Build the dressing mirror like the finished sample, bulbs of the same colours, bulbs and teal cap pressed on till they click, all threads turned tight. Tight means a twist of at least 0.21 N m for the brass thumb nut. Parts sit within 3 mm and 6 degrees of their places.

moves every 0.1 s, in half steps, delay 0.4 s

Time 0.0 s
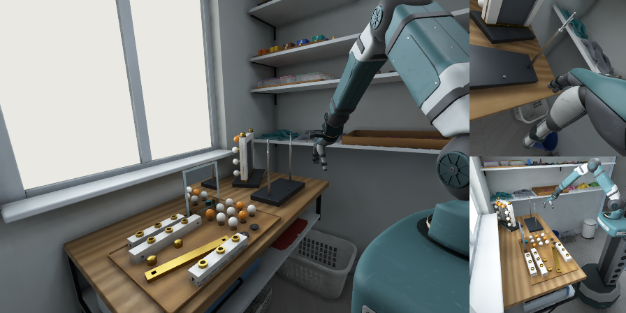C512 R588562472501600500504500600096t515488623i521606624m504606625e586458372

hold
R500480500496500501500
R500448502492500500500
R502420502487500501500
R502406502484500501500
R502400502483502502500
R500400500483502502500
R507404487484502501500
R515412468484502501500
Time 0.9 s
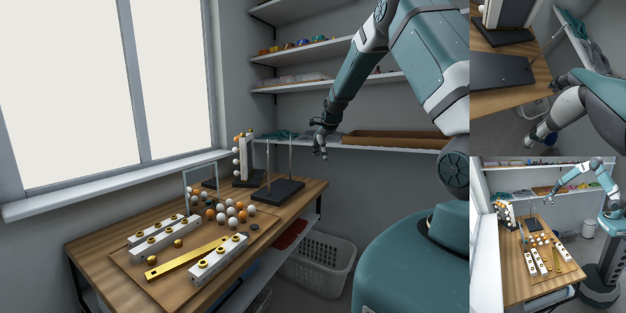C512 R588550472501600493504507600096t515488623i521606624m504606625e586455369

R526432446485506501500
R534458428489508502500
R539478414492510500500
R542488409494510501500
R543492407494512501500
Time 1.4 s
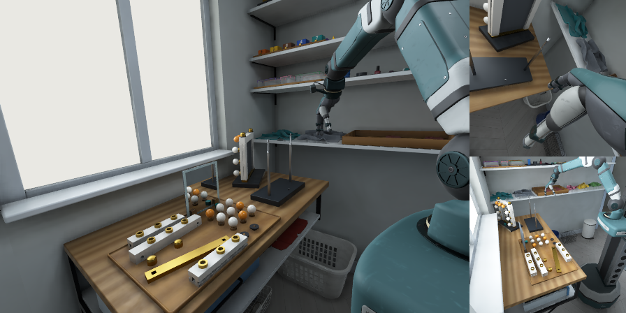C512 R590524467499597478506522597096t515488623i521606624m504606625e587452364

R543494407494512501500
R545494407494512501500
R544494409494514501500
R544494409496516501500
R547494408496516501500
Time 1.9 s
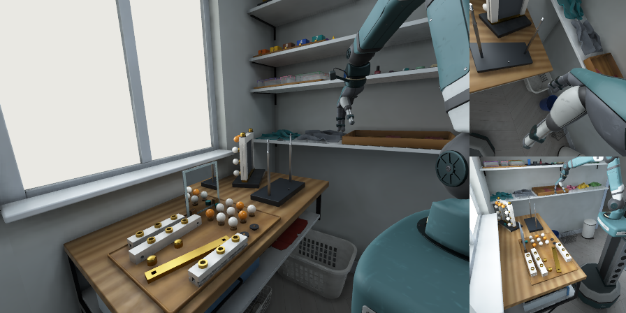C512 R600519443495596472516528595096t515488623i521606624m504606625e588443346

R543494413496516501500
R539496425496516501500
R528498447496510501500
R516498475
R508500493498502500500
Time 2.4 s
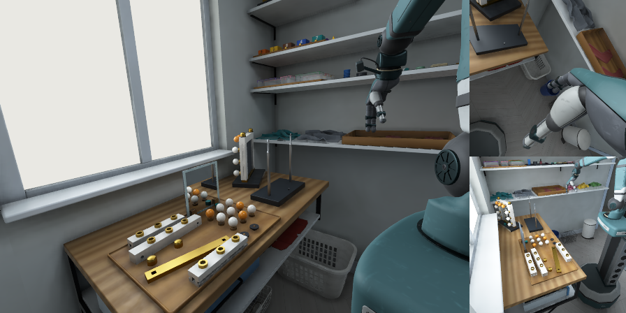C512 R611517418490595470529532590096t515488623i521606624m504606625e587438326

hold
hold
R502500500
hold
hold
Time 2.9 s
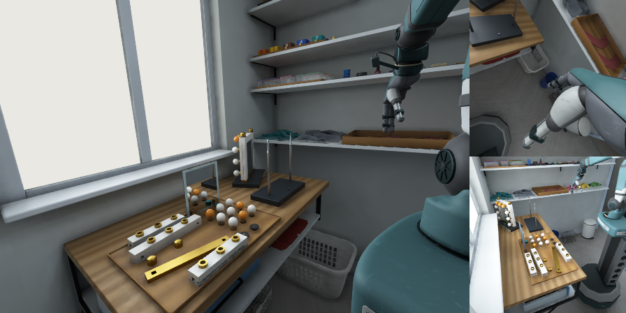C512 R616516409487594468535534587096t515488623i521606624m504606625e584437318

R466500497500490500500
R430500493500480500500
R408500488500476500500
R396500488500472500500
R392500489500470500500
R390500490500468500500
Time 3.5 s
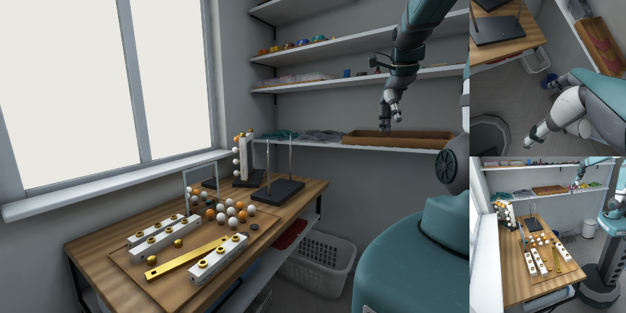C512 R611516409489594468530534589096t515488623i521606624m504606625e584437317

R388500490500468500500
R386500489500468502500
R386500488500466502500
R386500488500466500500
R384500487500468502500
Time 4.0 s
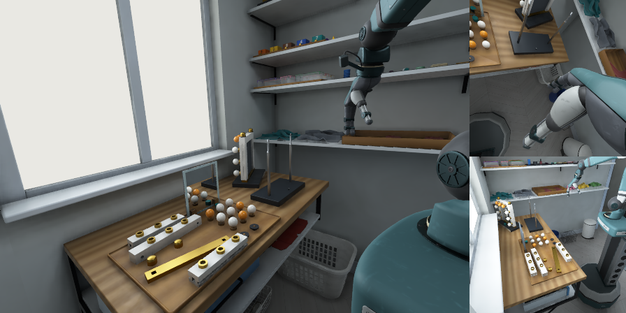C512 R585516405499594466504534594096t515488623i521606624m504606625e583437310

R384500487500468502500
R385500485500468500500
R387500484500470500500
R397500486500474502500
R413502487500478500500
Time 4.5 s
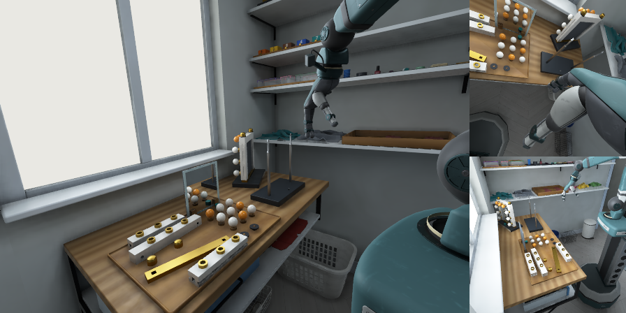C512 R557516402510594467474534590096t515488623i521606624m504606625e585437310

R444500492
R477500495500496502500
hold
R497500497
hold
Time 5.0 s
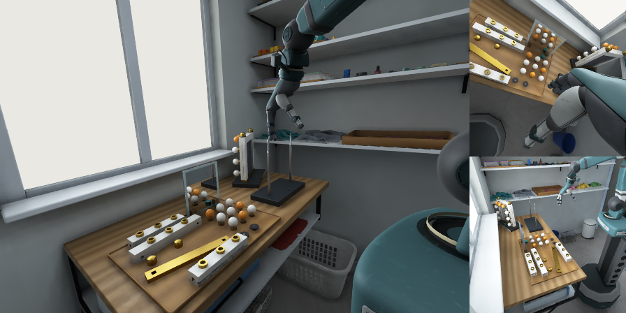C512 R532516399518594470453535581096t515488623i521606624m504606625e583437318

R498500500500500500500
hold
hold
Ri501500500m501500500
Ri502500500m502500500
Ri502500500
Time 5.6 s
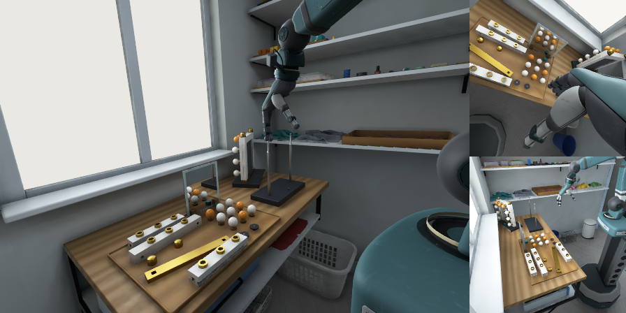C512 R531516399517594470452534581096t515488623i521606624m504606625e583437318

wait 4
R477510475502490500500t500505501i501493501m500494500
R452522449503480503500t500511501i501485501m500488500
R437526431505474503500t500514501i500486501m500488500
R429530423505472505500t500513500i500489500m500488500
R425532420505470505500t500512500i500489500m500488500
R424532418505470507500t500512500i500489500m500488500
R424532416505470507500t500513500i500489500m501488500
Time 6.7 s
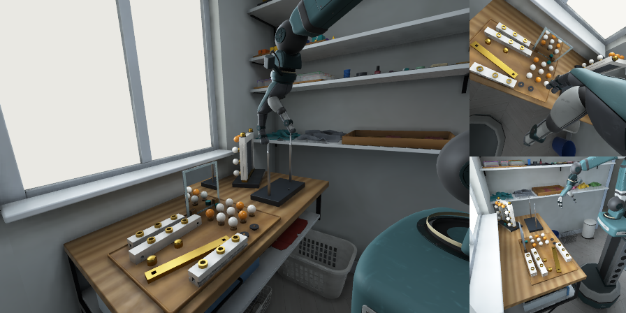C512 R526519394519594473446533577091t515493624i524597626m506600625e583437317

R426532414505470507500t500510500i500495500m501489500
R436532408505470507500t500503500i500495500m500495500
R446532400503470507500t500502500m500496500
R458532393503470507500t500502500i500497500
R467532390502470509500t501512498i499493499m500493498
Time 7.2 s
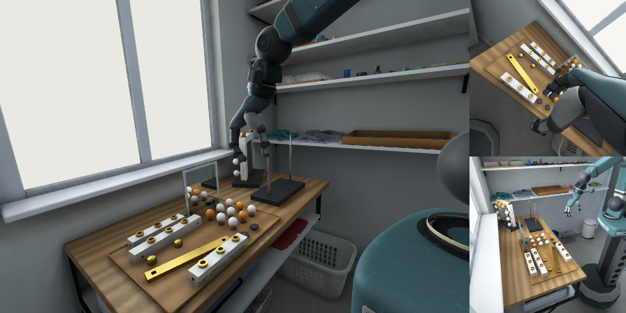C512 R507527374521596484425526560052t515513624i524579626m506581625e585437316

R471530389502468509500t500503499i500498499m500498499
R473530390500468508500t500499500i500501500m500501500
R473530388500470508500
R473532388500470508500
R473532388499470506500i500501500
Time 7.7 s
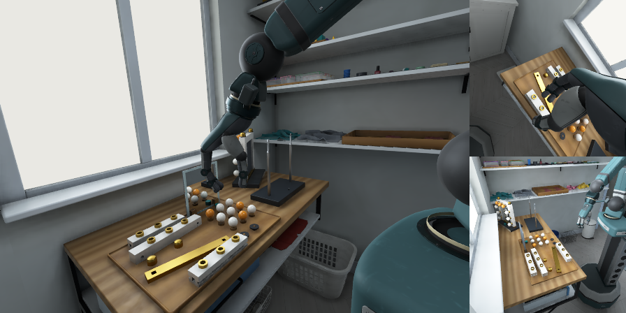C512 R494536349518598493409520537037t515521624i524573625m507573625e585437316

R471532389498470508500
R466532392498472508500
R464534394498472508500
R462534393498474510500
R461534395496476509500
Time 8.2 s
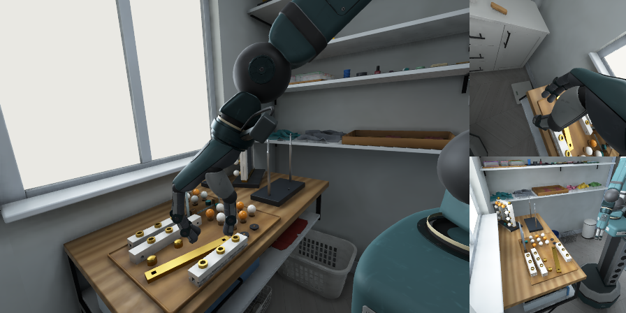C512 R488544321513599499401513509038t515520624i524573625m507574625e581437317

R463534396496478507500
R463534398496478507500
R464532404496482507500
R471528418496484507500
R484516450
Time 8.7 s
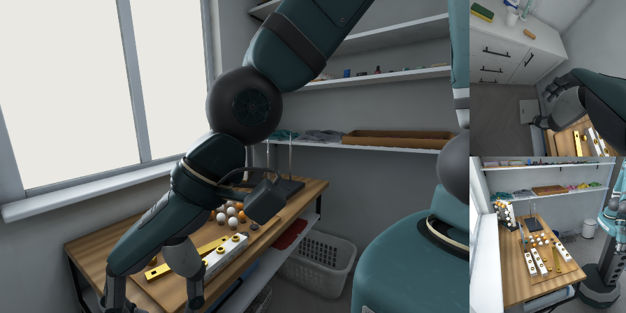C512 R477554294506600501402506484039t515520624i524574625m507574625e565439313

R494504478
R501500494
hold
hold
R500500500
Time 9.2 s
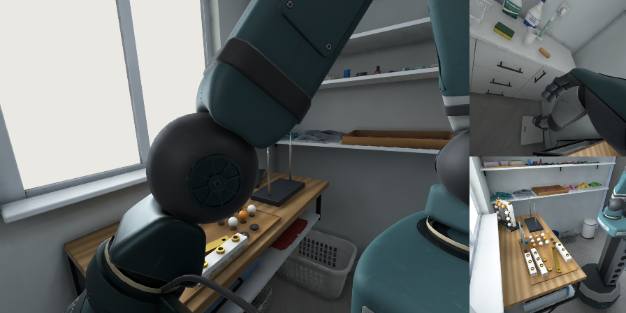C512 R469561273501600500405501469039t515520624i524574625m507574625e552444306

B501500498
B504500492
B507500482
B511500472
R500500502 B515499464
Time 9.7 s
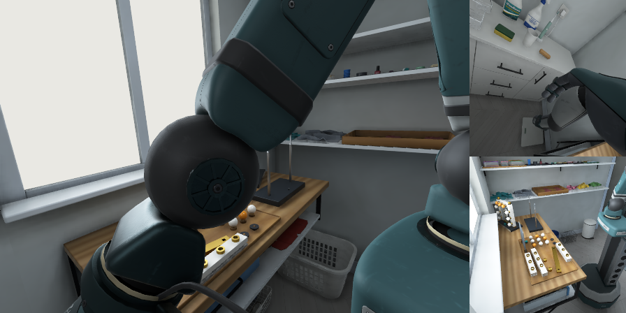C512 R469561272501600499405500469039t515520624i524574625m507574625e552444305

R500500502 B519499456
B522499449
B525499443
B528498436
R502500502 B530498430
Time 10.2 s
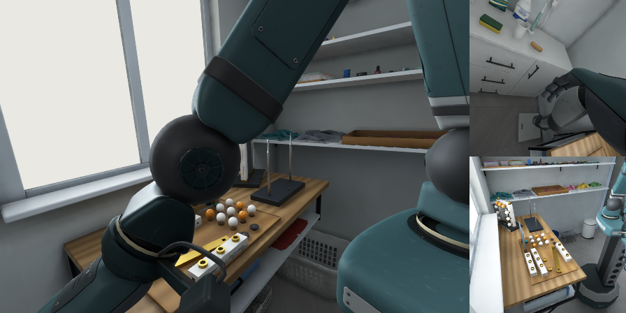C512 R464561286501600499403500476039t515520624i524574625m507574625e549444313

R501500504 B531498427
B533498425
B534497422
B534497420
B534497421
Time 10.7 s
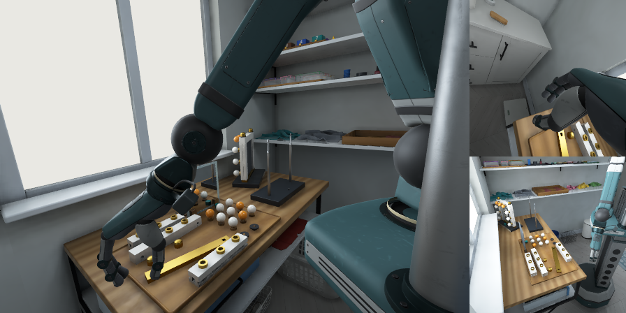C512 R457561329500600499400500499039t515520624i524574625m507574625e546444335

B534497422
B533497424
B532498427
B530498432
B528498435
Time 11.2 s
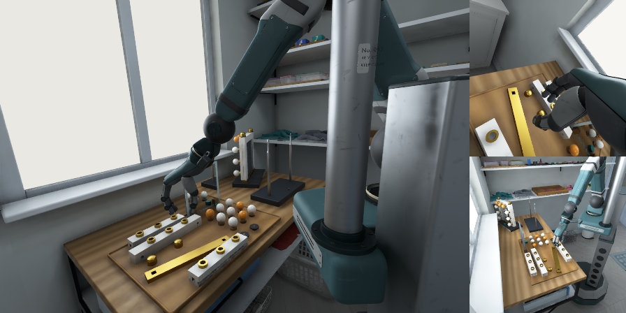C512 R463561385500600499404501529039t515520624i524574625m507574625e550444364

B525498441
B522498449
R500498498 B519499457
B516499464
B512499471
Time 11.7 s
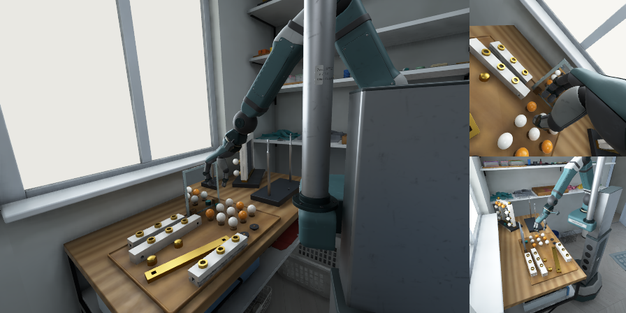C512 R483561433500600499416500554039t515520624i524574625m507574625e561444389

R500500500 B508499480
R498500498 B504499489
B499499495
B491499496
B482499494
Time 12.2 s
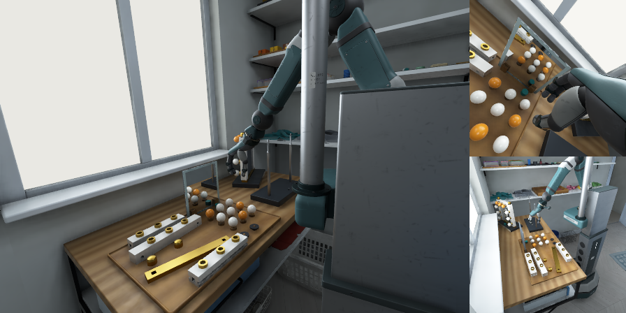C512 R501561457500600499426500567039t515520624i524574625m507574625e570444401

B472500489
B463500484
B456500483
B449501483
B443501480
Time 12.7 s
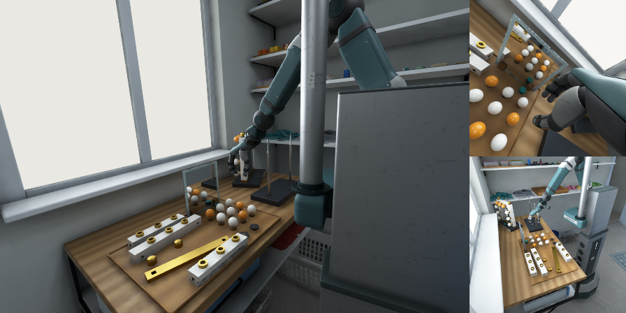C512 R501561456499600499426500568039t515520624i524574625m507574625e569444399

B438501480
B435502480
B432502479
B432502481
B432502482
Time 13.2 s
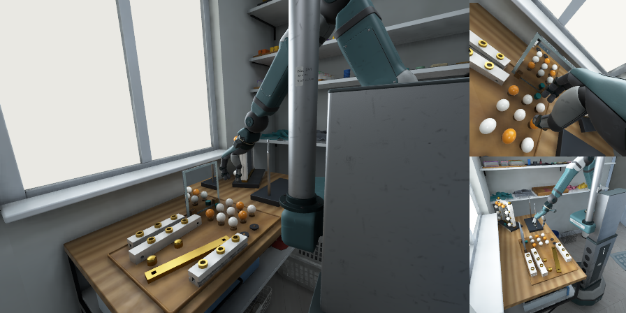C512 R493561438499600499430500571039t515520624i524574625m507574625e559444378

B434502483
B438502484
B443502486
B448501488
B454501491
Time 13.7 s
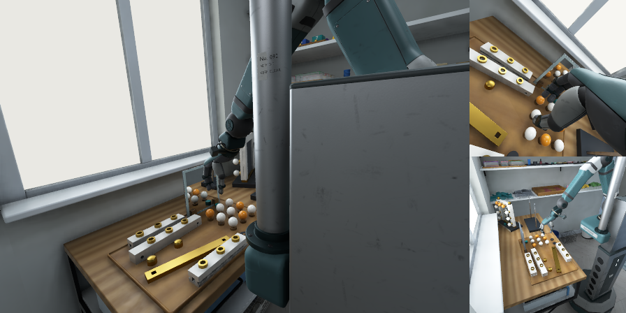C512 R480561412499600499435500576039t515520624i524574625m507574625e541444348

B462501491
B471501493
R502500502 B480501497
B490501499
hold
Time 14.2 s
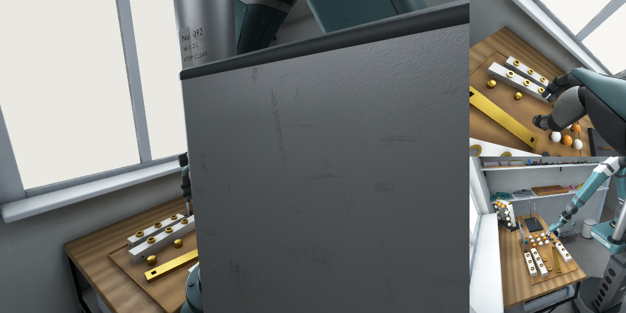C512 R467561392499600499439500580039t515520624i524574625m507574625e525444324

hold
B500500500
R498508498e500508500
R500522498e500522500
R502536500e500536500
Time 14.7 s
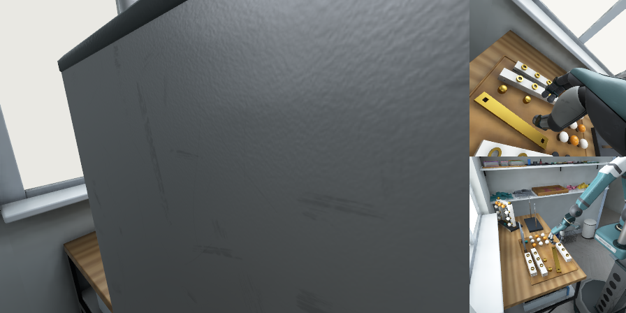C512 R463561385499600499441500580039t515520624i524574625m507574625e520444317

R500546502e497542503
R500552500e494544507
R500546500e497542503
R500538500e500540498
R500536500e503540497
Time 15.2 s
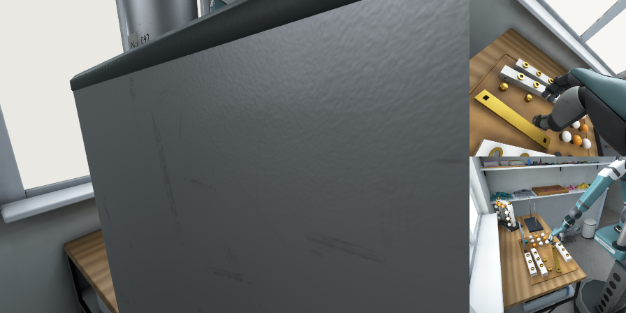C512 R463566385499600499441500580039t515520624i524574625m507574625e520449317

R500542500e500542500
R500542500e500542500
R500540500e500540498
R500538498e502540498
R500532498e505538495
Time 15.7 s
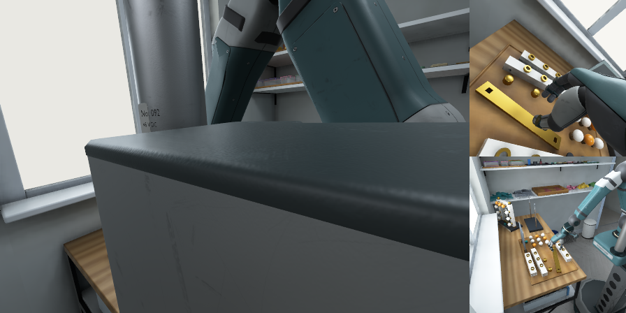C512 R463578385499600499441500580039t515520624i524574625m507574625e519460318

R500518500e506528493
hold
hold
hold
hold
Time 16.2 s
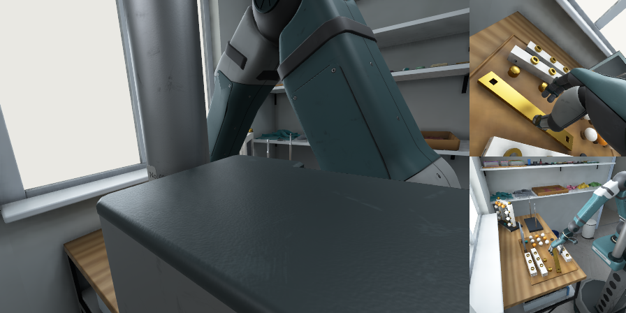C512 R463589385499600499441500580039t515520624i524574625m507574625e519472318

hold
R502504500
R502508500
R502510502
R502510502
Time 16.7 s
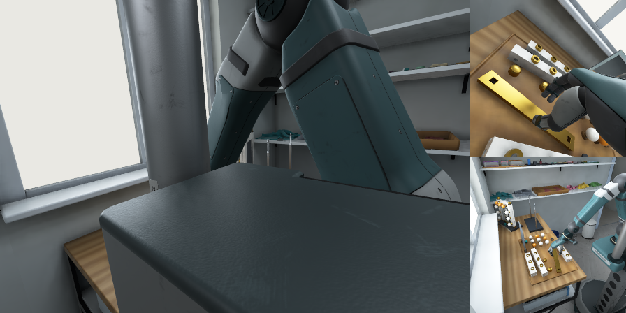C512 R463590386499600499441500580039t515520624i524574625m507574625e520473317

R502510502
R502510502
R500510502
R500512500
R500512500
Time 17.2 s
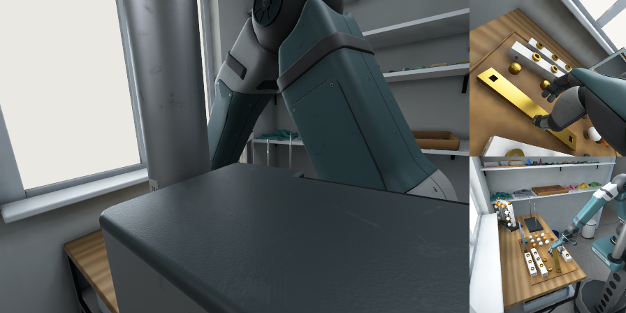C512 R463592386500600499441500581039t515520624i524574625m507574625e519474318

R502510500
R502510500502500500500
R500512500
R500512500
R500510500
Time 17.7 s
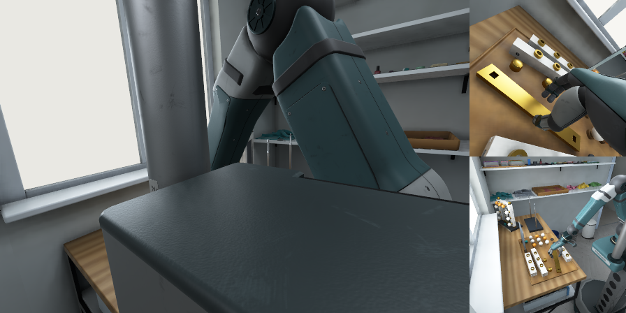C512 R463595386500600499441500581039t515520624i524574625m507574625e518475320

R500510500
R500510500
R500510500
R500512498
R500512498
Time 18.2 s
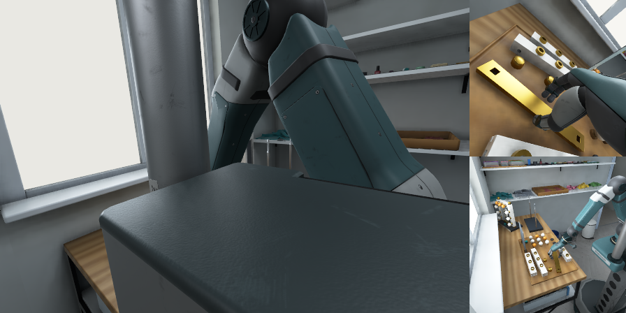C512 R463598386499600500441500581039t515520624i524574625m507574625e516476322

R500500500
hold
Rt500499500
hold
hold
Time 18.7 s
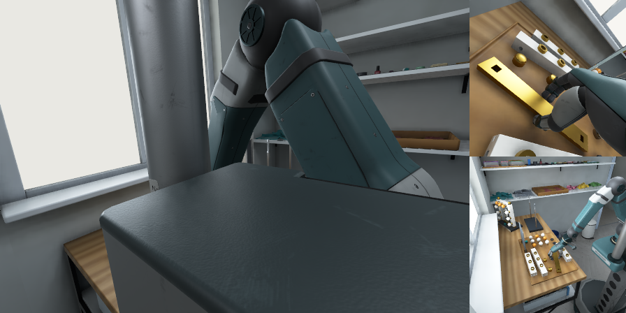C512 R463600386499600500441500581039t515520624i524574625m507574625e515477324

hold
Rt500501500i500498500m500498500
Rt500504500i500495500m500496500
Rm500496500
Rt500504500i500495500m500496500
Rt500504500i500495500m500496500
R500500500t500504500i500495500m500496500
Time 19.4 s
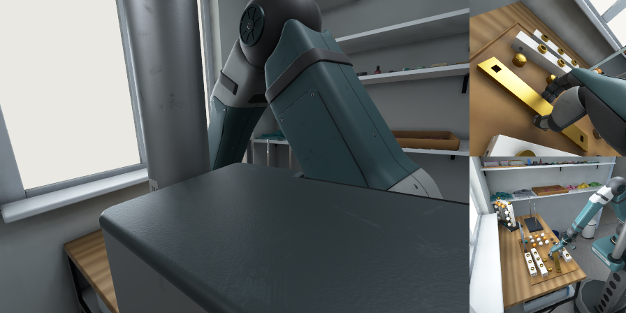C512 R463600386499600500441500581038t515520624i524573625m507573625e515477324

Rt500499500i501500500m500496500
Rt500504499i500498499m500499499
Rt501512497i499495498m500497498
Rt501519496i498491498m499494498
Rt501519496m499493498
R500490500i499491498m499492498
R500476500m500492497
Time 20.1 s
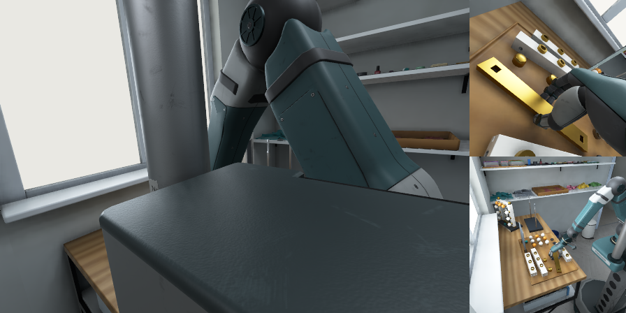C512 R463600386499600500441500580029t515523624i524566625m507567625e515477323

R500460500i499490497
R500448500
R500458500
R500480500
R500494500
hold
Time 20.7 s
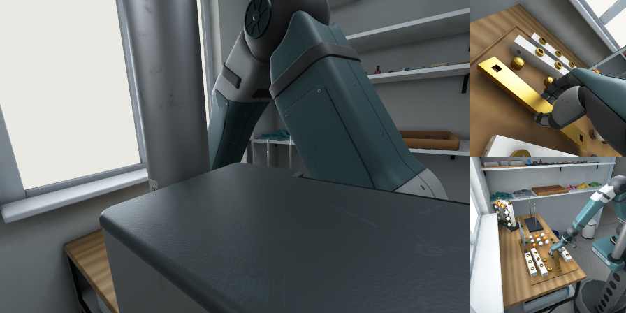C512 R463596386499600500441500580027t515525624i524566625m506567625e517475321

hold
R504468493
R505436485
R509416479500498500500
R509410477
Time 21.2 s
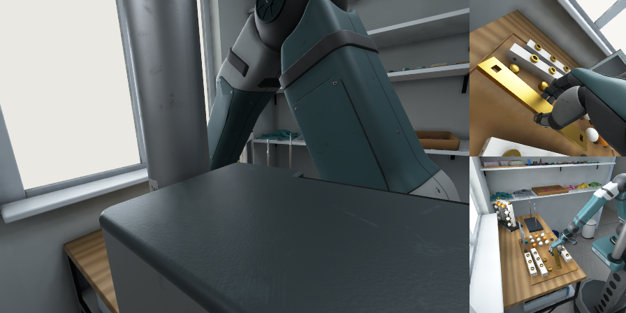C512 R463590386499600500441500580027t515524624i524566625m507567625e520473317

R507406479500498500500
R507404477500496500500
R507404477
R507404477
R507404477498496498500
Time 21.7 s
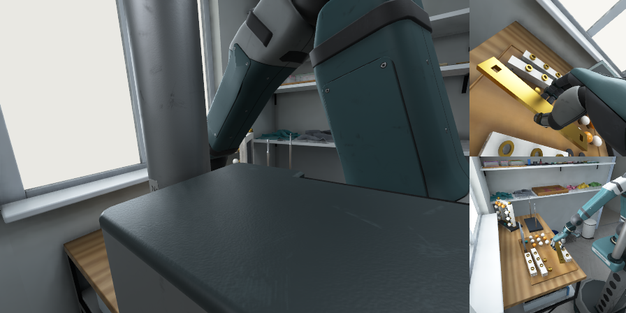C512 R465574382499600500440500580027t515524624i524566625m507566625e528468306

R507404477500496498500
R507406479
R507408479500498500500
R505414479
R504426480500498500500
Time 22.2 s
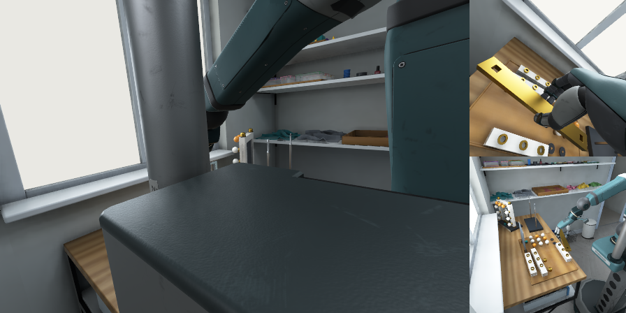C512 R467548376500600500438500578027t515524624i524566625m507566625e540466291

R503456488
R500484498
Rt502518495
hold
hold
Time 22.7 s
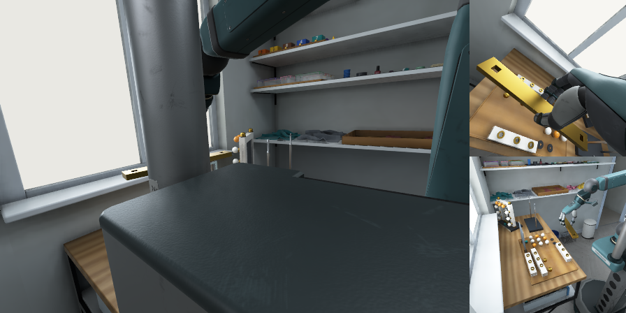C512 R469524370500600500436499577027t515524624i524566625m507566625e547466282

B503500500
B509500501
B516500502
B523500504
B529500505
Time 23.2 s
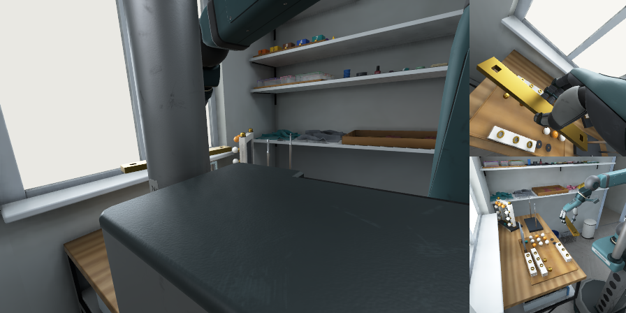C512 R469523370500600500436500577027t515524624i524566625m507566625e547466282

B534500505
B540500505
B545500507
B550500508
B555501508
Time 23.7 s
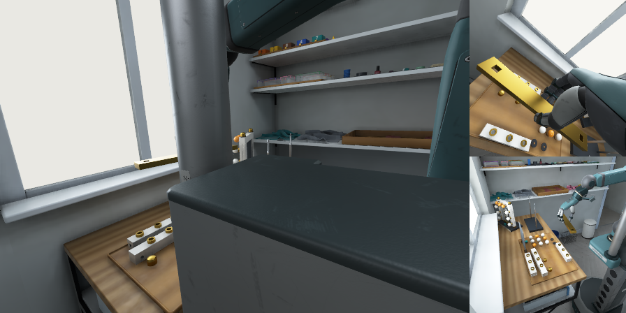C512 R474523377500600500435500576027t515524624i524566625m507566625e553466290

B559501509
B562501508
B565500508
B568501509
B570501511
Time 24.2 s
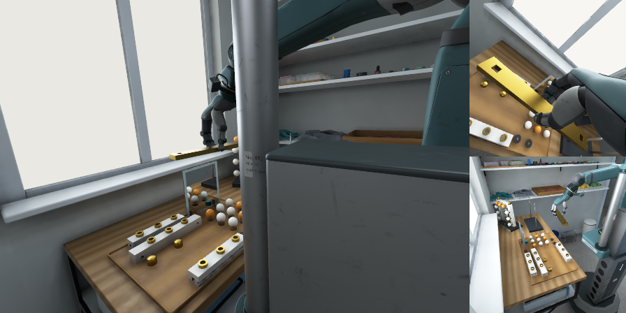C512 R487523396500600500433500574027t515524624i524566625m507566625e569466311

B572501510
B572501509
B572501510
B572501509
B571501509
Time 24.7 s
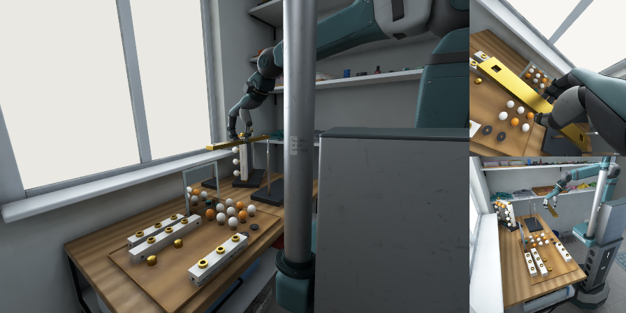C512 R505523423500600500430500572027t515524624i524566625m507566625e590466341

B569500509
B567500509
B564501511
B561501511
B557500507
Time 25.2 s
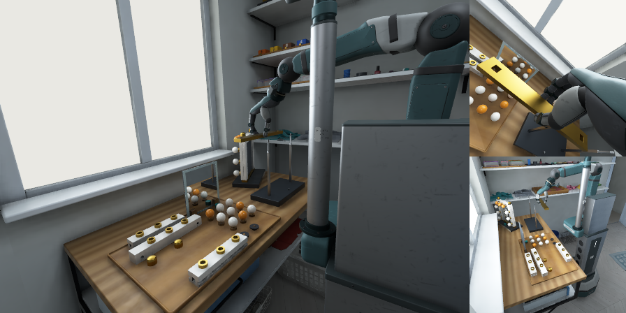C512 R524523453500600500428500569027t515524624i524566625m507566625e612466374

B553500506
B548500507
B543500507
B537500506
B532500506
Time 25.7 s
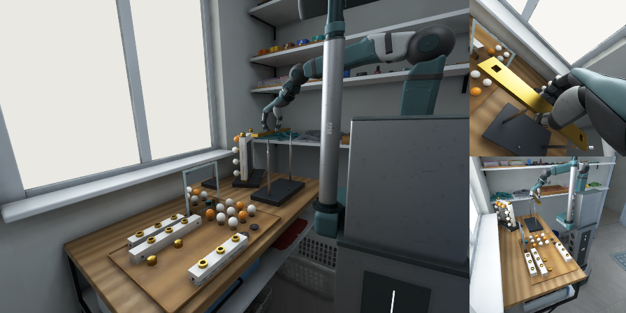C512 R539523480500600500426500567027t515524624i524566625m507566625e630466404

B526500504
Rt503518495 B519500503
R500498498 B513500502
B507500501
hold
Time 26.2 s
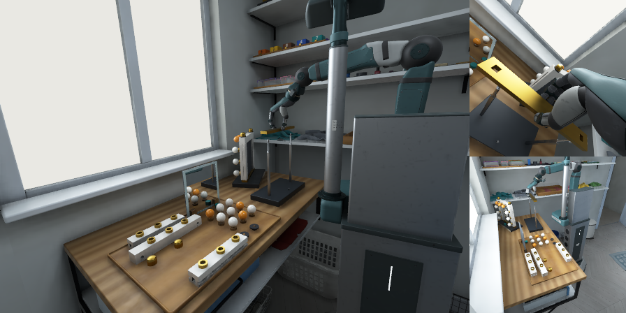C512 R549523498500600500424500565027t515524624i524566625m507566625e641466424

hold
hold
hold
R500500500
R497512493500498500500
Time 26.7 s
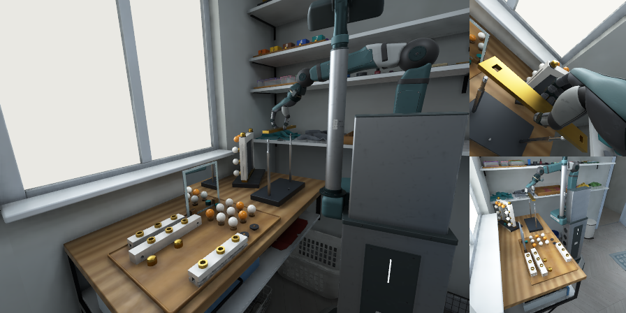C512 R552523503500600500424500565027t516524624i524566625m507566625e644466430

R496522489500496498500
R498524491
R499520496500498500500
R498510498
hold
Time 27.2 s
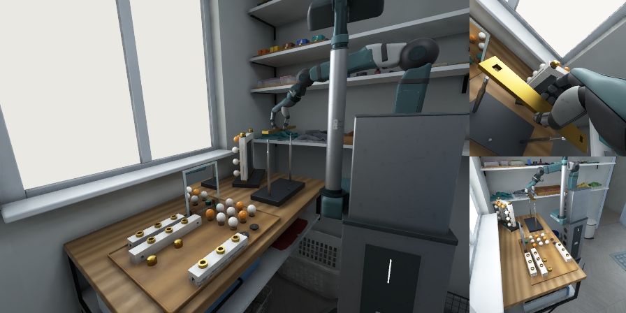C512 R551524502500600500423500564027t516525624i524566625m507566625e644466430

hold
hold
hold
R500500500
R500502500
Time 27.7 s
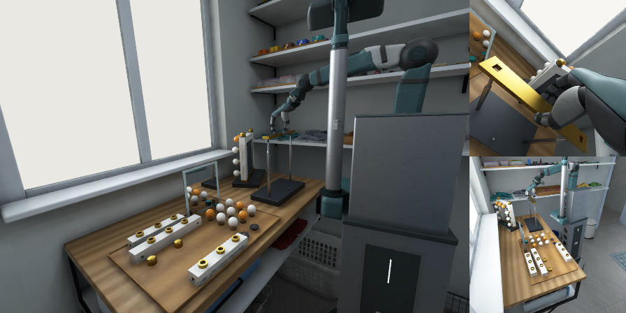C512 R551528501500600500422500563027t516525624i524566625m507566625e644466430

R500506498
R500508498
R500508500
R500508500
R502508500t501518495i499491498
R502508500
R500508500
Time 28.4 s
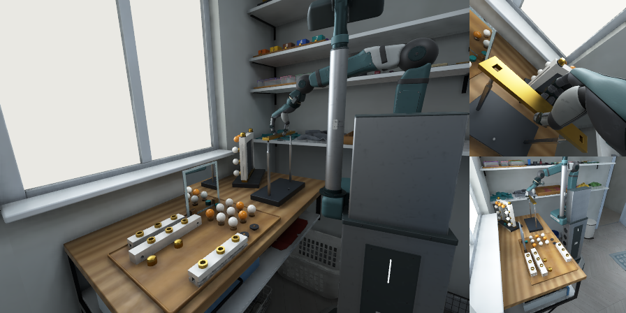C512 R551530501500600500422500563027t516525624i524566625m507566625e644466430

R500508500
R500508500
R500506498
hold
hold
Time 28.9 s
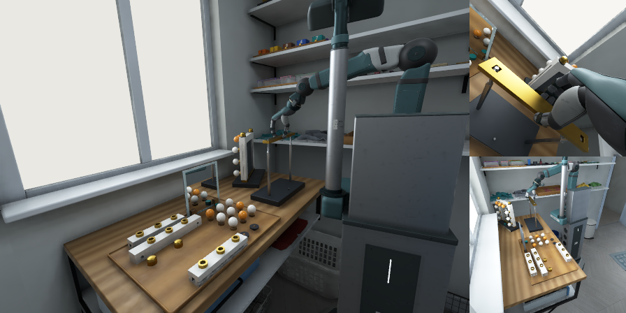C512 R551533501500600500422500563027t516525624i524566626m507566625e643466431

R502498500
hold
hold
R500518500
R500542500
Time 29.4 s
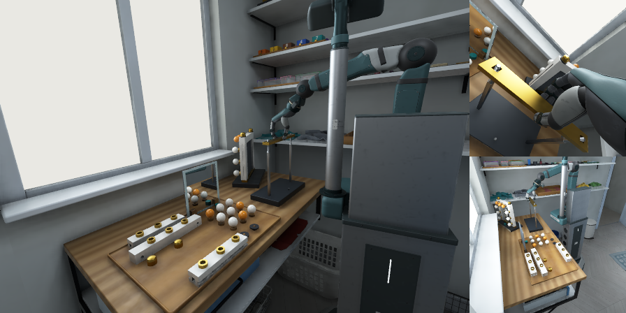C512 R551534501500600500422500563027t516525624i524566626m507566625e643466431

R500560500
R500570500
R500576500
R500580500
R500580500498502500500
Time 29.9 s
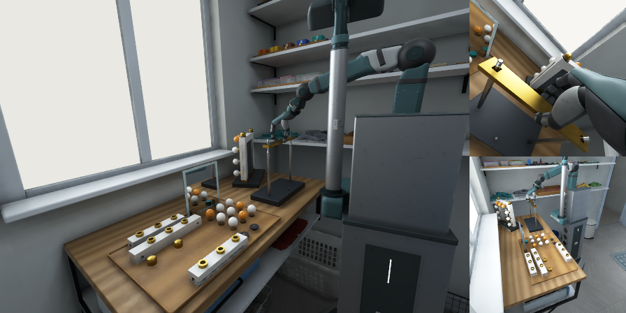C512 R551539501500600500422500563027t516525624i524566626m507566625e642466431

R500580500
R500580500500500500500
R500580500
R500580500
R500580500
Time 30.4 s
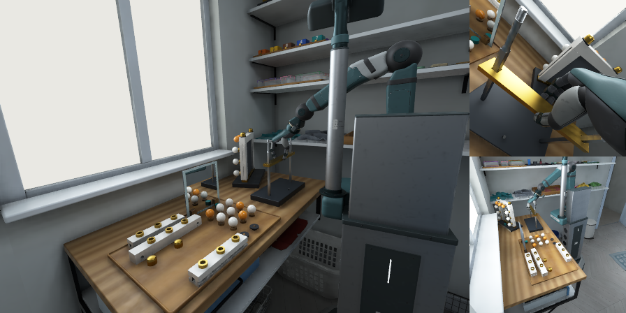C512 R551560501500600500422501563027t516525624i524566626m507566625e636466437

R500572500
R500560500
R500546500
R500532500
R500516500
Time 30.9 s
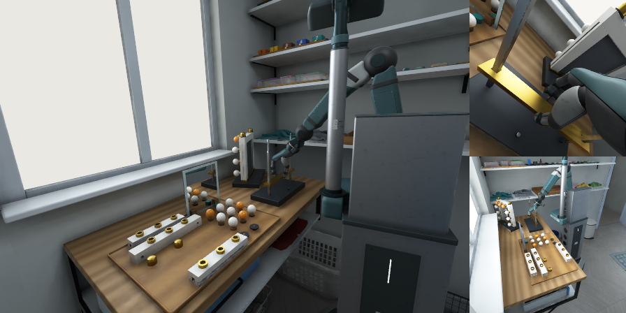C512 R551583501501600499422501563027t516524624i524566626m507566625e623467447

hold
hold
R500502500t500514496i499493498m500495498
Rt500505499i500498499m500498499
R502502500t500499500i500501500m500501500
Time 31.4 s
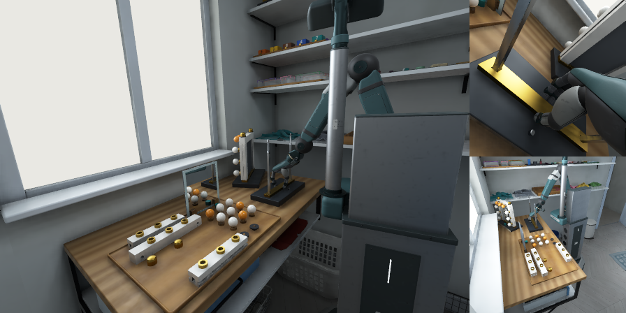C512 R550594501500600500422501563027t516524624i524566626m507566625e615470453

Rt500497500i500503500m500503500
R502498500t500495500i500505500m500505500
R500490500t500492500i500511500m500509500
R500468500t500496500i500509500m500507500
R500446500i500504500
R504430501
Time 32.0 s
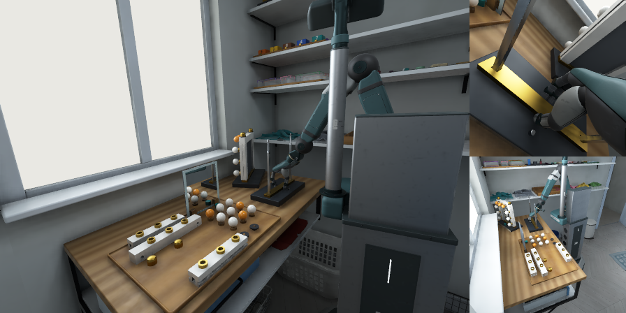C512 R550595501500600500422500563031t516522624i524567625m507568625e615470453

R505418503500502500500
R507406504
R509396506500504500500
R511394506
R511394506
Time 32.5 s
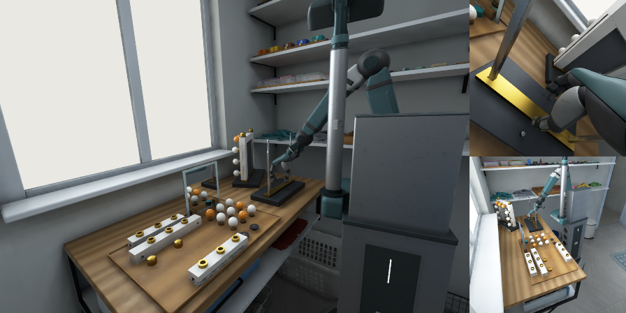C512 R551584501500600500422500563045t515517624i524577625m507576625e623468447

R511392506500504500500
R511392506
R510392508498504500500
R510394510
R515396514500504498500
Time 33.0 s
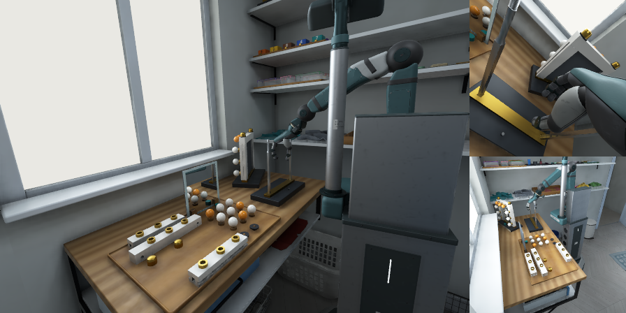C512 R553556503500600500424500565045t515517624i524576625m507576625e638466435

R526404522500508500500
R547438545500518500500
R565476567500526500500
R578496576500528500500
R586500576500530498500
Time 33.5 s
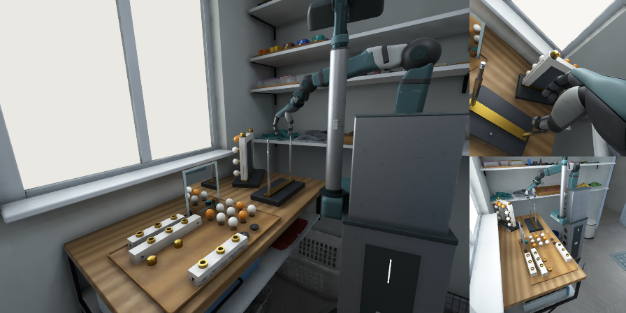C512 R556527505500600500427500568045t515517624i524576625m507576625e645467428

R594502567500530498500
R596510558500530500500
R588538546502526500500
R574570537502520498500
R560592527500516498500
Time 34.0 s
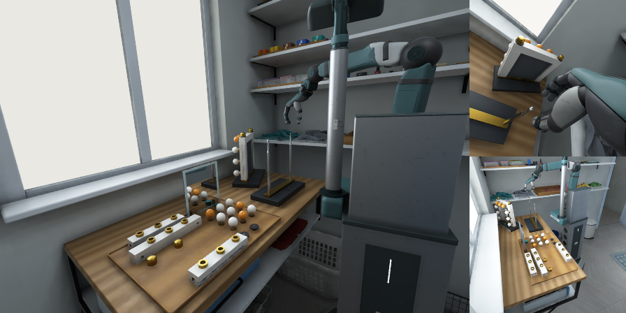C512 R573518521500600499444501583045t515517624i524576625m507576625e643467426

R548602523500512498500
R545602520500512498500
R543602520500512500500
R541602519502512500500
R541600519502510498500
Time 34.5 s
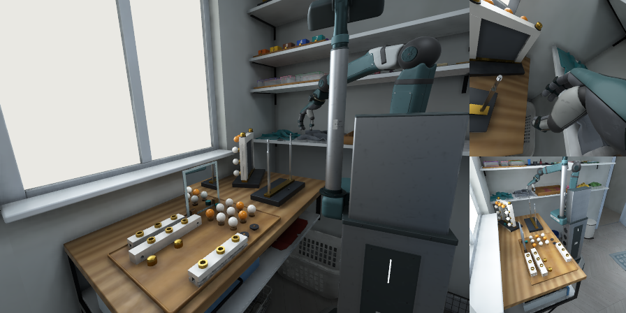C512 R593531532499600499463501593045t515517624i524576625m507576625e641467425

R541600519500510498500
R539598519500510500500
R537592516500510500500
R534580514500508500500
R521546509502506500500
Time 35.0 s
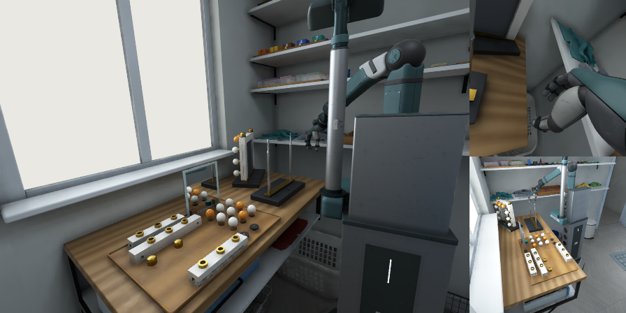C512 R604559537500600499473500596045t515517624i524576625m507576625e637466435

R508514502
R504500499
hold
hold
hold
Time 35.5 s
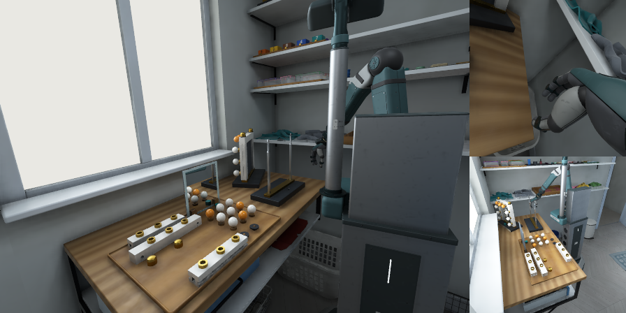C512 R612581541500600499481501598045t515517624i524576625m507576625e633467451

B498500500
B492500498
B482500496
B472500494
B464500492
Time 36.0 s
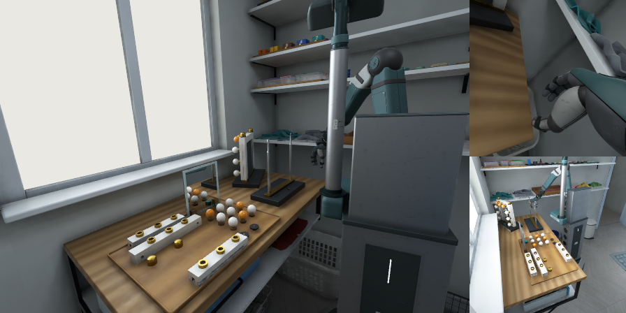C512 R612581541500600500482500598045t515517624i524576625m507576625e633467451

B457500490
B450501488
B443501487
B438501487
B435501487
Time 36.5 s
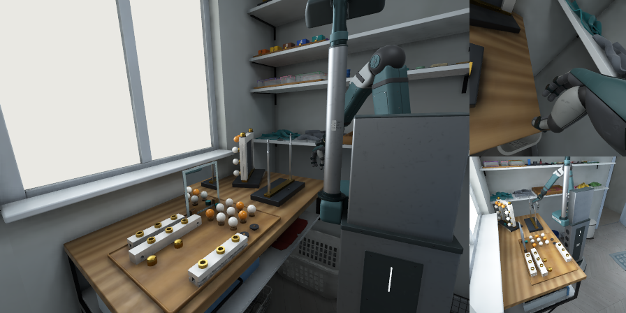C512 R608581531500600500483500599045t515517624i524576625m507576625e628467441

B433501486
B432501486
B432501486
B433501486
B436501486
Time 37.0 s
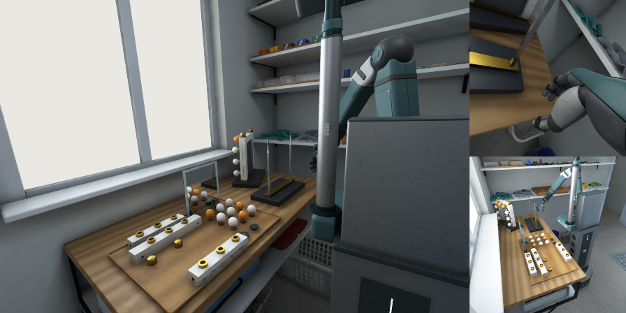C512 R598581505500600500488500599045t515517624i524576625m507576625e613467413

B441501487
B446501489
B453501491
B460500492
B468500494
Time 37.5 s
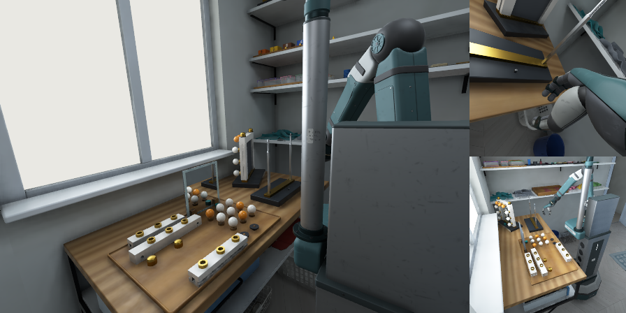C512 R583581474500600500494500600045t515517624i524576625m507576625e594467383

B476500495
B486500496
B495500499
B501500505
B503500514
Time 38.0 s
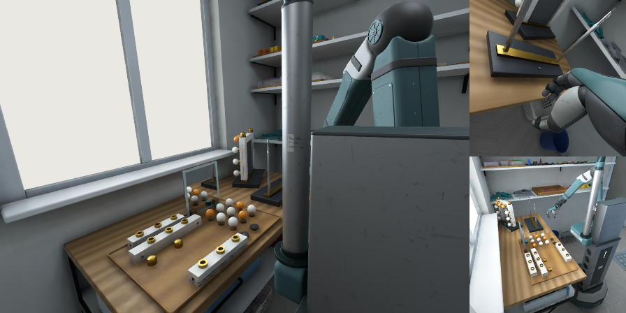C512 R573581455500600500497500600045t515517624i524576625m507576625e580467363

B504500524
R498500500 B506500533
B508500542
R500500500 B509501550
B510501557
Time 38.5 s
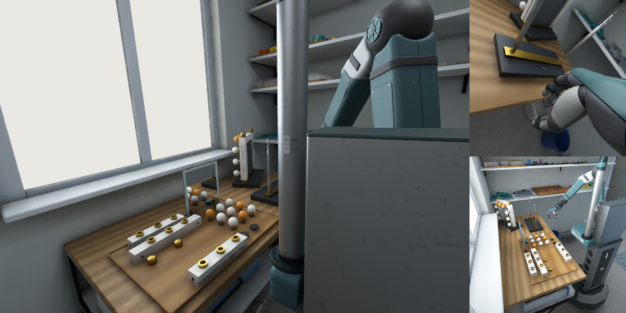C512 R570581453500600500496500600045t515517624i524576625m507576625e578467360

R498498500 B511501562
B512501567
B513501573
B513501576
R500500500500498500500 B513501578
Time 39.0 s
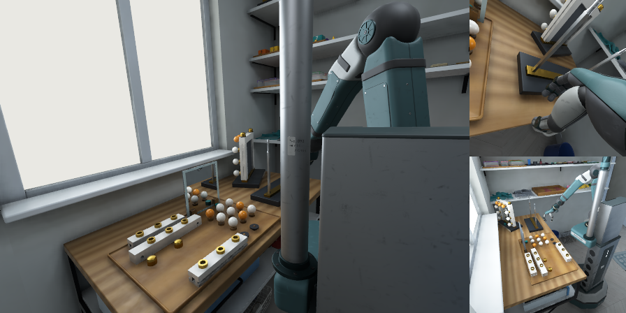C512 R551581454500600500479500598045t515517624i524576625m507576625e575467365

B514501580
B514501580
B514501579
R500500498500500500500 B513501577
B513501573
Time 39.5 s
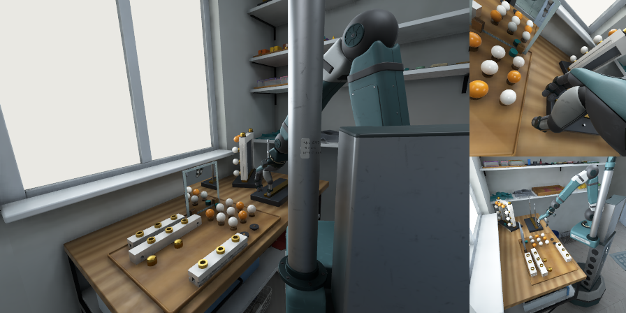C512 R522581451500600500452500588045t515517624i524576625m507576625e570467372

B512501569
B511501564
B510501557
B509501550
B507501542
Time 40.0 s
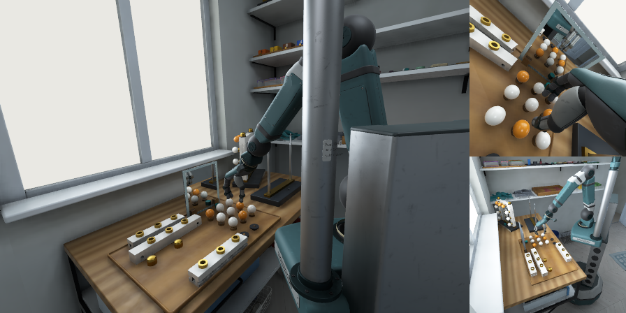C512 R493581438500600500428500570045t515517624i524576625m507576625e563467377

R500500500 B506501533
B504501524
R500500502 B502501515
R502500502
hold
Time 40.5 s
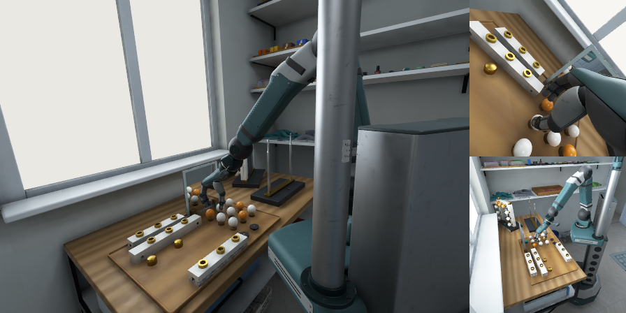C512 R476581425500600500415500553045t515517624i524576625m507576625e557467379

hold
hold
R506502528500508500500 B500500500
R512504558500514500500
R516506575500518500500
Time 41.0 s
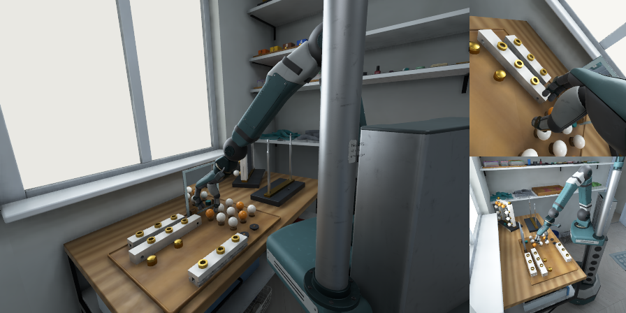C512 R473581421500600500413500549045t515517624i524576625m507576625e555467379

R521508584500520500500
R521510591500520500500
R520514588502520500500
R517526571502516500500
R514534550502510500500
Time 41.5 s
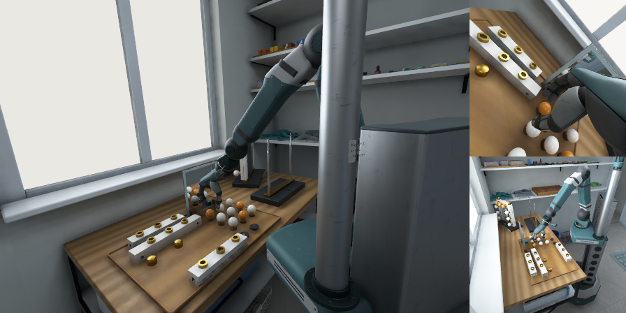C512 R474582431500600500418500557045t515517624i524576625m507576625e553468382

R508524528
R506508511
hold
hold
hold
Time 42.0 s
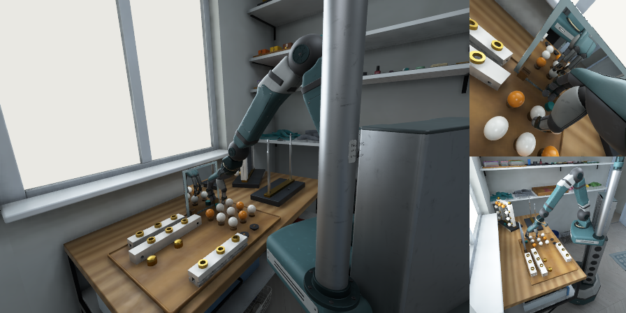C512 R478587451500600500428500569045t515517624i524576625m507576625e546471392

hold
R502518500498502500500t500506500i500495500m500496500
R502534500
R502534500i500495500m500496501
R502526500t500504500i500495500m500496501
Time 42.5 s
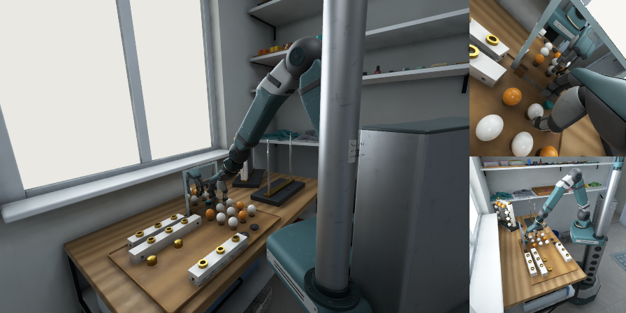C512 R479588452500600500428500569045t515517624i524576625m507576625e546471393

R500514500t500504500i500495500m500495500
R500506500i500495500m500494500
Rt499499500i500495500m500494500
Rt500502500i500499500m500499500
Rt500509498i499497499m500497498
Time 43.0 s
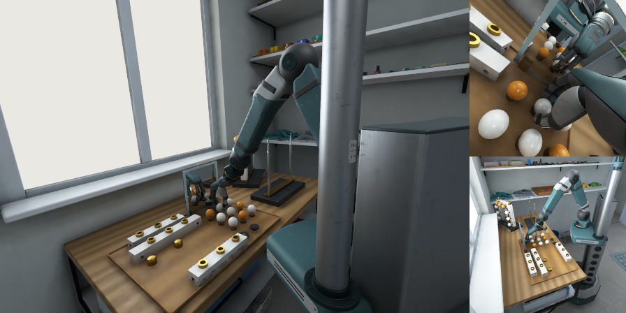C512 R480595452500600500428501570032t516523624i524569625m507571626e542474397

Rt501517496i499495498m499496497
R500498500t501517496i499493498m499494497
R500480500t502516496i499492498m499492498
R500460500m500492498
R498440498
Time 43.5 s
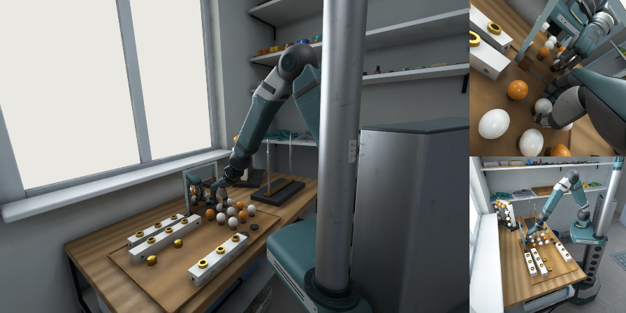C512 R479596452500600500428500570028t515524624i524566625m507567625e542474397

R495426497500498500500
R489412494500496500500
R486404489500496500500
R484398488500496500500
R482398488500496500500
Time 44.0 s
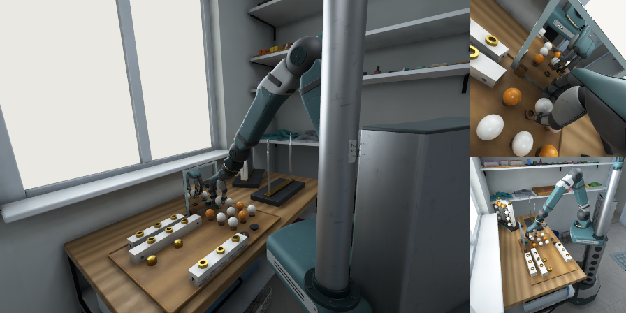C512 R479586452500600500428500570027t515525624i524566625m506567625e546471393

R479402483500494500500
R470410477500492500500
R449434462500486500500
R429462450500480500500
R419484441498478500500
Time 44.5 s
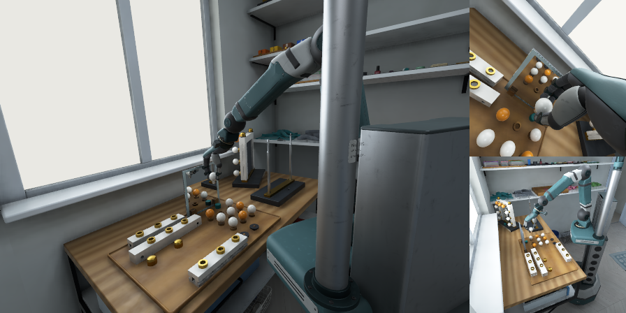C512 R475559449500600500425500567027t516525624i524566625m506567625e557467381

R416496437498478500500
R414500436500478500500
R414504434500480502500
R418516435500482502500
R421532438500482502500
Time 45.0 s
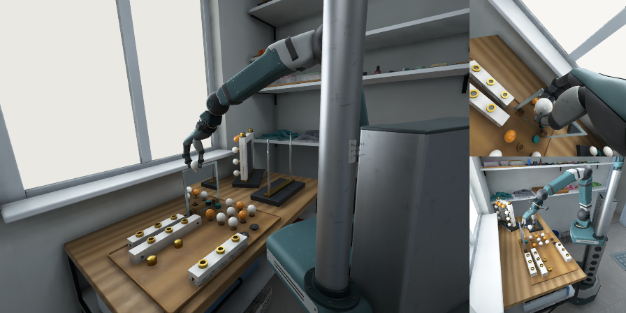C512 R459546437501600500416501554027t516525624i524566625m506567625e557467379

R428552445500484502500
R437568451500488502500
R442576455500488502500
R444580457500490502500
R446582458500490500500
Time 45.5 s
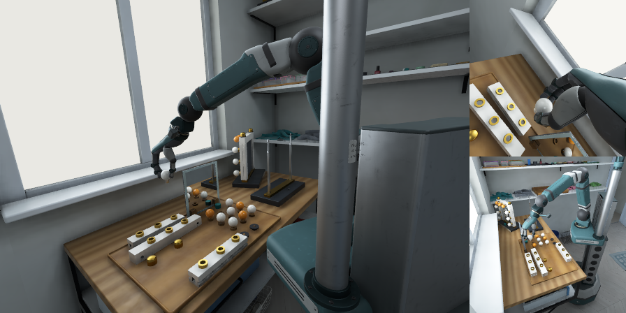C512 R437551421500600500407500537027t516525624i524566625m506567625e544470382

R451582461500490500500
R463576472500494502500
R476566480500496502500
R488540489
R497516495
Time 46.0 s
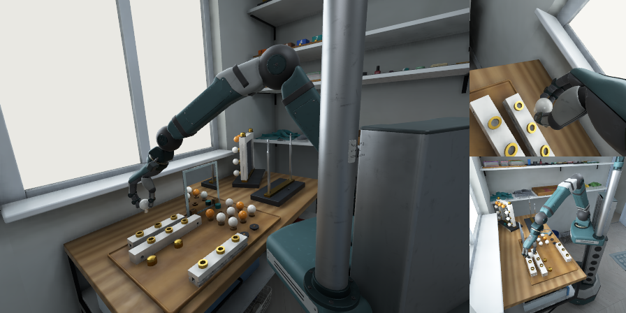C512 R421572410501600500404501527027t516525624i524566625m506567625e527477384

R500502498
hold
hold
hold
R502502500
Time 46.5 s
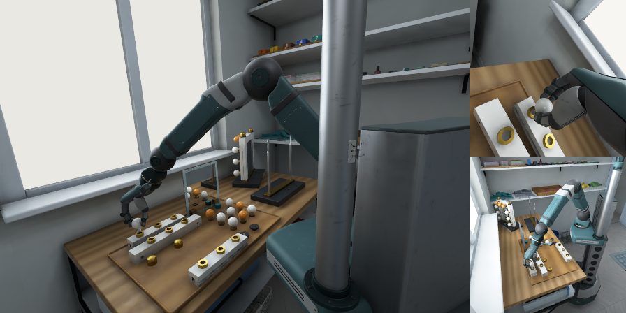C512 R417584406500600500403500525027t516525624i524566625m506567625e518483385

R502508500
R502510500
R502508500
R502508500
R500508500
R500508500
R500508500
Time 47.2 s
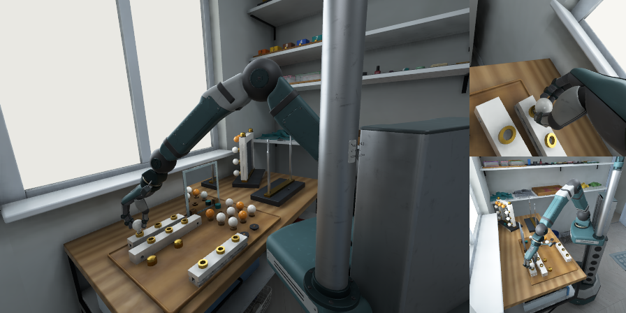C512 R417585406500600500403500525027t516525624i524566625m506567625e517484385

hold
hold
R500504500t500512497i499494498m500494498
Rt500504499i500498499m500498499
Rt500499500i500501500m500501500
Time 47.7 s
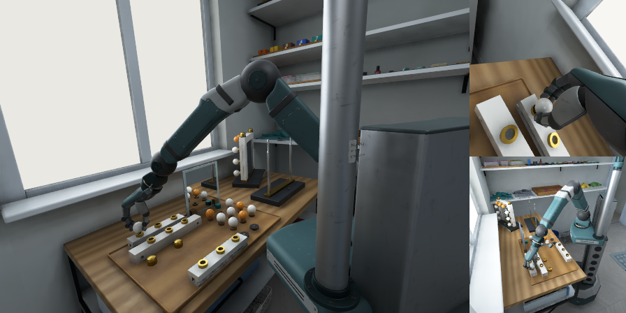C512 R417587406500600500403500525027t516525624i524566625m506567625e516484385

Rt500497500i500503500m500503500
R502498500t500497500i500504500m500504500
R502492500
R500474500t500499500i500503500m500502500
R500464500
R500474500
hold
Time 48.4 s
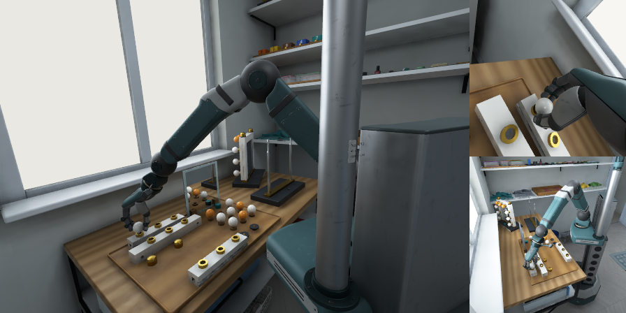C512 R417587406500600500403500525034t515522624i524570625m506571625e516484385

hold
hold
R500498500t500506500i500495500m500494500
R498496502t500512500i500489500m500488500
R498498502t500512500i500489500
Rt500505499i499498500m500498499
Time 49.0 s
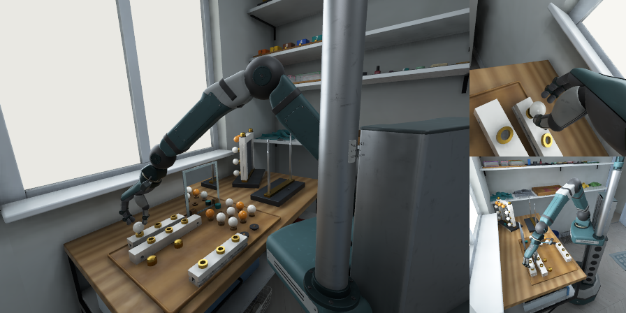C512 R417582406500600500403500525036t515521624i524572625m506572625e519483385

R500502500t502518494i498492497m499492496
Rt500504499i499497499m500497499
R500502500t501512496i499492498m500492498
Rt500503499i500498500m500497499
R502504500t500499501i500501501m500499501
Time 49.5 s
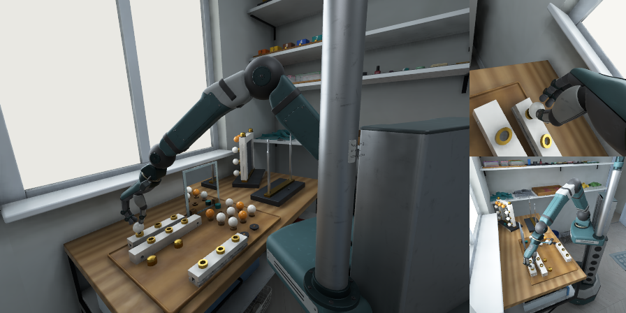C512 R417582407500600500403500525015t515533624i524563625m506562625e518483385

R500508500m500501501
R500514500t500497501
R500522500
R500530500500500500500t500495502i501501501m500502501
R500532500t500494503
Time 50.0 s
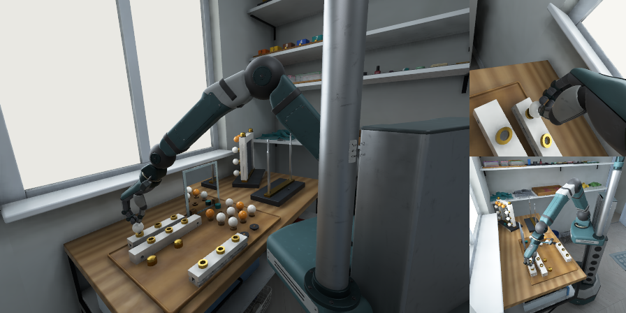C512 R417582407500600500403500525003t516539622i523558624m506557624e518483385

R496502501t501493503m500502501
Rt501492504
Rt501492503
hold
hold
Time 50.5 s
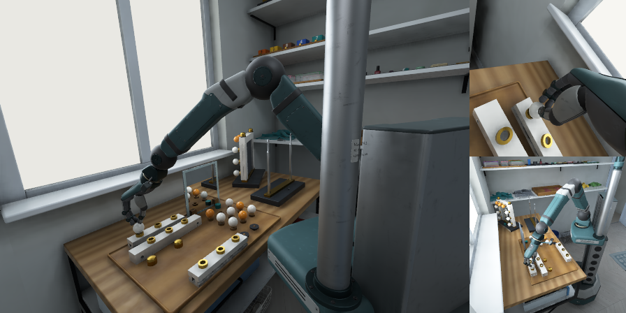C512 R417582406499600500403499525006t515539622i524560626m506559625e518483385

hold
hold
R504506499t501483500i500511500m500511500
R507498497t501473499i500516500m500517500
R504468499t500472498
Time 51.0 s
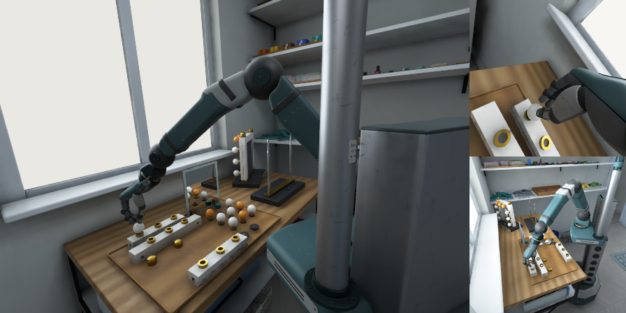C512 R416581407500600500403500525010t515535625i524560626m506559625e518483385

R500430500t499488499
R502404500t499503500
R502394500t499508500
R505394505t500507500i500501500
R516400512500502500500
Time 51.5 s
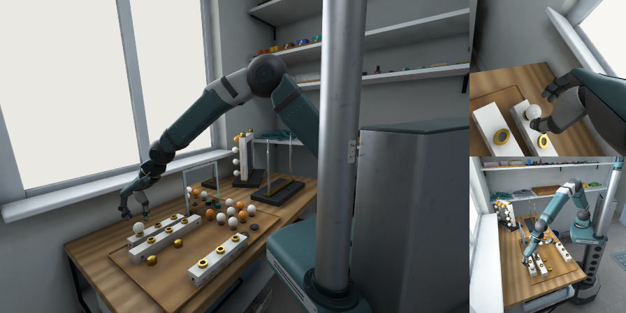C512 R417577407500600500403500525050t516510624i524574626m506575625e520482384

R542426532500508500500
R568456554500514500500
R580482566500516500500
R585496570500518498500
R587500570500520498500
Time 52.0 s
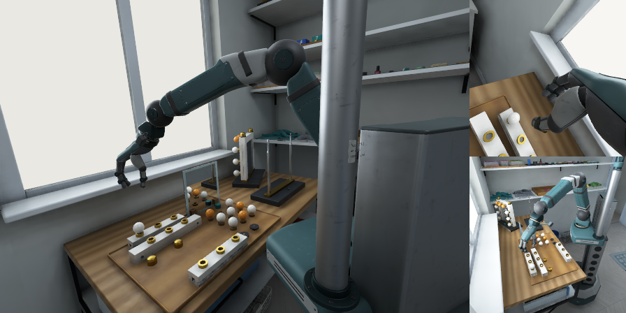C512 R419549408499600500403499526045t515517624i524576626m506576625e530475382

R587500572500520500500
R587500572500522498500
R589502572500522498500
R589502572500522498500
R588500574500524498500
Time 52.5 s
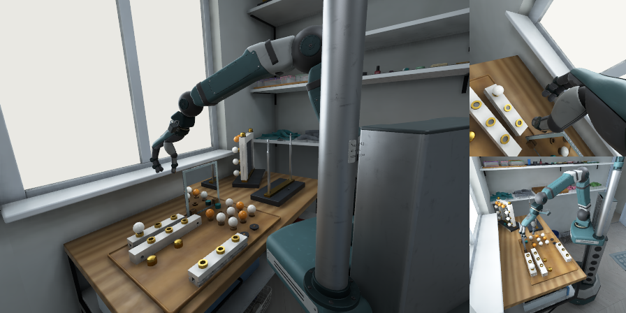C512 R442545426499600500409499542045t515517624i524576626m506576625e546469382

R588500574500524500500
R588500574500524500500
R590502575500524498500
R589508572500524498500
R575536561500522498500
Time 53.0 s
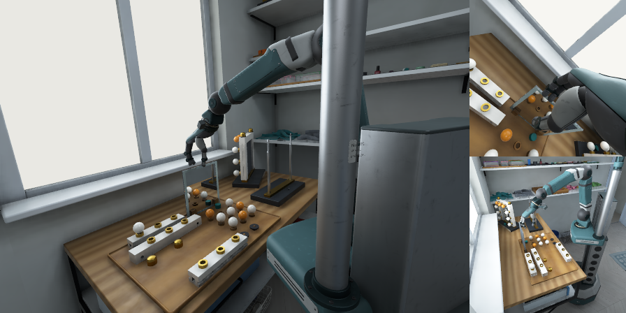C512 R465546444500600500420500560045t515517624i524576626m506576625e557467380

R555568547500516500500
R531594529
R514606513
R505608503500500500500
R503606503
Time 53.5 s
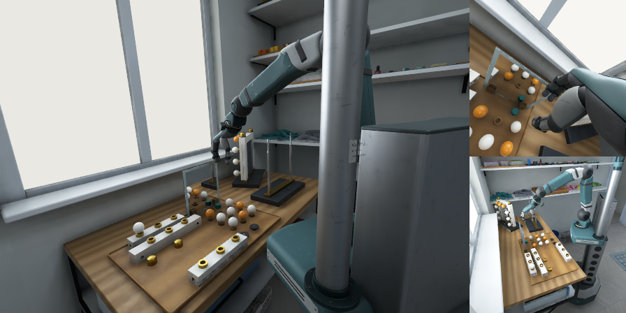C512 R486551461500600499435500576045t515517624i524576626m506576625e562466379

R502598502
R502582500
R502548498
R502516500
R500502500
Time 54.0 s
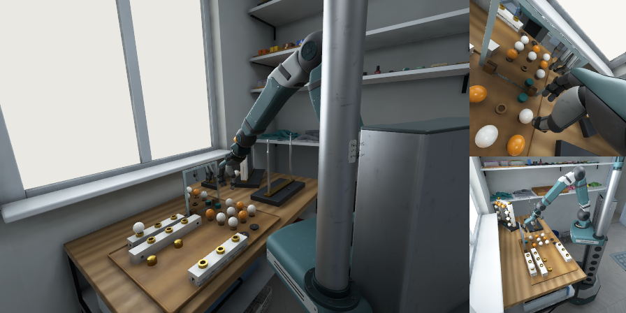C512 R488579463500600500437501578045t515517624i524576626m506576625e553469390

hold
R500500500500500500500
hold
R500502500t500504500i500494500m500495500
R500516502
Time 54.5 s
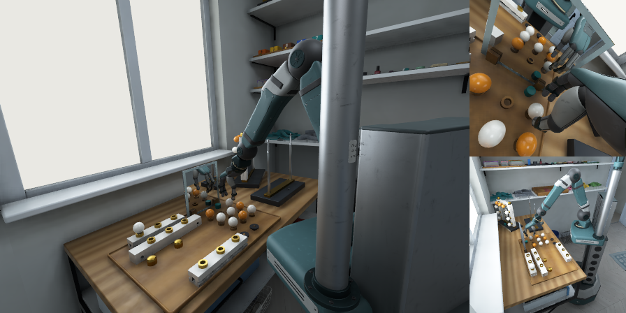C512 R488588463500600500437500578045t515517624i524576626m506576625e548472396

R502530502t500504500i500494500m500495500
R502532500t500504500i500494500m500495500
R502526500t500504500i500494500m500495500
R500514500t500504500i500494500m500495500
R500506500t500501500i500498499m500495500
Ri500498499m501500500
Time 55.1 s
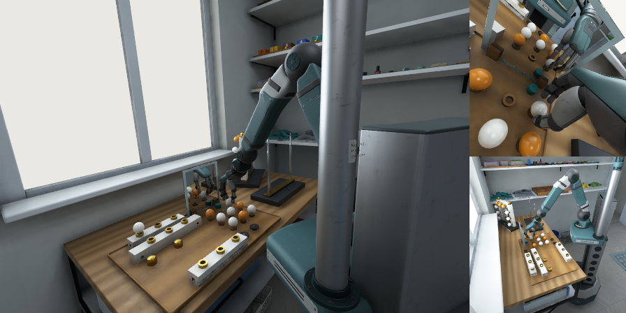C512 R488593464500600500437500578035t515521624i524570626m506571625e546473398

Rt500506499i499496499m500498499
Rt501513497i499493498m500496498
Rt501515497i499492498m499495498
R500498500i499492498m500494498
R500482500t501514497
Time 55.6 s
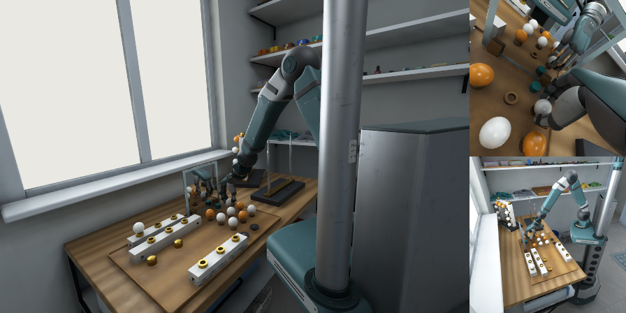C512 R488595464500600500437500578029t515522624i524565625m507566625e545474401

R500460500i498491498
R498440498
R495426495502498500500t502514497
R491412494502496500500
R488404491500496500500t502515497
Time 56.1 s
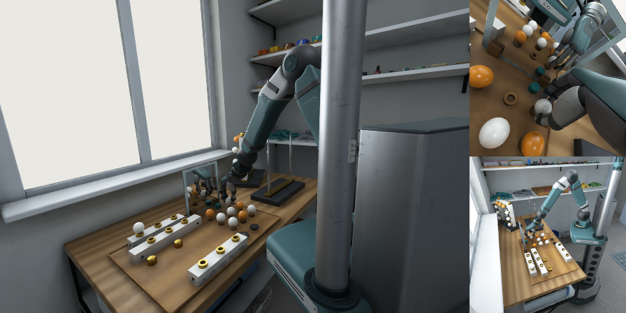C512 R488593464500600500437500578026t515524624i524565625m506566625e545474400

R484400488498496500500
R482400488498496500500
R479402485500494500500
R472408480500492500500
R452432465500486500500
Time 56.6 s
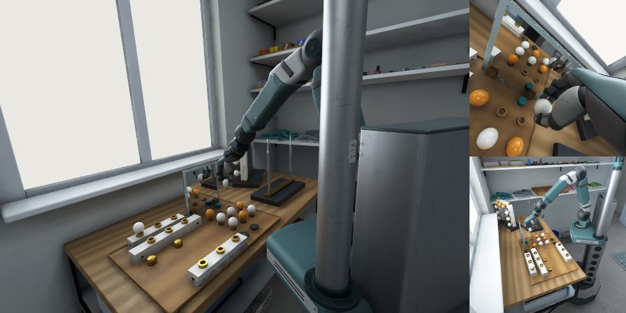C512 R486570462500600501435499576026t515524624i524565626m507566625e554468388

R431460452500482500500
R418482443498478500500
R415496439500478500500
R416500437500478502500
R414504436500478502500
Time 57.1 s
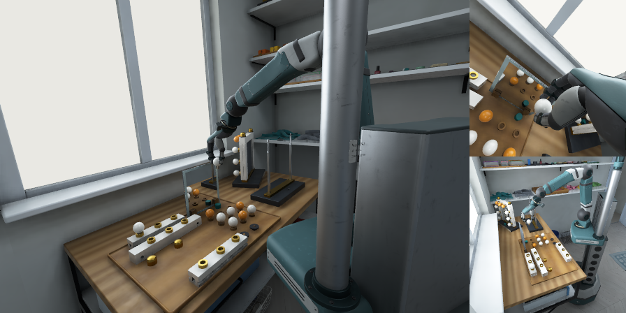C512 R477547455500600501428500570026t515524624i524565626m507566625e561466379

R415516439500480500500
R419532441500482500500
R428552445500484502500
R439570452500486502500
R444578455500488502500
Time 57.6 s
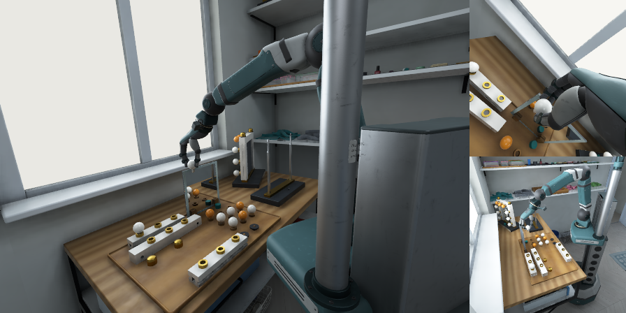C512 R455546440500600500415500553026t515524624i524565626m507566625e554468381

R446580458500488500500
R447580460500490500500
R449580462500490502500
R462576469500492502500
R476566478
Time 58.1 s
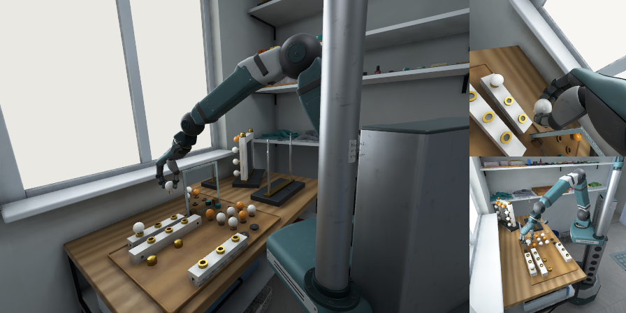C512 R438563427500600500409500541026t515524624i524565626m507566625e540472385

R488540489t503516496m499494498
R497514497
hold
hold
R500500500
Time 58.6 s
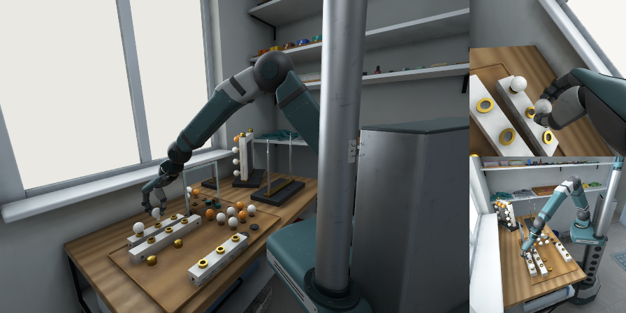C512 R427583419500600500406500535026t515524624i524565626m507566625e525479388

hold
R500504500500498500500
R502508500
R502508500
R502508500500500500500t501515496
R500510500
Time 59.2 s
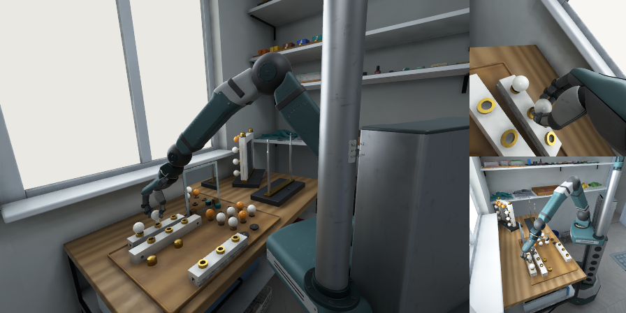C512 R427584419500600500406500535026t516524624i524565626m506566625e523480388

R500510500
R500508500
R500506500
R500504500
hold
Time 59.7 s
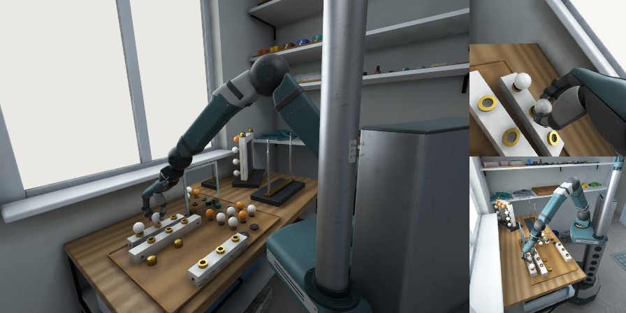C512 R427586419500600500406500534026t516524624i524565626m506566625e522481389

hold
Rt500508499i499495499m500497499
R500504500t501500500i500499500m500499500
Rt500498500i500502500m500502500
Rt500496500i500504500m500504500
R502500500m500504500
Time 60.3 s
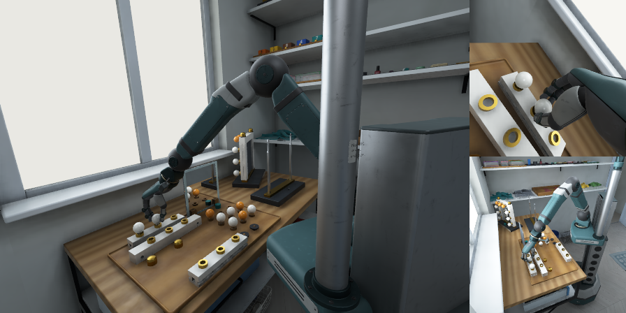C512 R427587419500600500406500534026t516524624i524565626m506566625e522481389

R502490500t500498500
R500474500t500501500i500504500m500502500
R500464500t500502500
R500474500m501501500
Ri500500499
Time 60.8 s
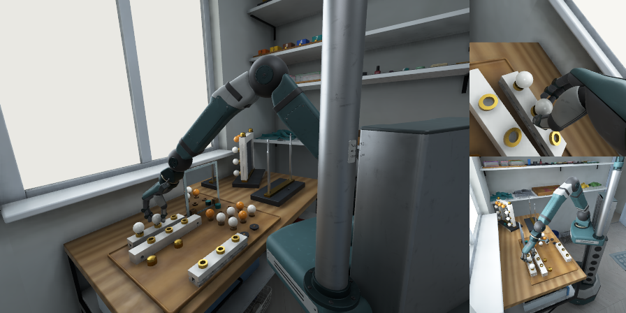C512 R427587419500600500406500534034t515520624i524569626m506570625e522481389

hold
hold
R502498500t500506500i500495500m500495500
Rt500512500i500489500m500488500
Ri500489500
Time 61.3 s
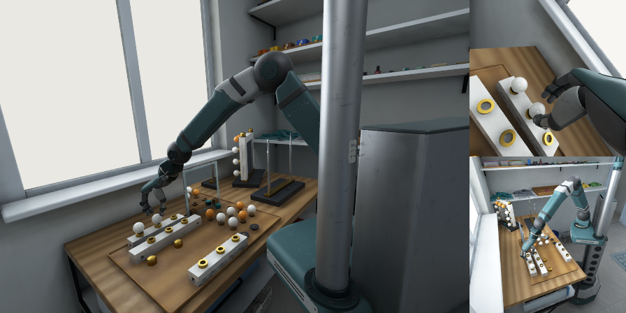C512 R427582419500600500406500534035t515522624i524571625m506571625e524479388

R500502500t500511497i499496499m500495498
R500504500t500503500i500497500m500498500
R500504500t501510497i499495499m499495498
R500504500t501513496i499492498m499492498
R500506500t501507498i499497499m500496499
R500514500t500501500i500501501m500497500
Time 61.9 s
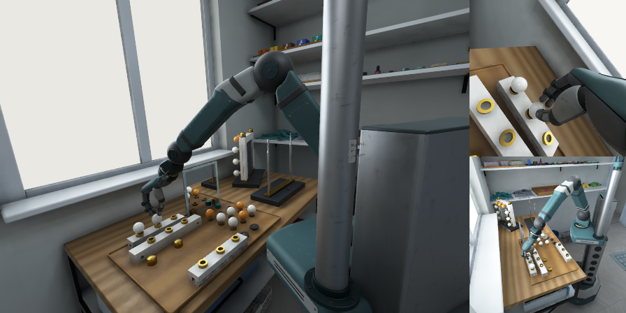C512 R427582419500600500406500534012t516534624i524561625m507560625e524479388

R500522500m500499500
R500528500
R500534500
R500536500
R500538500i500500499
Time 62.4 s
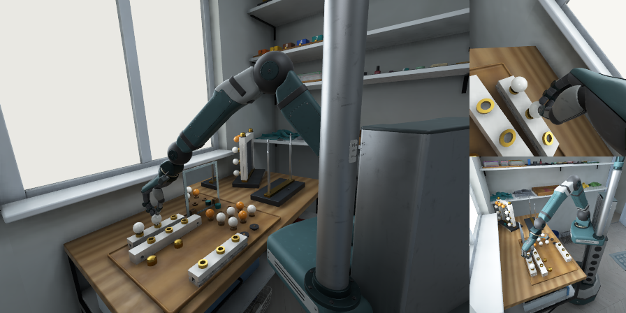C512 R427582419499600500406499534002t516540622i523556624m506557624e524480388

hold
hold
hold
R498518500t500499501
R502500500t500494501i501505501m501504501
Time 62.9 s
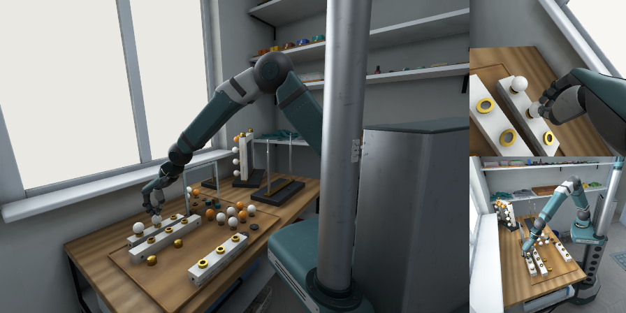C512 R427582419499600501406499534003t516539622i523558625m506557624e524480388

R521484505498502498500t499485502i501512501m501513501
R547474510500506500500t499480502i501517501m500518501
R574478516500510502500t500484501m500515500
R592492520500512500500m500508500
R599498524500512500500t500496500i500503500
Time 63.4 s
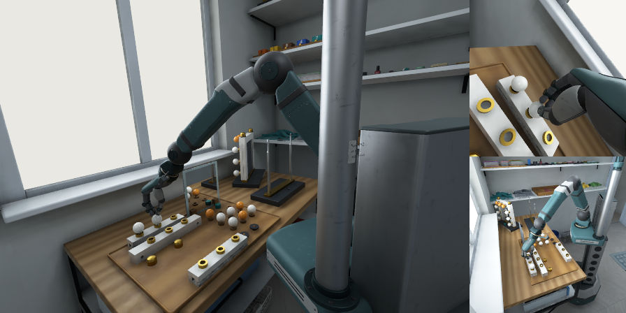C512 R428582420501600500406500534008t516536623i523560625m506559624e524480388

R601500524500514500500
R601504526500514498500
R599510526500516498500
R599518526500518498500
R595526525500516498500
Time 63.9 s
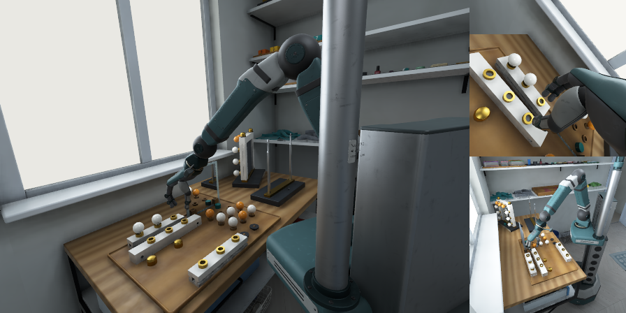C512 R450578424499600500410499544043t515518624i524576625m506576625e539472385

R577538521500514498500
R553544518500510498500
R528530512500506498500
R511512506
hold
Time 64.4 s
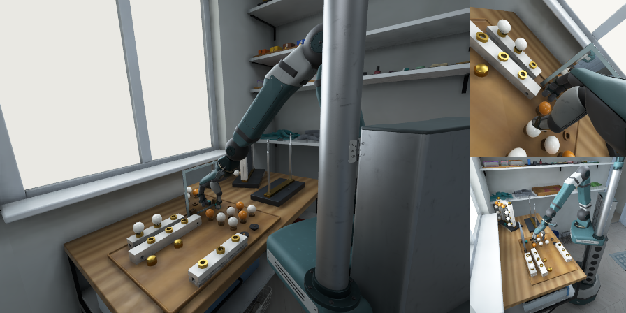C512 R476583430499600500418500557044t515517624i524576625m507576625e553468382

hold
hold
hold
R502518500t500506500i500495500m500496500
R502534500500502502500
R500536500i500495500m500496500
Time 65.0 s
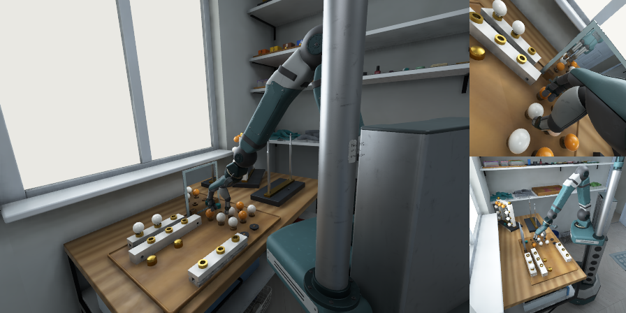C512 R481588432500600500420500560044t515517624i524576625m507576625e552468384

R500528500500500500500t500504500i500495500m500496500
R502516500t500504500i500495500m500496500
Ri500495500m500496500
Rt500499500i499500500m500496501
Rm500496501
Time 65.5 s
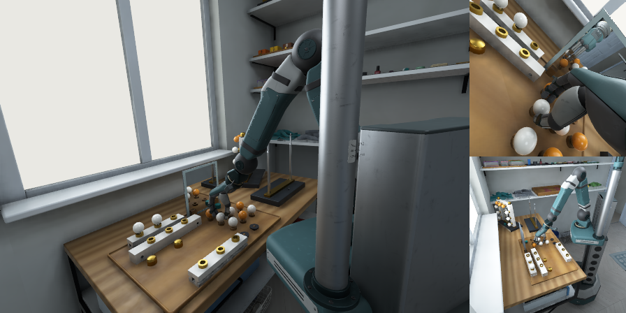C512 R482594432500600500420500560034t515523624i524571625m506572625e548469387

Rt500505499i499497499m500500499
Rt501512498i500494499m500498498
R500498500t500509498i500495499m500499498
R500480500t501509498m500497499
R498460500t501510498i499494499m500496499
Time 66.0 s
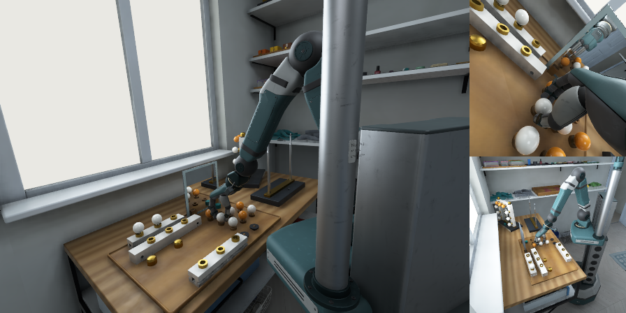C512 R482596432500600500420500560030t515523625i523569625m506567626e547470388

R492438498500498500500t501511498i499493499
R484424501
R469412501500496500500i499493498
R459406501500494500500
R453404500500492500500
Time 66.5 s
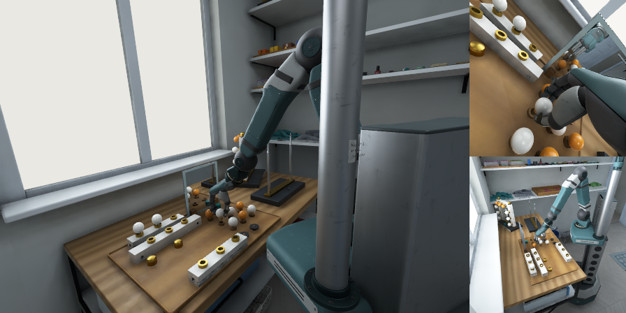C512 R481590432500600500420500560028t515525624i524568626m507568625e550469385

R449406499500492500500
R435420498500492500500
R416438498500490500500
R402468499500488500500
R396498500500488500500t502511497
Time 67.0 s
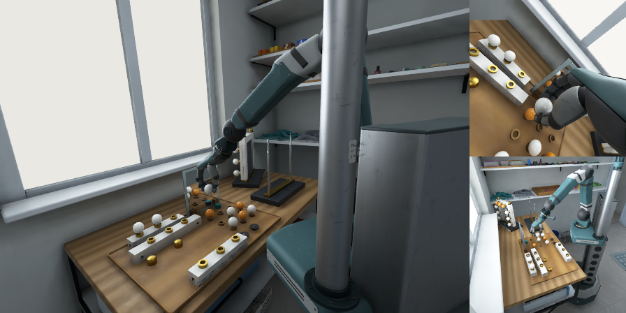C512 R472565432500600500417500556027t515525624i524568625m507568625e560466377

R408534498500492502500t502513497i499492498m499495498
R427566498500494502500t502515496m499494498
R453590498i499491498
R474604498502498502500
R486598499502498502500
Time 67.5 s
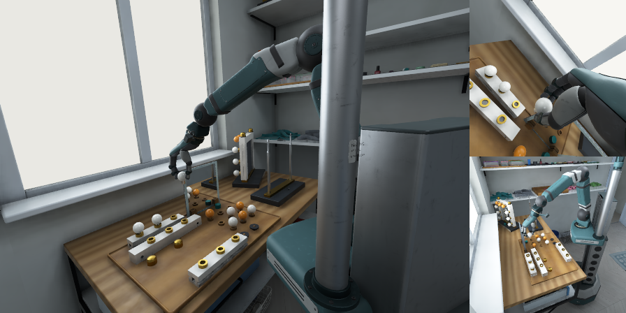C512 R448555432501600500412501547027t515525624i524568625m507568625e549469382

R492582498
R498550498
R500518498
hold
R500500500
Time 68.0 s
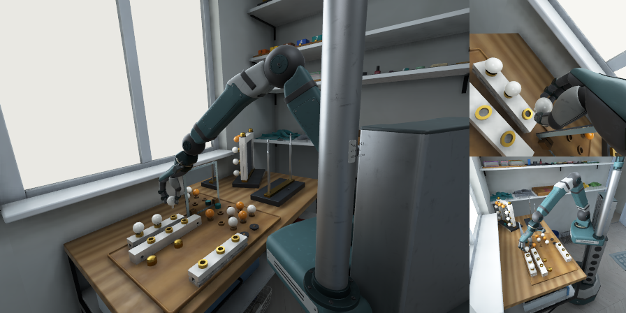C512 R438579432500600500410500544027t515526624i524568626m506567625e532476390

hold
hold
R502500500
R502504500
R504508501
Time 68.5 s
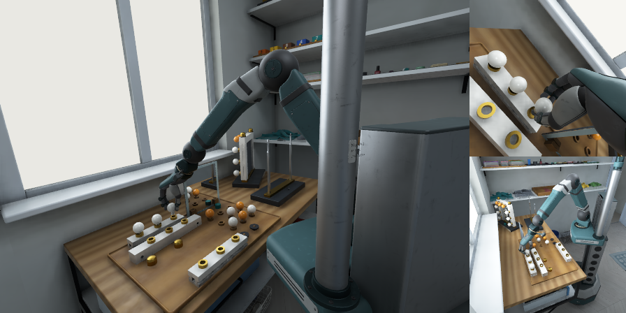C512 R437584432500600500410500544027t515526624i524568626m506567625e528478391

R504510501
R502508500
R500508500
R500508500
R500508500
R500508500
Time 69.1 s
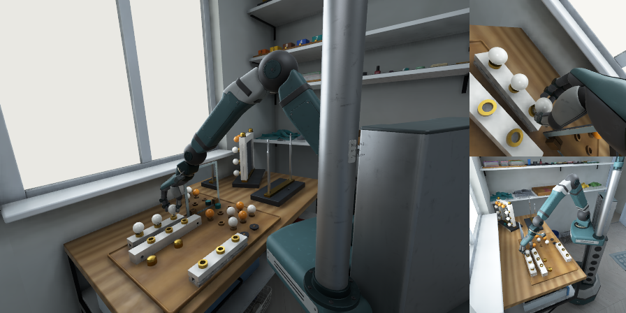C512 R438585432500600500410500544027t515526624i524568626m506567625e528478392

hold
hold
R500504500t502512497i498492498m500496498
Rt501504499i499497499m500498499
Rt500499500i500501500m500501500
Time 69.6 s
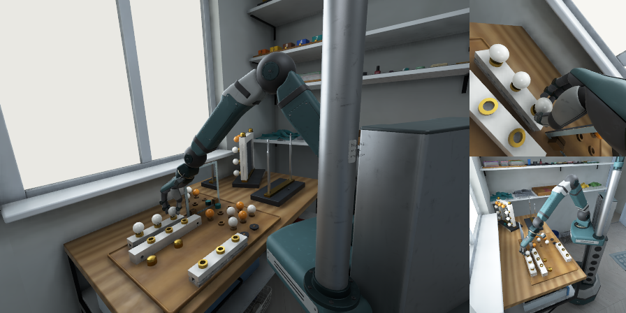C512 R438587432500600500410500544027t515526624i524568626m506567625e527479392

Rt500497500i501503500m500503500
R502500500t500497500i501504500m500504500
R502492500i500503500
R500474500i500503500
R500464500i500501500m500501501
R500474500
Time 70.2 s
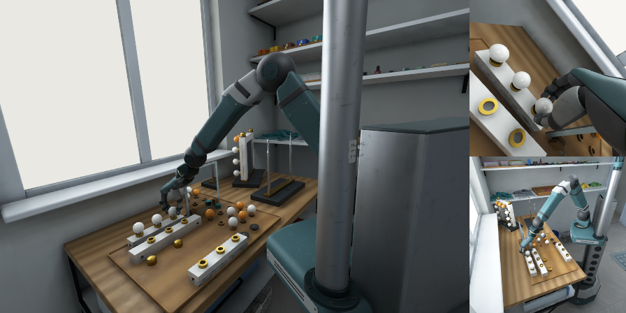C512 R438588432500600500410500544031t515524624i524569625m506568624e527479392

R500490502
Rm500501500
R500500500
Rt500506500i499494500m500494500
R498498500t500511500i499488500m500488500
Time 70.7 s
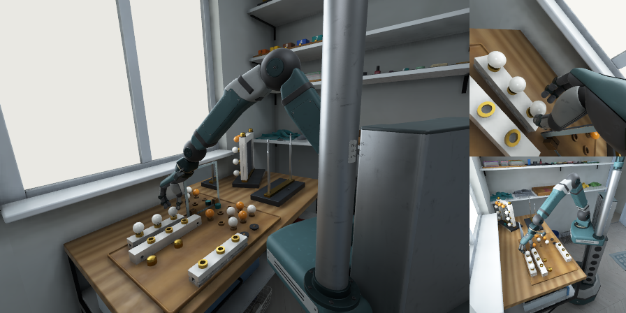C512 R438582432500600500410500544036t515522624i524573625m506572625e529477391

Rt500511500i500488500m500488500
Rt500505499i500497499m500498499
R500500500t502519494i499491497m500492496
R500502500t500502499i500497499m500498499
R500502500500500498500t501514495i499490497m500491497
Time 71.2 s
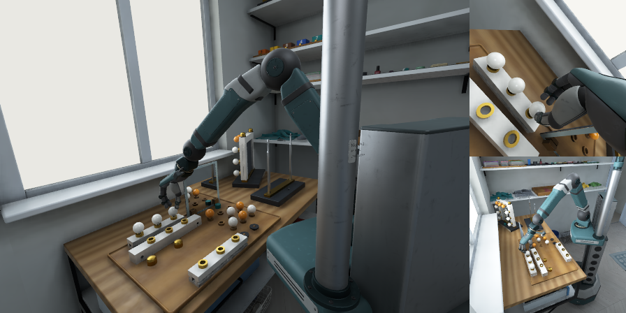C512 R438582432500600500410500544021t515529624i524565626m506564626e529477391

R500504500t500504498i499496499m500496499
R500504500500500500500t500500501i500499500m500499500
Rt500495502i500502501m500503502
R500508500
R500516500
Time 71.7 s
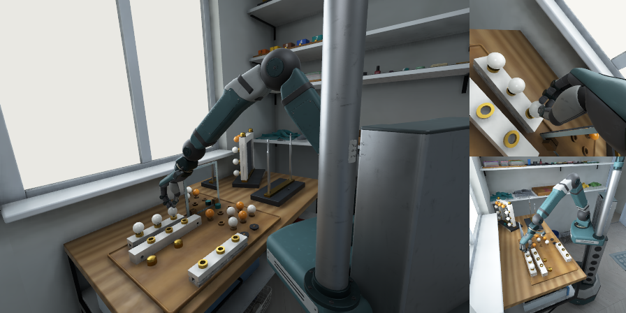C512 R438582432500600500410500544000t516541621i523555623m506556623e529477391

R500524500
R500528500
R498502502
hold
Rt501499501i500499500m500499500
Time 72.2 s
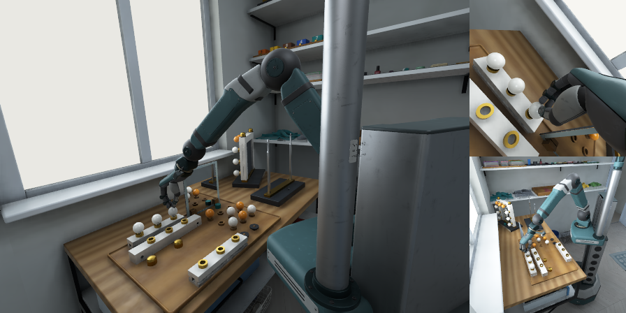C512 R438582432500600500410500544003t515539622i523557624m506558624e529477391

hold
Rm500498500
Ri500499500m500499500
Rt500489502i501508501m500508501
Rt500487503
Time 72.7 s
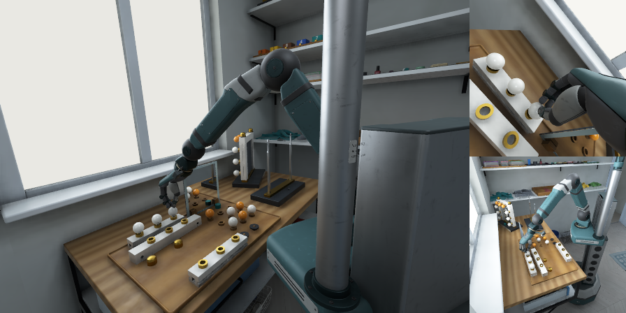C512 R437582432500600500410500544004t515539622i523557624m506557624e529478391

R500504498t500486503
R502502498t500489502
R502500498t501491501
hold
R500502500
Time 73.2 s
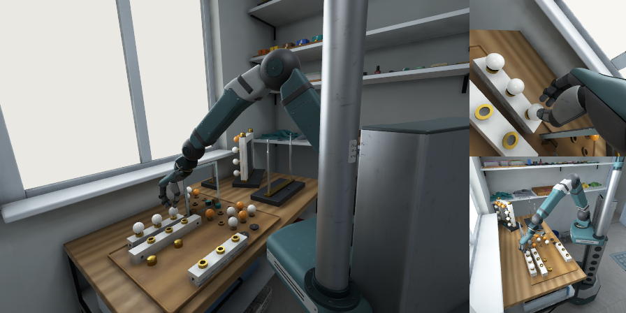C512 R437581432500600500410500544016t515532624i524563625m506563625e529478391

Rt501498501
Rt501500501
Rt501501500
Rt500502500
hold
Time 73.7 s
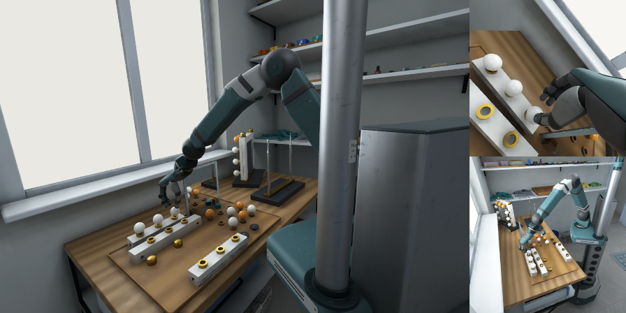C512 R437581432500600500410500544026t515524625i524564625m506565625e529477391

Rt500501500
Rt500501500
hold
Rt500505500i500495500m500495500
R502500500
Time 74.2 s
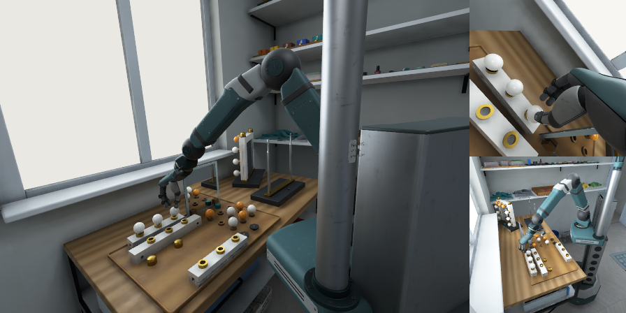C512 R437581432500600500410500544022t515527625i524564625m506565625e529477391

R502502500t500501500i499500500m500499500
R500508500t501508498i499496499m500496499
R500516500t501517494i498492497m500492496
R500522500t502520492i498489496m500489495
R500528500t502511496i499494498m500495498
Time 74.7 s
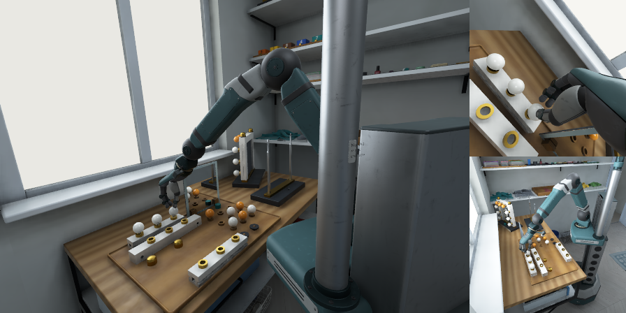C512 R438581432500600500410500544012t515533624i524560625m506561625e529477391

R498534500t501505499i500500501m500498500
R500536500t501499501i501502501m500501501
R500538500
R500540500
hold
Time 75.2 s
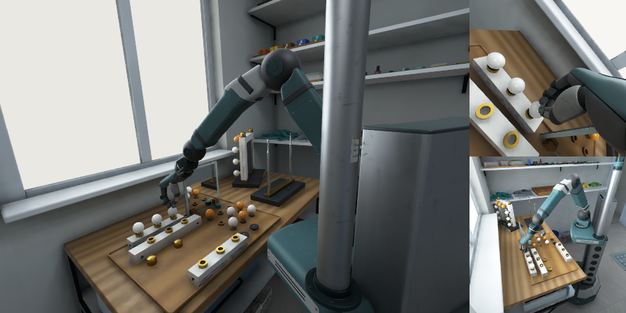C512 R437582432499600501410499544001t515540622i523555623m506557623e529478391

hold
R498520500t500496501i500502500m500501500
R497500497498502500500t500488502i500510501m500509501
R487482485493508505500t500478503i500518501m500517501
R478468471488514510500t500477502i500519501m500518501
R471470463483520513500
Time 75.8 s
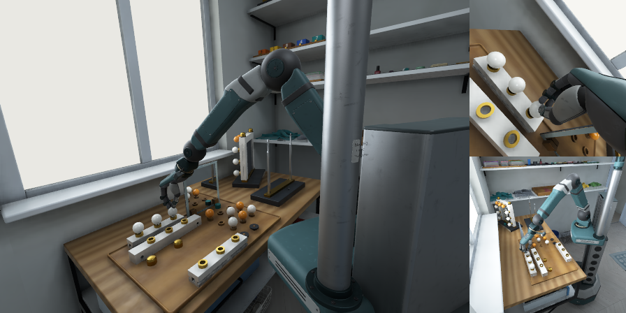C512 R438582432499600500410499544002t515541622i524557624m506559624e528478391

R468486458479522514500
R470508461481520512500
R474524468484516509500
R484520480490510506500
R493508492
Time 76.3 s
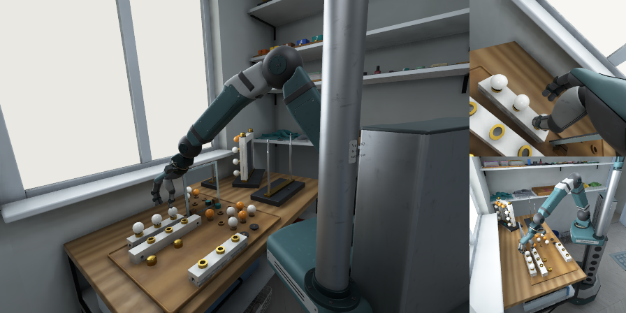C512 R432577425492599490416499555047t515517624i524578626m506578625e530477389

hold
hold
hold
R500524500
R500548500
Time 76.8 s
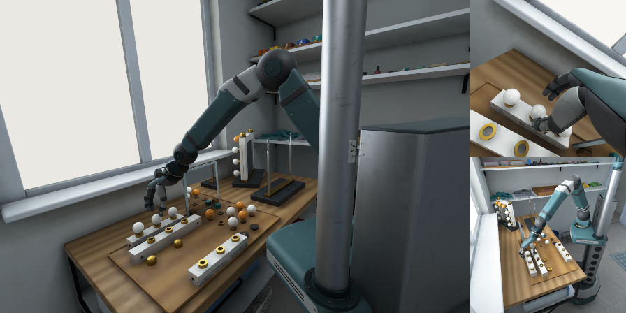C512 R427580419485597481422500563049t515515624i524579626m506579625e527478388

R498560500
R500558500
R502548500
R502534500
R500518500
hold
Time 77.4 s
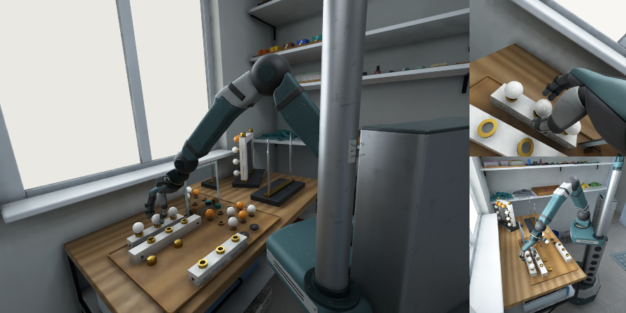C512 R427589419485597481422500563049t515515624i524579626m506579625e522481390

hold
hold
Rt500505500i500495500m500495500
hold
Rt500505500i500495500m500495500
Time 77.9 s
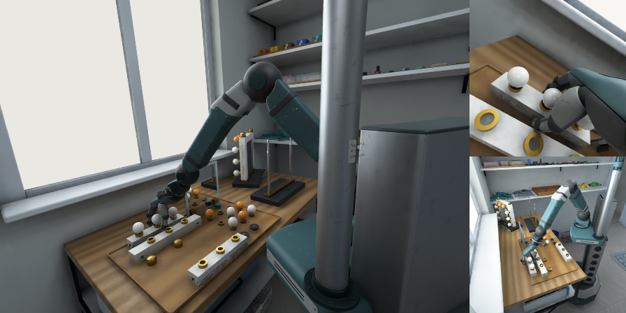C512 R427597419485597481422500563049t515515624i524579626m506579625e518484391

Rt500504500i500494500m500495500
Rt500504500i500494500m500495500
Rt500499500i500499500m500499500
Rt501508499i500497499m500497499
Rt502517497i499493498m500494498
Rt502523494i499489497m500491496
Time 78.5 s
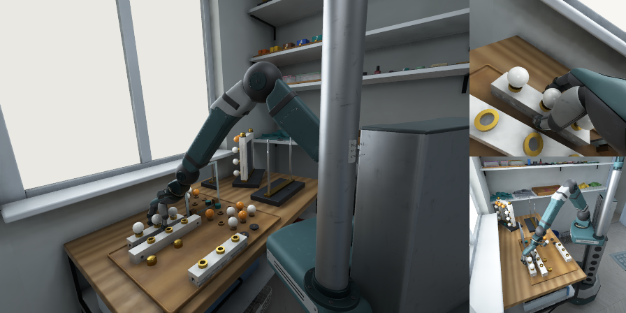C512 R427597419485597481422500563039t515520624i524573626m506573625e518484391

Rm499490497
R500492500t502522494i499488497m499489496
R500478500m499489497
R500464500
R500452500
R502456500
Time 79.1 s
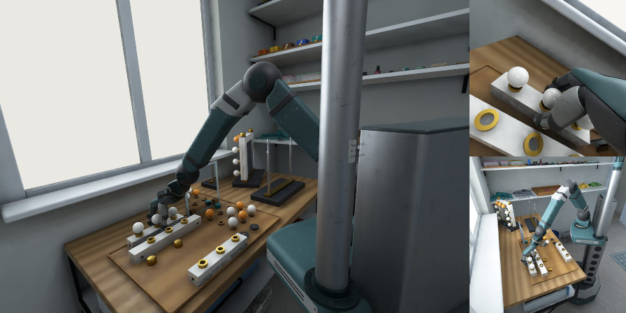C512 R427597419485597481422500563035t515522624i524571625m507571625e518484391

R502474500
hold
hold
hold
hold
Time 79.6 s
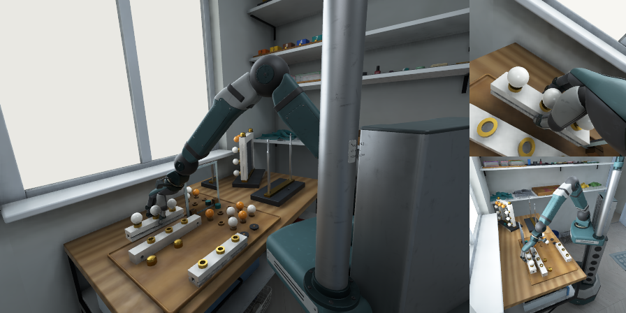C512 R427588419485597481422500563035t515522624i524571625m506571625e523481389

R502464500
R502428502500502502500
R503404503499504506500
R503398505499506506500
R503396505497506503500
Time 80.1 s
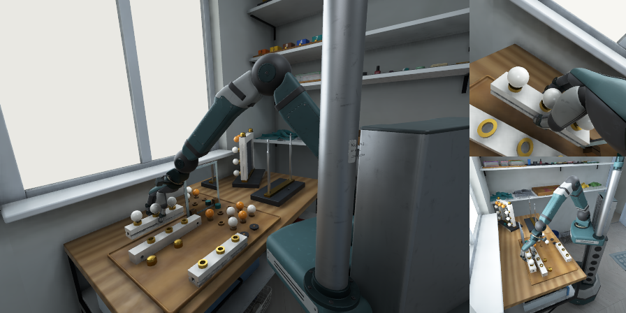C512 R427586419485597481422500563035t515522624i524571625m506571625e523480389

R505394505497504503500
R503394505499504504500
R503396505499504504500
R503396505499504504500
R503394503499504506500
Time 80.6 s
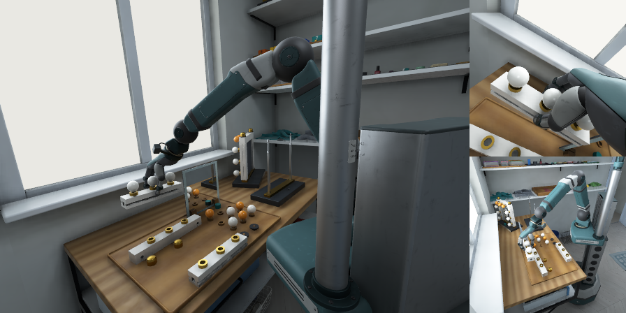C512 R428560420480596481425498566035t515522624i524571625m506571625e535473385

R503394503499504506500
R503394505499504504500
R503396505497506503500
R505400505496506507500
R510418510497512516500
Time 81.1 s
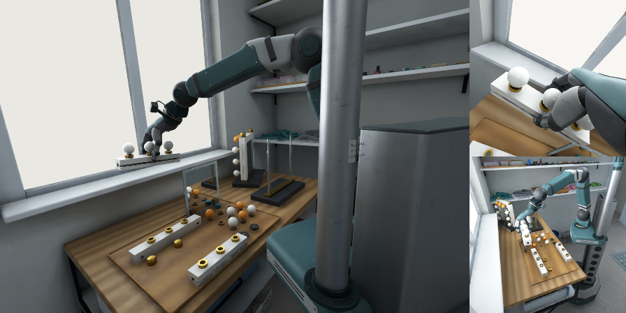C512 R428530422475595481428495569035t515522624i524571625m506571625e545469381

R515442518493518521500
R518464520491522525500
R518480522490522527500
R518490522492520527500
R520496523492520529500
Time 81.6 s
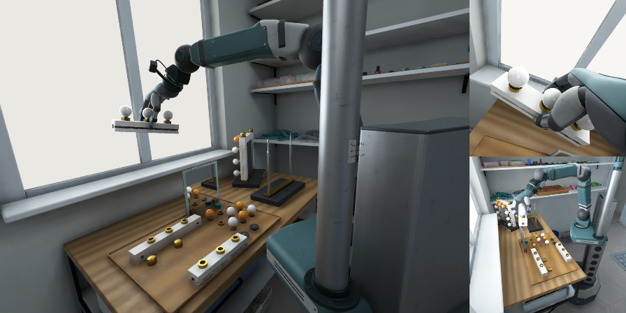C512 R430505424465591480435491575035t515522624i524571625m506571625e550468380

R520500523490520528500
R518500522490518528500
R517502524490518528500
R517504524490518528500
R518506522490516528500
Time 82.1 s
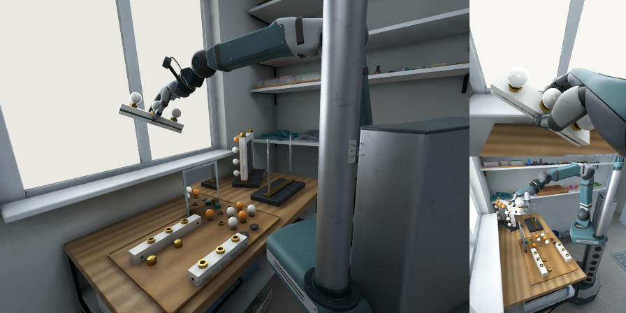C512 R434501430439577482454484587035t515522624i524571625m506571625e559466376

R518504522489514530500
R517504524489514530500
R517506524489514530500
R515506524489512532500
R515504524489510532500
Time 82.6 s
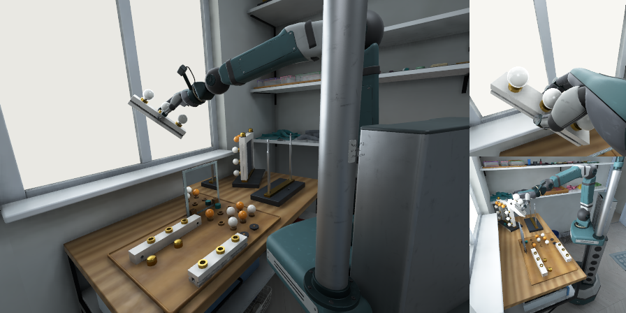C512 R437501436418555487473484595035t515522624i524571625m506571625e565466373

R515506524489510532500
R515506524489508532500
R515506524491508533500
R513506523491506533500
R513506523491504533500
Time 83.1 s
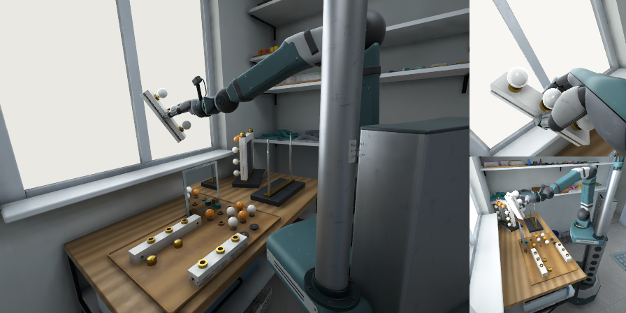C512 R441501442404527492489488599035t515522624i524571625m506571625e566466373

R513506525491504533500
R513506525490502535500
R511506523491500533500
R509504514494500519500
hold
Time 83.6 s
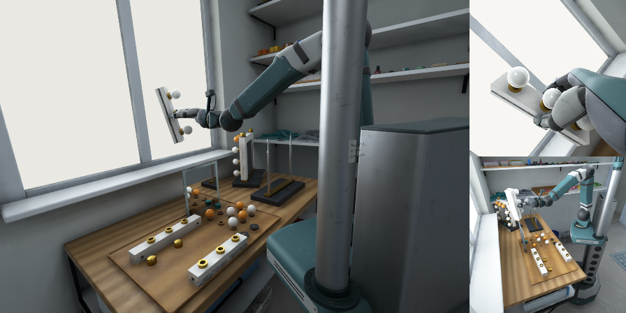C512 R444502449400495497497495600035t515522624i524571625m506571625e561466376

hold
R500500500500500500500
hold
B500500499
B498500494
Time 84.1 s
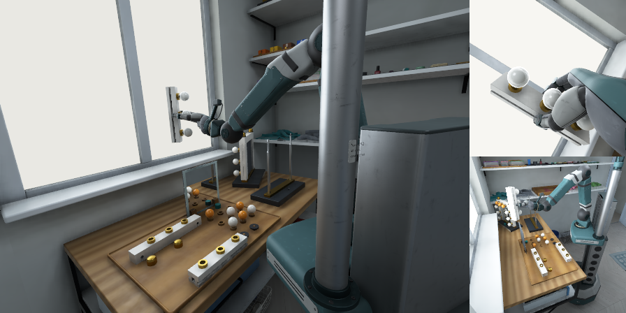C512 R447502452403477498498501600035t515522624i524571625m506571625e556467381

B494500483
B489500469
R504498501 B485501457
B481501448
B478501440
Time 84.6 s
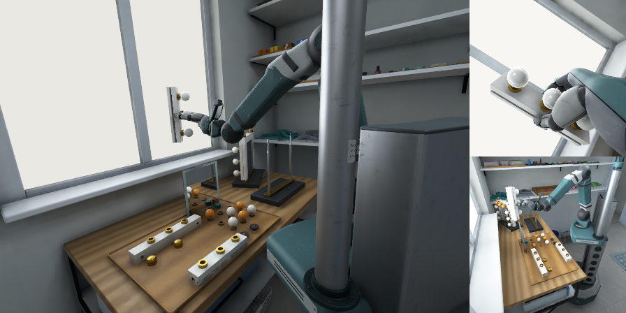C512 R448502454403477499499501600035t515522624i524571625m506571625e556467381

B476501433
R502498500 B474502427
B473502425
B472502425
R500498500500500500500 B473502426
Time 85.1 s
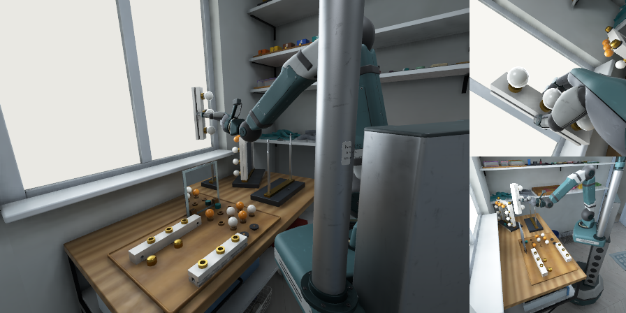C512 R471502466404477518518501598035t515522624i524571625m506571625e562467375

B474502429
R502500500 B476502435
B479501443
B483501452
R500500502 B486501461
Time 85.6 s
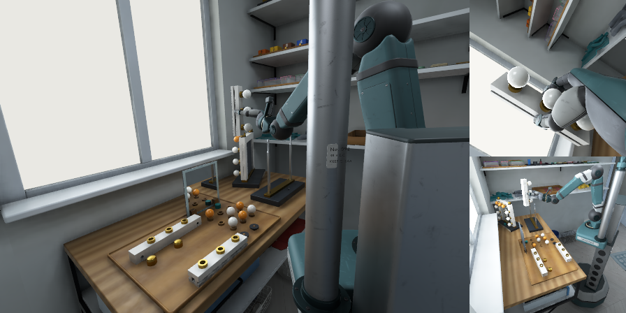C512 R509502476414477544546501589035t515522624i524571625m506571625e571467363

R500500502 B490501472
R498500500 B495500485
R498500500
hold
R500498500
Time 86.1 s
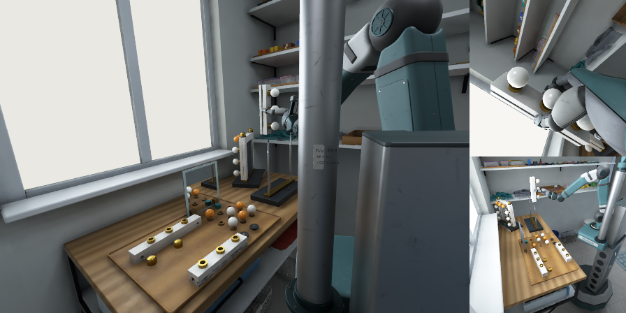C512 R535502477424477560562501579035t515522624i524571625m506571625e575467353

hold
hold
R500520500
R502536498
R502528500
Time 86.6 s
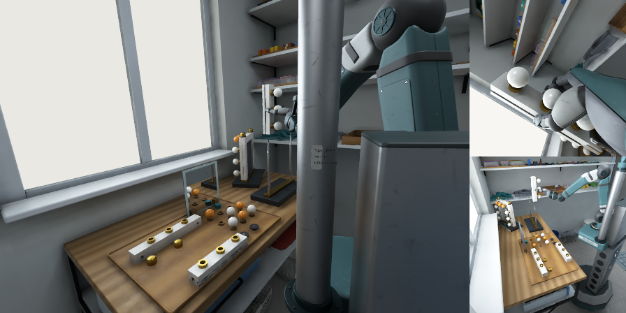C512 R537502476424477561563501578035t515522624i524571625m506571625e575467352

hold
hold
hold
hold
R498500500
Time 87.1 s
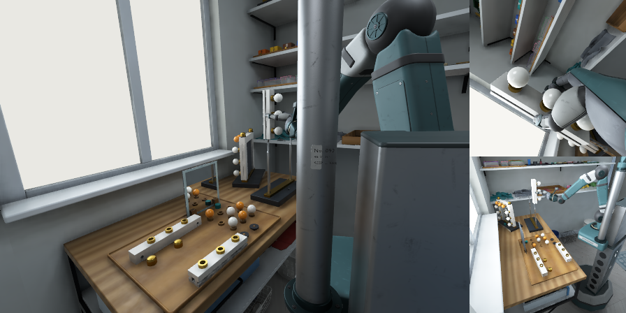C512 R537507477424477561563501578035t515522624i524571625m506571625e574468355

R498500500498500500500
R498504502
R500506502t503522494i498488497m500489496
R500510500
R500510498
R500510498
R500510500500500502500
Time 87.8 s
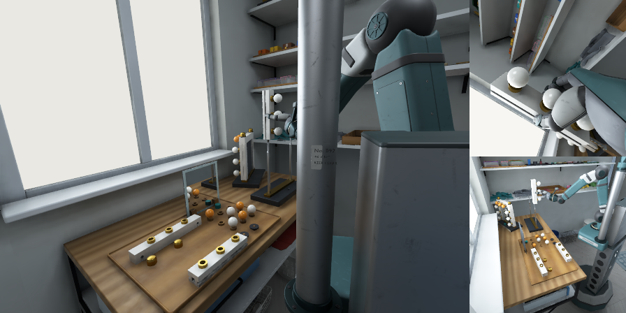C512 R537508477424477561563501578035t515522624i524571625m506571625e574468355

R500510500
R500512500
R500512500
R500500500500500500500
hold
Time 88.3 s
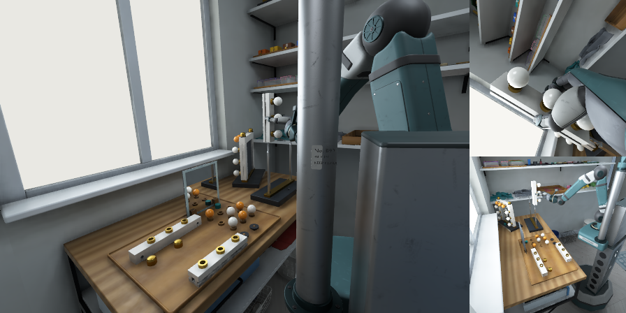C512 R537511477424477561563501578035t514522624i524571625m507571625e574468357

hold
hold
hold
hold
R500500500498500500500
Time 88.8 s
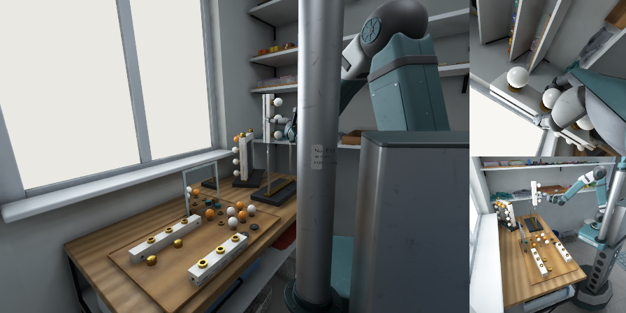C512 R537511477424476561563501578035t515522624i524571625m507571625e573469358

R500500502
R500500502498500500500
hold
R498500500498500500500
hold
R498500500
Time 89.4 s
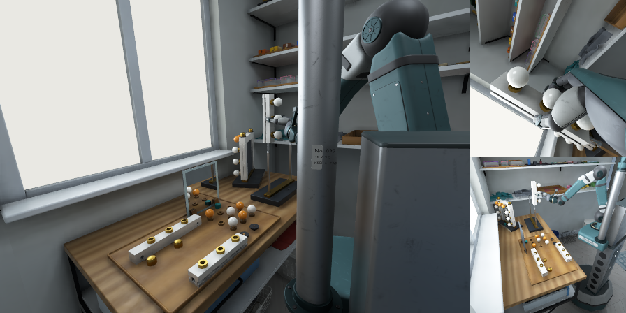C512 R537511477424477561563502578035t515522624i524571625m507571625e574469357

R498500498
R501500496
hold
hold
R502498500
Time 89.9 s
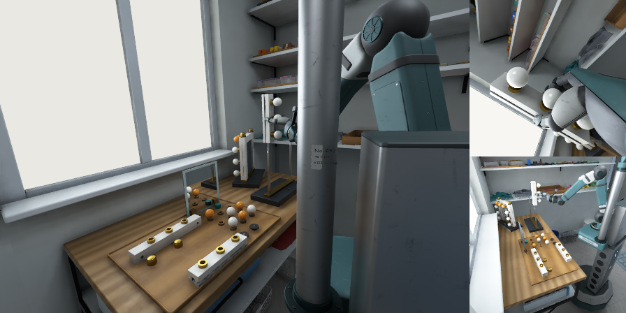C512 R537511477424478561562502578035t515522624i524571625m507571625e574468357

hold
R502498500
R502498502
R500498502
Rt505522494
hold
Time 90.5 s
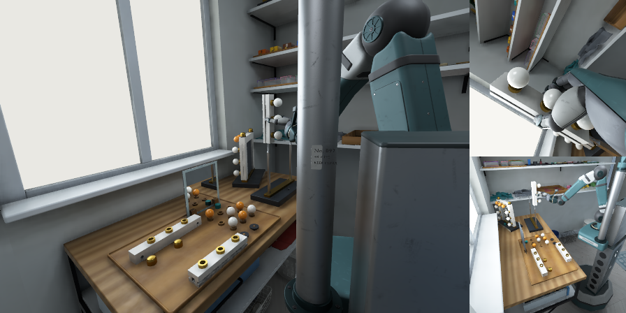C512 R537512477424478561563502578035t514522624i524571625m507571625e574468357

R500500498
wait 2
R498500498
R500504498
R500508500
R500512500
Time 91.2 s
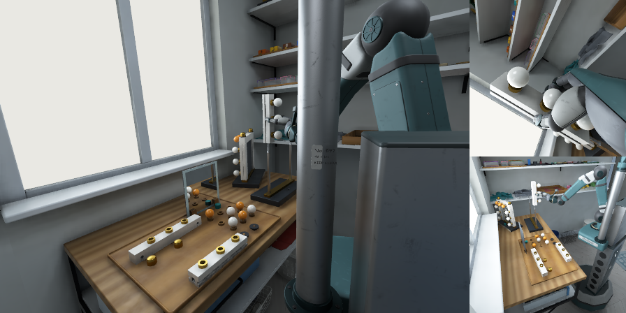C512 R537511477424478561563502578035t515522624i524571625m507571625e574468357

R500512500
R500510498
R500510498
R500510500
R500510500
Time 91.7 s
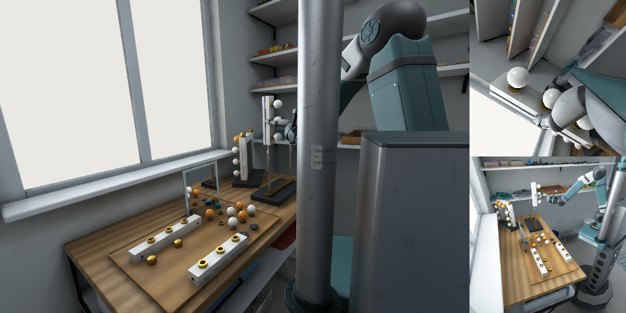C512 R537514477424478561563502578035t515522624i524571625m507571625e573469358

R500510500
R500510498
R500510498
R498510500
R498512500
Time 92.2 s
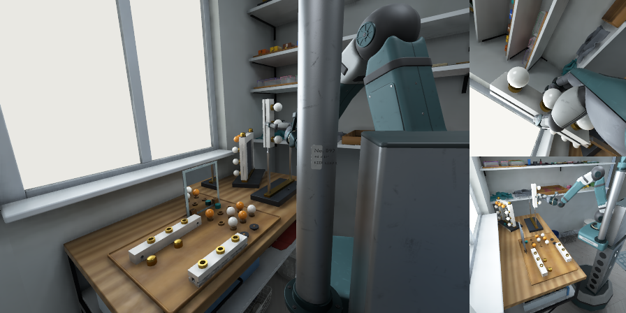C512 R537517477424478561563502578035t515522624i524571625m507571625e573469360

R500512500
R500510498
R500510498
R500510498
R500510500
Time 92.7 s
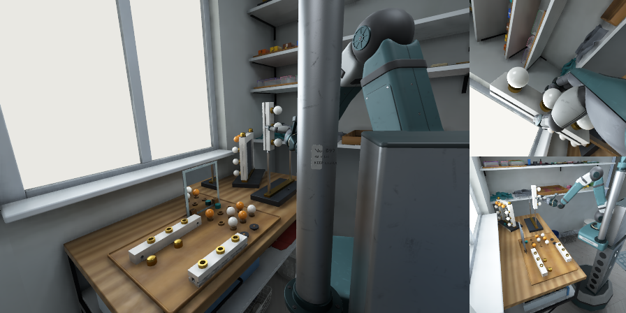C512 R537520477424478561562502578035t515522624i524571625m507571625e572470363

R500510500
R500512500
R498512500
R498508498
R500504498
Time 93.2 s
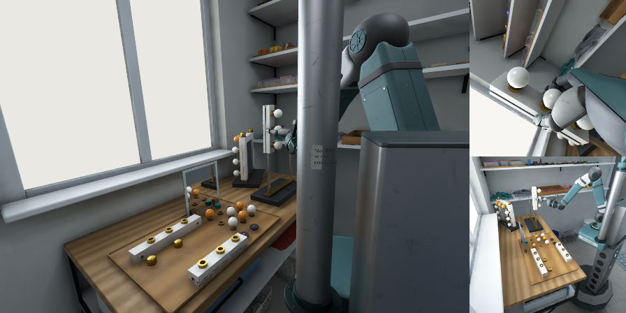C512 R537523477424478561563502578035t515522624i524571625m507571625e572471365

hold
R500500500
hold
R498502500
R500520498
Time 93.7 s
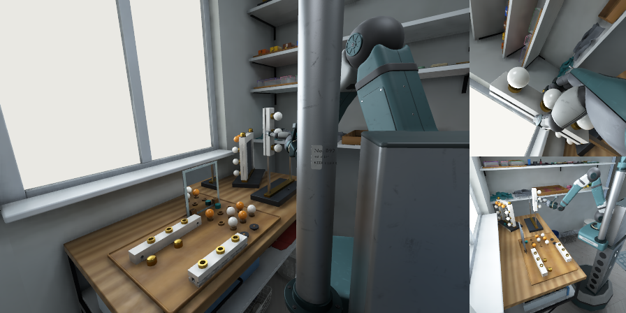C512 R537525477424478561563502578035t514522624i524571625m507571625e571472367

R500544498
R500564500
R498576500498500502500
R498582500
R498584500498500500500
R498586498
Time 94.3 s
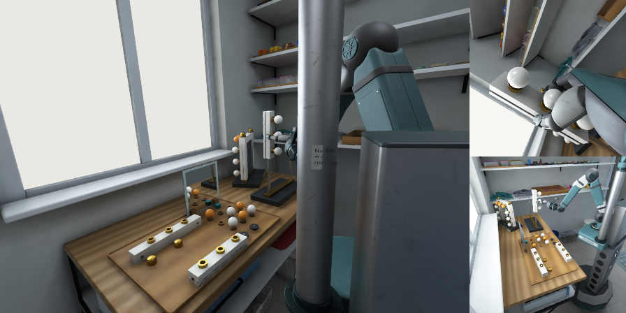C512 R537530477424478561563502578035t514522624i524571625m507572625e570473371

R500586498
R500580498498500502500
R500568498
R498552498498500500500
R498538498
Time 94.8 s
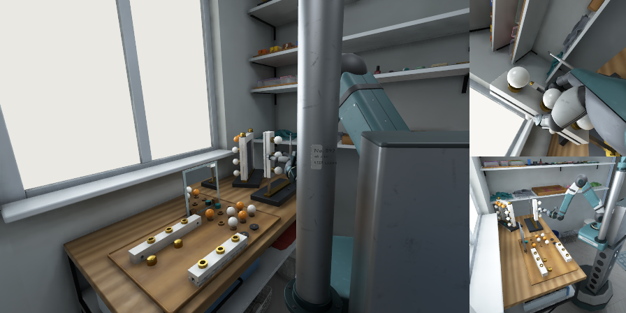C512 R537552477424479562563502578035t515522624i524571625m507572625e566484389

R500520498
hold
hold
R498498498t504517496i499491498m499491497
Rt501506499i500497499m500497499
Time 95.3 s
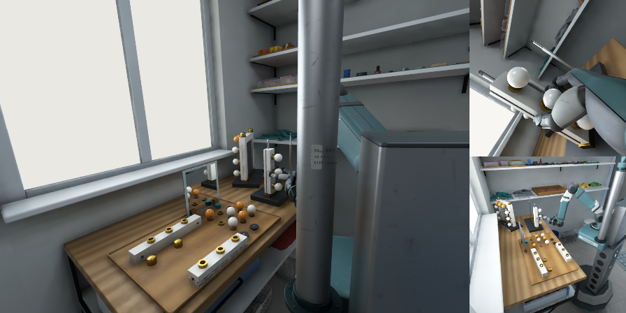C512 R537569477424479562562503578035t515522624i524571625m507572625e563497401

R498500500t500499500i500501500m500501500
Rt500497500i500503500m500503500
R503498497t500495500i500505500m500504500
R508498492t501491500i500509500m500509500
R523500478500504500500t501493500i500507500m500507500
R540500466500506500500m500504500
R553500456500508500500i500501500
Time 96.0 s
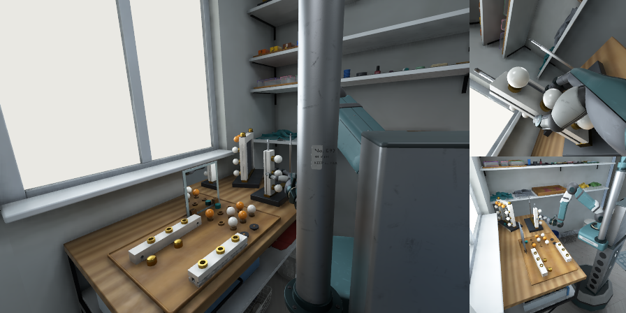C512 R537570477424479562562503578039t514520624i524573625m507574625e563497401

R553494456500510500500
R533464472
R512430490
R500408498
R496400499500500498500
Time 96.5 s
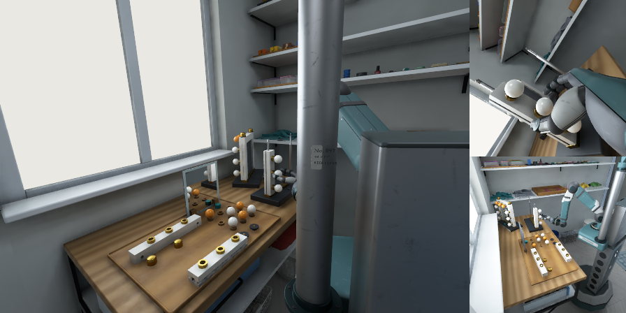C512 R545570470427480565566504575054t515512624i524581625m507582625e566495400

R485410495495498487500
R474428488489498475500
R468454485488496469500
R466474486489494467500
R464486488487492466500
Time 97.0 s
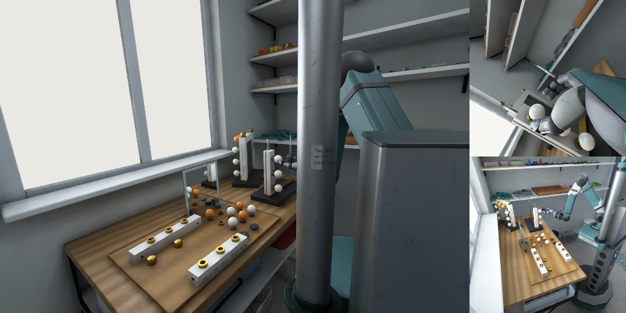C512 R549552466429480567568503573055t515512624i524581625m507582625e571480384

R464490486489492467500
R465494484489490467500
R466496488489490467500
R464494488491488467500
R464492486491486467500
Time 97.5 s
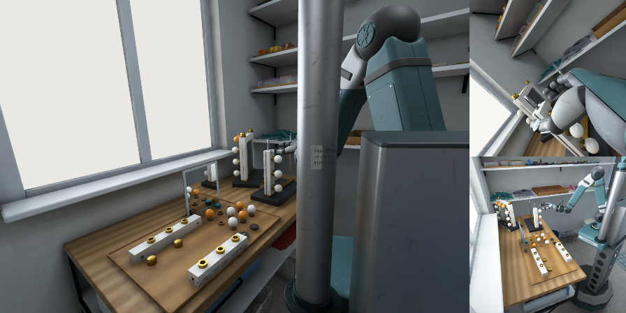C512 R541541463424508564564493576055t515512624i524581625m507582625e573469359

R464492486491486467500
R466494488493486468500
R465494490493484468500
R464496488492484470500
R464494488492482470500
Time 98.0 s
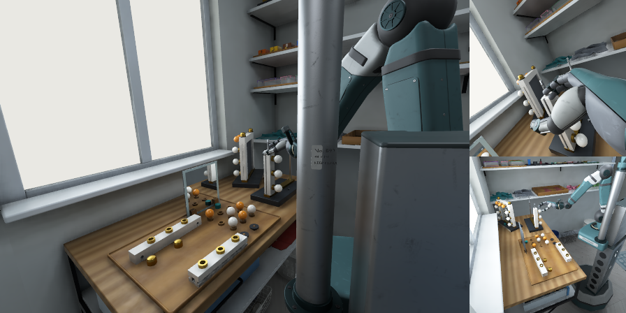C512 R531540459425538554552482584055t515512624i524581625m507582625e575466347

R464496488492482470500
R464496488494480470500
R463494490494480470500
R463494490494480470500
R464496488496478472500
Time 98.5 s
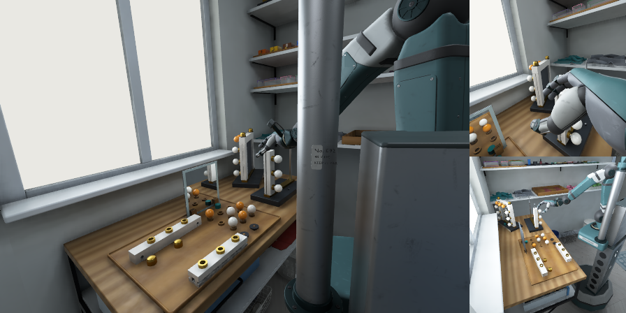C512 R522540455433563540532475592055t515512624i524581625m507582625e577466341

R464498488496478472500
R464498488496478472500
R463496490496476472500
R463496490495476474500
R464498488495476474500
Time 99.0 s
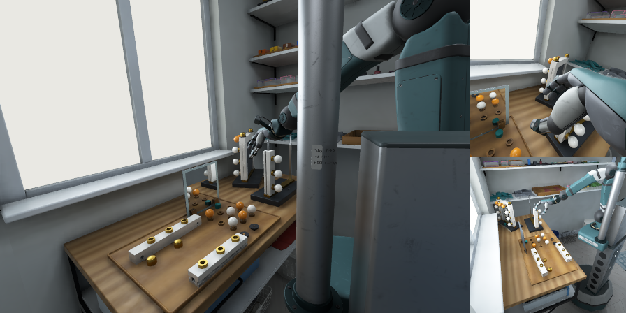C512 R513540452448582525506475597055t515512624i524581625m507582625e577466341

R464498488495476474500
R464498488497474477500
R464500488497474477500
R466504488497474477500
R466508488497472477500
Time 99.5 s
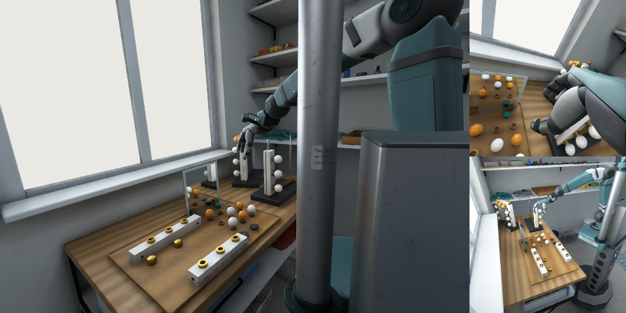C512 R505540449467594511479481596055t515512624i524581625m507582625e574466345

R464516486497472477500
R466532486496474479500
R473562490497480485500
R483588494500488492500
R493602496
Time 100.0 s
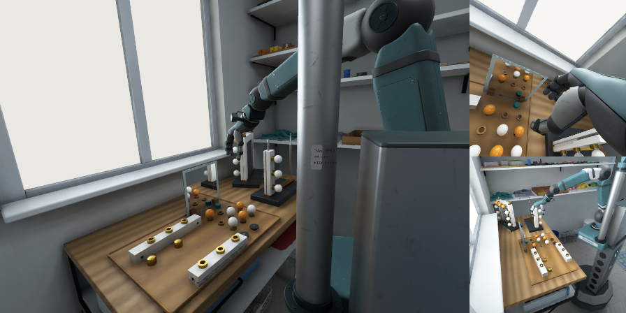C512 R496541445488599503452492587055t515512624i524581625m507582625e569468351

R498606498
R500606500
R500604500
R500594500500500500500
R500578498
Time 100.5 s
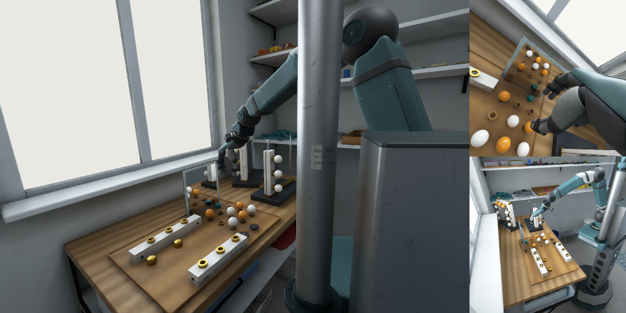C512 R491559443500600500438500579055t515512624i524581625m507582625e561471359

R500546500
R500518500
hold
hold
hold
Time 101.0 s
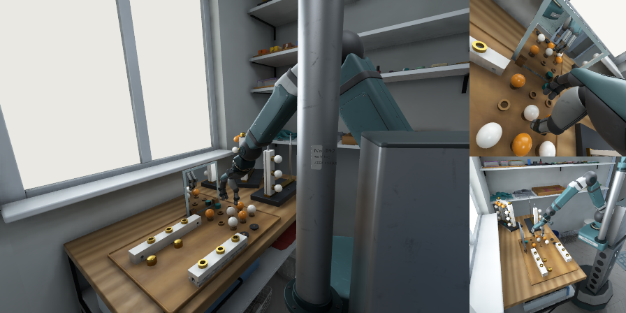C512 R491586443500600500438500579055t515512624i524581625m507582625e553476369

R502514498t500506500i500495500m500495500
R502530498
R502534500i500495500m500495500
R500526502t500504500i500495500m500495500
R500514500i500495500m500495500
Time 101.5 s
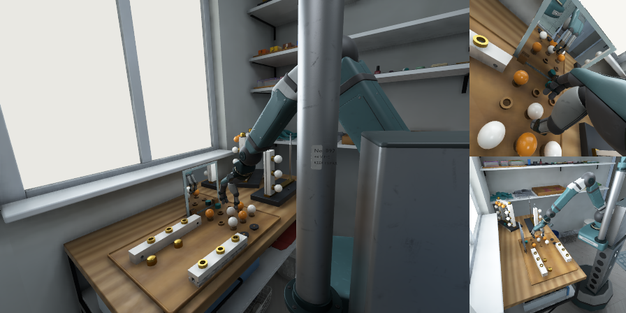C512 R491588443500600500438500579055t515512624i524581625m507582625e552477371

Rt500503500i500495500m500495500
Rt500503500i500495500m500495500
Rt500503500i500495500m500495500
Rt500503500i500495500m500495500
Rt500503500i500495500m500495500
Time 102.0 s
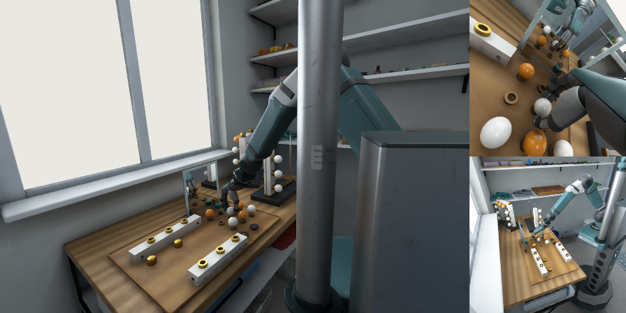C512 R491595443500600500438500579039t515519624i524573625m507573625e550480374

Rt500504500i500495500m500495500
Rt500502500i500499500m500499500
Rt500508499i499497499m499497498
Rt501514497i499495498m499494497
Rt501516496i499493498m499493497
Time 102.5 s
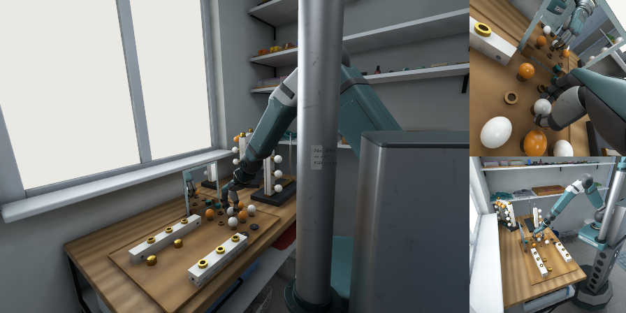C512 R491595443500600500438500579029t516522624i524566626m507566626e550480374

Rt501516496i499492498m500492497
Ri499491498
R500496500
R500480500
R500462498
R496452481500498500500
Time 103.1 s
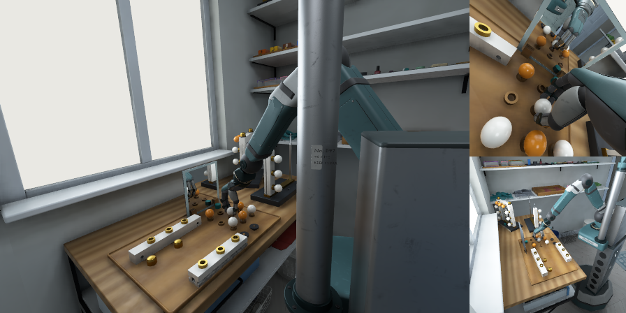C512 R491595443500600500438500579026t515524624i524566625m506565625e550480374

R490450459500494500500
R486456433500488500500
R482466412500484500500
R478476403498482500500
R475482400498480500500
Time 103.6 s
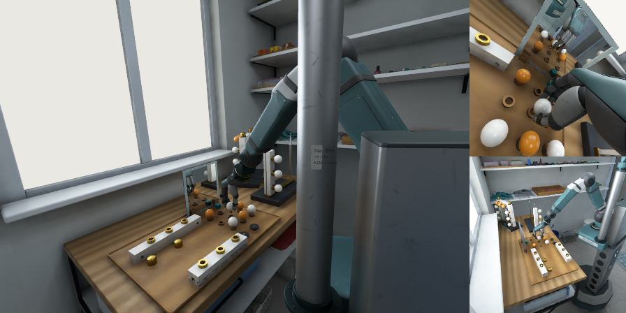C512 R491588442500600500438500578026t515524624i525565625m506565625e552477370

R475486400498480500500
R475492398498478500500
R475496396500478500500
R473500396498476500500
R474500394498476500500
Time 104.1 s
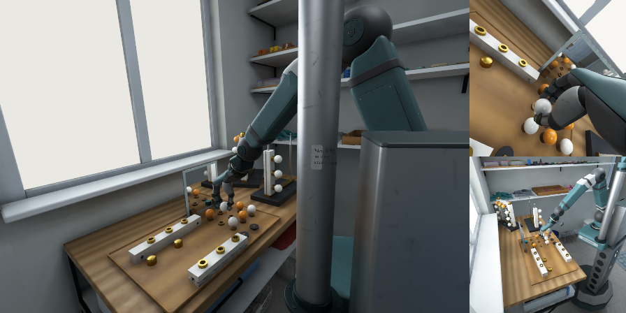C512 R486579419500600500427500568026t515524624i525565625m506565625e559470356

R474500394498476502500
R474500394500474502500
R475504398498474500500
R479520418498480500500
R484534441498486500500
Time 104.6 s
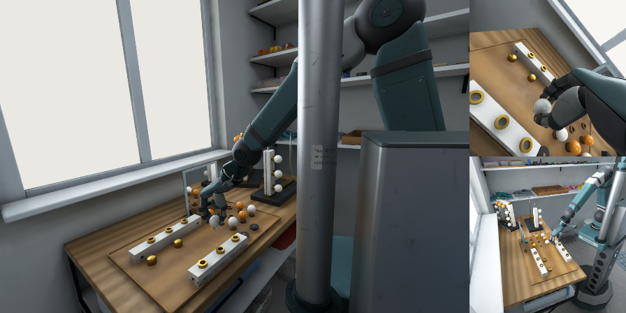C512 R480578392501600500414500551026t515524624i525565625m506565625e563468346

R491526465
R495510485
R497502493500500502500
hold
hold
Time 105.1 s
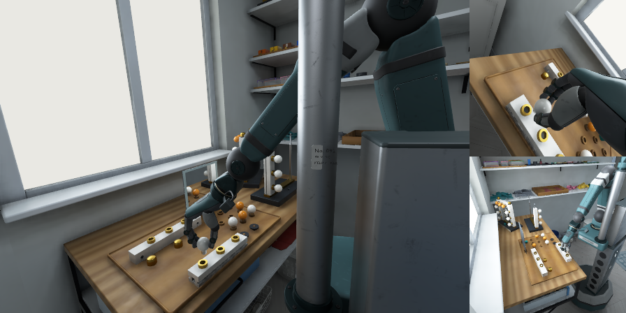C512 R475582370500600500406500533026t515524624i525565625m506565625e562468343

hold
hold
R502502500
R502504500
R500506500
R500508500
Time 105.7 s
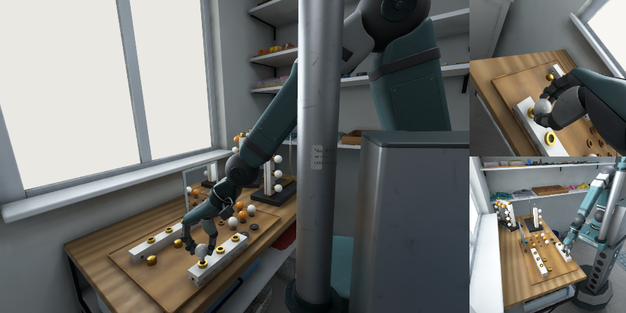C512 R474583368500600500405500532026t515524624i525565625m506565625e561468343

R500508500
R500508500
R500508500
R500508500
hold
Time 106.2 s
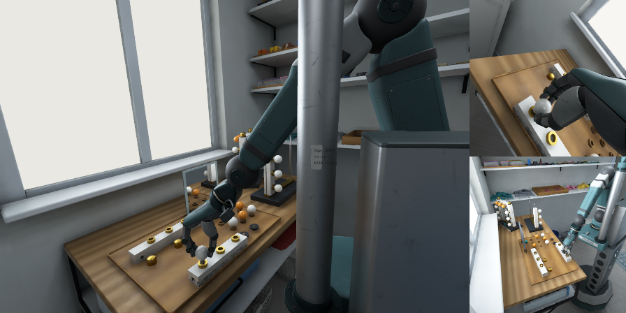C512 R474585368500600500405500532026t515524624i525565625m506565625e560468343

hold
hold
R500502500t501508499i499495499m500496499
Rt501500500i500499500m500499500
Rt500498500i500502500m500502500
Rt500496500i500504500m500504500
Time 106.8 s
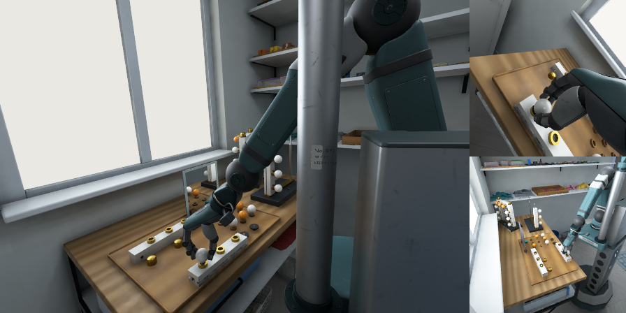C512 R474587368500600500405500532026t515524624i525565625m506565625e559468344

R502498500
R502490500t500498500
R500476500t500501500i500504500m500503500
R500464500
R500474500i499502500
hold
R500500500500498498500
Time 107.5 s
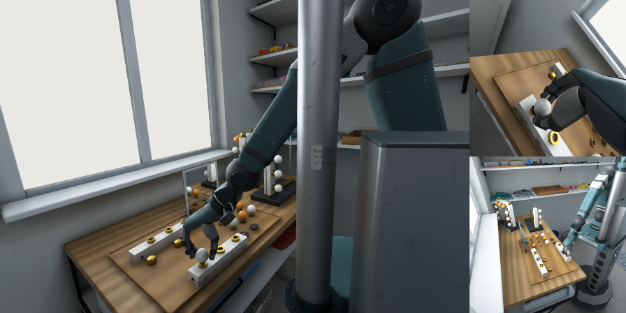C512 R475586368500600500405500533035t515520624i525569626m506569625e559468343

hold
R500500498500500500500
R500500500t500506500i500493500m500494500
R500498500t500512500i500487500m500488500
R500496500t500512500i500491500
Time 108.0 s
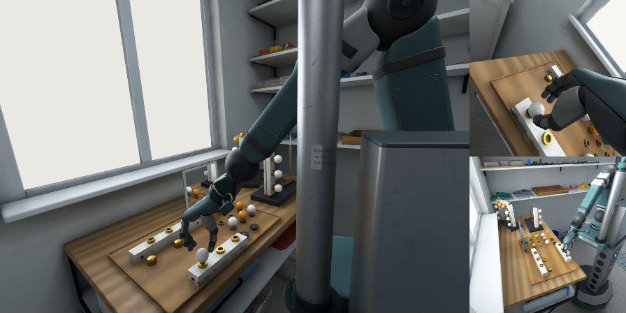C512 R474581369500600500405500532036t515521624i524572626m507572625e563467342

Rt501511497i499494498m500495498
R500500502t500502500i500498500m500498500
R500502502t500509497i499493498m500494498
R502502500t502521492i498487496m499488495
R502502498t500501500i500498500m500499500
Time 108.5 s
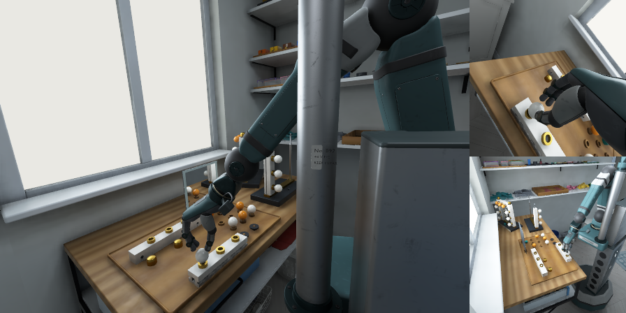C512 R474581368500600500405500532017t515531624i524562626m507562625e563467342

R500502500t501506498i500497499m500497499
Rt499490504i501505502m500506503
R500504500t499491503
R500512500t499489503m500505502
R502524500t499490503
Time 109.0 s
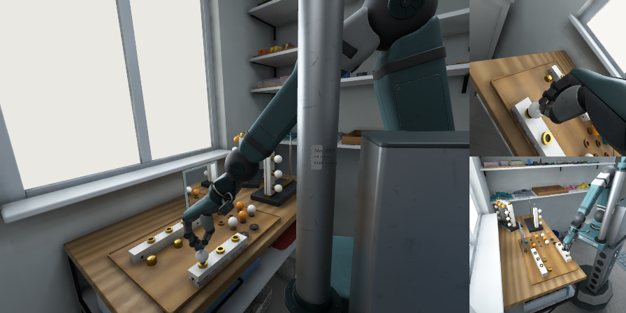C512 R474581369500600500405500532000t516544621i523554624m506553622e563467342

R502528500t499492503
R502534500t498492503
R502536500t498491502
R503540503t498490502
hold
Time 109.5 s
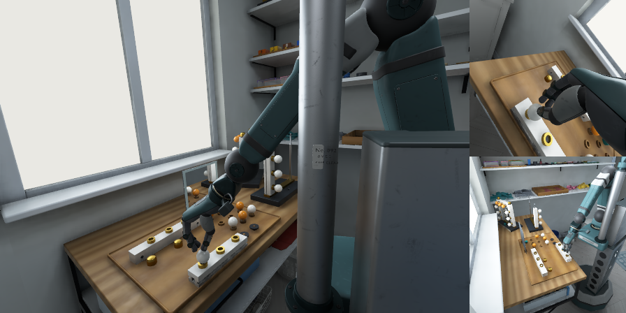C512 R474581369500600500405500532007t516537623i523559626m506559625e562467342

Rt498490503
Rt498490503
Rt498490503
hold
hold
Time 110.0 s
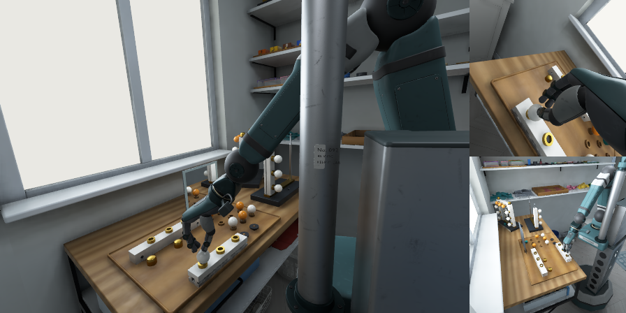C512 R474581368500600500405500532009t515536623i524559626m506559625e562468343

R503518503t499487502i500506499m500505500
R503502503i500506500
R499490504t501494500m500504500
R502484500t501504499
Rt501507498
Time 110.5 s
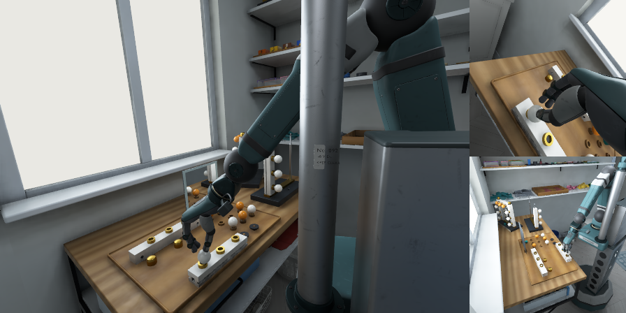C512 R474582368501600500405501532012t515532624i524559626m506559625e562468343

Rt501506499
hold
hold
R502498498t500505500i500495500m500495500
hold
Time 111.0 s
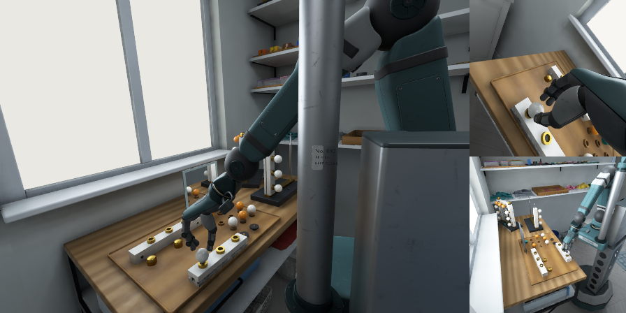C512 R474581369500600500405500532024t515526625i524565626m506565625e563467342

Rt500502500i500498500m500498500
R500504500t501509498i500495499m500496499
R500506500t500501500i500499500m500499500
R500508500t500507498i500495499m500496499
R500514500t499498501i500501500m500501501
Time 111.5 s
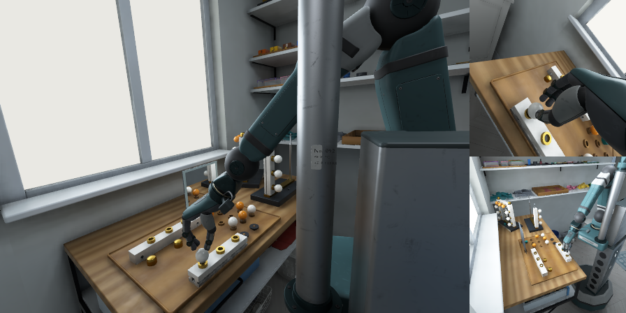C512 R474580368500600500405500532015t515532624i524561626m506561625e564467342

R500520500
R502522498t499496501
R502526498
R500524498
R502522498t500502500m500496499
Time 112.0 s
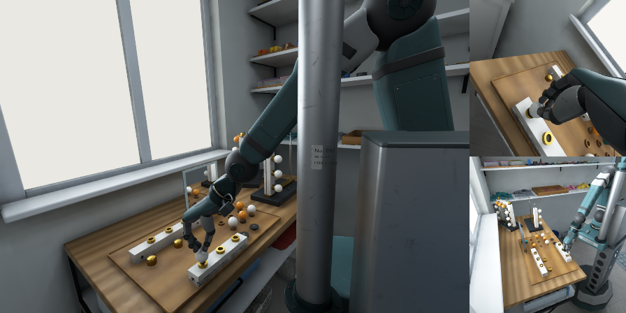C512 R474582369500600500405500532006t516537623i524557625m506558625e562468342

Rm500498499
Rt501507498i500498499m500496498
Rt501509498i500497499
hold
R500518498t501506499i499498500m500496499
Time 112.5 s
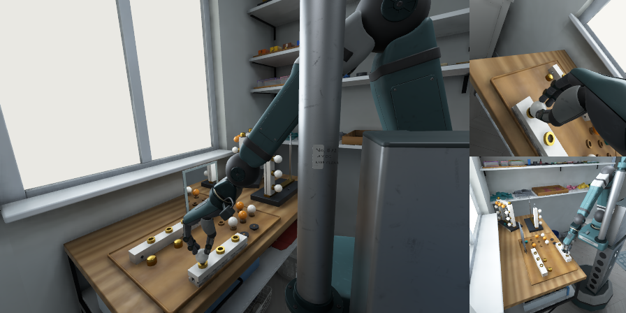C512 R474583369499600501405499532015t515531625i524560625m506562626e561468343

R500502498t500502500i500499500m500499500
R503484503t500499500i500501500m500501500
R509472524500508500500t500496500i500503500m500504500
R518470549500516502500t500493500i500508500m500507500
R527488573500520500500t500487500i500515500m500512500
R529502592500524500500m500510500
R534508599500526500500
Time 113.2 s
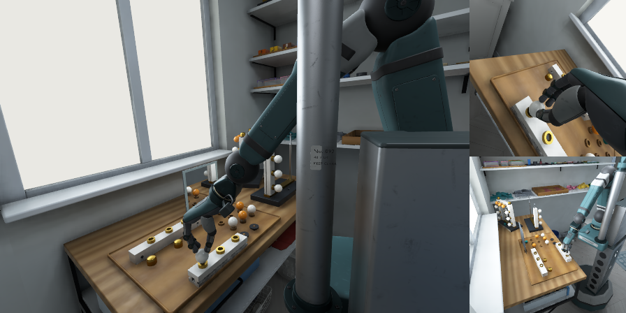C512 R475581370500600500406500533015t515532624i524560625m506563625e563468342

R535510602500526500500
R535510602502526500500
R537510604502524500500
R537510604502524498500t501499500
R538514600500522498500
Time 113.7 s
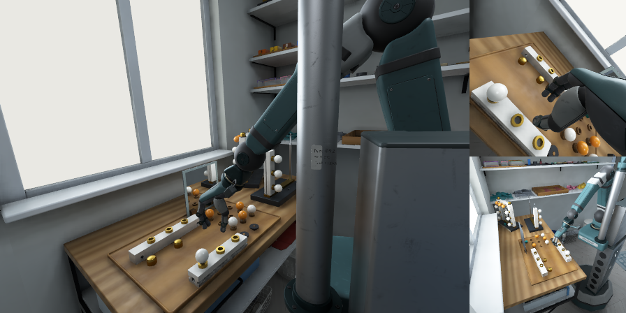C512 R482580391500600499415500552042t515519624i524575625m506576625e565467345

R531528583502518500500
R522538558502512500500
R516528532
R509510514500502500500
hold
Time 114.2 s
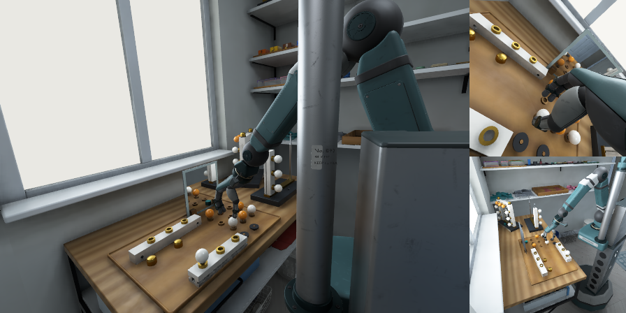C512 R490583417500600499428501570044t515518624i524576625m506576625e560470354

R502500502
hold
hold
R502516500502500500500t500505500i500495500m500495500
R502532502
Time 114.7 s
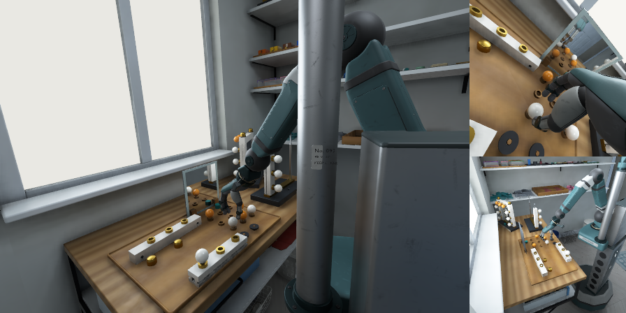C512 R493588423500600500432500573044t515518624i524576625m506576625e557472360

R500536502t500505500i500495500m500495500
R500528500t500504500i500495500m500495500
R500514498t500504500i500495500m500495500
Rt500504500i500495500m500495500
Rt500499500i499500500m500497500
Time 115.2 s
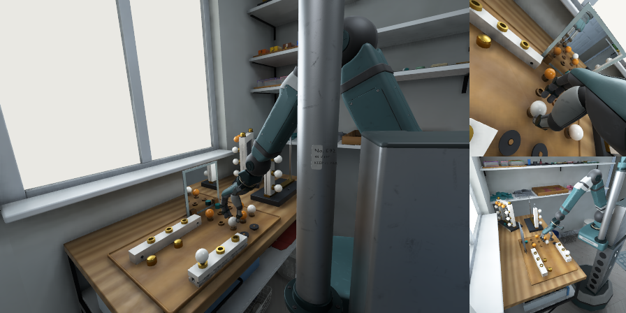C512 R493592423500600500431500573036t515521624i524572625m506572625e555473362

R502502500t500506499i499498500m500498499
Rt501512497i499495499m500496498
Rt501517496i499493498m500494497
R500498500i499493498m500493497
R500480500t501516496i499492497m500492497
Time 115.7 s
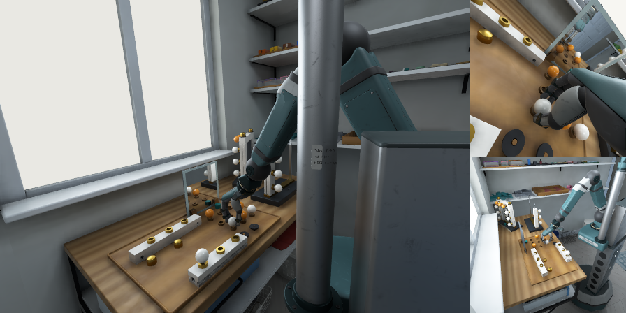C512 R493595423500600501431500573030t515523625i524567625m506567626e553474364

R499462496i499492498m500492498
R496452481500498500500
R492454459500492500500
R488464434500486500500
R483474417500482500500
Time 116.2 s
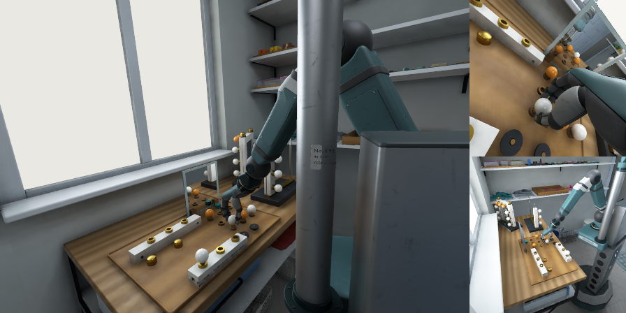C512 R493592423500600500431500573027t515525624i524567625m506567625e554474363

R480482406498480500500
R478484403498478500500
R479486401498478500500
R478490403498478500500
R481506420500480500500
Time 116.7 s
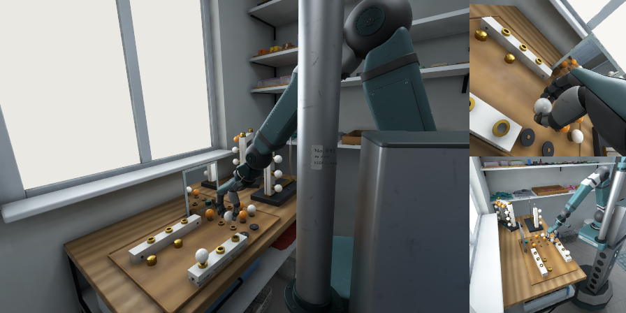C512 R490583407500600501424499565027t515525624i524567625m506566625e562469352

R486522440500484500500
R489520465
R496510483498498500500
R497502493
hold
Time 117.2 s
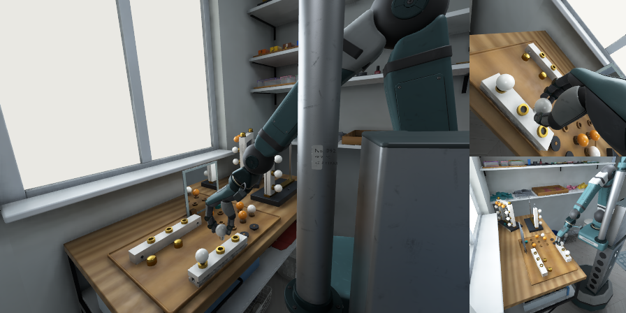C512 R486581385500600501412500548027t515525624i524567625m506566625e568467343

hold
hold
hold
R500502498
R500506498
R500508500
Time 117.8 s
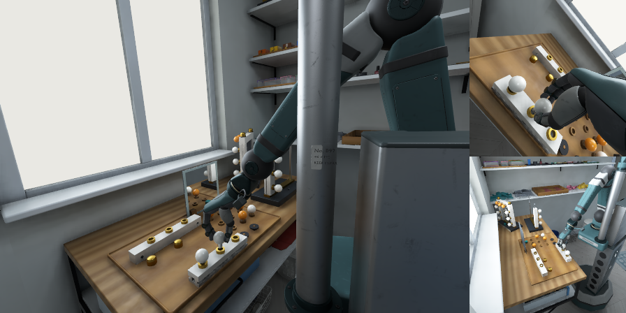C512 R485583381500600500411500546027t515525624i524567625m506566625e566467343

R500508500
R500508500
R500508500
R500508500
R500508500
hold
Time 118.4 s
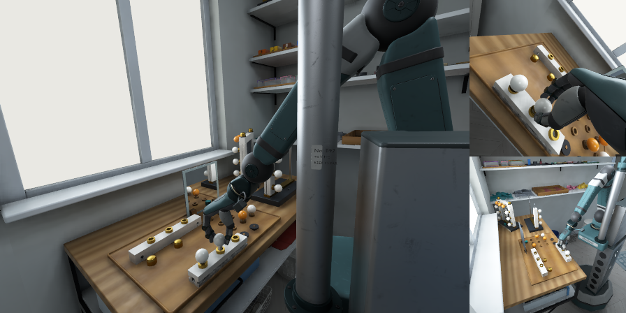C512 R485585381500600500411500546027t515525624i524567625m506566625e565467344

hold
hold
R500502498t501512497i499494499m500494498
Rt500504499i500498499m500498499
Rt500499500i500501500m500501500
Rt500497500i500503500m500503500
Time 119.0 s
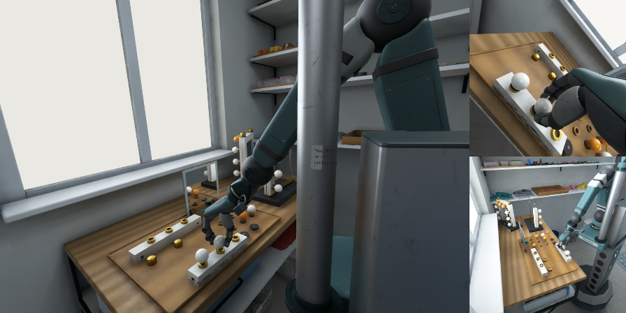C512 R485587381500600500411500546026t515525624i524567625m506566625e563468345

R500498500t500497500i500504500m500504500
R500492500
R500476500t500499500i500502500m500503500
R500464500
R500474500i500501500
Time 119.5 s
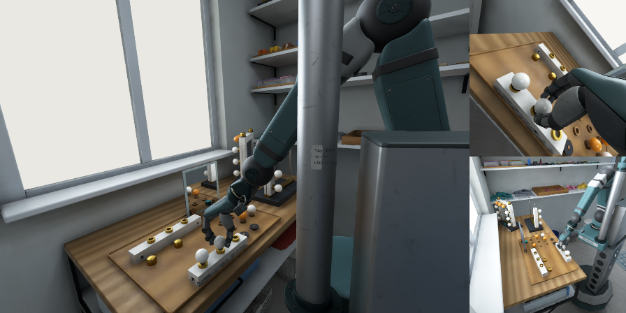C512 R485587381500600500411500546030t515523624i524568625m506568625e563468345

hold
R500500500
hold
Rt500506500i500495500m500494500
R500498500t500512500i500488500m500488500
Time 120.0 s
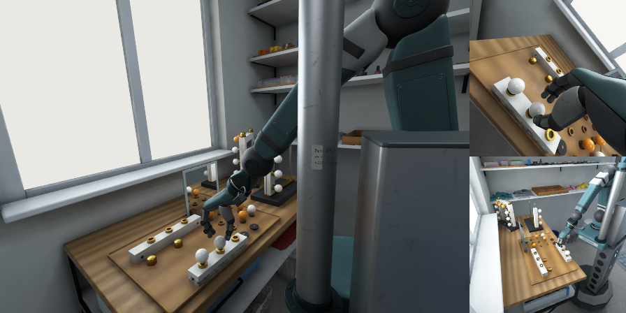C512 R485581381500600500411500546036t515521624i524571625m506572625e568467343

R500496500502500500500t500512500m500488500
Rt501510498i499495499m500495498
R500500500500500500500t500502500i500497500m500497500
R500502500500500500500t501508497i499495498m500495498
Rt502521491i498488496m499488495
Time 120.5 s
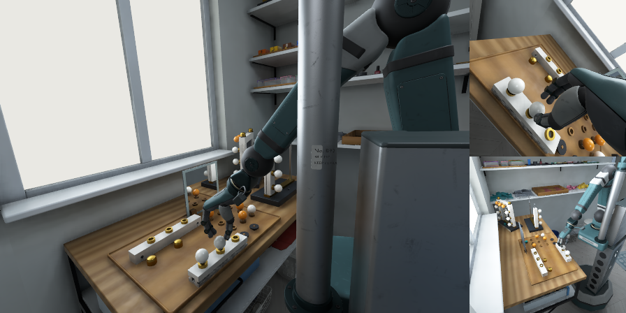C512 R485581381500600500411500546026t515526624i524567625m506567626e568467342

R500502500t500503499i500498499m500498499
Rt501508497i499496499m500497499
R500502500t499489504i501506502m500506503
R500504498t500496502i500502501m500502501
R500512498t499489504i501504502m500505503
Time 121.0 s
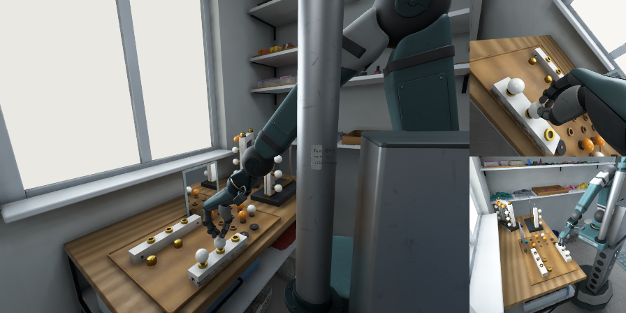C512 R485581381500600500411500546000t516542621i523555623m506555623e568467342

R502522500t499489504
R504528501t498487505
R502532500t498487504m500501500
R502536500t498486505
R504538501t498484505
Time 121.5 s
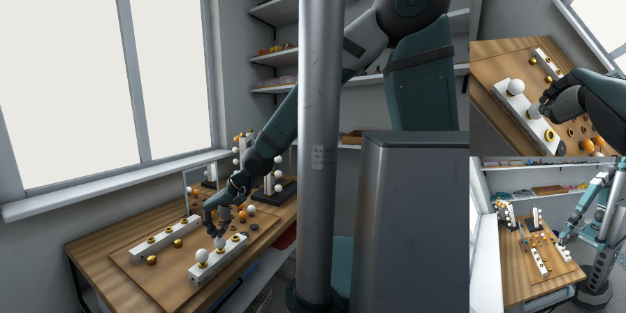C512 R484581381499600500411499546000t516543621i523558625m506557624e567467343

Rt498483505
Rt498481504
Rt498480504
Rt498479504
R508538502t499472504i500506500m500506500
R508522502t499458501i500517500m500517500
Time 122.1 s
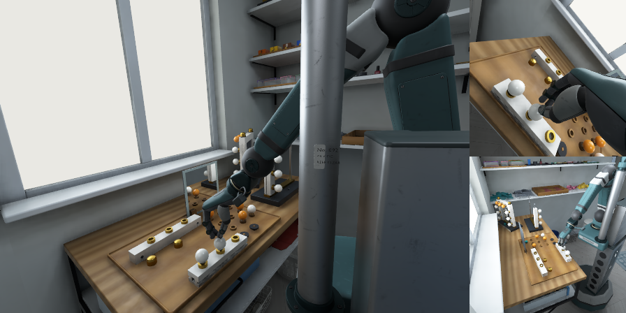C512 R484581381498600500411498546004t515541623i524560626m506560625e567467343

R509502504t499454500
R519492525500506498500t499456498m500510500
R523480552502516502500t499492499
R531486574500522500500t500515501
R538498590500526500500t500521501
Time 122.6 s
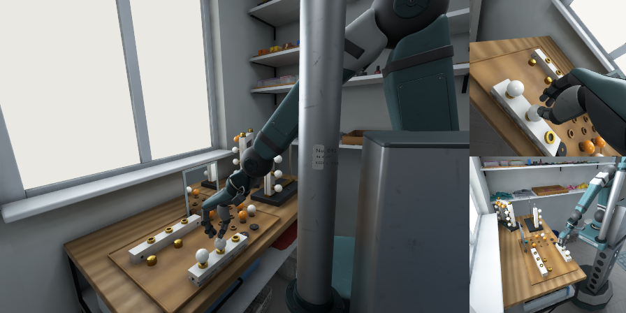C512 R484581381499600500411499546017t516534624i524566626m506566625e567467343

R540506599502526500500t501515500
R543508602502526500500
R543508602500526500500t500503500
R543508602500524498500
R545508602502524498500
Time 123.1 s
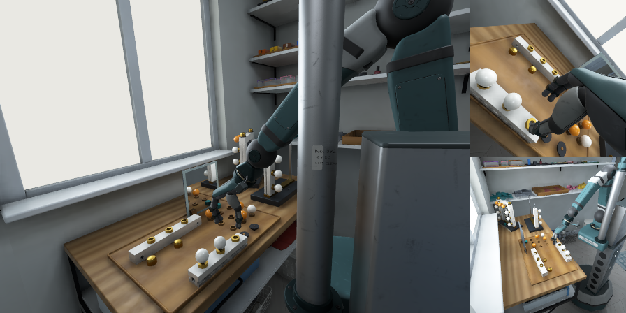C512 R491579396500600499419500559052t515510625i524576626m506576625e569467344

R545508602502522500500
R544508600502522500500
R542512597500520500500
R536524579500516500500
R528536559502510500500
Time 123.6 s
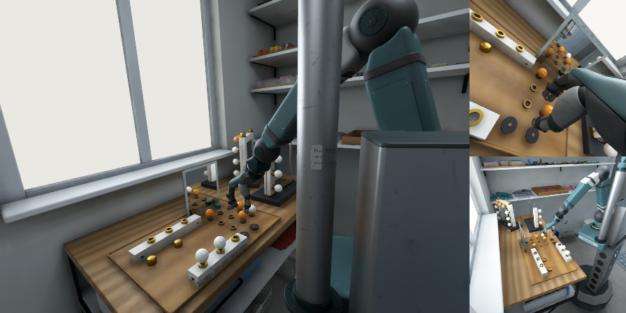C512 R501581422500600499436500576045t515517625i524576626m506576625e565469353

R518526532502506500500
R510510512
hold
hold
hold
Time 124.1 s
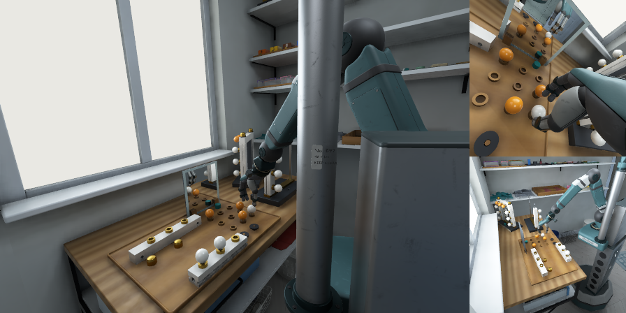C512 R510587444500600500449500586045t515517625i524576626m506576625e561473366

hold
R502516500t500505500i500494500m500495500
R502534500
R500536500t500505500i500494500m500495500
R500526500t500505500i500494500m500495500
R502516500t500505500i500494500m500495500
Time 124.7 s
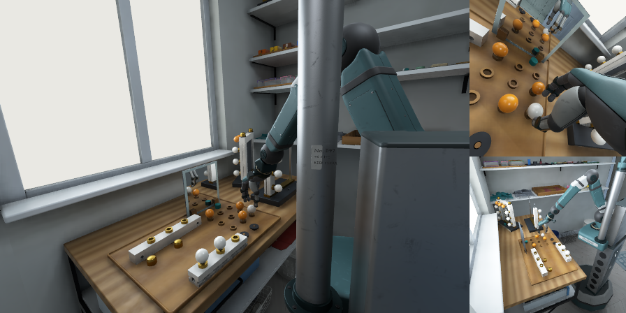C512 R511588445500600500450500587045t515517625i524576626m506576625e561474368

Rt500505500i500494500m500495500
R500502500t500500499i500499500m500495500
Rt500502499i500497499m500499499
Rt501509498i499495498m500498498
Rt501516497i499492498m500496498
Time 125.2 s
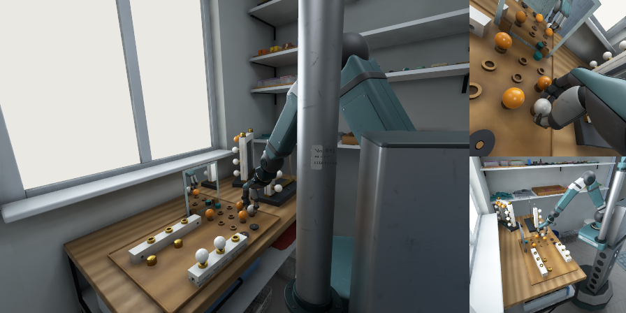C512 R511595446500600500450500587030t515523625i524568626m506568625e558476372

R500496498t502519496i499491498m500493498
R500480500
R500462498500498500500t501516496
R496448483502496500500i498490497
R488446461500492500500
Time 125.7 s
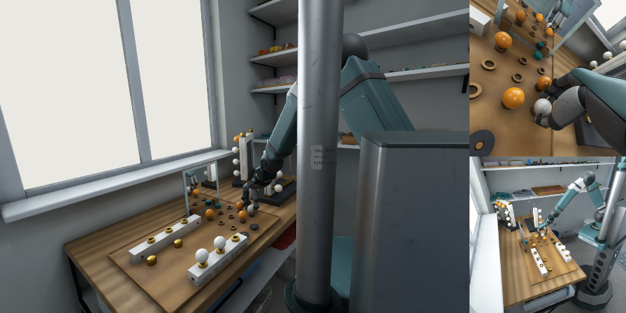C512 R511595446500600500450500587027t515524624i524566625m506566625e558476372

R479452436500488500500
R473460418500484500500
R469472407498482500500
R466482403498480500500
R464492400498478500500
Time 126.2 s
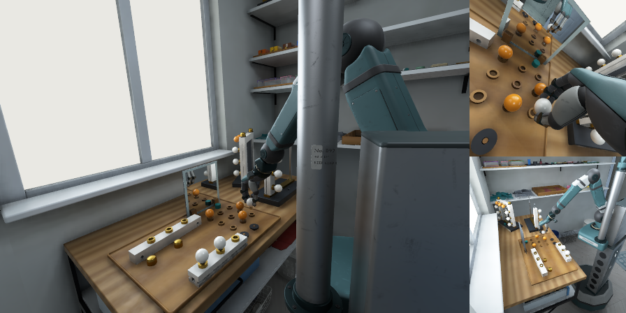C512 R510585441500600500447500585026t515525624i525566626m506566625e562472364

R465498398498478500500
R465500398498476502500
R466504403500476502500
R472520422500480500500
R479534444498486500500
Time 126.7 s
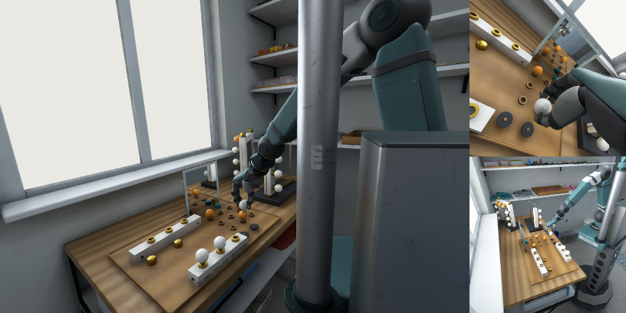C512 R503578417500600501433500574026t515525624i524566626m506566625e568467348

R486526468t503516496
R493510486
hold
hold
R498500500500500500500
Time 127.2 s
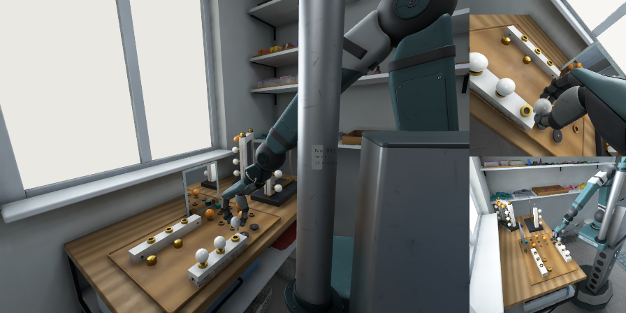C512 R496582396500600501420500560026t515525624i524566626m506566625e570467343

hold
hold
R502504498
R502508498
R502508500502500500500
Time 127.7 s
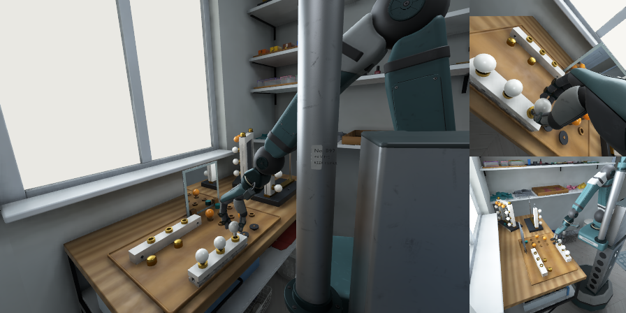C512 R495583394500600500420500560026t516525624i524566626m506566625e569467344

R500508500
R500508500
R500508500500500500500t500516496
R500510500
R500508500
R500504500
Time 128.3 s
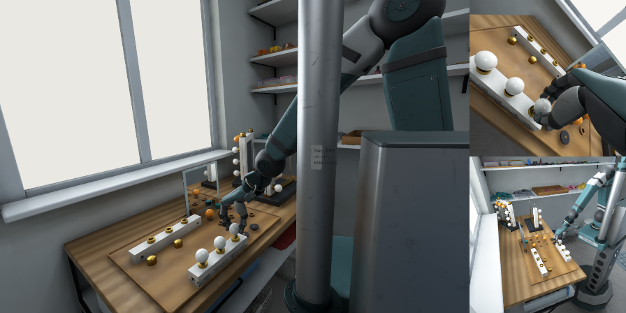C512 R495585394500600500420500560026t516525624i524566626m506566625e568467345

hold
hold
Rt501508498i499495499m500497499
R500504500t501500500i500500501m500499500
Rt500498500i500502500m500502500
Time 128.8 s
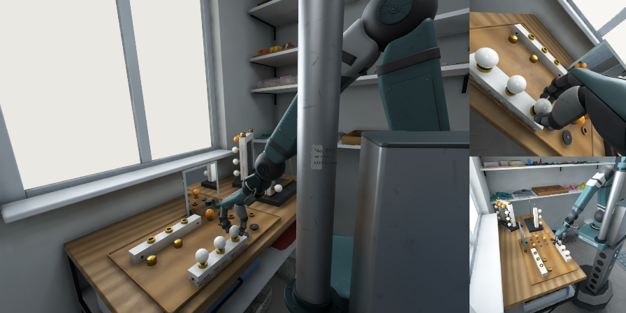C512 R495587394500600500420500560026t515525624i524566626m506566625e566467346

Rt500496500i500504500m500504500
R502498500m500504500
R500490500t500498500
R500476498t500501500i500502500m500502500
R500464500
R500474500
Rt500501500i499500500
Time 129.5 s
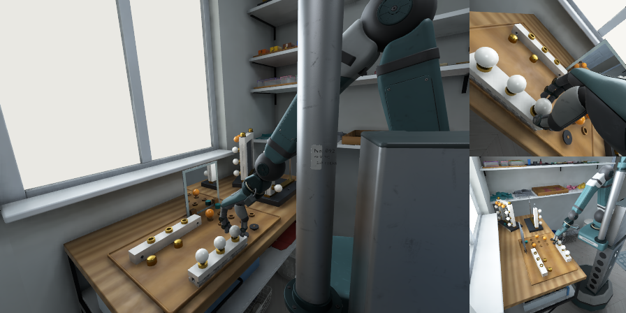C512 R495587394500600500420500560035t515520624i525570626m506570625e566467346

R500500500
hold
Rt500506500i500492500m500494500
R500498500t500505499i500496499m500498499
R500496500t501519495i499489497m500491497
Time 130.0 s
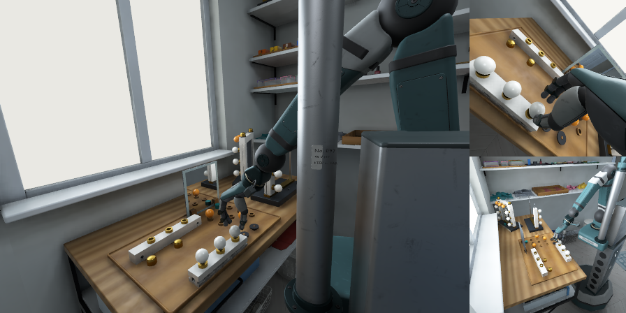C512 R495582394500600500420500560035t515522624i524572626m507571625e571466343

Rt500504500i500494500m500495500
R500500500i500497501m500497501
Rt499497502i501498501m500498502
R500502500t500501501i500498500m500496501
Rt500502499i500497499m500499499
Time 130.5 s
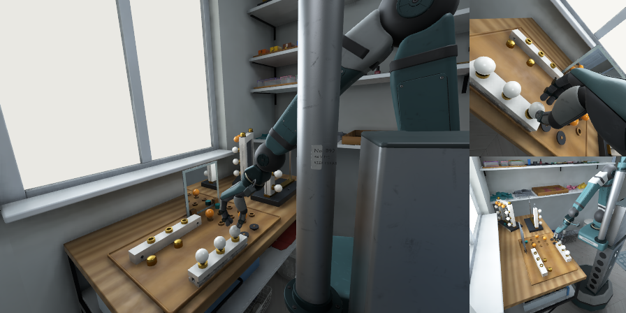C512 R495581394500600500420500560015t516534622i523563624m507565624e571466343

R500502500t502519494i498490497m499491496
R500502500t500501500i500499500m500499500
R500504500t501508498i499497499m500495499
R500512500t500501500m500499500
R502520500t499494502i501504501m500502501
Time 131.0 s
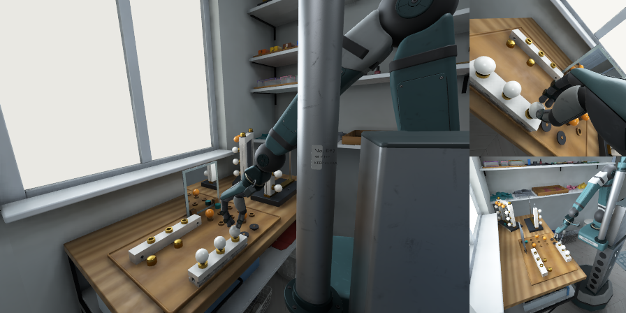C512 R495581394500600500420500560012t515533624i524559625m506561625e571466343

R502526500t499492503m500503501
R500530500498500498500t499490504m500503502
R500534500t499489504m500501501
R502536500t499489504
R502538500t499488504
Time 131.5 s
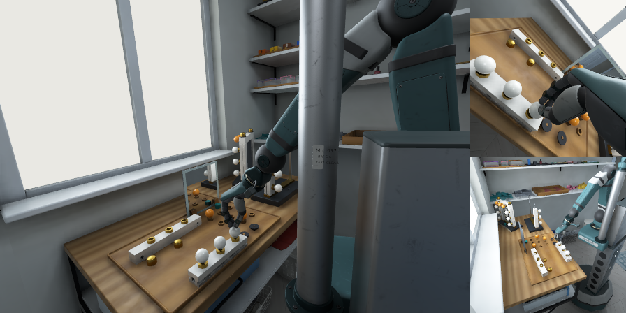C512 R495582394499600501420499560003t516540622i523557625m506558624e570466343

Rt499487504
Rt499486504
Rt500485504
R502536500t500478503i500506500m500505500
R504520501t500463501i500518500m500517500
R503500497t500457499i500518500m500518499
R495484485498502502500t500459498
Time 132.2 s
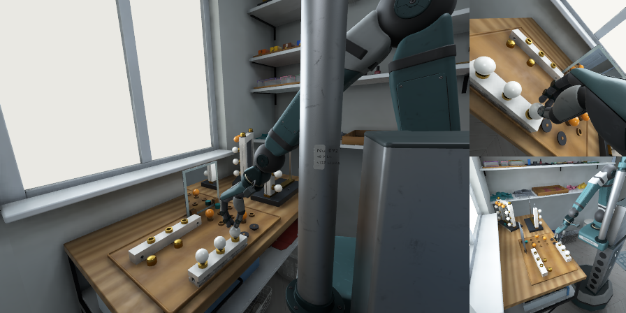C512 R495582394500600500420499560006t515539623i524559625m506560626e570467344

R483472474494502507500t500476496m500505500
R468474458492504510500t500508500
R460486450487506512500t500519502
R463506455488504510500t500520502
R474522468492502507500
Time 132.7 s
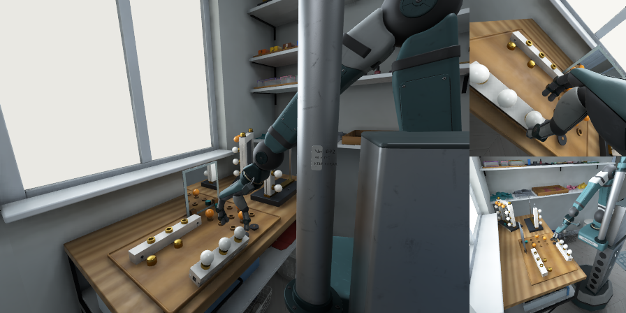C512 R494579392499600498420501560067t516496623i524578625m506578625e571467342

R486520481495502503500
hold
R498502498
hold
hold
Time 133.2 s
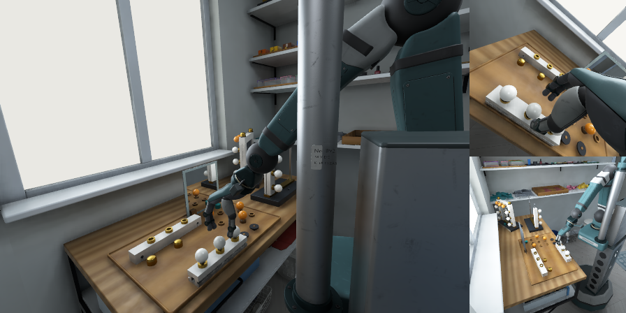C512 R485579382492599490422500563051t516513625i524579625m506578626e571466341

hold
R498524498
R498550500
R498560502
R500560500502498500500
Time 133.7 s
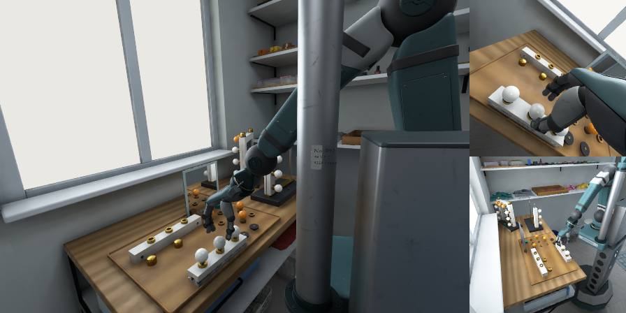C512 R485580382491599489423500563050t516514625i524579625m506578626e570466342

R500548498
R500536500500500500500
R502518500
R502506500
hold
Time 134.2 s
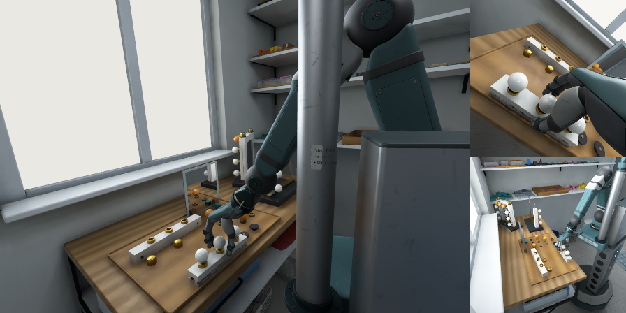C512 R485593381491599489422500562050t516514625i524579625m506578626e559469347

R500500500
Rt500503500i500495500m500495500
hold
Rt499503500i500495500m500495500
Rt499505500i500495500m500494500
Ri500495500m500494500
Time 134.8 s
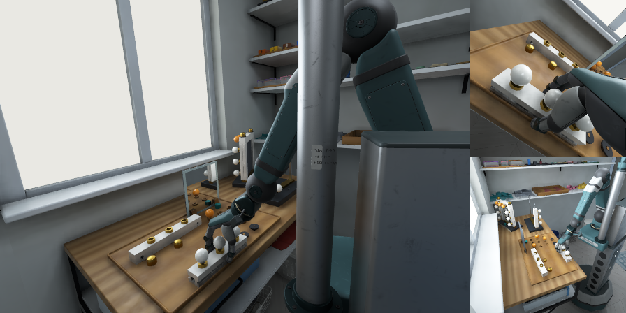C512 R485597382491599489422500563050t516514625i524579625m506578626e555470350

Rt500505500i500495500m500499500
Rt501504499i499498500m500498499
Rt501513498i499495499m500494498
Rt502521495i499491498m500489497
Rt502523494i499489497m500489496
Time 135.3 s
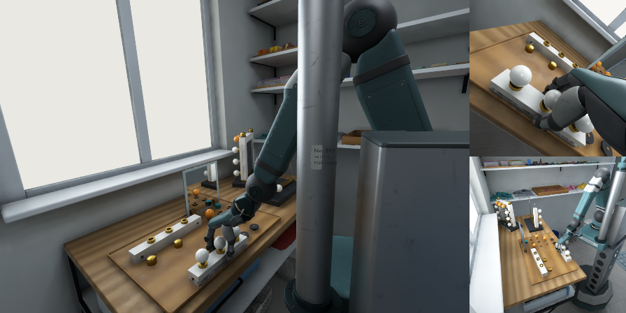C512 R485597382491599489422500563038t515519625i524571626m506571626e555470350

R500498500t502524494i499488497m499488496
R500486500
R500470500
R500456500m500488496
R500450500
R500466500
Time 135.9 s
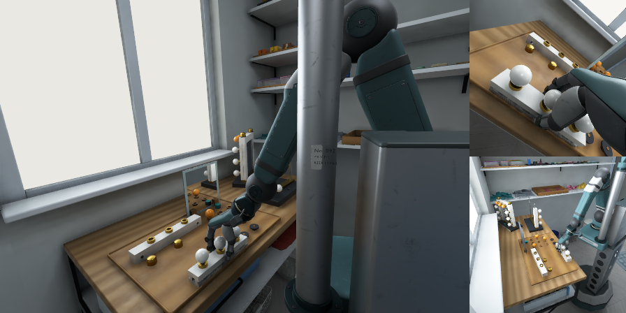C512 R485596381492599489422500563035t515521624i524570625m506570625e555470350

R500486500
hold
R500498500
hold
hold
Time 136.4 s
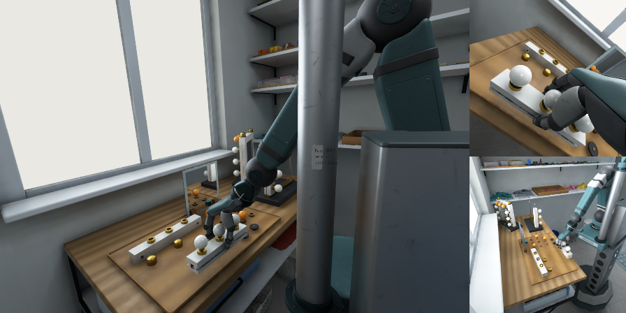C512 R485587381491599489422500563035t515520624i524570625m507570625e564468345

R501478515498512510500
R501456531496524520500
R502448537495528523500
R502450537495528523500
R502450537495526523500
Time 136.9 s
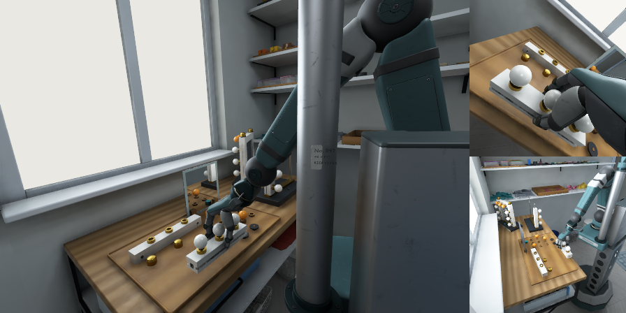C512 R485586382491599489423500564035t515520624i524570625m507570625e564467345

R502450537497526524500
R504450538494526525500
R502450539494524525500
R502448539496524526500
R502448539496522528500
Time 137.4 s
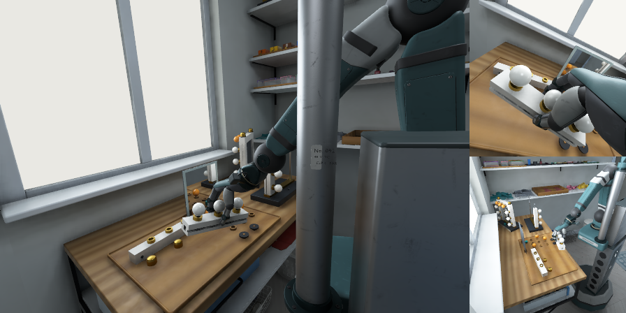C512 R484572392466594490443488581035t515520624i524570625m507570625e573466341

R504448540496522528500
R502448539494522527500
R502448539494520529500
R502448539496520530500
R501448541496518530500
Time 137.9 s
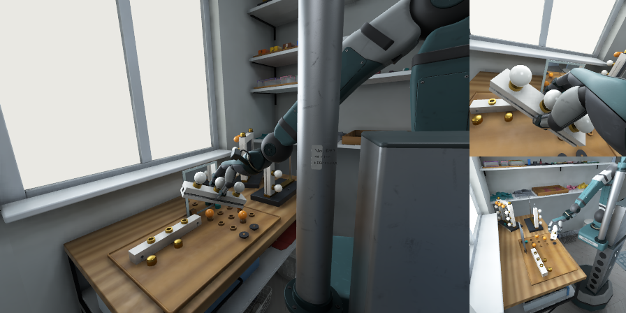C512 R483558402442581496467481592035t515520624i524570625m507570625e578466337

R501446541495518532500
R501448541495516532500
R499446541495516532500
R499446541495514534500
R501448541497514534500
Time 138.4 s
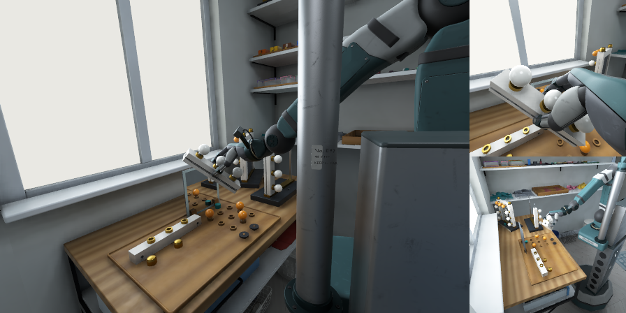C512 R482543413422562505490480598035t515520624i524570625m507570625e580466335

R499446541497512534500
R499446543497510534500
R499446543497510534500
R499446543497508534500
R498446545496506536500
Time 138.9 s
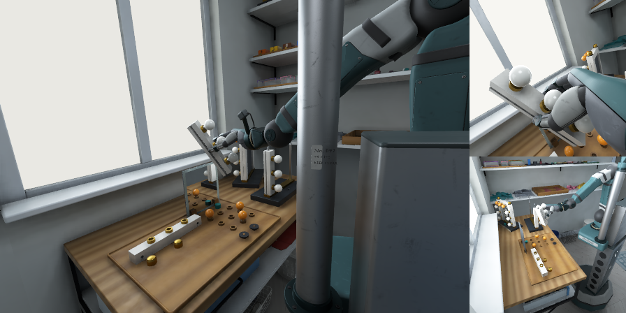C512 R481527425408536514509485598035t515520624i524570625m507570625e579466336

R497446544496506536500
R497446544496504536500
R499448541497502532500
R500468527500502520500
hold
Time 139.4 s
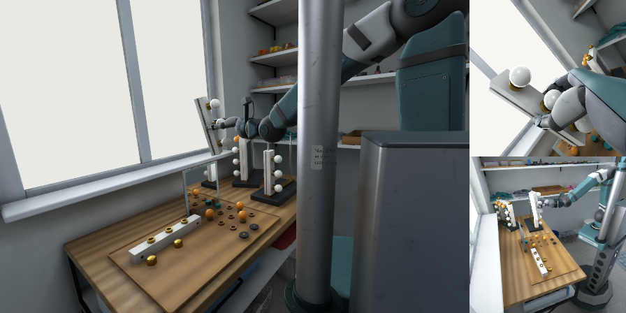C512 R480511437402505521520494598035t515520624i524570625m507570625e575466341

hold
hold
hold
B501500499
B507500492
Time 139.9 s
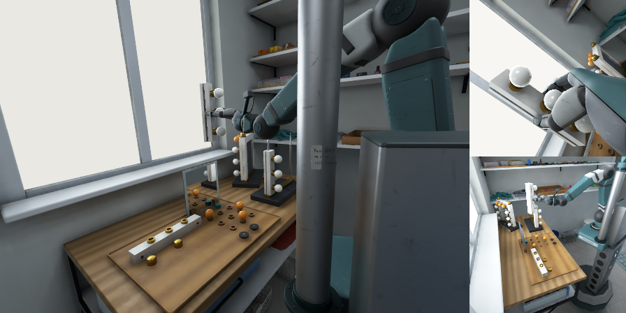C512 R479502444403486522522500597035t515520624i524570625m507570625e571467346

B519500478
R505500505 B533499462
B545498449
B553497439
R502500500 B558497433
B560496432
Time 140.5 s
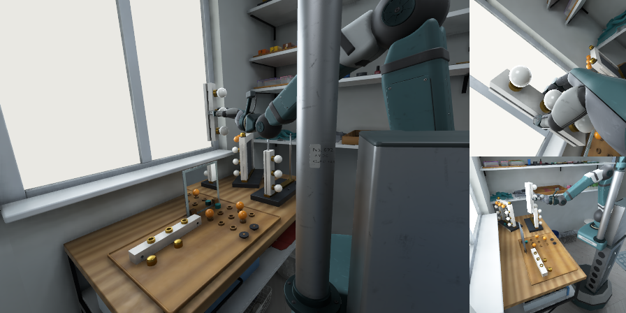C512 R484501449404486525525499597035t515520624i524570625m507570625e573467349

B559496432
B555497438
B547498448
B536498458
Rt504524494m499488496 B523499472
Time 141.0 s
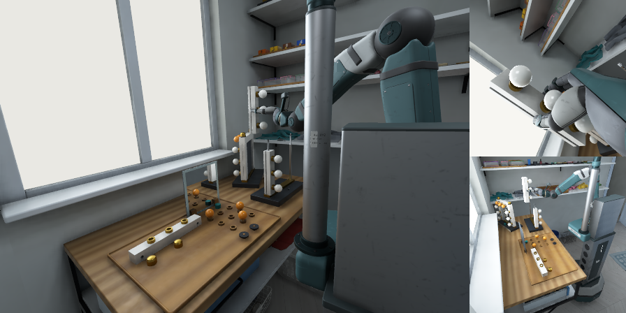C512 R529502493413486547547500588035t515520624i524570625m507570625e592467375

R497496495 B510499489
R493496496
R497498497
hold
R504500501
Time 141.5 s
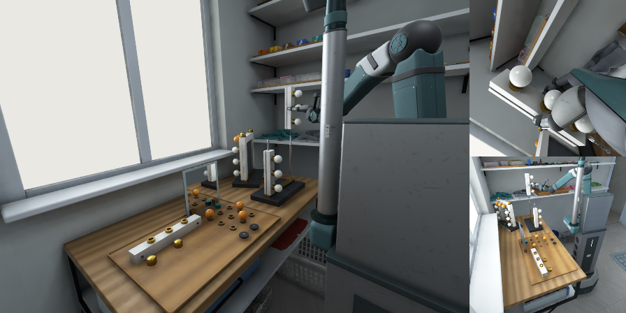C512 R571502520423486562563500578035t515521624i524570625m507570625e611467391

hold
hold
hold
R504518501 B500500500
R506536501500502498500
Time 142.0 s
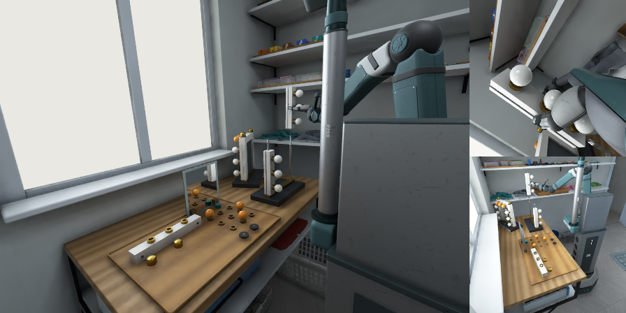C512 R571502520423486562563500578035t516520625i524570625m506570625e611467392

R505528503
R504510501
hold
hold
Rt502524494
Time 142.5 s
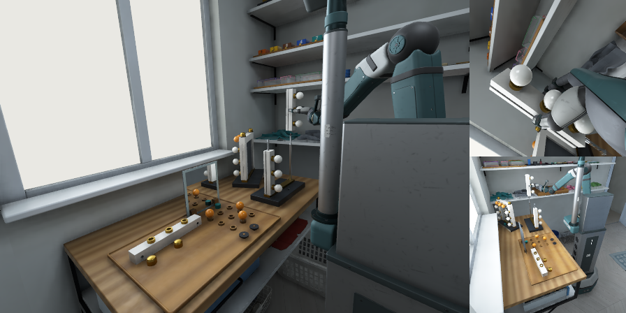C512 R572506520423487563563499577035t516520625i524570625m506570625e610467394

hold
hold
R500500500
R498504500500500498500
R498508500
R500510500
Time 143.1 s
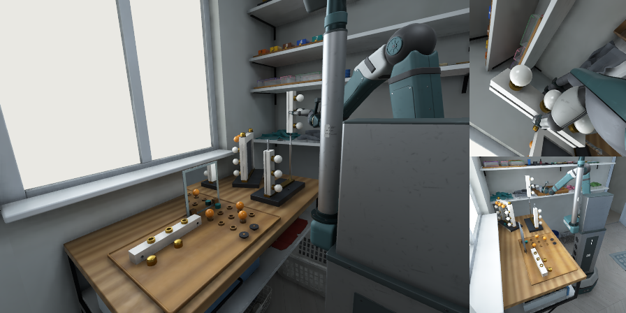C512 R572507520423487563564499577035t515520625i524570625m506570625e610467395

R500510500
R500510498
R500510498
R500510500
R500510500
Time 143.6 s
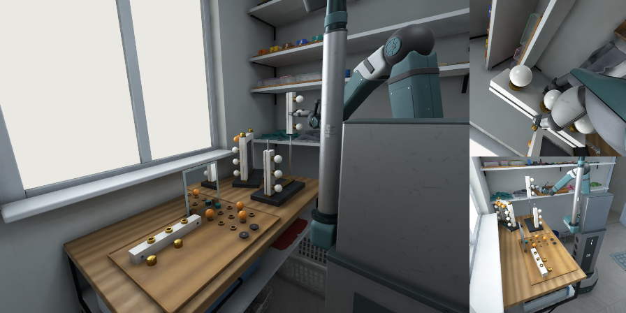C512 R572509520423487563563498577035t515520625i524570625m506570625e610467396

R500510500
R500510498
R500512500
R500512500
R500510500
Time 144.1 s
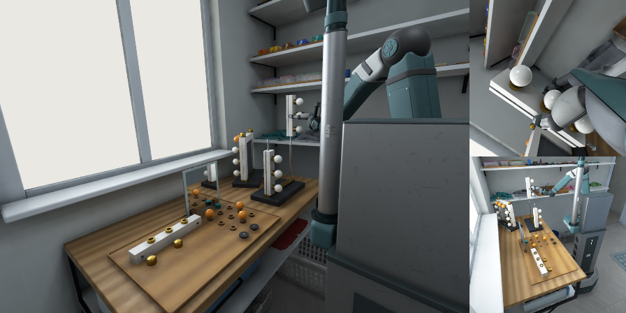C512 R572512520423487563563498577035t515520625i524570625m506570625e610468397

R500510498
R500510500
R500510500
R500510500
R500510498
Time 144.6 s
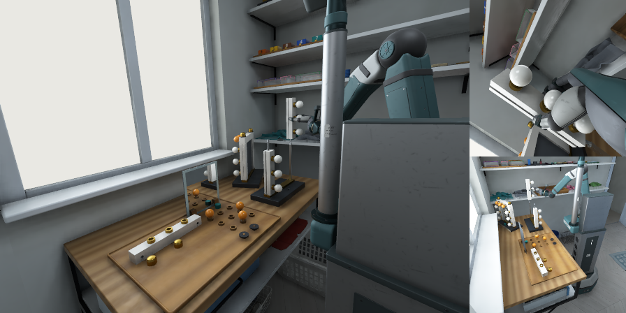C512 R572515520423487563563498577035t515520625i524570625m506570625e609468400

R500510500
R500510500
R500510500t501524494
R500510498
R500512498
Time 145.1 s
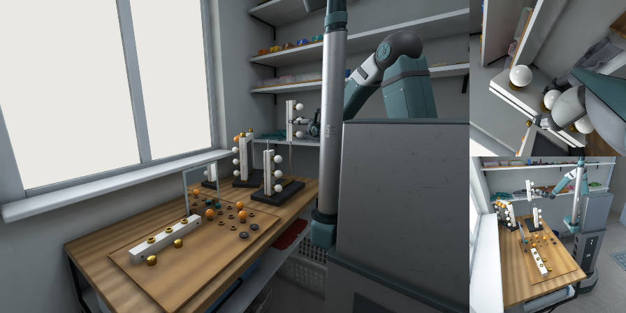C512 R572518520423487563563498577035t515520625i524570625m506570625e609469402

R500512500
R500510500
R500510500
R502510500
R502510500
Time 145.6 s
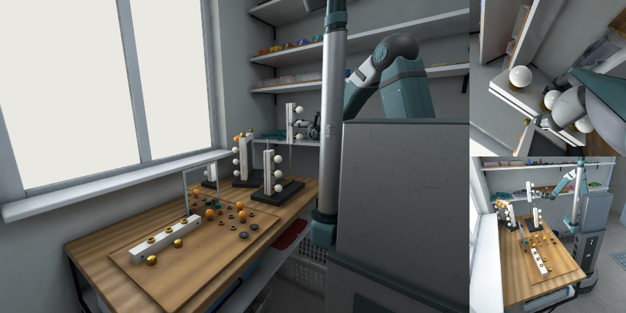C512 R572521520423487563563498577035t514520624i524570625m506570625e608469404

R500510500
hold
hold
hold
hold
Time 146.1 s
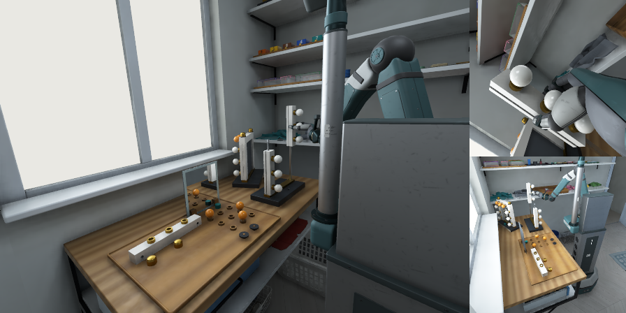C512 R572524520423487563563498577035t515520625i524570625m506570625e608470406

hold
R500520500
R500546500
R502566500
R502576500
R500582500
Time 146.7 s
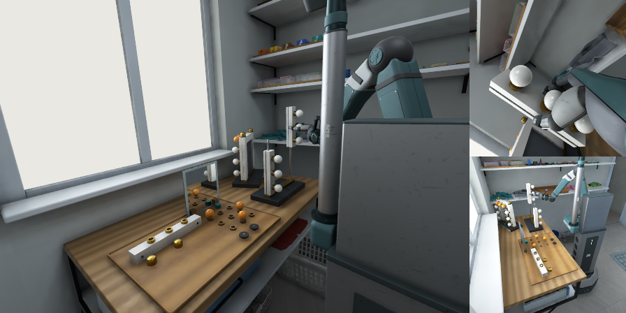C512 R572525520423487563563498577035t515520625i524570625m506570625e607470407

R500586500500500502500
R500586500
R500584500
R500578500
R500568500
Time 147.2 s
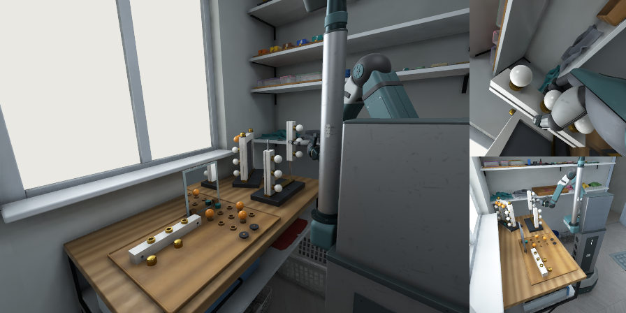C512 R572545520423487563563499577035t515520625i524570625m506570625e604477421

R500552500
R500536500
R500520498
hold
hold
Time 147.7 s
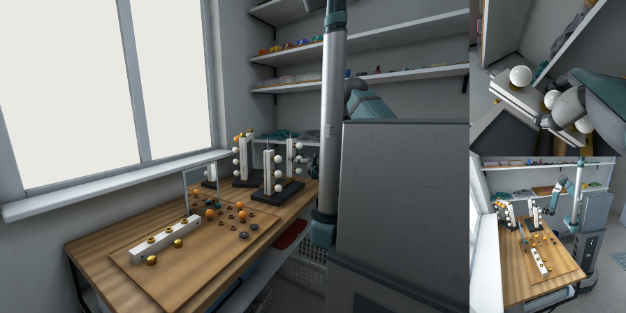C512 R572566520423487563563499577035t515520625i524570625m506570625e600491439

R500498500
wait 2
R500500500500500502500t502518496i499491498m500491498
Rt501506499i500497499m500497499
R500500500500500500500t500499500i500501500m500501500
Rt500497500i500503500m500503500
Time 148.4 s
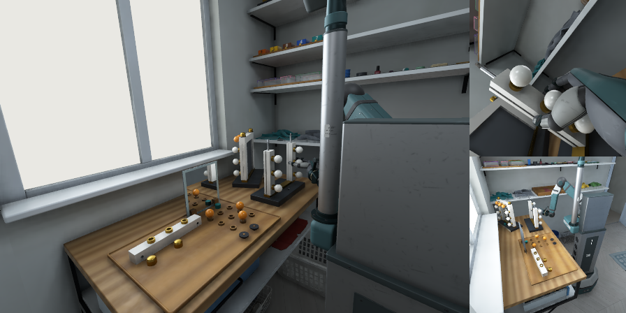C512 R572570520423487563563499577035t515520625i524570625m506570625e599495443

R502498498t500496500i500505500m500505500
R508498493t500491500i500512500m500512500
R525500479500504500500t500494500i500509500m500509500
R541500464500506500500t500497500
R551500456500508500500
R553496456500510500500
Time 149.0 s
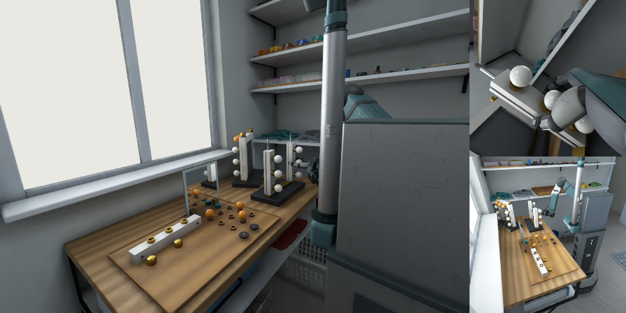C512 R572570520423487563563500577041t515517625i524573625m507573626e599495443

R535480473
R510466490
R500474498i500499500
hold
hold
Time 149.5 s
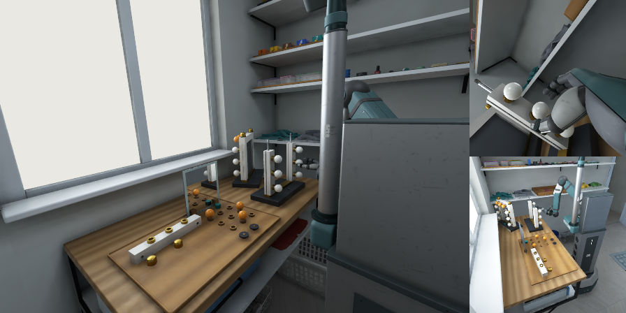C512 R583570511427487568568500573056t514512625i524582625m507582626e603492441

hold
Rm500499499
Rt501498500i499504500m499495498
Rt500491501i496512501m498481489
Rt500482500i494519500m499468472
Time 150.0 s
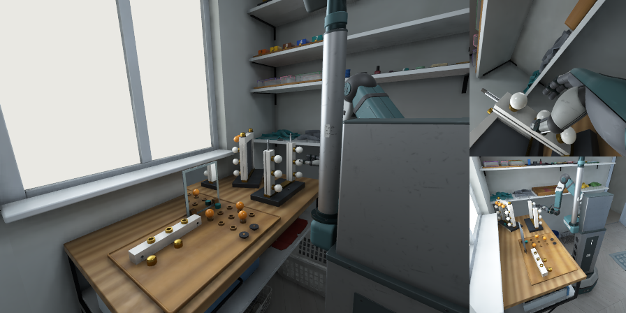C512 R584565510428487568569500573055t514512625i524581625m507582626e604488437

Rt500480498i494519498m500469458
Rt501485497i495512497m502484464
Rm501494478
Ri498502499
Rt500499500m500499496
hold
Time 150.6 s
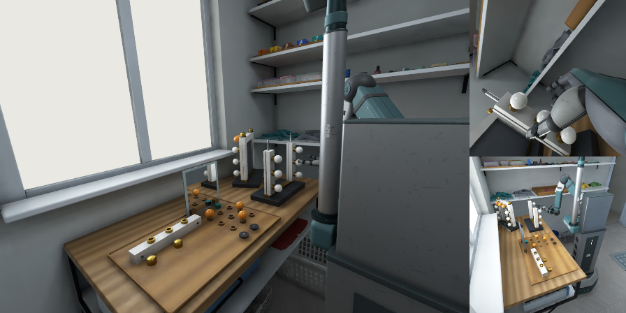C512 R584565510428487568569500573064t515496625i519600626m505549597e604488437

hold
hold
hold
hold
hold
hold
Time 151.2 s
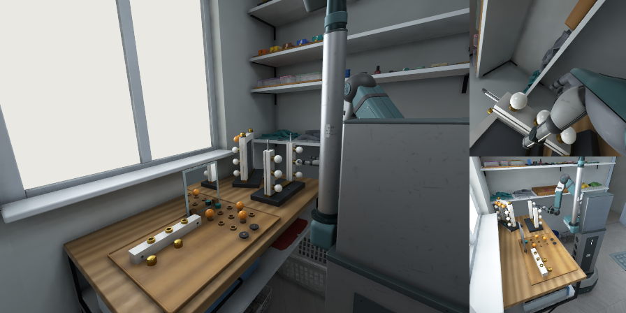C512 R584565510428487568569500573072t515488623i515606623m506544574e604488437

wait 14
R488466508493498492500t500513502i500485502
R474432517485496482500t500517502i500482502
R466412517483494476500t500515501i500484501
R463406521481494473500t500510500i500488500
R460414522479492473500t500510500i500488500
R460428522478490471500t500513500i500488500
R460450524480490471500i500495500
R460466526480490471500t500509500i500495500
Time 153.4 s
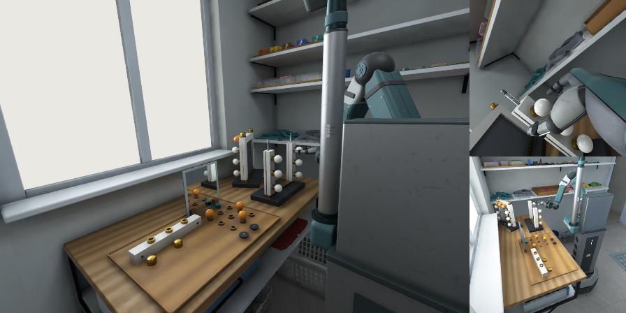C512 R578551514425503567566498575046t515504625i515587625m506544574e606476421

R460480526480488471500t500500499i500495499
R460486524482488471500t501507498i501487498m500500498
R460492524481486473500t500503499i500497499m501500500
R458494526481486473500t501511499i501492499m500500498
R453496527481484473500t499499501i499506501m500500502
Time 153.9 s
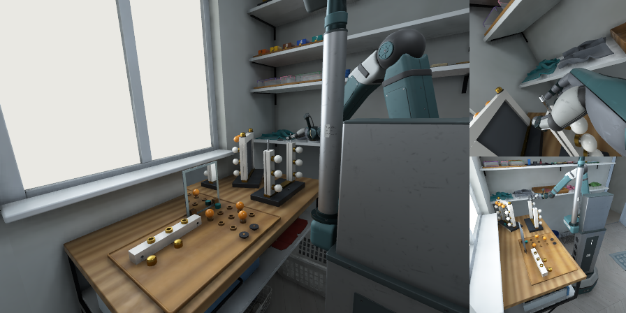C512 R567537520425535556558496581026t515519625i515575625m506544574e609468400

R450498530481482473500i499505501m499500502
R449500528483482474500
R453500527485482476500m500499502
R468504518489488483500m500499502
Rm500498502
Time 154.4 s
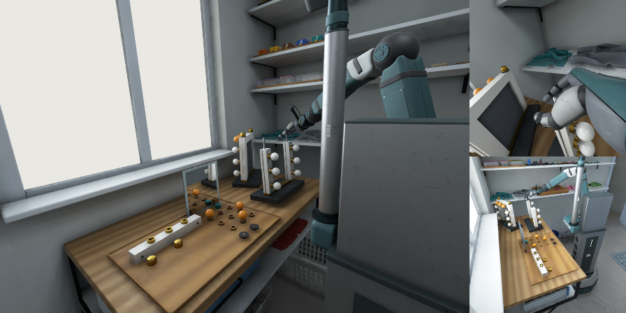C512 R557536526431562538546498589017t516524624i516569625m506544572e607469403

hold
R494506501
hold
B499500501
B493500505
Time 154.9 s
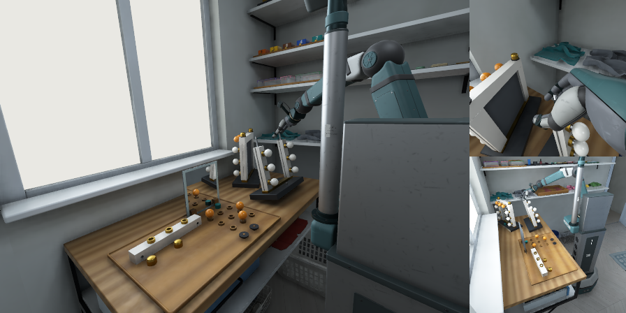C512 R551535529438575524537500593022t515521625i515572625m506544575e603472410

Rm499499500 B481500513
B466499523
R481510492m499499498 B454499533
R475518484i500482500 B446498538
Ri501473501m500500499 B441498542
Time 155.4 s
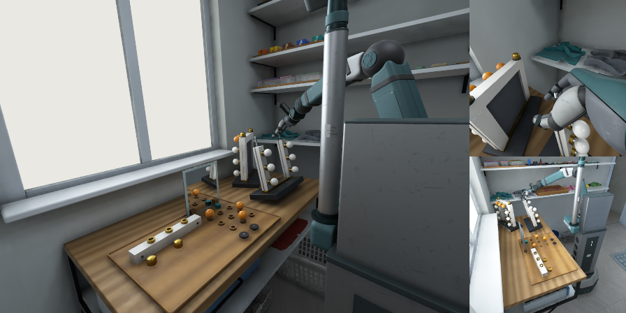C512 R549535528438574524536500593023t515521625i515575625m506544576e602472409

Ri498472500m501501500 B439497543
R499526487i500469500 B441497541
Ri500467499 B447498536
Ri501470497 B456499528
Ri500478497m499503504 B467499522
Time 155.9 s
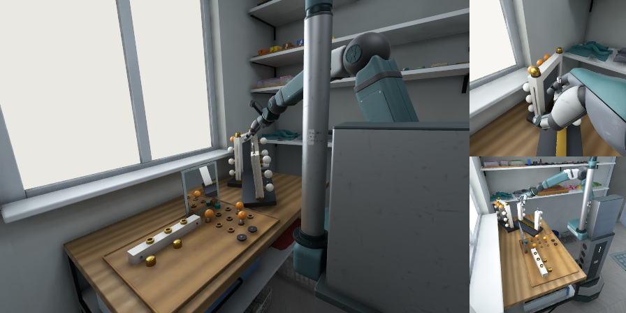C512 R509533500435574516523499597030t515521624i516589624m506542574e581472390

Ri499492498m500501501 B480499512
R527496506i499495499
Ri498497499
Ri498499499m499499500
Ri498502500
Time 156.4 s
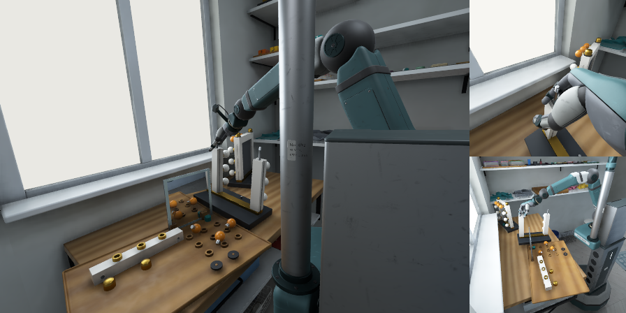C512 R474536467434575506510501599017t515521625i517561625m507544574e559472368

Ri497503500
Ri497505500
Ri496507500
Ri496508501m499498499
Ri496509501
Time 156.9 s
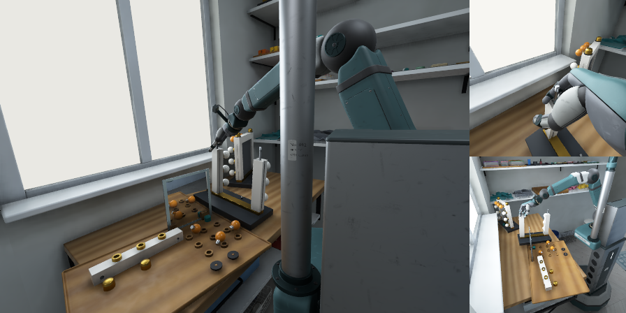C512 R475537467434575506510501599018t515521625i517562624m506545575e558472366

Ri495510501m499497499
R503496497500500500500i495511501 B500500500
Ri495512501m499497498
Ri494513501m499497498
Ri494513501m499496497
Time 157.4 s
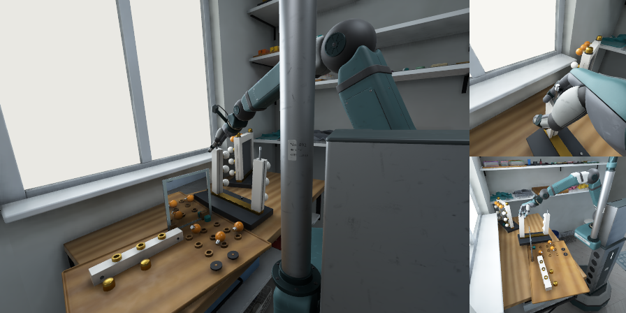C512 R474537466434575505510502599019t515521624i516565624m506545575e558472366

Ri494514502
Ri494515502m498496497
Ri493516501
Ri493517501m498497497
Ri492518501
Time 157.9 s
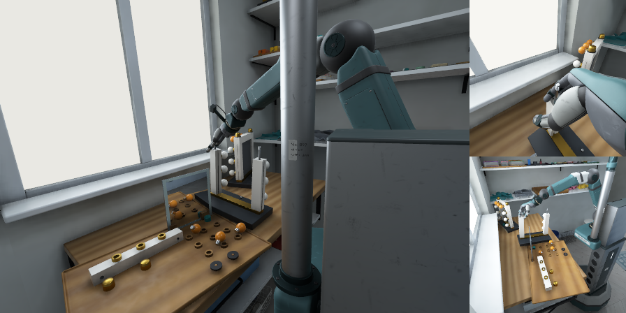C512 R472537465434575503510504599020t515521624i516567624m506544575e558472366

Ri492519501
R520498511i492520501m498497496
R522518511i491521500
R524548511i491522500
R524584511504502499500i490523500
R525616507i490521500
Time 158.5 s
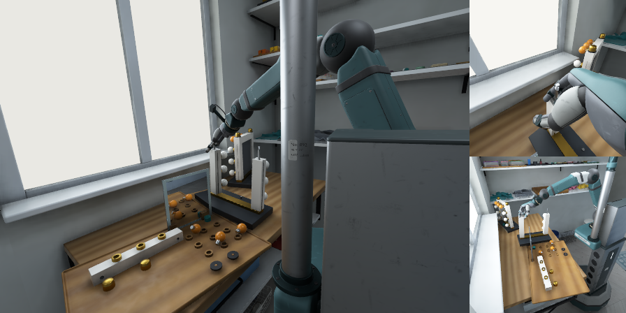C512 R472537465434575503509504599020t515521624i516568625m506543575e557472366

R530646502i489518501
R498494498500500500500t500498500i486512501m501501501
Ri482506502m502503503
R507496516498504498500i486502501m501502502
Ri489501500m500504504
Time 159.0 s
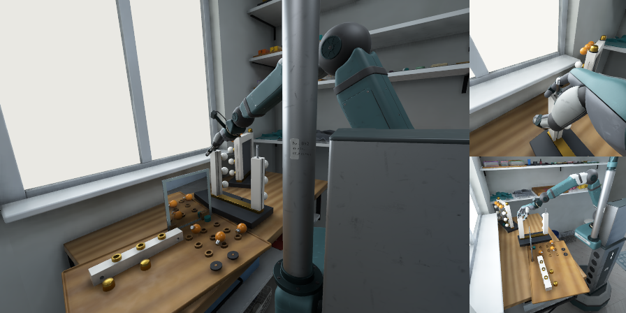C512 R471542467432573507508498600026t515521624i520582623m505541572e556473369

Ri490500500m500504505
R529508519i491498500m500505506
Ri492497501m499505507
Ri493495501m499506508
Ri493494501m498507508
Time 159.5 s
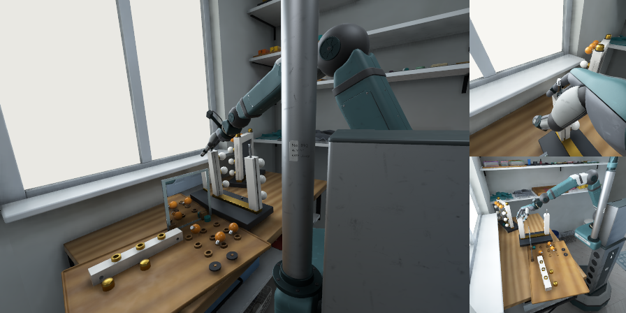C512 R467540464430571505507500600028t515519624i514584625m507539569e555474367

Ri494492501m498508509
Ri494491501
R531510519i495490501m498509510
Ri495488500m499509511
Ri495487500m499510511
Ri496485500m499511512
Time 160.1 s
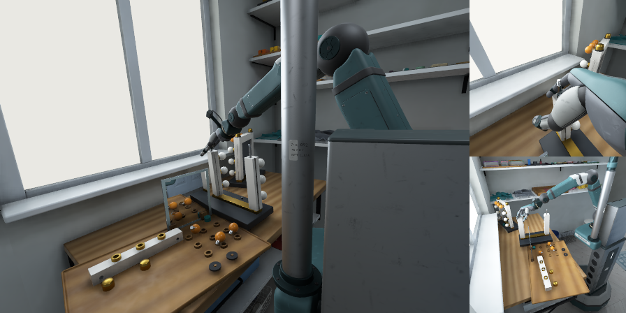C512 R467540464430571506508500600027t515519624i514583626m507539568e555474367

R527508516i496484500
Ri497483500m498512513
Ri497481500m498513513
Ri498480499m498513514
Ri498479499m499514514
Ri498477499
Ri498476499
Ri498476499
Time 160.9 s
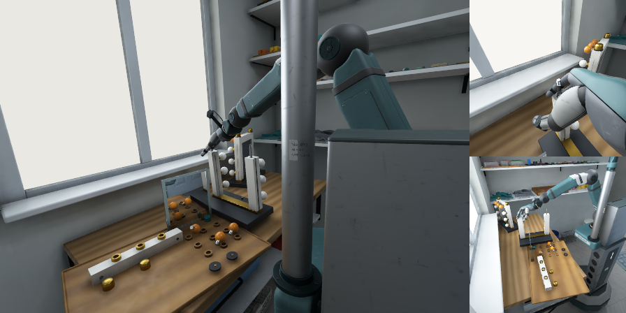C512 R467540464430571506508500600027t515519624i514582626m506539569e555474368

Rm498510508
Ri498485497m498506506
Ri497487497m498504505
hold
Ri496490498m499502504
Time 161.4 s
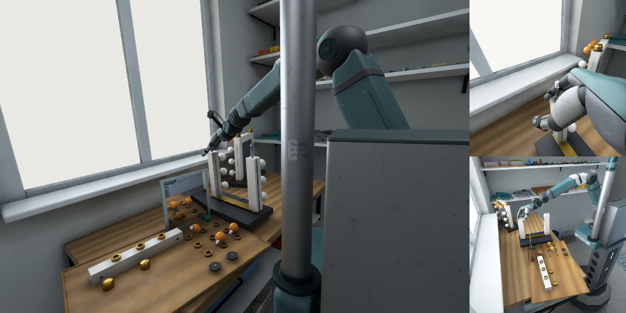C512 R468541466431572506508500600027t515519624i515572626m507549577e555474368

Ri496492499m499500505
Ri496493499m499500504
Ri495494499m499499503
Ri495495499m499498503
Ri494497499m499497503
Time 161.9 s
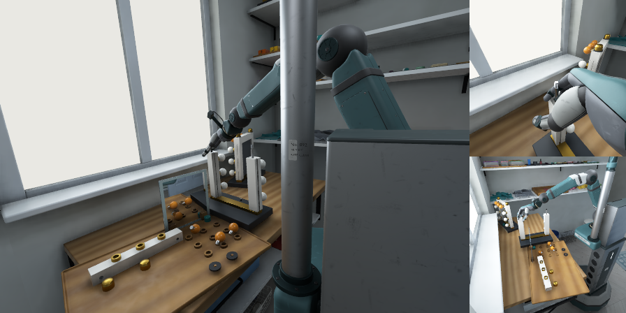C512 R468541466431572506508499600026t515519625i516569625m506550578e555474368

Ri494499499m499497502
Ri493500499m499496502
Ri493502500
Ri492504500m498495501
Ri492506500m498495500
Ri491507500m498495499
Ri490509500m498495498
Ri490511500m499495497
Ri489513500m499495497
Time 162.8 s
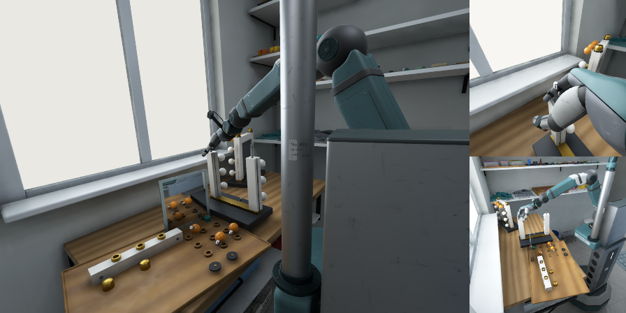C512 R468541466431572506507499600023t515519624i516567625m506547579e555474368

Ri489514500m499495497
Ri489515499m499495496
Ri488516499m499495496
Ri488517499
Ri488518499m498495496
Ri488519499
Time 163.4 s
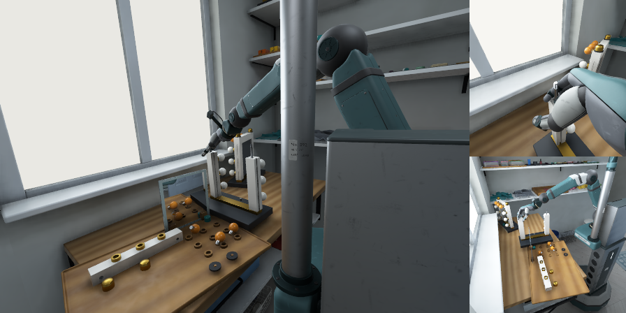C512 R468540465431572506507499600023t515519625i516568625m506545577e555474368

Ri487520499
Ri487521499m498496496
Ri487522499m498496495
Ri487523499
Ri487524498
R525506516i486525498m498497496
Ri486526498
R525504518i486527498
R524504520i486528497
Ri486529497
R524502522i486530497m498498496
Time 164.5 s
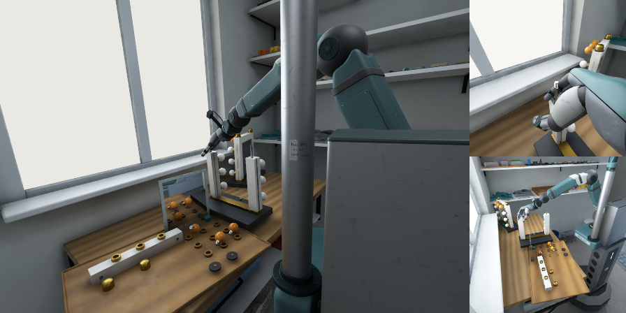C512 R468540465431572505507500600023t515519624i515570624m506543574e555474368

Ri485531497
Ri485532496
R522502519505502497500i485533496
Ri485534496
hold
Ri485535495m498497498
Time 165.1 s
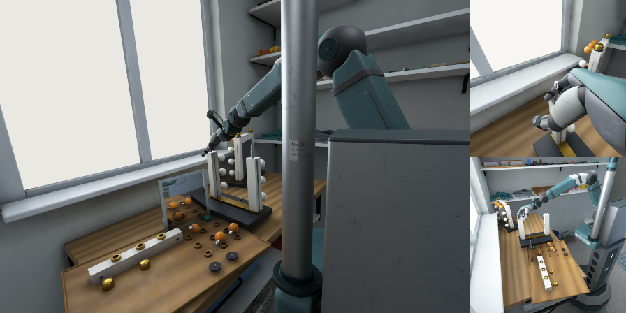C512 R468540465431572505508500600023t515519624i515570625m506544573e555474368

R524502520505502497500i485536495
R526504522504504499500
R528504522504506501500i485537494
R530506523504506501500i486538494
R530506523502506500500
R530508523502506500500m498497498
R530508523504506501500
R530508523504506501500
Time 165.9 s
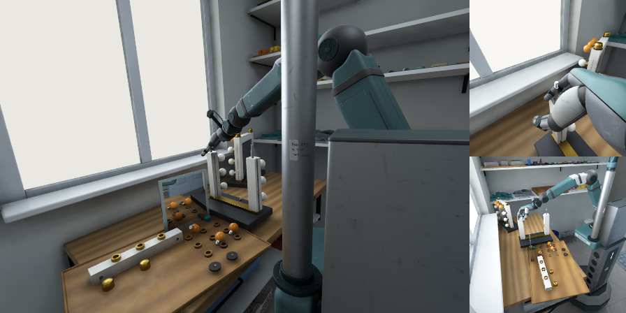C512 R468540465430571505509502600023t515519624i515570625m506543574e555474368

R532510523502508502500
R532510523
R532510523504506501500
Ri487538494
R530510521
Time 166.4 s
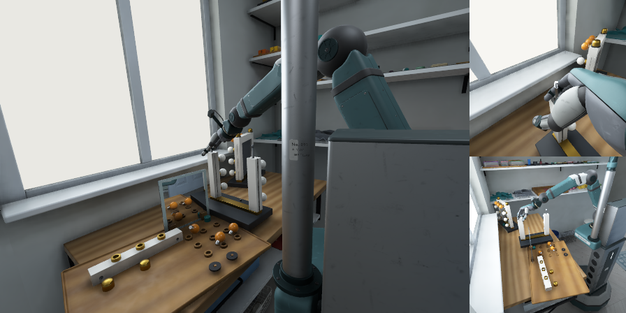C512 R468540466429570506512504599023t515519624i515570625m506543574e555474369

hold
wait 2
R528508520t500490500i487547490
R528502520t501479500i488557484
R528498520t500480500m499497498
R530494523i488556484
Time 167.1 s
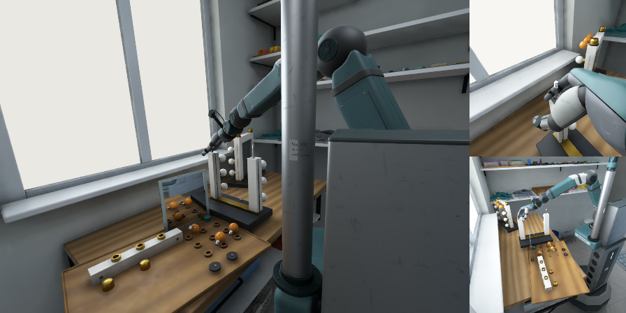C512 R469541467428569506514505599023t515519624i515571624m506544574e555474369

R529492525i488554484
R531492525m498496496
R533490528i489553484
Rm498496495
R535488528
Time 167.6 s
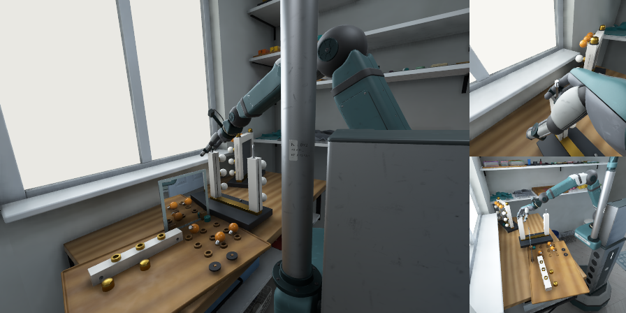C512 R468540466428569505514507599047t515498625i516575625m506544576e555474368

R535486528
R535484528510504500500m498496494
R533484528
R535482528i490553485
R502498498500500500500
Rm497496494
hold
R531508527i493540485m500501500
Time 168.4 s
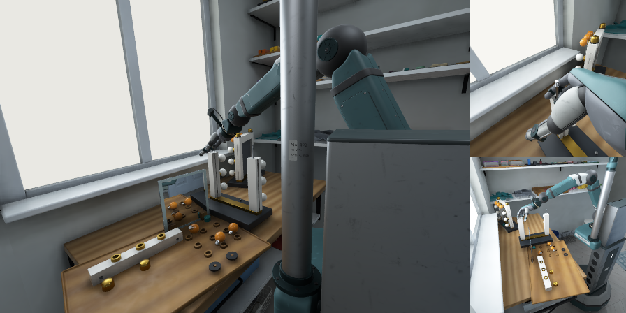C512 R468540465428569504514509599048t515497625i516575625m506544575e555474368

Ri498506496m502502503
Ri500492506m502503504
Ri501484510
Ri502478512m501502502
Ri504477511
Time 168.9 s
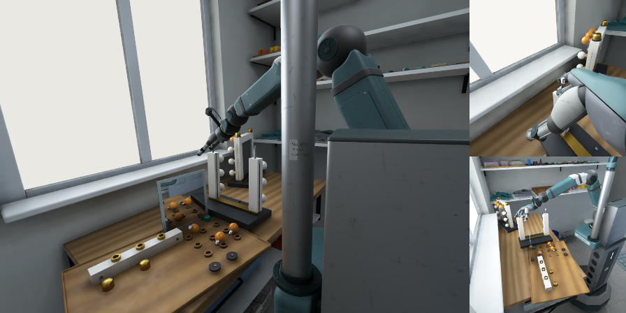C512 R466540464427569503514511598073t515497625i509630609m504541570e555474368

Rt500497500i504481509
R508500502t501490498i505491505
R510498502
R510496500502502500500i503495502m499501501
R513494499
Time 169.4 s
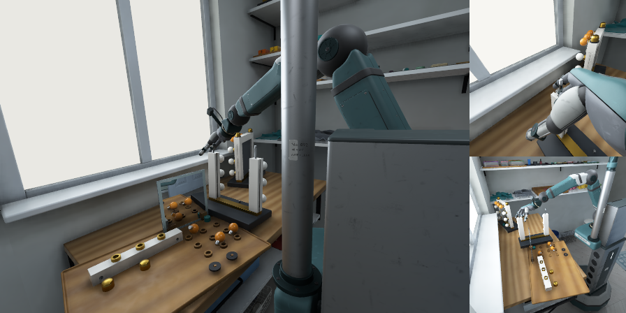C512 R468540465428569504514509599064t515497625i511610621m507543573e555474368

R515492499i503495502
R514492501
R514492501m500499500
R514492501502502500500i501494501
R514492503i501494501
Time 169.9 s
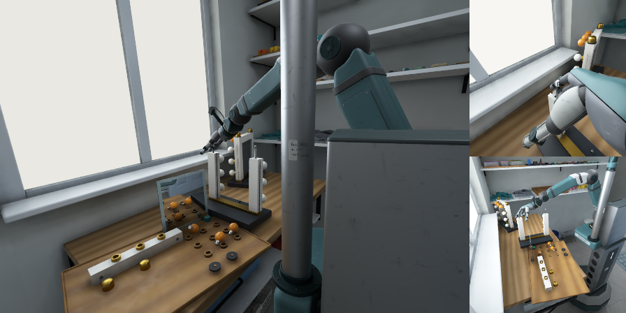C512 R469539465428569505515509598073t516488623i515606623m506544575e556473367

R513492505i500494501
R513492505500502500500i500495501
R512492503i499501501
R508492502i499506499
R508492502
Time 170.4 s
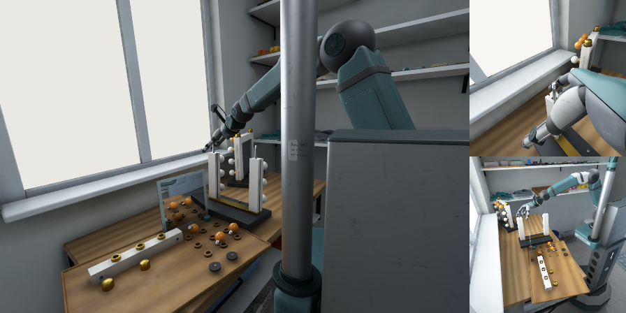C512 R472537465428569506516509598070t516488623i517601624m506543575e557472366

R505490503500502500500i499503499
R505490503
R504490501
R504488501
R504488501
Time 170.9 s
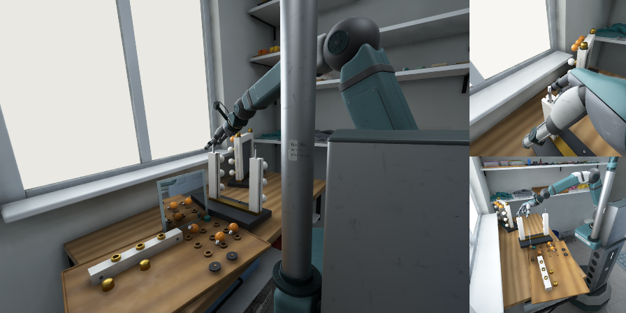C512 R474534466428569507518509598070t516487623i516601625m506543575e559472365

R504488501
R504488501
R504488501
R504490501
R504490501
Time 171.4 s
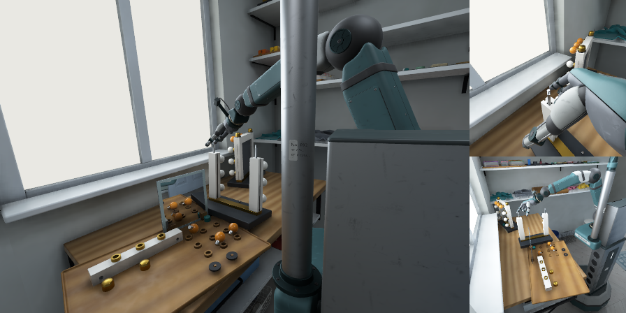C512 R475531466428569507518509598072t516487623i515605624m506543575e559471364

R504488501500502500500
R504488501
R504490501
hold
hold
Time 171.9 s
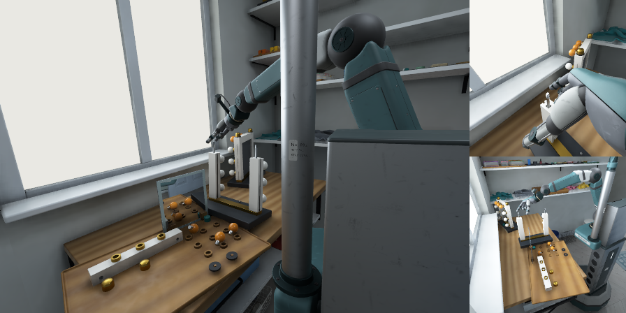C512 R476529467428569508519508598072t516488623i515605624m506543575e560471364

hold
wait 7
R506468489
R516438475501498496500
R525434458501490488500
R529446451501484478500
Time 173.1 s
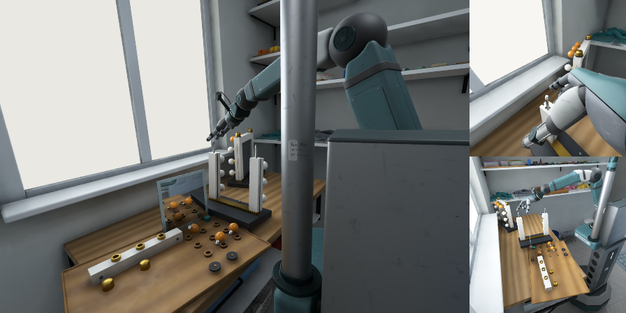C512 R477527467428569508519509598072t516488623i515605624m506543575e561471363

R529466451502480474500
R527486453500478473500
R524496454500478473500
R522498456500476473500
R522498454498476473500
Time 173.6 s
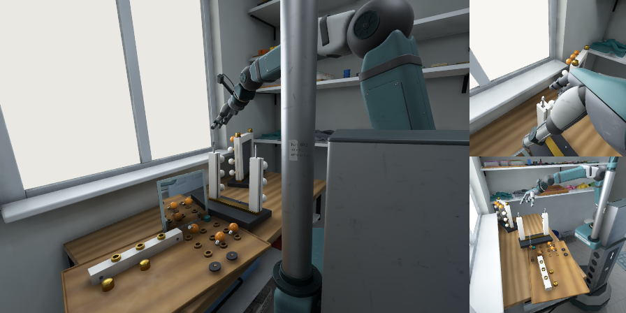C512 R483514458436577503512506599072t516487623i515605624m506543575e566468356

R524498454497476475500
R524498456499476475500
R521498458499474475500
R522500456497474477500
R522500456497474477500
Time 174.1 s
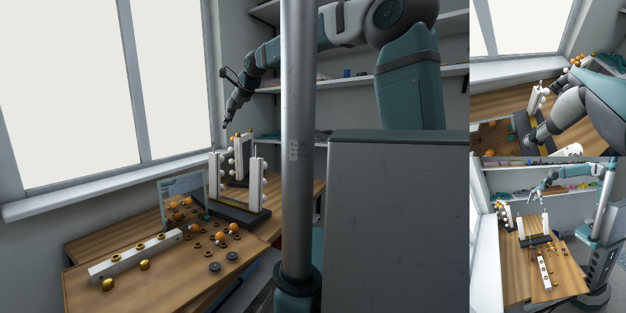C512 R491513445458590491492506599072t516487623i515605624m506543575e570467349

R522500456497472477500
R521500458496472479500
R521500458496472479500
R522500456496472481500
R522500456496472481500
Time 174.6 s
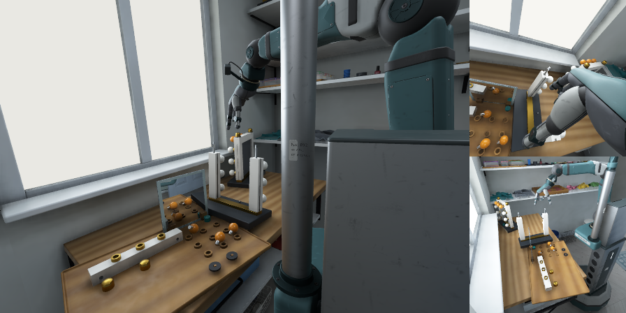C512 R498513432482597483469511594072t516487623i515605624m506543575e573466345

R521502458496470481500
R519502459496470483500
R519500461495474485500
R512500474496484489500
R504500491497494495500
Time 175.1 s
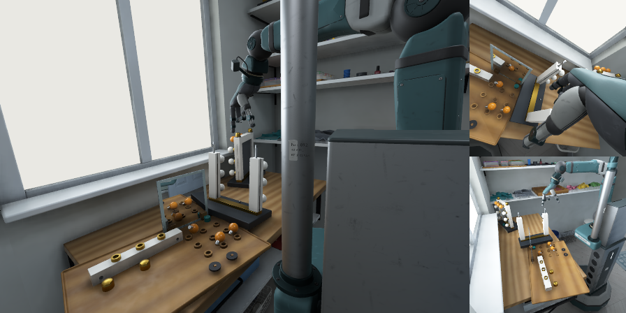C512 R505514420506597479448521583072t516487623i515605624m506543575e576466341

hold
hold
hold
hold
hold
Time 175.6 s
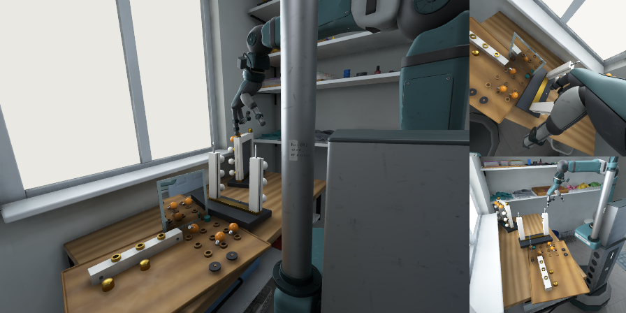C512 R509514414519596478438529572072t516487623i515605624m506543575e577466339

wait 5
Ri501500500m500500505
Ri504501500m499506524
Ri507501500m499530544
Ri507501500m501554542
Ri502500500m503551524
Ri502500500m501536506
Rm500517500
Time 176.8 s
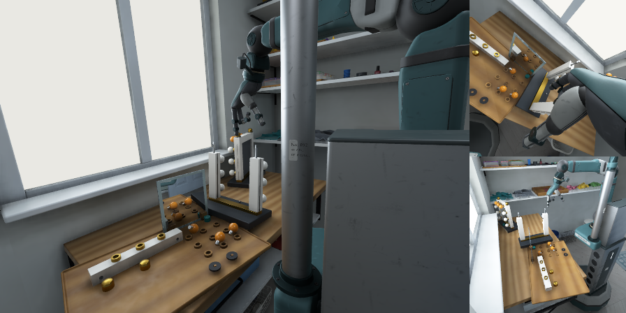C512 R509514414519596478438530573072t516487623i517605624m505543583e577466340

Rm499508500
hold
hold
hold
hold
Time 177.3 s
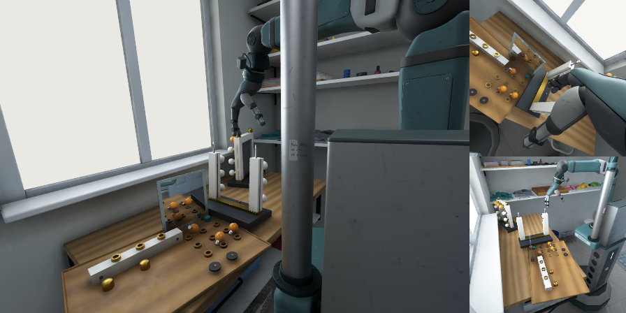C512 R509514414519596478438530573096t516487623i523606624m507604625e577466340

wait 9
R485504530503502503500t500507501i500495501m500496500
R469510559507504506500t500518501i500484501m500487500
R458514579509504506500t499517501i500485501m500487500
R457514585508504508500t499515500i500488500m500487500
R456512589510506508500t500514500i500488500m500488500
R456514591510506508500t500514500i500488500m500488500
R456514591510504508500t500513500i500488500m500488500
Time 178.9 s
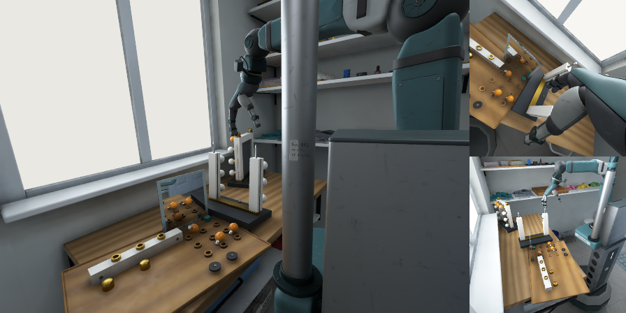C512 R506515420517596480438527574091t516495624i524599625m506601625e574466344

R456514591512504509500i500489500m500488500
R456514591512504509500t500501500i500495500m500490500
R454514590510502508500t500501500i500496500m500495500
R454514588510502508500t500498500i500499500m500501500
R457514585510502508500t501505500i500496500m500499500
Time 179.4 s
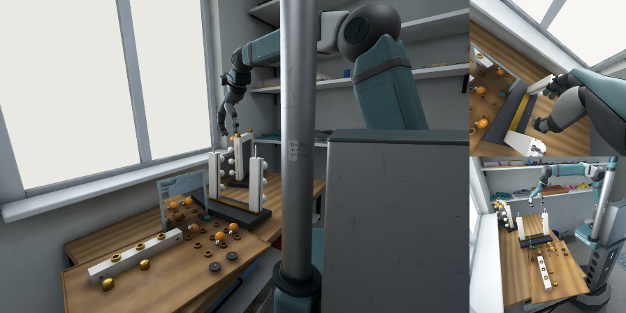C512 R493519444510599487440516579047t515518624i524578625m506581625e562470360

R463510574511502506500t500502500i500499500
R471508559509502506500t500506499i500497499m500496499
R485504533t500500501i500501500m500499500
R495500511t500499500
R500498502
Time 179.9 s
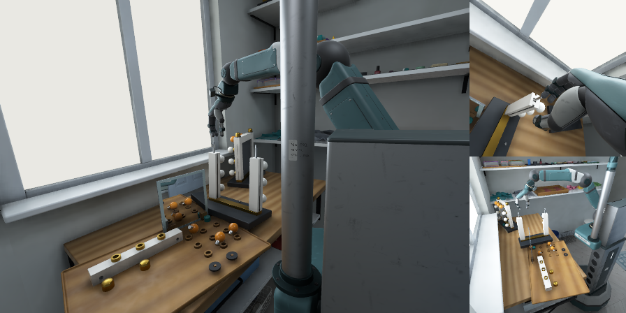C512 R480523469503600496442505581037t515521624i524571625m506573625e550480378

R500500500t500499500
hold
hold
hold
hold
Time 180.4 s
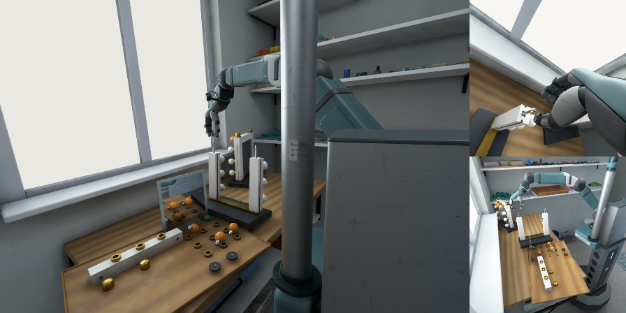C512 R476524477500600500443500582033t515523624i524570625m506571625e546485384

R500518498
R499538496
R497544495
R498540498502498500500
R498532498
R500522498
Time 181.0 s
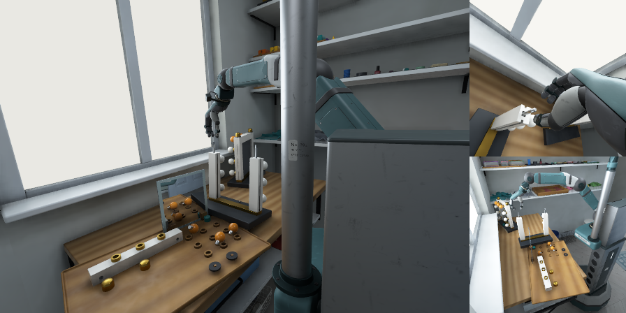C512 R476525477500600500443500582034t515523624i524571625m506571625e546485384

R500512498
R500506500
hold
hold
hold
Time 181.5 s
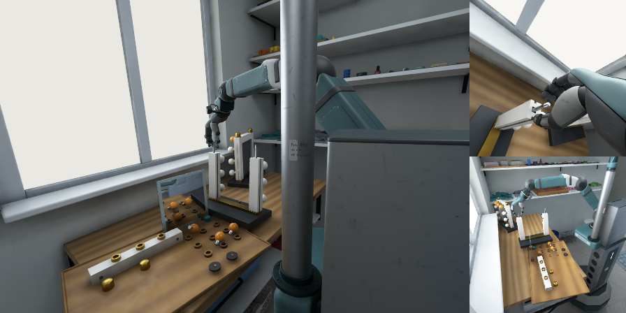C512 R475535476500600500442500581034t515523624i524571625m506571625e547484383

Rt500505500i500495500m500496500
hold
Rt500505500i500495500m500496500
Rt500504500i500495500m500496500
Rt500504500i500495500m500496500
Rt500504500i500495500m500496500
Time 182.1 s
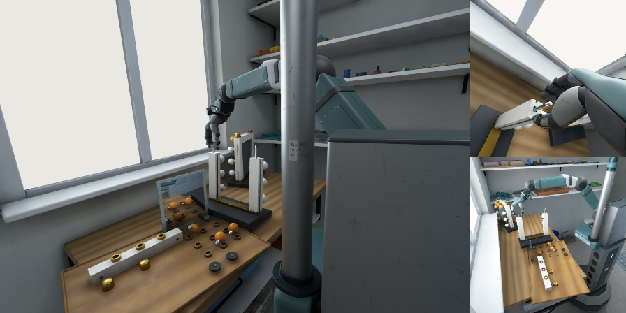C512 R475536476500600500442500581032t515523624i524570625m506570625e547484383

Rt500504500i500495500m500495500
Rt500504500i500495500m500496500
Rt500504500i500494500m500495500
Rt500504500i500494500m500495500
Rt500504500i500494500m500495500
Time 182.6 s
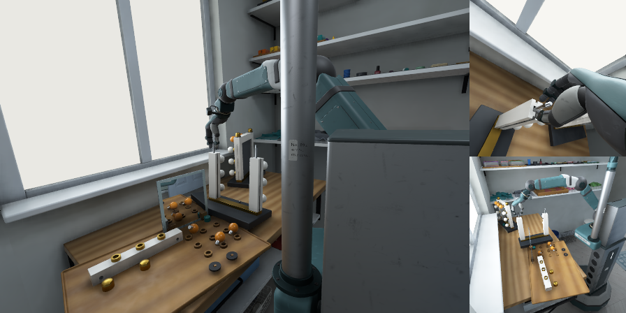C512 R475536476500600500442500581017t515531624i524561625m506564625e547484383

Rt500504500m500495500
Rt500504500i500499499m500495500
Rt500501500i499497499m501500500
Rt500507497i498494498m500498498
Rt501513495i498491497m500496497
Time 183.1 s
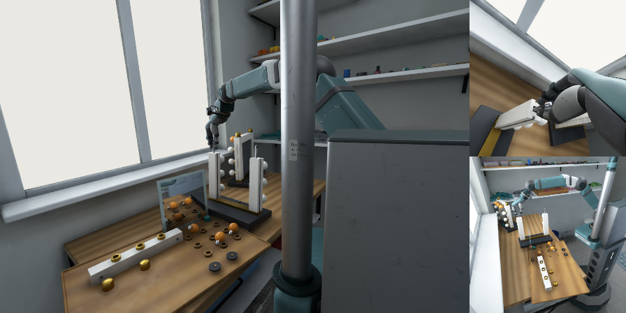C512 R475536476500600500442500581004t516536624i524554626m506556625e547484383

Rt501516493i497490496m499494496
Rt501515494m499495497
Rt502516494i497493497m499494497
Rt502518493i498492497m500493497
Rt503520491i498492496m500492496
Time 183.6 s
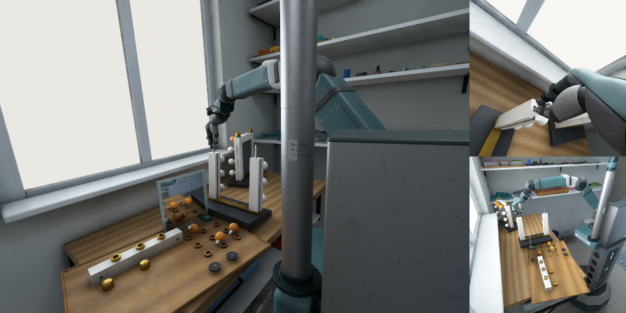C512 R475536476500600500442500581000t515539624i524551626m506553624e547484383

hold
hold
hold
R503496507t503519492
R507496508500502500500i497492497
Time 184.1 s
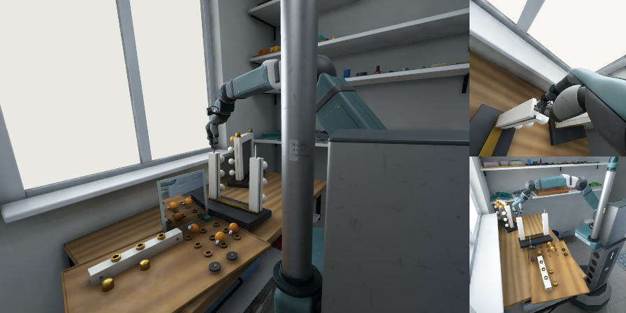C512 R476536476500600500442500581000t515542623i523545624m506549623e547484382

R510498510
R512498513m499495498
R514498511502504502500i497491496
R514498511
R514500511500502500500t503518492
R514500511500502500500m500494497
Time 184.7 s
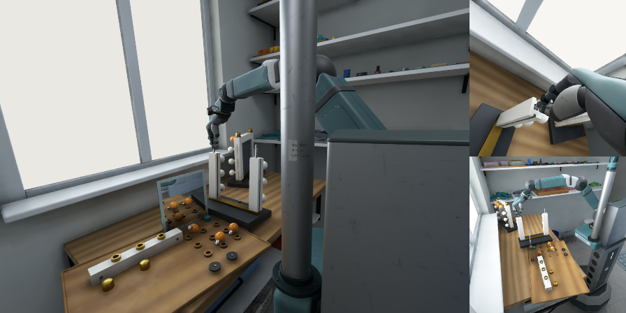C512 R476536476501600500442500582000t515543623i523547624m506548622e547484383

R514500511
R512500511500502500500i498496497
R512504513498504500500i498495497
R514504513i498495497
R514504513
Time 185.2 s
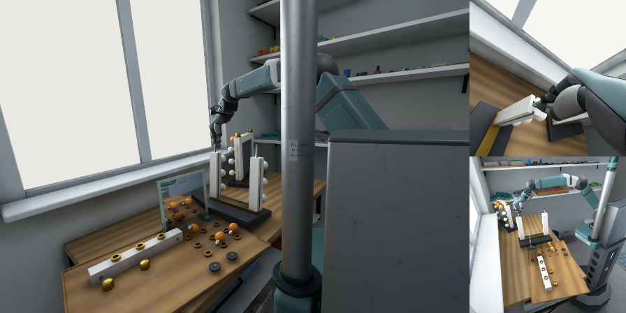C512 R479536478500600501444499583000t514546622i523544623m505549623e548483383

R512506511500504500500
R512506509
R514504509t502508497i498497499m500496499
R514504511498504500500t501500500i500501501m500501501
R514504509t500495501i501503502m500503502
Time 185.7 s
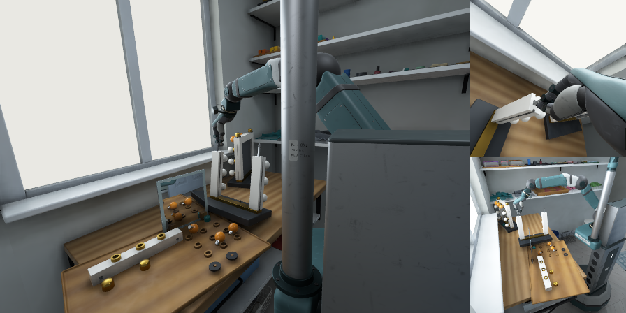C512 R482535480500600501445499584000t514547622i523545623m505549623e549483383

R514504509m500503501
R512502509498502500500t500497500i501502501
R511500505500502500500t500497500m500502501
R512498503500502500500t500497500i501503501
R510500502500502500500
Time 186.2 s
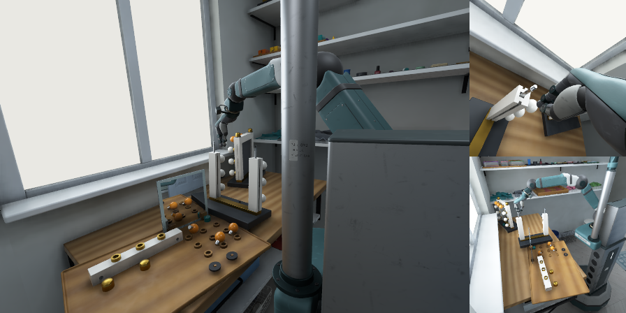C512 R486536481500600501447499585000t514545622i524548625m505551624e550483383

R509500504500502500500t500503499i500499499m500498499
Rt502512496i498494497m500494497
Rt503519492i497490495m499490494
R502500500t502515494i498493497m500492496
Rt501505498i499498499m501497498
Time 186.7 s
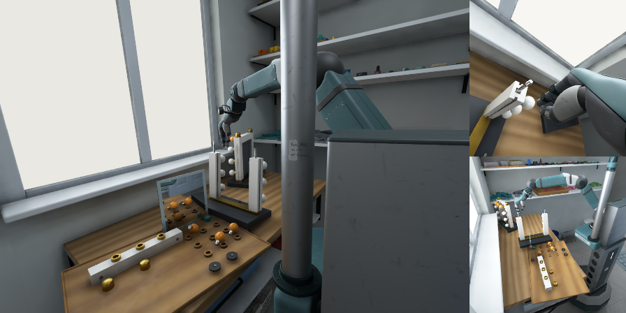C512 R488536482500600500449500586000t514542622i525550626m505553625e551482383

Rt500494502i499503501m502502501
Rt499494502i499503501
R500494500t499494502i500501501m500501501
R498468500t500494502i501503501m500502501
R497440497500498498500t499490502i501506501m500506501
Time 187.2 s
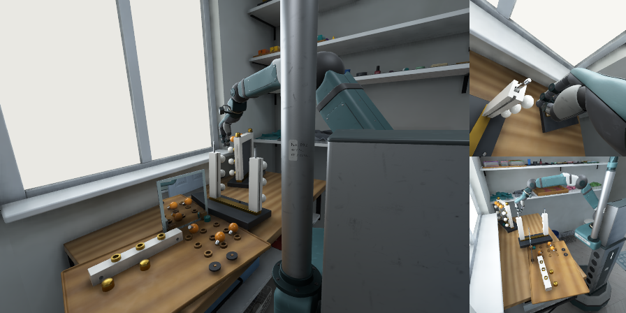C512 R489536483500600500449500586000t515548620i525548624m505551624e552482383

R488440491502486492500t499490502i501510501m500507501
R475456484505474487500t500493501i500507500
R467474483506470483500i499504500
R469488483506468483500t501499500m501500499
R469494483506468483500
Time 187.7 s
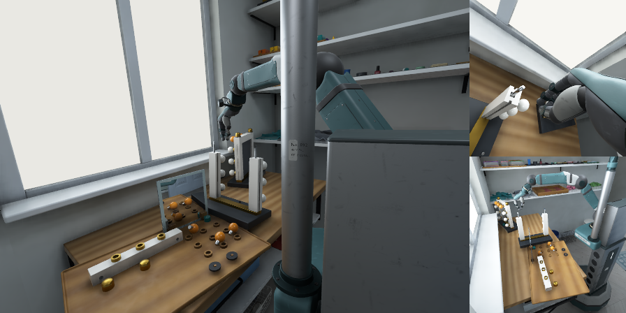C512 R488527482501600501447500585001t514539623i526554626m505556626e551482383

R467496481506468483500i499500500
R467496481506468483500t501501501i499499499
R467496481506468483500
R469496481506468483500
R470496479505468485500
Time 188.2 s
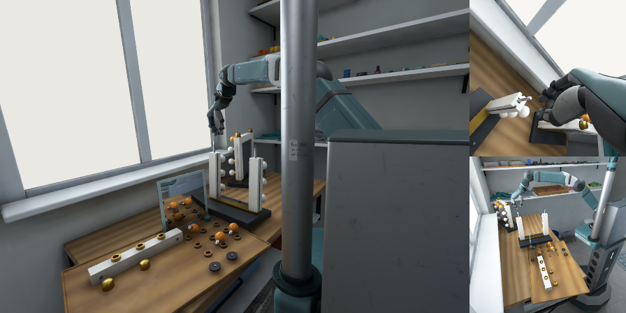C512 R481522478516598509425506566010t514534623i525559626m506559625e546486385

R472498480505468485500
R473502482506468483500
R477506485504468482500
R480510488504468482500
R484514488504468482500
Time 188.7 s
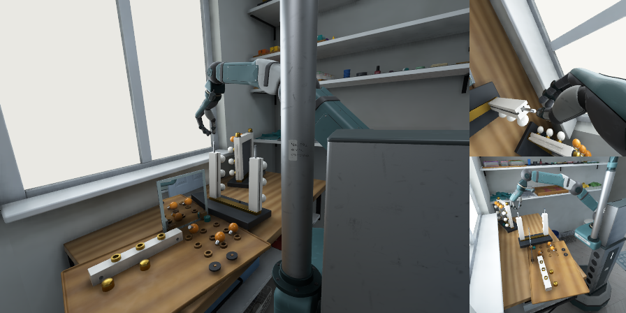C512 R473521473526594521410516541009t515535624i524558625m506559625e540491387

R490518490502468482500
R493524492502468482500
R495528495500468482500
R499532496500468482500
R499542496499470484500
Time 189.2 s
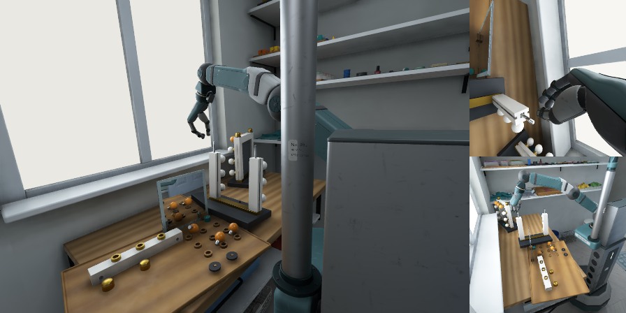C512 R467523470533588534406530513009t515535624i524558625m506559625e533498390

R499558496499476487500
R501572496500484492500
R500578498499492496500
R500580498
R498580498
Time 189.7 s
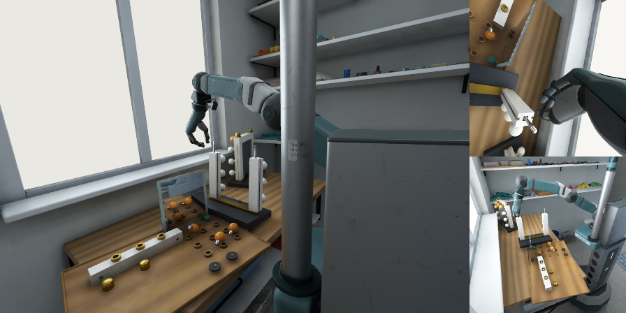C512 R466533469535582544412546485009t515535624i524558625m506559625e530503392

R498580498
R498578498
R498578498
R498566498
R498550498
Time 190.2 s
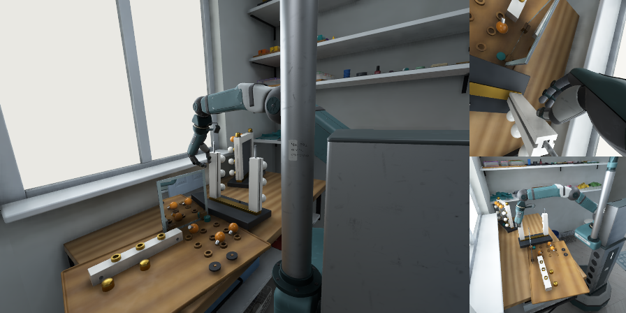C512 R467555469536581546415548480009t515535624i524558625m506559625e532498389

R498528498
hold
hold
R500498500
hold
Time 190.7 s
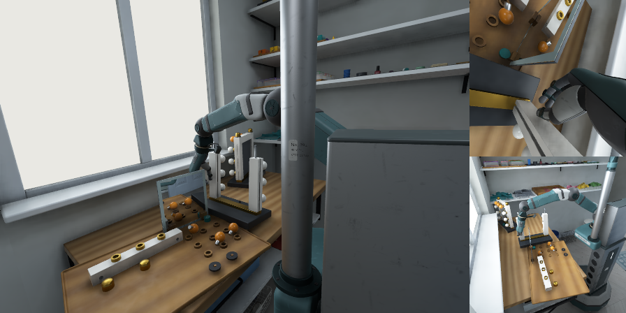C512 R466572469536582546415548480009t515535624i524558625m506559625e531500390

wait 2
R503500503
R507500508
R508500508
R508500508502502500500
R508500510
R508500512500502500500
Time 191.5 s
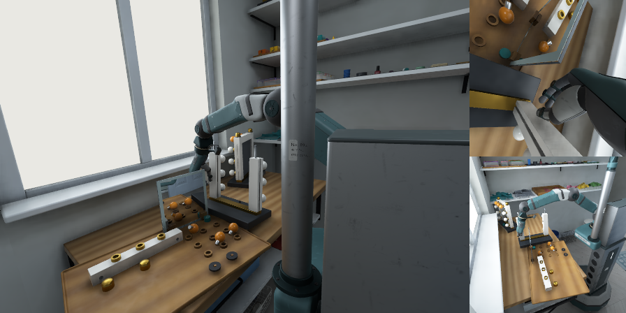C512 R466573469535581546415548480009t515535624i524558625m506559625e531500390

R510502512t498496501
R510502512500502500500t497493502
R510502512t496491502
R511502515500502500500t495488503
R513504515t494486503
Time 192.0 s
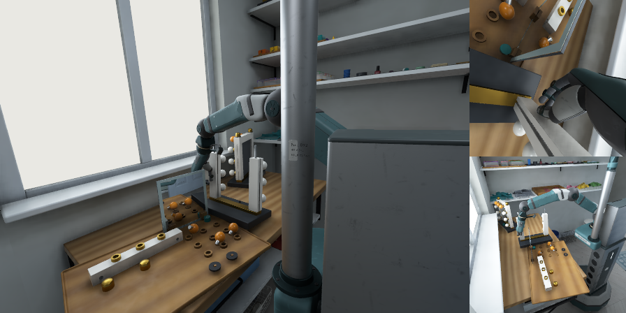C512 R468572471536581546414548482004t517540623i524558625m506559625e531500391

R513504515500502500500t493483504
R513504517500504500500t492481504
R515504518t491479505
R517504518500502500500t491477505
R503500503500500500500t490475505
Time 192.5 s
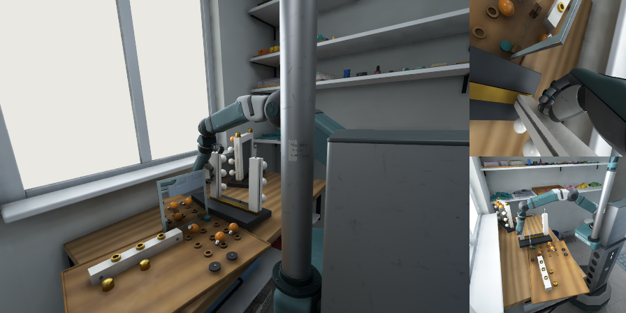C512 R469572473536581546414548483000t519544622i524558625m506559625e532501392

R500502500t489472505
Rt490473503
R507502506500502500500t492474503
R505502505
Rt495477502
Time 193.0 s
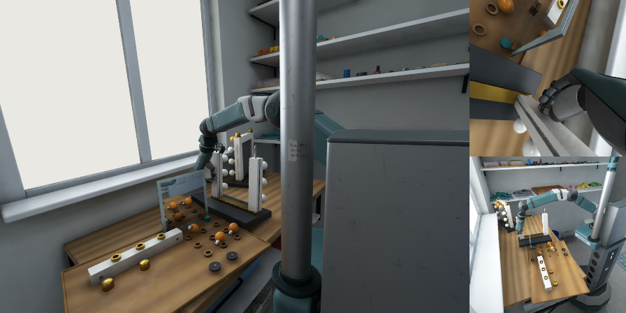C512 R470572474537581545414548484002t517542623i524558625m506559625e532501392

R507500506
Rt497481501
Rt498483501
Rt499485502
R507500504500500500500t500487502
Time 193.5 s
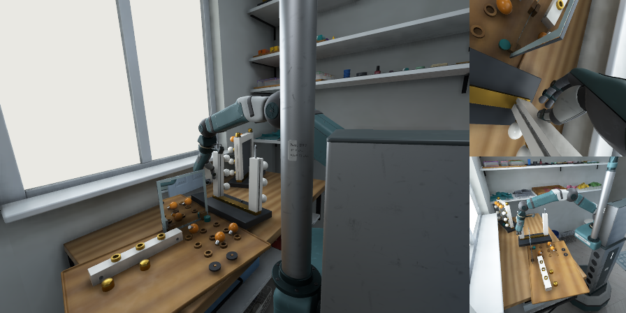C512 R470573474537582545414548484011t512533625i524558625m506559625e532502392

Rt500488502
Rt501490501
Rt501491501
Rt502493501
R503500503t502494501
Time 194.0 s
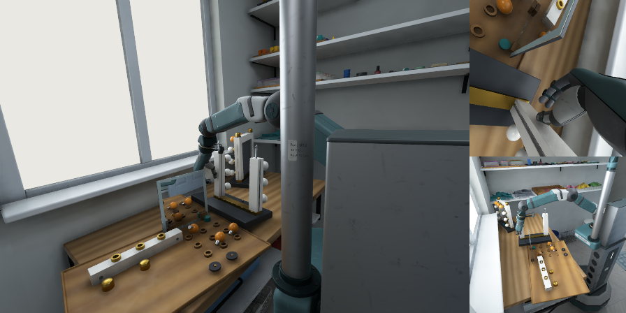C512 R470572474537581545414548484015t512529625i524558625m506559625e532501392

Rt502496501
Rt501497501
R504504501t501499500
R505506503500502500500t501500500
R507506508t501502500
R508504510500502500500t500502500
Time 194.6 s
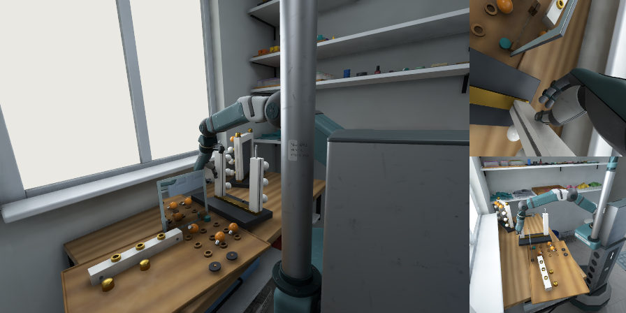C512 R470572474537581545414548484016t514528626i524558625m506559625e532502392

R508506508500502500500t500501500
R508506508500502500500t499500500
R510506508500502500500
R510506510500502500500t498497501
R510508510500502500500
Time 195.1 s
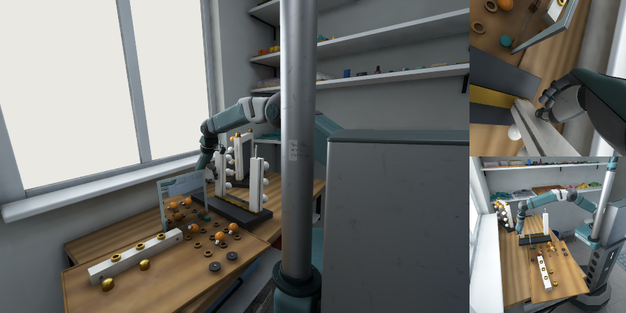C512 R471573476538582544413548485010t516534625i524558625m506559625e532502393

R512508511500502500500t497493501
R514508511500502500500t496490502
R514508511500502500500t496488502
R514510511500502500500t496485503
R514512513t495483504
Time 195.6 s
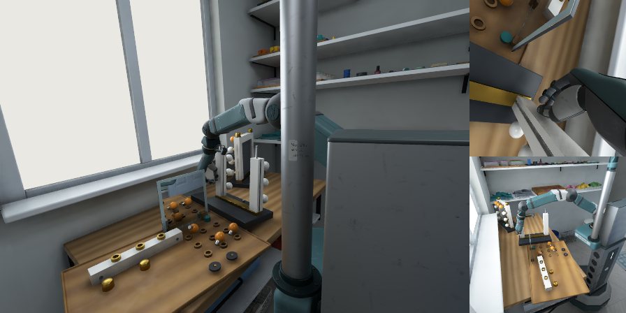C512 R473574477538582544413548487003t517541623i524558625m506559625e533503394

R515512514500502500500t495481505
R516510512t495478505
R518510512498502500500t495476505
R517512514t495474505
R503500503500500500500t495472505
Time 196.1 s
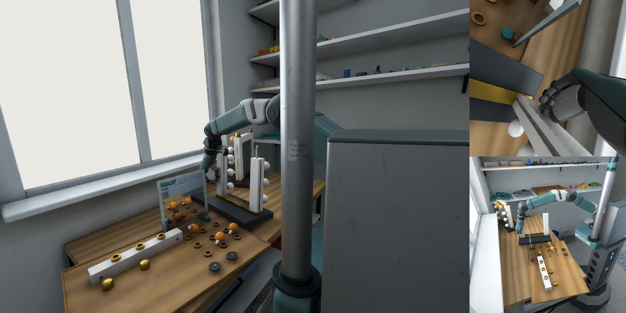C512 R475575479539581543413548488000t516545621i524558625m506559625e533503395

R500502500t495470506
R503502503500502500500t496472505
Rt496474504
R507500504500500500500t496475503
R508500502
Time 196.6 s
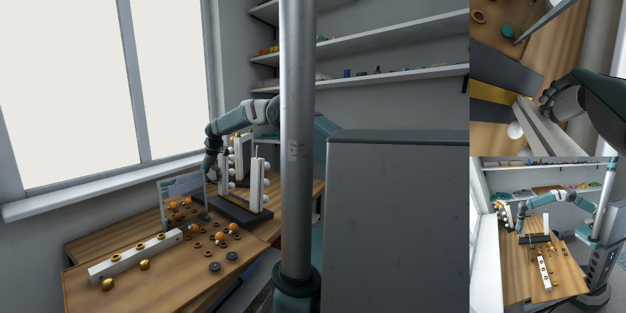C512 R475576479539582543413548488004t515540622i524558625m506559625e533503395

hold
Rt497480501
Rt497482501
Rt498484500
Rt498487501
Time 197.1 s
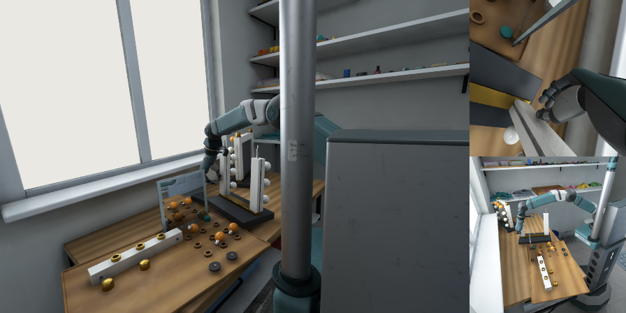C512 R475576479539582543413547489012t514532626i524558625m506559625e533503395

Rt498489501
Rt498491501
Rt498493501
Rt499494500
Rt499496500
R505502503500502500500t499497500
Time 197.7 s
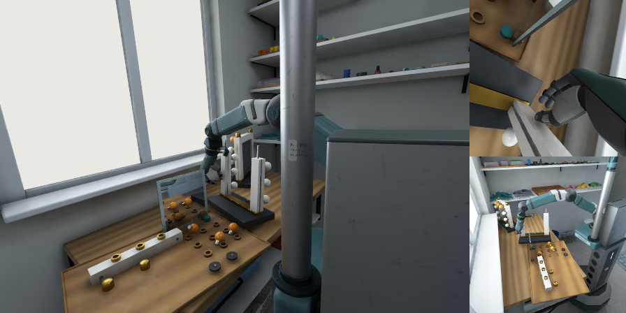C512 R475576479539582543413547489016t514528626i524558625m506559625e533503395

R508504508t499499501
R514506511498504500500t499500501
R516506512t499500501
R518506512500502500500
R520508512500502500500t499495501
R521508515500504500500
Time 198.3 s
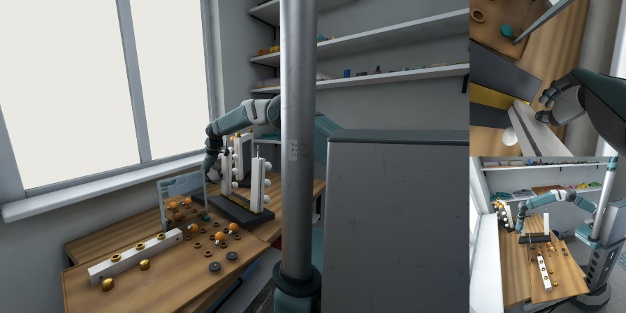C512 R476576480539582542413547490014t515530625i524558625m506559625e534503395

R523508515t498489502
R524510513500502500500t496485503
R524510513500502500500t496482504
R525512516498504500500t495479505
R527514518t495476506
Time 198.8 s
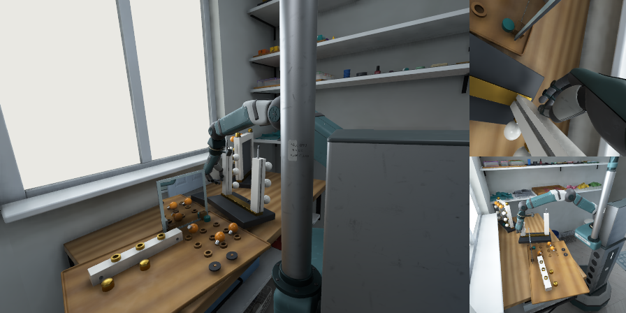C512 R479577482540582541412547492001t517543622i524558625m506559625e535504397

R529516519500502500500t494473506
R529518517500504500500t494470506
R531518517t494466507
R531516517t494463507
R532516515498502500500t494460507
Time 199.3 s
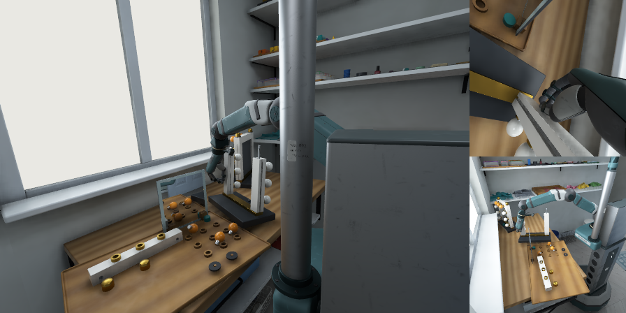C512 R482576484541582540412548494000t518548620i524559625m506559625e536504398

R533516515498504500500t495458507
R535516516t496456506
R537516516498504500500t497454505
R535518516t499455504
R534518514498504500500t501458503
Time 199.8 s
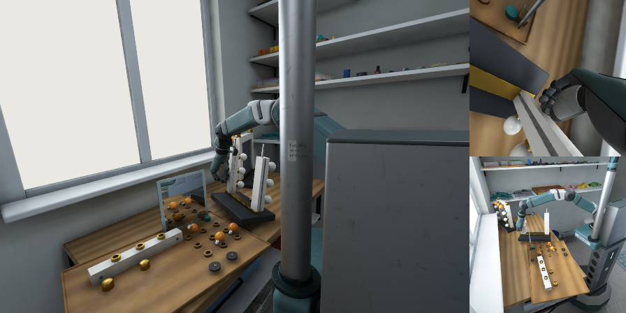C512 R486577487542582540412548496000t515548620i524559625m506559625e538503399

R534518512t503462502
R530514511t506470501
R529506506500504500500t507472501
R534504505t507472502
R532500505500504500500t508477501
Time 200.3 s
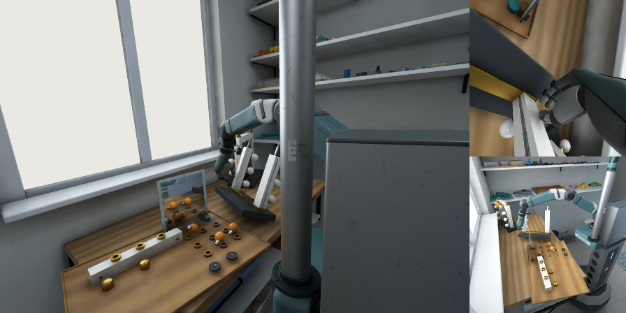C512 R491577489544581538412548498015t509529625i524559625m506559625e540503400

R528502504t507480502
R530502504498504500500t507481502
R532504505t507482502
R528506504500504500500t507481502
R522508503t507480502
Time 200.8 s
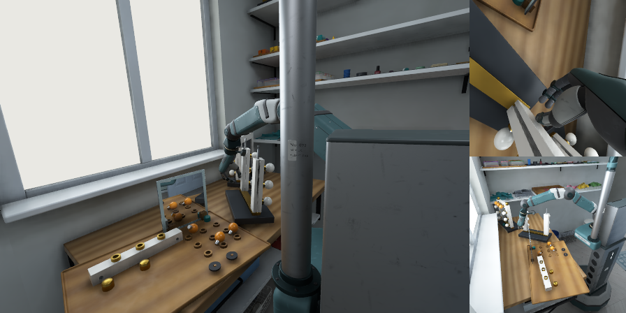C512 R496579491544581538412548500017t512527625i524559625m506559625e542502400

R518510502t507480502
R516510501t506480502
Rt506481502
hold
Rt505482501
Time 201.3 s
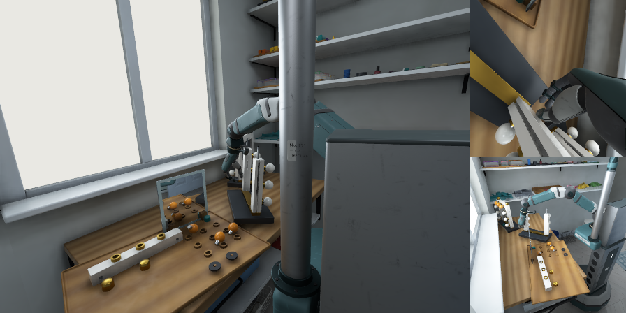C512 R499578492545581537412548502010t515534625i524559625m506559625e543501400

R507508497t504483501
Rt504484501
R505506497t503486502
Rt503488502
Rt502490502
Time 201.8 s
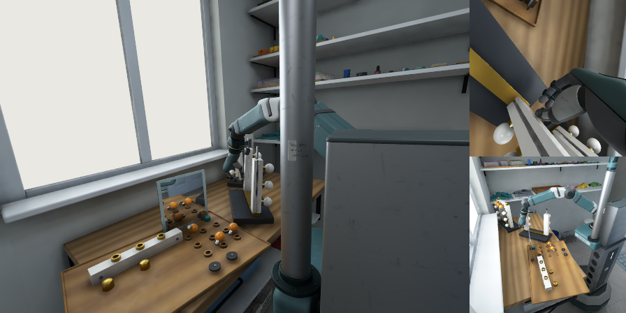C512 R501578492545581537412548502011t516533625i524559625m506559625e544501400

Rt502492501
Rt502494501
R506504499498500500500t501495501
R512504501496502499500t501497501
R518504504496504499500t501498501
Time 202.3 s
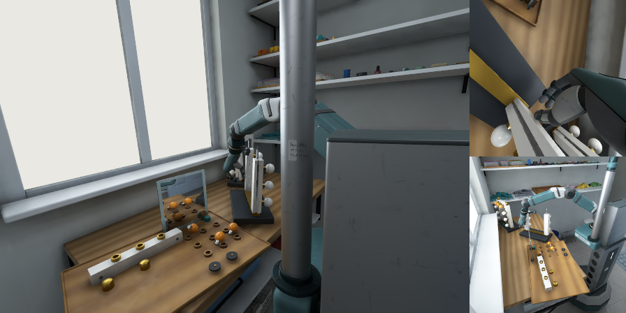C512 R501579492545581537412548502015t517528625i524559625m506559625e544501400

R521504507496504499500t500497501
R525504507496504499500t499496501
R527504506496504499500
R529504506494506499500t498490502
R527504506494506499500t498486503
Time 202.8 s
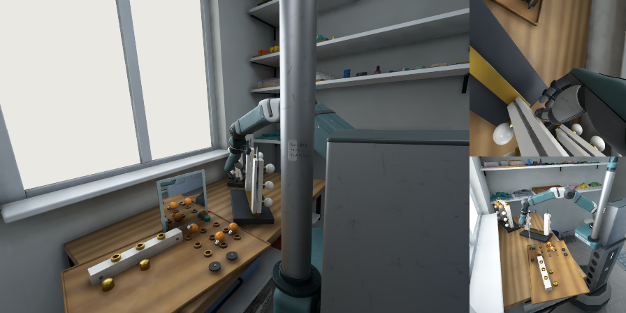C512 R503579493547582534413549503010t517534625i524559625m506559625e544502401

R527506506496504499500t498482504
R531506507496504499500t497480504
R534508505494504499500t497477505
R534508505494504499500t497473506
R534510505496504499500t497470506
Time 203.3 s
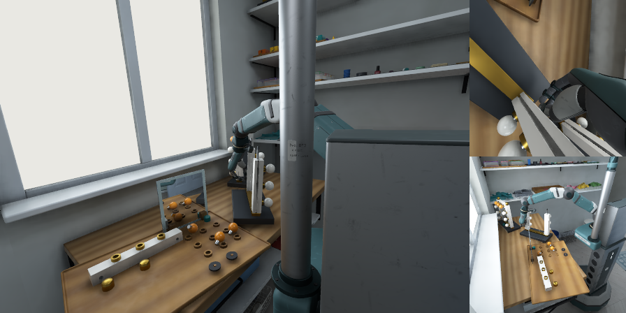C512 R507578494549582529414550505000t517545621i524559625m506559625e545503403

R536512506496506499500t497467506
R536512504494506499500t498464506
R536510502494504499500t499462506
R538510502494504499500t501460506
R538510502494504499500t502459506
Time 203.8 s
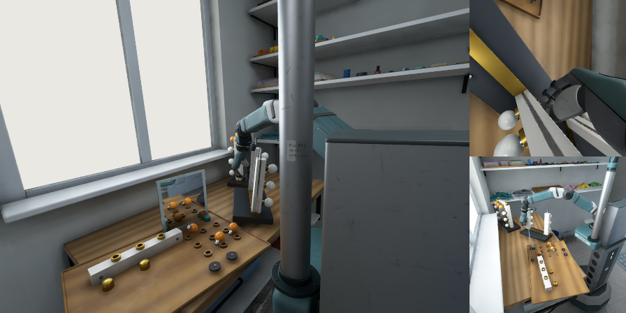C512 R512578495551582525414551506000t515548620i524559625m506559625e547504404

R534512501496504499500t503460505
R526514502t504462504
Rt505463504
R518512500t506464504
Rt506466504
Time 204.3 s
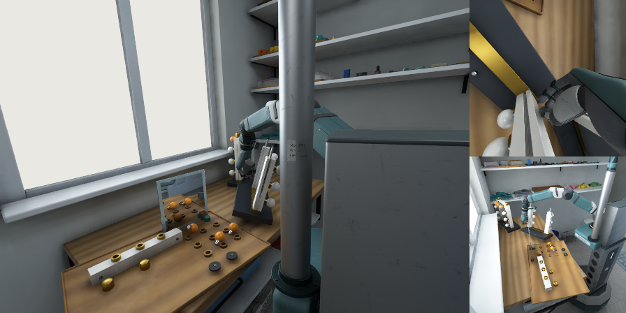C512 R517578495553582520415553507005t512539622i524559625m506559625e549505406

Rt507469503
Rt507472502
R516510499t507473501
Rt507474502
Rt507474502
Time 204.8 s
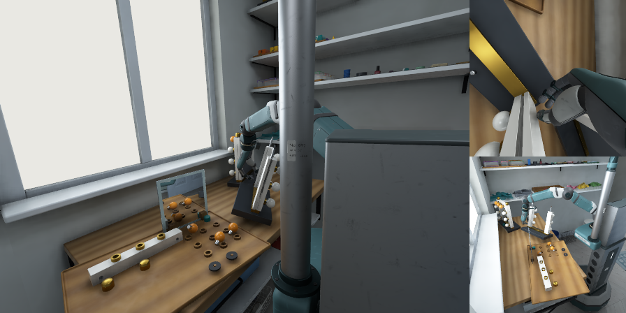C512 R518578495553582519415553508012t513532625i524559625m506559625e549505406

Rt508474502
Rt508482501
Rt508484501
R507498495t508488501
Rt507491501
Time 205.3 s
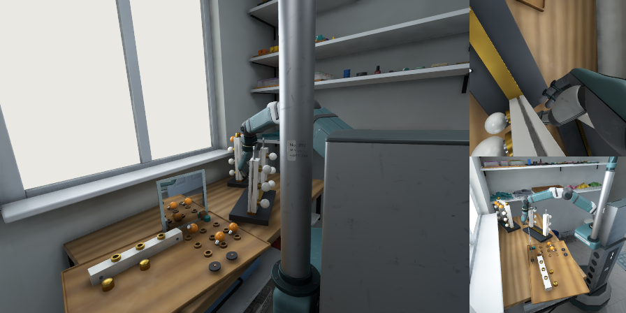C512 R519579496553582519416553507017t514527626i524559625m506559625e549505406

Rt507494501
Rt506497501
Rt506500501
Rt505502500
Rt504503500
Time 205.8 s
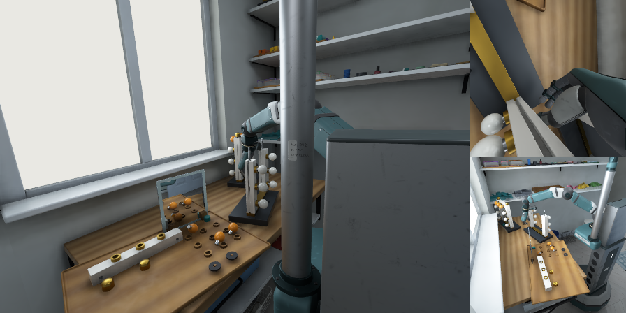C512 R519579495553582519416553507021t516523626i524559625m506559625e550505406

R498500500t503504499
R494498501500500500500t501505499
R489498502500498500500t497507499
R489500502t495506499
R490502500500498500500
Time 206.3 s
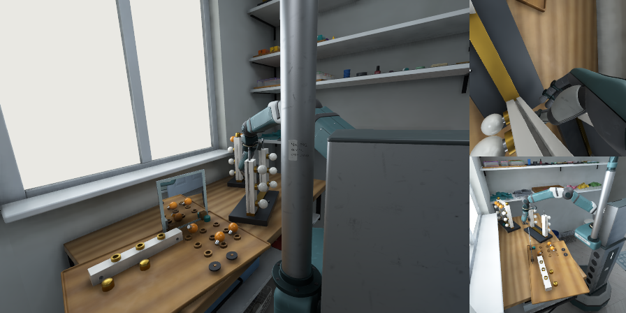C512 R520579495553582519416553508017t520527626i524559625m506559625e550505406

R490502500t497502499
R490502500500498500500
R489504502
R491506502
R492506500500498500500
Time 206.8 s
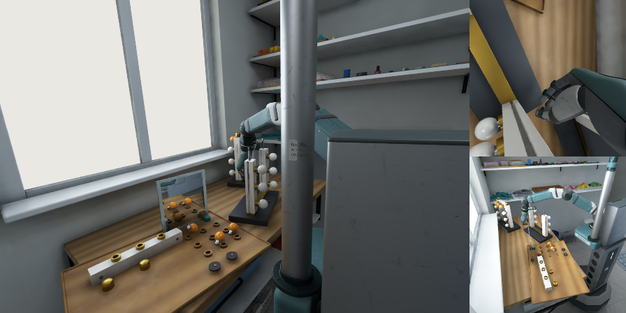C512 R517579495553582519415553506010t516534625i524559625m506559625e548506406

R492506500
R492506500
R492506500
R491506502500498500500
R491506502
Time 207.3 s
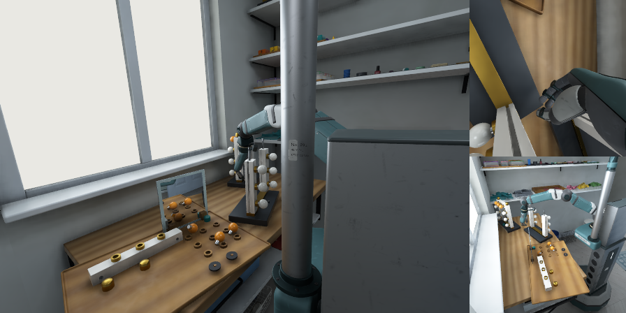C512 R514581496553582520415553505009t515535624i524559625m506559625e547508407

R492506500
R492506500500498500500
R490504500
R489504502
R489504502500498500500
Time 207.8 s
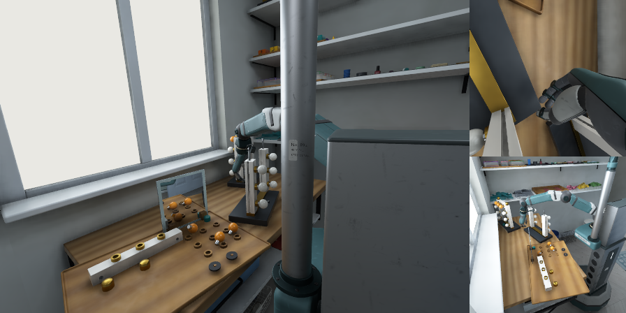C512 R512582496553582520415553504009t515535624i524559625m506559625e546511408

R490506500
R492504500
R494502501
hold
hold
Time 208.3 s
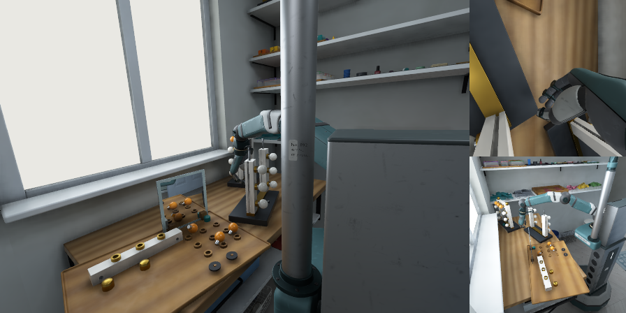C512 R509584496553582521415553503009t515535624i524559625m506559625e544513409

R505498485504494501500
R508496471508488502500
R508494463510488502500
R508498463508488502500
R512498466508488502500
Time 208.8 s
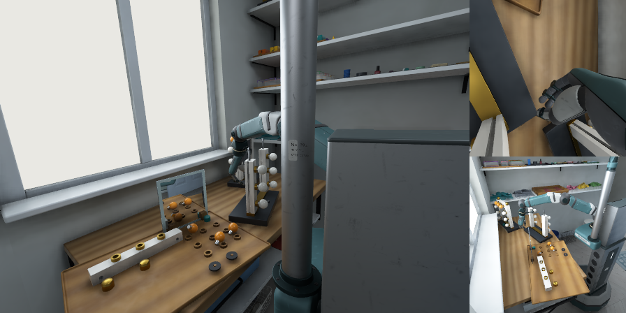C512 R508585496552582522415553502009t515535624i524559625m506559625e543514409

R514498466510488502500
R517500469514488503500
R522504472516490503500
R528506475516492503500
R529506480516494503500
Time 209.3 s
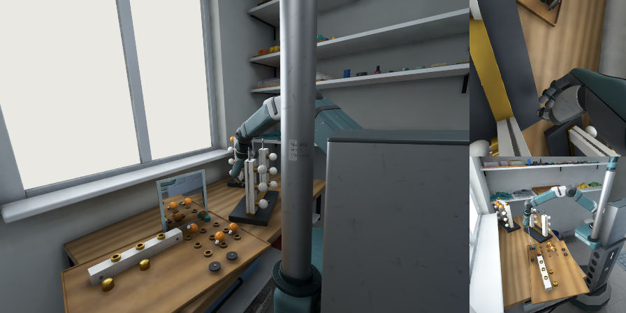C512 R511584487548581535415552497009t515535624i524559625m506559625e547498399

R530508484518494504500
R532510486520496504500
R531510490520498504500
R530508494520498504500
R529508500518500504500
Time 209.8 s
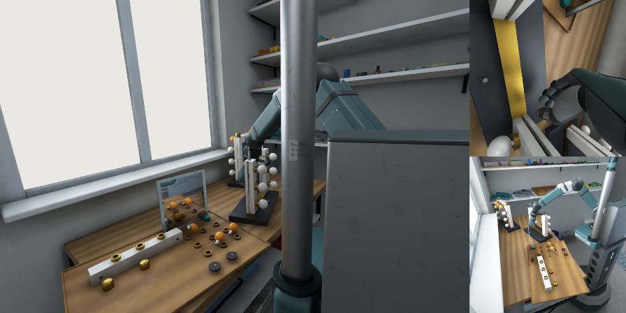C512 R517585481542575551413550498009t515535624i524559625m506559625e553487390

R526508504515504505500
R516506503509502504500
R506502501504500501500
hold
hold
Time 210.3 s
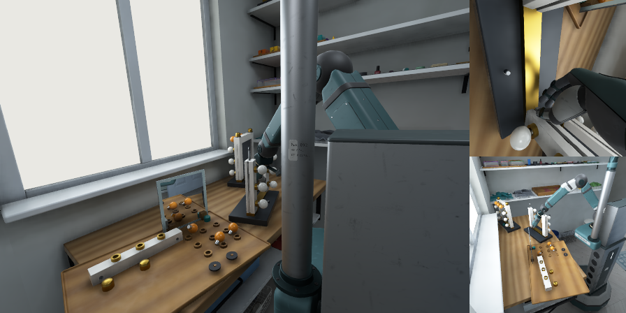C512 R525587480538567564411545505009t515535624i524559625m506559625e557482385

R503500507500502500500
R505500513
R509500516500502500500
R511500517500502500500
R516500522500504500500m500499500
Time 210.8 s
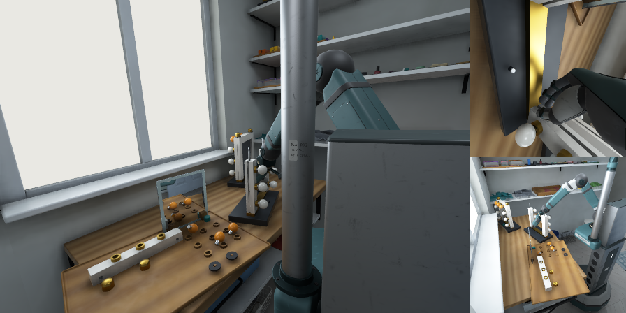C512 R526588481537565566411544507009t515535624i524559625m506559625e558481385

R521502527
R524502532502506500500t498500500i500499500m499498500
R526502532t499504498i499497499m499495499
R529504535502506500500t499509497i499494498m498492498
R533504538502508500500t499512495i499493497m498489497
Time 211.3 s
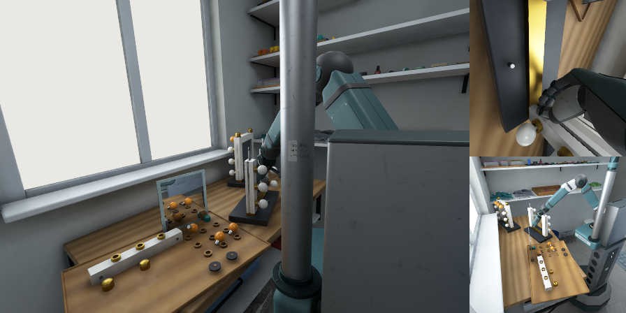C512 R527587482539566565411545508007t517538624i524559625m507562625e558482386

R535506536t500515494i499492497m498485496
R532504532500506500500
R529500527500506500500t501509496i498494498m499489497
R529500525502506500500t499486504i500503501m499498501
R529500525502506500500i500503501m499498502
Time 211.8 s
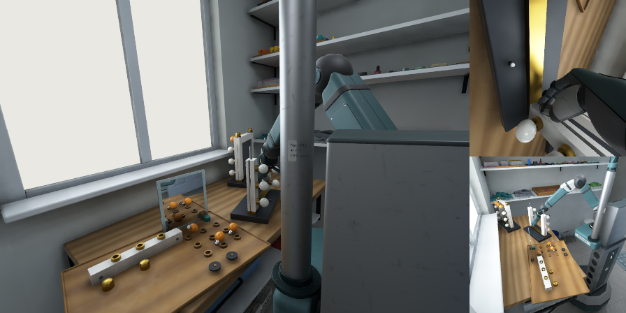C512 R531587487541566564411544511000t516546621i523555624m507563624e559483388

R529500525502506500500
R529502527502506500500t499490503m499496502
R529504529500506500500t498490503
R531504529500506500500t498490503m498495501
R531502529502506500500t498492502m498495500
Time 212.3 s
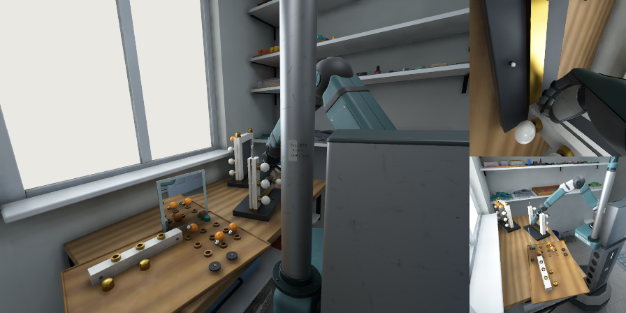C512 R535587490543566562411544514002t517542622i524557625m507561625e560484390

R531502529502506500500t497493502
R531502527
R529502527500506500500m499494498
R527502524
R524502522
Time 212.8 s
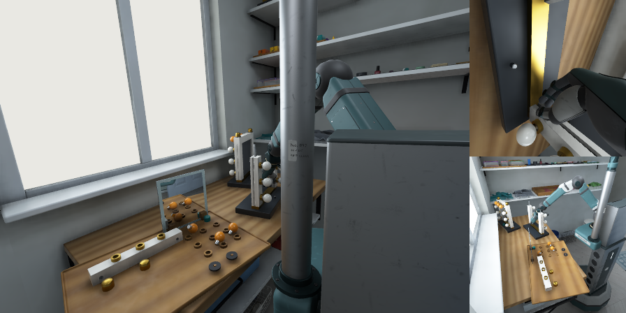C512 R539587494544565561412544517010t516535624i524558625m506561627e561485392

R519502516m500493497
hold
Rt497495500
Rm499494498
hold
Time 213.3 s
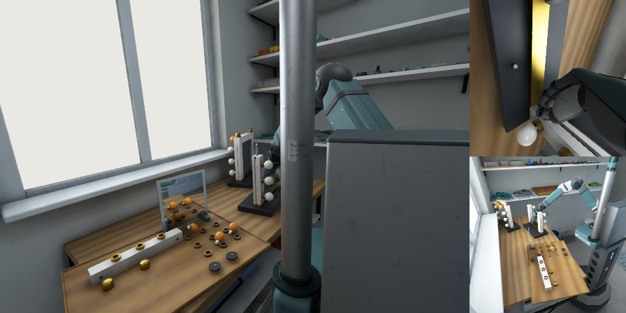C512 R543587497546566560412545519009t516535625i524558625m506560627e562487394

R508500508t497496501
hold
hold
Rm500497499
Rt498498500
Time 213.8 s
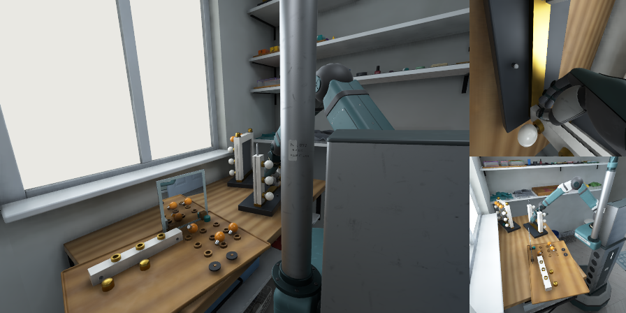C512 R543588497546566560412545519009t515534624i524558625m506558625e563487394

Rt498499500m500499500
Rt498500500
R505500507m500500501
R510500510502502500500t498501500
R515500516m500501501
R520500521500504500500
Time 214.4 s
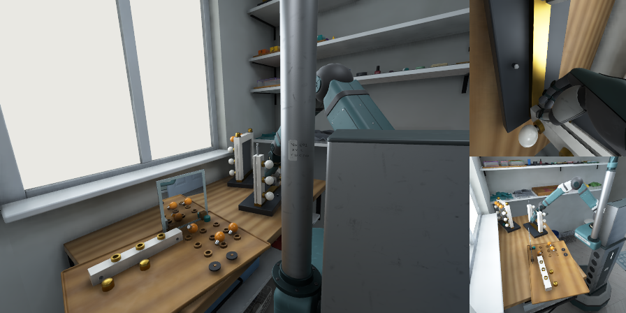C512 R544588498546566560413544519010t515533625i524558625m506556624e563487394

R525502524500506500500t498500500m499500501
R531504527m499500501
R534504532500506500500t497497500
R532504533t499497500m499499501
R535506536502506500500
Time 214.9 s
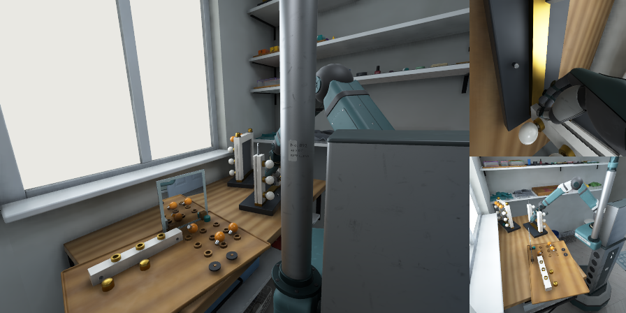C512 R545587498547566559413544520007t515536624i524558625m507559625e563487395

R534506530502506500500t501500500m499498501
R537504527500506500500
R537506528500506500500t501501500
R539506529500506500500t501501500m499497501
R539506529500508500500
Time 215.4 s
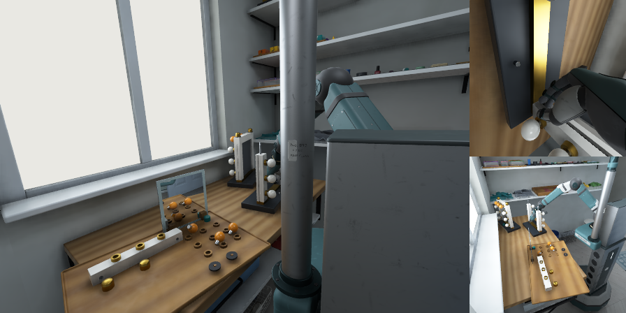C512 R549587503549565558413544523010t514534624i524558625m507559625e564489397

R539506529m499496501
R539506527502506500500m499496501
R539506527502506500500
R541506527500506500500m499495501
R541506527500506500500
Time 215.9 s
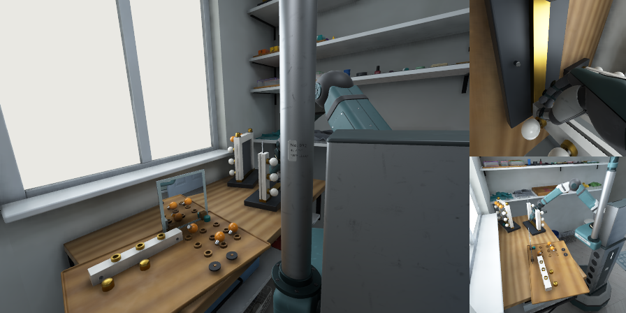C512 R554587506551566556414544526009t515535624i524558625m506560625e566491399

R541508529500508500500m499495500
R539508527
R539506527500506500500m499495499
R540506525500506500500
R538506525
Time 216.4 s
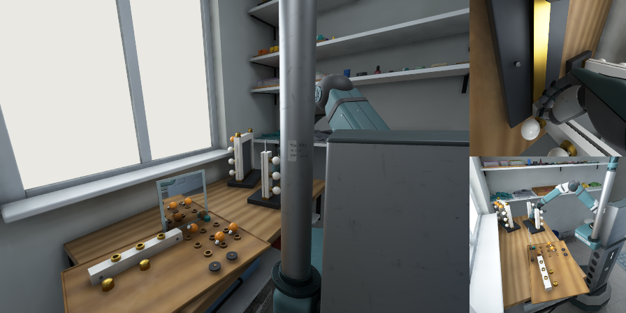C512 R559587510552565555415544529009t515535624i524558625m506559626e568493401

R532506521502506500500
R527506516
R522504511500502500500
R515502505498502500500
R509502498496500499500m500496499
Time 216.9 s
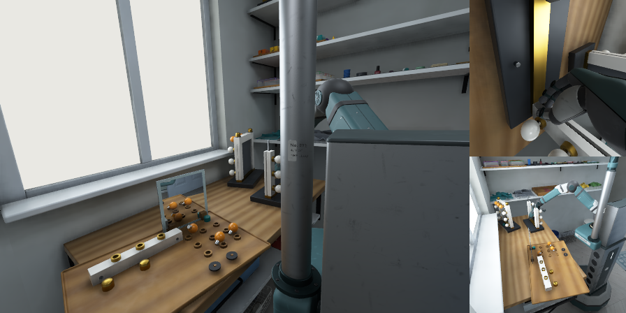C512 R563587514554565553416544531008t515535624i524558625m506558626e569495404

R504500493496500499500
R498500489494500501500
R493498486m500498499
R490496488496498499500m500502500
Rm500503500
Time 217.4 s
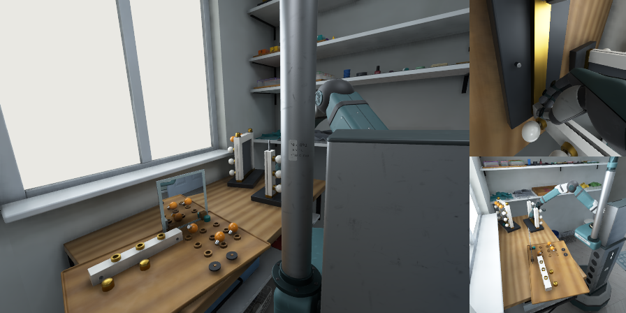C512 R564587514554566552416545530008t515535624i524558625m506557626e569495404

Rm500503500
hold
hold
R518492473499508504500
R536484446498518508500
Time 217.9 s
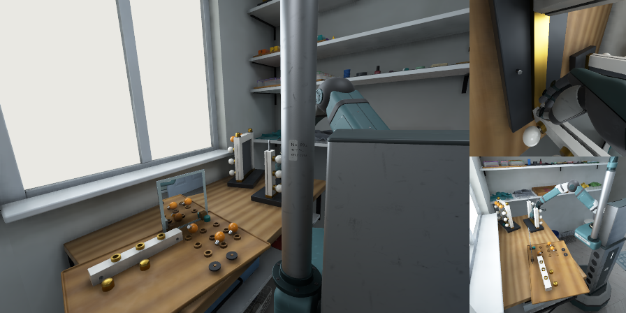C512 R563587511554568550416546528008t515535624i524558625m506557625e569494403

R545478432500522510500
R544474432500522510500
R533458442498520510500
R523440452496516507500
R510426465497512505500
R499418477499506506500
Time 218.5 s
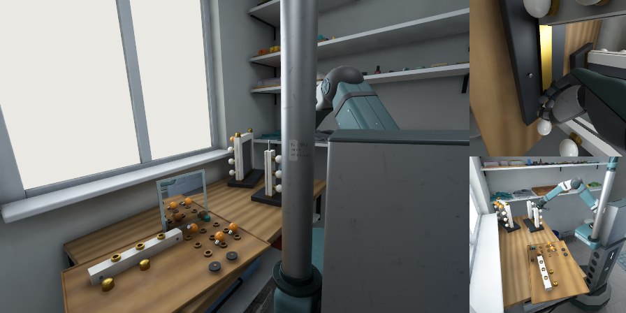C512 R569584502555570545417542537008t515535624i524558625m506558625e572487396

R491414484499504504500
R491414486497504503500
R491416486497504503500
R491416486499504504500
R489416485499502504500
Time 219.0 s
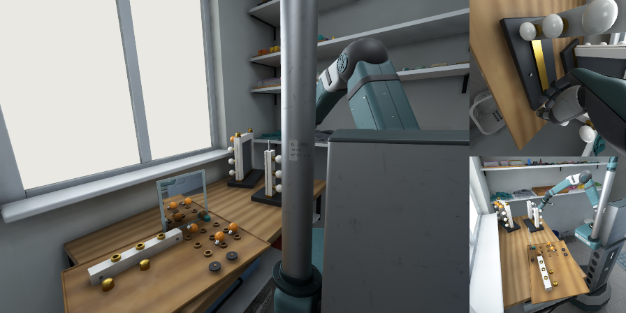C512 R573567489555575537419537547008t515535624i524558625m506558625e574476381

R486418481499504504500
R476430468496506507500
R467444456495508511500
R457466444497512514500
R450486436495512515500
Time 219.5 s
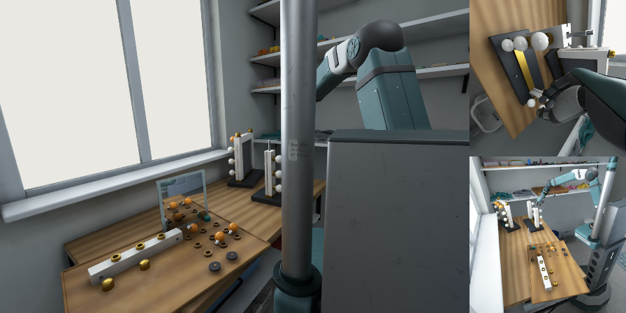C512 R570544485554577534420534549008t515535624i524558625m506558625e574472370

R449496434493512515500
R447498433495512515500
R447498431495512515500
R447498431493510515500
R447500433491510514500
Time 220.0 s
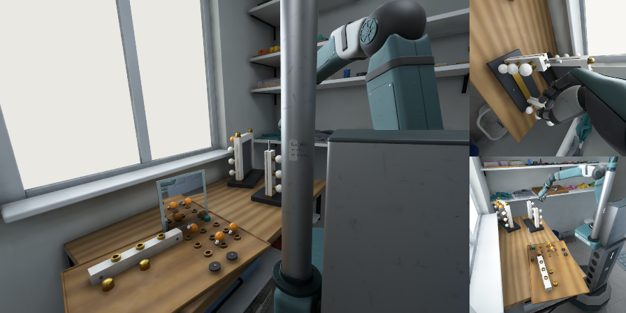C512 R560531472548583527421528555008t515535624i524558625m506558625e574468358

R445500433491510514500
R445498431491510514500
R445500431491508514500
R445510433491506512500
R449522436491506512500
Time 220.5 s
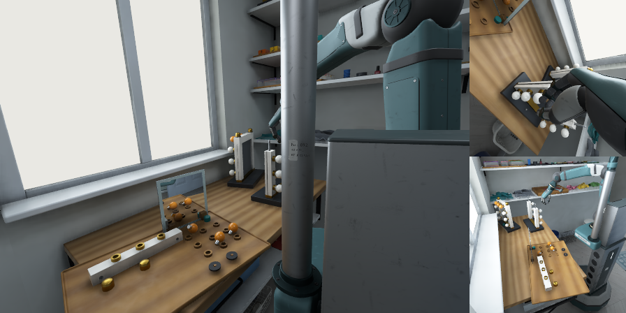C512 R546531453538591517424520561008t515535624i524558625m506558625e576466345

R453538443492506510500
R458554448494504509500
R461564453494504509500
R465566455494504507500
R466568458492502507500
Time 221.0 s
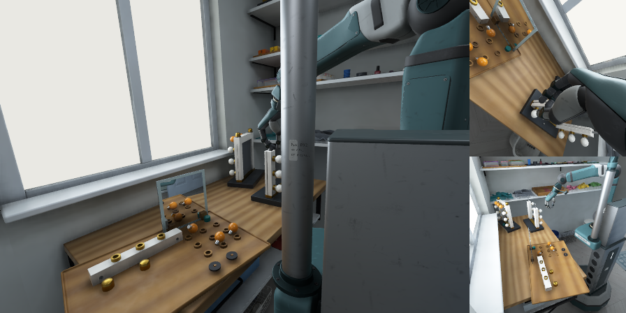C512 R532534435528596508426516566008t515535624i524558625m506558625e579466335

R466570458492502507500
R466570458494502507500
R466568458494502507500
R466568458492502507500
R466570458492502507500
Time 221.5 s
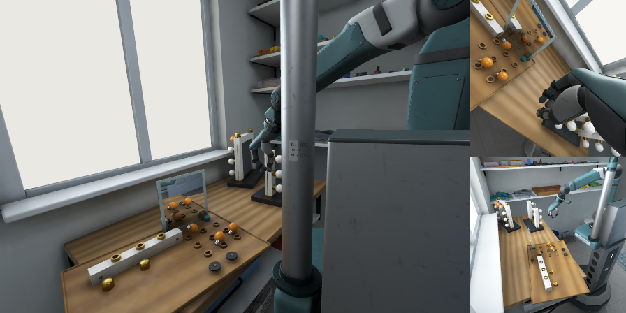C512 R522551422521598501428515567008t515535624i524558625m506558625e581466335

R466570458492502507500
R468568458493502505500
R470560461495500505500
R475550466495500505500
R484530478
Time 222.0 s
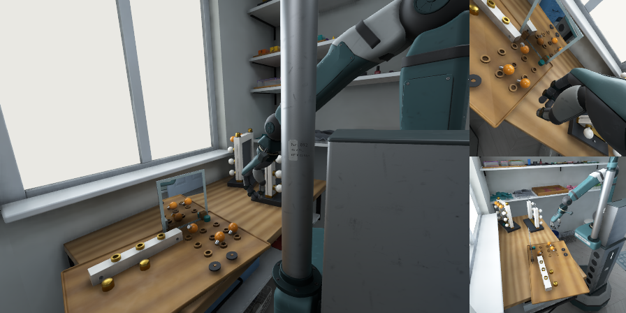C512 R514570411515599494428515568008t515535624i524558625m506558625e577466340

R492512492
hold
hold
hold
R505524503500502500500
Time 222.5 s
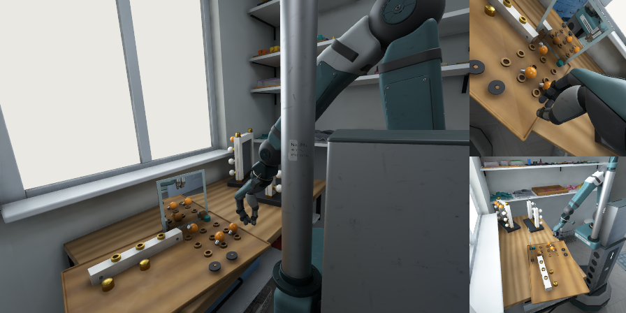C512 R507585402512599489428516568008t515535624i524558625m506558625e570466347

R510550508500506500500
R510556510
R509550506500504500500
R505538503
R502526502
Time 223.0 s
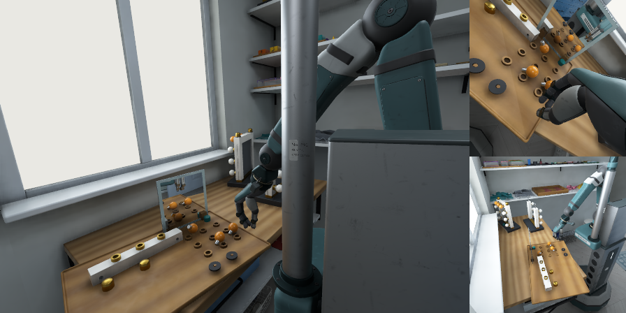C512 R507589402511599489429516569008t515535624i524558625m506558625e568467349

R501514504
R505506507502502500500
R506500511
R505500515500504500500
R504500517500506500500i500502501
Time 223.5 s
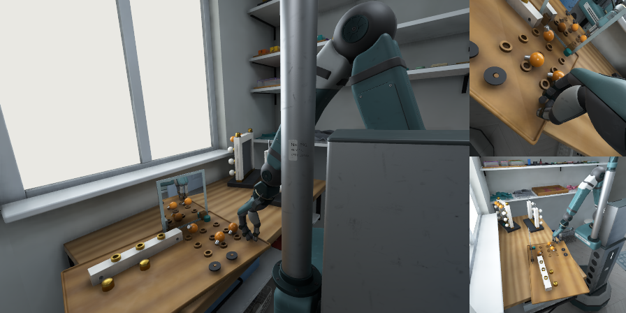C512 R508600403511599488431516570008t515535624i524558625m506558625e560469357

R506500520500506500500
R509500526500506500500m500502501
R512502529500506500500
R512502529500506500500
R514502532500506500500m500505503
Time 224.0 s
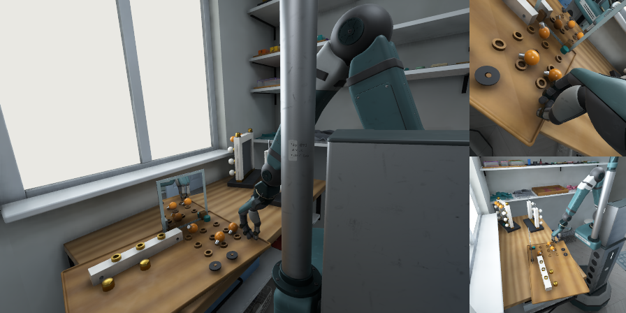C512 R509600406510599489433515573008t515535624i524558625m506557624e559470359

R513502534500506500500m500506503
R513502536500506500500m500507504
R513502536500506500500i501500500m500509504
R513502534500506500500
R512502531500506500500m499511505
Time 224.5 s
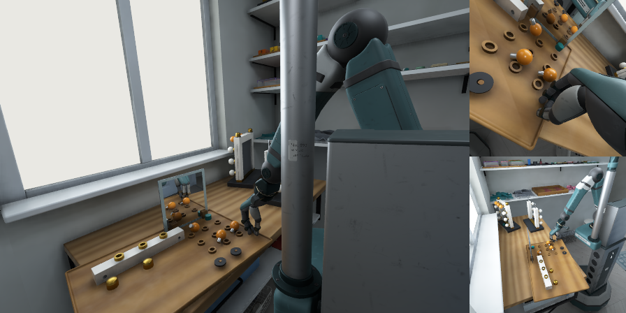C512 R510599412510599488437515576007t515535624i524559626m507554623e559471361

R510502531500506500500m499512505
R510502529500506500500i499500500m499513505
R509504524m499514505
R507504522502504500500m499515505
R506504518
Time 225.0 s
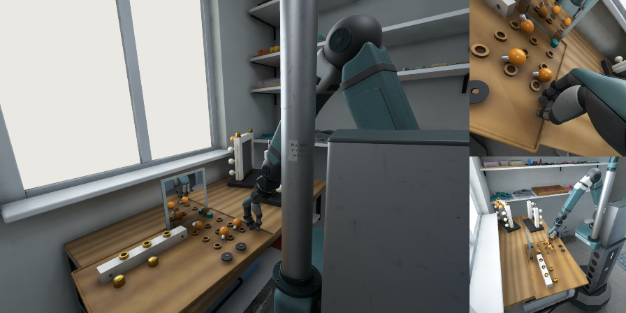C512 R512599419509599487441516579006t515535624i524558626m506554623e559471364

R505502513500502500500m500516506
Rm500516506
Rm500516506
Rm500517506
R502504509
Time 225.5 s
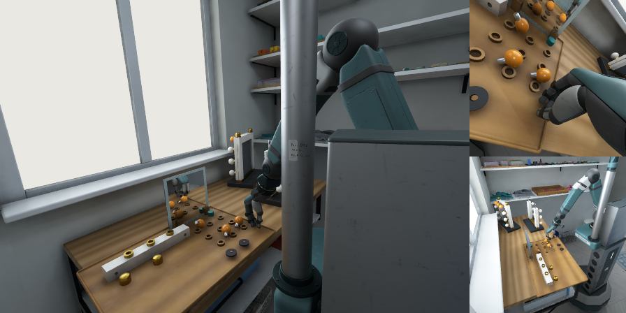C512 R514599423509599487444515581007t515535624i523558626m506555624e559472366

R502504511m501517506
R503504513500502500500m501518506
R504504517
R506506520500504500500m500519506
R506506522
R507506524500504500500
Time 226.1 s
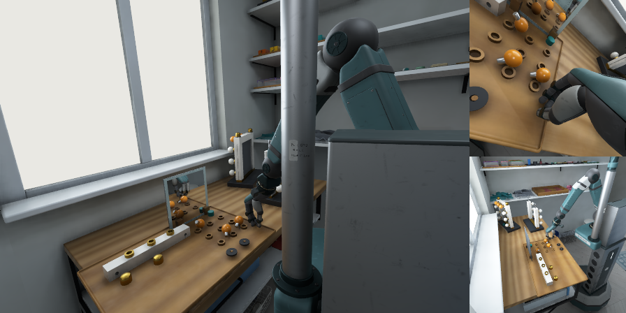C512 R514599424509599487444516581008t515535624i523558626m506556625e559472366

R508506528500504500500m500520506
R510506529500506500500m500520505
R510506531500506500500
R510506531500506500500
R509506533500506500500
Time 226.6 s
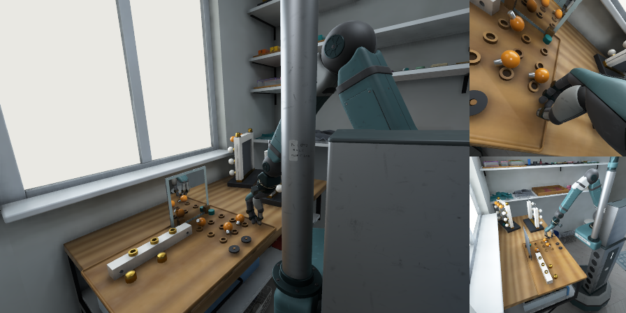C512 R515599428508599487446515583008t515535624i523558626m507557625e559473368

R509506533
R507506532500504500500m499518506
R510506531500506500500
R509506533500506500500
R509508533m499517505
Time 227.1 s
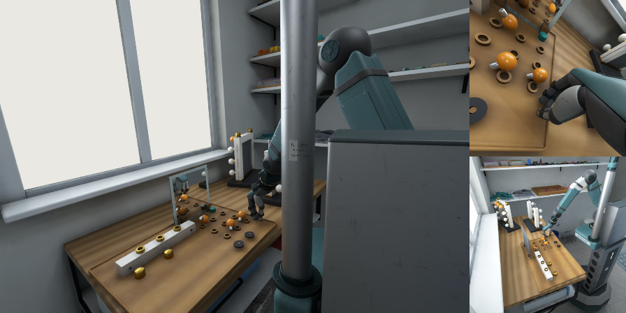C512 R517599435508599487450515585009t515535624i523558626m507559625e559474371

R510508531500504500500
R510506529500506500500
R510506529
R509506526500504500500m500517505
R509506523m500516505
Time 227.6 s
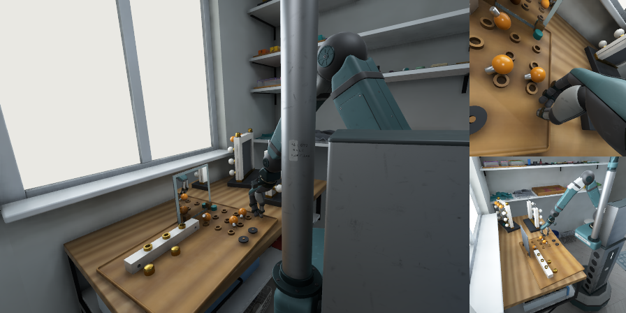C512 R518599441507599487453515587009t515535624i523558626m506559625e558476375

R508506520498504500500
R506506520
R507504516500502500500
R503492503500500500500
R499476487500496500500
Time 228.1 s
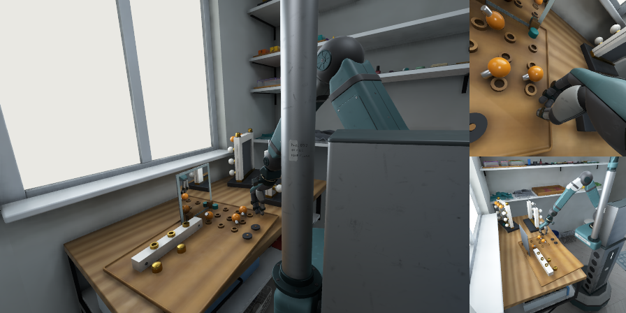C512 R520599446507599486456515589009t515535624i523558626m507559625e558477377

R487450475502494500500m499512504
R477428462502490500500m500499500
R462420457502486500500m500487496
R452422459502486502500m500486495
R452434465502488502500m500490496
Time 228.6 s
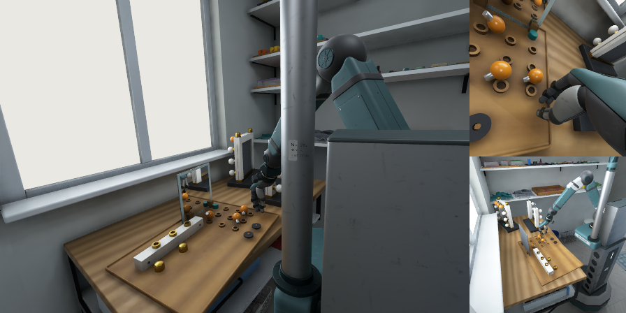C512 R520596446507599486455516588016t515535624i523558626m506573630e559476376

R461448471502488502500
R477470483
R489490494
R497500497
hold
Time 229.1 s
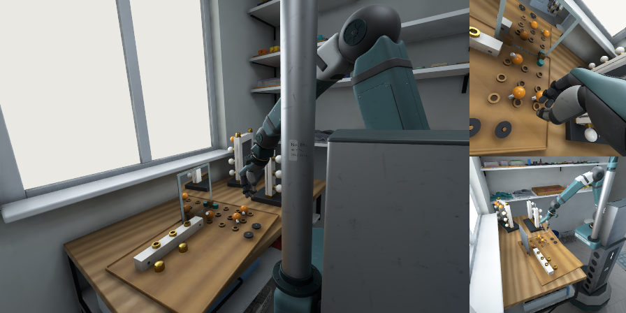C512 R509576436507599490445513583009t515535624i523558626m506559626e564469360

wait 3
Rt500495501i501507501m500497497
Rt500481503i499523503m499487485
Rt500465501i496536501m499483467
Rt500460498i492538497m499490459
Rt500470496i493525495m500498469
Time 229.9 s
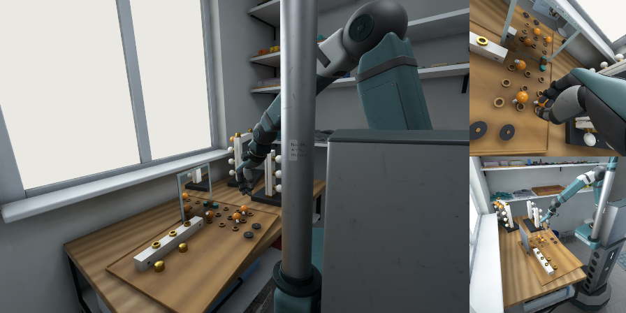C512 R507573434507599490444512582009t515535624i523558626m506559625e565469357

Ri495512496m501500485
Rm501500494
Rm501501496
R497498503t501505501i500494500
R484494517501510506500t500511501i500488500
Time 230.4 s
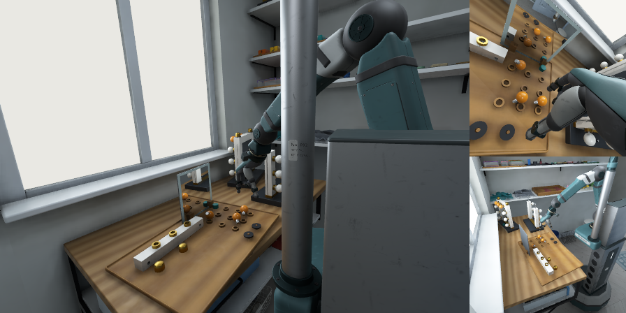C512 R507573434507599490444512582064t515494625i517602625m505543582e565469357

R471492531501520515500t500515501i500488500
R463504539500524518500t500513500i500488500
R460518544502526521500t500512500i500487500
R457526548501526523500t500513500i500487500
R457528546501526525500t500513500i500488500
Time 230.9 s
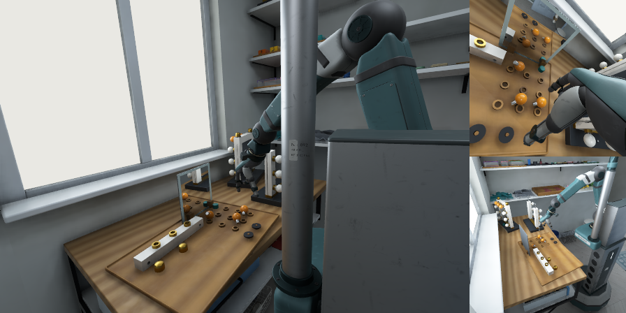C512 R506573436504599490446511583062t515493624i515596625m506544574e564469358

R457526546499526524500t500511500i500495500
R457526546499526524500t500499500i500499500
R457528546498524526500t501509499i501488498m500500499
R459528546498524526500t500503500i500498500m500499500
R459530546498524526500t501512498i501490498m500500499
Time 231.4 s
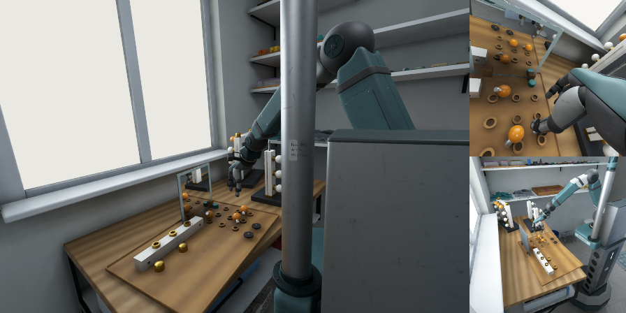C512 R494577448482598491466502594031t515514624i515576625m506544574e557473368

R460534544498522526500t499499500i499505501m500500501
R465542537499518522500i499504501
R473548529498514518500
R486534515499508512500
R497512505
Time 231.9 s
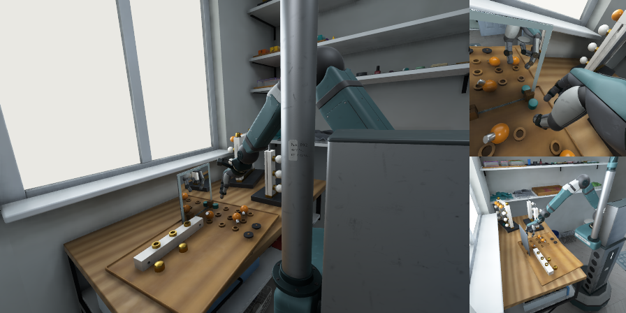C512 R481585461458591495489500599018t516523624i516568625m506543574e548482380

hold
R502500500500500500500
R500500500
hold
hold
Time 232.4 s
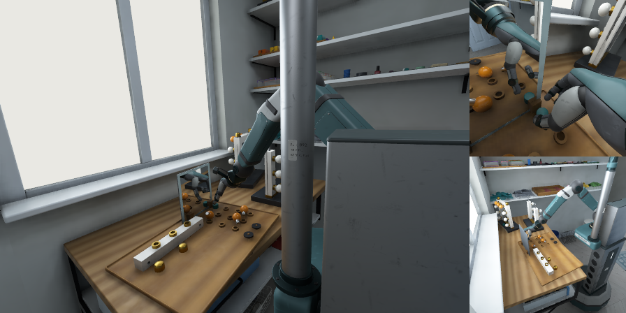C512 R474593467446584500500500600022t515521624i515572626m506544575e543489387

hold
R502514500t500505500i500494500
R502528498
R500530500i500494499
R500524500t500504500i500494499
R500512500i500495500
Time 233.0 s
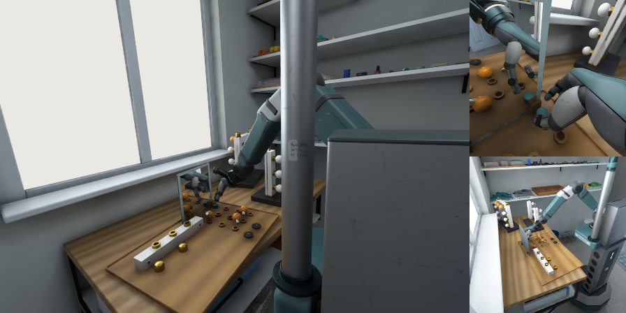C512 R474593467446584500500500600022t515521624i515572626m506544575e543489387

Rt500501500i500499500
Rt500504499i501496499m500500499
Rt501510497i502491497m500500497
Rt501515496i502486496
Rm500500497
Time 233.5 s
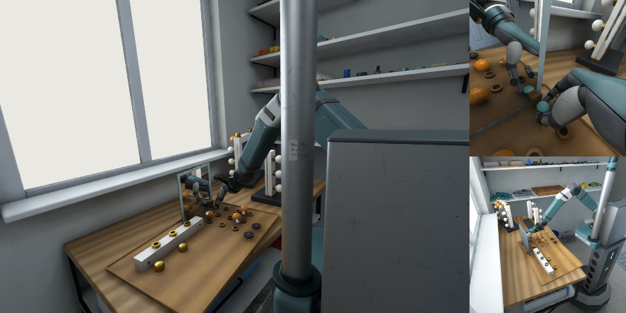C512 R474599467446584500500500600013t515526624i515565625m506544575e541492390

R500498500i502486496m500500497
R500482500t501514496m500500497
R501462494m500500497
R507454475500498500500m500500497
R513456450500496500500
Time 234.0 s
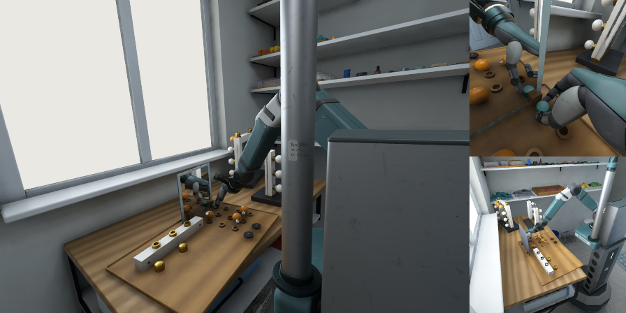C512 R474599467446584500500500600011t515528624i516563625m506544572e541492390

R519466424500494500500m500500497
R522476409500492500500
R524486401500492500500m500500497
R524494399500490500500
R523502396498490500500
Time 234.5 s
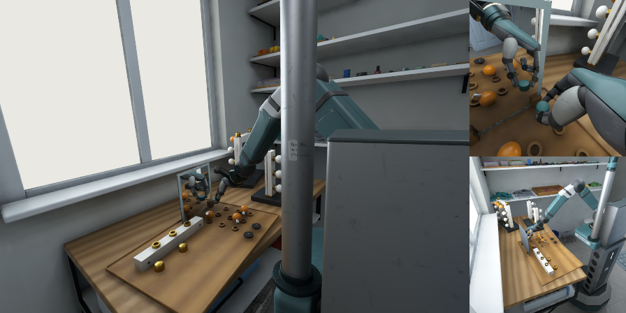C512 R476591462446584499498500600011t515528624i516563625m507544567e545486384

R523508396498490500500t502514496m500501499
R522516398498488500500
R519526402498488500500
R515538421500490500500
R510544445500492500500
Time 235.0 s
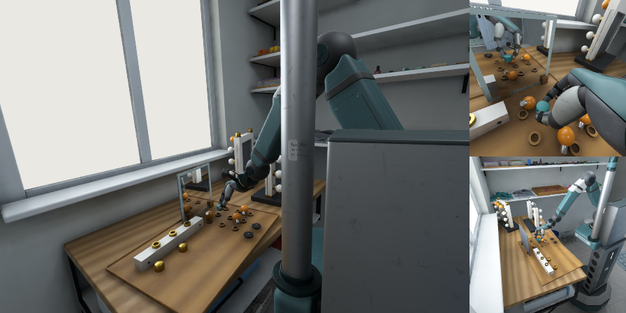C512 R483587435446584495490499600011t515528624i516563625m507544564e552475369

R504532470
R501512488
R499502496
hold
hold
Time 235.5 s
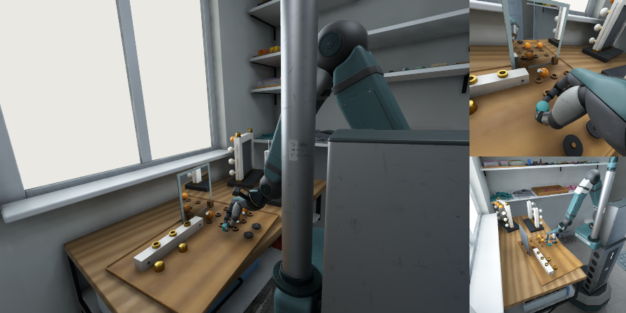C512 R488595413447584490481499598011t515528624i516563625m507545563e552474364

R498502500
R500506500
R500508500
R500510500
R500510500
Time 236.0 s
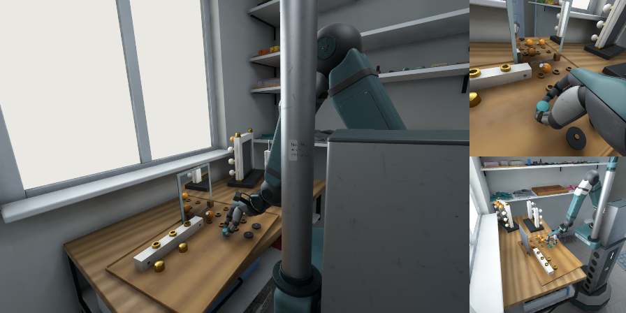C512 R488597411447584490481500598011t515528624i516563625m507545563e551474365

R500510500
R500506500
R500498500
hold
hold
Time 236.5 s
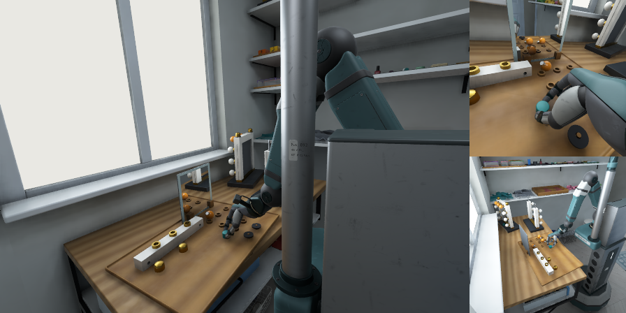C512 R488599411447584490481500598011t515528624i516563625m507545563e549475367

hold
hold
hold
R500502498t502509498i501491497
Rt500502500i500498500
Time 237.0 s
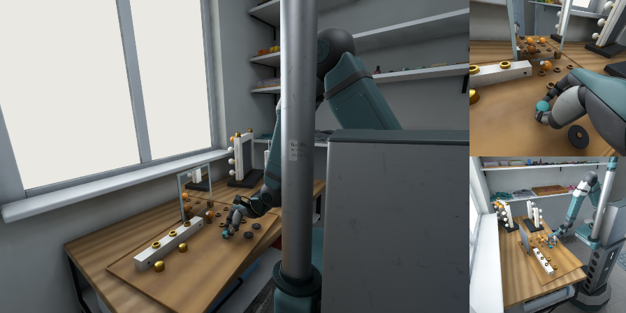C512 R488599411447584490481500598011t516528624i516563625m507545563e549475367

Rt500498500i500501500
Rt500496500i500503500
R500502500t500493500i500507500m500500501
Rt500492500i500510500m500499505
R500496500t499496500i499507500m500498507
R500486500i499503500m500499507
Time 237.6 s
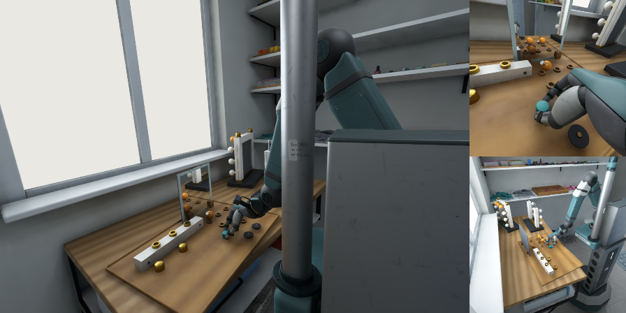C512 R488600411447584490481500598014t516527624i516565626m507545563e549475367

R500462500m500500506
R500442500
R502440498m500500503
R500452498
R498474500
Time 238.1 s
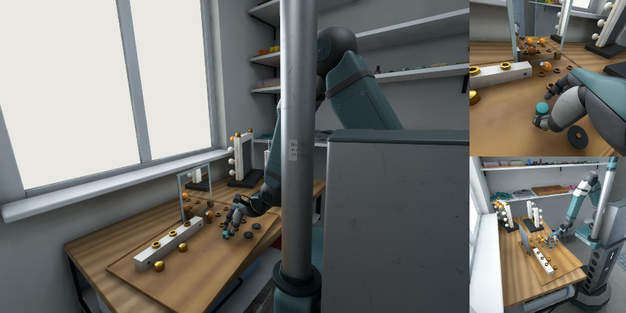C512 R488598411447584490481500598024t515520624i515574625m507543571e549475366

hold
R500498500
hold
hold
Rt500496501i501505501m499500504
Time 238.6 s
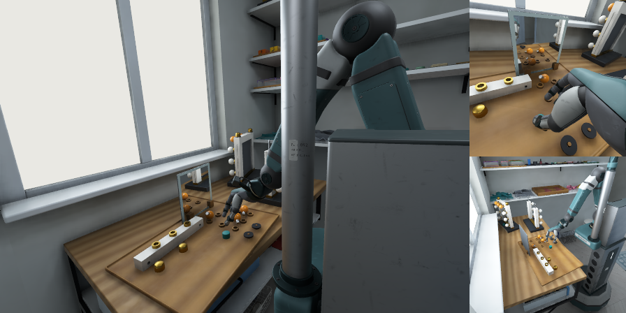C512 R488586411447584490481500598024t515520624i515574626m507543574e559469357

Rt500487502i503515502m499505523
Rt500476501i506525500m498528543
Rt500474498i506522498m499552543
Rt500481497i506516497m499554526
Rm503538508
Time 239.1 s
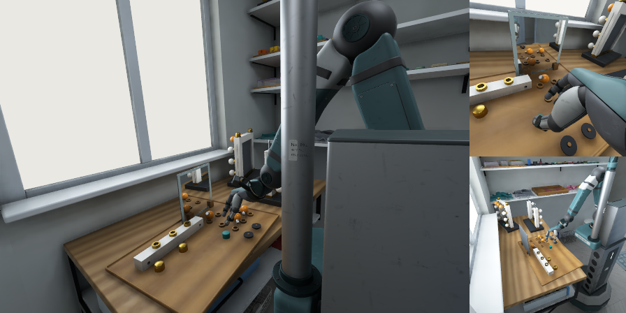C512 R488586411447584490481500598028t515518624i516577626m506543577e560469356

Rm502518501
hold
hold
R498492500504492493500t500510501i500495501m500494499
R496486499510482484500t500516501i500488501m500488499
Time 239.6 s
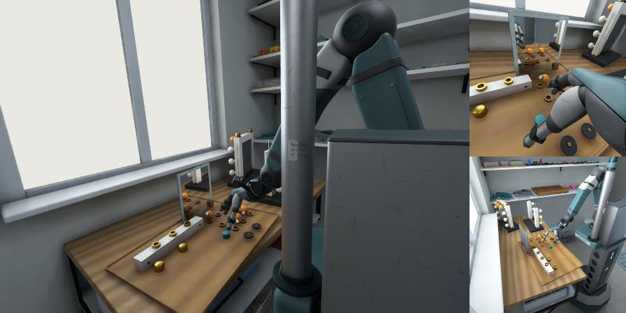C512 R488586411447584490481500598096t515488623i524605624m505603626e560469356

R496490499511478480500t500515501i500487501m500489500
R496498499511478480500t500512500i500489500m500487500
R496506499511476480500t500513500i500489500m500488500
R496508499512476480500t500513500i500490500m500488500
R494508499512476480500t500512500i500489500m500488500
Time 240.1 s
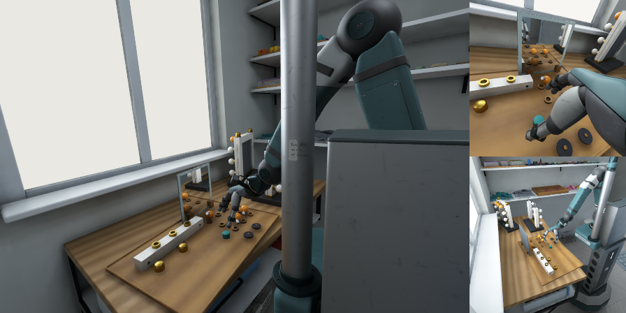C512 R488584411455588489472497596082t515500624i524596626m506598625e561469355

R494510499511476480500t500508500i500489500m500488500
R496512499511476480500t500502500i500495500m500495500
R497512497510474482500t500502500i500495500m500495500
R495508497510474482500t500502499i500497499m500498499
R497510497510474482500t500502500i500497500m500498500
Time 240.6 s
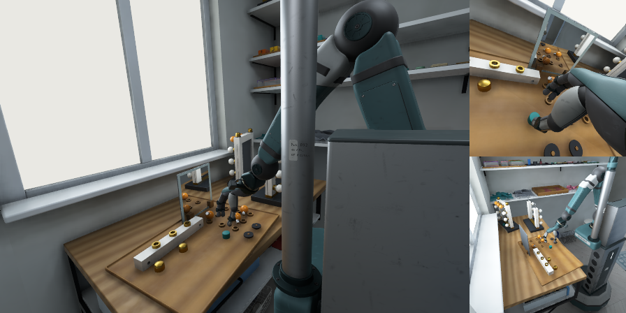C512 R488586411475596491450495587047t515518625i524580626m506579625e560469356

R497512497510474484500t500505499i500496499m500498499
R496510499509476486500t500499500i500501500m500501500
R498506500504486491500t500499500i500501500m500500501
R498502498501494496500
hold
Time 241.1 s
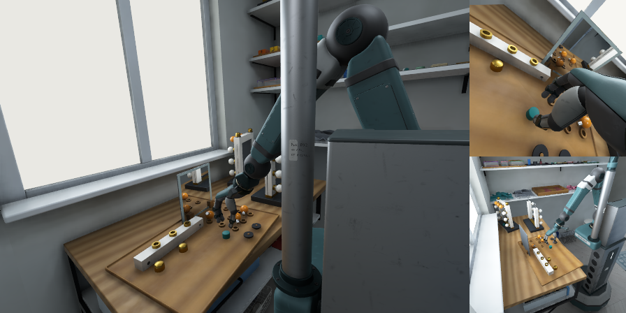C512 R487590411494600497430498571037t515521624i524572625m506573625e557470357

hold
hold
R502518500t500504500i500495500m500494499
R502538500
R500540500t500504500i500495500m500494500
R500530500t500503500i500495500m500495500
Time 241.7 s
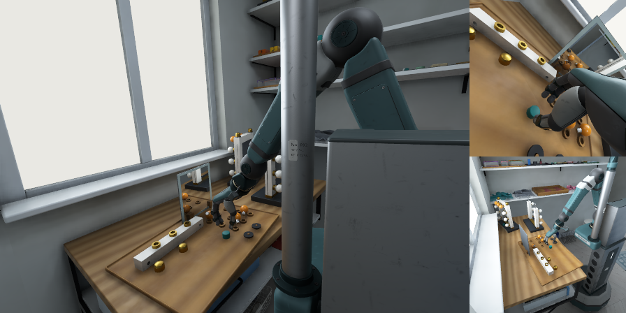C512 R487591411500600500423500564037t515521624i524573625m506573626e555471358

R502516500t500503500i500495500m500496500
R502506500t500503500i500495500m500495500
Rt500504500i500495500m500495500
Rt500499500i500497500m501500500
Rt500505499i499498499m500498499
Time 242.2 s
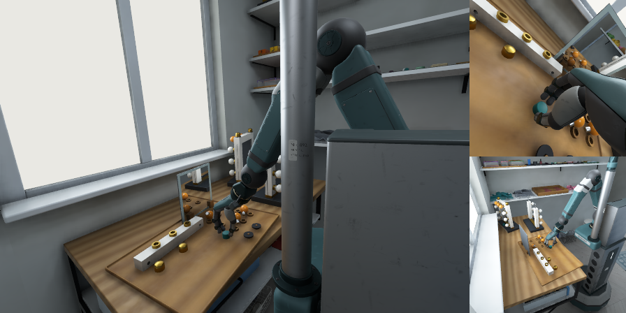C512 R487598411500600500424500564026t515526624i524567625m506566625e550473362

Rt501512497i499496498m500496497
R500498500t501514496i499495498m500494497
R500480500t501510497m500496498
R501462496t501510498m500495499
R508454483t501511498
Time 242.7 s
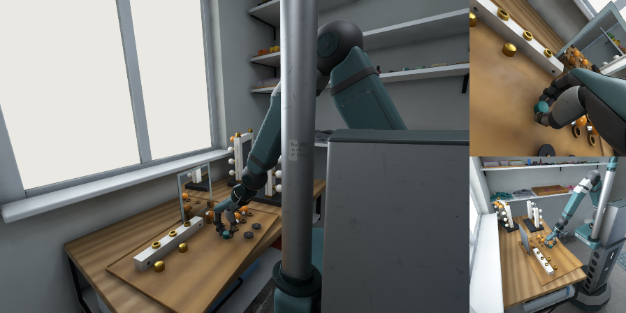C512 R487599411500600500424500564021t515526624i524562626m506563625e550474363

R515456467500496500500
R527468442500492500500m499494497
R533480425500490500500t501512497i499494499
R533486423500488500500t501513496i499494498m500493497
R529492433498490500500t501514496i499493498
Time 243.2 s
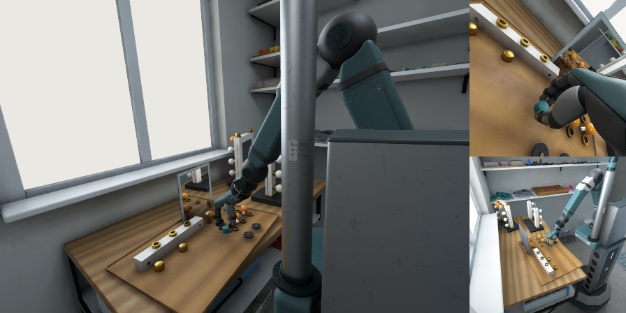C512 R488592409500600500423500564019t515528624i524562625m507562625e555471358

R517496461498494500500t501515496
R503500486i499493498
hold
hold
hold
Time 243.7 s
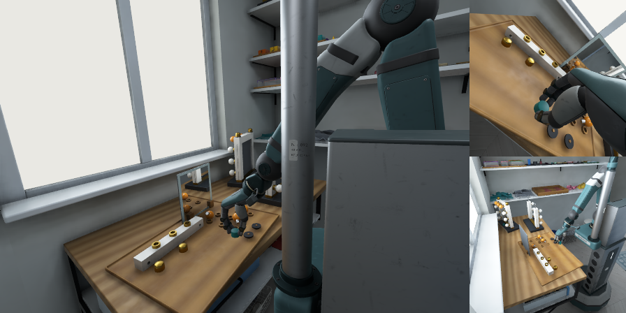C512 R496587392500600500418499557019t515528624i524562625m506562625e568467346

hold
B502500497
B510500487
B520500473
B531499459
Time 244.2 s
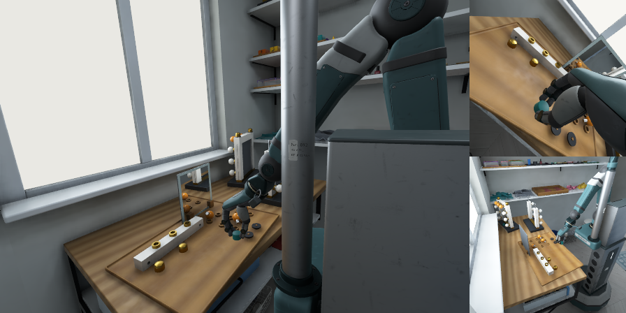C512 R497587390500600500418500557019t515529624i524562625m507562625e569466345

R503500503 B539498447
B546497439
B551497434
B554497430
B555496428
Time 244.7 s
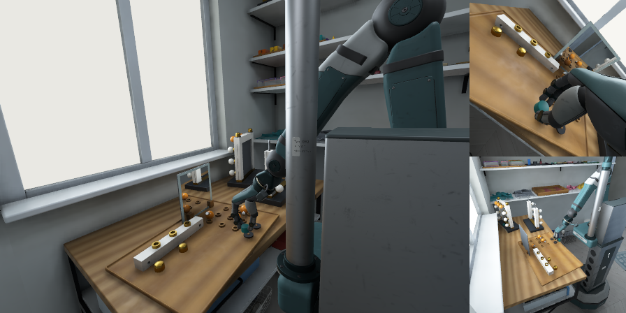C512 R506587402500600500422500563019t515529624i524562625m507562625e575466352

R502498500500500500500 B554496429
B550497435
B544497443
R498500498 B537498451
R498500498 B529499463
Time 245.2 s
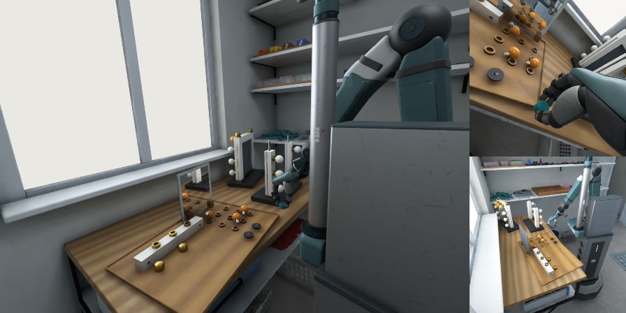C512 R544587439500600500441500581019t515529624i524562625m507562625e598466372

B518499477
B508499490
R497498497 B507499503
R498500500 B517500516
B530500531
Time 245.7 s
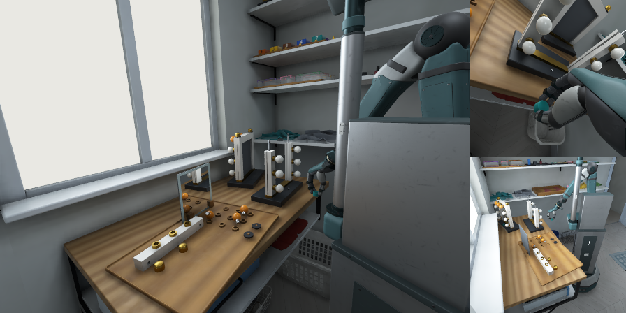C512 R582587460500600500459500591019t515529624i524562625m507562625e620466383

R503500503 B542501543
B552502553
R498500500 B558503560
B561503562
B562504561
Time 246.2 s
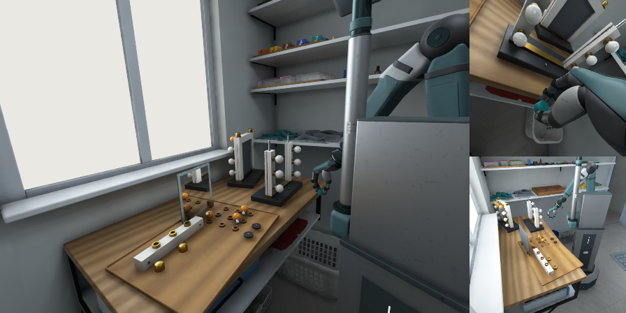C512 R587587463500600500456500590019t515529624i524562625m507562625e628466388

B559504559
B553503553
B544502543
B533502533
B520501520
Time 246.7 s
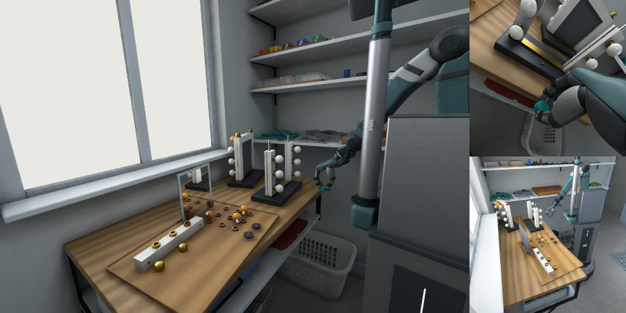C512 R593587472500600500438500579019t515529624i524562625m507562625e649466408

B508501506
R500498498
Rt502515495
R502500500
hold
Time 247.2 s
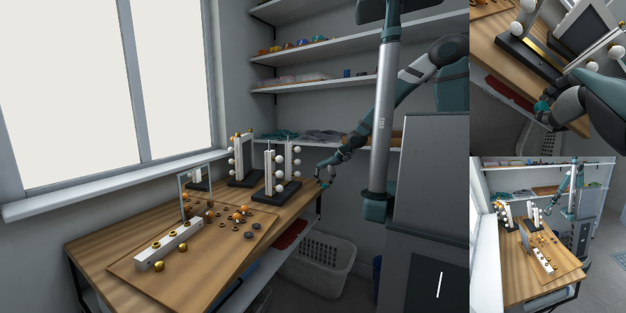C512 R597587480500600500427500568019t515529624i524562625m507562625e662466424

hold
R496500501 B500500500
R466498513500496500500
R433496526500492500500
R410496536500492500500
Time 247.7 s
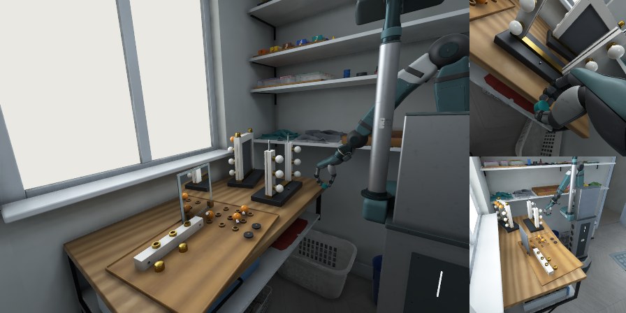C512 R597587480500600500427500569019t516529624i524562625m507562625e662466424

R402494538500492500500
R397494539500490500500
R400498538502492500500
R416514531502494502500
R438526521502496502500
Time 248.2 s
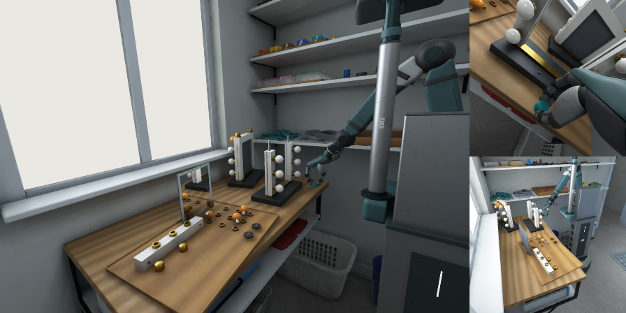C512 R584586485500600500424500565019t516529624i524562625m507562625e654468430

R465520511
R489508504
hold
hold
R500500500
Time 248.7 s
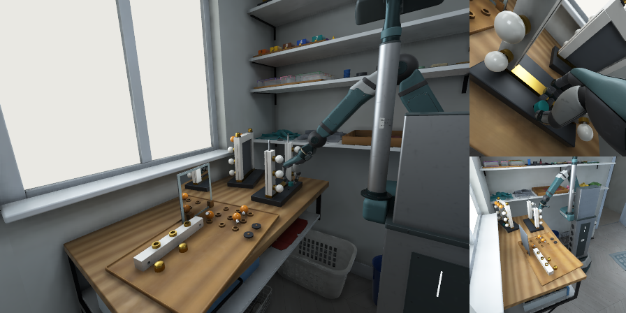C512 R561588494501600500420501560019t516529624i524562625m507562625e638475441

R500502500
R500504500
R500508502
R500510502
R502510500
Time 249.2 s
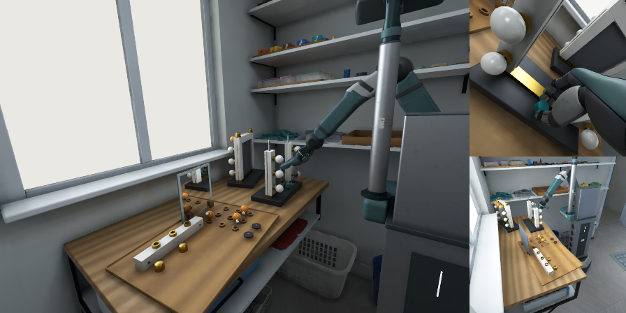C512 R559589495500600500420500560019t516529624i524562625m507562625e636476442

R502508500
R500512500
R500500500
hold
hold
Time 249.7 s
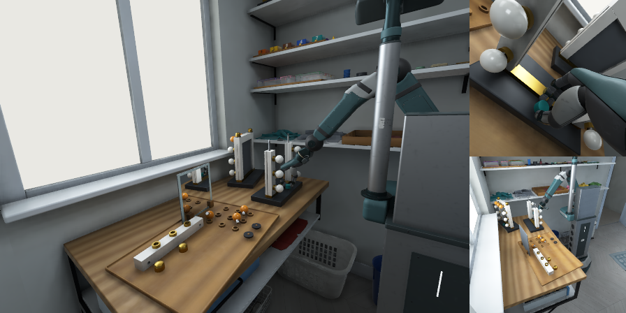C512 R559591495500600500420500560018t516529624i524562625m507562625e635477443

hold
hold
hold
R502500500
R502500502498502500500
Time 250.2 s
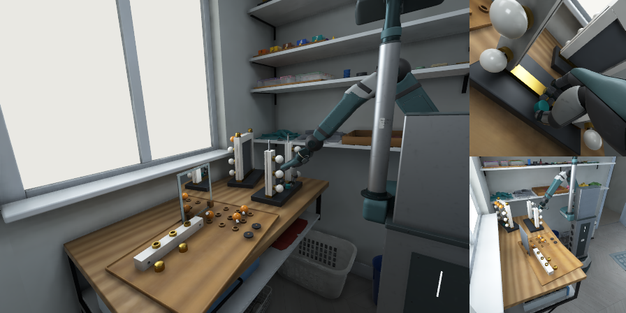C512 R559591495500600500420500560018t516529624i524562625m507562625e635477443

R500500500t500514497
R498500498500500500500
hold
R501500496
R503500497
hold
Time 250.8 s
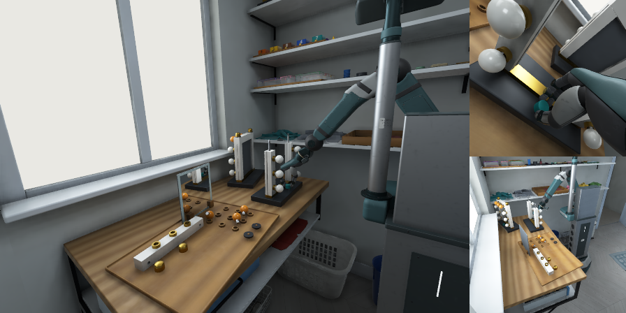C512 R559591495500600499420500561019t516529624i524562625m507562625e635477443

R504500501
hold
R502500502
R502500502
R501500504
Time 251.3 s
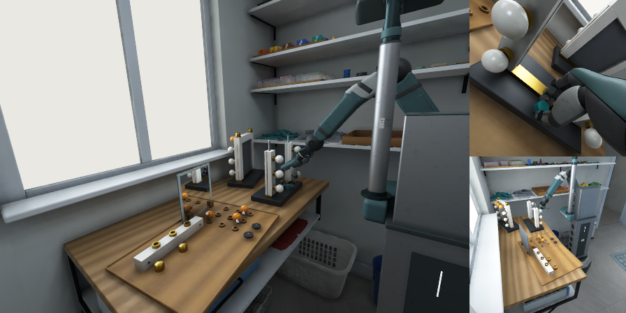C512 R559591495500600500420500560019t516529624i524562625m507562625e635477443

R499500504
R498500502
R496500499
hold
R500502498
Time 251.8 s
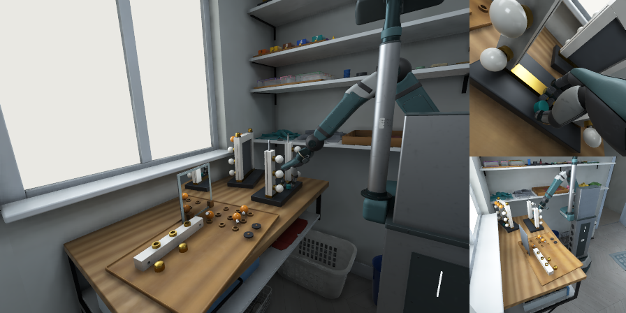C512 R560591495500600500420500560019t516529624i524562625m507562625e635477443

Rt502515495
hold
hold
R502502500
R502504500
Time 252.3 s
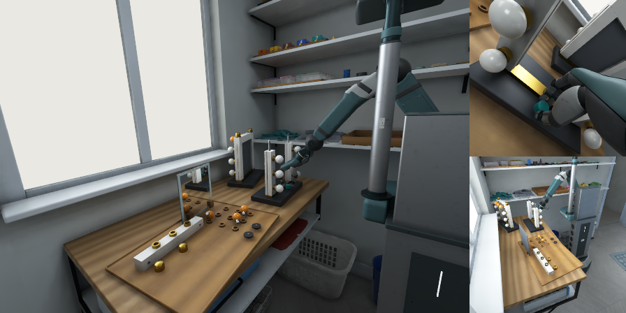C512 R559591495500600500420500560019t515529624i524562625m507562625e635477443

R500508500
R500508500
R500508500
R500508500
R500506500
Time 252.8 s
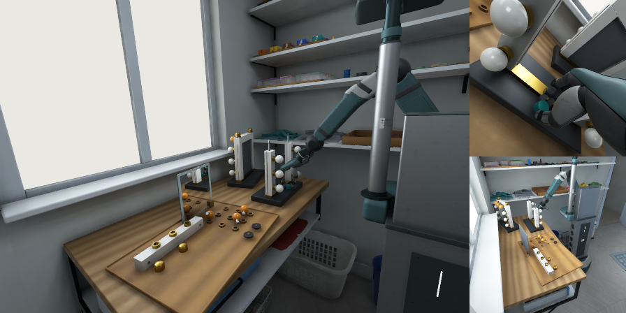C512 R560592495500600500420500560019t516529624i524562625m507562625e635477443

hold
hold
Rt500508498i499497499m499497499
R500506500t500501500i500499500m500500501
Rt500498500i500502500m500502500
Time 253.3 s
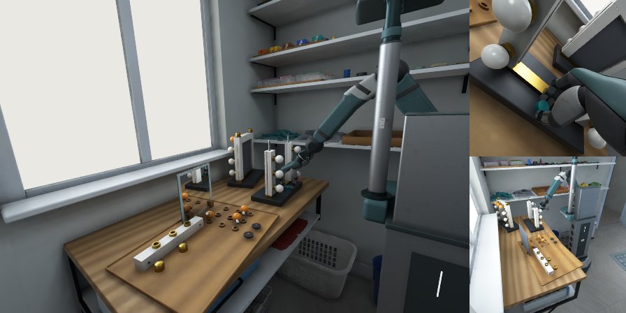C512 R559593495500600500420500560019t516528624i524562625m507562625e634478444

Rt500496500i500504500m501504500
R502502500
R502496500
R500484500t500501500m500504501
R498476500m500503501
R500482498i500502500m500503500
hold
R500500500i500502500m499501500
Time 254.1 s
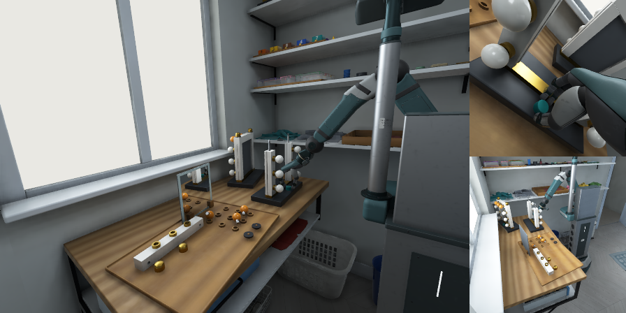C512 R560593495500600500420500560027t516524624i524566625m507565625e634478444

Rt499500500
Rt499504500i500495500m500495500
R500498500m500495500
R498496500500498498500t500504500i500495500m500495500
R498498500t500503500i500495500m500495500
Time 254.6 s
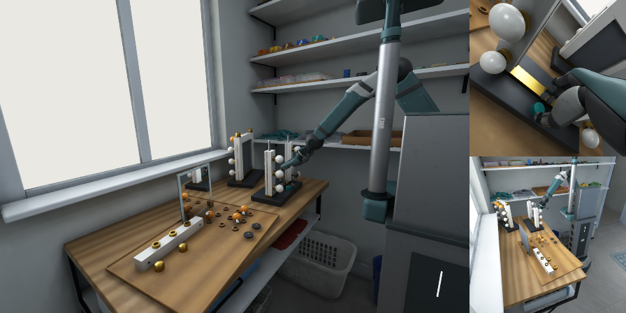C512 R559590495500600500420500560028t516525624i524568625m507569625e636476442

R500502500t500503500m500496500
Rt500503500
R500502500t500503500
R500504500t500505499i499496499m500497499
R500504500t500502500i499500500m500499500
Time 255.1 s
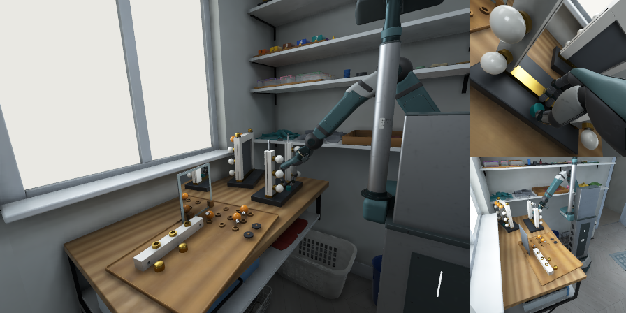C512 R559590495501600500420501560017t515530624i524561626m507562625e636476442

R500512500t500506499i499497499m500497499
R500520498t500504499
R500526498
R500530498500500500500t501505498i500497499
R500532500t501506498m500496498
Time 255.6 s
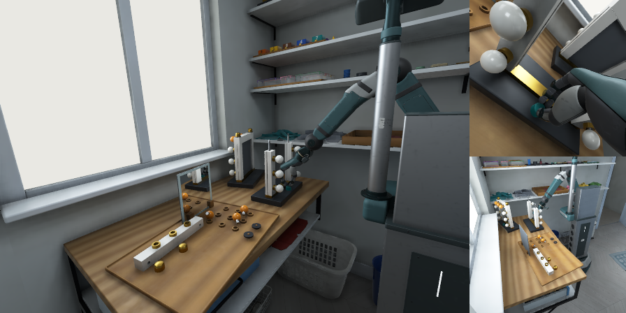C512 R559591495501600500420501560010t515534624i523558625m506559625e635477443

R500534500t501507498i500497499m500495498
Rt501508498i499496499
R500534498t501509498
Rt502511498i499496499m499494498
Ri499495498
R500532498t502512497m499494497
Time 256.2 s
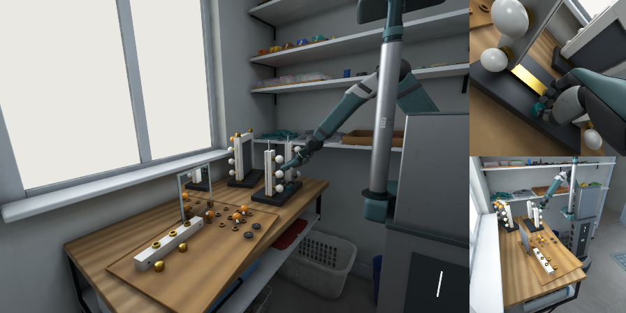C512 R559591495500600500420500560009t515534623i524557625m507559625e634477443

R500514500t502505499i500501500m500499499
R502490500t501492501i501511501m500509500
R503458503502502502500t501484501i501518501m500516500
R509428504505502507500t500483501i500517500
R515410507508504510500i500510500
R518402512510504512500
R519400514511504515500
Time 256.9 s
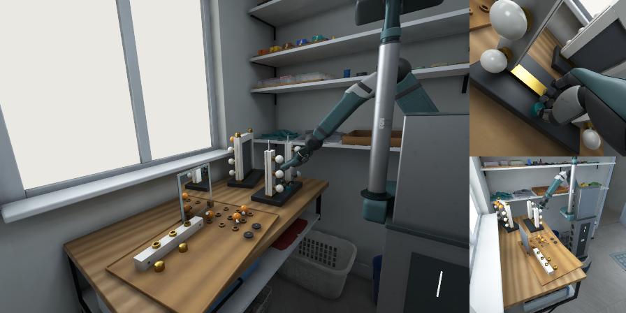C512 R559589495501600500420501560016t515532623i524563625m506564625e635477443

R521400515511504515500
R521402515511506515500
R523406517513506515500
R530426521518508520500
R535450526522508523500
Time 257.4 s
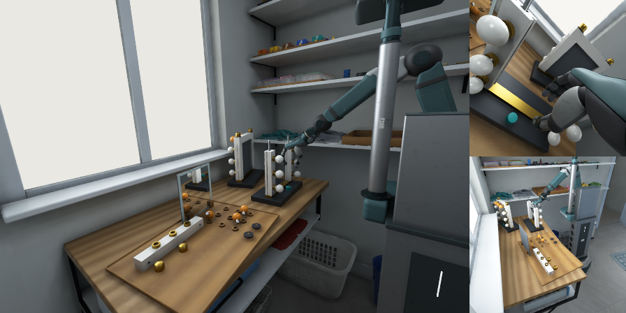C512 R563564498490599508423487562043t515518624i524576625m506576625e650469433

R537476527522510523500
R537492528524510524500
R537502528525510524500
R537510527524510524500
R535520526524510522500
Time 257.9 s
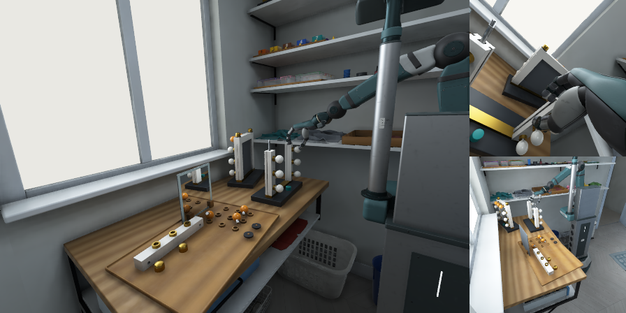C512 R570544504473593525432463563044t515518624i524576625m506576625e664466422

R531526525522508519500
R521520517514506511500
R509508506505502505500
hold
hold
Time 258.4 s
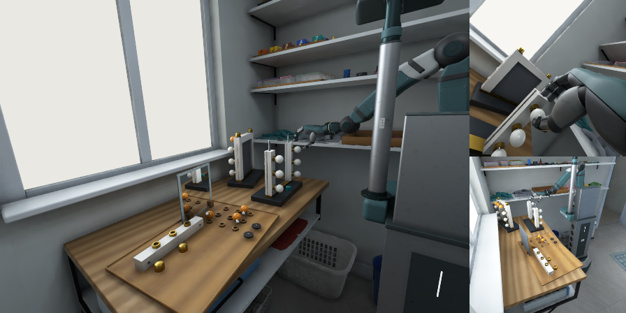C512 R579545512457577548449436557044t515518624i524576625m506576625e665466422

hold
R494514511t500505500i500495500m500495500
R486526519
R483528521i500495500m500495500
R488520516t500503500i500495500m500495500
R494510507502500500500t500503500i500495500m500495500
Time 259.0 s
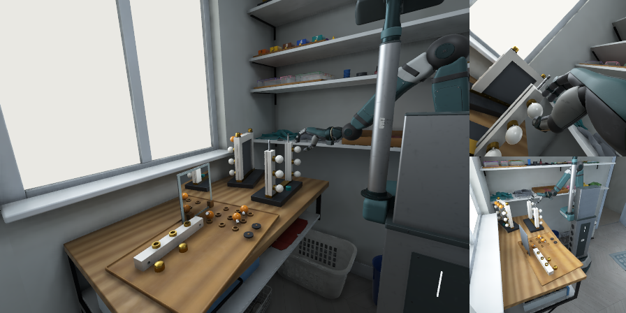C512 R581547514455573551452432556044t515518624i524576625m506576625e662466425

Rt500503500i500499500m500495500
Rt500498500m500495500
Rt500501500i500498500m500499500
Rt500505499i499496499m500498499
Rt501507499
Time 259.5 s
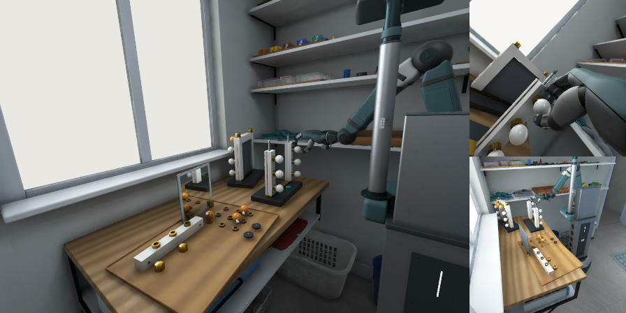C512 R578552518455573552453431555031t515523624i524570626m506568625e656468432

Ri499495499
hold
Rt500505499m500497499
R495506495498498498500
R490506490
R492506490
hold
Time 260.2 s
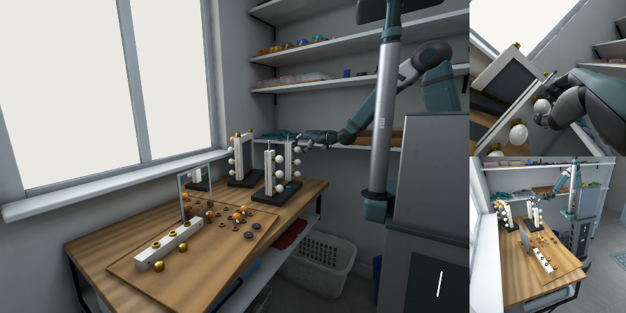C512 R578552518455572552453431555030t515524624i524570625m506566625e656468432

hold
R498504500t500507499i500494499m500497499
hold
Rt500508499i500493499m500496499
R500500500500500500500
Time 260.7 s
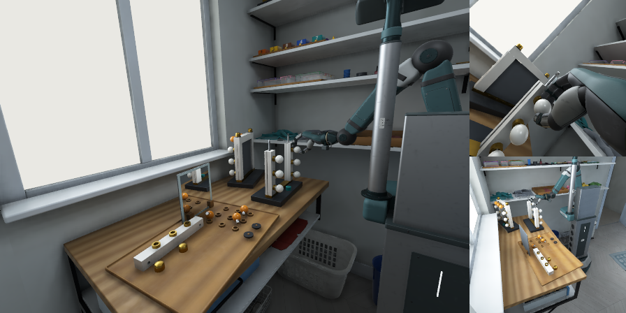C512 R577552516455573552452431554029t516524624i524570625m506566625e656468432

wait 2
Rt499509498
Rt499508498i499495499
Rt500503499i500498499m500499499
Rt500499500i500501500m500501500
Rt500497500i500503500m500503500
Rt500495500i500505500m500505500
Rt500491500i500509500m500511500
Rt500495500m500509500
Ri500505500
Ri500504500
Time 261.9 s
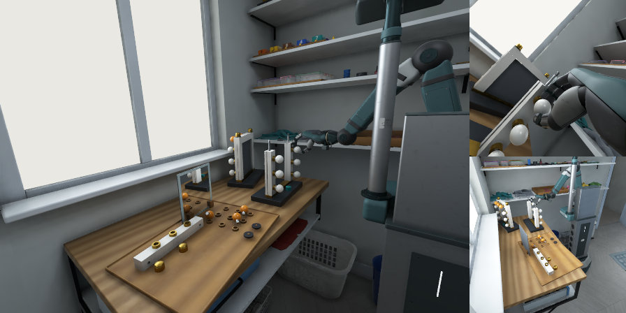C512 R577552516454573552452431554031t516523624i524570625m506567625e656468432

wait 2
Ri500504500
Ri500505501
R500500500
R501498496
R509484488
R517470477i501504500
R517474479i500500499
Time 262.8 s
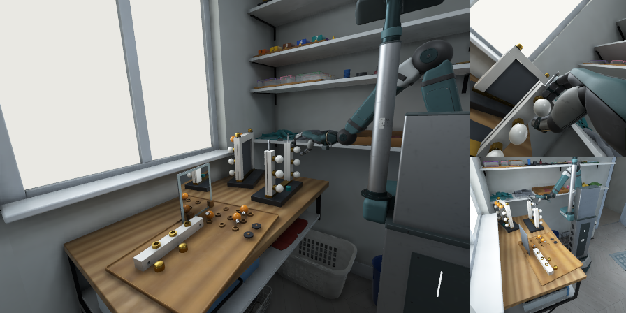C512 R577552516455573552452431554046t515516624i524576625m506578625e656468432

R508488490i500497500
R500498500498500498500i500497500
hold
R500498500500500500500
hold
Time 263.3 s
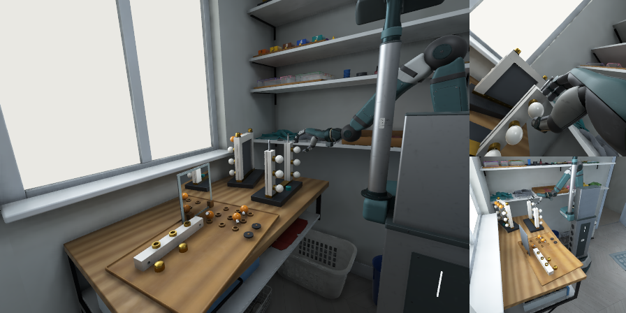C512 R579547512454572551452431554048t515516624i524580626m506578625e661467426

R500498500t500503500i500496500m500496500
R495474505499500496500t500512500i500488500m500488500
R486442509496498491500i500488500m500488500
R474418515491496484500t500509500i500494500m500495500
R462406523488494479500t500503500i500497500m500497500
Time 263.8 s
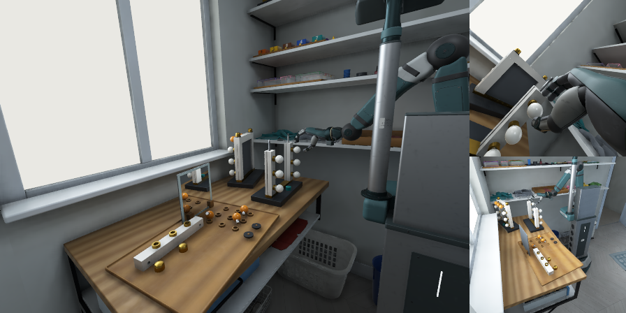C512 R579547512455573551451432554047t515516624i524577626m506578625e662466425

R455406527487494475500t500499500i500498500
R455414529488492473500t500503499i499496499m500496499
R452436531486492472500t500501500i500499500m500499500
R448462532484492470500i500501500
R446492533484490470500
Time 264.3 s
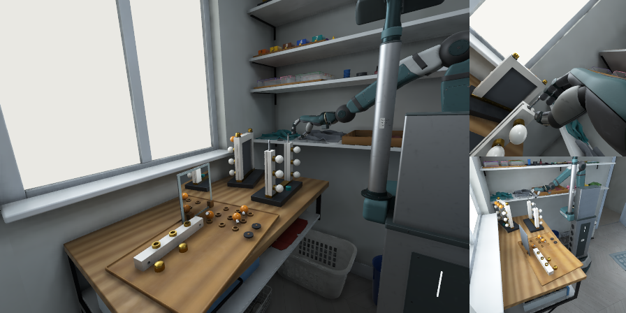C512 R574531516462581546442441557024t516528624i524566626m506567626e667466420

R446516533486490470500
R446540533486490472500
R446560533486488472500
R448570532486488472500
R453568527487490477500
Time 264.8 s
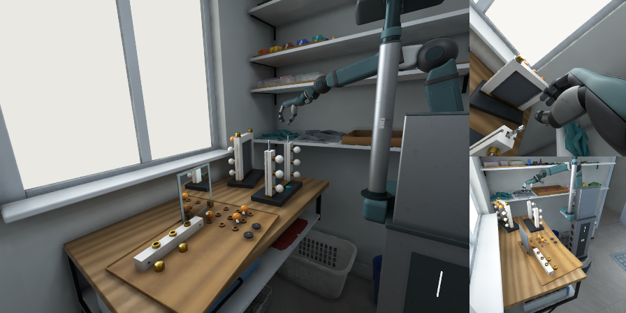C512 R561518524484594531425468558021t516528624i524565625m506565625e656468431

R472544516491494486500
R490516506
hold
hold
hold
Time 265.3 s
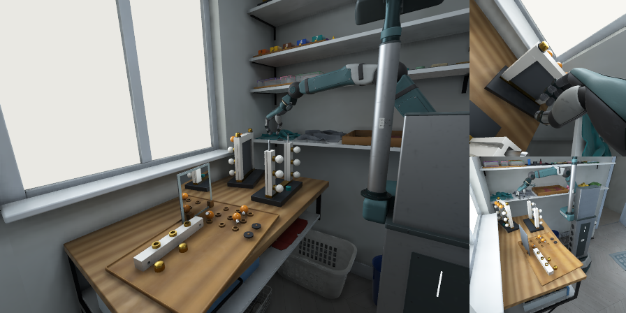C512 R548533532507598516414497552022t516528624i524565625m506565625e635480450

B495500496
B484500487
B470501476
B459501467
B449502461
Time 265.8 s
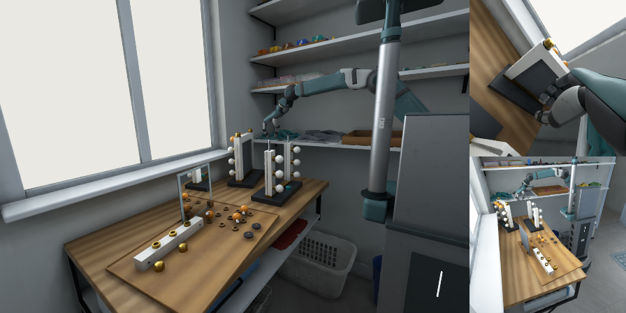C512 R547536533509598515414500551022t516528624i524565625m506565625e633482452

R502500500 B442502456
B439503453
B439503452
B441503454
B446502459
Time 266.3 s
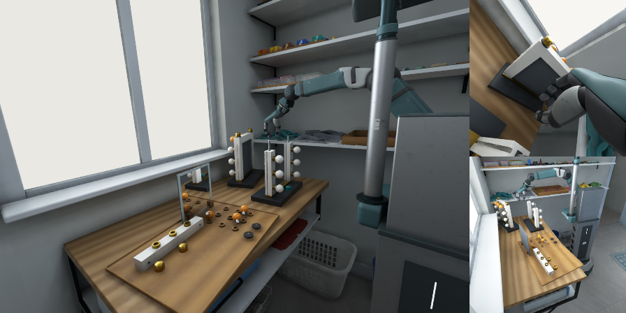C512 R548535530510598514419500559022t516528624i524565625m506565625e626482441

B454502465
B464501473
B477501483
R498500500 B490500493
B493500503
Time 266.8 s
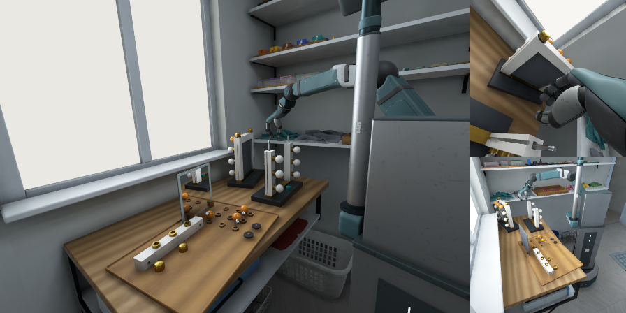C512 R549535524513598512431500572022t516528624i524565625m506565625e610482423

B484500513
B470500524
B458499534
R497498497 B449498542
B442498546
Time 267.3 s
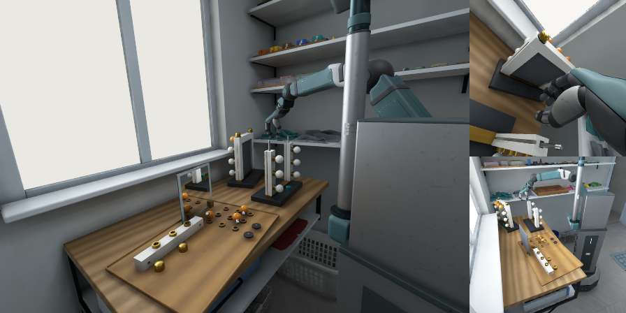C512 R548536522513598511435500576022t516528624i524565625m506565625e603482417

B439498547
B439497548
B441497547
B446498541
B455499534
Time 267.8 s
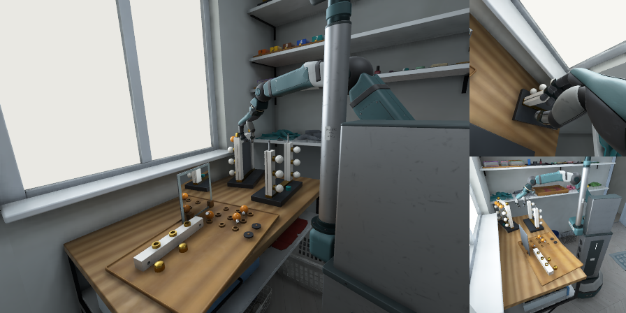C512 R509536498512598513426500567022t516528624i524565625m506565625e577482402

B466499527
R503500503 B479499518
R503500503 B491500507
hold
hold
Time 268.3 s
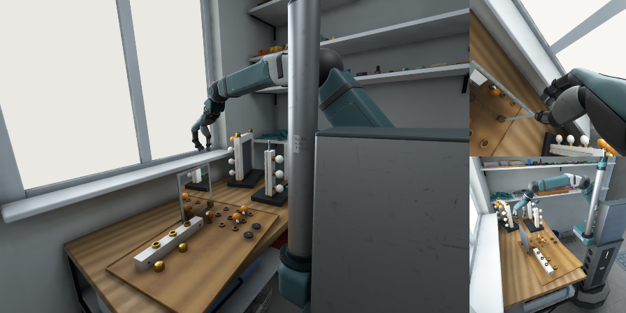C512 R464535461510598515416500554022t516528624i524565625m506565625e547482377

hold
hold
hold
hold
hold
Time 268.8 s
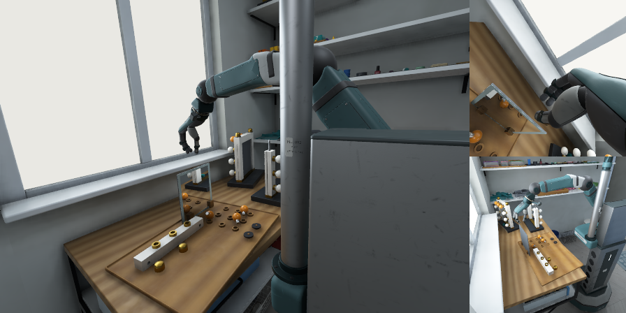C512 R457535453509598515414500551022t516528624i524565625m506565625e542482372

R500524500
R502548500
R502558500
R500552498
R500532498
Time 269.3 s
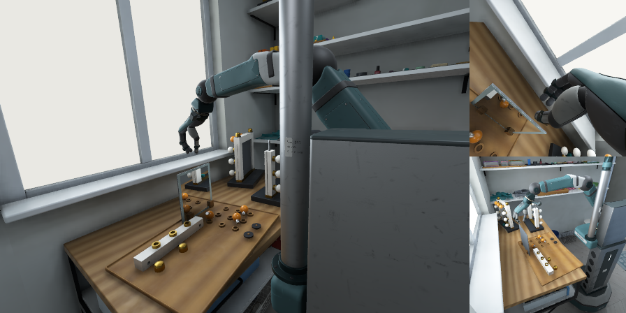C512 R457535453509598515414500551022t516528624i524565625m506565625e542482372

R500512498
hold
hold
hold
R500520500
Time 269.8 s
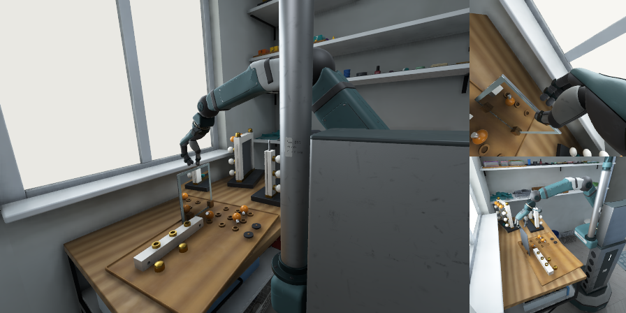C512 R457548453509598515414500551022t516528624i524565625m506565625e542482373

R502540500
R502544500
R500532500
R500518500
hold
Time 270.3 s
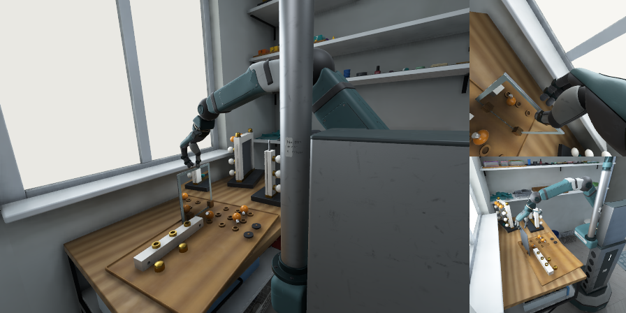C512 R457551453509598515414500551022t516528624i524565625m506565625e542483373

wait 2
Rt500505500i500495500m500495500
hold
Ri500494500m500494500
Rt499504500i500494500m500494500
Rt499504500i500494500m500495500
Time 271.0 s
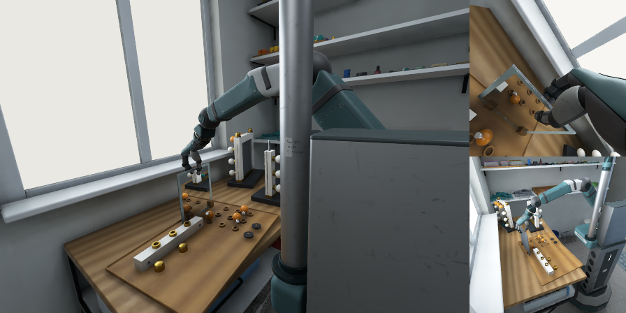C512 R457557453509598515414500551022t516528624i524565625m506565625e541484374

Rt500504500i500494500m500494500
Rt500505500i500494500m500494500
Rt500505500
R500492498t501508497i499495497m500496497
R500480500t503526488i496488493m499489492
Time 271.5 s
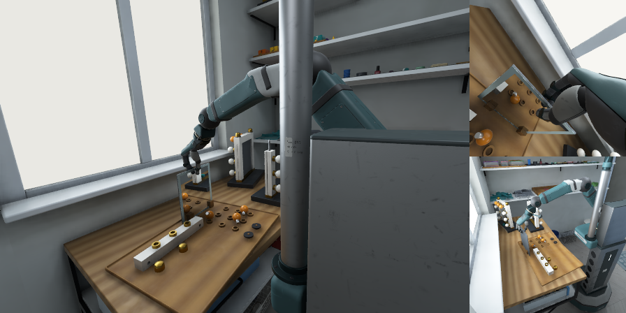C512 R457557453509598515414500551007t515535624i524556626m506556626e541484374

R500464500t506540476i494481489m498482487
R502448498t506542474i494478489m498480487
R502450498i494478489m498479487
R500470500
R500490500i494477488
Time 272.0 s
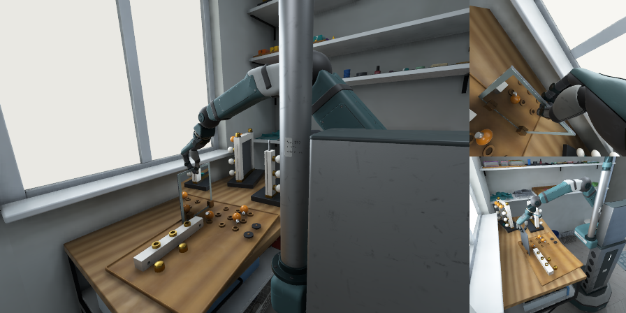C512 R457556453509598515414500551000t515538624i524552625m506552625e541483374

Rm498479486
hold
hold
hold
R512470490
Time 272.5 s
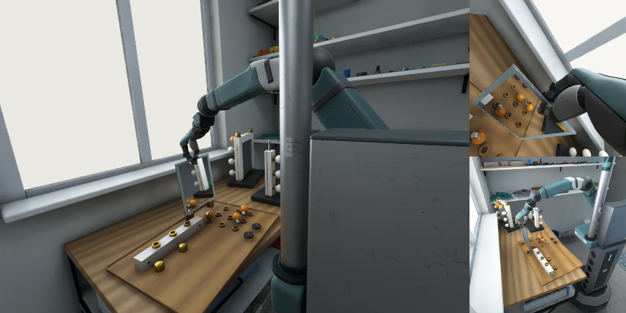C512 R457547453509598515414500551000t515540623i524552626m506553625e542482373

R525438481502500500500
R532416474
R535412473502502502500
R535410473502502502500
R537408471
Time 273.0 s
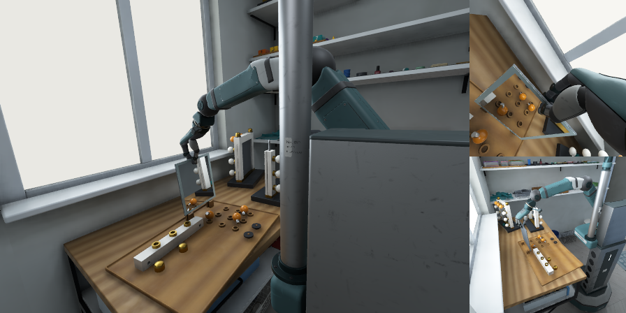C512 R457545453509598515414500551000t515540623i523552626m506552625e543481372

R537406471502500500500
R535408473502502502500
R535410473502502502500
R535408473
R535410471502502502500
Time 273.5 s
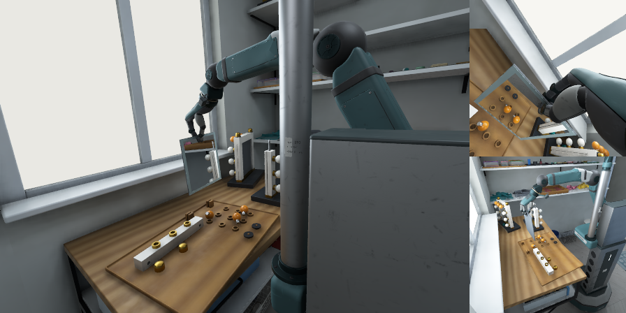C512 R467522445507598517415497552000t515540623i523552626m506552625e553474362

R535410473
R532416474
R527430479502500500500
R517458489
R507484495
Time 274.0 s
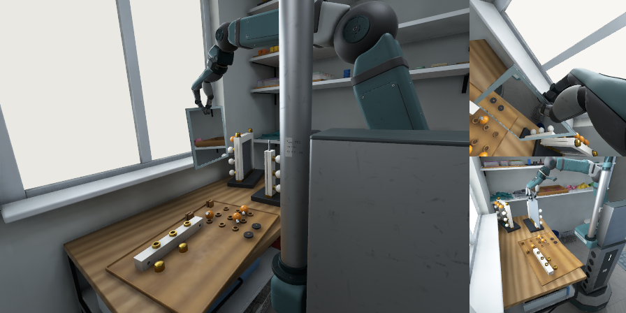C512 R476497438505598519415494553000t515540623i523552626m506552625e561469355

hold
hold
hold
B505500500
B514500500
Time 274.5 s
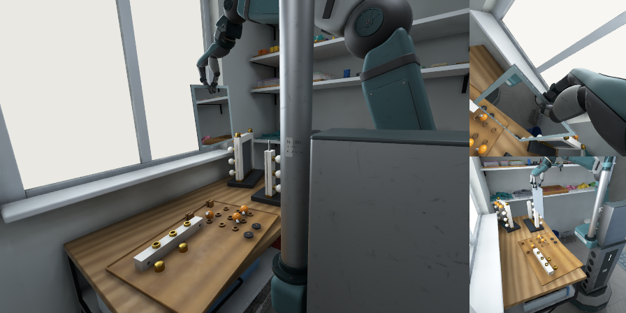C512 R482483433504598520416493553000t515540623i523552626m506552625e563469353

Rt506539476 B525500500
B535500499
B543500499
B551500499
B557500499
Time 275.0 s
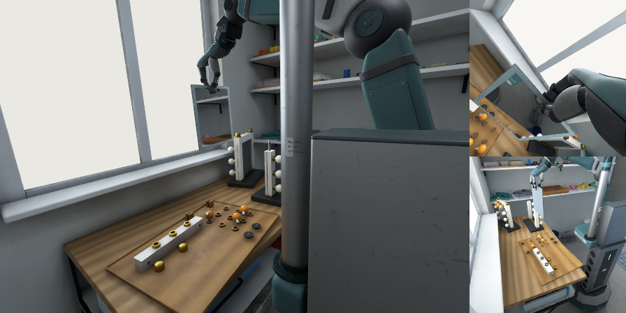C512 R482483435504598520416493553000t515540623i523552626m506552625e565469355

B562500499
B565500500
B566500500
B567500500
B565500500
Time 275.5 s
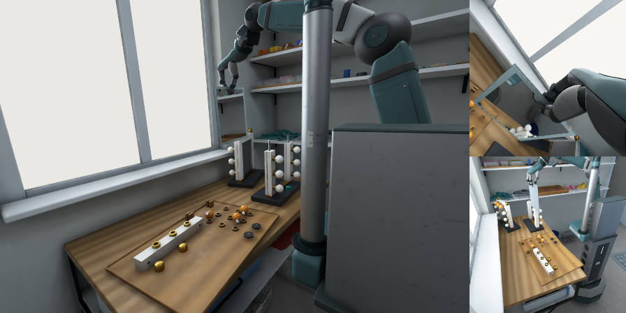C512 R499483454504598520416493553000t515540623i523552626m506552625e580469374

B562500500
B557500500
B552500500
B545500500
B536500500
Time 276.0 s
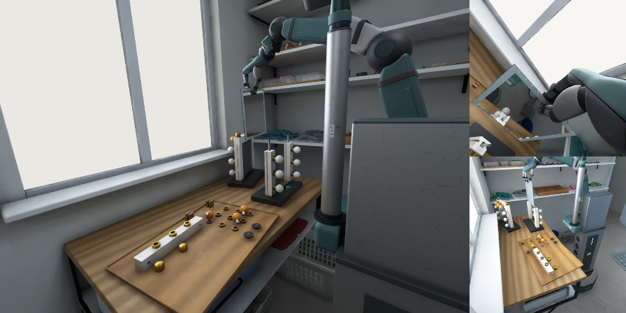C512 R522483483504598520416493553000t515540623i523552626m506552625e603469402

B526500500
B516500500
hold
hold
hold
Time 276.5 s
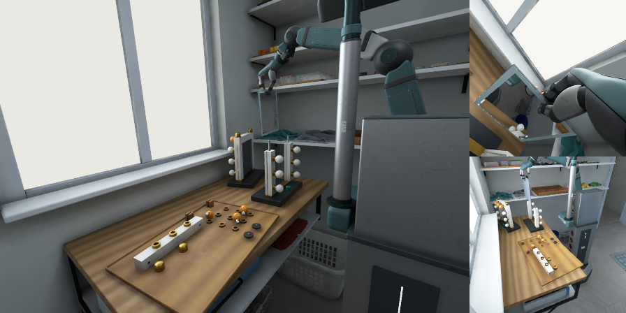C512 R539483504504598520416493553000t515540623i523552626m506552625e620469423

hold
hold
hold
hold
R518488483
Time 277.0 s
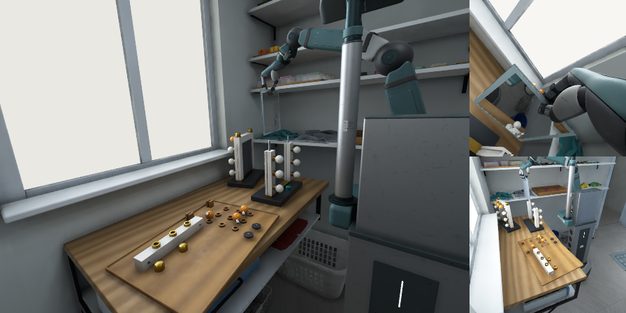C512 R541483506504598520416493553000t515540623i523552626m506552625e623469426

R533482468502502502500
R539492463501502504500
R533508470502502502500
R518512485
Rt505539476i494477487
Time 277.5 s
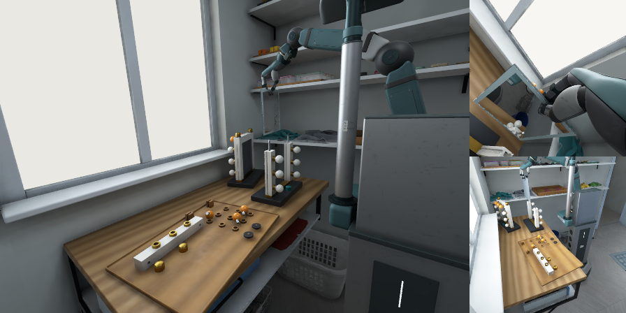C512 R542482505504598520416493553000t515540623i523552626m506552625e624468425

hold
hold
R502518500i494479489
R504536501502502502500
R504542501
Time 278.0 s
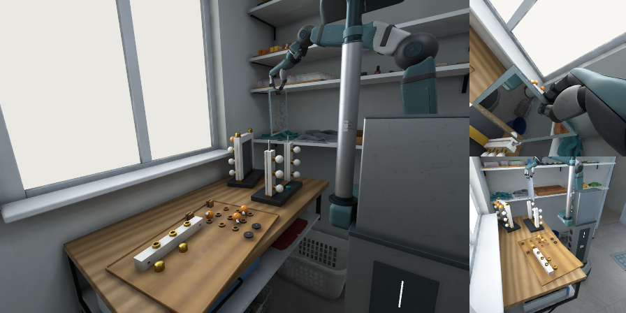C512 R549483499502598521417490554000t515540623i523552626m506552625e632466417

R504536501
R503530503502500500500i494478488
R504522501
R502510498
hold
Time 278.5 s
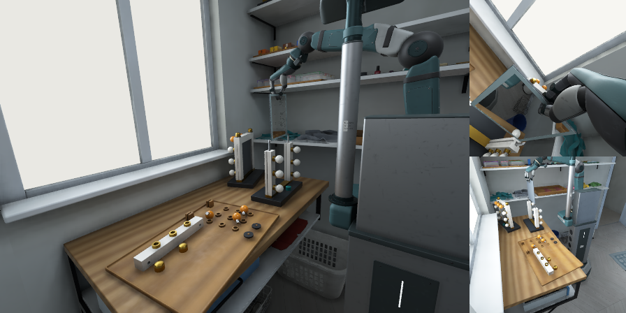C512 R549490500502598521417489555000t515540623i523552625m506552625e634466415

R500498500i493479489m498478486
hold
hold
hold
hold
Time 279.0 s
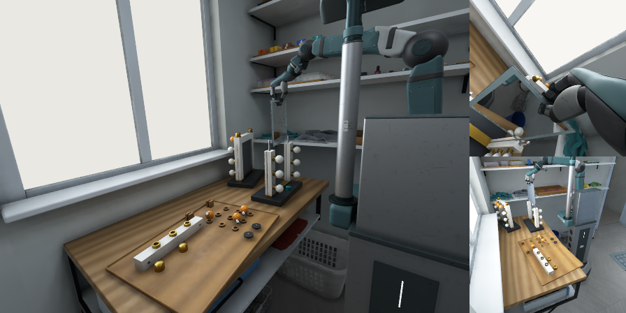C512 R549495500501598522417489555000t515540623i525552625m506553625e635466413

hold
R502496498
hold
hold
hold
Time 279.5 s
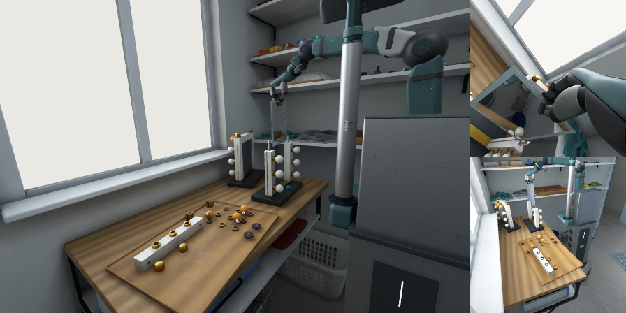C512 R549495500501598522417489555000t515540623i524552625m506553625e635466414

R503506505499506504500
R507514508497508505500
R505512505497506503500
hold
hold
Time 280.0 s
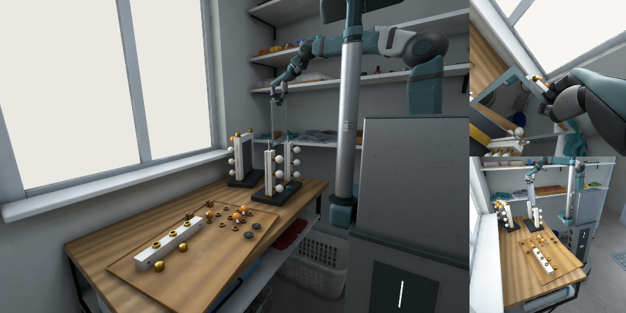C512 R550495500501598522417489555000t515540623i524552625m506553625e635466413

hold
R500498498502500502500
R501498496503500503500
R501498496
hold
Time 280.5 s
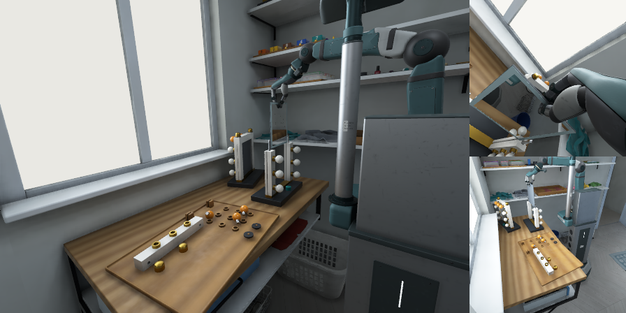C512 R550498501500598520420488558000t515540623i524552625m506553625e636466413

hold
R500500500
R500504500502498500500
R500506500
R500506498
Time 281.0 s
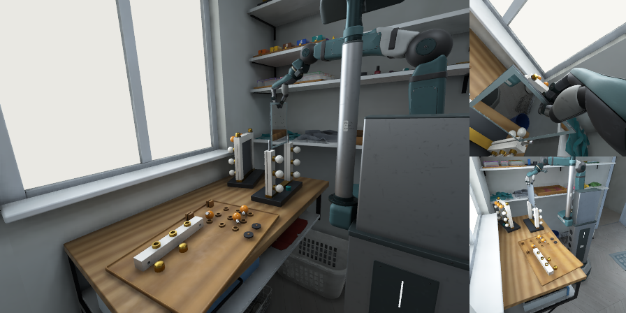C512 R550498501498598522420486558000t515540623i524552625m506553625e636466412

R500508498t506538477i493478488m498478485
R500510500
R500508500
hold
R502498500
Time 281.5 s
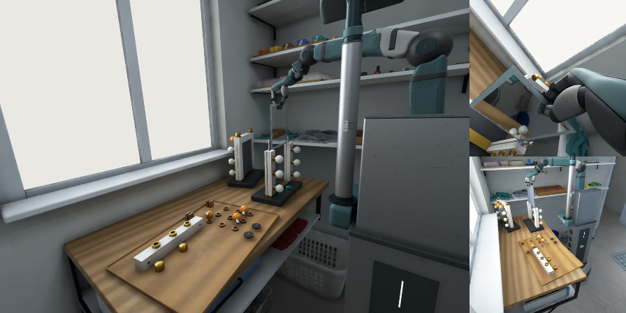C512 R550499501498597523419485557000t515540623i524552625m506553625e637466412

hold
hold
hold
hold
hold
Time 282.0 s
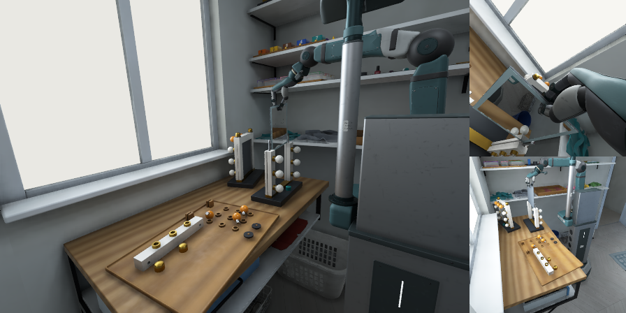C512 R550500501498597523419485557000t515540623i524552625m506552625e637466412

R500490500
R500482500
R498478498
R498480498
R500484500
hold
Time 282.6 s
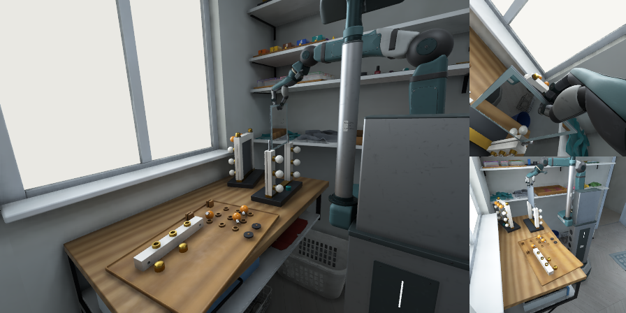C512 R550499501498597523419485557000t515540623i524552625m506552625e637466412

hold
hold
R500504498498500500500
R501510496
R501508496
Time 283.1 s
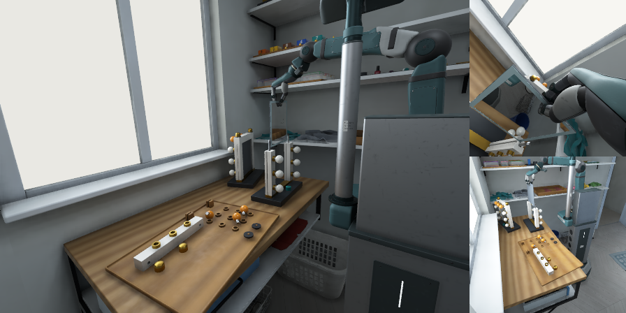C512 R550496501498597523419485557000t515540623i524552625m506552625e636466412

hold
hold
hold
R500500500500500498500
R500504500
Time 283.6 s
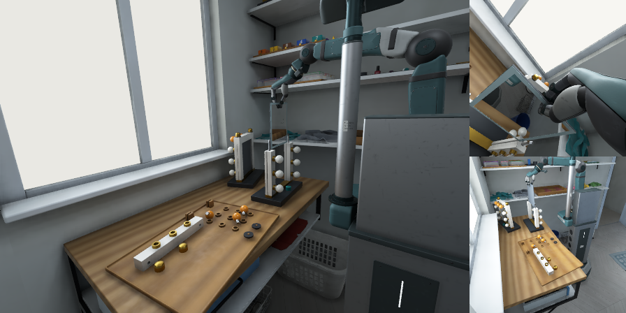C512 R550498501499598522419486558000t515540623i524552625m506552625e636466412

R500508500
R500508500500500500500
R500508500
R500508498
R500506498
hold
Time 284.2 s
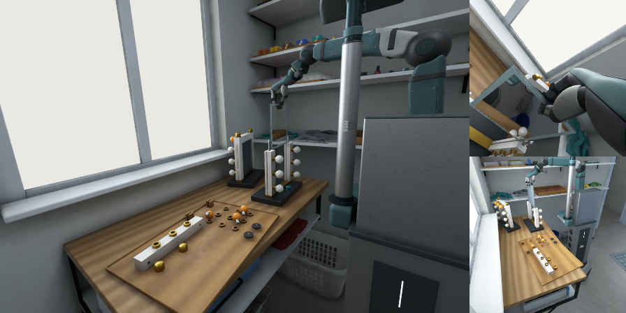C512 R550499501499598522419487557000t515540623i524552625m506552625e636466412

hold
hold
R502514500
R502534500
R502550500
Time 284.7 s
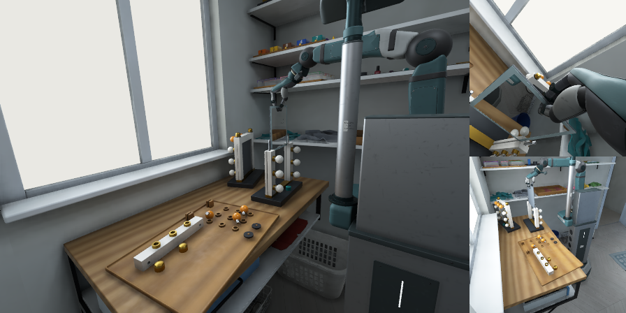C512 R550501501499598522419487557000t515540623i524552625m506552625e636466412

R502562500
R502570500
R502574498
R502576498
R502576498
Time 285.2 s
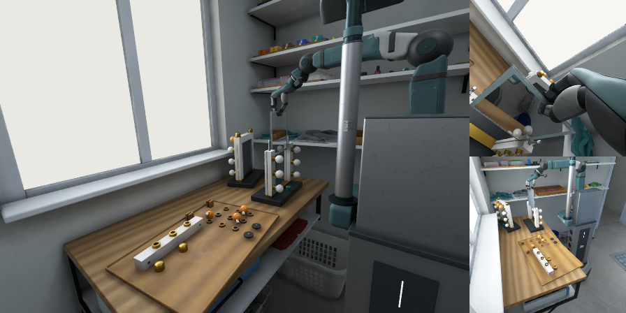C512 R550508501499598522419487557000t515540623i524552625m506552625e637466412

R502574500
R500574500
R500566500
R500556498
R502542498
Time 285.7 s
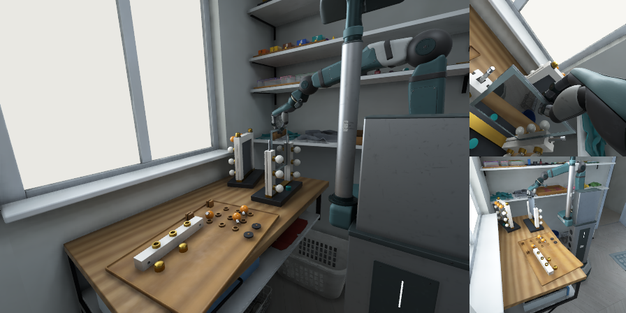C512 R550529501499598522419486557000t515540623i524552625m506552625e636466412

R502528500t507538477i493477487
R500514500
hold
hold
hold
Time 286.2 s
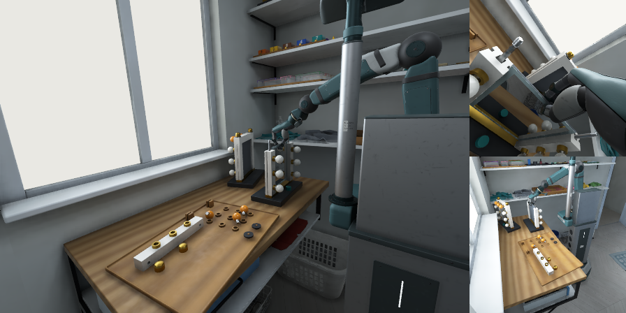C512 R550547501499598522419487558000t515540623i524552625m506552625e633466416

R502502500t505530485i495482491m498483490
Rt501511496i498494497m499494497
Rt500499500i500501500m500501500
R500502500t500497500i500503500m500503500
R500498500t500495500i500505500m500505500
R500490500t500483500i501517500m500517499
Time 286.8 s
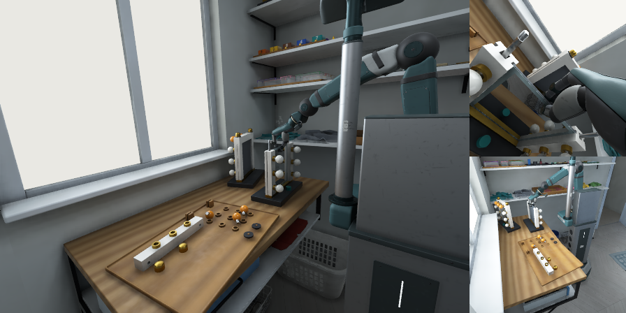C512 R550549501499598522419486558000t515540624i524552625m507552625e632466417

R500468500t500478500i500521499m500522499
R502448500t500485500i500517500m500516500
R508436508495508503500t500493500
R517430516490516506500
R522420523488522508500
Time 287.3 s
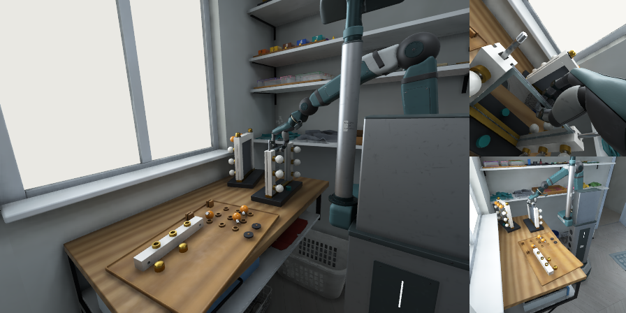C512 R550547501499598522419487558021t515528624i524564626m506564625e632466416

R525414526486526509500
R525418524486524509500
R522430521488522508500
R514458513
R507486506
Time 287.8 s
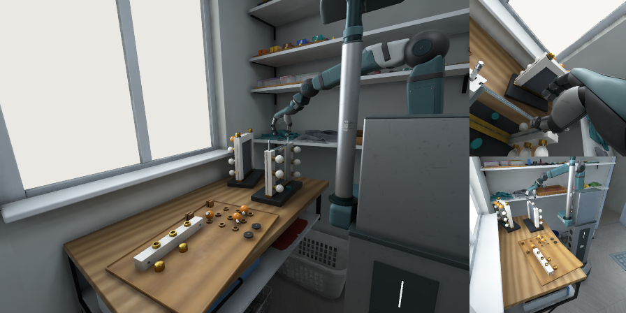C512 R554528504497599515428487568044t515517624i524576626m506576625e636466413

R502498502500500500500
hold
hold
B500500506
B500500516
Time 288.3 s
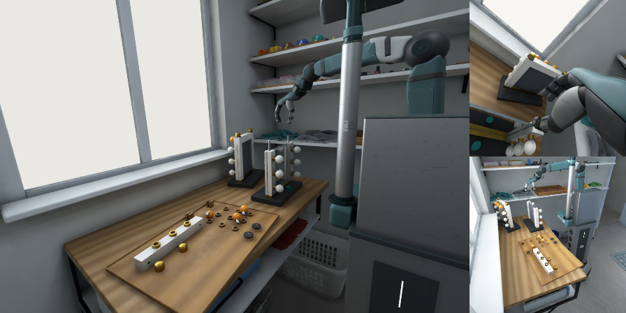C512 R557515508494599509438490578044t515517624i524576626m506576625e636466413

B500500528
B500500539
R498500498 B500500549
B500500558
B500500565
B500500570
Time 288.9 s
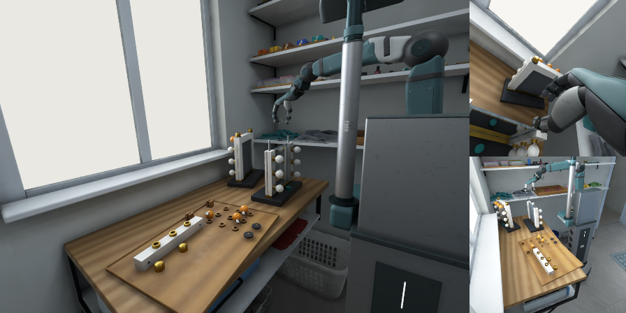C512 R552515504494599508435490575044t515517624i524576626m506576625e635466414

B500500574
B500500577
B500500578
B500500577
B500500574
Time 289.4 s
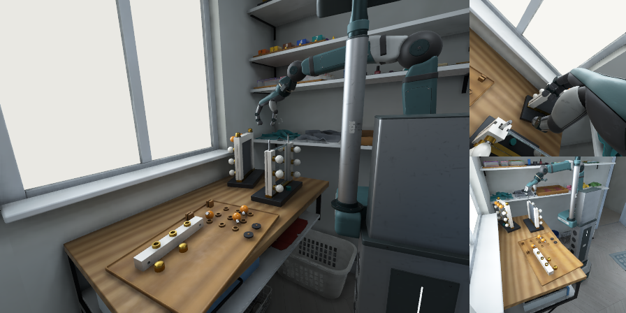C512 R531515484492599507419490558044t515517624i524576626m506576625e632466415

B500500569
B500500563
B500500555
B500500546
B500500536
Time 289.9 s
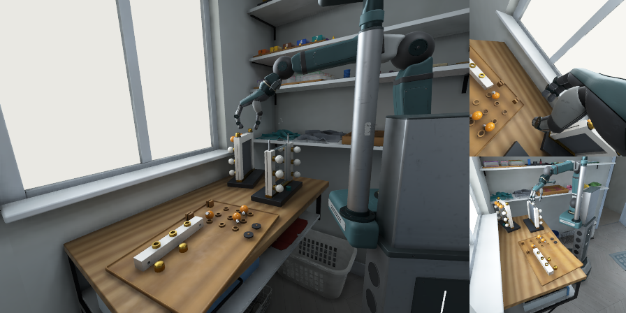C512 R510515453491599504406490532044t515517624i524576626m506576625e627466415

B500500525
R500500502 B500500514
R502500502
hold
hold
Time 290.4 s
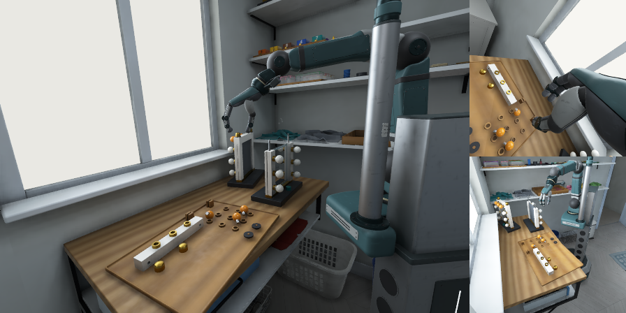C512 R502515428490599502401490513044t515517624i524576626m506576625e624466415

R500500500
hold
hold
R501528513494508499500
R503560523488518497500
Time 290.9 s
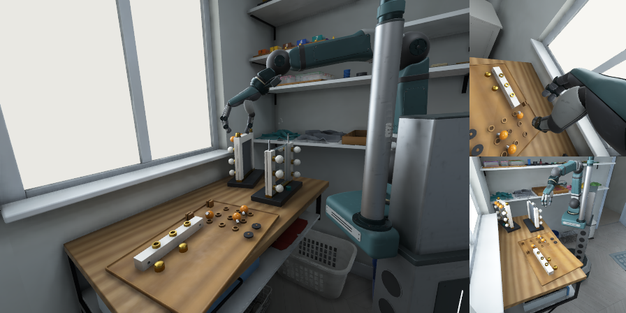C512 R501515425490599502401490511044t515517624i524576626m506576625e624466415

R505580532486524499500
R506586538484528499500
R508588539484528499500
R506590538484528499500
R508592539484528499500
R508592541484528499500
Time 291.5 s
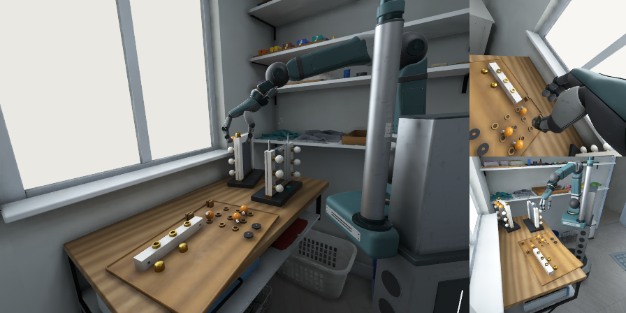C512 R502527430491599496403492523044t515517624i524576626m506576625e622466415

R508590541484530501500
R508590541484530501500
R508590539486528499500
R508590539486528499500
R510592541485528501500
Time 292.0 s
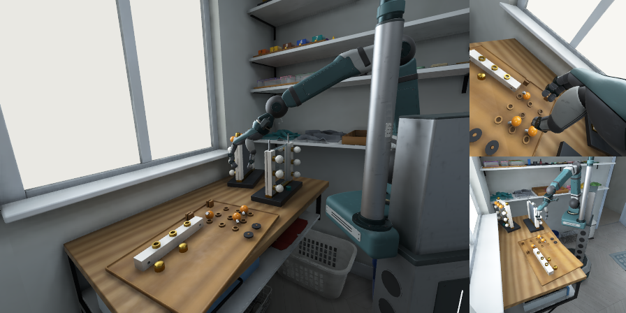C512 R504552439489598483413499549044t515517624i524576626m506576625e615467417

R510590539485528501500
R509580535487526501500
R506566528489522502500
R506538520494512501500
R504512509498504500500
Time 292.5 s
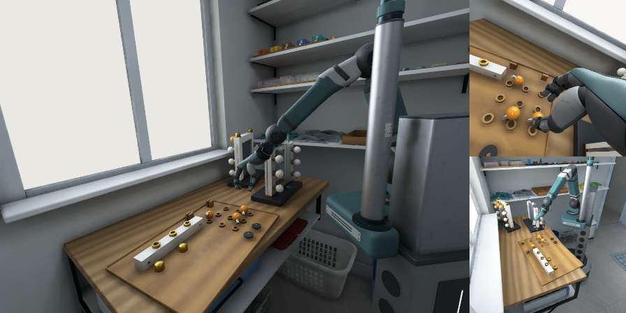C512 R505577448483594472429508570044t515517624i524576626m506576625e602470423

hold
hold
R500500502
hold
R500502500500498500500
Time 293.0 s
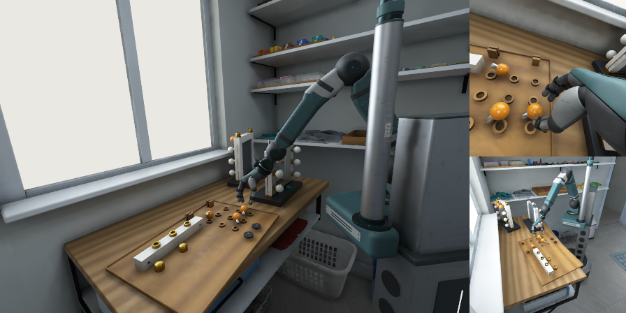C512 R506591454478592467441514580044t515517624i524576626m506576625e592474428

R497514493504492499500
R492526488509484498500
R490530488509482496500
R490526488507484497500
R494514490504490499500
R499506496
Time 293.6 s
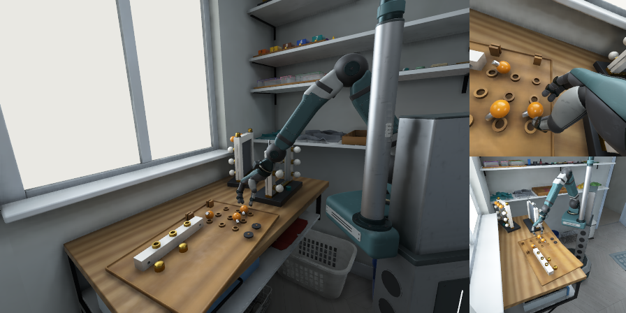C512 R506593453480593468438513577044t515517624i524576626m506576625e591475428

hold
hold
hold
Rt500505500i500495500m500495500
hold
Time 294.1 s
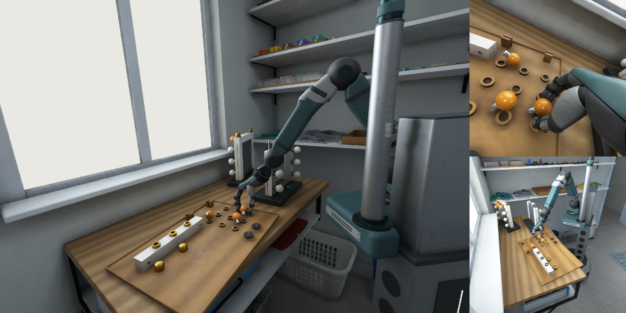C512 R504598451485595471431511571044t515517624i524576626m506576625e587477429

Rt500505500i500494500m500495500
Rt500504500i500494500m500495500
Rt500503500i500494500m500495500
Rt500503500i500494500m500495500
Rt500499500i500499500m500495500
Rt500501500i499498500m500499500
Rt501507499i499496499m500498499
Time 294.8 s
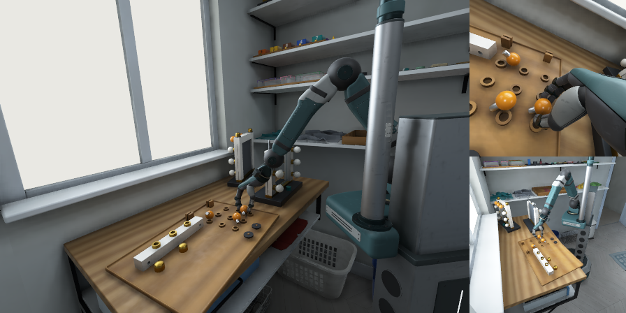C512 R504598451485595471431511572032t515523624i524569626m506570625e587477429

Rt501514497i499493498m500496498
hold
Rt501513497i499493498m500494498
hold
Rt501513497i499492498
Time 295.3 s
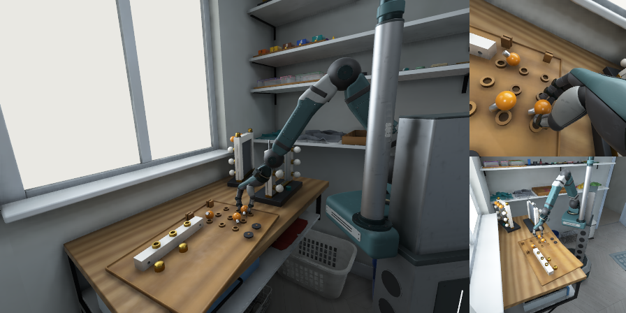C512 R504598451485595471431511572029t515522624i524566626m506566626e587477429

hold
R500488500t501514497
R500470500m499493498
R495458497503494503500
R484456488509486504500t502515497
R474462480513480507500m500493497
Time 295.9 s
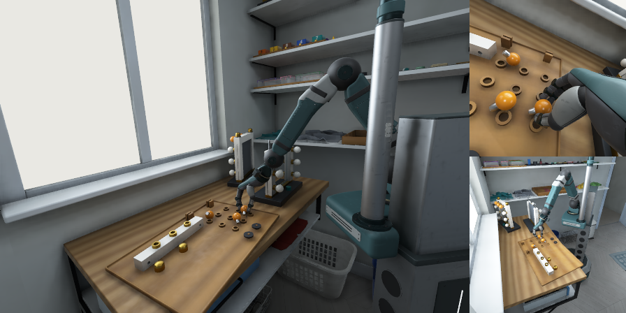C512 R504597451485595471431511572026t515524624i524565625m507565625e587477429

R467474474516476510500
R463484472518474512500
R463492472520474512500
R463492472520474512500
R462492469520474512500
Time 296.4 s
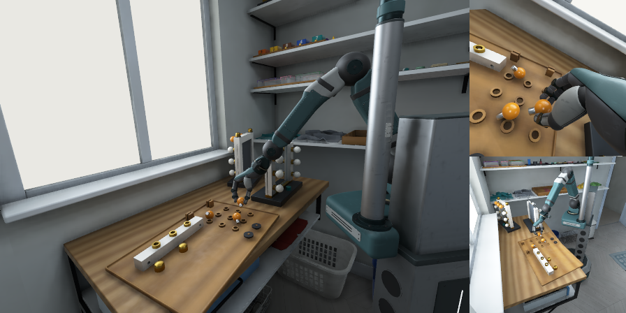C512 R500587449484596477423502564026t515524624i524565625m506565625e592474426

R462492469522474513500
R464494470522476513500
R465494472522478513500
R464494470522478513500
R462492469522478513500
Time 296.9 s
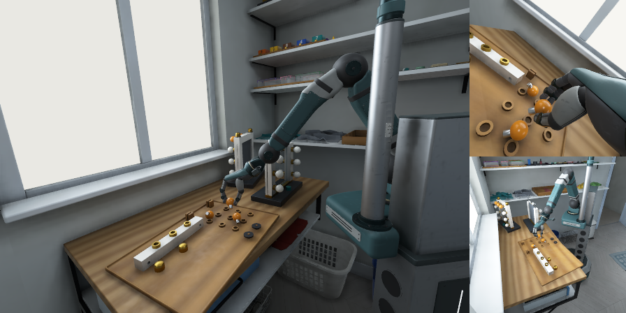C512 R490585442477597491411483541026t515524624i524565625m506565625e589475424

R462492469523478515500
R464494470523480515500
R464494470523480515500
R464496470525480516500t501516496m500494498
R462494469525482516500
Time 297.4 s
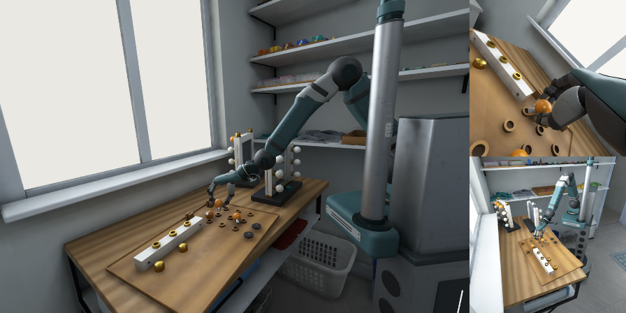C512 R479583435466594505407465516026t515524624i524565625m506565625e584478422

R462494469525482516500
R462494469525484516500
R462496467525484518500
R462500469525486518500
R463508472525486518500
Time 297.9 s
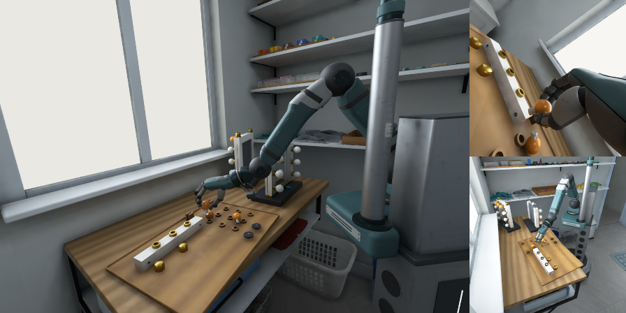C512 R468581427451585519413452489026t515524624i524565625m506565625e577482419

R469522475521488515500i499492498m500493497
R478524481516492512500t501517496
R488514489
hold
hold
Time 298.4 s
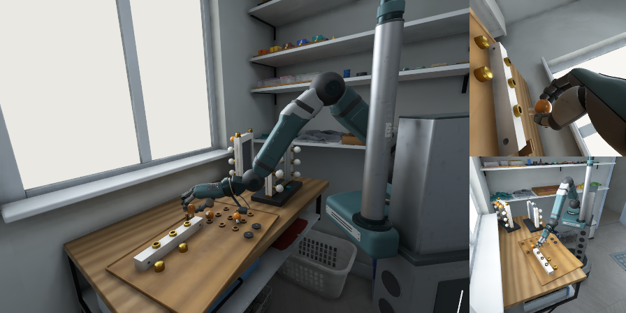C512 R457581420435570530424445465026t515524624i524565625m506565625e569489416

hold
hold
R502502500504498499500
R502506500509498496500
R500510498509498496500
R500510498
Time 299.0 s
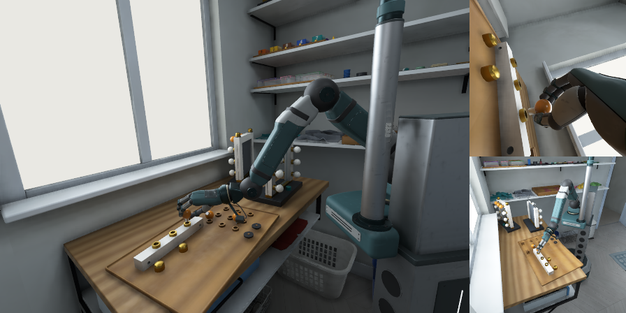C512 R454584418432566532427444460026t515525624i525565626m507565625e564493415

R500508500502500500500
R500506500
R500508500
R500508500
R500506500
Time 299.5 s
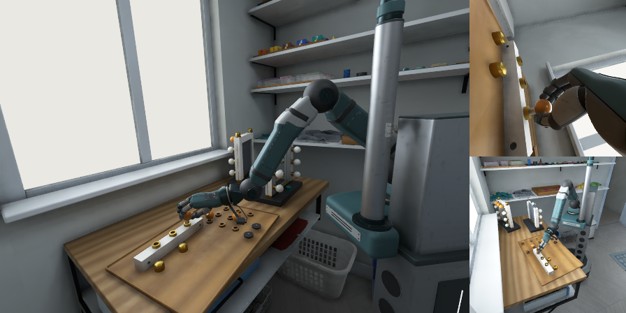C512 R455586418433565534427448456026t515525624i525565626m507566625e564493415

hold
hold
Rt501508498i499495499m499496499
Rt501500500i500499500m500499500
Rt500498500i500502500m500502500
Rt500496500i500504500m501504500
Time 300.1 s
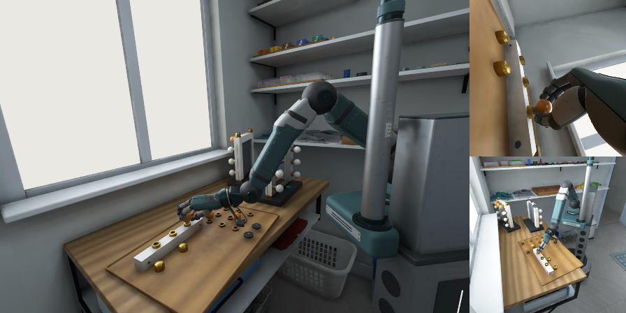C512 R454587418432565535427448456026t514525624i525565626m507566625e563495415

Rt500490500i500513500m500511500
Rt501492500i499511499m500511499
Rt501496500m499507499
Ri499501500m500501500
hold
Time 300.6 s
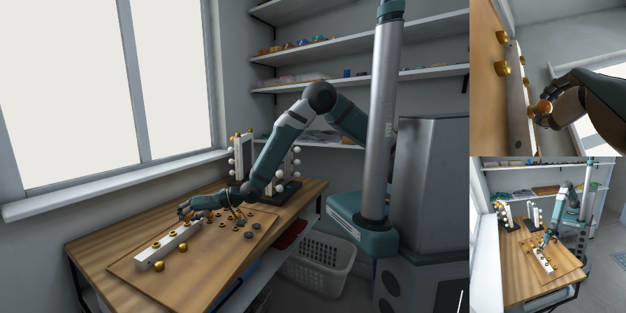C512 R455588418433565535427448456030t514523624i525567626m507569625e563495415

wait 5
R502498500
R504496501
R508492500
R513484499
R519474498
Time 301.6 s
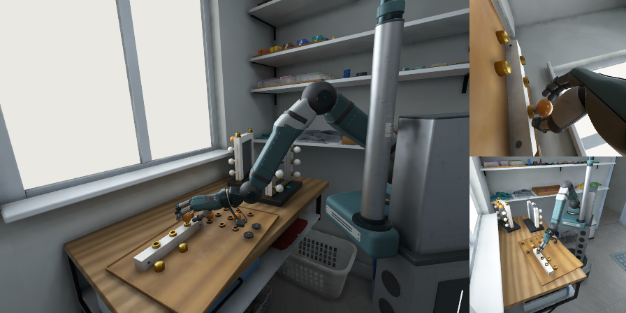C512 R455588418433565535427448456046t515516624i524577626m507577625e563495415

R527462498
R534460503495502495500
R534468512486506487500
R533480519479510483500
R534494524476512480500
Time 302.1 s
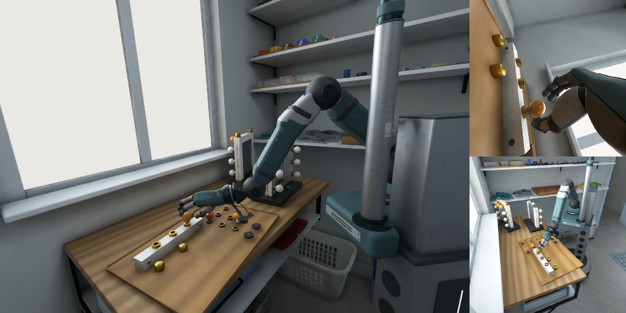C512 R458583418432565534427448456046t515516624i524577626m507577625e566492415

R536502522474514478500
R536506524474516478500
R536508524474518480500
R536510524474518480500
R536508524476518480500
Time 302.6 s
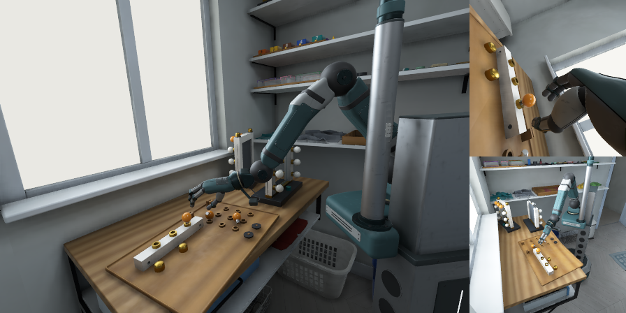C512 R468578421445579527417452471046t515516624i524577626m507577625e577482416

R536508524476520480500
R536508524476520480500
R536510524478522481500
R536510524477522483500
R536510524479522483500
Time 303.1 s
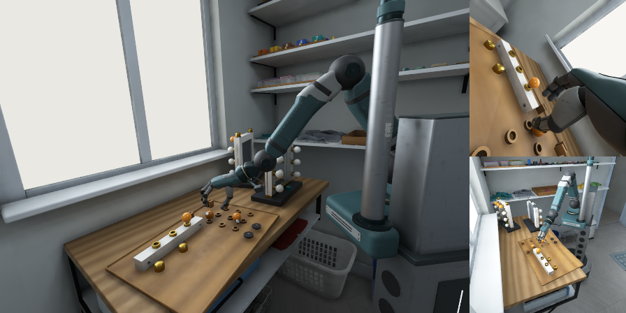C512 R478581427465593514406465496046t515516624i524577626m507577625e583478418

R533510526480524481500
R534512524480524481500
R532518523481524484500
R532528521483522486500
R523528515488516489500
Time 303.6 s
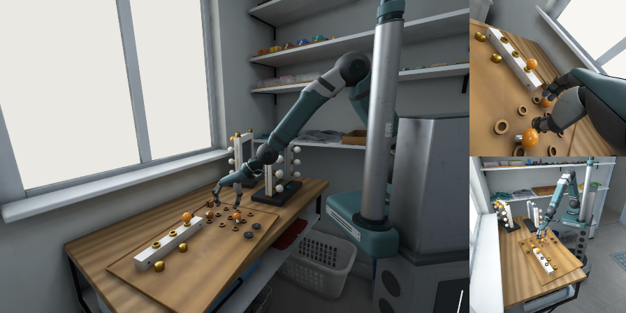C512 R489584432482598498404483522046t515516624i524577626m507577625e588475420

R510516508495508495500
R503504505498502498500
hold
hold
R500500500
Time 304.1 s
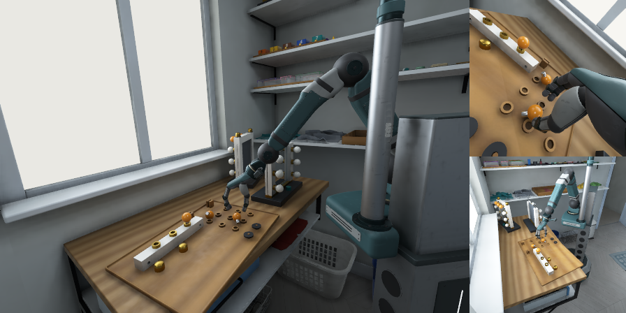C512 R497590437494599485409500541046t515516624i524577626m507577625e588475422

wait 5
R499516496502498500500
R497530493502494498500
R497534495502494498500
R499528496502496500500
R501516496502496500500
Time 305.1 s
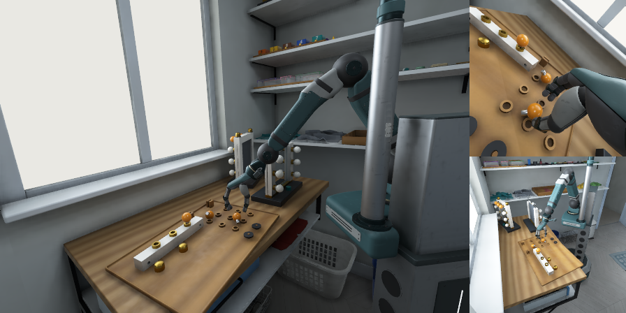C512 R497590437494599485409501541046t515516624i524577626m507577625e588476423

R500506498
hold
hold
Rt500505500i500494500m500495500
hold
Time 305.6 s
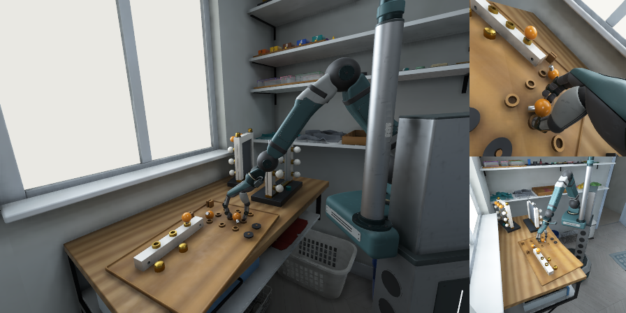C512 R496597436495599487407500537046t515516624i524577626m507577625e583478423

Rt500505500i500494500m500495500
Rt500504500i500494500m500495500
Rt500504500i500494500m500495500
Rt500504500i500494500m500495500
Rt500504500i500493500m500495500
Rt500499500i500499500m500498500
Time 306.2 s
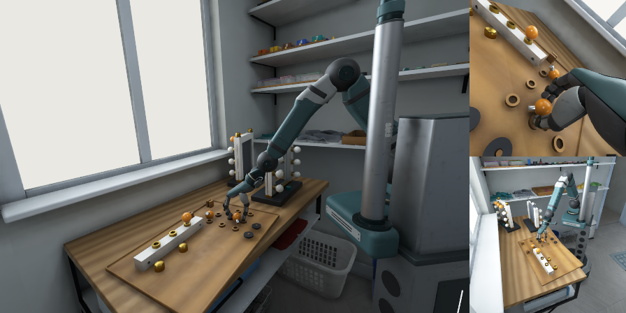C512 R496597436495599488407500537037t515520624i524571626m507572625e583478423

Rt500506499i499496499m499497499
Rt501513497i499494498m499495498
Rt501518495i499491497m499493497
hold
Rt501517496i499490497m500491497
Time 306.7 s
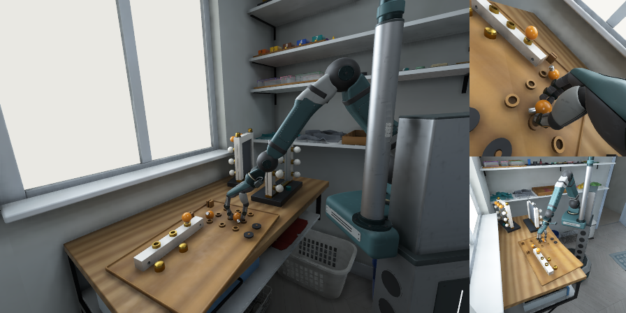C512 R496597436495599488407500537028t515523625i524565626m507567626e583478423

hold
hold
R500480500
R498462500
R490454490505492505500
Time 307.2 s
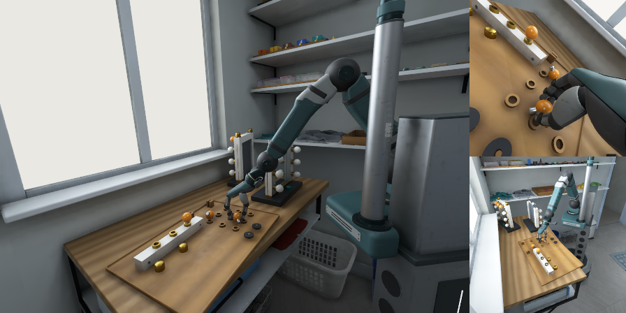C512 R496597436495599488407500537025t515526624i524564626m506566625e583478423

R478454481512482511500
R471466473515476514500
R466480468519474516500
R464488466519474518500
R464490466519476518500
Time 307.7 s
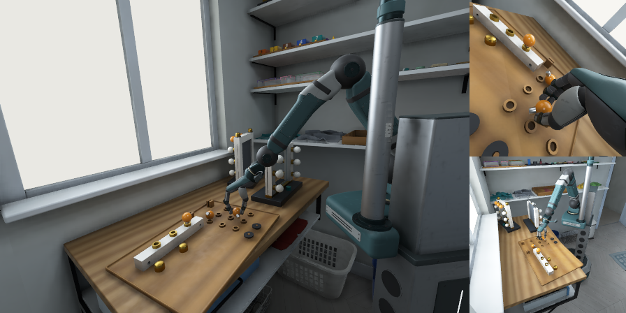C512 R495591435494599489406498535025t515525624i525563625m506566625e587476422

R466492466520476519500
R465492464520476519500
R464492466520476519500
R464492466522478519500
R464494466522478519500
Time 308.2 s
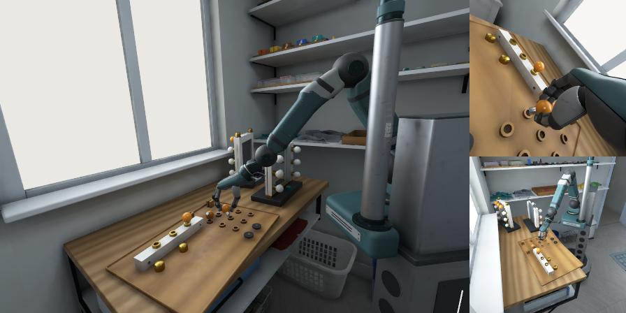C512 R486585428480598503403480511025t515525624i525563625m506566625e586476419

R463492463522480521500
R465492464522480521500t502518495i498491497m500492497
R465494464522482521500
R463494465524482522500
R463494465524484524500
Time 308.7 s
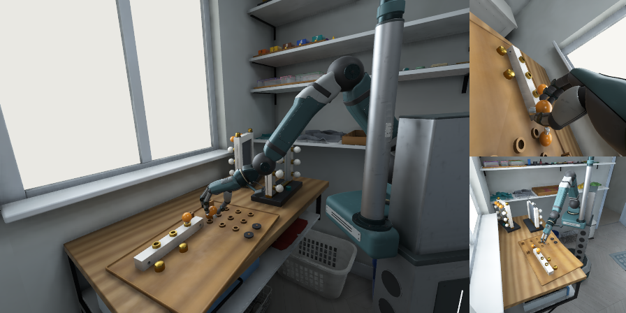C512 R475582419461591517408464483025t515525624i525563625m506566625e581479416

R463494465524484524500
R461494465524486524500
R456500466524488524500
R453508469524490524500
R450524483520494519500
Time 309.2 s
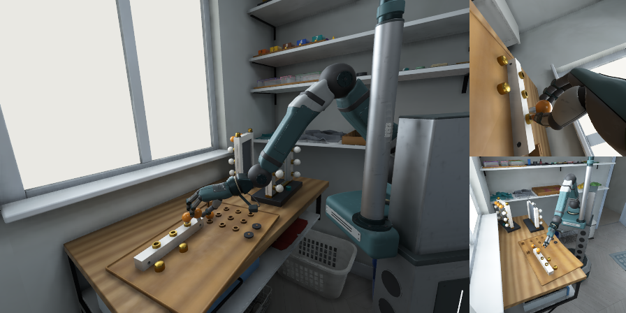C512 R464580410440575527422453459024t515525624i524563625m507566625e574484413

R449536497514498513500
R467526503507500508500
R489510502
hold
hold
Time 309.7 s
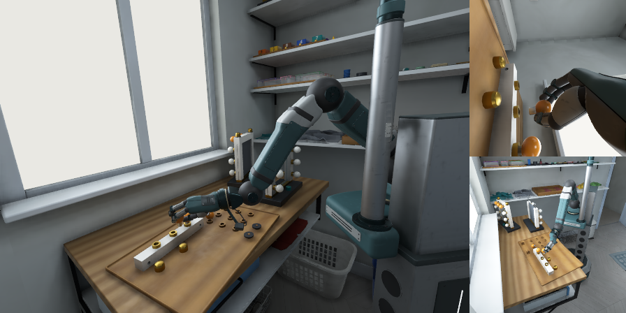C512 R451581403424554535437449441024t515525624i524563625m507566625e563495409

hold
R500500498500500502500
R502502500495500503500
R503504503489502504500
R503506503
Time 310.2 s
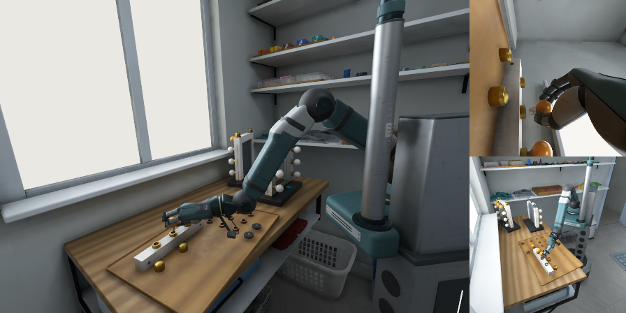C512 R446584403422551536439449439024t515525624i524563625m507566625e559500409

R502508500
R500510500
R500510500
R500508500
R500506500
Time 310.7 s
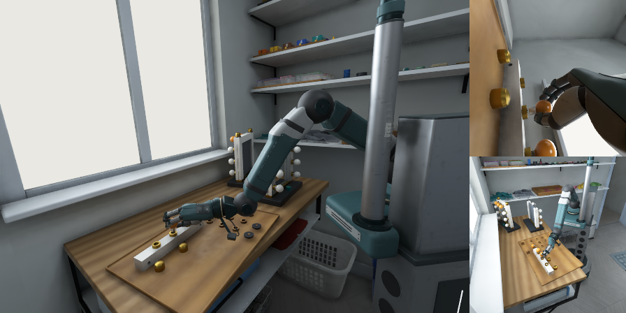C512 R447585404421551534440445443024t515525624i524563625m507566625e558501409

hold
hold
Rt502514497i498493498m500494498
Rt501505499i499498499m500498499
Rt500499500i500501500m500501500
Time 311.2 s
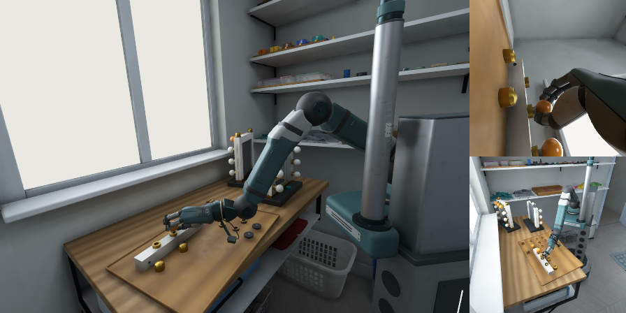C512 R447588403421551534440445443024t515525624i524563625m507566625e557503409

Rt500497500i500503500m500503500
Rt500495500i500505500m500505500
Rt500489500i500514500m500511500
Rt500493500i500511500m500509500
Rt500497500m500505500
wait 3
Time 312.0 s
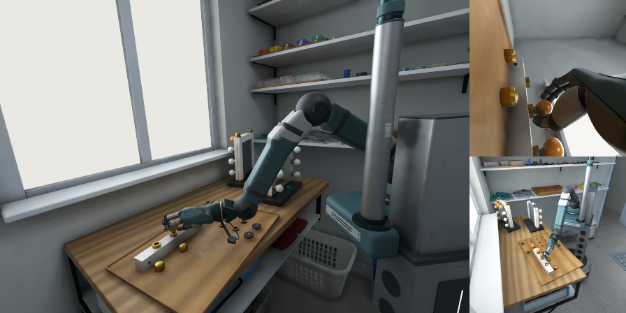C512 R447588404421551534440445442038t515519624i524571626m507572625e557503409

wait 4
R502498500
R506496501
R512488501
R518480500
R527470500
R532462503498500500500
R528464514489504494500
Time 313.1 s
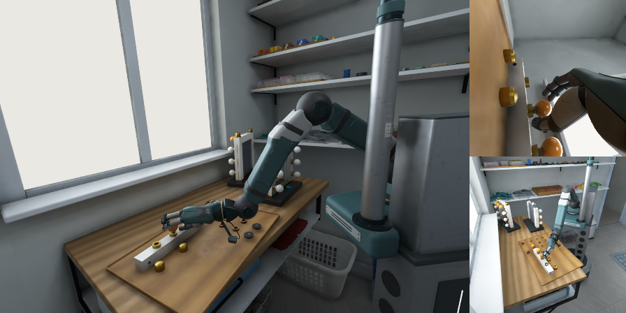C512 R448587404421551534440445443047t515516624i524578625m507577625e557502409

R519474527478508489500
R513486534472510488500
R513496536470512487500
R515502536470512485500
R515504536470512487500
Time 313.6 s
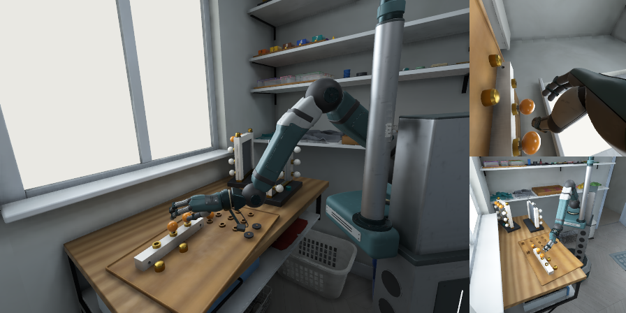C512 R454579406423555532437443447047t515516624i524578625m507577625e564494410

R515506536470514487500
R515506536470514487500
R516506538472516490500
R517506536472516490500
R515506536472516490500
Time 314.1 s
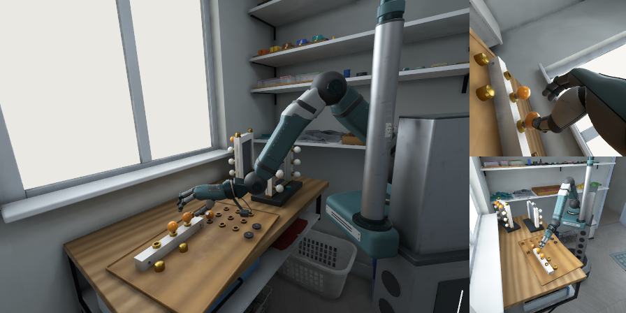C512 R459579414434572522425440472047t515516624i524578625m507577625e569488414

R515506536472516490500
R515506536472518490500
R514506538472518490500
R515508536473518492500
R517508536473520492500
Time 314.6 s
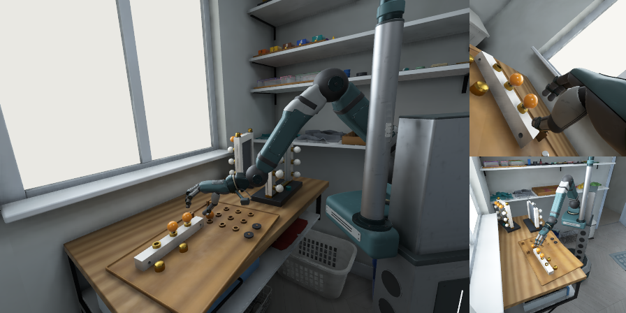C512 R463582423444582509417444500047t515516624i524578625m507577625e572486418

R517508536473520492500
R515508536473520492500
R515508534473520492500
R517508536473522494500
R517510536473522494500
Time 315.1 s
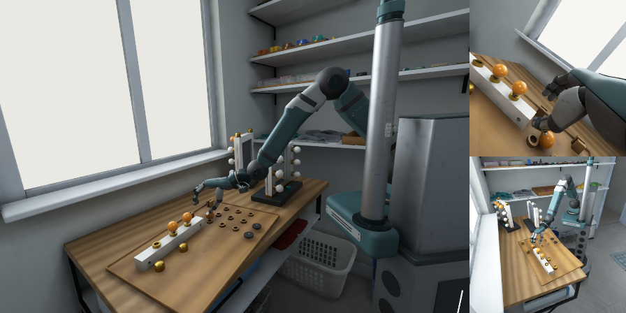C512 R468584432452588495415455529047t515516624i524578625m507577625e574484422

R515514534475522493500
R516522532477520495500
R514528528480518496500
R508522518488510497500
R502508509496504499500
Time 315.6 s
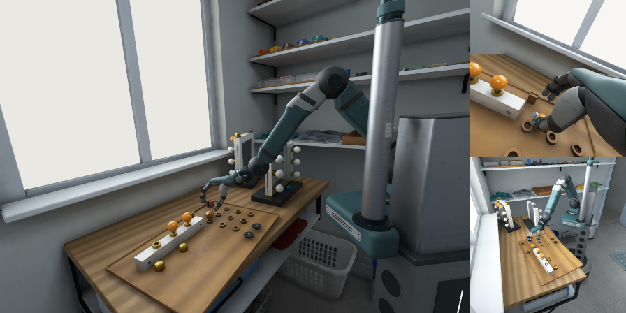C512 R472587441455587481422471555047t515516624i524578625m507577625e576484425

hold
hold
hold
hold
R495512495
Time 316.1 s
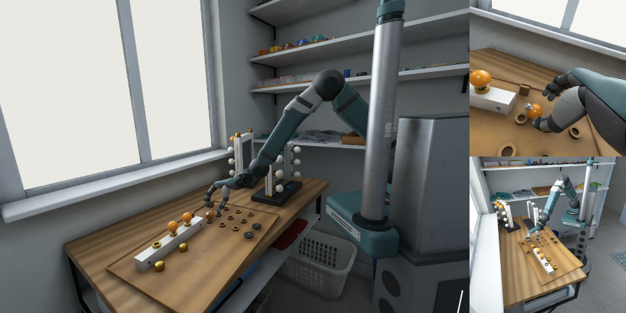C512 R474591446455586476428481566047t515516624i524578625m507577625e574485428

R488526491500498500500
R486530491
R488524491500498500500
R495512495
R498504498
hold
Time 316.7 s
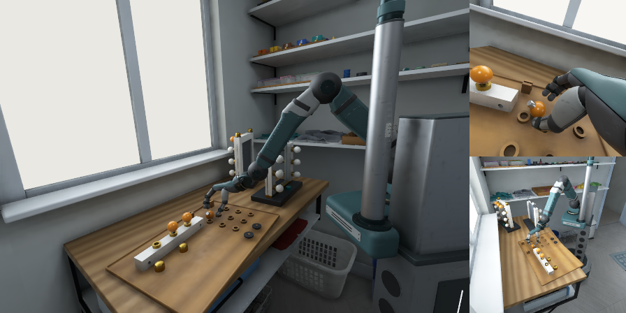C512 R472595444456586475427481566047t515516624i524578625m507577625e572487428

R500500500
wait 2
Rt500507500i500495500m499495500
hold
Ri500495500m500495500
Rt500504500i500495500m500495500
Rt500504500i500495500m500495500
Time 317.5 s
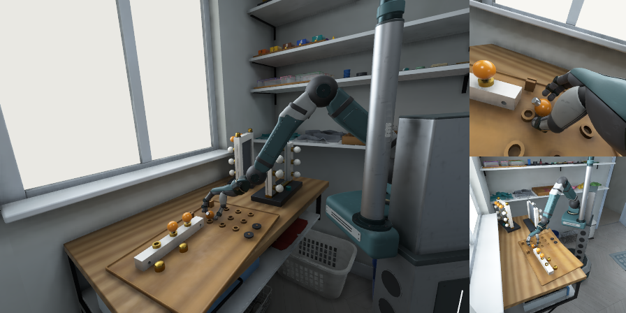C512 R471598443456586475426481565046t515516624i524578625m507577625e569489428

Rt500504500i500494500m500495500
Rt500499500i500494500m500499500
Rt500503499i499498499m500498499
Rt501511497i499497498m500496498
Rt501514497i499496499m500495498
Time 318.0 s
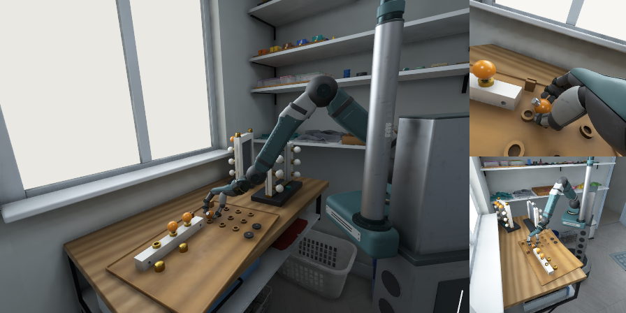C512 R471598443456586475426481565030t515524625i524569626m506569626e569489428

Ri499495499
Rt501511498
hold
hold
R500480500
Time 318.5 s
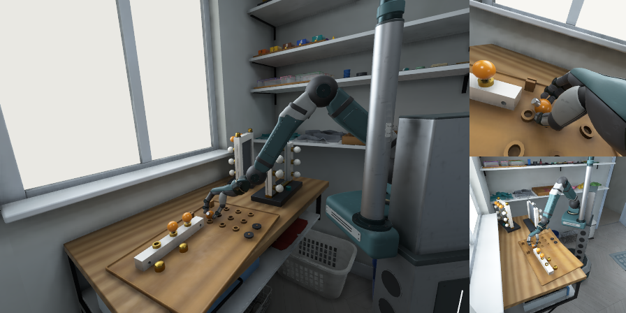C512 R471598443456586475426481565028t515526624i524568625m506568625e569489428

R500462498502498500500
R502462490511490498500
R504470480519482498500
R504482474525478497500
R504492470527476498500
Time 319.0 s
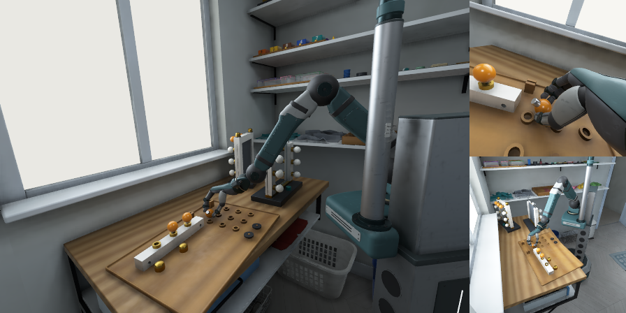C512 R471595443456586475426481565028t515526624i524568625m506568625e570488428

R505496468527476498500
R504498470527476498500
R505500468527476498500
R505502468527476500500
R504502470527476500500
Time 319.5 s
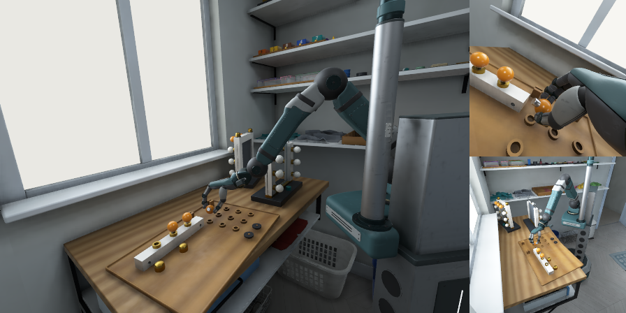C512 R472589438461591486416471545028t515526624i524568625m506568625e575484425

R507502469527476500500
R507502469527476500500
R507502469527476500500
R504502470527476500500
R506502471526476502500
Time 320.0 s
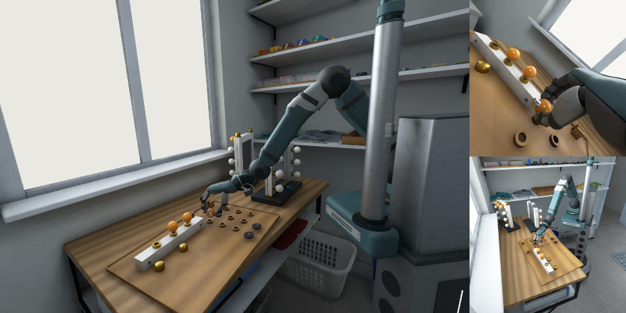C512 R474590431464593502408464516028t515526624i524568625m506568625e575483421

R507502469526476502500
R507504469526476502500
R506504471528476502500
R508506471528476502500
R508508471528478502500
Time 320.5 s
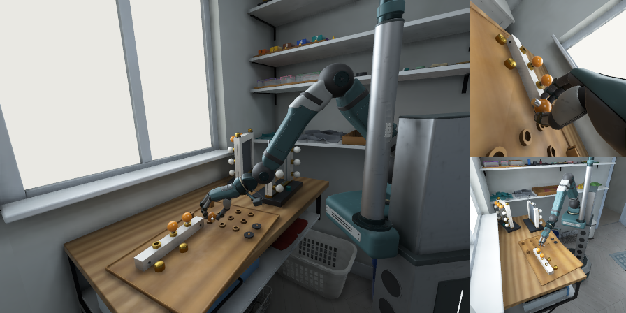C512 R475590423461590518408463486028t515526624i524568625m506568625e576483418

R508512471526478502500
R506522473524480503500
R507530477522482503500
R505524487514490501500
R501508494504496501500
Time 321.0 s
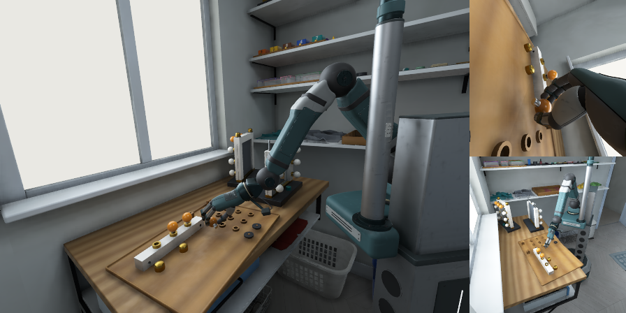C512 R477592416454583533415469457028t515526624i524568625m506568625e575483415

hold
R500500498
hold
hold
hold
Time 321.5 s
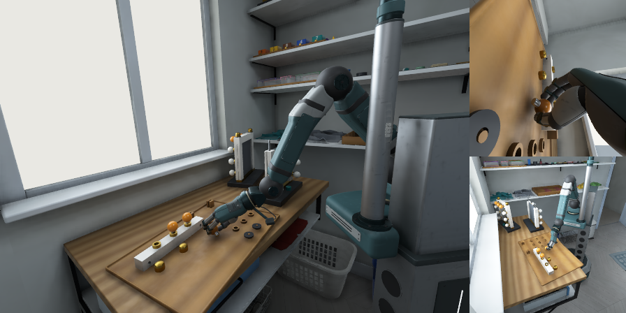C512 R478596412449577538421474445028t515526624i524568625m506568625e572486412

R500502500
R502506502
R502508502
R502506500
R500502500
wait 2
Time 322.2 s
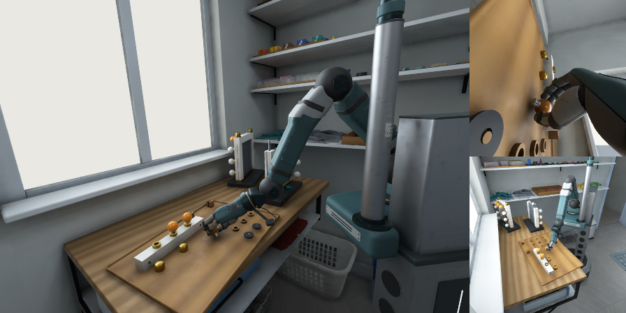C512 R478597412449577538420474445028t515526624i524568625m506568625e572486412

Rt500505499i500497499m500497499
Rt501500500i500499500m500499500
Rt500498500i500502500m500502500
Rt500496500i500505500m500505500
Rt500492500i500509500m500509500
hold
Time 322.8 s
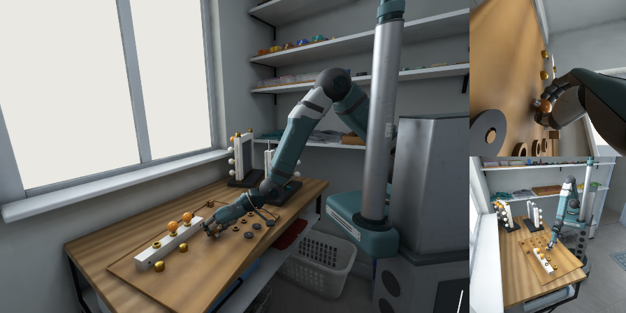C512 R478598412449577538420474445028t515525624i524568625m506569625e571486412

R500500500m500504500
hold
hold
hold
hold
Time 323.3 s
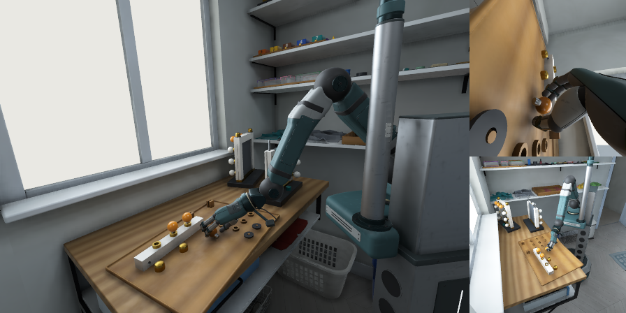C512 R478598412449577538420474445045t515517624i524577625m506577625e571486412

hold
hold
hold
R502498500
R502496500
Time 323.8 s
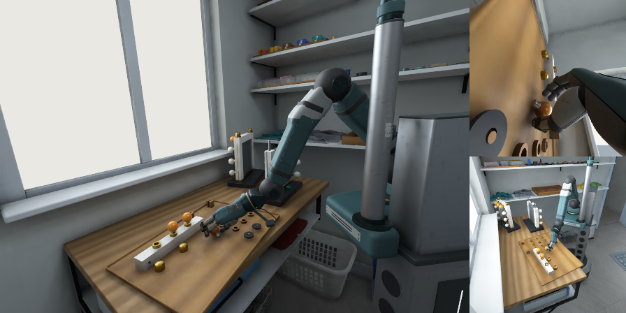C512 R478598412449577538420474445046t515516624i524577625m506578625e571486412

R504490499
R509482498
R513472497502498500500
R515464495
R513470495
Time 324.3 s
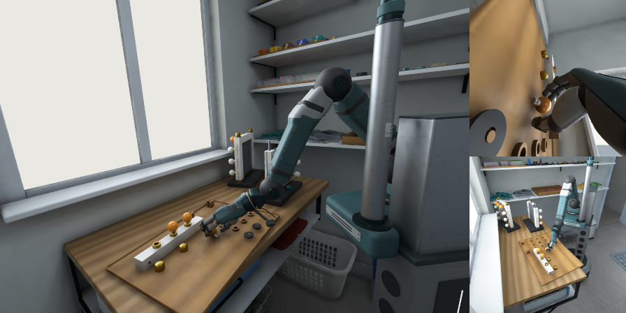C512 R478597412449577538420474445046t515516624i524577625m506578625e571486412

R505484497
R500496500
hold
hold
hold
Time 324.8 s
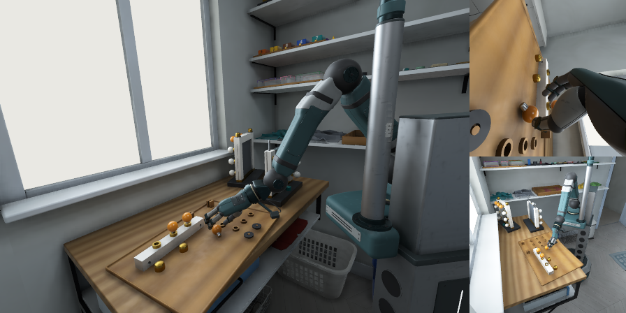C512 R481590411448577538421475444046t515516624i524577625m506578625e578481412

hold
R499486504489506494500t500501500i500499500m500499500
R499474506480514489500
R496478507474518486500
R496488507472520486500
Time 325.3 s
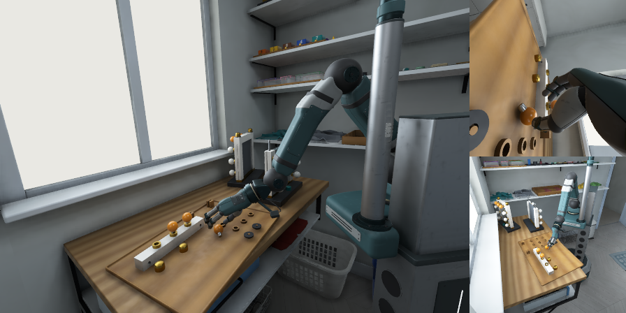C512 R481590411448577538421475444046t515516624i524577625m506578625e578481412

R496494509474520486500
R496496509474520486500
R496498509474522486500
R496498509474522486500
R498498510476522487500
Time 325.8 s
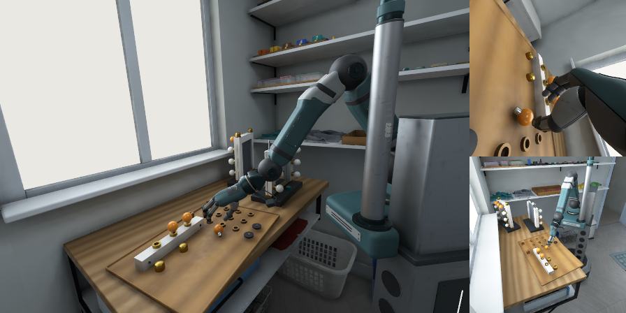C512 R481586412462588527411474462045t515517624i524577625m506577625e582478413

R498498510476524487500
R496498509476524487500
R498500510478524487500
R498500510478524487500
R498500510478526487500
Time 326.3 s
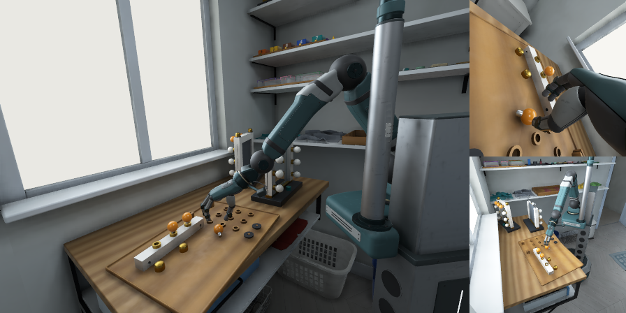C512 R481586414479597511403480487045t515517624i524577625m506577625e582478415

R498500510478526487500
R498500510480526488500
R498502510480526488500
R498502510480528488500
R498504510480528488500
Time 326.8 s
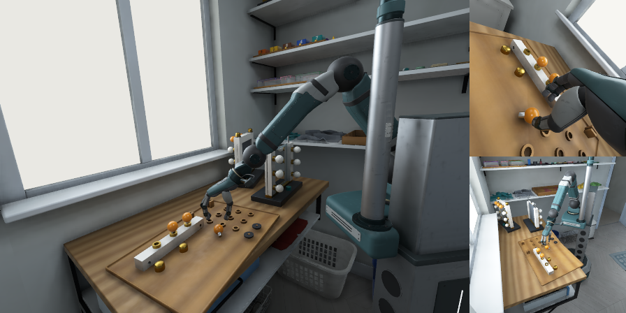C512 R480586416492599493401493514045t515517624i524577625m506577625e581479416

R500506510482528488500
R500516510484526488500
R500522508486524491500
R499516506491514494500
hold
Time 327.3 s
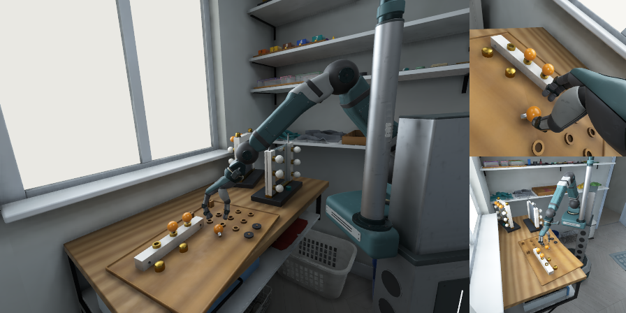C512 R480587418500597476408510539045t515517624i524577625m506577625e579481417

R500500502500500500500
hold
hold
hold
R503514495502496500500
R505528489502494500500
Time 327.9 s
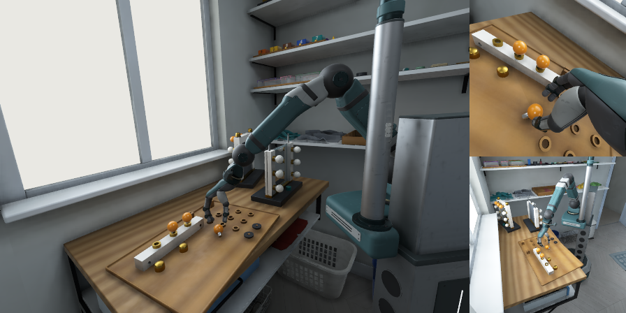C512 R480591419502595467416519550045t515517624i524577625m506577625e576483418

R503532486502494500500
R502526490502494500500
R501514494502496500500
hold
R500502498
hold
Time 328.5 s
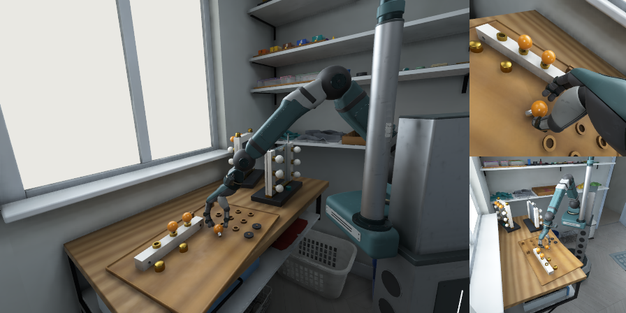C512 R480595417503595469414518547045t515517624i524577625m506577625e573485418

hold
hold
Rt500505500i500495500m500495500
hold
Rt500505500i500495500m500495500
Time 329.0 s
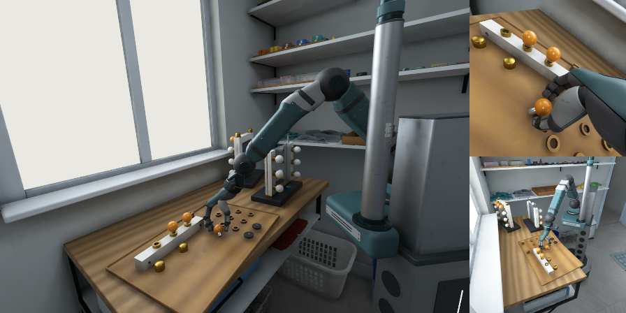C512 R481597416503595469413517546045t515517624i524577625m506577625e572485418

Rt500504500i500495500m500495500
Rt500504500i500495500m500495500
Rt500504500i500495500m500495500
Rt500504500i500495500m500495500
Rt500501500i500499500m500499500
Rt501508498i499497499m500497499
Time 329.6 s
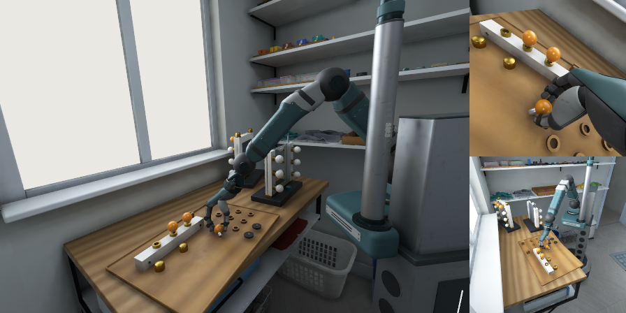C512 R481597416503595469413517546032t515523624i524569625m506570625e572485418

Rt501515496i499495498m500495497
Rt501518495i499492498m500492497
Ri499492498
Ri499491498m499491497
hold
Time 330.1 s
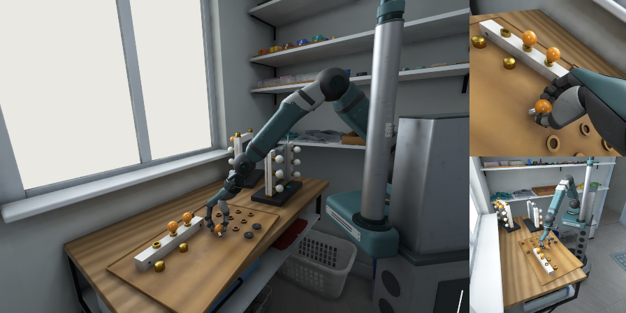C512 R481597416503595469413517546027t515525624i524567625m506567626e573485418

hold
R500480500
R498460500502498502500
R492452492505490507500
R483454482510484512500
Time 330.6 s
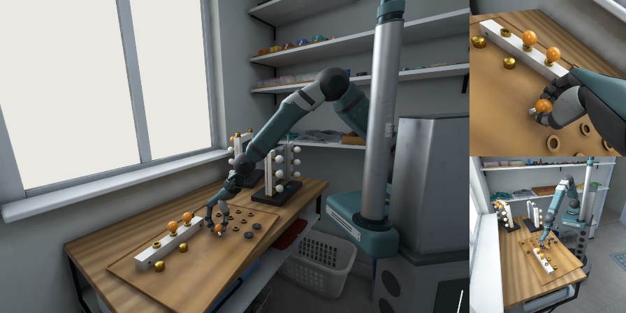C512 R481597416503595469413517546025t515526624i524566625m506567625e572485418

R475466476513478517500
R471478473514474519500
R469486473516474520500
R469490471516476522500
R471490471516476522500
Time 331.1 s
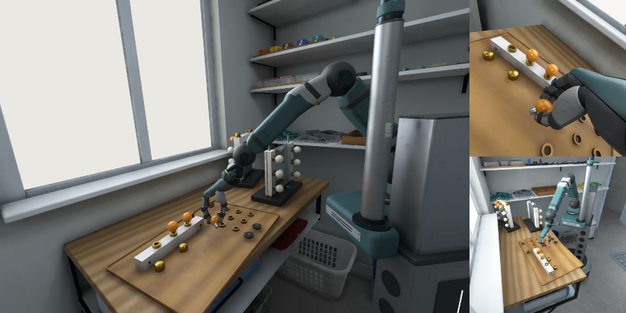C512 R478587414499597474408509539025t515526624i525566625m506567625e577482417

R473490472518476522500
R472490469518478522500
R471492471518478522500
R471492471520478523500
R472492469520480523500
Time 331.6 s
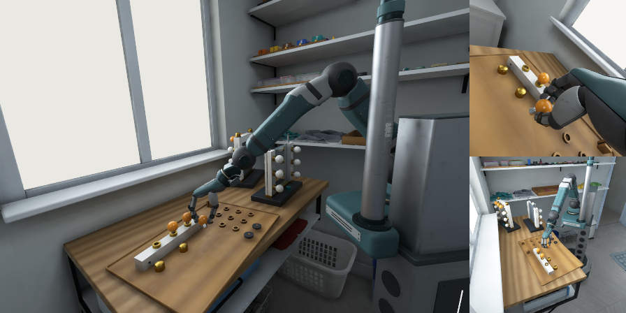C512 R469584407484598488402486515025t515526624i525566625m506567625e576483414

R471492471519482525500
R471492471519482525500
R471492471521482525500
R469492471521484525500
R469494471521484525500
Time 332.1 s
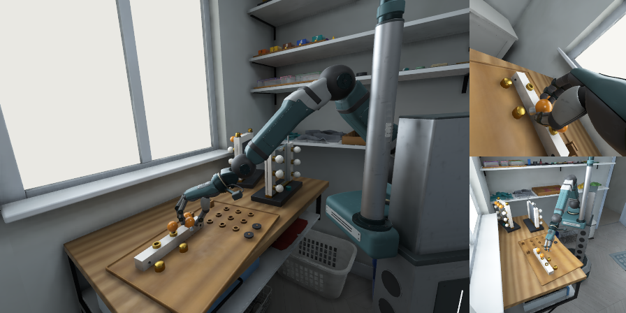C512 R460581400465594500407465491025t515526624i525566625m506567625e573485411

R469494471521486525500
R467500472521486525500
R460506477521488525500
R454522488518494522500
R453536500513496517500
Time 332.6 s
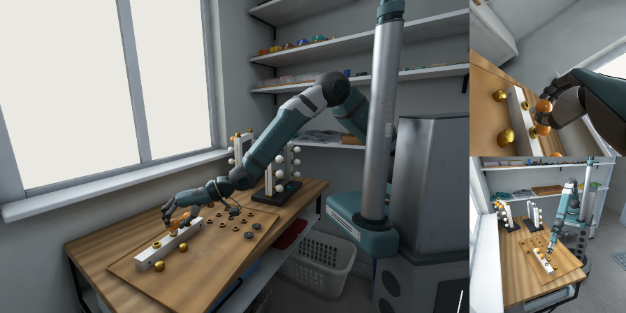C512 R451579393443582511420449468025t515526624i525566625m506567625e568489408

R471526504508500510500
R489510502
hold
R502498500500500500500
R500500500
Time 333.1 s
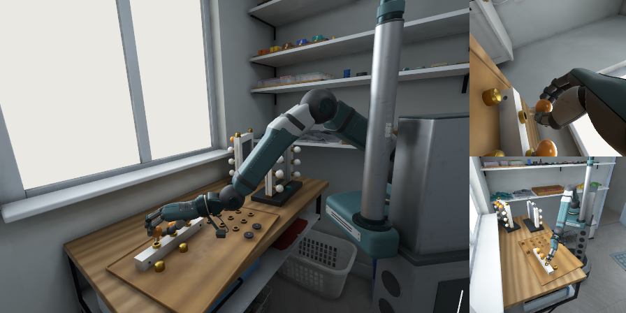C512 R439584390428567519433442454025t515526624i525566625m506567625e558501405

hold
hold
R502502498511498498500
R502504498519496496500
R502502498515496497500
hold
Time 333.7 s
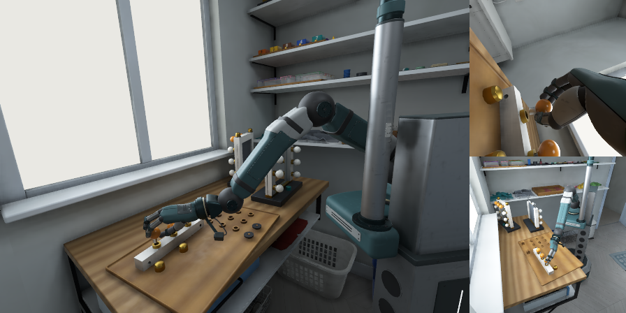C512 R438584390428566519434441453025t515526624i525566625m506567625e557503405

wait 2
R500500502
R500500502500500502500
R500504502
R500506500
R500508500
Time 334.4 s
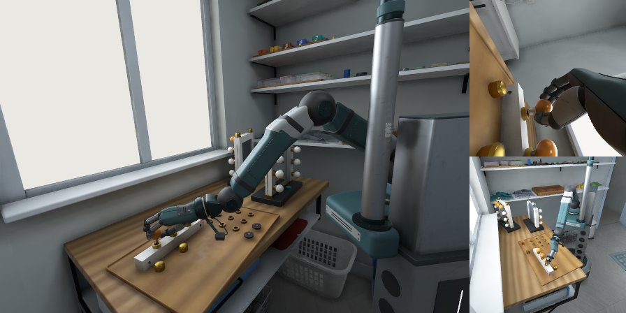C512 R438585390428566524434448446025t515526624i525566625m506567625e557502405

R500508500
R500508500
R502510500
Ri498491498m501491497
R500502500
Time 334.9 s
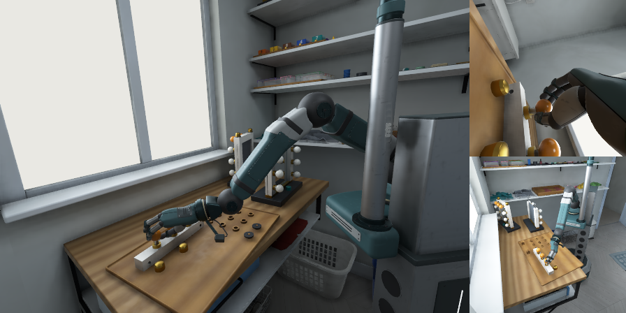C512 R438586390428565524434447446025t515526624i525566625m506567625e557503405

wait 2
Rt500512497i498493498m500493498
Rt500504499i499498499m500498499
Rt500499500i500501500m500501500
Rt500497500i500503500m500503500
Rt500495500i500505500m500505500
Rt500490500i500512500m500510500
Rt500493500i500509500m500508500
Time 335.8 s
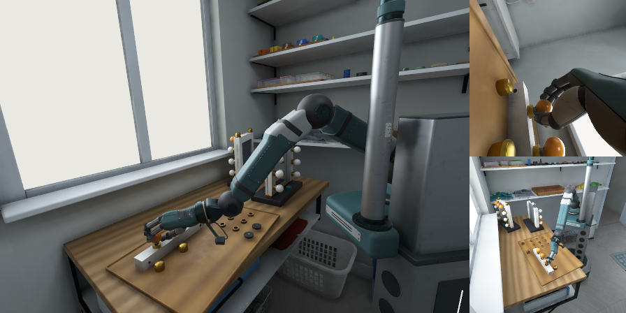C512 R438587390428565524435447446026t515526624i524566626m507567625e556504404

Rt500496500m499504500
hold
hold
Ri500499500
hold
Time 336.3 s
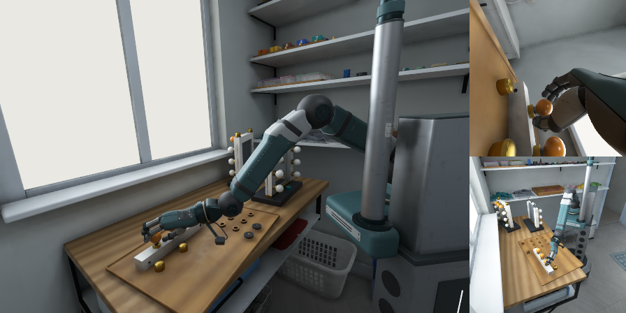C512 R438588390428565524434447446045t515517624i524577626m507577626e556504404

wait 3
R502498500
R504494501
R510486502
R516480501
R526468502
R531456507500500498500
R525446524494504490500
R519438543488510481500
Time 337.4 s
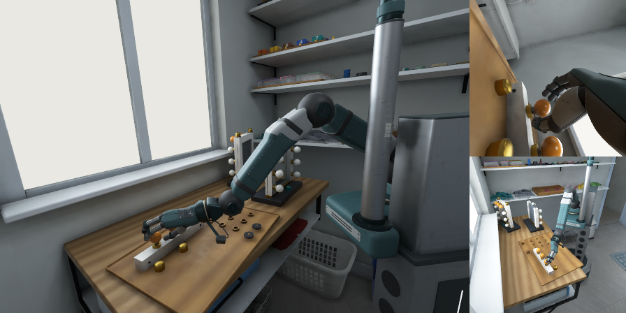C512 R439586390428565524434447446046t515516624i524577626m506578625e557503405

R517430555485514474500
R518424559484516472500
R518422559481518473500
R517424561481520473500
R516428559483518474500
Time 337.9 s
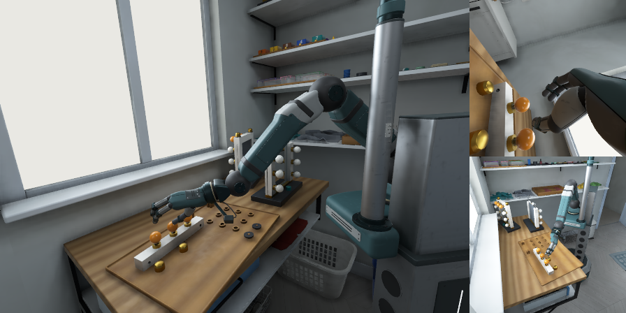C512 R446574395433571523429449451046t515516624i524577626m506578625e566491407

R516436550486516479500
R509462533492510488500
R503486513497504495500
hold
hold
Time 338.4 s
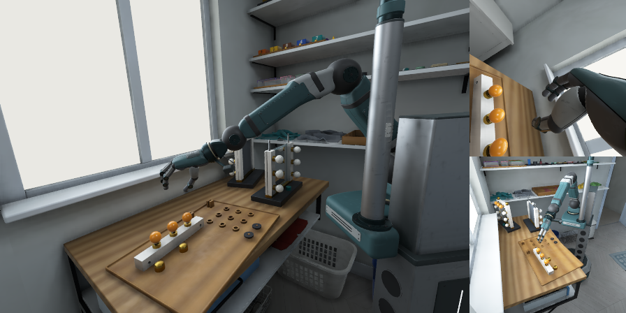C512 R451554410457588519411463472046t515516624i524577626m506578625e579480413

hold
hold
B499500498
B497500490
B494500479
R502500502 B491500467
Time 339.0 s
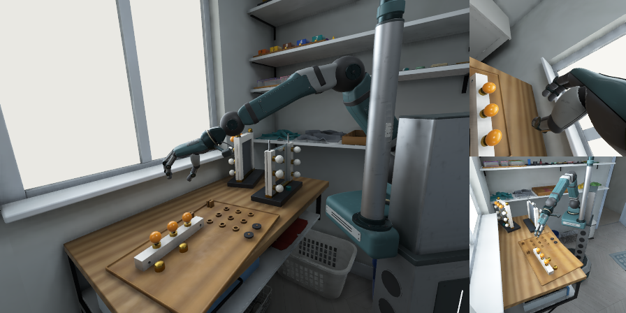C512 R453549414463591518408467478046t515516624i524577626m506578625e581479415

B488500457
B485501448
R500500500 B483501440
B481501434
R502500502 B480501429
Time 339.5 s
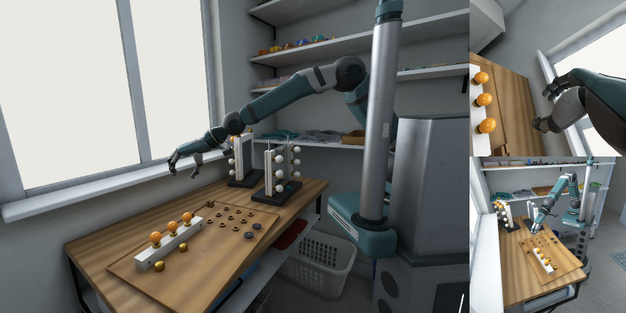C512 R455549425465591521407467484046t515516624i524577626m506578625e582479415

R502500500500500500500 B479502424
B478502422
B478502423
R500498500 B478502425
B479502427
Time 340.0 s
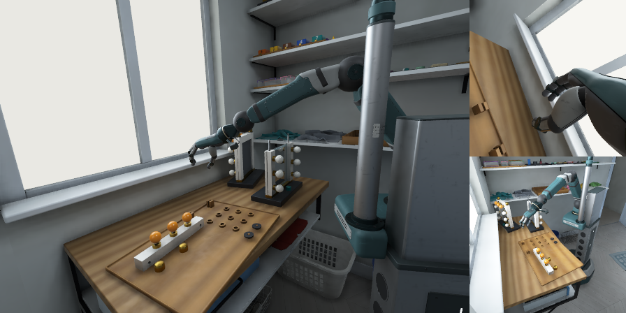C512 R466549456471591529406468508046t515516624i524577626m506578625e587479416

B481502432
R500500500 B482501438
B484501445
B486501452
R500500500 B489501462
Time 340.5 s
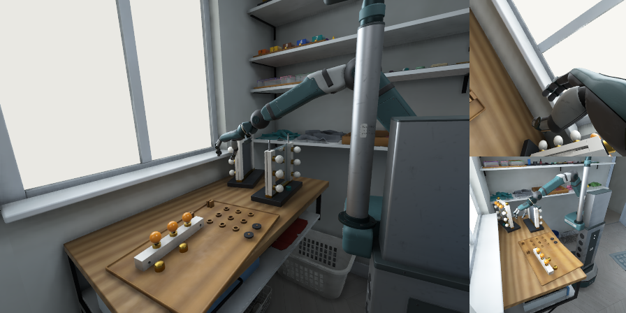C512 R489549489480591536412468535046t515516624i524577626m506578625e593479415

B493501473
B496501483
R500500500 B497501493
B494501500
R498500498 B486500505
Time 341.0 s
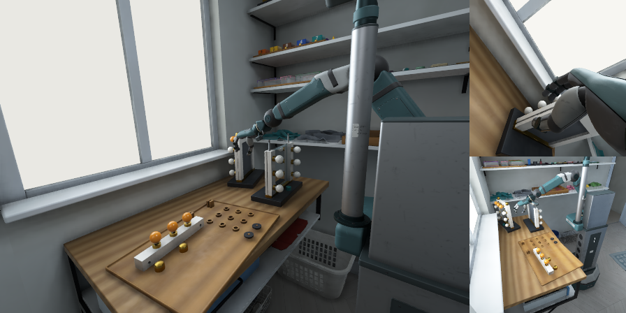C512 R508549505487591539420467550046t515516624i524577626m506578625e597479413

B475500508
B465500511
B456500514
B449499517
B442499518
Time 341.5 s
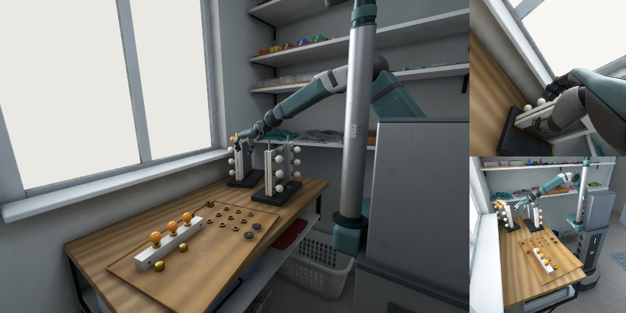C512 R507550503488591539421467551046t515516624i524577626m506578625e595479411

B438499517
B435499517
B433499519
B432499519
B434499518
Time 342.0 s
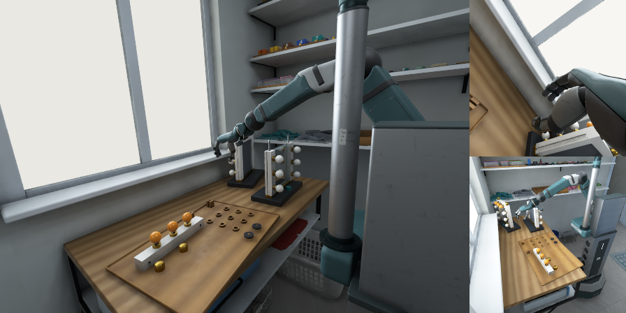C512 R483550477486591538418467548046t515516624i524577626m506578625e577479391

B437499517
B442499516
B448499514
B454499512
B462499510
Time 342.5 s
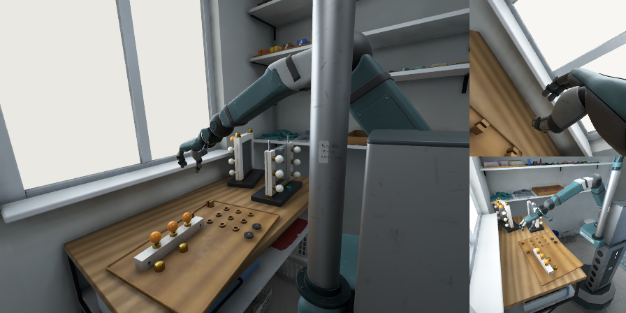C512 R453549439484591537415467542046t515516624i524577626m506578625e553479360

B472499507
B482499504
B492499500
hold
hold
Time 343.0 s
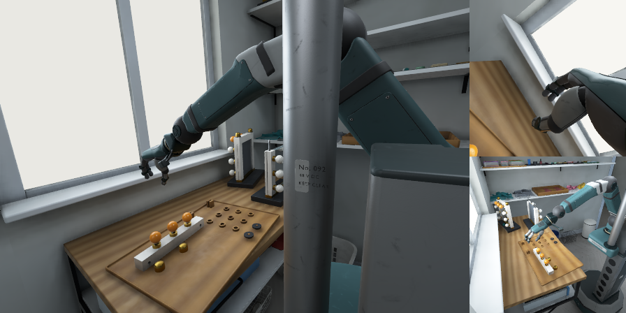C512 R433549412482591537413468538046t515516624i524577626m506578625e536479336

hold
hold
hold
hold
R517520508492506498500t500509500i500490500m500490500 B500500500
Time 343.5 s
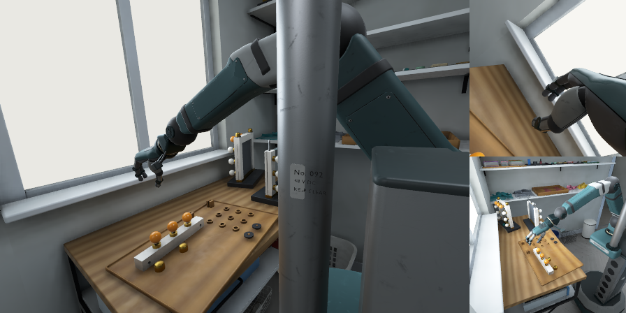C512 R431549409482591536413467538046t515516624i524577626m506578625e533479331

R532542515483512494500t500512500i500488500m500488500
R540552521479516493500t500511500i500494499
R542554523477518493500t500503500i500495499m500495499
R542556523477520493500t500503500i500498500m500498500
R542556523477520493500t500501499m500498499
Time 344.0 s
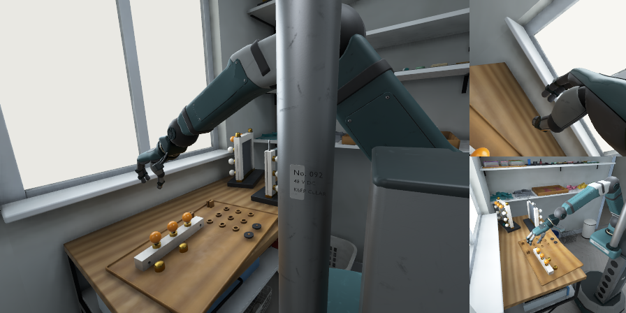C512 R433553410484593533414470542037t515520624i524572626m506572626e533479332

R544554524479520493500t500502500m500499500
R542554521479520493500t501505499i499497499m500497499
R540552521479518493500t500500501i500499500m500500501
R537546520483516494500
R524526513491510496500
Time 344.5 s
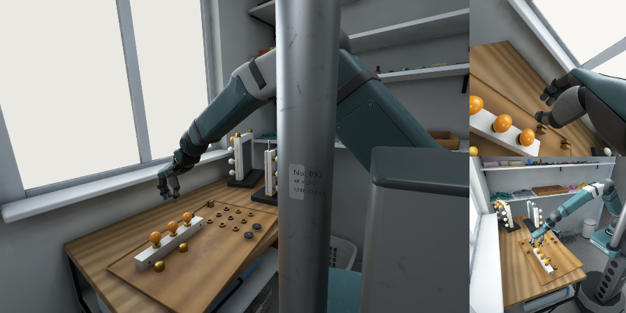C512 R445568415494599514422487561022t515528624i524565625m506564625e532482338

R509508504i500501500m500501500
R502500500
R502500500500500500500
hold
R500498500
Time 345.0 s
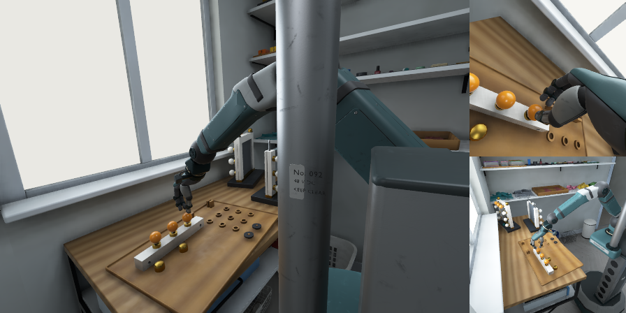C512 R453579419500600500431500572021t515529625i524564625m506564626e531486344

Rt500506500i500495500m500495500
R500498500
R500498502t500502500i500499500m500499500
R500502502t501508497i499496499m500496498
R500508500t500501500i500499500m500499500
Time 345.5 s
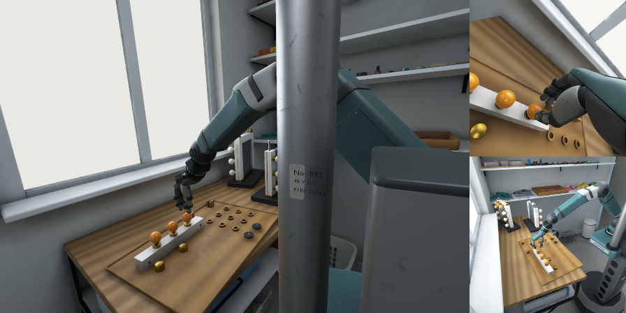C512 R453579419500600500431500572021t515529625i524565625m506565626e531486344

R500510500
R500512500
R500518500
R502520498
R502522498
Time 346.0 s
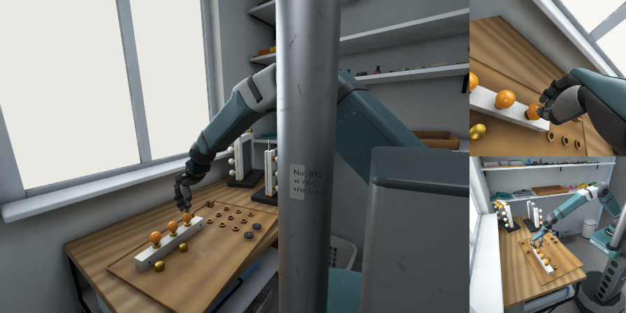C512 R453580419500600500431500572009t516536624i523559625m506559625e530487344

R500524502
R500524500t500501499m500498499
R500524500
Rm501497499
Rt501505499i500498499m500497499
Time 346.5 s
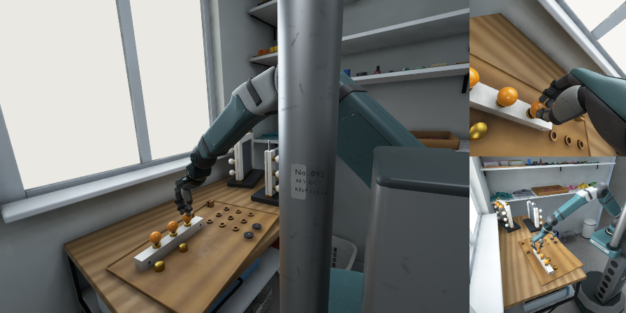C512 R454583419500600501431499572013t515533625i524560625m506561626e530488345

Rt501508498i499497499m500496499
hold
R498518500t500506499i500498500m500497499
R498502500t500502500i500499500m500499500
R495484495t500499500i500501500m500501500
R482472471500494500500t500497500i500503500m500503500
R469470444500490500500
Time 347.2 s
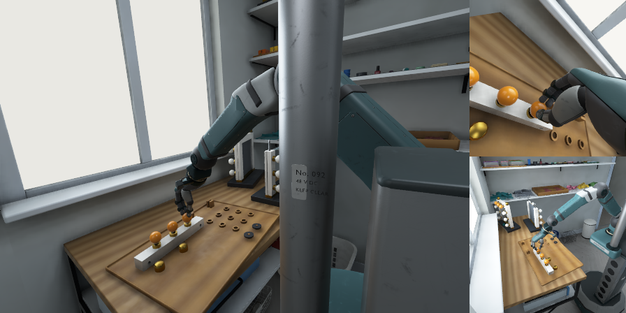C512 R454583419500600501431499572014t515532624i523559625m506562625e529488345

R463486435500488500500i500504500
R466502441500488500500i500503500
R479506465
R491500484500498500500
hold
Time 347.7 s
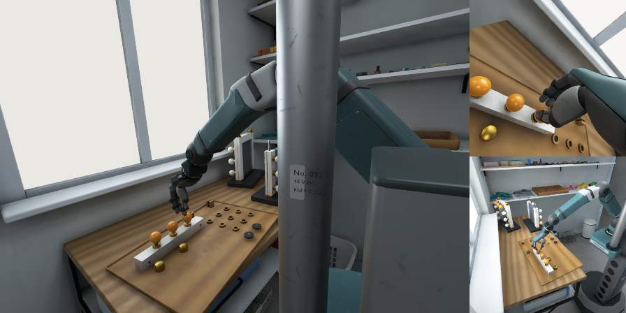C512 R450579413500600500428500569018t515530624i524561625m506564625e530486341

R498500498
hold
hold
R500498500500500500500t500505500i500495500m500495500
R498498502
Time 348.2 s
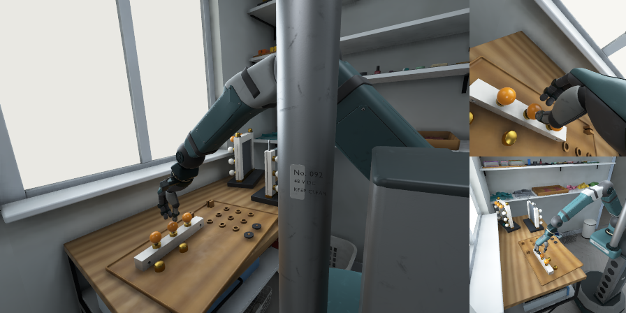C512 R445579405500600500424500565020t515529624i524564625m506564625e529485338

R498502502t501504499i500498499m500498499
R500510500t502516495i499493498m500492497
R502512498t501503499i500498499m500497499
R502514498t501510497i499494499m500494498
R500518500t501514494i498492497m499492496
R500522500t499492502i500504501m500503501
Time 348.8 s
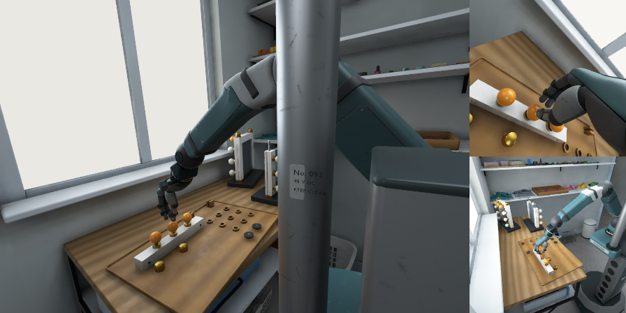C512 R445579405500600500424500565011t515534624i524560625m506560625e528485338

R500526500t498488504i501505502m500506503
R502528500t498483506
R502532498t498482507
R504534499t498480506
Rt498478506
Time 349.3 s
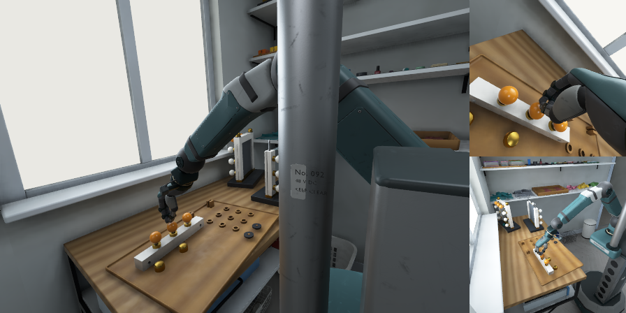C512 R445582405499600500424499565000t517546620i523557624m506555623e527486339

Rt498475506
Rt498474506
Rt498472506
R506534499t498465505i500505500m500505500
R507518497t498462505
R506500493t498460504
R491494467498494498500t499465502i500502500
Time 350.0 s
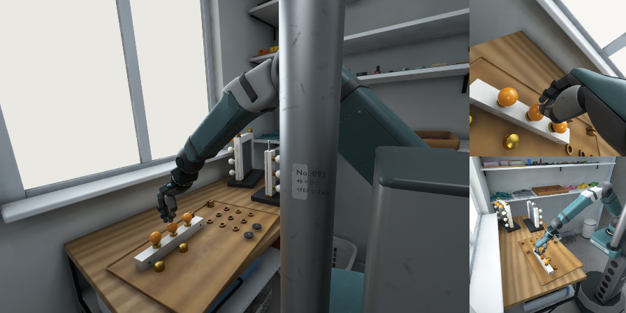C512 R444582405498600501424498565001t516544621i524559625m506560626e527486339

R469484446500488500500t502485499
R465484437502486500500t501510500
R468496442500488500500t501523499
R479504465500492500500t501523499
R491504486t501515498
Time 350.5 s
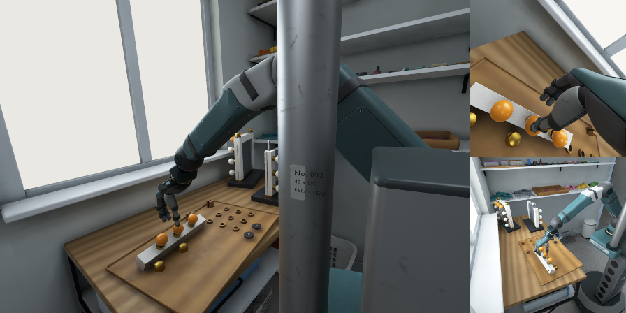C512 R443581402500600499423500564043t513506626i524564625m506565626e528485338

hold
hold
hold
R498498500t500504500i500495500m500495500
R498496500498502500500
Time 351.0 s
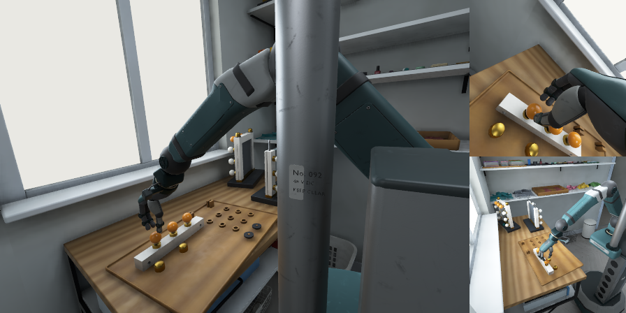C512 R437579391500600500418500557024t515526625i524565625m506565626e526484333

R500504498t500504500
R500510500500500500500m500498499
R500512500t500510497i499494498m500494497
R500514500t500503499i500498499m500498499
R500518500t500508498i499496499m500496499
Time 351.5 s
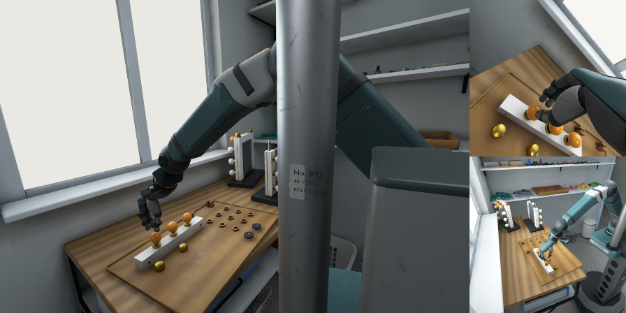C512 R436579391500600499418501557014t516532624i524561625m506561626e526484333

R500520500t501511496i499495498m500495498
R500526500t501509497i499496498m500496498
R500532500t500501500i500501501m500498500
R500534500t500499501i501503502m500499500
R502536500
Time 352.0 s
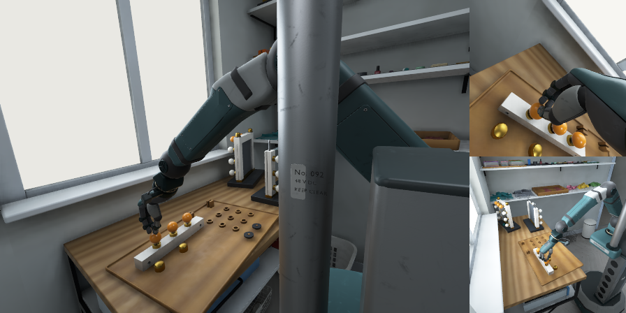C512 R436582391500600500418500557003t516539622i523556624m506557624e525485334

hold
hold
R500516500t499498501i500501500m500499500
R503496497t499494501i500504500m500502500
R518482485498500498500t499491502i500507500m500506501
R537470471498500498500t499490502i500507501m500507501
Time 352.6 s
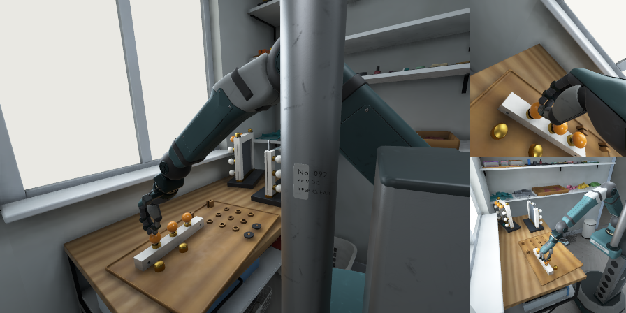C512 R436582391499600500418499557003t516540622i523556625m507558624e525485334

R556476457497498495500
R567492445495498493500
R572500440494498490500
R577500439494498490500
R577500439493498492500
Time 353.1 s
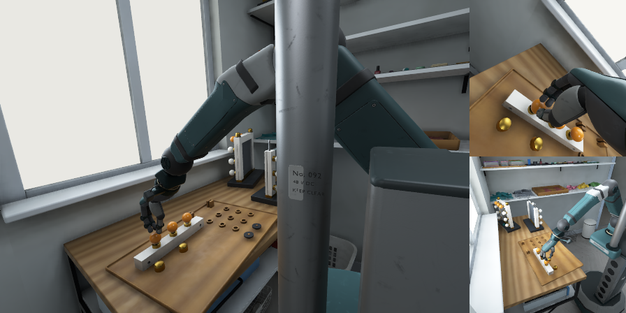C512 R440579387501600499418501557016t515532624i523562625m507563625e529481331

R574500440493498492500
R572506440494498490500
R572514440494498490500
R572526442494498490500
R567538445496496491500
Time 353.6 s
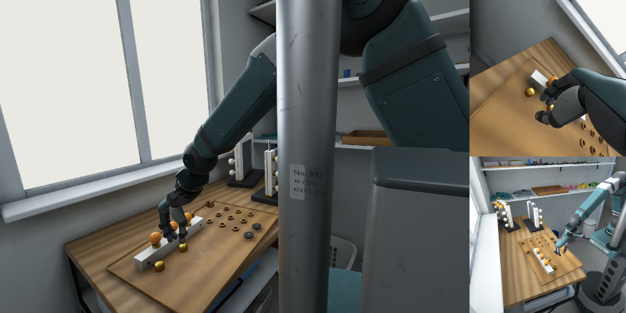C512 R460578372508600495417509556021t515529624i523564626m507565625e543472321

R565546447495496493500
R562550448495498493500
R555546455495498493500
R545538463495498493500
R525522477
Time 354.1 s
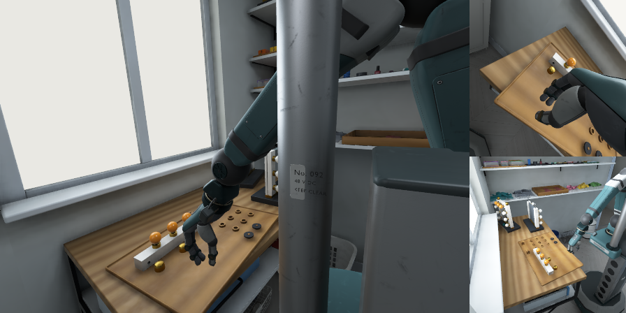C512 R480583356515598490417518553021t515529624i523564626m507565625e554468313

R510508492
hold
R500500500
hold
hold
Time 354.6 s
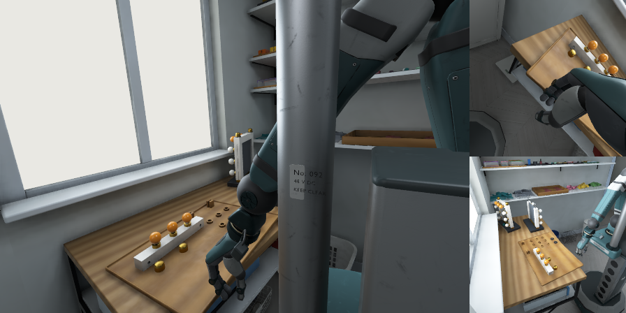C512 R494594345521597487417524551021t515529624i523564626m507565625e556467311

R500512500t500505500i500494500m500495500
R498524500
R498528500t500505500m500495500
R500526500t501504499i500497499m500498499
R496516501t501511497i499494498m499495498
R489506504500498500500t500503499i500499499m500498499
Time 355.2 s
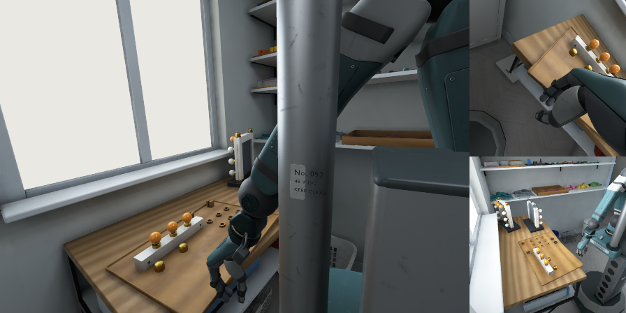C512 R494596345521597487417524551016t515531624i523561626m507563625e556467312

R485500505t501506498i500497499m500496499
R482498506t500495502i501504501m500502501
R482500508
R480500508500498500500t499495502m500502501
R480500508
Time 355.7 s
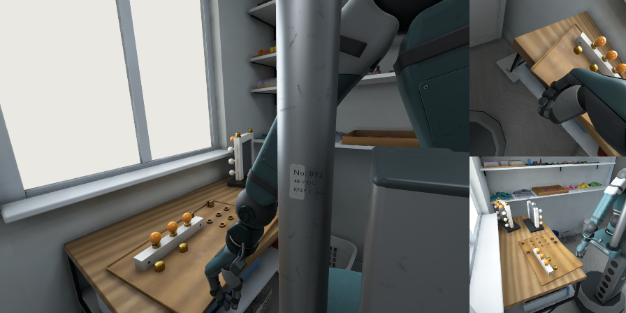C512 R492600345521597487417525550002t515540623i523555624m506557624e550469315

R478500507m501504502
R478502507m501506503
R480502506500498500500m501507503
R476502507m501509504
R476504509i501505502m500510505
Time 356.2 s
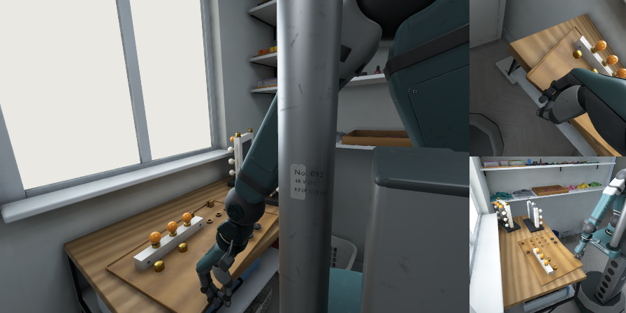C512 R487600347521597488416524549006t515535624i524559625m506554623e547470317

R476502509i501507502m501513505
R478502507i501508503m501514506
R480502506i502509503m501516506
R483500504i502510503m501517506
R494490501m501517506
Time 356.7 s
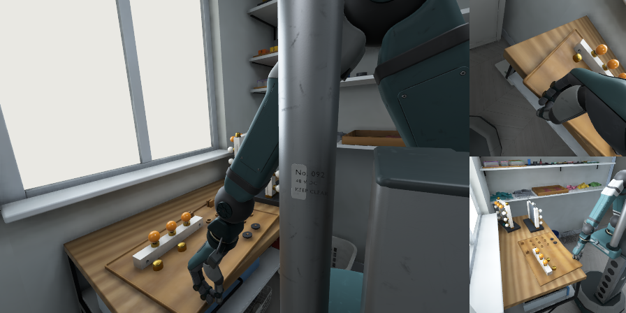C512 R482600349521597488416525548003t515535625i523553624m506552622e543471318

R503476497i502509502m501517506
R504460501
R501452504i500497499m500501500
R501468504i499495499m499491497
R500486502i499495499m499489497
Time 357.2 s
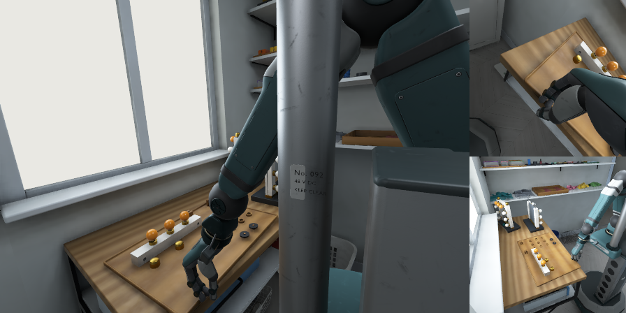C512 R480598350521597488416525548012t515535625i524562626m507561626e543471318

Rm500492497
R500500500
hold
hold
R487482522502502502500t500494500i500505500m500506500
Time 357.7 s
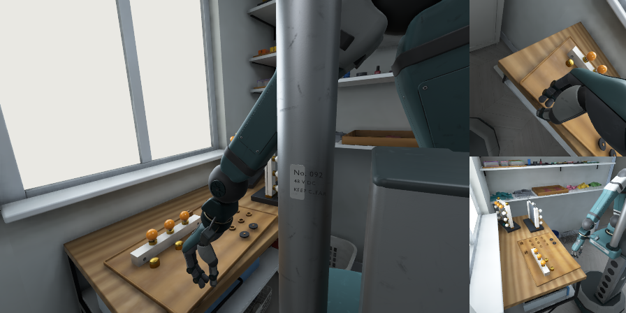C512 R480590350521597488416524548011t515535625i524559626m506561626e549469315

R470464545505504505500t500482500i500517500m500518501
R457466564505504505500i500517500
R450478579507504506500m500511500
R444482586508504508500
R444482586510504508500
R447482585510502508500
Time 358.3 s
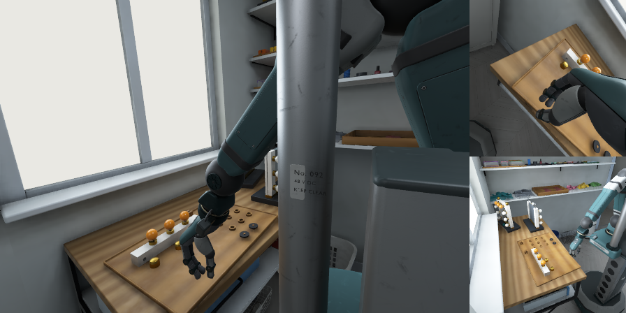C512 R477586355519598489416522550022t515529625i524565626m507565625e549469316

R446484587510502508500
R444484586508502508500
R444482586509502506500
R445484584511500506500
R447488583511500506500
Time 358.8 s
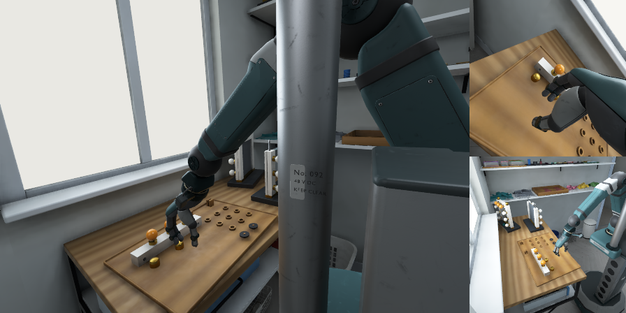C512 R462581377513599496417513554045t515517625i524577626m507576625e540474325

R456504568509500506500
R468522552507500506500
R483518529
R494506511
R500500500
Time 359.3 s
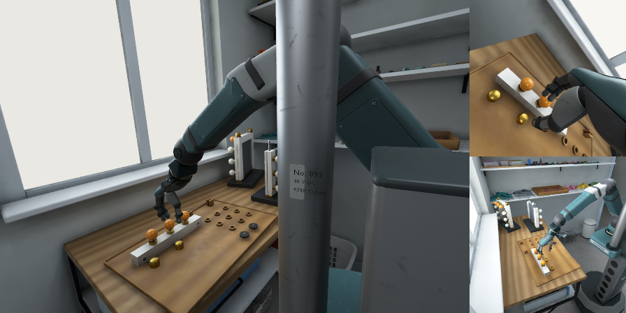C512 R446577401507600504417504555045t515517625i524577626m507576625e529483336

hold
hold
R500524500502500500500
R500548500
R500560500502500500500
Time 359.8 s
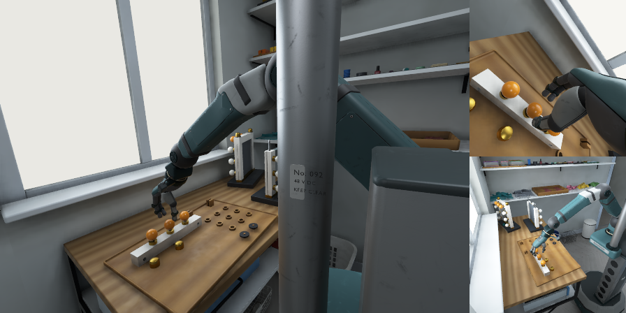C512 R441580408505600507417501556045t515517625i524577626m507576625e525488341

R500558500
R502546498
R502534498500500500500
R500518500
R500506500
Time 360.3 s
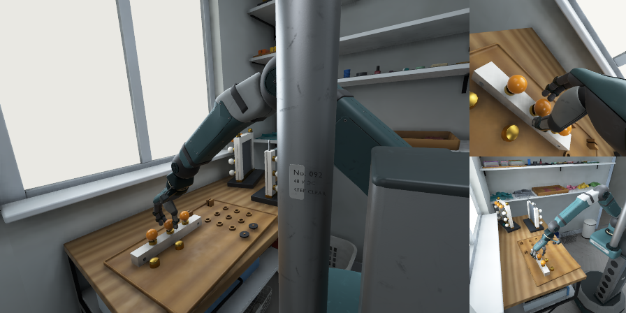C512 R441588409505600508417500555045t515517625i524577626m507576625e523491342

hold
hold
Rt500507500i500494500m500495500
hold
Rt500506500i500494500m500495500
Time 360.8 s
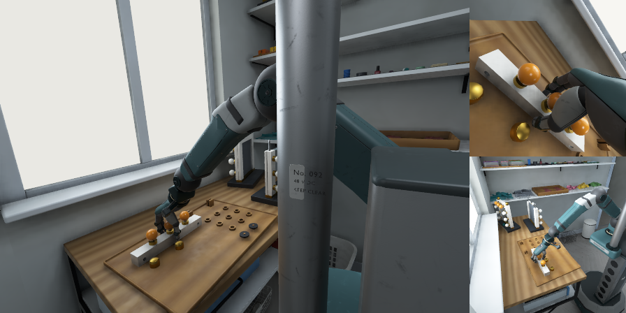C512 R442596408505600508417500555045t515517625i524577626m507576625e521494344

Rt500505500i500494500m500495500
Rt500500499i500498500m500494500
Rt501509498i499495499m499496499
Rt502518495i499492497m499494497
Rt503526493i498488497m499491496
R500496500t502525493
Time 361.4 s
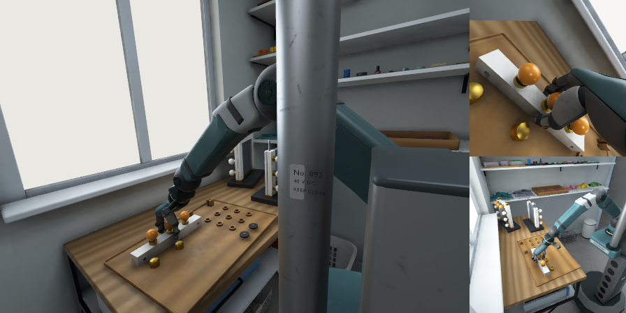C512 R442596408505600508417499555034t515522625i524571626m507571626e521494344

R500484500m500490496
R500470500
R500456500
R500450500
R500464498
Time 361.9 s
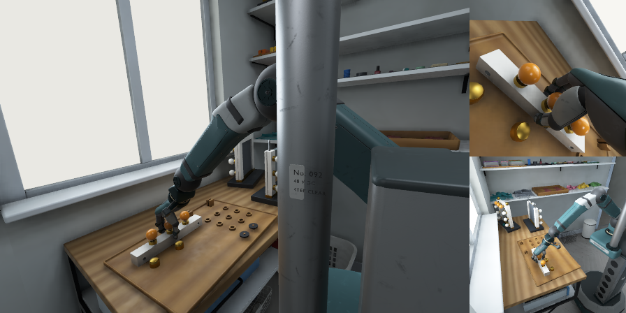C512 R442596408505600508417500555031t515524624i524570626m506570625e521494344

R502486498
R500496500
hold
hold
hold
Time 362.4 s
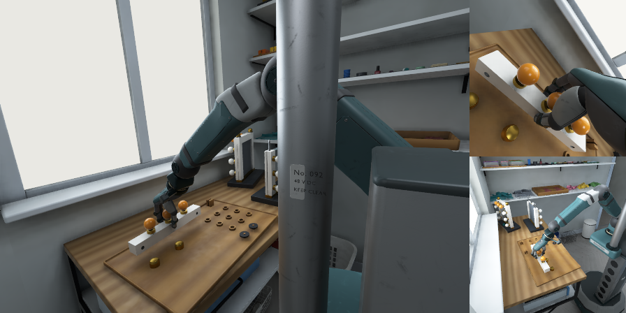C512 R441586408504600508417499555031t515524624i524569626m507570625e524490342

R495474487510498512500
R489452473517498524500
R489440467519498527500
R486442468519496527500
R484446468520496529500
R487444466520496531500
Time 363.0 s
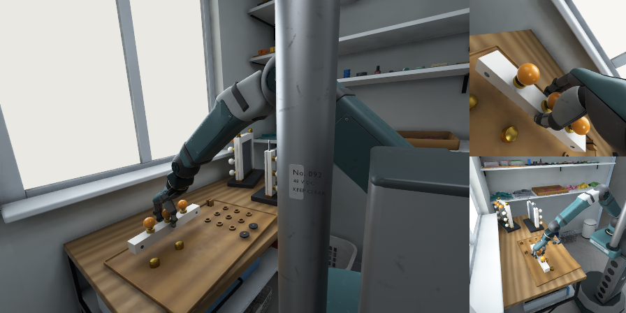C512 R440584408501599510417495555031t515524624i524569626m507570625e525488340

R487444466518496529500
R484446468516496528500
R484448470516496528500
R484448470518496531500
R484446468518494531500
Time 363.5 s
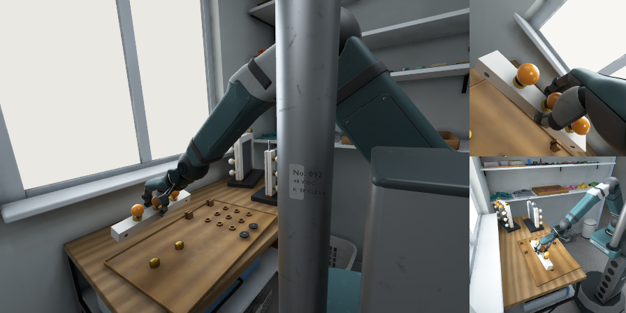C512 R436568400474592528421463548031t515524624i524569626m507570625e532479331

R484448468516494530500
R484448470516494530500
R484448472516494530500
R484450472514494530500
R484450470514494532500
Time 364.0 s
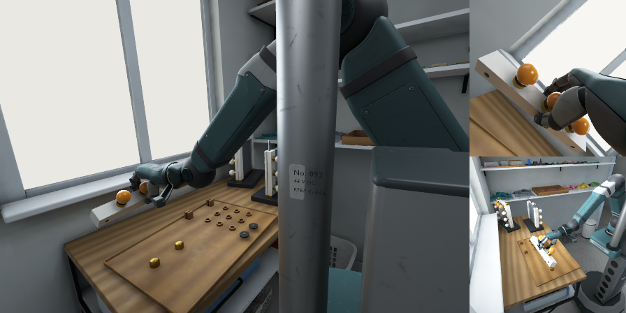C512 R431553392448575540433435536031t515524624i524569626m507569625e536476326

R484450470514494532500
R484450472514494532500
R482448471516494532500
R482450471516494532500
R482450471514494532500
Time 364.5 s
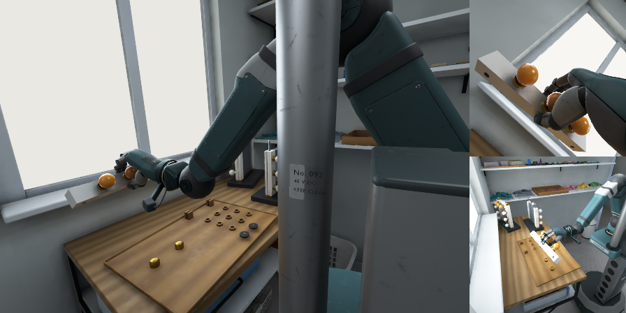C512 R426538384428551546454414522031t515524624i524569626m507569625e535476324

R482450471512492531500
R481450473512492531500
R483456476512494529500
R489472483508496518500
R497490493503498507500
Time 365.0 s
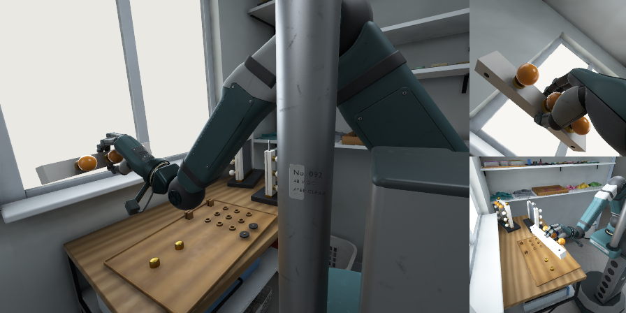C512 R421523377414521546480402508031t515524624i524569626m507569625e530478324

hold
hold
hold
B506500494
B517500483
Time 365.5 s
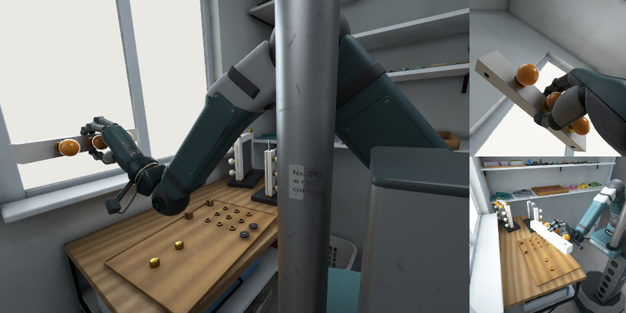C512 R417513372410500543500400500031t515524624i524569626m507569625e525481325

B529499470
R505498507 B539499459
B548498451
B555497443
R505498503 B561496437
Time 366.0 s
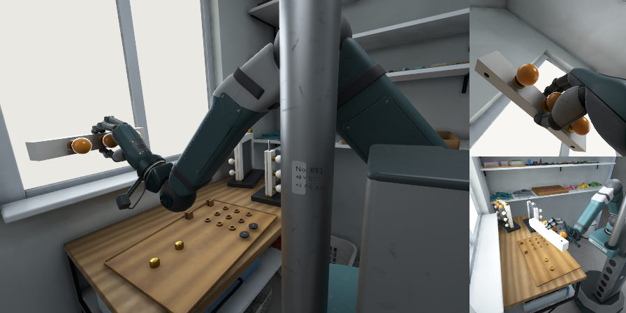C512 R422513380411500546500400500031t515524624i524569626m507569625e527482328

B564496435
B564496436
R501498496502500500500 B563496437
B559497440
B554497446
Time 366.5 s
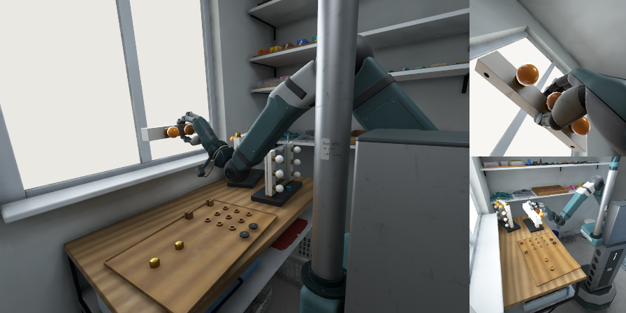C512 R462513431423500564500400500031t515524624i524569626m507569625e551482356

R498498498 B546498453
B537498463
B526499474
R497498497t501524493i499488496m499491497 B514499486
R495498495 B506499497
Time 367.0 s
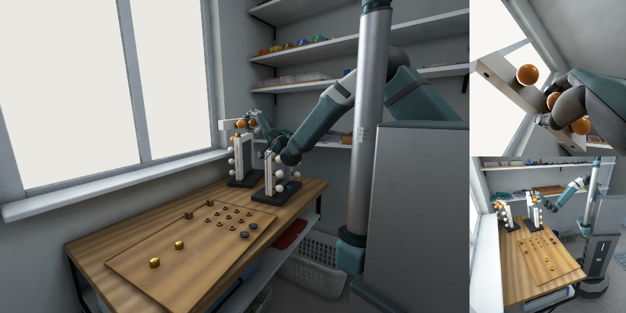C512 R517513476440499580500400499031t515524624i524569626m507569625e587482383

B509499505
R502500500 B520500513
B533500521
R504498501 B543500527
B551501533
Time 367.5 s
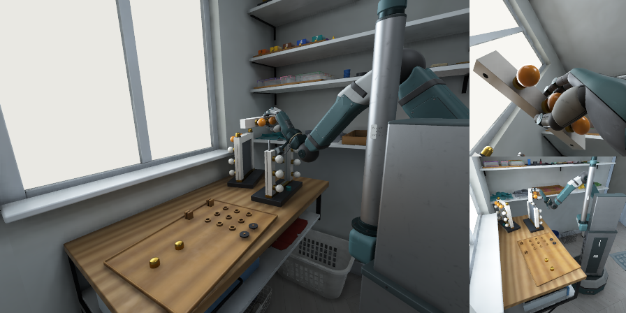C512 R534513485445499583500400499031t513524624i524569625m506569625e602482390

B558502539
R500500500 B562502541
B564502541
B564503541
Rt504524493i499489497 B563503540
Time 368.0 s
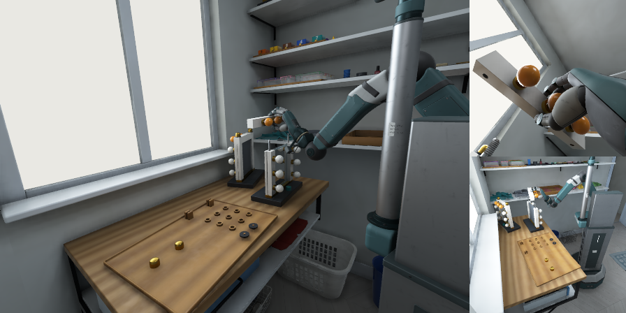C512 R541513489438499578500400499031t513524624i524569625m506570625e615482398

B558502535
B551502531
B543502527
B534501520
B523501512
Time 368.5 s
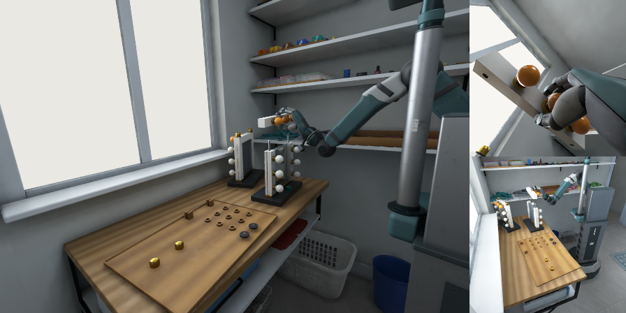C512 R550513494427499568500400499031t514524624i524569625m506569625e636482416

R500498500 B511501506
hold
hold
hold
hold
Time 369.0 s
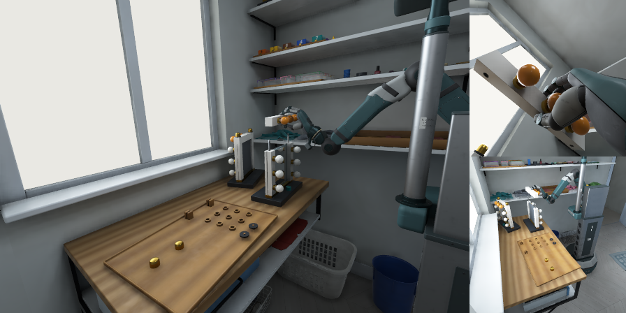C512 R554513498421499562500400499031t514524624i524569625m506569625e648482428

hold
hold
R500514500 B500500500
R500530500498498500500
R500540500
R502536500498498502500
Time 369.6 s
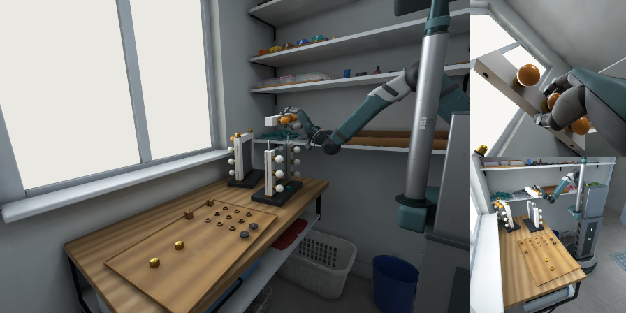C512 R554513498422499562500400499031t514524624i524569625m506569625e649482428

R502522500
R500506500
hold
hold
B499500499
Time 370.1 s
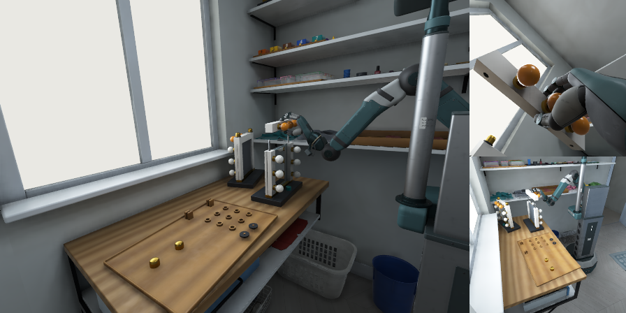C512 R554521498421500561501400501031t514524624i524569625m506569625e645485431

B493500494
B484500487
B482500485
B490500492
hold
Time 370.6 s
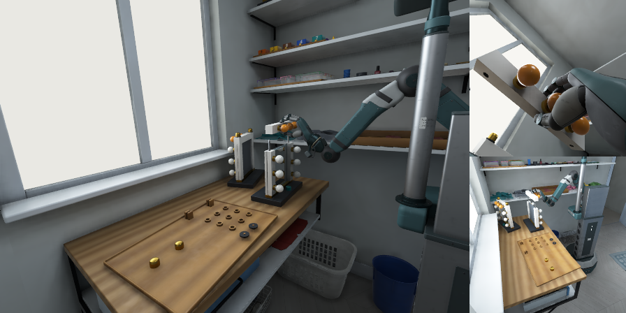C512 R554522498421500561501400501031t514524624i524569625m506569625e645485431

hold
hold
hold
hold
hold
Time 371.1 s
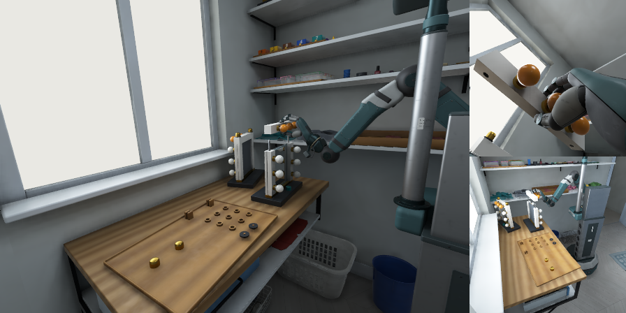C512 R554522498423500564501400501031t514524624i524569625m506569625e642485428

hold
R500520500
R500536500498500498500
R498528502
R498510500
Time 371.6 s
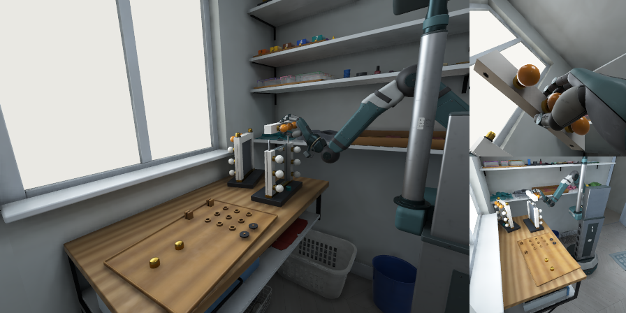C512 R554522498423500564501400501031t514524624i524569625m506569625e642485428

hold
hold
hold
R502498498
R502498498498500502500
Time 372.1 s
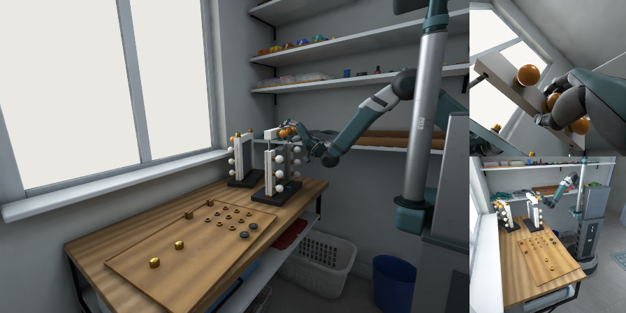C512 R553528498423501564500400502031t514524624i524569625m506569625e640488430

R502502500498498502500
R502506500
R500510500
R500510500
R500508500t504524493i498488497
R502508500
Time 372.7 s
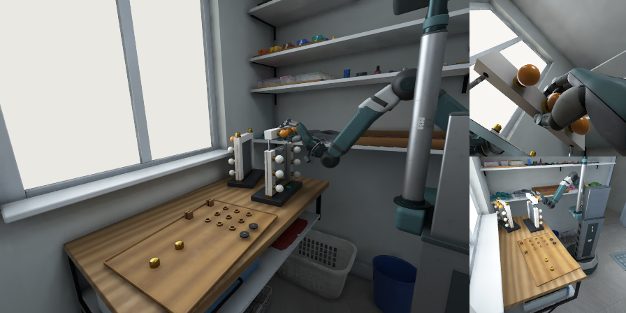C512 R554528498423501563500400503031t514524624i524569625m506569625e640488430

R502510498
R500510498
R500510500
R500510500
R500506500
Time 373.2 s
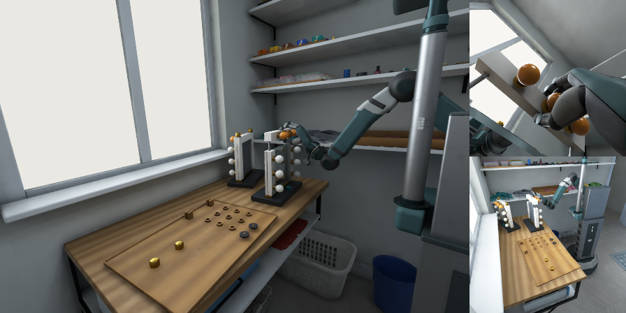C512 R554531498423501563501400503031t515524624i524569625m506569625e639489431

hold
hold
R502500498
R500504498
R500508500
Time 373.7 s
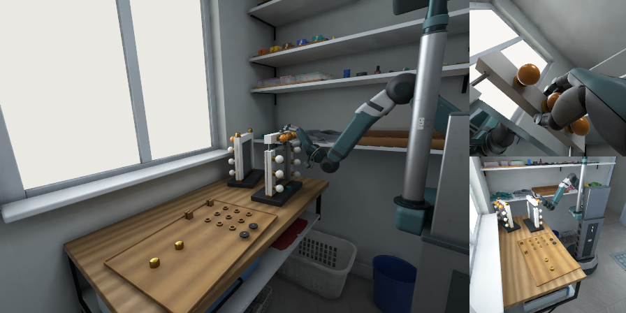C512 R554533498423501563501400503031t515524624i524569625m506569625e638491432

R500510500
R502510500
R502510500
R502510500
R500510500
R500510500
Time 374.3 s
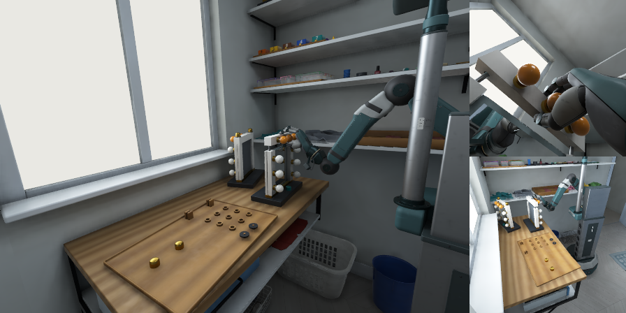C512 R554535498423501563500400503031t515524624i524569625m506569625e637492433

R500510498
R502510498
R502510500
R500508500
R500504500
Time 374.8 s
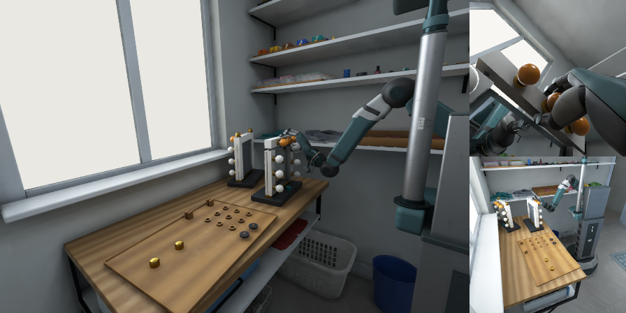C512 R554539498423501563500400503031t515524624i524569625m506569625e636494434

R502502500498500500500
R502500500
hold
hold
Rt501513497i499494499m500495499
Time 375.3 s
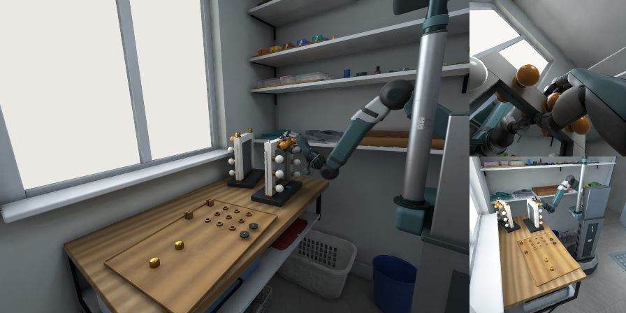C512 R554541498423501563501400503031t514524624i524569625m506570625e635495435

R500500502t501500500i500499500m500499500
Rt500498500i500502500m500502500
R500502500500500500500t500496500i500504500m500504500
R502502498t500490500i500511500m500511500
R510500494t501489500i500512500m500512500
R525498479t501493500i500507500m500507500
R542498466m500501500
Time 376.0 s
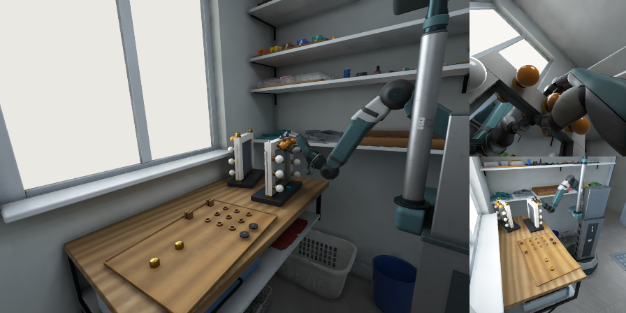C512 R554541498422502563500400503034t514522624i524570625m506571625e635495435

R553498456m500499500
R556500457498500500500
R555498473492504490500
R553498491485506482500
R553512499480508477500
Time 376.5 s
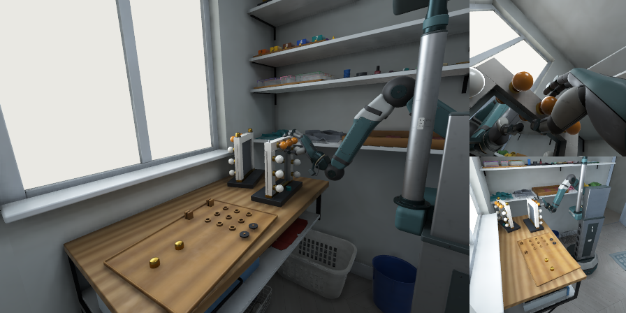C512 R559541494423502563500400503055t515512624i524582625m506582625e637492433

R557528502477508475500
R558534505475510474500
R556534506475510474500
R554536508477510475500
R553536510475510474500
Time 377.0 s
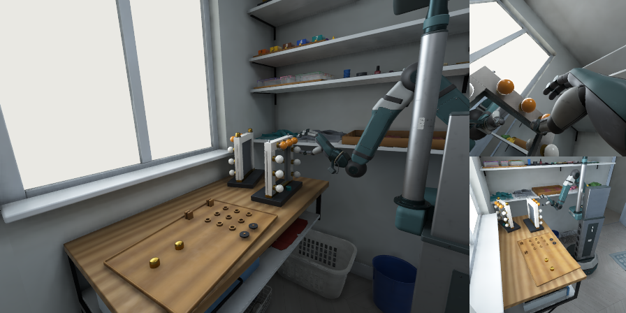C512 R574542488426517565489401513055t515512624i524582625m506582625e647482427

R553536511475510476500
R552534513475510476500
R552536513473510476500
R553536511472510478500
R555536510474512478500
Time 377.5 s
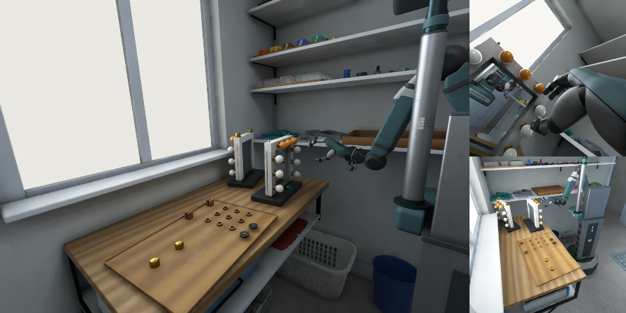C512 R589554490440549563468413537055t515512624i524582625m506582625e660474420

R558536508474512478500
R560536505472512480500
R561536503472512480500
R561536503472512480500
R560538505471512481500
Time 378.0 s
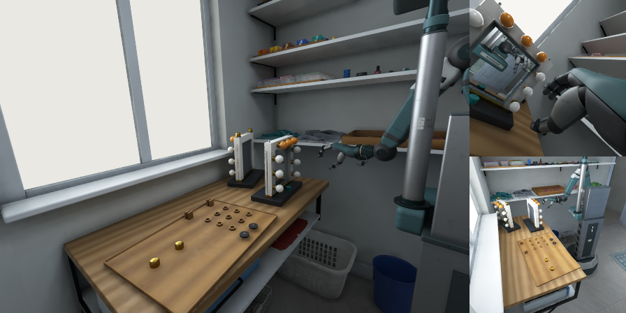C512 R604565492459574553456433560055t515512624i524582625m506582625e669470413

R560538505471514481500
R560538505469514481500
R561538503469514483500
R563538503471514483500
R560538505470514485500
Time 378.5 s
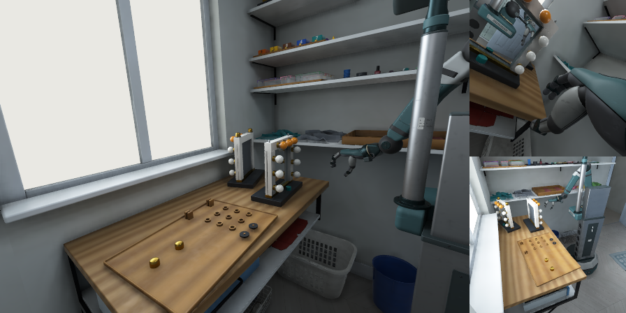C512 R621576492479592534454460579055t515512624i524582625m506582625e675468409

R556536504472512488500
R536520504483508492500
R516506501495502497500
hold
hold
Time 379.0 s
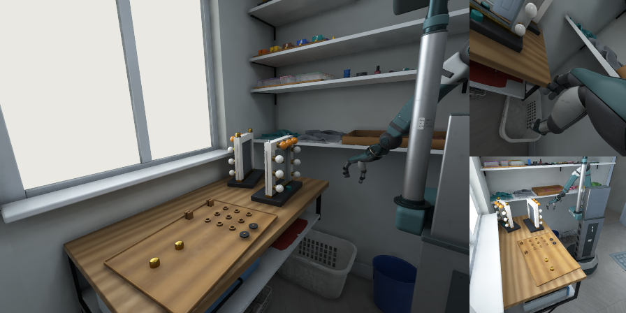C512 R637587492496600507462492592055t515512624i524582625m506582625e676468412

hold
hold
B498500500
B492500498
B483500495
B473500492
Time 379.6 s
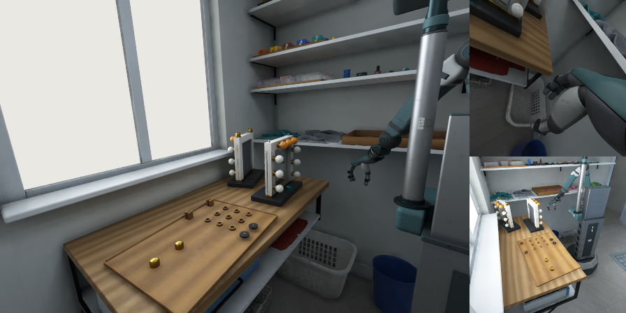C512 R642590492500600500464500593055t515512624i524582625m506582625e676469414

B464500490
R498500500 B457501488
B451501485
B445501486
B439501485
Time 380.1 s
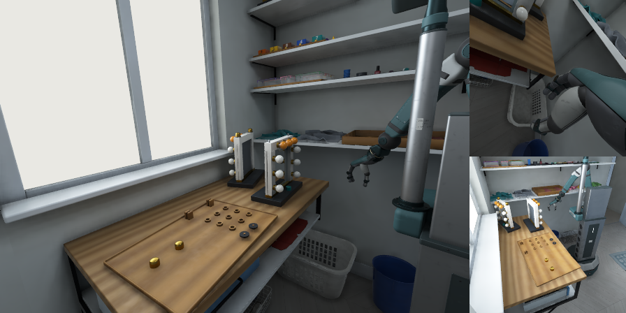C512 R638590488500600500465500594055t515512624i524582625m506582625e671469409

B435501483
B433501483
B431501483
B431501482
B432501482
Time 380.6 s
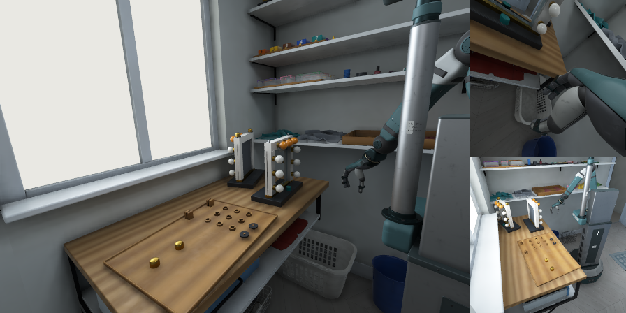C512 R623590471500600500470500596055t515512624i524582625m506582625e652469391

B435501483
B438501484
B443501485
B449501487
B456501489
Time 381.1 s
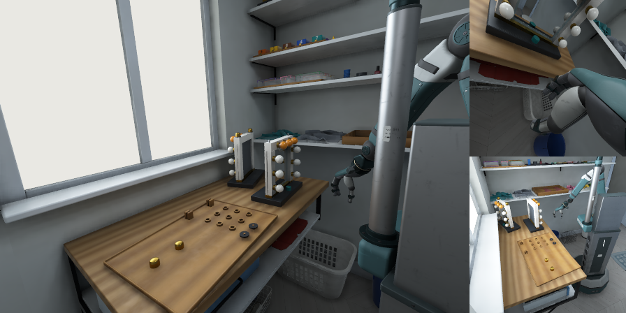C512 R601590449500600500477500597055t515512624i524582625m506582625e624469367

B463501491
B471500494
B480500496
B489500497
B497500500
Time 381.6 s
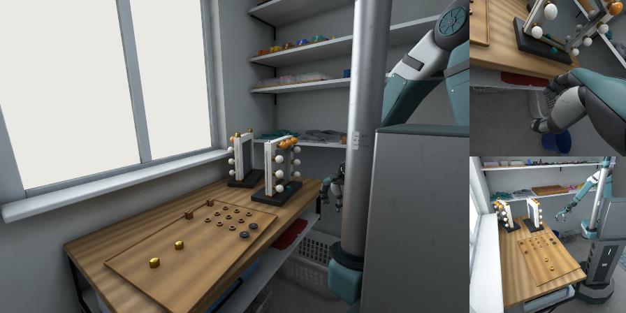C512 R583590432500600500482500598055t515512624i524582625m506582625e601469350

B503500507
B507500515
B510500524
B513501532
B517501540
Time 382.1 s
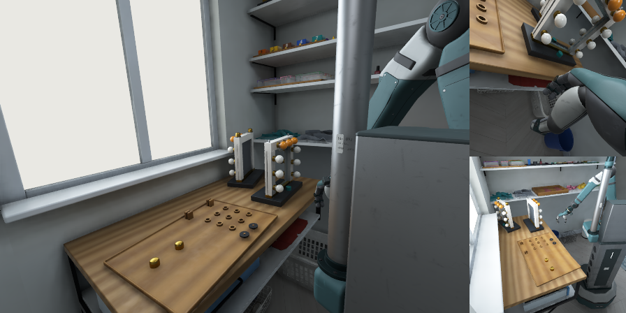C512 R576590427500600500484500599055t515512624i524582625m506582625e594469344

R500500500 B520501546
R500500500 B522501553
B524502560
B527502565
R500500500 B529502568
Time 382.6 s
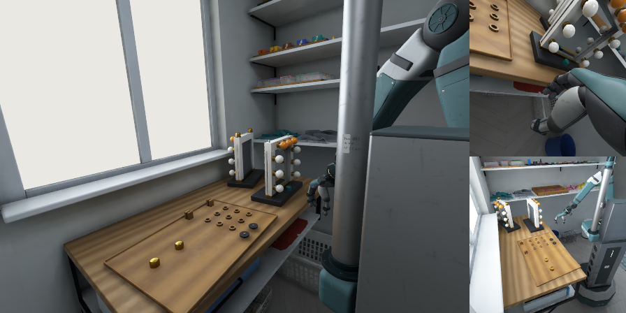C512 R570590429500600500474500597055t515512624i524582625m506582625e596469349

R500500500 B531502572
B532502576
B533503579
B534503581
B534503581
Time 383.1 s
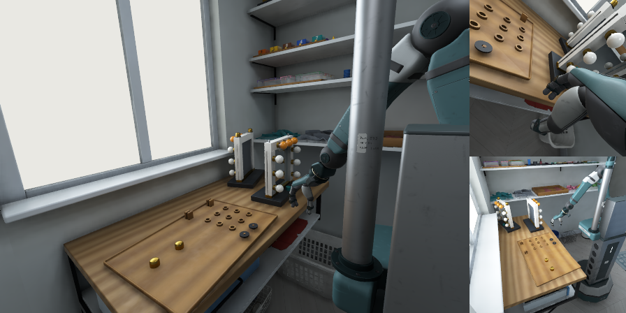C512 R554590431500600500452500588055t515512624i524582625m506582625e598469359

B533503579
B533503578
B532503576
B531503574
B529503569
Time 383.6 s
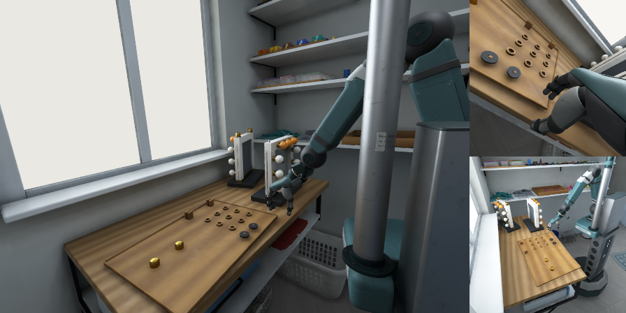C512 R534590428500600500428500569055t515512624i524582625m506582625e598469373

B528502564
B525502559
B523502554
B520502549
R500500500 B517502541
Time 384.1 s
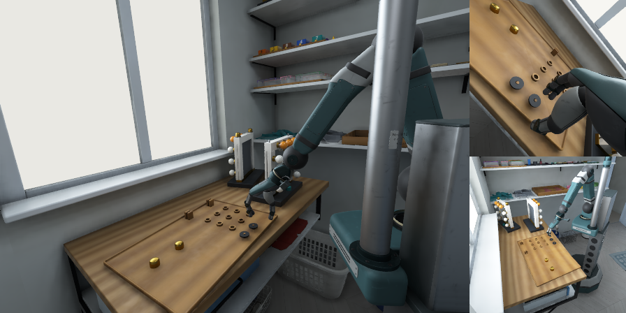C512 R516590420500600500411500545055t515512624i524582625m506582625e594469385

B513501533
B510501525
B507501519
B504501511
R502500502
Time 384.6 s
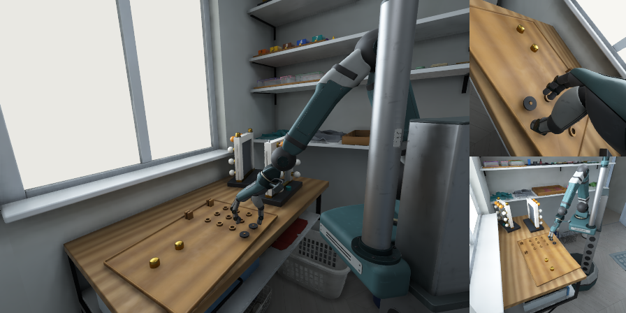C512 R506590412500600500403500526055t515512624i524582625m506582625e589469393

hold
R500498500
hold
R500500500
hold
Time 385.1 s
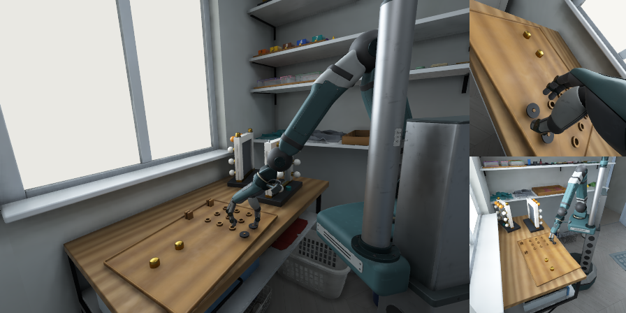C512 R503590410500600500402500521055t515512624i524582625m506582625e587469396

hold
hold
R498514500t500502500i500499500m500499500
R496526501t501510499i499495499m500495499
R496522501t500503500i500499500m500499500
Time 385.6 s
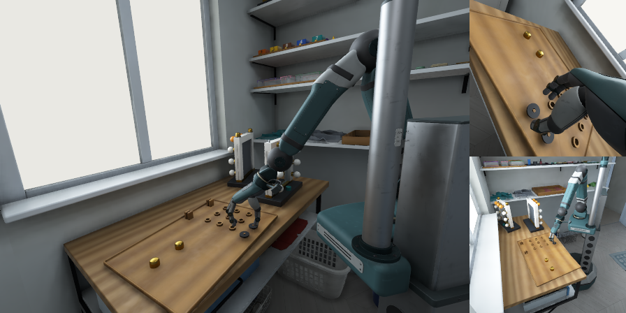C512 R503590409500600500402500521055t515512624i524582625m506582625e587469395

Rt501511499i500494500m500494499
Rt500499500i500498500m500498500
Rt500507500i500496500m500496500
Rt499496501i500501500m500500501
Ri500501500
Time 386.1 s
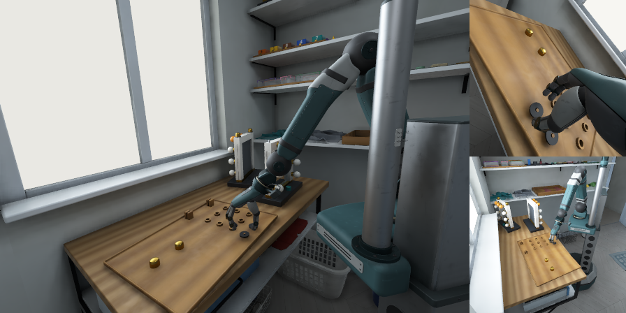C512 R502594409500600500402500521046t516517624i524579625m506579625e583470396

R500502500t500503500i500495500m500496500
R500514500i500495500m500495500
R500526502m500495500
R500528502t500505500i500495500m500495500
R500522500m500495500
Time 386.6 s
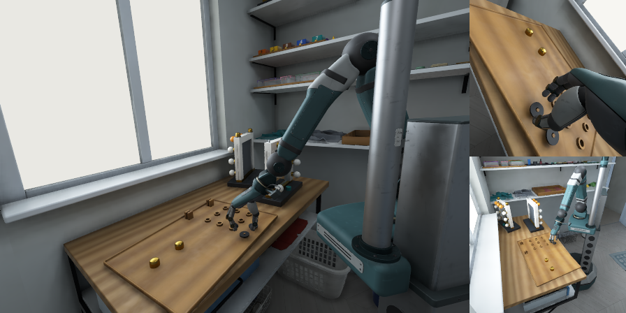C512 R503594409500600500402500521043t515519625i524576625m506576625e583470396

R500512500t499504500i500495500m500495500
Rt500499500i500495500m500500499
Rt500502500i500499500m500499500
Rt500506498m500498499
Rt501510498i499499499m500496499
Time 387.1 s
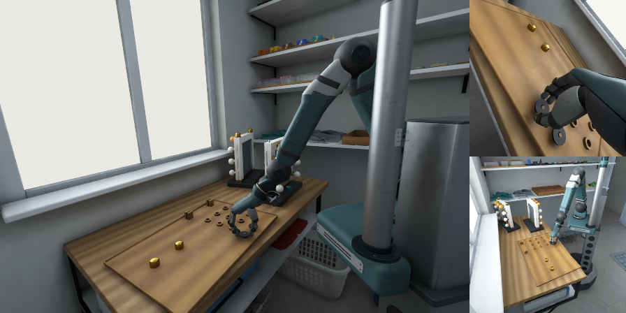C512 R502599410500600500402500521029t516525625i524569625m506569625e578472397

Rt500507498
R500498500t500507499i499497499
R500482500
R502462502
R508444512500504500500
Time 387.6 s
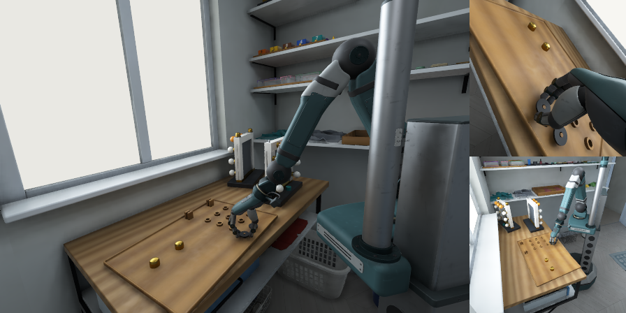C512 R502600410500600500402500521026t516527624i524568625m506568625e577472397

R513432525500508500500
R521428544500512500500
R528428561500518500500
R532428568500520498500t500507498m500495498
R532430570500520498500t500508498i500496499
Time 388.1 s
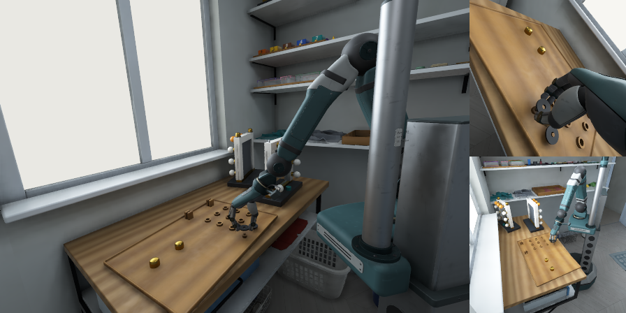C512 R503592411500600500402500522026t516527624i523567625m506568625e584470396

R533430573500520500500t500509497m500494498
R535430575500520500500
R535430573500520498500t500510498
R535430575500520498500
R535430575500522500500
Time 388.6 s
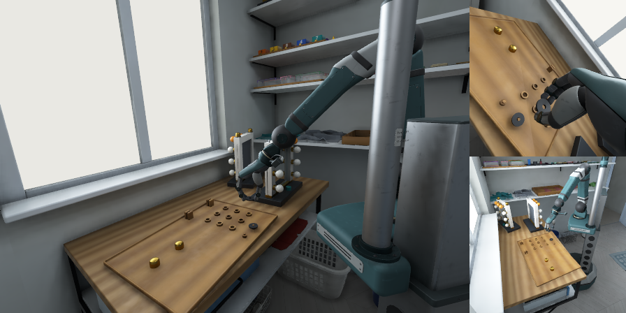C512 R510573426500600500407500537026t516527624i523567625m506567625e603466393

R535430575500522500500
R535430575502520498500
R535430575502520498500
R535430573500520500500
R537430574500520500500
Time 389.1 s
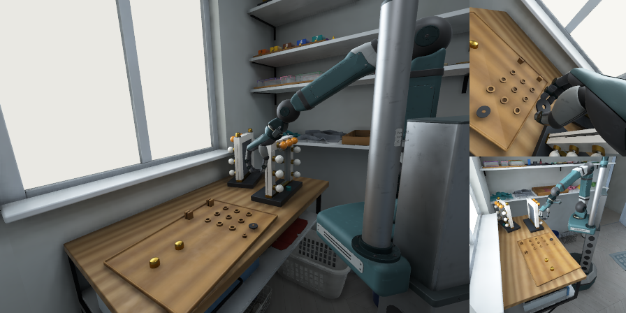C512 R519553444500600499416500555025t516527624i524567625m507567625e613466388

R537432574500518498500
R535436573502518498500
R531458564502516500500
R527482553500512500500
R518496532500506498500
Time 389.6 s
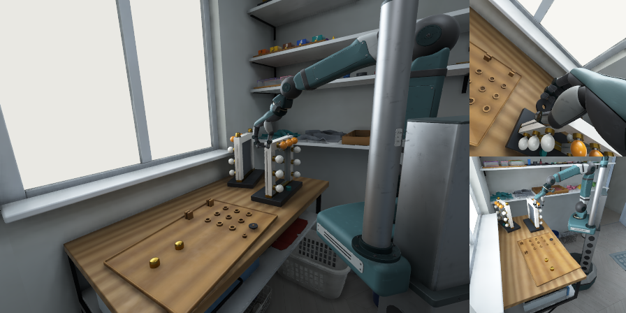C512 R527534463500600499428500570025t516527624i524567625m507567625e614466386

Rt500506499i500498500m499496499
R503500503
hold
hold
hold
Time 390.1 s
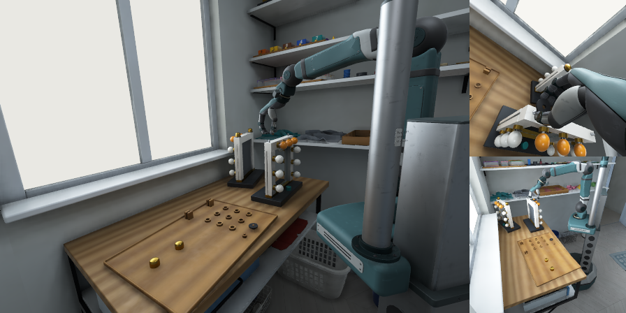C512 R534524478500600499437501578025t516527624i524567625m507567625e611466389

R502514500500502502500
R502528500
R502528500
R500522498
R500512498
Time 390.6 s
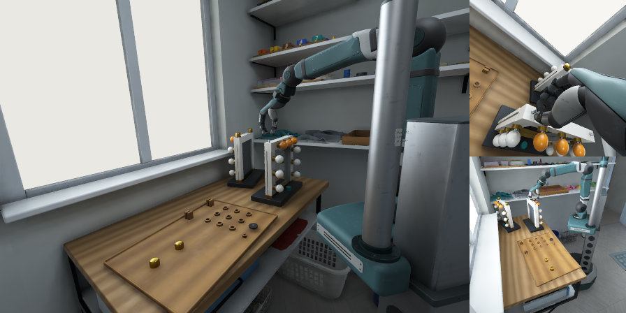C512 R535524478501600500437500578026t516527624i524567625m506568625e610466389

R500506500
hold
hold
hold
hold
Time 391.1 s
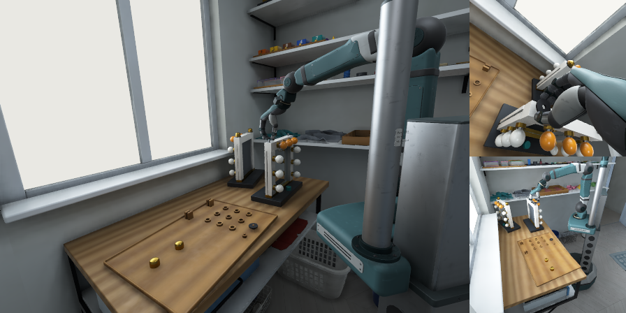C512 R535530478500600500438500579026t516527624i524567625m506568625e610466389

R500498500502500500500
R500502500
R500506500
R500508500
R500508500
R500508500
R500510500
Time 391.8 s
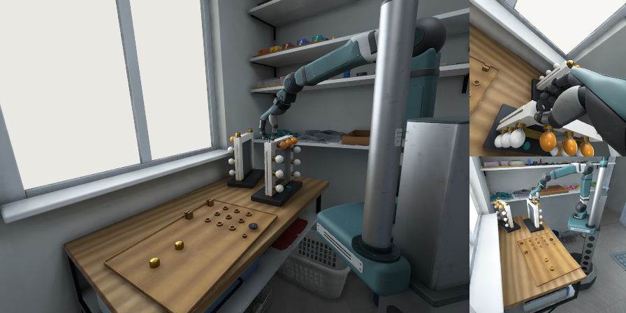C512 R535531478499600500438499578026t516527624i524567625m506568625e610466389

hold
hold
R500502500t499507498i499497499m501495498
hold
Rt500508498m500494498
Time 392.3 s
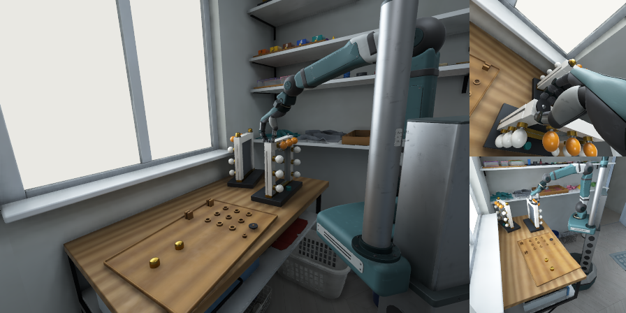C512 R535533478499600500438499578026t516527624i524567625m506568625e610466389

Rt500509498
R500502500t500505499i500499500m500497499
Rt500500501i501500500m501500500
R500504500t500498500i500502500m500502500
Rt500496500i500504500m500504500
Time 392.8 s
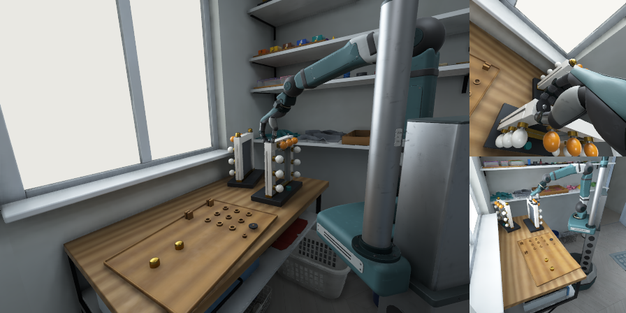C512 R535533478499600500438499578025t515527624i524566625m506567625e610466389

R500502500t500491500i499509500m500509500
R500496500t500489500i500508500
R500486500t500489500m500504500
R500472500t500496500
R495464487500496500500t500501500
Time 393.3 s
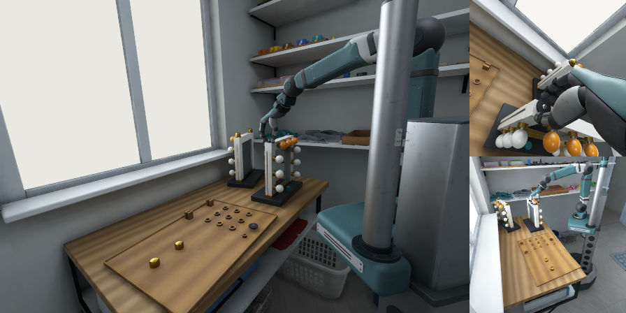C512 R535533478499600500438499578030t515525624i524570625m506571625e610466389

R485462466500490500500
R474472441500484500500
R461486418500478500500
R453498406498474500500
R449502403498474500500
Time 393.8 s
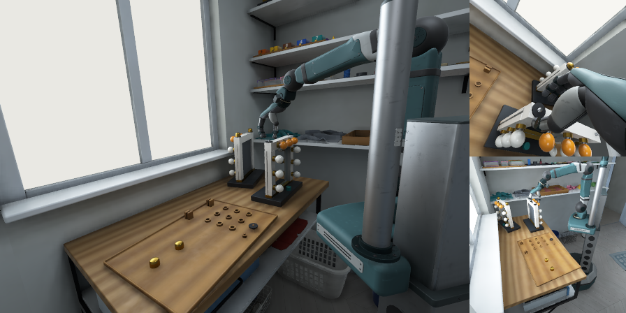C512 R534527476500600500436500577046t515516624i524577625m507577625e611466388

R449510403498474500500
R453528406498474500500
R460554420500478502500
R472580439500484502500
R482596453498488500500
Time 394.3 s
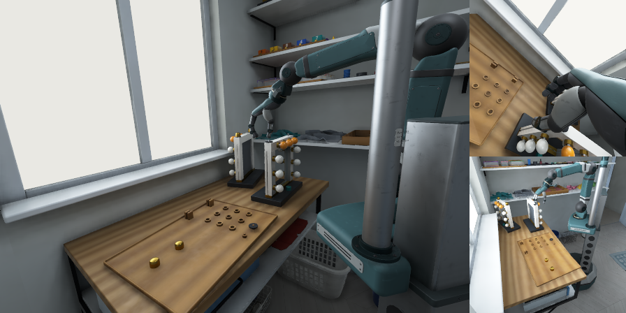C512 R523525454500600501421500561045t515517624i524577625m507577625e617467384

R486602462498490500500
R487604464500492500500
R489602465500492502500
R489600467500492502500
R489602467500490500500
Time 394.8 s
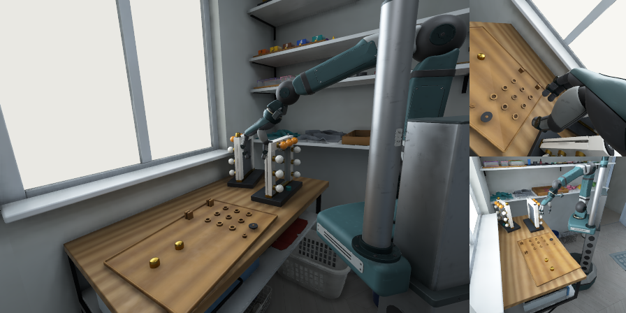C512 R516544437500600500412500547045t515517624i524577625m507577625e618467386

R489602467500490500500
R491600467500492500500
R492594470500492500500
R491584474500492500500
R492560480
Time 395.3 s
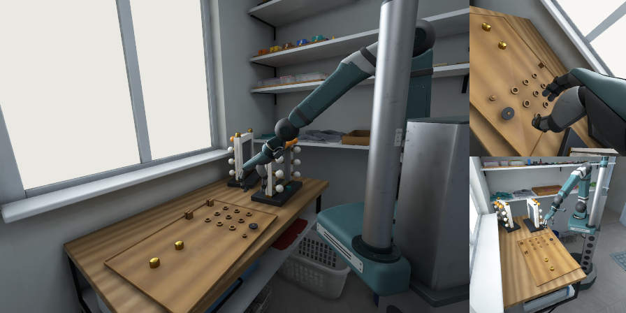C512 R513572429500600500408500540045t515517624i524577625m507577625e607466392

R498528489
R501506494
R500500498
R498500500500500500500
hold
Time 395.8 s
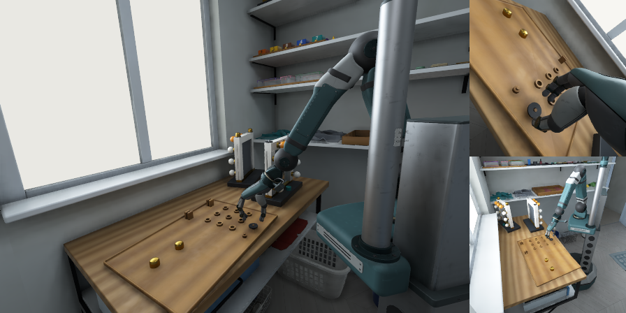C512 R511593422501600500406501534045t515517624i524577625m507577625e588469398

hold
R500514500t500505500i500496500m500495500
R500528500
R500528500t500505500i500496500m500495500
R502522498t500504500i500496500m500495500
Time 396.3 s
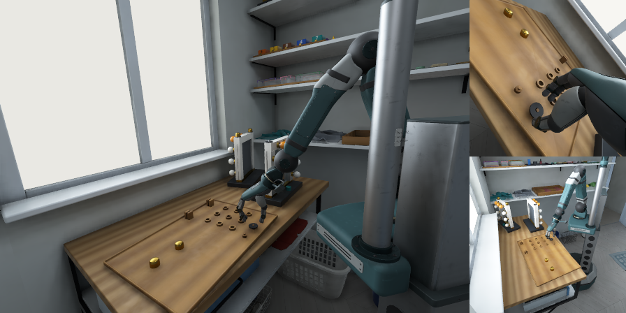C512 R511594422500600500406500534045t515517624i524577625m507577625e587469399

R502512498t500504500i500496500m500495500
R500504500t500504500i500496500m500495500
Rt500504500i500496500m500495500
Rt500499500i500496500m500501500
Ri500496501m500501500
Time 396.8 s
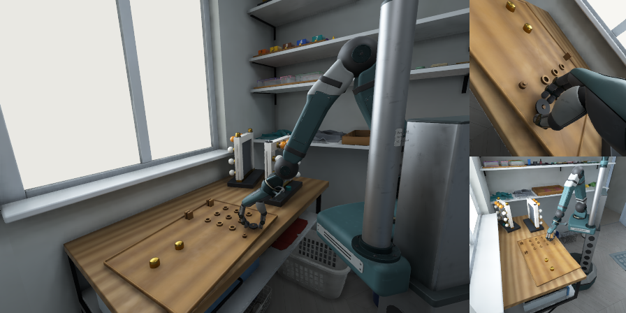C512 R511600422500600500406500534033t515523624i524571625m507569625e582471400

Rt500502499i500501500m500499499
R500500500t500507499i500500499m500496499
Rt500508499i499499499m500495499
Rt500506499i499497499m500496499
Rt500506499
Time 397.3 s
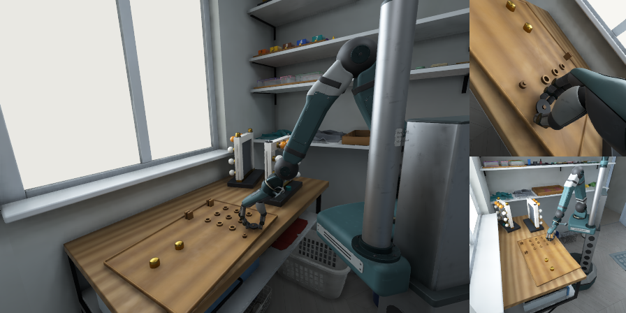C512 R511600422500600500406500534029t515523625i524566626m507568626e581471401

Rt500507498i500496499m500495498
hold
hold
R500480500t500508499
R502458502
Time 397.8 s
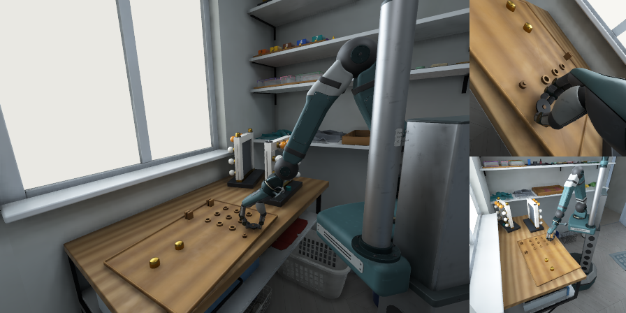C512 R511600422500600500406500534026t515525624i524567625m507567625e581471401

R507438508500502500500
R508426518500506500500t501509498
R514414532500510500500
R521408544500512500500
R526406551500514500500t501510498m499495499
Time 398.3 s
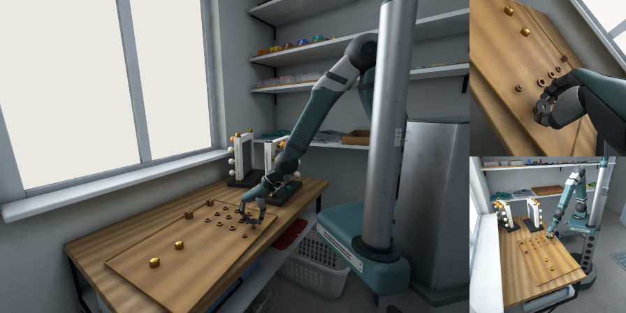C512 R511594422500600500406500534026t515526625i524566625m507566625e586470399

R525406553500516500500i499496499m499494498
R525406553500516500500
R525406553500516498500
R525406553500514498500
R525408553500514498500
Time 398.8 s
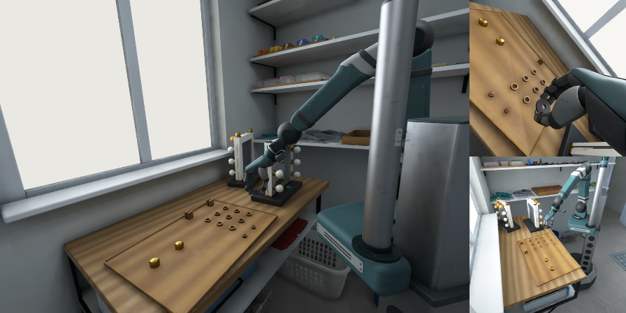C512 R516569432500600500410500544026t515526624i524566625m506566625e606466392

R525408553500516500500
R525406555500516500500
R527408555500516500500
R530414558500516500500
R538430570500520498500
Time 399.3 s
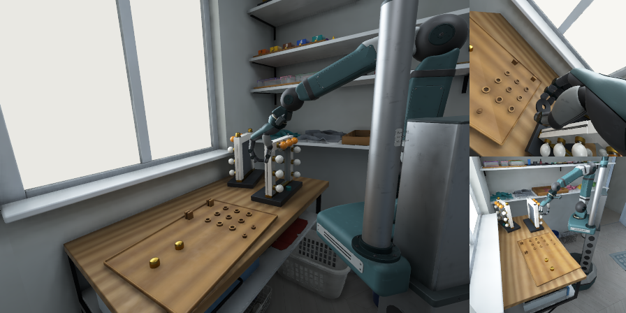C512 R522543445500600500418500557025t516526624i524566625m506566625e618467385

R547452584500524498500t500510497
R553476593502526500500
R557494596502526500500
R560502599500526498500
R560504601500526498500
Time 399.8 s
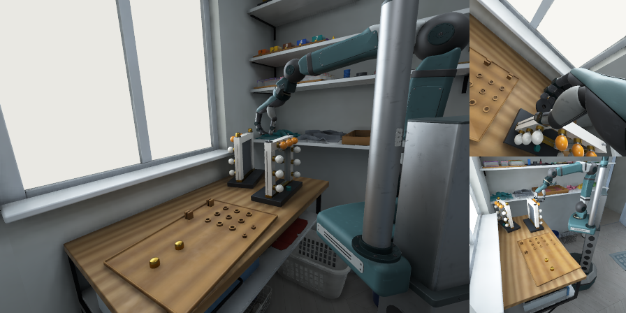C512 R530521462500600499429501570025t516526624i524566625m506566625e618467383

R560502599502524500500
R563502598502522500500
R562502600502522498500
R560504599502520500500
R560504599502520500500
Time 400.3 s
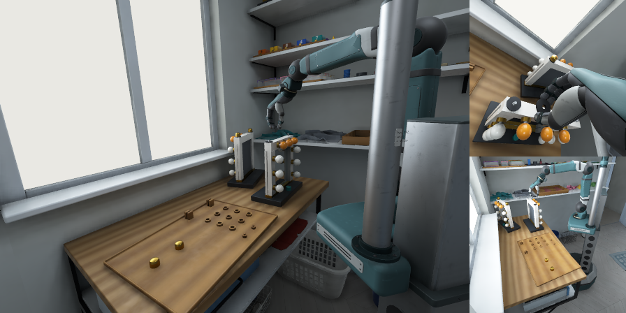C512 R545519487500600499448501585025t515526624i524566625m506566625e610466388

R559506595500518500500
R549522578500514500500
R535534557502510500500
R520526531t499510498
R510510512
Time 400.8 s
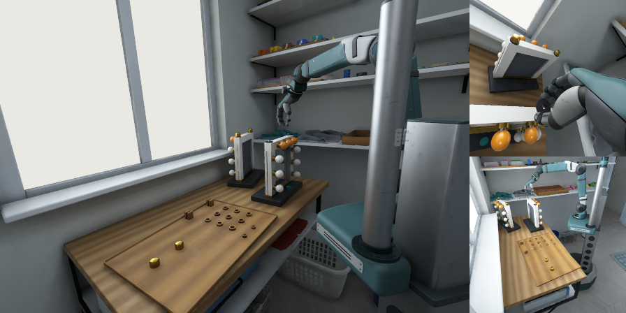C512 R560519513500600499466500594025t515526624i524566625m506566625e604467402

hold
hold
hold
R500516498
R500528498
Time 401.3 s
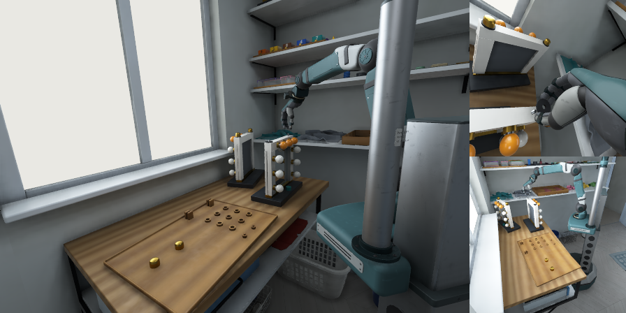C512 R566524523500600500472500596025t514526624i524566625m506566625e603469412

R500528498
R500522498
R500512498
R500504500
hold
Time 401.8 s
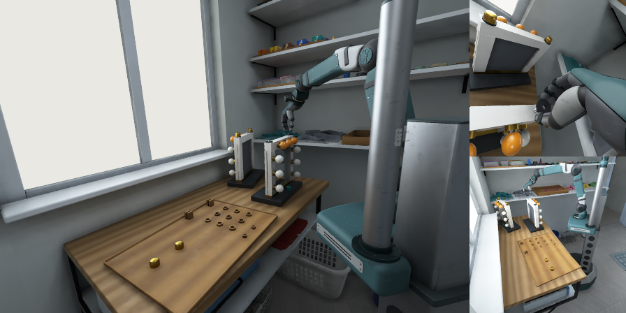C512 R566528523500600500472500596025t514526624i524566625m506566625e603469412

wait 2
R500502500
hold
R500504500
R500506500500498500500
R500508500
R500508500500500500500t502510498
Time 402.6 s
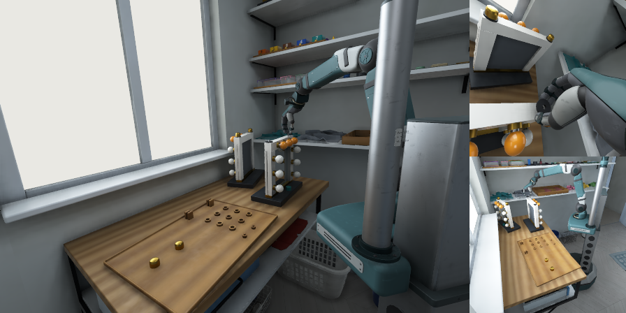C512 R566530523500600500472500596025t514526624i524566625m506566625e603469412

R500510500
R500510500
R500508498
hold
R500500500 B500500500
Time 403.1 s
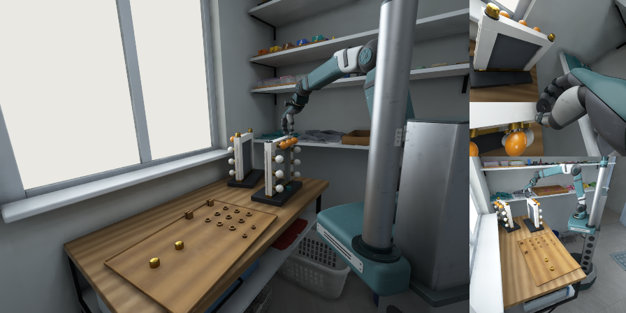C512 R566532523500600500471500596025t514526624i524566625m506566625e603469412

hold
hold
hold
hold
hold
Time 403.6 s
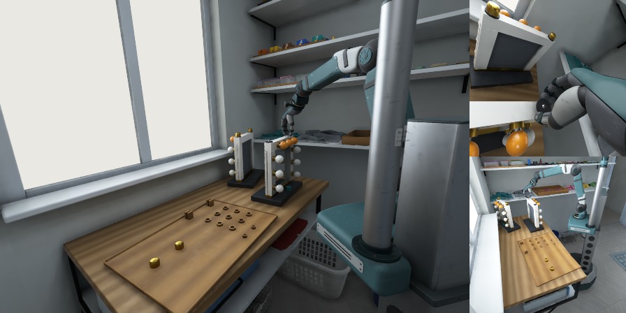C512 R566533523500600500471500596025t515526624i524567625m506566625e603469412

R500502500
R500506500
hold
R500508500
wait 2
R500504500t500506499i500497500m500496499
Rt500501500i500499500m500499500
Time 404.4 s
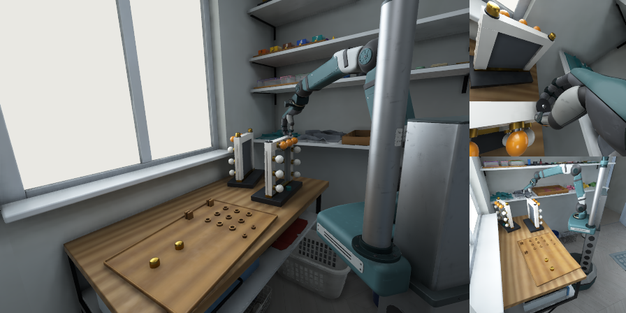C512 R566533523500600500472500596025t515526624i524567625m506566625e603469412

R500502498t500498500i500502500m500502500
Rt500496500i500504500m500504500
R500500500t500496500i500504500m500504500
R500494500
R500478500i500501500
R502464500m500502500
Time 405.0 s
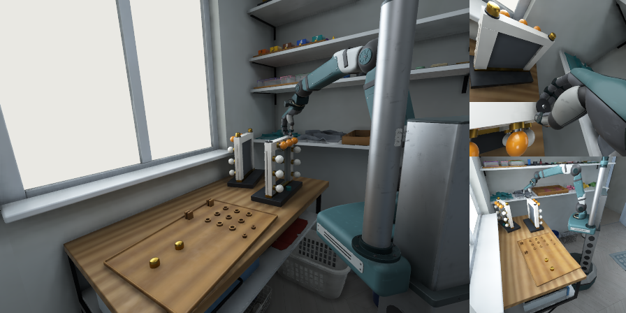C512 R566533523500600500472500596027t515526624i524568625m506567625e603469412

R502456500t501499500i500501500
R500458500
R500474500
Rt500499500
hold
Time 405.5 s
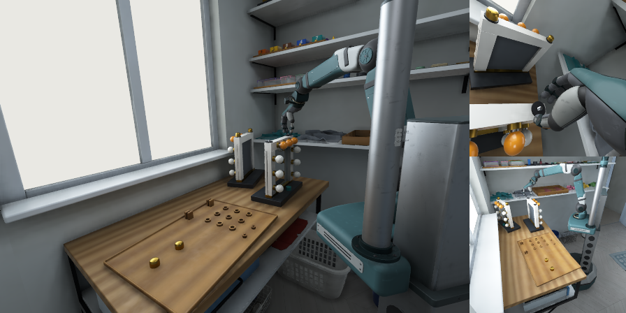C512 R566528523500600500472500596035t515522624i524572625m506572625e603469412

hold
Ri500501500
Rt500496501i499505501m500496498
Rt500487502i497516502m499483487
Rt500476501i494525501m499473469
Rt500473498i493526497m500476460
Rt500480497i494517496m501488467
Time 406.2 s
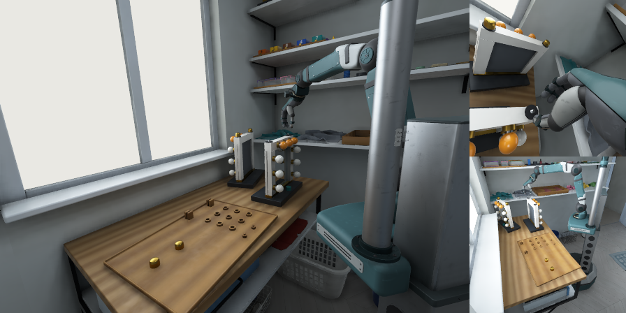C512 R566522523500600500472500596037t515521624i524573625m506573625e603469411

Ri498507497m501497483
Ri499504499m501499493
Rm500501495
Ri499501500m500501496
hold
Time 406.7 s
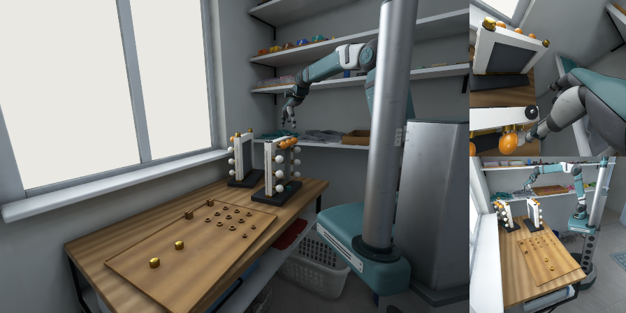C512 R566523523500600500472500596065t515492624i517601625m505543584e603469411

hold
R480486477500494500500t500508501i500492502
R457474454500488500500t500511501i500488501
R441478434500484500500t500515501i500487501
R431492424500480500500t500512500i500492499
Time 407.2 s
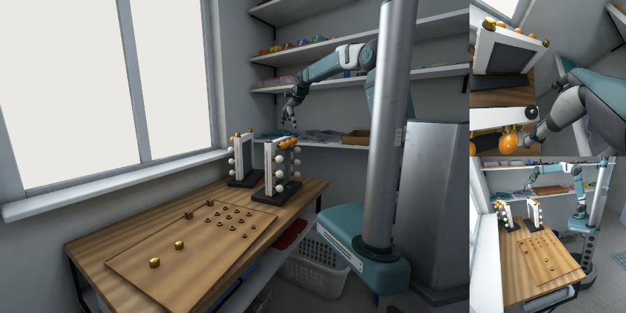C512 R566523523500600500472500596072t515488623i515606624m506544574e603469411

R426500418500478500500t500512500i500491499
R422500416498478500500t500513500i500489500
R420500415498478502500t500512500i500488500
R420500415500476502500t500502500i500497500
R423500414500474500500t500505499i500494499m500500498
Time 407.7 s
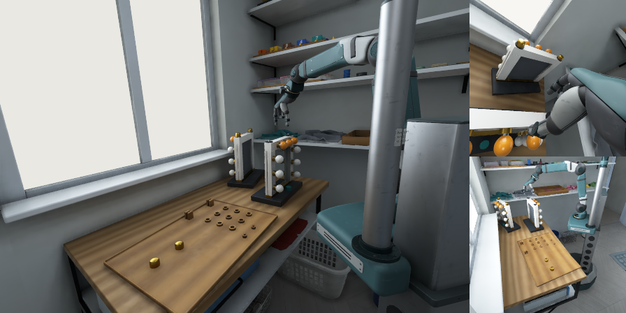C512 R553519508500600501458499591047t515505624i515590625m506544574e604467403

R421500413498474500500t500502500i500497500m500499500
R418500415498474502500t500503500m500500501
R419500413498474502500i500498500m500500501
R421500413498474502500t500506499i500493499m500500498
R421500413500474502500t500502500i500498500m500500499
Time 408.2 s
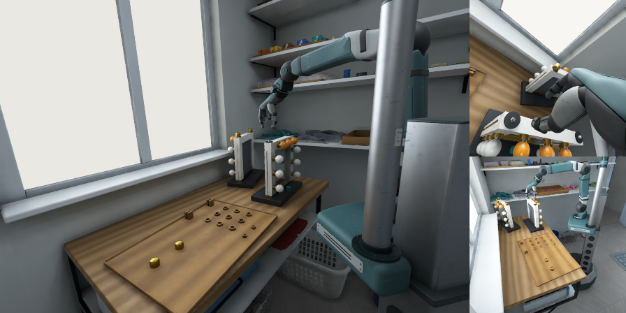C512 R533519485501600501439500579029t515517624i515577625m506544573e607466394

R419500413500474500500t500499500i500501500m500500501
R419500411498474500500
R419502411498474500500t500498500m500500501
R419500411500474502500
R421500411500476502500
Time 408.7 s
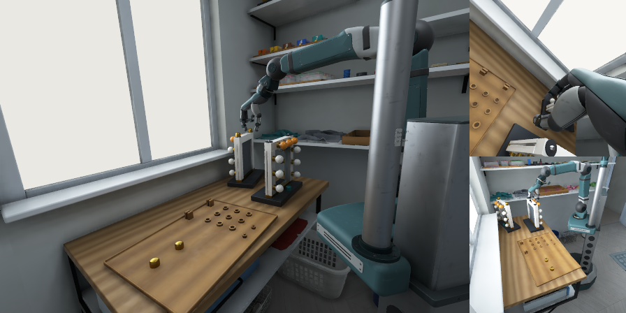C512 R513519463500600501422500562022t515521624i515572625m506543573e607466392

R423502412500476502500
R425518412498478500500
R426536416498480500500
R432556426500482502500
R443572432500484502500
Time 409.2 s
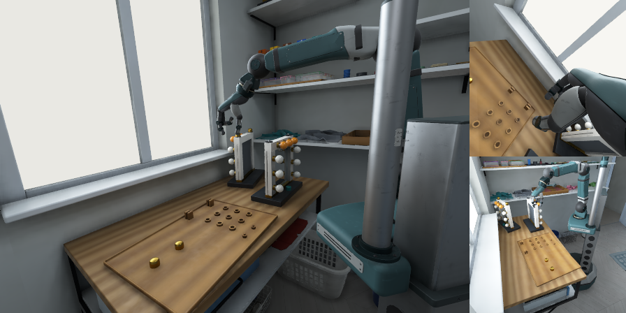C512 R492519441500600501409500542026t515518624i515575625m506543574e601466395

R448580438500486502500
R448582440500486502500
R448584440500486500500
R450584440500488500500
R449582442500488502500
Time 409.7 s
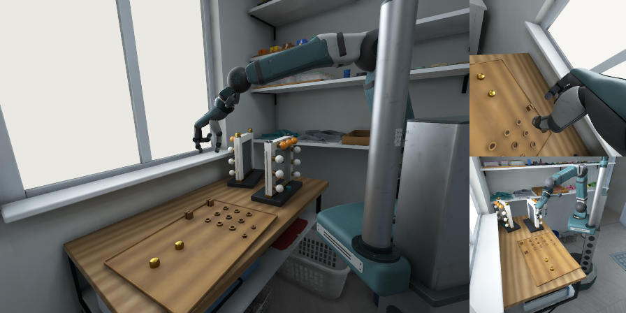C512 R475532422500600500403500525026t515518624i515575625m506543574e590468396

R449580442500488502500
R451580442500490502500
R451582442500490500500
R451582442500490500500
R449582442500490502500
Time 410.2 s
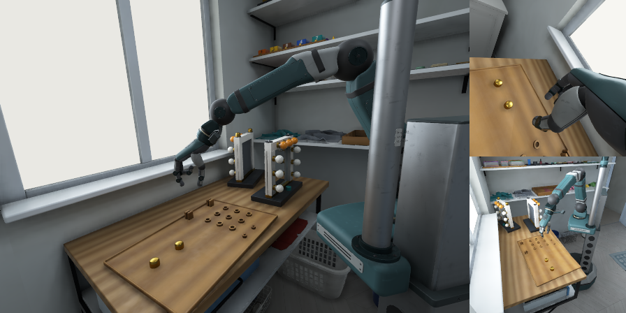C512 R461555406500600500401500512026t515518624i515575625m506543574e575473396

R451580442500490502500
R453578445500490502500
R456572449500492502500
R462560457500494502500
R479536475500496502500
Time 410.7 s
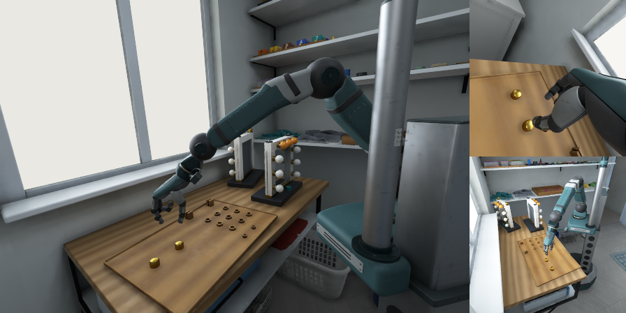C512 R447578391501600500400501502026t515518624i515575625m506543574e557484393

R494512489
hold
R500498500500500500500
hold
R500500500
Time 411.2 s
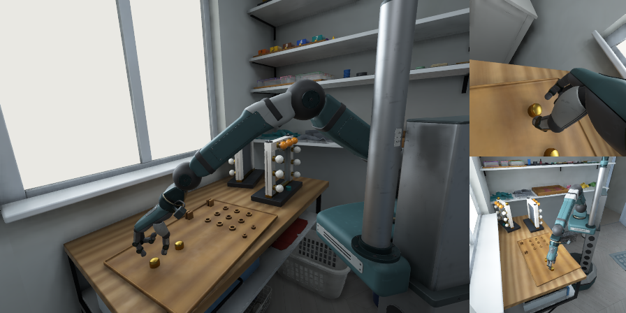C512 R438593381500600500400500496026t515518624i515575625m506543574e544496388

R502502500t500505500i500496500
R502516502
R502530502
R500532502t500504500i500497500
R500524500i500497500
R500512500t500503500i500497500
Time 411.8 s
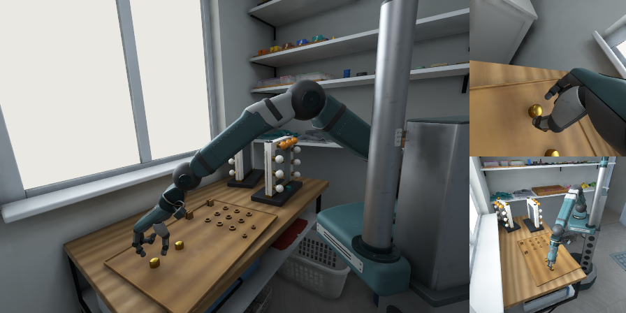C512 R438593380500600500400500496025t515519624i515574625m506543574e544496388

R502504500t500503500i500497500
Rt500504500i499497500
Ri500497500
R500500500t500499500i499500500
Rt500504499i501495499m500500499
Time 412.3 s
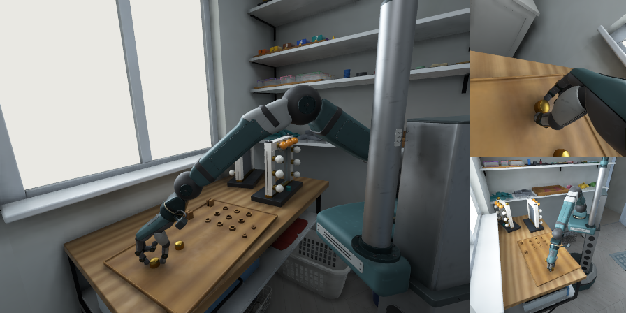C512 R438599381500600500400500496016t515525624i516569625m506543574e541499388

R500498500t500509498i501491498m500500497
R502480500t501513497i502488497
R502460502m500500497
R510442510500502500500t501513497i501488497m500500497
R518428520500504500500m500500497
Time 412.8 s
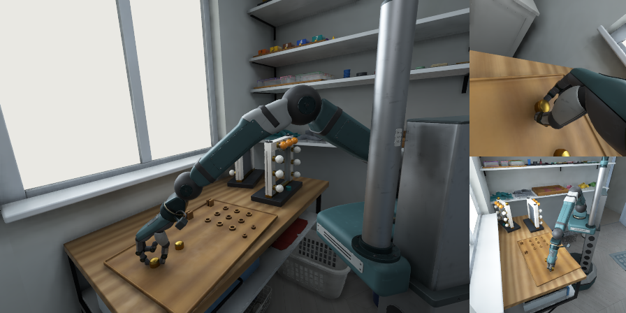C512 R438600381500600500400500496014t515527624i515568625m506543574e541499388

R532422533500506500500m500500497
R543420546500508500500t502512497m500500497
R548420553500510500500
R549420556500510498500m500500497
R549420556500510498500
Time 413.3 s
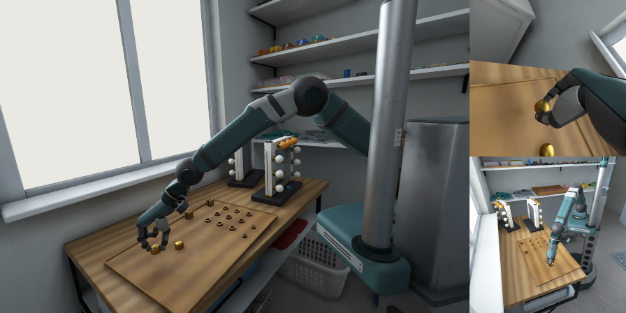C512 R440588383500600500400500498011t515529624i515566625m506543569e547493389

R549422556500510498500
R549422556500510500500m500501498
R549422556500510500500
R549420556500512498500
R549420558500512498500
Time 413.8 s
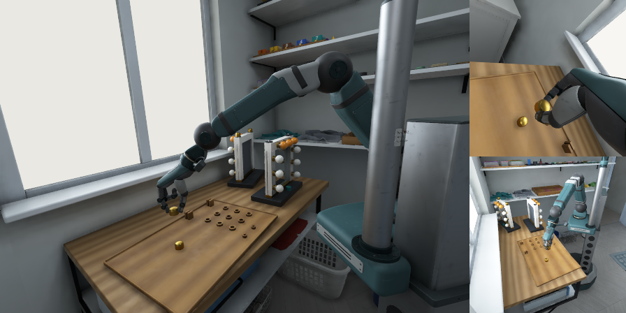C512 R453566397500600500400500507011t515529624i515566625m506543565e563479394

R547420557500512498500
R549420558500512500500
R549422558500514500500
R549424558500514498500
R552428560500514498500
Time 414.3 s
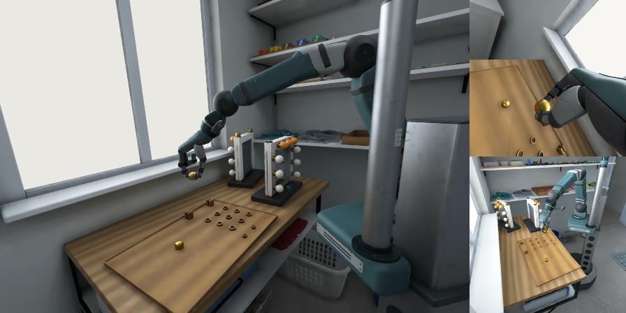C512 R466545411500600500401500517012t515529624i515566625m506544563e580471396

R555436565500516500500
R564454573500518500500
R569476578500520498500
R572492583500522498500
R572498585500524500500
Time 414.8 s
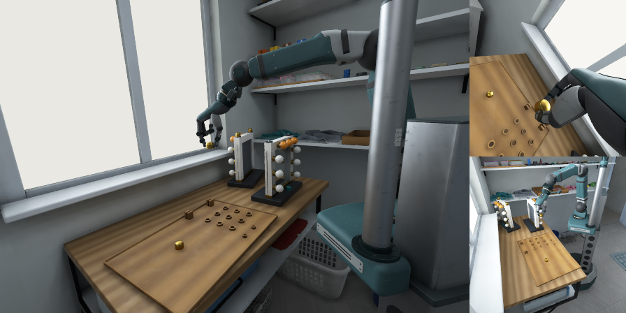C512 R480524426500600500405500530012t515529624i515566625m506544563e593467396

R574500584500524500500
R575500586502524500500
R575500586502524498500
R575500586500526498500
R575502586500526498500
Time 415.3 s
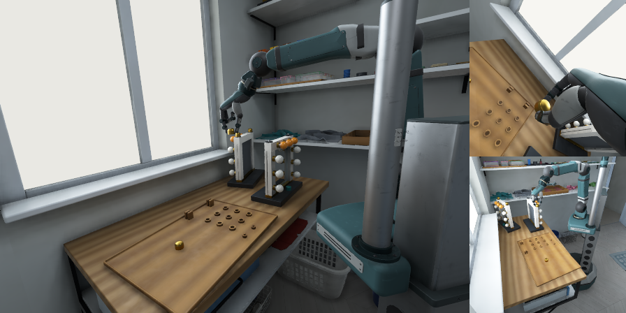C512 R498517446500600499412500548012t515529624i515566625m506544563e603466394

R575502586500526500500
R575500586502526500500
R575500586502524498500
R577502586500524498500
R577502586500526498500t500512497i502488497m500501500
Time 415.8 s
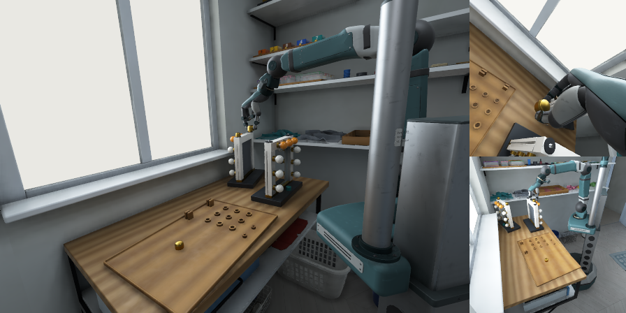C512 R517517468500600499426500567012t515529624i515566625m506544563e607466392

R577500586502524500500
R577500586502524500500
R578502584500524498500
R578502584500522498500
R578502584502522498500
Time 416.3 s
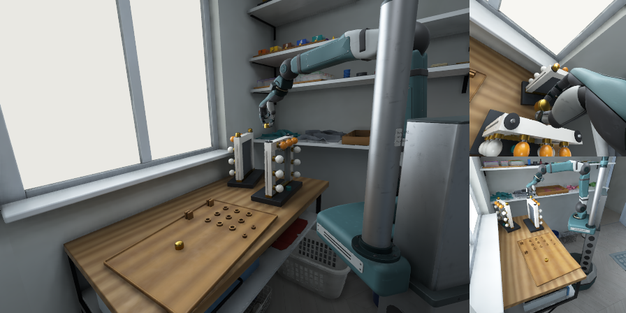C512 R537517490500600499444501583012t515529624i515566625m506545563e606466395

R574506582502520500500
R563520569500516500500
R548534551500512498500
R529526529
R512510511
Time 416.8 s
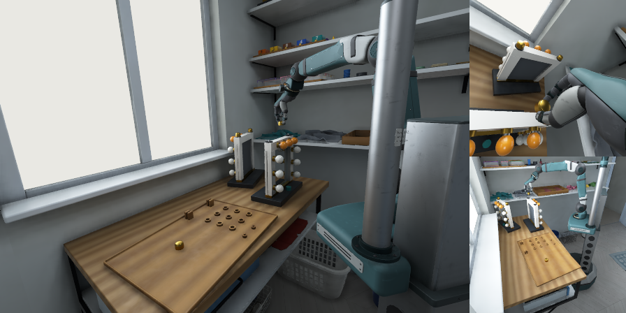C512 R556517512500600500463500593012t514529624i515566625m506545563e604467404

hold
Rt503512497
hold
hold
R500514500
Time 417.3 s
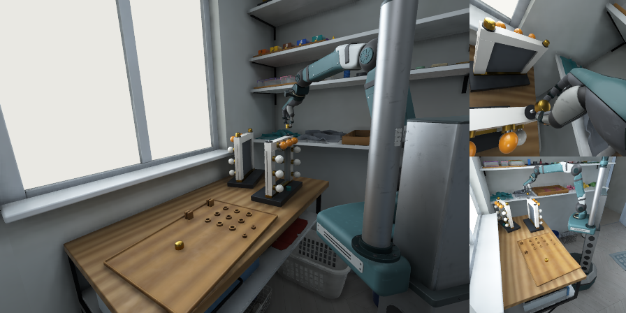C512 R566522523500600500472500596012t514529624i515566625m506545563e603469411

R500526500502502500500
R500526502
R500520500
R500512500500500500500
R500504500
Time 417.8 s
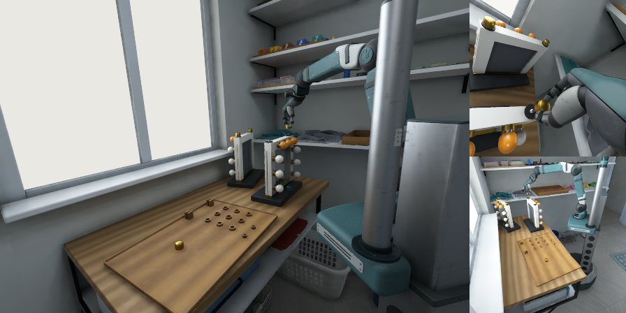C512 R567523523500600500472500596012t515529624i515566625m506545563e603469411

hold
hold
R500500500
R498500500
R498502500498500500500
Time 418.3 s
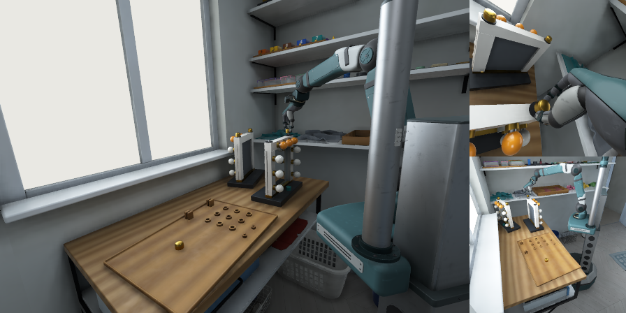C512 R566528523500600501472499596012t515529624i515566625m506545563e603469411

R500504500
R500508500
R500508500
R500506500
R500504500
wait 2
Rt501507498i501493498m500500501
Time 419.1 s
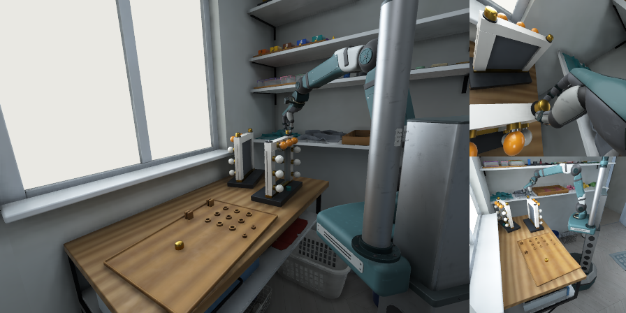C512 R566530523500600500472500596012t515529624i515566625m506545563e603469412

Rt500496500i500504500m500500502
Rt498495500i502505500m500500503
Rt493497500i507503500
Rt487502500i513498500m500500502
Rt485507500i514493500m500500502
Rt490508500i510492500
Rt499510500i502491499m500500502
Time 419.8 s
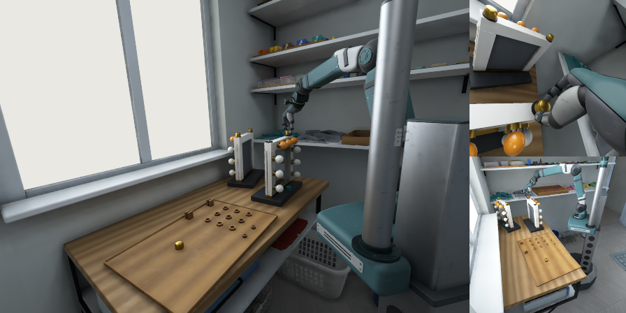C512 R566530523500600500472500596016t515526624i516569625m506545565e603469412

Rt507513499i495488497
Rt511514498i492486496
Rt512509499i494490497
Rt512508499i494490497
Rt512508498i494490496m500500501
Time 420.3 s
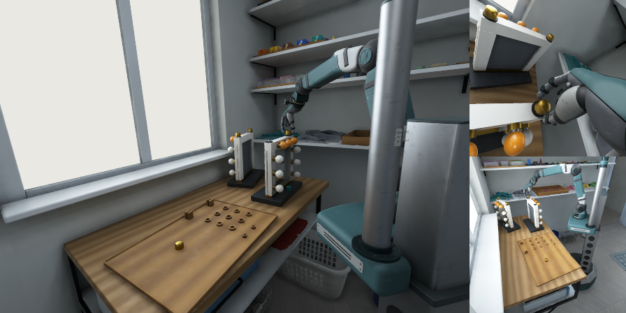C512 R566530523500600500472500596006t499533624i532562625m506545568e603469412

Rt512510497i493490496
Rt513511496i493490495
Rt513512496i493489496
Rt512513496i493488496
Rt511514496
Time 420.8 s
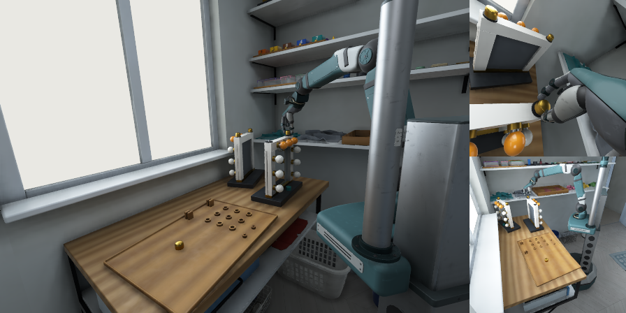C512 R566530523500600500472500596005t504533625i528561625m506545569e603469412

Rt508515495
Rt502499499i498502500
Rt501496500i499505500
Rt500495500i499505500
Rt496497500i504503500
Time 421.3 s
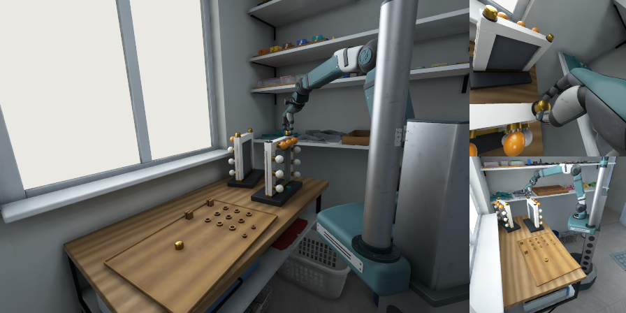C512 R566530523500600500472500596011t514529625i516565625m506545569e603469412

Rt488500500i510499500
Rt483505500i515495500
Rt485508500i514492500
Rt494510499i506491499
Rt504512499i497489498
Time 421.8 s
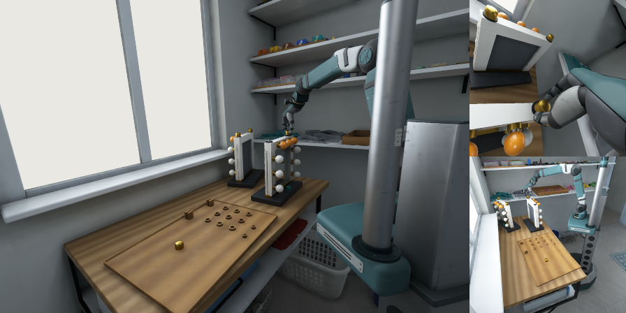C512 R566530523500600500472500596018t516525625i515570625m506545569e603469412

Rt511514498i493486496
Rt513509500i494490497
Rt512508499
Rt512508499i494491497
Rt512509498i493491496
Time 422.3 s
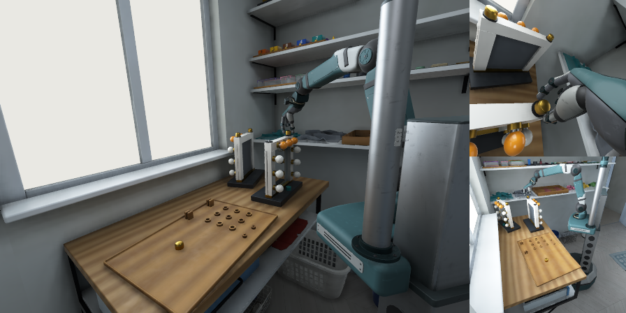C512 R566530523500600500472500596003t500535624i530560625m506545569e603469412

Rt513510497i493490496
Rt513511496i493490495
Rt513512495i494489495
Ri495488495
Rt510514495i497487496
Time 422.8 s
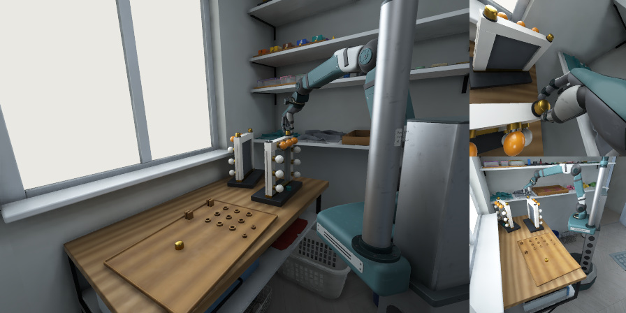C512 R566530523500600500472500596005t504533625i526561626m506545569e603469412

Rt504499500i497501501
Rt503497500i498504501
R500498498t502495500i499505500
Rt498496499i501503499
Rt491499500i508501500
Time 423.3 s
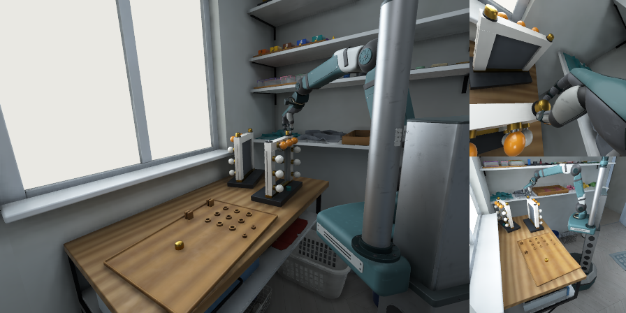C512 R566530523500600500472500596011t514530624i516565625m506545569e603469412

Rt485504500i514497500
Rt484508500i515493500
Rt490509500i509492500
Rt500511500i501490499
Rt508513499i494487497
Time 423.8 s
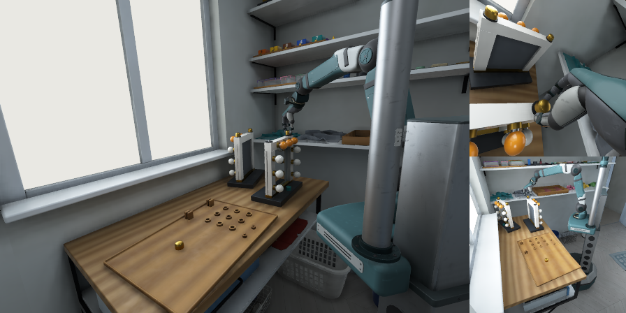C512 R566530523500600500472500596018t513525624i517570625m506545569e603469412

Rt511514498i492486496
Rt512508499i494490497
hold
Rt513508498i494491496
Rt513509497i493490495
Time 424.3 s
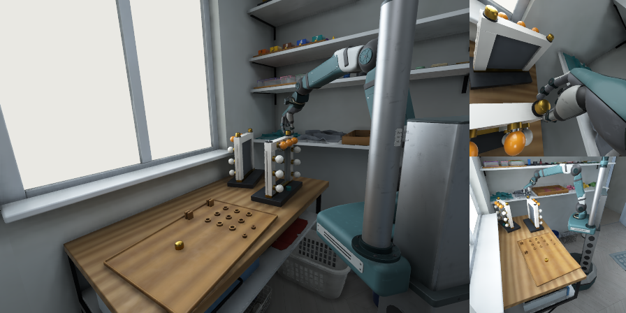C512 R566530523500600500472500596002t500536625i530560625m506545569e603469412

Rt513510496i492490495
Rt513511496i493489495
Rt512513496i494488496
Rt511514496
hold
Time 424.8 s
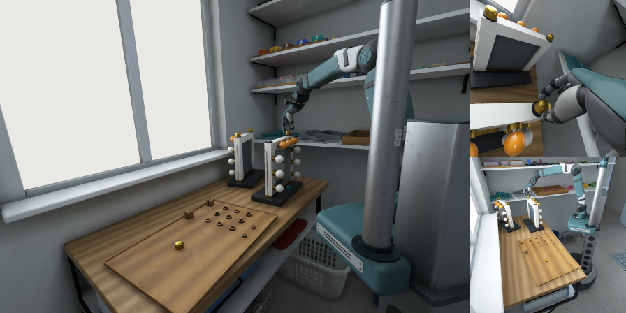C512 R566530523500600500472500596006t505533625i526562626m506545569e603469412

Rt503498500i498502500
Rt502495499i498505500
Rt500495500
Rt494497500i505502500
Rt487501500i512498500
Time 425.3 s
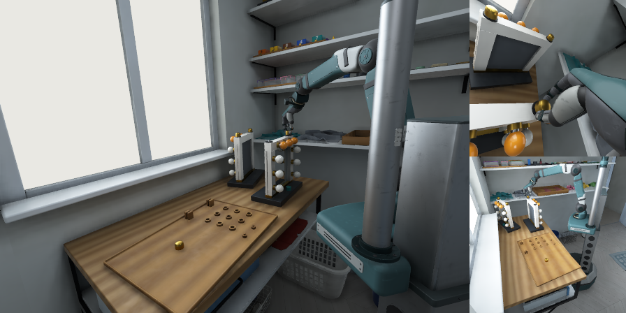C512 R566530523500600500472500596011t515530625i516566625m506545569e603469412

Rt484506500i516494500
Rt487509500i512492500
Rt496510500i504491499
Rt505513499i496488498
Rt511514498i493486496
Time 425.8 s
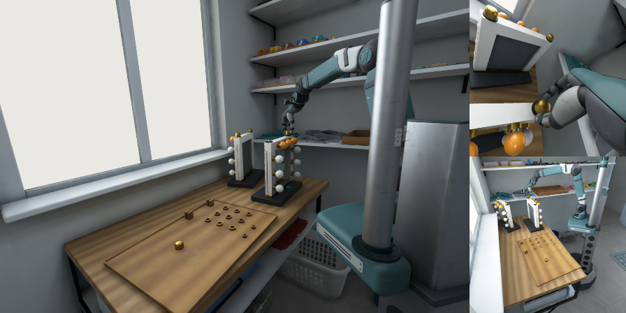C512 R566530523500600500472500596018t510525625i520570626m506545569e603469412

Rt512508499i494489497
Rt512508499i494490496
Rt512508498i494490496
Rt512509498i493490496
Rt513510497i493490496
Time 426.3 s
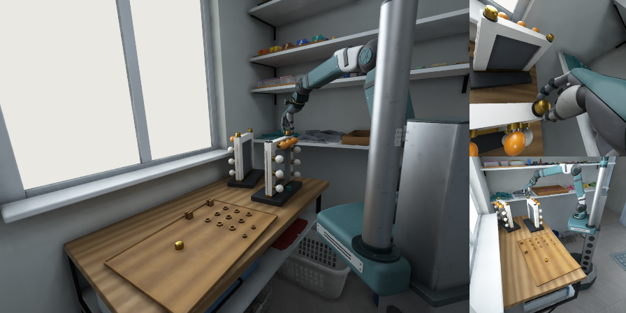C512 R566530523500600500472500596002t501536625i529560625m506545569e603469412

Rt514511496i493489495
Ri494488495
Rt513513495i495487495
Ri497486496
Rt505499500i497501500
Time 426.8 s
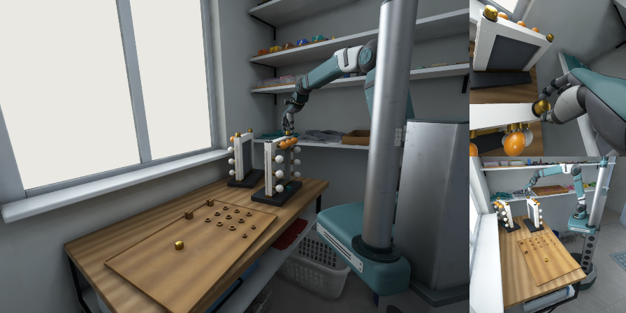C512 R566530523500600500472500596007t505532625i524563626m506545569e603469412

Rt502496500i498503500
Rt500495500i499504500
Rt496497500i502503500
Rt489500500i509500500
Rt484505500i515495500
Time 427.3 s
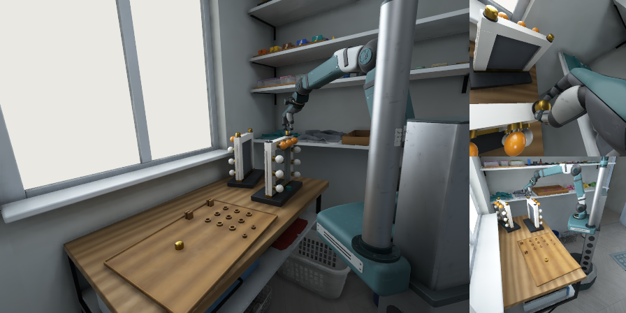C512 R566530523500600500472500596012t516529624i515567626m506545569e603469412

Rt485508500i515492500
Rt492509499i508491499
Rt502511499i499489498
Rt510514498i493487496
Rt511513498i493487496
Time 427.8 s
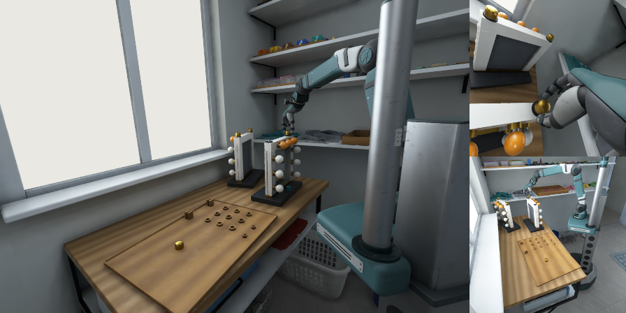C512 R566530523500600500472500596017t506526625i524569626m506545569e603469412

R500500500t512508500i494491497
Rt512507499i494491497
Rt513508498i493491496
Rt513509497i493490496
Rt513510496i493490495
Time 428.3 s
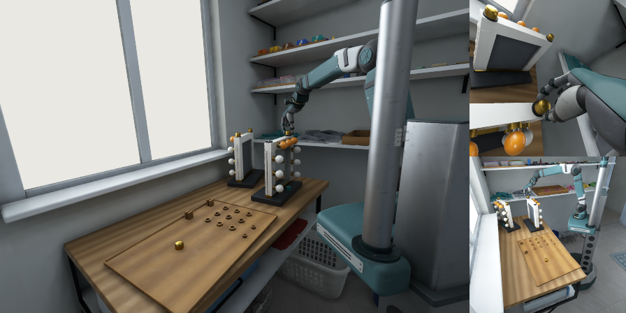C512 R566530523500600500472500596001t501536624i529559625m506545569e603469412

Rt512512496i493489496
Rt511513496i494488496
Rt510514495
hold
Rt503497500i499503500
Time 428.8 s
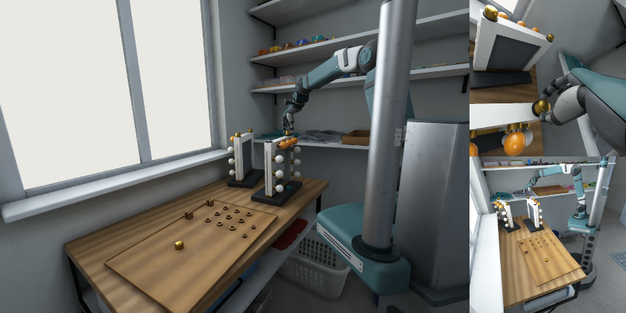C512 R566530523500600500472500596008t507531625i523563625m506545569e603469412

Rt501495500i499506500
Rt499495500i500505500
Rt492497500i506502500
Rt486502500i513497500
Rt483507500i515493500
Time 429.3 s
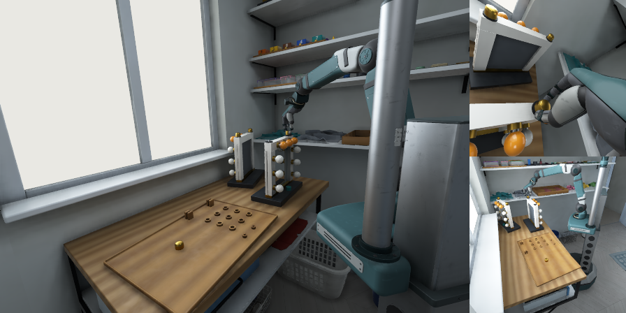C512 R566531523500600500472500596012t516529624i515566625m506545569e603469412

Rt489509500i511492500
Rt498511500i502491499
Rt507513499i495488497
Rt511514498i492486496
Rt512508499i494490497
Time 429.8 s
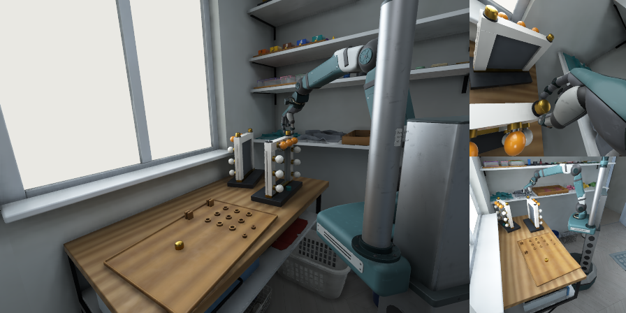C512 R566530523500600500472500596015t503527625i527568626m506545569e603469412

hold
Rt512508498i494491496
Rt513509497i494490496
Rt513510496i493490495
Rt513511496i494489496
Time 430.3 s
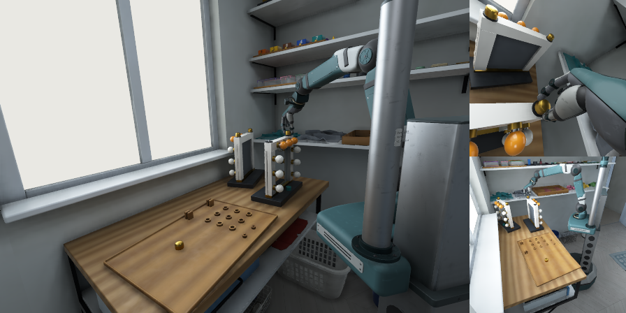C512 R566530523500600500472500596002t501536625i528560625m506545569e603469412

Rt512513496i494488496
Rt511514496i496487496
hold
Rt504499500i498502500
Rt503496499i498505500
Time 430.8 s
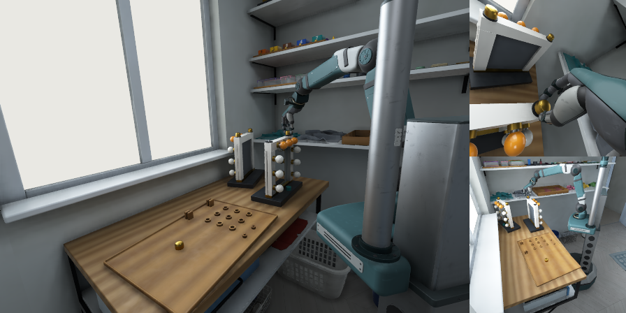C512 R566531523500600500472500596009t509531624i521564625m506545569e603469412

Rt502495500i499505500
R502500500t496496500i503503500
Rt488500500i510499500
Rt483505500i515495500
Rt485508499i514492499
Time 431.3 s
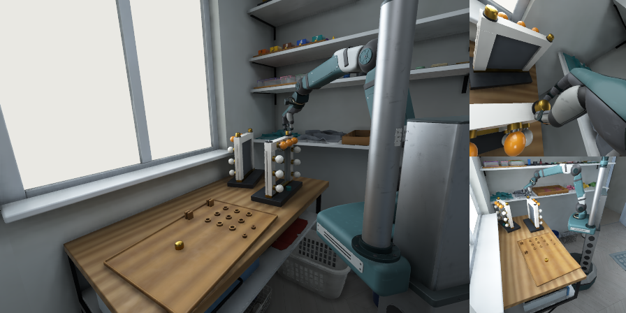C512 R566530523500600500472500596014t516528625i515568626m506545569e603469412

Rt494510499i506491499
Rt504512499i498489498
Rt510514499i492486497
Rt512509500i493489497
Ri494490497
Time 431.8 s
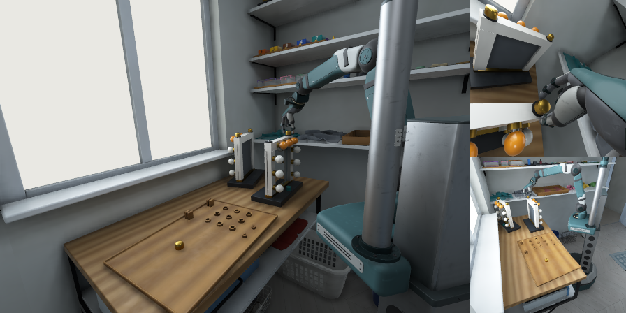C512 R566530523500600500472500596012t500528625i530566626m506545569e603469412

Rt512508499i494490496
Rt512509498i494490496
Rt513510496i493490495
Rt513511496i493489495
Rt513512495i494488495
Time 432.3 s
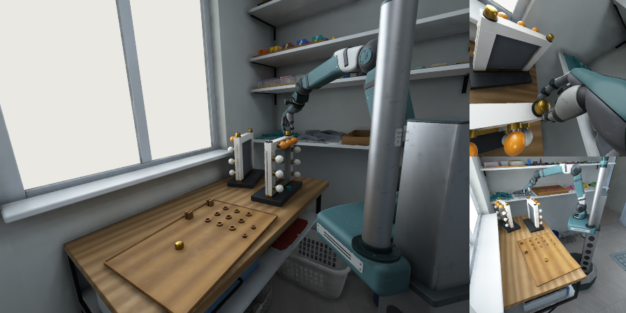C512 R566530523500600500472500596003t502535625i528561626m506545569e603469412

Rt512513496i495487496
Rt510514495
Rt505499500i497501500
Rt503497500i499503500
Rt501495500i499505500
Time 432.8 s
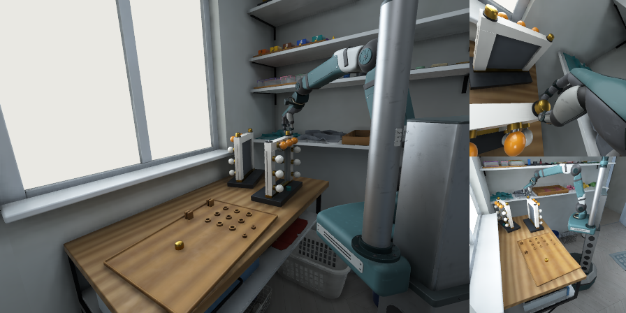C512 R566531523500600500472500596010t509530625i520565625m506545569e603469412

Rt498496500i501503500
Rt491499500i508501500
Rt485504500i514496500
Rt483508500i515493500
Rt490509499i509492499
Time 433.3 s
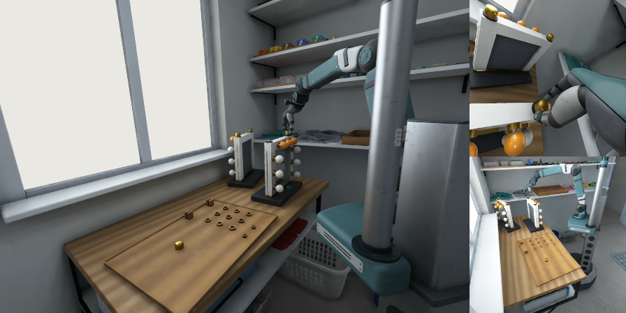C512 R566530523500600500472500596016t517527625i515569625m506545569e603469412

Rt501511499i501490498
Rt509513499i494487497
Rt511513498i493486496
Rt512508499i494490497
Ri494490497
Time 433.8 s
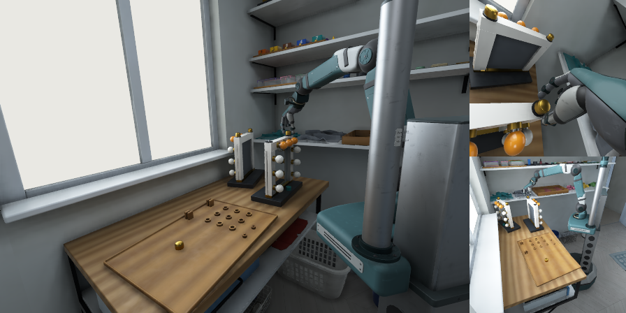C512 R566530523500600500472500596010t498531625i531564625m506545569e603469412

Rt512508498i493490496
Rt513509498i493490496
Rt513510496i493489495
Rt514512496i494489495
Rt513513496i494487496
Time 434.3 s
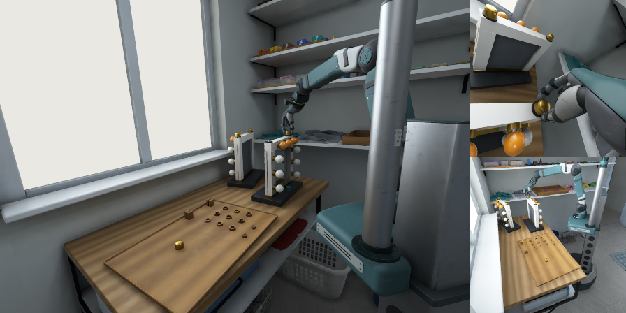C512 R566530523500600500472500596004t502534624i528561625m506545569e603469412

Rt512514496
Ri498486496
Rt503498500i498501500
Rt501495500i499504500
Rt499495500i499504500
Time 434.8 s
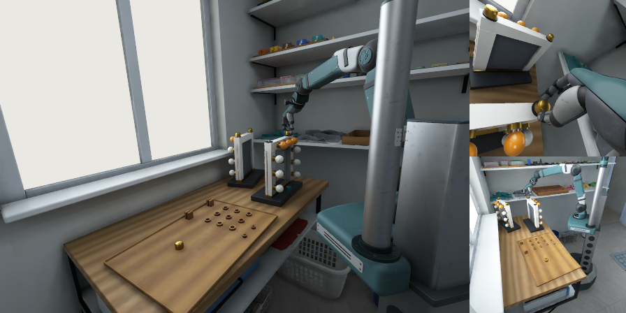C512 R566531523500600500472500596011t511530625i519566625m506545569e603469412

Rt494497499i505502499
Rt487501499i512499499
Rt484506500i516494500
Rt487509500i512492500
Rt496510500i504491500
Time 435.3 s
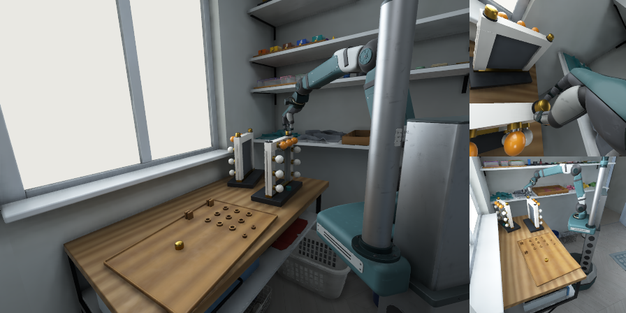C512 R566530523500600500472500596017t516526625i515569626m506545569e603469412

Rt505513499i496488498
Rt511514498i493486496
Rt512508500i494490497
Rt512508499i494491497
Ri494491496
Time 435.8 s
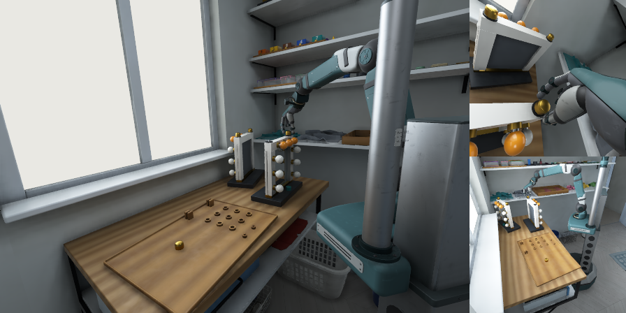C512 R566530523500600500472500596007t499532625i531562625m506545569e603469412

Rt512509497i493490495
Rt513510496i493490495
Rt513511496i493489496
Rt512512496i493488496
Rt511514495
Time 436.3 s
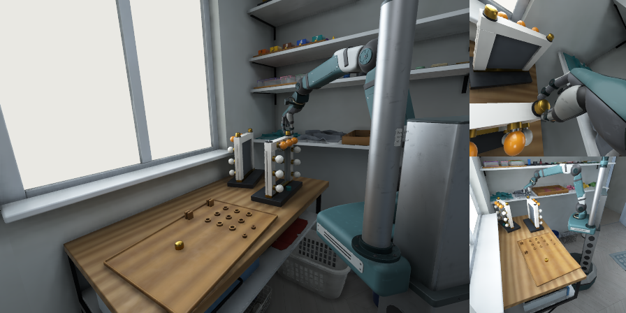C512 R566530523500600500472500596004t504534625i528561626m506545569e603469412

Ri497487496
Rt504499500i498502500
R500498498t502496500i498505500
Rt501495500i499505500
Rt497496500i502503500
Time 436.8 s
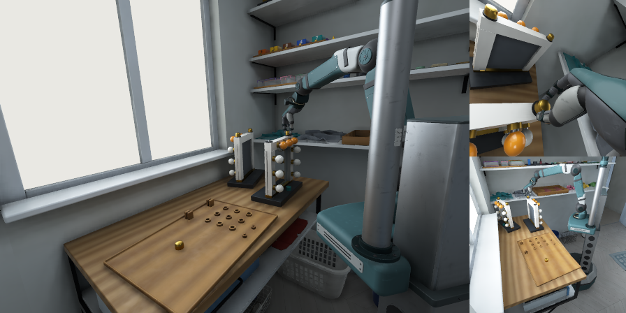C512 R566531523500600500472500596011t513530625i517565625m506545569e603469412

Rt489500500i509500500
Rt484505500i515496500
Rt484508500i515493500
Rt492509499i508492499
Rt502511499i499489498
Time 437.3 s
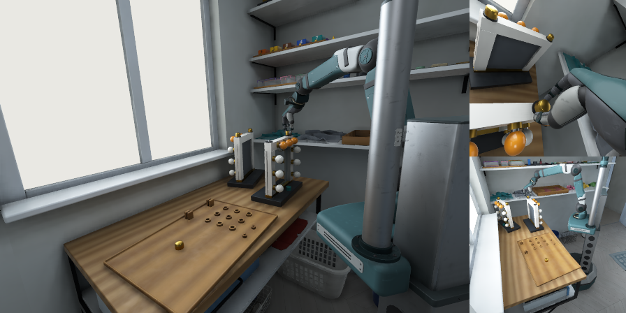C512 R566530523500600500472500596018t516525625i515570625m506545569e603469412

Rt510514499i493486497
Rt511513498i493487496
Rt512508499i494490497
hold
Rt512508498i493491496
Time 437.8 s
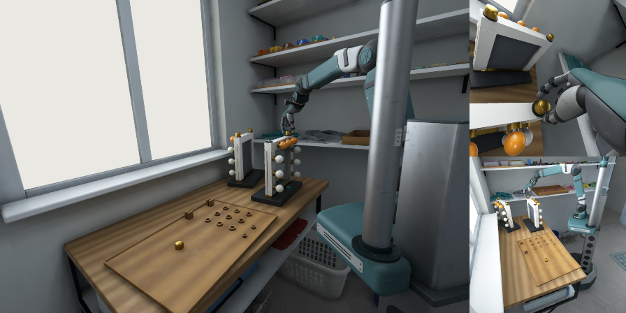C512 R566530523500600500472500596004t499534624i531561625m506545569e603469412

Rt513509497i493490495
Rt514510496i493490495
Rt513511496i493489496
Rt512513496i494488496
Rt511514495
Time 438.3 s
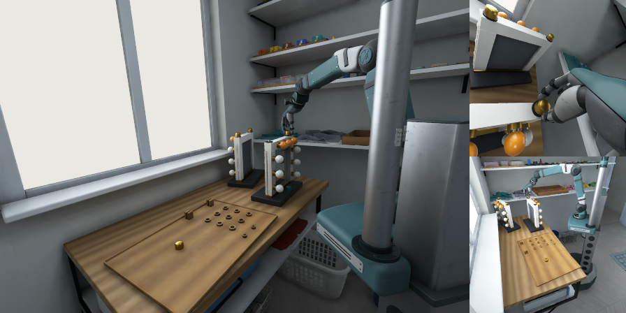C512 R566530523500600500472500596005t503534625i527561625m506545569e603469412

hold
Rt503498500i498503500
Rt502495500i499505500
Rt499495500
Rt493497500i506502500
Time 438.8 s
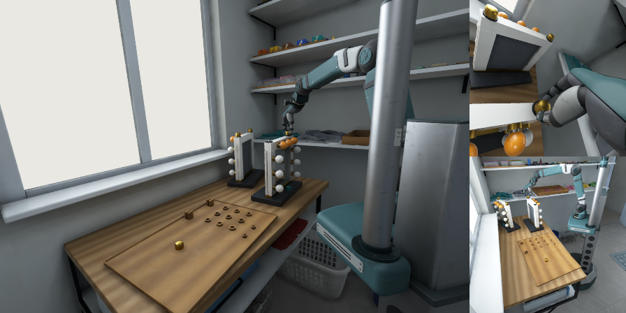C512 R566531523500600500472500596011t513529625i516566625m506545569e603469412

Rt486502500i513497500
Rt484507500i516493500
Rt488509500i511492500
Rt498511500i503491499
Rt507513499i495488497
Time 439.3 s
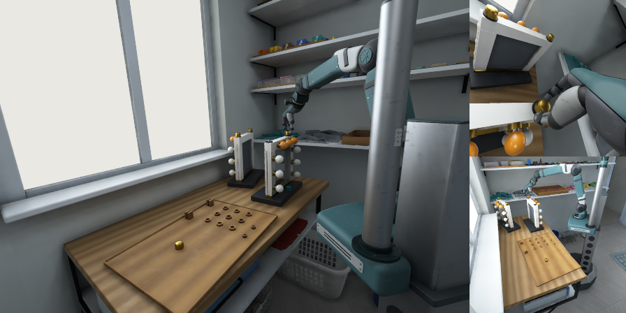C512 R566530523500600500472500596018t514525624i516570625m506545569e603469412

Rt511514498i492486496
Rt512508499i493490497
hold
Rt512508498i494490496
Rt513509497i494490495
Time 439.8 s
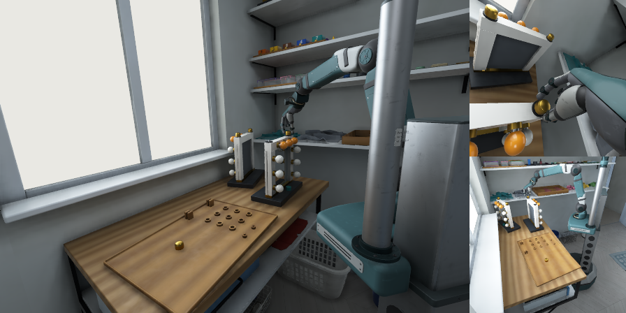C512 R566531523500600500472500596003t500535625i531560625m506545569e603469412

Rt513510496i493489495
Rt513512496i493489496
Rt512513496i493488496
Rt511515496
hold
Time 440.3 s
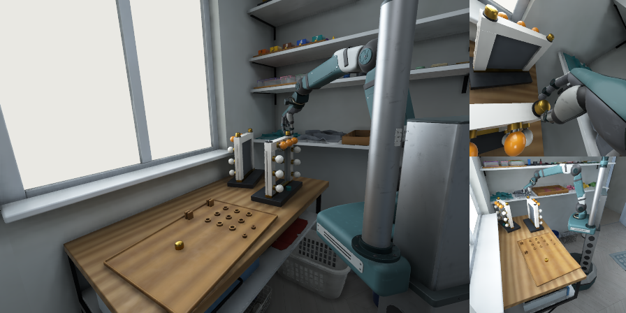C512 R566531523500600500472500596007t504532625i526563625m506545569e603469412

Rt502499499i498501500
Rt501496499i499504500
Rt500495499i499505500
Rt495497500i504503500
Rt488500500i511499500
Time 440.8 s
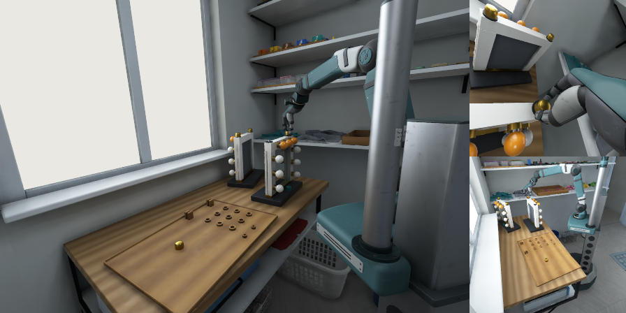C512 R566531523500600500472500596011t516529625i515566625m506545569e603469412

Rt483505500i515494500
Rt485508500i513492500
Rt494510500i506491499
Rt504512500i498489498
Rt511514498i493486496
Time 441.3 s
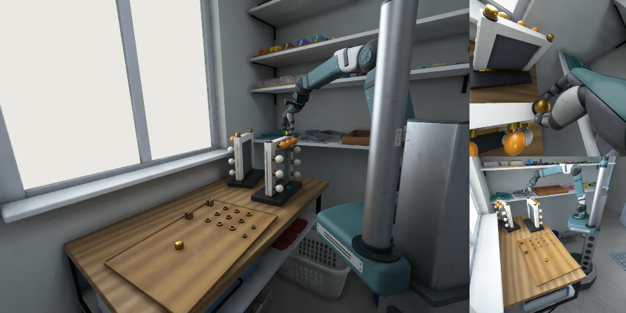C512 R566530523500600500472500596018t511525624i519570625m506545569e603469412

Rt513509499i493489497
R500500500i494491497
Rt512508499i494491497
Rt512509498i494490496
Rt512510497i493490496
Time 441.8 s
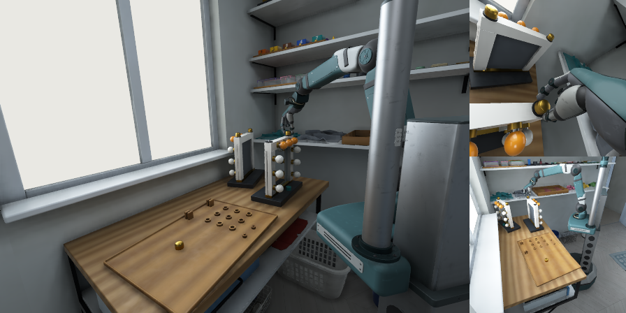C512 R566531523500600500472500596002t501536625i530559625m506545569e603469412

Rt513511496i493490495
Rt513512495i494489495
Rt512513495i495488495
Rt510514495i497487496
Rt504499500i496501500
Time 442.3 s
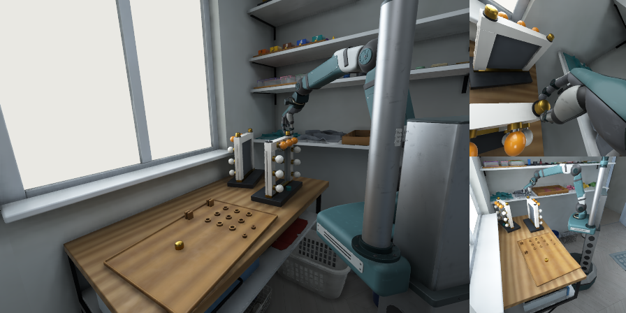C512 R566531523500600500472500596007t506532625i525562626m506545569e603469412

Rt502497500i498504501
Rt502495500i499505500
Rt498496500i501504500
Rt491499500i508501500
Rt485504500i514496500
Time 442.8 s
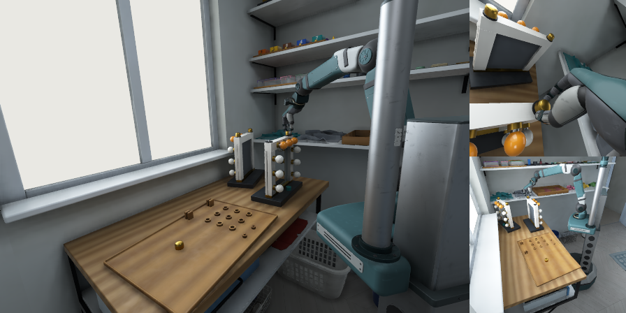C512 R566531523500600500472500596012t515529624i515566625m506545569e603469412

Rt484508500i515492500
Rt490509500i509492500
Rt500511499i501490498
Rt508513499i494487497
Rt511513498i492486496
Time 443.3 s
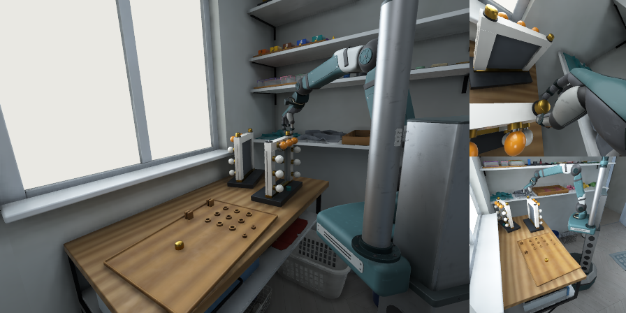C512 R566531523500600500472500596017t508526625i523570626m506545569e603469412

Rt512508499i494490497
hold
Rt513508498i495491496
Rt513509498i494491496
Rt513510497i493490496
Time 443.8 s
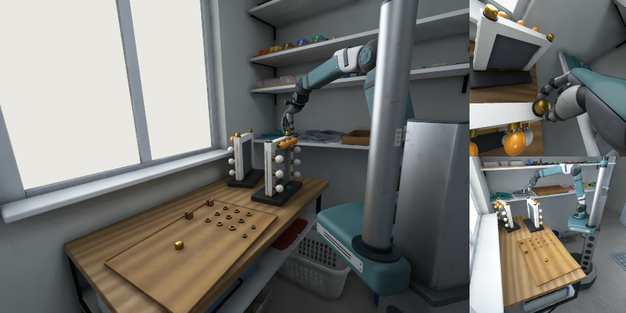C512 R566531523500600500472500596002t500536624i529560625m506545569e603469412

Rt513511496i493489495
Rt513512496i494489496
Ri495488496
Rt510514496
Rt503498500i498502500
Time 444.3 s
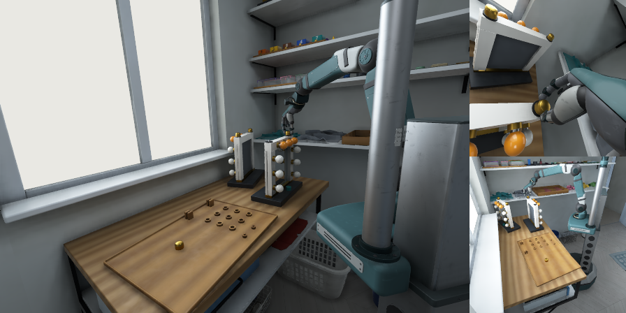C512 R566531523500600500472500596007t506532625i525563626m506545569e603469412

Rt501495500i499505500
Rt500495500i501505500
Rt494498499i505502499
Rt488502500i511498500
Rt485507500i513494500
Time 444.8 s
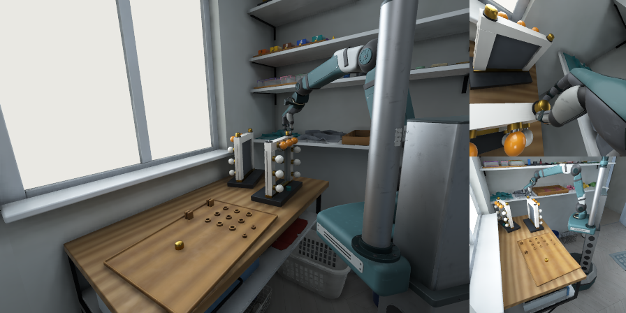C512 R566531523500600500472500596012t514529625i516566626m506545569e603469412

Rt489508500i511492500
Rt497510499i503491499
Rt506512499i496488498
Rt511514498i493486496
Rt513508500i494490497
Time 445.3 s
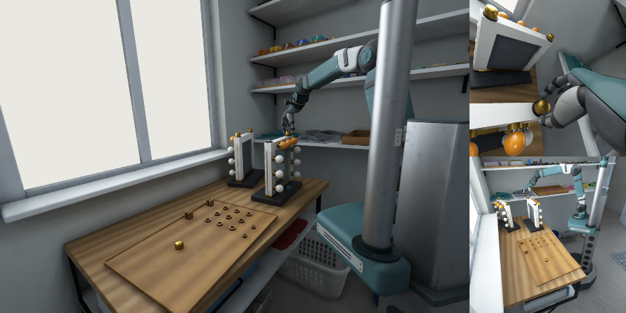C512 R566531523500600500472500596015t503527625i527568626m506545569e603469412

hold
Rt511508499
hold
Ri495490496
Rt511509498
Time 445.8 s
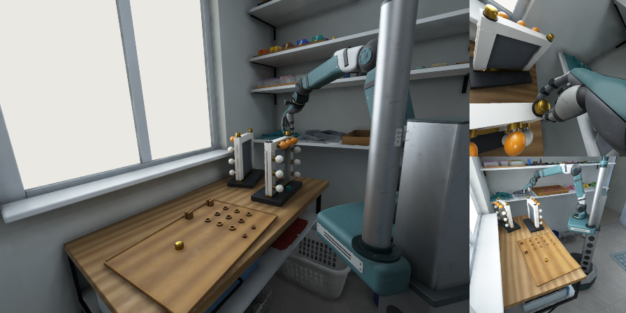C512 R566531523500600500472500596002t501536625i529560625m506545569e603469412

Ri495490496
Ri495490496
hold
Rt507513497i497488496
Rt502506499i499494498
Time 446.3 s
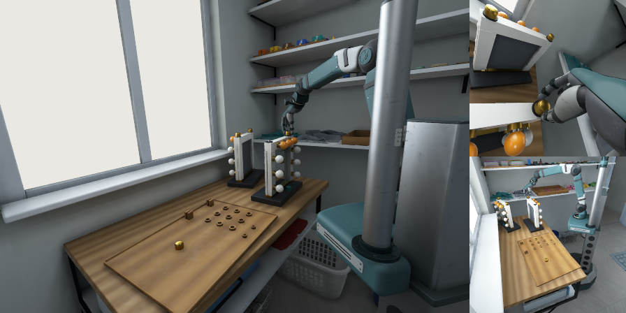C512 R566531523500600500472500596005t503534625i527561625m506545569e603469412

Rt497499500i502501500
Rt497496500i503504500
Rt501495500i500505500
Rt506494500i494505500
Rt511495500i489505500
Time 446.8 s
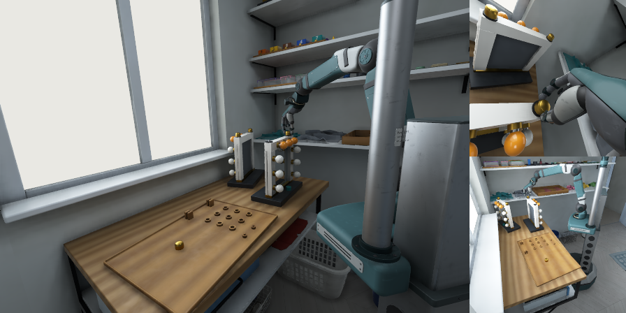C512 R566531523500600500472500596007t504533624i526563625m506545569e603469412

Rt511496500i489503500
Rt499500500i501500500m500500501
Rt502499500i497500500m500499504
Rt503499500
Rt505508500i496498500m500499504
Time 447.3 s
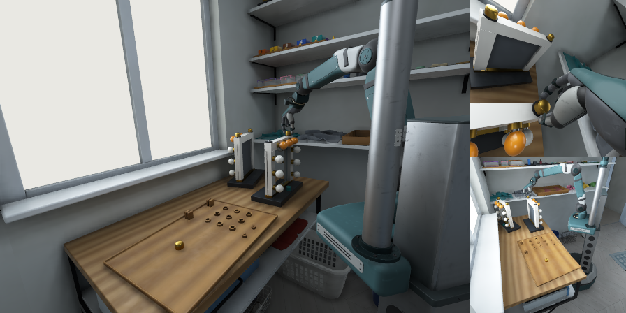C512 R566531523500600500472500596016t508526625i522569625m506545569e603469412

Rt502507500i498496500m500499502
Ri500495500
Rt501500500i500497500
Rt501507498i501495499m500500499
Rt501512496i501490497m500500497
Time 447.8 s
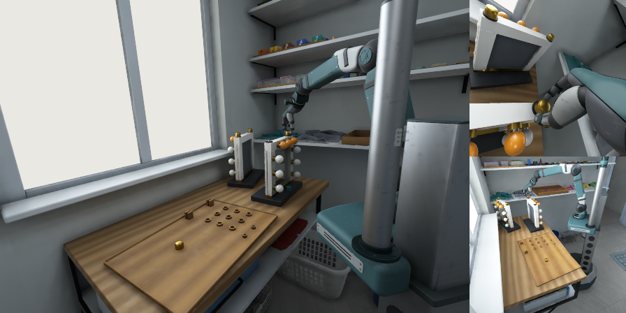C512 R566531523500600500472500596017t514526625i516570626m506544573e603469412

Rt501516495i501487496
Rm500500497
Rm500500497
Rt502514496i502488497m500500497
Rm500500497
hold
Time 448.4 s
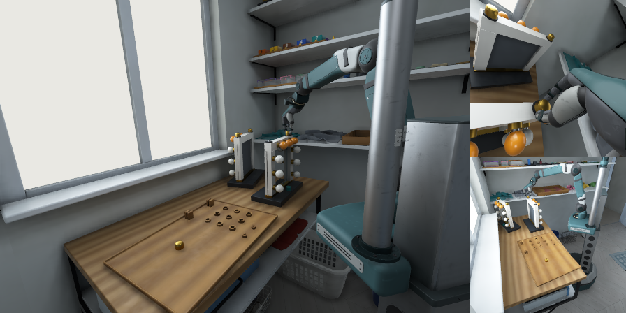C512 R566531523500600500472500596011t515530624i515567625m506543572e603469412

Rm500500497
R500500500
Rt501514496m500500497
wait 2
Rm500501498
hold
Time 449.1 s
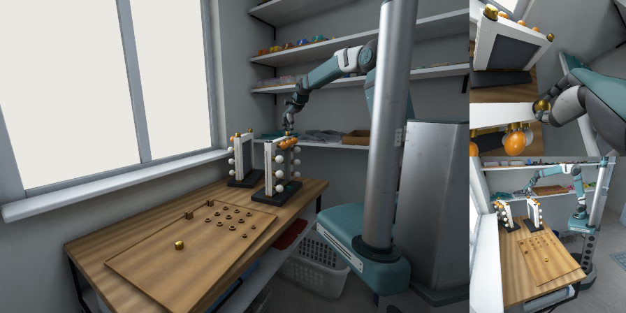C512 R566531523500600500472500596011t515530624i515567625m507544566e603469412

hold
Rt501508498i501492498m500499502
Rt500497500i500503500m500499503
Rt498495500i501505500m500499504
Rt493497500i506503500
Rt487502500i512498500m500500502
Rt485507500i514494500m500500502
Rt490509500i511492500
Rt498510499i503491499m500500502
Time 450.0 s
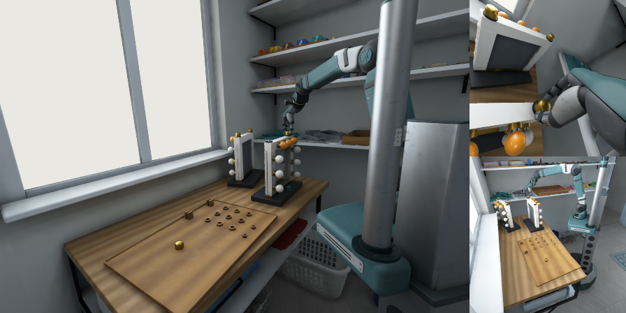C512 R566531523500600500472500596014t515527624i516570625m507543566e603469412

Rt507513499i496488498
Rt511514498i492486496
Rt513508499i494491497
hold
Rt513508499i495491497m500500501
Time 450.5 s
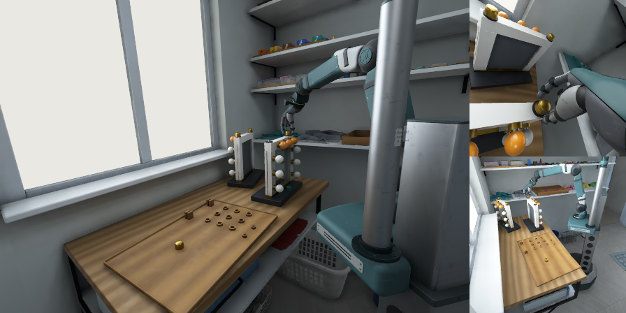C512 R566531523500600500472500596004t498534625i532563625m507543569e603469412

Rt512510497i493491496
Rt513511497i493491496
Rt513512496i493490496
Rt512513495i494489496
Rt511514495i495488496
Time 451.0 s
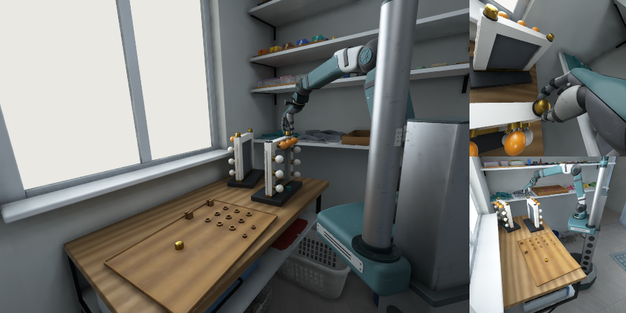C512 R566531523500600500472500596003t503534625i528561625m507543570e603469412

Rt509515495
Rt504499499i498502500
Rt502496499i499505500
Rt501496500i499506500
Rt496497500i503504500
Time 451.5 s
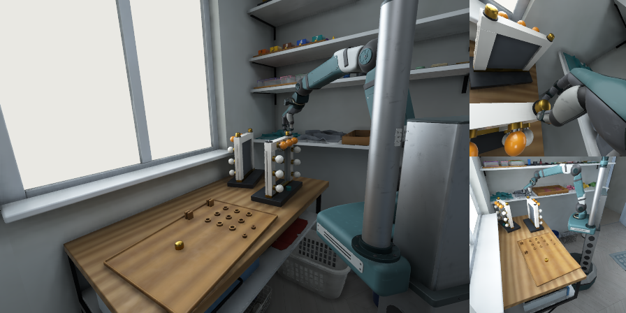C512 R566531523500600500472500596009t513530625i517565625m507543570e603469412

Rt489500500i510500500
Rt484505500i515495500
Rt485508500i514492500
Rt493510500i507491500
Rt503512499i498489498
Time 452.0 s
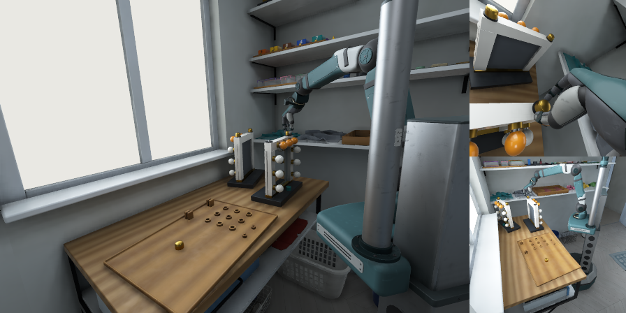C512 R566531523500600500472500596017t515526624i515571625m507543570e603469412

Rt510514499i493486497
Rt513509499
Ri494491497
Rt512508499
Rt512509498i494491496
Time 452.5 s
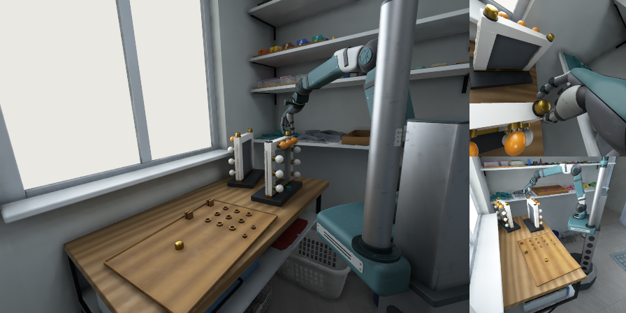C512 R566531523500600500472500596002t499536625i531561625m507543570e603469412

Rt513510497i494491496
Rt513511496i493490496
Rt513512496i493489496
Rt512514495i494488496
Rt511515495
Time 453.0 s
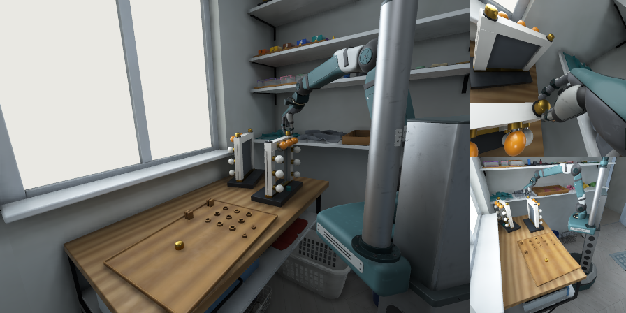C512 R566531523500600500472500596004t503534625i526562626m507543570e603469412

Rt505500499i497502500
Rt503498500i499504500
Rt502496500i499506500
Rt499497500i501504500
Rt492499500i507501500
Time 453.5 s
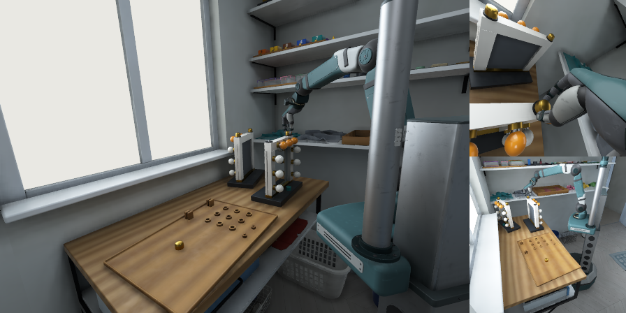C512 R566531523500600500472500596010t513530625i516566625m507543570e603469412

Rt485503500i514496500
Rt484507500i516493500
Rt489509499i510492499
Rt499511499i501490499
Rt508513499i494487498
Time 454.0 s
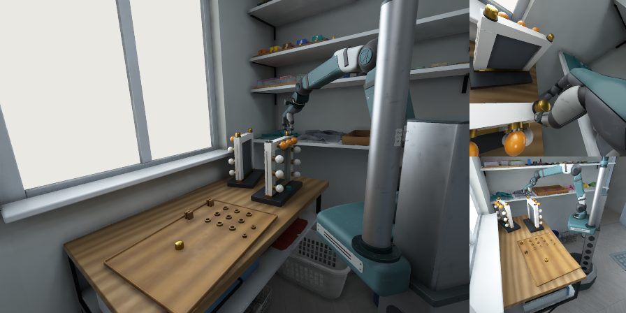C512 R566531523500600500472500596017t514526625i517572625m507543570e603469412

Rt512514498i493486496
Rt512508500i494491497
Rt512508499
Rt513508498i494491496
Rt513509497i494490496
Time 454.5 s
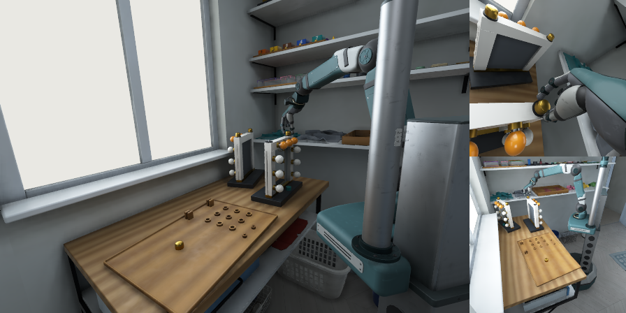C512 R566531523500600500472500596001t500536624i530561625m507543570e603469412

Rt513510496i493490495
Rt514512496i493489496
Ri494488496
Rt512515495i495487496
hold
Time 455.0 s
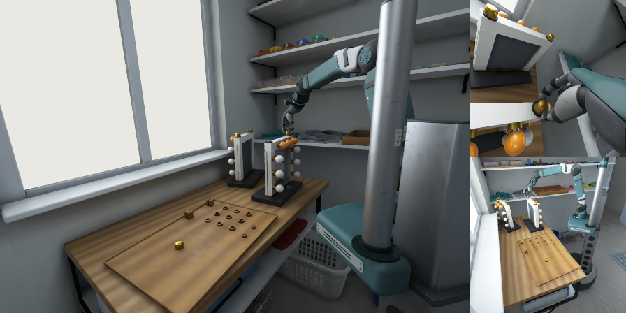C512 R566531523500600500472500596005t504534625i526563625m507543570e603469412

Rt505499500i498502500
Rt503496500i499505500
Ri500505500
Rt496498500i505502500
Rt488502500i512499500
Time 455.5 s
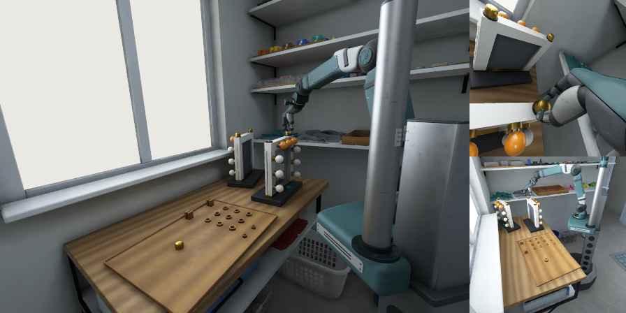C512 R566531523500600500472500596011t513530625i515566625m507543570e603469412

Rt483506500i515494500
Rt485508499i513492499
Rt495510499i505491499
Rt505512499i497489498
Rt511514499i492486497
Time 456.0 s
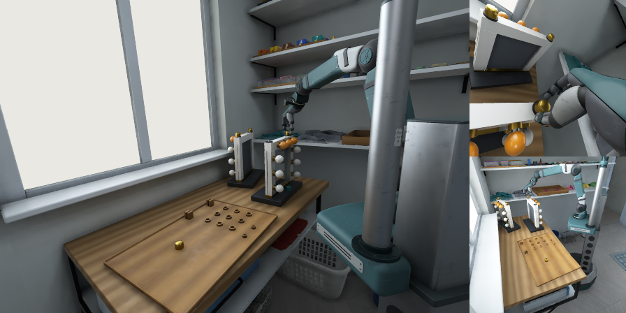C512 R566531523500600500472500596016t511526625i520571626m507543570e603469412

Rt513509500i494490498
Rt512508499
Rt513508498i495491496
Rt512509497i493490495
Rt513510497i493490496
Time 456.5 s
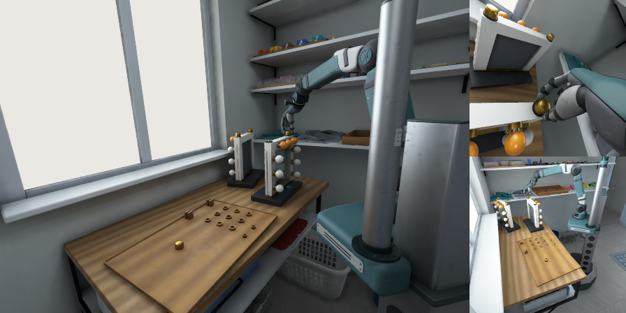C512 R566531523500600500472500596000t500537624i529560625m507543570e603469412

Rt513512496i493490496
Rt513513496i494489496
Rt512514495i494488496
Rt510515495
Rt504500499i497502500
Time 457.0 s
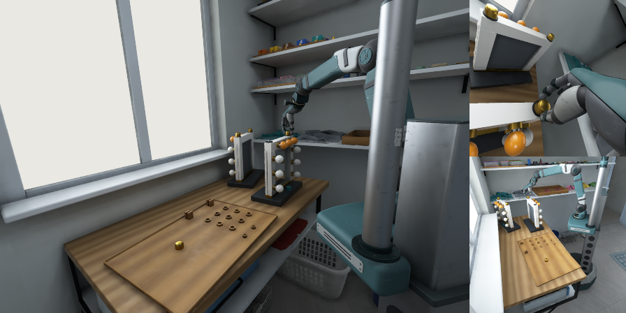C512 R566531523500600500472500596006t505532625i525563625m507543570e603469412

Rt502497499i499504500
Rt501496500i499506500
Rt498497500i502504500
Rt491500500i509501500
Rt484504500i514495500
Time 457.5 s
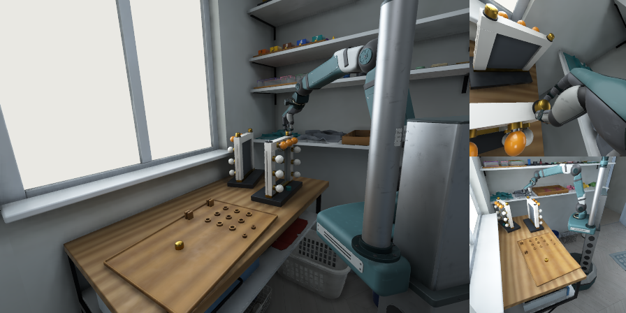C512 R566531523500600500472500596010t515530625i515566625m507543570e603469412

Rt484508500i515492500
Rt491509500i508491500
Rt502511499i500490498
Rt510514499i494487497
Rt511514498i493487496
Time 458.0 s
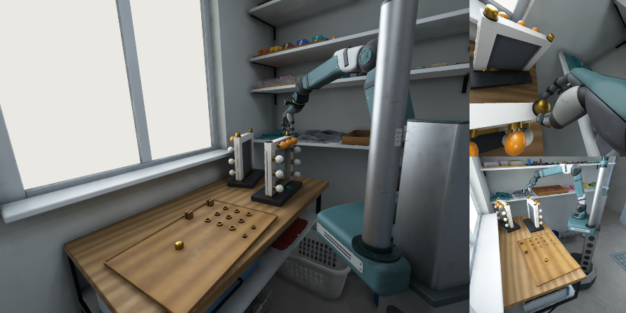C512 R566531523500600500472500596015t507527625i523570626m507543570e603469412

Rt512508499i494491497
Rt512508499i494491497
Rt513508498i494491496
Rt513510497i493491496
Rt513511496i493490496
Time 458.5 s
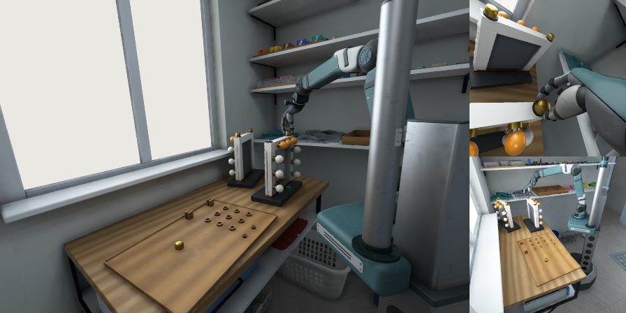C512 R566531523500600500472500596000t501537625i529560625m507543570e603469412

Rt513512496i493489496
Rt512514495i494488496
Rt511515495
hold
Rt503498499i498503500
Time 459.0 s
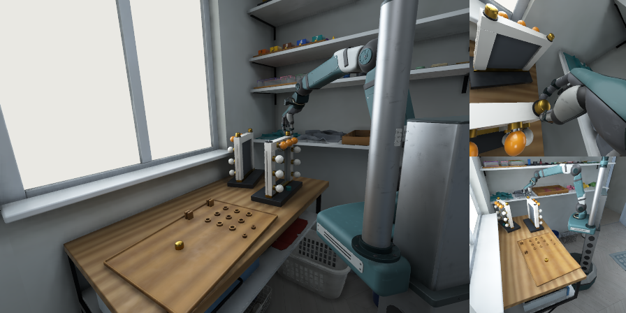C512 R566531523500600500472500596007t507532625i523564625m507543570e603469412

Rt502496499i499506500
Rt500496500i500506500
Rt494498500i506503500
Rt487502500i513498500
Rt484507500i516493500
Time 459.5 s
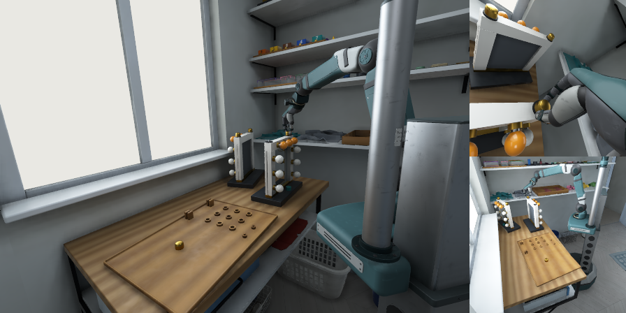C512 R566531523500600500472500596011t515529625i515566625m507543570e603469412

Rt488509500i512491500
Rt497510500i503491499
Rt506513499i495488497
Rt511514498i492486496
Rt512509499i494490497
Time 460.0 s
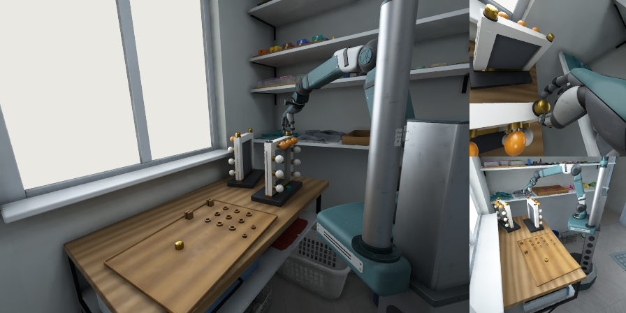C512 R566531523500600500472500596013t504528625i527569625m507543570e603469412

Rt512508499i494491497
Rt513508499
Rt513509497i494491496
Rt513510497i493490496
Rt514511496i493490496
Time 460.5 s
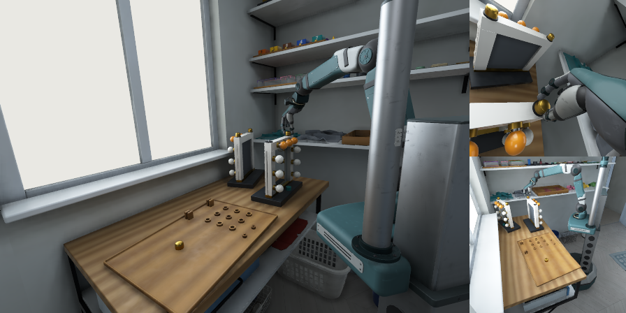C512 R566531523500600500472500596000t501536624i529560625m507543570e603469412

Rt514513496i494489496
Rt513514495i495488496
Rt512515495
Rt507499500i496502500
Rt507496500i498505500
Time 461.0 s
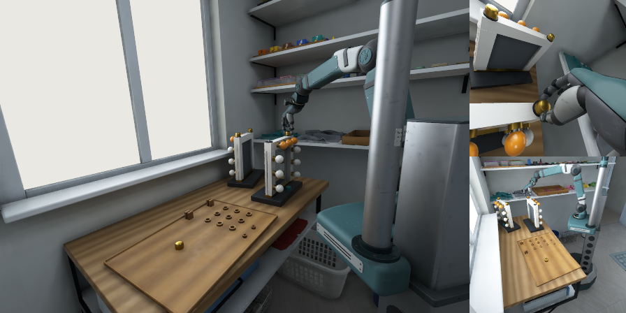C512 R566531523500600500472500596007t506532624i522564625m507543570e603469412

Rt505496500i499506500
Rt497497500i503503500
Rt489501500i510500500
Rt484505500i515495500
Rt485508500i514492500
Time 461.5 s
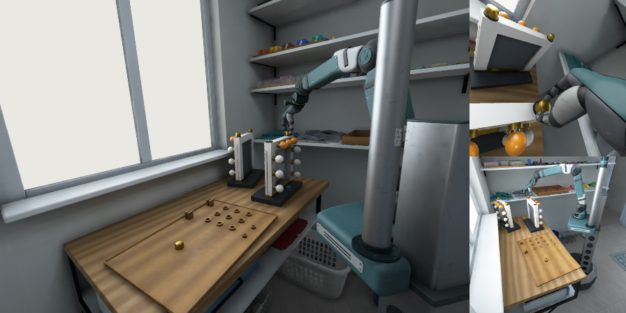C512 R566531523500600500472500596013t514528625i515568625m507543571e603469412

Rt493509500i507491500
Rt503512499i498489498
Rt511515498i493487496
Rt513510499
Rt512508499i494491497
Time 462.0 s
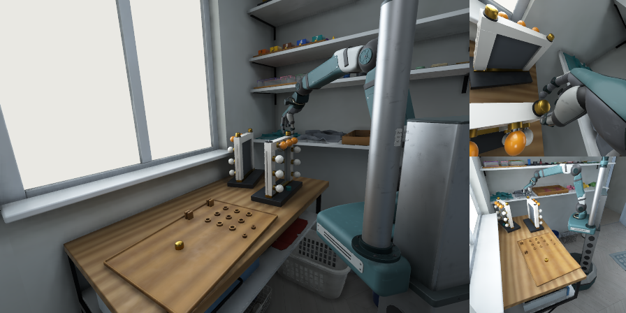C512 R566531523500600500472500596011t500529625i529567626m507543570e603469412

Rt512508499
Rt513508498i494491496
Rt514509497i493491496
Rt516510497i493491496
Ri493490496
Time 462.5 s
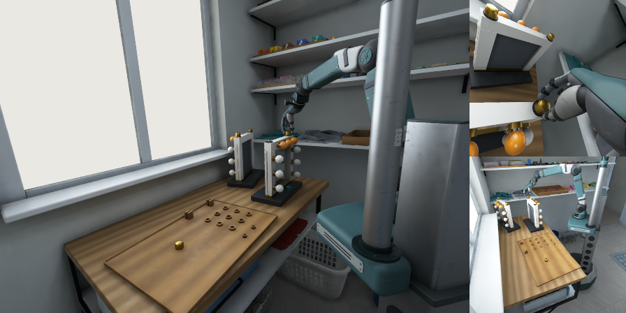C512 R566531523500600500472500596001t501536624i528561625m507543570e603469412

Rt516512496i494489496
Rt516514496
Rt512499500i496503500
Rt510497500i497505500
Rt507496500i498507500
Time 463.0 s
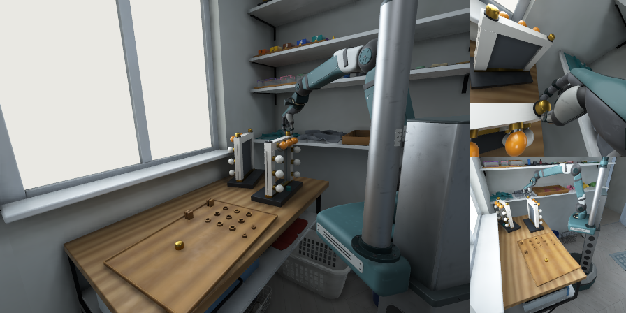C512 R566531523500600500472500596006t504532624i521564625m507543570e603469412

Rt501497500i501504500
Rt492499500i507501500
Rt486503500i514496500
Rt483508500i515493500
Rt489509500i510492500
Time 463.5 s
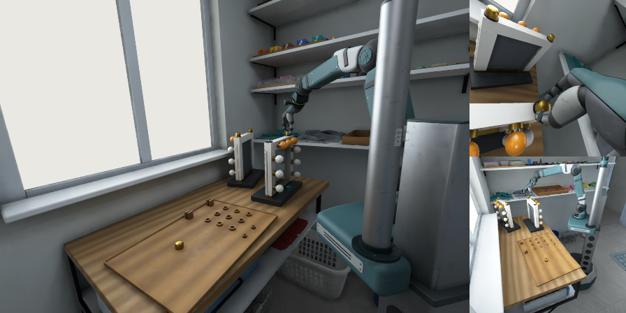C512 R566531523500600500472500596014t515527624i515570625m507543570e603469412

Rt499511499i501490499
Rt509513499i495487498
Rt512514498i493486496
Rt512508500i494491497
Rt512507499
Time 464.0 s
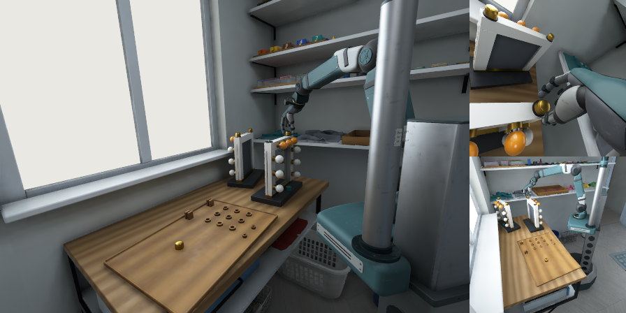C512 R566531523500600500472500596008t498531625i531565625m507543570e603469412

Rt513508498i494491496
Rt514509498i493491496
Rt515509497i492491496
Rt517510497i493491496
Ri494490496
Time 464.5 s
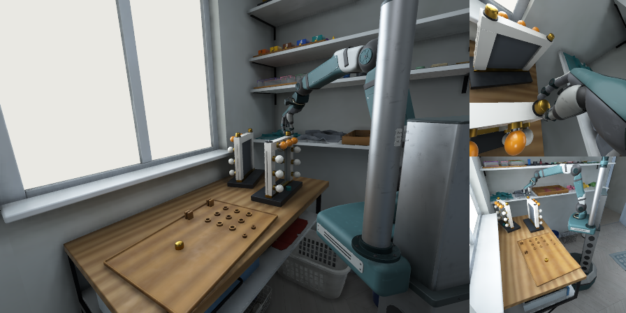C512 R566531523500600500472500596001t501536624i528561625m507543570e603469412

Rt519513497i495490497
hold
Rt515510498i498491497
Rt512501500i498499499
Rt513493501i498506500
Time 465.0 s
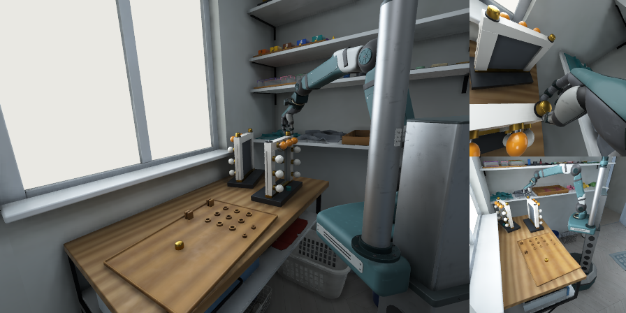C512 R565531523500600500472500596006t500533623i521563625m507543570e603469412

R502496498t512494501i498506500
hold
Rt500498500i500502500
Ri501501500
Rt500501500i500499500
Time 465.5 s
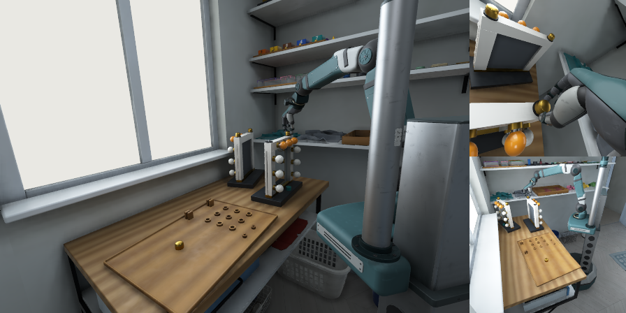C512 R566531523500600500472500596012t511529624i515568625m507543571e603469412

Rt500499500i500499500m500500501
Rt499498500i500498500m500500502
hold
Rt499493500i500504500m500500502
R500496500t500494500m500500502
R500488500i500504500
R500474500
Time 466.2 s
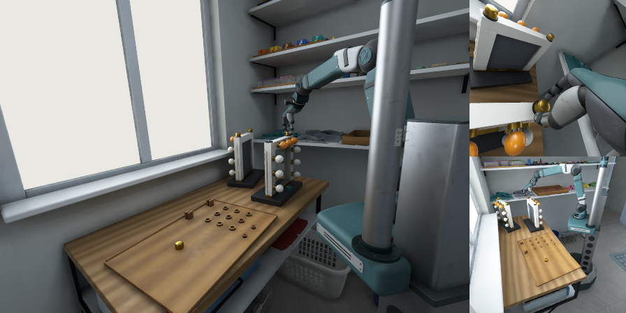C512 R566531523500600500472500596018t515525624i515571625m507543572e603469412

R495464493500498500500
R478462477500494500500
R458468456500488500500
R442482438500484500500
R430494425500480500500
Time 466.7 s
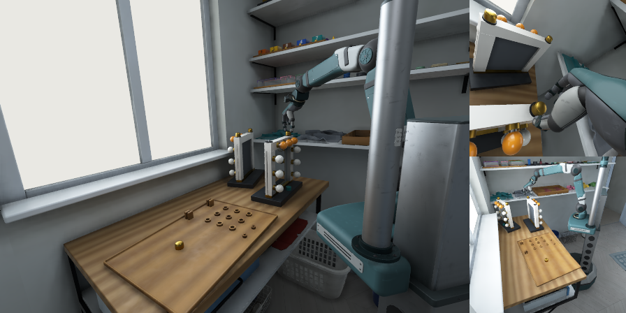C512 R566527523500600500472500596026t515519624i515575625m507543574e603469412

R427500423500478500500
R425500422500478500500
R423500422498478502500
R423500420498478502500
R423500420500476502500
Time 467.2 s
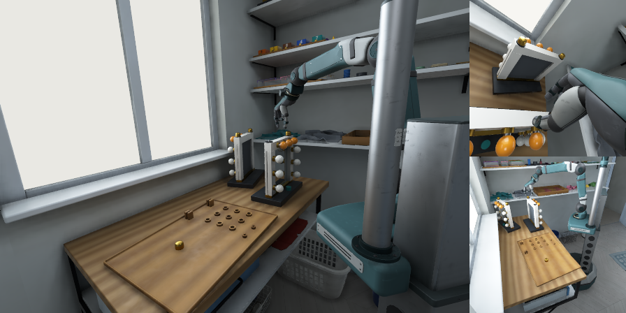C512 R553521508500600500459500591026t515519624i515575625m507543574e604467403

R422500417500476500500
R422500417498476500500
R421502419498476500500
R421500419500476502500
R422500417500476502500
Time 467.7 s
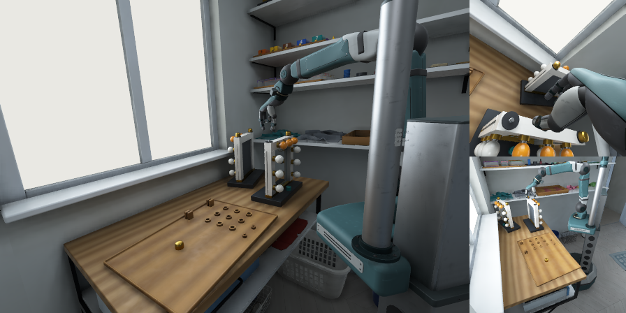C512 R533521487500600501440499580026t515519624i515575625m507543574e606466395

R422500417498474500500
R422500417498474500500
R422500417500476502500
R424504416500476502500
R424512418498478502500
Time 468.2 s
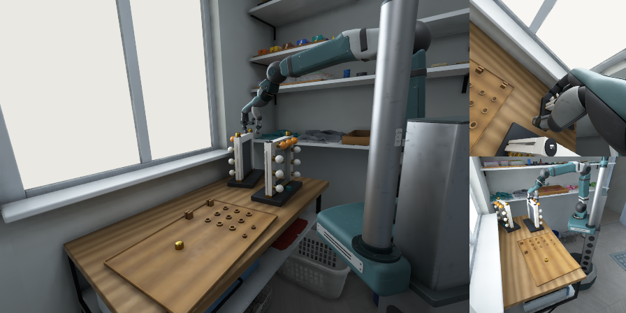C512 R513521466500600500423500564026t515519624i515575625m507543574e606466393

R427528423498478500500
R436552429500480500500
R442568436500484502500
R447578441500486502500
R450582446500486502500
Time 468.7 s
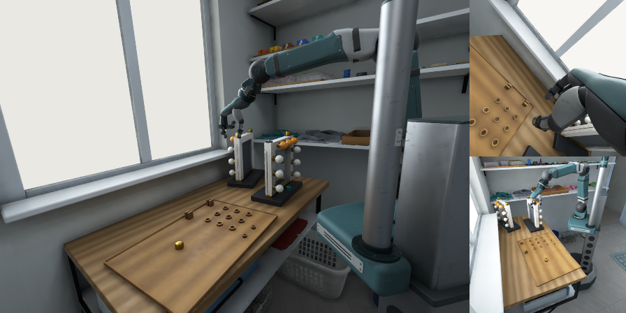C512 R494523445500600500411500545026t515519624i515575625m507543574e601466395

R452582447500488500500
R452580447498488500500
R452582447500488502500
R454582447500488502500
R454580447500488500500
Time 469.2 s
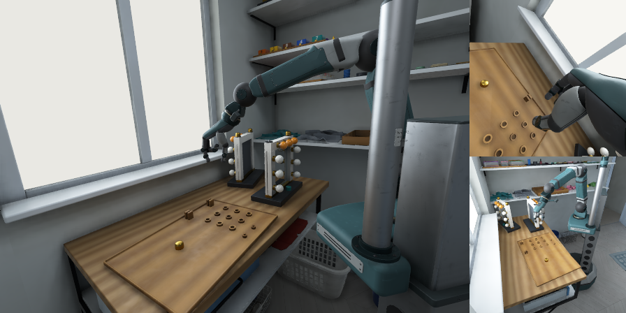C512 R479543430500600500405500531026t515518624i515575625m507543574e591468397

R454580449500488502500
R454580449500490502500
R454580447500490502500
R454580447500490500500
R456578449500490500500
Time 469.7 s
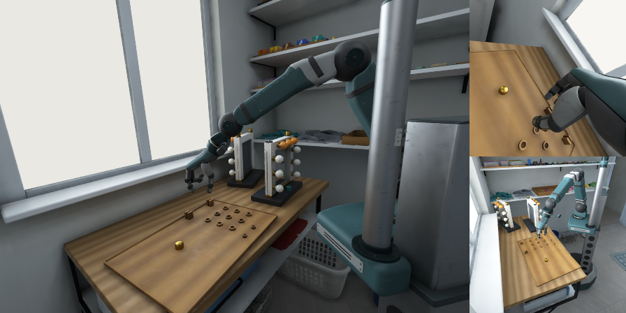C512 R467565416501600500402501520026t515518624i515575625m507543574e575473398

R461568455500492502500
R469554465500494502500
R484530480
R495508493
hold
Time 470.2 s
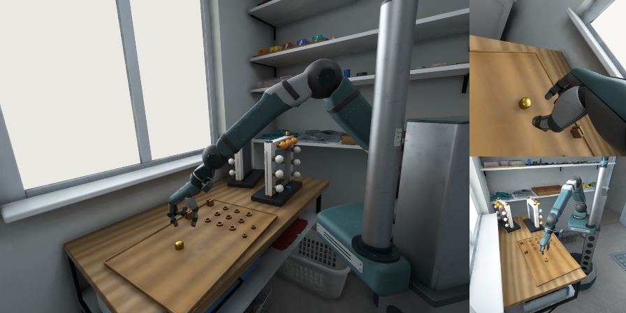C512 R454587403501600500401501510026t515518624i515575625m507543574e557484397

hold
R500500500
R500500500
R500504500500498500500t500506500i500495500
R500520500502498500500
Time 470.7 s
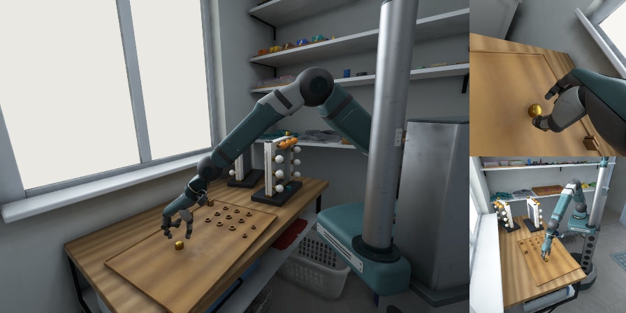C512 R451593399500600500400500508026t515518624i515575625m507543574e551488395

R500532502t500506500i500495500
R500532502t500504500i500495500
R500522500t500504500i500495500
R502512500t500504500i500495500
Rt500504500i500495500
R500500500t500501500i500498500
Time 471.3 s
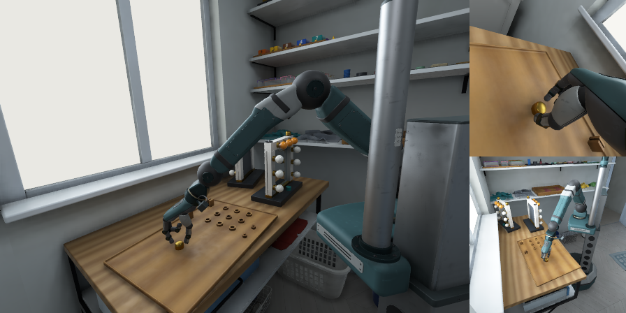C512 R451597399500600500400500507017t515524624i515570625m507543574e550490395

Rt500506498i501494498m500500499
Rt501511497i502489497m500500497
Rt501513496i502488496
R500494500t501513497i502487497m500500497
R500476500m500500497
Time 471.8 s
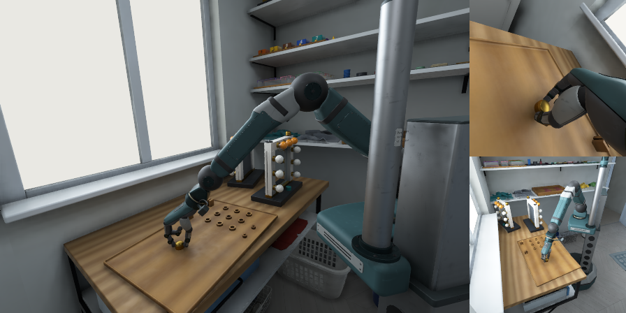C512 R451600399500600500400500507013t515527625i515566626m507543574e548491396

R505456503m500500497
R515442514500502500500i501487496m500500497
R529436527500506500500
R546438543500510500500m500500497
R558442554500512500500
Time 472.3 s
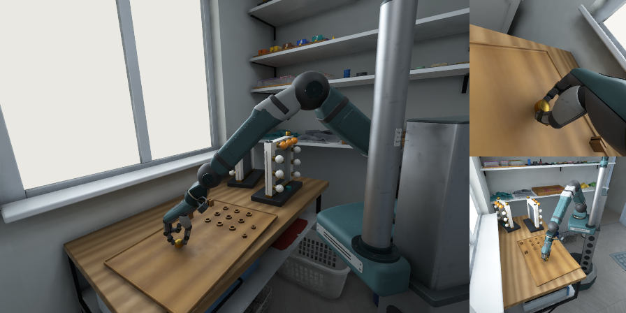C512 R451596399500600500400500507011t515529624i516565626m507543569e549491395

R563444559500512498500i502488496m500500497
R563446561500514498500
R563446561500514498500
R564446561500514498500m500501499
R564444563500516500500
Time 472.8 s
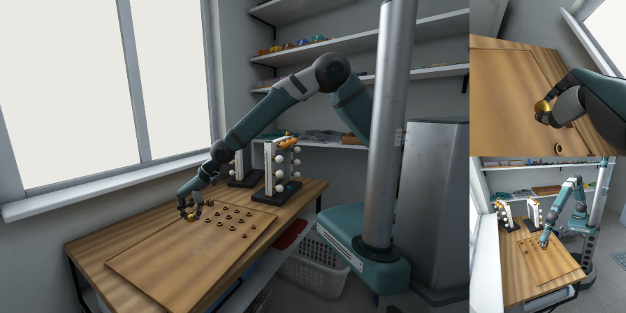C512 R462580410499600500401499515011t515528624i515564625m507543565e562480397

R566444565500516500500
R566444565500516498500
R564446563500516498500
R564446563500518498500
R566444565500518498500
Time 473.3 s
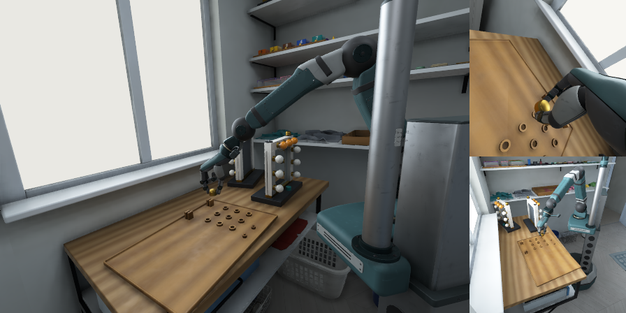C512 R479565426499600500404499529011t515528624i515564625m507544563e581471399

R566444565500520498500
R566446565500520500500
R566446565500520500500
R566444565500520498500
R566444565500520498500
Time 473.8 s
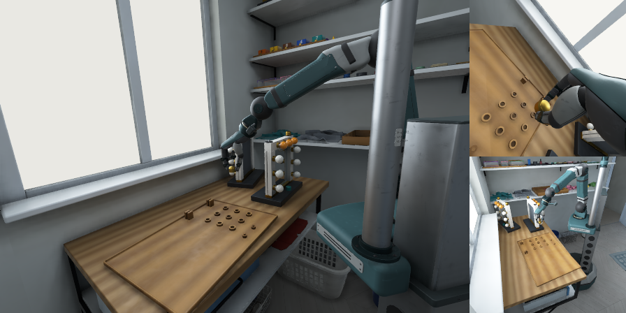C512 R496550442500600500410500544011t515528624i515564625m507544563e597467396

R566444565500520498500
R568444566500522498500
R568444566500522500500
R568446566500522500500
R564452563500520498500
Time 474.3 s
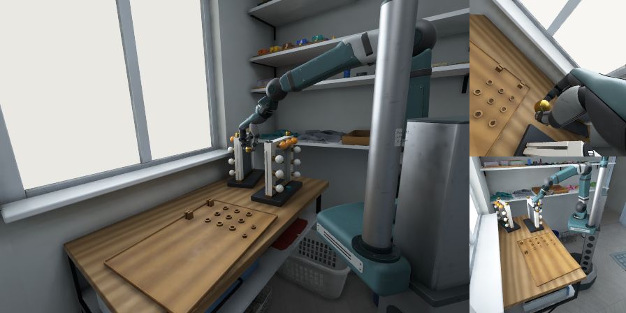C512 R513535458500600500420500561011t515528624i515564625m507544563e608466392

R556476555500518498500
R544498544502514500500
R527504526
hold
hold
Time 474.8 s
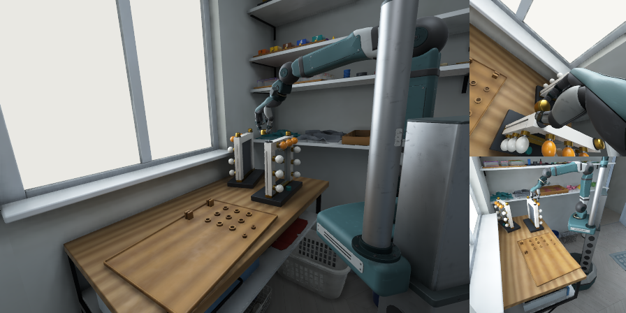C512 R530522474500600499434500575011t515528624i515564625m507544563e611466389

R502498502500500500500
hold
hold
R502514502
R502528502
R500530502
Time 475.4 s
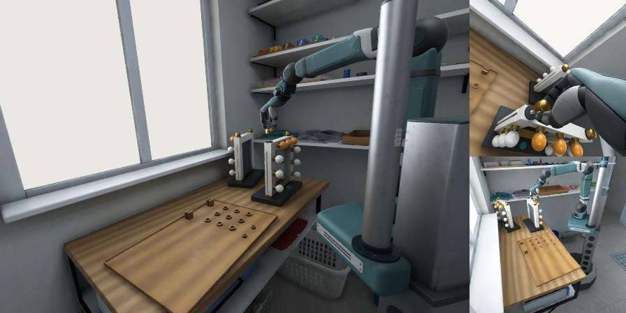C512 R535522478500600500438500578011t515528624i515564625m507544563e611466388

R500522500498500500500
R500512500
hold
hold
hold
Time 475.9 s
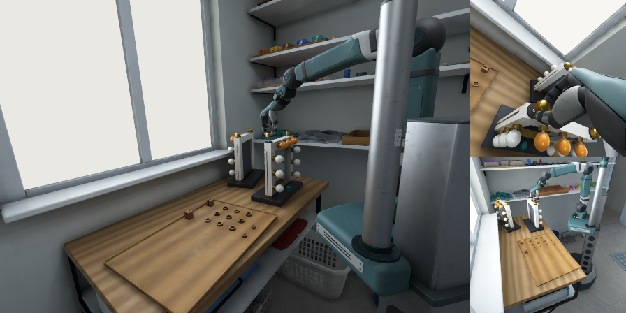C512 R535527479500600500438500578011t515528624i515564625m507544563e610466389

hold
R500500498502500502500
R500502498
R500506500
R500508500
R500508500
R502506500
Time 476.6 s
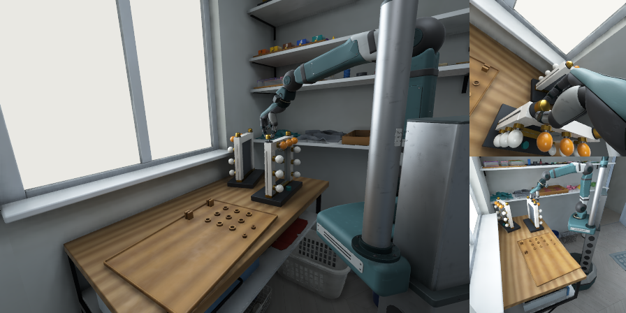C512 R535528478500600500438500578011t515528624i515564625m507544563e610466389

hold
R500500500
Rt502513496i502489497m500501499
hold
Rt501507498i501493498m500500501
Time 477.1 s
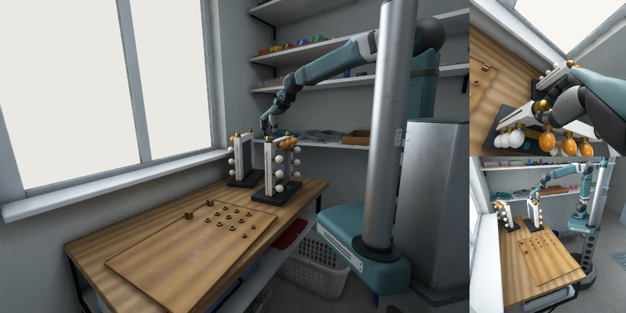C512 R535530478500600500438499579011t515528624i515564625m507544563e610466389

Rt500496500i500504500m500499503
Rt498495500i501504500m500499504
Rt493497500i507503500
Rt487502500i512498500m500500502
Rt485507500i514494500m500500502
Rt490508500i509492500
Rt499510500i502491499m500500502
Rt508513499i495488497
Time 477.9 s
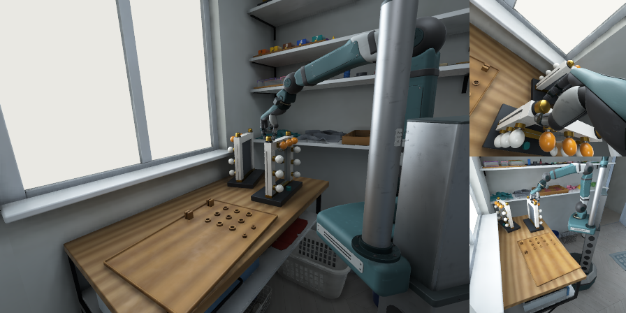C512 R535530478500600500438499579017t513524624i518568625m507544566e610466389

Rt511514499i492486496
Rt512509500i493490497
Rt512508499m500500501
Rt513509498
Rt513510497i495490495
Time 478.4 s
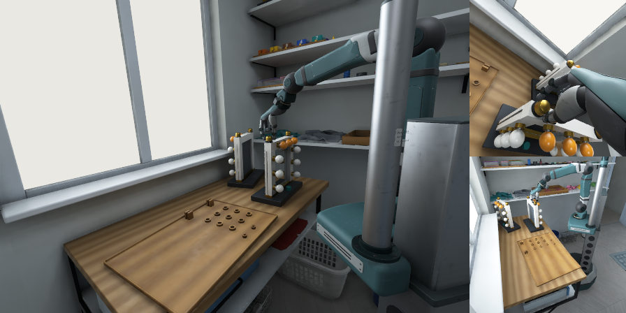C512 R535530478500600500438499579002t500534624i530558625m507544569e610466389

Rt513511497i494489495
Rt513512496i493489495
Rt513513496i494488495
Ri496487495
Rt510515495i498486495
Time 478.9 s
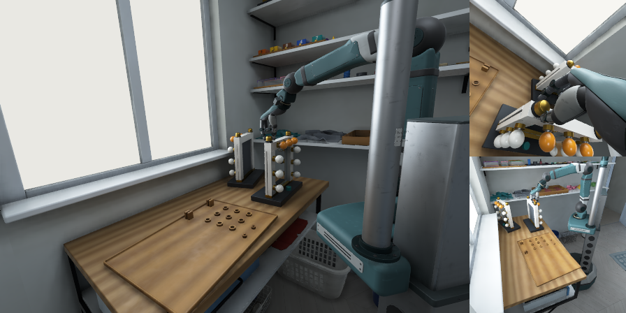C512 R535530478499600500438499578006t504531625i526560626m507544570e610466389

Rt504499500i497501500
Rt502496500i498504500
Ri500505500
Rt496498499i504502499
Rt490501500i510499500
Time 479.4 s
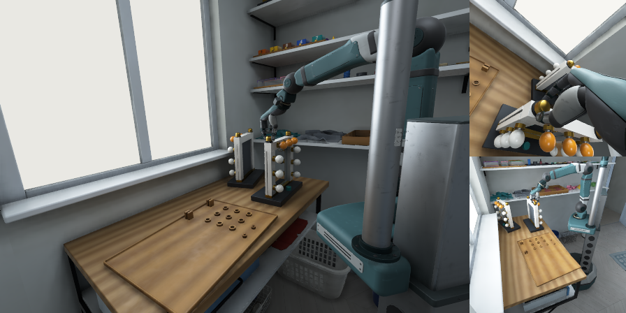C512 R535530478499600500438499578011t513528625i517564625m507544570e610466389

Rt486505500i514495500
Rt487508500i512493500
Rt495509499i505492499
Rt504512499i497489498
Rt510514498i493486496
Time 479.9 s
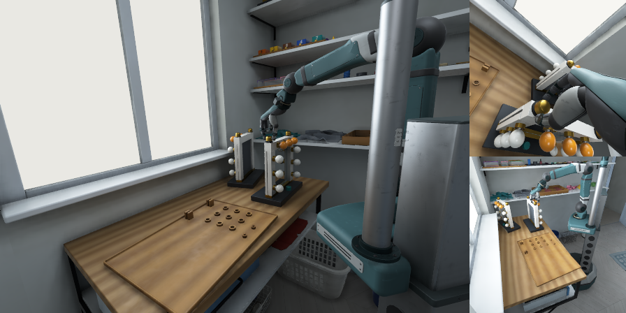C512 R535530478500600500438499578017t510524624i520568625m507544570e610466389

Rt512509500i493489497
Rt512509499
Ri494490496
Rt512510498i494490496
Rt513510497i494489495
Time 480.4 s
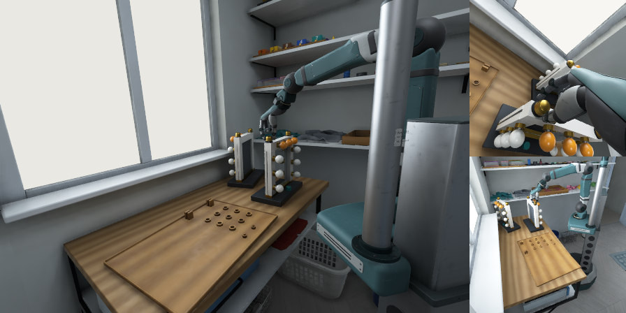C512 R535530478500600500438499579002t501534624i529558625m507544570e610466389

Rt513511496i493489495
Rt513512496i494488495
Rt512514496i495487495
Rt511515496
Rt504500500i497500500
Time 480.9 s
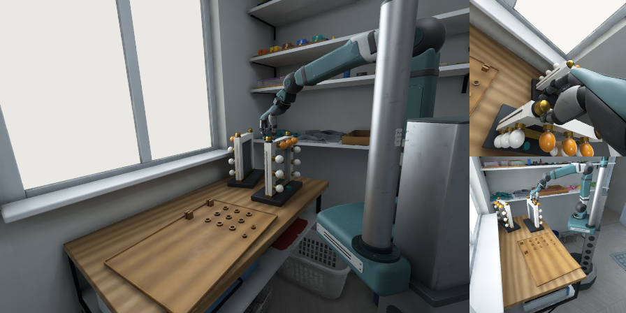C512 R535530478499600500438499578007t505531625i525561626m507544570e610466389

Rt503498500i499503500
Rt501496499i499504499
Rt498497499i502503499
Rt492500500i508500500
Rt487504500i513496500
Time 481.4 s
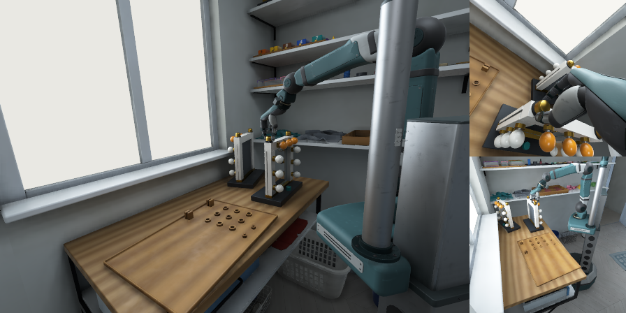C512 R535530478500600500438499578012t514527625i516565625m507544570e610466389

Rt486508500i514493500
Rt492508500i508492500
Rt501510500i500491499
Rt509513499i494487497
Rt511514498i492486496
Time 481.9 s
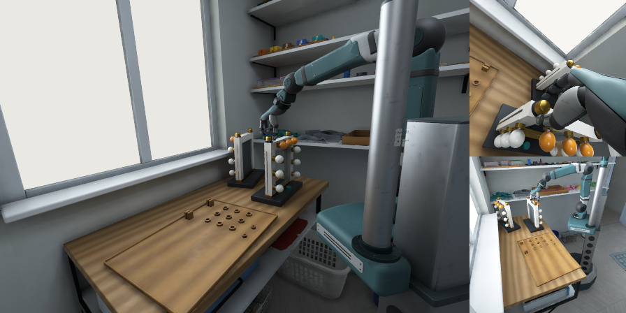C512 R535530478500600500438499579016t507525625i523567625m507544570e610466389

Rt512509499i494490497
Ri494490496
Rt512509498i493490495
Rt513510497
Rt513511496i493489495
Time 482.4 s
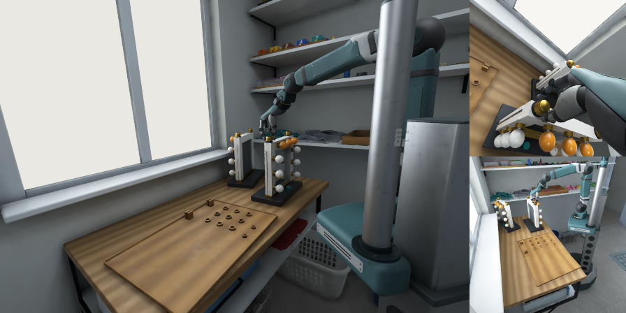C512 R535530478500600500438499579002t501534625i529558625m507544570e610466389

Rt514512496i494488495
Ri494488495
Rt512515496
hold
Rt503499500i498501500
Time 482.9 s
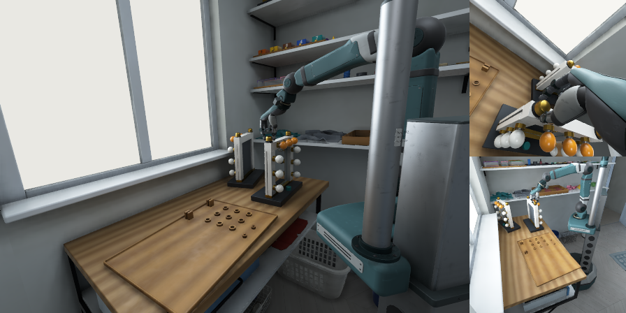C512 R535530478499600500438499578008t505530625i524562625m507544570e610466389

Rt501496499i499504500
Ri500504500
Rt495499500i506502500
Rt488502500i511498500
Rt485506500i514494500
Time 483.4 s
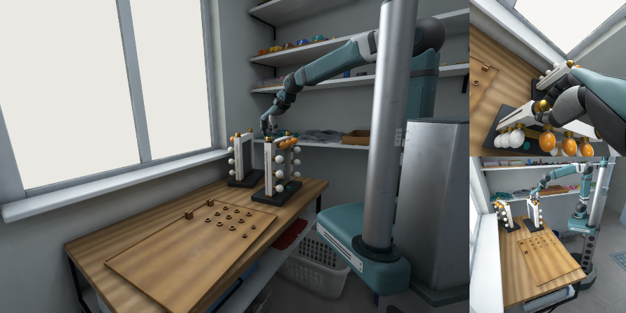C512 R535530478500600500438499578013t514527625i516565625m507544570e610466389

Rt489508500i511492500
Rt497510500i503491499
Rt506512499i496488497
Rt511514498i492486496
Rt512509499i493489496
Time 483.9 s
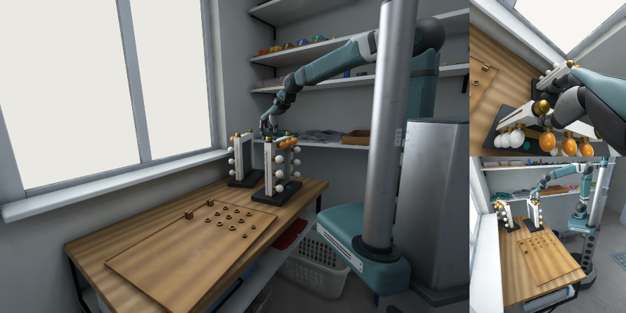C512 R535530478500600500438499579014t504526625i526566625m507544570e610466389

Rt513508499
Ri494490496
Rt512510498i494490496
Rt512511497i493489495
Rt513512496i494488495
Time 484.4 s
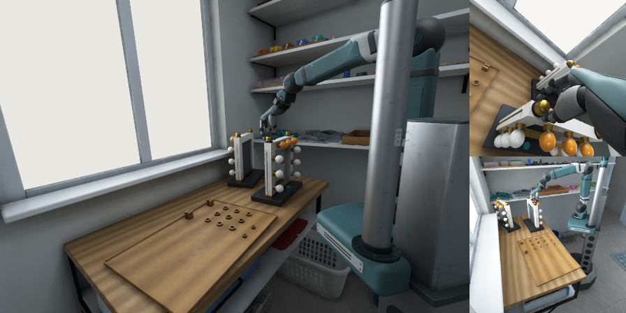C512 R535530478500600500438499578003t501534624i528559625m507544570e610466389

Ri495488495
Rt511515495i496487495
hold
Rt503500499i497501499
Rt501497500i499503500
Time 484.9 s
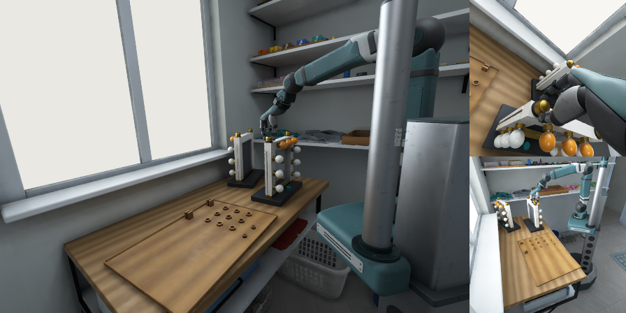C512 R535530478500600500438499578010t508529625i522563626m507544570e610466389

Rt500496500i499504500
Rt497497500i503503500
Rt491500500i509500500
Rt486504500i514496500
Rt486508500i513493500
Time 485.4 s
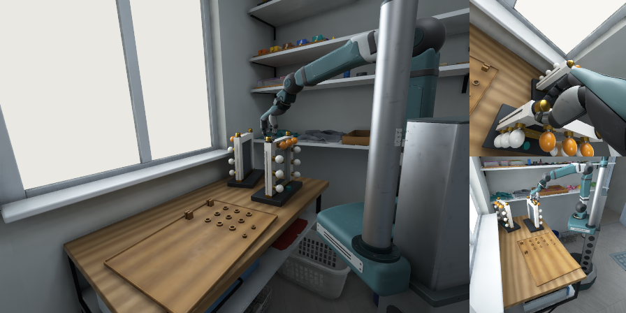C512 R535531478500600500438499578014t514527625i515566625m507544570e610466389

Rt493509499i506492499
Rt503511499i499489498
Rt510513499i493487497
Rt511513498i493487496
R500500500t512508499i494490497
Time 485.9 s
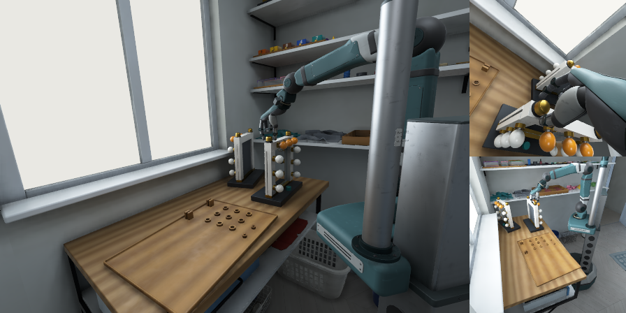C512 R535530478500600500438499578012t501527625i529565625m507544570e610466389

Rt512508499i494490496
Rt513509498
Rt512510497i493490495
Rt513511496i493490495
Rt513512496
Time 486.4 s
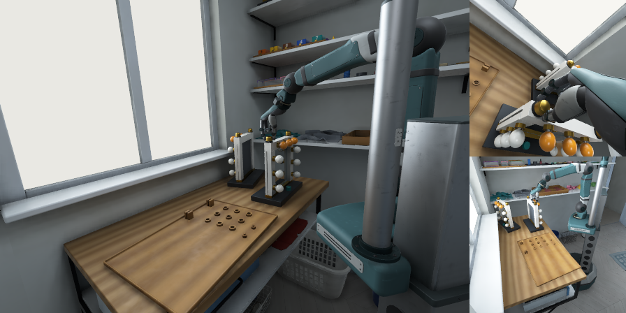C512 R535530478500600500438499579002t501534624i528558625m507544570e610466389

Rt512514496i495488496
Rt511515496
Ri498487496
Rt502498500i498502500
Rt501495500i499505500
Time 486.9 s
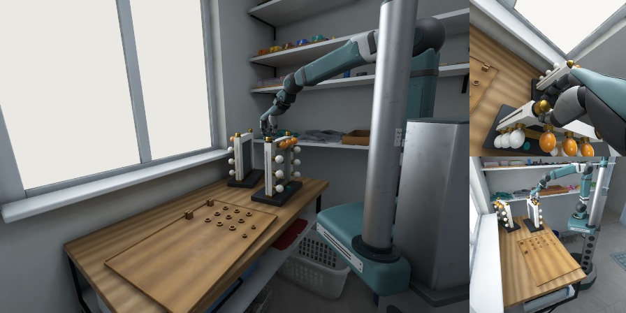C512 R535531478499600500438499578009t509529624i521563625m507544570e610466389

Rt498496500i501505500
Rt493498500i507502500
Rt487503500i512497500
Rt486507500i514493500
Rt490508499i509492499
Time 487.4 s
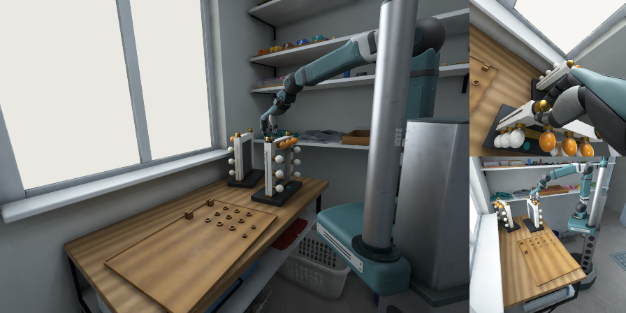C512 R535530478500600500438499578014t515526625i515566625m507544570e610466389

Rt499510499i502491499
Rt507513499i495488497
Rt511514498i493486496
Rt513509500i494490497
Rt512508499i494490496
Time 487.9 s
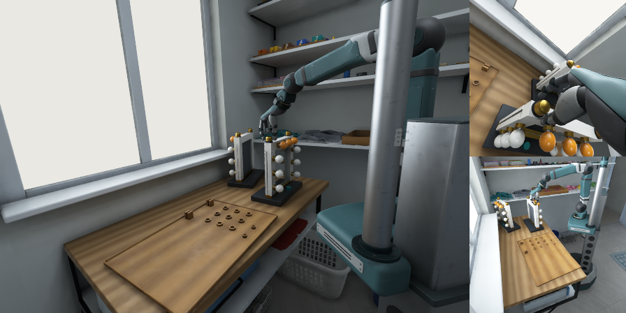C512 R535530478500600500438499578009t499529625i530562625m507544570e610466389

Rt512509498i493490496
Rt512510497i493490495
Rt513511496
Rt513512496i494489495
Rt512513496i494488495
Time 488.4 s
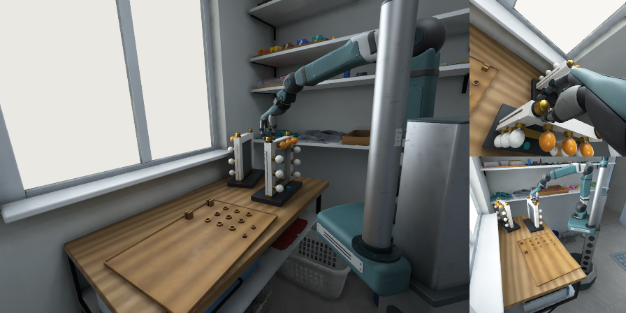C512 R535530478500600500438499579004t503533625i528559625m507544570e610466389

Rt511514496
Rt510515496i498487496
Rt503499500i498501500
Rt502496499i499504500
Ri500504500
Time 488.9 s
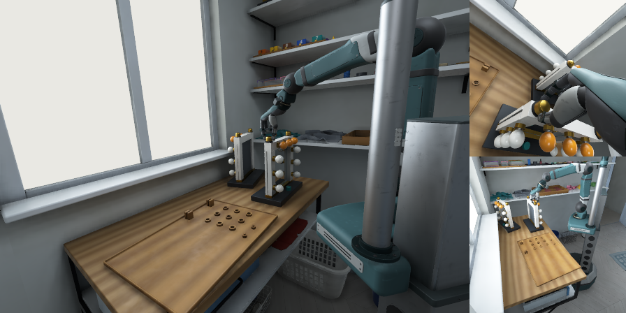C512 R535531478499600500438499578010t510529625i520563625m507544570e610466389

Rt496498500i504503500
Rt489501500i510499500
Rt485505500i514495500
Rt487508500i512493500
Rt495509500i505492499
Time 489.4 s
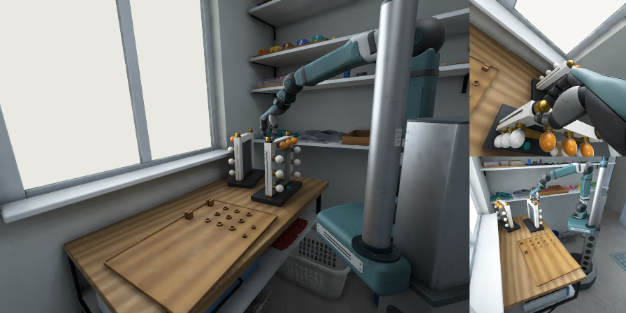C512 R535530478500600500438499578016t515525624i515567625m507544570e610466389

Rt504512500i497489498
Rt511514498i493486496
Rt513509499
Ri494490497
R500500500t512509499i494490496
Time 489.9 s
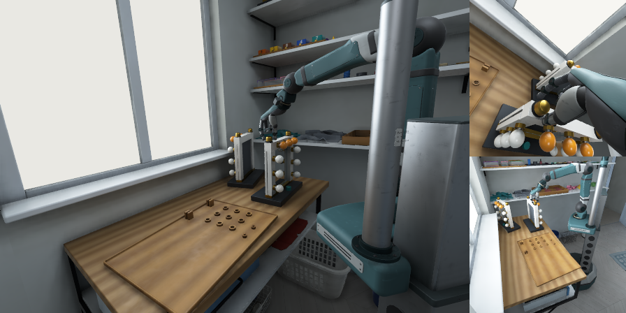C512 R535530478500600500438499579007t498531625i531561625m507544570e610466389

Rt512509498i493490496
Rt513510497i493490495
Rt513511496i493489495
Rt513513496i494488495
Rt512514496
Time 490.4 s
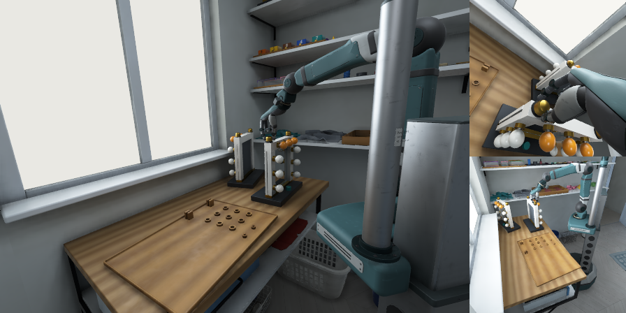C512 R535530478499600500438499579004t503533625i528559625m507544570e610466389

Rt511515496i497487496
Rt505500500i497501500
Rt503498500i498503500
Rt501496499i499504499
Rt498497499i502503499
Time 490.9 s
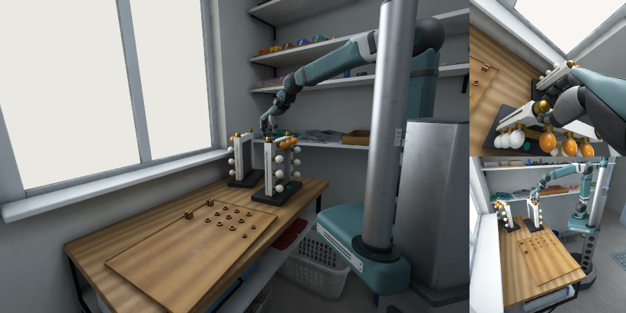C512 R535531478499600500438499578011t510528625i518563625m507544570e610466389

Rt492500500i508501500
Rt487504500i513496500
Rt486508500i514493500
Rt491509500i508492500
Rt500510500i500490499
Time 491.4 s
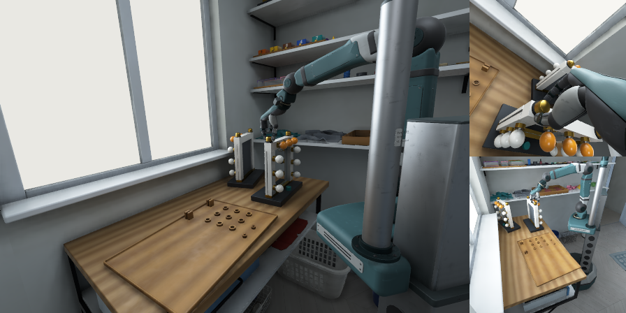C512 R535531478500600500438499578017t514524624i515568625m507544570e610466389

Rt509513499i494487497
Rt512514498i493486496
Rt513509499i494490496
Ri493490496
Rt513508498
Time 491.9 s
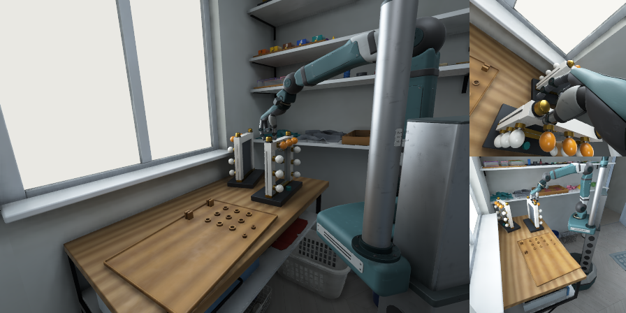C512 R535530478500600500438499579004t499533625i531560625m507544570e610466389

Rt513510497i493490495
Rt514511496i494489495
Ri494489495
Rt513514496i495488495
Rt512515496i496487496
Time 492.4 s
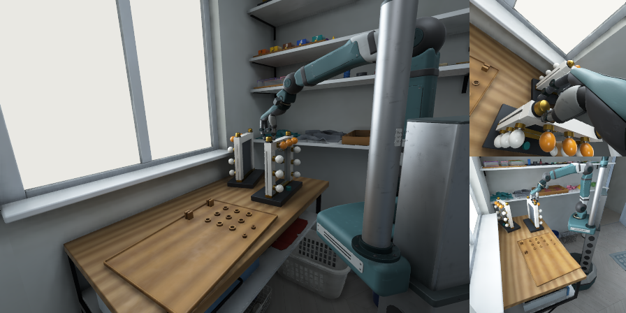C512 R535530478500600500438499579005t503532625i526560626m507544570e610466389

hold
Rt504499500i498501500
Rt502496499i499504499
R500500500t500496499i500504499
Rt495498500i505502500
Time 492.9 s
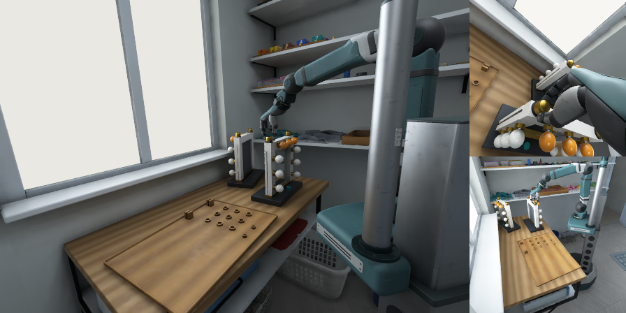C512 R535531479499600500438499578011t511528625i518564625m507544570e610466389

Rt488502500i511498500
Rt485506500i514494500
Rt489508500i511492500
Rt497510500i503491500
Rt506512499i496488498
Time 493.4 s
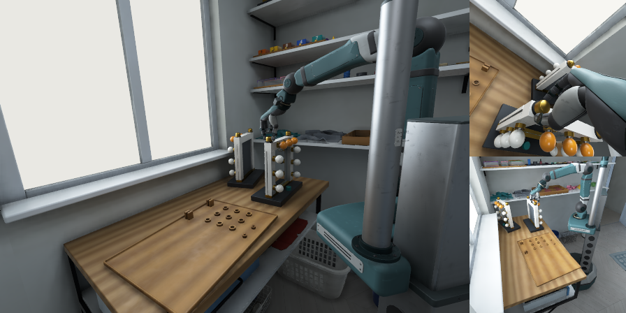C512 R535531478500600500438499578017t513524624i517569625m507544570e610466389

Rt511514498i493486496
Rt513509499i494489496
Ri494490496
Ri493490496
Rt512510497i493490495
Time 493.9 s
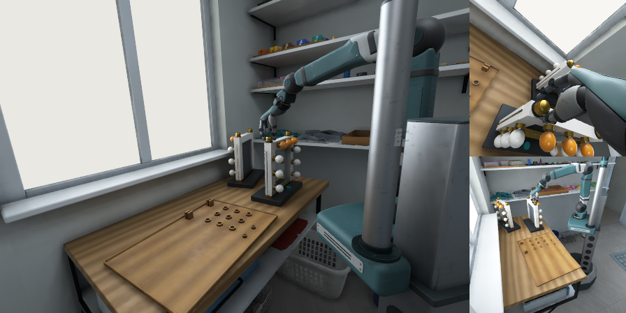C512 R535531478500600500438499579003t500534625i530559625m507544570e610466389

Rt513511497i493490495
Rt513512496i494489495
Rt512513496i494488495
Rt511514495
Ri497487495
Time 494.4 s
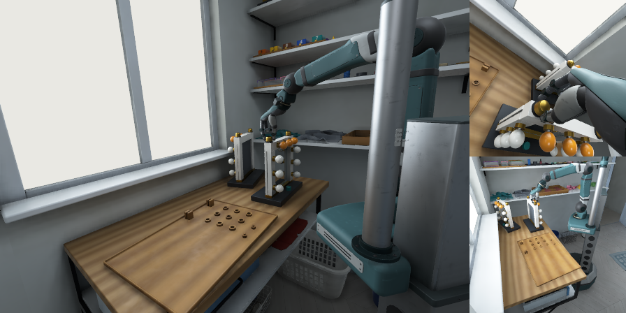C512 R535531478500600500438499578006t504531625i526560626m507544570e610466389

Rt503500500i498501500
Rt501497500i499504500
Rt500496500i500505500
Rt497497500i503503500
Rt491500500i509500500
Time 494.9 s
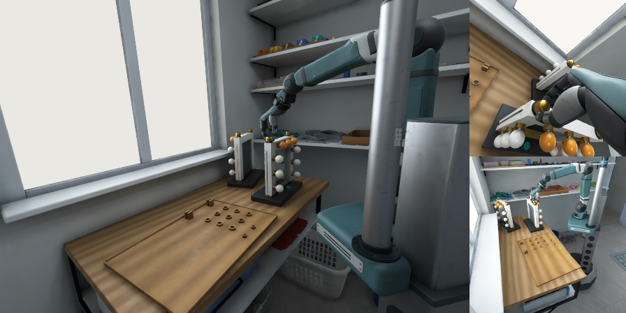C512 R535531479500600500438499578011t514528625i516563625m507544570e610466389

Rt486505500i513495500
Rt486508500i513493500
Rt493509499i507492499
Rt503511499i499490498
Rt510513498i493487496
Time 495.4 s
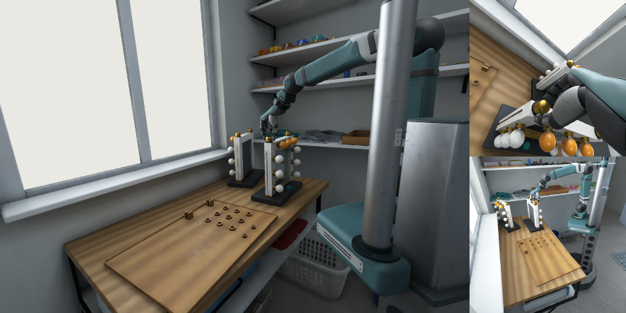C512 R535531478500600500438499579017t511524625i519568625m507544570e610466389

Rt511513498i492487496
Rt512508499i494490497
Rt512508499i494490497
Rt513509498i494490496
Rt513510497i494490495
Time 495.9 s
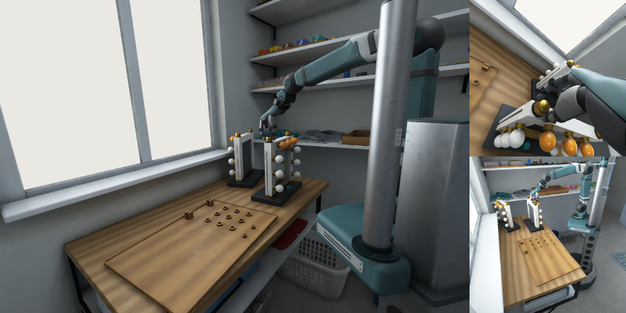C512 R535531478500600500438500579002t500535624i529558624m507544570e610466389

Rt513511496i494489495
Rt513512496i495489495
Rt512514496i495488496
Ri496487496
Rt509515496i498487496
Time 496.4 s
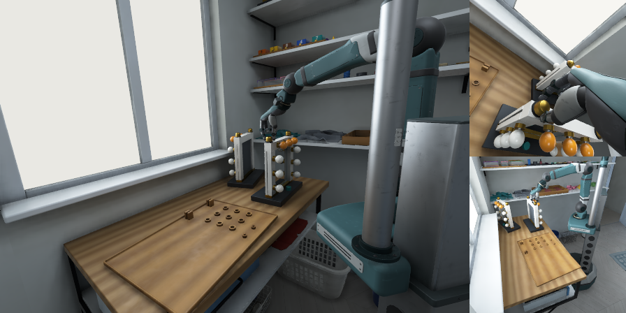C512 R535531478499600500438499579007t505531625i524561625m507544570e610466389

Rt502498500i498503500
Rt501495500i500505500
Rt499496500i502505500
Rt494499500i507502500
Rt488503500i512497500
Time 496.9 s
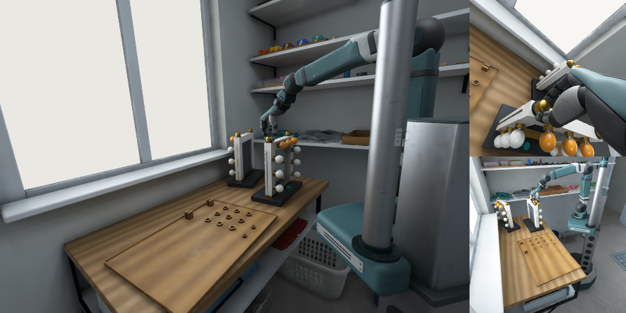C512 R535531478499600500438499578011t514528625i515564625m507544570e610466389

Rt485507500i513493500
Rt490508499i509492499
Rt499510499i502491499
Rt507513498i495488497
Rt511514498i493486496
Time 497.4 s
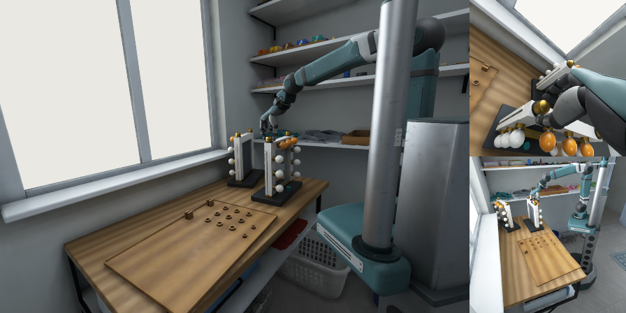C512 R535531478500600500438499579016t508525625i522568625m507544570e610466389

Rt512509500i494490497
Rt512508499i494490496
Rt512508499i493490496
Rt513510497i493490495
Rt513511497i493489495
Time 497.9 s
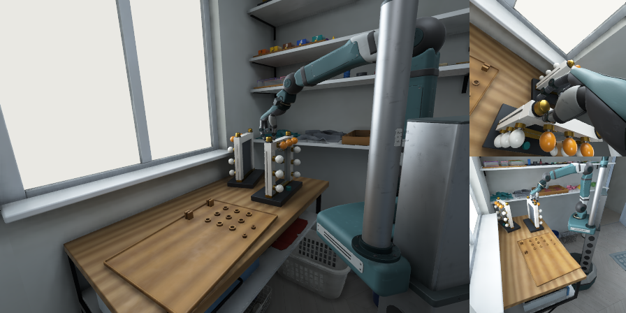C512 R535531478500600500438499579002t501535624i529558625m507544570e610466389

Rt513512496i494489495
Rt512513496i495488496
Rt511515495i496487495
Rt510515495
Rt504500500i498501500
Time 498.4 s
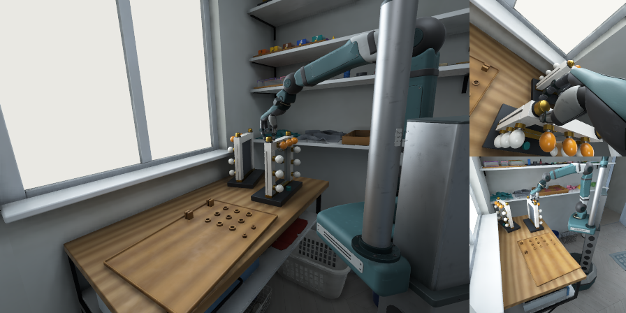C512 R535531478500600500438499578008t506530625i523562625m507544570e610466389

Rt502497500i499504500
Rt500496500i500505500
Rt496498500i504503500
Rt489501500i510499500
Rt486506500i514494500
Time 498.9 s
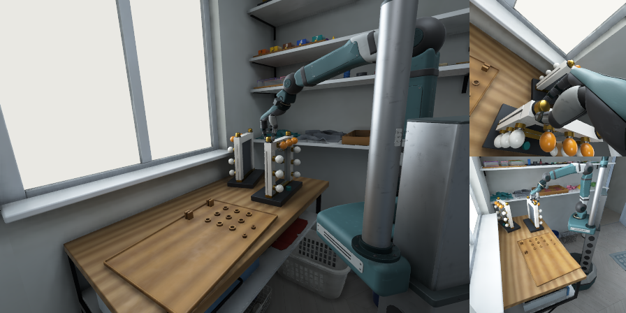C512 R535531478500600500438499578012t514527625i515564625m507544570e610466389

Rt487508499i512492499
Rt495509499i505492499
Rt504511499i497489498
Rt510514499i493487497
Rt512509500i493489497
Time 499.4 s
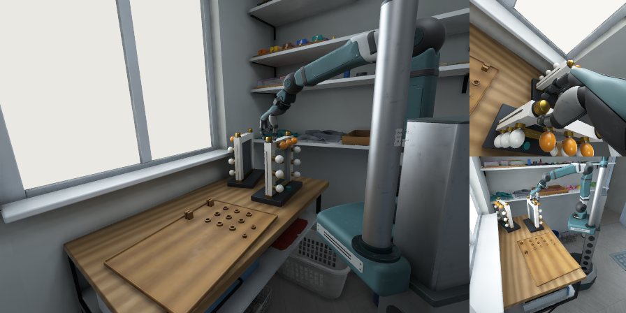C512 R535531478500600500438499579015t505526625i525566625m507544570e610466389

Rt512509499
Rt512509499i494490496
Rt513510498
Rt513510497i494489495
Rt513511496i493489495
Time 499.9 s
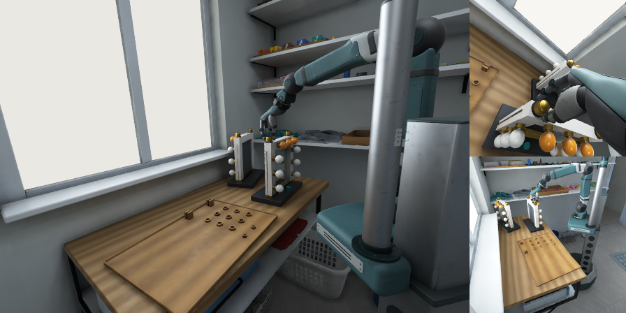C512 R535531478500600500438499579003t501534625i528559625m507544570e610466389

Rt513512496
Rt513514496i495487495
Ri497487495
Rt505500500i496500500
Rt503498500i498503500
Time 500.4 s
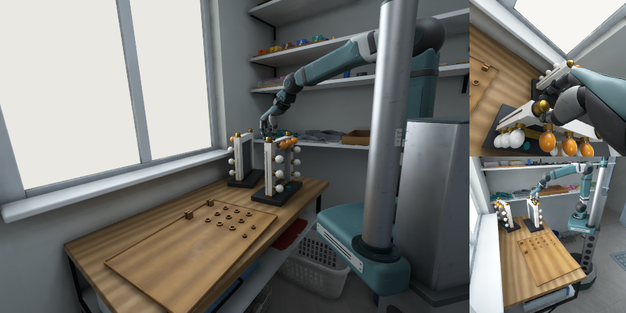C512 R535531478500600500438499578008t506530625i523562626m507544570e610466389

Rt502496500i499504500
Rt500497499i503503499
Rt493500499i508500499
Rt487504500i513496500
Rt485507500i513493500
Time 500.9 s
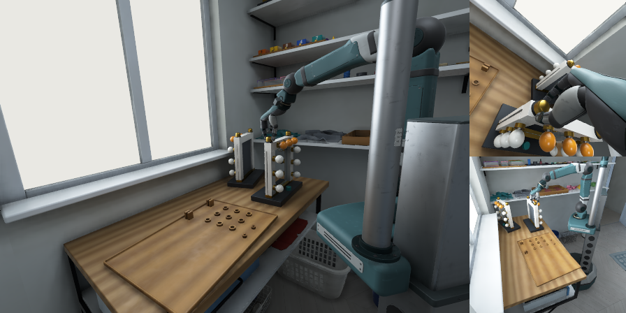C512 R535531478500600500438499578014t513526625i515566626m507544570e610466389

Rt491508500i508493500
Rt501511500i500491499
Rt509513499i494487497
Rt512514498i493486496
Rt513509499i494489496
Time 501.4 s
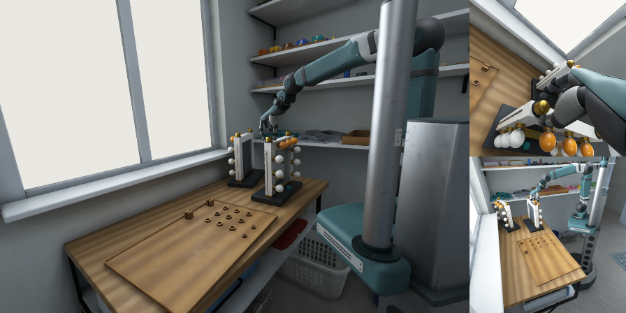C512 R535531478500600500438499579013t502527625i528565625m507544570e610466389

hold
Rt513509498i493490495
Rt513510497i493489495
Rt514511497i493489495
Rt514512496i494488495
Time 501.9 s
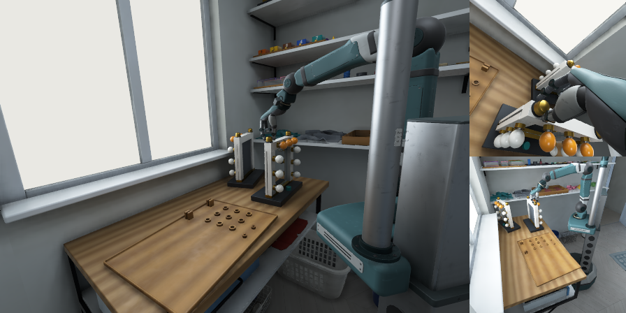C512 R535531479499600500438499579003t502533625i529559625m507544570e610466389

Ri495487495
Rt511515495i496487495
hold
Rt503499500i497502500
Rt501496500i499504500
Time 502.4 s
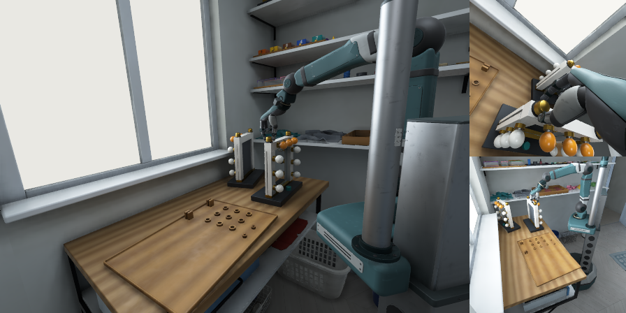C512 R535531479500600500438499578010t509529625i521563625m507544570e610466389

Rt499496500i500504500
R500500500t495498500i506502500
Rt489502500i511498500
Rt486506500i514494500
Rt488508500i510492500
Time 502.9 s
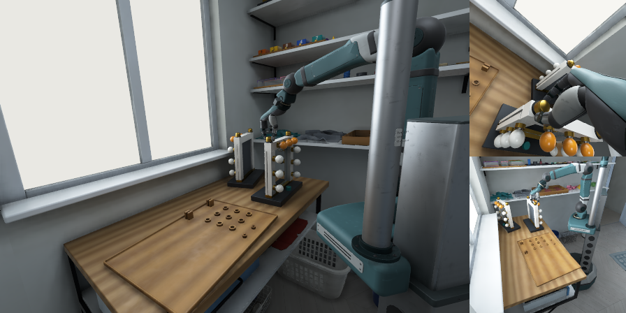C512 R535531478500600500438499578015t514525625i515567625m507544570e610466389

Rt496510499i503492499
Rt506512499i496489498
Rt512514498i493486496
Rt513509500i494490497
Rt512508499i494490496
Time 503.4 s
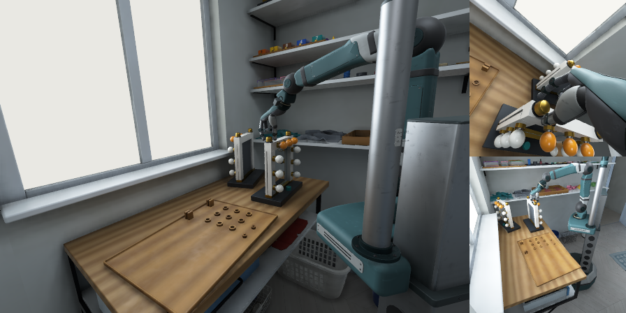C512 R535531478500600500438499578008t499530625i531562625m507544570e610466389

Rt513509499
Rt513510497i494490495
Rt513511497i493490495
Rt513512496i493489495
Rt512513496i494488496
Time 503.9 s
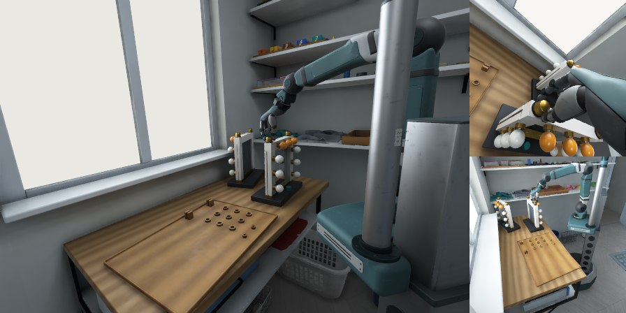C512 R535531478500600500438499578004t503533625i527559625m507544570e610466389

Rt511514495
Rt510515495i498487495
Rt503500499i497501499
Rt502497500i498504500
Rt501496500i499505500
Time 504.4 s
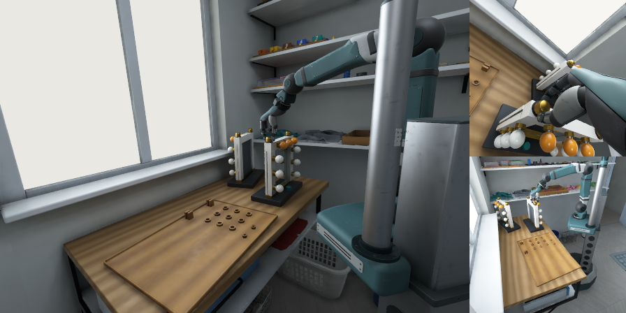C512 R535531478499600500438499578010t510529625i519563625m507544570e610466389

Rt497497500i503503500
Rt491500500i509500500
Rt486505500i514496500
Rt486508500i513493500
Rt494509500i507492500
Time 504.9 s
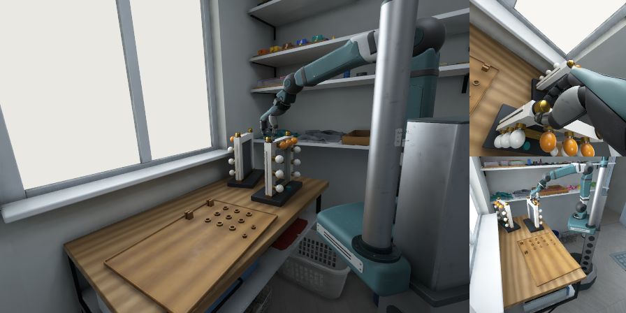C512 R535531478499600500438499578016t514525625i515567625m507544570e610466389

Rt503511499i499490498
Rt510514498i493487496
Rt511513498i493487496
R500500500500500500500t512508500i494490497
hold
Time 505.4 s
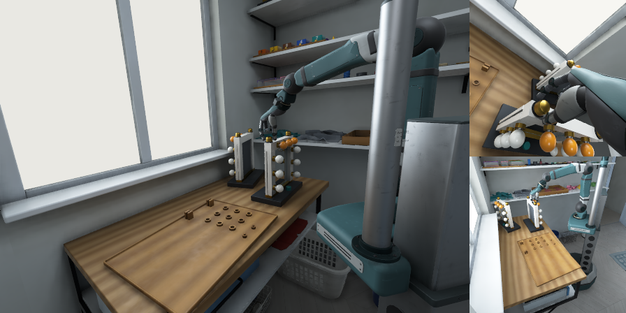C512 R535531478500600500438499578006t499532625i531561625m507544570e610466389

Rt512508499
Ri495490496
Rt512510498i495490496
hold
Ri495490496
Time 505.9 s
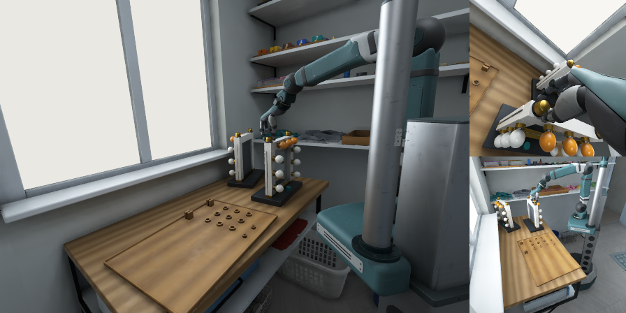C512 R535531478500600500438499578004t502533625i528559625m507544570e610466389

Rt510511497
hold
Rt504510497i498491496
Rt499502499i501499498
Rt496497500i503504500
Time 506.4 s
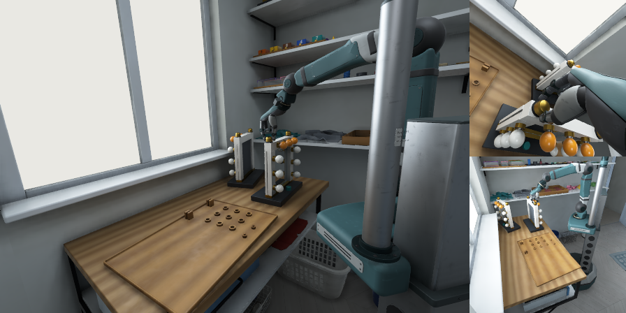C512 R535531478500600500438499578007t505531625i525561626m507544570e610466389

Rt499496500i502505500
Rt503495500i497505500
Rt508496500i492504500
Rt510497500i490503500
Rt499500500i501500500
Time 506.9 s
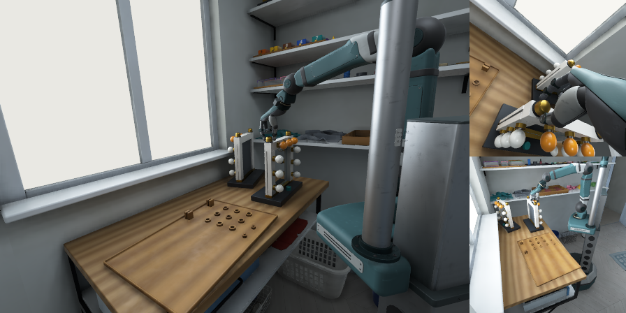C512 R535531478500600500438500579010t504529624i526564625m507544570e610466389

Rt502500500i499501500m500500503
Rt503500500i497501500m499499504
Ri496501501
Rt503506500i497498500
Ri499496500
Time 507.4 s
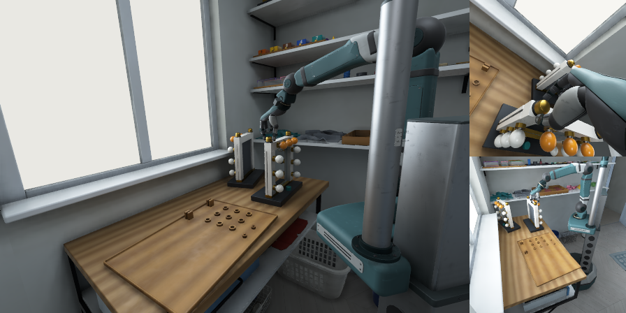C512 R535531478500600500438500579017t510524624i520568625m507544570e610466389

Ri499495500
Rt501500500i500495500
Rt501504499i500498499
Rt501510498i501494498m500501499
Rt502515496i502489497m500500497
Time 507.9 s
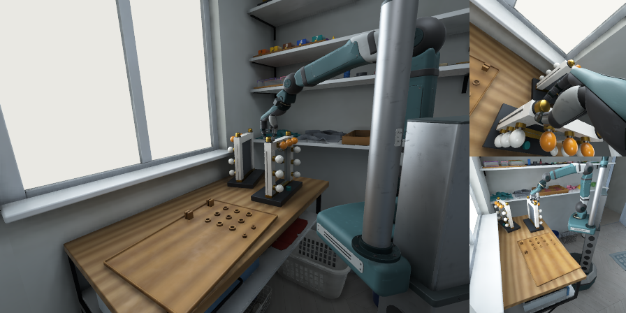C512 R535531478500600500438500579014t514527625i515568625m506543574e610466389

Rt502515496i502488497
Rt501515496m500500497
Rm500500497
Rm500500497
Rm500500497
hold
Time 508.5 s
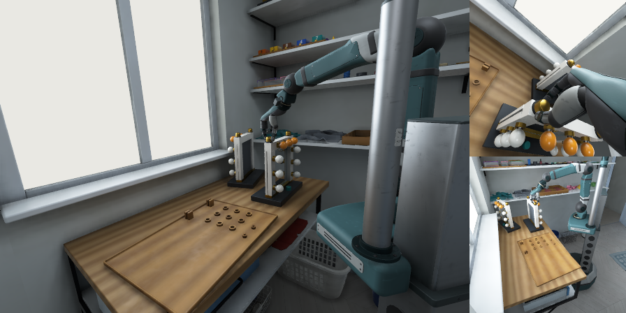C512 R535531478500600500438500579012t515528625i516566625m506543571e610466389

Rm500500497
hold
Rm500500497
hold
hold
Rm500501499
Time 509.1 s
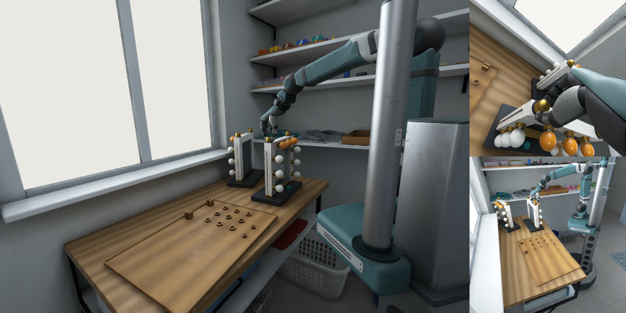C512 R535531478500600500438500579012t515528625i516566625m506543566e610466389

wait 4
Rt501507498i501493498m500500501
Rt500496500i500504500m500500502
Rt498496500i502505500m500500503
Rt492498500i507503500m500500503
Rt487503500i513498500
Rt485507500i514493500m500500502
Rt490509500i510492500
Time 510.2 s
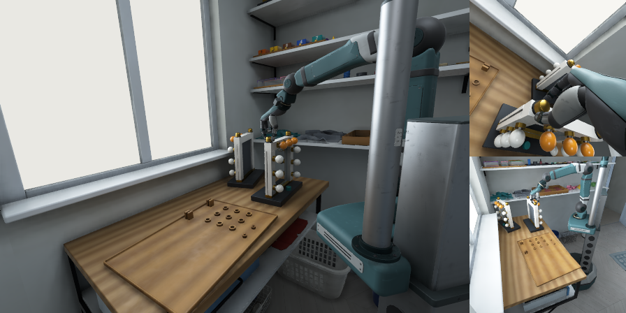C512 R535531478500600500438500579015t515526625i516567625m506544564e610466389

Rt499510500i502490499m500500502
Rt508513499i495488497
Rt512514499i492486496
Rt512508499i493491497
Rt512507499
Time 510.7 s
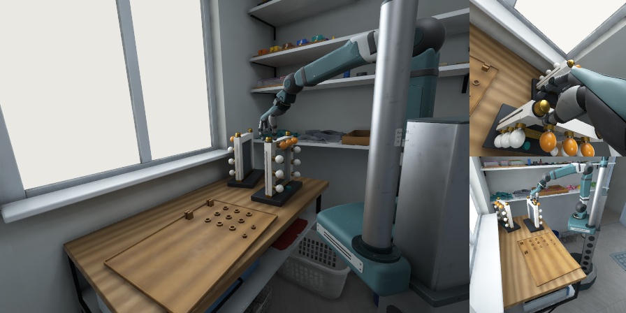C512 R535531478500600500438500579008t498531625i532563625m506544568e610466389

Rt513508498i493491496m500500501
Rt513509498i494491496
Rt513511497i493491496
Rt513512496i493490496
Rt513513496i494489496
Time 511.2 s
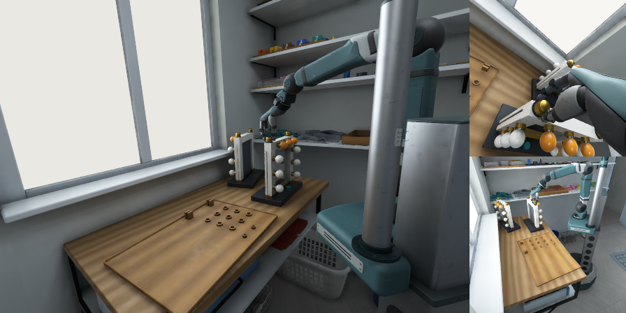C512 R535531478500600500438499578004t503533625i528559625m506544569e610466389

Ri495488496
Rt509515495
Rt503499499i498503500
Rt501496499i499506500
Rt500496500i499506500
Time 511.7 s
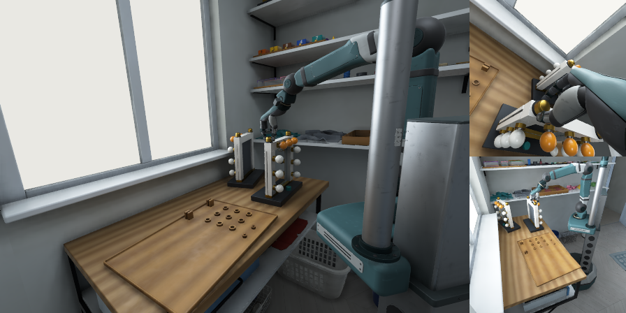C512 R535531478500600500438499578011t512528625i518563625m506544570e610466389

Rt495497500i504504500
Rt488501500i511499500
Rt484506500i516494500
Rt486508500i514492500
Rt495510500i506491499
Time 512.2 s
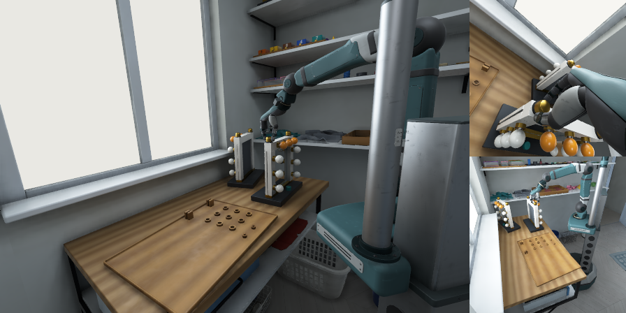C512 R535531478500600500438499578018t516525625i515569625m506544570e610466389

Rt504512500i497489498
Rt511514499i492486497
Rt513509499i493490497
hold
Rt512508499i494492496
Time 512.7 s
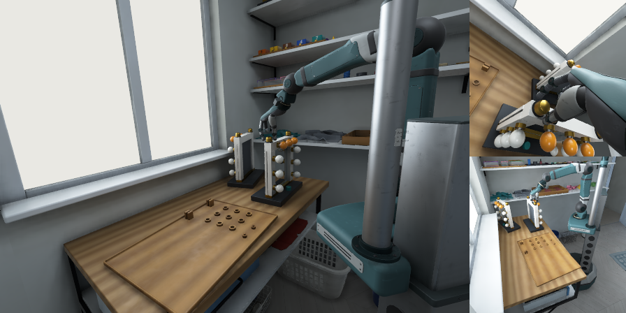C512 R535531478500600500438500578005t498533625i532561625m506544570e610466389

Rt512509498i494492496
Rt513510497i493491496
Rt513511496i493490496
Rt513512496i494490496
Rt512514496i495489496
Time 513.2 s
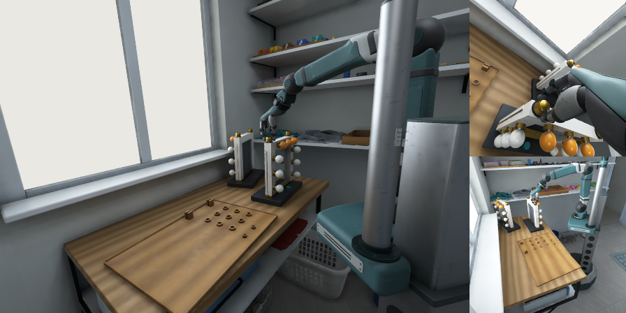C512 R535531478500600500438500579005t503532625i527560625m506544570e610466389

hold
Rt505500499i497502500
Rt503497499i499505500
Rt502496499i499506500
Rt498497500i502504500
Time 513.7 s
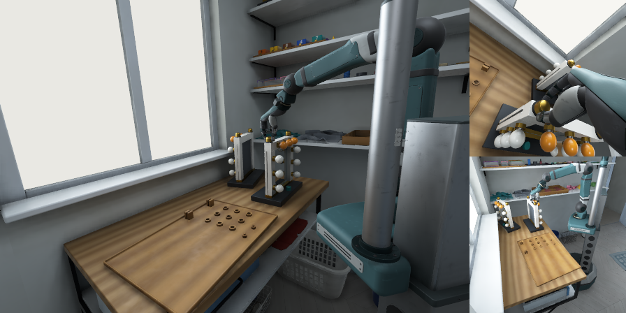C512 R535531478500600500438499578011t513528625i517564625m506544570e610466389

Rt491499500i508501500
Rt485504500i514496500
Rt484508500i515493500
Rt490509500i509492500
Rt500511500i500490499
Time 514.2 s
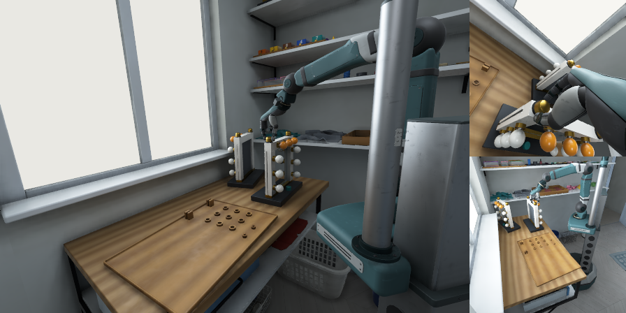C512 R535531478500600500438499578018t515524624i516570625m506544570e610466389

Rt509514499i494487497
Rt511514499i492486496
Rt512508500i494491497
Rt512507499
Rt513508498i494491496
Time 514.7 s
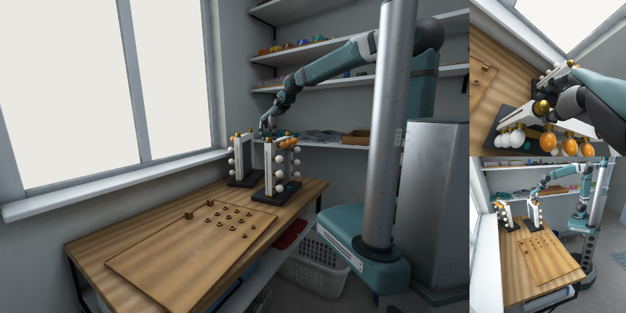C512 R535531478500600500438500579003t499534625i530559625m506544570e610466389

Rt513509497i493491495
Rt514510496i493491495
Rt514512496i494490495
Rt513513496i494489496
Rt512515496
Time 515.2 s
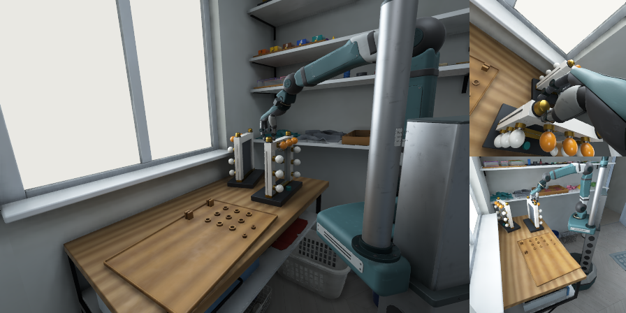C512 R535531478500600500438500579005t503532625i527560625m506544570e610466389

hold
Rt504499499i498503500
R500498500t503496499i499506500
Rt501496500
Rt495498500i506503500
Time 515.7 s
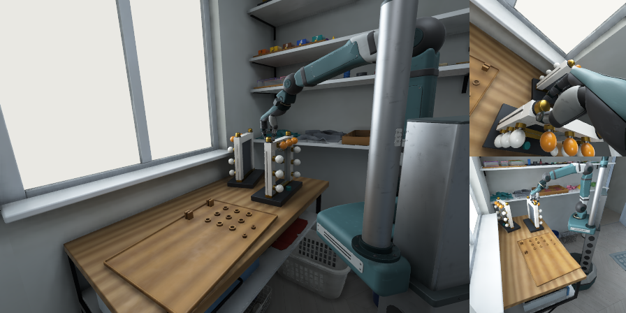C512 R535531478500600500438500578012t513528625i516564625m506544570e610466389

Rt487502500i512498500
Rt483507500i515493500
Rt487509500i512491500
Rt496510500i504491499
Rt506513499i496489498
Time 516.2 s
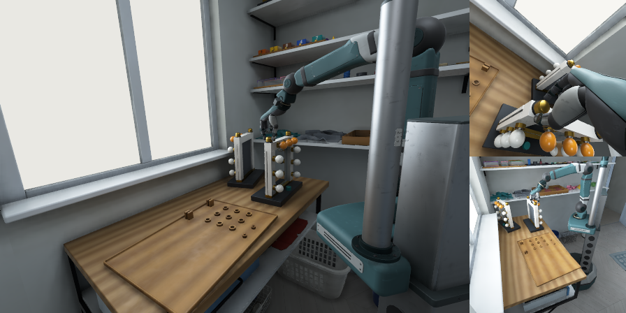C512 R535531478500600500438500578019t513524625i518570625m506544570e610466389

Rt511514498i492486496
Rt513509499i494490497
Ri494491497
Rt513508499
Rt513509498i493491496
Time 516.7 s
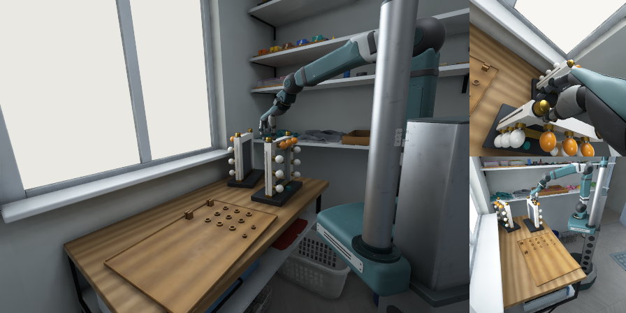C512 R535531478500600500438500579002t500535625i530559625m506544570e610466389

Rt514510497i493490495
Rt514511496i493490495
Rt513513496i494489496
Rt512514496i495488496
hold
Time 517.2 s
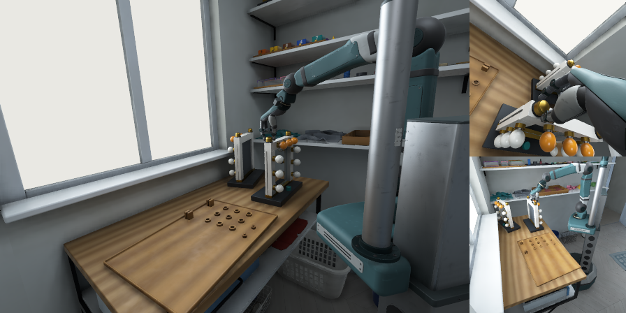C512 R535531478500600500438499579007t504531625i525562625m506544570e610466389

Rt504499499i497502500
Rt502496499i499505500
Rt501496499i499506500
Rt497497500i503504500
Rt490500500i510500500
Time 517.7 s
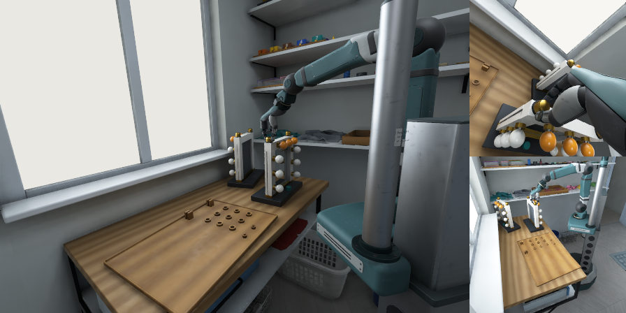C512 R535531478500600500438500578011t515528625i515564625m506544570e610466389

Rt484505500i515495500
Rt484509500i514492500
Rt492509500i507491500
Rt503512500i499489499
Rt510514499i493487497
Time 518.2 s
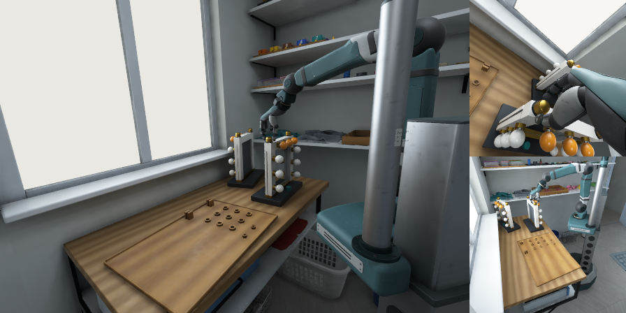C512 R535531478500600500438500578018t509524624i522570625m506544570e610466389

Rt511513499i492487496
Rt512508500i494491497
Rt513507499
Rt513508498i494491496
Rt513509497i493491495
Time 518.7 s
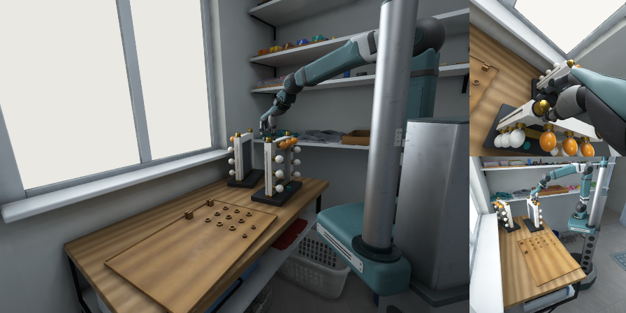C512 R535531478500600500438500579001t500535625i529559625m506544570e610466389

Rt514511496i493490495
Rt513512496i493490495
Rt512513496
Rt511514496i496488496
hold
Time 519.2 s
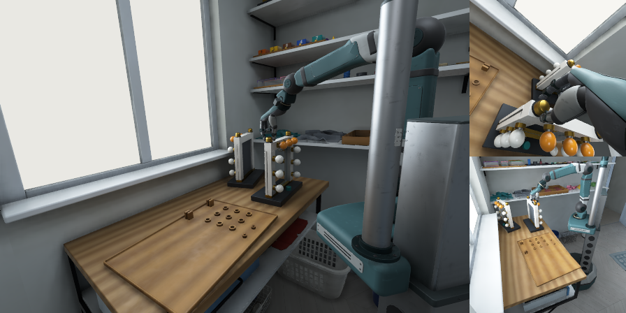C512 R535531478500600500438500578007t506531625i524562625m506544570e610466389

Rt504498500i498504501
Rt503495499i499506500
Rt501495500i501506500
Rt493498500i507503500
Rt486503500i513498500
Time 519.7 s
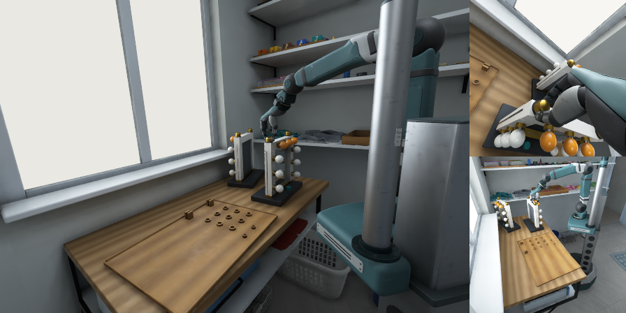C512 R535531478500600500438500578011t514528625i515564625m506544570e610466389

Rt483508500i515493500
Rt488509500i510491500
Rt498511500i502490499
Rt508513499i495487497
Rt512514499i493486496
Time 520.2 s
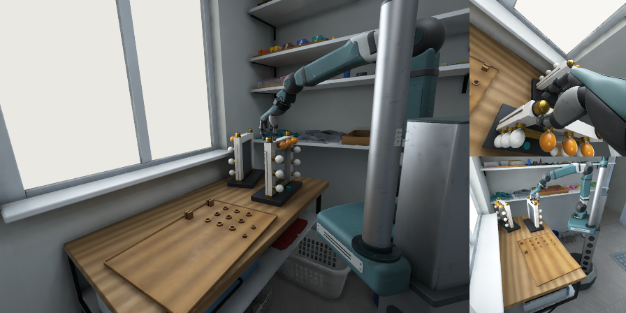C512 R535531478500600500438499578017t506525625i525569625m506544570e610466389

Rt513508500i494490497
Rt513507499i494491497
Ri493491496
Rt513509498i492491496
Rt514510497
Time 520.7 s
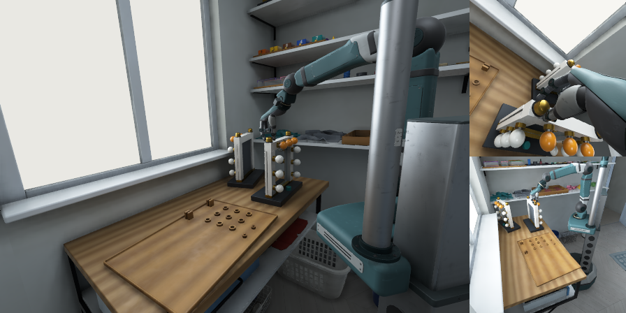C512 R535531478500600500438500579001t500536625i530558625m506544570e610466389

Rt515511496i493490495
Rt515512496i494490495
Rt515513496i495489496
hold
Rt510498501i497504501
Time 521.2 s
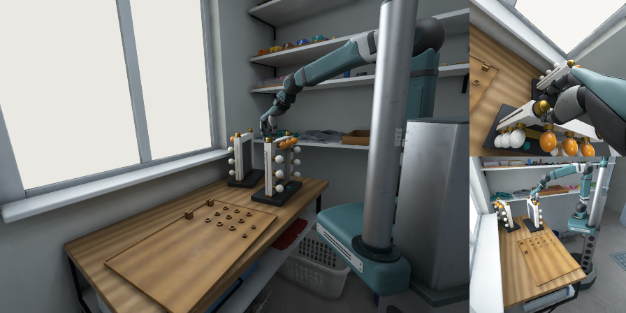C512 R535531478500600500438500578007t504532624i523562625m506544570e610466389

Rt510495500i497506500
Rt508495500i498507500
Rt498497500i504504500
Rt489501500i511499500
Rt484506500i516494500
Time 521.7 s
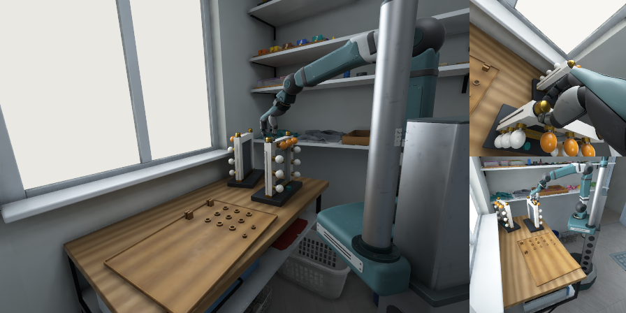C512 R534531478500600500438499578013t511527625i516565625m506544570e610466389

Rt485509500i513492500
Rt494510500i506491499
Rt504512500i497489498
Rt511514499i492486496
Rt513509500i493490497
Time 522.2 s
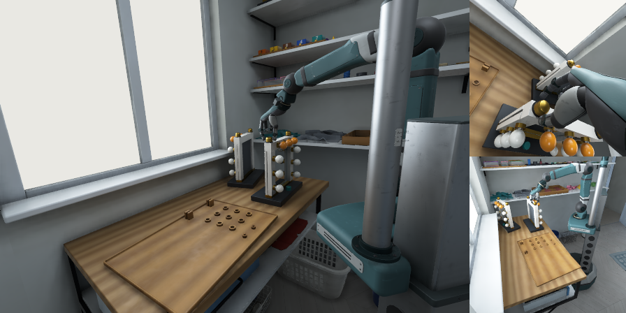C512 R535531478500600500438500579014t502527625i529566625m506544570e610466389

Rt512508499
Rt513508499i494491497
Rt513508498i493491496
Rt515509498i493491496
Rt516509497i493491496
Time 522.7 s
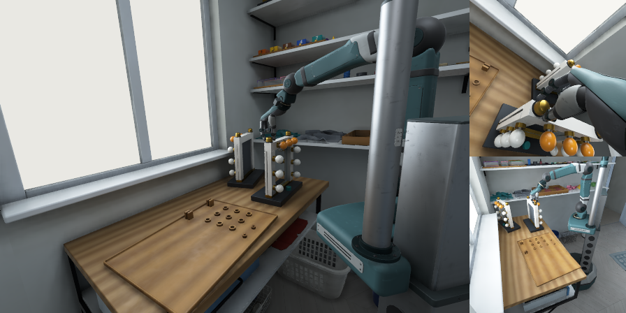C512 R535531478500600500438500579002t501535625i529559625m506544570e610466389

Rt517510497i493491496
Rt518512497i494490496
Rt518512497i496489496
Rt513497501i497503500
Rt513494501i498506500
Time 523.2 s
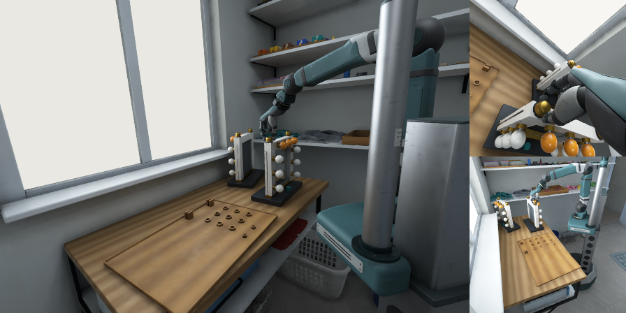C512 R534531478500600500438499578006t501532624i523561625m506544570e610466389

Rt513493501i498507500
Rt503497500i501505500
Rt492499500i508501500
Rt485504500i514496500
Rt484508500i515492500
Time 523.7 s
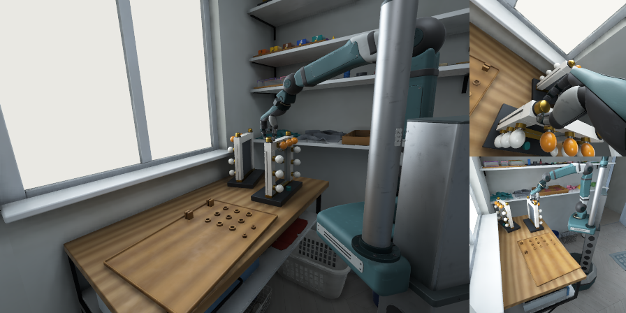C512 R535531478500600500438499578015t513526624i515567625m506544570e610466389

Rt490509500i509492500
Rt500511500i500490499
Rt509514499i494487497
Rt512514499i493486496
Rt512508500i494491497
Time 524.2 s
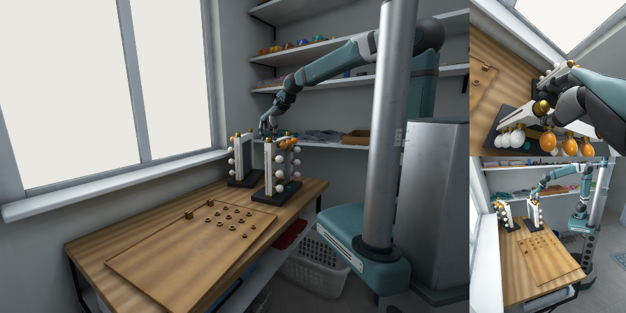C512 R535531478500600500438500578011t499529625i531565625m506544570e610466389

Rt512507499
Rt513508498i493491496
Rt514509498i493491496
Rt515509497i493491495
Rt516510497i493491496
Rt518511497i494491496
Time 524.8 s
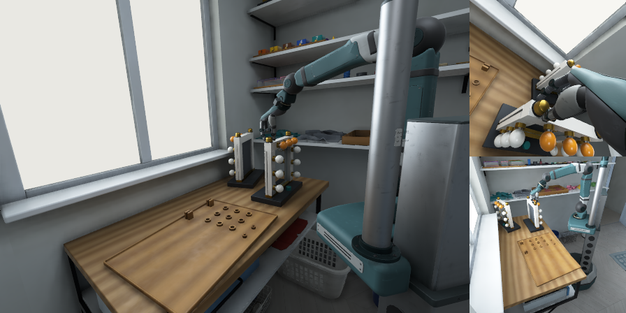C512 R535531478500600500438500579003t501535625i528559625m506544570e610466389

Ri494490496
Rt518513497i496490497
Rt515509499i498492498
Rt512500500i499501500
Rt512493501i499507500
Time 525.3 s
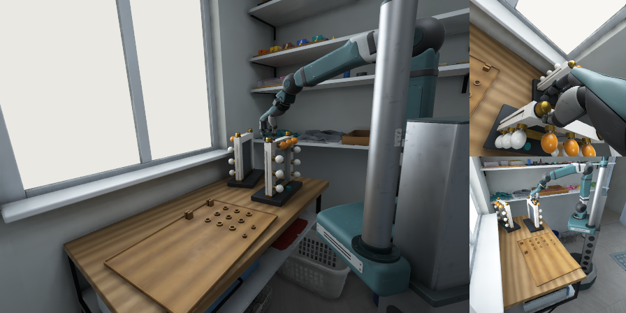C512 R534531478500600500438500578007t501531623i521561625m506544570e610466389

hold
Rt505496500
Ri500502500
Rt499499500i501501500
Rt500501500i500499500
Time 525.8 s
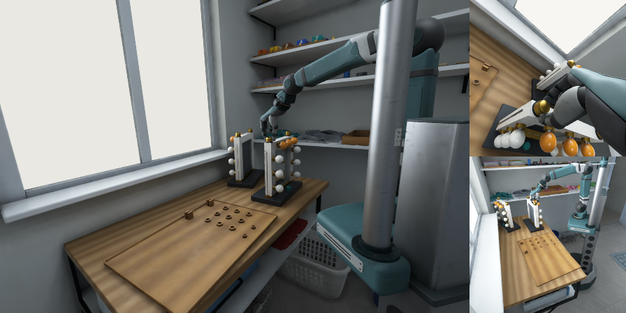C512 R535531478500600500438500578013t510527624i515566625m506544570e610466389

Rt499500500i500500501m500500502
hold
Rm500500502
Rt500495500i500504499m500500502
R500496500m500500502
R500488500m500500502
R500472500i500502500
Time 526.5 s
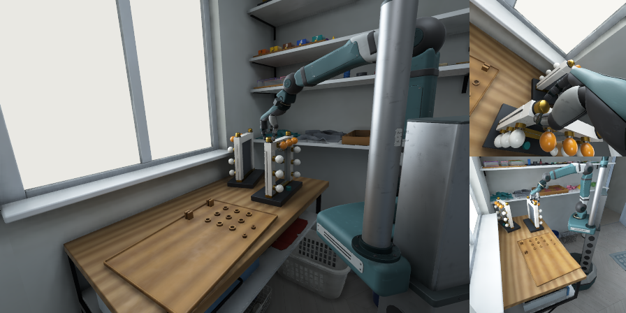C512 R535531478500600500438500579019t515524624i515571626m506544571e610466389

R500460500m500499501
R500456500
R500462500
R500480500
hold
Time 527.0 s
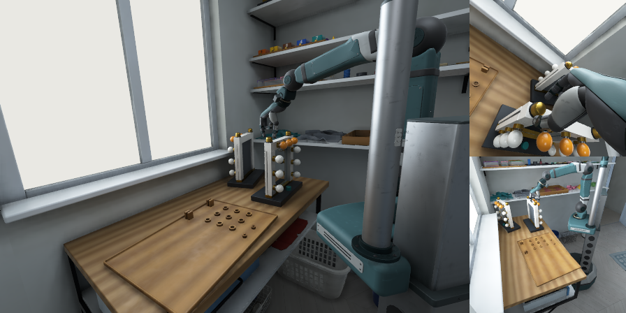C512 R535527478500600500438499579026t515519624i515575625m506544574e610466389

hold
Rt500499500
Rt500494501i501507502m499501508
Rt500484502i504515502m499509529
Rt500475500i504523500m498535546
Rt500476497i505520498m501557540
Ri503514498m501546522
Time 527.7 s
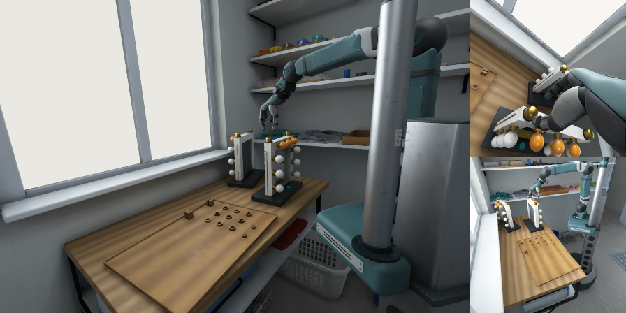C512 R535520478500600500438500579026t515519624i515575625m506543574e611466388

Ri504508498m501529503
Rm501514499
hold
hold
hold
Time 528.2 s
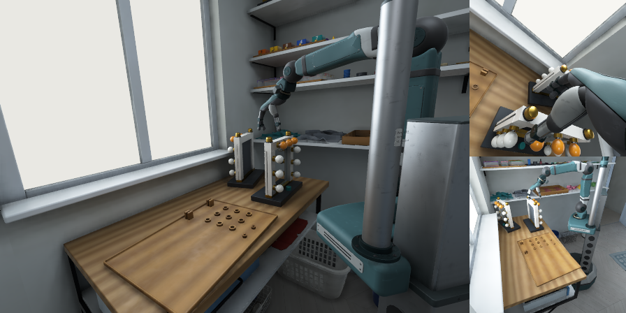C512 R535520478500600500438500579092t515491624i521602625m506593626e611466388

hold
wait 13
R500500498505490495500t500515502i500491501m500491501
R500504498510480490500t500519502i500488501m500487501
R499510496511476488500i500488500m500488500
R499518496511476488500t500512500i500490500m500489500
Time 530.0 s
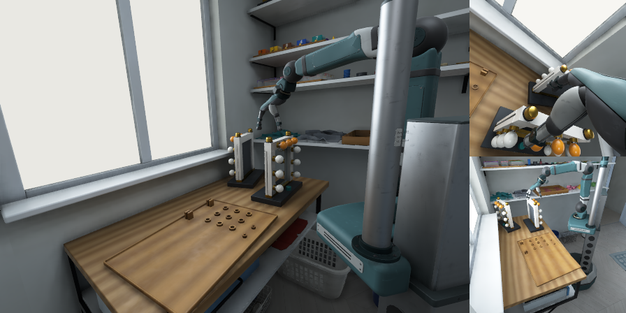C512 R535520478500600500438500579096t515488623i523605625m507606625e611466388

R499522496513476488500t500512500i500489500m500489500
R499522496512478490500t500512500i500488500m500488500
R498514498508486493500t500504500i500490500m500488500
Rt500502500i500496500m500490500
Rt500502500i500495500m500495500
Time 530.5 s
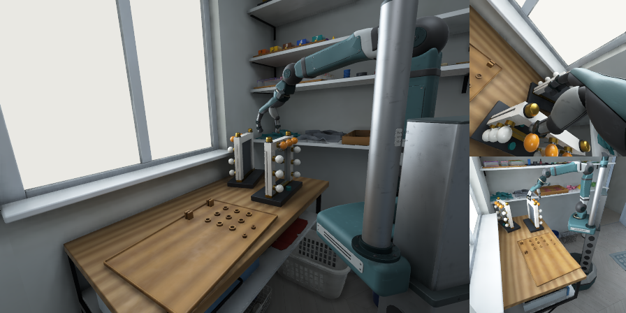C512 R535523478508599510424499565066t515509624i523589626m506590625e611466388

Rm500497500
Rt501500500i500498500
Rt501505499i500497499m500496499
Rt500504499m500498499
R500506500t500504500i500495500m500495500
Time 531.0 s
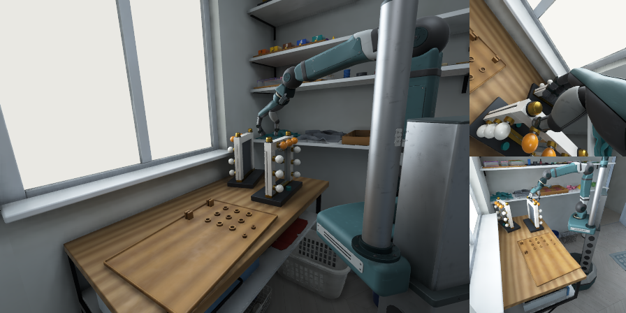C512 R535526478511598516419500559044t515517625i523577626m506576626e611466388

R500514500t500503500
R500516500500498498500i500497500m500496500
R500516500t500503500i500495500m500495500
R500516500500500500500t500503500m500495500
R500514500t500503500i500496500m500495500
R500510500t500504500i500495500m500495500
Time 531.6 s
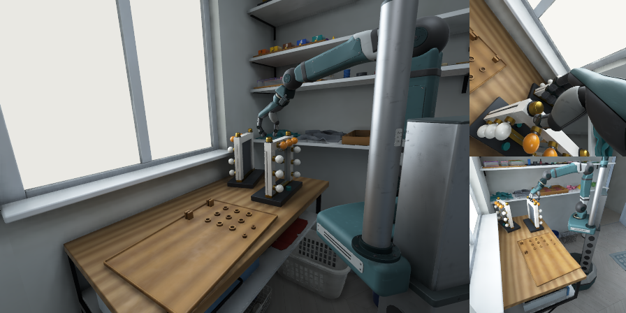C512 R535527478511598516419500559033t515522624i523571625m506570625e611466388

Rm500501500
R502504500498502502500t499500500i500499500m500499499
R502502500496506501500t501513497i499494498m500492497
R502500500495508503500t502525491i498488495m499485494
R502500500493512505500t504532487i498484494m499483493
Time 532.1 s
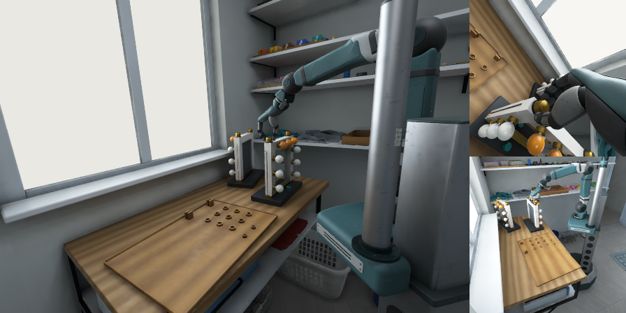C512 R535531478511598516419500558024t516526624i523565625m506565626e611466389

R502498500492516507500t503528489i498487495m499485494
R504498501492518508500t504530488i498486495m499484493
R504498501492518508500t504530487
R503498503490518508500
R503498503490518508500t506529488i497486495m501484493
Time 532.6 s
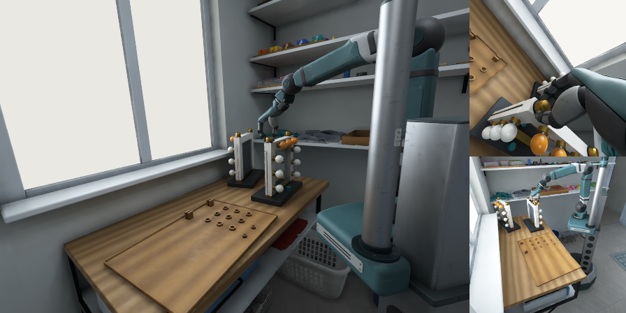C512 R535531478510599511422500563019t515530624i524563625m506564625e610466389

R503498503492518510500
R503498503492520510500
R504498501492520510500
R504498501492518510500
R504498501492518510500
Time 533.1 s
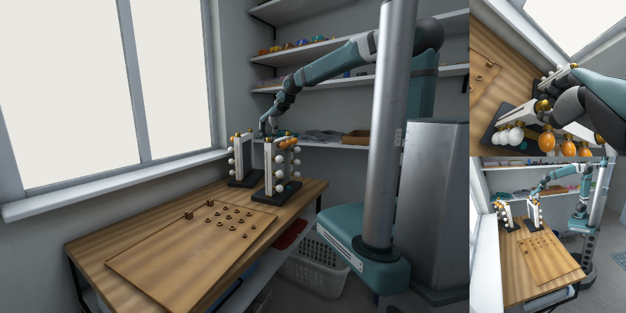C512 R535532478503600502434500575018t513531623i524563625m505563625e610466389

R504498501492518510500t509529487i497484494m499483492
R502498500494518511500
R502498500t511529487
R502498500498504502500
hold
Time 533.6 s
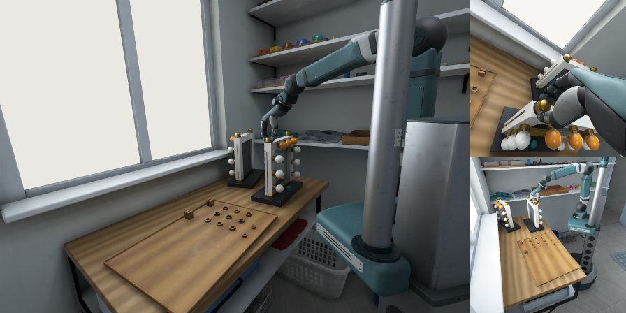C512 R535531478492600496448500586018t511531623i524563625m507564625e611466388

Rt513529488
hold
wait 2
R502496500t514530488
hold
hold
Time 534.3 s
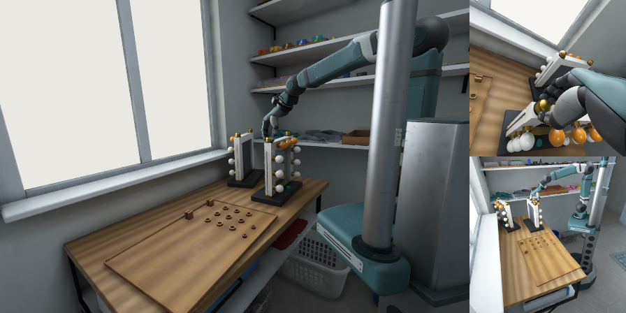C512 R535531478487599494455500589018t511531623i525563625m506563625e611466388

R502496500500498498500t508516495i498492497m500491496
R502496500501496496500t499500500i500499500m500499500
R502494500501494494500t500498500i500502500m500502500
R500490500503492495500t500496500i500504500m500504500
R500476498506486491500t502490500i500510500m500511500
R502464502506484489500t504489500i499511500m500512500
R514466521506490491500t503493501i499507500m500507500
R528478541506498493500t502498501
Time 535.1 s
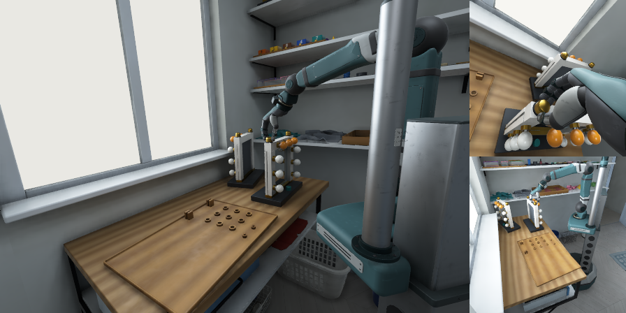C512 R535531478490599494451500587023t510528623i525565625m506565625e611466388

R543490558506504493500
R550500570506504491500t501501500
R553504575506504489500t501500500
R555504577506504489500
R557504578508502490500
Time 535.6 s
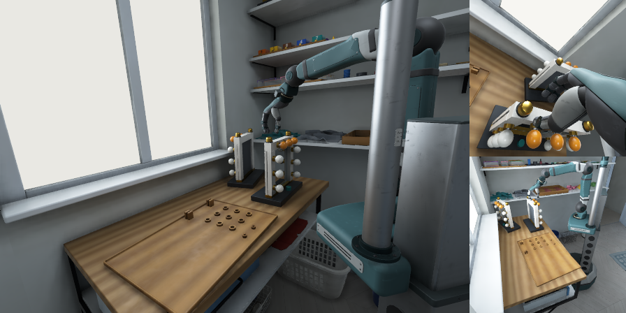C512 R539524484499600500444499583043t514518624i524575625m506576625e610466389

R557506578508502490500
R557506576506502489500
R555504575506502489500
R551504568506500491500
R541502554504500493500
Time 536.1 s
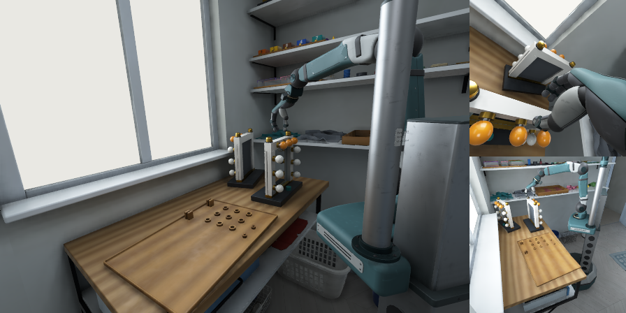C512 R553524505508600505447499585042t515518624i524575625m506576625e605466398

R526500532503500495500
R512500513
hold
hold
R502500500
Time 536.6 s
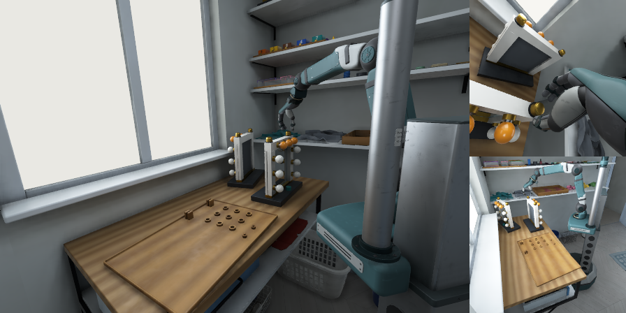C512 R566525522516598509448501585042t515518624i524575625m506576625e603468410

hold
hold
hold
R500502500
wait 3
R496508499t500505500i500496500m500496500
R494514499
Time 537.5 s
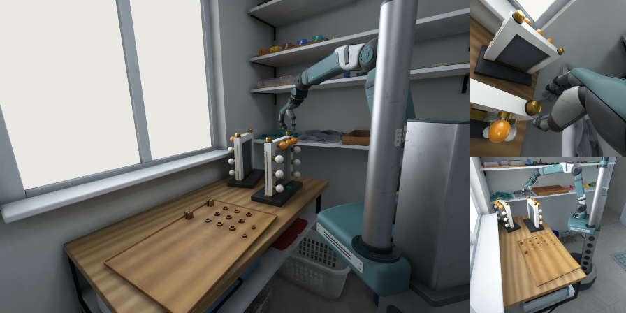C512 R567526523516598510447500585042t515518624i524575625m506576625e603468411

R496516499500500500500t500505500i500496500m500496500
R500516500t500504500i500496500m500496500
R500516500t500504500i500496500m500496500
R500514500t500504500i500496500m500496500
R500510500t500504500i500496500m500496500
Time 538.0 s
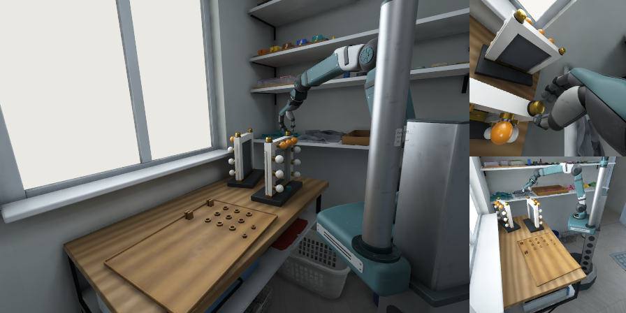C512 R566528523516598510447500585035t515522624i524572625m506572625e603469411

R500504500t500504500i500496500m500496500
R500500500500502502500t500504500i500496500m500496500
R500500500499506504500t500505498i499498499m500498499
R502500500497508505500t502518494i499492498m500492497
R502500500494512507500t504530488i498487495m500487494
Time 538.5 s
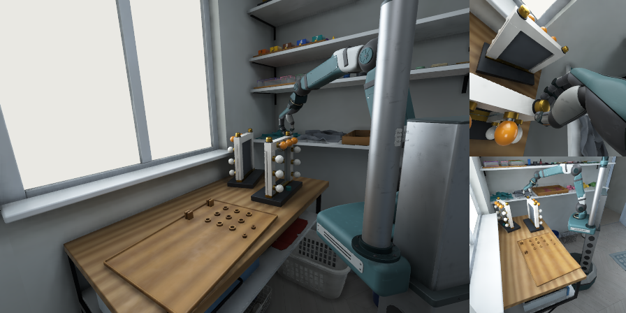C512 R566531523516598510447500585024t515528624i524566625m506567625e602469411

R502500502496514509500t504532486i498485494m499484493
R502498502495518511500t504532486i497485495m499484493
R504498501494518511500t505532486
R503498503495518511500
R503498503495518511500t507532486
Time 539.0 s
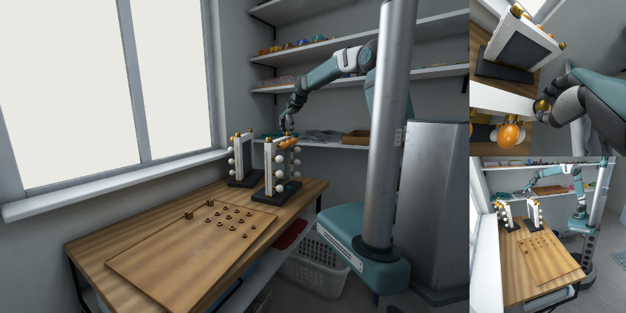C512 R566531523512599506454500589019t515530624i524563625m506565624e602469412

R506498501495520513500
R506498501495520513500
R506498501495518511500
R506498501497518512500t511532486
R506498501497520514500
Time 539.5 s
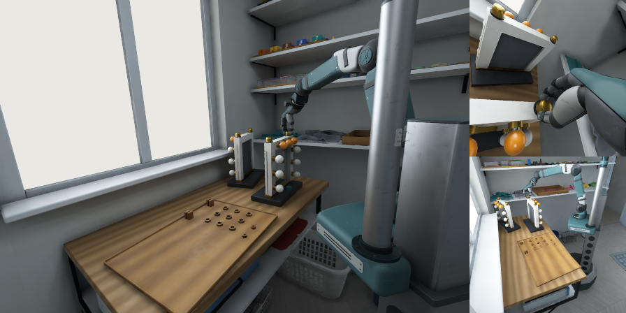C512 R566531523501600501469500595018t511531624i524562625m505565624e603469412

R508498502497520514500t513532486
R508498502497518512500
R506498501498512508500
R506498501t515532486
hold
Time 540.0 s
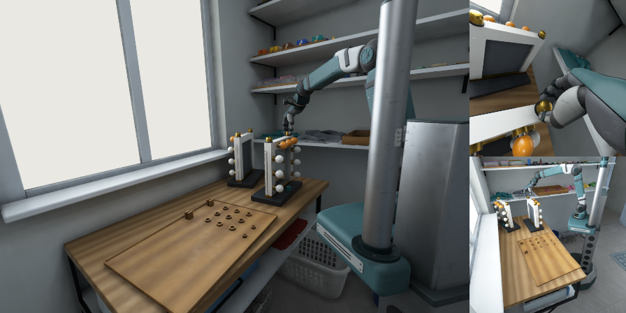C512 R565531523489599499486499599018t509531623i524562625m506565624e603469411

Rt517532486i497485494m499483493
Rt513525491i498489496m499487495
R506498501498498498500t505509498i499496499m500496499
R503498503499496496500t499499500i500501500m501502500
R503496503501494496500t499497500i500502500m501504500
R502492500501492494500t499496500i500504500m500506500
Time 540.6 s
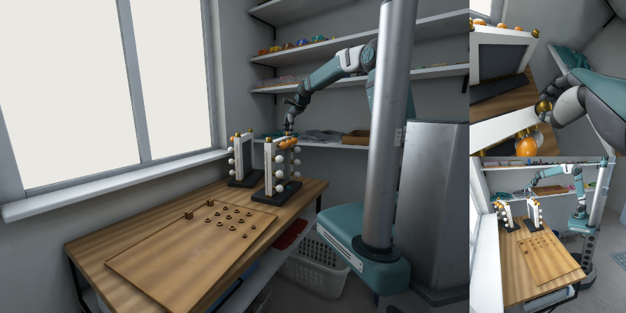C512 R566531523485599499493500600018t509532623i524563625m506565624e603468410

R500476500500486490500t503482500i500517500m500517501
R499464496501482488500t506476500i499522500m500518501
R499464475498486489500t506483500i500516499m500512500
R500470451493492494500i500506500
R499482428489492494500t502500501m500501500
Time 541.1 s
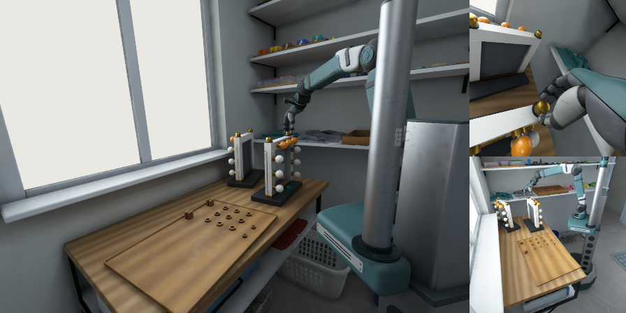C512 R566530523489599499486500599027t508527623i524567625m506570625e603468411

R500494414487490493500
R499500410485490493500
R500500408485490493500
R500500408485488493500
R498500405485486493500
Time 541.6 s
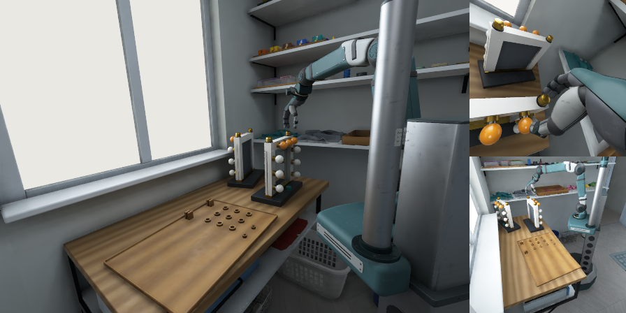C512 R567523511498600493475506597063t515507624i524586626m506585625e605467405

R498500405485486493500
R499500410485486493500
R501500418487488493500
R502502433489490495500
R501500459
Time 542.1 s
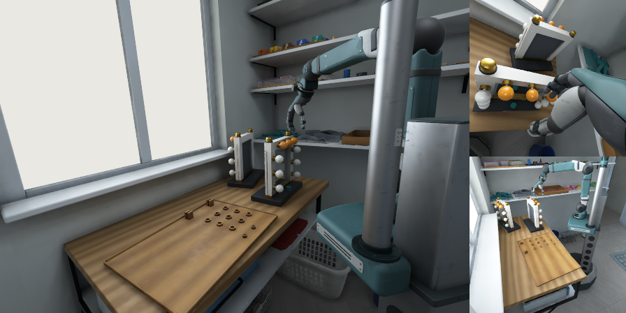C512 R567522485506598481465520592063t515508625i524585626m506586625e610466389

R499500485
R498502498498500500500
R498500500
hold
hold
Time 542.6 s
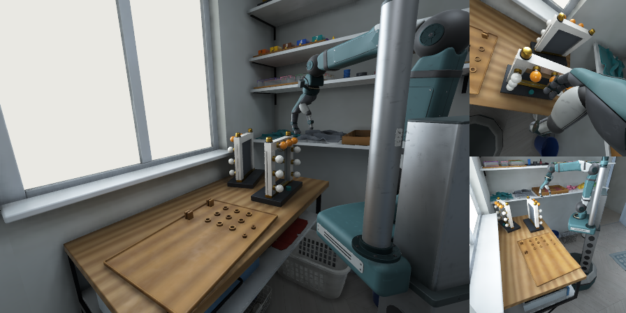C512 R568522468512596474459529587063t515508625i524585626m506586625e615467378

hold
hold
hold
hold
hold
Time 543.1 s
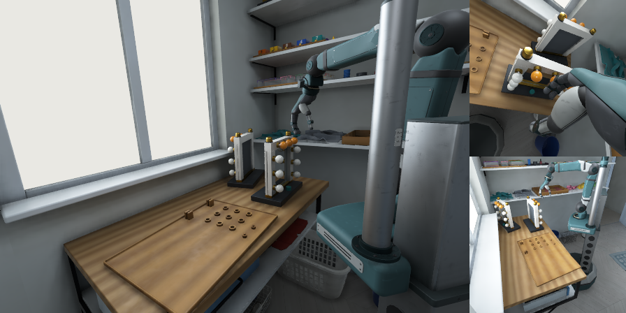C512 R568522468513596473459529586063t515508625i524585626m506586625e615467378

hold
hold
hold
hold
hold
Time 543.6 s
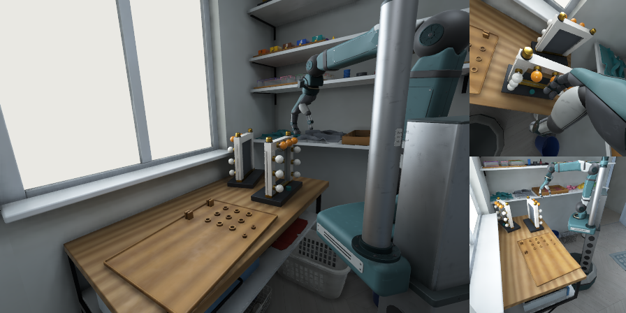C512 R568522468513596473459529586063t515508625i524585626m506586625e615467378

done
